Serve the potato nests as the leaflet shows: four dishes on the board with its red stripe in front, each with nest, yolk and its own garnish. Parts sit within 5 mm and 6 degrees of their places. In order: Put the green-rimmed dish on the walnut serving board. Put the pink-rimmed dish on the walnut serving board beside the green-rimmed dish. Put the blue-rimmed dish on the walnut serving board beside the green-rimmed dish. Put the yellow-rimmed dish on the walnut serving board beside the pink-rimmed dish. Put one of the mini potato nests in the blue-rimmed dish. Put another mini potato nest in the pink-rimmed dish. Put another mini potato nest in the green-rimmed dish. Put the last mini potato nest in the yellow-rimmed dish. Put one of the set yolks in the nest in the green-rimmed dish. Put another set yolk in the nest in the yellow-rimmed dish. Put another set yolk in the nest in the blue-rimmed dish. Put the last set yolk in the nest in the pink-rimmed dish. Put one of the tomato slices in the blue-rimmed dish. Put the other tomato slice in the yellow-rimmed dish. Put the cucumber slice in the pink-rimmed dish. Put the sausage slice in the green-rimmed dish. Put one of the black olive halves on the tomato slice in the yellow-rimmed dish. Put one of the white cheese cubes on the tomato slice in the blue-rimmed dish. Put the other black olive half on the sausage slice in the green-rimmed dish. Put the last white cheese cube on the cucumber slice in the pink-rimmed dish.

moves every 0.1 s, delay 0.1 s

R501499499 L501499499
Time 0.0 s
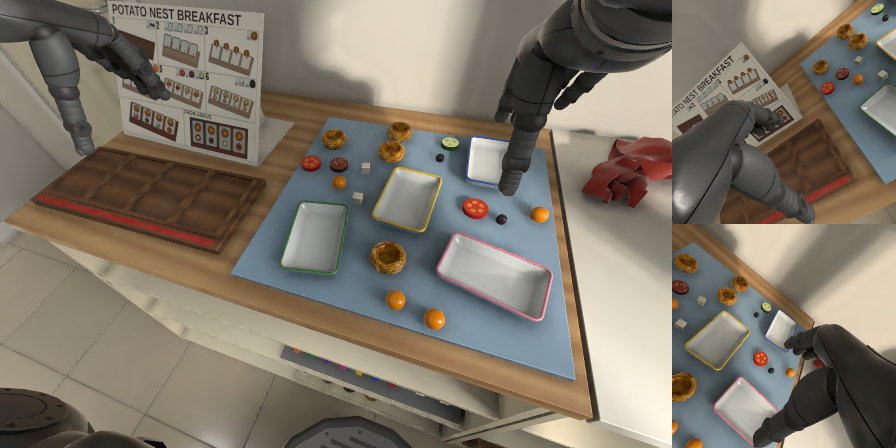C551 R542549312500600500533500594096t515488623i521606624m504606625r487607622l472604602e603533268 L437547329500600500467500406096t515512623i521394624m504394625r487393622l472396602e371538270 E520543

E490498
E467493
E440487
E426484
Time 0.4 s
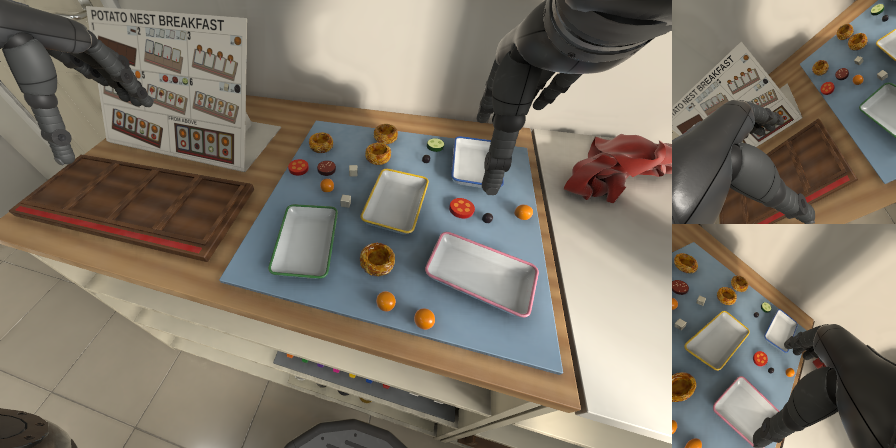C550 R536550315500600500526500596096t515488623i521606624m504606625r487607622l472604602e600533275 L430547324500600500474500404096t515512623i521394624m504394625r487393622l472396602e369538261 E515542

E434486
hold
hold
hold
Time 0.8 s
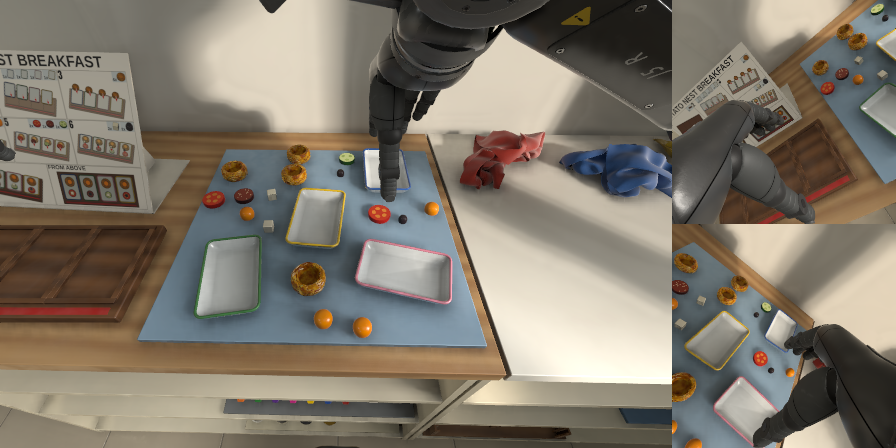C548 R513551320500600500501500600096t515488623i521606624m504606625r487607622l472604602e585534298 L408548303500600500499500400096t515512623i521394624m504394625r487393622l472396602e365539226 E501539

hold
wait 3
R501500499 L501499499
R501501499e501499499 L501500499e499501500
Re502496497 Le499499500
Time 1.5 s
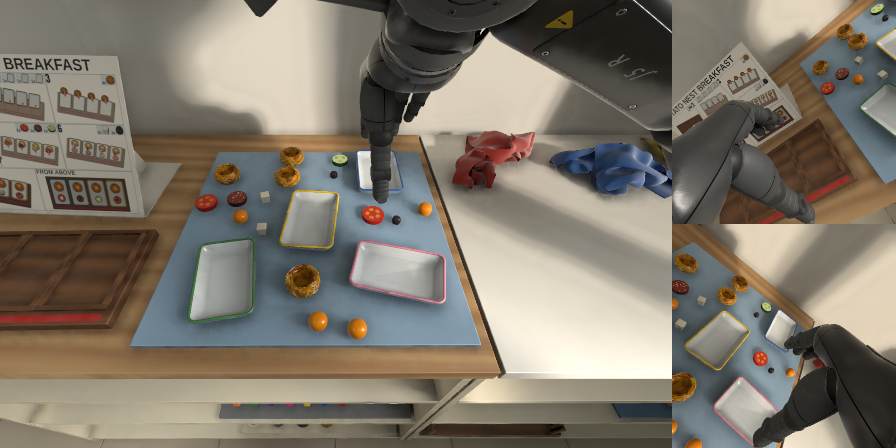C547 R512551320500600500500500600096t515488623i521606624m504606625r487607622l472604602e584534299 L407549302500600500500500400096t515512623i521394624m504394625r487393622l472396602e365540225 E500539

Re503493496 Le498498499
Re503493495 Le498498500
R501499499e503491495 Le498498500
R501499499e503491495 L501498499e498499500
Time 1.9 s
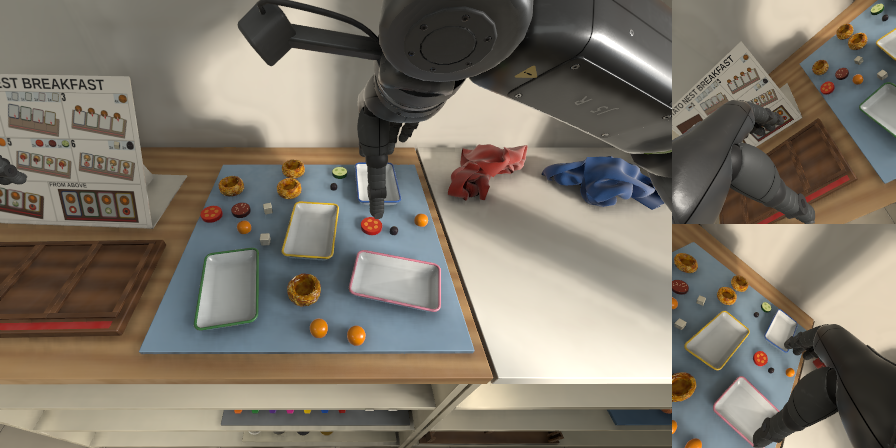C545 R512559325500600500500500600096t515488623i521606624m504606625r487607622l472604602e586539302 L407556306500600500500500400096t515512623i521394624m504394625r487393622l472396602e364546228 E500539

Re503493496 Le499500501
R501498500e502494497 Le499500501
L502499500
hold
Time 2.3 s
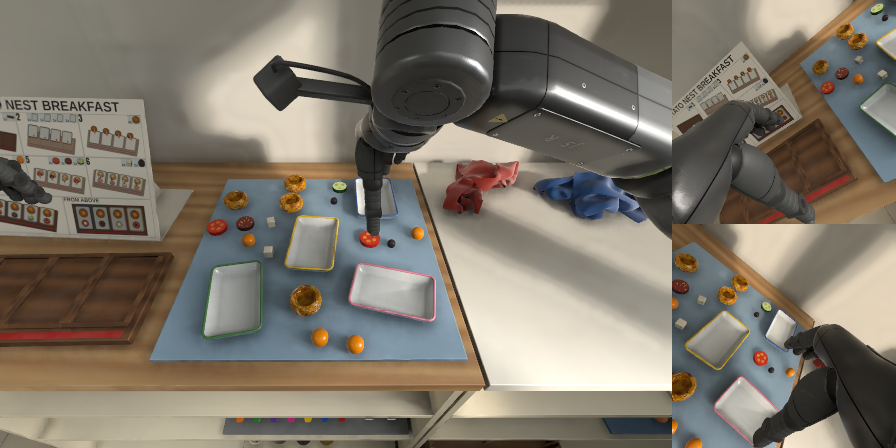C544 R512564327500600500500500600096t515488623i521606624m504606625r487607622l472604602e587542303 L407561309500600500500500400096t515512623i521394624m504394625r487393622l472396602e364551231 E500539

hold
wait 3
R501499499
L501500500
L501502501500500499500
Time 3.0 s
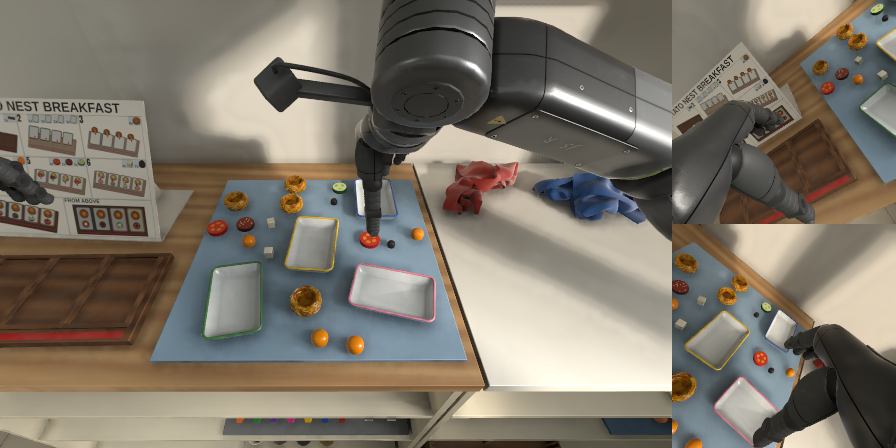C544 R512564327500600500500500600096t515488623i521606624m504606625r487607622l472604602e587542303 L407561309500600500500500400096t515512623i521394624m504394625r487393622l472396602e364551231 E500539

L502505503500501498500
L503507505500502497500
L505509507500503496500e500517509
L508510508500503496500e501520513
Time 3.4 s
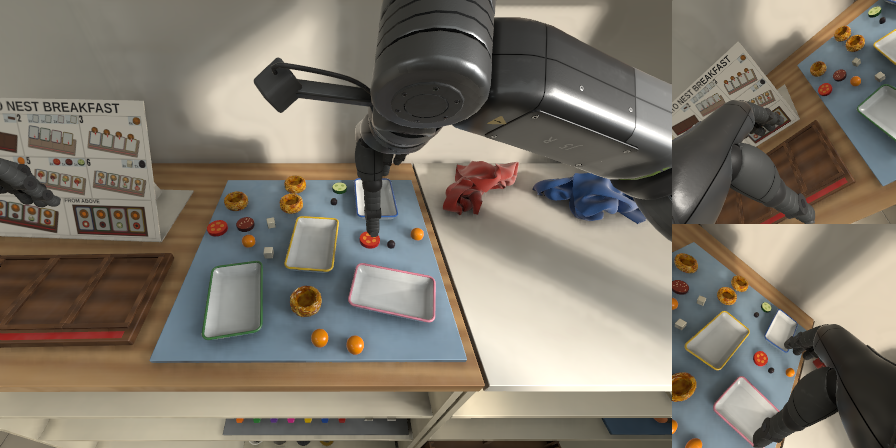C544 R512564327500600500500500600096t515488623i521606624m504606625r487607622l472604602e587542303 L408563310503600500499500400096t515512623i521394624m504394625r487393622l472396602e364554232 E500539

L512510511500505496500e502520517
L517510513500506497500e503517520
L521510515500507497500e504516523
L525509515500509498500e506513526
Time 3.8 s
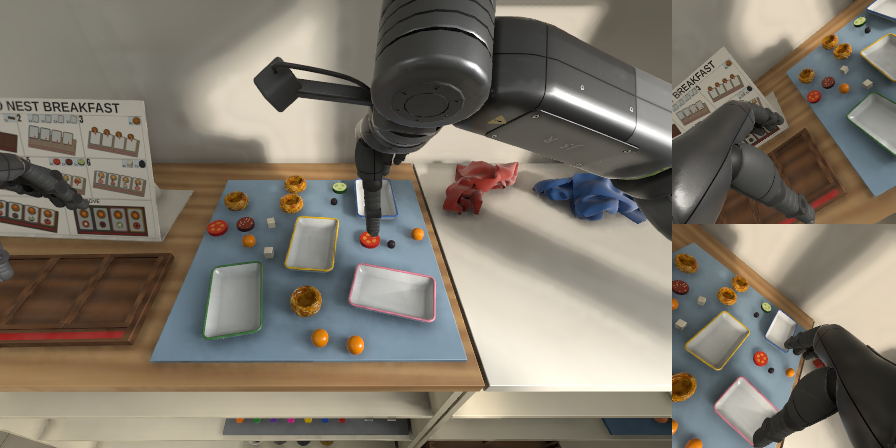C544 R512564327500600500500500600096t515488623i521606624m504606625r487607622l472604602e587542303 L413569315509600499491500400096t515512623i521394624m504394625r487393622l472396602e365564242 E500539

L528507515501510499500e507509527
L530504515501510501500e508504529
L531503514501510502500e509502530
L530501512502510503500e509496526
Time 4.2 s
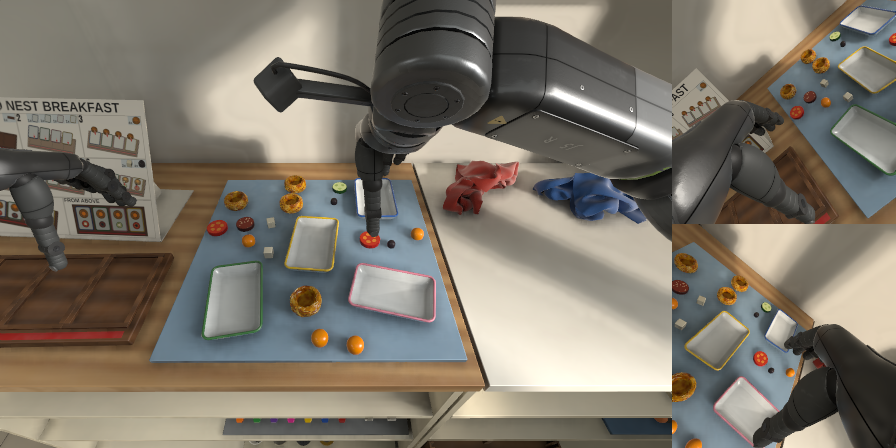C544 R512564327500600500500500600096t515488623i521606624m504606625r487607622l472604602e587542303 L423572321510600498479500402096t515512623i521394624m504394625r487393622l472396602e367566251 E500539

L527500510502509504500e508494523
L524498508502508504500e508493521
L521498506501507504500e507493518
L516498504501505503500e506493513
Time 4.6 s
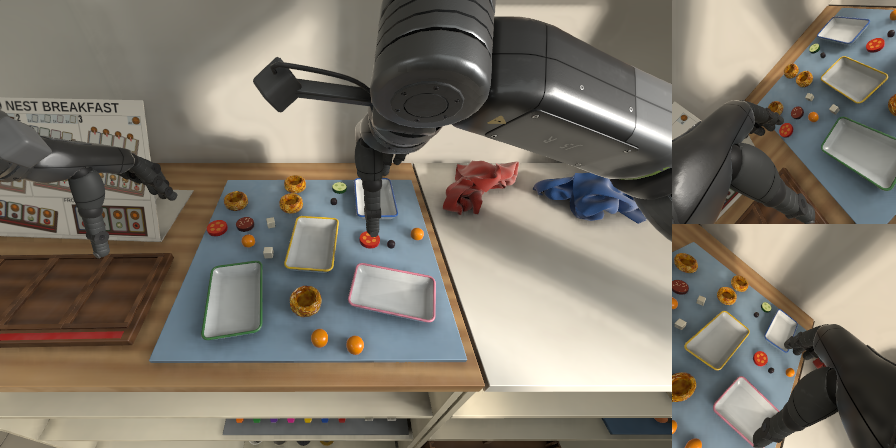C544 R512564327500600500500500600096t515488623i521606624m504606625r487607622l472604602e587542303 L434572326503600499465500406096t515512623i521394624m504394625r487393622l472396602e372564263 E500539

L511499502501504503500e504495509
L506499501e502498505
hold
L502498499
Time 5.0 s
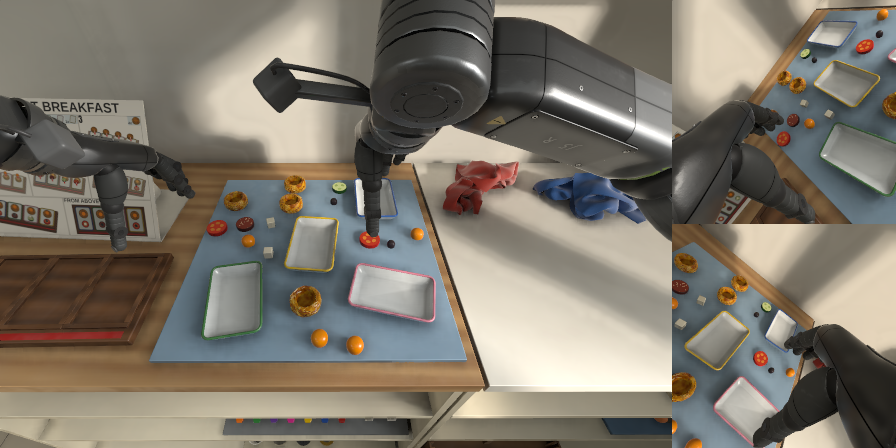C544 R512564327500600500500500600096t515488623i521606624m504606625r487607622l472604602e586542303 L438572327500600500461500408096t515512623i521394624m504394625r487393622l472396602e373562265 E500539

hold
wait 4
L502498498
hold
hold
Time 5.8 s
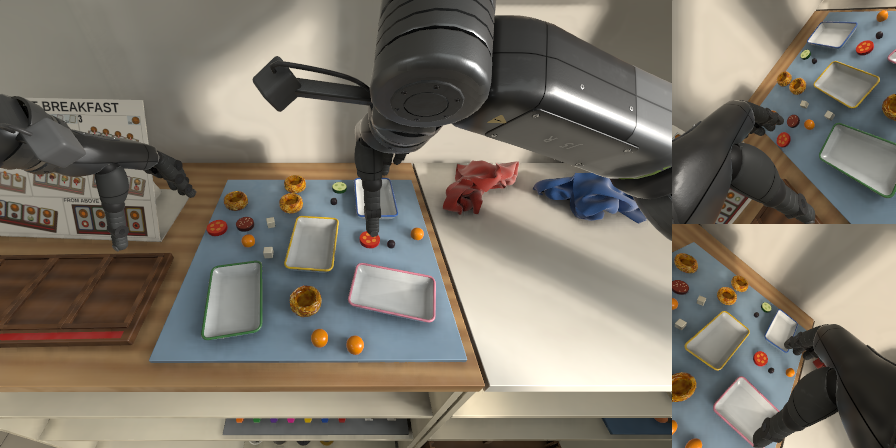C544 R512564327500600500500500600096t515488623i521606624m504606625r487607622l472604602e587542303 L438572327500600500461500408096t515512623i521394624m504394625r487393622l472396602e373562265 E500539

L501498499
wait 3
R500500498499500502500
R499501496497500505500
R497502494495500507500e505505499
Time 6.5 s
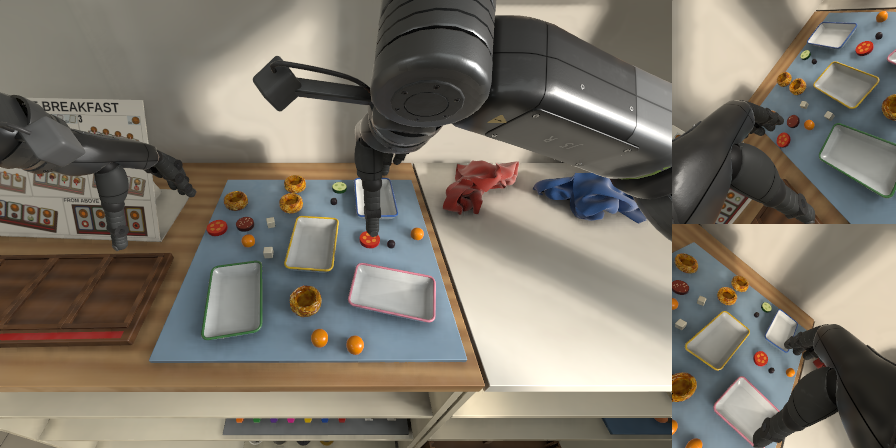C544 R511564327499600499500501600096t515488623i521606624m504606625r487607622l472604602e587542303 L438572327500600500461500408096t515512623i521394624m504394625r487393622l472396602e373562266 E500539

R495503492493501510500e507505498
R493503490490501513500e509506497
R492503488488501516500e512509496
R491501486486502518500e512511496
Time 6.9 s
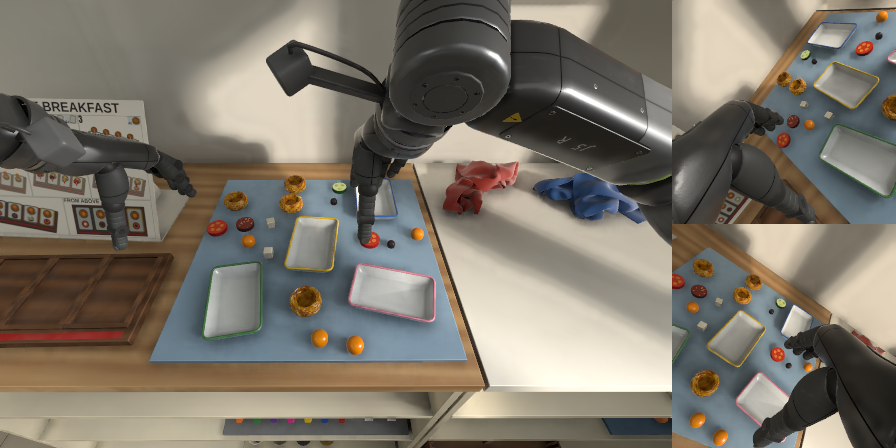C544 R508566323483598487500513599096t515488623i521606624m504606625r487607622l472604602e591545302 L438572327500600500461500408096t515512623i521394624m504394625r487393622l472396602e373562266 E500539

R489499482483503520500e511512496
R487496479480505522500e513513495
R487493477477506524500e515513493
R487489475474507525500e516513492
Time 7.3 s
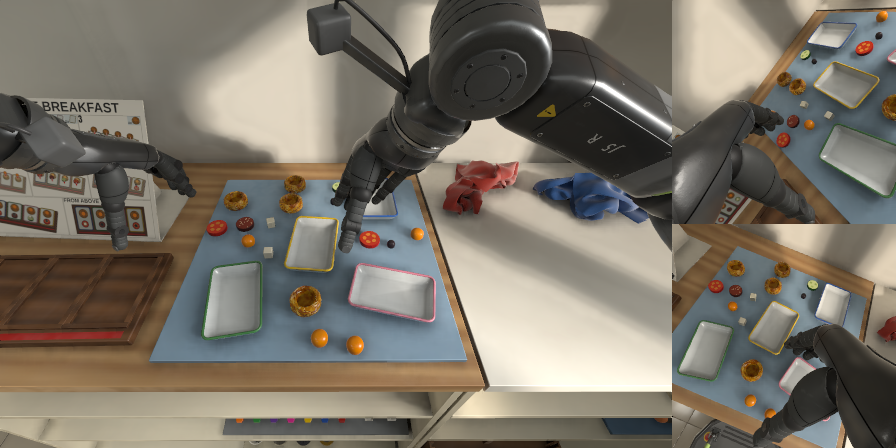C544 R503565316459586469498533594096t515488623i521606624m504606625r487607622l472604602e594549300 L438572327500600500461500408096t515512623i521394624m504394625r487393622l472396602e373562266 E500539

R487485473471509525500e515514492
R488482471467510524500e515513491
R489478470463511523500e515511490
R491474471458512521500e515511490
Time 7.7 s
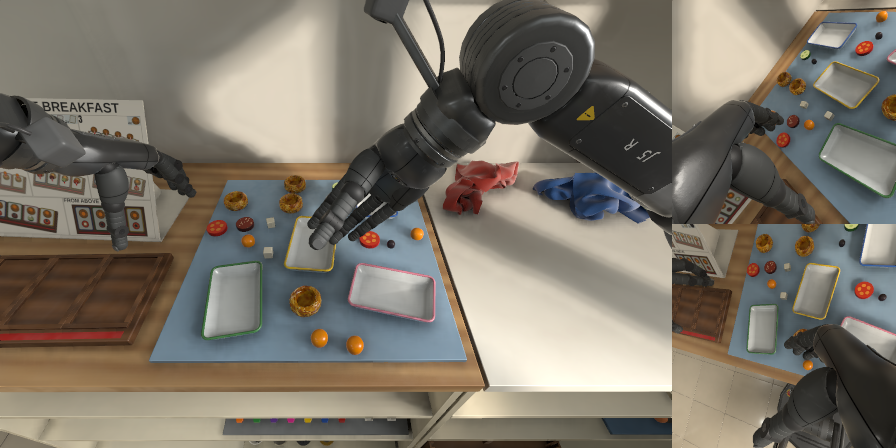C544 R496559305430550449492566575096t515488623i521606624m504606625r487607622l472604602e601554297 L438572327500600500461500408096t515512623i521394624m504394625r487393622l472396602e373562266 E500539

R493470474454513520500e515512490
R496466480450513519500e515512489
R500463487446514518500e516512487
R504462495443513516500e516511486
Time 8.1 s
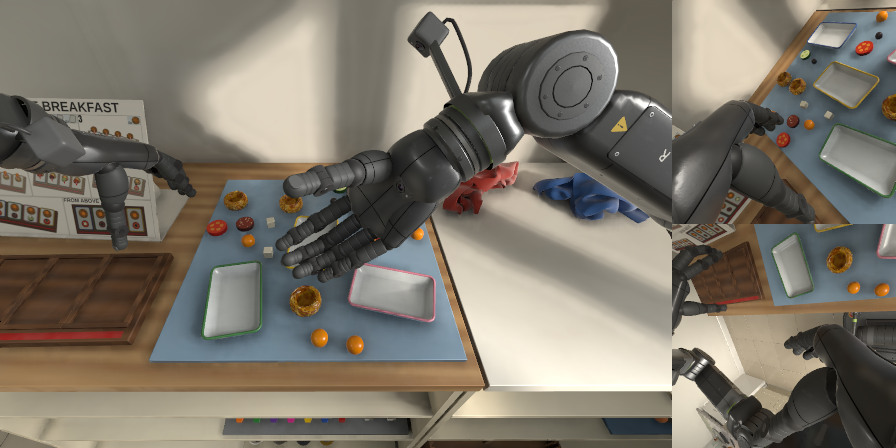C544 R491544295414493450478594525096t515488623i521606624m504606625r487607622l472604602e607558293 L438572327500600500461500408096t515512623i521394624m504394625r487393622l472396602e373562266 E500539

R508463503439513514500e515512486
R511466513436512513500e515511485
R514470522434511513500e514511485
R517474529434510513500e513508485
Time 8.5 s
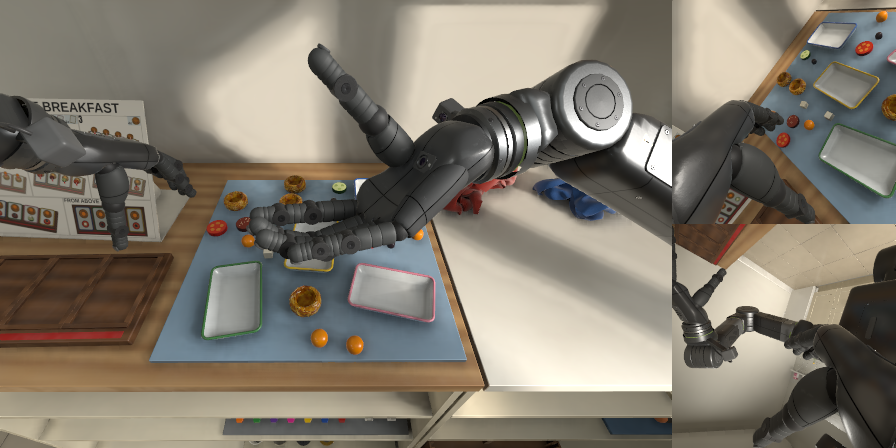C544 R494528298414449494457577454096t515488623i521606624m504606625r487607622l472604602e613563287 L438572327500600500461500408096t515512623i521394624m504394625r487393622l472396602e373562266 E500539

R519477537435510514500e513505486
R521477544439511515500e511500488
R524477549444514516500e509496490
R526479549451517516500e508493492
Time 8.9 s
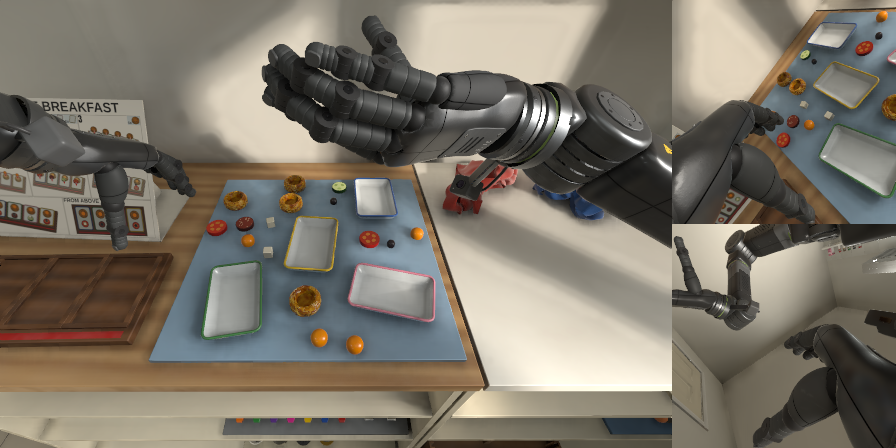C544 R501518315427456553439506421096t515488623i521606624m504606625r487607622l472604602e618564281 L438572327500600500461500408096t515512623i521394624m504394625r487393622l472396602e373562266 E500539

R527485545456518514500e505490495
R528492541459518511500e504489496
R529498535460517510500e503488496
R528507528461516509500
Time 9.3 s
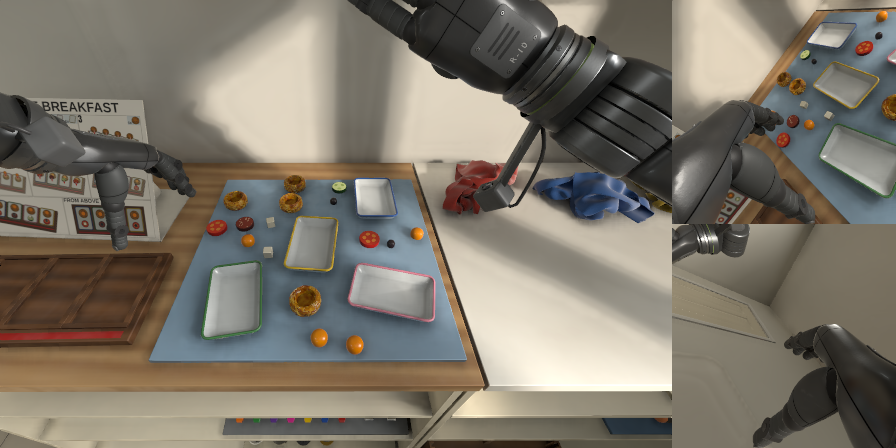C544 R515514338453497588427445459096t515488623i521606624m504606625r487607622l472604602e621558278 L438572327500600500461500408096t515512623i521394624m504394625r487393622l472396602e373562266 E500539

R528515520462516507500
R526520512463515505500e504488495
R524523504464513504500e504490495
R523525496465512503500e503490495
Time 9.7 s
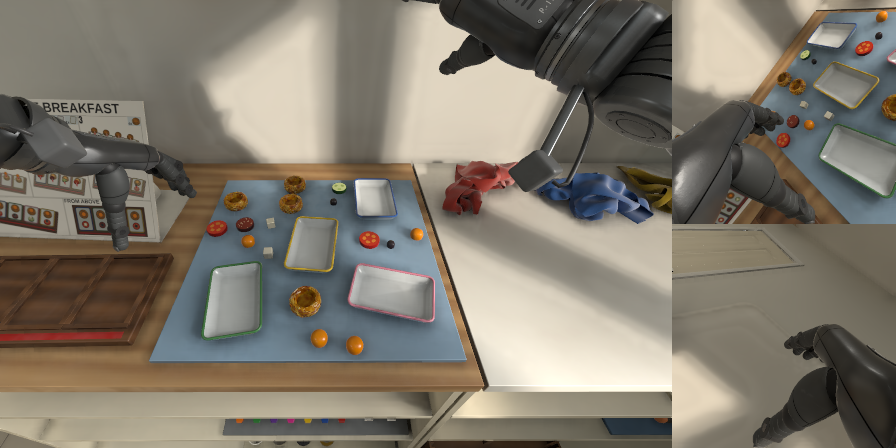C544 R525521346469537588430429504096t515488623i521606624m504606625r487607622l472604602e622554277 L438572327500600500461500408096t515512623i521394624m504394625r487393622l472396602e373562266 E500539

R522525489466511501500e503489495
R520525483468510499500
R519524479470509498500
R518522475472508497500
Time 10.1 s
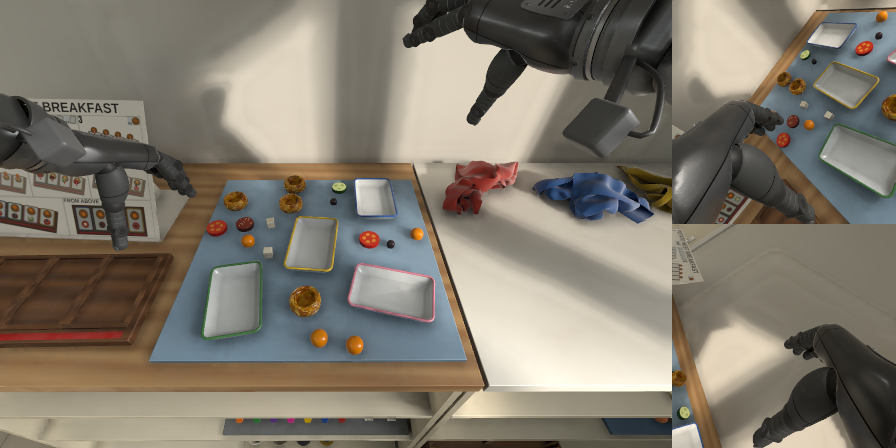C544 R535535341481577561436443551096t515488623i521606624m504606625r487607622l472604602e624549274 L438572327500600500461500408096t515512623i521394624m504394625r487393622l472396602e372562266 E500539

R517520472474507497500
R516517471477506496500
R515514472479505496500
R514512473481504495500
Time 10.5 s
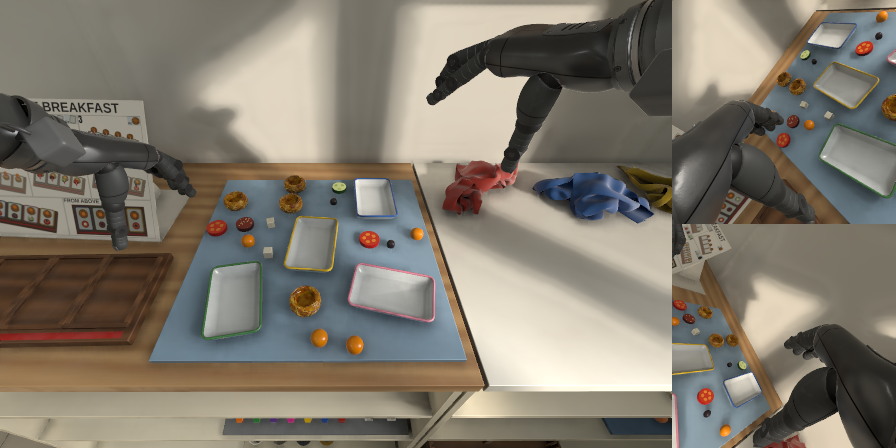C544 R542544329489594532440468573096t515488623i521606624m504606625r487607622l472604602e625547271 L438572327500600500461500408096t515512623i521394624m504394625r487393622l472396602e372562266 E500539

R513509474483504495500
R512507476486503495500
R510505479488502496500
R509504482490502497500
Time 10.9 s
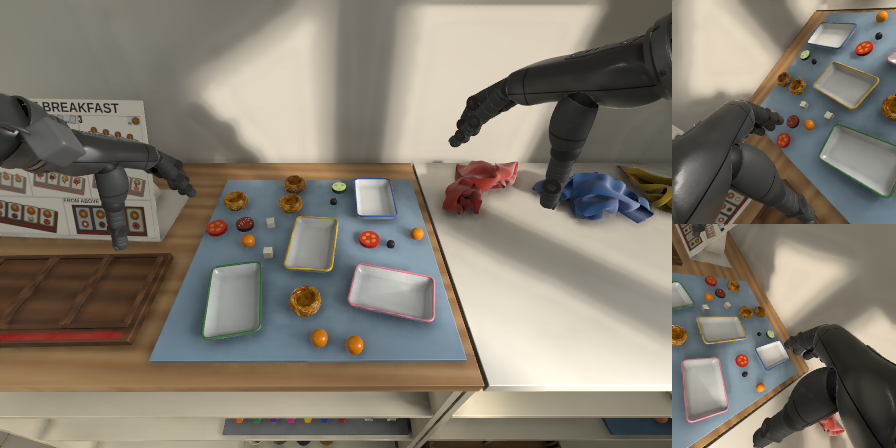C544 R547548319495599513442487581096t515488623i521606624m504606625r487607622l472604602e626545270 L438572327500600500461500408096t515512623i521394624m504394625r487393622l472396602e373562266 E500539

R507502486492501497500
R505501490494501498500 L500499499
R502500494
R501500497499500499500
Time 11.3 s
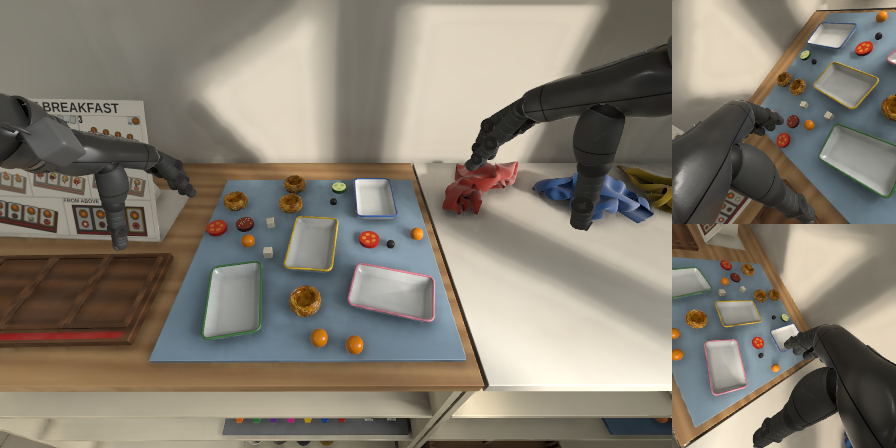C544 R550549312499600500444499583096t515488623i521606624m504606625r487607622l472604602e626544269 L438572327500600500461500408096t515512623i521394624m504394625r487393622l472396602e372562266 E500539

hold
hold
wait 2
R500498499
hold
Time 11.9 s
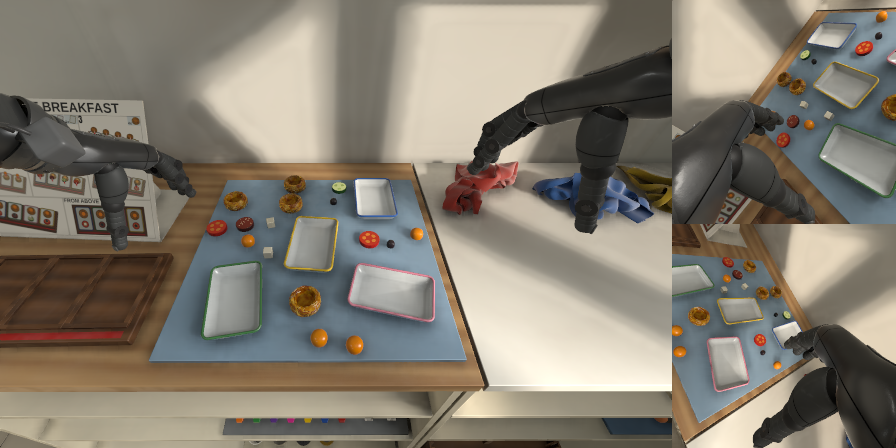C544 R550550312500600500444500583096t515488623i521606624m504606625r487607622l472604602e626544269 L438572327500600500461500408096t515512623i521394624m504394625r487393622l472396602e372562266 E500539

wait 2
R500499499 Lt500501500i500499500
Lt500506498i500493497m500496498r500499499
Lt500514493i500484491m500489494r500492496l500496497
Lt502520487i500478485m500481487r500484490l499489492
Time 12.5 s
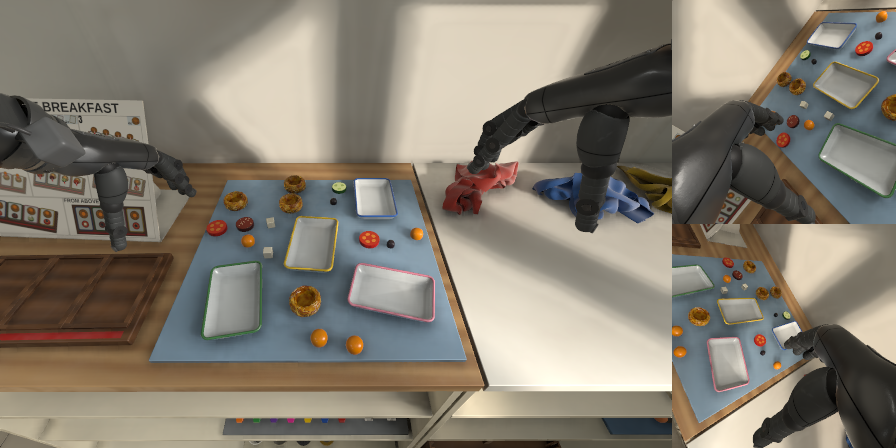C544 R550549312500600500444500583096t515488623i521606624m504606625r487607622l472604602e626544270 L438572327500600500461500408096t515517621i521390622m504390623r487391620l472395602e372562266 E500539

Lt502519486i500482486m500481486r500482487l499485488
Lt499511491i500489490r500488490l498484486
Lt499504495i500495494m500493494r500493494
Lt499501497r500494495
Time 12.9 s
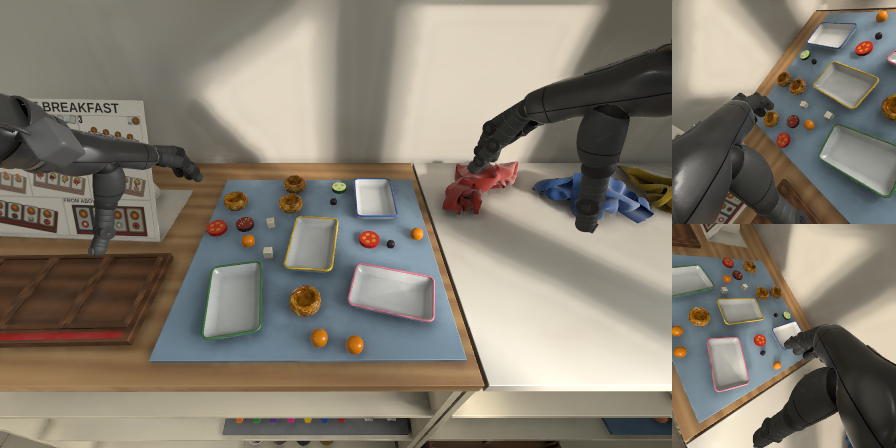C544 R550549312500600500444500583096t515488623i521606624m504606625r487607622l472604602e626544270 L438572327500600500461500408096t515536608i521371608m504371609r487374608l470379588e372562266 E500539

Ll499496495
Rt500499500i500501500
Rt500494498i500507497m500504498r500502499
Rt500486493i500516491m500512493r500508496l500504497
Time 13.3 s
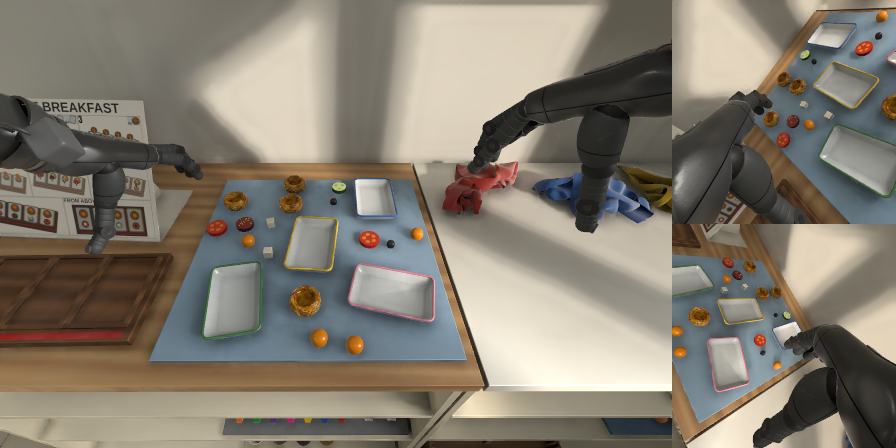C544 R550549312500600500444500583096t515487623i521606624m504607625r487607621l472604602e626544270 L438572327500600500461500408096t516536606i521370607m504370608r487369604l470376585e372562266 E500539

Rt500480488i500519488m500519488r500514491l499511492
Rt500481486i500518486m500519486r500516489l499515488
Rt498489490i500512489m500513489r500516488l498516486
Rt500495494i500507493
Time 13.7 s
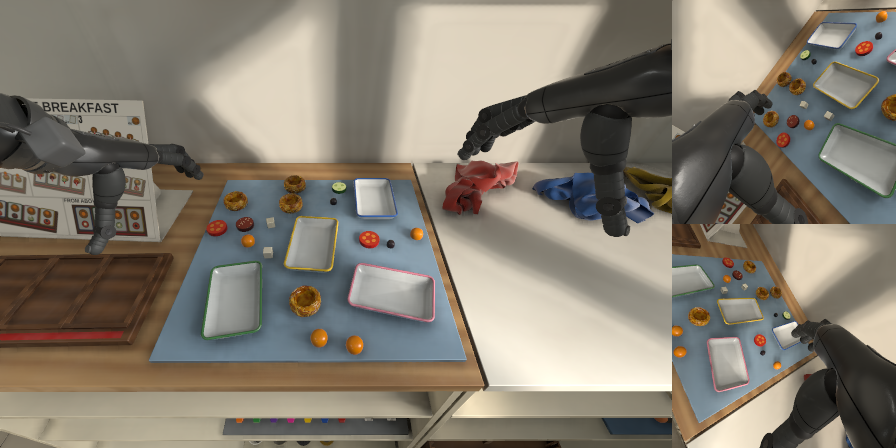C544 R550549312500600500444500583096t515465609i521627610m504628611r487624610l471618591e626544270 L438572327500600500461500408096t516536606i521370607m504370608r487369604l470376585e372562266 E500539

Ri500503497r500507494
Rt501499499l499504495
B499502499
B497507498
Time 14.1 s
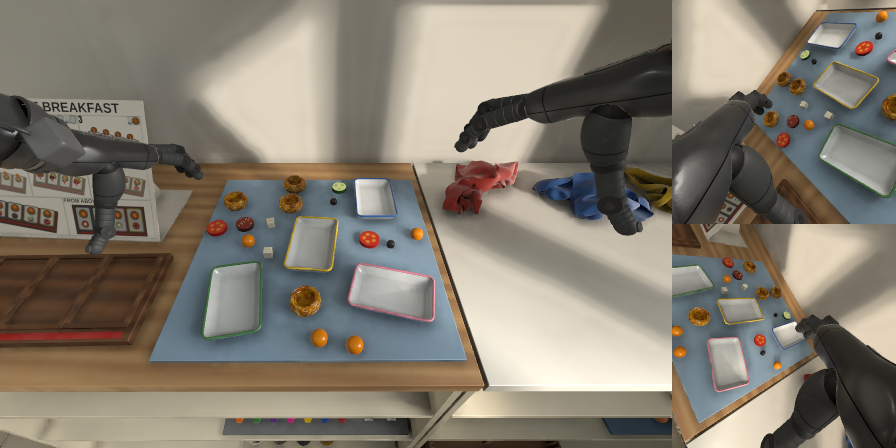C544 R550549312500600500444500583096t515464607i521630607m504630608r487631605l470623586e626544270 L438572327500600500461500408096t516536606i521370607m504370608r487369604l470376585e372562266 E500539

B493515495
B490523492
B486531489
B483538486
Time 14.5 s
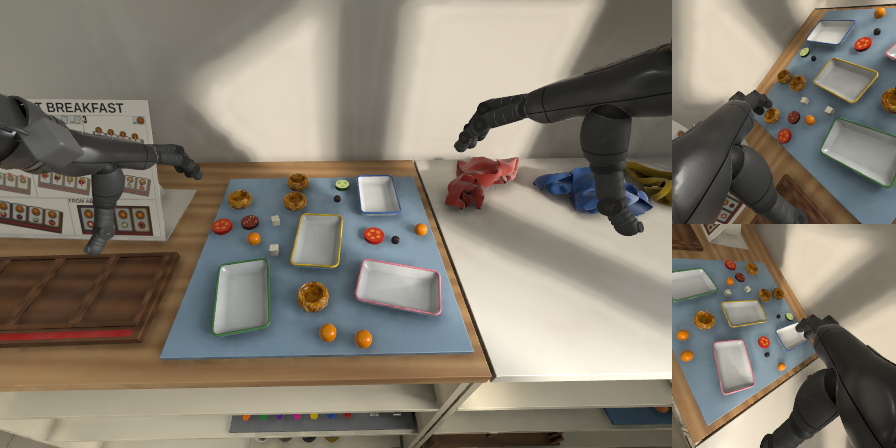C544 R550549311500600500444500583096t515464607i521630607m504630608r487631604l470624585e625543269 L437572327500600500461500408096t516536606i521370607m504370608r487369604l470376585e371562265 E500539

B480545484
B478551482
B475556480
B474559479
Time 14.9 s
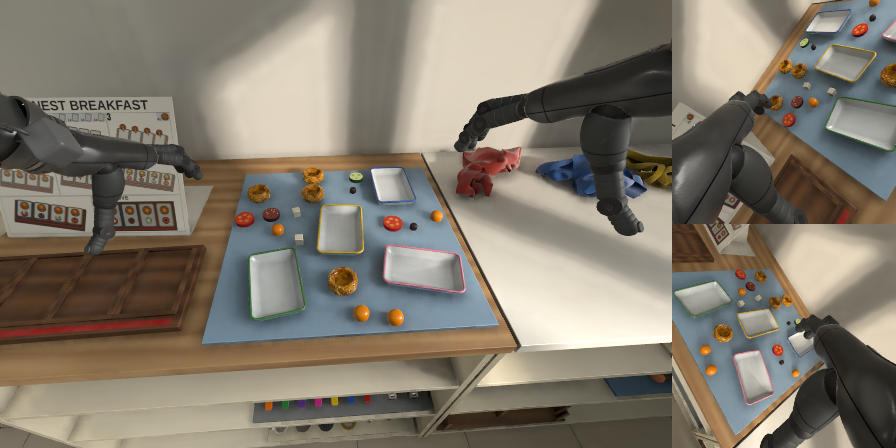C544 R550549312500600500444500583096t515464607i521630607m504630608r487631604l470624585e625544269 L438572327500600500461500408096t516536606i521370607m504370608r487369604l470376585e372562265 E500539

B473561479
B473563478
B472564477
B472563477
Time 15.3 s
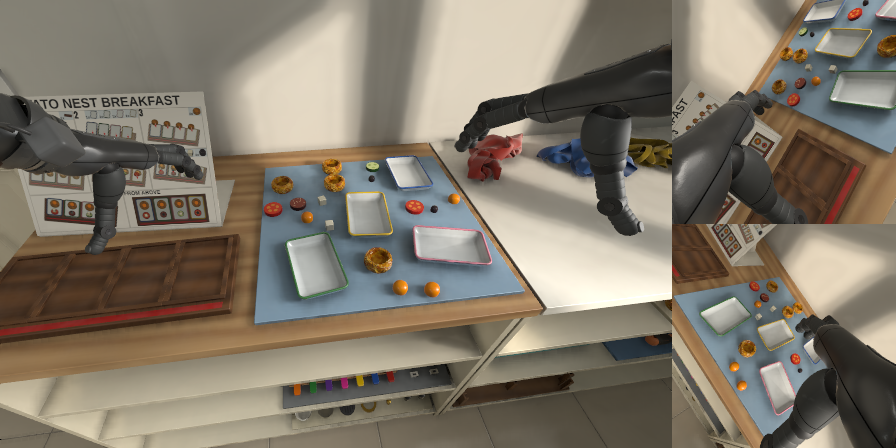C544 R550549312500600500444500583096t515464607i521630607m504630608r487631604l470624585e629544272 L438572327500600500461500408096t516536606i521370607m504370608r487369604l470376585e375562266 E500539

B473562478
B475558480
B477553481
B479548483
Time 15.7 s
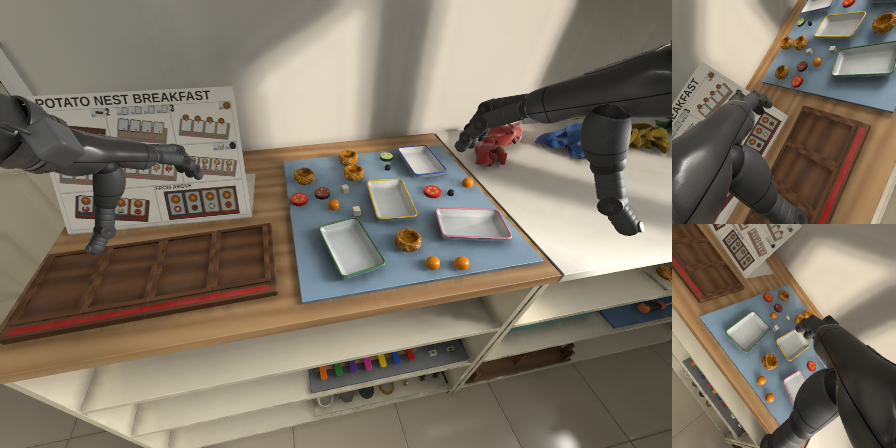C544 R550549312501600500444500583096t515464607i521630607m504630608r487631604l470624585e627544270 L438572327500600500461500408096t516536606i521370607m504370608r487369604l470376585e373562266 E500539

B481542485
B484536487
B487529490
B491520493
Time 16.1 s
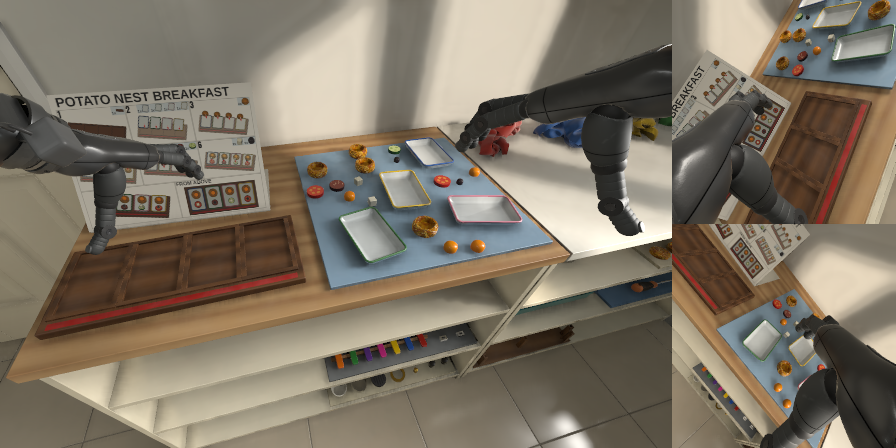C544 R551549312500600500444500583096t515464607i521630607m504630608r487631604l470624585e627544270 L438572327500600500461500408096t516536606i521370607m504370608r487369604l470376585e373562266 E500539

B495511496
hold
hold
hold
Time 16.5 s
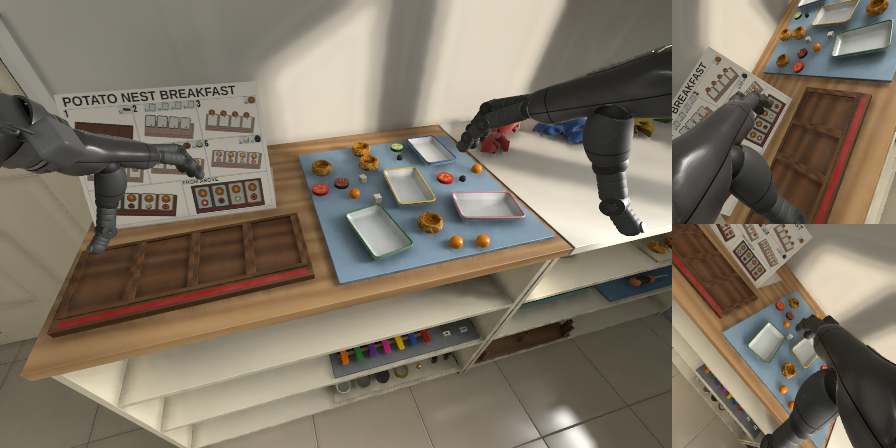C544 R551549312500600500444500583096t515464607i521630607m504630608r487631604l470624585e627544269 L439572327500600500461500408096t516536606i521370607m504370608r487369604l470376585e373562266 E500539

hold
hold
hold
hold
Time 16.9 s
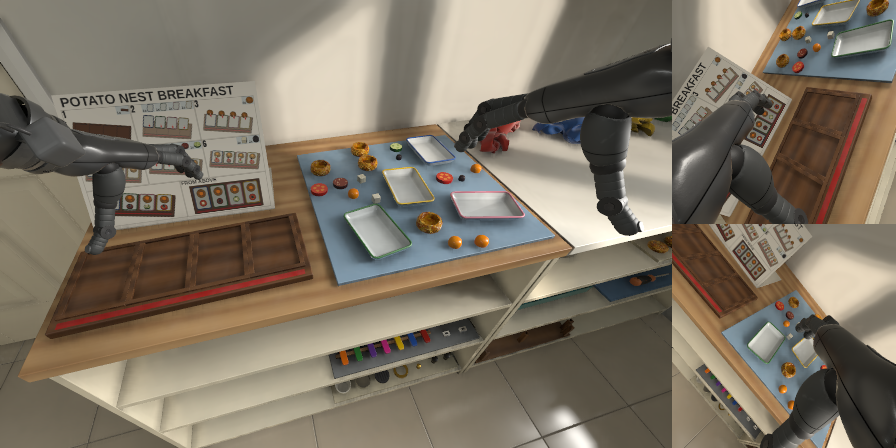C544 R550549312500600500444500583096t515464607i521630607m504630608r487631604l470624585e626544270 L438572327500600500461500408096t516536606i521370607m504370608r487369604l470376585e373562266 E500539

hold
R506506508500502500500t500501501i500498502m500499501r500498501l501498502 L510503504500502500500t500499501i500501501m500501501r500501501l501502502
R511512517500504500500t500507506i500492507m500494506r500493506l502494507 L520507509500505500500t499494507i500507506m500507506r500507506l502506507
R516520527500506500500t500512509i500487510m500488510r500488510l502489511 L530511515500507500500t500488510i500512510m500512510r500512510l502511511
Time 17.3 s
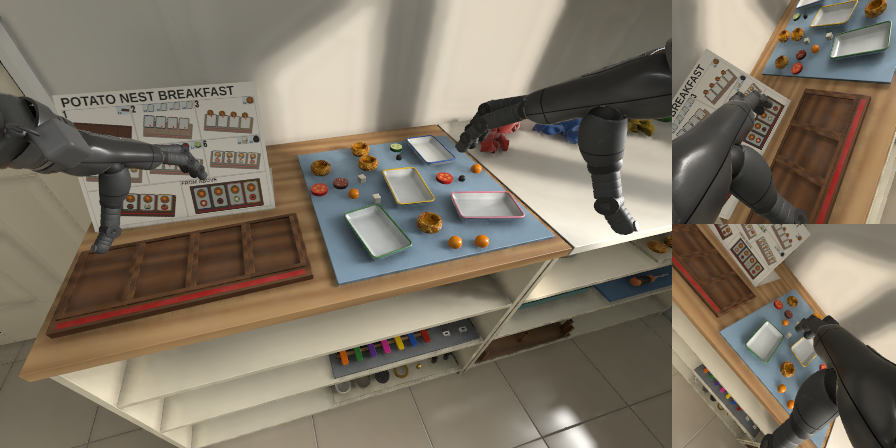C544 R552552315500600500446500584096t515465608i521628609m504629610r487629606l471621589e627545269 L442573329500600500458500409096t515535607i521372608m504371610r487371606l471379589e375563269 E500539

R520524533501507500500t500512509i500486510m500488510r500488509l501490509 L536513518501509500500i500512509m500512509r500512509l501510509
R523528539501508501500t500509506i500493505m500488508r500488508l500495504 L542516521501511500500t500491506i500512508m500512508r500511508l500505504
R525529541501509501500t500505503i500495503m500494503r500495504l500497502 L545517522501512499500t500495503i500505503m500505503r500505503l500503503
R526531543501510500500t500504502i500497502m500496502r500496503l500499501 L547518523501512499500t500496503i500504503m500504503r500504503
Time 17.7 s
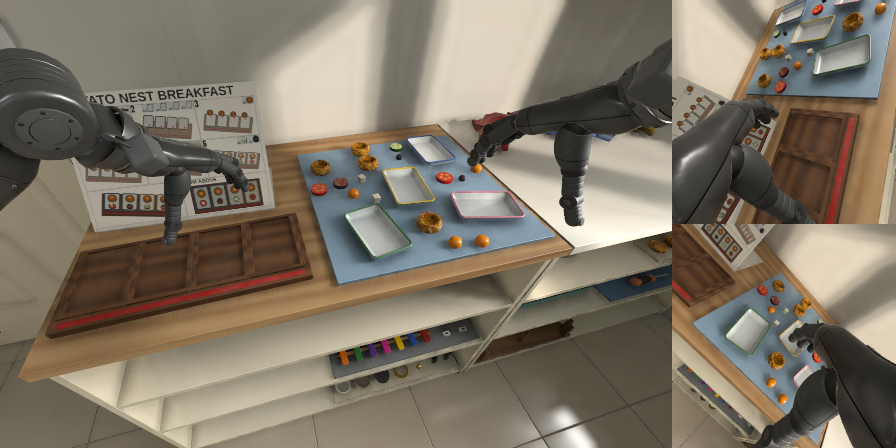C544 R561563330499600500455499590096t515478618i521615619m504614621r487615617l472612597e628551268 L458580337500600500445500416096t515523617i521386619m504386620r487385616l472388597e384568282 E500539

R525531543501510500500t500503502i500499501m501500500 L547519524501511499500t500497502
R524531543501509500500t500503501i500494503m500496502 L548519524502512499500t500500501i500502501m500502501
R525531543502509500500t500494497i500499501m500499501e496509507 L547519523502512500500t500489503i500510504m500506502
R525531543502509500500t500501500i500499501m499500500e495508508 L547518523501512500500t500501499i500500501m500501500
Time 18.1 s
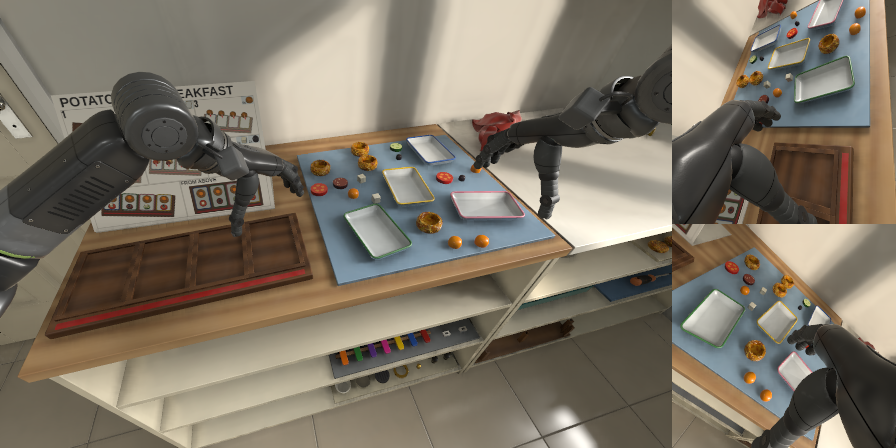C544 R570574346499600500466499594096t515481619i521611621m504612622r487614618l472611598e627555269 L475587346501600501433501425096t515520619i521388620m504387622r487386618l472389598e395572291 E500539

R524530543502510500500t500501500i500502499m500501500e493509511 L547517523501512499500t500500499i500498500m500499500
R524530543502510500500t501503502e490511515 L547517523501512499500t500504499
R524531544502510500500t500501500e488512517 L547519523501512499500t500501500i500499499
R524530543501510500500e486510519 L546518524501512499500
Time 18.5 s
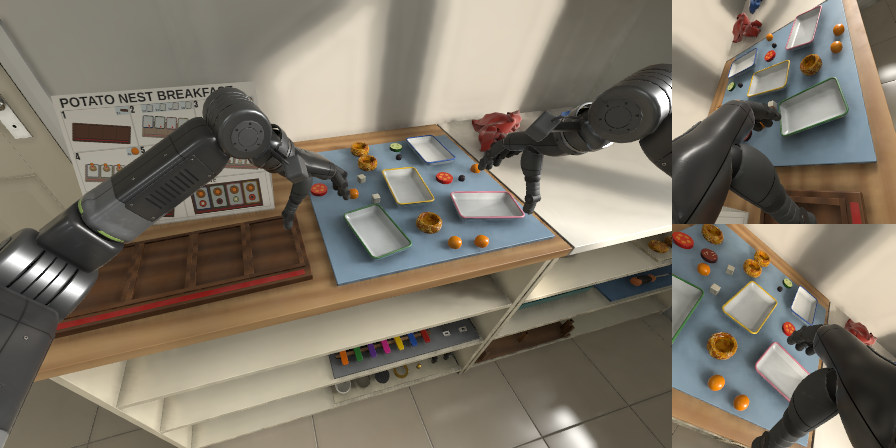C544 R582589367499600502481498598096t515481619i521612620m504613622r487614618l472611598e623560275 L497596357501600501420501440096t515519620i521388621m504387622r487386618l472390598e416575302 E500539

R523530542501509500500e483509522 L545518523502512498500
R522528541502509499500 L542516522502511498500
R519524537502508499500 L537514520501509499500
R515520529502507500500 L530511515501508499500
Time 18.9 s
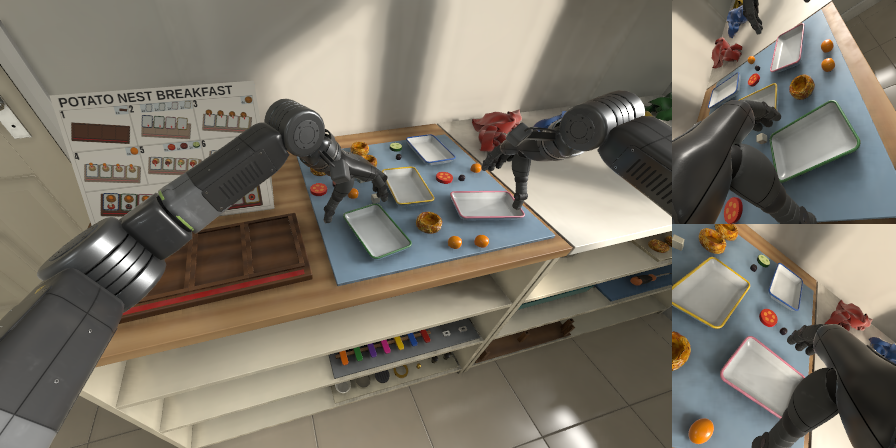C544 R591602383500600503493497600096t515481619i521613620m504613622r487614618l472611598e616564283 L515603366503600501412503453096t515519620i521388621m504387622r487386618l472390598e434575306 E500539

R511515523501505500500 L524508511501506499500
R506507512501503500500 L512503507501503499500
R501500504 L504500502
hold
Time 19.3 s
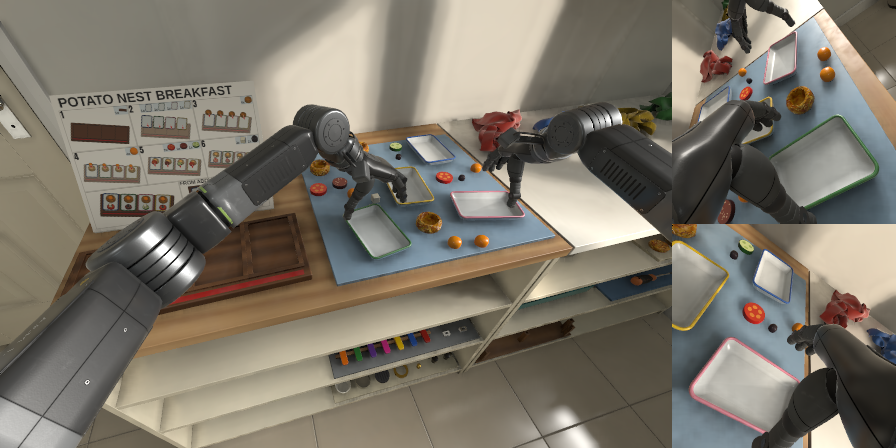C544 R594606389499600503498497600096t515481619i521613620m504613622r487614618l472611598e611566287 L521606370503600501409503458096t515519620i521388621m504387622r487386618l472390598e443575307 E500539

hold
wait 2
L498499499
R498498499 L497499500
hold
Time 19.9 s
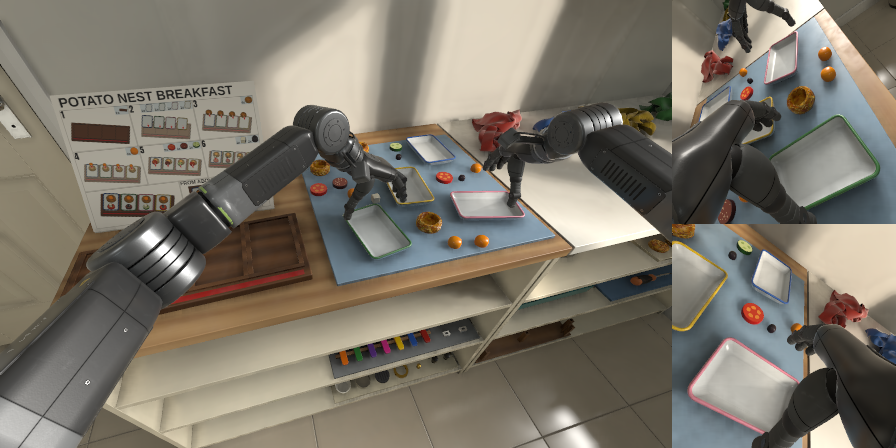C544 R595606389499600504498496600096t515481619i521613620m504613622r487614618l472611598e612566287 L521606370504600502409504458096t515519620i521388621m504387622r487386618l472390598e443575307 E500539

hold
R498498499
hold
hold
L501506497
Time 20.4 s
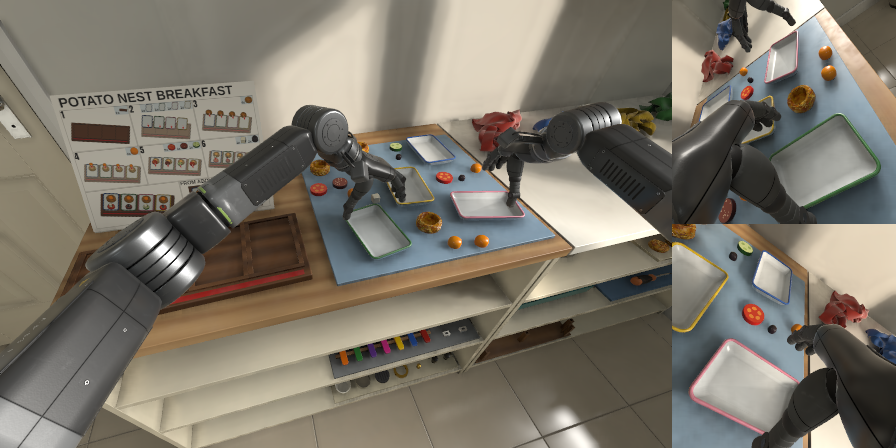C544 R594606390499600504498496600096t515481619i521613620m504613622r487614618l472611598e611566287 L521606370504600502409504458096t515519620i521388621m504387622r487386618l472390598e443575307 E500539

L503514496
L504521495
L503523496
L501523497e501509497
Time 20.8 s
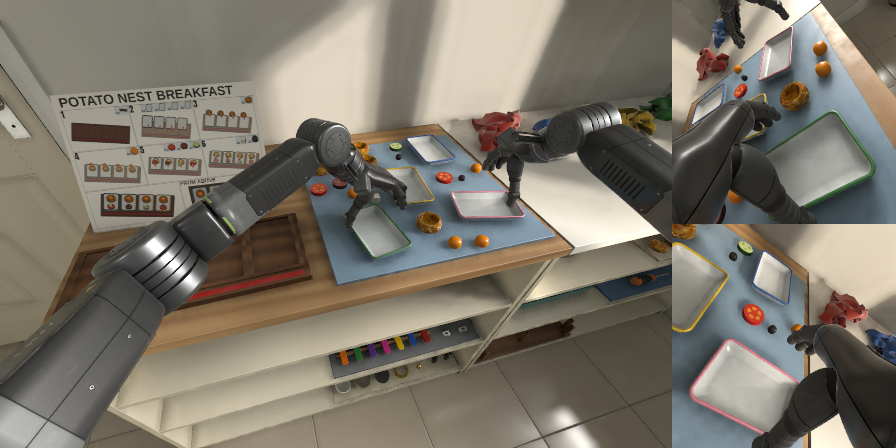C544 R594606390499600504498496600096t515481619i521613620m504613622r487614618l472611598e611566287 L522612369504600501409504458096t515519620i521388621m504387622r487386618l472390598e443578307 E500539

L500520499
L499516499
L499512498
L499507499
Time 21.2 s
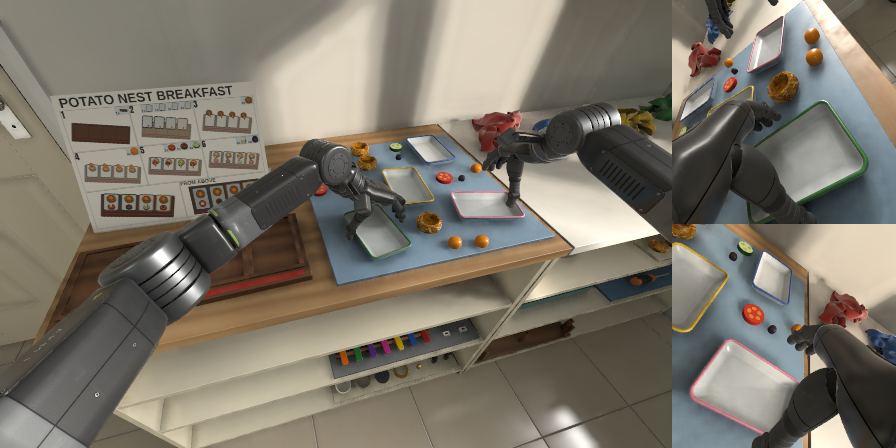C544 R594606390499600504498496600096t515481619i521613620m504613622r487614618l472611598e611566287 L523621369504600501409504458096t515519620i521388621m504387622r487386618l472390598e443581305 E500539

hold
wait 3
Lt500497502i500503502m500503502r500503502l500502501
Lt500492504i500509504m500508503r500508504l500507505
Lt500488504i500513504m500512503r500512503l500509506
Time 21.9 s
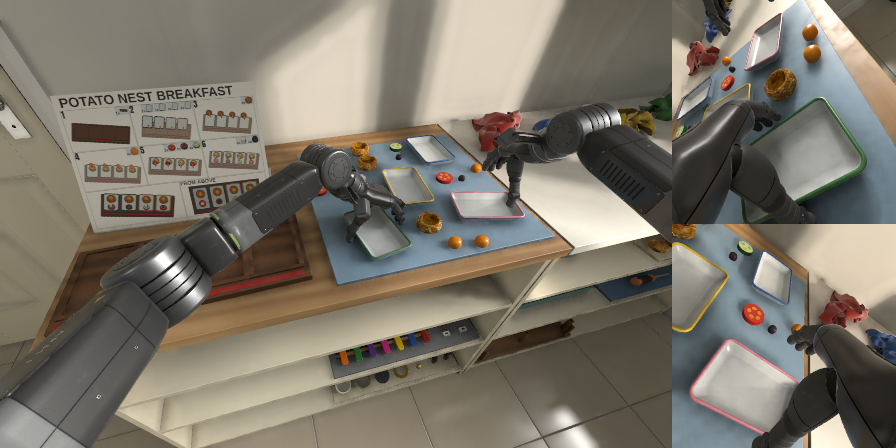C544 R594606390499600504498496600096t515481619i521613620m504613622r487614618l472611598e611566287 L523622369504600502409504458096t515518620i521389622m504389623r487388619l472391599e444582305 E500539

Lt500488503i500512503m500512502r500512502l500509506
Lt500496501i500499500m500498500r500503501l500503502
Lt500481503i500506502m500499500
Lt501462503i499516504m500504501r500498500
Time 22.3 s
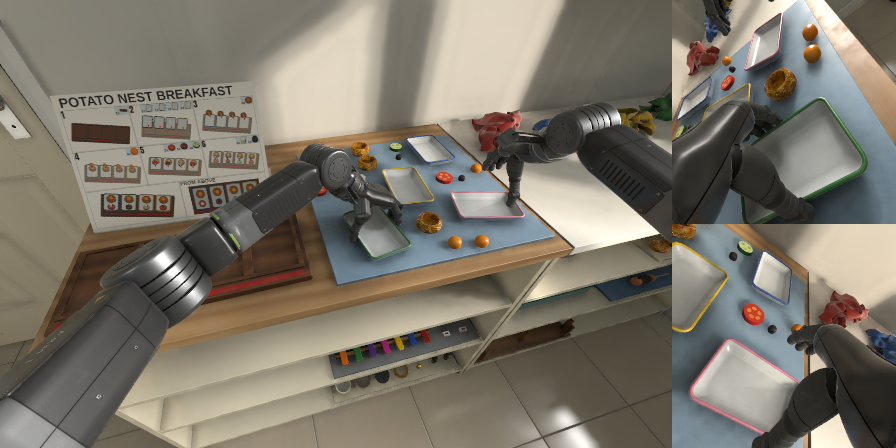C544 R594606390499600504498496600096t515481619i521613620m504613622r487614618l472611598e611566287 L523622369504600502409504458096t515510623i521397624m504399625r487398621l472400605e444582305 E500539

Lt501455501i499525504m500510501r500507501
Lt501458500i499527504r501509502
Lt501454499i499534505m500516501r501511502l501504502
Lt501453499r501510502
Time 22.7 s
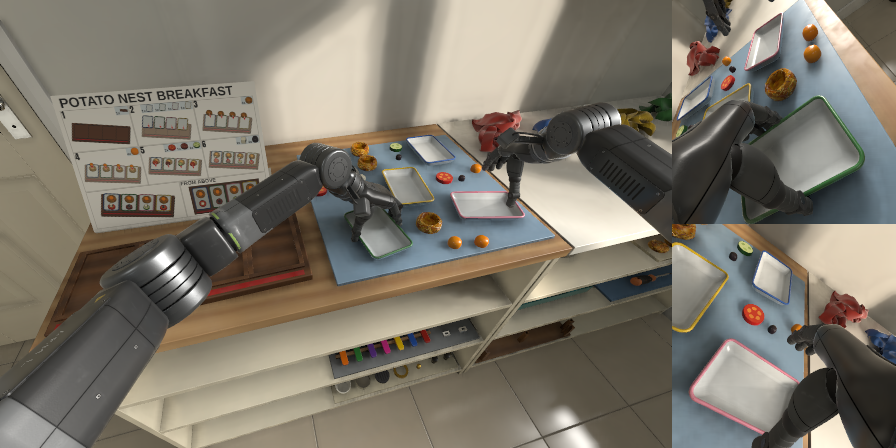C544 R594606390499600504498496600096t515481619i521613620m504613622r487614618l472611598e612566287 L523622369504600501409504458095t515505625i521395624m504397625r487395621l472398604e444582305 E500539

Lt501452499r500509502
L499500498501500500500i500532504m501513500
R499498499
Lr501507501
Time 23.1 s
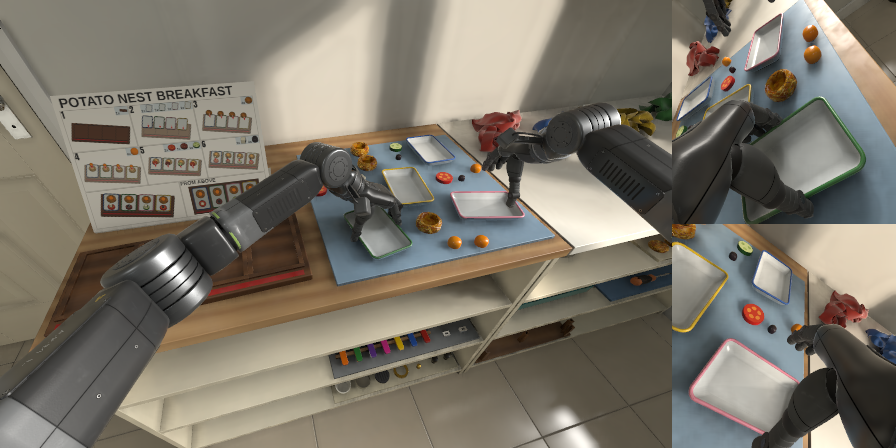C544 R594606390499600504498496600096t515481619i521613620m504613622r487614618l472611598e611566287 L523622369503600502409504458095t515507624i521396625m504398626r487397622l472402606e444582305 E500539

L498494499
L498483499
L496468498
L492457497500501499500t501451500i499530504m500512500
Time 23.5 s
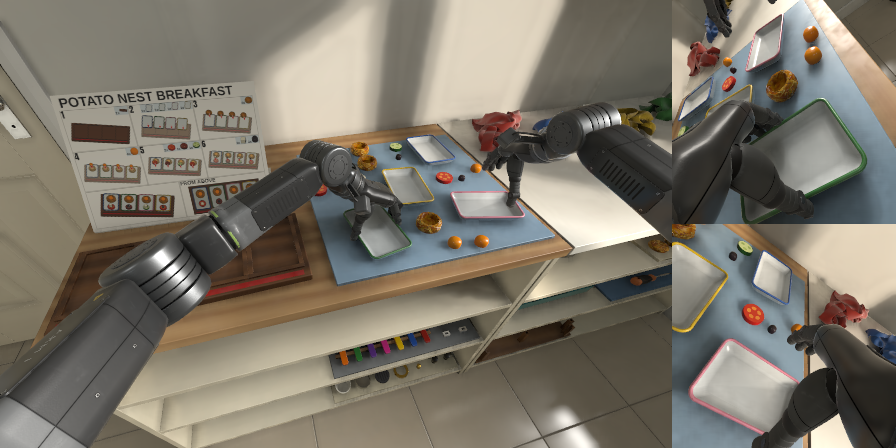C544 R594606390499600504498496600096t515481619i521613620m504613622r487614618l472611598e611566287 L523618369503600502409504458095t515507624i521396625m504399626r488397622l472402606e443580306 E500539

L480456495500502500500
L465461492500502500500
L452473489500502500500e458494496
L444485487500502500500e452500491
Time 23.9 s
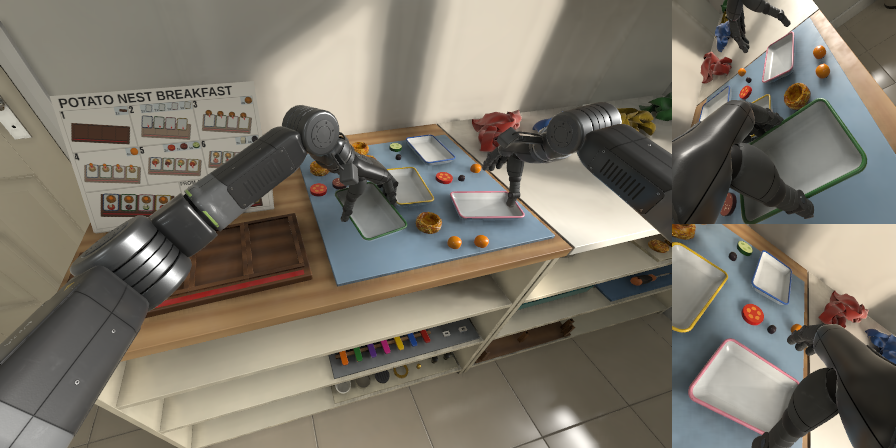C544 R594606390499600504498496600096t515481619i521613620m504613622r487614618l472611598e611566287 L513602367503600502408504460095t515507624i521396625m504399626r488397622l472402606e431575306 E500539

L441494486500503500500e452505487
L441500486e454508483
L441502487499502500500e456507481
L441503486499503500500e459506479
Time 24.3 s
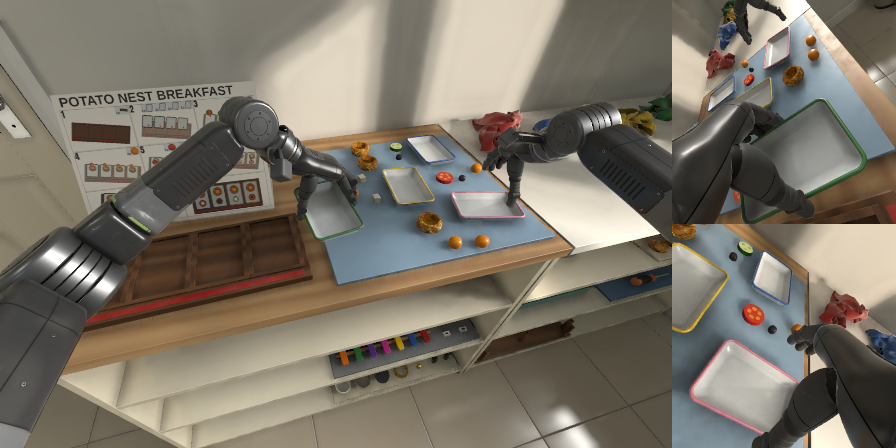C544 R594606390499600504498496600096t515481619i521613620m504613622r487614618l472611598e612566287 L490600361504600503407504463095t515507624i521396625m504399626r488397622l472402606e412578299 E500539

L440503486e460505477
L440503486499502500500e462503475
L441502487499502500500e466501475
L441502487500503500500e468500474
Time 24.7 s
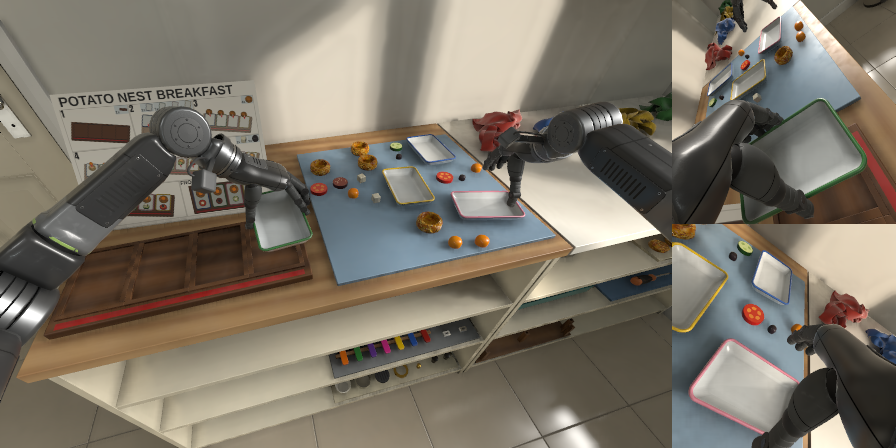C544 R595606389499600504498496600096t515481619i521613620m504613622r487614618l472611598e612566287 L469601357504600502406504466095t515507624i521396625m504399626r488397622l472402606e399579292 E500539

L441502487500503500500e470499473
L441502487e473497474
L441502487499502500500e475496473
L441502486499502500500
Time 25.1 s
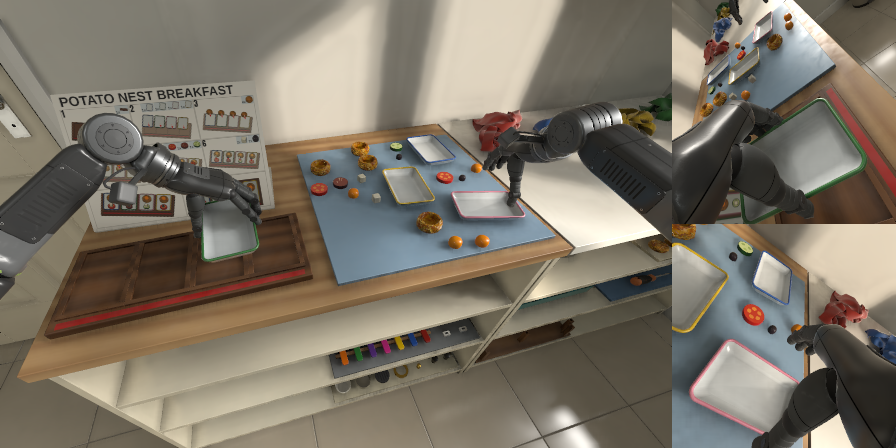C544 R595606390499600504498496600096t515481619i521613620m504613622r487614618l472611598e612566287 L442603351504600502405505469095t515507624i521396625m504399626r488397622l472402606e384578278 E500539

L444502487500502500500
L448502488500502500500
L456501490500502501500
L464500491
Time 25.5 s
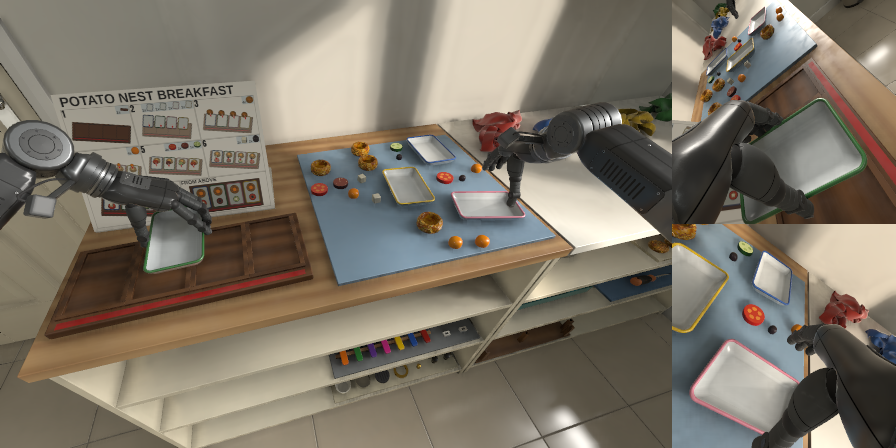C544 R595606390500600504498496600096t515481619i521613620m504613622r487614618l472611598e612566287 L420604346505600502404505472095t515507624i521396625m504399626r488397622l472402606e377576269 E500539

L477500494
L489499496
L498498499
hold
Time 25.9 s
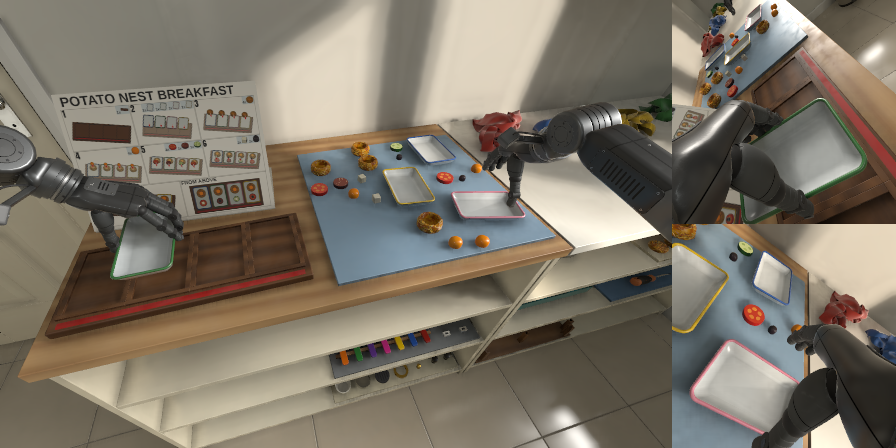C544 R595606390500600504498496600096t515481619i521613620m504613622r487614618l472611598e612566287 L412605345504600502404505473095t515507624i521396625m504399626r488397622l472402606e376576267 E500539

hold
L501498499500501500500
hold
R500503499 L501503499
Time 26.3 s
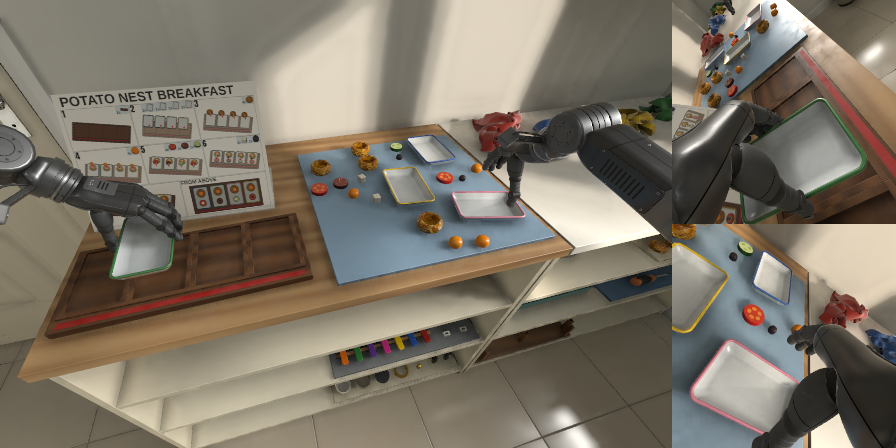C544 R595606390500600504498496600096t515481619i521613620m504613622r487614618l472611598e612566287 L411605345504600502404504473095t515507624i521396625m504399626r488397622l472402606e376576267 E500539

R499511500 L500510499
R497518501 L501517499499500500500
R497522502 L501521499
R498523501501500499500 L501521499t500452500i499531504r501508501
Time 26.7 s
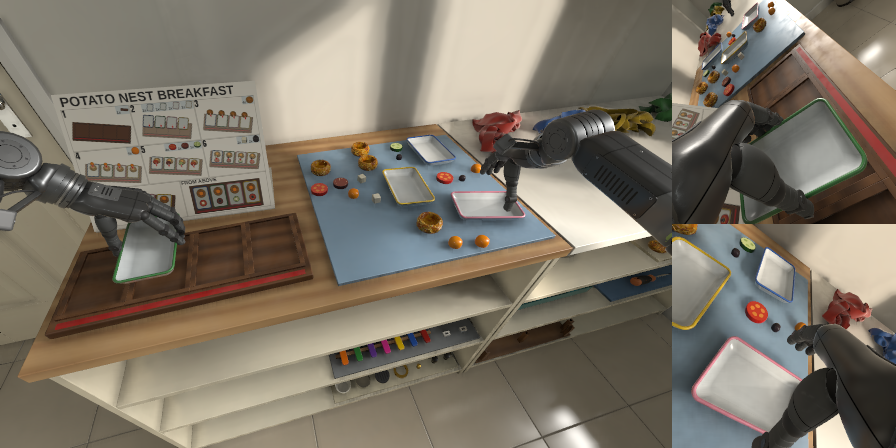C544 R594610390500600504498496600096t515481619i521613620m504613622r487614618l472611598e611567287 L412609345504600501404504473095t515507624i521396625m504399626r488397622l472402606e376577267 E500539

R499522500 L501518499
R500518499 L501514499
R501515499 L501511499
R501510499 L500507499
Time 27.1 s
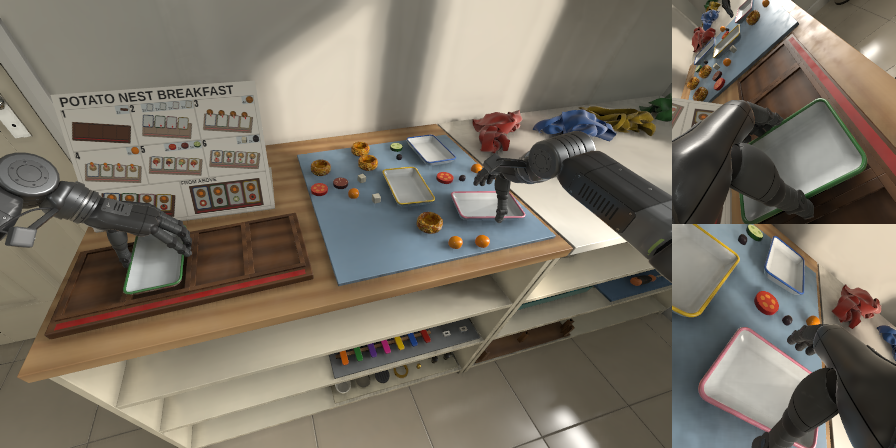C544 R593619391501600504498496600096t515481619i521613620m504613622r487614618l472611598e610571287 L412617345504600501404504474095t515508624i521396625m504399626r488397622l472402606e377580266 E500539

hold
hold
hold
hold
hold
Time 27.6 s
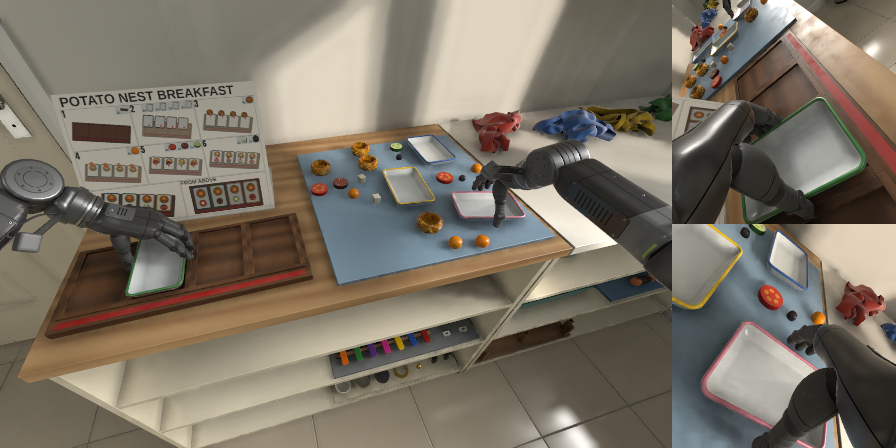C544 R594622391500600504498496600096t515481619i521613620m504613622r487614618l472611598e610573287 L412619345504600500404504473095t515508624i521396625m504399626r488397622l472402606e377581266 E500539

R501498498
hold
Li499532504r500509502
R500499499
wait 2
Rt500504503i500494504m500494503r500494503l500491506 Lt500476503i500516503m501506500r500504501
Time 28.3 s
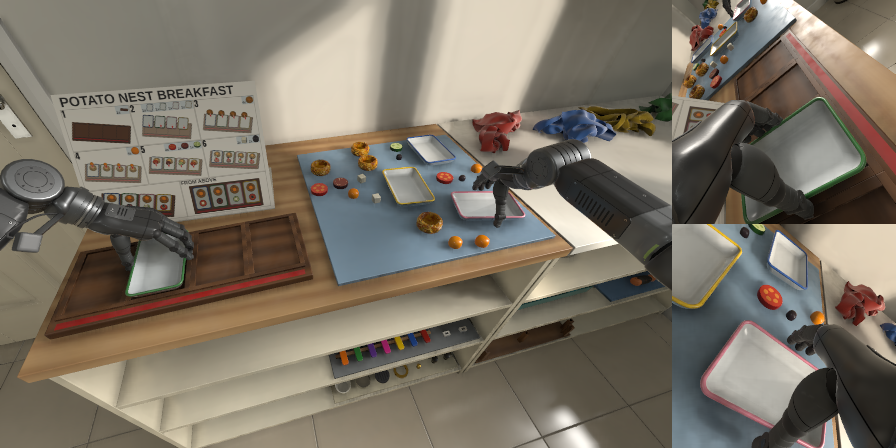C544 R594622391500600504498496600096t515481619i521613620m504613622r487614618l472611598e610573287 L412619345504600500404504473095t515508624i520396625m504399626r487397622l472402606e377581266 E500539

Rt500509505i500489505m500489503r500489504l500488508 Lt499500500i500501500m501500500r501500500
Rt500510505i500487505m500488503r500488503 L501497499t500501500i500499500m500499500r500499500l500499500
Rt500511503i500489502m500490501r500490501l500498501 Lt500501500i500498500m500498500r500498500l500498499
Rt500507502i500499501m500498501r500496500l501500500 L500496499t501500500i500498499m500498500r500497500
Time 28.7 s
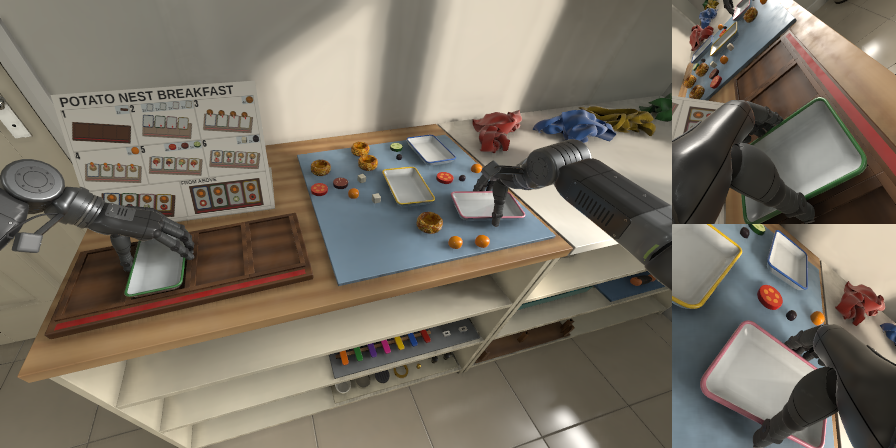C544 R594622391500600504498496600096t515488623i521603625m504601625r488602621l472599605e610573287 L412619345504600501404504473096t515511623i521394624m504397626r487396622l473402606e377581266 E500539

Rt501526504i500492502m500496501r500496501l500501500 Lm500498500l500497499
Rt501544502i499482503m500491501 L500496499r500499500
Rt501547500i499476503m500488500r500492501 Lt499500500i500497499r500501500
Rt501549500i499472504m500484499r500492501 L500497500
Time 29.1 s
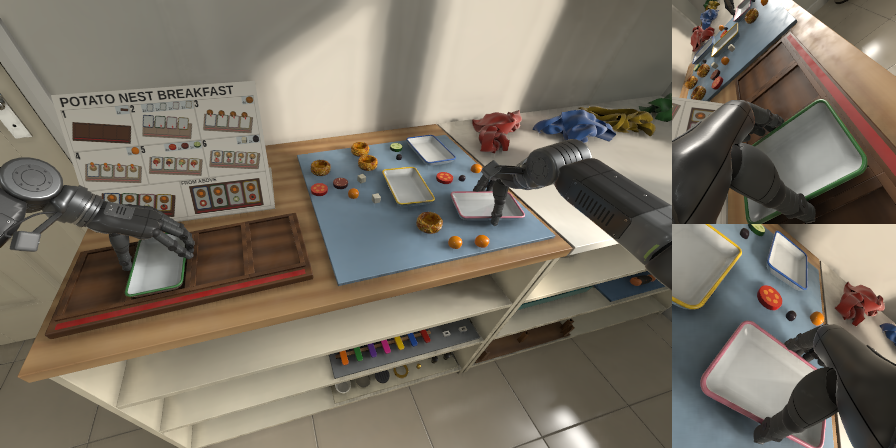C544 R594622391500600505498495600095t515492624i521604625m504601626r487602621l472599605e610573287 L412618345504600501404504473096t516511623i520396625m504395626r487393622l473400605e377581266 E500539

Ri500471504l500497501 Li500496498e499496501
Rt500545500i500472504 Li500499500
Rt500544501i500474504m500485499 Li500501500l500497498
Rt499542502i500475504m500486500 Lt500501500l500496498
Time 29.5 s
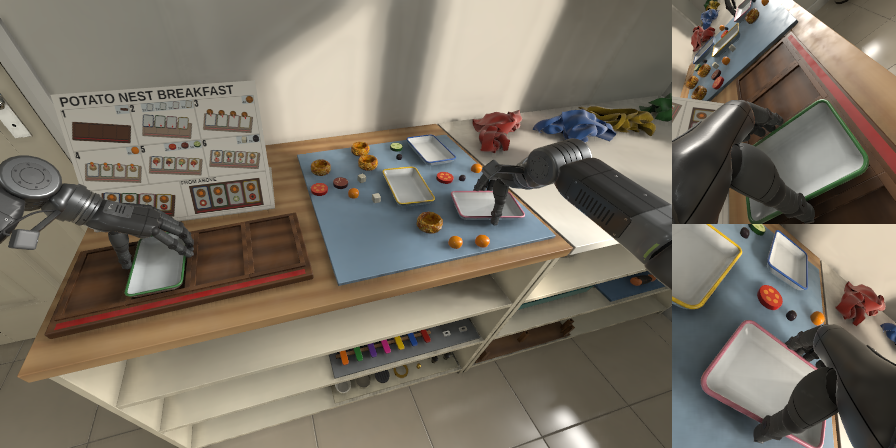C544 R594622391500600504498496600095t516492624i521603625m504600625r487602621l473593608e610573287 L412618345504600501404504473096t515511623i521394624m504395626r487395622l472400604e376579266 E500539

Rt499541502i500476504r501492501 Lm500499500r500499500
Rt499540502i500477504m501487500
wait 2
L502498498
hold
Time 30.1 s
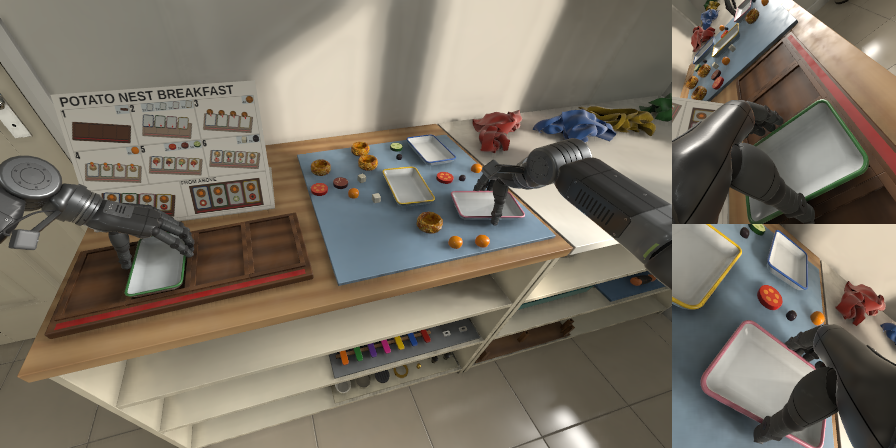C544 R594622391500600504498496600095t516492624i521603625m504600625r487602621l473593608e610573287 L412618345504600501404504473096t515512623i521394624m504394626r487394622l472396602e376579266 E500539

hold
Rt498539502
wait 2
R500489499e501492501 L500490499
R501477499 L500480500
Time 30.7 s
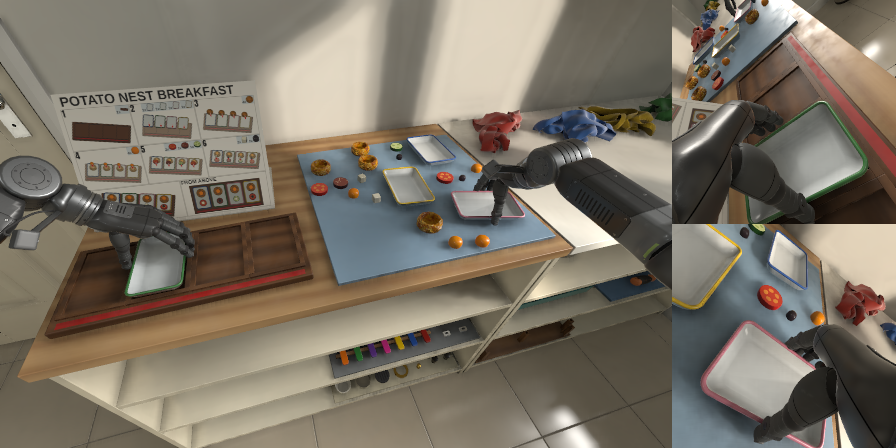C544 R594622391500600504498496600095t515491624i521603625m504600625r487602621l473593608e610573287 L412618345504600501404504473096t515512623i521394624m504394626r487394622l472396602e376579266 E500539

R501464499 L496471504500496500500
R500460499 L491470510500492500500
R499462499 L484475517500487500500
R499469500 L479483524500484500500
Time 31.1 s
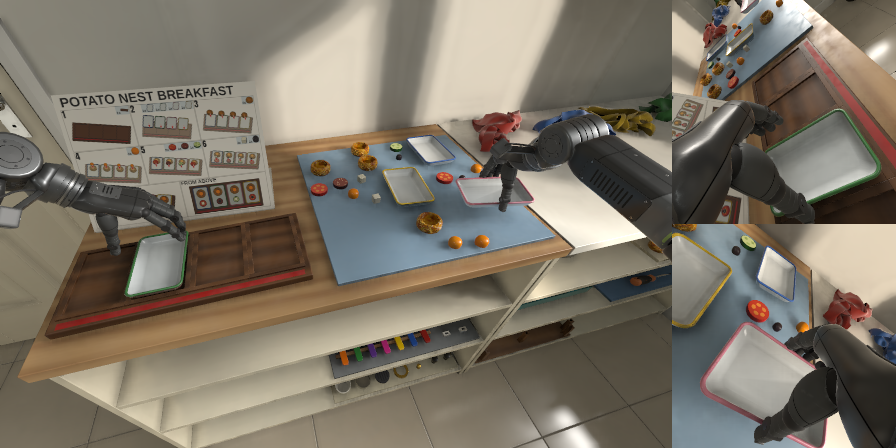C544 R594609391500600504498496600095t515491624i521603625m504600625r488602621l473593608e611567287 L409607348504600501406504466096t515512623i521394624m504394626r487394622l472396602e376576267 E500539

R500482499 L476491528500483500500
R500492499 L475496529501482501500
L476500528501482501500
L477502526501484501500
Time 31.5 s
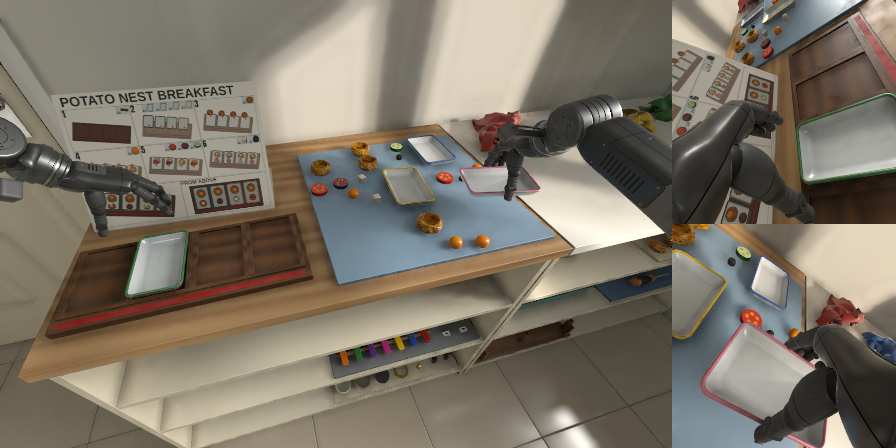C544 R594603390500600504498496600095t515491624i521603625m504600625r488602621l473593608e611564288 L399604361504600502419504442096t515512623i521394624m504394626r487394622l472396602e379574273 E500539

L480502523501486501500
L483502518501488501500
L491501510
L497500503500497500500
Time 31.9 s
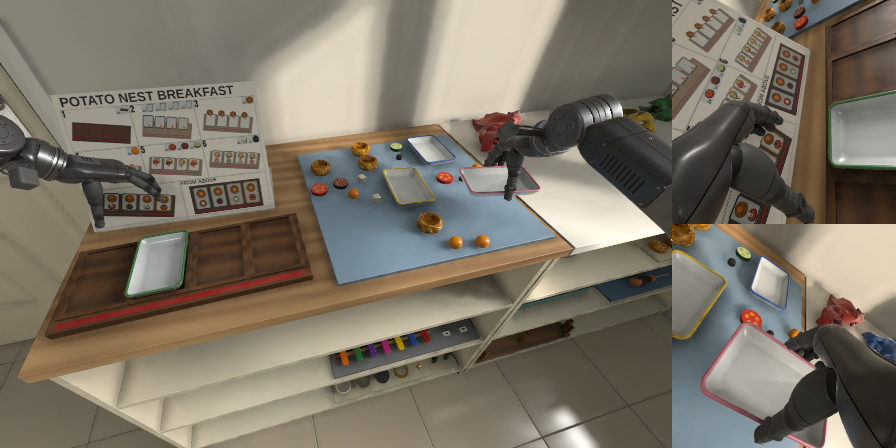C544 R594603390500600504498496600095t515491624i521603625m504600625r488602621l473593608e611564288 L392606368503600503429504430096t515512623i521394624m504394626r487394622l472396602e382573277 E500539

L500498499
hold
hold
hold
hold
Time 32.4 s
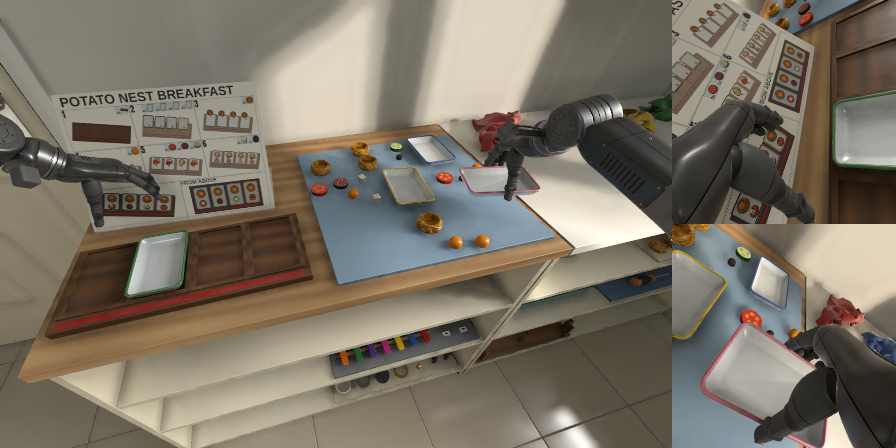C544 R594603390500600504498496600095t515491624i521603625m504600625r488602621l473593608e611564288 L392605369503600503430504429096t515512623i521394624m504394626r487394622l472396602e382573278 E500539

B500493495
B500481487
Rt498538503i500478504r501491502 B499468479
L507496499 B498457471
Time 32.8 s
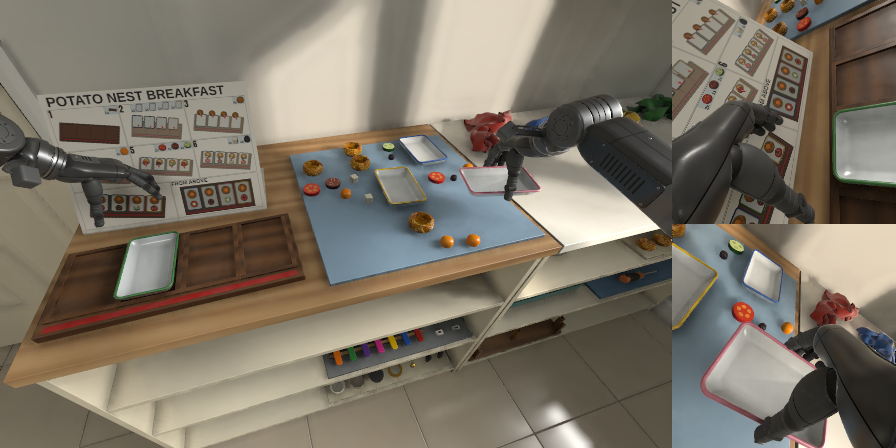C544 R595602390501600504498496600095t515491624i521603625m504600625r488602621l473593608e612564289 L393606369504600503430504429096t515512623i521394624m504394626r487394622l472396602e383573277 E500539

B498448465
Rt499542503i499477504m500487500r500492501 B498443461
Rt500546502i499476504m500486500 B498440459
R497497499500500500500t501548501i499474503 B497440459
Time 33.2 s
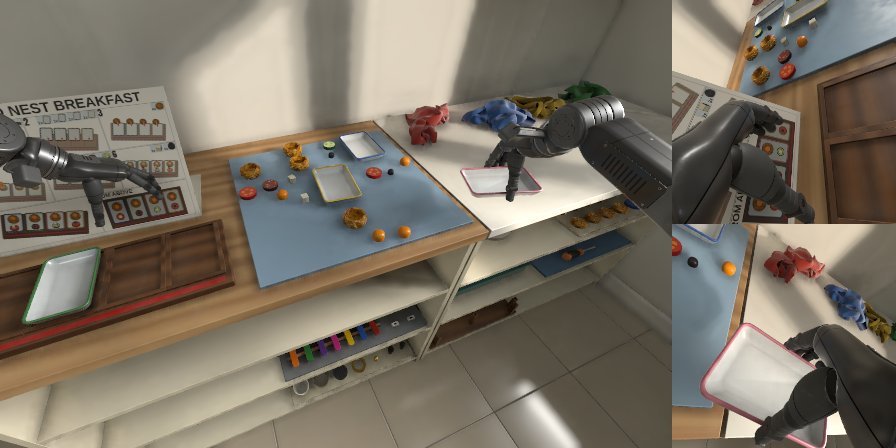C544 R594603390500600504498496600096t514490624i521602625m504599626r488601622l473594608e607565289 L392605368503600503429504429096t515512623i521394624m504394626r487394622l472396602e378573275 E500539

Rt501549501m500485500 B498446463
Rt501549501r500491502 B498453467
B499462473
Rt501546501 B499473482
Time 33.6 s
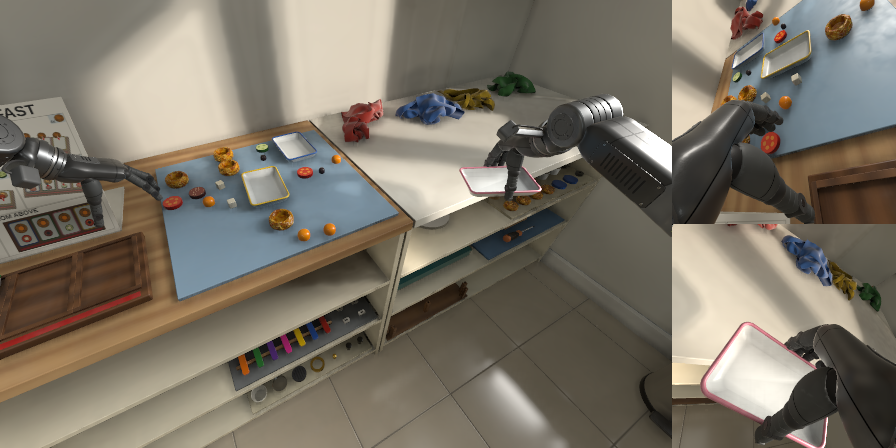C544 R593603390500600504498496600095t514491624i521602625m504600626r487602622l473594607e610564288 L391605368502600502430503429096t515512623i521394624m504394626r487394622l472396602e381573278 E500539

B500486491
Rt501545502i500476504r501492501 B502496496
B509500495
Rt500543502m500486500r501493501 B519499491
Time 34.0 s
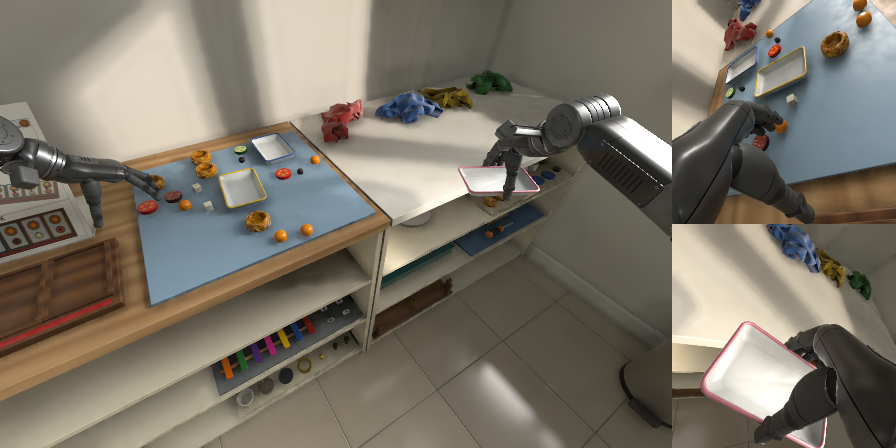C544 R593602391500600504498496600095t515491624i521603625m504600626r487601622l473594607e611565289 L391605369503600503430504429096t515512623i521394624m504394626r487394622l472396602e383573279 E500539

B529497486
Rt500546501i499474503m500485499r500492501 B537495482
B544494478
B550493476
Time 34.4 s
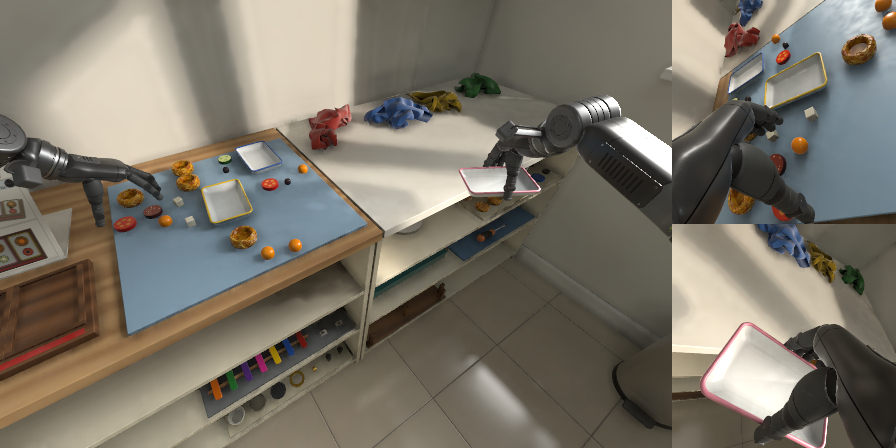C544 R594603391500600504498496600095t515491624i521602625m504599626r487601622l472594607e610565287 L392606369503600503430504429096t515512623i521394624m504394626r487394622l472396602e382573275 E500539

B553493474
Rt500544502i500476504m501486500 B556492472
Rt499543502i500477504m501487500 B558492471
Rt499541502i500478504 B557492471
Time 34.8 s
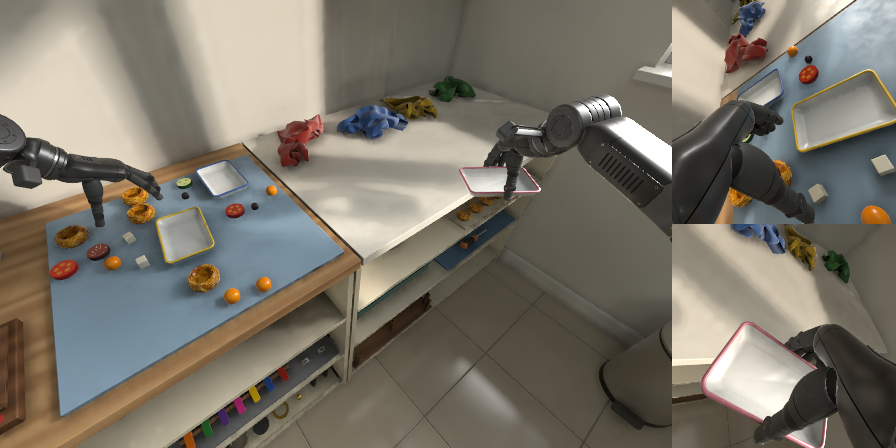C544 R594603391500600504498496600095t515491624i521602625m504599626r487601622l472594607e610565286 L392606369503600503430504429096t515512623i521394624m504394626r487394622l472396602e382573274 E500539

B555493472
Rt499545502i500475504m500486500 B551493474
Rt499546501m500485499r501491502 B545494478
B538495481
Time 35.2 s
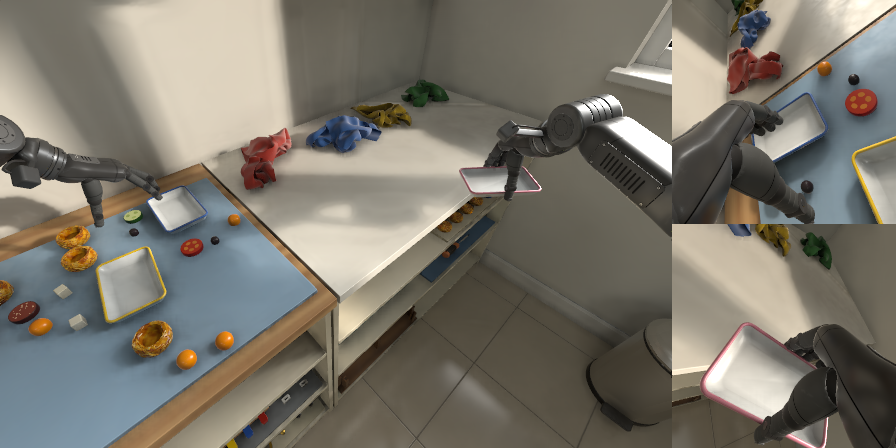C544 R594603390500600504498496600095t515491624i521603625m504599626r487601622l472595607e611564285 L392606368503600502430504429096t515512623i521394624m504394626r487394622l472396602e382573273 E500539

Rt500547501i500474504 B530496485
Rr500492501 B522497489
B513499494
Rt500546501
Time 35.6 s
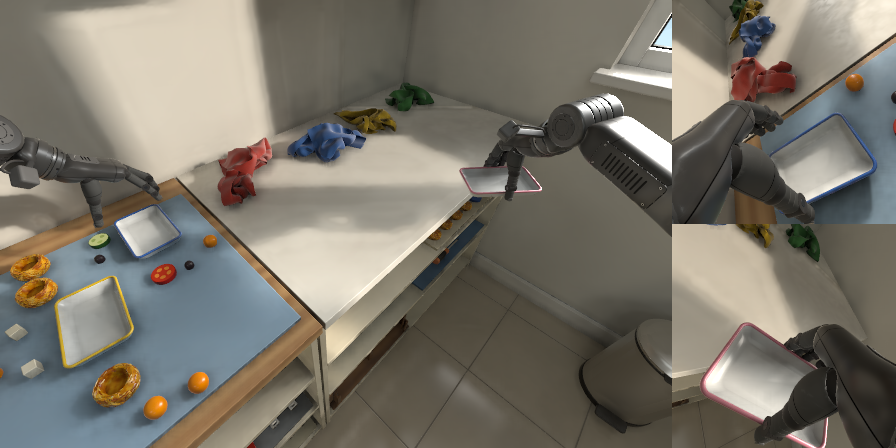C544 R594603390500600504498496600095t514491624i521603625m504599626r487601622l472595607e611564286 L392606368503600502429504429096t515512623i521394624m504394626r487394622l472396602e382573276 E500539

hold
hold
hold
hold
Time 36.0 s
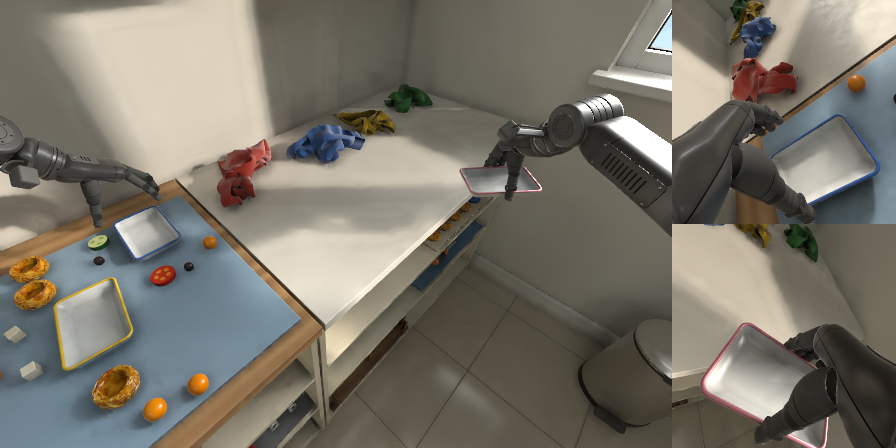C544 R594602390500600504498496600095t515491624i521603625m504599626r487601622l472595607e612564288 L392605368503600503430504429096t515512623i521394624m504394626r487394622l472396602e382573278 E500539

hold
hold
hold
hold
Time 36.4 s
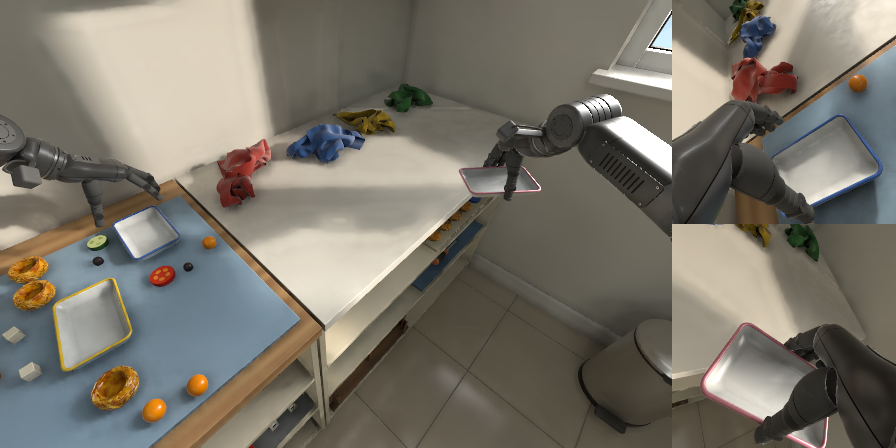C544 R594603390500600504498496600095t515491624i521603625m504599626r487601622l472595607e611564288 L392606368503600502430504429096t515512623i521394624m504394626r487394622l472396602e382573278 E500539

hold
hold
L503506498t500504498i501496498m500495497r500496498l499496497
L505514497t500508496i501493497m500493496r500493496l500496497
L506521496
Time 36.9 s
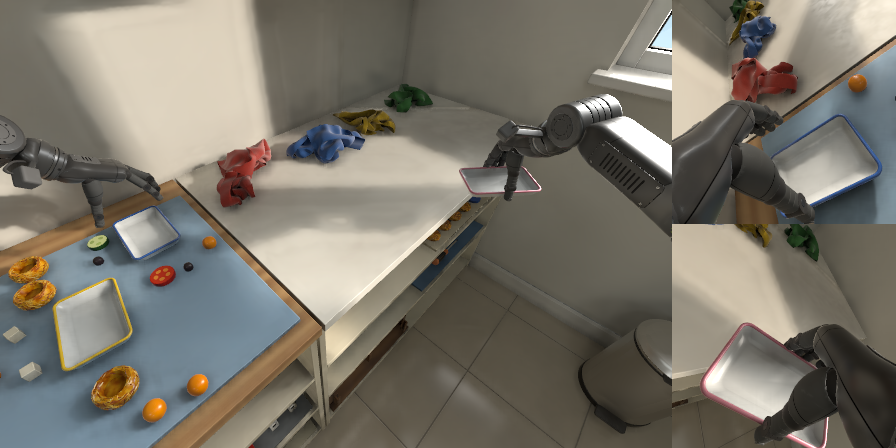C544 R594603390500600504498496600095t515491624i521603625m504599626r487601622l472595607e611564288 L392606368503600503430504429096t515513623i521394624m504394625r487393622l472395602e382573277 E500539

L505523497
L503523497500501500500
L502521498
L501517499
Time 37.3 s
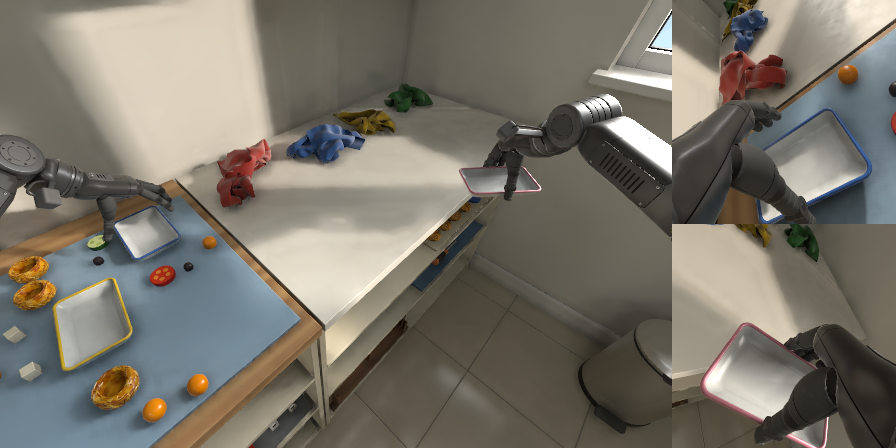C544 R594603390500600504498496600095t515491624i521603625m504599626r487601622l472595607e611564288 L394616368503600502429504429096t515520620i521388621m504387622r487387618l473395602e382578276 E500539

L501513499t500500499
L500506499501500500500
hold
hold
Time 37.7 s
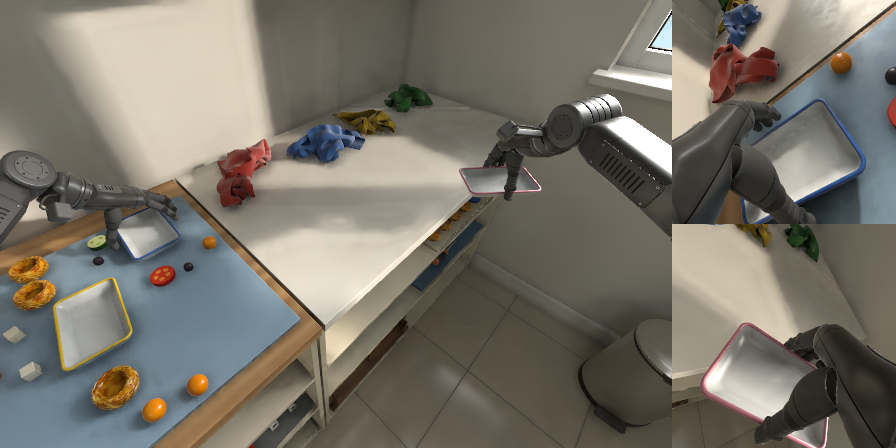C544 R594603390500600504498496600095t515491624i521603625m504599626r487601622l472595607e611564288 L394622368503600503429504430096t515519619i521388621m504387622r487387618l473395602e383580275 E500539

hold
Lt500498502i500505503m500503502r500503502l499503502
Lt500493504i500511504m500508503r500508504l499505503
Lt500488505i500515504m500512503r500512503
Rt500545502i499475504m501485500r501491502 Lt500487504m500512502r500512502l500503502
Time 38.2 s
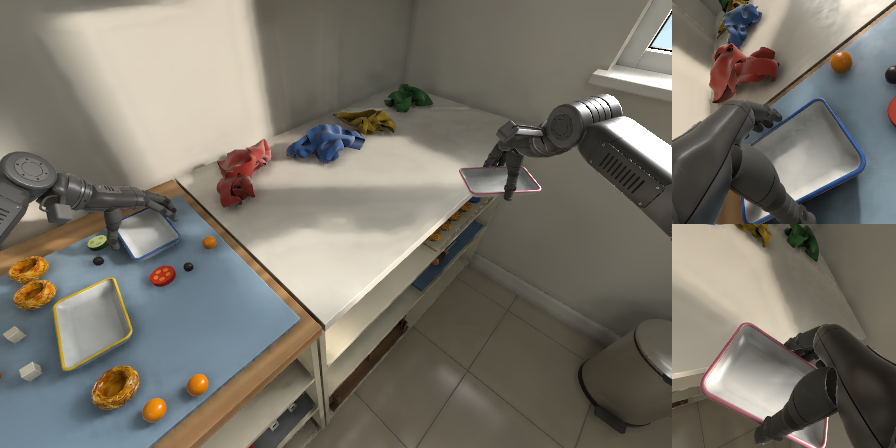C544 R594603390500600504498496600095t515491624i521603625m504599626r487601622l472595607e611564288 L394622368503600503429504430096t515516622i521395624m504392624r487391621l472398604e383580275 E500539

Lt500496501i500497499m500498499r500503500l500499499
Lt500480504i499505502m500498500
Rt500547501i499474503r500492501 Lt501462503i499516504m500503501r500498500
Lt501455500i499525504m500510501r500503501
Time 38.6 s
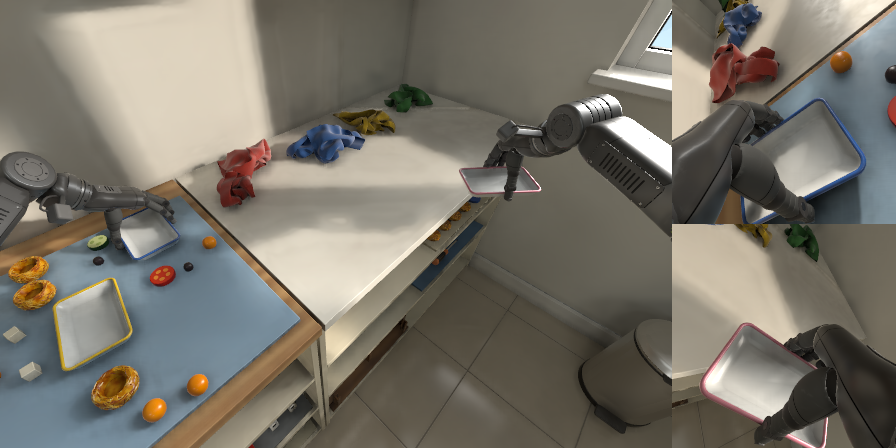C544 R594603390500600504498496600095t514490624i521602625m504599626r488601622l472595607e611564288 L394622368503600503429504430096t515508624i521395624m504396624r487396621l473401605e383580275 E500539

Lt501460500r501509502
Lt501455500i499534505m500515501r501512502l499501500
Rt500545502i499476504 Lm500515501
Rt500543502 Lt501454500
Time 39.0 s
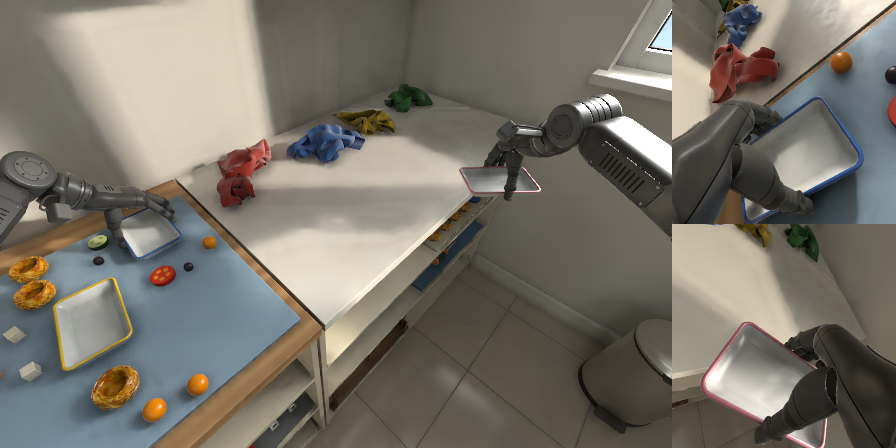C544 R594603391500600504498496600095t515491624i520602625m504599626r487601622l472595607e611564288 L394622368503600503429504430095t515506625i521395624m504397625r487396621l473402606e383580275 E500539

hold
hold
R490498493500495500500t500547501i500474503 L499489498
R480498488500489500500 L500477497
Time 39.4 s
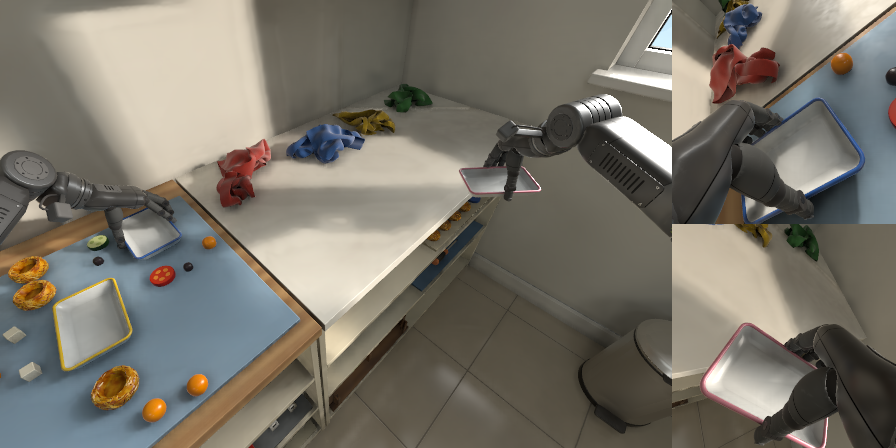C544 R593603390500600504498496600095t515491624i520603625m504599626r487601622l472595607e612565287 L394621368503600502429504430095t515508624i521396625m503399626r487397621l473406607e383580275 E500539

R471498483500485500500 L503463495501504500500
R468498481500483500500 L508457489500508500500
R465499480500481500500t500544502i499476504 L517460478500511500500
R463499479500480501500 L525467466500514500500e486491483
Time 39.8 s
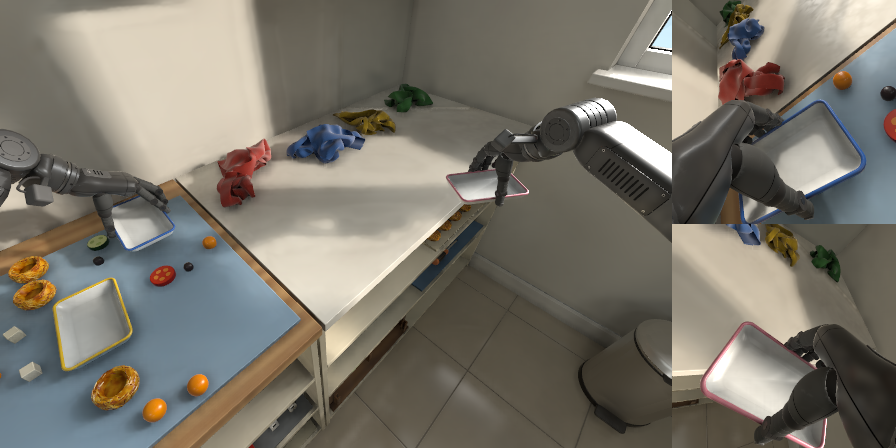C544 R583603385500600504479496598095t515491624i521602625m504599626r487601622l472595607e614566285 L395610366503600503425504434095t515508624i521397625m503399626r487398621l473406607e382576275 E500539

R463499479500480501500t500542502i499476504 L531480458500516500500
R464499479500481500500 L533490454500516500500t500451500i500530503m501511500
R463499479500481500500t500546501i500474503r501491502 L537498454500516499500
R463498480499480500500e496501504 L539501457499515499500
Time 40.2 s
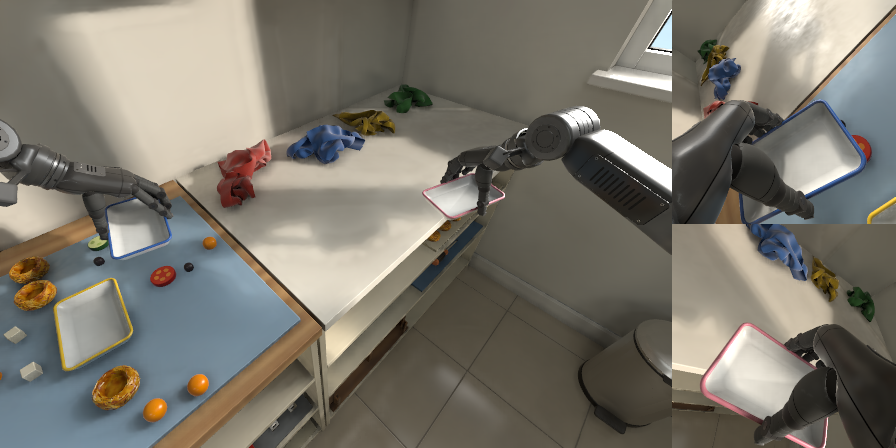C544 R566603376499600504450496587095t515491624i520603625m504599626r487601622l472595607e614568285 L408601348503600503412504453095t515508624i521397625m504399626r487398621l473406607e374575264 E500539

R463499480499480501500e495501505 L545502465499515499500
R464499480500481501500r501492501 L551502475500516500500t499453500m500510500
R464499480500481501500t500544502i499476504r500493501 L556503490500516500500t499454501i499529504
R464499480500480500500t499542502i499477504 L556503502499515499500e523511534
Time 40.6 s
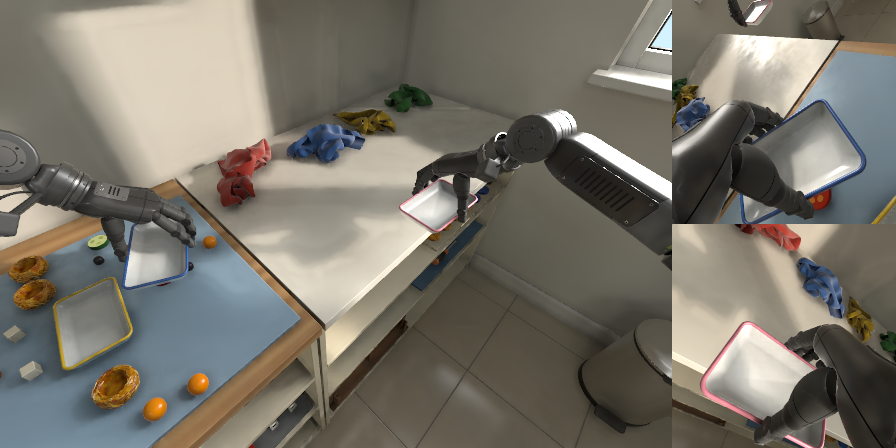C544 R553603369497600503431496572095t515491624i521602625m504599626r488601622l472595607e613569286 L424602336503600502405504470095t515508624i522397625m504399626r488398621l473405607e374576262 E500539

R464499480499481500500 L551502512499514499500t500456501i499528503e528509539
R463499479500480500500 L544502517500513500500e530507538
R463499479500481500500t500545502i500474504r501492501 L535502516501511500500t501452500i499530503r500509502e528505532
R463498479500481500500t500546501 L528500513501508500500
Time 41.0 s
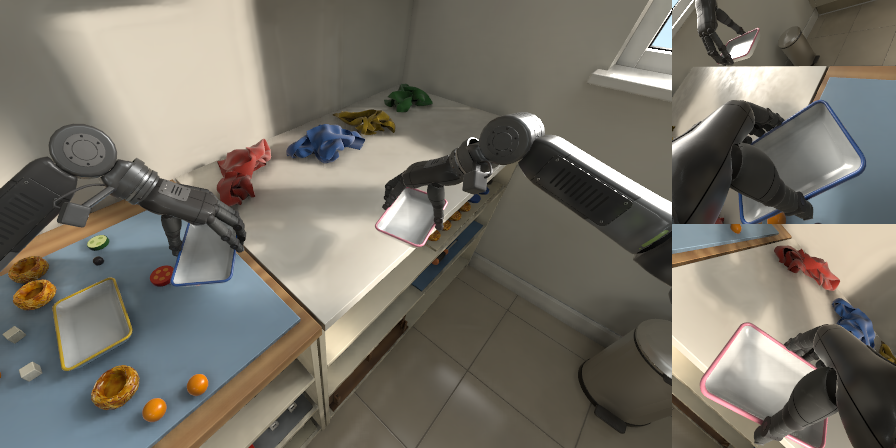C544 R538604361497600502414496550095t515491624i521603625m504599626r487601622l472595607e608570290 L445604340504600500401504490095t514508624i521398625m504399625r488398621l473405607e384580277 E500539

R463498478500480500500 L516499506500505500500t501455501i499528504
R463499479500480501500
R463499480500481501500 L500498499t501457502r500508502
R464499480499482500500
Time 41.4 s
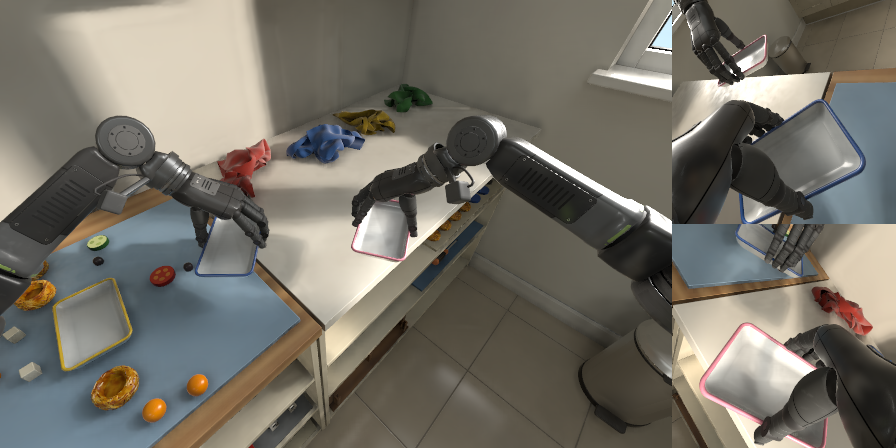C544 R520604352496600501402496521095t515491624i521602625m504599626r488601622l472595607e599573296 L452604344503600500400503499095t514508624i521397625m504399625r487398622l473405607e390581283 E500539

R469499482499483500500e478499513 Lt501453501i499530504
R475498486500486500500
R486498492
R495498496500498500500 L501498499
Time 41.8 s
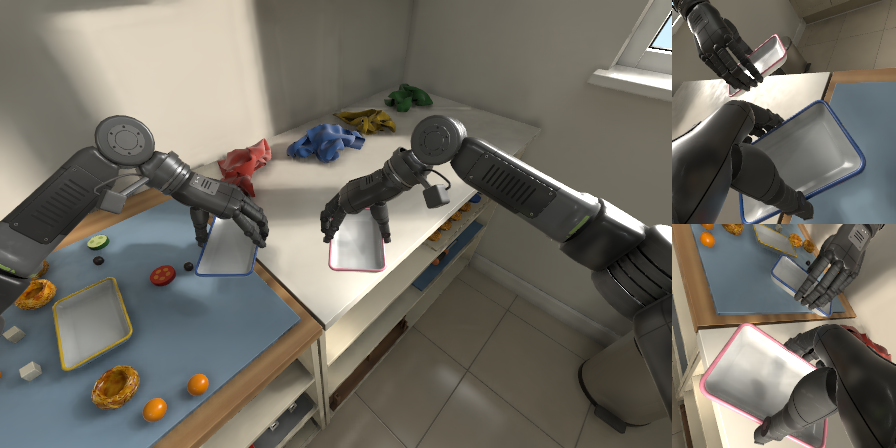C544 R509604346496600500400496501095t515491624i521602625m504599626r488601622l472595607e593572299 L452604344504600500400504498095t514508624i521397625m504399625r487398622l473405607e390581283 E500539

hold
hold
hold
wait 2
R501499499
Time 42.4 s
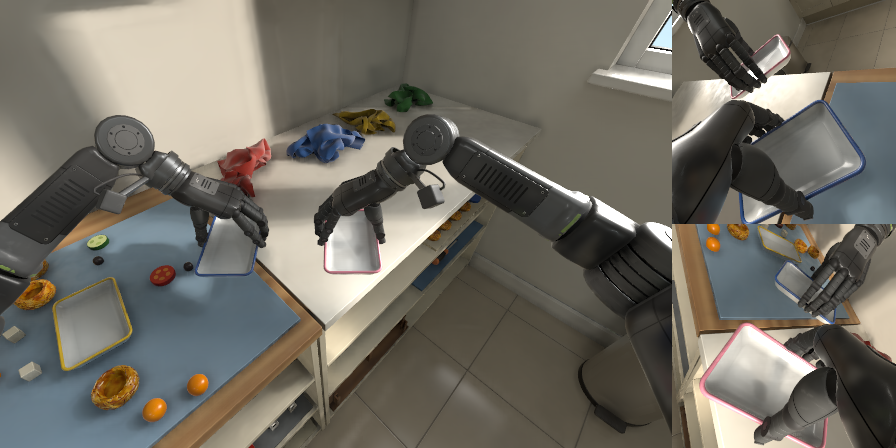C544 R508604345496600500400496499095t515491624i521602625m504599626r488601622l472595607e592572300 L452604344504600500400504498095t514508624i521397625m504399625r487398622l473405607e390581283 E500539

hold
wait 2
B498502502
B491507509
Li499531503m500511500r501508501 B481514518
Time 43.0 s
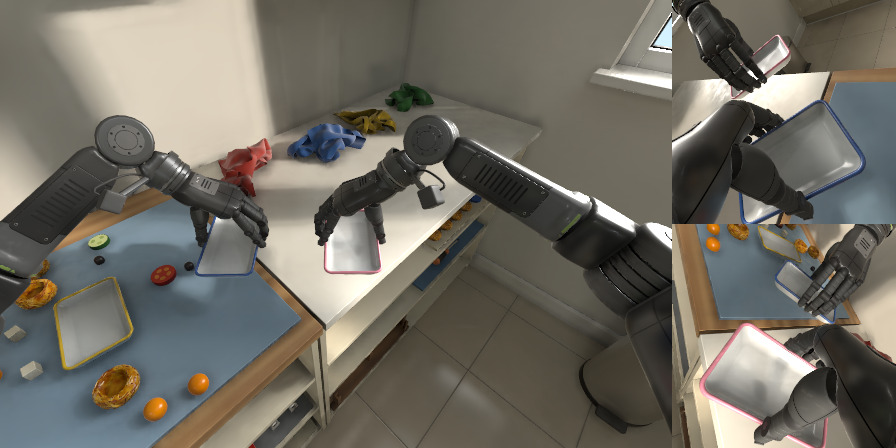C544 R508604345496600500400496499095t515491624i521602625m504599626r488601622l472595607e592572299 L452604343504600500400504498095t514508624i521397625m504399625r487398622l472404607e390581283 E500539

B472521528
B464528535
B456533542
B451536547
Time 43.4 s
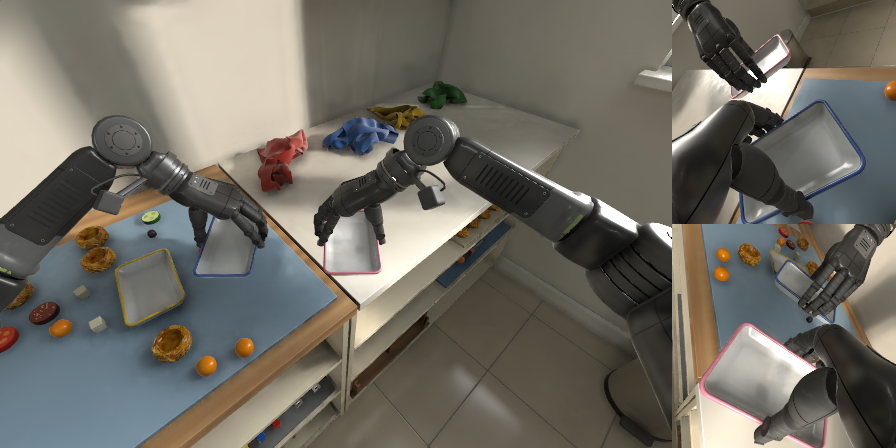C544 R508604344496600500400496499095t515491624i521602625m504599626r488601622l472595607e592572299 L452604343504600500400504498095t514509624i521398625m504399625r487398622l472404607e390580282 E500539

Lt501454501i500530503 B448537550
B448538550
B448537550
R502499499t501545501r500491502 Lt501456501i499529503m500510500 B452535546
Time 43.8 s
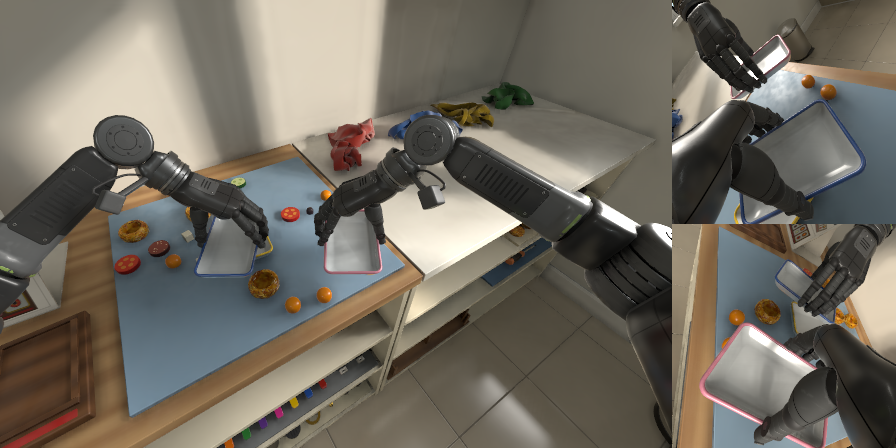C544 R508604345496600500400496499095t515491624i521602625m504599626r488601622l472595607e592572300 L453604343504600500400504498095t515509624i522398625m504399625r487398622l472404607e391581283 E500539

B457532542
B465527535
B473521527
Rr500493501 Lt501458502i499528504m500509501 B482513517
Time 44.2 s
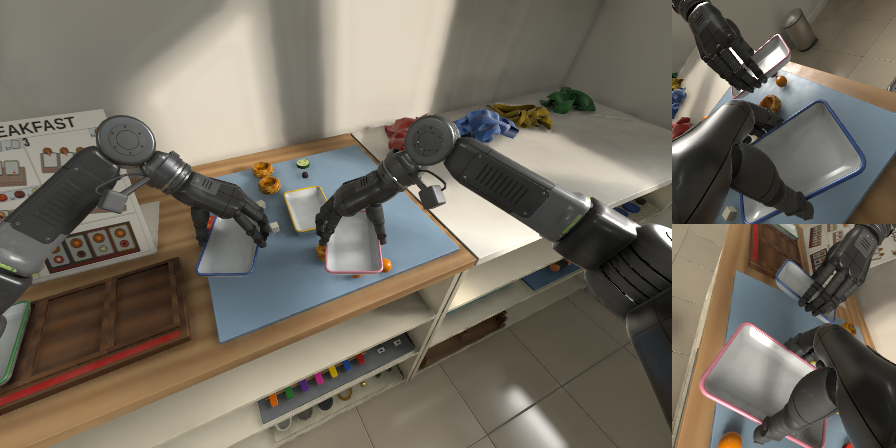C544 R509604346497600500400497499095t515491624i521602625m504599626r487601622l472595607e595573301 L453604344504600500400504498095t515509624i521398625m504399625r487398622l472404606e394581287 E500539

B492506508
Lt501459502 B498505505
Lt501455501i499530503m500510500 B500513510
Rt500544502r500492501 Lt501454501i499531503r500508501 B498524519
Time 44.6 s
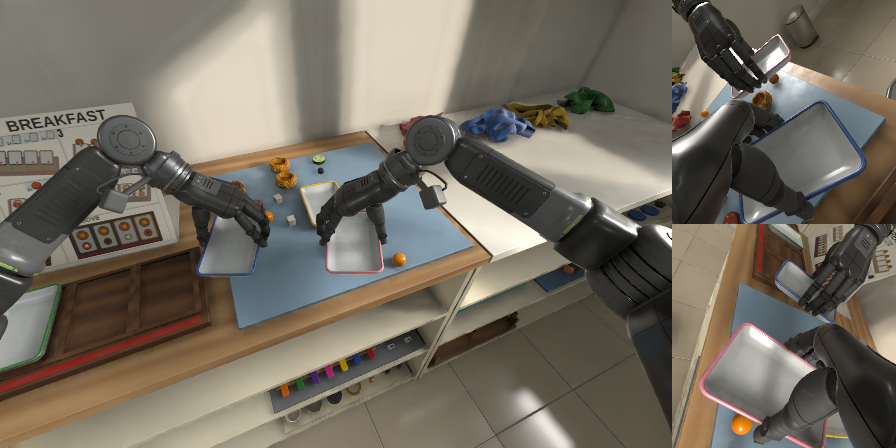C544 R508604345496600500400496499095t515491624i521602625m504599626r487601622l472595607e592573299 L453604344503600500400503499095t515509624i521398625m504399626r487398622l472404606e391581284 E500539

Lt501453501 B497534527
B495544534
Lt501454501i500530503r501508501 B494551540
Rt500546501 B494556544
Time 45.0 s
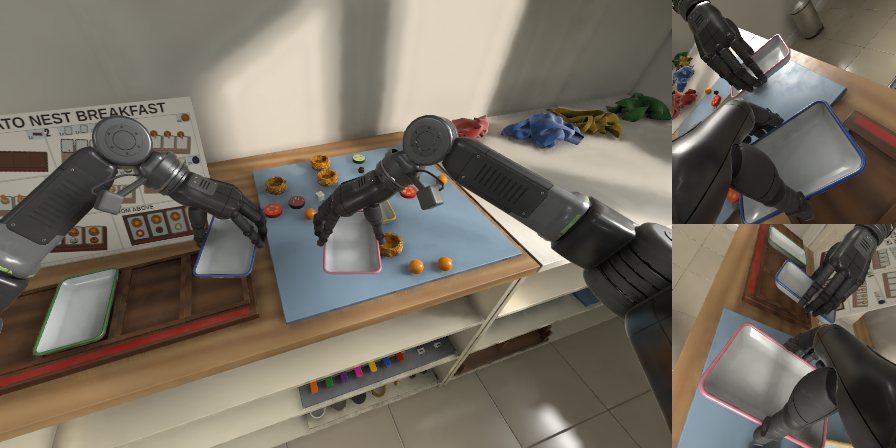C544 R507604345496600500400496499095t515490624i521602625m504599626r487601622l472595607e595572298 L452604343503600500400503498095t515509624i521398625m503400626r487398622l472404606e393581285 E500539

Lt500455501i500529503 B494558547
B493559548
Lt500456501 B492559548
B493556545
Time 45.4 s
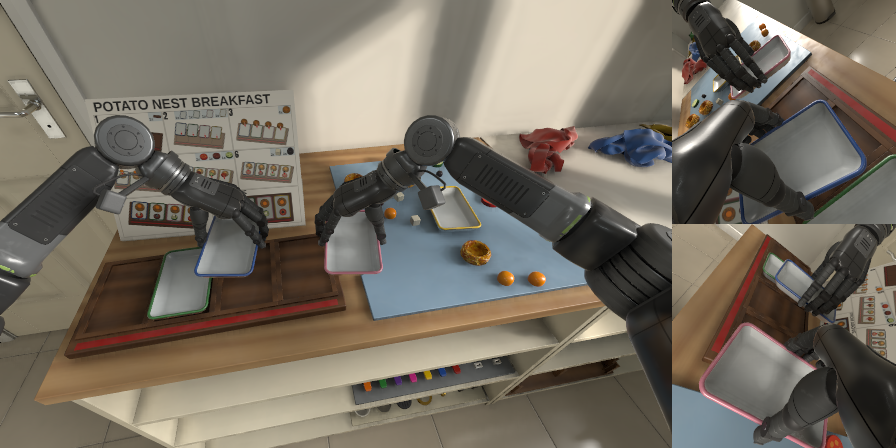C544 R508604345496600499400496499095t515491624i521602625m504599626r487601622l472595607e592572299 L452604343504600500400504498095t515509624i521398625m504400626r487398622l472404606e390581283 E500539

Rt499545502r501492501 Lt500457502m500509500 B495551540
B496544535
B496535528
Lt500457502i499527503m500508500 B497525521
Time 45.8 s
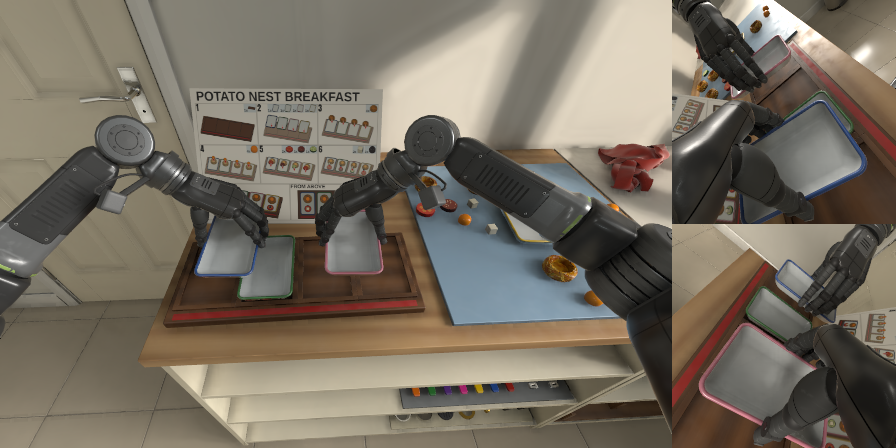C544 R509604345497600500400497499095t515490624i521602625m504599626r488601622l472595607e594572299 L453605344504600500400504498095t515509624i521399626m504400626r487399622l472404606e392581283 E500539

B499515512
hold
hold
Lt500458502
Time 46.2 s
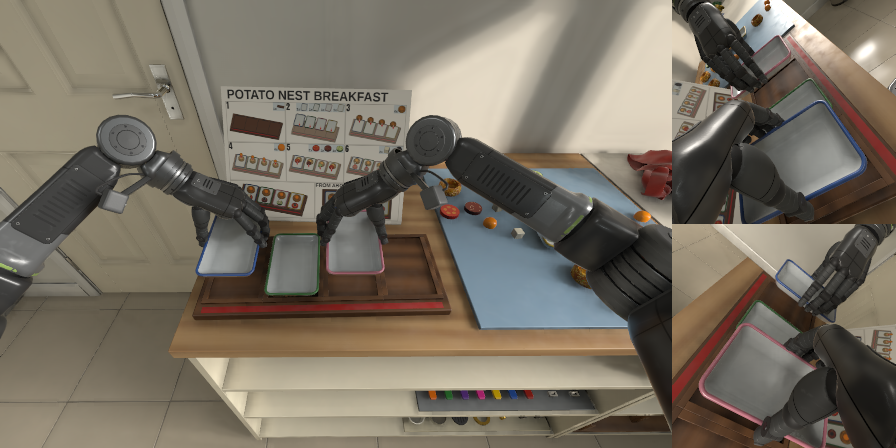C544 R509604345496600500400496499095t515490624i521602625m504599626r488601622l472595607e593572300 L453604344504600500400504498095t515509624i521398625m504400626r487399622l472404606e392581284 E500539

Lr500508502
Lt500459502
hold
Lr500507501
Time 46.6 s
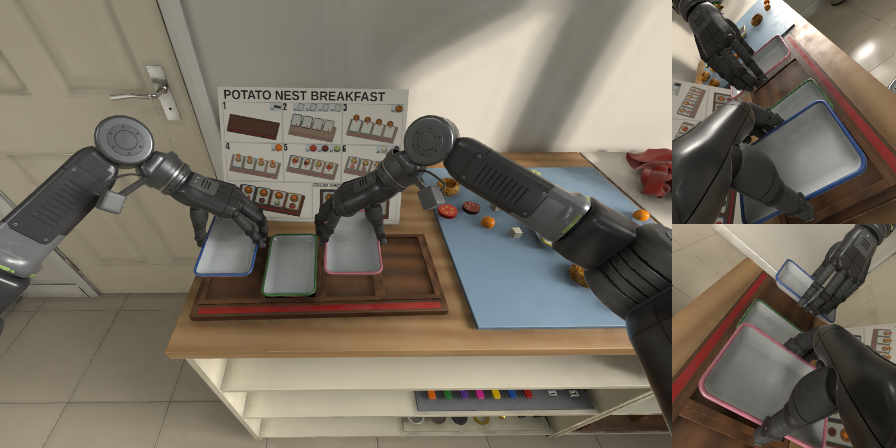C544 R508604345496600500400496499095t515490624i521602625m504599626r488601622l472595607e592572300 L452604344504600500400504498095t515509624i521398625m504400626r487399622l472404606e390581283 E500539

hold
hold
hold
hold
R499505498 L498505498
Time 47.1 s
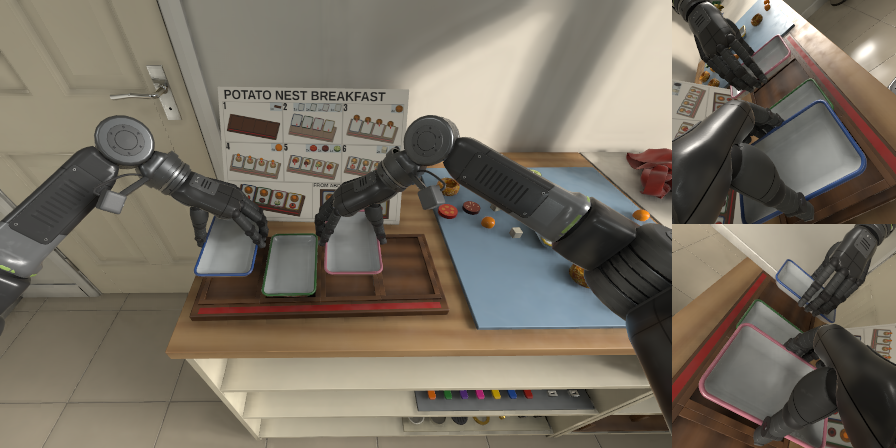C544 R508604345496600500400496499095t515490624i521602625m504599626r488601622l472595607e592572300 L452604344504600500400504498095t515509624i521398625m503400626r487399622l472404606e390581283 E500539

R498513498500499500500 L496512497
R497519498500498500500 L496517497
R498519499 L497518497
R500518499 L498517498500499500500
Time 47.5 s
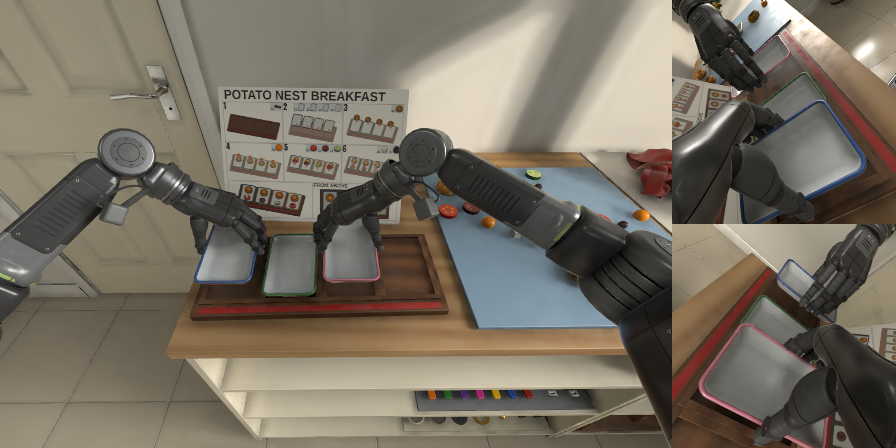C544 R507610345496600500400496497095t515490624i521602625m504599626r488601622l472595607e591575299 L451610343504600500400504498095t515509624i521398625m503400626r487399622l472404606e390583282 E500539

R501516499t500547501 L499515498
R501511499501500501500 L501511499t499460502m501507500
R501509499 L501509499
R501506499 L501506499
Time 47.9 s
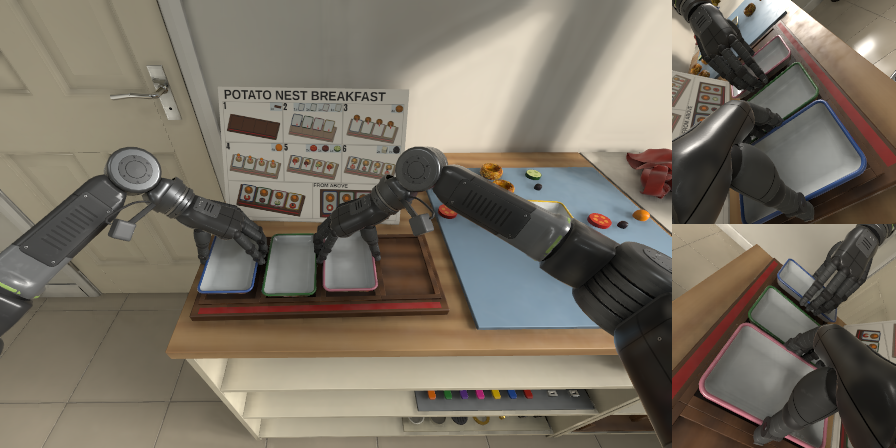C544 R507617345496600500400496497095t515491624i521602625m504599626r488601622l472595607e591579298 L450617343504600500400504498095t514509624i521398625m504400626r487399622l472404606e389586280 E500539

R500505499 L501505499
R500503499 L502503499
R500502499t500545501 L502502499
L503500499
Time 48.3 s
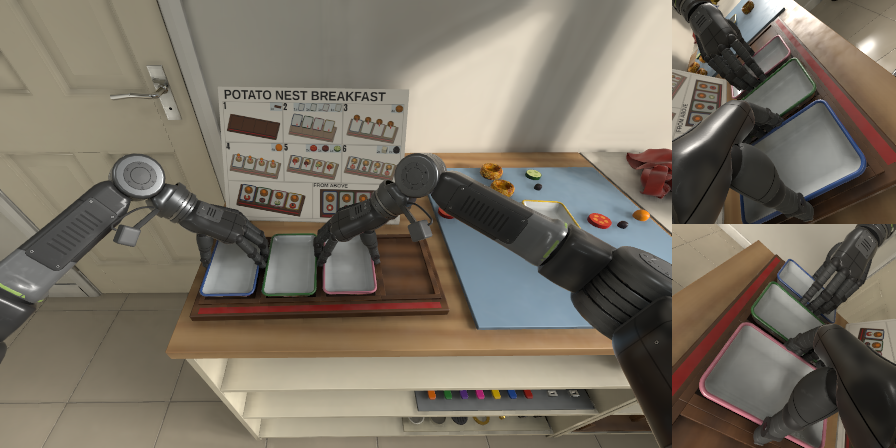C544 R507619345496600500400496497095t515490624i521602625m504599626r488601622l472595607e591580298 L451619343504600500400504497095t514509624i521398625m504400626r487399622l472404606e389587279 E500539

R499500498 L504500499
hold
Rt500544502i499476503 Lt500461503i500525503m500506500r501507501
hold
R500499499500499499500 L503499498t501462503i500524503m500505500
Rt500542502i499478503m500488499
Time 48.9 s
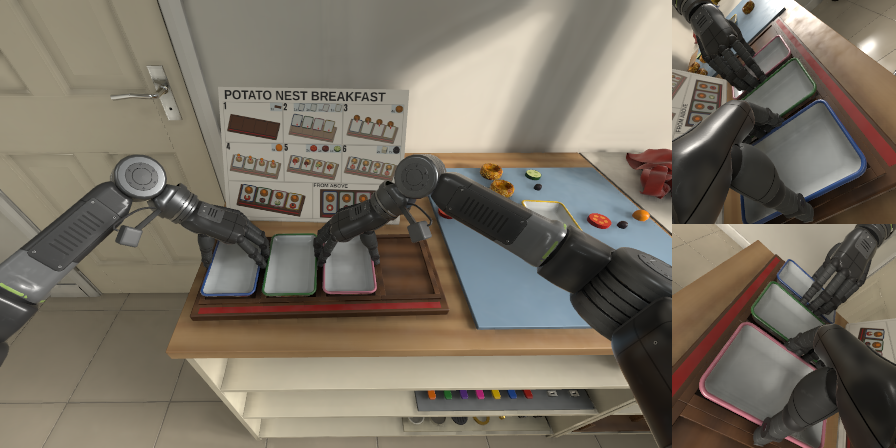C544 R507619345495600500400495497095t515490624i521601626m504598626r488600622l472595607e590581298 L451619343504600500400504497095t514510624i522399626m504401626r487399622l472404606e390587280 E500539

Rt500540503i499479503r500493501
Rt500539503i500480503 Lt501463503i499523503
Rt499519503i500490502m500494500r500496501l500501500 Lt500482503i500512502m500502500r500503501l500499500
Rt500501500i501500500m500500501r501500500l500501500 Lt499500500i500501500m500499500r500500501l500499500
Rt500499500i500501500m500501500r500501500 Lt500501500i500499500r500499500
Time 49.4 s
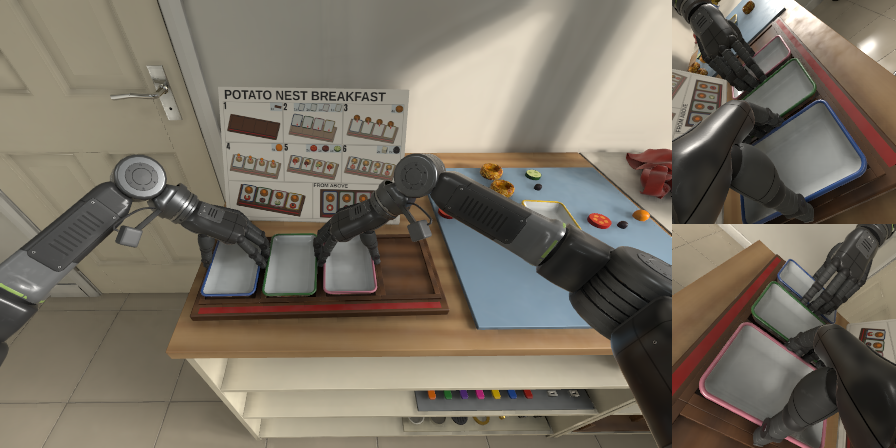C544 R507619345496600500400496497095t515489623i521601626m504598626r487600622l472595607e590580298 L451619343504600500400504497095t514511623i521399626m504401626r487399622l472403606e390587279 E500539

Rt500499500i500502500m500502500r500502500l500501499 Lt500501500i500498500m500497500r500498500l500499499
Ri500502499m500503500r500503500l500502499 Li500497499m500496500r500497499l500498499
Rt500499500i500503499m500504500r500504500l500504498 Lt499500500i500497499m500495500r500496499l500496498
Ri500504499m500506500r500505500 Li500496499m500494500r500495499
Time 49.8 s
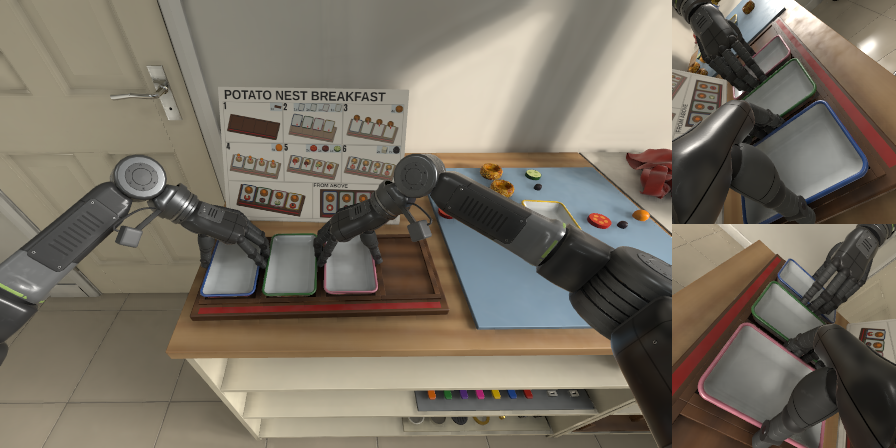C544 R507619345496600500400496497096t515486622i521602625m504598626r488601622l473594607e590580298 L451619343504600500400504497096t515515622i521398626m504401626r487399623l473404607e390587279 E500539

Li501495498m500493499r500494499
R499497498i500504498m500507499r500505499 L503497499i501495498m500492499r500494499
R498489498r500505499 L503490499i501495498r500494499
R499479499i500504498r500506498 L504480499i501495498m500492499r500494499
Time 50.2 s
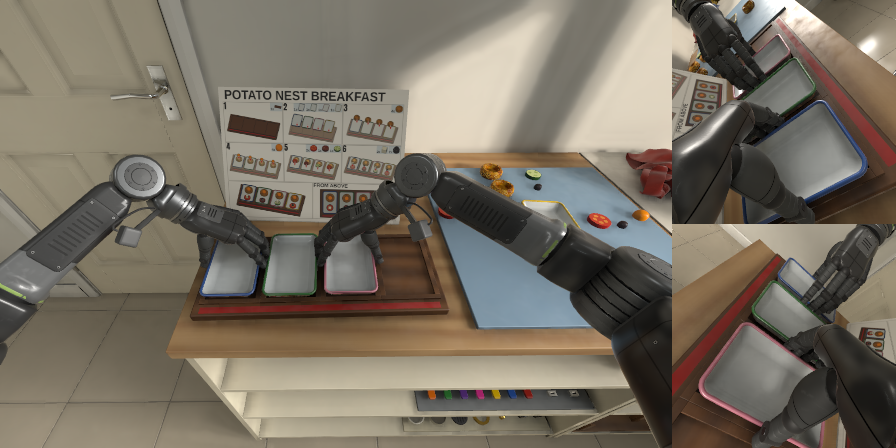C544 R507619345496600500400496497096t515485622i521604625m504600627r488603623l473595607e591580298 L451619343504600500400504497096t514514622i521397625m504400626r488397623l473402606e389587279 E500539

R502469503500501501500i500506499m500506499 L504470498i500495499r500494498
R508465508500502501500e502481504 L504466498m500493499
R520472519500505500500t500501500i500501500r500501500l499506497 L502468499t501499500i499500500m500498499r500500499l499496498
R529481527500506500500t500502501i500498501m500499500r500498500l499509495 L501474499t501498501i499503501m500502500r500503501l499494497
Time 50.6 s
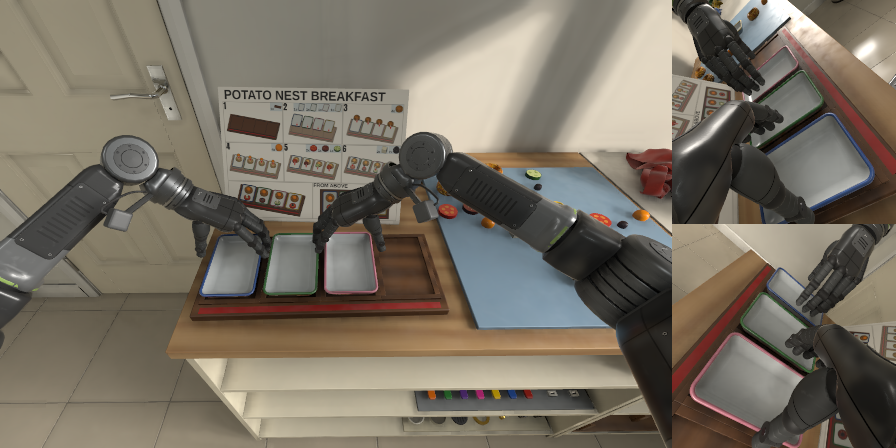C544 R509607348496600500400496499096t515485622i521608623m504607626r488608621l473595607e591573300 L452608343504600500400504497096t514514622i522392623m504392625r487390621l473402605e390582282 E500539

R531492530500506500500t500502501i500497501l499507497 L501485499r500503501
R529498527500505500500t500502501i500498501l499506497 L501494499
R524502523500504500500l499504498
R519501517500503500500 L500498499
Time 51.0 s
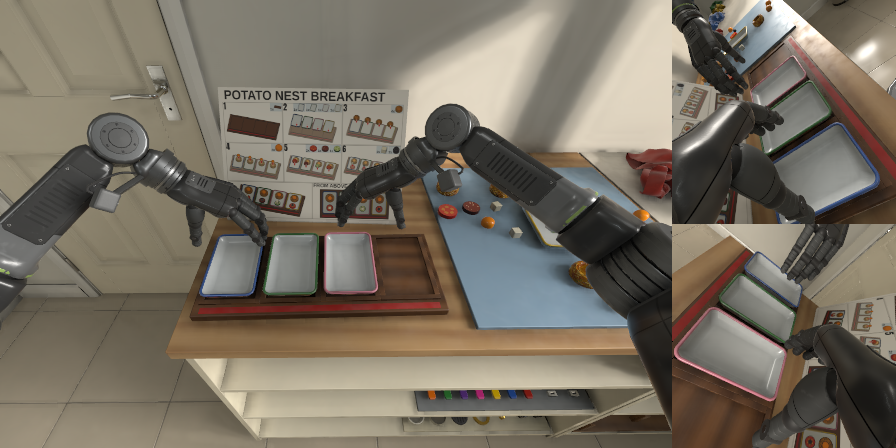C544 R519605358496600500400496506096t515487623i521606624m504606626r488606621l472602603e592572300 L452603343504600500400504498096t515512623i521395624m504394625r488393622l472396602e390581283 E500539

R511500510
R505499503501501499500
hold
hold
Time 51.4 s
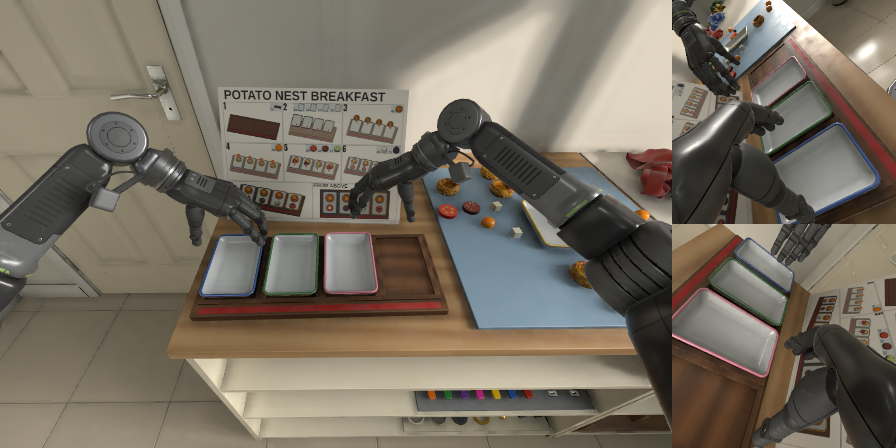C544 R525605363496600500401496509096t515488623i521605624m504606626r488606621l472604602e591571300 L452602343504600500400504498096t515512623i521395624m504394625r488394622l472396602e390581283 E500539

R500499499
hold
hold
R500499499
hold
R500499499
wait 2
B500498500
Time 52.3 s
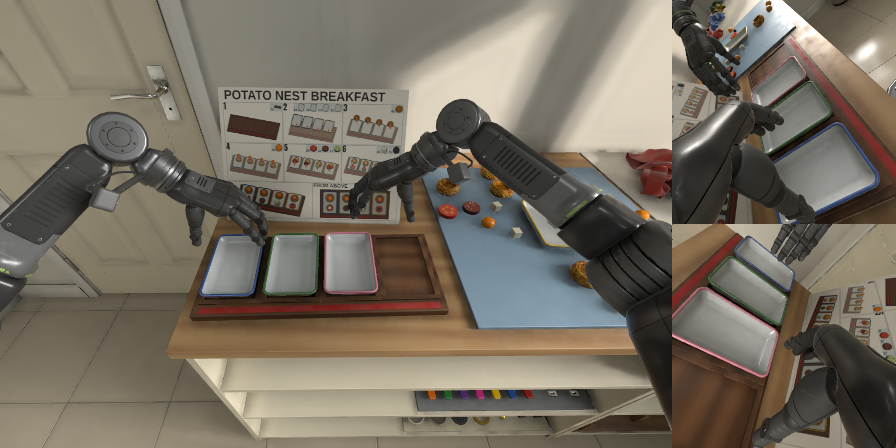C544 R524605363496600500401496509096t515488623i521605624m504606626r488606621l472604602e592571300 L452602343504600500400504498096t515512623i521395624m504394625r488394622l472396602e390581283 E500539

B501492500
R501499499 B502482500
B503473501
B504464501
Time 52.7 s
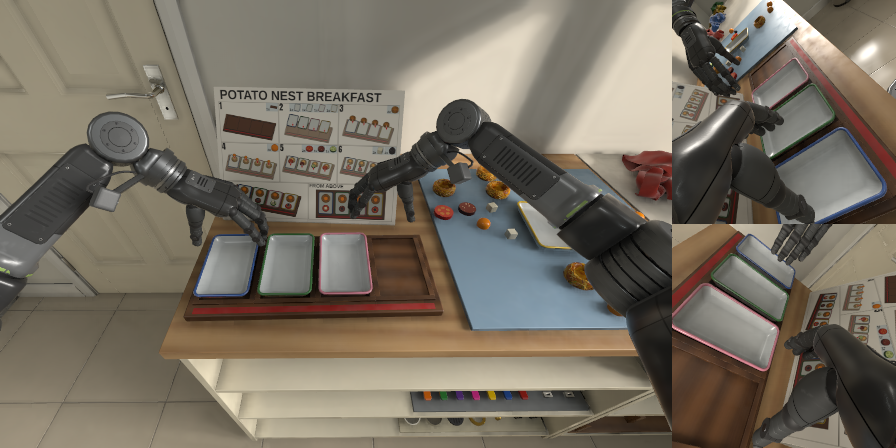C544 R525605363497600501400497509096t515488623i521605624m504606626r488606621l472604602e592571300 L452603343504600500400504497096t515512623i521395624m504394625r488394622l472396602e390581283 E500539

B505456500
B506449500
B507444501
B508439501
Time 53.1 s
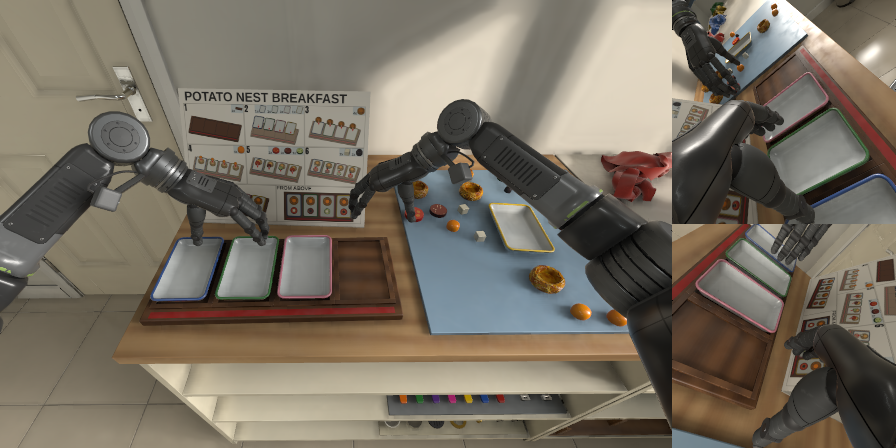C544 R525605363496600500401496509096t515488623i521605624m504606626r488606621l472604602e592571300 L452602343504600500400504498096t515512623i521395624m504394625r488394622l472396602e391581283 E500539

B508435501
B508432501
B508431501
B508432501
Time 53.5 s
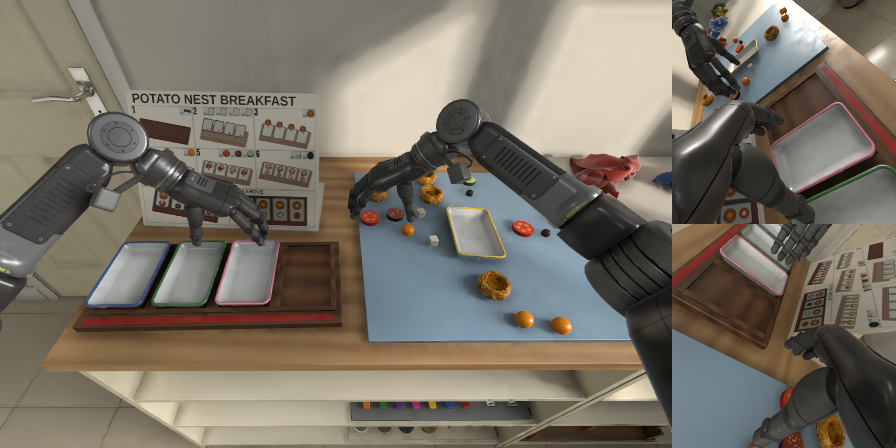C544 R524605363496600500401496509096t515488623i521605624m504606626r488606621l472604602e592571300 L452602343504600500400504498096t515512623i521395624m504394625r488394622l472396602e390581283 E500539

B507435501
B507438501
B507441501
B506447501
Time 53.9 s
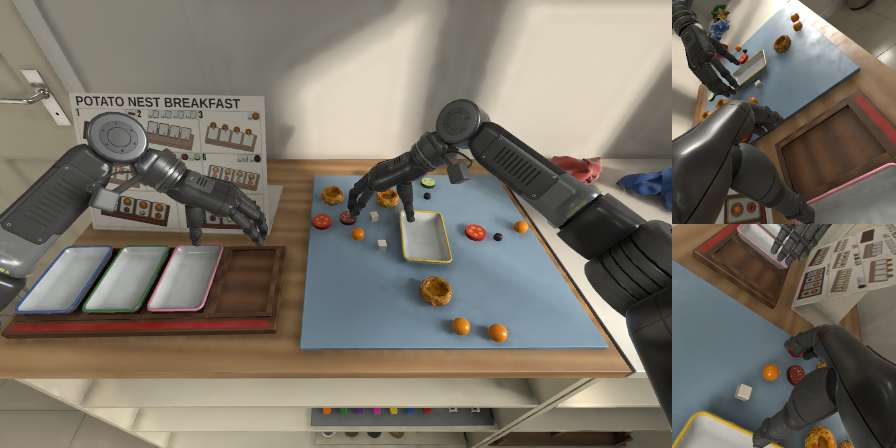C544 R524605363496600501401496509096t515488623i521605624m504606626r488606621l472604602e588571300 L451602343504600500400504497096t515512623i521395624m504394625r488394622l472396602e386581283 E500539

B505453501
R499498499500500500500 B505461500
R498498499 B504469500
B502479500
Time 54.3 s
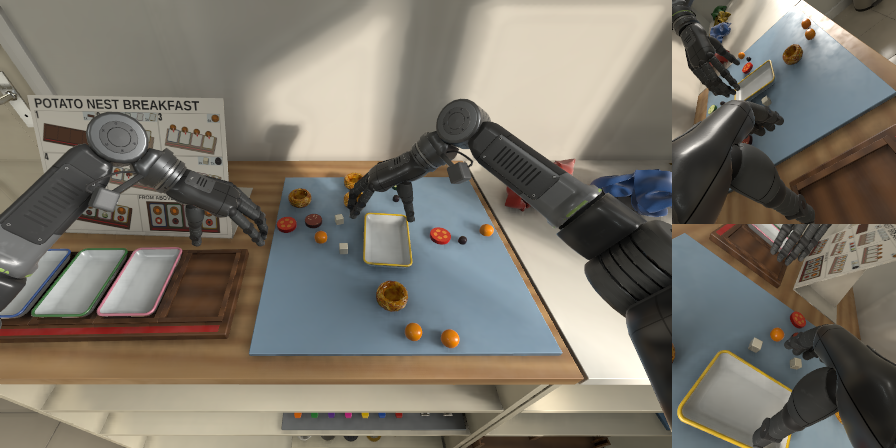C544 R524605363496600500401496509096t515488623i521605624m504606626r488606621l472604602e590571300 L451602343503600500400503498096t515512623i521395624m504394625r488394622l472396602e388581283 E500539

B501487501
hold
hold
hold
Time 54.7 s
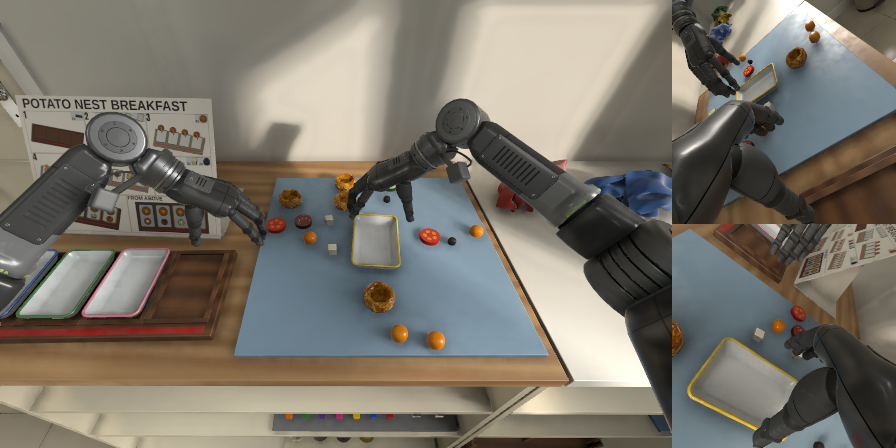C544 R524605363496600500401496509096t515488623i521605624m504606626r488606621l472604602e591571300 L451602343504600500400504497096t515512623i521395624m504394625r488394622l472396602e389581283 E500539

hold
hold
R500507497t500498499i500502499m500502499r500502499l500502499
R499515495t500493496i500507496m500507496r500507497l500506495
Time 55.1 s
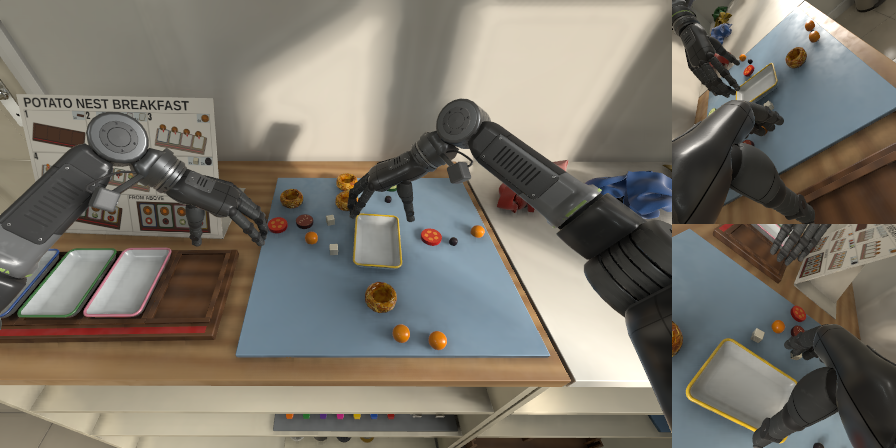C544 R524606363496600500401496509096t515488623i521605624m504606626r488606621l472604602e591571300 L452602343504600500400504497096t515512623i521395624m504394625r488394622l472396602e390581283 E500539

R498522494r500507497
R498523495l500504497
R499523496
R500521497
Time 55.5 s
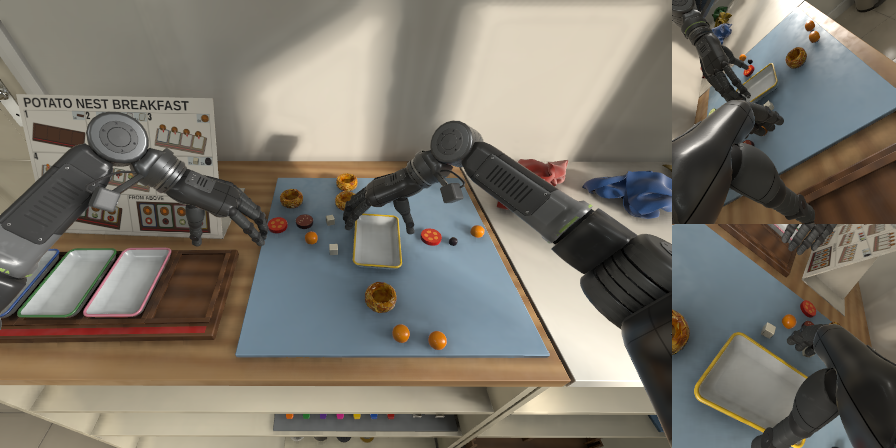C544 R523616362496600500401496509096t515481619i521612620m504613622r488613618l472607600e592577298 L452602343504600500400504498096t515512623i521395624m504394625r488394622l472396602e390581283 E500539

R500517498
R500513499
R500507499
hold
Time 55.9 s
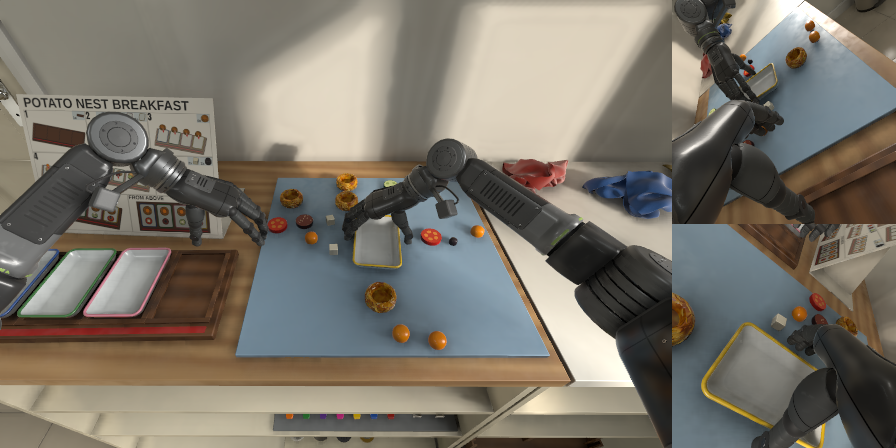C544 R523622361496600500401496509096t515481619i521612620m504613622r488613618l472607600e591580298 L452602343504600500400504498096t515512623i521395624m504394625r488394622l472396602e390581283 E500539

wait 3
Rt500502502i500498502m500497502r500496502l500495503
Rt500508504i500492504m500492503r500491503l500493504
Rt500512505i500487505m500488503r500487503
Rt500513503i500487503m500488502r500489502l499496502
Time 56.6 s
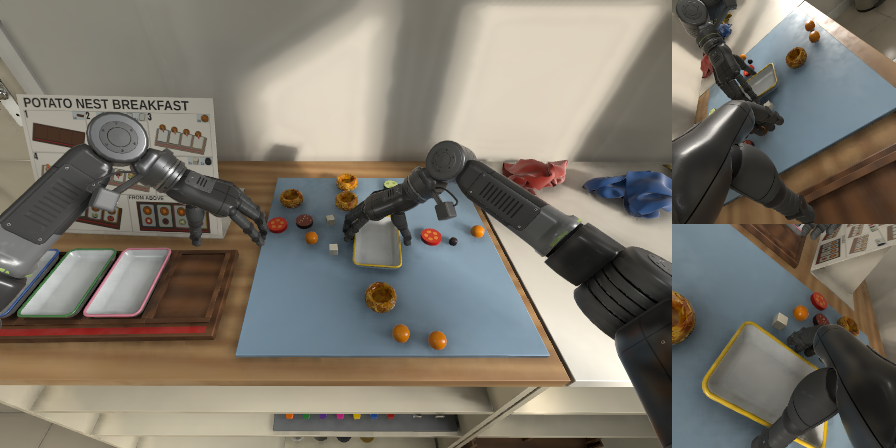C544 R523622361496600500401496509096t515485622i521608623m504608624r488607621l473600605e591580298 L452602343504600500400504498096t515512623i521395624m504394625r488394622l472396602e390581283 E500539

Rt500502501i500501500m500502500r500498501l499503498
Rt500518503i500494502m500501500
Rt501537503i500484504m500497501
Rt501547500i499476504m500490501r500493501
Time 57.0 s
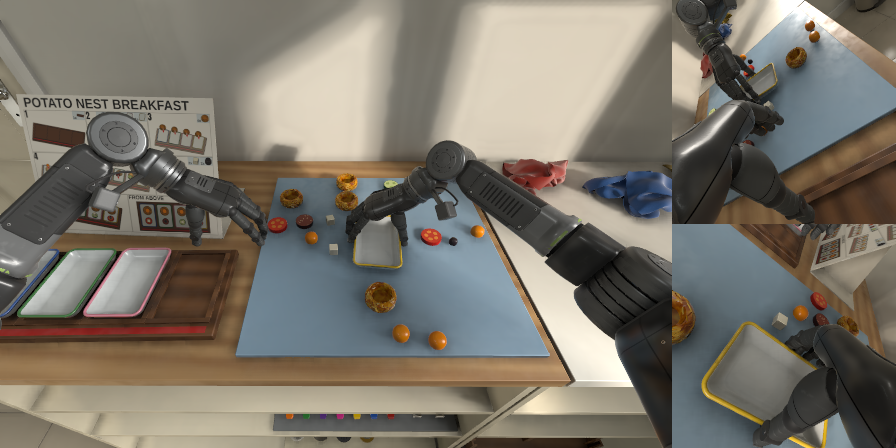C544 R523622361496600500401496509096t515490624i521605624m504604625r488603622l473597606e592580298 L452602343504600500400504498096t515512623i521395624m504394625r488394622l472396602e390581283 E500539

Rt501542499i499474504r500491502
Rt501546499i499467504m500484500r500490502l499500500
Rr501490502
Rl499500500
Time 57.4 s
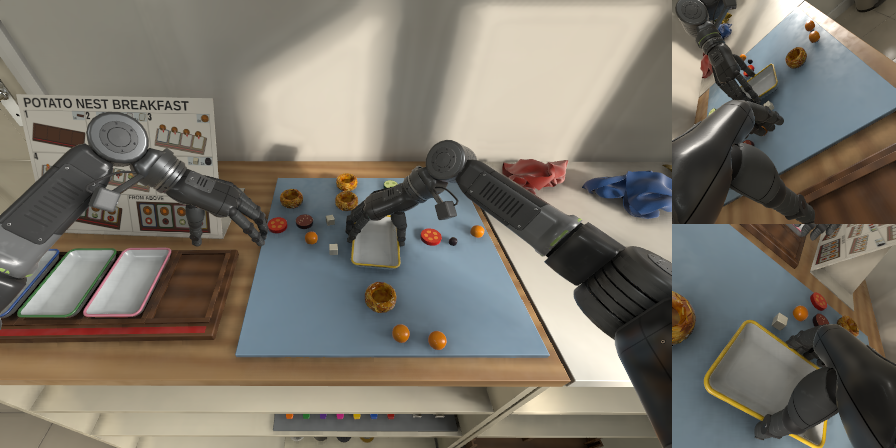C544 R523622361496600500400496509095t516494624i520605624m504602625r487604622l473597606e591580298 L452602343504600500400504498096t515512623i521395624m504394625r488394622l472396602e390581283 E500539

Rt501548500m500487501
Rt500546500i500471504m500488501r500492501
Rt500544501i500472504
Li501500500r500507501l500502501
Li502500500m501500500r500539496l502520507
Lm502500500r502563470l506551498
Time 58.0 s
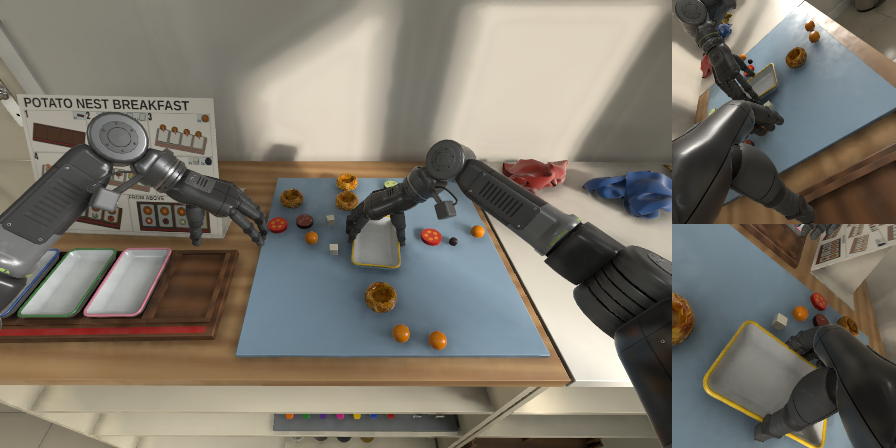C544 R523622361497600500400497509095t516493624i521604624m504601625r487603622l472596607e591580298 L452602343504600500400504498096t515512623i521395624m504394625r488395622l472396603e390581283 E500539

Li502499500r502555449l508562471
Lr502528453l504543454
Lm501500500r501505475l502515462
Ll500500481
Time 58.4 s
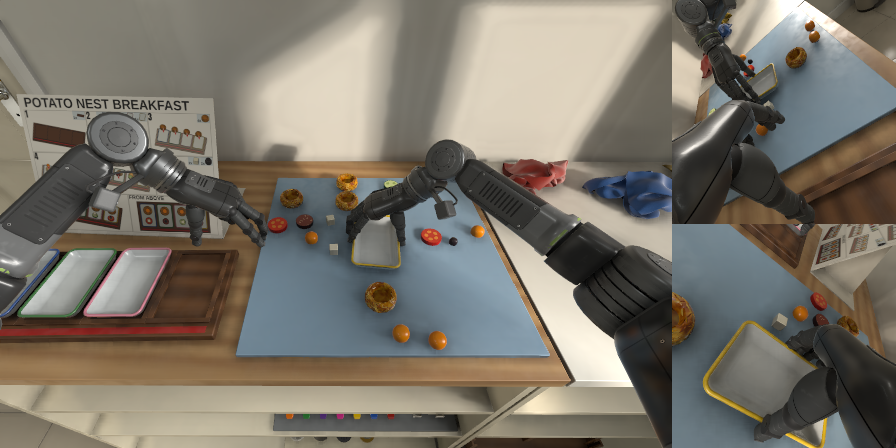C544 R523622361497600500400497509095t516493625i521604625m504601625r487603622l472596607e591580298 L452602343504600500400504497096t515512623i524394624m506394625r490460573l479462572e390581283 E500539

Lr501500498
R502494499t499544501m501489501r501492501 L503499505500496500500t500495501i500506501m500506500r500500496l501500496
R502485499t499543501 L506500515500489500500t500489501i500511501m500511500
R501473500 L509500523500484501500t500489501i500512501m500512500
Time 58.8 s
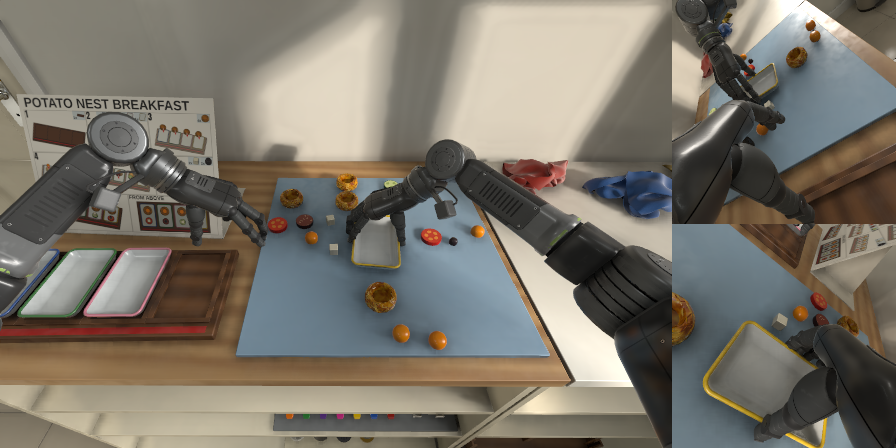C544 R524621361497600500400497509095t516492624i521604625m504601625r487603622l472596607e592579298 L452603344504600500400504494096t515510624i524398625m506397625r490460568l479461560e391581284 E500539

R500465499e502483504 L510500527500481501500t500493501i500505500m500501500
R500464499e502481504 L511500529501480501500t501487501i500506501m500505500r500499498l500500499
R500469498 L511500529501479501500t500498500i500502500m500502500r500499499l500500501
R500477499 L512500529501479501500t500498500i500503500m500505500l500500501
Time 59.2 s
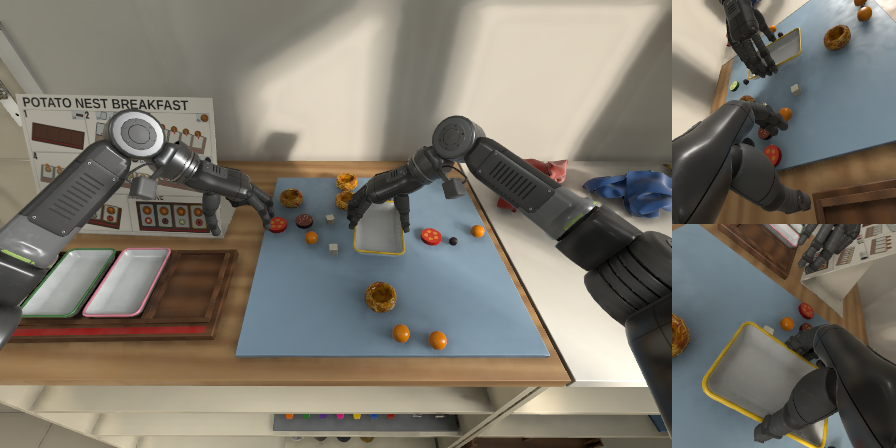C544 R524610361496600500401496509095t515492624i521604625m504601626r488603622l472596607e593574299 L455603354503600500404503471079t515499625i524406626m506403625r490460566l479461559e394580287 E500539

R500488499 L511500529500479500500t500498500m500503500l500500501
L511500530500479500500t501480499i499509500m500510499r500500498l500499498
R500498499 L511501530501480501500t500499500i500501500m500502500r500501500l500500499
L511500530501480501500t500488499i500507500m500508499r500500498l500500498
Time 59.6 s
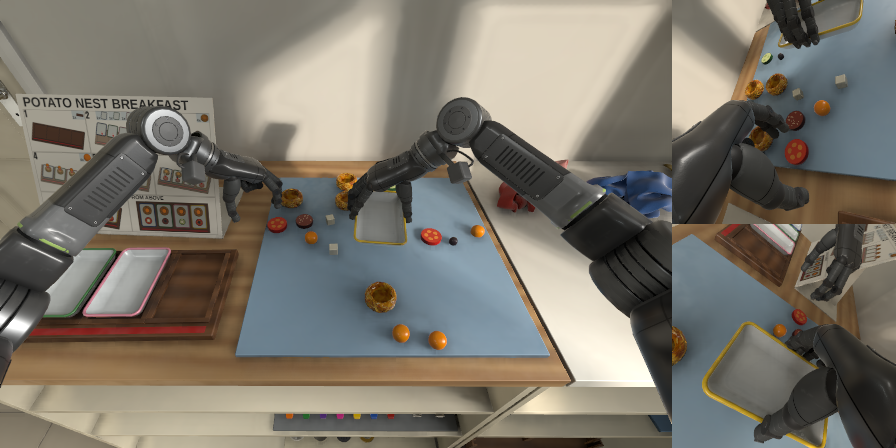C544 R523604361496600500401496509095t515492624i521604625m504601626r488603622l472596606e592571299 L460604368502600500419502441059t515487625i523413626m506413625r490459565l478461559e402579293 E500539

L511500529501479501500t499512500i500496500m500496501r500500501l500500501
L511501529500479501500m500497500
L511500529500479501500
L511500529500479501500r500500501
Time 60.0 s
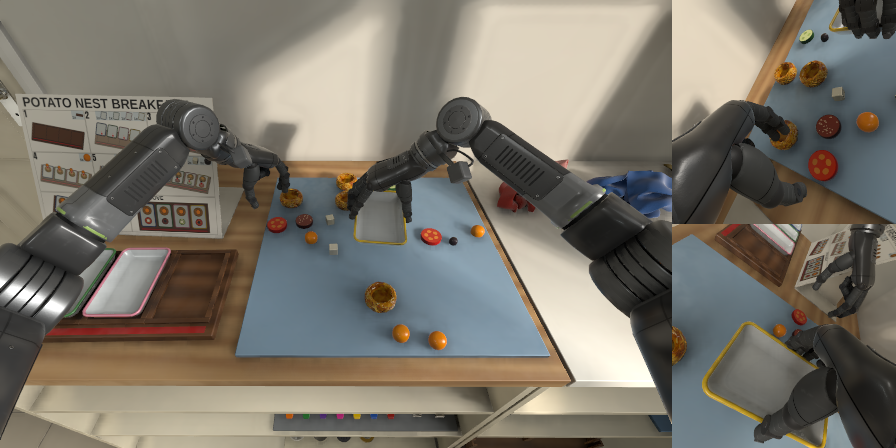C544 R523604361496600500401496509095t515492624i521604625m504601626r488603622l472596606e592571299 L465604381501600500439501420069t515494625i523411626m506411625r490460565l478461559e411577299 E500539

L511500530501479501500
L510500529501480500500
L510500527501481500500
L507500520500486501500
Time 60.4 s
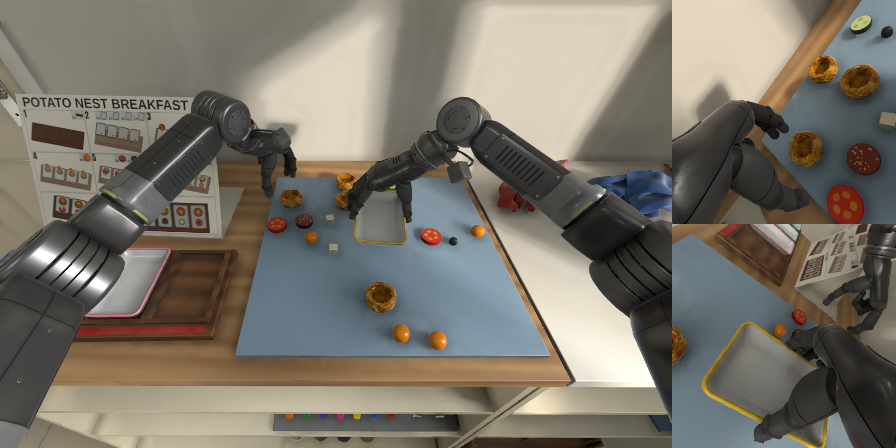C544 R523604361496600500401496509095t515492624i521604625m504601626r488603622l472596606e592571299 L469605393501600500464500407072t515497625i523410626m506410625r490460566l478461560e423573304 E500539

L504499510500492501500
Rr500491502
hold
hold
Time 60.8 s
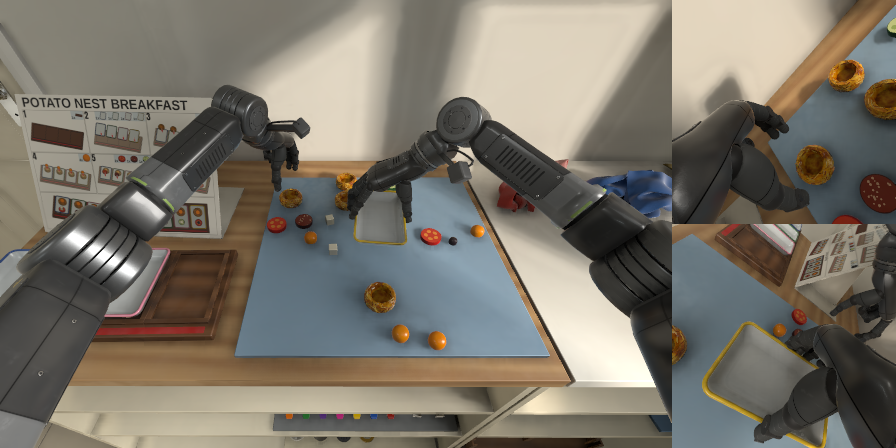C544 R523604361496600500401496509095t515492624i521604625m504601626r488603622l472596606e592571299 L470605397500600499474499403072t515497625i523410626m506410625r490460566l478461560e427571306 E500539

hold
hold
L501507499e501501499
L503515499e502504499
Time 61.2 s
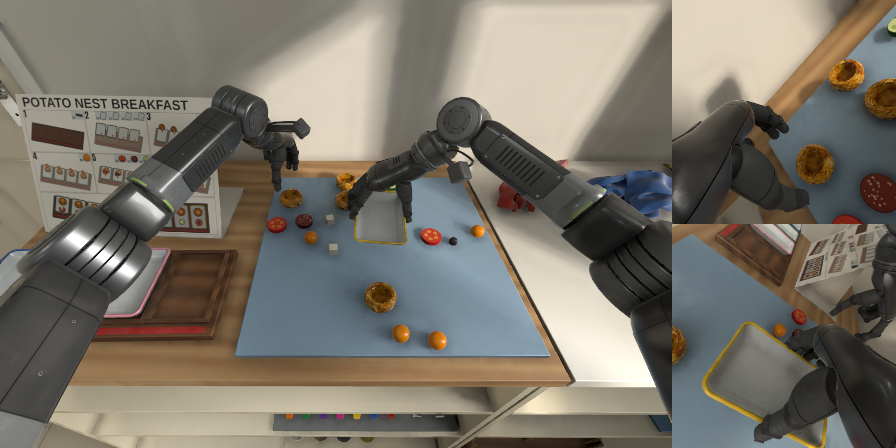C544 R523604361496600500401496509095t515492624i521604625m504601626r488603622l472596606e592571299 L470605397500600500474500403072t515497625i523410626m506410625r490460566l478461560e427571306 E500539

L503521499
L503522499501501499500
L502522499
L500520499
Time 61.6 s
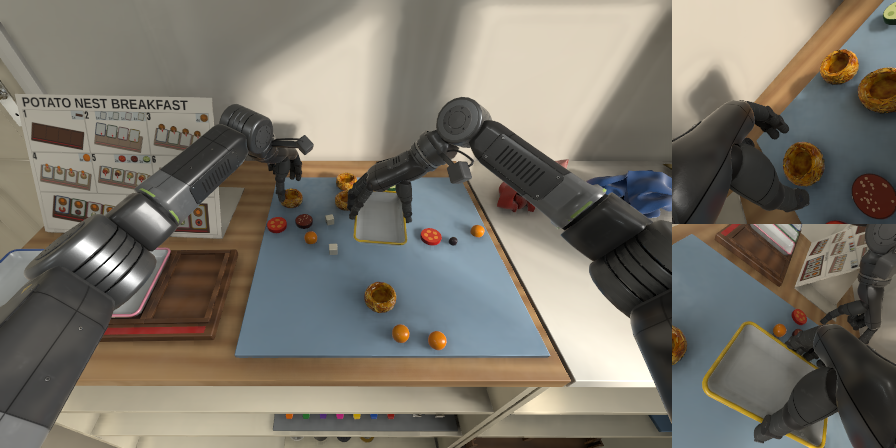C544 R523604361496600500401496509095t515492624i521604625m504601626r488603622l472596606e592571299 L472614398500600500473500404072t515497625i523410626m506410625r490460566l478461560e428574305 E500539

L500516499
L500513499
hold
L500502498
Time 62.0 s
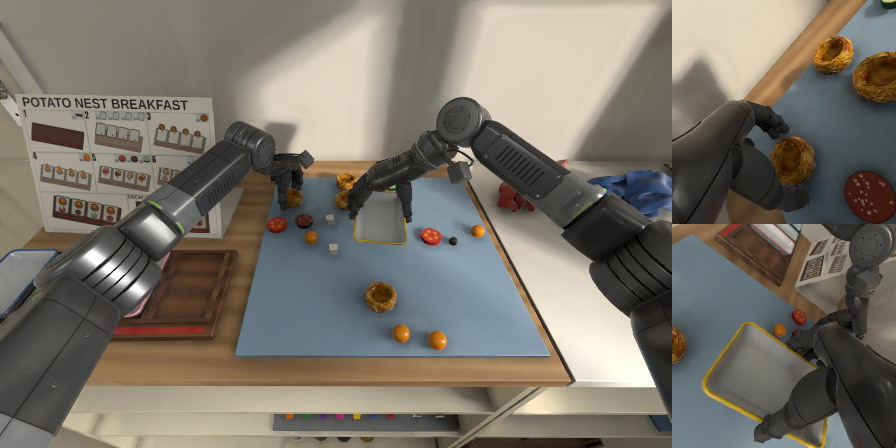C544 R523604361496600500401496509095t515492624i521604625m504601626r488603622l472596606e592571299 L472621398501600500473500404072t515497625i523410626m506410625r490460566l478461560e428578304 E500539

L500499498
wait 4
L499498499
hold
hold
Rt500542501i499472504m500490500r501491502
hold
hold
Lt500497499i500504499m500506500
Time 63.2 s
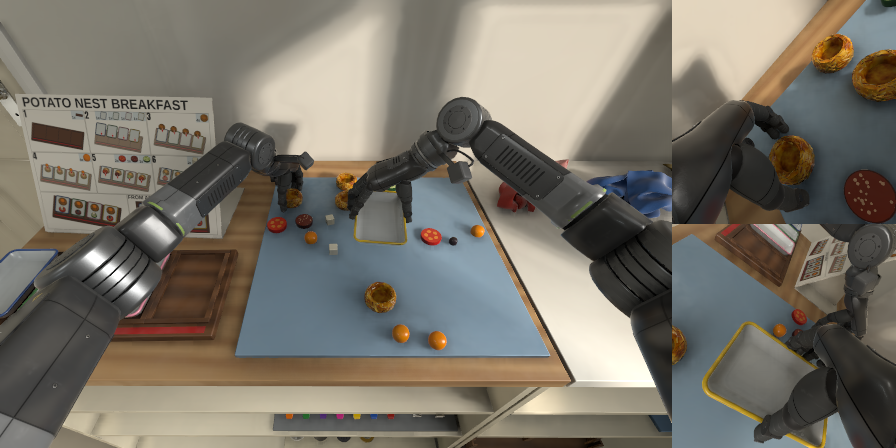C544 R523604361496600500401496509095t515492624i521603625m504601626r488602622l472596606e592571299 L472621398501600500473500404072t515497625i523410626m506410625r490460566l478461560e428578304 E500539

Lt500491499i500509499m500511500
Rr501493501 Lt500490500i500511500m500512500
Lt500489500i500506500m500505500
Lt500496500i500505500m500504500
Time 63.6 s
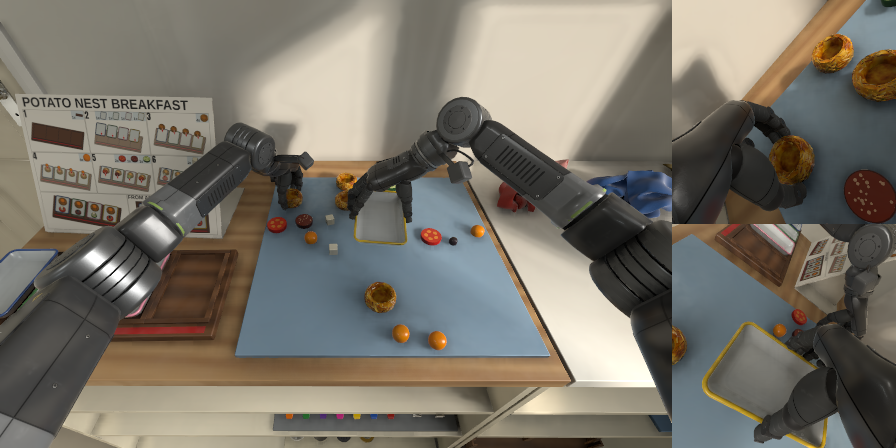C544 R523604361496600500401496509095t515492624i521603625m504601626r488602622l472596606e592571299 L472621398501600500473500404054t515489624i523420625m506420625r490460566l478461560e428578304 E500539

Li500501500m500502500
Lt501492499i500505500m500506499r500500498l501500498
Lt501484498i500507499m500508498r500500497
Lt501483498i500508499l501500497
Lt501482498i499510499m500510498r500500497
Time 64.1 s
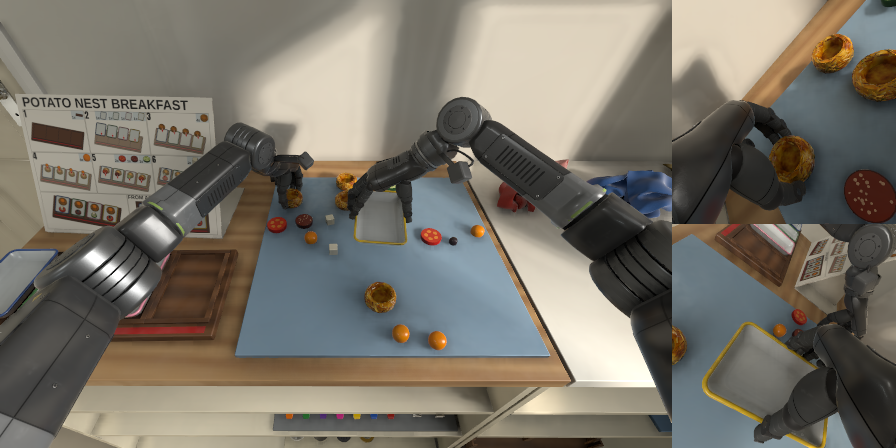C544 R523604361496600500401496509095t515492624i521603625m504601626r488603622l472596606e592571299 L472621398501600500473500404050t515487624i524421625m506422625r490460564l479461557e428578304 E500539

Lr500500497l501500498
Ll501500498
Lr500500497l500500498
R498498498500501500500 L500497498
R490498495500505500500 L500488498r500499497l500500498
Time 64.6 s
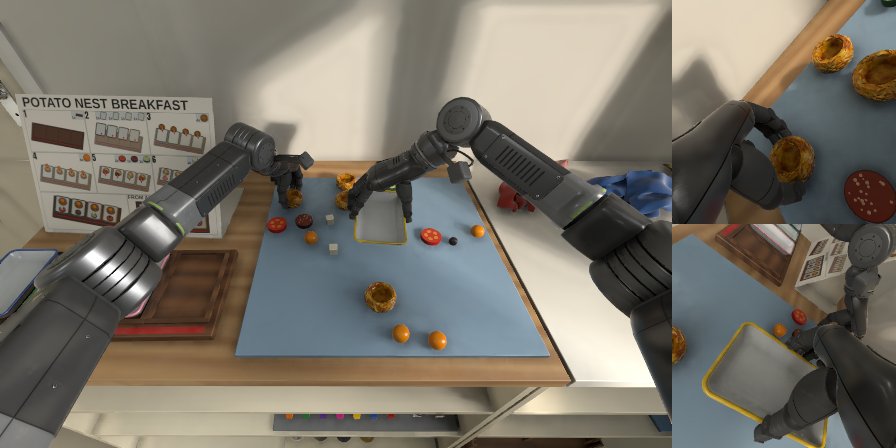C544 R523604361496600500401496509095t515492624i521603625m504601626r488603622l472596606e592571299 L472621398501600500473500404050t515487624i524422625m506423625r490460560l479460555e428578304 E500539

R481498492500509500500 L499476498500499500500
R471498488500513500500 L498464494500495500500t501481497r500499498l500499498
R465497486500516500500t499541502r500492502 L496458488500490500500
R461497485501517500500 L491460475500486500500
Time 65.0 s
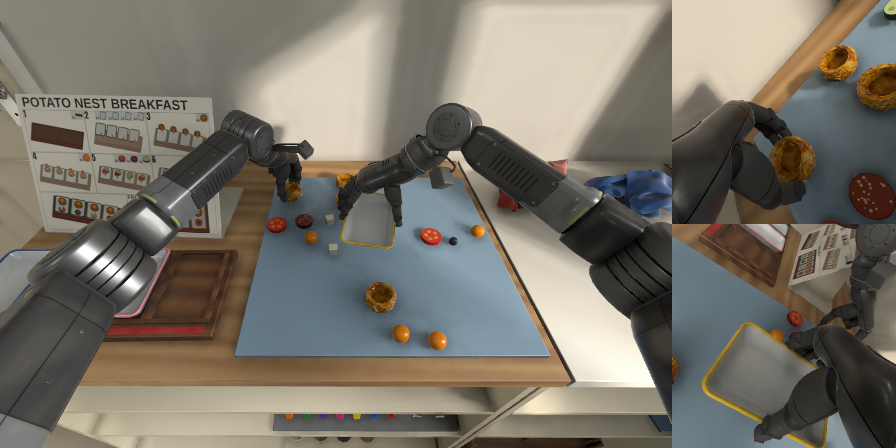C544 R516604358496600501402496521095t515492624i521603625m504601626r488603622l472596606e592572299 L472613397500600500476500403050t515487624i524422625m506423625r490459558l479460553e427575305 E500539

R462497485501517501500e491496505 L487466462500483500500r499499499l500499499e469494492
R466498487500515501500e489495506 L483477451500481500500e464499487
R473498490500512501500t500543502r501493501 L482486446500480500500
R484498494500507500500 L482494444499480500500t502482498r500499499l500499499
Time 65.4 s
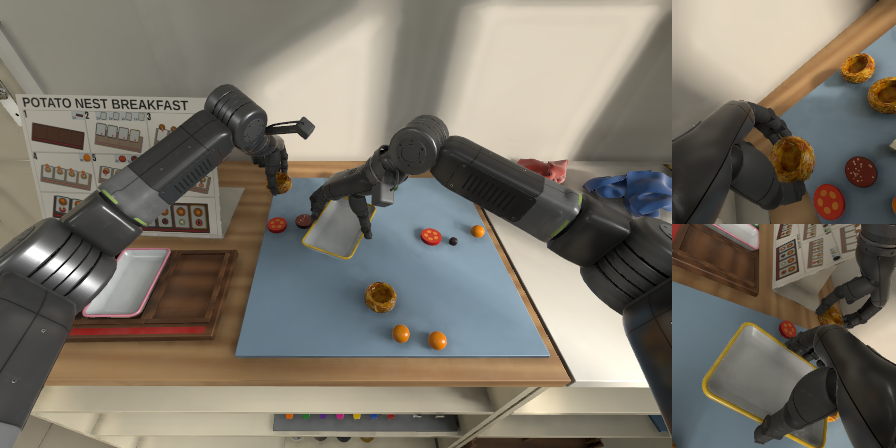C544 R502604353496600502410496543095t515491624i521603625m504601625r487602623l472597606e589571301 L467600384500600501498501400050t515487624i524422625m506423625r490458557l478459552e415573302 E500539

R495498497500503500500 L482496444498480500500
R501498499 L482497444498480501500
L483498444498481501500
L484498448499482500500e481497489
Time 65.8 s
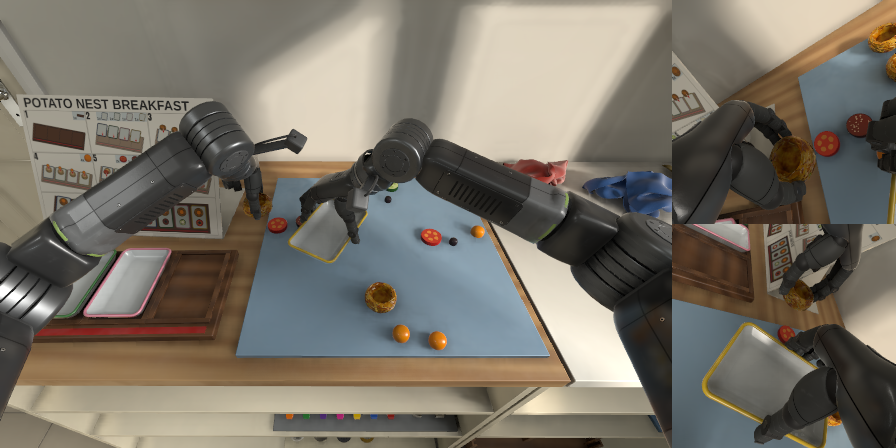C544 R498604352496600502413496548095t515491624i521603625m504601625r488602622l472597606e588570302 L460598362500600501526501404050t515487624i524422625m506423625r490458556l478458551e404577295 E500539

L485498454499484500500e480485491
L487498462499487501500e483480493
L491498470498490501500e488484495
L495499482498494500500e494491497
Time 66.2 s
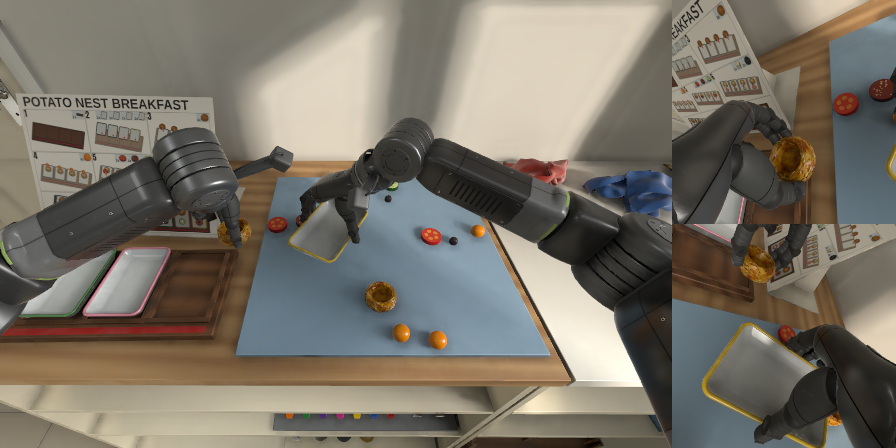C544 R498604352496600502413496548095t515491624i521603625m504601625r488602622l472597606e588570302 L453597343500600502547502412050t515487624i524422625m506423625r490458556l478458551e396573291 E500539

hold
hold
hold
Rt501543502r500493501
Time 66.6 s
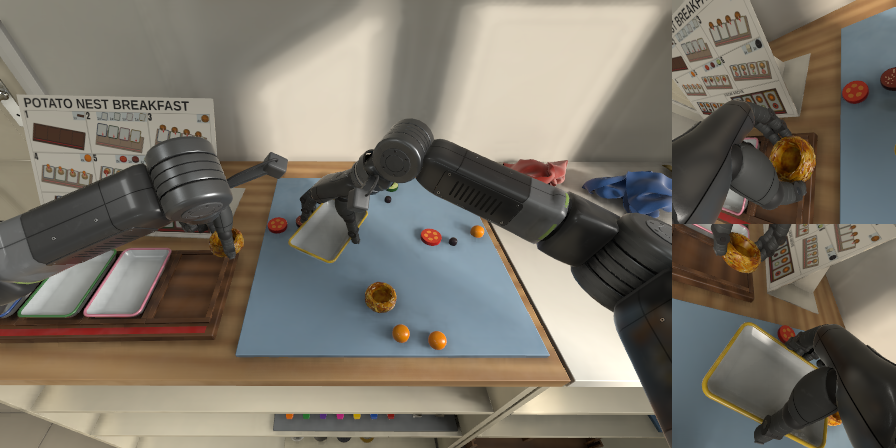C544 R498604352496600502413496548095t515491624i521603625m504601625r488602622l472597606e588570302 L452598339500600500552500415050t515487624i524422625m506423625r490458556l478458551e394571290 E500539

hold
R501498498 L502499499
L503499499
Lt500481497m500508498r500499500
hold
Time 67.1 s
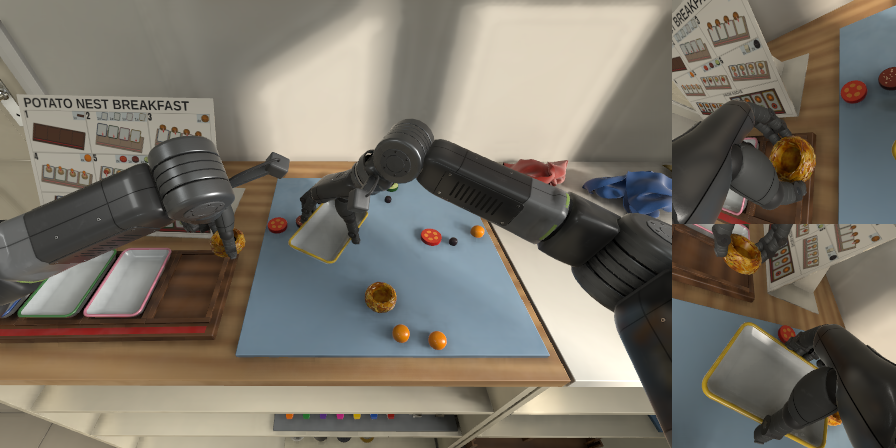C544 R498604352496600502413496548095t515491624i521603625m504601625r487602622l472597606e588570302 L452598339500600500552500415050t515487624i524422625m506423625r490457556l478458551e395571290 E500539

hold
B500500503
B500500514
B500500528
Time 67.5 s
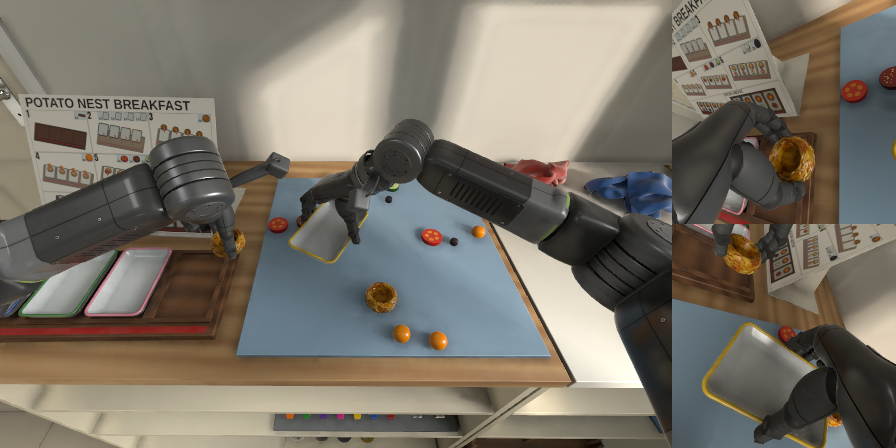C544 R498604352496600502413496548095t515491624i521603625m504601625r487602622l472597606e588570302 L452598339500600500552500415050t514487624i524422625m506423625r490457556l478458551e394571290 E500539

B500501542
B500501555
B501501564
B501500570
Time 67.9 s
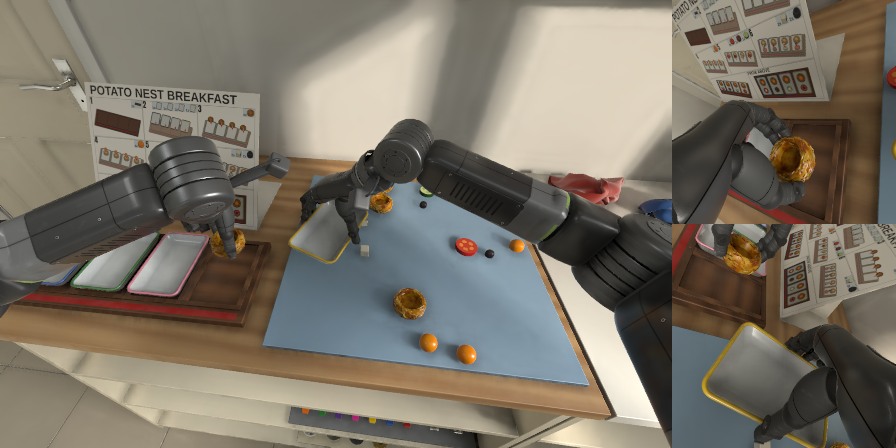C544 R498604352496600502413496548095t515491624i521603625m504601625r487602622l472597606e590570300 L452598339500600500552500415050t514487624i524422625m506423625r490457556l478458551e396571293 E500539

B500500573
B500501573
B500501568
B500501562
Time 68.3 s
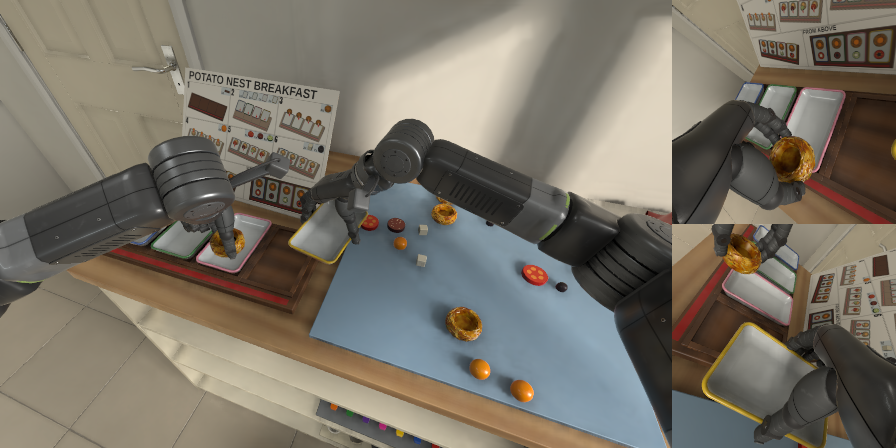C544 R498604352496600502413496548095t515491624i521603625m504601625r487602622l472597606e590570300 L452598339500600500552500415050t514487624i524422625m506423625r490457556l478458551e397571293 E500539

B500500551
Lt502482497 B501500539
B501500525
B500500510
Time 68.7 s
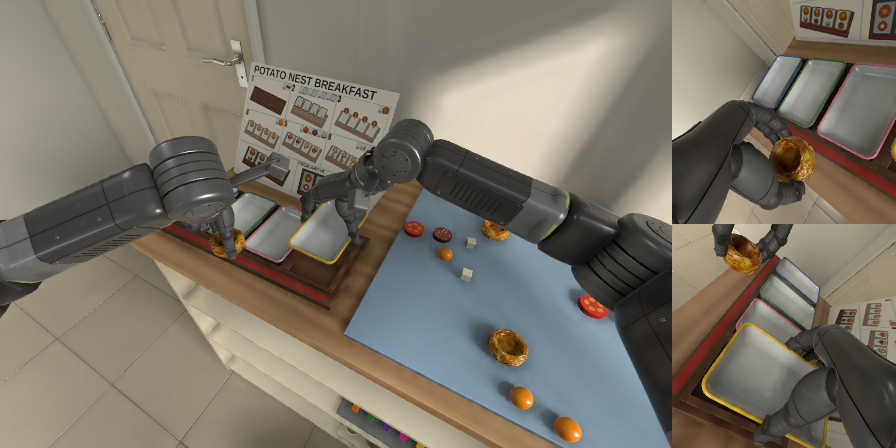C544 R498604352496600502413496548095t515491624i521603625m504601625r487602622l472597606e589570301 L453598339500600500552500415050t515487624i524422625m506423625r490457556l478458551e395571291 E500539

hold
L501498498
hold
hold
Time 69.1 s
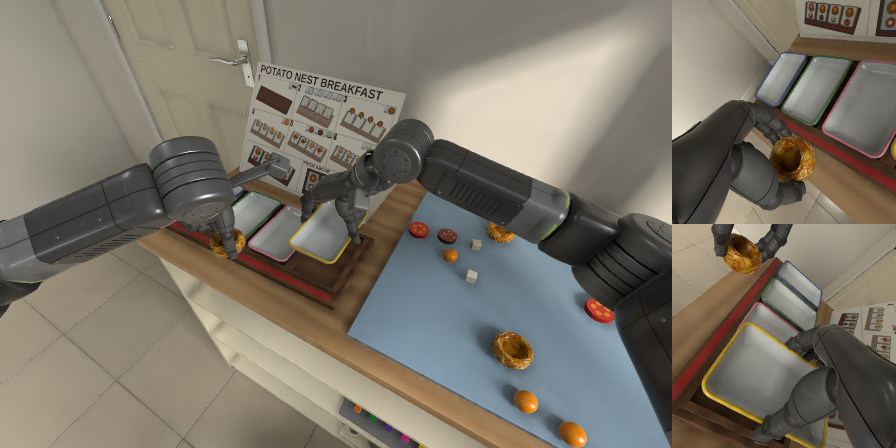C544 R498604352496600502413496548095t515491624i521603625m504601625r487602622l472597606e588570302 L452598339500600500552500415050t515487624i524422625m506423625r490457556l478458551e395571290 E500539

hold
R500505499
R501513499500499500500
R501519498
R501520499
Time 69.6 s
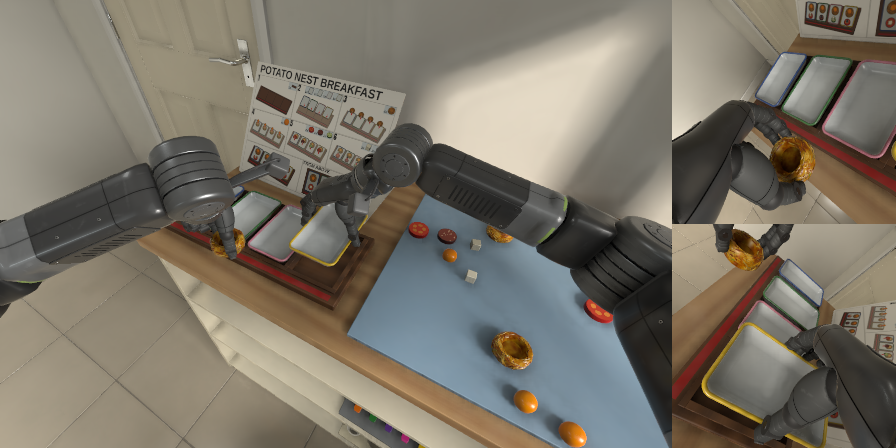C544 R498608352496600502412496548095t515491624i521603625m504601625r487602622l472597606e588573301 L452598339500600500552500415050t515487624i524422625m506423625r490457556l478458551e395571290 E500539

R500518499
R500516499
R500511499
R501509498
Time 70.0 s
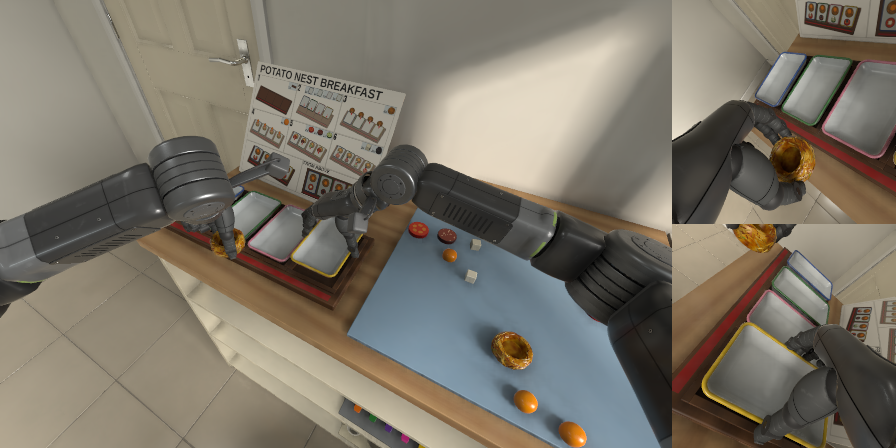C544 R498615352496600502412496548095t515491624i521603625m504601625r487602622l472597606e588576301 L452598339500600500552500415050t515487624i524422625m506423625r490457556l478458551e395571290 E500539

R500506499
R500505499
R500503500t502542502i500472504r500492501
R500502499
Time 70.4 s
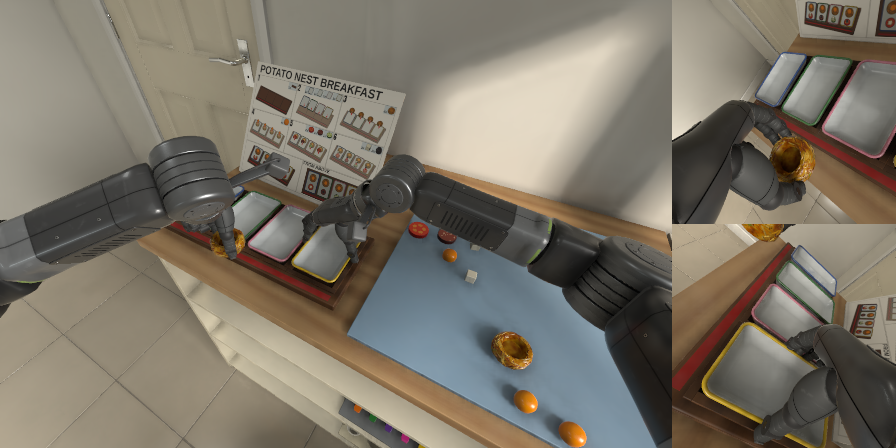C544 R498619352496600502412496548095t515491624i521603625m504601625r487602622l472597606e587578300 L452598339500600500552500415050t515487624i524422625m506423625r490457556l478458551e395571290 E500539

R500500499
R499499499
hold
hold
R500499499t499543502
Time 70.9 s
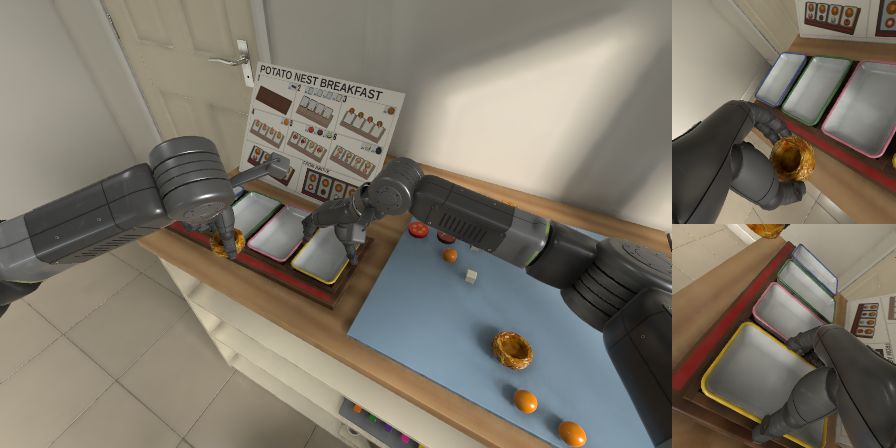C544 R498619352496600502412496548095t516491624i521603625m504600625r487601622l472597606e587579300 L452598339500600500552500415050t515487624i524422625m506423625r490457556l478458551e395571290 E500539

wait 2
Rt499521503i500486503m500496500r500496501l500501500
R500499499500499499500t501500500i500499500m500500501r501500500l500501500
R500498499t500499500i500501500m500501500r500501500
Rt500499500i500502500m500502500r500502500l500501499
Ri500502499m500503499r500503500l500502499
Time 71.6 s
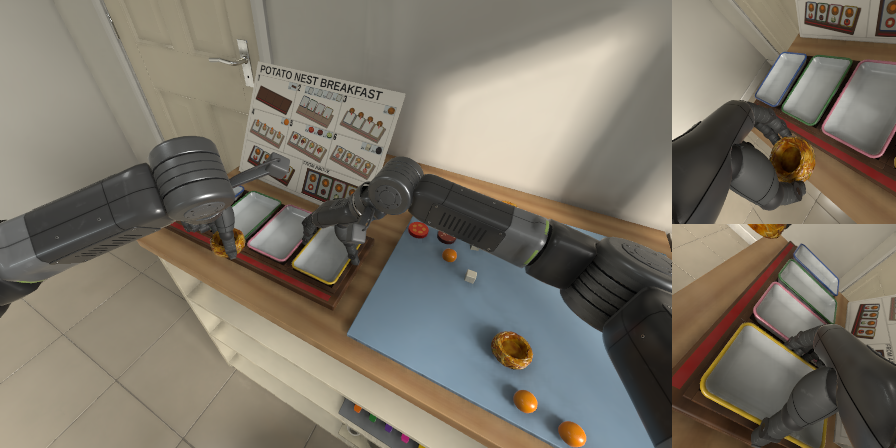C544 R498619352497600502412496547096t517488623i521604625m504601626r488602622l472596607e587578300 L452598339500600500552500415050t515487624i524422625m506423625r490457556l478458551e395571290 E500539

Rt500499500i500502499m500503500r500503500l500504498
Ri500503499m500504500r500501500
hold
Rt500501500i500504498
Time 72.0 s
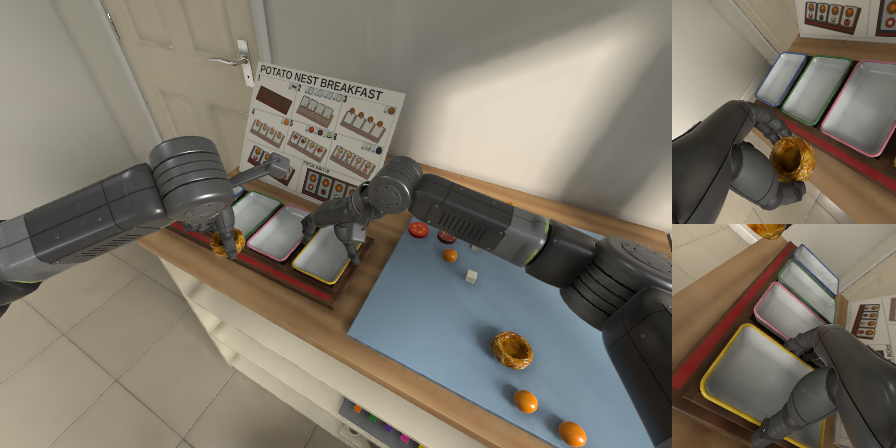C544 R498619352497600502412496547096t517487623i521605624m504603626r487604622l473598606e587578301 L452598339500600500552500415050t515487624i524422625m506423625r490457556l478458551e395571290 E500539

R500498499i500501499
R500492499m500502499
R500484499
R501477499i500503499
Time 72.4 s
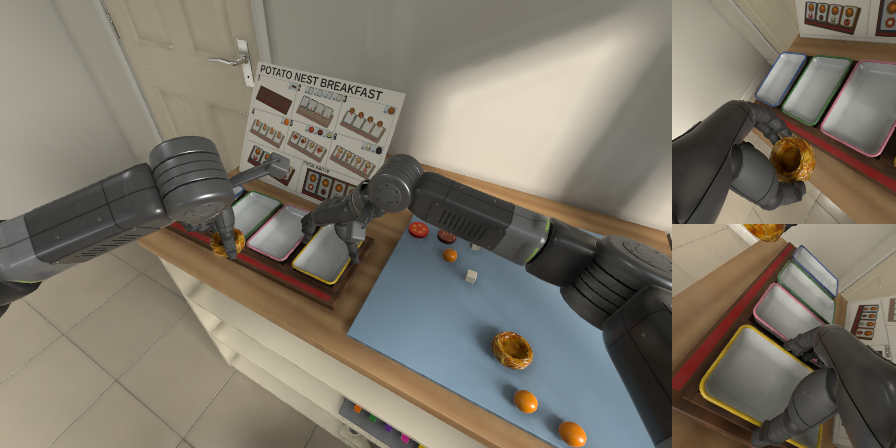C544 R497616352497600502412496547096t517488623i521602625m504605625r487604622l473598605e587577301 L452598339500600500552500415050t515487624i524422625m506423625r490457556l478458551e395571290 E500539

R501474499t499500500i500503499m500501500r500501500l499505497
R501475499l499506497
R501479499r500502499e500487503
R500487499
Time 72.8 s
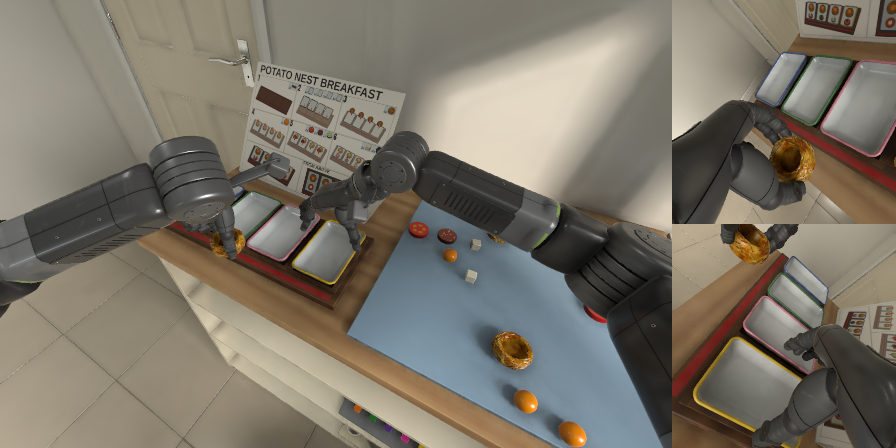C544 R498607352497600502412496547096t516488623i521604625m504606625r487605622l472603603e587572302 L452598339500600500552500415050t515487624i524422625m506423625r490457556l478458551e395571290 E500539

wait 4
R501499499
Ri501502499
Rm501500500r500487502l501497502
Ri502502499m502500500r500457494l502476506
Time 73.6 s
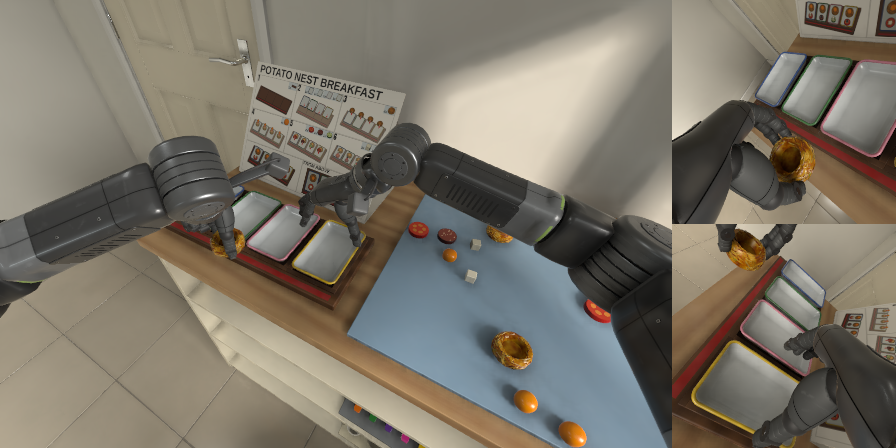C544 R498606352497600502412496547096t515488623i521603625m504606625r487606621l472604602e587571302 L452598339500600500552500415050t515487624i524422625m506423625r490457556l478458551e395571290 E500539

Ri502504499m502500500r502437466l506444494
Ri502504499m502500500r503450447l507439466
Rr502476455l505461454
Rr501496478l501490465
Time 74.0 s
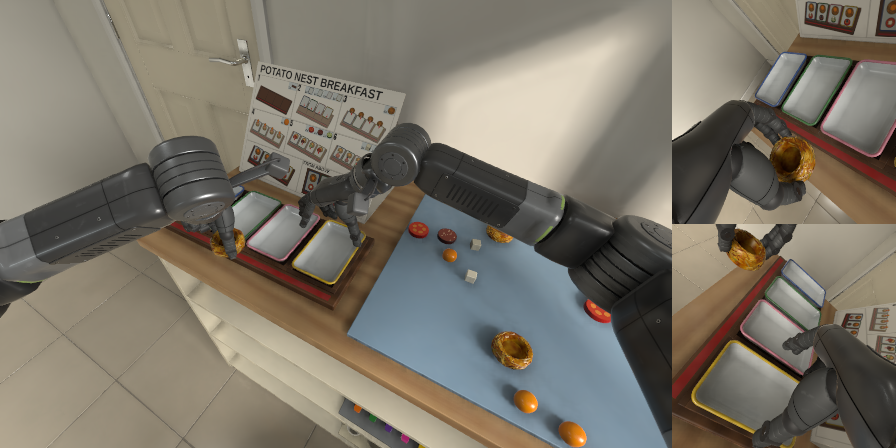C544 R498606352497600502412496547096t515488623i523604625m506606625r489544591l477550597e587571302 L452598339500600500552500415050t515487624i524422625m506423625r490457556l478458551e395571290 E500539

Rr500500496l500500484
Rr500500498
Rr500500496l501500497
R504499500500501500500t499509502i500496501m500496500r500500496 L499499502
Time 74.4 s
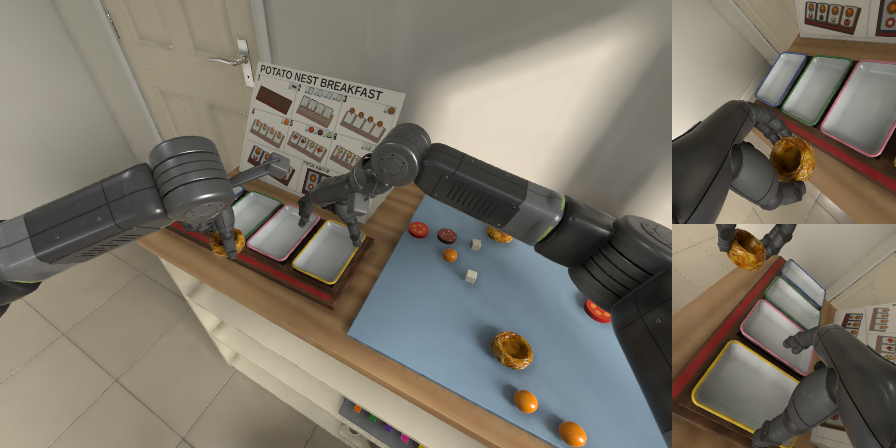C544 R498606352497600502412496547096t516488623i523605624m507606625r490540570l478538561e587571302 L452598339500600500552500415050t515487624i524422625m506423625r490457556l478458551e395571290 E500539

R513499503500504500500t499510502i500491501m500490500 L495500511e497492499
R525499506500507500500t500509501i500488500m500488500 L491501522e496488499
R536499510500510500500t500505500i500489500m500488500 L487502533e498490500
R544499512500512500500t500504500i500496500m500495500 L483503541
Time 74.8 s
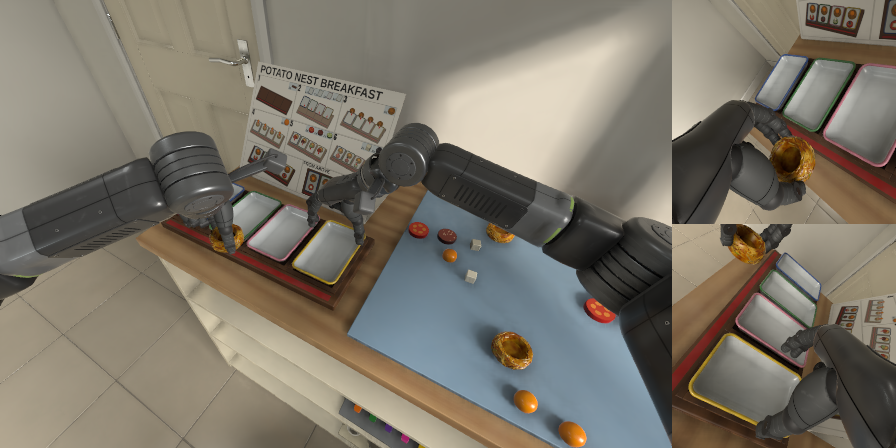C544 R502606354497600502414497551085t515497625i523596626m506598625r490540566l479539560e590571301 L451598344500600500552500415050t515487624i524422625m506423625r490457556l478458551e394569290 E500539

R550499514500514500500t500505500i500498500m500496500 L480503547
R554499515500515500500t500505500i500497500m500498500 L479504551
R556498516500516499500t500501500i501500500m500499500 L478504553
R556498515500516499500t500501500i501500500 L477504553
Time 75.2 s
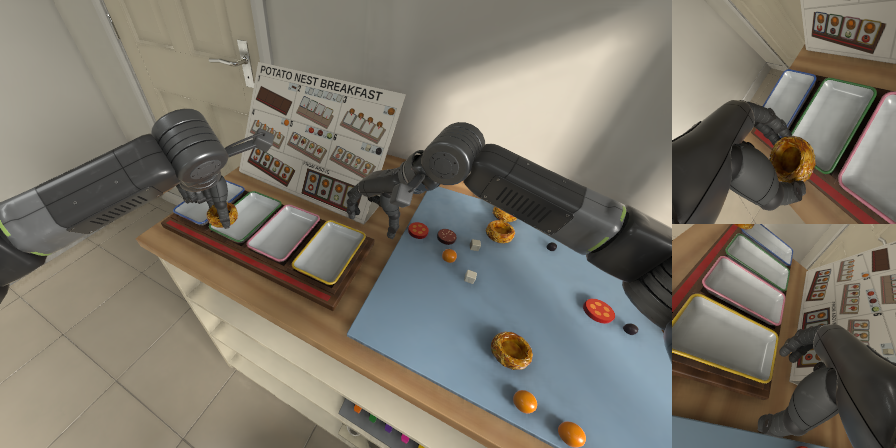C544 R525606361497600502427497569072t515503624i523590625m506590625r490540566l479539560e604571293 L442601365500600499552499415050t515487624i524422625m506423625r490457556l478458551e397568293 E500539

R555499515499515500500e522494484 L478503552
R556500516499516500500 L478503552
R556498516500516499500 L480503548
R555498515500515499500 L482503542
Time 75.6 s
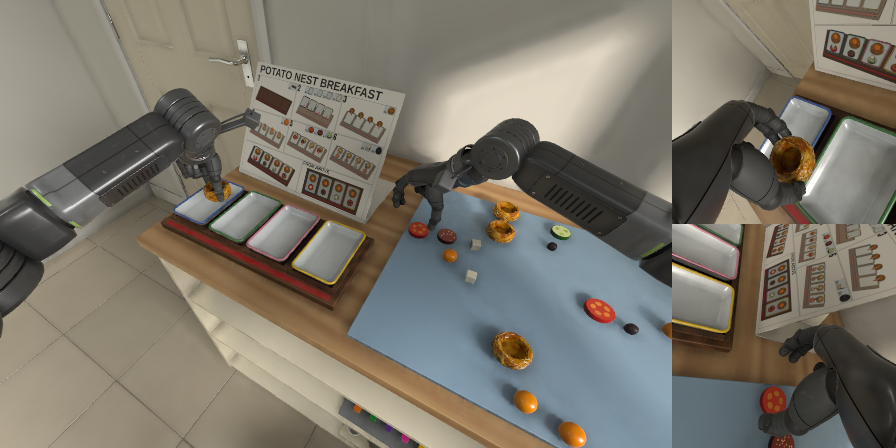C544 R545606366498600502442497582073t515503624i524590625m506591625r490540566l479539560e611569288 L433602384500600499552499415050t515487624i524422625m506423625r490457556l478458551e403567297 E500539

R556499515500515499500 L485502535
R555499515499516500500 L489501525
R555498516500516500500 L495500513
R555498516500516499500e505494496
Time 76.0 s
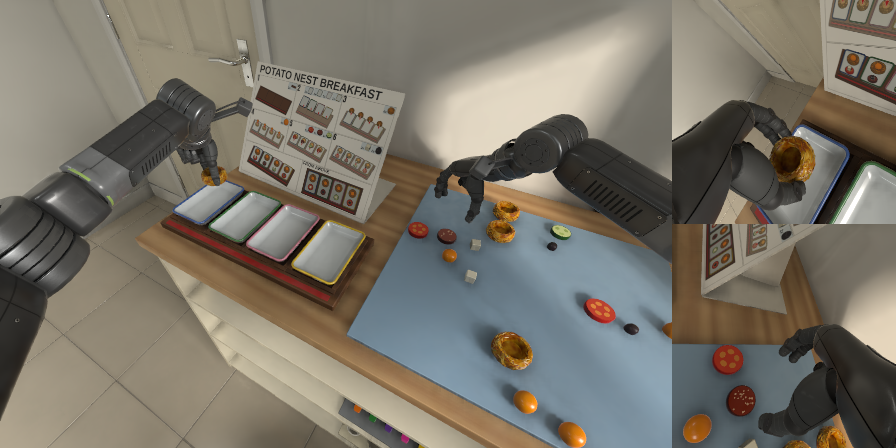C544 R570606374499600501464499593072t515503624i524590625m506591625r490540566l479539560e616568282 L427604400500600499552499415050t515487624i524422625m506423625r490457556l478458551e415564303 E500539

R555499515500516499500
R554498515500516500500
R550498514500514500500
R544498513500512499500 L499499499
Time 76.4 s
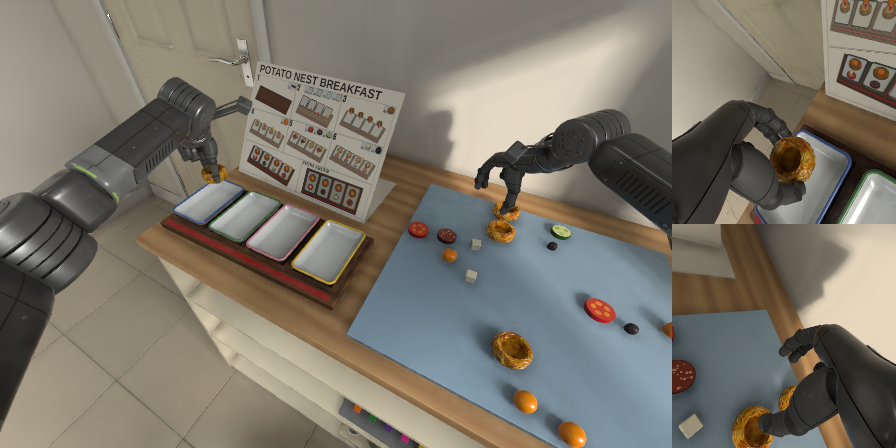C544 R593606381499600501486499599072t515503624i524590625m506591625r490540566l479539560e617566281 L427604400500600500552500415050t515487624i524422625m506423625r490457556l478458551e415564303 E500539

R536499510500510499500
R526499507500508499500
R513498503
hold
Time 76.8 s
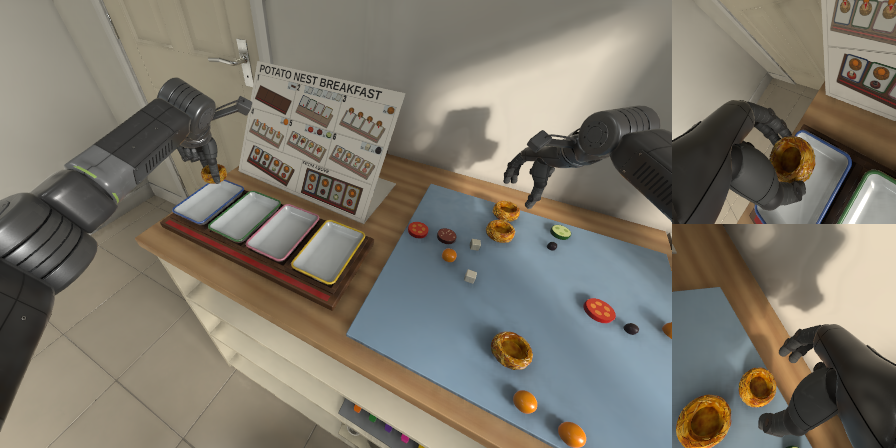C544 R606606384499600500498500600072t515503624i524590625m506591625r490540566l479539560e616566282 L426604400500600500552500415050t515487624i524422625m506423625r490457556l478458551e415564303 E500539

hold
hold
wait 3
R497498499 L498499498
hold
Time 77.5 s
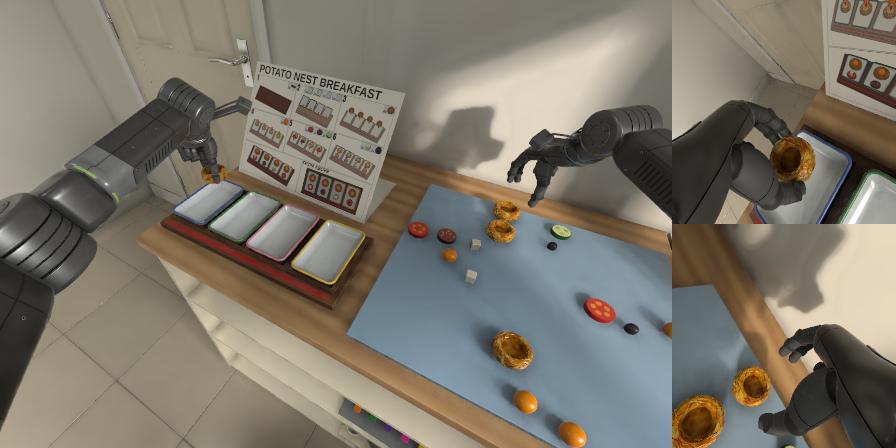C544 R607606385500600500499500600072t515503624i524590625m506591625r490540566l479539560e616566283 L426604400500600500552500415050t515487624i524422625m506423625r490457556l478458551e415564303 E500539

hold
hold
L499504494
L499511490
L499518489i498510499
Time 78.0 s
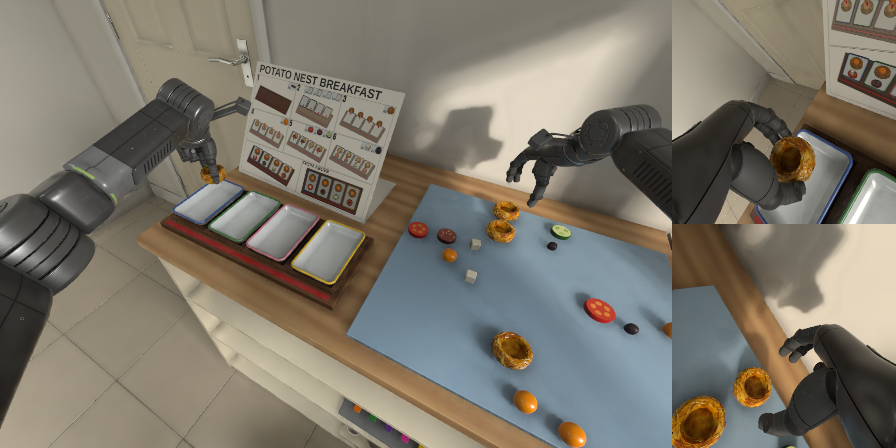C544 R606606385500600500499500600072t515503624i524590625m506591625r490540566l479539560e616566283 L426605399500600500552500415050t515487624i524422625m506423625r490457556l478458551e412566302 E500539

L499520492500499499500
L500520495
L499518498
L499515499
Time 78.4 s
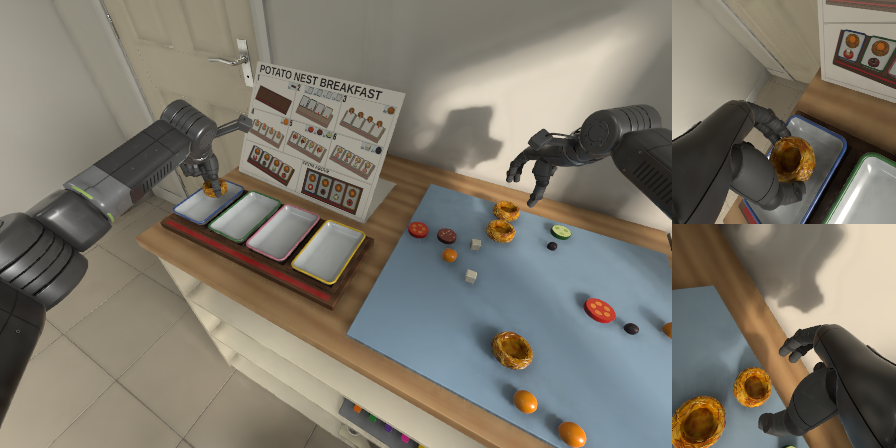C544 R606606385500600500499500600072t515503624i524590625m506591625r490540566l479539560e616566283 L426613396501600500553500415050t515487624i523422626m506423625r490457556l478458551e411571300 E500539

L500511498
L502505497
L503501497
L503499497
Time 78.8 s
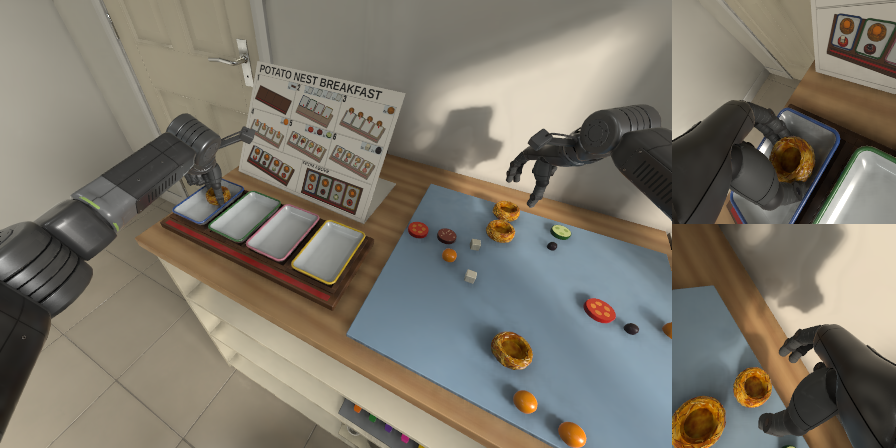C544 R606606385500600500499500600072t515503624i524590625m506591625r490540566l479539560e616566283 L427618396501600500553500415050t515487624i523422626m506422625r490457556l478458551e411572300 E500539

L503499497
L503499497e500497501
hold
L501499498
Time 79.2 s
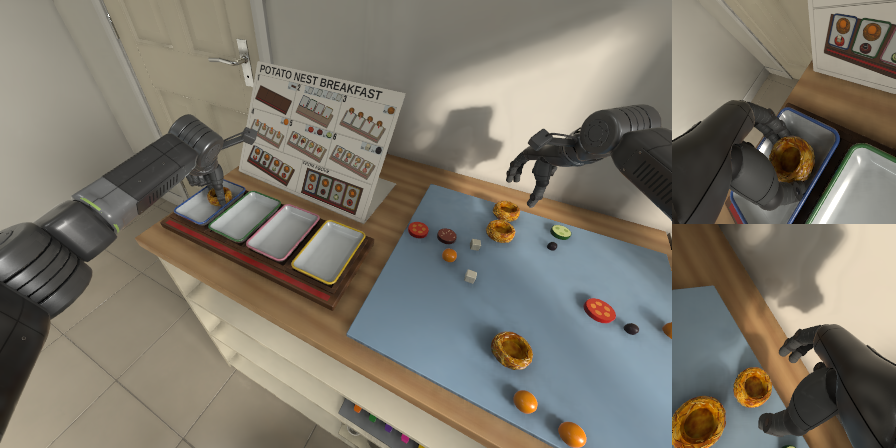C544 R606606385500600500499500600072t515503624i524590625m506591625r490540566l479539560e616566283 L428618395501600500553500415050t514487624i523421626m506422625r490457556l478458551e410572300 E500539

L500499499
L499498503
L497497507
L495496510
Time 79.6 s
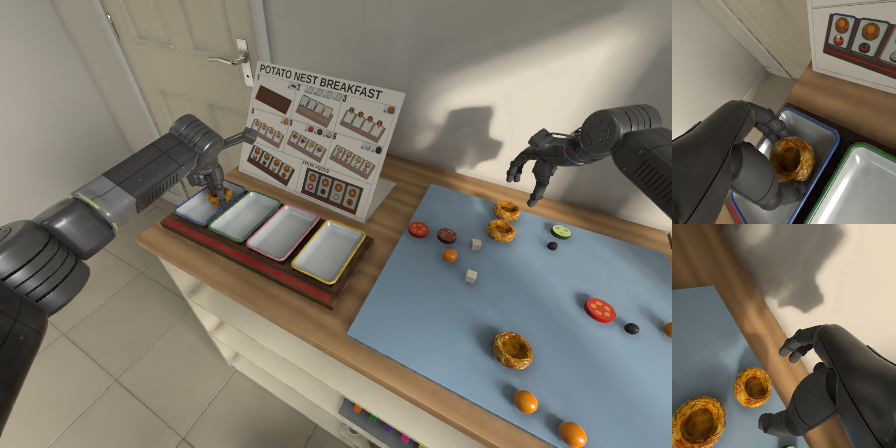C544 R606605385500600500499500600072t515503624i524590625m506591625r490540566l479539560e616566283 L428617396501600500553499415050t515487624i523421626m506422625r490457556l478458551e412571301 E500539

L495496510
L496497506
hold
hold
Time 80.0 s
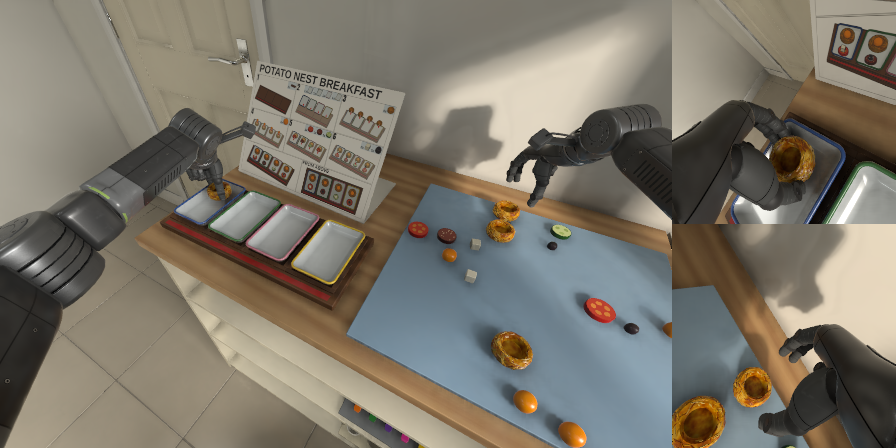C544 R606606385500600500499500600072t515503624i524590625m506591625r490540566l479539560e616566283 L426617400501600500553499415050t515487624i523421626m506422625r490457556l478458551e415570302 E500539

hold
hold
R497506500 L500502498501500501500
R495514501500501500500 L501505497
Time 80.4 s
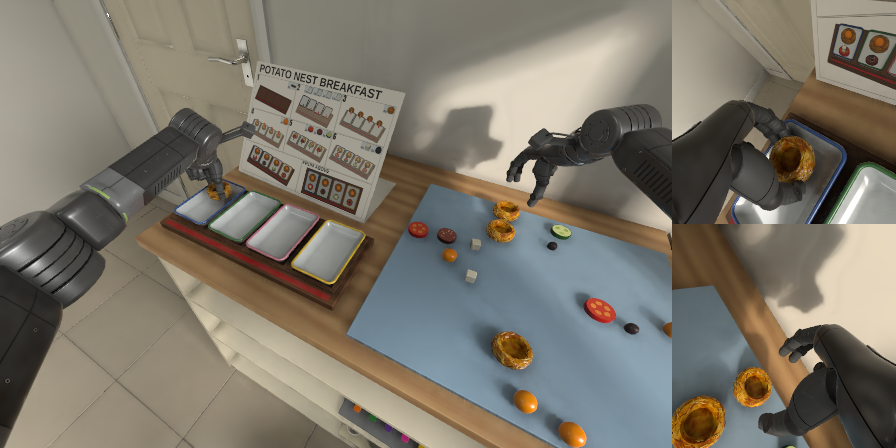C544 R606605385500600500499500600072t515503624i524590625m506591625r490540566l479539560e616566283 L426617400501600500553500415050t515487624i523421626m506422625r490457556l478458551e415570302 E500539

R495521502
R496522501e496507503
R497522500e496506503 L500499499
R498520499500500500500
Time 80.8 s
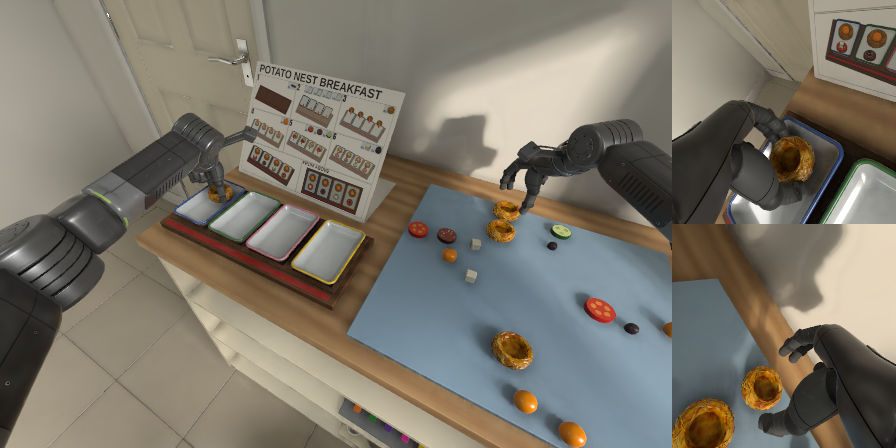C544 R605613386500600500500500600072t515503624i524590625m506591625r490540566l479539560e615569283 L426618399500600501553501415050t515487624i523421626m506422625r490457556l478458551e414571302 E500539

R499516499
R499512499
R499506499
hold
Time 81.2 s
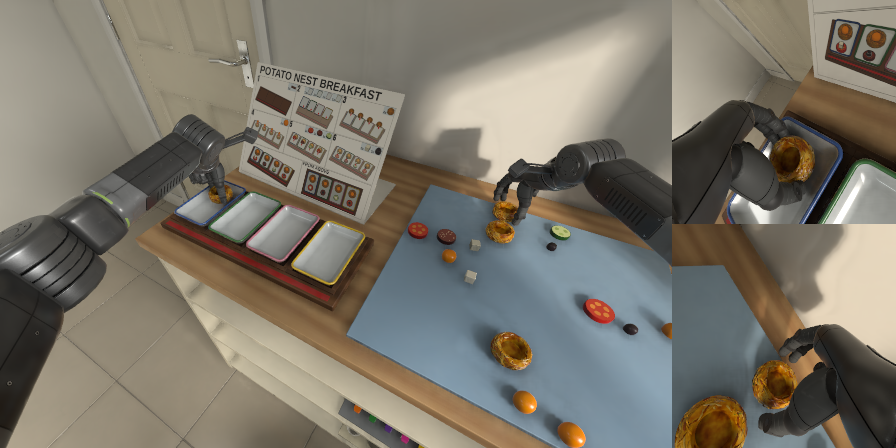C544 R604622386500600500500500600072t515503624i524590625m506591625r490540566l479539560e614572284 L427619400500600501553501415050t515487624i523421626m506422625r490457556l478458551e415571302 E500539

Lt500482498i499510498
hold
hold
Rt500505500i500494500m500494500 Lt501491499i500505499m500504499
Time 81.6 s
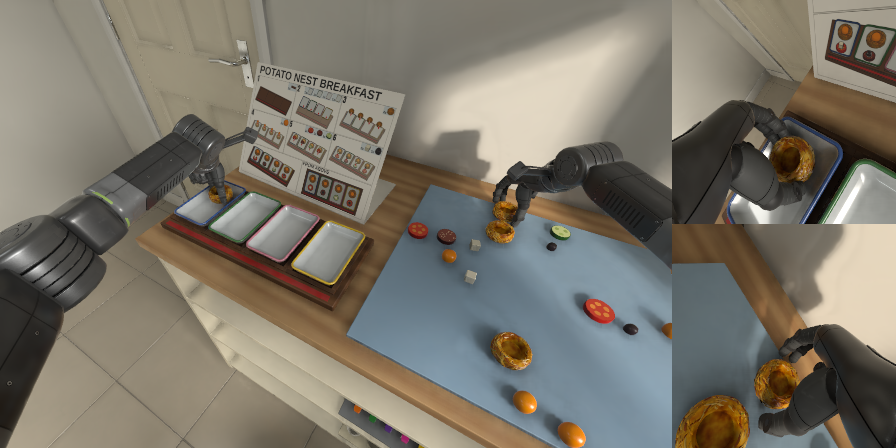C544 R604622386500600500500500600072t515503624i524590625m506591625r490540566l479539560e614572284 L427619400500600501553501415050t514487624i523422625m506422625r490457556l478458551e415571302 E500539

Rt500511500i500489500m500489500 L499498499t501500500i500500501m500499500
Rt500512500i500488500m500488500 L499497499t501501500i500499501
Rt500501500i499500500m500498500 Lt500501500i500498500m500498500
Rt500504500i499498500m500498500r500500499l500500499 L500497498t500501500i500498500m500498500
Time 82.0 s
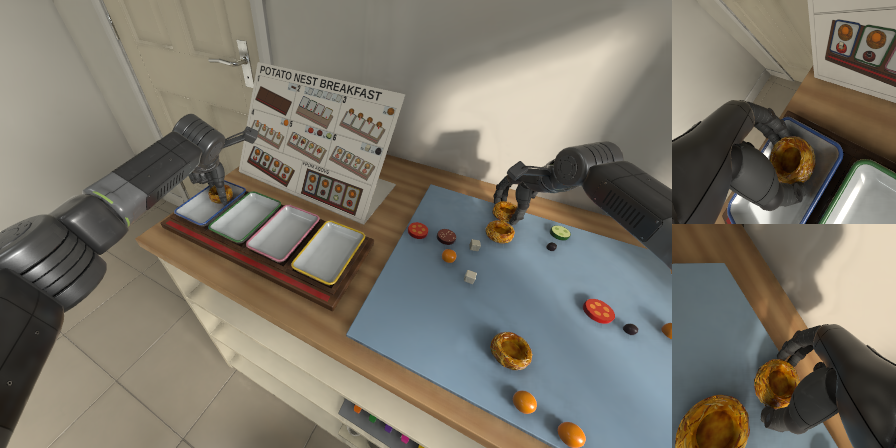C544 R604622386500600500500500600053t515512625i524580625m506580625r490540566l479539560e614572284 L427618400500600501553501415053t515489624i523420626m506421625r490457556l478458551e415571302 E500539

Rt501511499i499495499m500496499r500500497l500500498 L499497498t500502500i500497500m500497500
Rt501518498i499490499m500492498l501500497 L499497499t500504500i500495500m500494500r500502503l501502503
Rm500492498r500500497 L499497499t500503500r500501503l500501503
Rt501517497i500490499m500491498r500500497l501501497 L500497499m500495500r500502507l501502506
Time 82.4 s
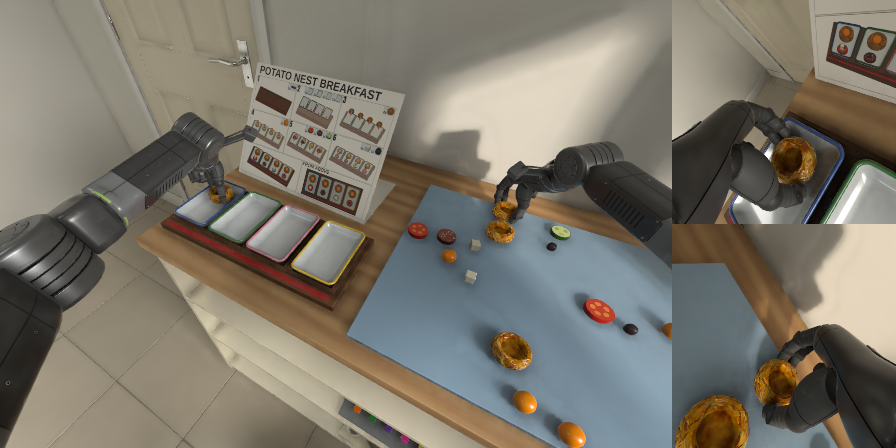C544 R604622386500600500500500600051t515514624i523580625m506580625r490540564l479539558e614572284 L427618400500600501553501415058t515491624i523417626m506419625r490457556l478458551e414571302 E500539

Rr500500497 Lm500496500r500500504l500501503
Rr500500497l500500498 Lm500497500r500501503
Ri499490499r500500497l500500498 Lr500500502l500500502
hold
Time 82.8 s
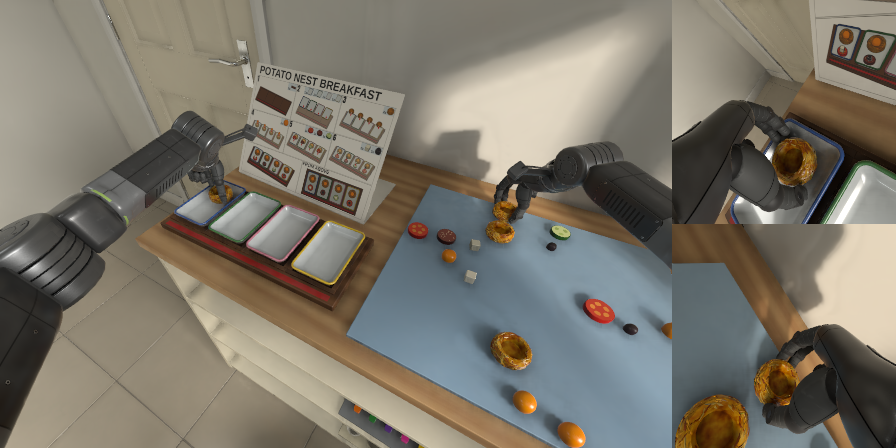C544 R604622386500600500500500600050t515514624i524579625m507579625r490540559l479540554e614572284 L427617400500600501553501415063t515493624i523414626m506414625r490459563l478460557e414571302 E500539

Rr500501497l500501498 Lr500500502
L499499499r500500502l501500502
R499492499 L499495499m500498501
R499481499t501517498r500501499l500501499 L499488499r500501501
R497468498500499500500 L499480498r500501501l500501501
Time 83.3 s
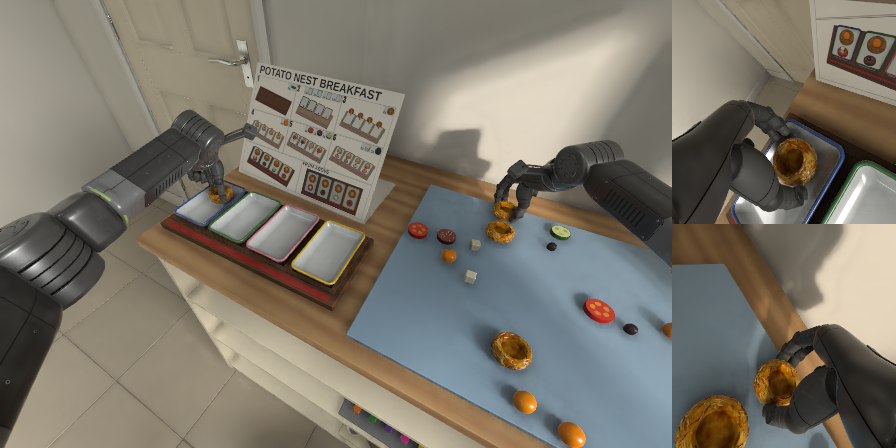C544 R604620386500600500500500600050t515514624i524579625m507579625r490540557l479541552e614572284 L427616400500600501553501415064t515493624i523414626m506413626r490459565l479460559e415570302 E500539

R493458496500496500500 L499475498m500501500
R483456490500493500500r499501499 L499474499
R470461483500492500500 L500477499m500502499
R458471477500491500500e508490494 L500483499
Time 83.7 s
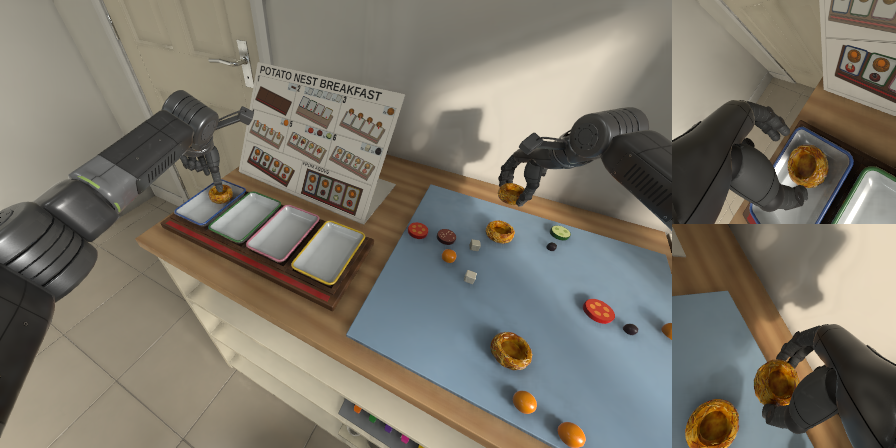C544 R598603383500600500492500600050t515514624i524579625m507579625r490542556l478542551e616566282 L427606400500600501553501415064t515493624i523414626m506413626r490460566l478461560e414566303 E500539

R451484474499491500500t501518497m500492499r500502499e507493493
R447494471499490500500 L499497499
R445500471499490500500
R446502471500490500500
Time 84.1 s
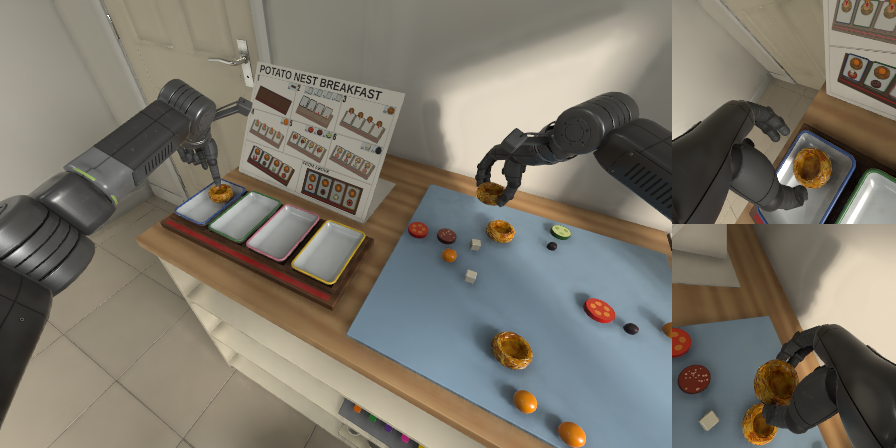C544 R578599372500600500479500598050t515514624i524579625m507579625r490543556l478542551e619564279 L427604400500600501553501415063t515493624i523414626m506414625r490460566l478461560e414565303 E500539

R446502471500490500500
R447502472500491501500
R446501474499491501500
R444502478499490501500e486501515
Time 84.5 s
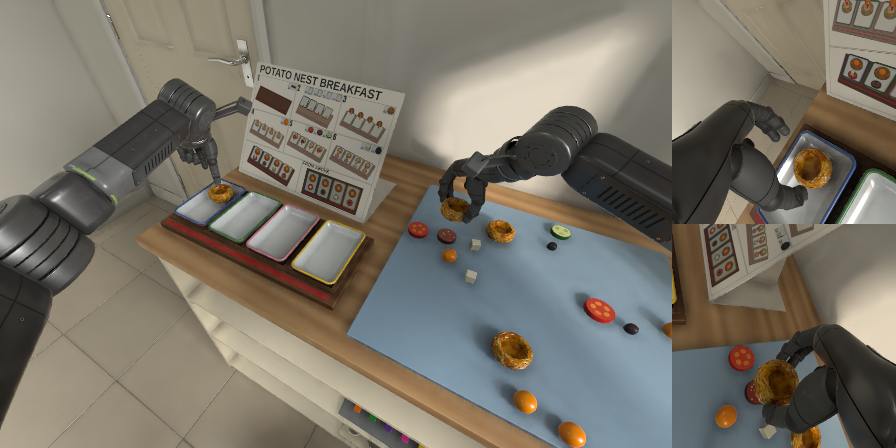C544 R556600361500600500466500594050t515514624i524579625m507579625r490543556l478542551e617566281 L427604400500600501553501415063t515493624i523414626m506414625r490460566l478461560e414565303 E500539

R442502483500490500500
R441501490500490500500
R440501497500490500500
R441501505500490500500
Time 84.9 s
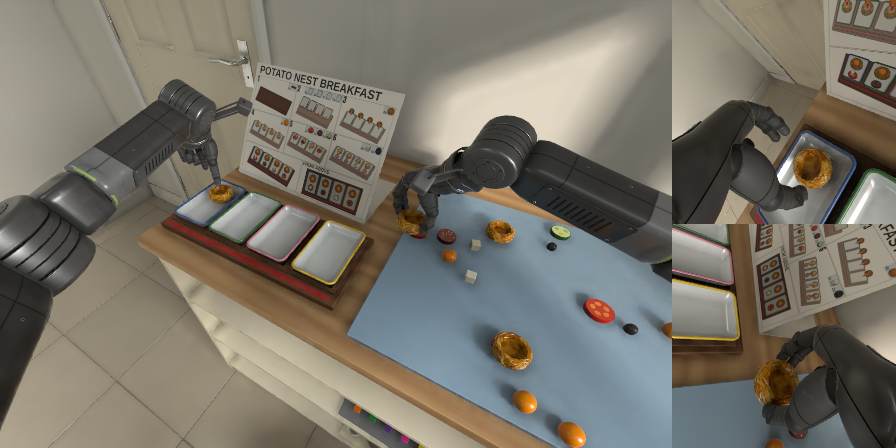C544 R535601356500600500454500589050t515514624i524579625m507579625r490543556l478542551e611567288 L427604400500600501553501415063t515493624i523414626m506414625r490460566l478461560e414565303 E500539

R442502510500491500500e458500529 L500499499
R442501514500491501500
R443501516500491501500
R443501517501490500500
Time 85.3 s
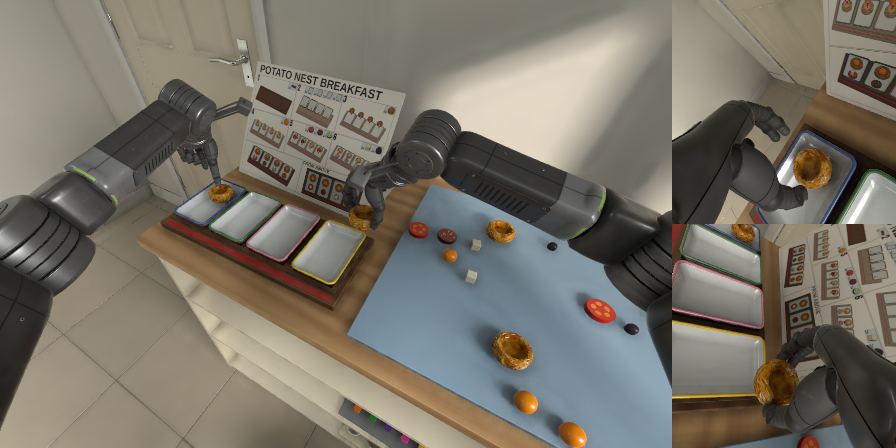C544 R508603362500600499442501581050t515514624i524579625m507579625r490543556l478542551e589567302 L427604400500600501553501415063t515493624i523414626m506414625r490460566l478461560e414565303 E500539

R445501517501490500500
R447500517501491500500
R451500516501492501500
R457500513501493501500e453495507
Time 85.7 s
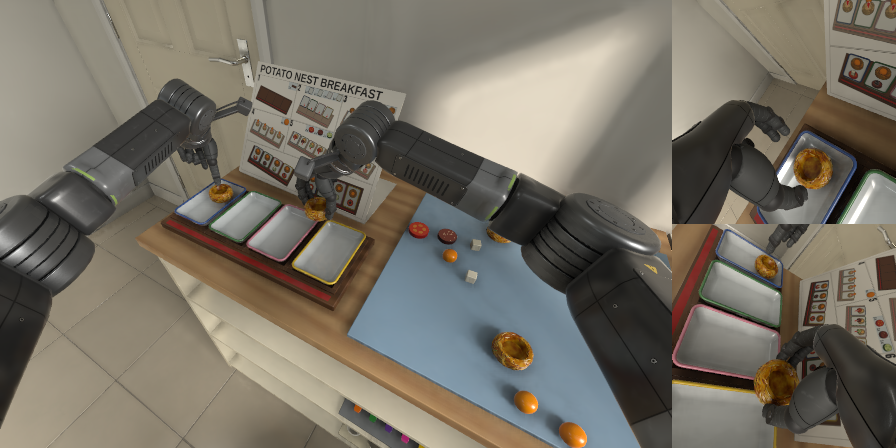C544 R487603369501600499431501573050t515514624i524579625m507579625r490543556l478542551e567567308 L427604400500600501553501415063t515493624i523414626m506414625r490460566l478461560e415565303 E500539

R466500510501494501500
R478499507501496500500
R491499503
hold
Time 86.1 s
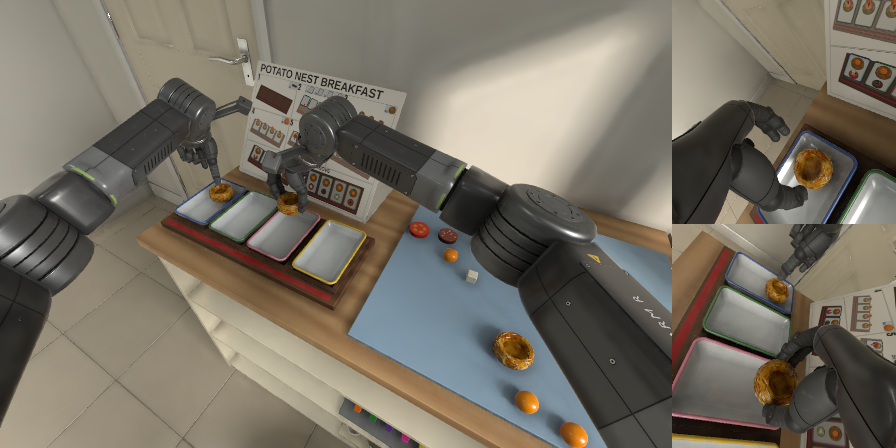C544 R476604372501600499427501568050t515514624i524579625m507579625r490543556l478542551e557565309 L427604399500600501553501415063t515493624i523414626m506414625r490460566l478461560e415565303 E500539

hold
hold
R501499499
hold
hold
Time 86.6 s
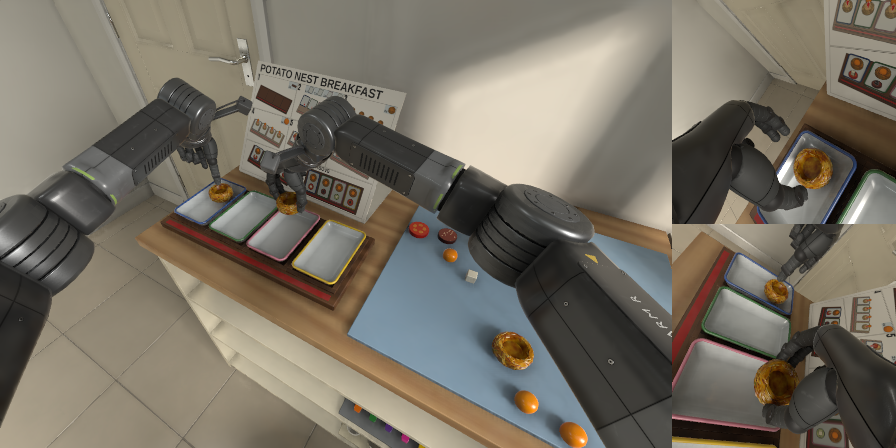C544 R476604372500600500427500569050t515514624i524579625m507579625r490543556l478542551e556565309 L427604399500600501553501415063t515493624i523414626m506414625r490460566l478461560e415565303 E500539

R502499499 L502498498
hold
hold
hold
R502506499 Lt500503500i500497500m500497500
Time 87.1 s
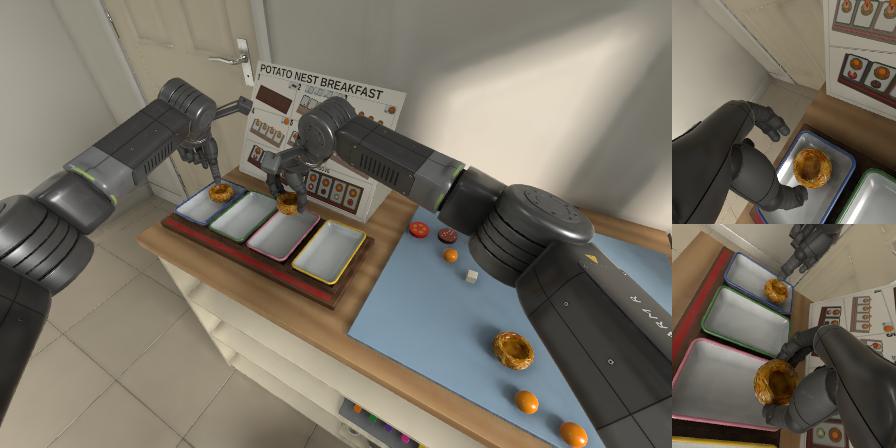C544 R476604372500600500427500569050t515514624i524579625m507579625r490543556l478542551e556565309 L427604399500600501553501415063t515493624i523414626m506414625r490460566l478461560e415565303 E500539

R502514499 Lt500504500i500495500m500495500
R502520499
R501521500
R501520500
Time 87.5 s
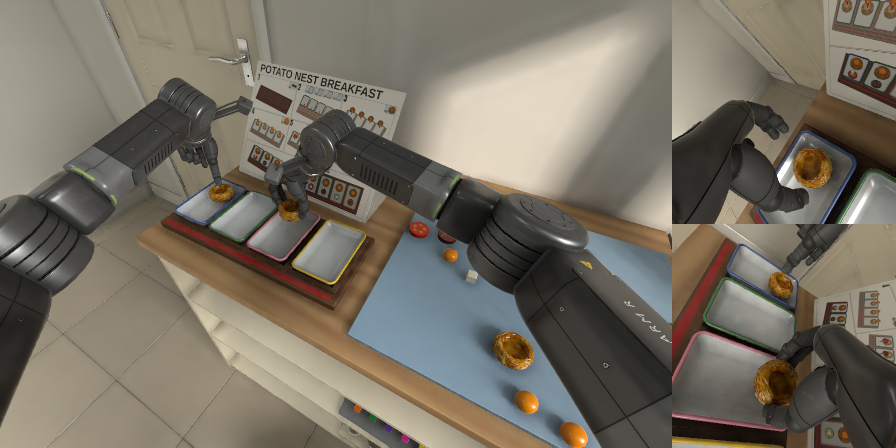C544 R477610373500600500427500569050t515514624i524579625m507579625r490543556l478542551e556568308 L427604399500600501553501415071t515496624i523410626m506410625r490460566l478461560e415565303 E500539

R501517499
R501513499
R501510499
R501504499
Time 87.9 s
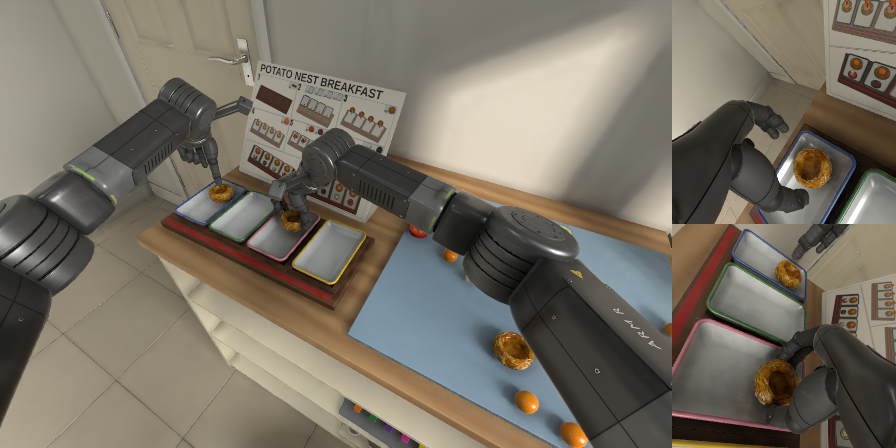C544 R477617373500600500427501569050t515514624i524579625m507579625r490543556l478542551e556572307 L427604399500600501553501415072t515496624i523410626m506410625r490460566l478461560e415565303 E500539

hold
hold
Rt502513499i499493500m500494499
R501498499t501505500i499498500m500498500
Rt500499500i500501500m500501500
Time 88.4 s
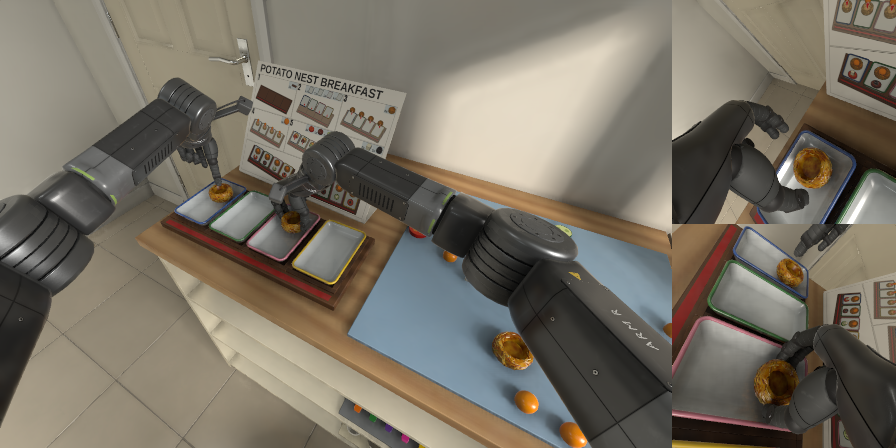C544 R477618373500600500427500569051t516514624i524579626m507579625r490543556l478542551e556573307 L427604399500600501553501415072t515496624i523410626m506410625r490460566l478461560e415565303 E500539

Rt499499500
Rt499498500i500502500m500502500
Rt500498500i500502500m500502500
Rt500495500i500505500m500505500r500499501l500499501
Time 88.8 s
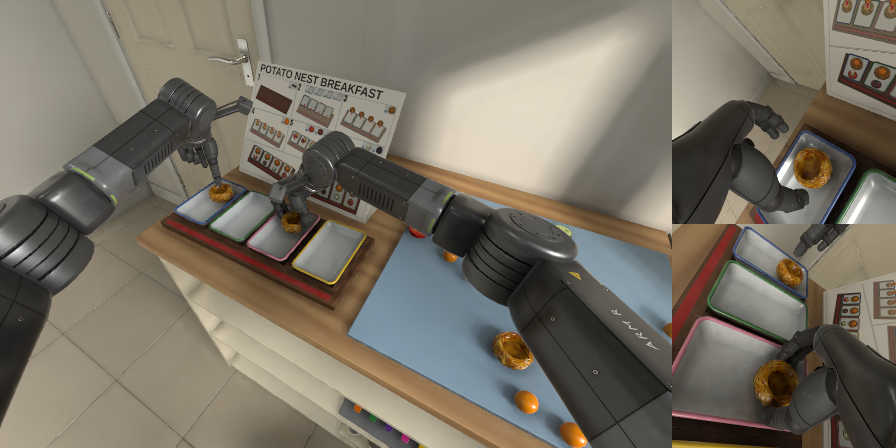C544 R477618373500600500427500569055t515511624i524581625m507581625r490543556l478542551e556573307 L427604399500600501553501415072t515496624i523410626m506410625r490460566l478461560e415565303 E500539

Rt500496500r500499502l500500503
R501496499r500498506l500499504
R501487498r500499504l501497504
R502476498r500498506l501498505
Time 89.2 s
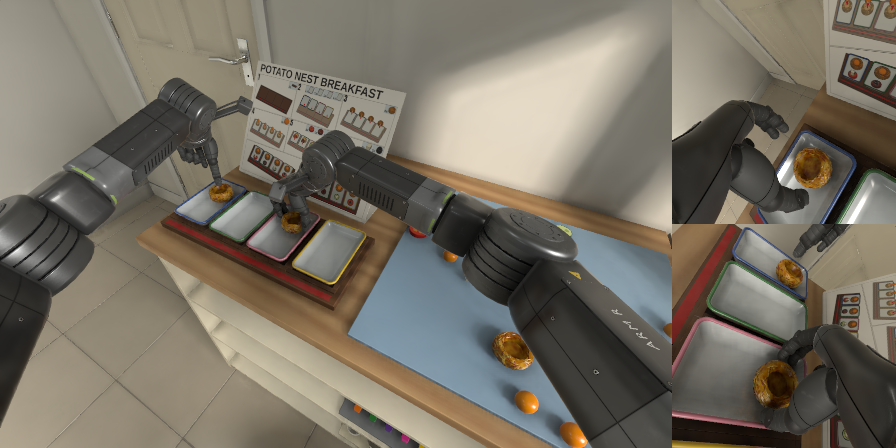C544 R477617373500600500427501569062t515508625i524585625m507585625r490541559l478541554e556573307 L427604399500600501553501415072t515496624i523410626m506410625r490460566l478461560e415565303 E500539

R507467496500501501500r500499505e508482503
R514463493500502500500
R528466487500504500500t500501500l500500502
R539475481500505500500r500500501 L503499497500501500500
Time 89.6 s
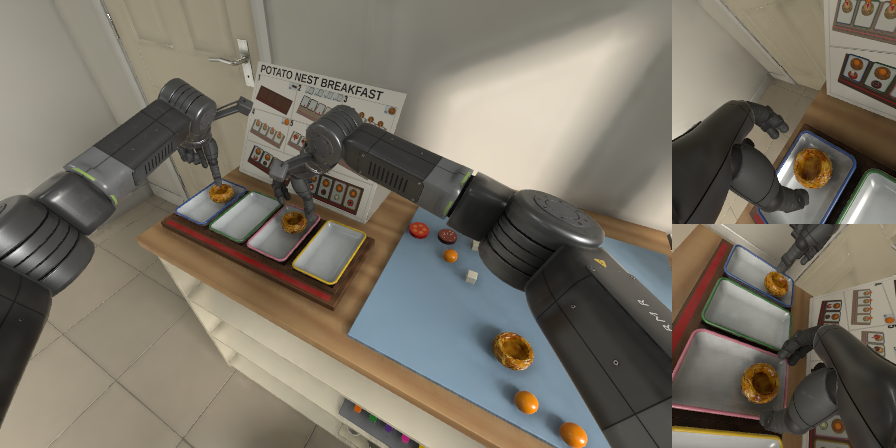C544 R482603370500600500429500571063t515507625i524586625m507586625r490540565l479539559e563566308 L427604399500600501553501415072t515496624i523410626m506410625r490460566l478461560e415565303 E500539

R548486478500505500500r500500501 L511499491500503500500
R550495477500504500500 L521499484500506500500
R553502478499504500500 L530499477500509500500e487505494
R554504483499505500500 L537499472500511500500e487505493
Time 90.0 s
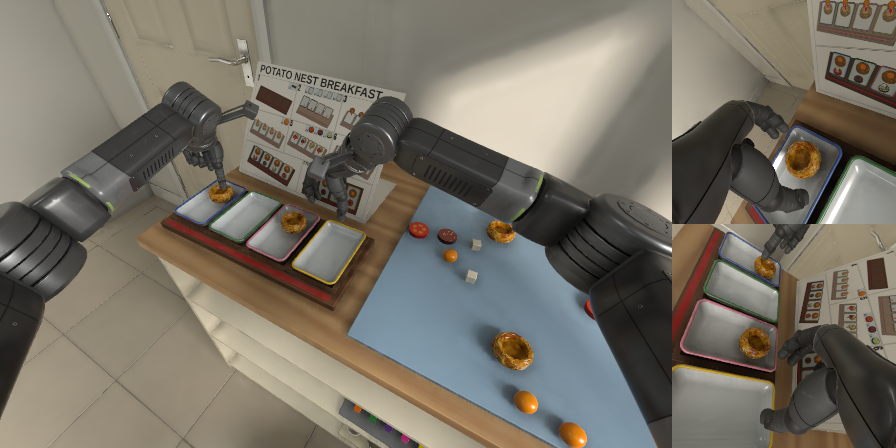C544 R502600362500600501434499575063t515508625i524586625m507586625r490540566l478539560e585567304 L434604394500600501546501411072t515496624i523410626m506410625r490460566l478461560e410567301 E500539

R554505493499505500500 L543499467499513500500e490505494
R554505502500504500500 L547500464499514500500e493507496
R553505512500504500500e529500483 L548500464499514500500e496507497
R551505520499505500500 L549501463499515500500e500506499
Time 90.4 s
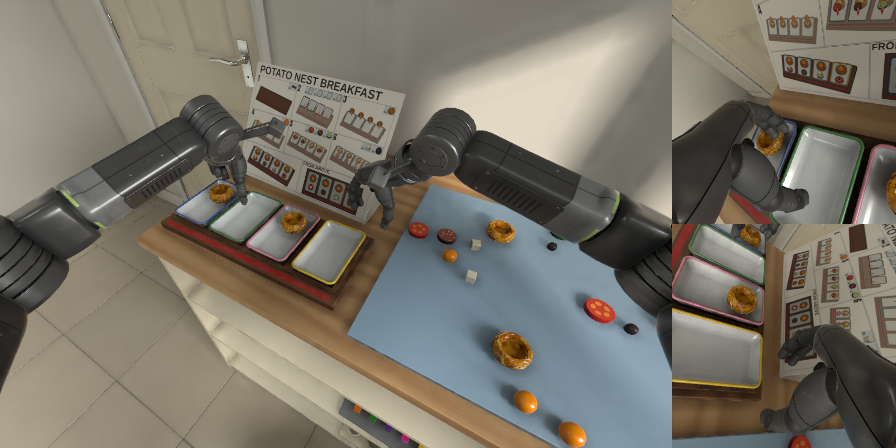C544 R523602362500600501439499579063t515508625i524586625m507586625r490540566l478539560e600568296 L452604381499600501529501404072t515496624i523410626m506410625r490460566l478461560e406569299 E500539

R547502528500505500500 L549499464499515500500e504504501
R544503532500505500500 L549500463499514500500e507504503
R542503535500505500500 L548500464499514499500
R540502535500504500500 L548500464499515499500
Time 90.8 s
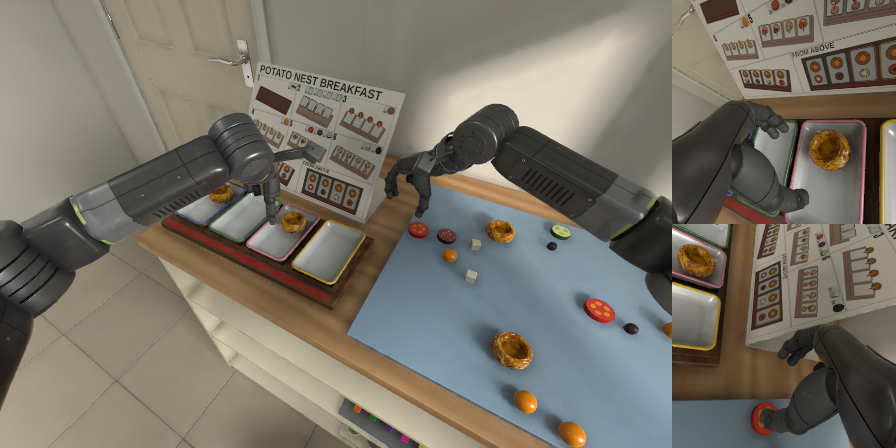C544 R542604375499600500445500584063t515508625i524586625m507586625r490540566l478539560e603568294 L472604366499600500509500400072t515496624i523410626m506410625r490460566l478461560e408571299 E500539

R537501532501504500500 L548500464500515499500
R532501527501504499500 L548499464500514500500
R527501522501503499500 L547499463499514500500e521501508
R520500516500502500500 L548500463499514500500e523500509
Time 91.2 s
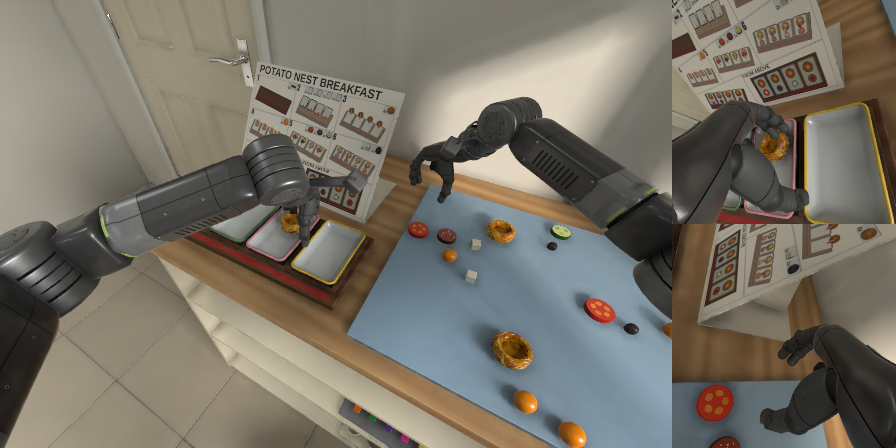C544 R556605387499600500449500586063t515508625i524586625m507586625r490540566l478539560e599567296 L492605351499600500488500401072t515496624i523410626m506410625r490460566l478461560e415573302 E500539

R511499508500502500500 L547500464500514500500
L548500463500515500500
R499498500 L547499464500515499500
L546499465500514499500
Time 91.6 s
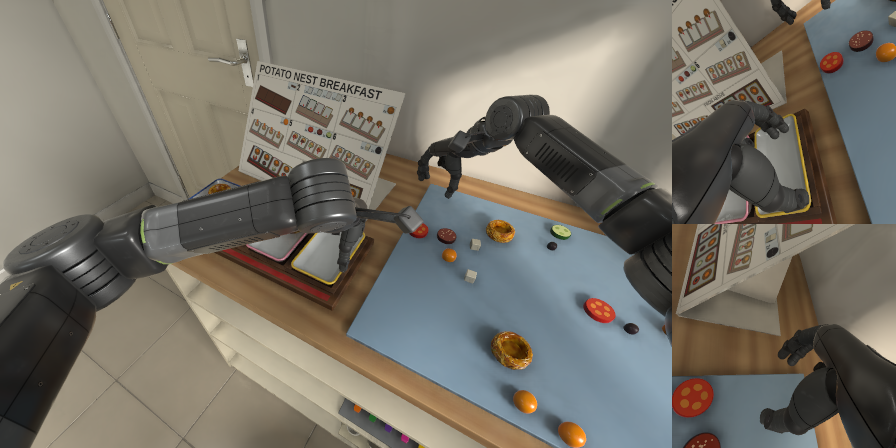C544 R558605390499600500450500587063t515508625i524586625m507586625r490540566l478539560e598567297 L509605339499600500470500404072t515496624i523410626m506410625r490460566l478461560e423573305 E500539

R499499499 L543499467500513500500
L538500470499512500500e530498504
L531500475499510500500
L523499481500507499500
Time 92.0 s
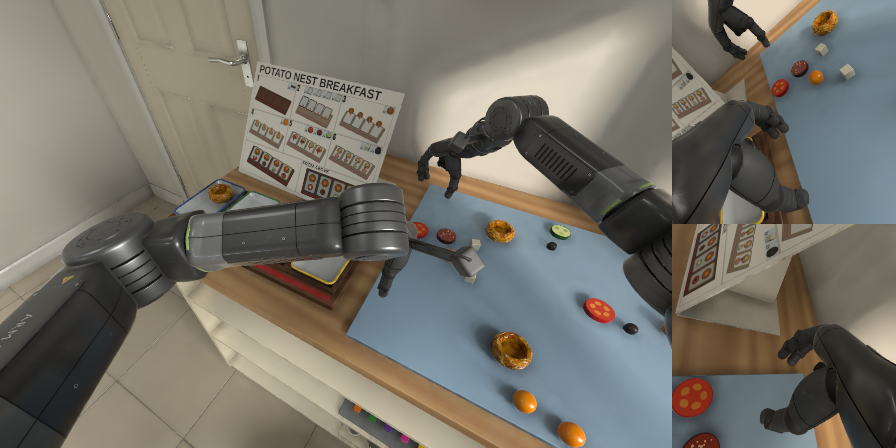C544 R558606390499600500451500587063t515508625i524586625m507586625r490540566l478539560e598567297 L528606325499600500452499412072t515496624i523410626m506410625r490460566l478461560e438574307 E500539

L512499489
L503499496
hold
L499499499
hold
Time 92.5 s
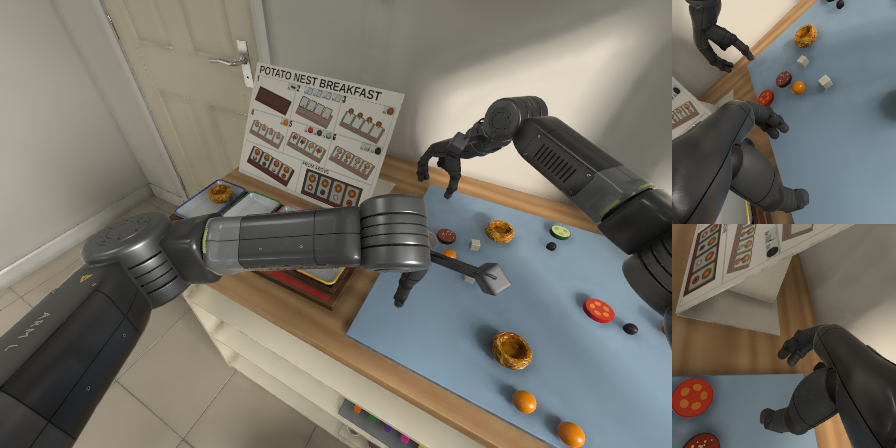C544 R558606390499600500451500587063t515508625i524586625m507586625r490540566l478539560e598567297 L531606323500600500450500413072t515496624i523410626m506410625r490460566l478461560e441574307 E500539

hold
hold
R498498499 L498499499
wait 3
B499499500
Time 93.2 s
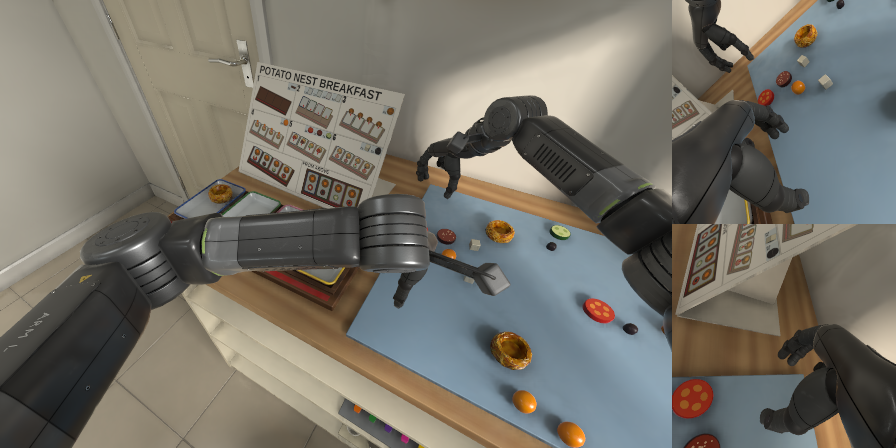C544 R558606390499600500451500587063t515508625i524586625m507586625r490540566l478539560e598567297 L531606323500600500450500413072t515496624i523410626m506410625r490460566l478461560e441574307 E500539

B495492501
B489480501
B481467502
L505498497 B475458502
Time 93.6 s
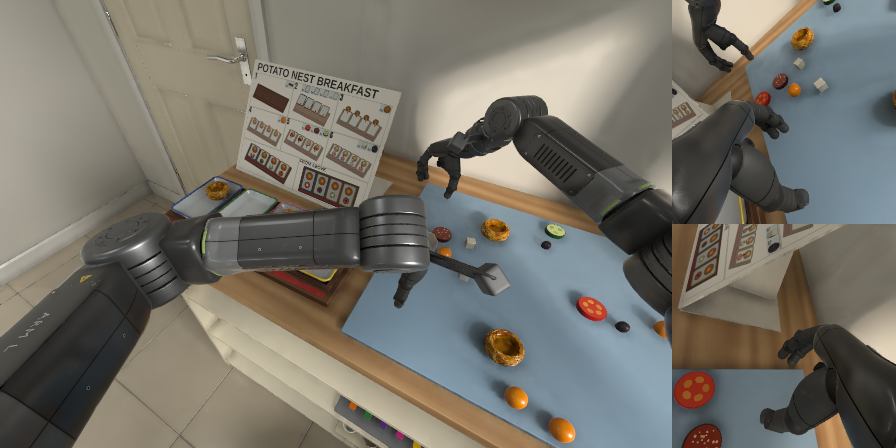C544 R559605389500600500451500587063t515508625i524586625m507586625r490540566l478539560e600567296 L532606322500600500450500413072t515496624i523410626m506410625r490460566l478461560e443574306 E500539

B472451502
B471450502
B472452502
B476458502
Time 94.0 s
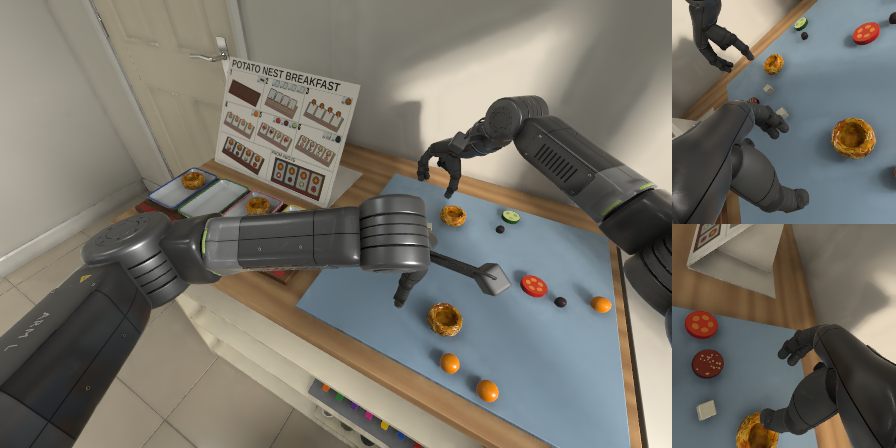C544 R558606390499600500451499587063t515508625i524586625m507586625r490540566l478539560e597567297 L531606323500600500450500413072t515496624i523410626m506410625r490460566l478461560e440574308 E500539

B481467502
B488479501
B495492500
hold
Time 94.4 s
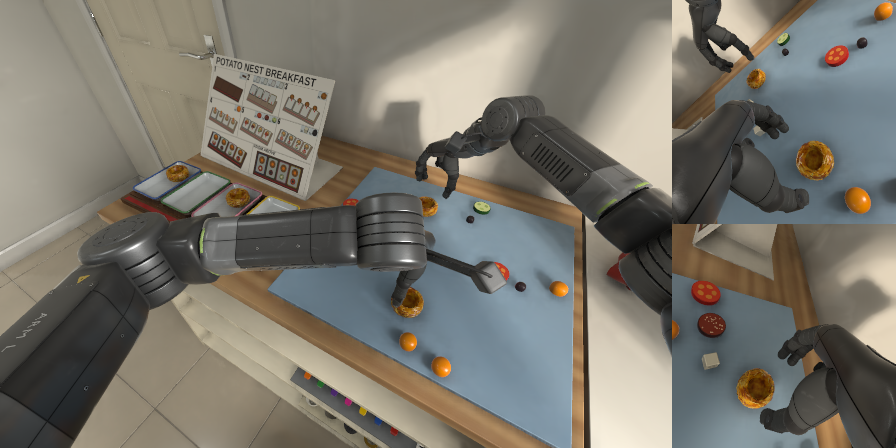C544 R557606391499600500451499587063t515508625i524586625m507586625r490540566l478539560e595567299 L530606323499600500450500413072t515496624i523410626m506410625r490460566l478461560e438574308 E500539

hold
hold
hold
hold
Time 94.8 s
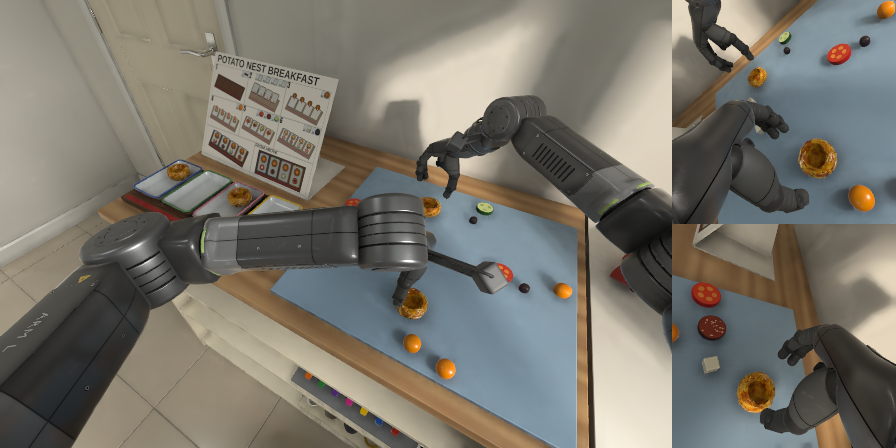C544 R558606390500600500451500587063t515508625i524586625m507586625r490540566l478539560e598567297 L531606323500600500450500413072t515496624i523410626m506410625r490460566l478461560e441574307 E500539

hold
hold
hold
hold
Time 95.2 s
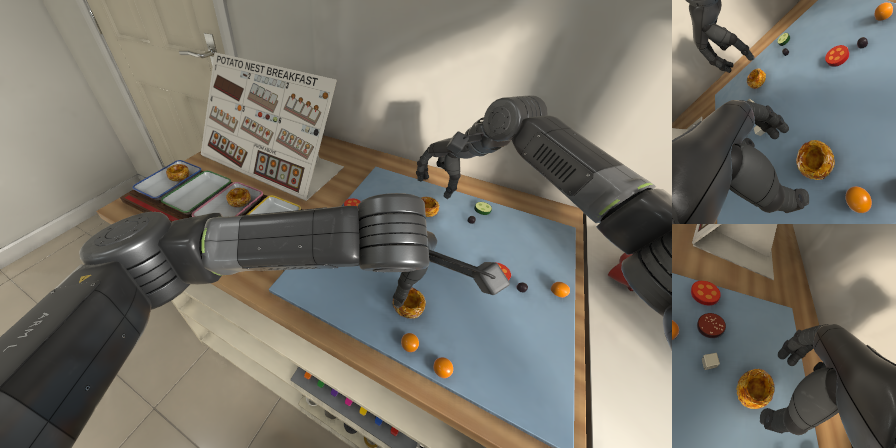C544 R558606390499600500451500587063t515508625i524586625m507586625r490540566l478539560e598567297 L531606323500600500450500413072t515496624i523410626m506410625r490460566l478461560e441574307 E500539

hold
R499506499t500496500i500503500m500504500 L503506499
R497514500t500495500i500505500m500505500 L506513500
R496522500 L507520500
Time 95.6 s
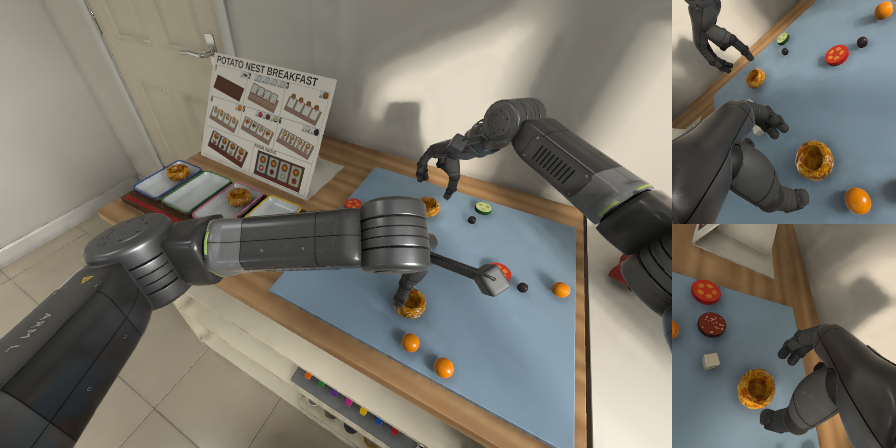C544 R558609390499600500451500587068t515505625i524588625m507588625r490540566l478539560e597568297 L532608323500600500450500413072t515496624i523410626m506410625r490460566l478461560e442576307 E500539

R497523500 L506522501
R498522499 L503523500
R499518499 L501521499
R499515499 L499517499
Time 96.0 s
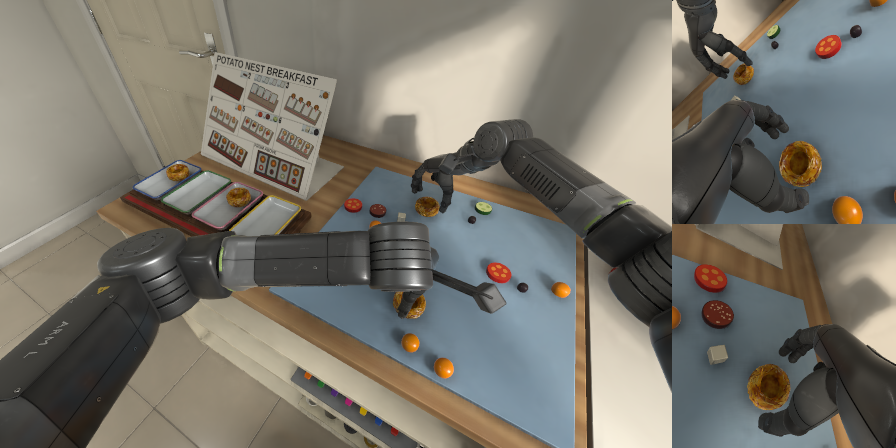C544 R557618390499600500450500587072t515503625i524591625m507590625r490540566l478539560e596573297 L534618323500600500450500413072t515496624i523410626m506410625r490460566l478461560e443581306 E500539

R499512499 L499513499
R499506499 L499506499
L499502499
hold
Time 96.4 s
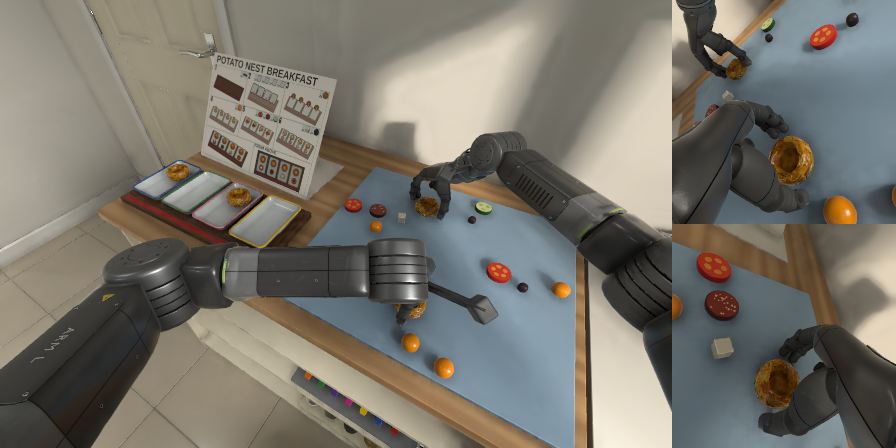C544 R557621390499600500451500587072t515503625i524591625m507590625r490540566l478539560e596575297 L534621323500600500450500413072t515496624i523410626m506410625r490460566l478461560e443583305 E500539

hold
Rt500505500i500495500m499494500 Lt500494500i500504500m500506500
R499499499t500511500i500489500m499489500 Lt500488500i500510500m500511500
Rt500512500i500488500m500488500 Lt500488500i500511500m500512500
Rt500501500i500499500m500499500 Lt500496500i500510500m500505500
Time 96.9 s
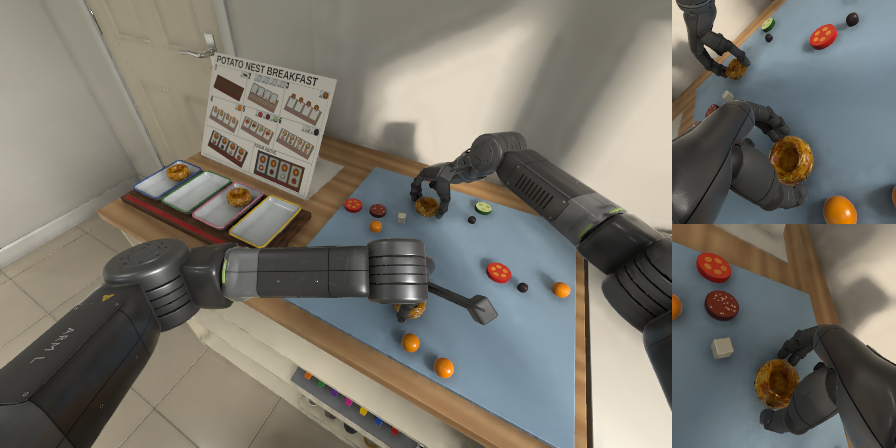C544 R557622390499600500451500587054t515512625i524581626m506581625r490540566l478539560e596575297 L534622323500600500450500413054t515487624i523418626m506419625r490460566l478461560e443583305 E500539

Rt500504500i499498500m500498500r500500499l501500499 Lt500502500i500504500m500500501
Rt500511499i499496500m500495499r500500497l501500497 Lt500497500i500501500m500501500
Rt501518498i499491499m500490498 Lt501488499i500502499m500505499r500499498l501499498
Rr500500497 Lt501481498i500505499m500508498r500500497
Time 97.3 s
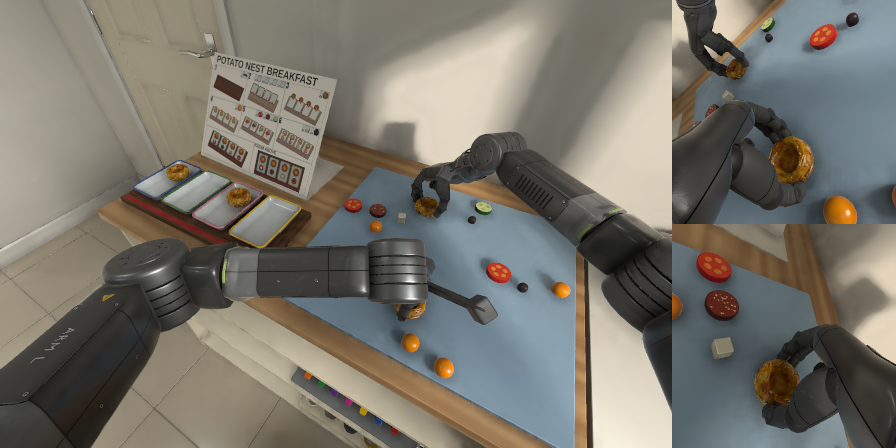C544 R557622390499600500451500587051t515514625i524580626m506580625r490540564l479539558e596575297 L534622323500600500450500413052t515487624i524420626m506420625r490460566l479461560e443583305 E500539

Rt501518497i499490499m500490498r500500497l501501497 Li499507499m500508498l501500497
Rm500490498 Lt501482497i499510499m500510498r500500497l501500497
Rr500500497 Lr500500497
Rr500500497l500500498 Lr500500497l500500498
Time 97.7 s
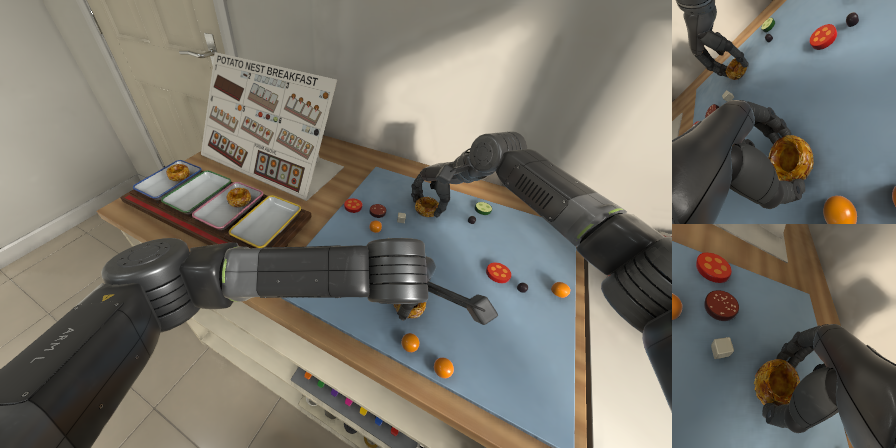C544 R557622390499600500451500587050t515514624i524579625m506579625r490540561l479540555e596575297 L534622323500600500450500413050t515485624i524420625m506420625r490460562l479461556e443583305 E500539

Lr500500497l500500498
Rr500501497l500500498 L499497499
L499488499r500499497l500499498
L499476499e501486505
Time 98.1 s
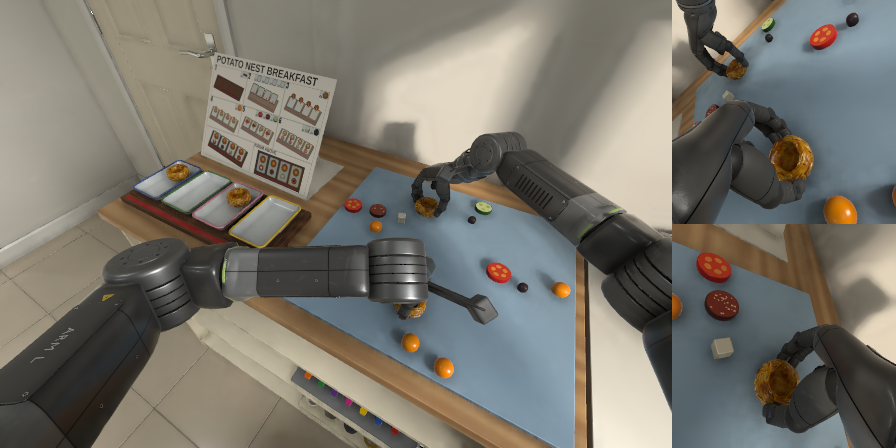C544 R557622390499600500451500587050t515514624i524579625m506579625r490541557l479540552e596575297 L534620323500600500450500413050t515485624i524420625m506421625r490460559l479460554e443582305 E500539

Rr499501499l500501499 L496464501500497500500e501479506
L490458504500494500500r499499498l500499498e500477506
L478458510500490500500e490479505
Rr500502499l500501499 L465466516500488500500e479483503
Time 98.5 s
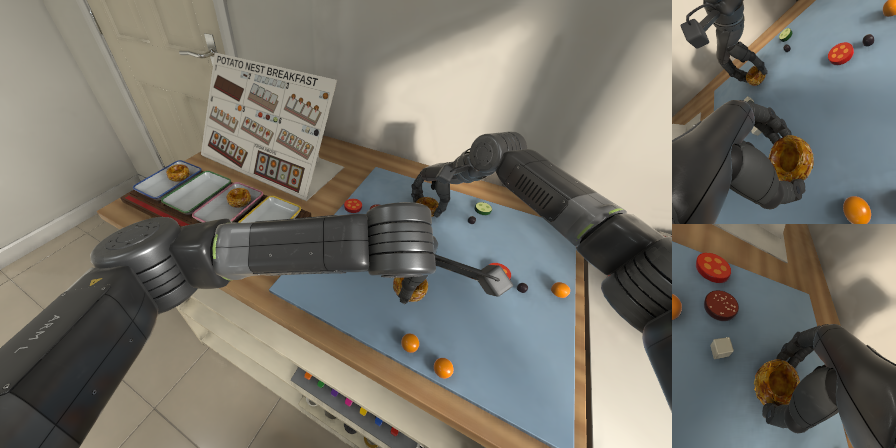C544 R557622390499600500451500587050t515514624i524579625m506579625r490541557l478541552e596575297 L532607325500600500455500411050t515485624i524420625m506421625r490459557l479459552e443576307 E500539

R499498499500500499500 L455477521500487500500r500498499l500499499
L450488524500487500500
L448496525500487500500
L448500525500487500500
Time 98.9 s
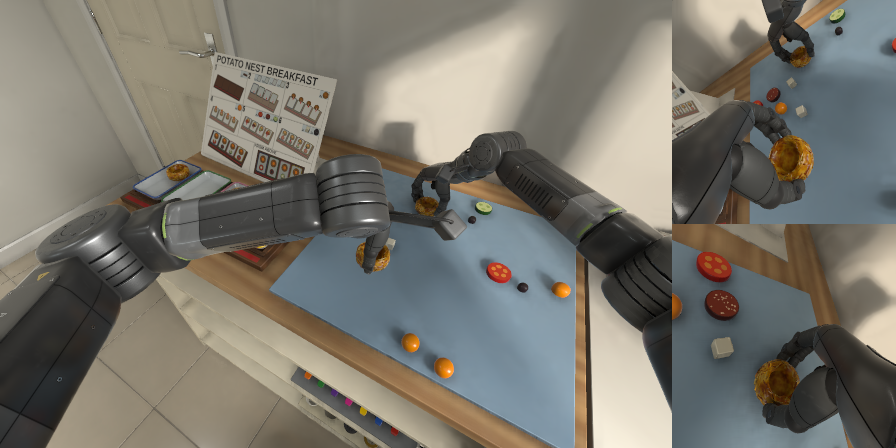C544 R557621390500600500451500587050t515514624i524579625m506579625r490543556l478542551e596574297 L511599335500600500474500403050t515485624i524420625m506421625r490457556l478458551e428572306 E500539

L448502525500487500500e464500490
L448502525500487500500e465498489
L448501525500487501500
R499496499 L448501525500487501500
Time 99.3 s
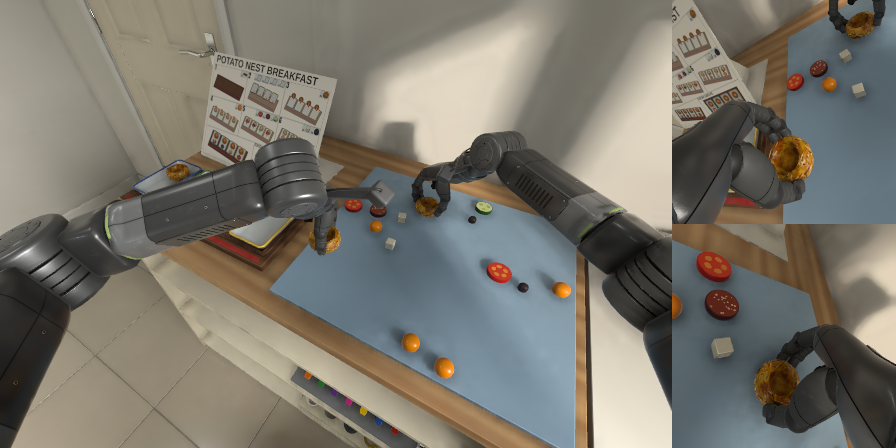C544 R558621390500600500451500587050t515514624i524579625m506579625r490543556l478542551e596574297 L493600344501600500490500400050t515485624i524420625m506421625r490457556l478458551e416571303 E500539

R499487499 L448502525501487500500
R498475499 L448502524501487500500
R495462498500499500500 L448502525500486500500
R488456496500497500500e498479505 L449501524500486500500e480496488
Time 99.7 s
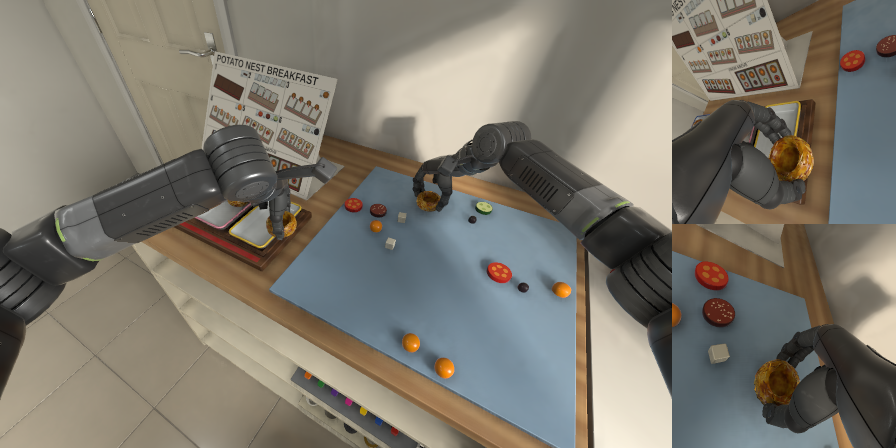C544 R557613390500600500450500587050t515514624i524579626m506579625r490543556l478542551e597571297 L469601356500600500511500401050t515485624i524420625m506421625r490457556l478458551e403572296 E500539

R473458492500496500500e494480506 L448502525500487500500e482495489
R458466489500495500500e489484508 L448501525501487500500e484496490
R447481486500495500500 L448502525500487501500
R444492485500495500500 L448501525501487501500
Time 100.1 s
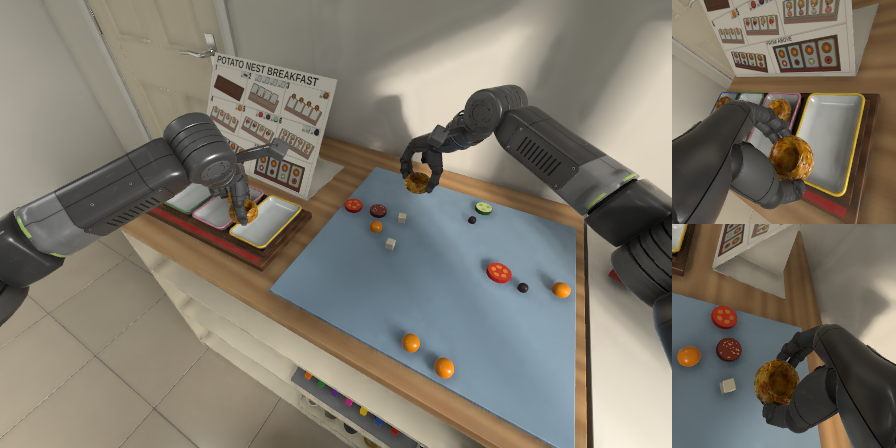C544 R542600387500600500445500583050t515514624i524579626m506579625r490543556l478542551e594565300 L448602367500600500530499404050t515485624i524420625m506421625r490457556l478458551e396570292 E500539

R442499484500495500500 L449501525501487500500
R442502484500495500500 L450501524501487500500
R442503484500495500500e473500511 L453501522500487500500
R442503485500495500500e470499510 L458501520500489501500
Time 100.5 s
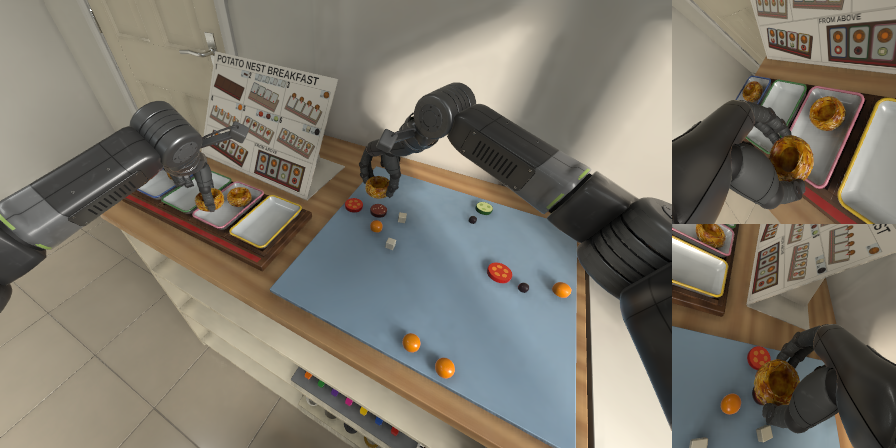C544 R521600381500600500440500580050t515514624i524579626m506579625r490543556l478542551e587565303 L430603376501600500545500411050t515485624i524420625m506421625r490457556l478458551e394570290 E500539

R443502485500495500500e467499510 L466500517501491501500
R443503484500495500500e465501509 L474499513501493501500
R443503484500495500500e462501508 L486499506501496500500
R443503484500495501500e461501506
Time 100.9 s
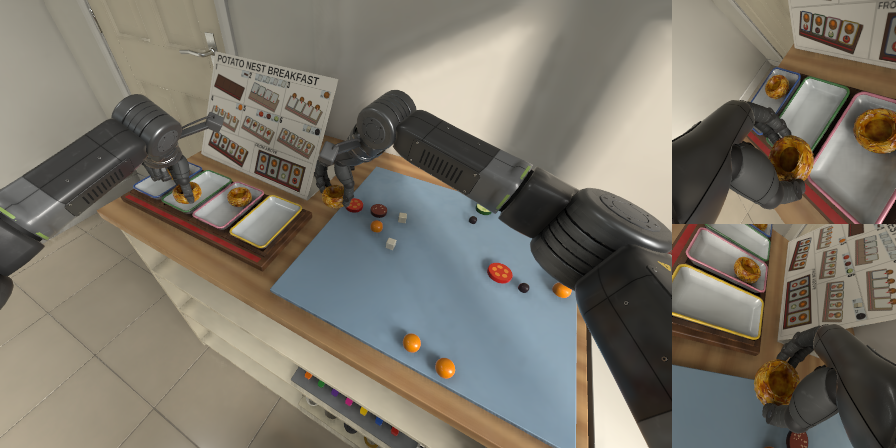C544 R498602375501600500434501575050t515514624i524579625m506579625r490543556l478542551e575565307 L417604383500600500555500416050t515485624i524420625m506421625r490457556l478458551e395569291 E500539

R447502485501495501500 L500498499
R452502486501496500500
R461502489500496500500
R470501491
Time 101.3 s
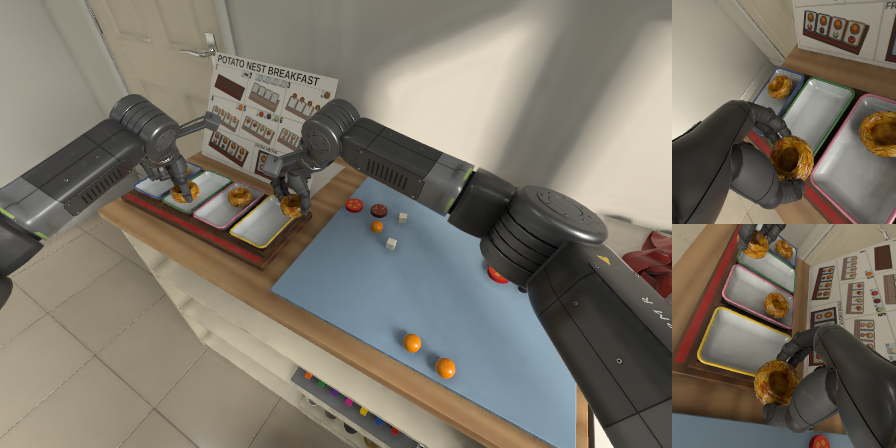C544 R476604370501600500430501571050t515514624i524579626m506579625r490543556l478542551e560565309 L416604383500600500555500417050t515485624i524420625m506421625r490457556l478458551e395569291 E500539

R484500495
hold
hold
hold
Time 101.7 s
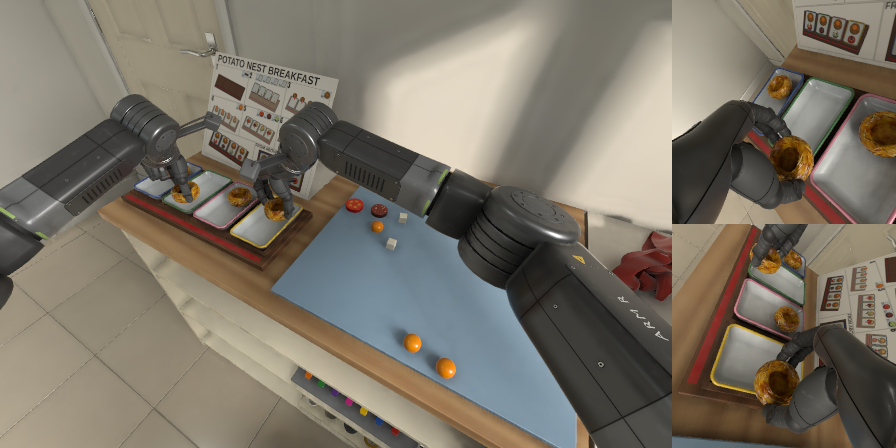C544 R470604369501600500428501570050t515514624i524579626m506579625r490543556l478542551e553565309 L416604383500600500555500417050t515485624i524420625m506421625r490457556l478458551e396569291 E500539

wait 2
L501498499
R502499498 L502498499
hold
R502499499
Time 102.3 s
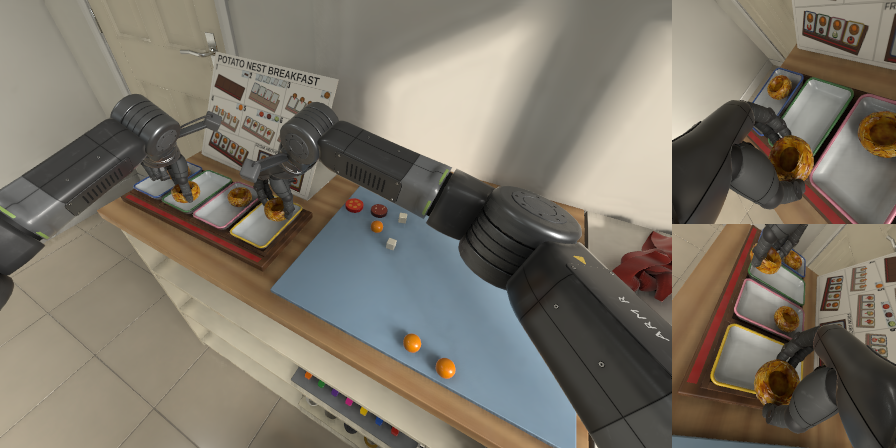C544 R471604368500600500428501570050t515514624i524579626m506579625r490543556l478542551e553565309 L417604383500600500555500417050t515485624i524420625m506421625r490457556l478458551e396569291 E500539

hold
hold
hold
B500503498
B501511491
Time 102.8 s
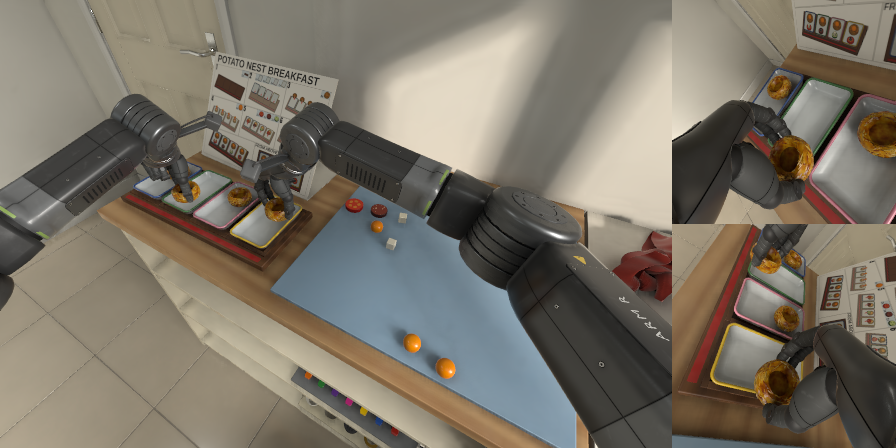C544 R471604368501600500428501570050t515514624i524579626m506579625r490543556l478542551e553566309 L417604383500600500555500417050t515485624i524420625m506421625r490457556l478458551e396569291 E500539

B503523481
B504535472
B505544466
L498499499 B506551461
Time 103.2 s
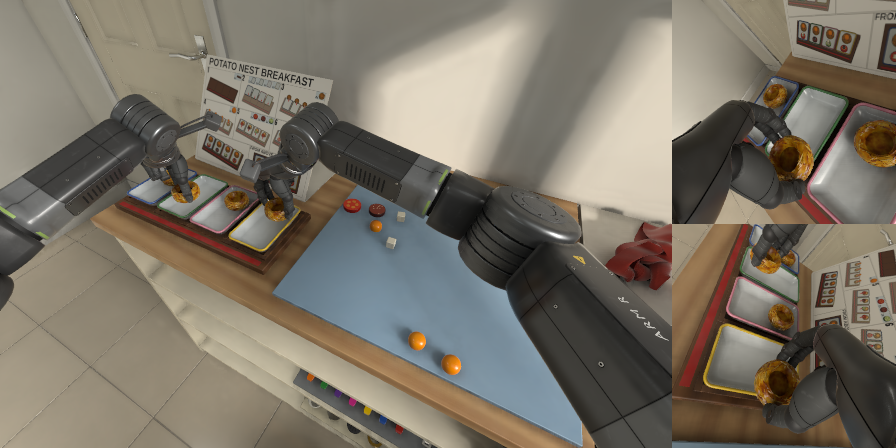C544 R470604369500600500428500570050t515514624i524579626m506579625r490543556l478542551e550566308 L416604383500600500555500417050t515485624i524420625m506421625r490457556l478458551e393569293 E500539

B507553458
B507552458
B507549460
L503498499 B506543466
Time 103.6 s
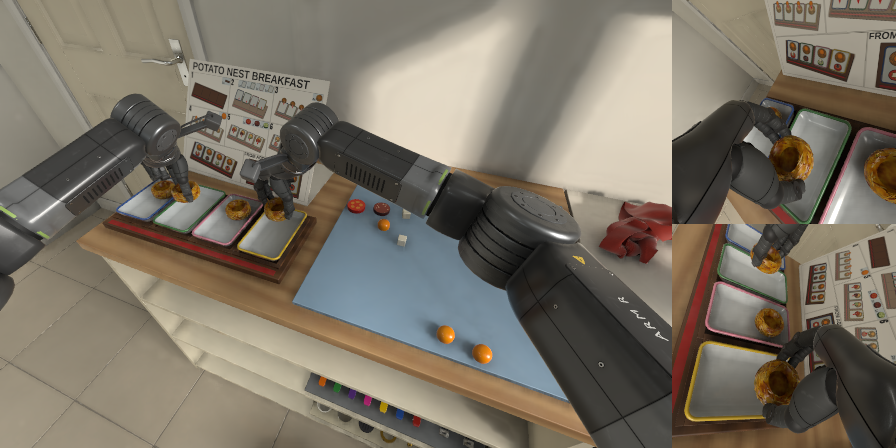C544 R471604369501600500428501570050t515514624i524579626m506579625r490543556l478542551e552566308 L417604383501600500555500417050t515485624i524420625m506421625r490457556l478458551e395569293 E500539

B504533473
B503522482
B501511491
hold
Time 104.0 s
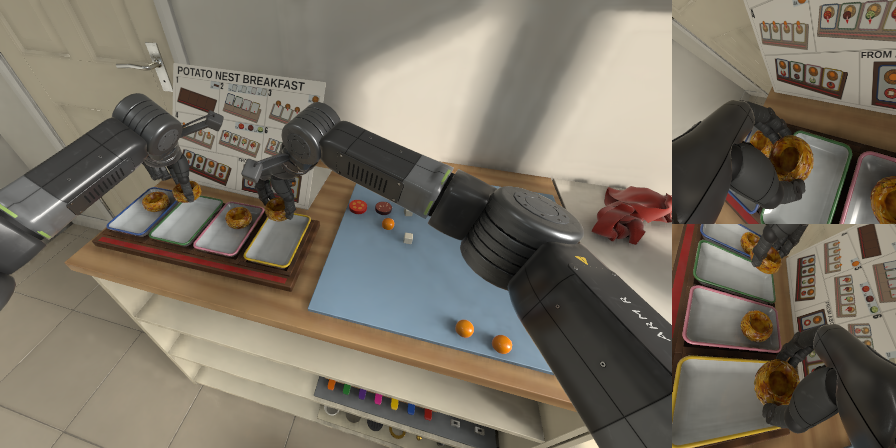C544 R472605368501600500428501570050t515514624i524579626m506579625r490543556l478542551e555566308 L418604383501600500555500417050t515485624i524420625m506421625r490457556l478458551e397569291 E500539

hold
hold
hold
hold
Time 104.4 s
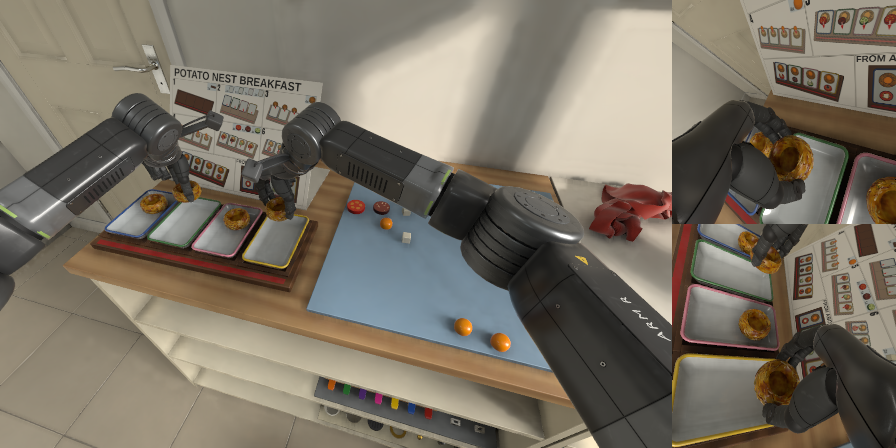C544 R471604369500600500428500570050t515514624i524579626m506579625r490543556l478542551e553566309 L417604383500600500555500417050t515485624i524420625m506421625r490457556l478458551e395569291 E500539

hold
hold
hold
R502506499 L501506499
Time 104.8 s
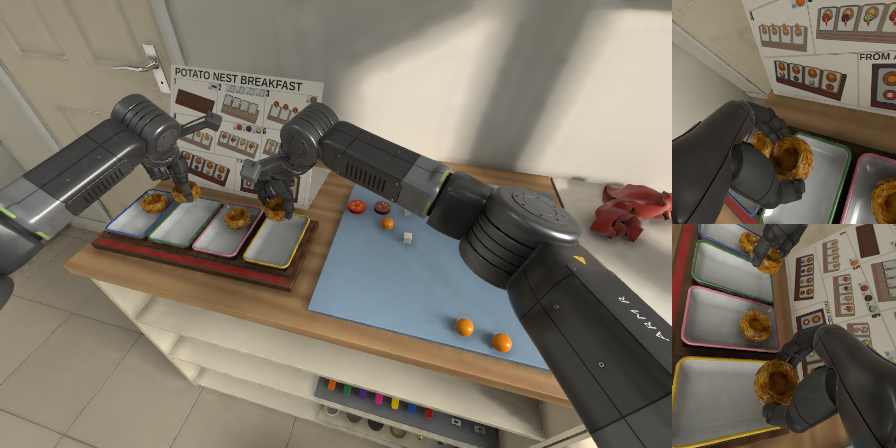C544 R471604368501600500428501570050t515514624i524579626m506579625r490543556l478542551e553566309 L417604383500600500555500417050t515485624i524420625m506421625r490457556l478458551e396569291 E500539

R502514500 L501514499
R503520500 L501520498
R502520500 L501520499
R502519499501500501500 L501519498
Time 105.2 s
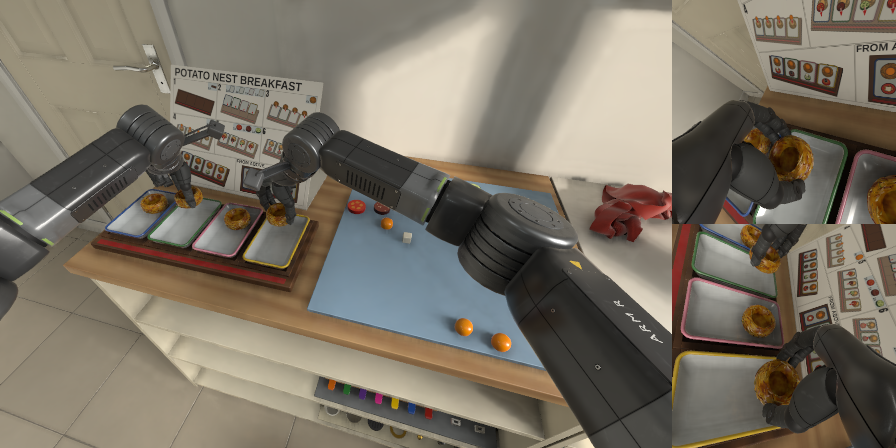C544 R471609369501600500428501570050t515514624i524579626m506579625r490543556l478542551e553568308 L417609383500600500555500417050t515485624i524420625m506421625r490457556l478458551e396571291 E500539

R501516499 L502517498
R501513499 L502513498
R501509499 L501509499
R501505499 L500504499
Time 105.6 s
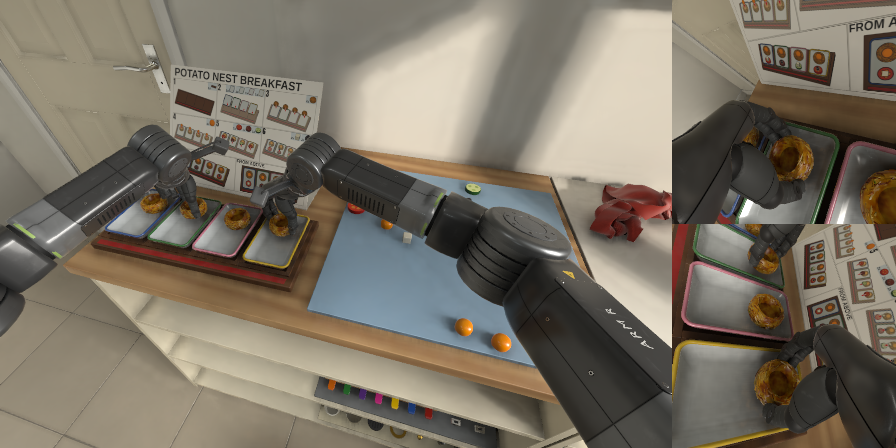C544 R471617369500600500428500570050t515514624i524579626m506579625r490543556l478542551e554573308 L417617383500600500555500417050t515485624i524420625m506421625r490457556l478458551e396575290 E500539

L501500499
hold
hold
Rt501509499i500495499m500495499 L501498499t500491499i499505499m500505499
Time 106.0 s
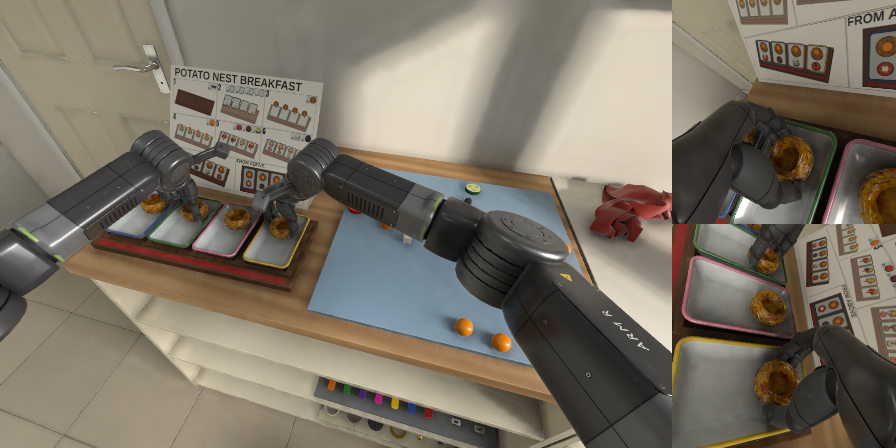C544 R471618369500600500428500570050t515514624i524579625m506579625r490543556l478542551e554574307 L417618383500600500555500417050t515485624i524420625m506421625r490457556l478458551e396576290 E500539

R501498499t500499500i500499500m500499500 Lt499500500i500501500m500501500
Ri500501500m500501500 L501497499t500501500i500499500m500499500
Rt500499500i500502500m500502500 Lt500501500i500498500m500498500
Rt500499500i500503500m500503500 Lt500501500i500497500m500497500
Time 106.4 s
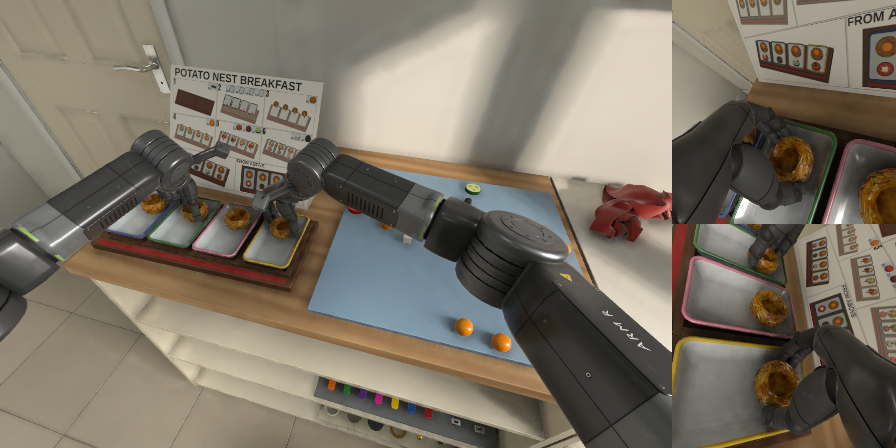C544 R471618369500600500428500570054t515512624i524581625m506581625r490543556l478542551e554574307 L417618383500600500555500417054t515488624i524419625m506419625r490457556l478458551e396575290 E500539

R501498498t500498500i500503500m500503500 Lt500502500i500497500m500497500
Rt500496500i500505500m500505500r500498503l500499503 Lt500505500i500496500m500496500r500502504l500502503
Rr500497504 Lr500501504
Rr500498506l501498506 Lt500503500r500502507l501502506
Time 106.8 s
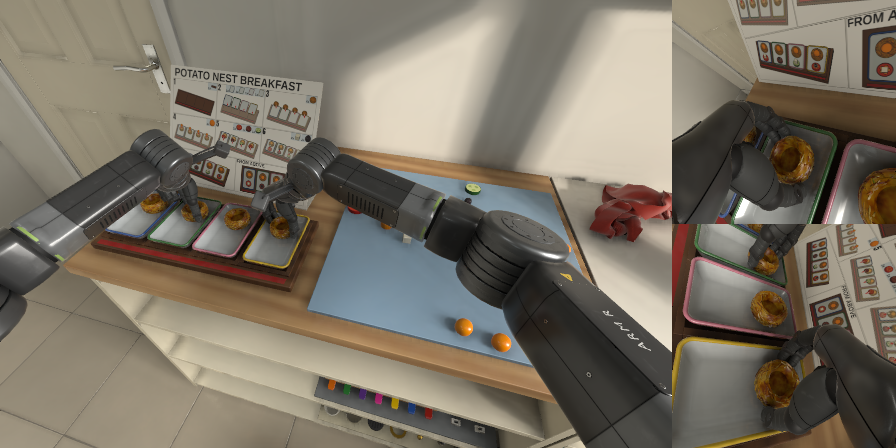C544 R471618369500600501428500570060t515509624i524583625m506585625r490542557l478541552e554574307 L417618383500600500555500417060t515491624i524416625m507416625r490458558l478459552e396575290 E500539

R501493499r500499503l500499504 L501493499m500499500r500500504
R501482500i500503500r500500502l500500503 L501483499r500500504
R501472500r500500502l500500502 L501472499r500500502l500500502
R501467498i499500500 L501467499r500500502l500500502
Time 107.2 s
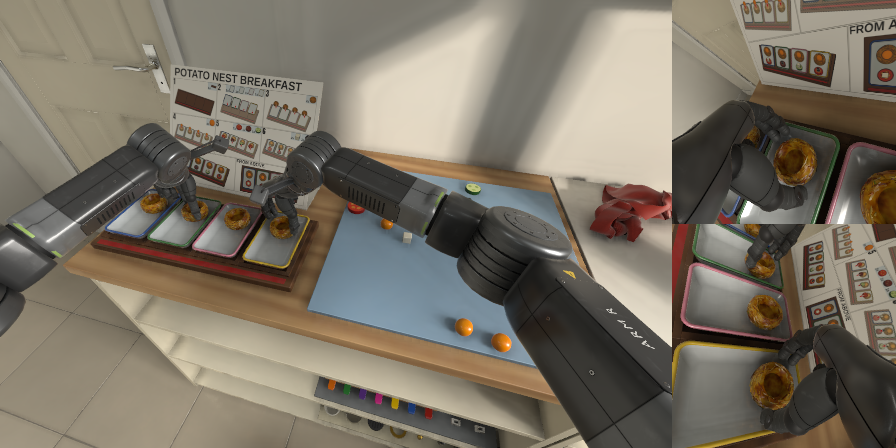C544 R471612369500600501429499570063t515508624i524587625m506586625r490540562l478540557e554571308 L417613383500600500555500417063t515493624i524415625m507415625r490459564l479460557e396573290 E500539

R501473498i500499500r500500502 L501473499
R501485499r500500502l501500501 L501485499r500501501e501491503
Rr500500502 Lr500501501l500500501
Rr500500502
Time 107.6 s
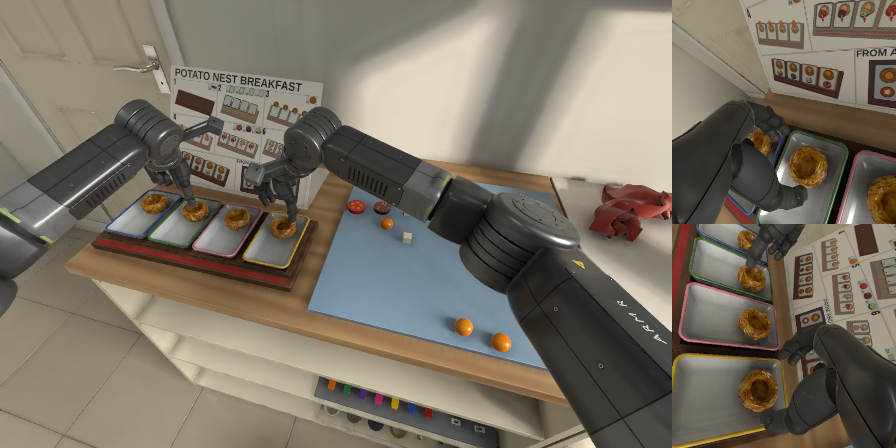C544 R471606369500600501428499570063t515508624i524586625m506586625r490540564l478540558e554568309 L417606383500600500555500417063t515493624i524415625m507414625r490459565l478461559e396570291 E500539

Rl500499501 Lr500500501
hold
Lt500502501i499497501m499505499
Lt500508501i496490501m498521490
Lt501514500i494484500m499535472
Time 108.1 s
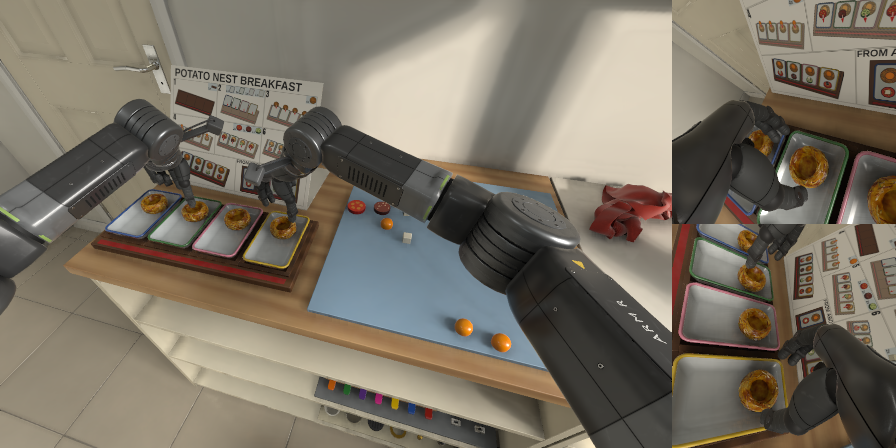C544 R471606369500600501428499570063t515508624i524586625m506586625r490540566l478539560e554567308 L417606383500600500555500417064t515495625i523410626m505422623r490459566l478461559e396570291 E500539

Lt501516498i494484498m500535460
Lt501512498i495490498m503521461
Lt500507498m502508477
Lm500502493
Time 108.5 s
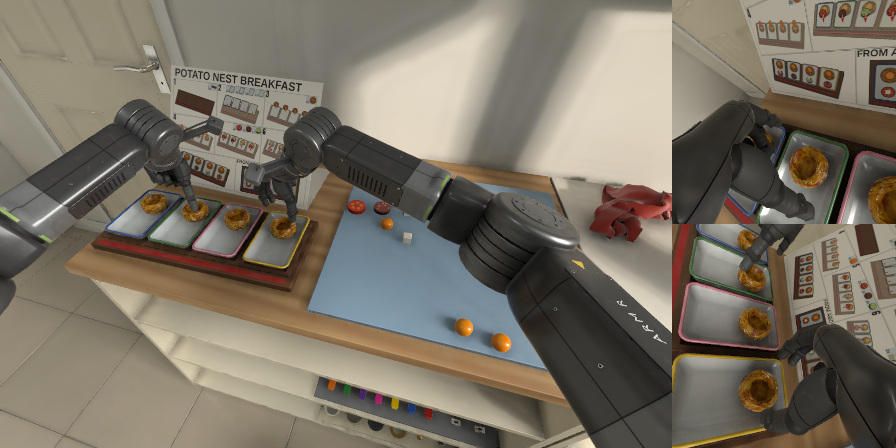C544 R471606369500600500428500570063t515508624i524586625m506586625r490540566l478539560e554568308 L417606383500600500555500417071t516512623i516395624m506456578r490459566l478461559e396570291 E500539

Lm500500496
hold
Rt500498500i499503500m500495499
Rt500492501i497510501m499478490
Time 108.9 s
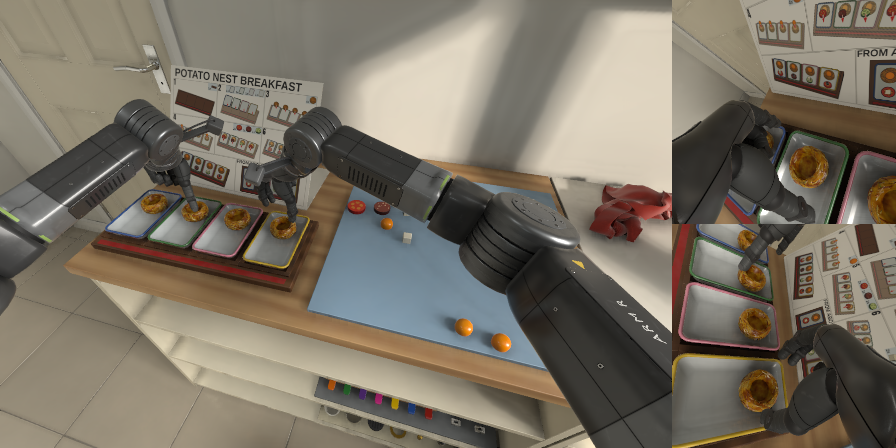C544 R471606369500600500428500570063t515508624i524586625m506585625r490540566l478539560e554568308 L417606383500600500555500417071t515512623i516396624m506456574r490459566l478461559e396570291 E500539

Rt500485500i494516500m499464472
Rt500483498i494516498m500465460
Rt500488498i494509497m502479461
hold
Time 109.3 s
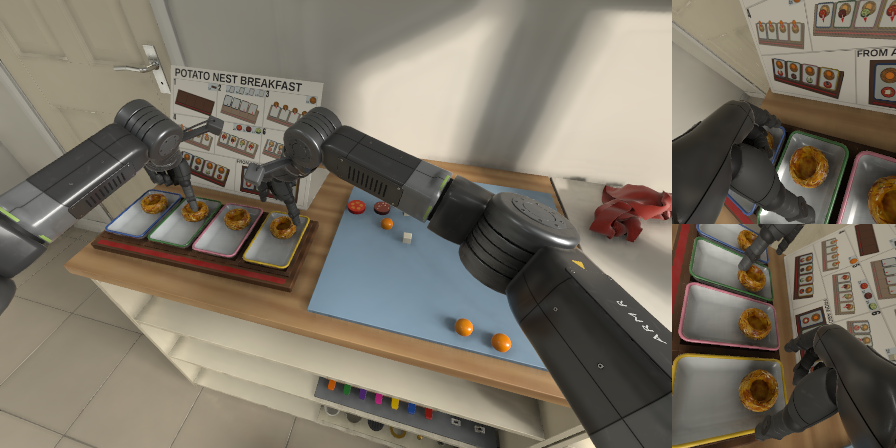C544 R471606369500600500428500570068t515492624i518603625m506547592r490540566l478539560e554568308 L417606383500600500555500417072t515513623i516396624m506456574r490459566l478461559e396570291 E500539

Rm500499490
Rm500500496
hold
hold
R511499492500497500500t500505501i500496500e513499501 L512499498500503501500t500489501i500505501
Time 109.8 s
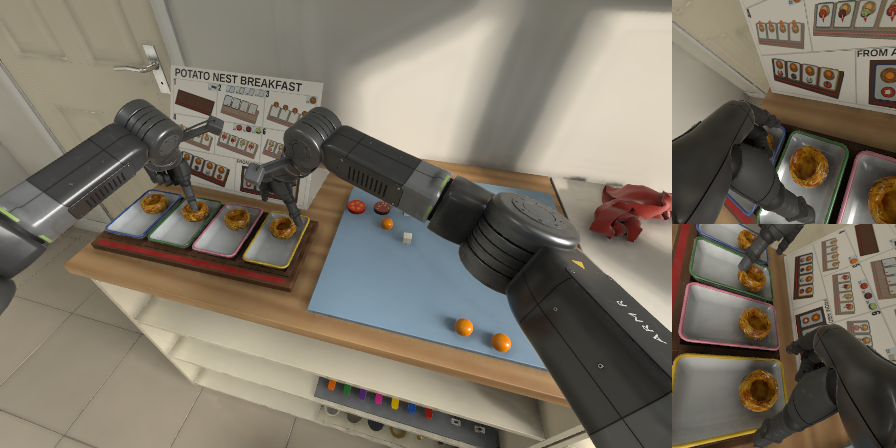C544 R471606369500600500428500570069t515488623i515601625m506544574r490540566l478539560e554568308 L417606383500600500555500417072t515513623i516396624m506456574r490459566l478461559e396570291 E500539

R522499485500495500500t500510501i500490500 L524499498500506501500t500483501i500511501
R534498480500493500500t500513501i500491500 L537498497500510500500t500484501i500512501
R540498475499492500500t500513500 L544498497500512500500t500486500i500508499
R546499471499490500500t500512500i500494499 L551498496500514500500t500486500i500509499
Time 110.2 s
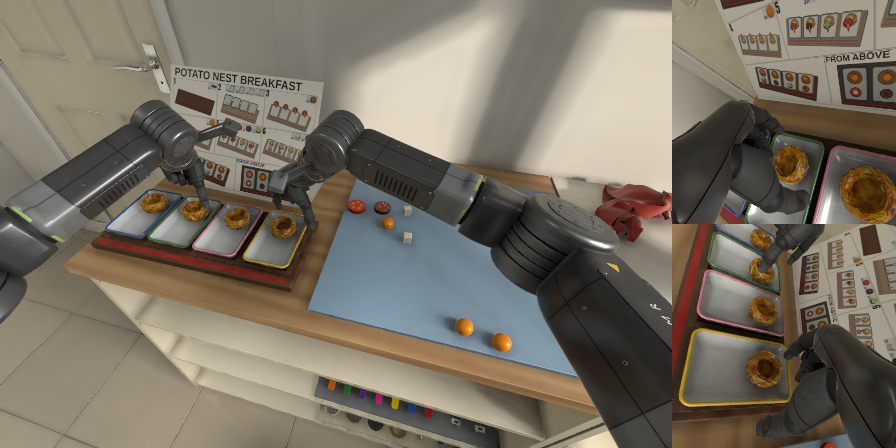C544 R481606363500600501423500564053t515499624i515591626m506544574r490540566l478539560e564568308 L427606382500600500547500412049t515496624i516408626m506456574r490459566l478461559e398570292 E500539

R549499469499489500500t500512500i500490500 L555499496500515500500t500487500i500511500e517500511
R551499468499488500500t500513500i500489500 L557499496500516500500t500488500i500513500
R552498467499488500500t500511500i500488500 L559498496500517500500t500497500i500513500
R552499467499489500500t500499500i500499500e551502475 L558498495500517500500t500499500i500505500
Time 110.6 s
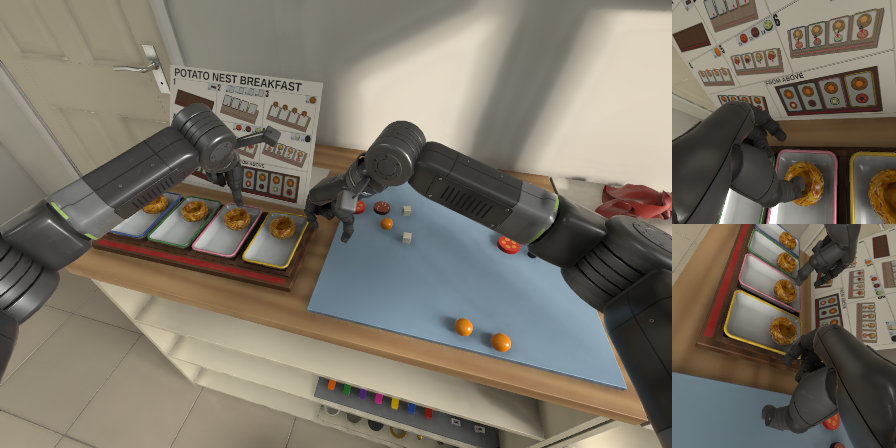C544 R500606351500600501415500552033t515514624i515580626m506544574r490540566l478539560e585572303 L449606381500600500527500404028t515481624i516421625m506456574r490459566l478461559e404571297 E500539

R552498467499489500500t500504499i500494499m500500499r500500499l501501499e549500472 L558499495500517500500t500499500i500505500
R551498468499488500500t500499500i500497500m500500501r500500501l501500500e546500469 L557499496500516500500
R551499468499488500500t500504500i500495500m500500501r500500501e543500466 L557499496500516499500t500501500i500501500
R551499468499489500500t500504500m500500501r500500501 L557498496500516499500t500496499i500505499r500500499
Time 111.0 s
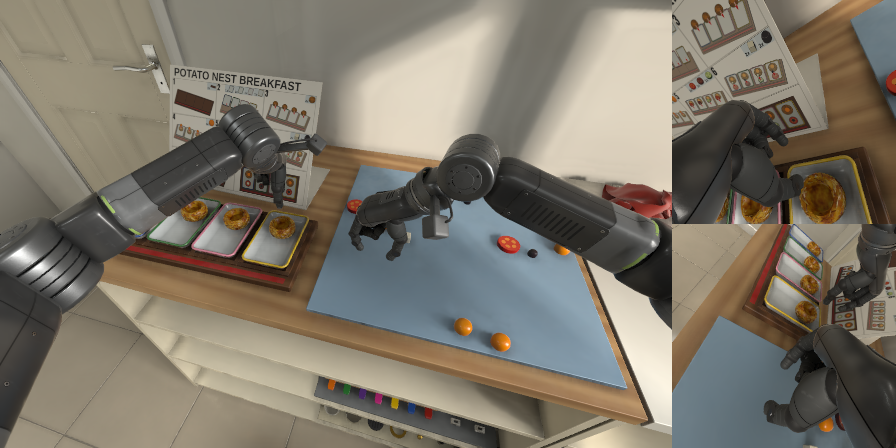C544 R523605336500600500407500536027t515517624i515574625m506543574r490540566l479539560e610572287 L476606379499600500500500400024t515481624i516427625m506456574r490459566l478461559e417572303 E500539

R551499467499489500500t500501500 L556498496500516500500t500499500i499500500r500501500
R551498467500488500500t500507499i500492499m500500498r500500498l500500499 L557498496500516500500t500496500i500504500l501500500
R551498468500488500500t500501500i500499500m500500499r500500499l500501500 L556499496500516500500t501490499i501510498m500500497r500500498l501500498e537495508
R551498468499488500500t500504500i500496499 L557499496500517499500t500500501i500499500m500500501r500499500l501500500e538494507
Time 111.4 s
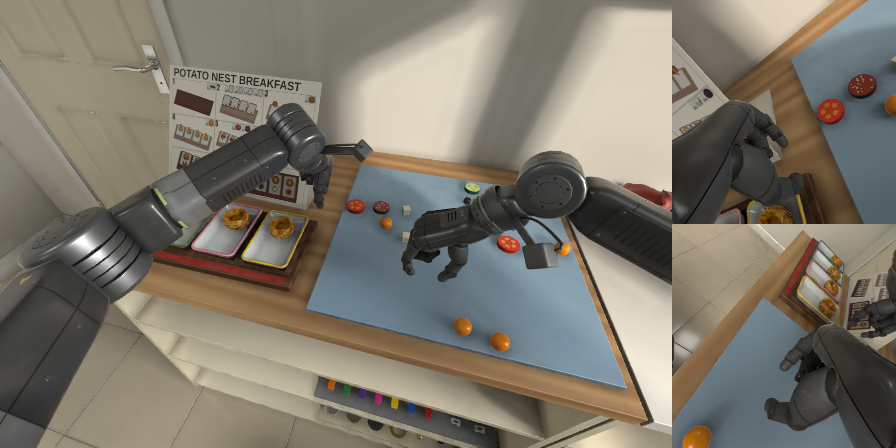C544 R542605325500600501403499523020t515521624i515570625m506543574r490540566l479539559e621571275 L496606378499600499480499402020t515478624i515429625m506456574r490460566l479461559e428572306 E500539

R550498468499489499500t500499500i500503500m500500501r500500501 L555499496500516499500m500500501r500500501
R546499471499489499500 L551499496500515499500t499505501
R542499473499490500500t500499500l500499500 L546498496501513500500
R535498478499492500500 L537498497501511500500
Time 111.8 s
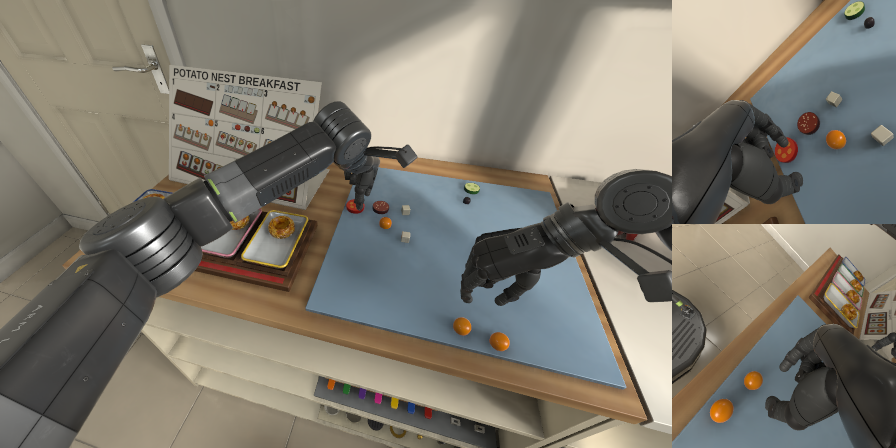C544 R563605311500600500400500506021t515521624i515572625m506543574r490540566l479539560e633566253 L520606377499600499457499410021t515478625i515428625m506456574r490460566l479461559e447569309 E500539

R526498483500494500500 L528499497501508499500e525493500
R514498490 L515499499500505499500e513492499
hold
R499499499 L499499499
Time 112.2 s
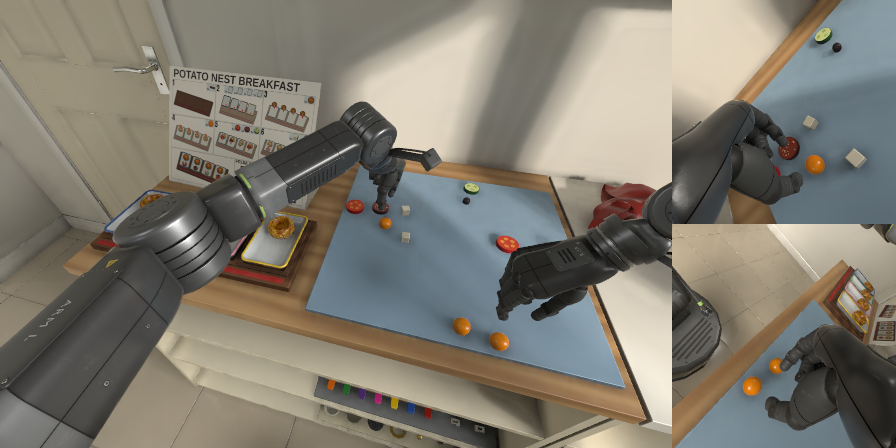C544 R571605307499600500400499500021t515521624i515572625m506543574r490540566l479539560e635563246 L528606377499600499450499413021t515478625i515428625m506456574r490460566l479461559e454567309 E500539

hold
hold
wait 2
R498499499 L497499499
hold
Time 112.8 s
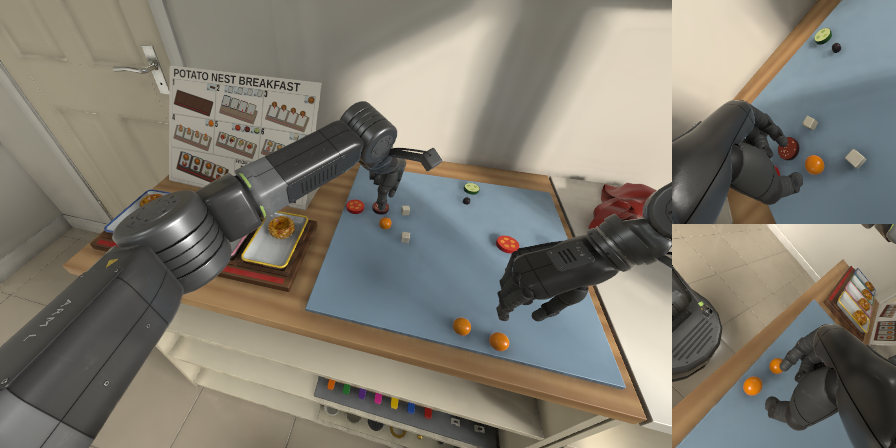C544 R571605307500600500400500501021t515521624i515572625m506543574r490540566l479539560e635563246 L528606377499600499450499413021t515478625i515428625m506456574r490460566l479461559e453567309 E500539

hold
hold
R497506497 L501506499e503499500
R496514495 L503513498501500500500e502499500
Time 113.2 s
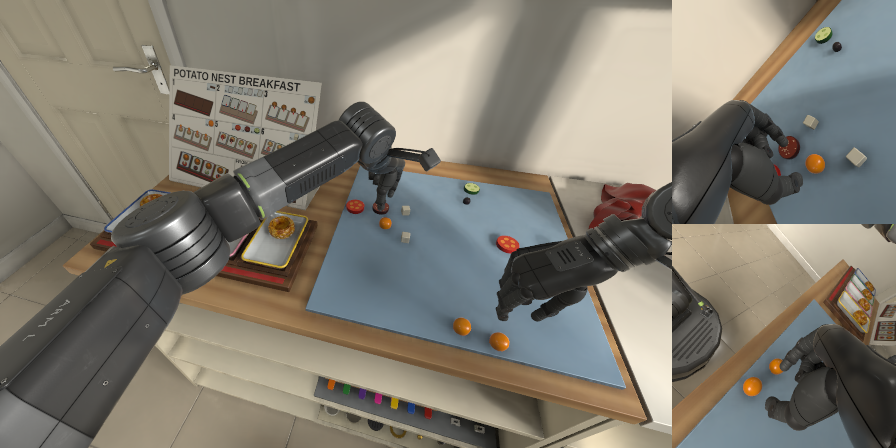C544 R570605307500600500400500501021t515521624i515572625m506543574r490540566l479539560e635563246 L528606377500600499450499413021t515478625i515428625m506456574r490460566l479461559e453567309 E500539

R496521494500499499500 L504520498e501500499
R497523495 L503522498e501500499
R497523497 L501522499e502501499
R498521498 L500519499e502501499
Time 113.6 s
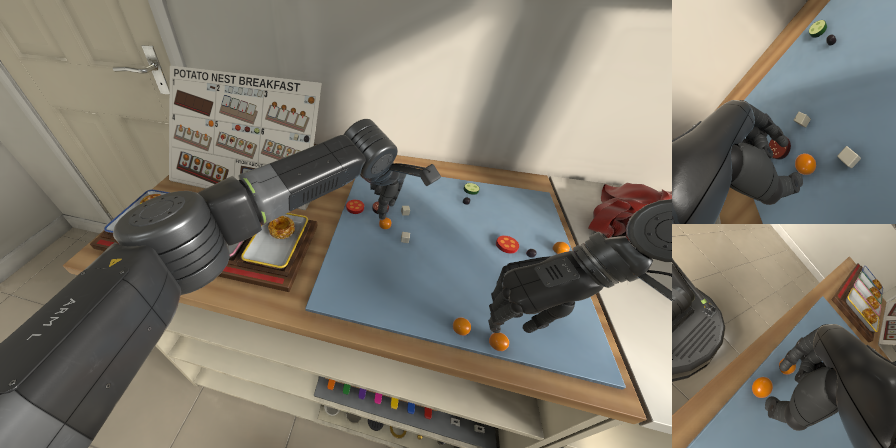C544 R569614305501600500400501500021t515521624i515572625m506543574r490540566l479539560e635565245 L530615377499600500450500413021t515478625i515428625m506456574r490460566l479461559e454567309 E500539

R499517499 L499515499e501503499
R499512499 L499511499e501504498
R499506499 L499506499
hold
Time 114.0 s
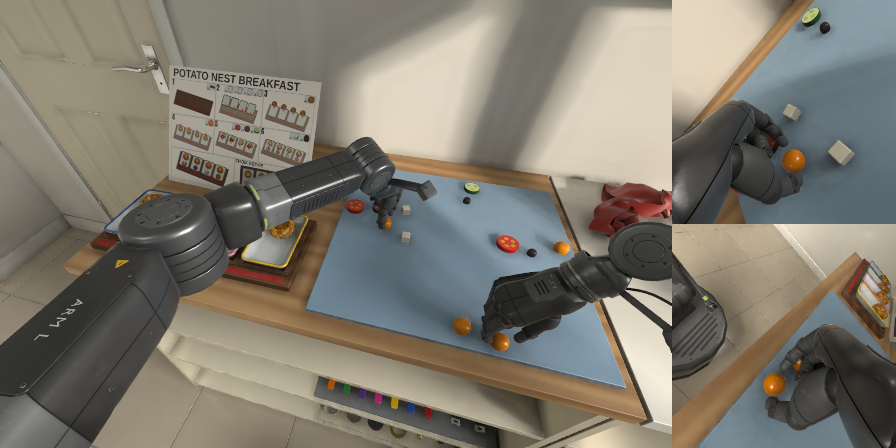C544 R569621305500600500400500500021t515521624i515572625m506543574r490540566l479539560e635566245 L530621377500600500450500413021t515478625i515428625m506456574r490460566l479461559e454568308 E500539

hold
R499499499
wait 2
Rt500502500i500498500 Lt500496500i500502500
Rt500504500i500496500 Lt500494500i500504500
Lt500494500i500504500
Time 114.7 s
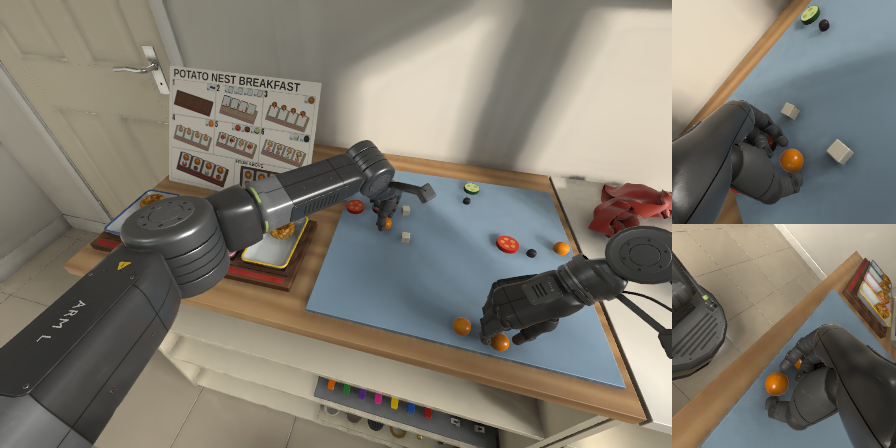C544 R569622305500600500400500500020t515522624i515571625m506543574r490540566l479539560e635566245 L530621377499600500450500413019t515477625i515428625m506456574r490460566l479461559e454568308 E500539

Rt500504500i500496500 Lt500495500i500504500
Rt500503500i500496500 Lt500495500i500504500
Rt500503500 Lt500495500i500504500
Rt500503500i500496500 Lt500499500i500501500
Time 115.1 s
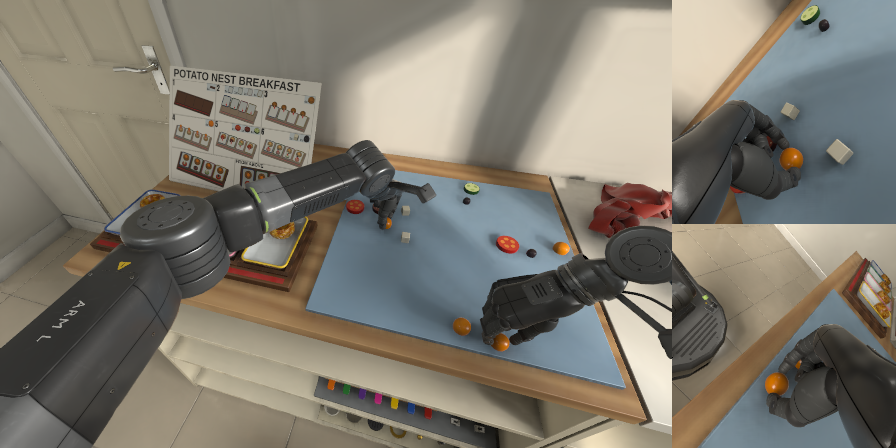C544 R569622305500600500400500500014t515526624i516567625m506543574r490540566l479539560e635566245 L530621377499600500450500413012t515471625i515432625m506456574r490460566l479461559e454568308 E500539

Rt500503500i500501500 Lt501494498i501507498m500500499r500499499l500500499
Rt500504499i500495499r500500499 Lt501487496i502513496m500500497r500500497l500500497
Rt500510498i501489497m500500497r500500497l500500498 Lt501483494i502517495
Rt501515496i502483495l501500497 Lm500500497r500500497
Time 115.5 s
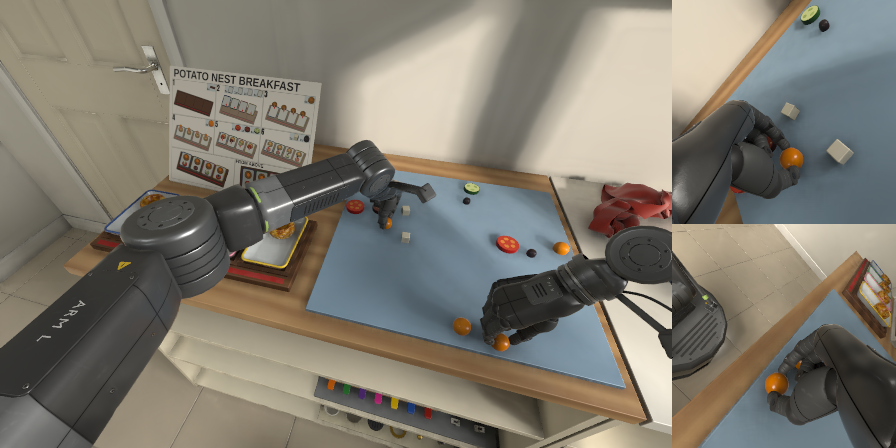C544 R569621305500600500400500500011t515528624i515565625m506543574r490540565l479539559e635566245 L530621377499600500450500413009t515469624i516434625m506456572r490460564l479460557e454568308 E500539

Rm500500497r500500497 Lt502483494m500500497r500500497l501500498
Rt502517495i503483495m500500497r500500497l501501497 Lt502484495m500500497r500500497l501500498
Rm500500497r500500497 Lm500500497r500500497l500500498
Rm500500497r500500497l500500498 Li502517495m500500497r500500497l500500498
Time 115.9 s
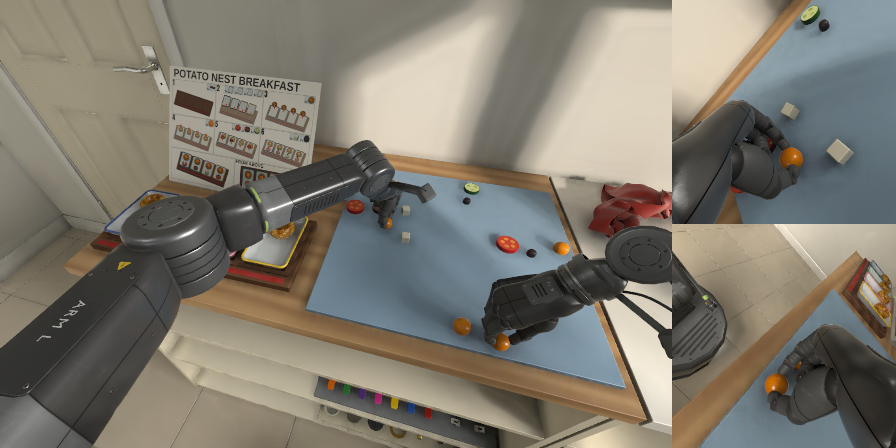C544 R569621305500600500400500500010t515529624i516564625m507544570r490540562l479539556e635566245 L530621377499600500450500413009t515469624i515434625m507456569r491460561l479460555e454568308 E500539

Rm500500497r500500497l500500498
R499493499 L499492499m500500497r500499497l500499498
R499483499m500500497r500501497l500501498 L499481499
R498471500500501500500 L496468499
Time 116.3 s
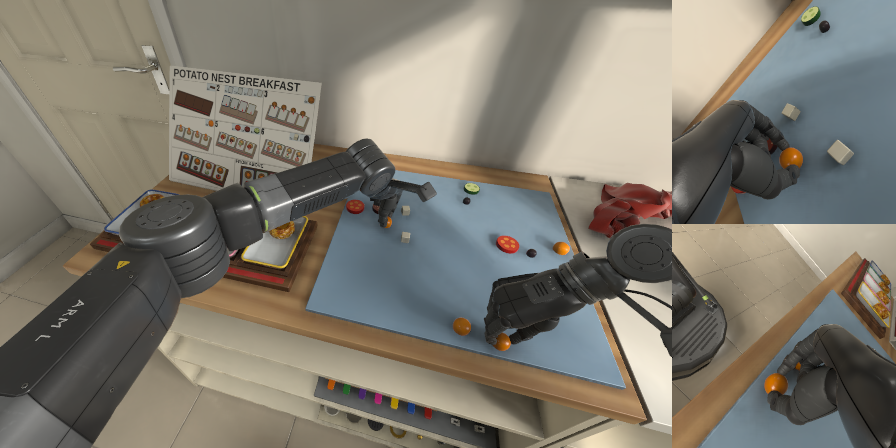C544 R569619305501600500400501500010t515529624i516564625m507544566r490540558l479540553e635565245 L530618377499600500450500413009t515469624i515434625m507456565r491460558l479460552e454567308 E500539

R495461502500504500500m500500497l500501498 L491459499t501484495m500499498r499499499l500499499
R486458508500506500500 L480457500
R474460516500508500500m500501498r499501499l500501499e493500525 L464461501e467480502
R462470523500509500500 L450472502500500499500r500498499l500499499e456486501
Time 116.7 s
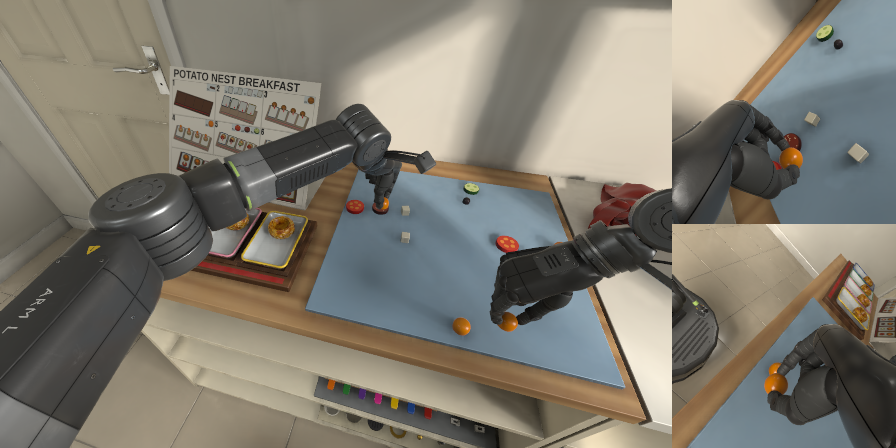C544 R565605308500600500400500506010t515529624i516564625m507544564r491541557l478541552e635564247 L524604377499600500450500413009t515469624i515434625m507455563r490459557l478459552e449561310 E500539

R456482527500510500500 L443485503e451495497
R452492529500510500500r500502499 L440495503e452501494
R452497530500510500500 L440500502
R452500529501510500500 L441500501
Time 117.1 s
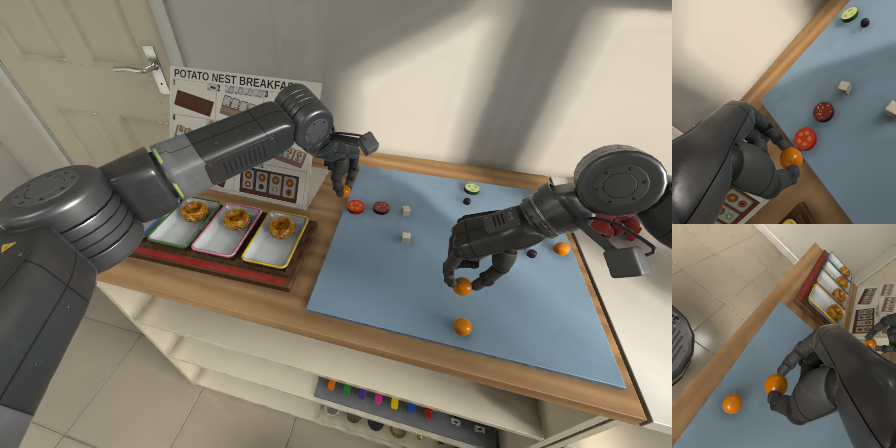C544 R546599321500600499402501521010t515529624i516564625m507545563r490543556l478541551e626568269 L499599378500600501450501413009t515469624i515434625m507455563r490457556l478458551e425559307 E500539

R452501529501511500500 L441501502
R452501530501511500500 L440501502
R451501530501510500500 L439502503e463502484
R452501530501510500500 L439501503
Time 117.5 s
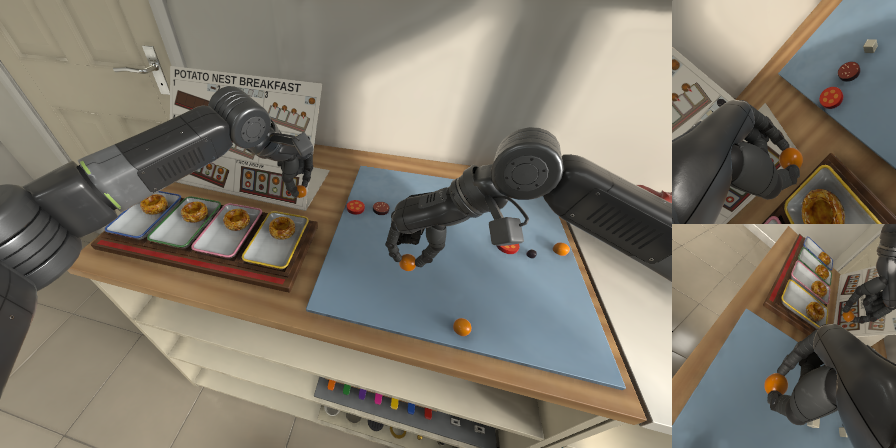C544 R529600332500600499406501534010t515529624i516564625m507545563r490543556l478541551e616570282 L478600379500600501450501413009t515469624i515434625m507455563r490457556l478458551e413561303 E500539

R452501530501510500500 L440501503500499500500
R453501530501510500500e458497530 L440501502
R453502530501510500500e456496527 L440502502
R453502530501510501500e454496524 L440502502
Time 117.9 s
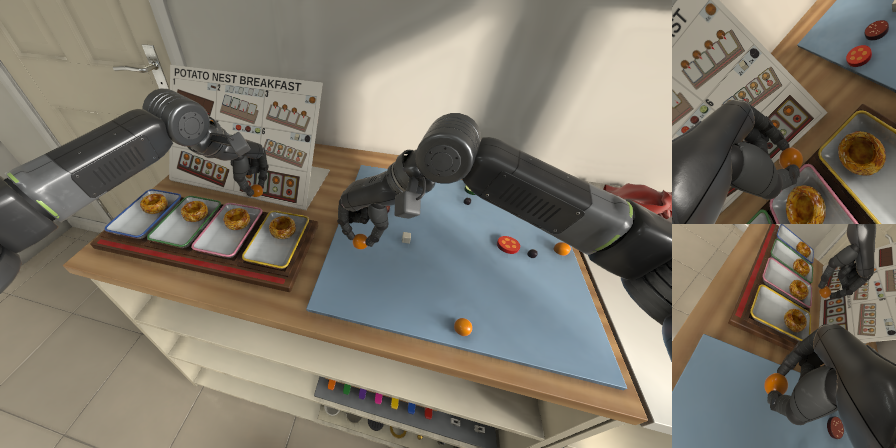C544 R507600346501600499412501548010t515529624i516564625m507545563r490543556l478541551e595569299 L450601381501600501451501413009t515469624i515434625m507455563r490457556l478458551e397562294 E500539

R452502530501510501500 L441501502
R453501530501510500500 L444501502
R454501530501510500500 L448501502
R456501529502510500500 L455500502
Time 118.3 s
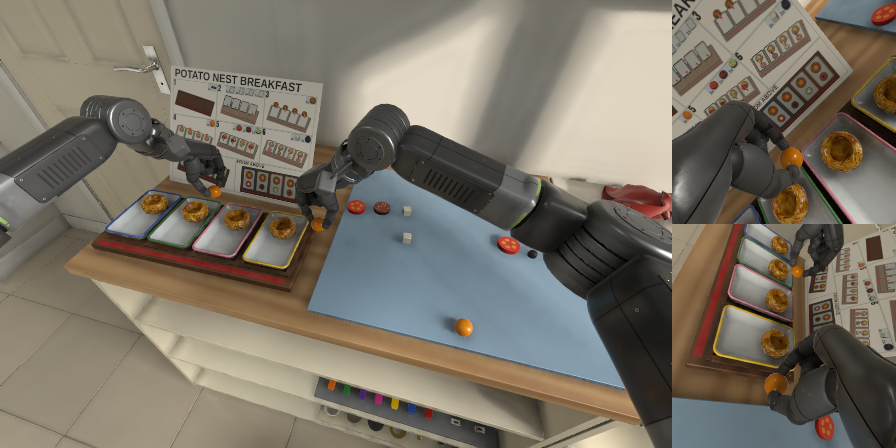C544 R490601357500600499419501558010t515529624i516564625m507545563r490543556l478541551e580568305 L430602382501600501451501413009t515469624i515434625m507455563r490457556l478458551e392563289 E500539

R460502527502509500500 L464499501
R467501522501508500500 L477499500
R474501518501506501500 L490499500
R483500512501504501500 L499499499
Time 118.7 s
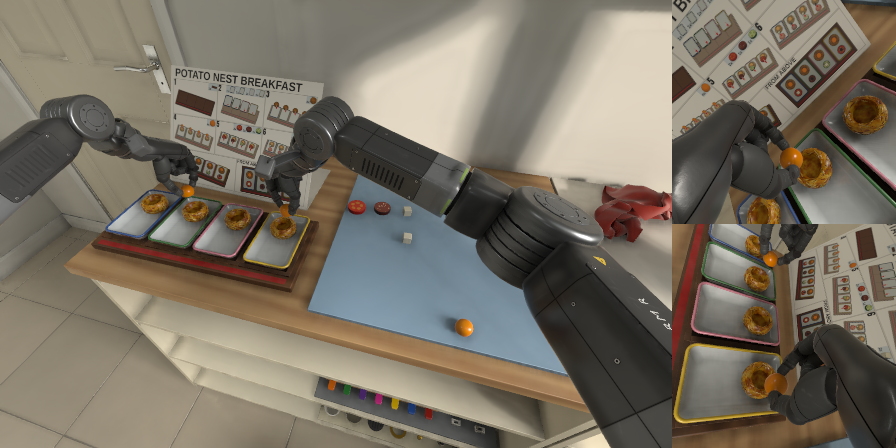C544 R473602368500600499427501568010t515529624i516564625m507545563r490543556l478541551e556565309 L416603383501600501451501413009t515469624i515434625m507455563r490457556l478458551e390564287 E500539

R493500506
R500499501501501500500
hold
hold
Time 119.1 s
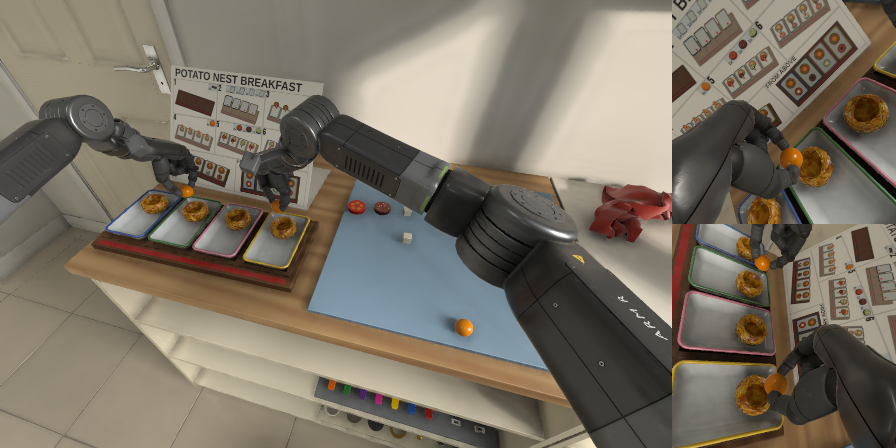C544 R470602370500600500428500570010t515529624i516564625m507545563r490543556l478541551e552565309 L416603383501600501451501413009t515469624i515434625m507455563r490457556l478458551e389564287 E500539

L501498499t500485496i503517495
hold
L502498499
R502499499 L503498499
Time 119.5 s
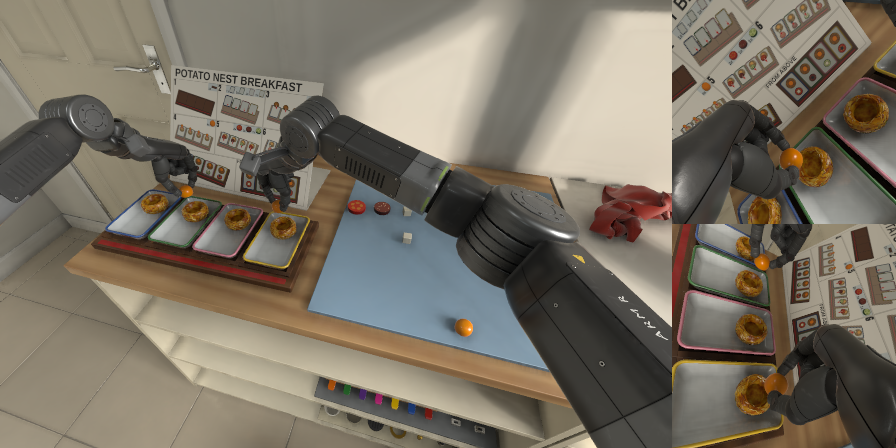C544 R470602370500600500428500570010t515529624i516564625m507545563r490543556l478541551e552565309 L416603383501600501451501413010t514470624i515435625m507455563r490457556l478458551e389564287 E500539

Rt503517495i502484495l500501500 Lt502483495
hold
L501498499
Le500495501
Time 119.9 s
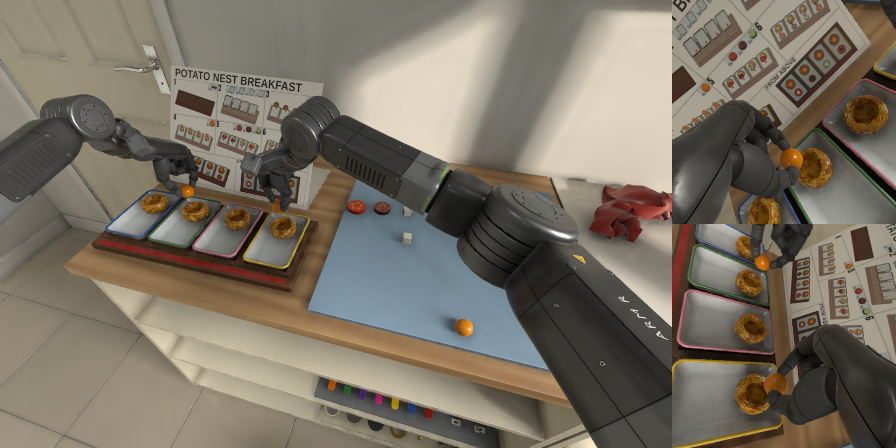C544 R471602370500600500428500570010t516529624i516564625m507545563r490543556l478542551e552565309 L417603383501600501451501413010t514470624i516435625m507455563r490457556l478458551e390564287 E500539

hold
hold
R501507499 L502507499500499500500
R501517499e500506499 L502516498
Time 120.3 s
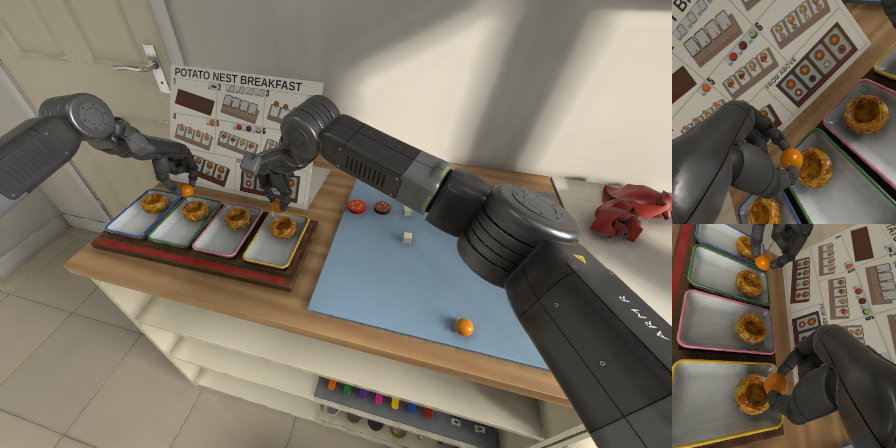C544 R471603370500600500428500570010t516529624i516564625m507545563r490543556l478542551e553565309 L417603383501600501451501413010t514470624i516435625m507455563r490457556l478458551e389562287 E500539

R501523499 L501521498
R502521499 L501519498
R501517498 L501516498
R501513498 L502512498
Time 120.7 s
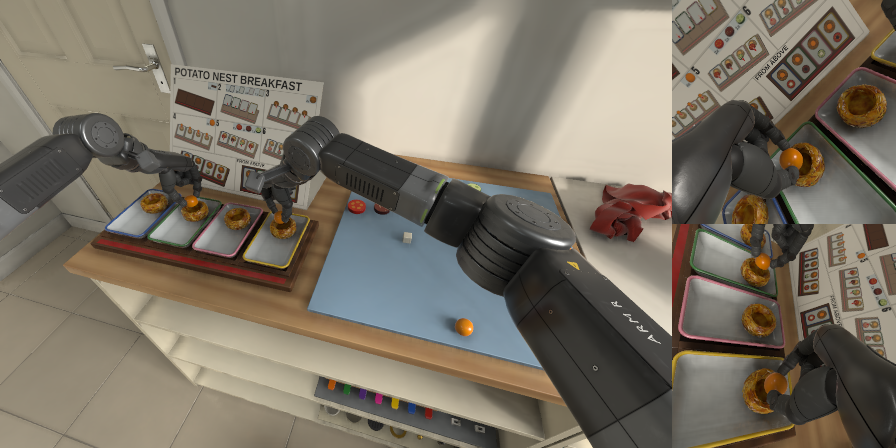C544 R471612369500600500428500570010t516529624i516564625m507545563r490543556l478542551e553569308 L417612382501600500452501413010t514470624i516435625m507455563r490457556l478458551e389566286 E500539

L501506499t503483495i502516495
hold
R501499499
hold
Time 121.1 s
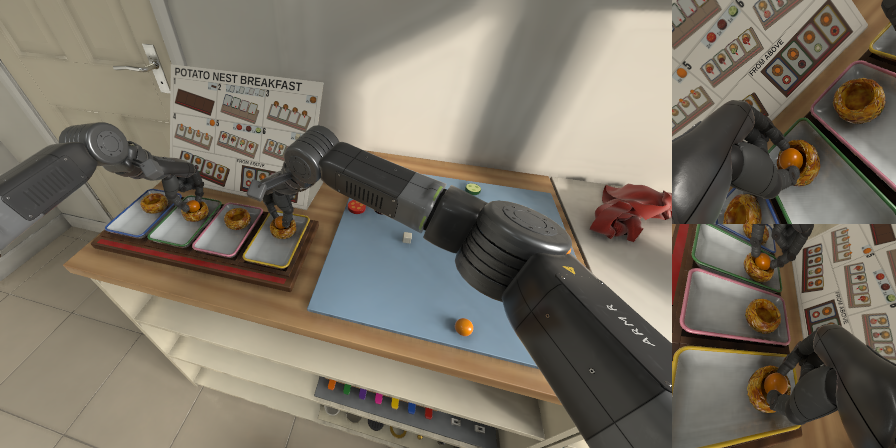C544 R471614369500600500428500570010t516529624i516564625m507545563r490543556l478542551e553570308 L417614383501600501452501413010t514470624i515435625m507455563r490457556l478458551e389567286 E500539

L501498498499500501500
hold
L501498499500500500500
Rt501508498i501492498 L501498499t501491498i501508498
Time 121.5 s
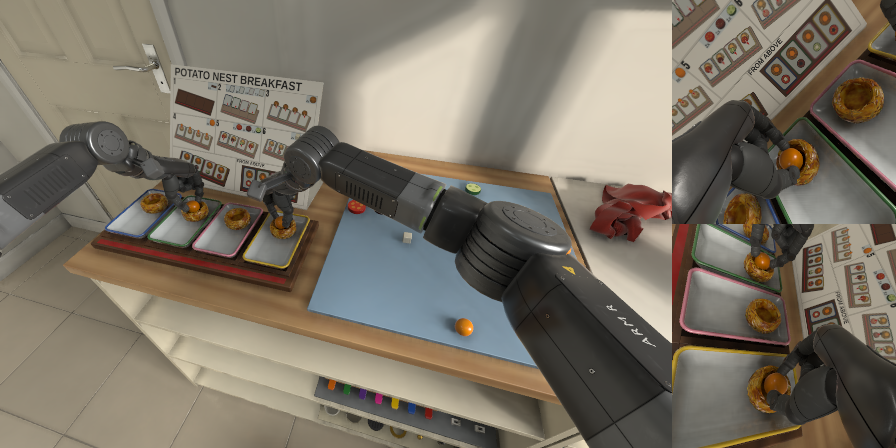C544 R471614369500600500428500570010t516529624i516564625m507545563r490543556l478542551e553570308 L417614382500600500452499413010t514470624i515435625m507455563r490457556l478458551e389567286 E500539

R501497499t500501500i500499500 L501497499t499500500i500501500
Rt500499500i500501500 L501496499t500501500i500499500
R501497499t500498500i500501500 Lt500501500i500498500
Rt500498500i500502500 Lt500502500i500498500
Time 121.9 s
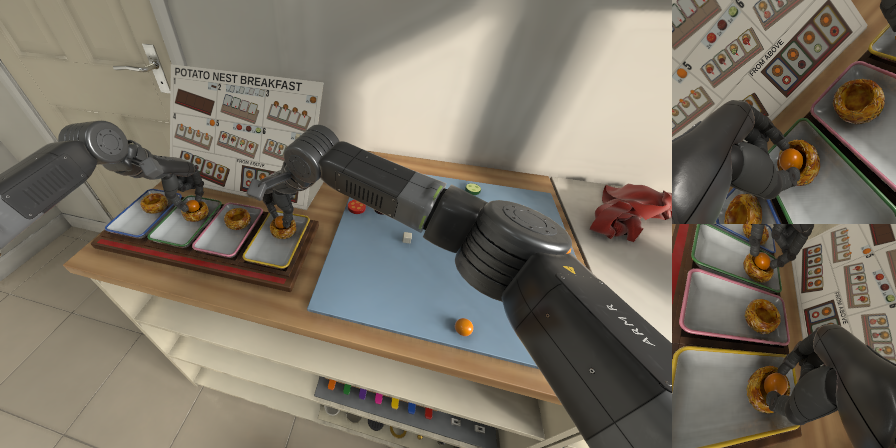C544 R471613369500600500428500570013t516527624i516566626m507545563r490543556l478542551e553570308 L417613383500600500452500413012t514472625i515433625m507455563r490457556l478458551e389567286 E500539

Rt500498500
Li500499500
Ri500502500m500499505r500499502l500500502 Lt501502500m500501504r500501502l500500502
R501497498m500499506r500498506l501498505 L501497499i500501500m500500506r500502506l501502505
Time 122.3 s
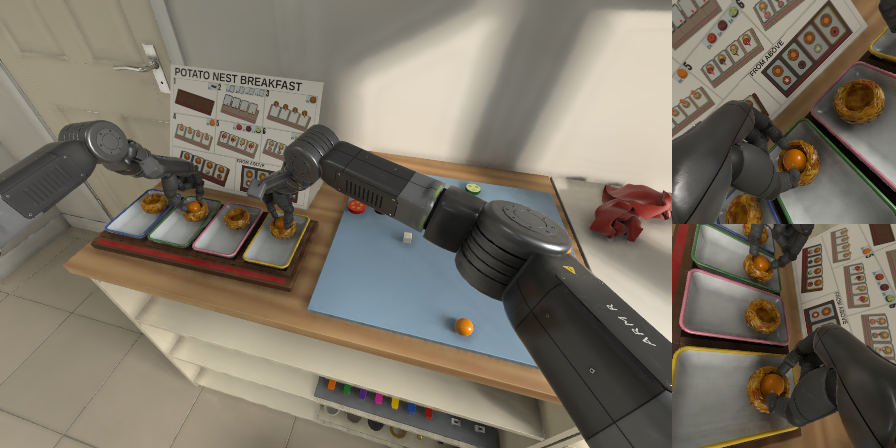C544 R471613369500600500428500570016t516525624i516567626m507545563r490543556l478542551e553570308 L417613383500600500452500413015t514473625i515431625m507455563r490457556l478458551e389567286 E500539

R502487498t499500500m500500507r500498504l501496505 L501487498i500501500m500500506r500501504l501503505
R505476499m500500506r500498507l501498505 L504476497m500500502r500501503l500501504
R515467498m500500505l500500503 L513468493500501500500m500500502r500502503l500500502
R528467497r500499505l500500503 L525468487500503500500m500500502r500502504l500500502
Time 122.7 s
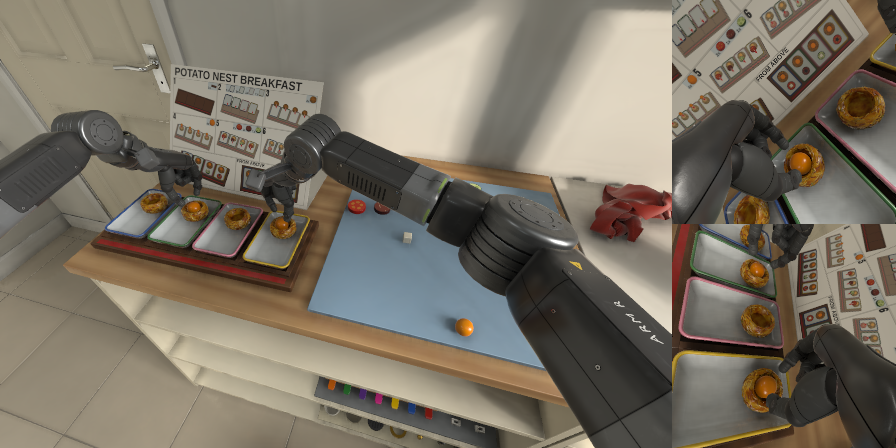C544 R472607369500600500428500570016t515525624i516569626m507544571r490540563l479539557e554568308 L418607382500600500451500413016t515475625i515432625m507456569r490459561l478460556e389565286 E500539

R543476496r500500502 L538475480500505500500
R553486495m499500501e547497496 L548485476500505500500m499500502r500500502l500500502
R559495494e551501492 L553494473500506500500m499500502l500500501
R560499495e549503489 L553499473500506500500m500500502r500499501
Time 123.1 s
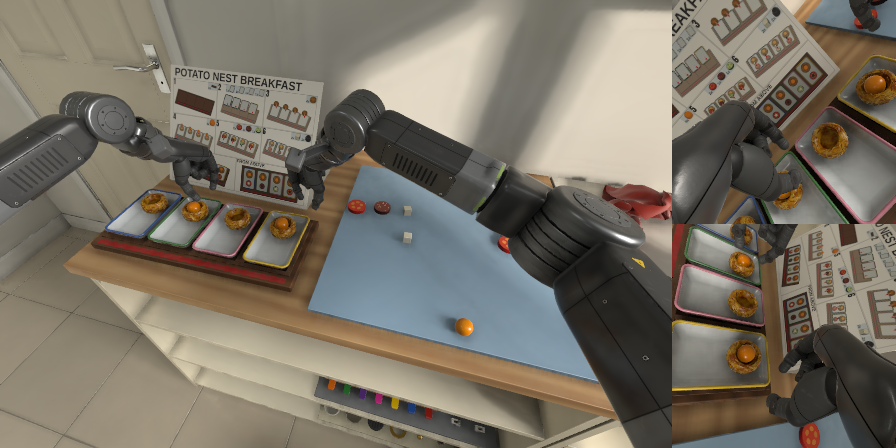C544 R492599368500600501428499570016t515525624i516569626m506543574r490540566l478539559e574565307 L436599373500600500445500416015t515475625i515432625m506456571r490461565l478460559e387562285 E500539

R560502494499500500500 L553502472499506500500m500500502r500499501l501501501e504499504
R560502494 L554502472499506500500m500500502e507499507
R560502494 L553501472500506500500e509499509
R560502494 L553502472500506500500
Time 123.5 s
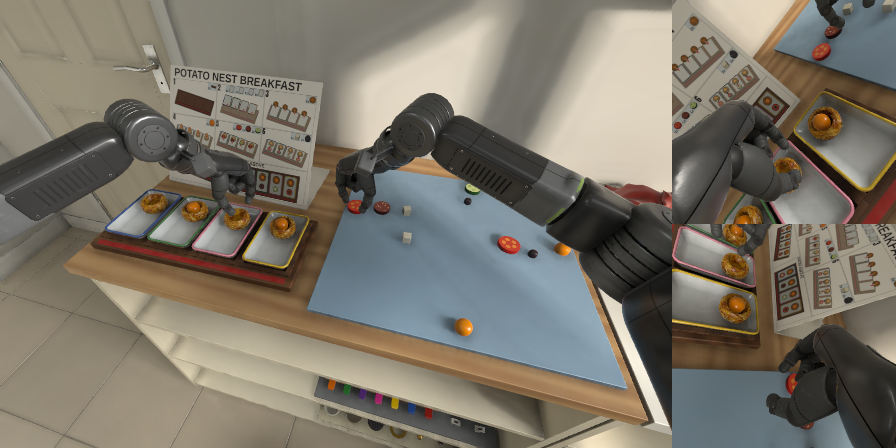C544 R516600366500600500428500570016t515525624i516569626m506543574r490540566l478539559e593567300 L457600362500600500438500421015t515475625i515432625m506456573r490460566l479461560e389562287 E500539

R559502495 L553502472500506500500m500500501
R560502495 L553501473500506500500
R560502494500501500500 L553502473500506500500
R560502494e531499474 L553502472500506499500
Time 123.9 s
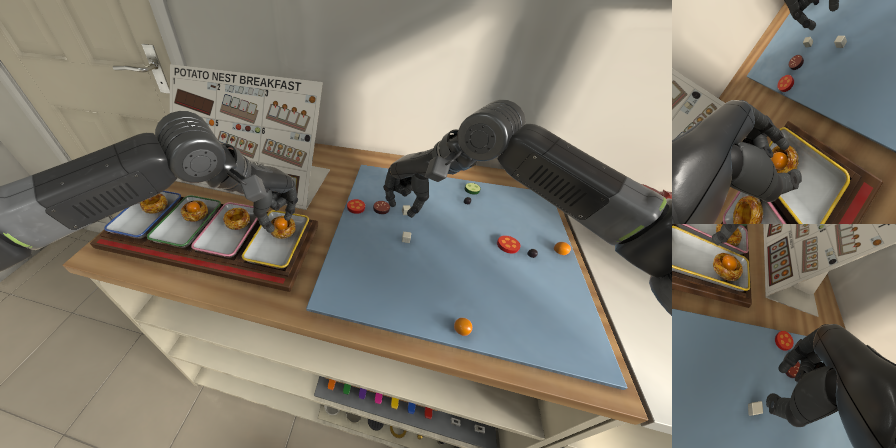C544 R540601364500600500429499570016t515525624i516569626m506543574r490540566l478539559e608569290 L479601351499600500432500427015t515475625i515432625m506457574r490460566l479461560e396563293 E500539

R559502494e528498474 L553502472500506499500
R559502495e524498476 L552502472500506500500
R558503495e521499477 L552502472500506500500
R559502495 L553502472500506500500
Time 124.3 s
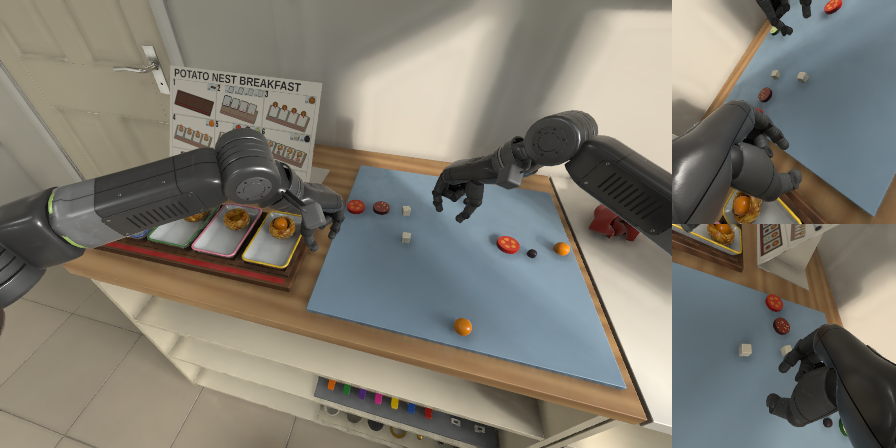C544 R565603362499600500429499570016t515525624i516569626m506543574r490540566l478539559e619569279 L500603340500600500426500433015t515475625i515432625m506457574r490460566l479461560e408564300 E500539

R558502494 L551501474500506500500e539499517
R558502494 L551502473500506500500e540499515
R558501494 L551502473500506499500e543499513
R558501495 L552501472500506499500
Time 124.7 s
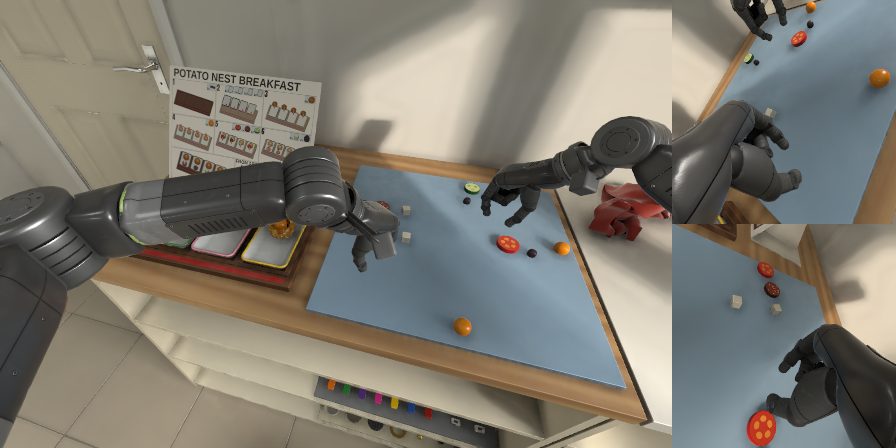C544 R586604360499600500429499570016t515525624i516569626m506543574r490540566l478539559e624568272 L519604331499600500421499439015t515475625i515432625m506457574r490460566l479461560e419563305 E500539

R557502494 L551502472500506500500
R557501495 L551502473500506500500
R554501495 L547502475500506499500
R549501495499501499500 L542501477500505499500e542498501
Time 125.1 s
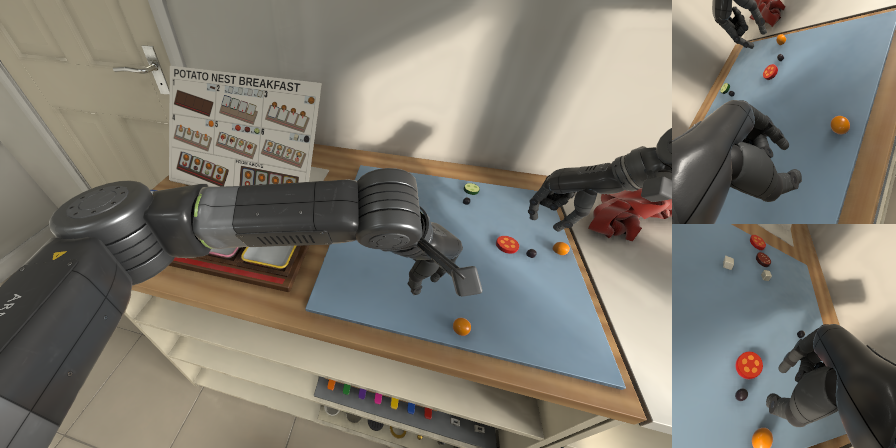C544 R612605359499600500429499570016t515525624i516569626m506543574r490540566l478539559e626568267 L543605319499600500416499446015t515475625i515432625m506457574r490460566l479461560e443564309 E500539

R538501495 L534500481501504499500e535490500
R529500496 L526500485501503500500e528485499
R516498498 L514499491e515489499
L505499495
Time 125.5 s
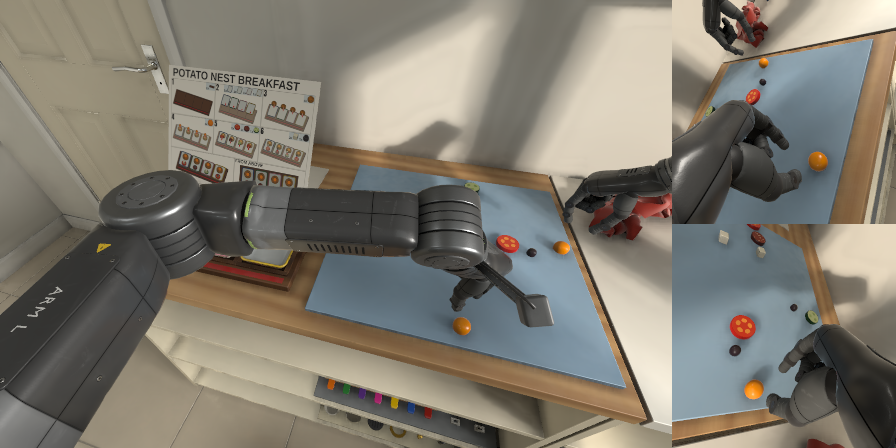C544 R625606357499600500430500571016t515525624i516569626m506543574r490540566l478539559e626567269 L554605313499600500413499450015t515475625i515432625m506457574r490460566l479461560e453559309 E500539

R499499499500500500500 L499499499500500499500
hold
L499499499
hold
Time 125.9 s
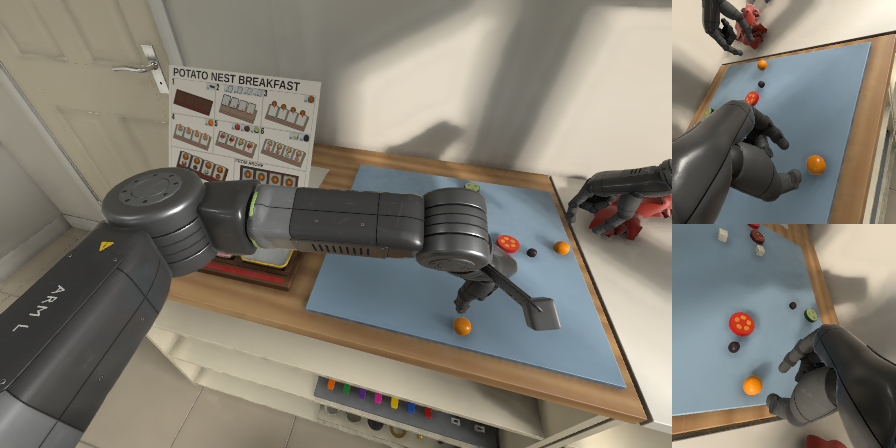C544 R625606357499600500430500571016t515525624i516569626m506543574r490540566l478539559e626567269 L554605313500600500413500450015t515475625i515432625m506457574r490460566l479461560e454559309 E500539

hold
R498497499 L498499499
hold
L498499499
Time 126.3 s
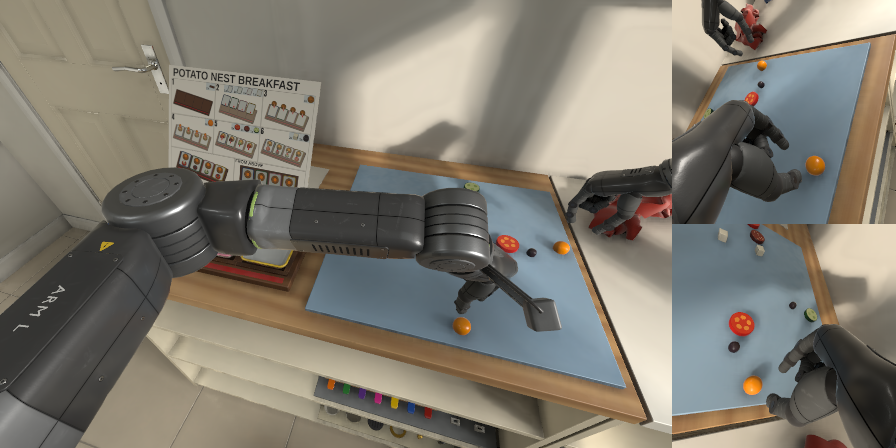C544 R625605357499600500430500571016t515525624i516569626m506543574r490540566l478539559e626567269 L554605313500600500413500450015t515475625i515432625m506457574r490460566l479461560e453559309 E500539

hold
hold
R496506498t500496500i499503500 L500507498t500504500i500496500
R493514497 L501514496
R493521497501500499500e503504494 L502521496
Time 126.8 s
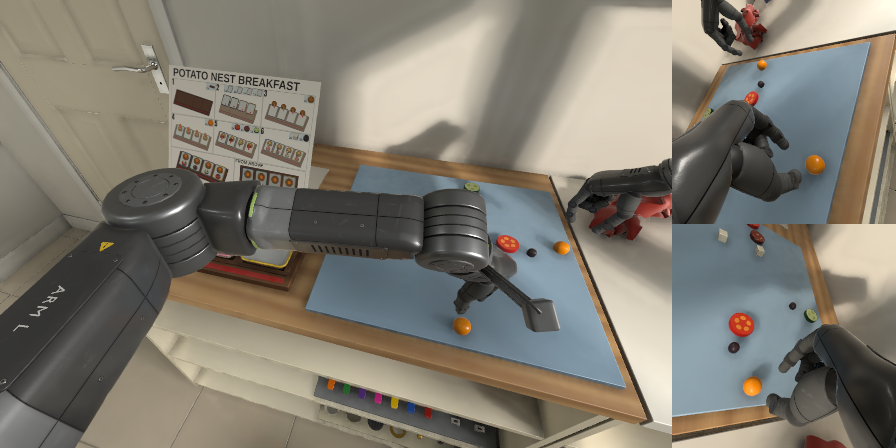C544 R624607357499600499429500571018t515524624i515570626m506544574r490540566l478539559e626568268 L554607313500600500413500450018t515476625i515430625m506456574r490460566l479461560e454561309 E500539

R495522498e502504495 L501522497
R496521498e500507498 L500522498
R497520499 L499520498
R498516499 L500516499
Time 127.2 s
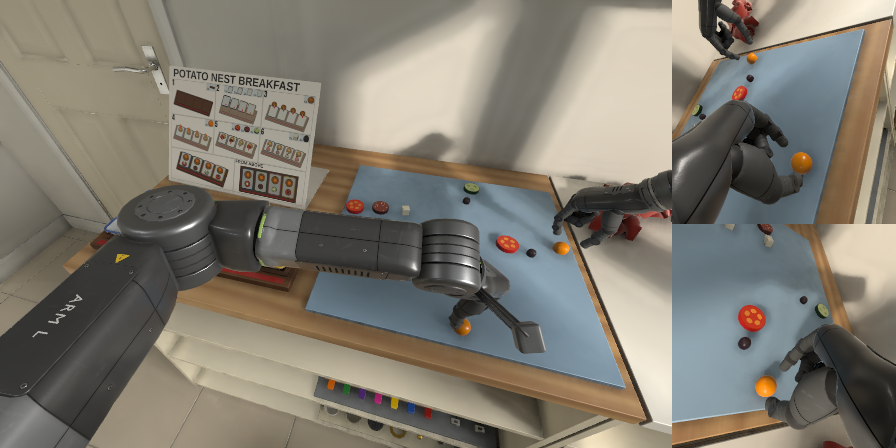C544 R622617357500600500430500571022t515521624i515572626m506544574r490540566l478539559e626570266 L555617312500600500413500450021t515478625i515428625m506456574r490460566l479461560e454567308 E500539

R499512499 L499512499
R499505499 L499506499
hold
hold
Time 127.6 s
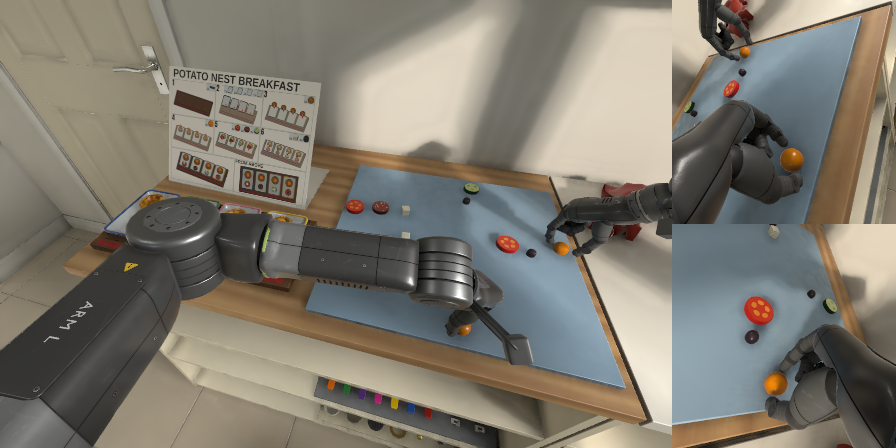C544 R622621357500600500430500571022t515521624i515572626m506544574r490540566l478539559e626572266 L555621312500600500413500450021t515478625i515428625m506456574r490460566l479461560e454569308 E500539

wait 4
L499499500
hold
R499499499
hold
hold
Rt500504500i500495499 Lt500495500i500503500
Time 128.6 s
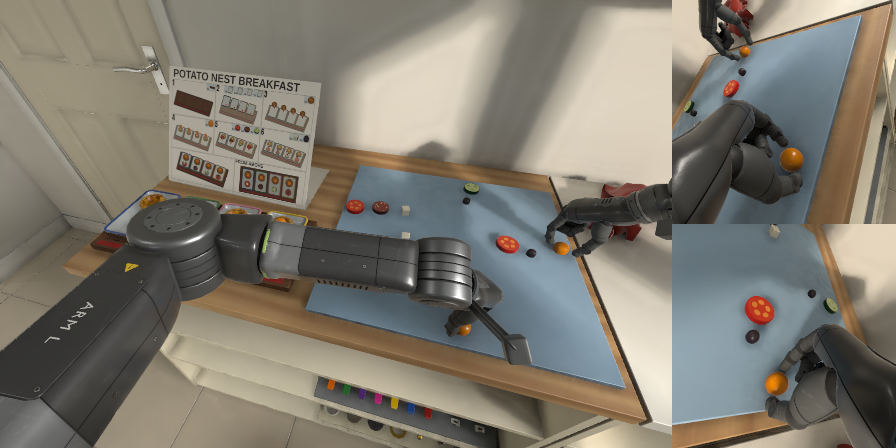C544 R622622357500600500430500571021t515521624i515572626m506544574r490540566l478539559e626572266 L555622312500600500413500450021t515478625i515428625m506456574r490460566l479461560e454569308 E500539

Rt500506500i500493499 Lt500493500i500505500
Ri500494500 Lt500493500
Rt500505500i500496500 Lt500494500i500505500
Rt500504500i500496500 Lt500495500i500505500
Rt500499500i500499500 Lt500498499i500502499
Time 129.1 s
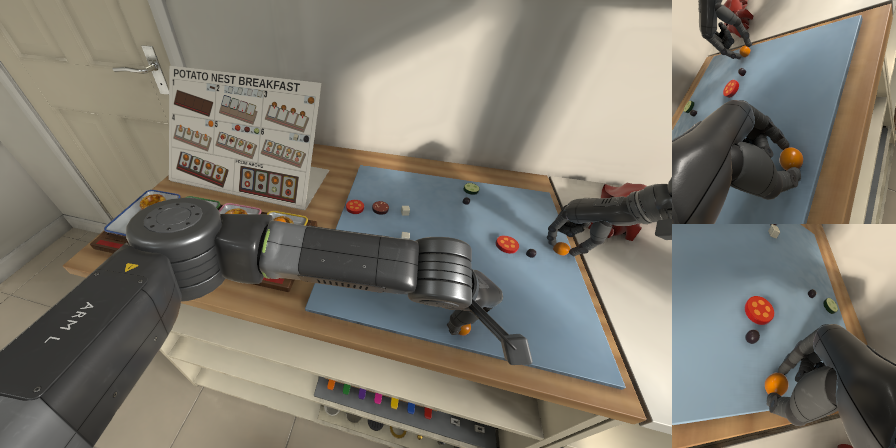C544 R622622357500600500430500571013t515527625i515566626m506543574r490540566l478539559e626572266 L555622312500600500413500450012t515471625i515433626m506456574r490460566l479461560e454569308 E500539

Rt501506498i501493498 Lt501492498i501507498m500500499r500500499l500500499
Rt501512496i502487496m500500497r500500497l501501498 Lt501486495i502513496m500500497r500500497l500500497
Rt501517495i502483494 Lt502482494i503517495
Ri502484495m501500497r500500497l501501497 Lm500500497r500500497
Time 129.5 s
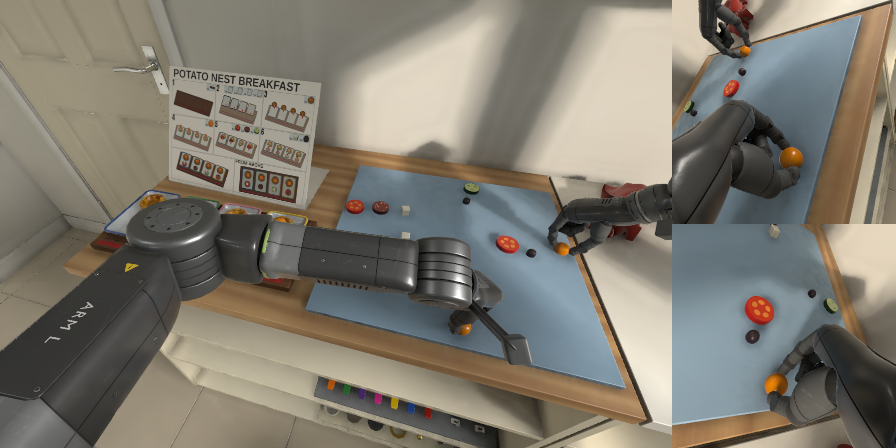C544 R622622357500600500430500571011t515528624i516564625m506543572r490540564l479539558e626572266 L555622312500600500413500450010t515470624i515433625m506456573r490460564l479461558e454569308 E500539

Rm500500497r500500497l501500498 Li502517495m500500497r500500497l501499498
Rm500500497r500500497l500500498 Lm500500497l501499498
Rm500500497r500500497l500500498 Lm500500497r500500497l501499498
Rm500500497r500500497l500500498 Lt502485495m500500497r500500497l500500498
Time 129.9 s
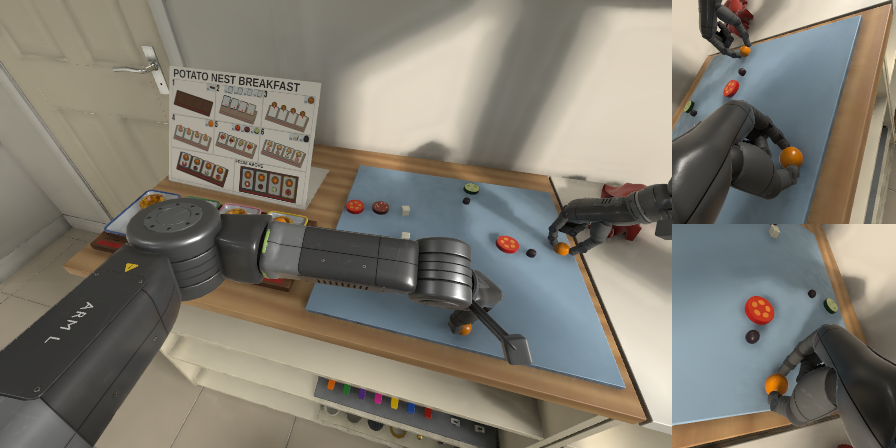C544 R622622357500600500430500571011t515528624i515564625m506544569r490540561l479540555e626572266 L555622312500600500413500450009t515469624i515434625m506456569r490460561l479460555e454569308 E500539

R499492499 L499492499
R499481499t502516495m500500497r500501497l500501498 L499482499m500500497r500499497l500500498
R497468499 L496470500
R493459499 L493461501500499500500t502484495m500500497l500499498e496477503
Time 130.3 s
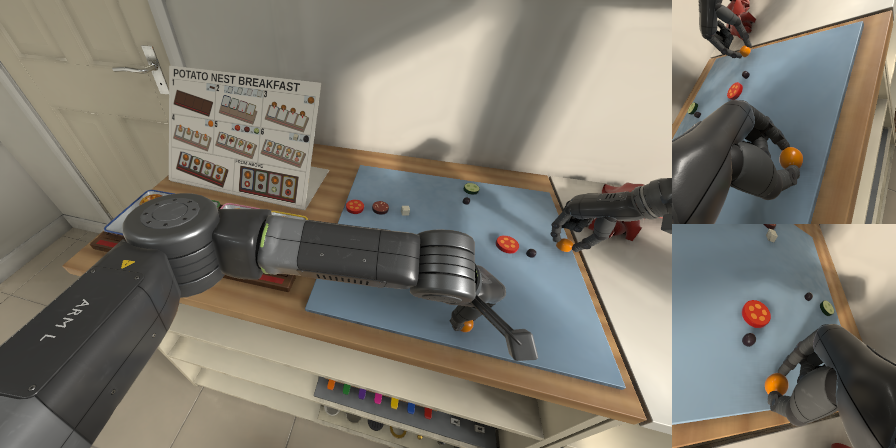C544 R622617357500600500430500571010t515528624i515564625m506544565r490540558l479541553e626571266 L555617312500600500413500450009t515469624i515434625m506456566r491459558l479460553e454568308 E500539

R481457499m500501498r499501499l500501498 L484458505499497500500e488475503
R467460499 L471460510499495500500m500499498r499499499e475477503
R454470499 L458470515500495500500e463484502
R446482499r500502499 L450481518500495500500e455491500
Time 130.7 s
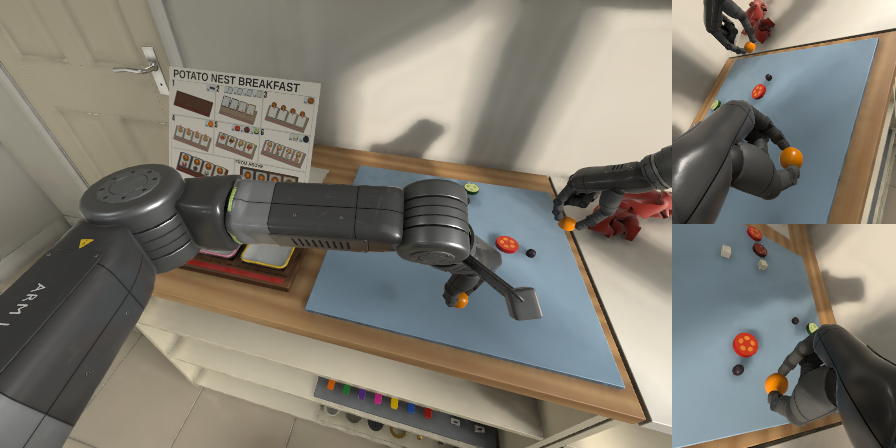C544 R611600357500600501430500571011t515529624i515564625m506545563r490541556l478542551e627566266 L544600316500600500416500445010t515469624i515434625m507455563r490458556l478459551e444557310 E500539

R441492499 L446492520500495500500r500498499l500499500e451498496
R441497500 L446497520500495500500e451501493
R441499499 L446500519500495500500e452502490
R440501499500499500500 L446502519499495500500e452503487
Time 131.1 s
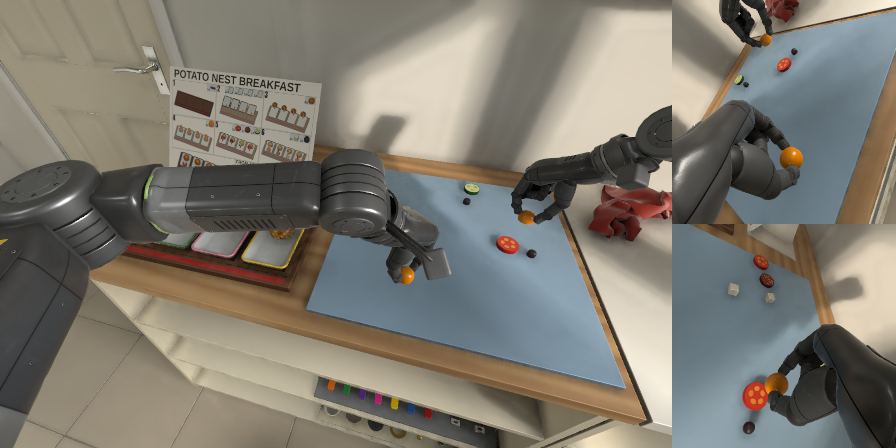C544 R587599357501600500430500571011t515529624i515564625m506545563r490543556l478542551e626566269 L523599324501600500420500439010t515469624i515434625m506455563r490457556l478458551e424557307 E500539

R441499499 L446501519499495500500
R441500499 L446501520500495501500
R441501499 L446501519500495501500
R441500500e482502523 L446500520500495500500
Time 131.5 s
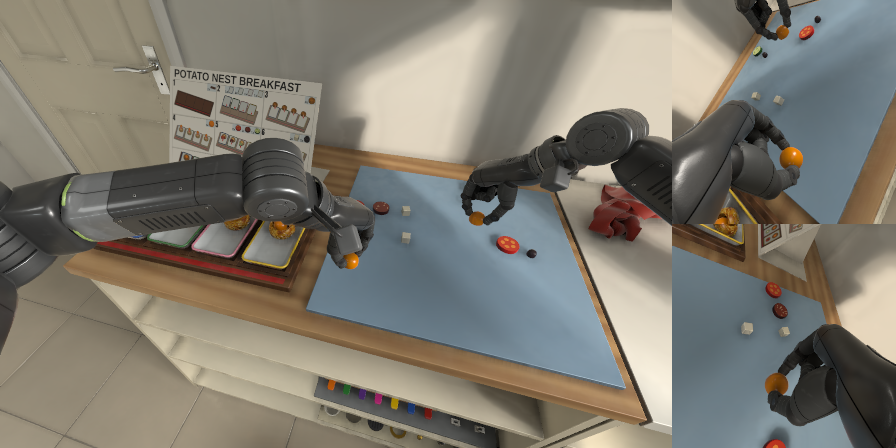C544 R567599357501600500429500570011t515529624i515564625m506545563r490543556l478542551e623568274 L504600332500600500424500435010t515469624i515434625m506455563r490457556l478458551e410558302 E500539

R441500499e479500525 L446500519500495500500
R442500499e476500526 L445501519500495500500
R441500499e472503527 L446501519500495500500
R441500499e470501527 L445501520500495501500
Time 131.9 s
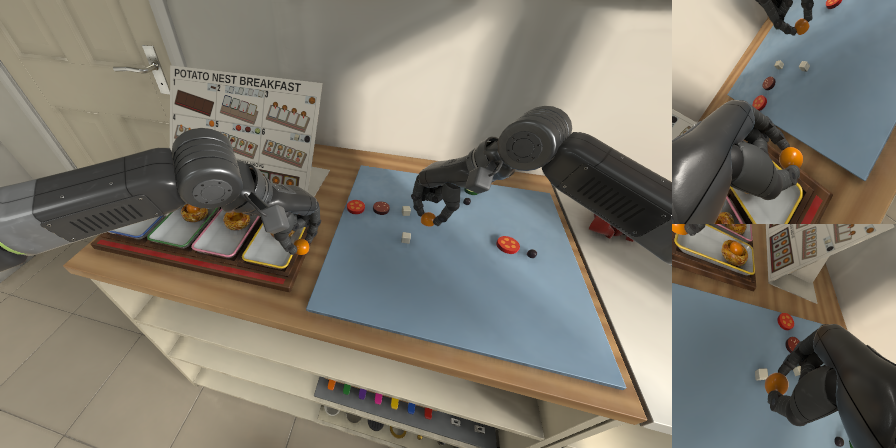C544 R540600357501600500429501570011t515529624i515564625m506545563r490543556l478542551e611568287 L479600341501600499430500429010t515469624i515434625m506455563r490457556l478458551e391559289 E500539

R441500499 L446501520500495501500
R442500500 L447501520500495500500
R442501499 L447501519500495500500e482499480
R442501499 L446500519500494500500
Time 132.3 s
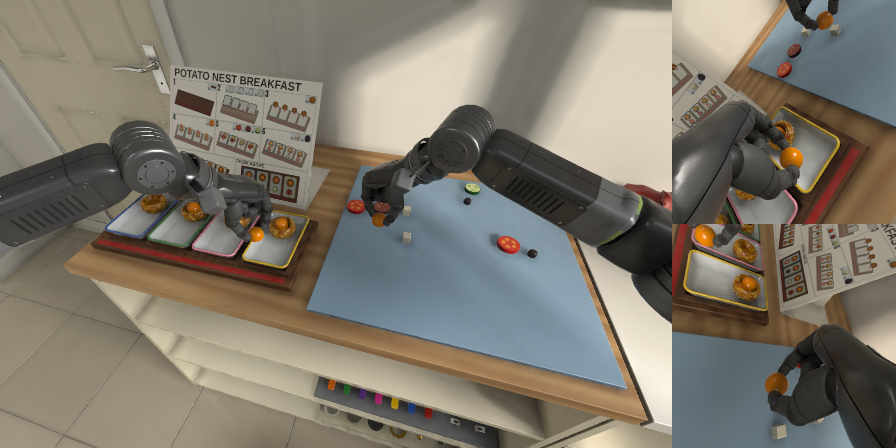C544 R516600357501600500429501570011t515529624i515564625m506545563r490543556l478542551e597568298 L457601349500600499435500424010t515469624i515434625m506455563r490457556l478458551e382560280 E500539

R443501499500499501500 L447500519500494500500
R443500499 L447500520500495500500
R443500499e453495516 L448501520500495501500
R442500499501500500500 L447500520501495501500
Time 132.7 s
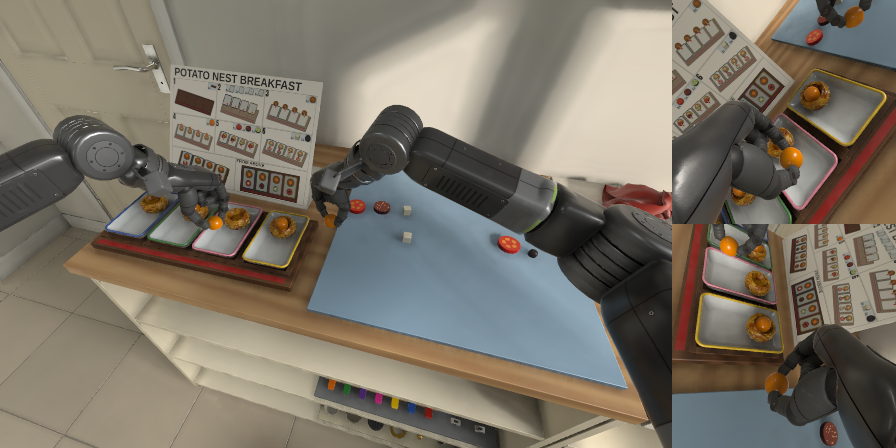C544 R492601357500600499428501570011t515529624i515564625m506545563r490543556l478542551e578568306 L435602358501600499441500419010t515469624i515434625m506455563r490457556l478458551e378560274 E500539

R443500500 L448500519501495500500
R443501499 L448501519500495500500
R446500499 L450501518500495501500e501499502
R450500499e451492501 L454500517500495501500e503498504
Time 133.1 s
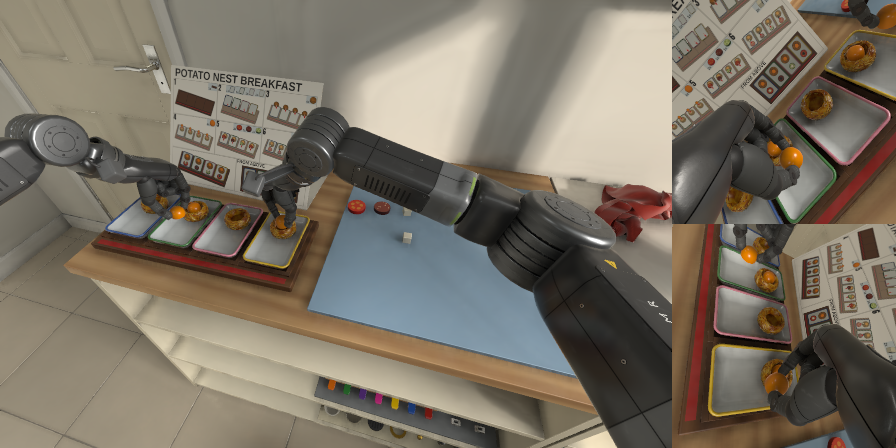C544 R469602357501600499428501570011t515529624i515564625m506545563r490543556l478542551e557566309 L414603366501600499447500415010t515469624i515434625m506455563r490457556l478458551e378561273 E500539

R458500499e458486499 L461499514501496501500e504499505
R466499499e464484498 L470499511501497500500
R478498499e475487498 L480499507
R490499499 L490499503500499501500
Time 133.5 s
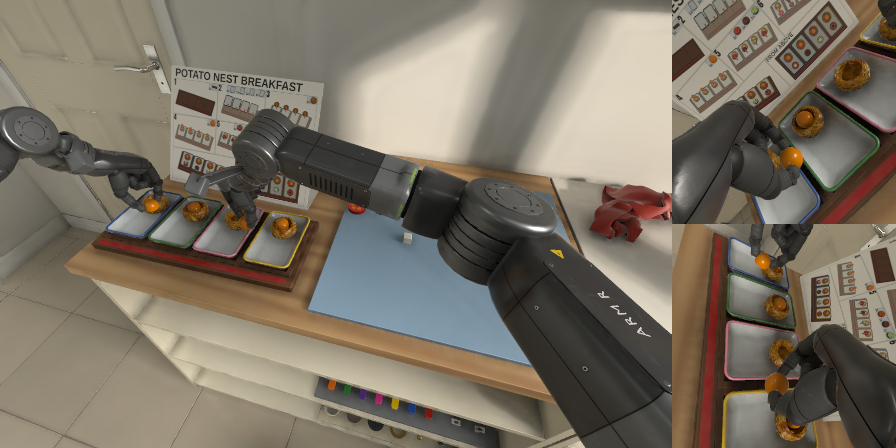C544 R455602357501600500428501570011t515529624i515564625m506545563r490543556l478542551e546562308 L401603371501600500451500413010t515469624i515434625m506455563r490457556l478458551e379560274 E500539

hold
hold
hold
hold
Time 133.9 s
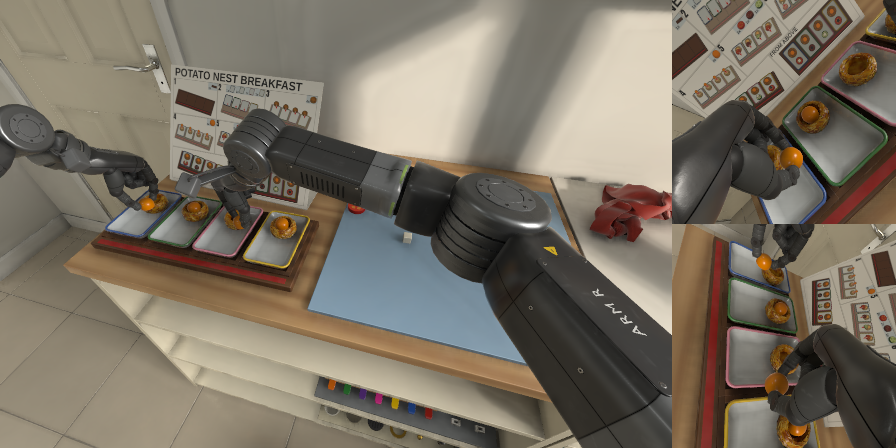C544 R453602357500600500428500570011t515529624i515564625m506545563r490543556l478542551e543560308 L399603371500600499451500413010t515469624i515434625m506455563r490457556l478458551e379560275 E500539

hold
L502498499
R502499499
hold
hold
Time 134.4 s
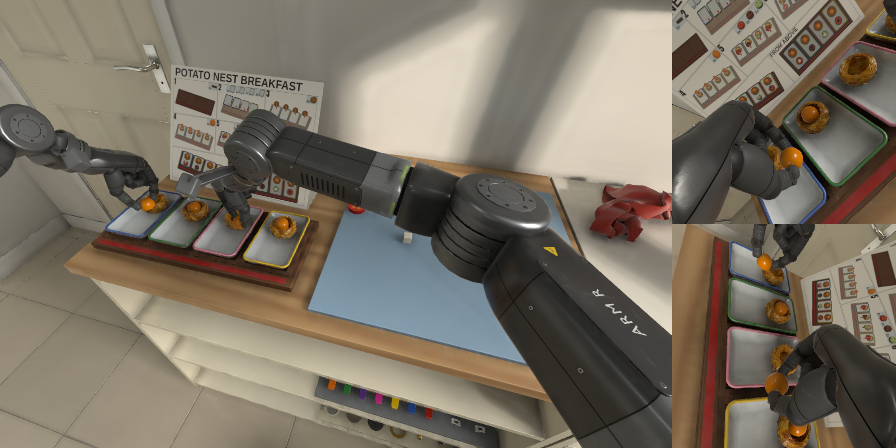C544 R453602357500600500428500570011t515529624i515564625m506545563r490543556l478542551e543561308 L400603371500600500451500413010t515469624i515434625m506455563r490457556l478458551e379560275 E500539

hold
B504502500
B515508500
B528515500
B537520500
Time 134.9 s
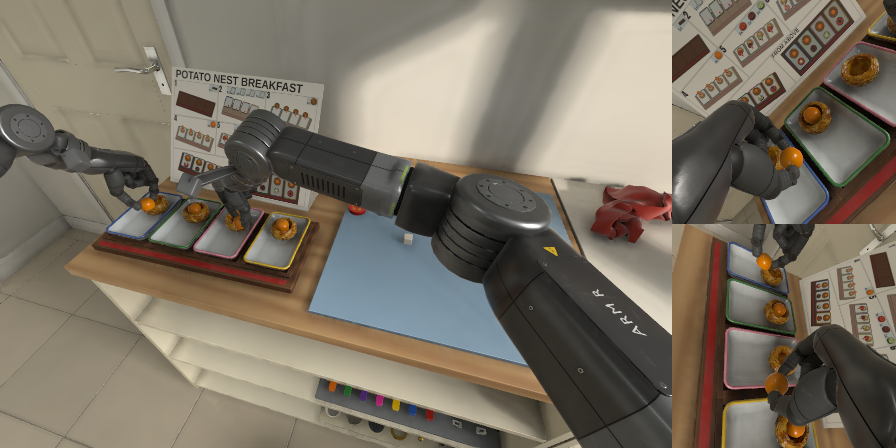C544 R453602358500600501428499570011t515529624i515564625m506545563r490543556l478542551e540561312 L399602372500600500451500413010t515469624i515434625m506455563r490457556l478458551e377561279 E500539

L499504504499500499500 B538521501
B532517501
R503496496 B518509500
hold
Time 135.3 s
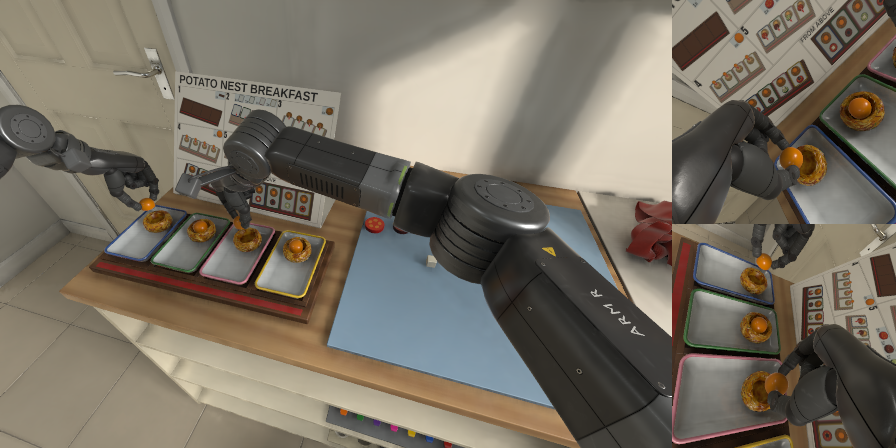C545 R454604357501600499428501570011t515529624i515564625m506545563r490543556l478542551e544560306 L400604371501600499451499413010t515469624i515434625m506455563r490457556l478458551e380560273 E500539

hold
hold
hold
hold
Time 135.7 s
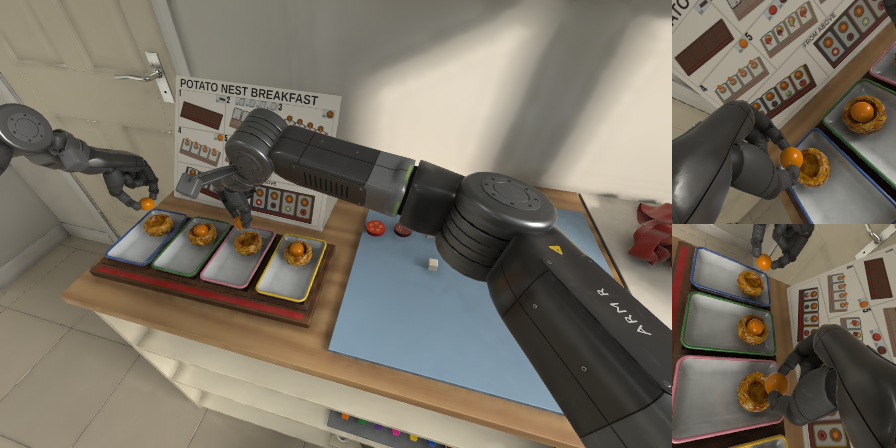C544 R453602357500600501428500570011t515529624i515564625m506545563r490543556l478542551e542561309 L399602372500600500451500413010t515469624i515434625m506455563r490457556l478458551e378561276 E500539

hold
Lt501485496i503517495
hold
hold
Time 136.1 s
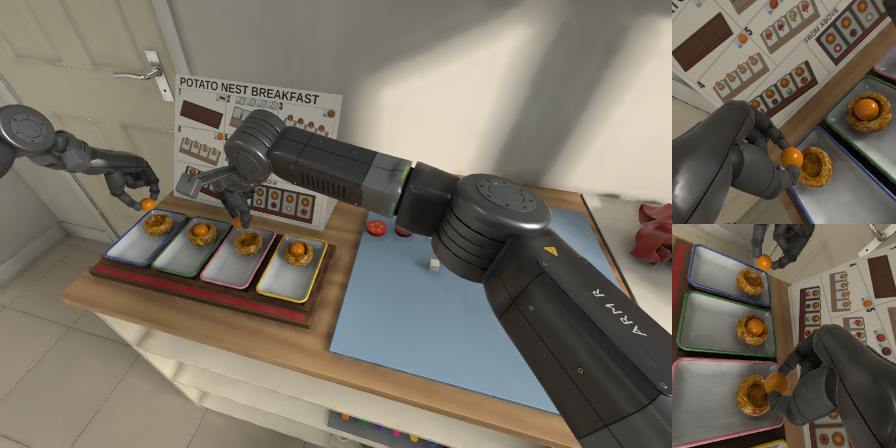C544 R453603357500600500428500570011t515529624i515564625m506545563r490543556l478542551e543561308 L400603371501600499451500413010t515470624i515434625m506455563r490457556l478458551e379561274 E500539

hold
R501501500 L501500499
R501508499e499500500 L501507499t503483495
R502516499e500500500 L502515498
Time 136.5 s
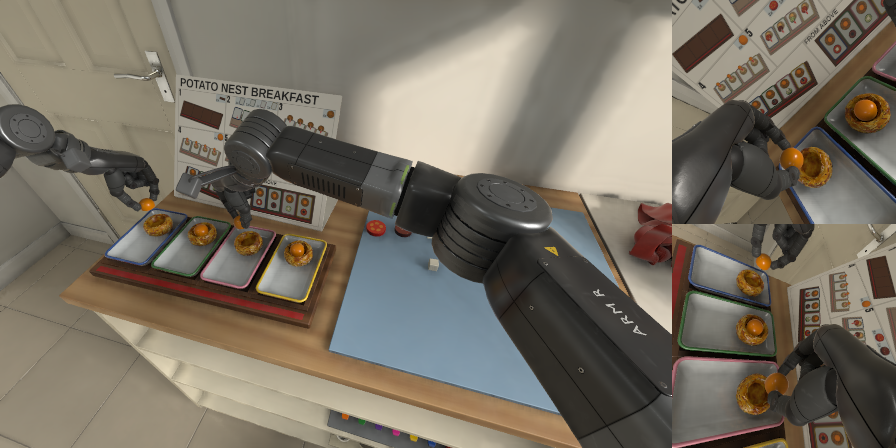C544 R453603357500600500428500570011t515529624i515564625m506545563r490543556l478542551e543561308 L400603371501600499451500413010t514470624i516435625m506455563r490457556l478458551e379561275 E500539

R502520499e501504499 L502520498501500501500
R502520500e499509499 L502519498
R501517499e498510499 L501516498
R501512499e498508499 L501511499
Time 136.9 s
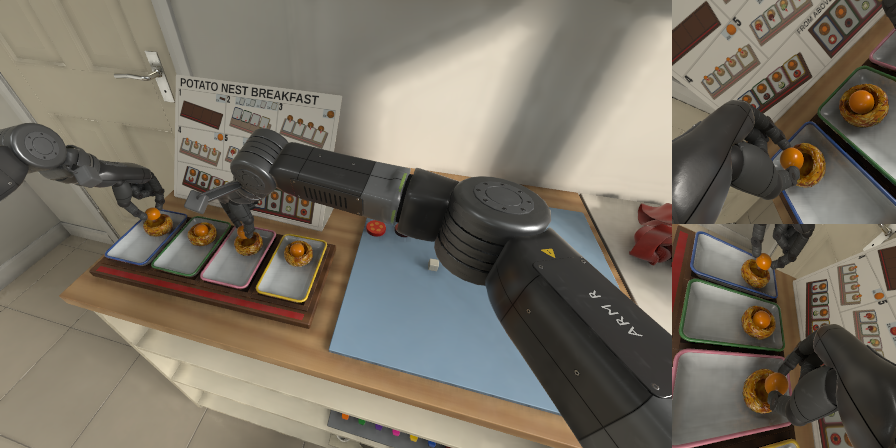C544 R454610357500600500428500570011t515529624i515564625m506545563r490543556l478542551e544562308 L400611371500600500451500413010t514470624i516435625m506455563r490457556l478458551e379563274 E500539

R501506499e498504499 L501505499
hold
hold
hold
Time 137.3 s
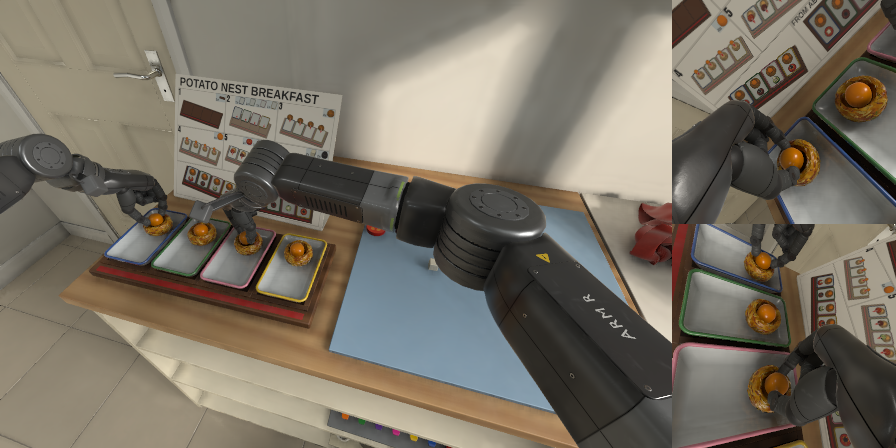C544 R454614358500600500428500570011t515529624i515564625m506545563r490543556l478542551e544564308 L400614371500600500451500413010t514470624i516435625m506455563r490457556l478458551e379564274 E500539

R501498499t500508498i501492498 Lt502491498i501508498
R501497499t500501500i500499500 L501497499t499500500i500501500
Rt500499500i500501500 Lt500501500i500499500
Rt500498500i500502500 Lt500502500i500498500
R501498498 Lt500502500i500498500
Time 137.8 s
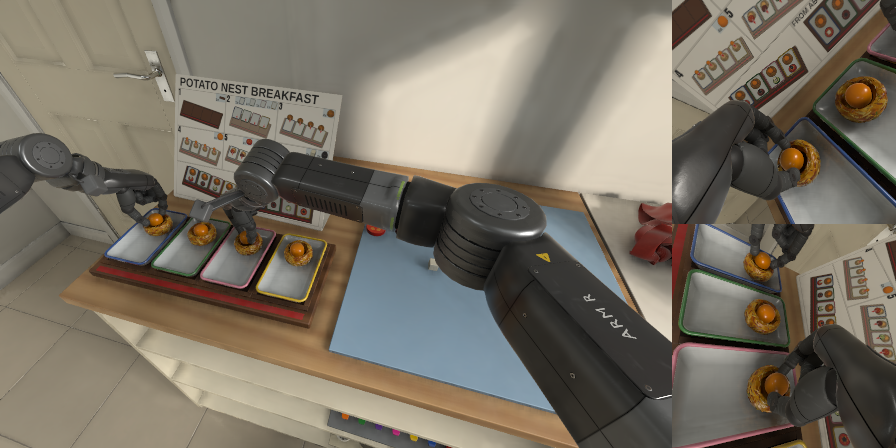C544 R454613358500600500428500570014t515527624i515566625m506545563r490543556l478542551e544564308 L400613371500600500451500413013t514472625i516433625m506455563r490457556l478458551e379564274 E500539

hold
R501498499 Lt500502500m500500501r500501501l500500501
Ri500501500m500499505r500498504l500498504 L501498499i499500500m500501505r500502504l501502503
R501497499t500499500i500502500m500498507r500499504l500499503 L501496499m500501506l501503504
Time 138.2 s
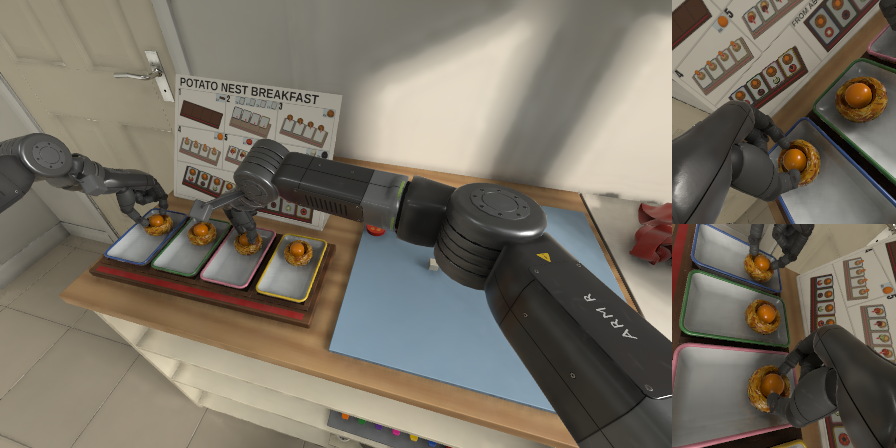C544 R454613357500600500428500570014t515526624i515567625m506544564r490543556l478541551e544564308 L400613371500600500451500413016t514474625i516432625m506456564r490458557l478458552e379564274 E500539

R501487499m500498506r500498507l501498506 L502486499t501501500i499500500m500500506r500502506l500501504
R504476499m500498504r500500504l501499503 L504476498m500500503r500500504l500501502
R515468497m500500502r500500504l500500502 L513468493m500500502r500500504l500500502
R528467496500502500500m500500502r500500502l500500502 L525467488m500500502r500500503
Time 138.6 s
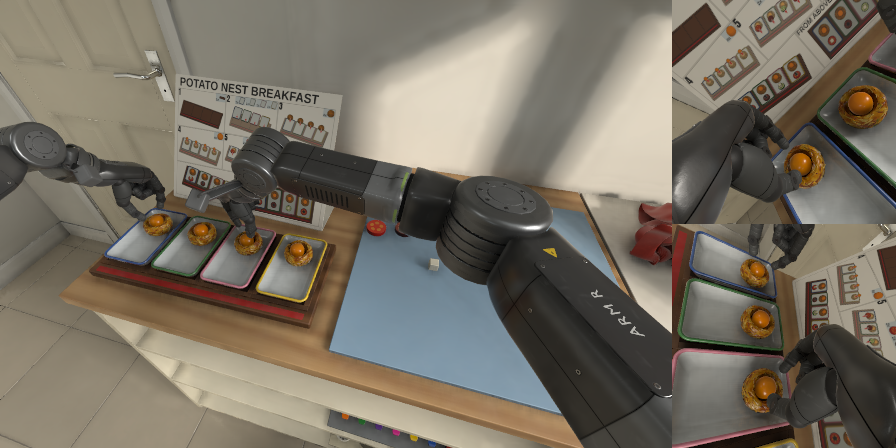C544 R456606357500600500428500570015t515525624i515569625m507542570r490541563l479539556e546560308 L402606370500600500451500413016t515475625i515432625m507456570r490459563l478461556e378562273 E500539

R543475495m500500502r500500502e541487503 L540474483m500500502l500500502
R553485494499503500500m500500502r500500502e551492500 L550485479m500500502r500500502
R560495494499503500500m500501502r500500502l500500502e556498497 L555495476m500500502r500500502l500500502
R560499493500503500500r500499501e556502493 L555500476m500500502
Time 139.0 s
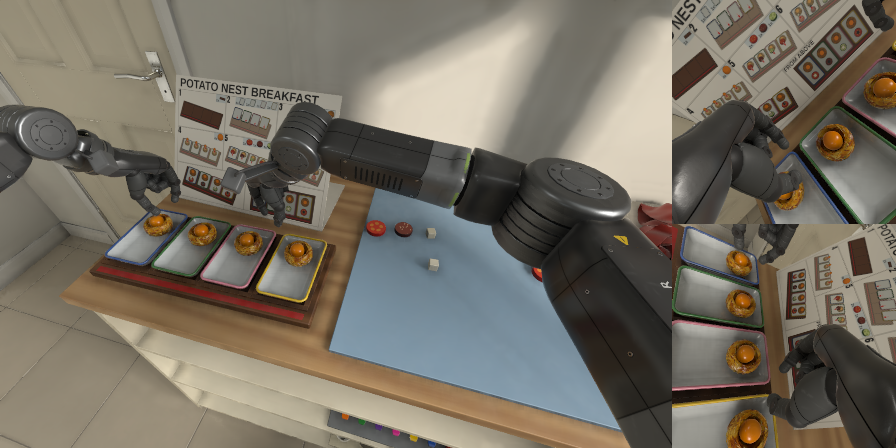C544 R475599356500600500431500573015t515525624i515569625m507542572r490541565l478539558e566557309 L420599363500600500451500413016t515475625i515432625m507456572r490459566l478461558e376559271 E500539

R560502493500503500500r500499501l501500501e555504489 L554502476m500500502l501500501
R559503493499503500500m500501501e552504486 L555502477
R560503493499503500500e551503482 L556503478
R560503493499503500500 L557503480
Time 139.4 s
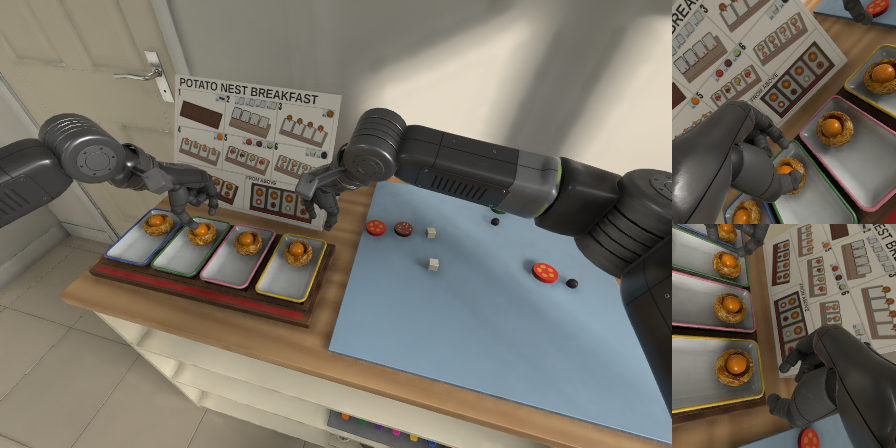C544 R496600353499600500434499575016t515525624i515569625m507543574r490540566l479539559e583557305 L439600355500600500451500413016t515475625i515432625m507457574r490459566l479461559e377559273 E500539

R560502493499503500500 L558502486e519498525
R560503493499503499500 L560503492e526499531
R560502494500503499500 L560502501e533500535
R560501493500502500500 L559502508e538502536
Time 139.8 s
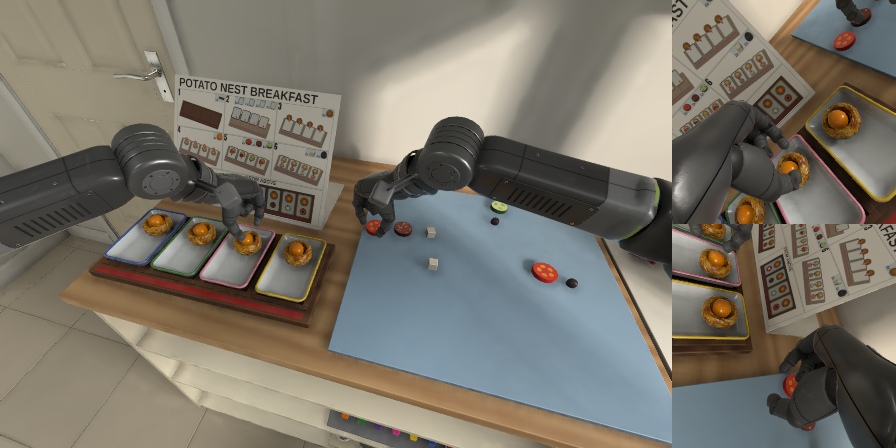C544 R520601351500600500438500578016t515525624i515569625m507543574r490540566l479539559e603559295 L463602350500600500451500413016t515475625i515432625m507457574r490459566l479461559e384559282 E500539

R560503493500502500500 L557503515e544502536
R559503493499503500500 L556502520e546501533
R559502493499503500500 L554501523
R558502493500503500500 L552502524500501500500
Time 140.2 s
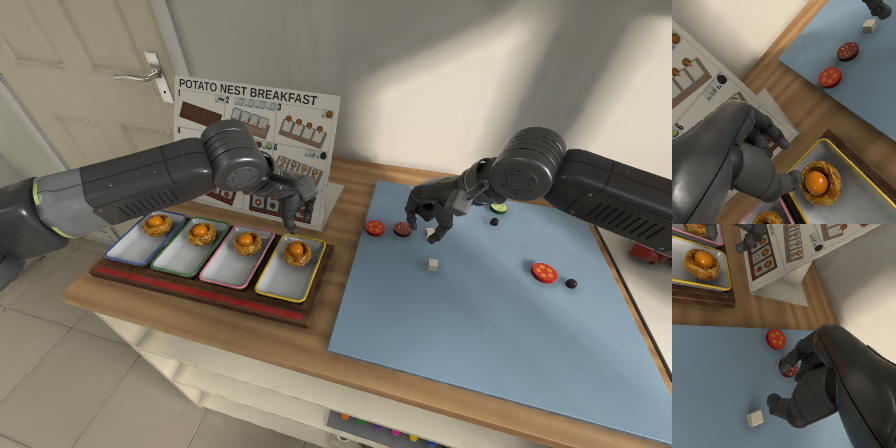C544 R548603348499600500441500581016t515525624i515569625m507543574r490540566l479539559e621560277 L488603358500600499451499413016t515475625i515432625m507457574r490459566l479461559e406560300 E500539

R559501493500503499500 L552502524
R558502493500503499500 L552502524
R559501494500503500500 L549501523e555499514
R558502493500503500500 L544501520e550498509
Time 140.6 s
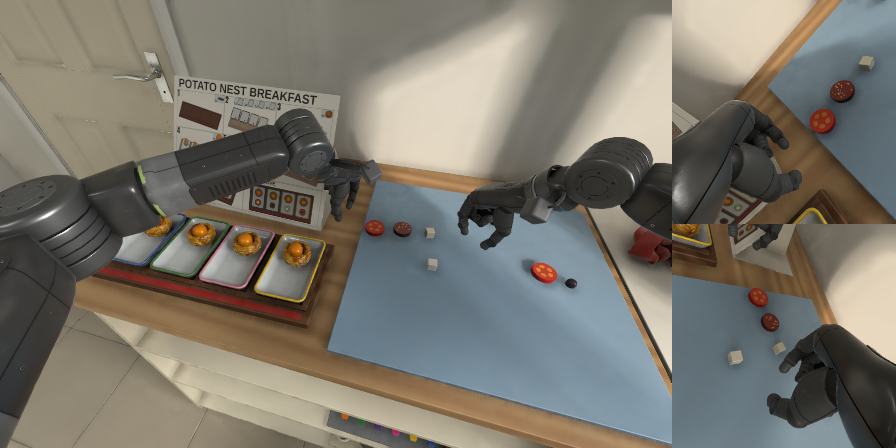C544 R572604346499600500444500583016t515525624i515569625m507543574r490540566l479539559e630560262 L510605368499600499450498413016t515475625i515432625m507457574r490459566l479461559e429560308 E500539

R558502493500503500500 L535501517
R556502493500503500500 L526501513
R553501494500503500500 L513499507
R549501494500503499500 L504499502
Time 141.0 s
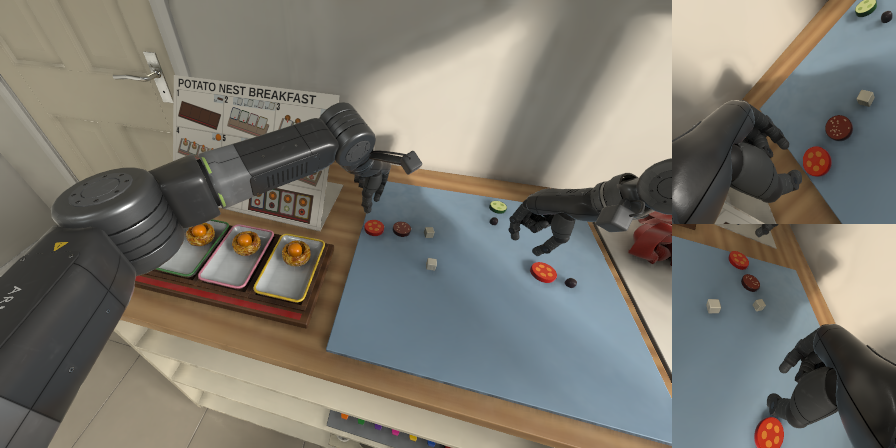C544 R592605344499600500448499585016t515525624i515569625m507543574r490540566l479539559e634560253 L521605374499600499450499413016t515475625i515432625m507457574r490459566l479461559e441560310 E500539

R539501495
R530499496500502500500
R517499498
hold
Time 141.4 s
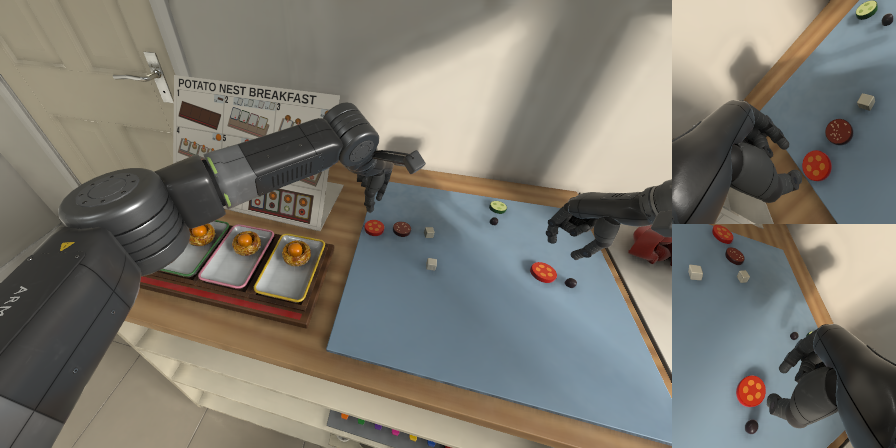C544 R608606342499600500450499587016t515525624i515569625m507543574r490540566l479539559e636559246 L521605374500600499450499413016t515475625i515432625m507457574r490459566l479461559e443560310 E500539

R499499499
hold
hold
hold
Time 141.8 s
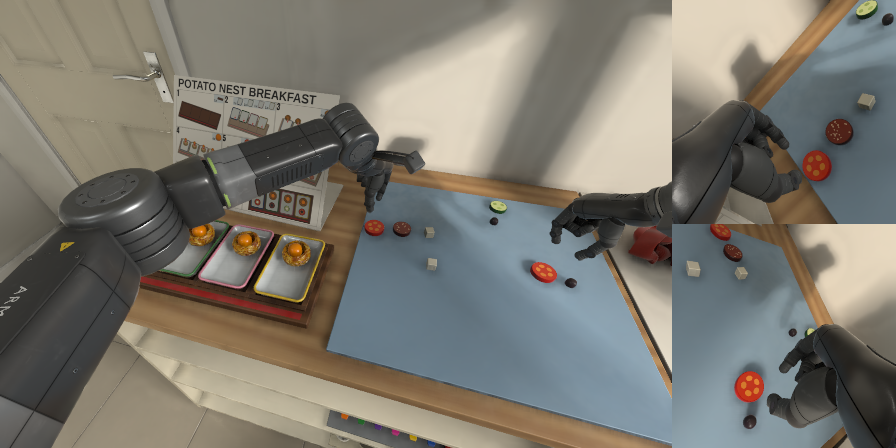C544 R608606342499600500450499587016t515525624i515569625m507543574r490540566l479539559e636559246 L521605374500600499450499413016t515475625i515432625m507457574r490459566l479461559e443560310 E500539

hold
R498498499 L498498500
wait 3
R498502499t500496501i500503500 L499502499t500502500i500497500
R496505499t500490501i500509500 L500506498t500508500i500492500
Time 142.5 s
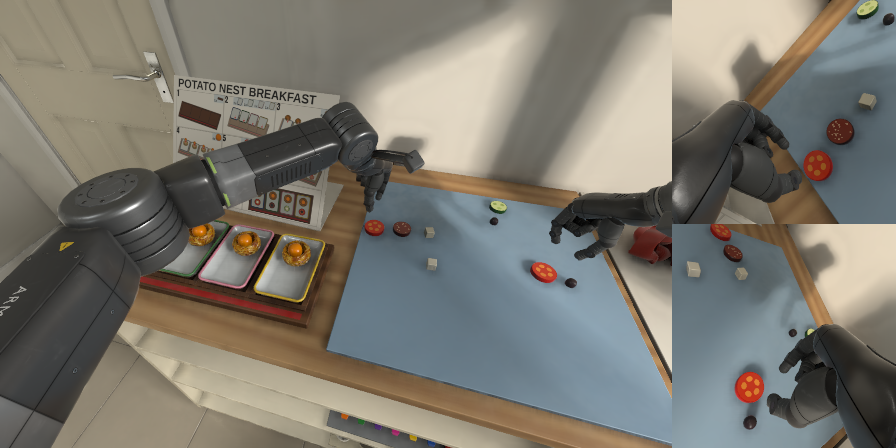C544 R608606342499600500450499587016t515525624i515569625m507543574r490540566l479539559e636559246 L521605374500600499450499413016t515475625i515432625m507457574r490459566l479461559e443560310 E500539

R496508498500500499500t500485500i500514500 L501509498t500513500i500487500
R496508498i500512500 L501509498t500513500i500488500
R496509498 L501510498501500500500i500492500
R496510498e500498501 L501510498
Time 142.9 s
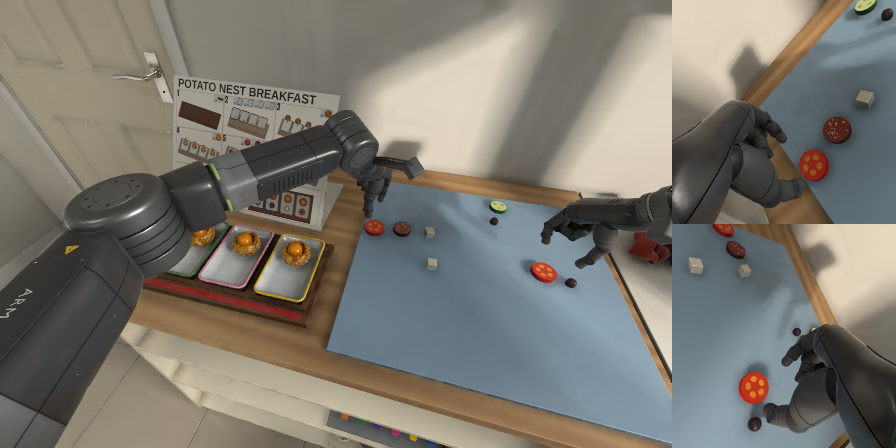C544 R607609342500600500450500587037t515511624i515583625m507543574r490540566l479539559e636560246 L522609374500600500450499413035t515488625i515418626m507456574r490459566l479461559e443562309 E500539

R496511499 L501511498
R497510499 L500512498
R497512498 L500512498
R498511499 L500511499
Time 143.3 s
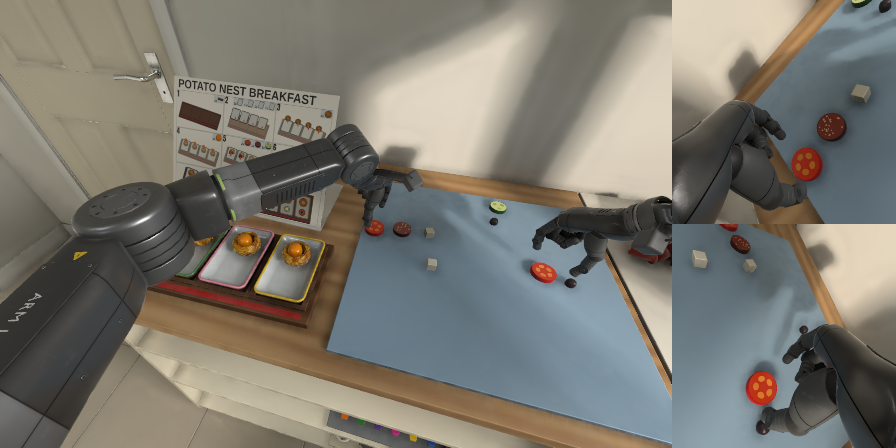C544 R606614342500600500450500587039t514510624i515584625m507543574r490540566l479539559e636560246 L522614374500600500450500413039t515490625i515417626m507456574r490459566l479461559e443565309 E500539

R498510499 L500511499
R499509499500500499500 L499511499500501499500
R499508499 L499508499
R499508499 L499507499
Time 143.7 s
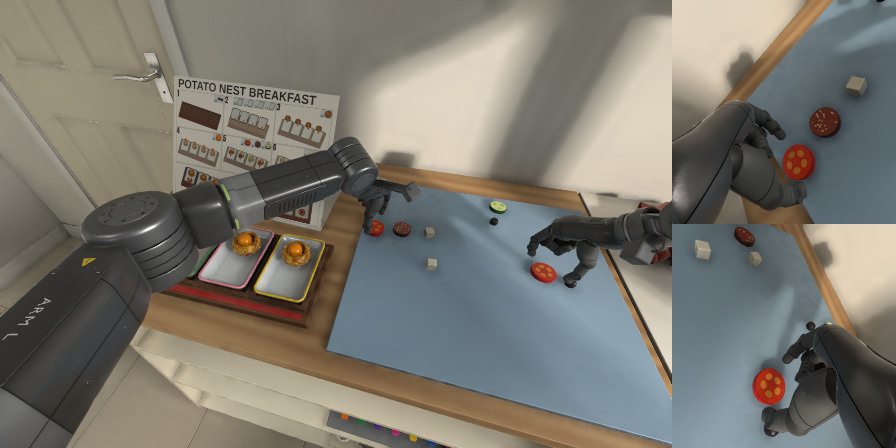C544 R606619342501600500450500587039t514510624i515584625m507543574r490540566l479539559e635561247 L523619374500600500449500414039t515490625i515417626m507456574r490459566l479461559e444568309 E500539

R499507499 L499507499
R499506499 L499507499
R499504499 L499505499
R499503499 L499503499
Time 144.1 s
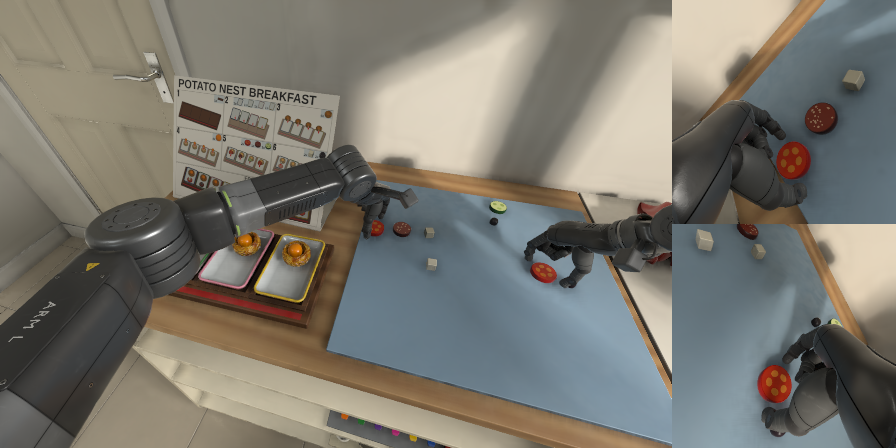C544 R606622342501600500450500587039t514510624i515584625m507543574r490540566l479539559e635561247 L523622374500600500449500414039t515490625i515417626m507456574r490459566l479461559e444570309 E500539

R499501499 L499501499
hold
hold
Rt501507500i500494500 Lt500494500i500505500
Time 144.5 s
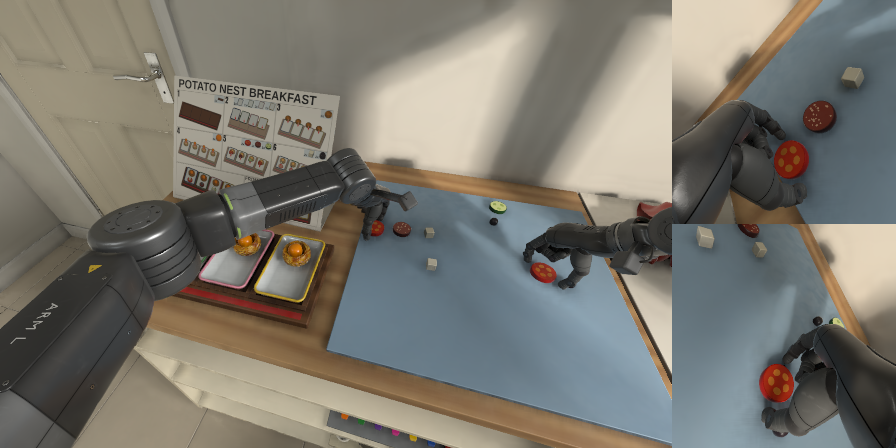C544 R606623342501600500450500587039t514510624i515584625m507543574r490540566l479539559e635561247 L523623374500600500449500414039t515490625i515416626m507456574r490459566l479461559e444570309 E500539

Rt501513500i500489500 Lt500488500i500511500
R499500499i500488500 Lt500488500i500512500
Rt500506500i500492500 Lt500489500i500511500
Rt500502500r500500499 Lt501496499i501505499r500500499
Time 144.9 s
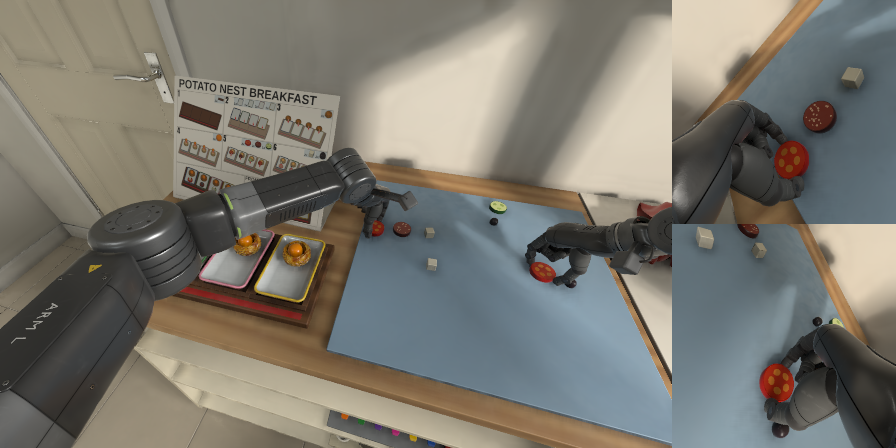C544 R606623342500600500450500587025t515520624i514577626m507543574r490540566l479539559e635562247 L523623374501600500449500414026t515482625i515425626m507456574r490459566l479461559e444570309 E500539

Rt501509498i502489498m500500497r500500497l500500498 Lt501490498i501511498m500500497r500500497l500500498
Rt501515497i502483497 Lt501484496i502517496
Rm500500497r500500497l501500497 Lm500500497r500500497l501500497
Rt501516497i502482497m500500497r500500497 Lt501482496i502518496m500500497r500500497
Rt501517497m500500497r500500497l501500498 Lm500500497l501499498
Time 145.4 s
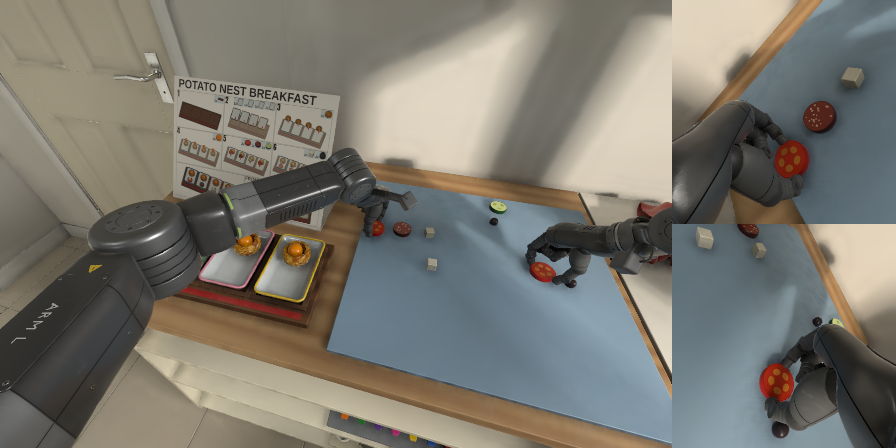C544 R606623342500600500450500587024t515521624i515575625m507543571r490540563l479539557e635562247 L523623374501600500449500414024t515481624i515426625m507456571r490459564l479461557e444570309 E500539

Ri502482496m500500497r500500497l500500498 L499500499t501483497m500500497r500500497l500500498
Rm500500497r500500497l500500498
Lm500500497r500500497l500500498
R499499499m500500497r500501497l500501498 L499498499
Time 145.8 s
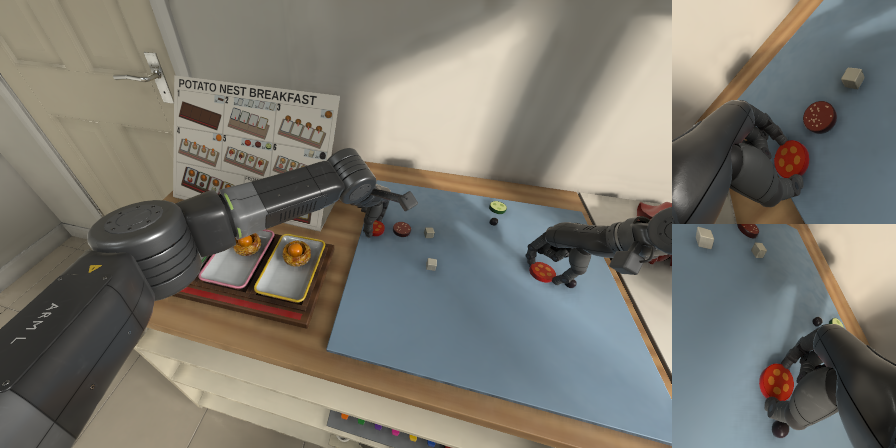C544 R606623342500600500450500587023t515521624i515575625m507543567r490540559l479540554e635562247 L523623374501600500449501414024t515481624i515426625m507456567r491460560l479460554e444570309 E500539

R499489499 L499489499m500500497r500499497l500499498e500492501
R499477499 L499477499t501485497i502516497m500499497l500499498e499485502
R496464499500498500500m500501498r499501499l500501498 L496464499501501500500t500491499i501510499e495481502
R491458498500495500500 L491458497500503500500t500493499i501509499r499499499l500499499e491479502
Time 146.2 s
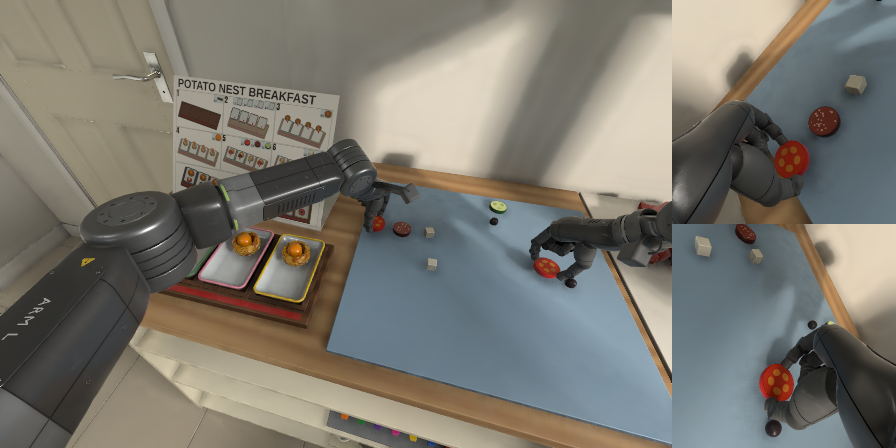C544 R605616341501600500450500586024t515521624i515575625m507544564r490541557l479541552e635560246 L522616374500600500449501414025t515481624i515426625m507455563r491459557l479459552e443565309 E500539

R479456498500493500500 L479456496500505500500
R465460498500491500500m500501499r500501499 L466460495500506500500t501492499r499499499
R453472497499490500500 L454472493500506500500t501490498
R445484496499490500500 L446484491499507500500t501489498i501511498
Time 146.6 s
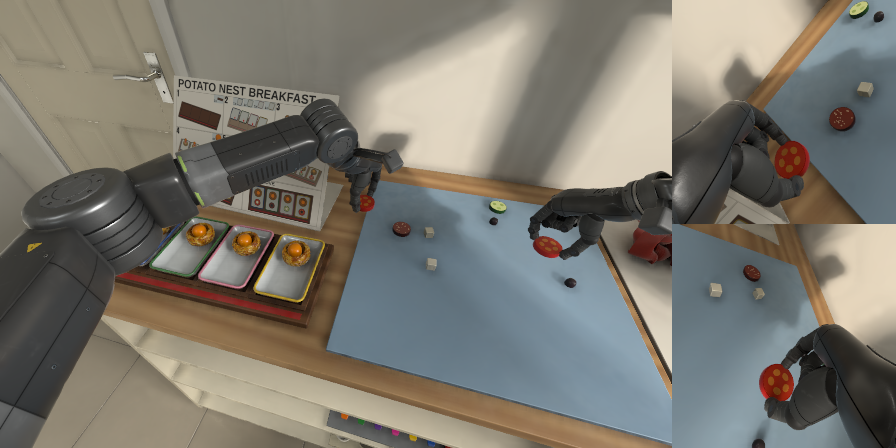C544 R596601341500600500441500581024t515521624i515575625m507545563r490542556l478541551e635559249 L513601372500600501443501418026t515482624i515426626m507455563r490458556l478458551e435560309 E500539

R442494496500491500500 L442494491499507500500t501487498i501513497r500499500e450500487
R443499496500491500500 L443499491499507500500t501485498i502515497
R443501495500490501500e490499525 L443502490500507500500t501484497i502516496
R442502495500490501500 L443502490500507500500t501485497i502514497
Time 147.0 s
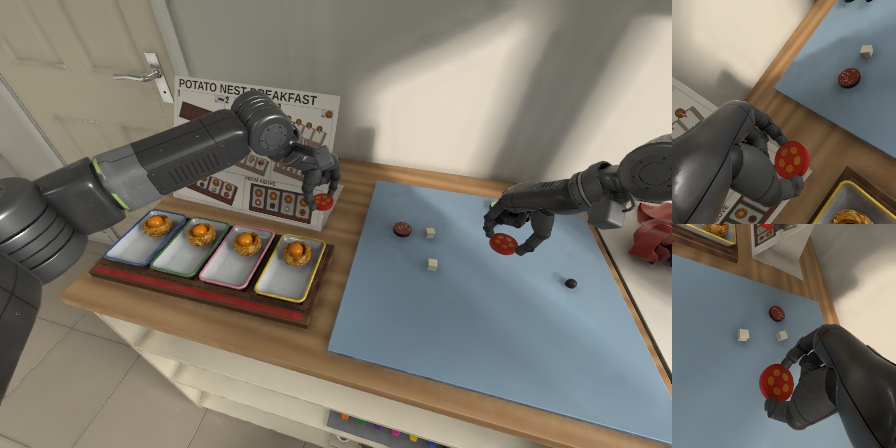C544 R573600340501600499431501572024t515521624i515575625m507545563r490542556l478541551e633559257 L491599369500600501436501423025t515481624i515427625m507455563r490457556l478458551e415559304 E500539

R442501495500490501500 L442502490500506500500t501487498i501512498r500500499
R442502495500491500500 L442501491499506500500t501485497i501514497
R443502496500491500500 L443502491499507500500t501487498i501512498
R442502496500491500500e476501535 L443501491499507500500t500489498i501511498e469501475
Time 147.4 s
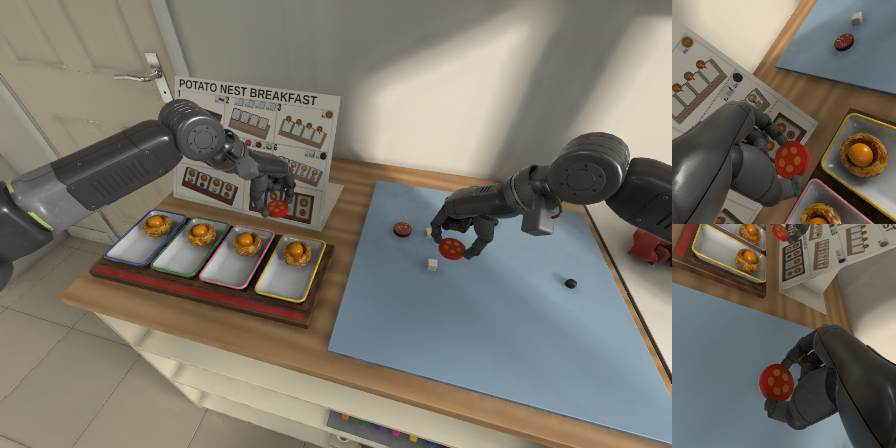C544 R547601338500600499421501561024t515521624i515575625m507545563r490542556l478541551e624560273 L465601365500600501428501430025t515481624i515427625m507455563r490457556l478458551e394563292 E500539

R443501495500490501500e473500535 L444502490500506500500t500492499i501508499e471500475
R443501495501490501500e469500535 L443501491500506501500
R443502495500490500500 L443502490500507501500
R443501496500491500500 L443501491499507500500m500500501r500500501
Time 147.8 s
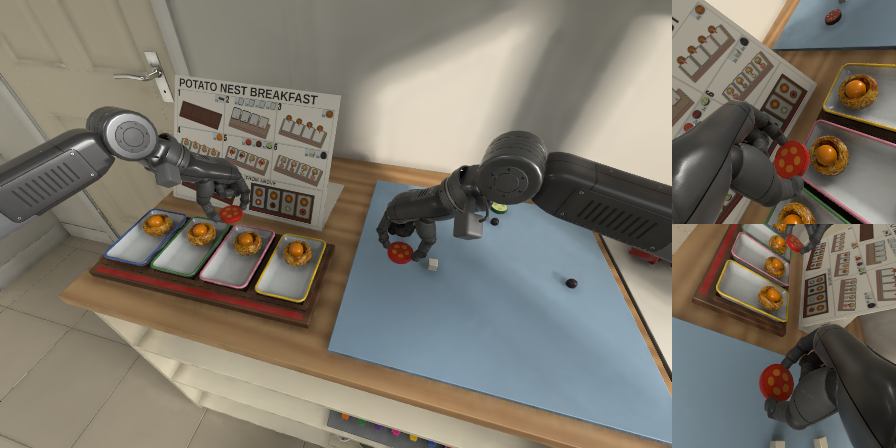C544 R524602337500600499413501549024t515521624i515575625m507545563r490542556l478541551e613560287 L442602361500600501422500437026t514482624i515426626m507455563r490457556l478458551e383563281 E500539

R443501496500491501500 L444502491499507500500
R443502496501491501500 L444501491500506500500
R444502495501491501500e457500526 L445502490500506500500
R445502495500491500500 L445501490500506501500
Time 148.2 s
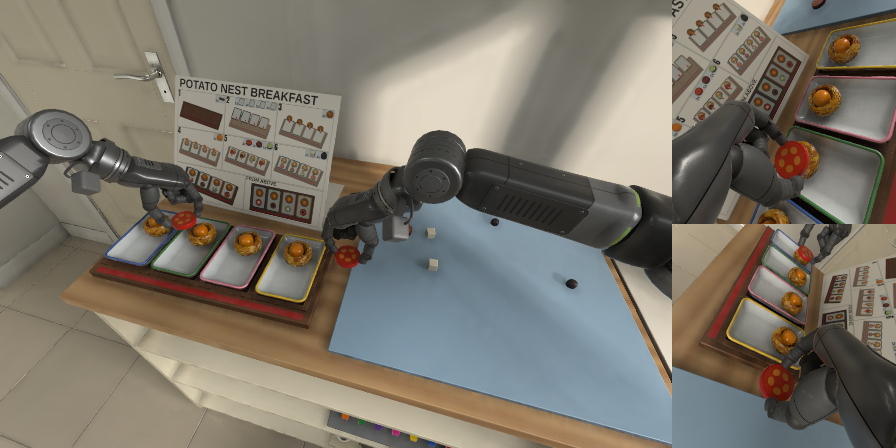C544 R500603335500600499407500538024t515521624i515575625m507545563r490542556l478541551e596561299 L419603358500600501417501445026t514482624i515426626m507455564r490457557l478458551e377564273 E500539

R449501496500491500500 L449501491500506501500
R455501496500492501500 L455501492500506501500
R463500497501493501500 L463500494499505500500
R472500497501495501500 L473499495499504500500e500496500
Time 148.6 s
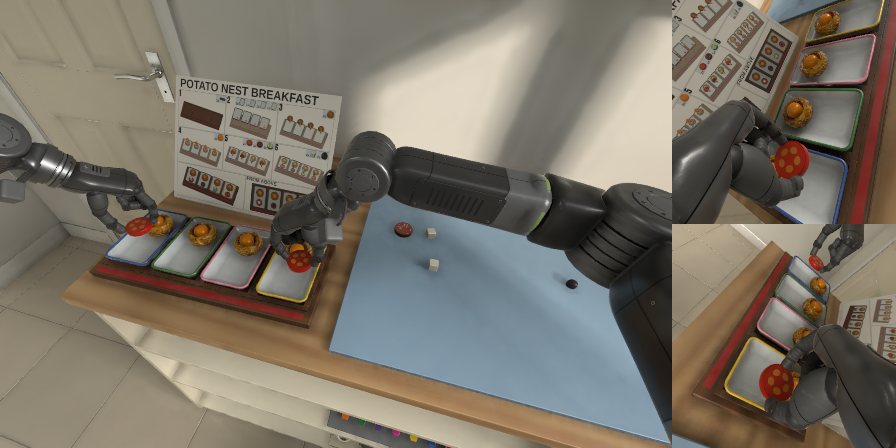C544 R483604334500600499404501528024t515521624i515575625m507545562r490542556l478541551e583562305 L401604355500600501413500451026t514482624i515426626m507455564r490457557l478458551e376564270 E500539

R485500498 L485499496
R495499498
R501498499 L500498499
hold
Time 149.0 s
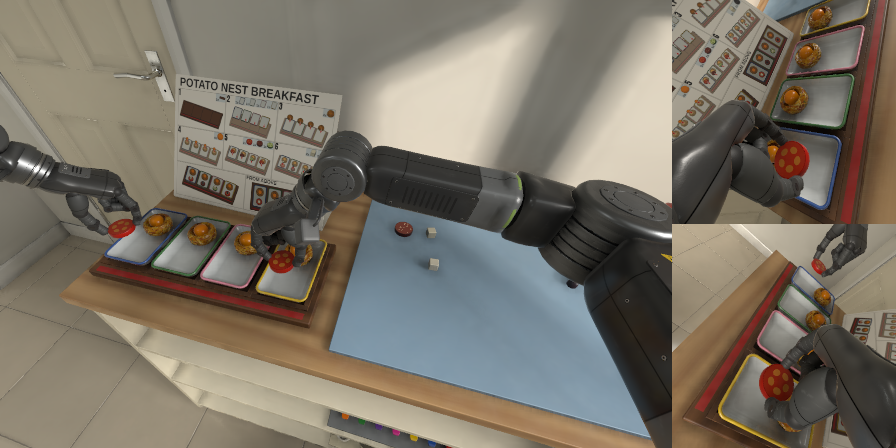C544 R477604334500600499403500524024t515521624i515575625m507545562r490542556l478541551e576562307 L396604354500600500412500453026t514482624i515426626m507455564r490457557l478458551e376563269 E500539

hold
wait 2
R503499499 L503498499
hold
hold
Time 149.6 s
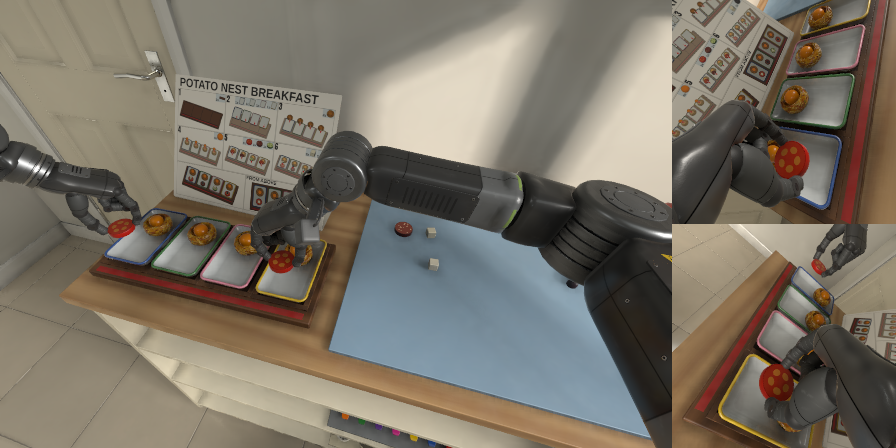C544 R477604334500600499403500524024t515521624i515575625m507545563r490542556l478541551e576562307 L396604354500600500412500453026t514482624i515426626m507455564r490457557l478458551e376563270 E500539

L501499499
hold
hold
R501507500e498501500 L501507499
R501516500e498505500 L501515500
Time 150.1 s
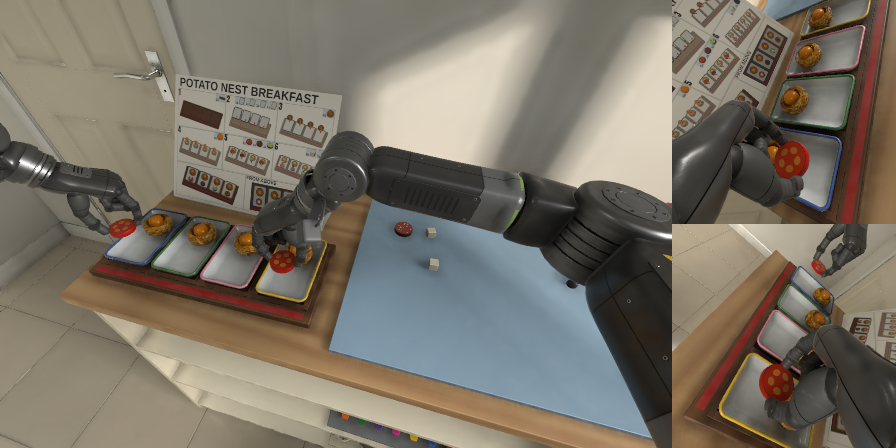C544 R478604334500600499403500524024t515521624i515575625m507545562r490542556l478541551e576562307 L396604354500600500412500453026t514482624i515426626m507455564r490457557l478458551e376563270 E500539

R501522499 L501522500
R501524499 L502524500
R501522500501500500500 L502522499
R501519499 L501520499501500501500
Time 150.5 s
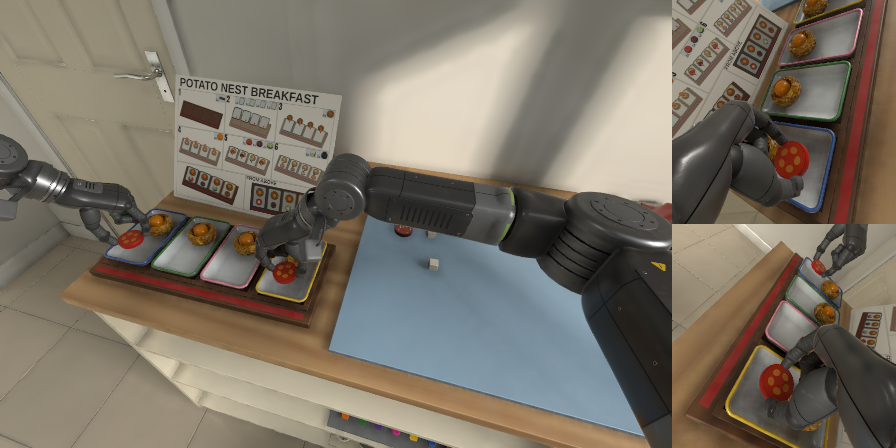C544 R478615334500600500403500525024t515521624i515575625m507545562r490542556l478541551e576567306 L396615355500600500412500453026t514482624i515426626m507455564r490457557l478458551e376567270 E500539

R501514499 L501515499
R501511499 L502510499
R501506499 L502505500
hold
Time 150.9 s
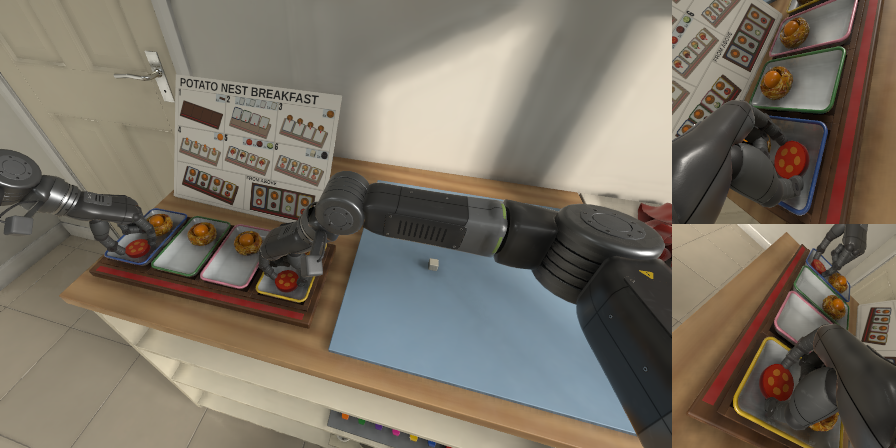C544 R478620334500600500403500524024t515521624i515575625m507545562r490542556l478541551e576570306 L396620355499600500412500453026t514482624i515426626m507455564r490457557l478458551e376569270 E500539

L500499499
hold
L500499499500500500500
Rt500509498i501491499 Lt500496499i501504499
R501498499t499500500i500499500 L501498499t500501500i500501500
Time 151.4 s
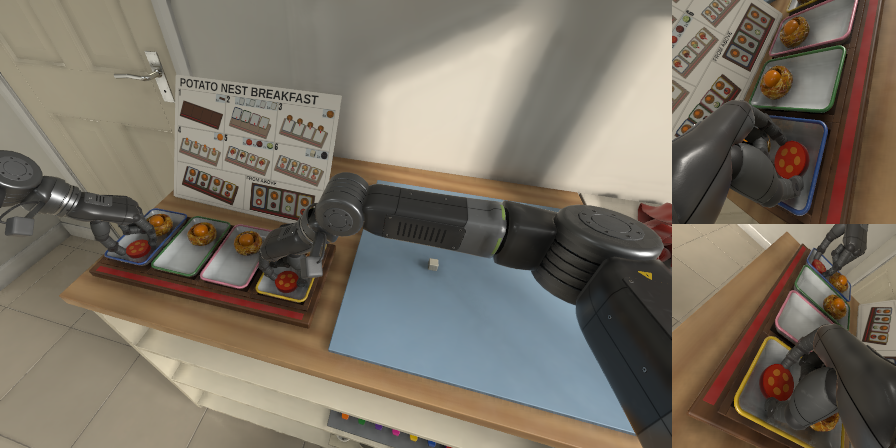C544 R478620334500600500403500524024t515521624i515575625m507545562r490542556l478541551e576570306 L396620355500600501412500453026t514482624i515426626m507455564r490457557l478458551e376569270 E500539

Rt500499500i500501500 Li500499500
R501498499500500500500t500499500i500502500 Lt500501500i500498500
Rt500498500i500502500 Lt500502500i500497500
Rt500497500i500502500 Lt500503500i500497500
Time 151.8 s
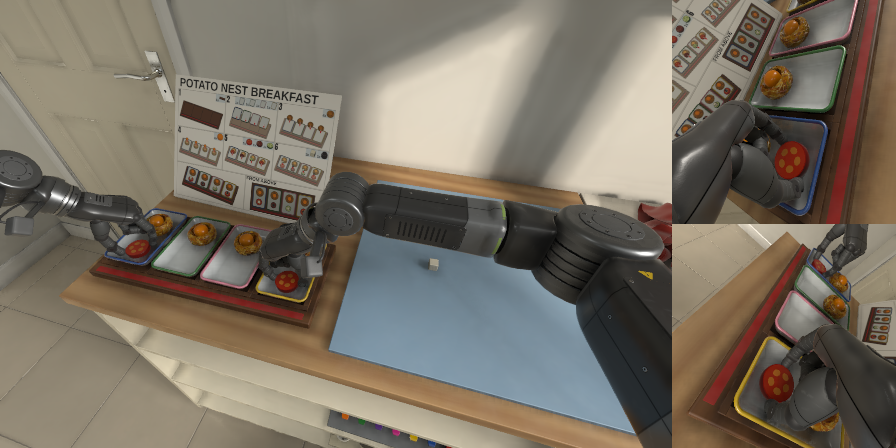C544 R478620334500600500403500524028t515518624i515577625m507545562r490542556l478541551e576570306 L396620355500600500412500453029t514484624i515425626m507455564r490457557l478458551e376569270 E500539

Rt500497500i500503500 Lt500503500i500496500m500500501r500500501l500500501
Rt500497500i500502500m500499504r500499502l500499502 Lt500501500m500501505r500500503l500501501
R501497500m500499506r500498506l500498505 L501496499t501500500m500501507r500501504l501502505
R501487499 L501487499m500501507r500501504l500501503
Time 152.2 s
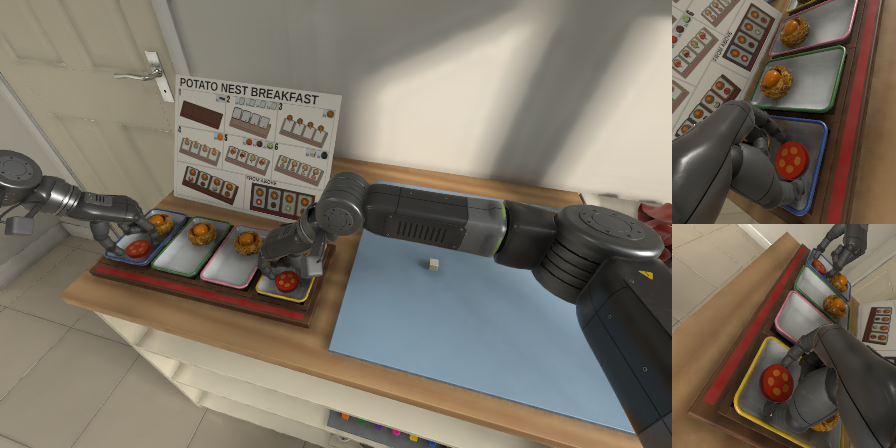C544 R478620334500600500403500524032t515515624i514580625m507544566r490541558l478540553e576570306 L396620355499600500412500453033t514486624i515420625m507456568r490458559l478460553e376569270 E500539

R502475500m500500506 L502476499m500500505r500500504l501502504
R506463502500504500500m500500505r500500502l501500502 L506465499500499500500m500500504r500501505l501502503
R514459504500508500500m500499505r500500502e509475500 L512460500r500502504l501501503
R528461511500512500500r500500502l501500502e521475496 L526461503500498500500r500501503
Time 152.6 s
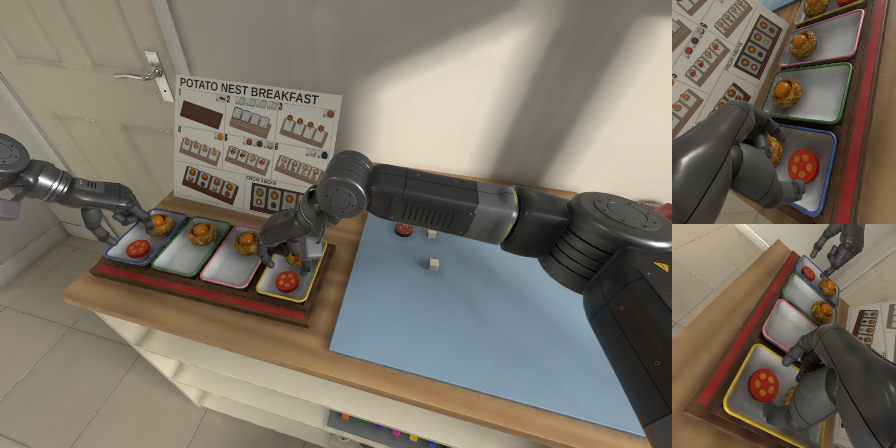C544 R480607335500600500404500530032t515515624i514580625m507544572r490540563l479539557e578563307 L398608355500600500412500452033t515486624i515420625m507457574r490459565l479462558e376565270 E500539

R542470517500514500500r500500502l500500502e529481492 L541468504500497500500
R551483522500516500500r500500502e535491488 L552480505500497500500l500500501
R554493523500516500500r500500502l500500502e535496485 L556490506500497500500e507495512
R555500523500516500500e533500484 L556498506500497500500l500500501
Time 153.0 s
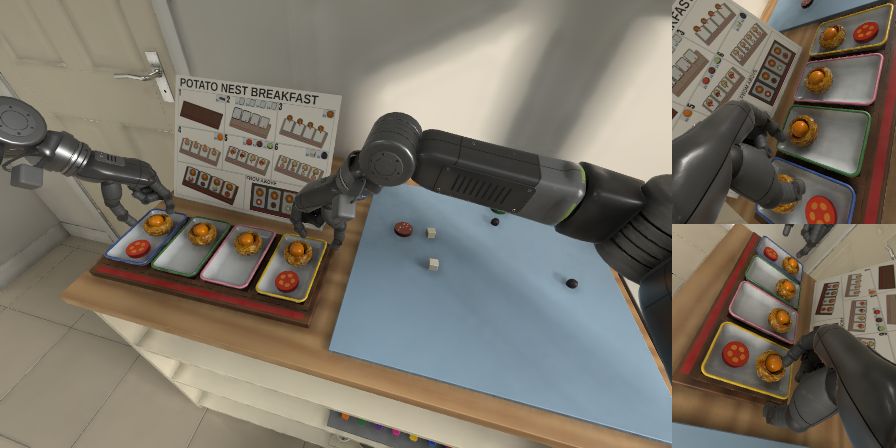C544 R499599344500600500413500549032t515515624i514580625m507543574r490540565l478539559e592558302 L417599357499600500414500449033t515486624i515420625m507457574r490459566l479462559e378562274 E500539

R555502523500515500500e531500483 L556501506500497500500
R555503523500515500500 L557502506500497499500
R556503523500516500500 L558502506501496499500
R555502523500516499500 L557501506501496500500
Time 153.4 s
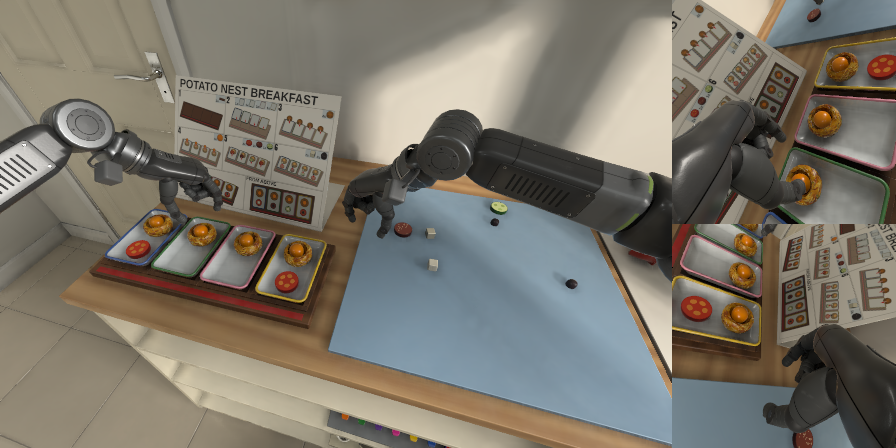C544 R521600353500600500426500567032t515515624i514580625m507543574r490540566l479539560e604559294 L439600360500600500417500445033t515486624i515420625m507457574r490459566l479461559e383563281 E500539

R555502523500515499500 L557501506500497500500
R555502524500515500500 L557501506500497500500
R555502523500515500500e516498486 L557502506501497500500e528498525
R555502523500516500500 L557502506501497500500e531497525
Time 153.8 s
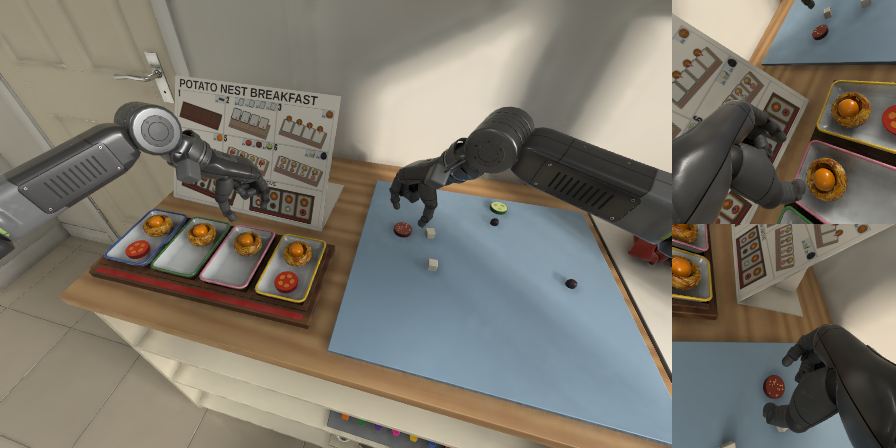C544 R543602363500600499442500582032t515515624i514580625m507543574r490540566l479539560e612559288 L462601363500600500419499441033t515486624i515420625m507457574r490459566l479461559e394563291 E500539

R554501523501516500500 L556501506501497500500e533498524
R554502523501516499500 L556502506500497500500e537499523
R554502523500515499500 L556501506500497499500e539498522
R554502523500515499500 L556501506500497499500
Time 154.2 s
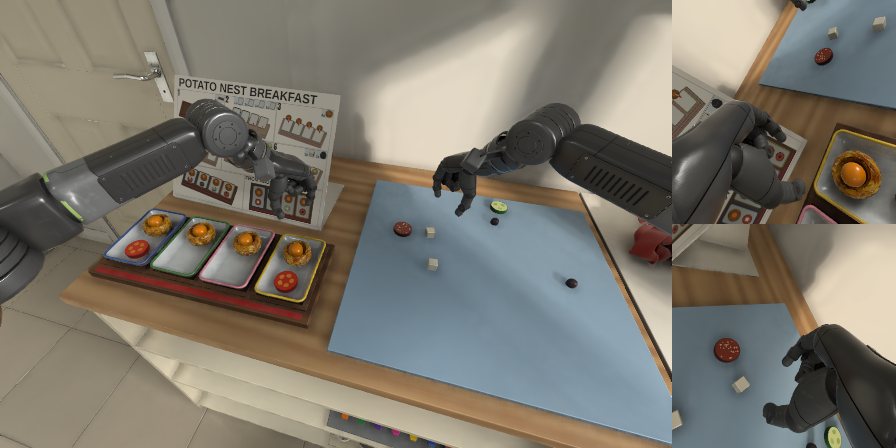C544 R565603373500600499462500592032t515515624i514580625m507543574r490540566l479539560e615559284 L486602366500600499422500438033t515486624i515420625m507457574r490459566l479461559e408562301 E500539

R554502523500516500500 L555503506501496500500
R554501524501516500500 L556501506501496500500
R552502523501515499500 L555501505501497500500
R548502521501514499500e493498507 L555501506501497500500e552496510
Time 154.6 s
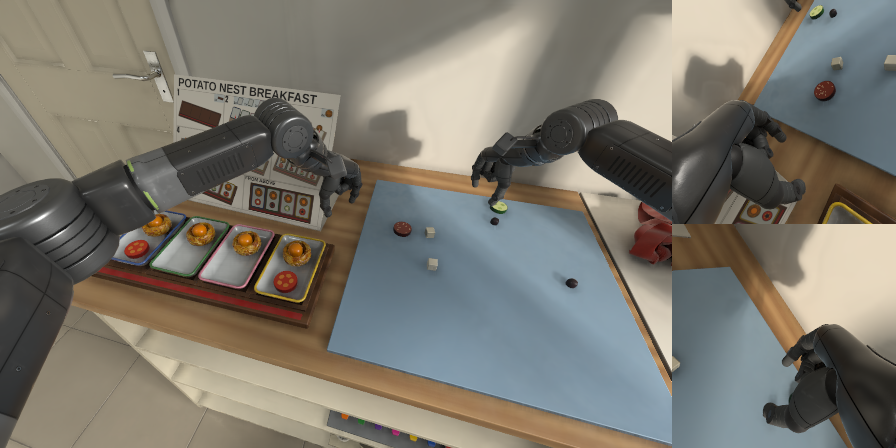C544 R585604382499600499480501598032t515515624i514580625m507543574r490540566l479539560e615559284 L506603369500600499425499434033t515486624i515420625m507457574r490459566l479461559e422561306 E500539

R544500519501513499500 L554502506501497499500e554496507
R536499515501511499500 L550501505501497499500e551497503
R527500511500509499500 L544502504501497500500
R514500506 L536501503
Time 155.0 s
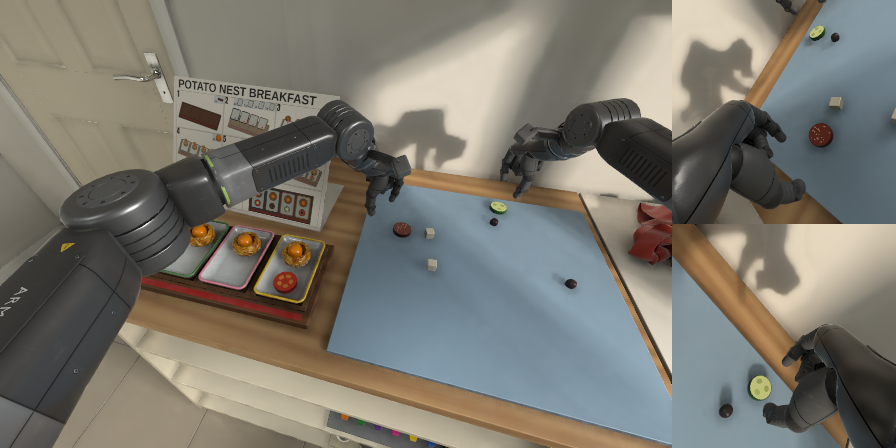C544 R603605390500600499499501600032t515515624i514580625m507543574r490540566l479539560e611559288 L529605372500600500428499431033t515486624i515420625m507457574r490459566l479461559e448560309 E500539

R504498502 L528500502500498500500
L515499501
hold
L499498499501500499500
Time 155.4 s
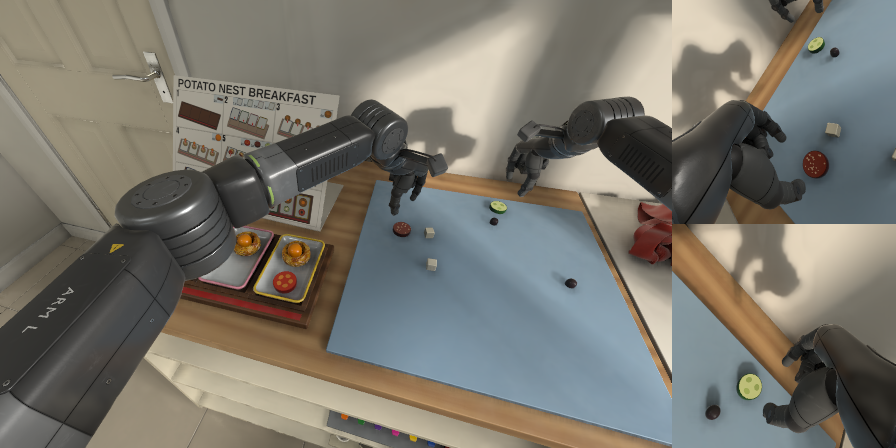C544 R604605391500600499500501600032t515515624i514580625m507543574r490540566l479539560e610559288 L537605373499600499429499430033t515486624i515420625m507457574r490459566l479461559e457560308 E500539

hold
hold
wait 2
R498498499 L498499498
L497499498
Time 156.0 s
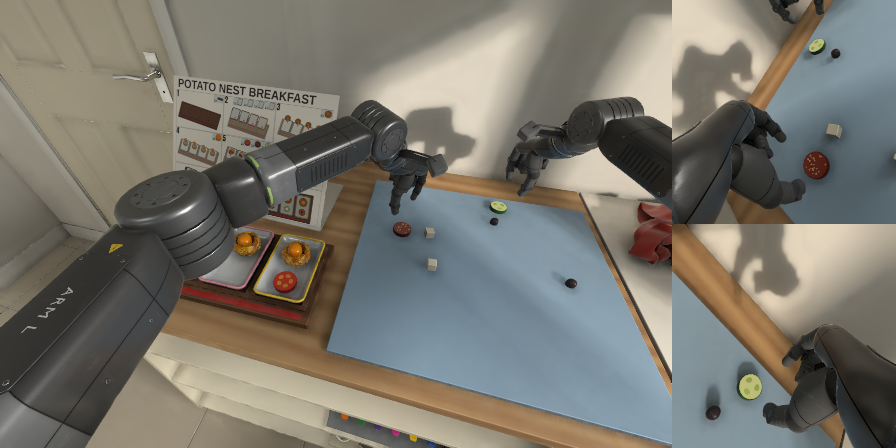C544 R605605391500600500500500600032t515515624i514580625m507543574r490540566l479539560e610559288 L537605373500600500429500430033t515486624i515420625m507457574r490459566l479461559e457560308 E500539

hold
R498498498 L498499499
L499499499
hold
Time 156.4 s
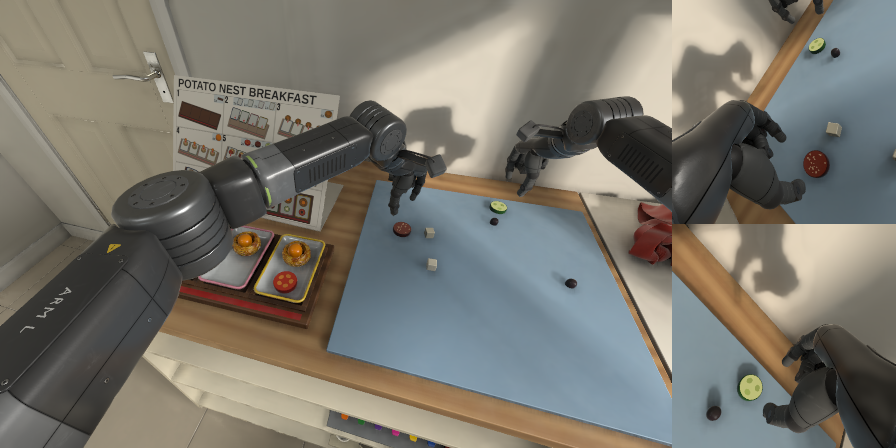C544 R604605391500600500500500600032t515515624i514580625m507543574r490540566l479539560e610559288 L537605372500600500429500430033t515486624i515420625m507457574r490459566l479461559e456560308 E500539

R498502499t500498500i500501500 L500503499t500502500i500498500
R496510500 L501512499
R495519501501501500500 L503521498
R495525501 L503526498
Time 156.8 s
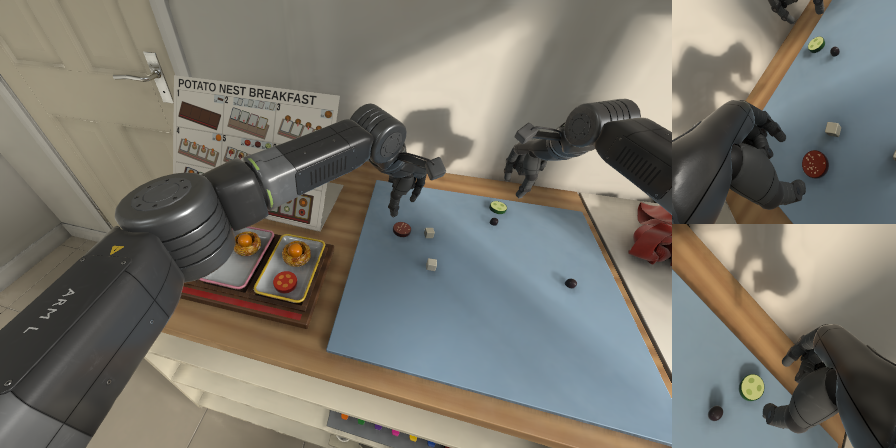C544 R603608391500600500500500600034t515513624i514580625m507543574r490540566l479539560e610561289 L538609373500600500429500430035t515487624i515419625m507457574r490459566l479461559e458563308 E500539

R496526500 L502526499
R497525499 L500525499
R498520499 L499521499
R499515499 L499517498
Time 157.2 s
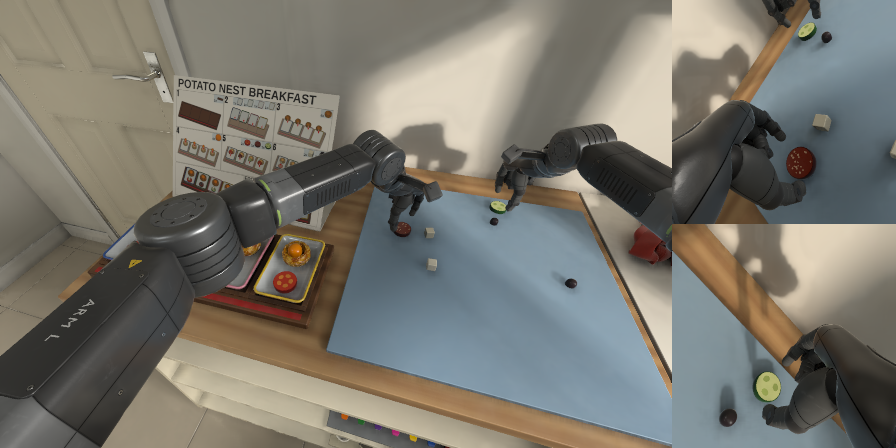C544 R602618391500600500501500600034t515513624i514580625m507543574r490540566l479539560e609565289 L539618372500600500429500430035t515488624i515418625m507457574r490459566l479461559e459567307 E500539

R499510498 L499511498
hold
L499501499
R499499499
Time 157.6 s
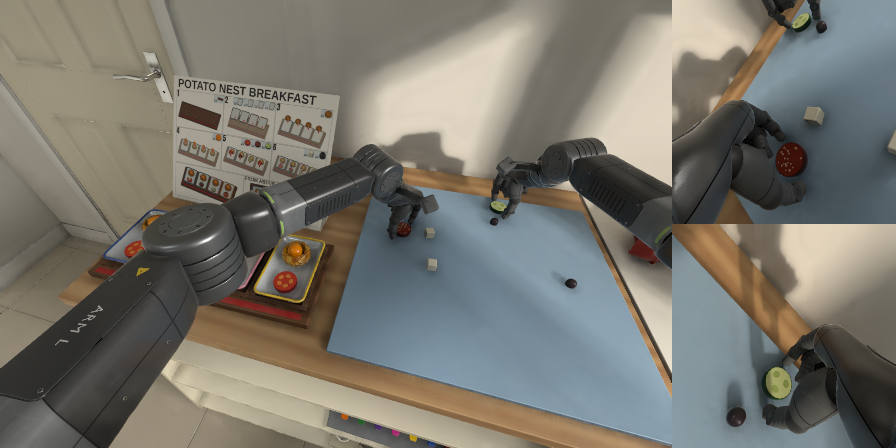C544 R602623392500600500501500600034t515513624i514580625m507543574r490540566l479539560e609567289 L539623373500600500429500430035t515488624i515419625m507457574r490459566l479461559e460570307 E500539

hold
hold
Li500498500
Rt500506500i500494500 Lt500494500i500505500
Rt500512500i500489500 Lt500488500i500511500
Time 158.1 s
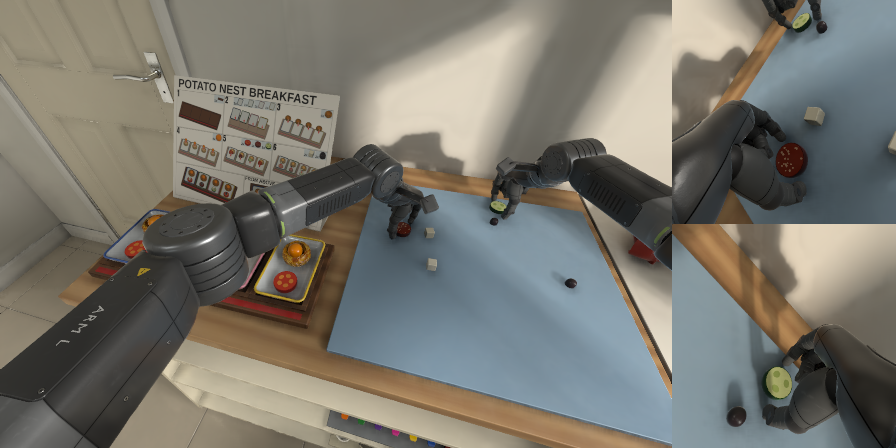C544 R602623392500600500501500600034t515513624i514580625m507543574r490540566l479539560e609567289 L539623373500600500429500430035t515488624i515419625m507457574r490459566l479461559e460570307 E500539

Rt500512500i500488500 Lt500488500i500512500
Ri501496500 Lt500489500i500511500
Rt501505499i501494499r500500499l500500499 Lt500495499i501506499m500500499r500500499
Rt501511497i502487497m500500497r500500497l500500497 Lt501490498i502512497m500500497r500500497l500499498
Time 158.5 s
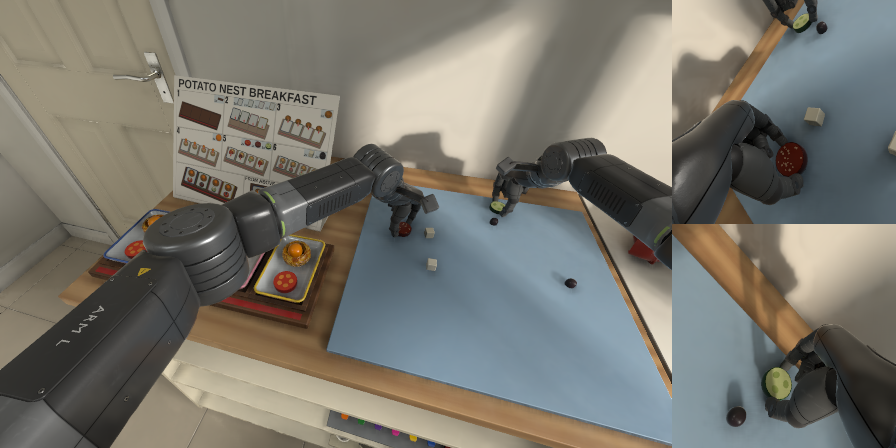C544 R602623392500600500501500600021t515521625i515572626m507543574r490540566l479539560e609567289 L539623373500600500429500430023t515480625i514427626m507457574r490459566l479461559e460570307 E500539

Rt501515496i502482495l501500497 Lt502484496i503518495l501500497
Rm500500497r500500497 Li502516496m500500497r500500497l501499497
Rt501517496i502482496m500500497r500500497l501501498 Lt501482496i502517496m500500497r500500497l501499497
Rt502517496m500500497l501501498 Lm500500497r500500497
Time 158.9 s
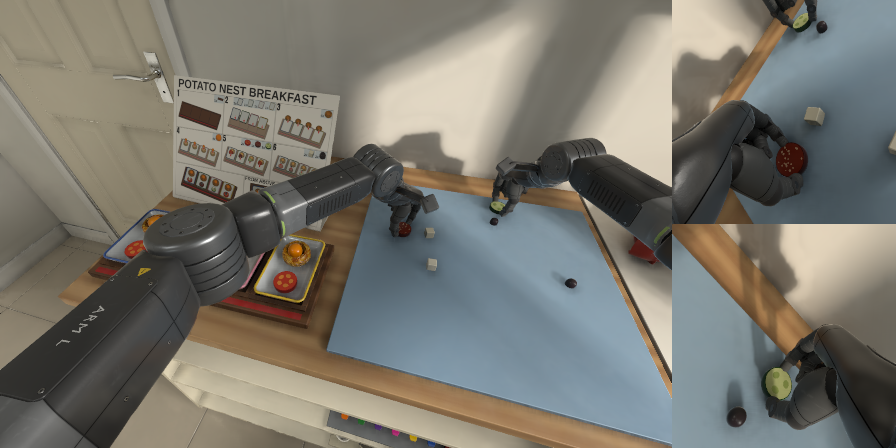C544 R602623392500600500501500600020t515522624i515570625m507543571r490540563l479539557e609567289 L539623373500600500429500430022t515479624i515429625m507456571r490459563l479461556e460570307 E500539

Rm500500497r500500497l500500498 Lm500500497r500500497l500500498
Rm500500497r500500497l500500498 Lm500500497r500500497l500500498
hold
R499497499m500500497r500501497l500501498 L498499498m500500497r500499497l500499498
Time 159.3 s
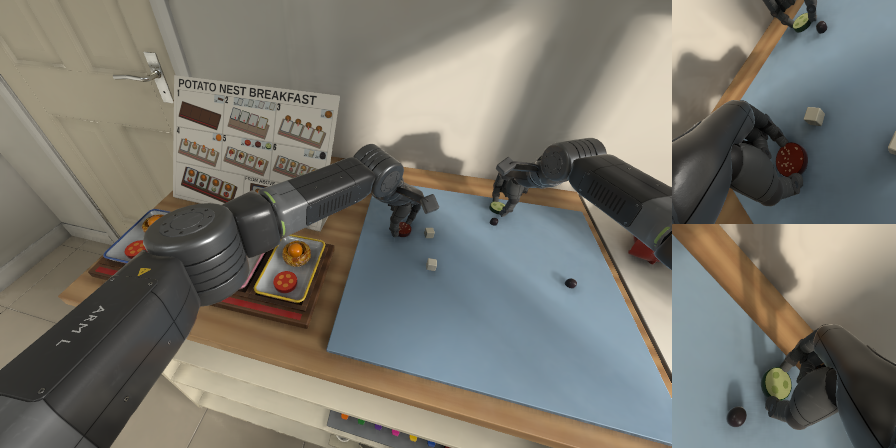C544 R602623392500600500501500600020t515522624i515570625m507543567r490540559l479540554e609567289 L539623373500600500429500430021t515479624i515429625m507456567r490459559l479460554e460570307 E500539

R499487499 L498490498e500491502
R499474499 L498477498
R495461498500497500500m500501498r500501499l500501499 L497461498501499500500m500499498r499499499l500499499
R490454495500493500500e503481500 L493454496500498500500
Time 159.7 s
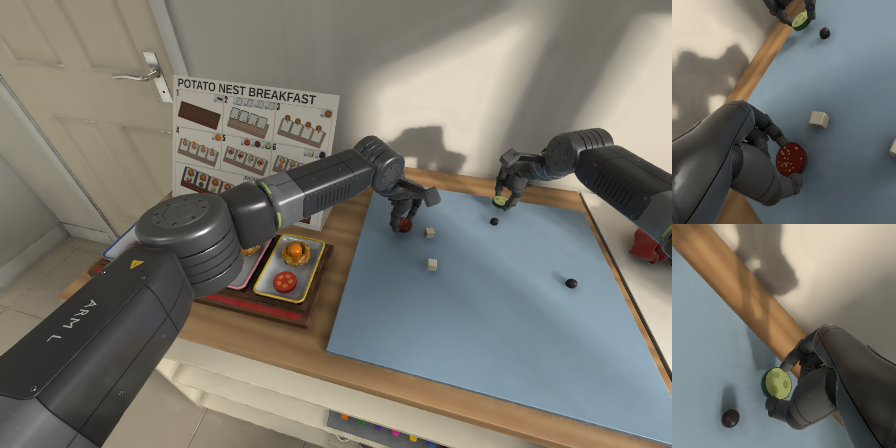C544 R602617391500600500501500600020t515522624i514570625m507543564r490541557l479541552e609565289 L538618372500600500429500430021t515479624i515429625m507456565r490459557l479459552e459567307 E500539

R476454491500489500500e504481498 L486448493500497500500
R463461487500487500500t501517496m500501499r499501499l500500499e504485497 L478448489500496500500t502483496r500499499
R451474483500487501500e504492496 L469451486500495500500
R445486481500487501500e502496498 L462456483499495500500
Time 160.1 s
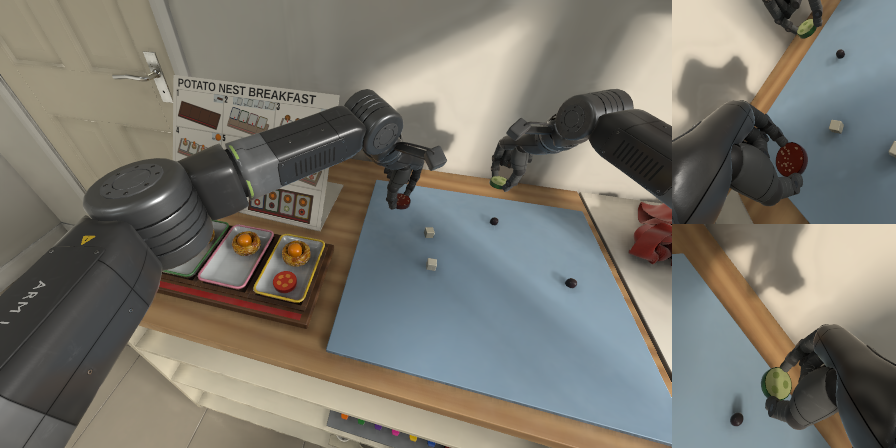C544 R591600388500600501485499599020t515522624i514570625m507545563r490542556l478542551e611558287 L532598369500600501432500426022t515479624i515429625m507455563r490458556l478458551e451557309 E500539

R442496480499486500500 L458461480499495500500
R443499481499486500500 L456465479500496500500
R443501481500487500500 L454467478500496500500
R442501480500487501500 L453467478499496500500e457483489
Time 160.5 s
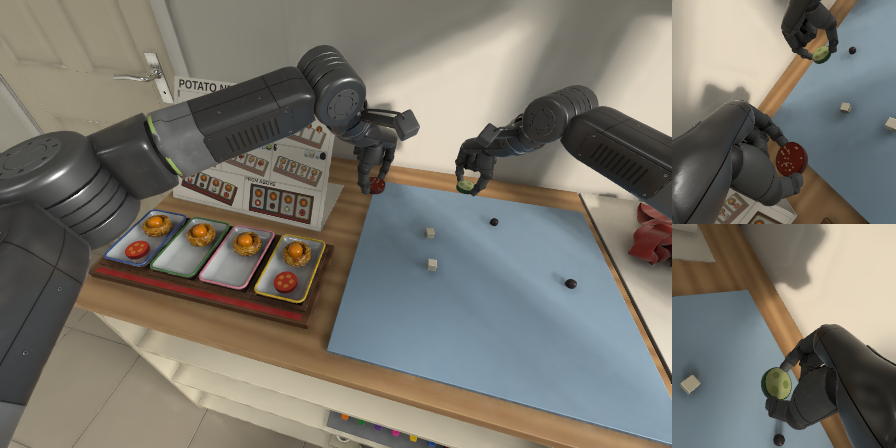C544 R566599380500600500465500593021t515522624i514570625m507545562r490542556l478541551e611558288 L513581361500600501438501421022t515479624i515429625m507455563r490457556l478458551e428547307 E500539

R442500480500487501500 L453468478499495501500
R443500480500486500500e487499511 L453468478499495501500
R442501480500486500500e484498513 L453468478499496500500
R442501480500486500500 L453467478499496500500
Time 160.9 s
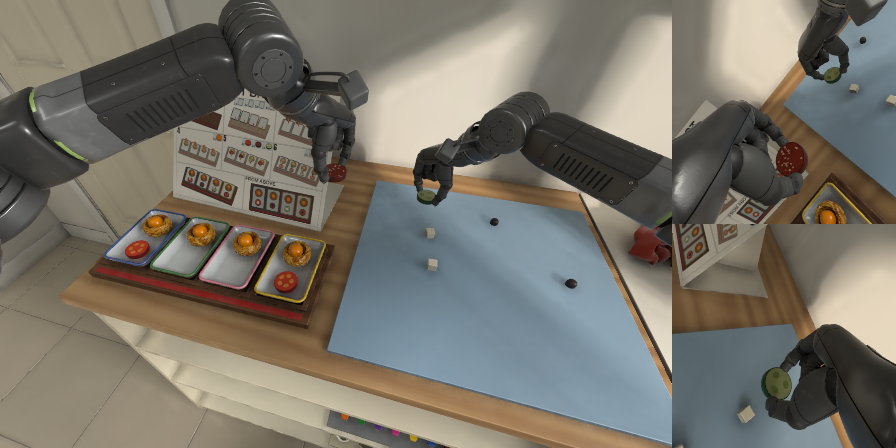C544 R543600372500600501447499585021t515522624i514570625m507545562r490542556l478541551e607558292 L495568352500600501444501417022t515479624i515429625m507455563r490457556l478458551e411541301 E500539

R443501481499487500500 L453468478499496500500
R443501481500487500500 L453467478499495500500
R443501480500487501500 L453467478499495500500
R443501480500487501500e472500516 L454467479499496501500e472489475
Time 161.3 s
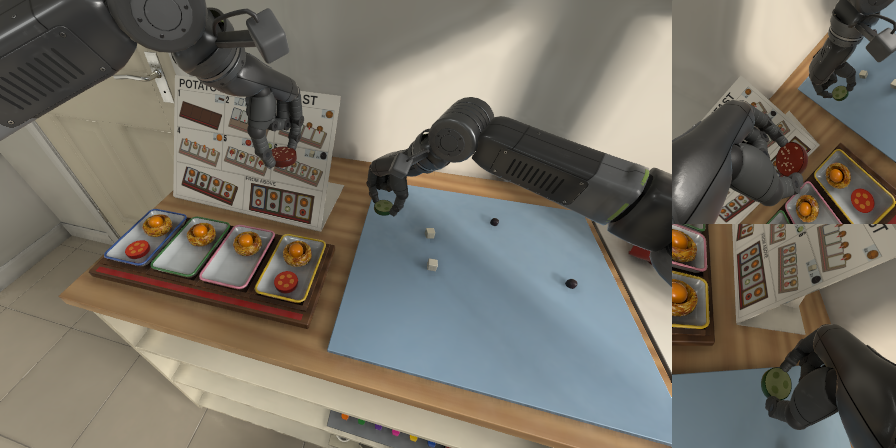C544 R522601365500600500434500575021t515522624i514570625m507545562r490542556l478541551e600559297 L478557345500600501449501414022t515479624i515429625m507455563r490457556l478458551e401538294 E500539

R443500480500487501500e469498516 L454468479499496501500e473489474
R444500481500486500500 L455468478500496500500
R444501481500486500500 L455468478500496500500
R444501481500487500500 L456468479499495501500
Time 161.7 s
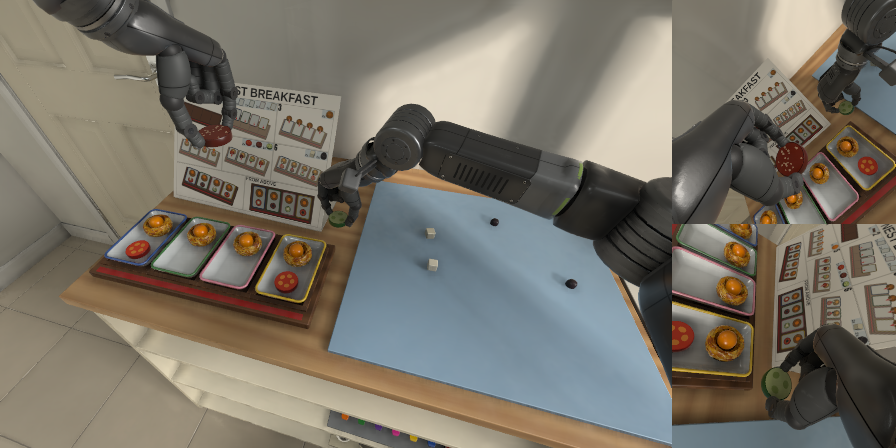C544 R499601358500600500421500561021t515522624i514570625m507545562r490542556l478541551e588559303 L460544336500600501454501411022t515479624i515429625m507455563r490457556l478458551e389534283 E500539

R444501480500487501500 L458470480499495501500
R445501480500487501500e458500510 L463472482500496500500
R445501480500487501500 L470477485500497500500
R446500481501487500500 L478482488
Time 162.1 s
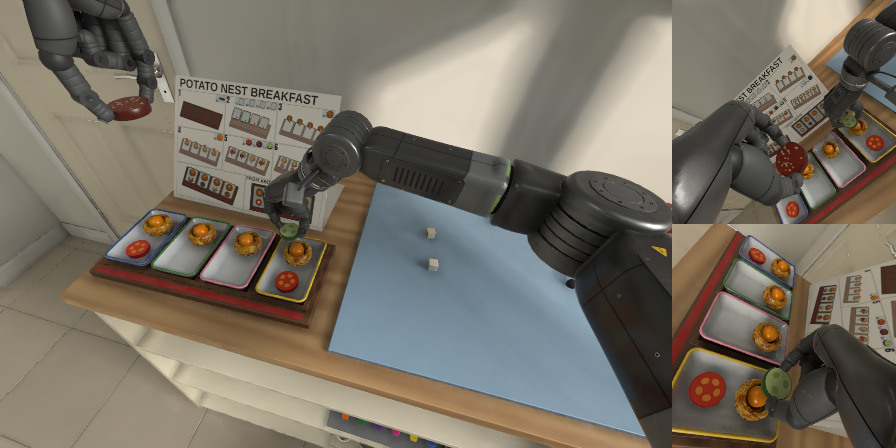C544 R473602349500600499410500543021t515522624i514570625m507545562r490542556l478541551e567559309 L442531328500600501460501408022t515479624i515429625m507455563r490457556l478458551e381532273 E500539

R449500482501488500500 L488489493
R454500484500489501500
R463500486500491501500e463496499
R471500489500493501500e472490498 L503499499
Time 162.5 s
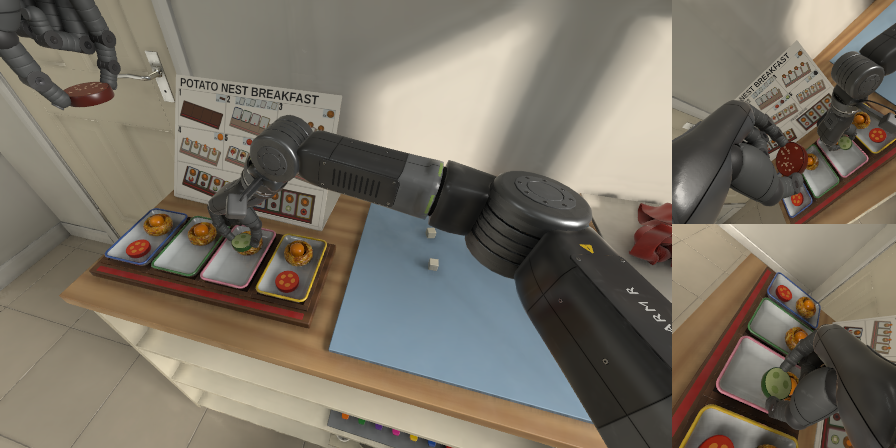C544 R455603343500600499404500529021t515522624i514570625m507545562r490542556l478541551e554561309 L438529327500600500460500408022t515479624i515429625m507455563r490457556l478458551e381532271 E500539

R484499493501496500500e483491498
Re493497499
hold
R502499500500500501500
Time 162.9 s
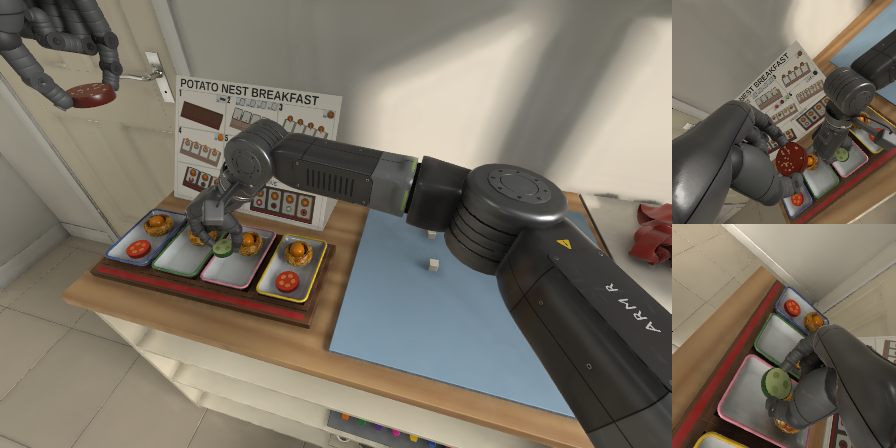C544 R449603341500600500403500525021t515522624i514570625m507545562r490542556l478541551e546558309 L439529327500600500460500408022t515479624i515429625m507455563r490457556l478458551e381532271 E500539

hold
hold
hold
hold
R502499499 L503498498
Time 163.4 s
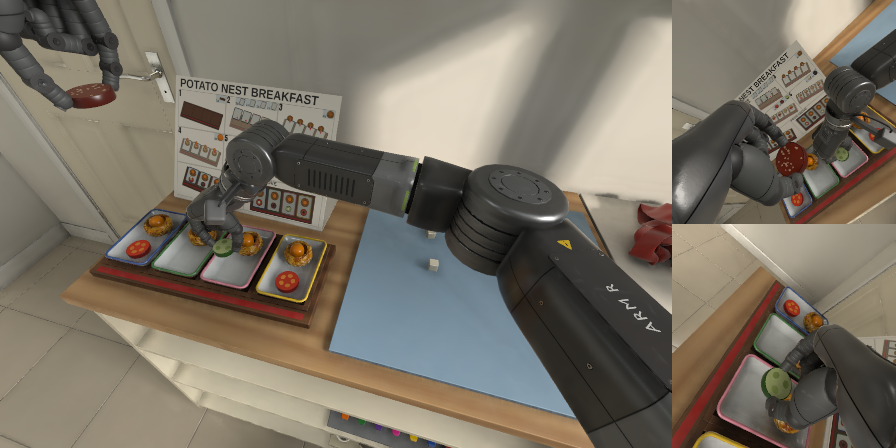C544 R449603341499600500403500524021t515522624i514570625m507545562r490542556l478541551e546558309 L439529327500600500460500408022t515479624i515429625m507455563r490457556l478458551e381532271 E500539

R503499499
hold
hold
L501499499
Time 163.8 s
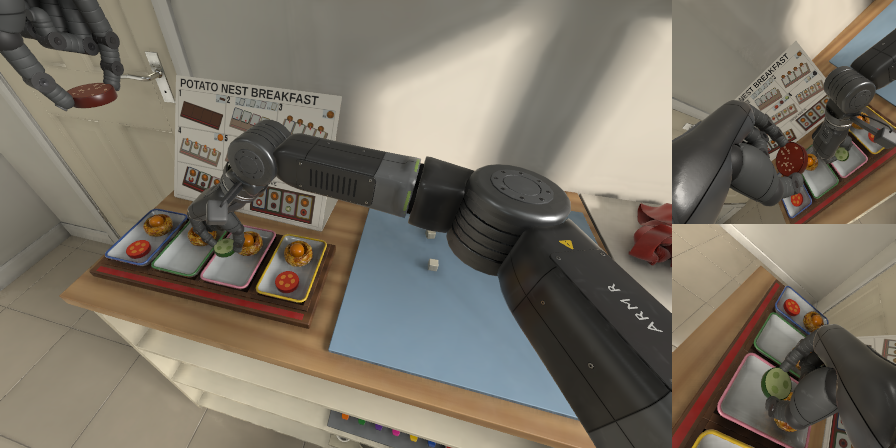C544 R450603341499600500403500524021t515522624i514570625m507545562r490542556l478541551e547558309 L439529327500600500460500408022t515479624i515429625m507455563r490457556l478458551e381532272 E500539

hold
R501503499
R501511499
R501520498
R500524498500500499500
R500525498
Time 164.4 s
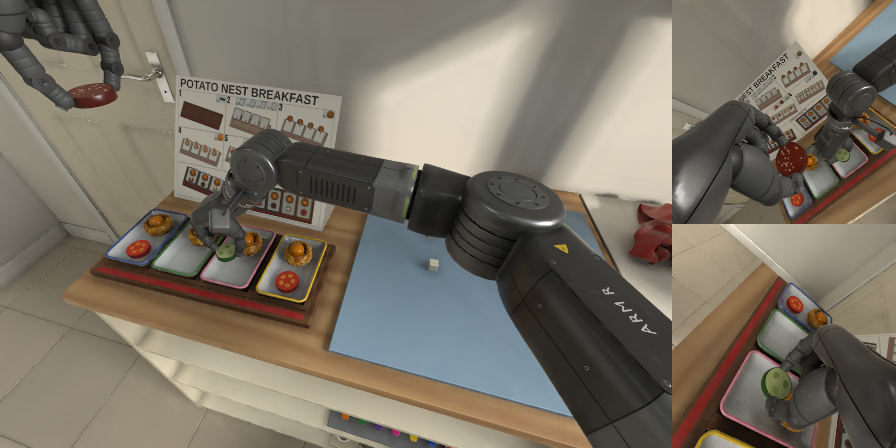C544 R450609341500600500403500524021t515522624i514570625m507545562r490542556l478541551e546562309 L439529327500600500460500408022t515479624i515429625m507455563r490457556l478458551e381532272 E500539

R500522499
R501518499
R501514499
R501509499
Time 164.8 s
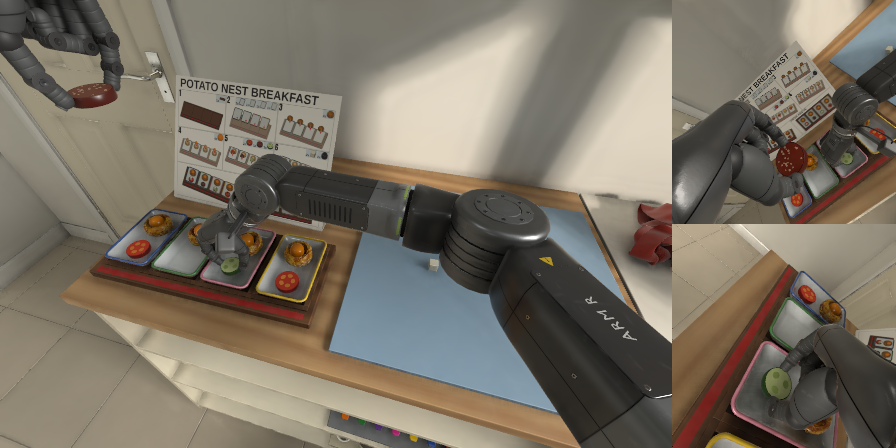C544 R449618341500600500403501524021t515522624i514570625m507545562r490542556l478541551e546567308 L439529327500600500460500408022t515479624i515429625m507455563r490457556l478458551e381532272 E500539

hold
hold
hold
Rt500509498i502491498
R502497499t499500500i500499500
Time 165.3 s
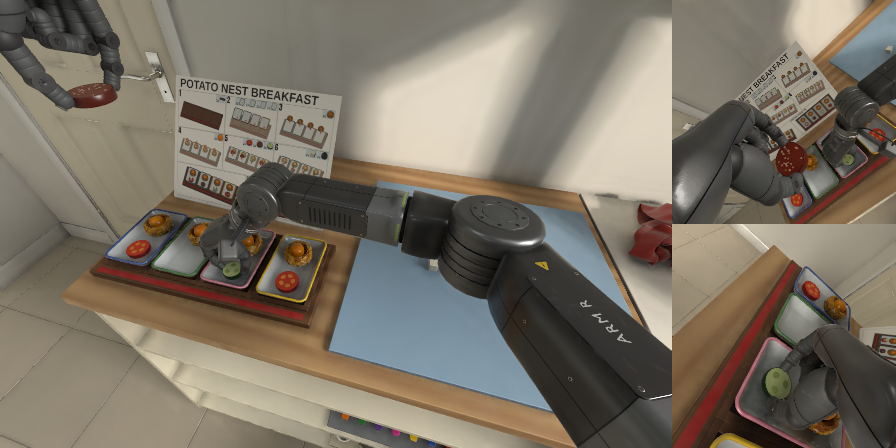C544 R449620341500600500403501524021t515522624i514570625m507545562r490542556l478541551e546568308 L439529327500600500460500408022t515479624i515429625m507455563r490457556l478458551e381532272 E500539

Rt500499500i500501500
R501498499t500499500i499502500
Rt501498500i500502500
Rt500498500i500502500
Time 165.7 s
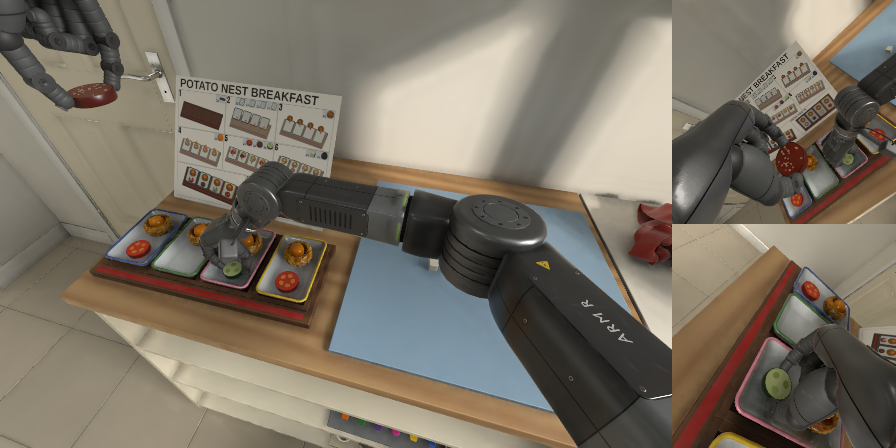C544 R450620341500600500403500524024t514520624i514573626m507545562r490542556l478541551e546568308 L439529327500600500460500408022t515479624i515429625m507455563r490457556l478458551e381532272 E500539

Rt500496500i500505500m500499504r500500503l500499503
Rt500498500i500504500m500498507r500499504
R501496499m500499508r500498508l501498506e501495500 L501501500
R501486499i501500500m499499507 L499510502500503500500
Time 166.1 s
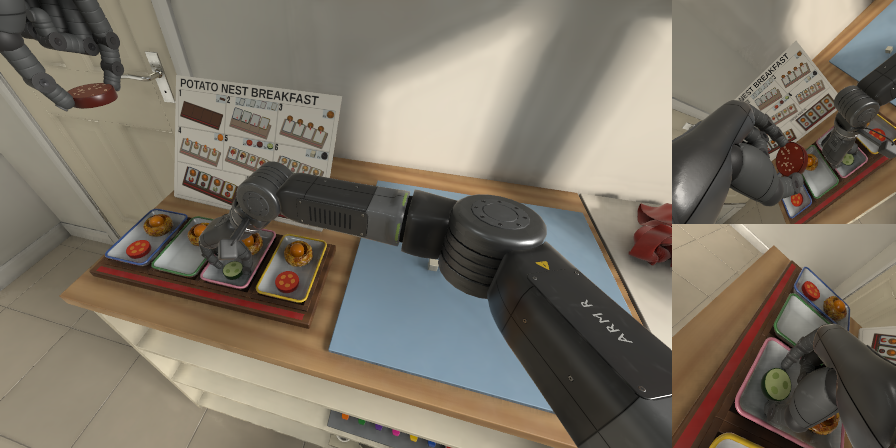C544 R449619341500600500403500524028t515517624i514577626m507543569r490541560l478540554e546567308 L439529327500600500460500408022t515479624i515429625m507455563r490457556l478458551e381532272 E500539

R503473500m499500505l500500503 L496522505500508500500e490514492
R508463501500503500500r500500502l500500502 L493533508500512500500
R516458503500505500500r500500502 L491541511500514500500
R532463506500507500500 L491548513500516500500
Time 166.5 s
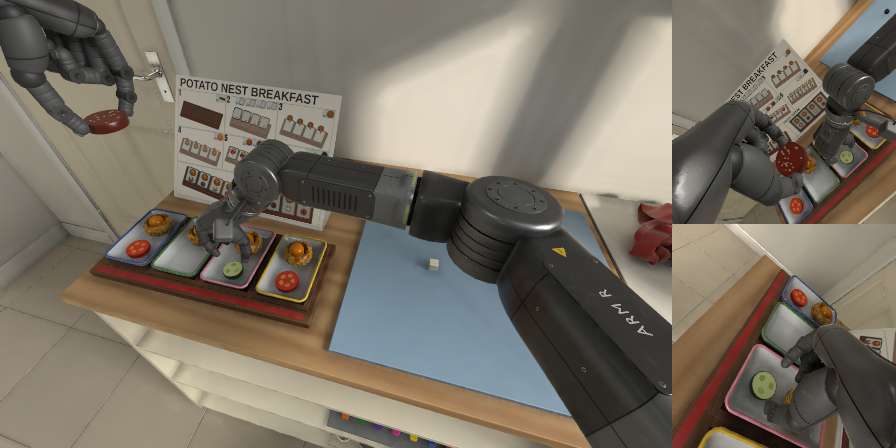C544 R453606342500600500404500528028t515517624i515577626m506543573r490540565l478539558e549559309 L436542330500600500447500415022t515479624i515429625m507455563r490457556l478458551e377539269 E500539

R547471510500508500500m500500501l501500501e543482501 L490552514500518500500
R556485513500509500500l501500501e548489499 L490554514500519500500
R558494514500509500500e548495496 L489554515500519500500
R559501514500509500500e548501493 L488555515500519500500
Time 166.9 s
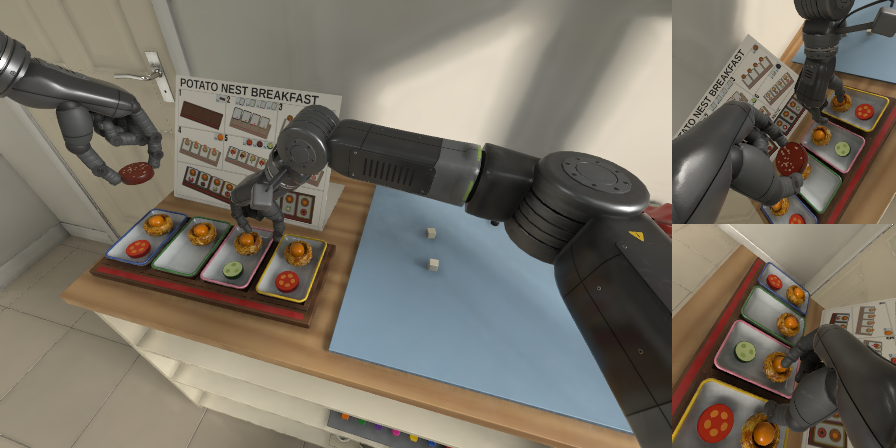C544 R470599346500600500407500538028t515517624i515577626m506543574r490540566l479539559e563555309 L432561336500600500429500429022t515479624i515429625m507455563r490457556l478458551e374548266 E500539

R559501514500508500500e547501490 L488554515500519500500
R559502514499508500500 L488554514500519500500
R559502513499508500500 L490552514501519500500
R559502513500509500500 L490549513501517500500
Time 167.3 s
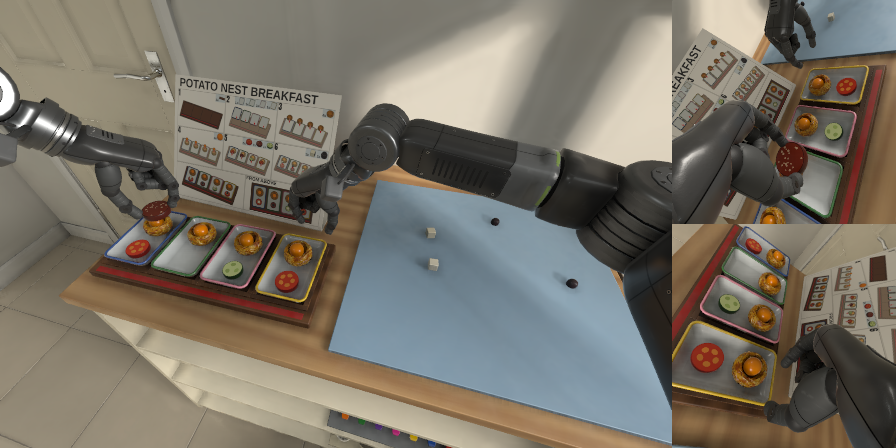C544 R494600352500600500413500549028t515517624i515577626m506543574r490540566l479539559e582555305 L427584342500600499413499450022t515479624i515429625m507455563r490457556l478458551e373556266 E500539

R560502514500509500500e537501483 L491545512501515500500e507513511
R559502514500509500500 L493536509500513500500
R559501514500509500500 L495527507500510500500
R558503513500508499500 L497514503
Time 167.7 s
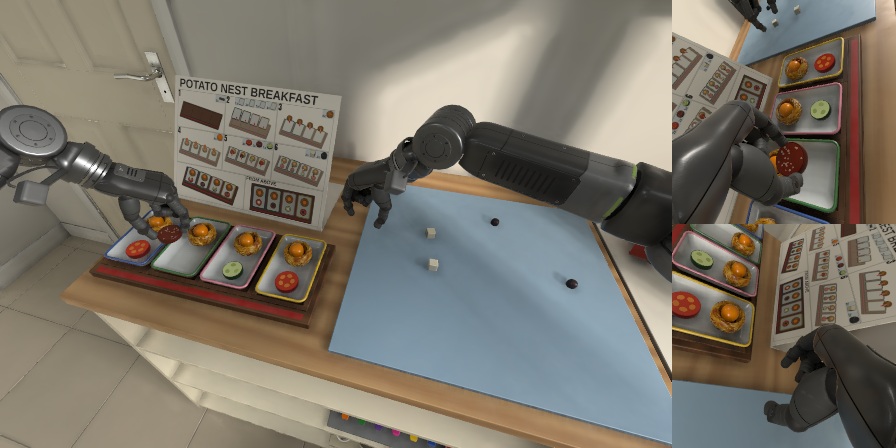C544 R517601358499600500420499560028t515517624i515577626m506543574r490540566l479539559e598556298 L423601347500600499405500469022t515479624i515429625m507455563r490457556l478458551e375562270 E500539

R559502514500508499500
R558502513500509500500e523500482 L501498499501500501500
R559502513500509500500
R559502514500509500500
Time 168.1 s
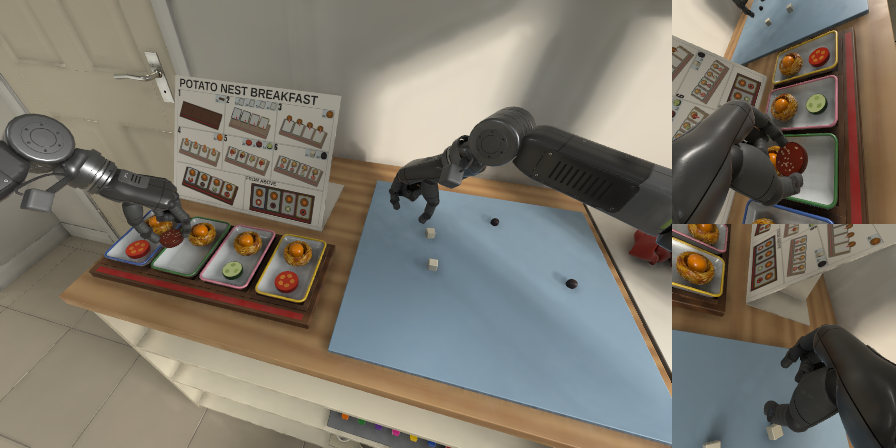C544 R541603364500600500428500569028t515517624i515577626m506543574r490540566l479539559e609558290 L422604348500600500404500472022t515479624i515429625m507455563r490457556l478458551e376564271 E500539

R558502514500508500500
R559502515500509500500
R559502514500509500500e511500488
R559502513500509500500
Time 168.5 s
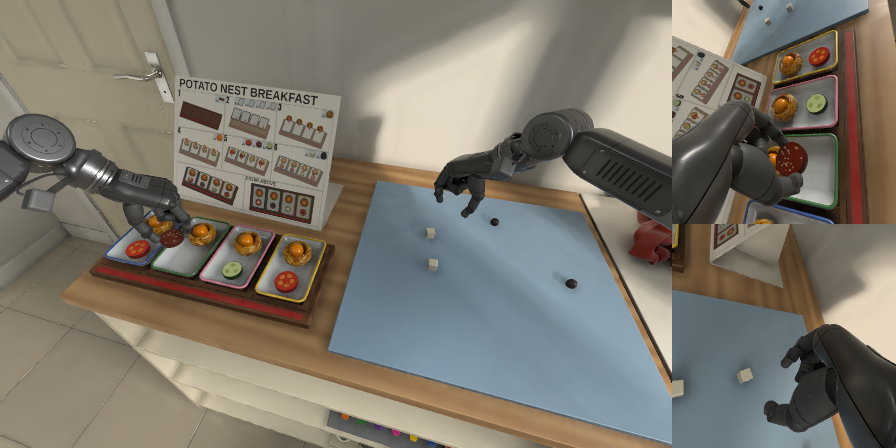C544 R568604371499600500438500578028t515517624i515577626m506543574r490540566l479539559e617559283 L422604348499600500404500472022t515479624i515429625m507455563r490457556l478458551e376564271 E500539

R557501513500508499500
R553502513500508499500
R548502512500507500500
R539501509501506500500
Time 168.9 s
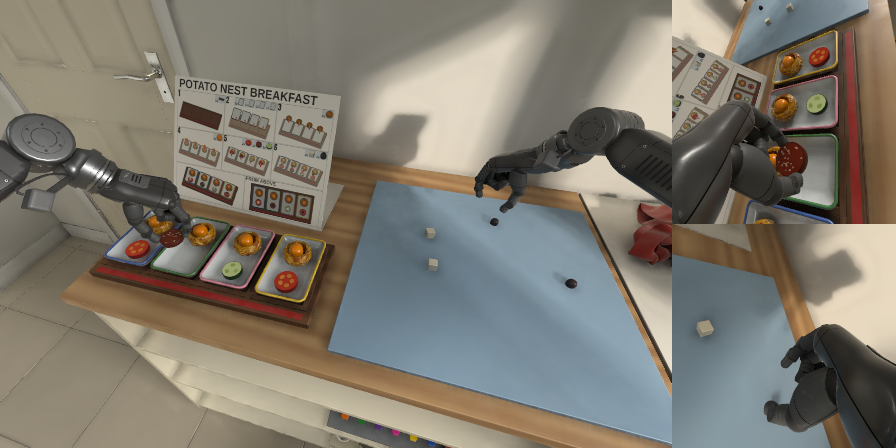C544 R588605376500600500446500584028t515517624i515577626m506543574r490540566l479539559e619560281 L422604348499600500404499472022t515479624i515429625m507455563r490457556l478458551e376564271 E500539

R530501506501505500500
R516499503
R505498500500501499500
hold
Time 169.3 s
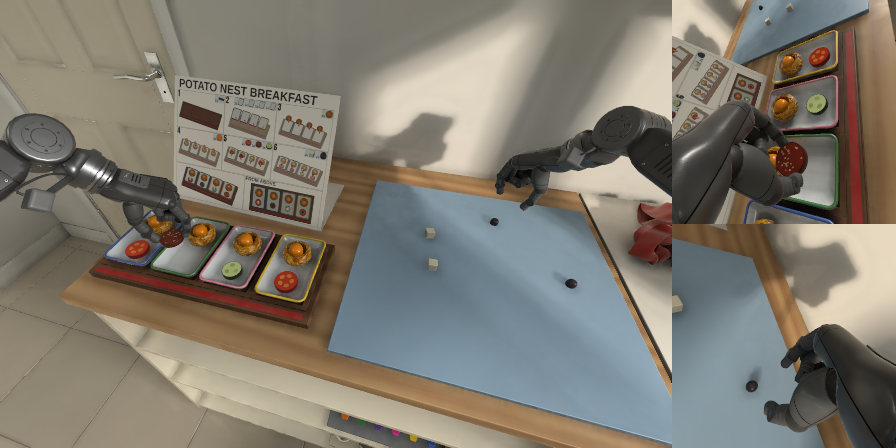C544 R598606378499600501451499587028t515517624i515577626m506543574r490540566l479539559e618561281 L422604348499600500404499472022t515479624i515429625m507455563r490457556l478458551e376564271 E500539

R499499499
hold
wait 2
R499499499
L499499500
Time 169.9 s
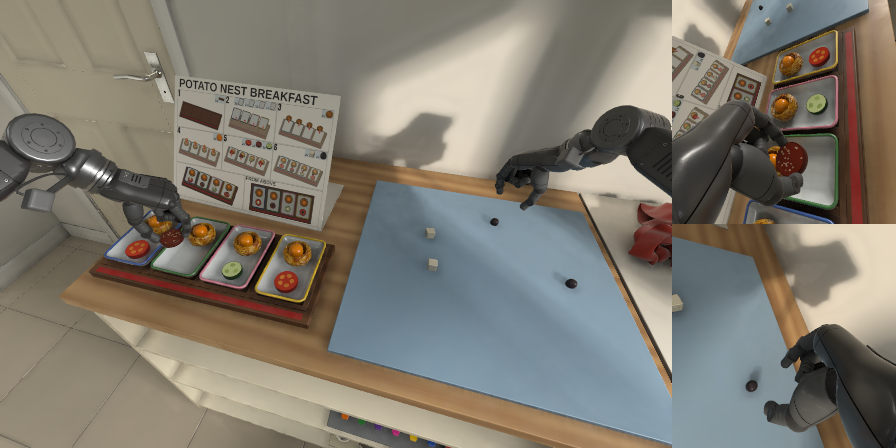C544 R598606378500600500451500587028t515517624i515577626m506543574r490540566l479539559e618561281 L422604348499600500404499472022t515479624i515429625m507455563r490457556l478458551e376564271 E500539

hold
hold
hold
R498505500t501503500i500496500 L501507498500501500500
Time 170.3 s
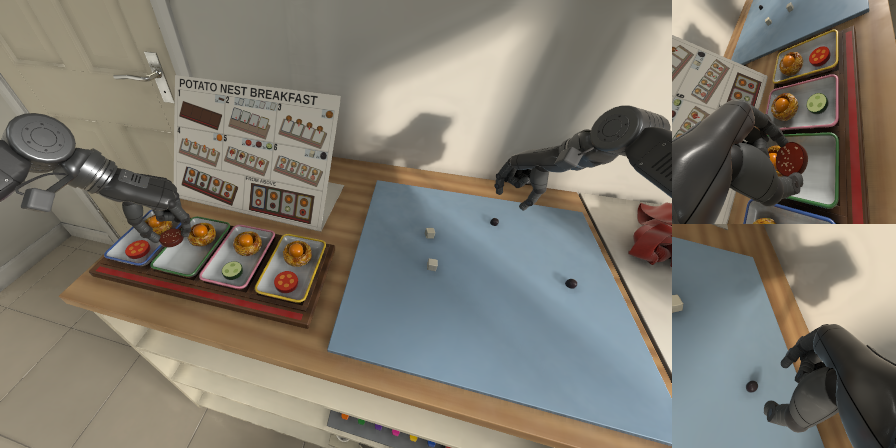C544 R598606378500600500451500587028t515517624i515577626m506543574r490540566l479539559e618561281 L422604348499600500404499472022t515479624i515429625m507455563r490457556l478458551e376564271 E500539

R496511500t501505500i500494500e498502502 L502516498
R495517500t500505500e498504502 L501523498
R496518500t500504500i500495500e498506502 L501524499500500499500
R497521499t500504500e498509502 L500523499
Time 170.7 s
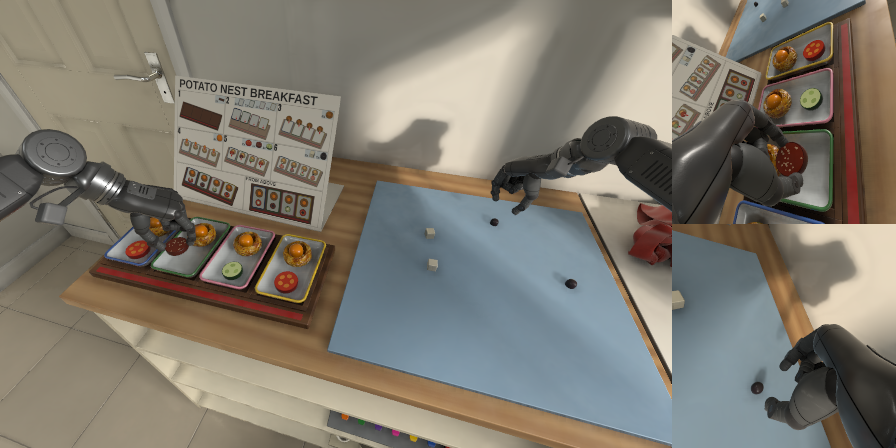C544 R596612379500600500451500587020t515522624i515571626m506543574r490540566l479539559e618563282 L423612348500600500404500473022t515479624i515429625m507455563r490457556l478458551e376567271 E500539

R498520499t500501500i500497499 L500519499
R499518499t500507499i500491498m500500499r500500499l500500499 L500516498
R499515499t499500500i500498500m500501500r501500500l500500501 L500511499
R500512499t500505499i500494499m500501499r500500499l500500499 L500506499
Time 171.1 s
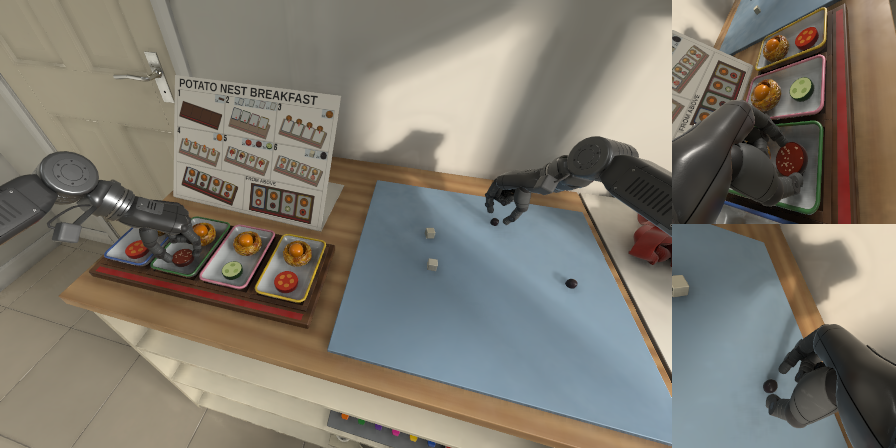C544 R596619379500600500451500587014t515526624i516566625m506543574r490540566l479539559e617565282 L423619348500600500404500473022t515479624i515429625m507455563r490457556l478458551e376569271 E500539

R500510499t500498501i500504501m500500501r500500501l500500501
Rm500500501
Ri499504501
R500499499
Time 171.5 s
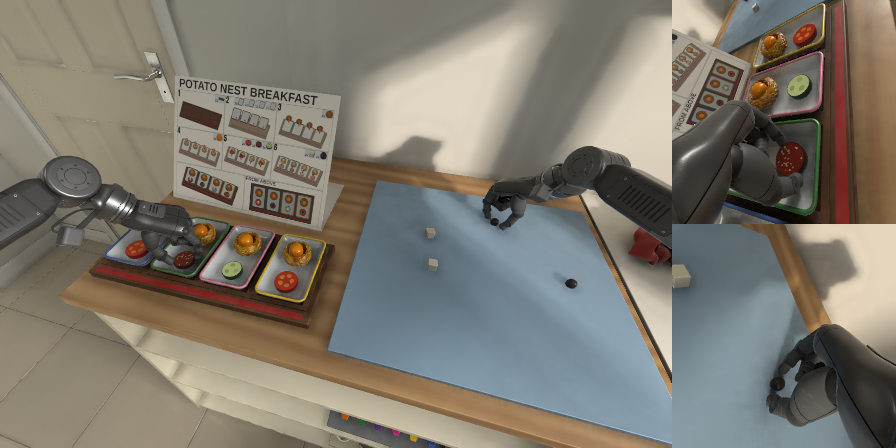C544 R595623379500600500451500587017t515524625i515569626m506544574r490540566l478539560e617567282 L423620348500600500404500473022t515479624i515429625m507455563r490457556l478458551e376569271 E500539

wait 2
Rt500507500i500494500 L500498499t500491499i501509499
Lt499500500i500501500
Rt500507500i500493500 L500497499t500501500i500499500
Rt500506500i501493500 L500497499t500501500i500499500
Rt500506500i501493500 L500497500t500502500i500498500
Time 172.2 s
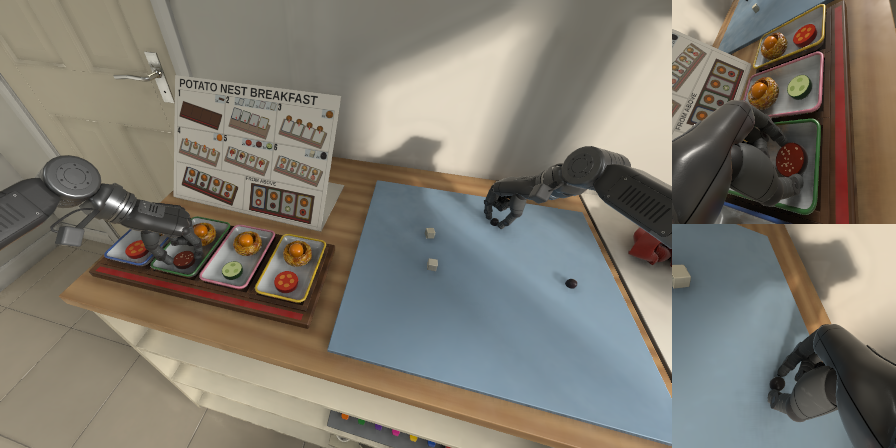C544 R595623379500600500451500587007t515531625i515563626m506544574r490540567l478539560e617567282 L423620348500600500404500473025t515481624i515427625m507455563r490457556l478458551e376569271 E500539

Rt500502499i501496499 L500497500t500503500i500498500
Rt500507497i501492497m500500499r500500498l501500499 L501497499t500504500i500496500
Rt501512495i502487495m500500497r500500497l501500497 L501497499t500502500m500501504r500502502l500501502
Rt501516495i502485495 L500497499m500501507r500501504l500501503
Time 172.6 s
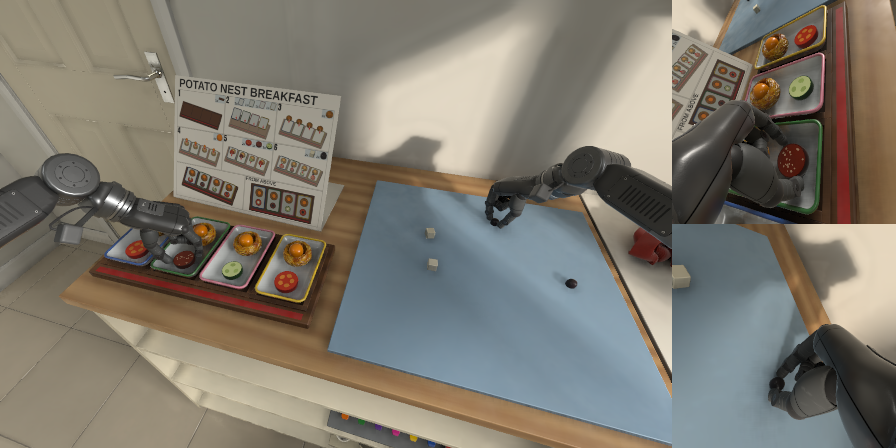C544 R595623379500600500451500587006t515532625i516561626m506544574r490540566l479539560e617567282 L423619348500600500404500473028t515483624i515425626m507455563r490457556l478458551e376569271 E500539

Rt502516495m500500497r500500497 Lm500502507l501503504
Rm500500497r500500497l501500498 L500498499m499500506r500501506l501501505
Rm500500497l501500498 Lm499500504l500500503
Rm500500497r500500497l500500498 Lm500499503r500501505l500500503
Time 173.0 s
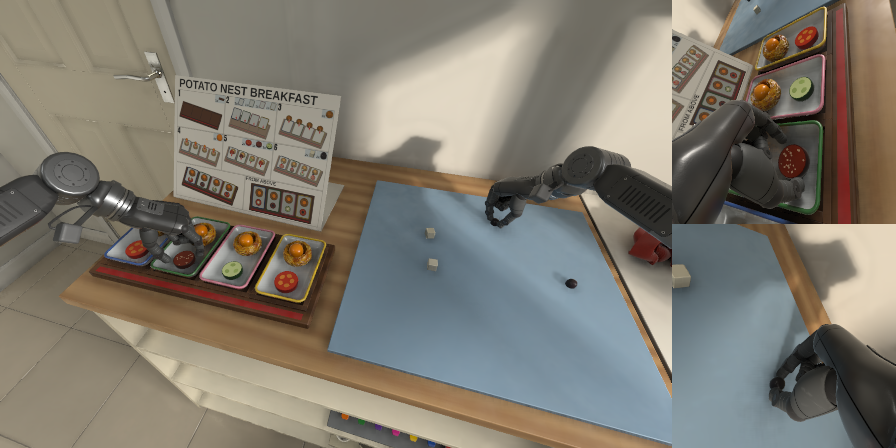C544 R595623379500600500451500587004t515533624i516560626m506544570r490540562l479539556e617567282 L423618348500600500404500473029t515484624i515423626m506457571r490459562l479461556e376569271 E500539

Rm500500497r500500497l500500498 Lr500500502
Lm500500501r500500502
R500493499m500500497r500501497l500501498 L500494499m500500501l501500501
R500483499 L500486499
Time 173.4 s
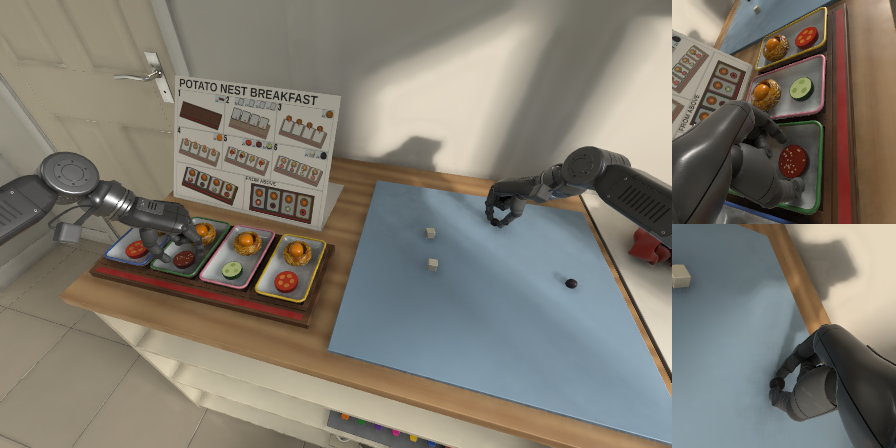C544 R595623379500600500451500587004t515533624i516560626m506544567r490540559l479539554e617567282 L423618348500600500404500473030t515484624i515423626m506456574r490460565l478461558e376569271 E500539

R499470499500498500500m500500497l500501498 L500478499
R496461497500495500500 L500473499l500500501
R488458494500492500500m500501498r500501499l500501499 L500472499
R476458490500490500500e500482502 L500475499e500489503
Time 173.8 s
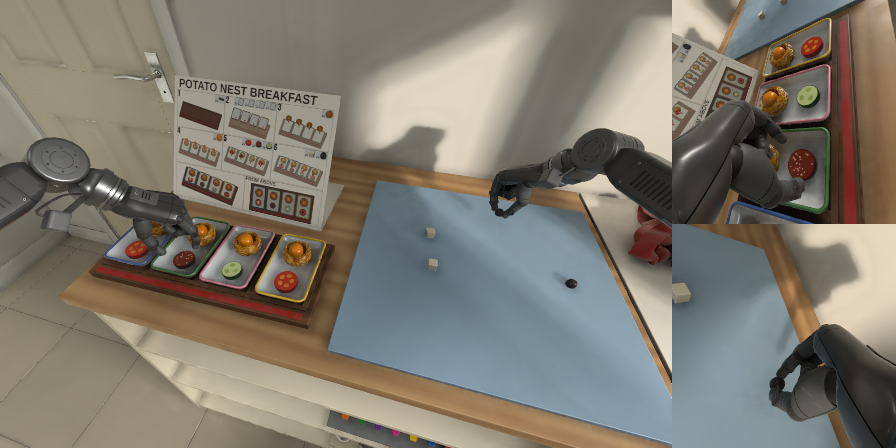C544 R595613379500600500448500585004t515533624i516560626m506544564r490541557l479541552e617564282 L423611348500600500404500473030t515484624i515423626m506456574r490460566l479461559e376567271 E500539

R464465486499488500500e500483500 L500482499
R454477482499487500500m500500499r499501499 L500490499
R449490480500487500500 L500497499
R447496479500487501500
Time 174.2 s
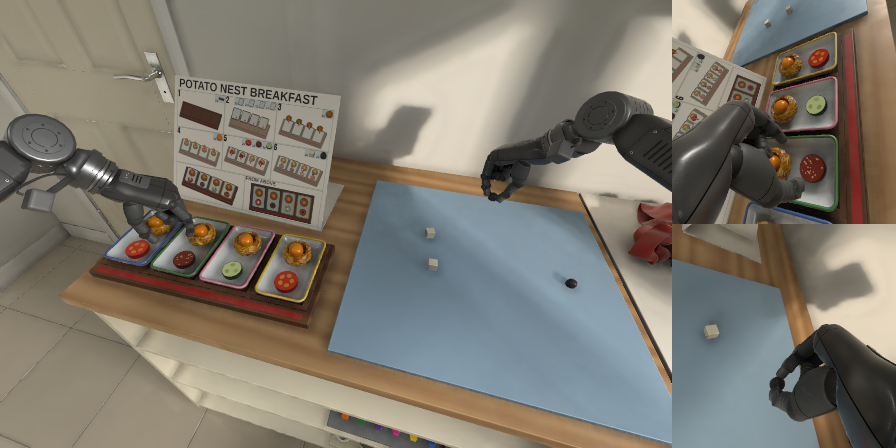C544 R579599373500600500433500575005t515533624i516560626m506545563r490542556l478541551e618558282 L423604348500600500404500473030t515484624i515423626m506456574r490460566l479461560e376563271 E500539

R449501479500487501500
R448501479500487501500
R447501479500487500500e491499509
R447501479499488500500e488498512
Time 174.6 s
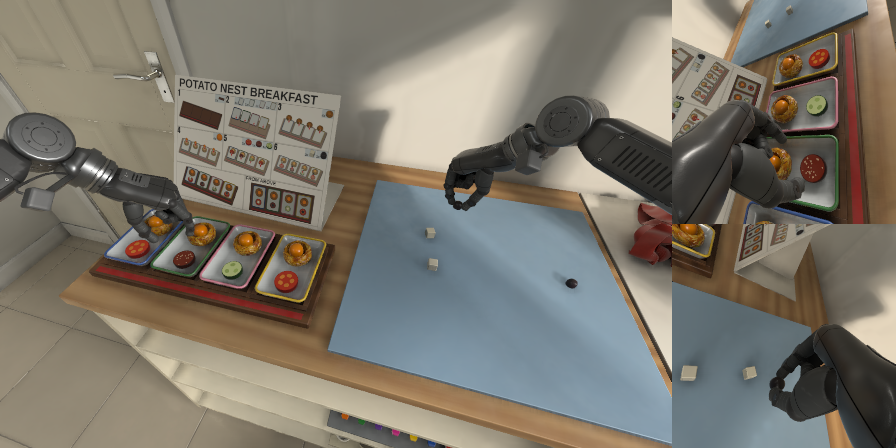C544 R558599364500600500421500561005t515533624i516560626m506545563r490542556l478541551e615559285 L423604348500600500404500473030t515484624i515423626m506456574r490460566l479461560e376563271 E500539

R447502479499488501500e485500515
R447502479500487501500e484502515
R448501479500487500500e481501516
R449500479500487500500e479501517
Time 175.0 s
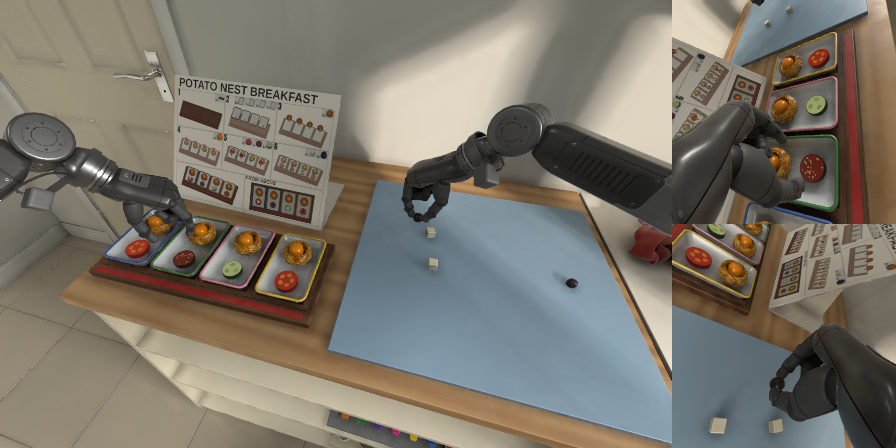C544 R536600356500600500411500546005t515533624i516560626m506545563r490542556l478541551e609558291 L423604348500600500404500473030t515484624i515423626m506456574r490460566l479461560e376563271 E500539

R448501478500487501500e476502518
R448503478500487501500e474502518
R449501479500488500500t503515495r500501500
R449501479500488500500
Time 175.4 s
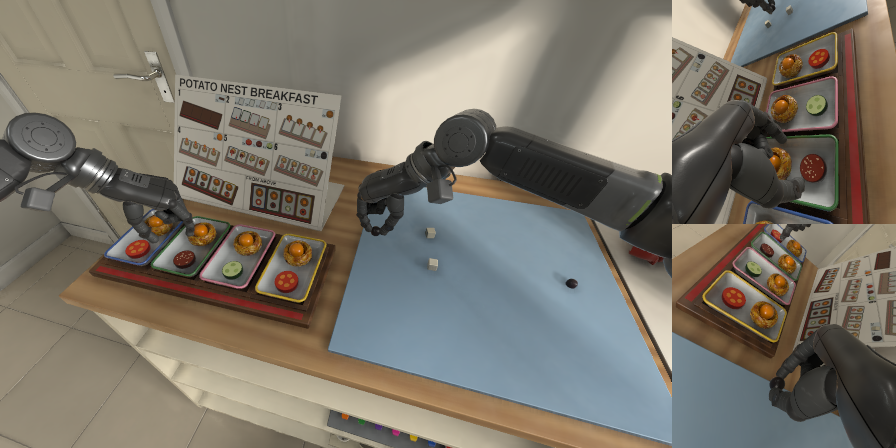C544 R517601349500600500405500531005t515533624i516560626m506545563r490542556l478541551e602559296 L423604348500600500404500473030t515484624i515423626m506456574r490460566l479461560e376563271 E500539

R449501480500488501500
R449501480500487501500
R452502480500488500500e463501515
R455501480500489500500e464499513
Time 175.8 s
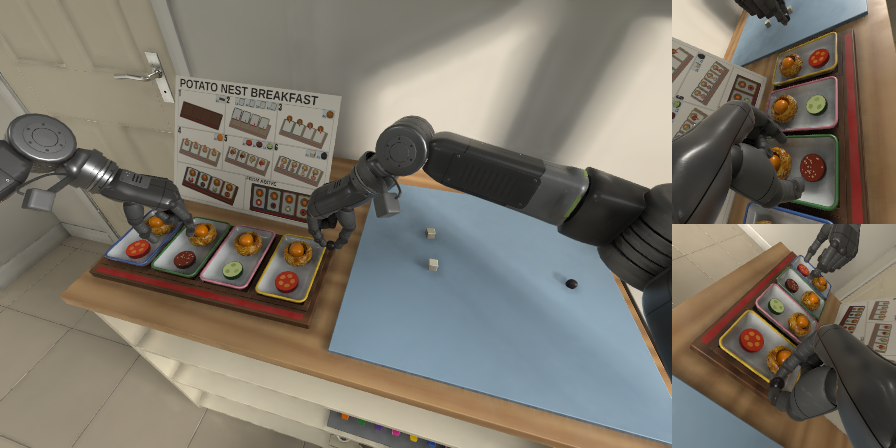C544 R496602341500600499401500514005t516533624i516560626m506545563r490543556l478541551e588560303 L423604348500600500404500473030t515484624i515423626m506456574r490460566l479461560e376564271 E500539

R462501484501491501500e468500510
R469500487501492501500
R480499491500495501500
R491499495
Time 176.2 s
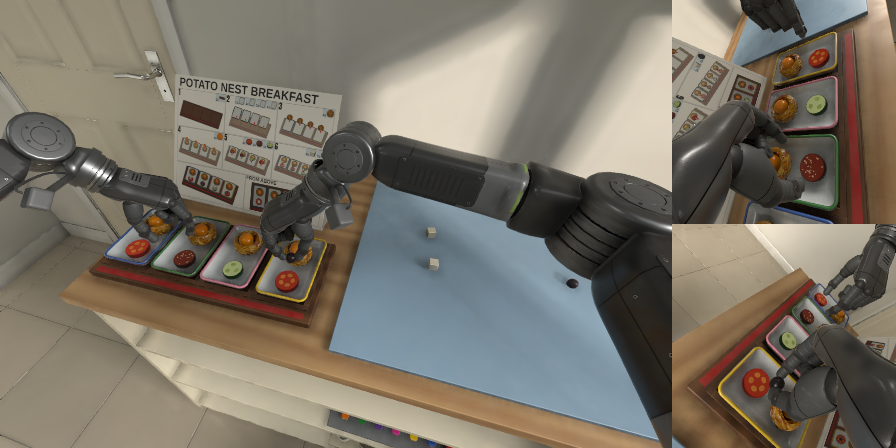C544 R478603334500600500400500499005t516533624i516560626m506545563r490543556l478541551e573560308 L423604348500600500404500473030t515484624i515423626m506456574r490460566l479461560e377563271 E500539

hold
hold
hold
hold
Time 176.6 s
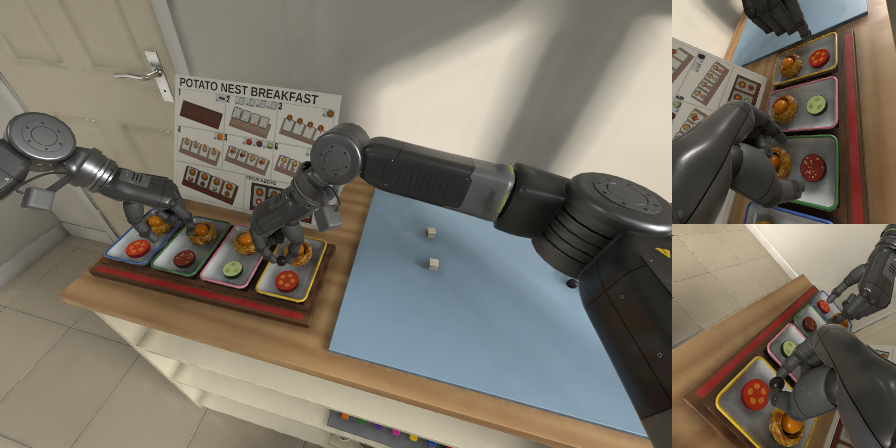C544 R477603333500600499400500498005t516533624i516560626m506545563r490543556l478541551e573560308 L423604348500600500404500473030t515484624i515423626m506456574r490460566l479461560e377563271 E500539

hold
hold
R502499499
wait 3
R501506500 Lt500495500i500505500
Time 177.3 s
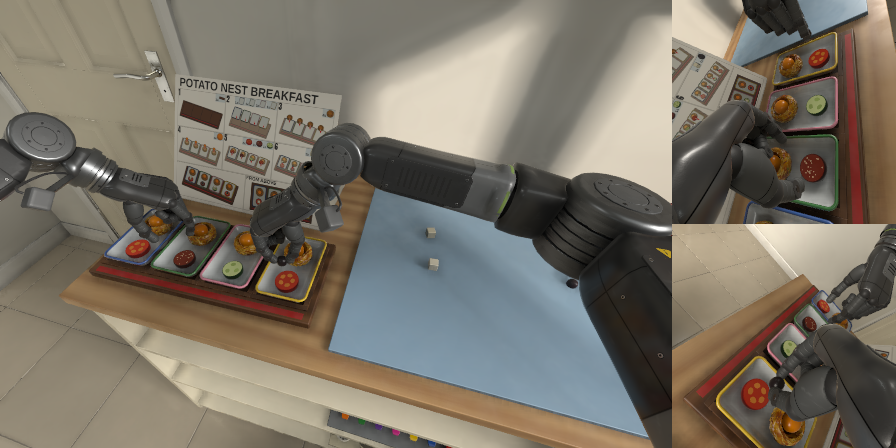C544 R477603333499600499400499498005t516533624i516560626m506545563r490543556l478541551e573560308 L423604348500600500404500473030t515484624i515423626m506456574r490460566l479461560e377563271 E500539

R501513500
R501519500501500499500 Lt500495500i500506500
R500521501 Lt500496500i500505500
R500520500 Lt500499500i500501500
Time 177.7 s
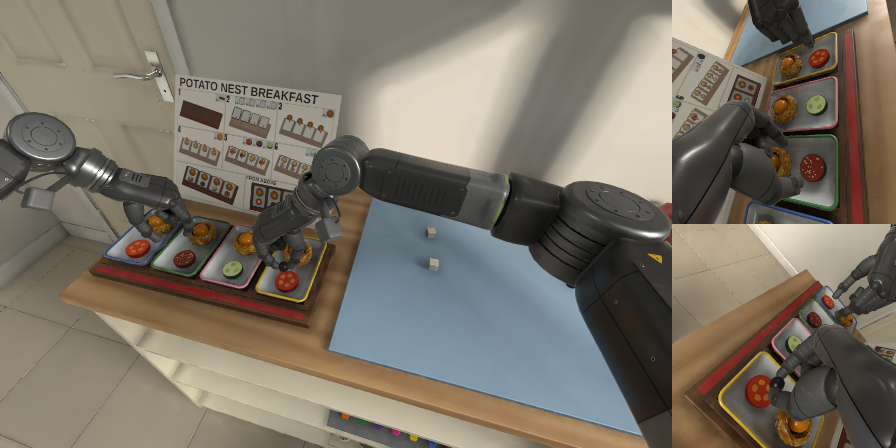C544 R477610334500600500400500498005t516533624i516560626m506545563r490543556l478541551e573564308 L423604348500600500404500473021t515479624i515429626m506456574r490460566l479461560e377563271 E500539

R501517499 Lt500496499i500505499m500500499r500500499l500500499
R501513499 Lt500499500i500501500m499500500r500500501l501500500
R501510499 Lt500497499i500504499r500500499
R501505499 Lt500493499i501508499m500500498r500500498l500500498
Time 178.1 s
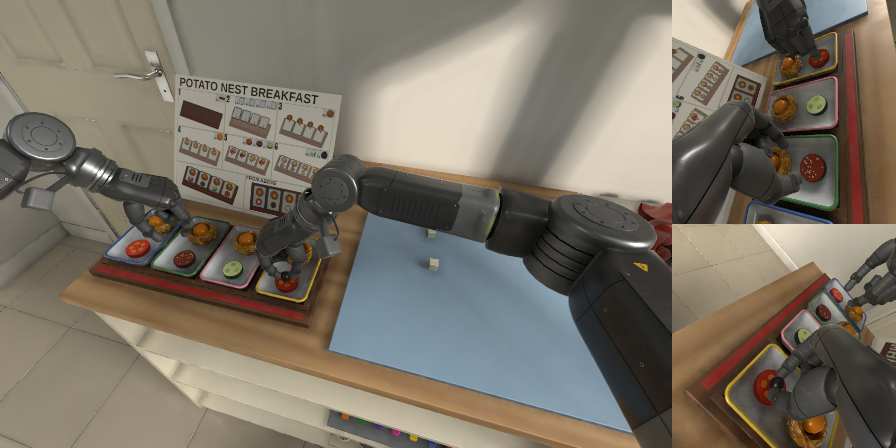C544 R477616334500600500400500498005t516533624i516560626m506545563r490543556l478541551e573567307 L423604348500600500404500473018t515477624i515431625m506457574r490460566l479461559e377563271 E500539

Lt500499500i500499500m500500501r499500500l499500500
Lt500498500i500502500m501500500r500500501l499500500
Lt500503501i499495501m500500502l500500501
hold
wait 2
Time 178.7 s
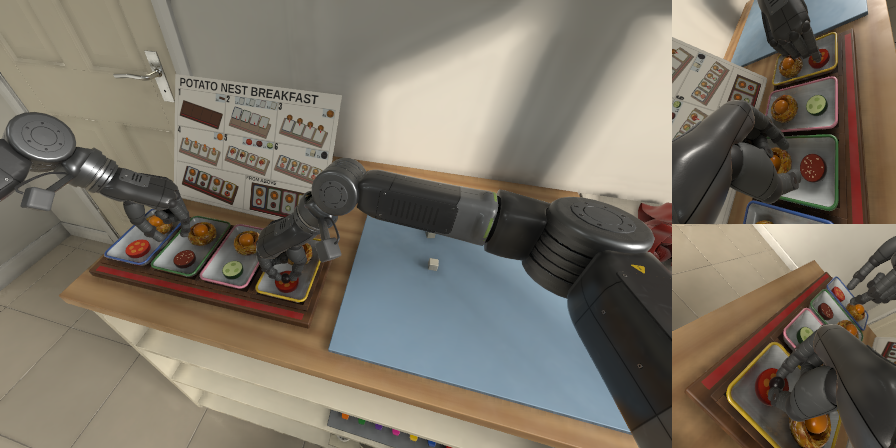C544 R477617334500600500400500498005t516533624i516560626m506545563r490543556l478541551e573568307 L423604348500600500404500473016t515475624i515431626m506457575r490460566l478461559e377563271 E500539

Rt501514496i503485495
hold
hold
R501498499t500508498i500493498
Rt500501500i499500500
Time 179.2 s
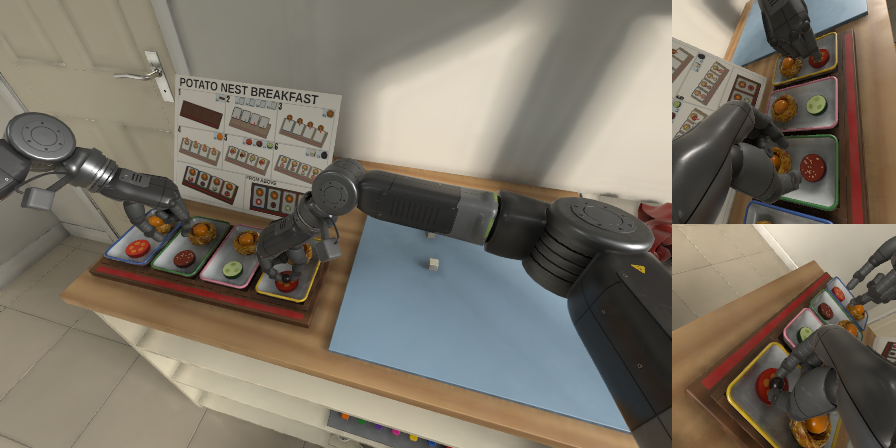C544 R477617334500600500400500498005t515532624i517559626m506545563r490543556l478541551e573568307 L423604348500600500404500473016t515475624i515431626m506457575r490460566l478461559e377563271 E500539

Rt501500500i499501500
R501498499t501499500i500502500
Rt501498499i500502499
Rt500498499i500503499
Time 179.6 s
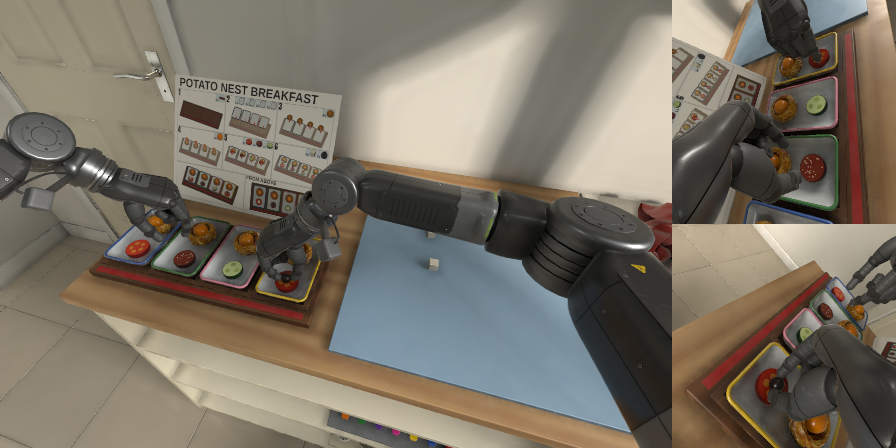C544 R477617334500600500400500498008t516530625i516562626m506545563r490543556l478541551e573568307 L423604348500600500404500473016t515475624i515431626m506457575r490460566l478461559e377563271 E500539

Rt499495500i499506500m500499504r500499502l500499501
Rt499497500i499505500r500498506l501498505
R501496499m500499508r500499505l500499504e499495501 L504499499
R501486499m500500505r500499503l500499503 L514499498500498500500
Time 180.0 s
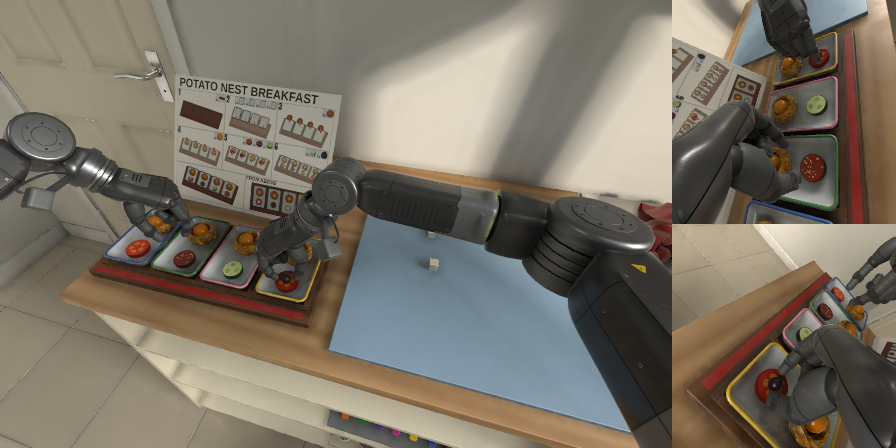C544 R477617334500600500400500498014t515527624i515567626m506544565r490542558l478540553e573568307 L423604348500600500404500473016t515475624i515431626m506457575r490460566l478461559e377563271 E500539

R503474499i500499500r500500502l500500502 L526499498500494500500
R510464499500502500500i500499500m500500502r500500503 L537499498500491500500
R522462500500504500500m500500502l501500502 L545499498500489500500
R538468500500505500500m500500502r500500502e533483492 L553499497500488500500
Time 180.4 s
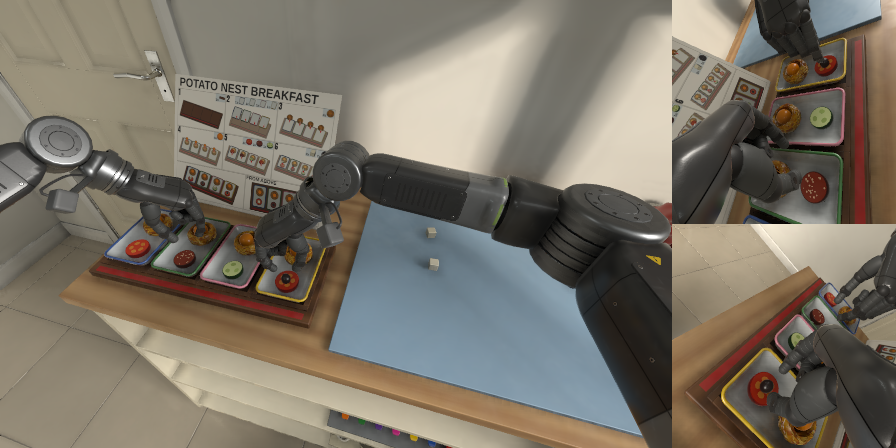C544 R478608334501600500400501499014t515527624i515567625m506544570r490541563l478540557e574563307 L432604347501600500406500466016t515475624i515431626m506457575r490460566l478461559e377564272 E500539

R551479500500506500500m500500502r500500502l500500502e544489486 L558499497501486500500e511496516
R559490500500506500500m500500502l500500502e549496481 L560499497501486500500
R560497500499506500500m500500502r500499501e548501477 L559499497500486500500
R560502500499506500500r500499501e546503474 L558499498500485500500
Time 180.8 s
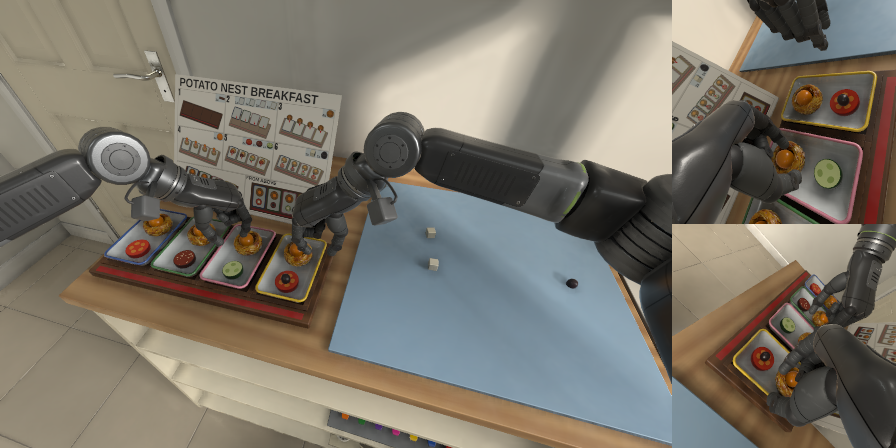C544 R497599334500600501400500507014t515527624i515567625m507543573r490541565l478539559e591558302 L454604347500600500414500449016t515475624i515431626m506457575r490460566l478461559e382563279 E500539

R559502500500506500500e543503472 L558499498500485500500
R559502500500506500500e542503469 L558500497500486500500
R560502500499506500500e539503467 L559500497501486500500
R560503500499506500500e535503466 L558499497501485500500
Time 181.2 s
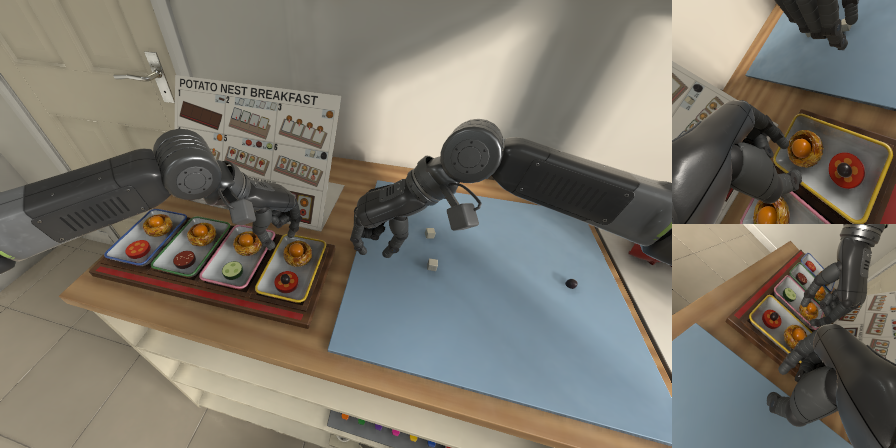C544 R521600335500600501401500516014t515527624i515567625m507543574r490540566l478539560e609559290 L478605346500600499426499433016t515475624i515431626m506457575r490460566l478461559e393561290 E500539

R559503500500506500500e531502466 L558499497500485500500
R560502500500507499500e528501465 L558499498500485499500
R559502500500507499500e525500465 L558500498501485500500
R558502500500506500500 L557499497501486500500
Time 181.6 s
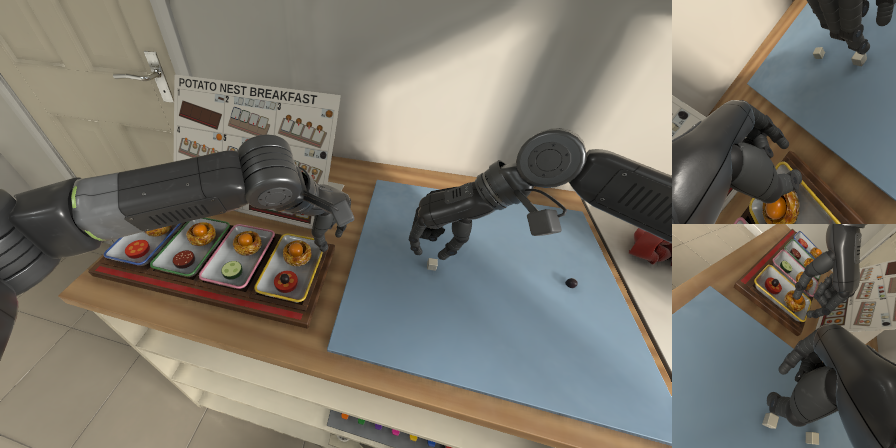C544 R548602335500600500404500526014t515527624i515567625m507543574r490540566l478539560e625560272 L504605346500600499443499418016t515475624i515431626m506457575r490460566l478461559e417560305 E500539

R559503500499506500500 L557500497500486500500
R559502500499506499500 L557500498500486499500
R558501500500507499500 L555500498501486500500
R557502500500507499500 L551499497501487500500
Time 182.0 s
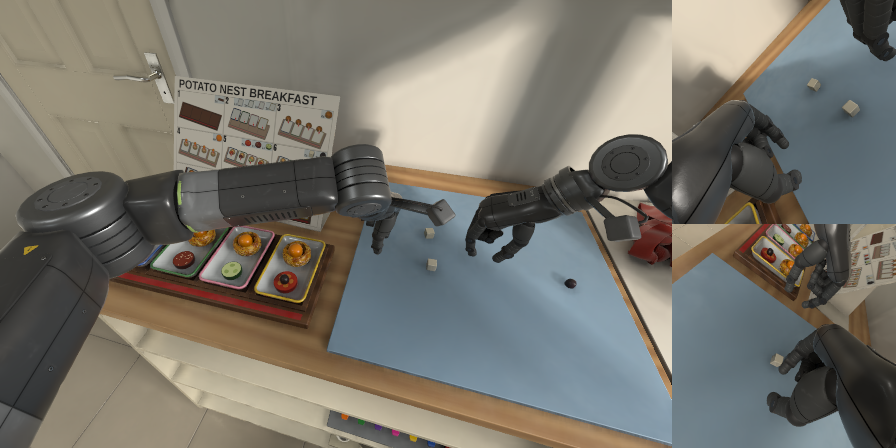C544 R570603336499600500406500534014t515527624i515567625m507543574r490540566l478539560e630561263 L525605345500600499459499409016t515475624i515431626m506457575r490460566l478461559e436561309 E500539

R558502500500506500500 L547499497501488500500
R558502500500506500500 L537499498501490500500e547496494
R557502500500506499500 L528499498500493500500
R553501500500506499500e503497491 L514498499500496499500
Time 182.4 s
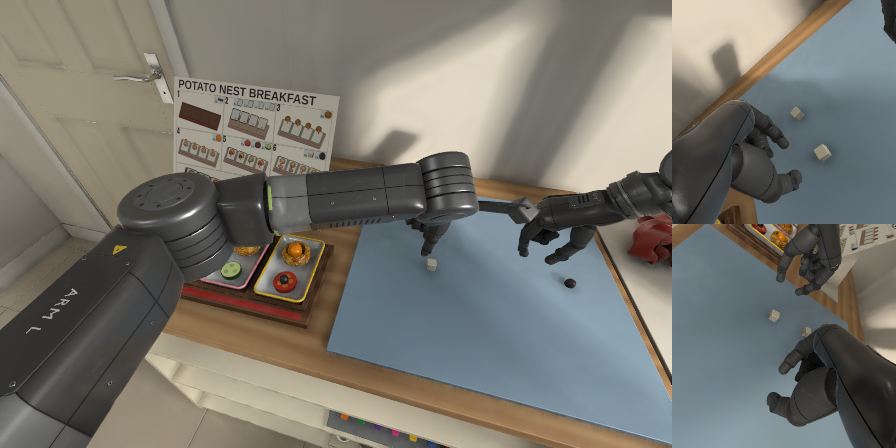C544 R593604336499600500409499542014t515527624i515567625m507543574r490540566l478539560e633560254 L544606345499600499475499403016t515475624i515431626m506457575r490460566l478461559e459560308 E500539

R547501500500505500500e502496494
R539500500500505499500 L498499499
R529500500500503499500 L498499499501500500500
R516499500 L499498499
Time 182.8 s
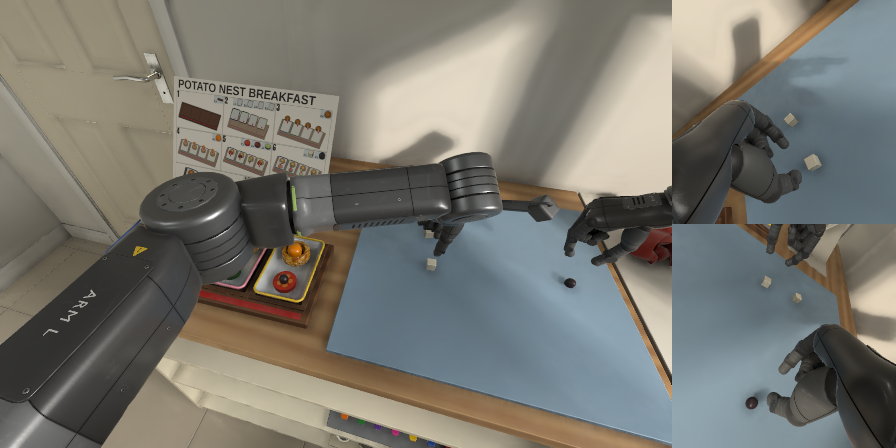C544 R613605336499600500413499549014t515527624i515567625m507543574r490540566l478539560e634559251 L548605345500600499478499402016t515475624i515431626m506457575r490460566l478461559e463560307 E500539

hold
hold
hold
hold
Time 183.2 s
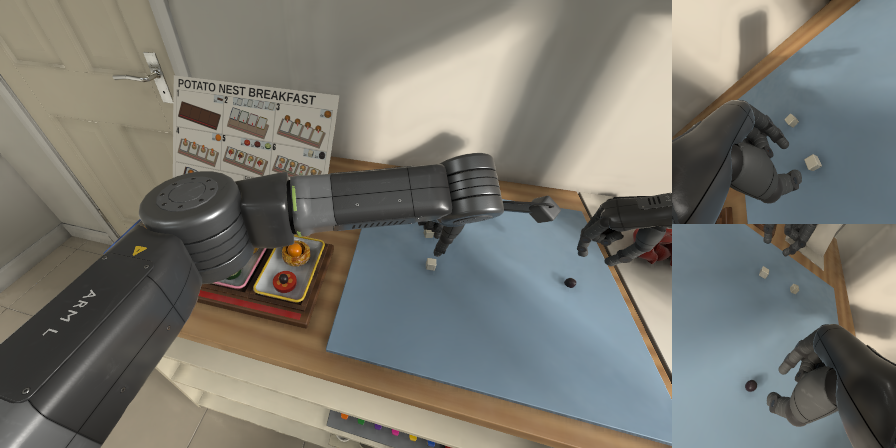C544 R618606336500600500413500550014t515527624i515567625m507543574r490540566l478539560e634559251 L548605345500600500478500402016t515475624i515431626m506457575r490460566l478461559e463559307 E500539

hold
R498498499 L498499499
R497498499 L498499500
hold
hold
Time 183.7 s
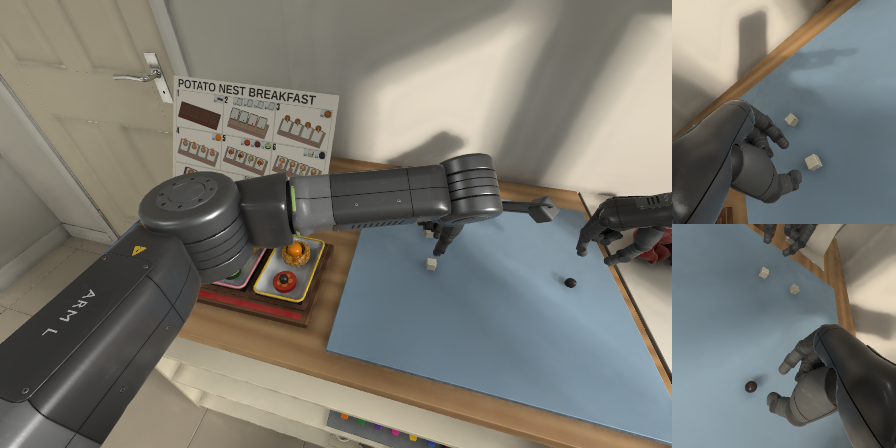C544 R617605336500600500413500550014t515527624i515567625m507543574r490540566l478539560e634559251 L548605345500600500478500402016t515475624i515431626m506457575r490460566l478461559e463559307 E500539

hold
R497507497500501500500t500498500i500502500 L500507500
R495515496 L502515501
R495523495 L503523501
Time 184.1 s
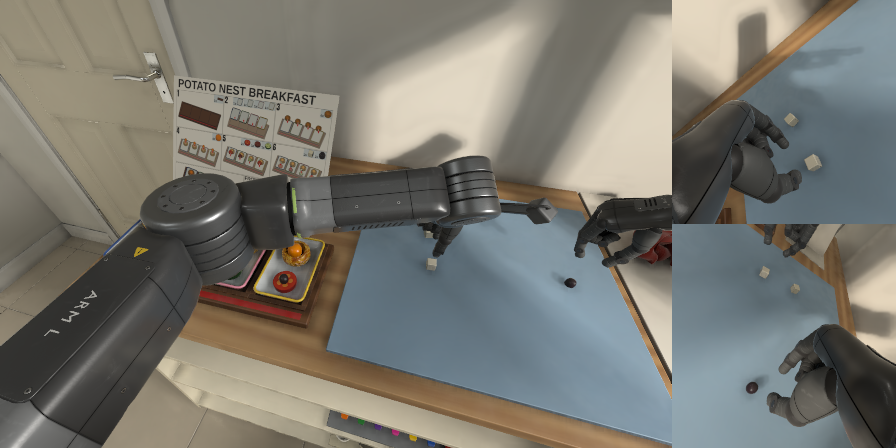C544 R617609336500600500414500551016t515525624i515568625m507543574r490540566l478539560e634560250 L548609345500600500478500402016t515475624i515431626m506457575r490460566l478461559e464561307 E500539

R496525496 L502525500
R497525497 L501525500
R498521499 L500522499500500499500
R498517499 L499518499e502507498
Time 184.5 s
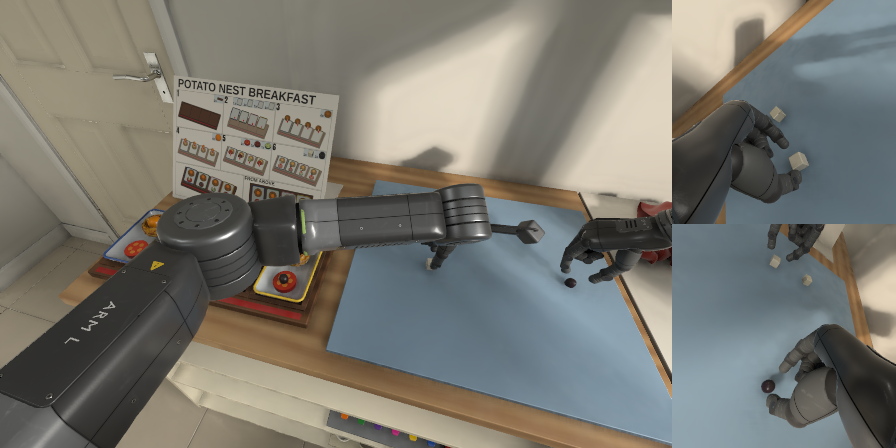C544 R616618335500600500414500551017t515525624i515569625m507544574r490540566l478539560e634561249 L549618346500600500478500402016t515475624i515431626m506457575r490460566l478461559e465566306 E500539

R499513499 L498513499
R499507499 L499506499
L499502499
hold
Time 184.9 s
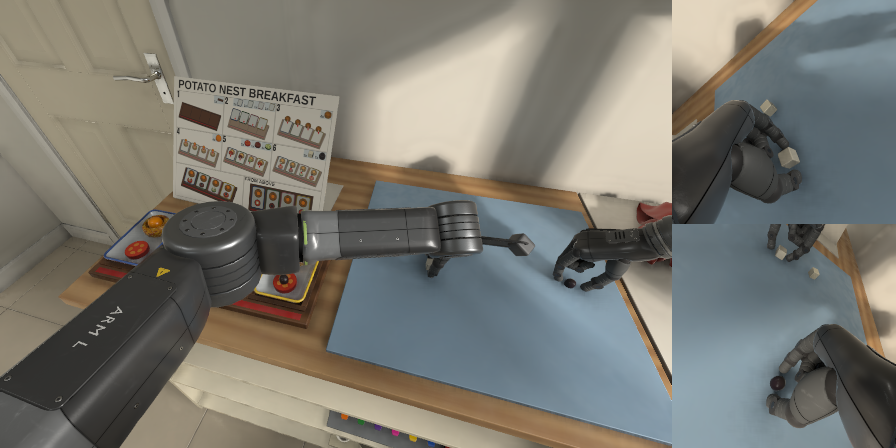C544 R616623335500600500414500551017t515525624i515569625m507544574r490540566l478539560e634563250 L549623346500600500478500402016t515475624i515431626m506457575r490460566l478461559e465569306 E500539

hold
Rt500505500i500495500 Lt500494500i500506500
hold
Ri500495500 Li500506500
Rt500504500i500495500 Lt500496500i501507500
Ri501495500 Lt500496500i501506500
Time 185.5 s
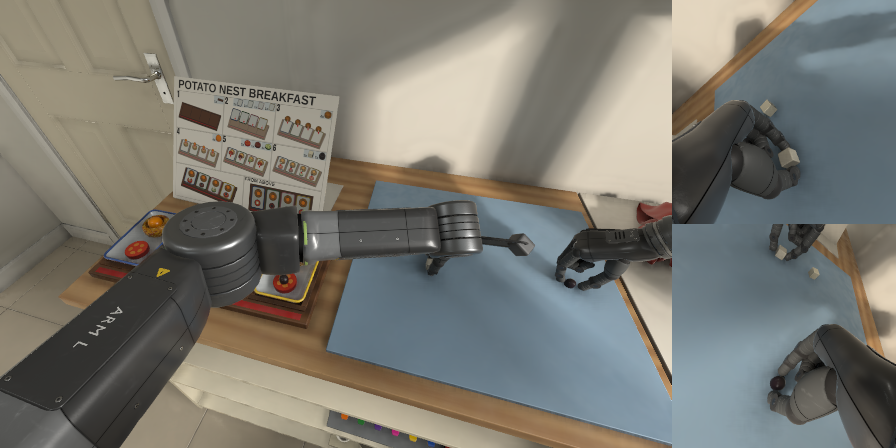C544 R616623335500600500414500551010t515529624i515565625m507544574r490540566l478539560e634563250 L549623346500600500478500402009t515470624i515436626m506457575r490460566l478461559e465569306 E500539

Rt500503500i501495500 Lt500496500i501507500
Rt500501500i500498500 Lt500496499i500505498m500500499
R499499499t500505499i500494498m500500499r500500499l501500499 Lt501490497i502511496m500500497r500500497l501500498
Rt501512496i502488495m500500497r500500497l501500497 Lt502483494i503517493
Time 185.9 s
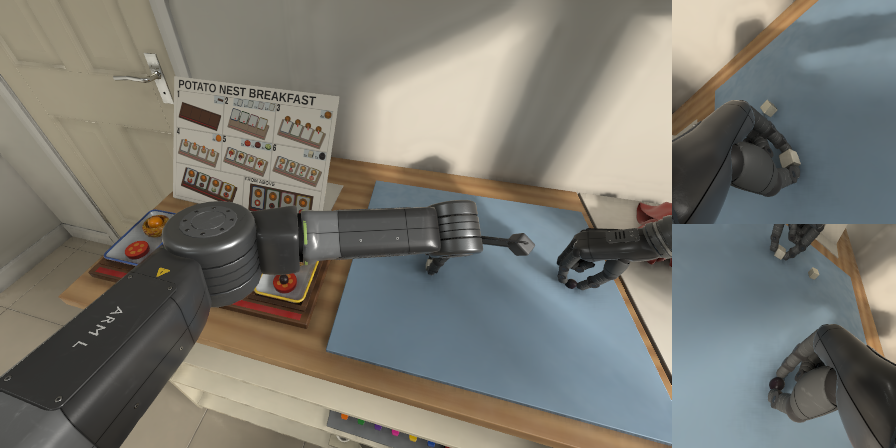C544 R616623335500600500414500551007t515531624i516561626m507544574r490540566l478539560e634563250 L549623346500600500478500402006t515469625i515440626m506457574r490460566l478461559e465569306 E500539

Rt502517494i503483493 Lt502482494m500500497r500500497l501499497
Ri503485494m500500497r500500497 Lt501481494i502518494m500500497r500500497
Ri502485495m500500497r500500497l500500498 Lm500500497r500500497l501500498
Rm500500497l501500498 Lt502482494m500500497r500500497l500500498
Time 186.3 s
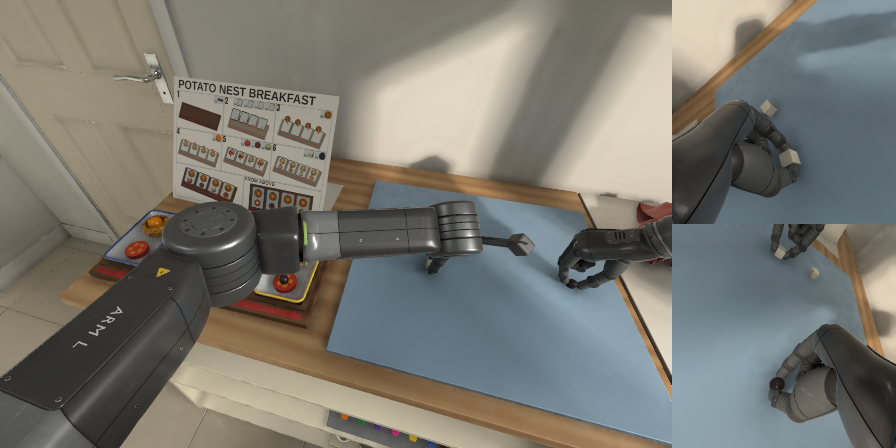C544 R616623335500600500414500551004t515532624i516559625m507544571r490540563l479539557e634563250 L549623346500600500478500402004t515468624i516440626m506456571r490460563l479460556e465569306 E500539

Rm500500497r500500497l501501498 Li503518493m500500497r500500497l500500498
Rm500500497r500500497l500501498
R499497499 L499497499m500500497r500499497l500499498
R499487499m500500497r500501497l500500498 L499488499
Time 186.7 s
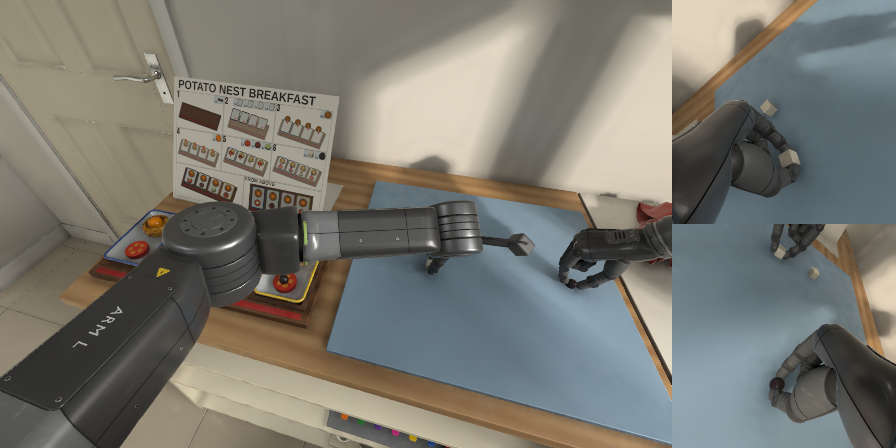C544 R616623335500600500414500551004t515532624i516559625m507544567r490540559l479540554e634563250 L549623346500600500478500402004t515468624i516441626m506456567r490460559l479460554e465569306 E500539

R498475499 L499476499m500500497l500499498
R495462500501502500500m500500497l500501498 L496463500
R490457501500503500500 L491456501m500499498r499499499l500499499
R477456504500504500500m500501498r500501499 L479455504e483476506
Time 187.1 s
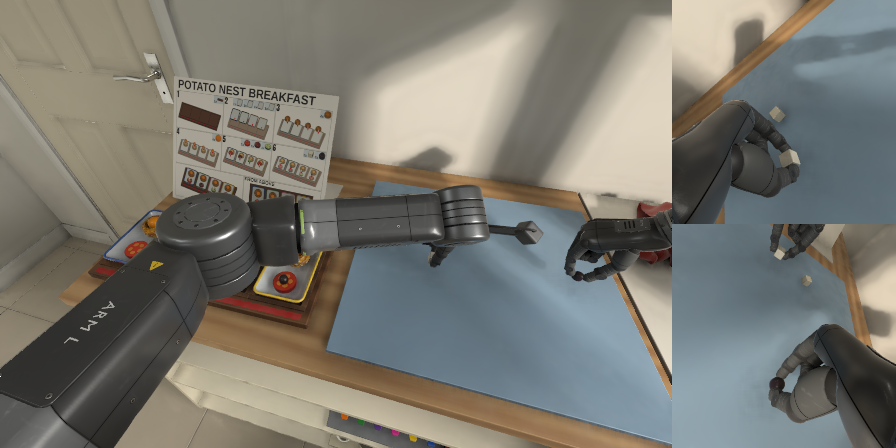C544 R614612335500600500415499552004t515532624i516559625m507544564r490541557l478541552e635560249 L548612346500600500478500402004t515468624i516441626m506456564r490459557l478459552e463563307 E500539

R463462507500505500500 L467458508e472474507
R451474510500505500500e497494511 L455467511500501500500r500499499e461477506
R445485512500505500500r499502499 L449476513e456484504
R442495512500505500500 L445485513e452491501
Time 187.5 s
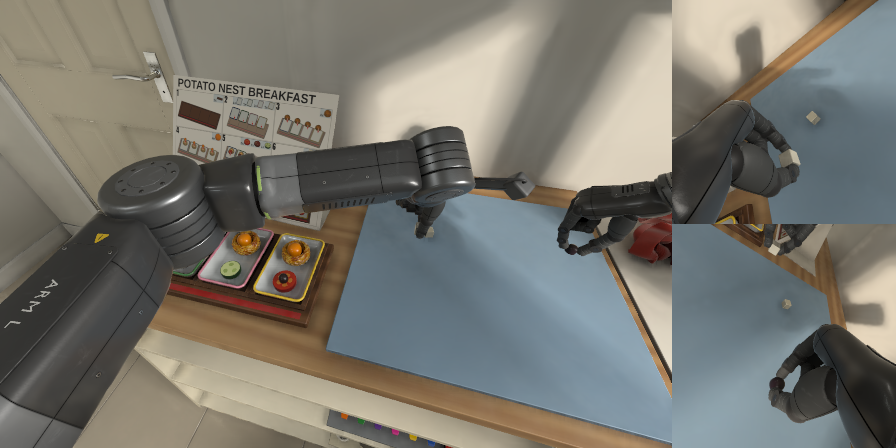C544 R599599339500600500418500558005t515532624i516559625m507545563r490542556l478541551e633558253 L534597350500600500478500403005t515468624i516441626m506455563r490458556l478458551e447554310 E500539

R442500512500506500500 L444490514
R442500512501506500500 L443491514
R442501511501506500500 L444493513
R441501511500505500500 L443492514
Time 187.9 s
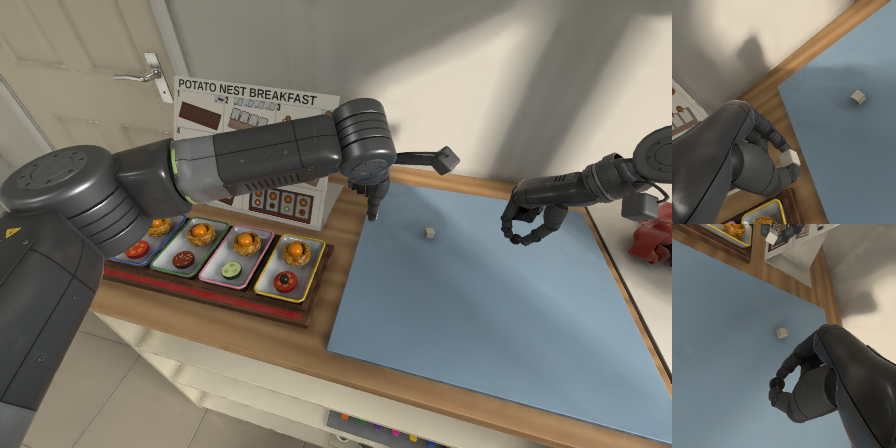C544 R576599344500600500423500564005t515532624i516559625m507545563r490543556l478542551e630559263 L512593356501600500477500403005t515468624i516441626m506455563r490458556l478458551e427553308 E500539

R442501512500505500500e481498534 L443492514
R442501512501506500500e479497534 L443492514499501501500
R442501511501506500500e475498535 L443492514e462497485
R442501511500505501500e471499536 L444492514e464498483
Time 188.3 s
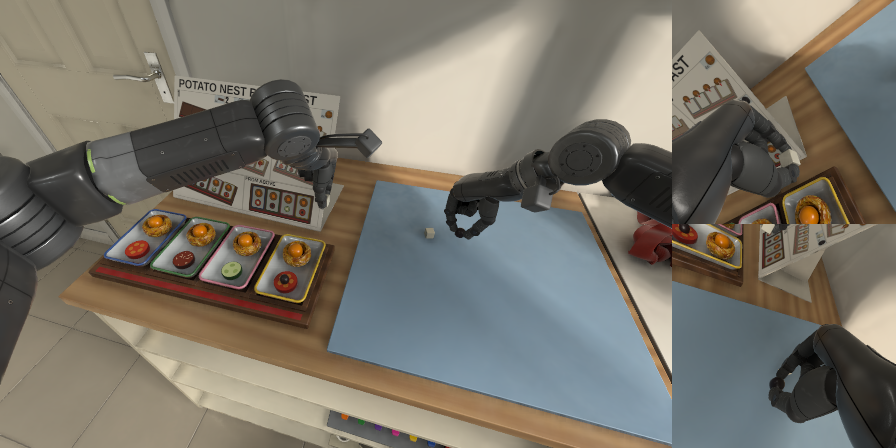C544 R556600349500600500428500569005t515532624i516559625m507545563r490543556l478542551e624558274 L492591361500600500477500403005t515468624i516441626m506455563r490458556l478458551e414553304 E500539

R442500512500505501500 L443492514e466499482
R442501512501506500500 L443492514e469501482
R442502512501506500500 L443492513e472501482
R442501512501505500500 L448492512e476500483
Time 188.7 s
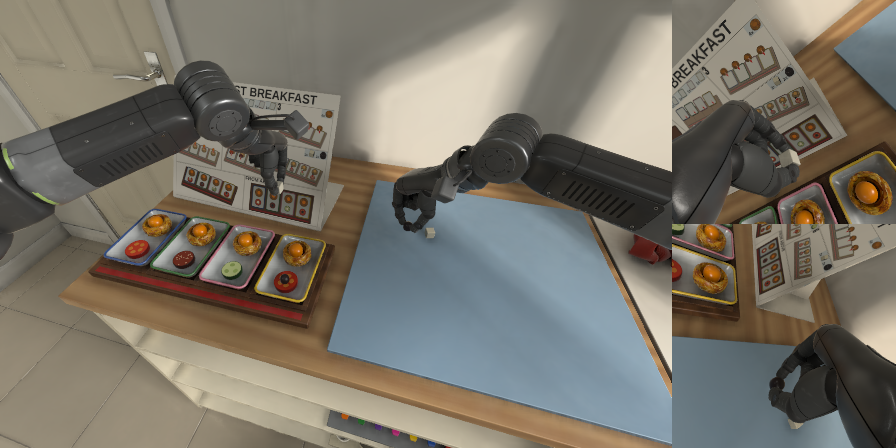C544 R532601354500600500433500574005t515532624i516559625m507545563r490543556l478542551e611558289 L469588367500600499476499403005t515468624i516441626m506455563r490458556l478458551e401553297 E500539

R443501511501505500500 L454493511
R443501511501505500500 L463494509501501500500
R444500512501506500500 L471495507
R443501512500506500500e445497521 L483497503
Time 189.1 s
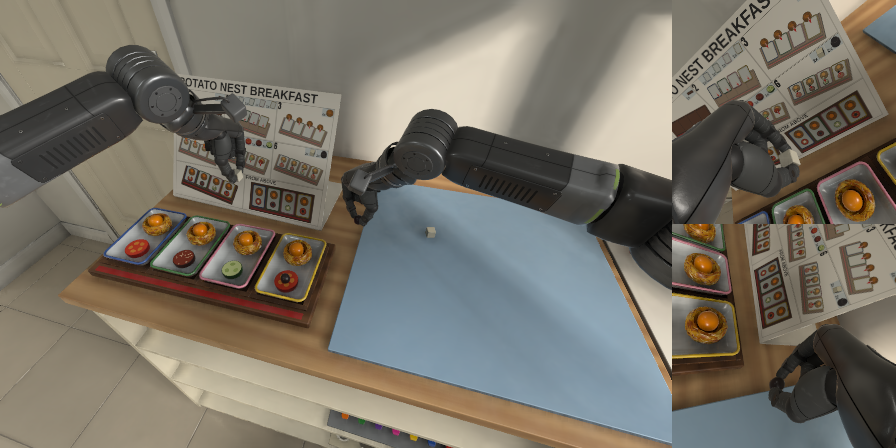C544 R506602359500600500439500580005t515532624i516559625m507545563r490543556l478542551e588557303 L449585372500600500476500403005t515468624i516441626m506455563r490458556l478458551e392553289 E500539

R444502511500505500500e443496517
R448501511501505500500
R454500509501505501500 L502499499
R462500507501504501500
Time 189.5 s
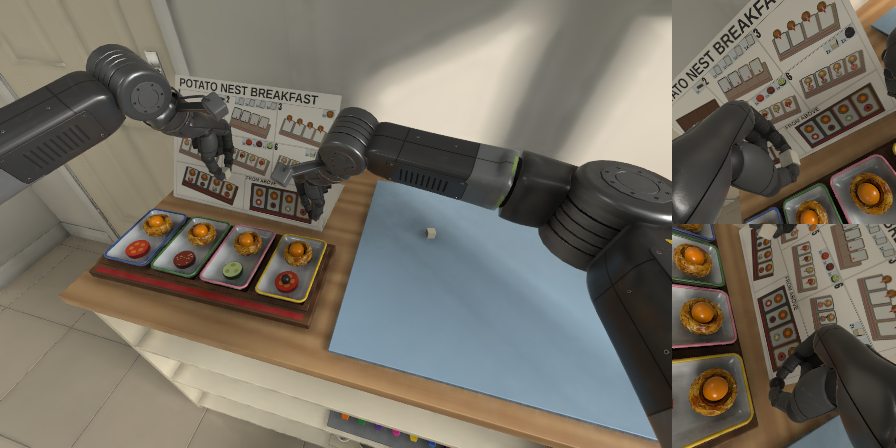C544 R484603364501600500446501584005t515532624i516559625m507545563r490543556l478542551e566557309 L446585373500600500475500403005t515468624i516441626m506455563r490458556l478458551e392553289 E500539

R470500506
R484500503501502500500
R495499501
hold
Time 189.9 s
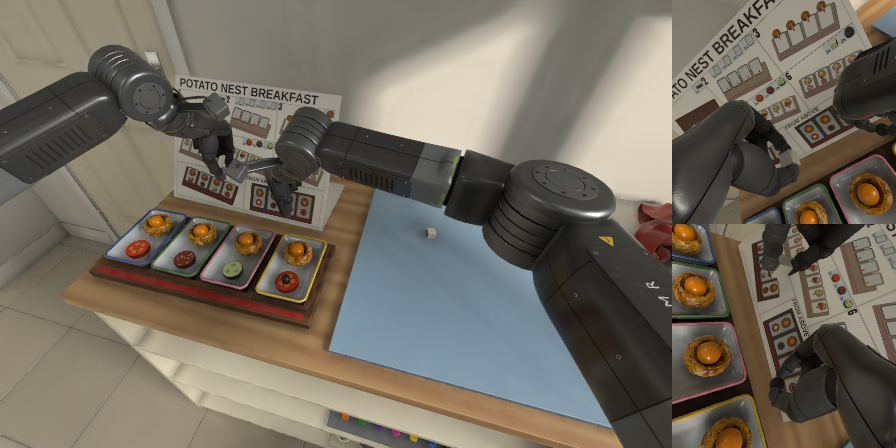C544 R473604367500600500449500586005t515532624i516559625m507545563r490543556l478542551e557557309 L446585373500600500475500403005t515468624i516441626m506455563r490458556l478458551e392553289 E500539

hold
hold
hold
hold
R503499498 L502499499
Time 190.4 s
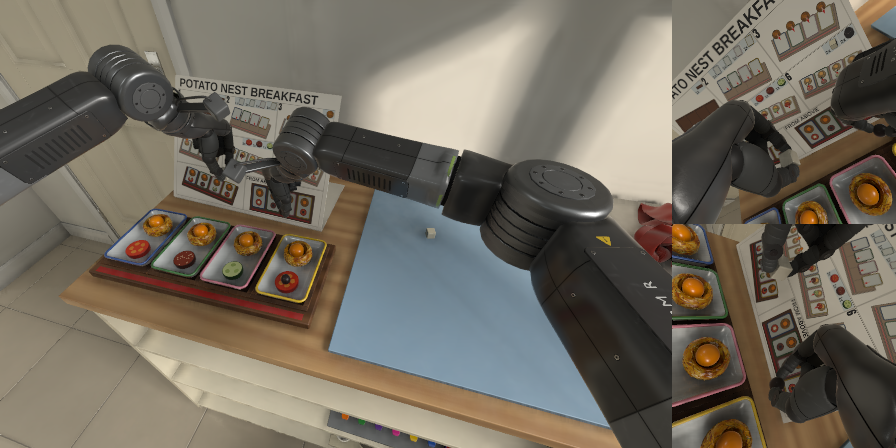C544 R473604367500600500449500586005t515532624i516559625m507545563r490543556l478542551e556557309 L446585373500600500475500403005t515468624i516441626m506455563r490458556l478458551e392553289 E500539

hold
hold
hold
hold
B499503500
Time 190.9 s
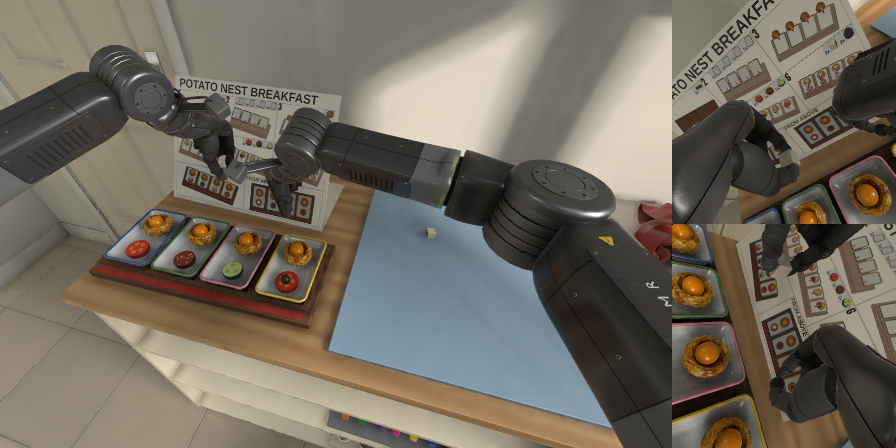C544 R474604367500600500449500586005t515532624i516559625m507545563r490543556l478542551e557557309 L447585373500600500476500403005t515468624i516441626m506455563r490458556l478458551e392553289 E500539

B496511500
L500498498 B492523499
B487535499
B484544499
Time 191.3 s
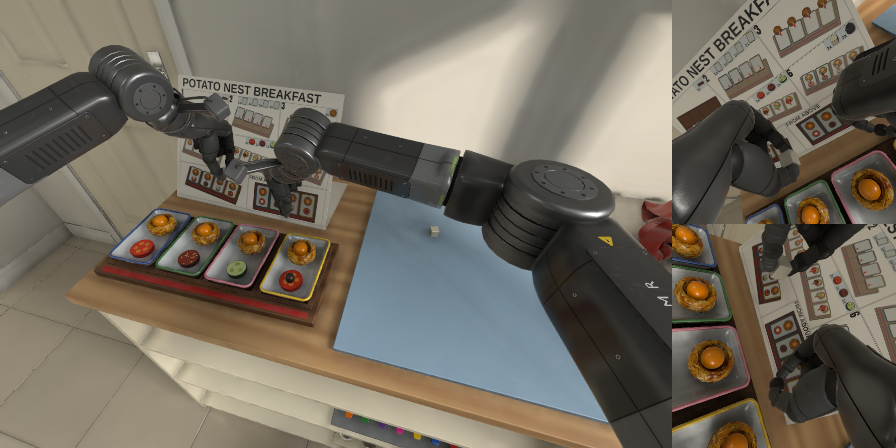C544 R473604366500600500449500586005t515532624i516559625m507545563r490543556l478542551e555557309 L446585373499600500475500403005t515468624i516441626m506455563r490458556l478458551e390553288 E500539

B482550500
B481554499
B480554499
B480553499
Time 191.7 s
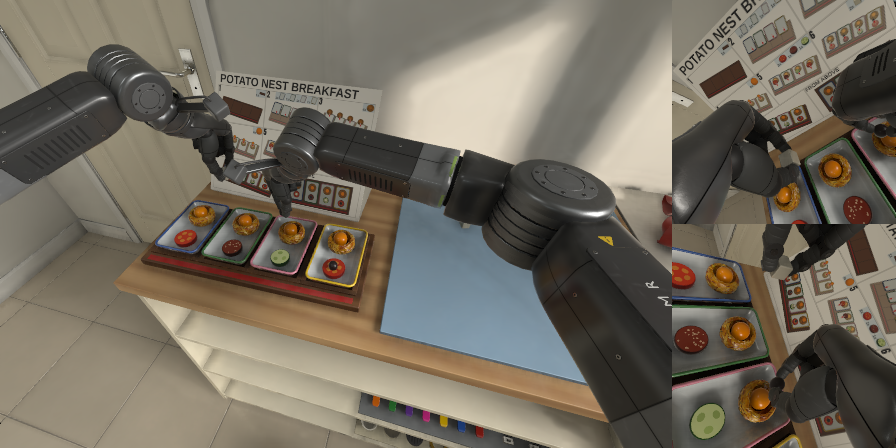C544 R473604367500600501449500586005t515532624i516559625m507545563r490543556l478542551e557557310 L446585373500600500476500403005t515468624i516441626m506455563r490458556l478458551e392553289 E500539

B483548499
B486540499
B489530499
B493519500
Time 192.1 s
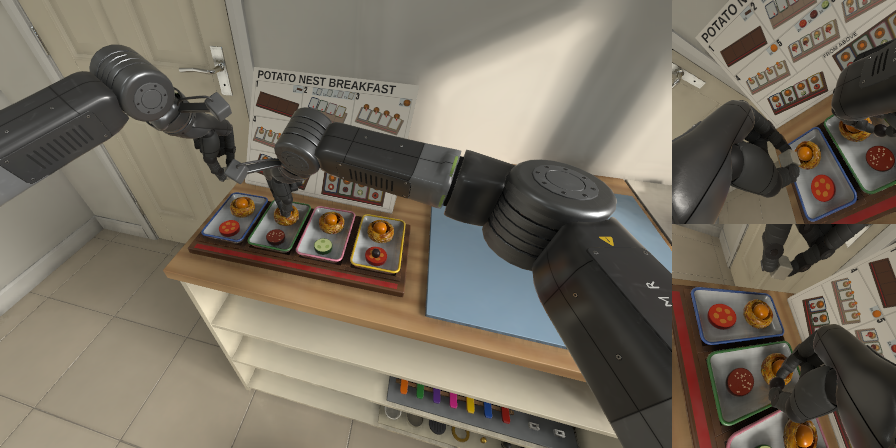C544 R474604367501600501449500586005t515532624i516559625m507545563r490543556l478542551e558557309 L447585373500600500476500403005t515468624i516441626m506455563r490458556l478458551e392553290 E500539

hold
hold
R502500499 B500500500
R500506498
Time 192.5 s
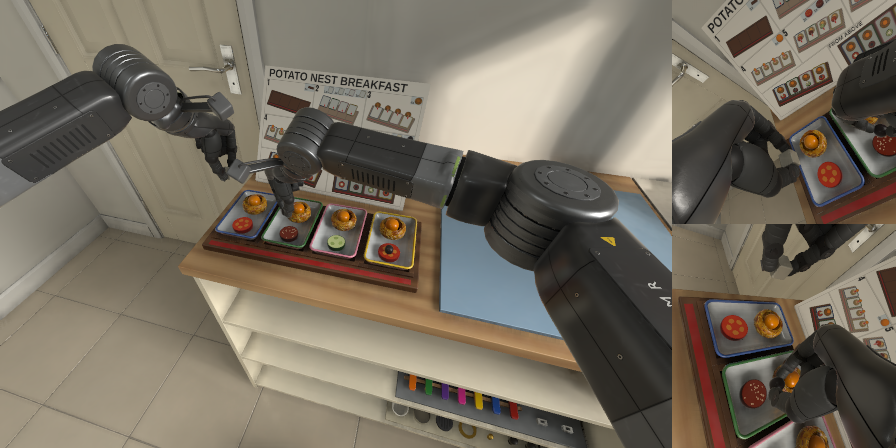C544 R474604367500600500449500586005t515532624i516559625m507545563r490543556l478542551e558557309 L447585373500600500475500403005t515468624i516441626m506455563r490458556l478458551e392553290 E500539

R497513497 Lt504482494i503517494m500500499r500499500
R498518497500499500500
R501520498
R503519499
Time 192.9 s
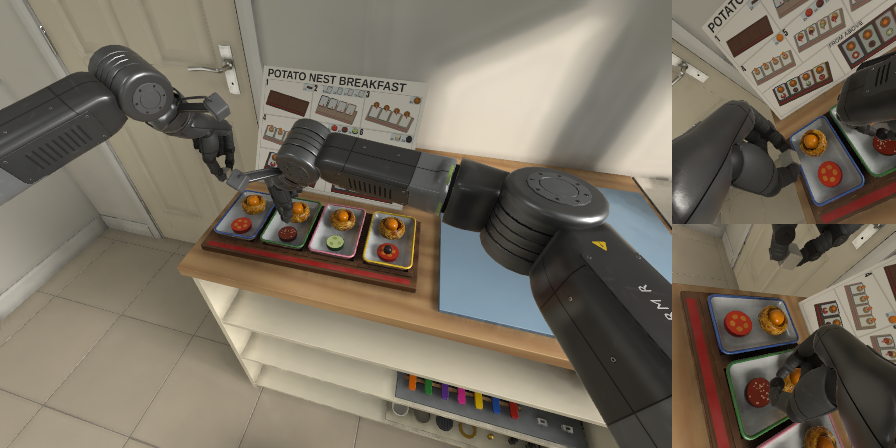C544 R473609366500600500449500586005t515532624i516559625m507545563r490543556l478542551e557560309 L446585373500600500476500403005t516468624i516441626m506455563r490457556l478458551e392553289 E500539

R502517499
R501512499
R500509498 Lt501482494
R500505498
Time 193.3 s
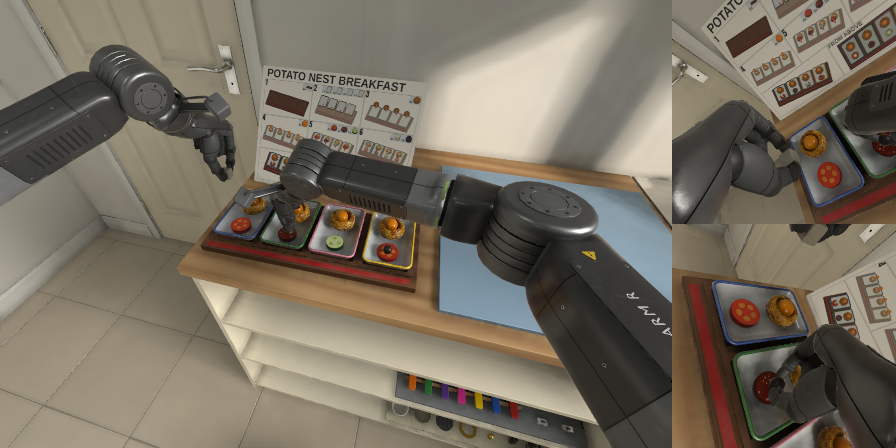C544 R474616366500600500448500586005t515532624i516559625m507545563r490543556l478542551e557564309 L447585373500600500476500403005t517468624i516440626m506455562r490457556l478458551e392553289 E500539

hold
hold
R501498499t501512497i502488496
Rt501504499i501496499
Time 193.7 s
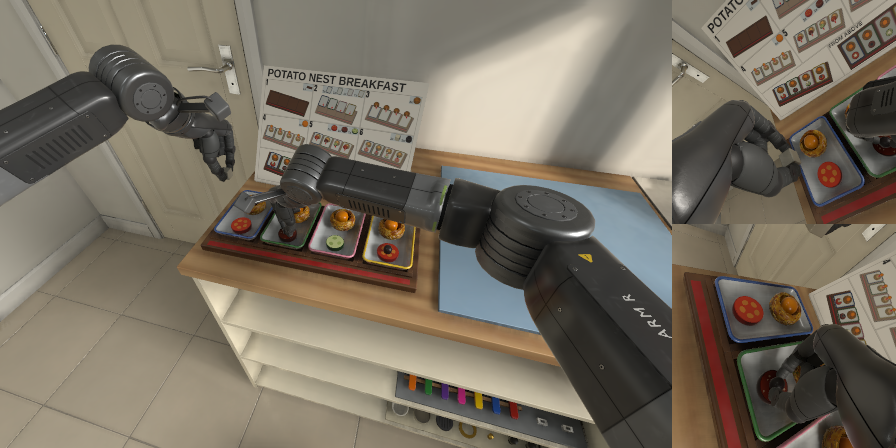C544 R474617366500600500448500586005t515532624i516559625m507545563r490543556l478542551e557565309 L447585373500600500475500403005t517468624i516440626m506455562r490457556l478458551e392553289 E500539

R501497499t500499500i500501500
Rt500499500
R501498499t500498500i500502500
Rt500498500i500502500 Lt500482494i503518493
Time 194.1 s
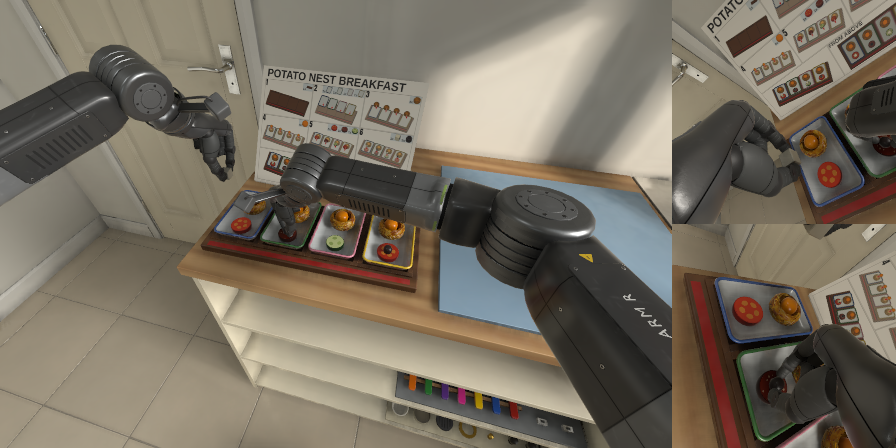C544 R474617366500600500448500586007t515531624i516561625m507545563r490543556l478542551e557565309 L447585373500600500476500403005t517468624i516440626m506455562r490457556l478458551e392553289 E500539

Rt500497500i499504500
Ri499504500m500500502r500499502l500500501
R501497499m500499505r500498504
R501488499i500502500m500497506r501497505l501498505
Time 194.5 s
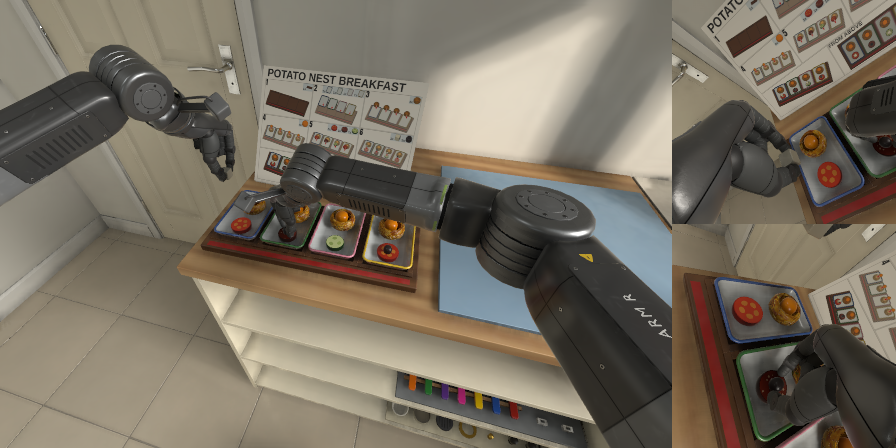C544 R474617366500600500448500586012t515528624i515564625m507545563r490543556l478542551e557565309 L447585373500600500475500403005t516468624i516440626m506455562r490457556l478458551e392553289 E500539

R502476499m499499507r500499506l500499503e501486501
R508466500500501500500l501497504e506480501
R518463502500503500500m499501504r500500504l501498503
R533468504500505500500m500500502r500500502
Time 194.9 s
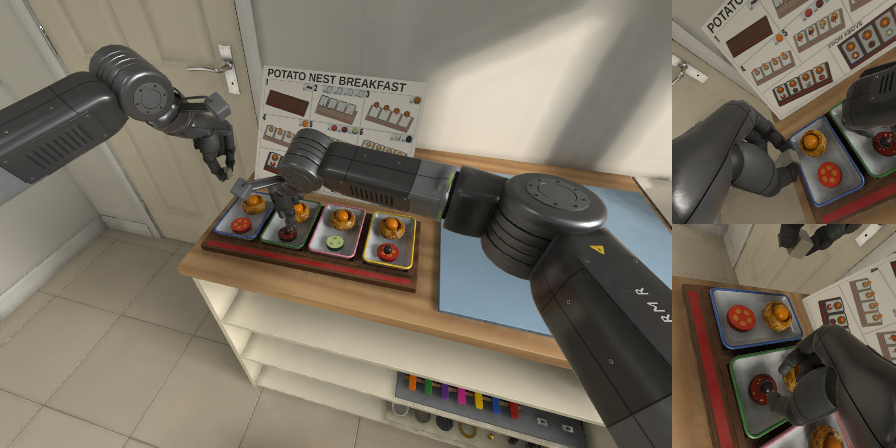C544 R475607367500600500449500586013t515527624i515567626m506543571r490541563l478539556e560558309 L447585373500600500475500403005t516468624i516440626m506455562r490457556l478458551e392553289 E500539

R546476506500506500500m500500502r500500502 L501500499
R555487507499506500500m500500502l500501501 L502509499
R557495508499506500500r500500501e541497492 L501520499
R557501508500506500500l500501501e540499490 L500529499
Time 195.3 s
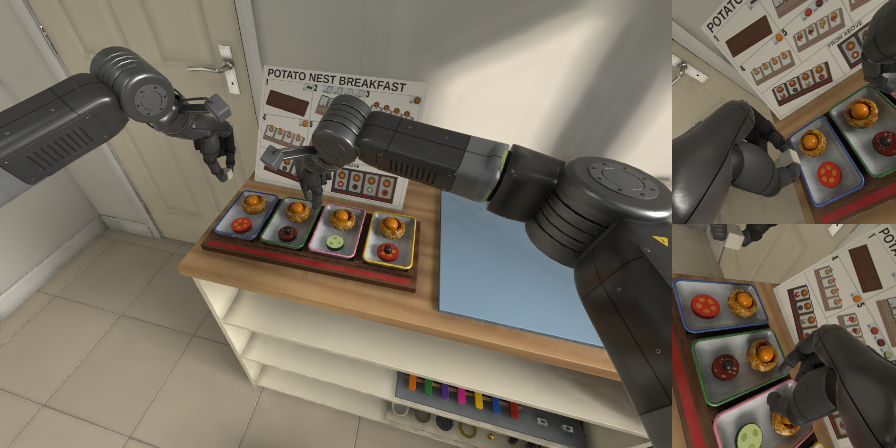C544 R491599369500600500456500590013t515527624i515567626m506543573r490540565l479538558e572556308 L447586373500600500475500403005t516468624i516440626m506455562r490457556l478458551e392554289 E500539

R557501508500506500500e539501488 L500534499
R558503507499506500500l500500501e537503487 L501532498
R558503507499506500500 L501527498500499500500
R557502508500506500500 L501514499
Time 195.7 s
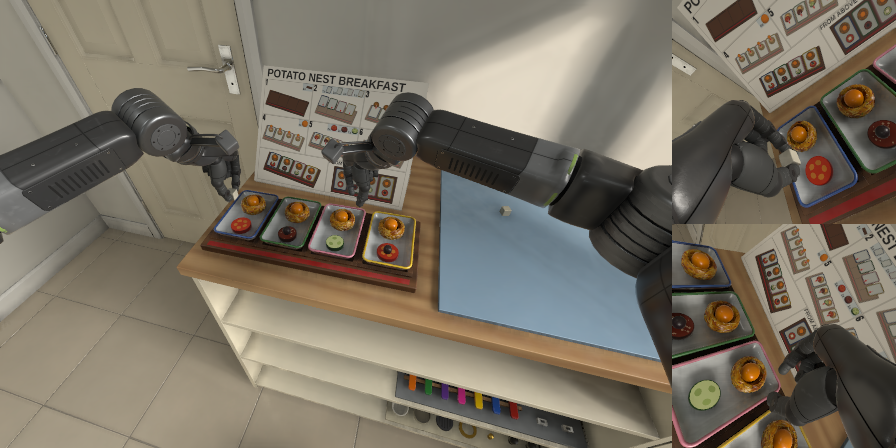C544 R514600373500600500463500593013t515527624i515567626m506543574r490540566l479539559e588556303 L446600373500600500475500403005t516468624i516440626m506455562r490457556l478458551e390559288 E500539

R557502508500507500500 L500505499
R557502508500507500500
R557502508500506500500e525500484
R558502508500506500500
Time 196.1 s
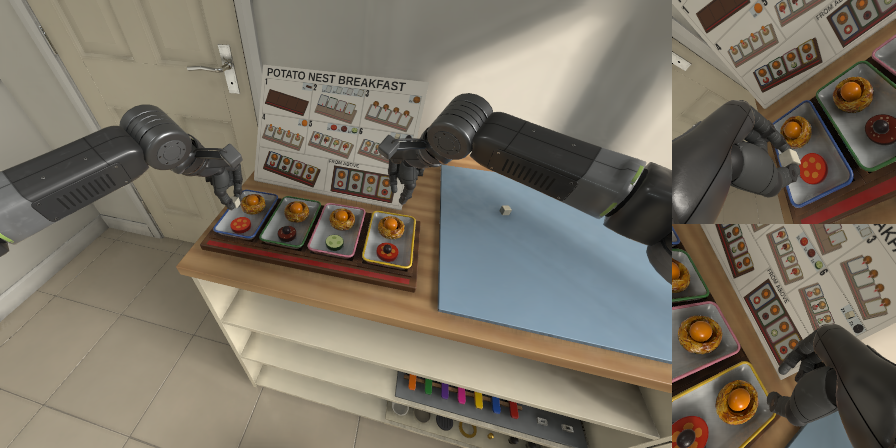C544 R537601376500600500472500596013t515527624i515567626m506543574r490540566l478539560e600558297 L446603373500600500476500403005t516468624i516440626m506455562r490457556l478458551e390561288 E500539

R556502507500506500500
R557502507500506499500
R557503507500506499500
R557502508500507500500e513500488
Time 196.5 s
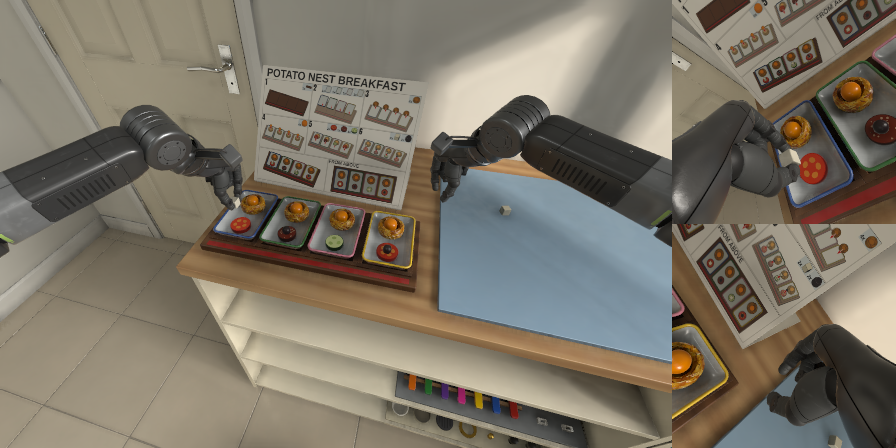C544 R560603380500600500480500598013t515527624i515567626m506543574r490540566l479539560e609558290 L446604373500600500476500403005t516468624i516440626m506455562r490457556l478458551e390561288 E500539

R557502508500507500500e511499489
R556501508501506500500
R555502508500506500500 L500499499
R552502507500506500500
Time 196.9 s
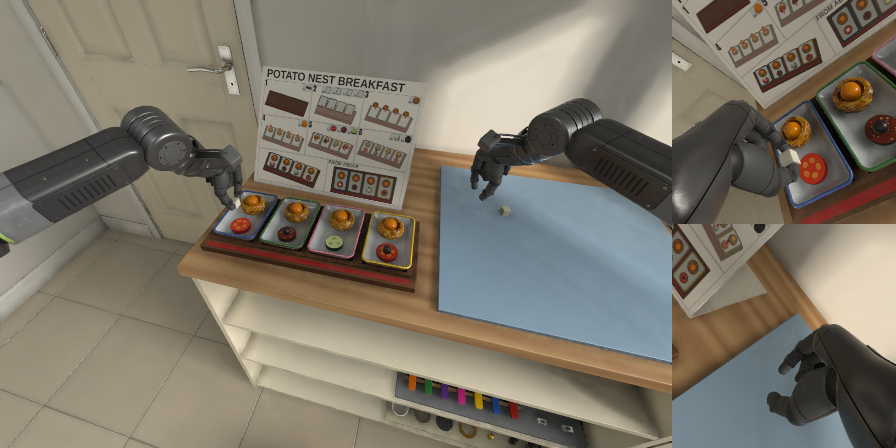C544 R587604384499600500490500600013t515527624i515567626m506543574r490540566l479539560e615559285 L446604373500600500476500403005t516468624i516440626m506455562r490457556l478458551e390561288 E500539

R546502506500505499500
R538501505501504499500 Lt500483494
R529500503501504500500
R516500501500502500500
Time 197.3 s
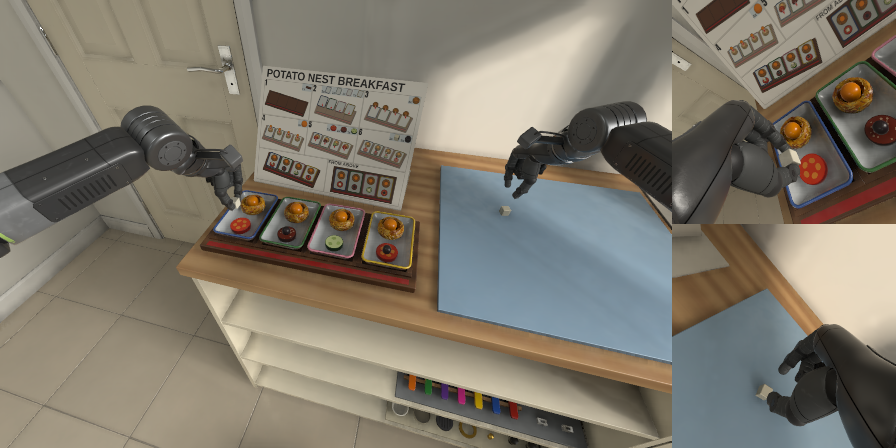C544 R604606387500600500497500600013t515527624i515567626m506543574r490540566l479539560e615560285 L446604373500600500476500403005t515468624i516441626m506455562r490457556l478458551e390561288 E500539

R506499500
hold
R499498499
hold
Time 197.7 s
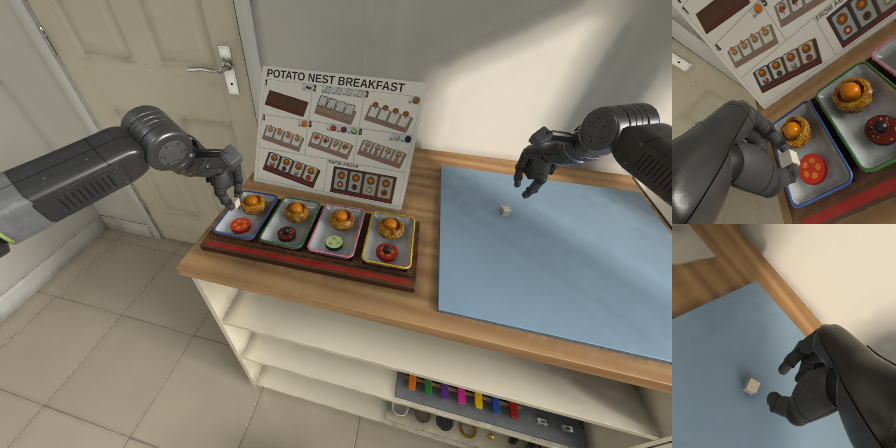C544 R607606387499600500498500600013t515527624i515567626m506543574r490540566l479539560e615560285 L446604373500600500476500403005t515468624i516441626m506455562r490457556l478458551e390561288 E500539

hold
hold
R498498499 L499499499
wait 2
L499499499
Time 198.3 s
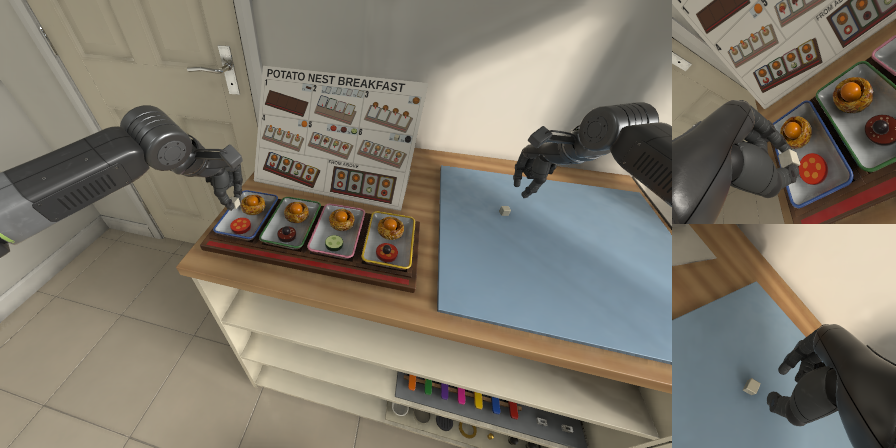C544 R607606387500600500498500600013t515527624i515567626m506543574r490540566l479539560e615560285 L446604373500600500476500403005t515468624i516441626m506455562r490457556l478458551e390561288 E500539

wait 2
R497507499t500497500i500502500 L499506499
R495515500 L499514499
R494523501i500502500e497506501 L499520499
R495524501 L500520499
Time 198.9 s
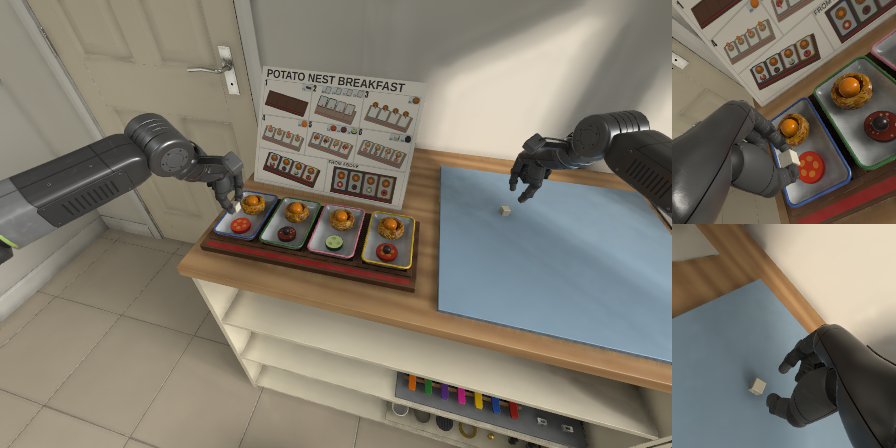C544 R606610387500600500498500600016t515525624i515568626m506543574r490540566l479539560e614562285 L446607373500600500476500403005t515468624i516441626m506455562r490457556l478458551e390563288 E500539

R497524500501500499500 L500519499
R499522499 L500516499
R500518499 L500513499t503482494
R500513499 L500509499
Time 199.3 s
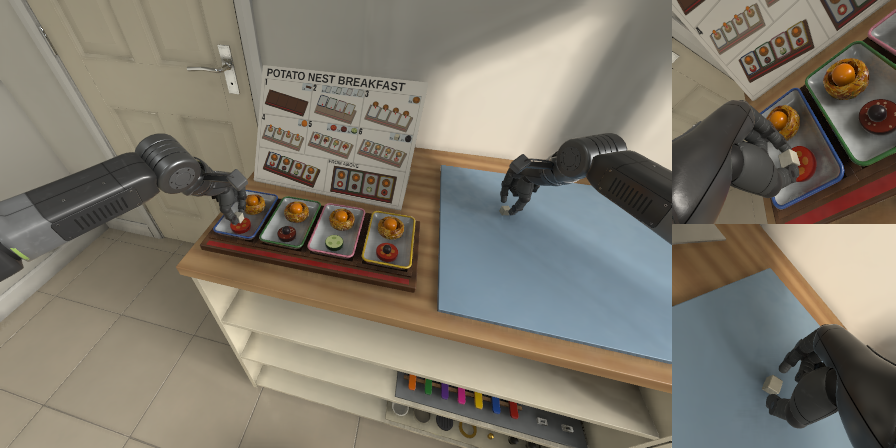C544 R605620388500600500498500600017t515524624i515569626m506543574r490540566l479539560e614565285 L446615373500600500476500403005t515468624i516441626m506455562r490457556l478458551e390566288 E500539

R499506499
L499501499
hold
R500499498
hold
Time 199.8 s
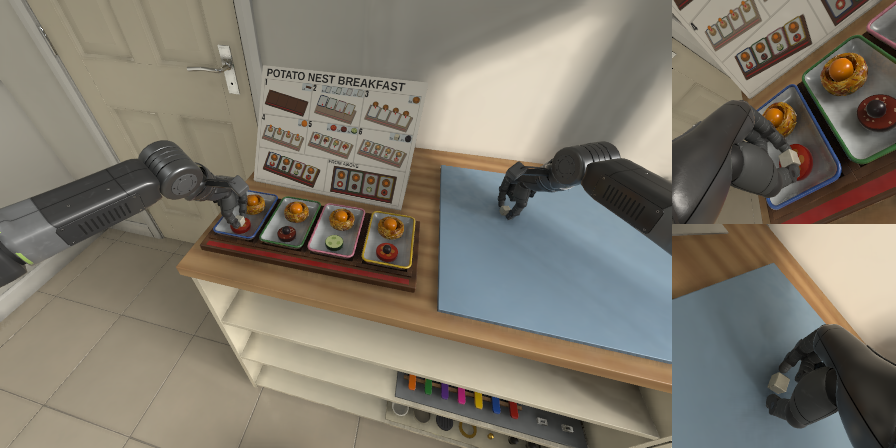C544 R605623388500600500498500600017t515524624i515569626m506543574r490540566l479539560e613567286 L446617373500600500476500403005t515468624i516441626m506455562r490457556l478458551e390567287 E500539

Rt500505500i500495500 L500498499t501491497i502509497
Lt500499500i500501500
Ri500494500 L500497499t500501500i500499500
Rt500504500i500494500 Lt500502500i499499500
Ri500494500 L500497499t500502500i499498500
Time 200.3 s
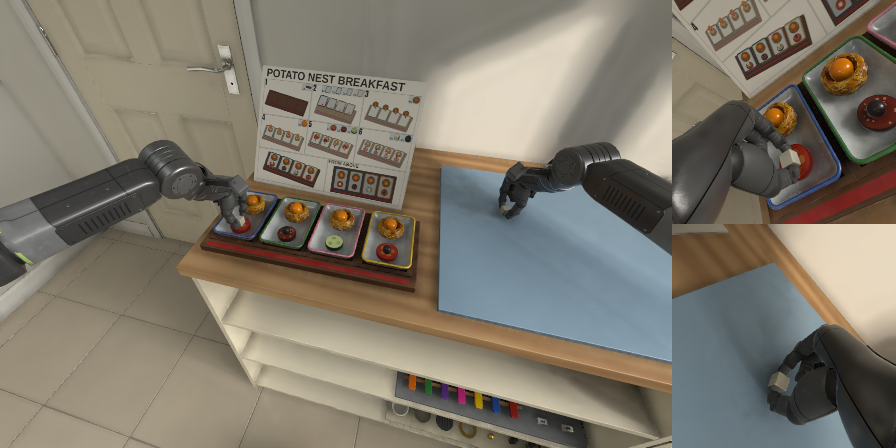C544 R605623387500600500498500600009t515529624i516564626m506543574r490540566l479539560e613567285 L446617373500600500476500403008t515470625i516439626m506455562r490457556l478458551e390567287 E500539

Rt500503500i501494500 L500497499t500502500i499498500
Rt499500500i500497499 L499497499t500505500i499493499m500501504r500502503l501502502
Rt500507498i501492497m500500499r500500499l500500499 L499497499t500503500i500495499r500503504l500501503
Rt501514496i502487495m500500497r500500497l501500497 Lm500501508r500502507l501502505
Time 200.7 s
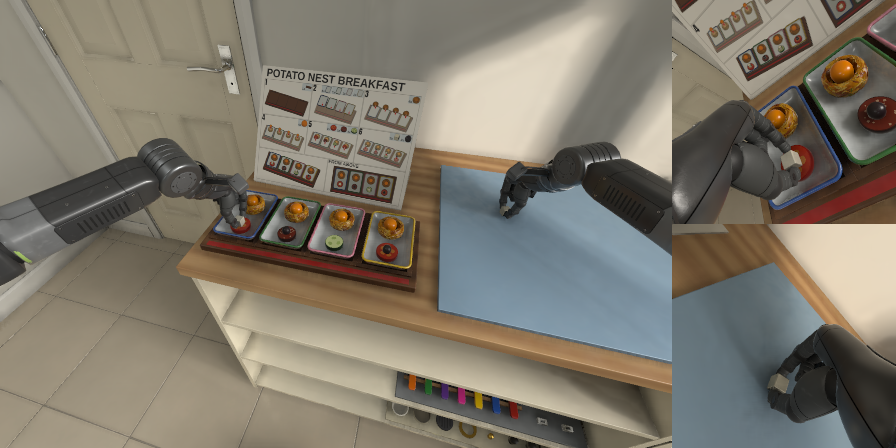C544 R605623388500600500498500600007t515529625i516560626m506543574r490540566l478539560e613567285 L446616373500600500476500403013t515473625i515435626m507456564r490458558l478459552e390567287 E500539

Rt502518494i503484494 L500497499m500500505l500501504
Rm500500497r500500497 Lr500500504
Rm500500497r500500497l501501497 Lm500500502r500500502l500500502
Ri502484494m500500497 Lm500500502r500500502
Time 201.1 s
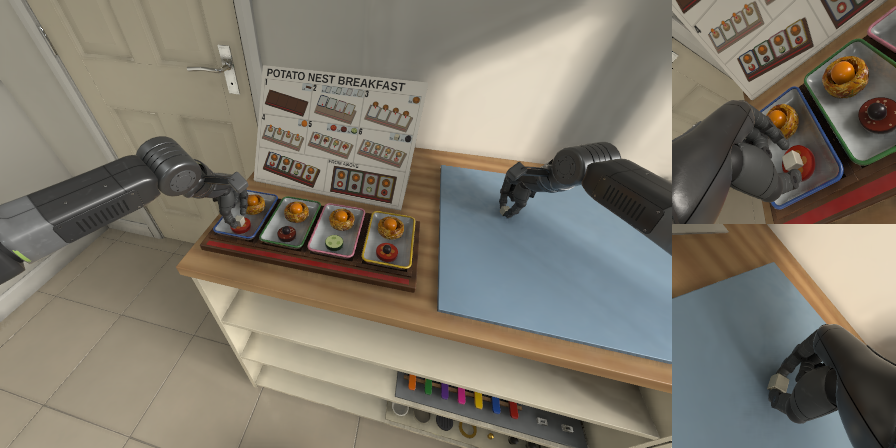C544 R605623387500600500498500600005t515532624i516559625m506543571r490540563l479539557e613567285 L446615373500600500476500403015t515474625i515432625m507456570r490460564l478460557e390567288 E500539

Rm500500497r500500497 Lm500500502r500500502l500500502
Rt502516495m500500497r500500497l500500498 Lm500500502
R500497499 L499497499m500500502
R500487499m500500497r500501497l500500498 L499488499l501500501
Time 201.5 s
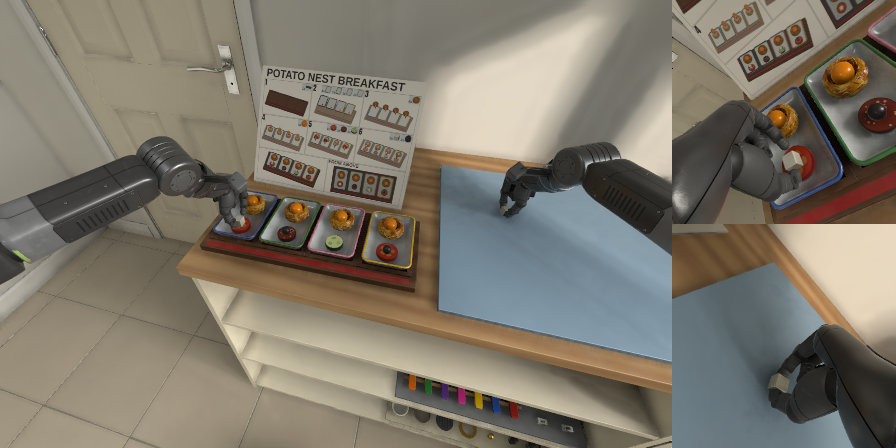C544 R605623387500600500498500600005t515531624i516559625m506544567r490540559l479540554e613567285 L446615373500600500476500403015t515474625i515432625m507457572r490460566l478460559e390567288 E500539

R499475499500499500500 L499477499m500500502e500487502
R496463499500495500500m500500497l500501499 L500470499
R491457497500491500500 L500471499
R478456493500486500500m500501498r499501499l500501499 L499481499
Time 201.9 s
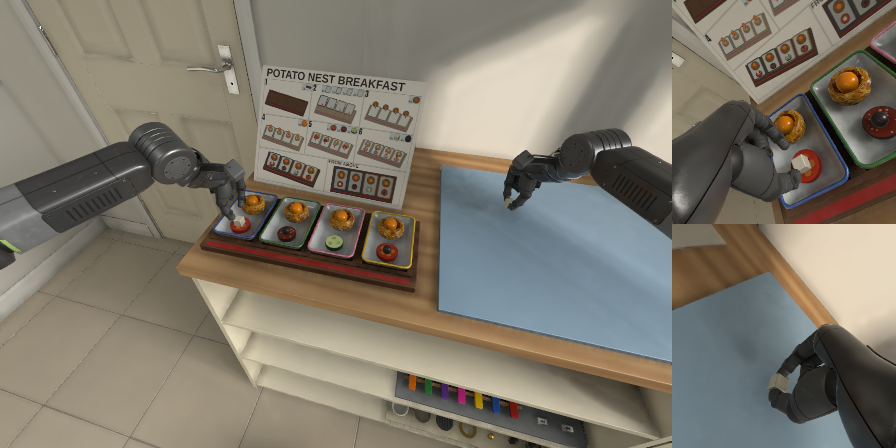C544 R605615387500600500496500600005t515531624i516559625m506544565r490541557l479540552e614564285 L446608373500600500476500403015t515474625i515432625m507457574r490460566l479461560e390563288 E500539

R464461490500483500500 L499492499
R453474487500482500500e500490500
R447486485500481500500r500502499l500501500
R444496484499481501500
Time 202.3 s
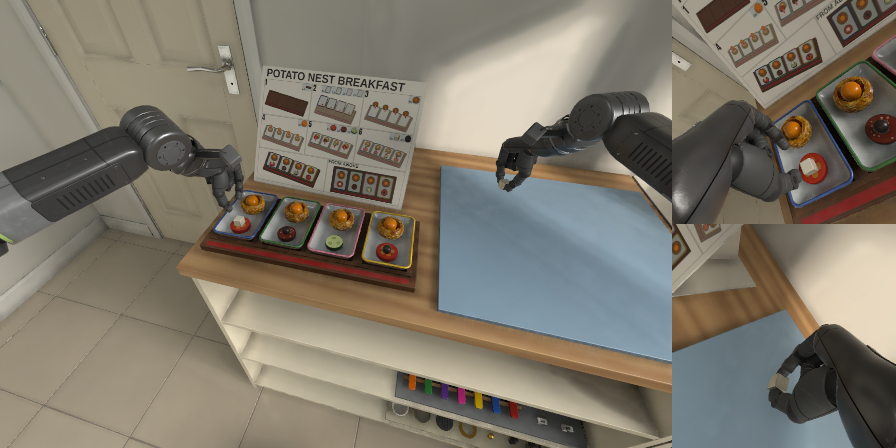C544 R592600384500600501474499597005t515531624i516559625m506545563r490542556l478541551e615559285 L446604373500600500476500403015t515474625i515432625m507457575r490460566l479461560e390561288 E500539

R443500484499481501500 L500499499
R442502484500481501500
R444502484500482500500e490502509
R444502484500482500500e487501512
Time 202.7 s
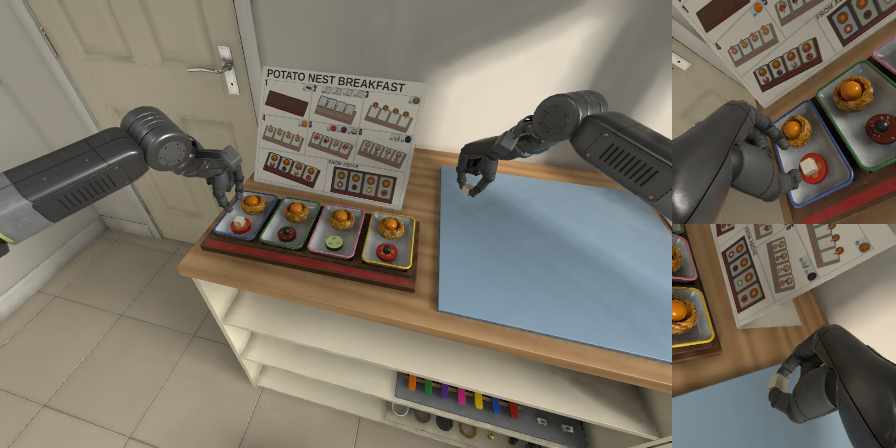C544 R566600377500600500446500584005t515531624i516559625m506545563r490543556l478542551e612560288 L446604373500600500476500403015t515474625i515432625m507457575r490460566l479461560e390561288 E500539

R443501484500481500500e484502514
R444502484500481501500e481503516
R444502484499482501500
R444502483499482500500
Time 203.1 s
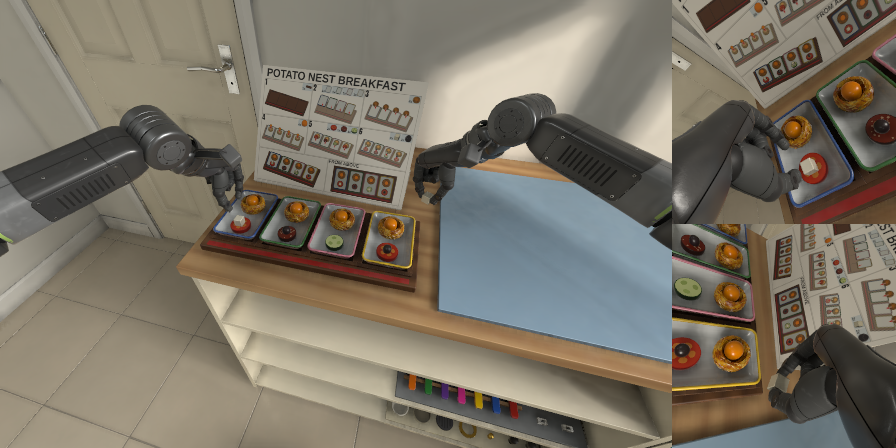C544 R543601371500600500426500567005t515531624i516559625m506545563r490543556l478542551e605561293 L446604373500600500476500403015t515474625i515432625m507457575r490460566l479461560e390561288 E500539

R443502483500481500500
R444502484500482501500
R446502485500482501500e469503517
R449501485500483500500
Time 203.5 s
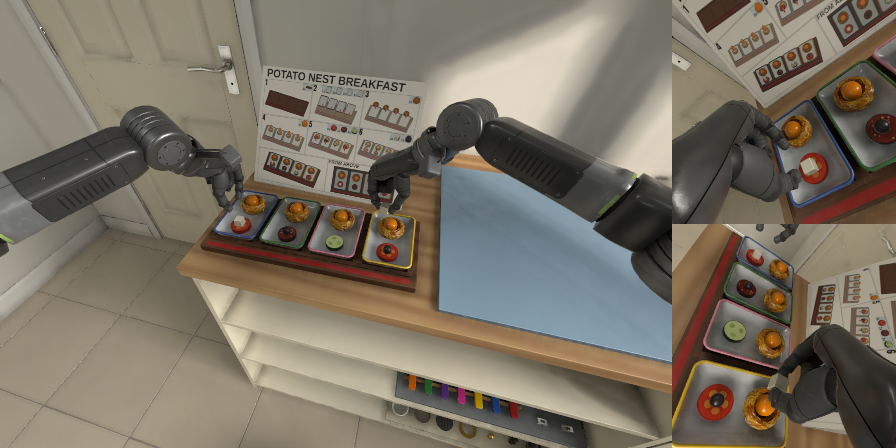C544 R520602365500600499411500546005t515531624i516559625m506545563r490543556l478542551e594563300 L446604373500600500476500403015t515474625i515432625m507457575r490460566l479461560e390561288 E500539

R453501486500484500500
R462501489500488501500
R471501491500490501500
R485499494
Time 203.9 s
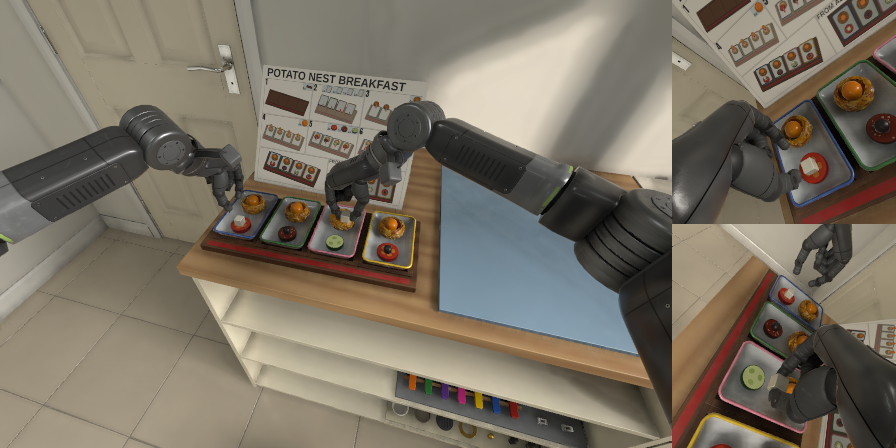C544 R502603360500600499404500527005t515531624i516559625m506545563r490543556l478542551e583564305 L446604373500600500476500403015t515474625i515432625m507457575r490460566l479461560e390561288 E500539

hold
hold
Rt503517495
hold
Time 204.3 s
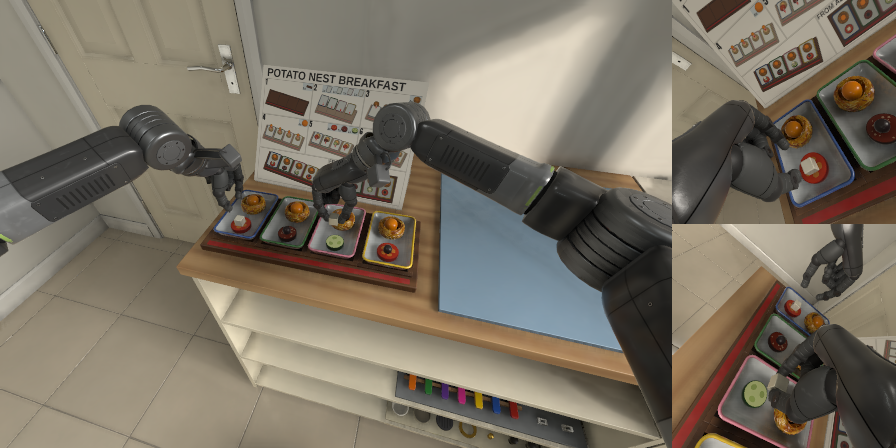C544 R499603359500600499403500524005t515531624i516559625m506545563r490543556l478542551e581564305 L446604373500600500476500403015t515474625i515432625m507457575r490460566l479461560e390561288 E500539

hold
hold
R502499500 L502499499
hold
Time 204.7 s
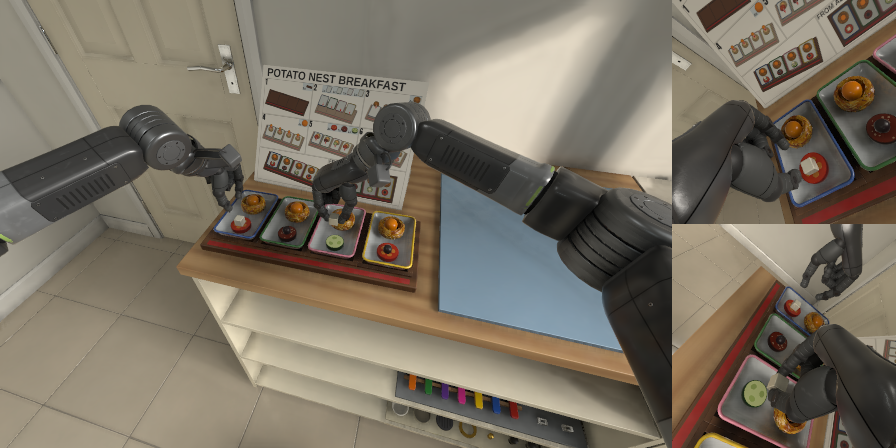C544 R500603359500600499403500524005t516531624i516559625m506545563r490543556l478542551e581564305 L446604373500600500476500403015t515474625i515432625m507457575r490460566l479461560e390561288 E500539

hold
hold
R501507499
R501514499501499500500
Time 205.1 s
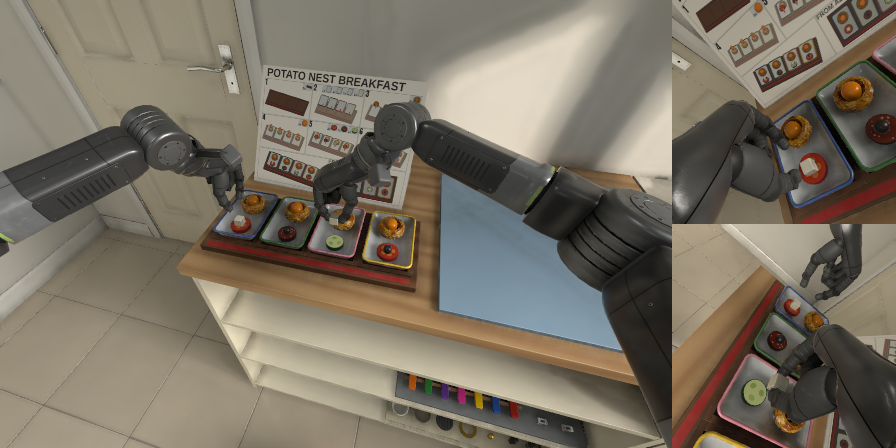C544 R500603359500600499403500524005t516532624i516559625m506545563r490543556l478542551e582564305 L446604373500600500476500403015t515474625i515432625m507457575r490460566l479461560e390561288 E500539

R501520499
R501521499e499508499
R501520499
R501516499
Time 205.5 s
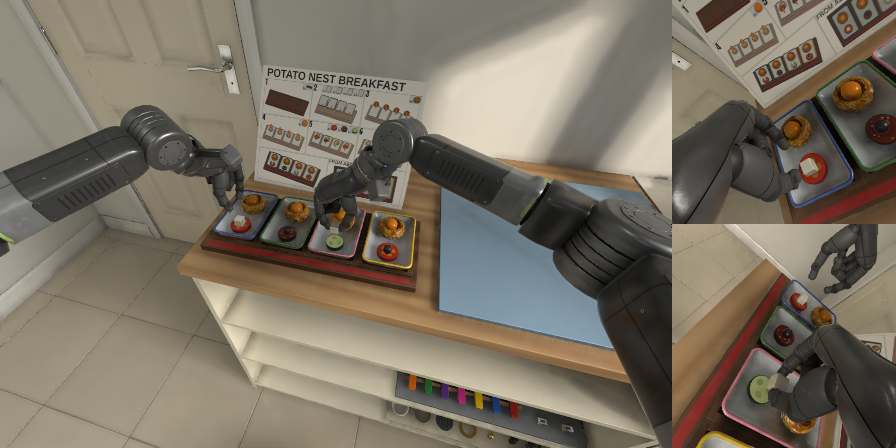C544 R500612360500600500403500523005t516532624i516559625m506545563r490543556l478542551e582568305 L446604373500600500476500403015t515474625i515432625m507457575r490460566l479461560e390561288 E500539

R501513498
R500509499
R500505499
hold
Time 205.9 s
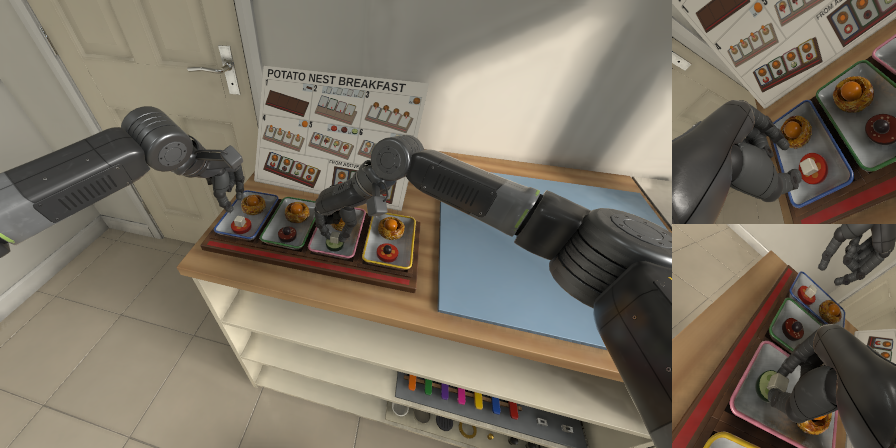C544 R500617360500600500403500523005t516532624i516559625m506545563r490543556l478542551e581570304 L446604373500600500476500403015t515474625i515432625m507457575r490460566l479461560e390561288 E500539

hold
R501498499t501513496i502488496
Rt501504499i501496499
R501497499t500499500i500501500
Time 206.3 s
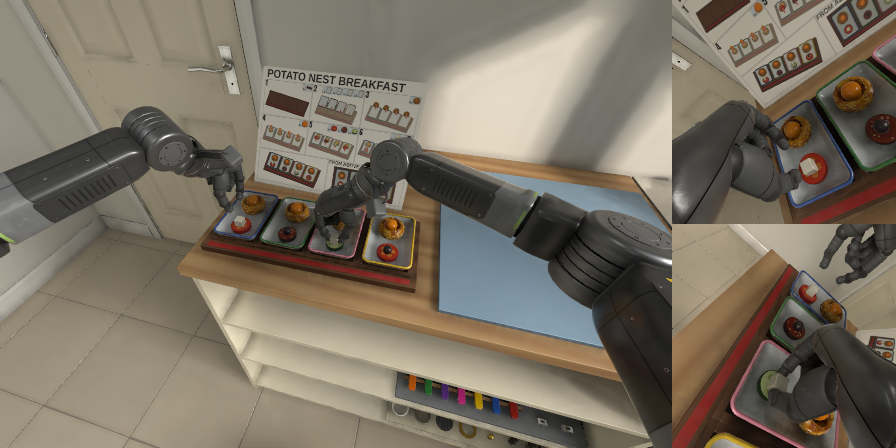C544 R500618360500600500403500523006t516531624i516559625m506545563r490543556l478542551e581571304 L446604373500600500476500403015t515474625i515432625m507457575r490460566l479461560e390561288 E500539

Rt500499500i500501500
R501498499t500498500i500501500
Rt500498500i499502500
Rt500495500i499506500m500500502r500499501l500499501
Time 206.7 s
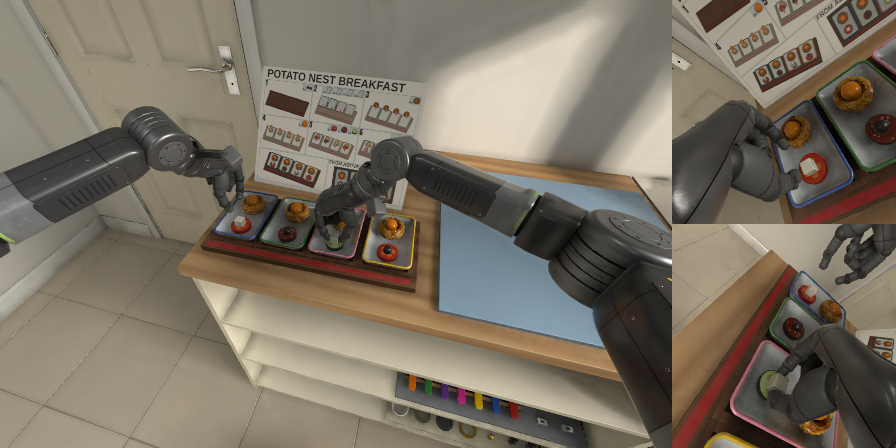C544 R500617360500600500403500523009t516529624i516561626m506545563r490543556l478542551e581571304 L446604373500600500476500403015t515474625i515432625m507457575r490460566l479461560e390561288 E500539

Rr500499502l500500503
Rt500498500m500499507r500498506l500499504
R501497499m500499504r500499504l501498506 L500498498
R501489499t499501500m500499507r500498506 L497496490
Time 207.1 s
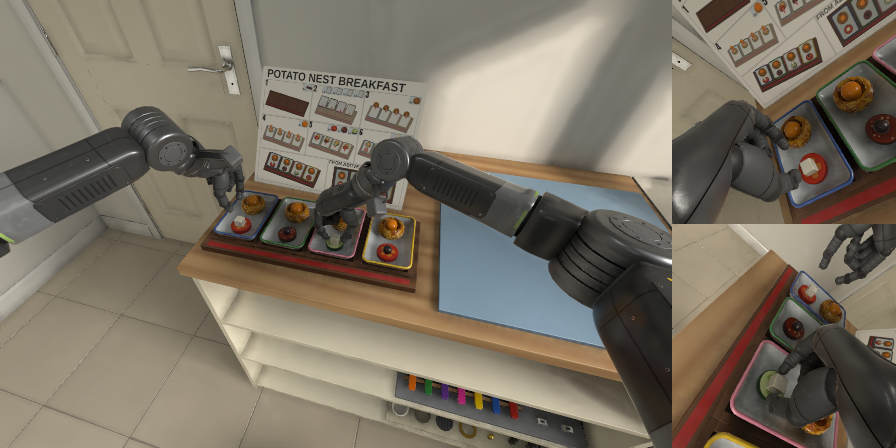C544 R500617360500600500403500523015t516525624i515567626m506544567r490542560l478541554e581571304 L446604373500600500476500403015t515474625i515432625m507457575r490460566l479461560e390561288 E500539

R502478498m500500505r500499505l500499502 L494493480
R507469497m500500505l500500502 L490490470
R514465495 L488488463
R527468492r500500501 L485486457
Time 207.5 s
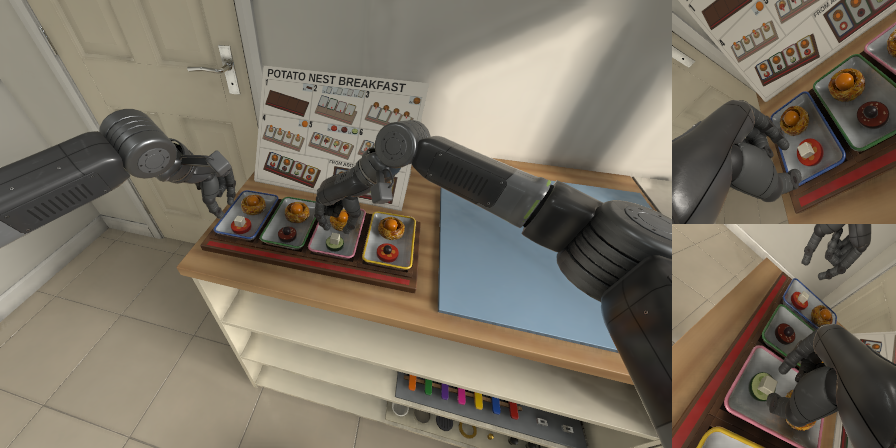C544 R503606359500600500403500523014t515526624i515568626m507543573r490540565l478540559e584566304 L442601362500600501477501403015t515474625i515432625m507457575r490460566l479461560e383560280 E500539

R540474488e533487488 L485485454
R549482486 L485486456
R552488486 L487487460
R552494486 L489489467
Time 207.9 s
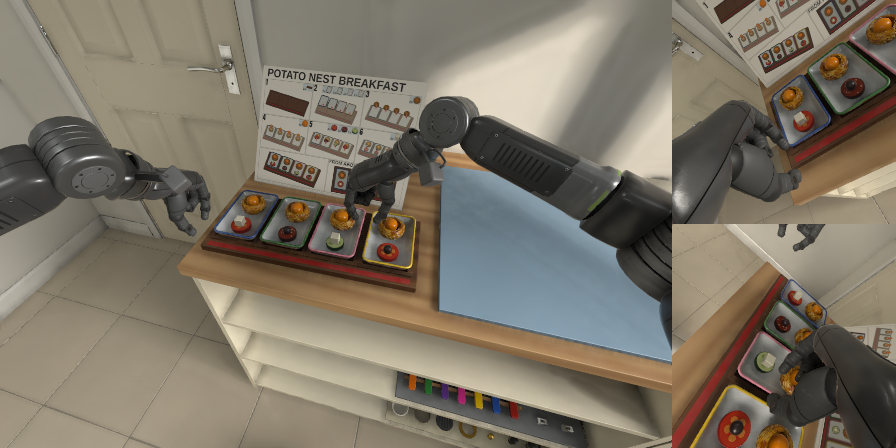C544 R520598354500600501403499523014t515526624i515568626m507543574r490540566l478540559e599562298 L436595345500600501477501403015t515474625i515432625m507457575r490460566l479461560e373558267 E500539

R553496486 L491492474
R552496485e534499473 L496495485
R551496485e531496473 L499497494
R547496487
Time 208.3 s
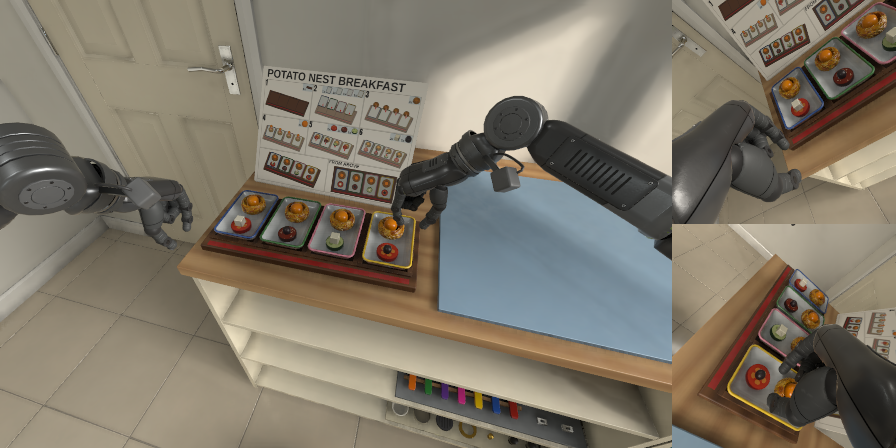C544 R541597349500600501403499523014t515526624i515568626m507543574r490540566l478540559e613563287 L433594338500600500476500403015t515474625i515432625m507457575r490460566l479461560e370558261 E500539

R542497489
R534497490500500499500
R526497492 L500499499
R514498495
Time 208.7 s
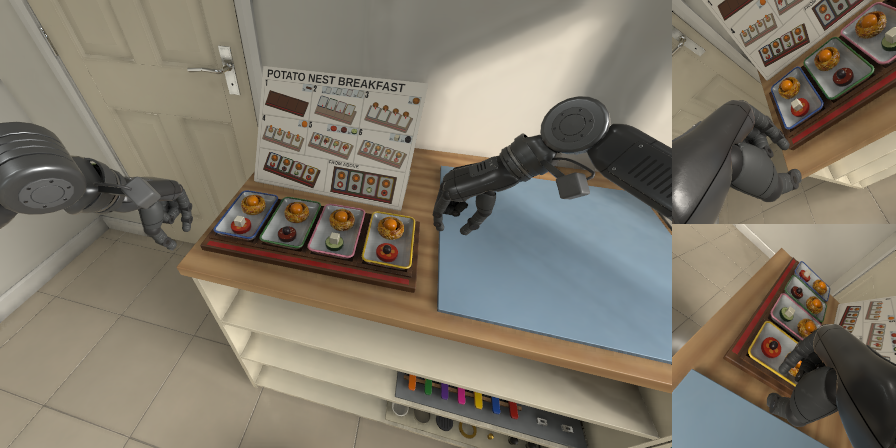C544 R556596345500600501403500523014t515526624i515568626m507543574r490540566l478540559e621562278 L433594339500600500476500403015t515474625i515432625m507457575r490460566l479461560e370558261 E500539

hold
R501499499
hold
R500499499
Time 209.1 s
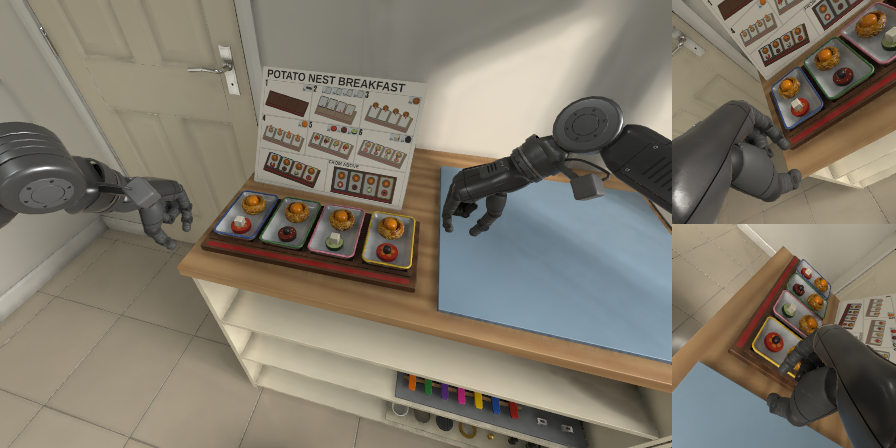C544 R557596344500600501403500523014t515526624i515568626m507543574r490540566l478540559e621562278 L433594338500600500476500403015t515474625i515432625m507457575r490460566l479461560e370558261 E500539

hold
hold
R499499499
hold
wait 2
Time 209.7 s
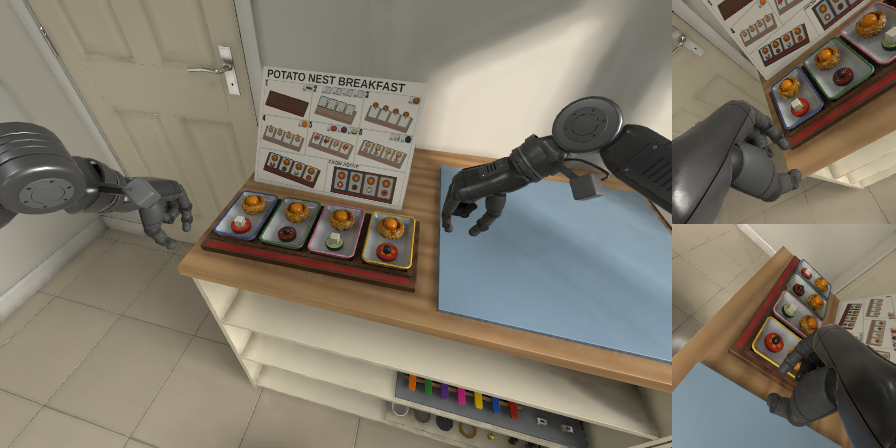C544 R557596344500600501403500523014t515526624i515568626m507543574r490540566l478540559e621562278 L433594338500600500476500403015t515474625i515432625m507457575r490460566l479461560e370558261 E500539

R500499499
hold
hold
hold
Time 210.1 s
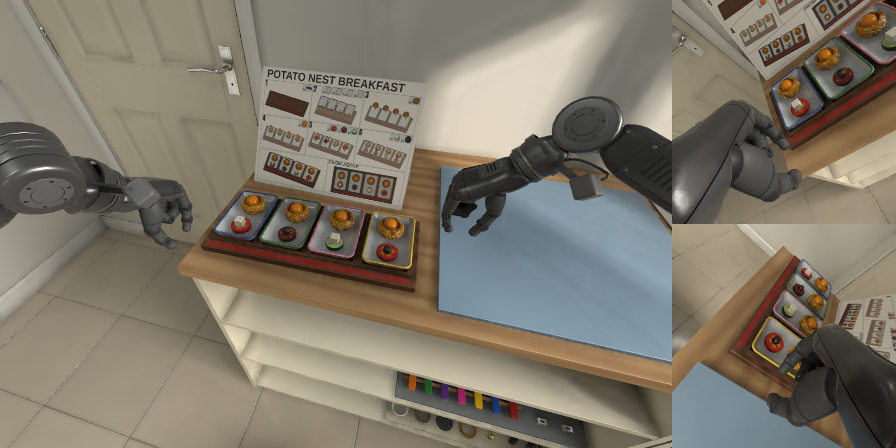C544 R557596345500600501403500523014t515526624i515568626m507543574r490540566l478540559e621562278 L433594339500600500476500403015t515474625i515432625m507457575r490460566l479461560e370558261 E500539

hold
hold
hold
hold
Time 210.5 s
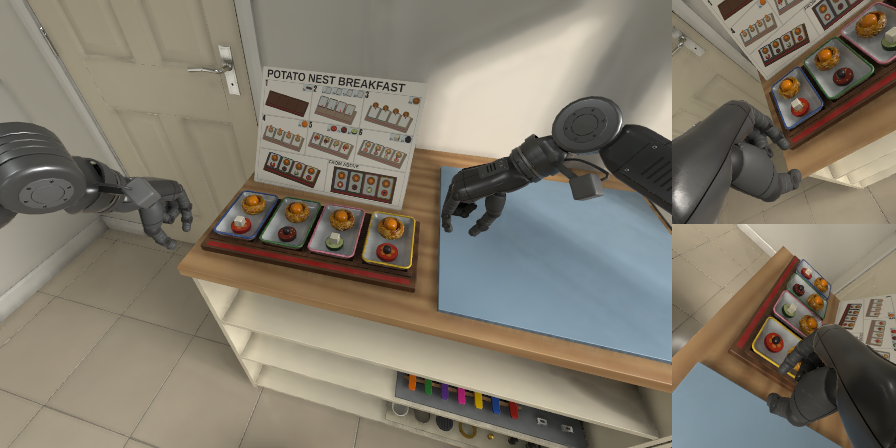C544 R557596344500600501403500523014t515526624i515568626m507543574r490540566l478540559e621562278 L433594339500600500476500403015t515474625i515432625m507457575r490460566l479461560e370558261 E500539

done
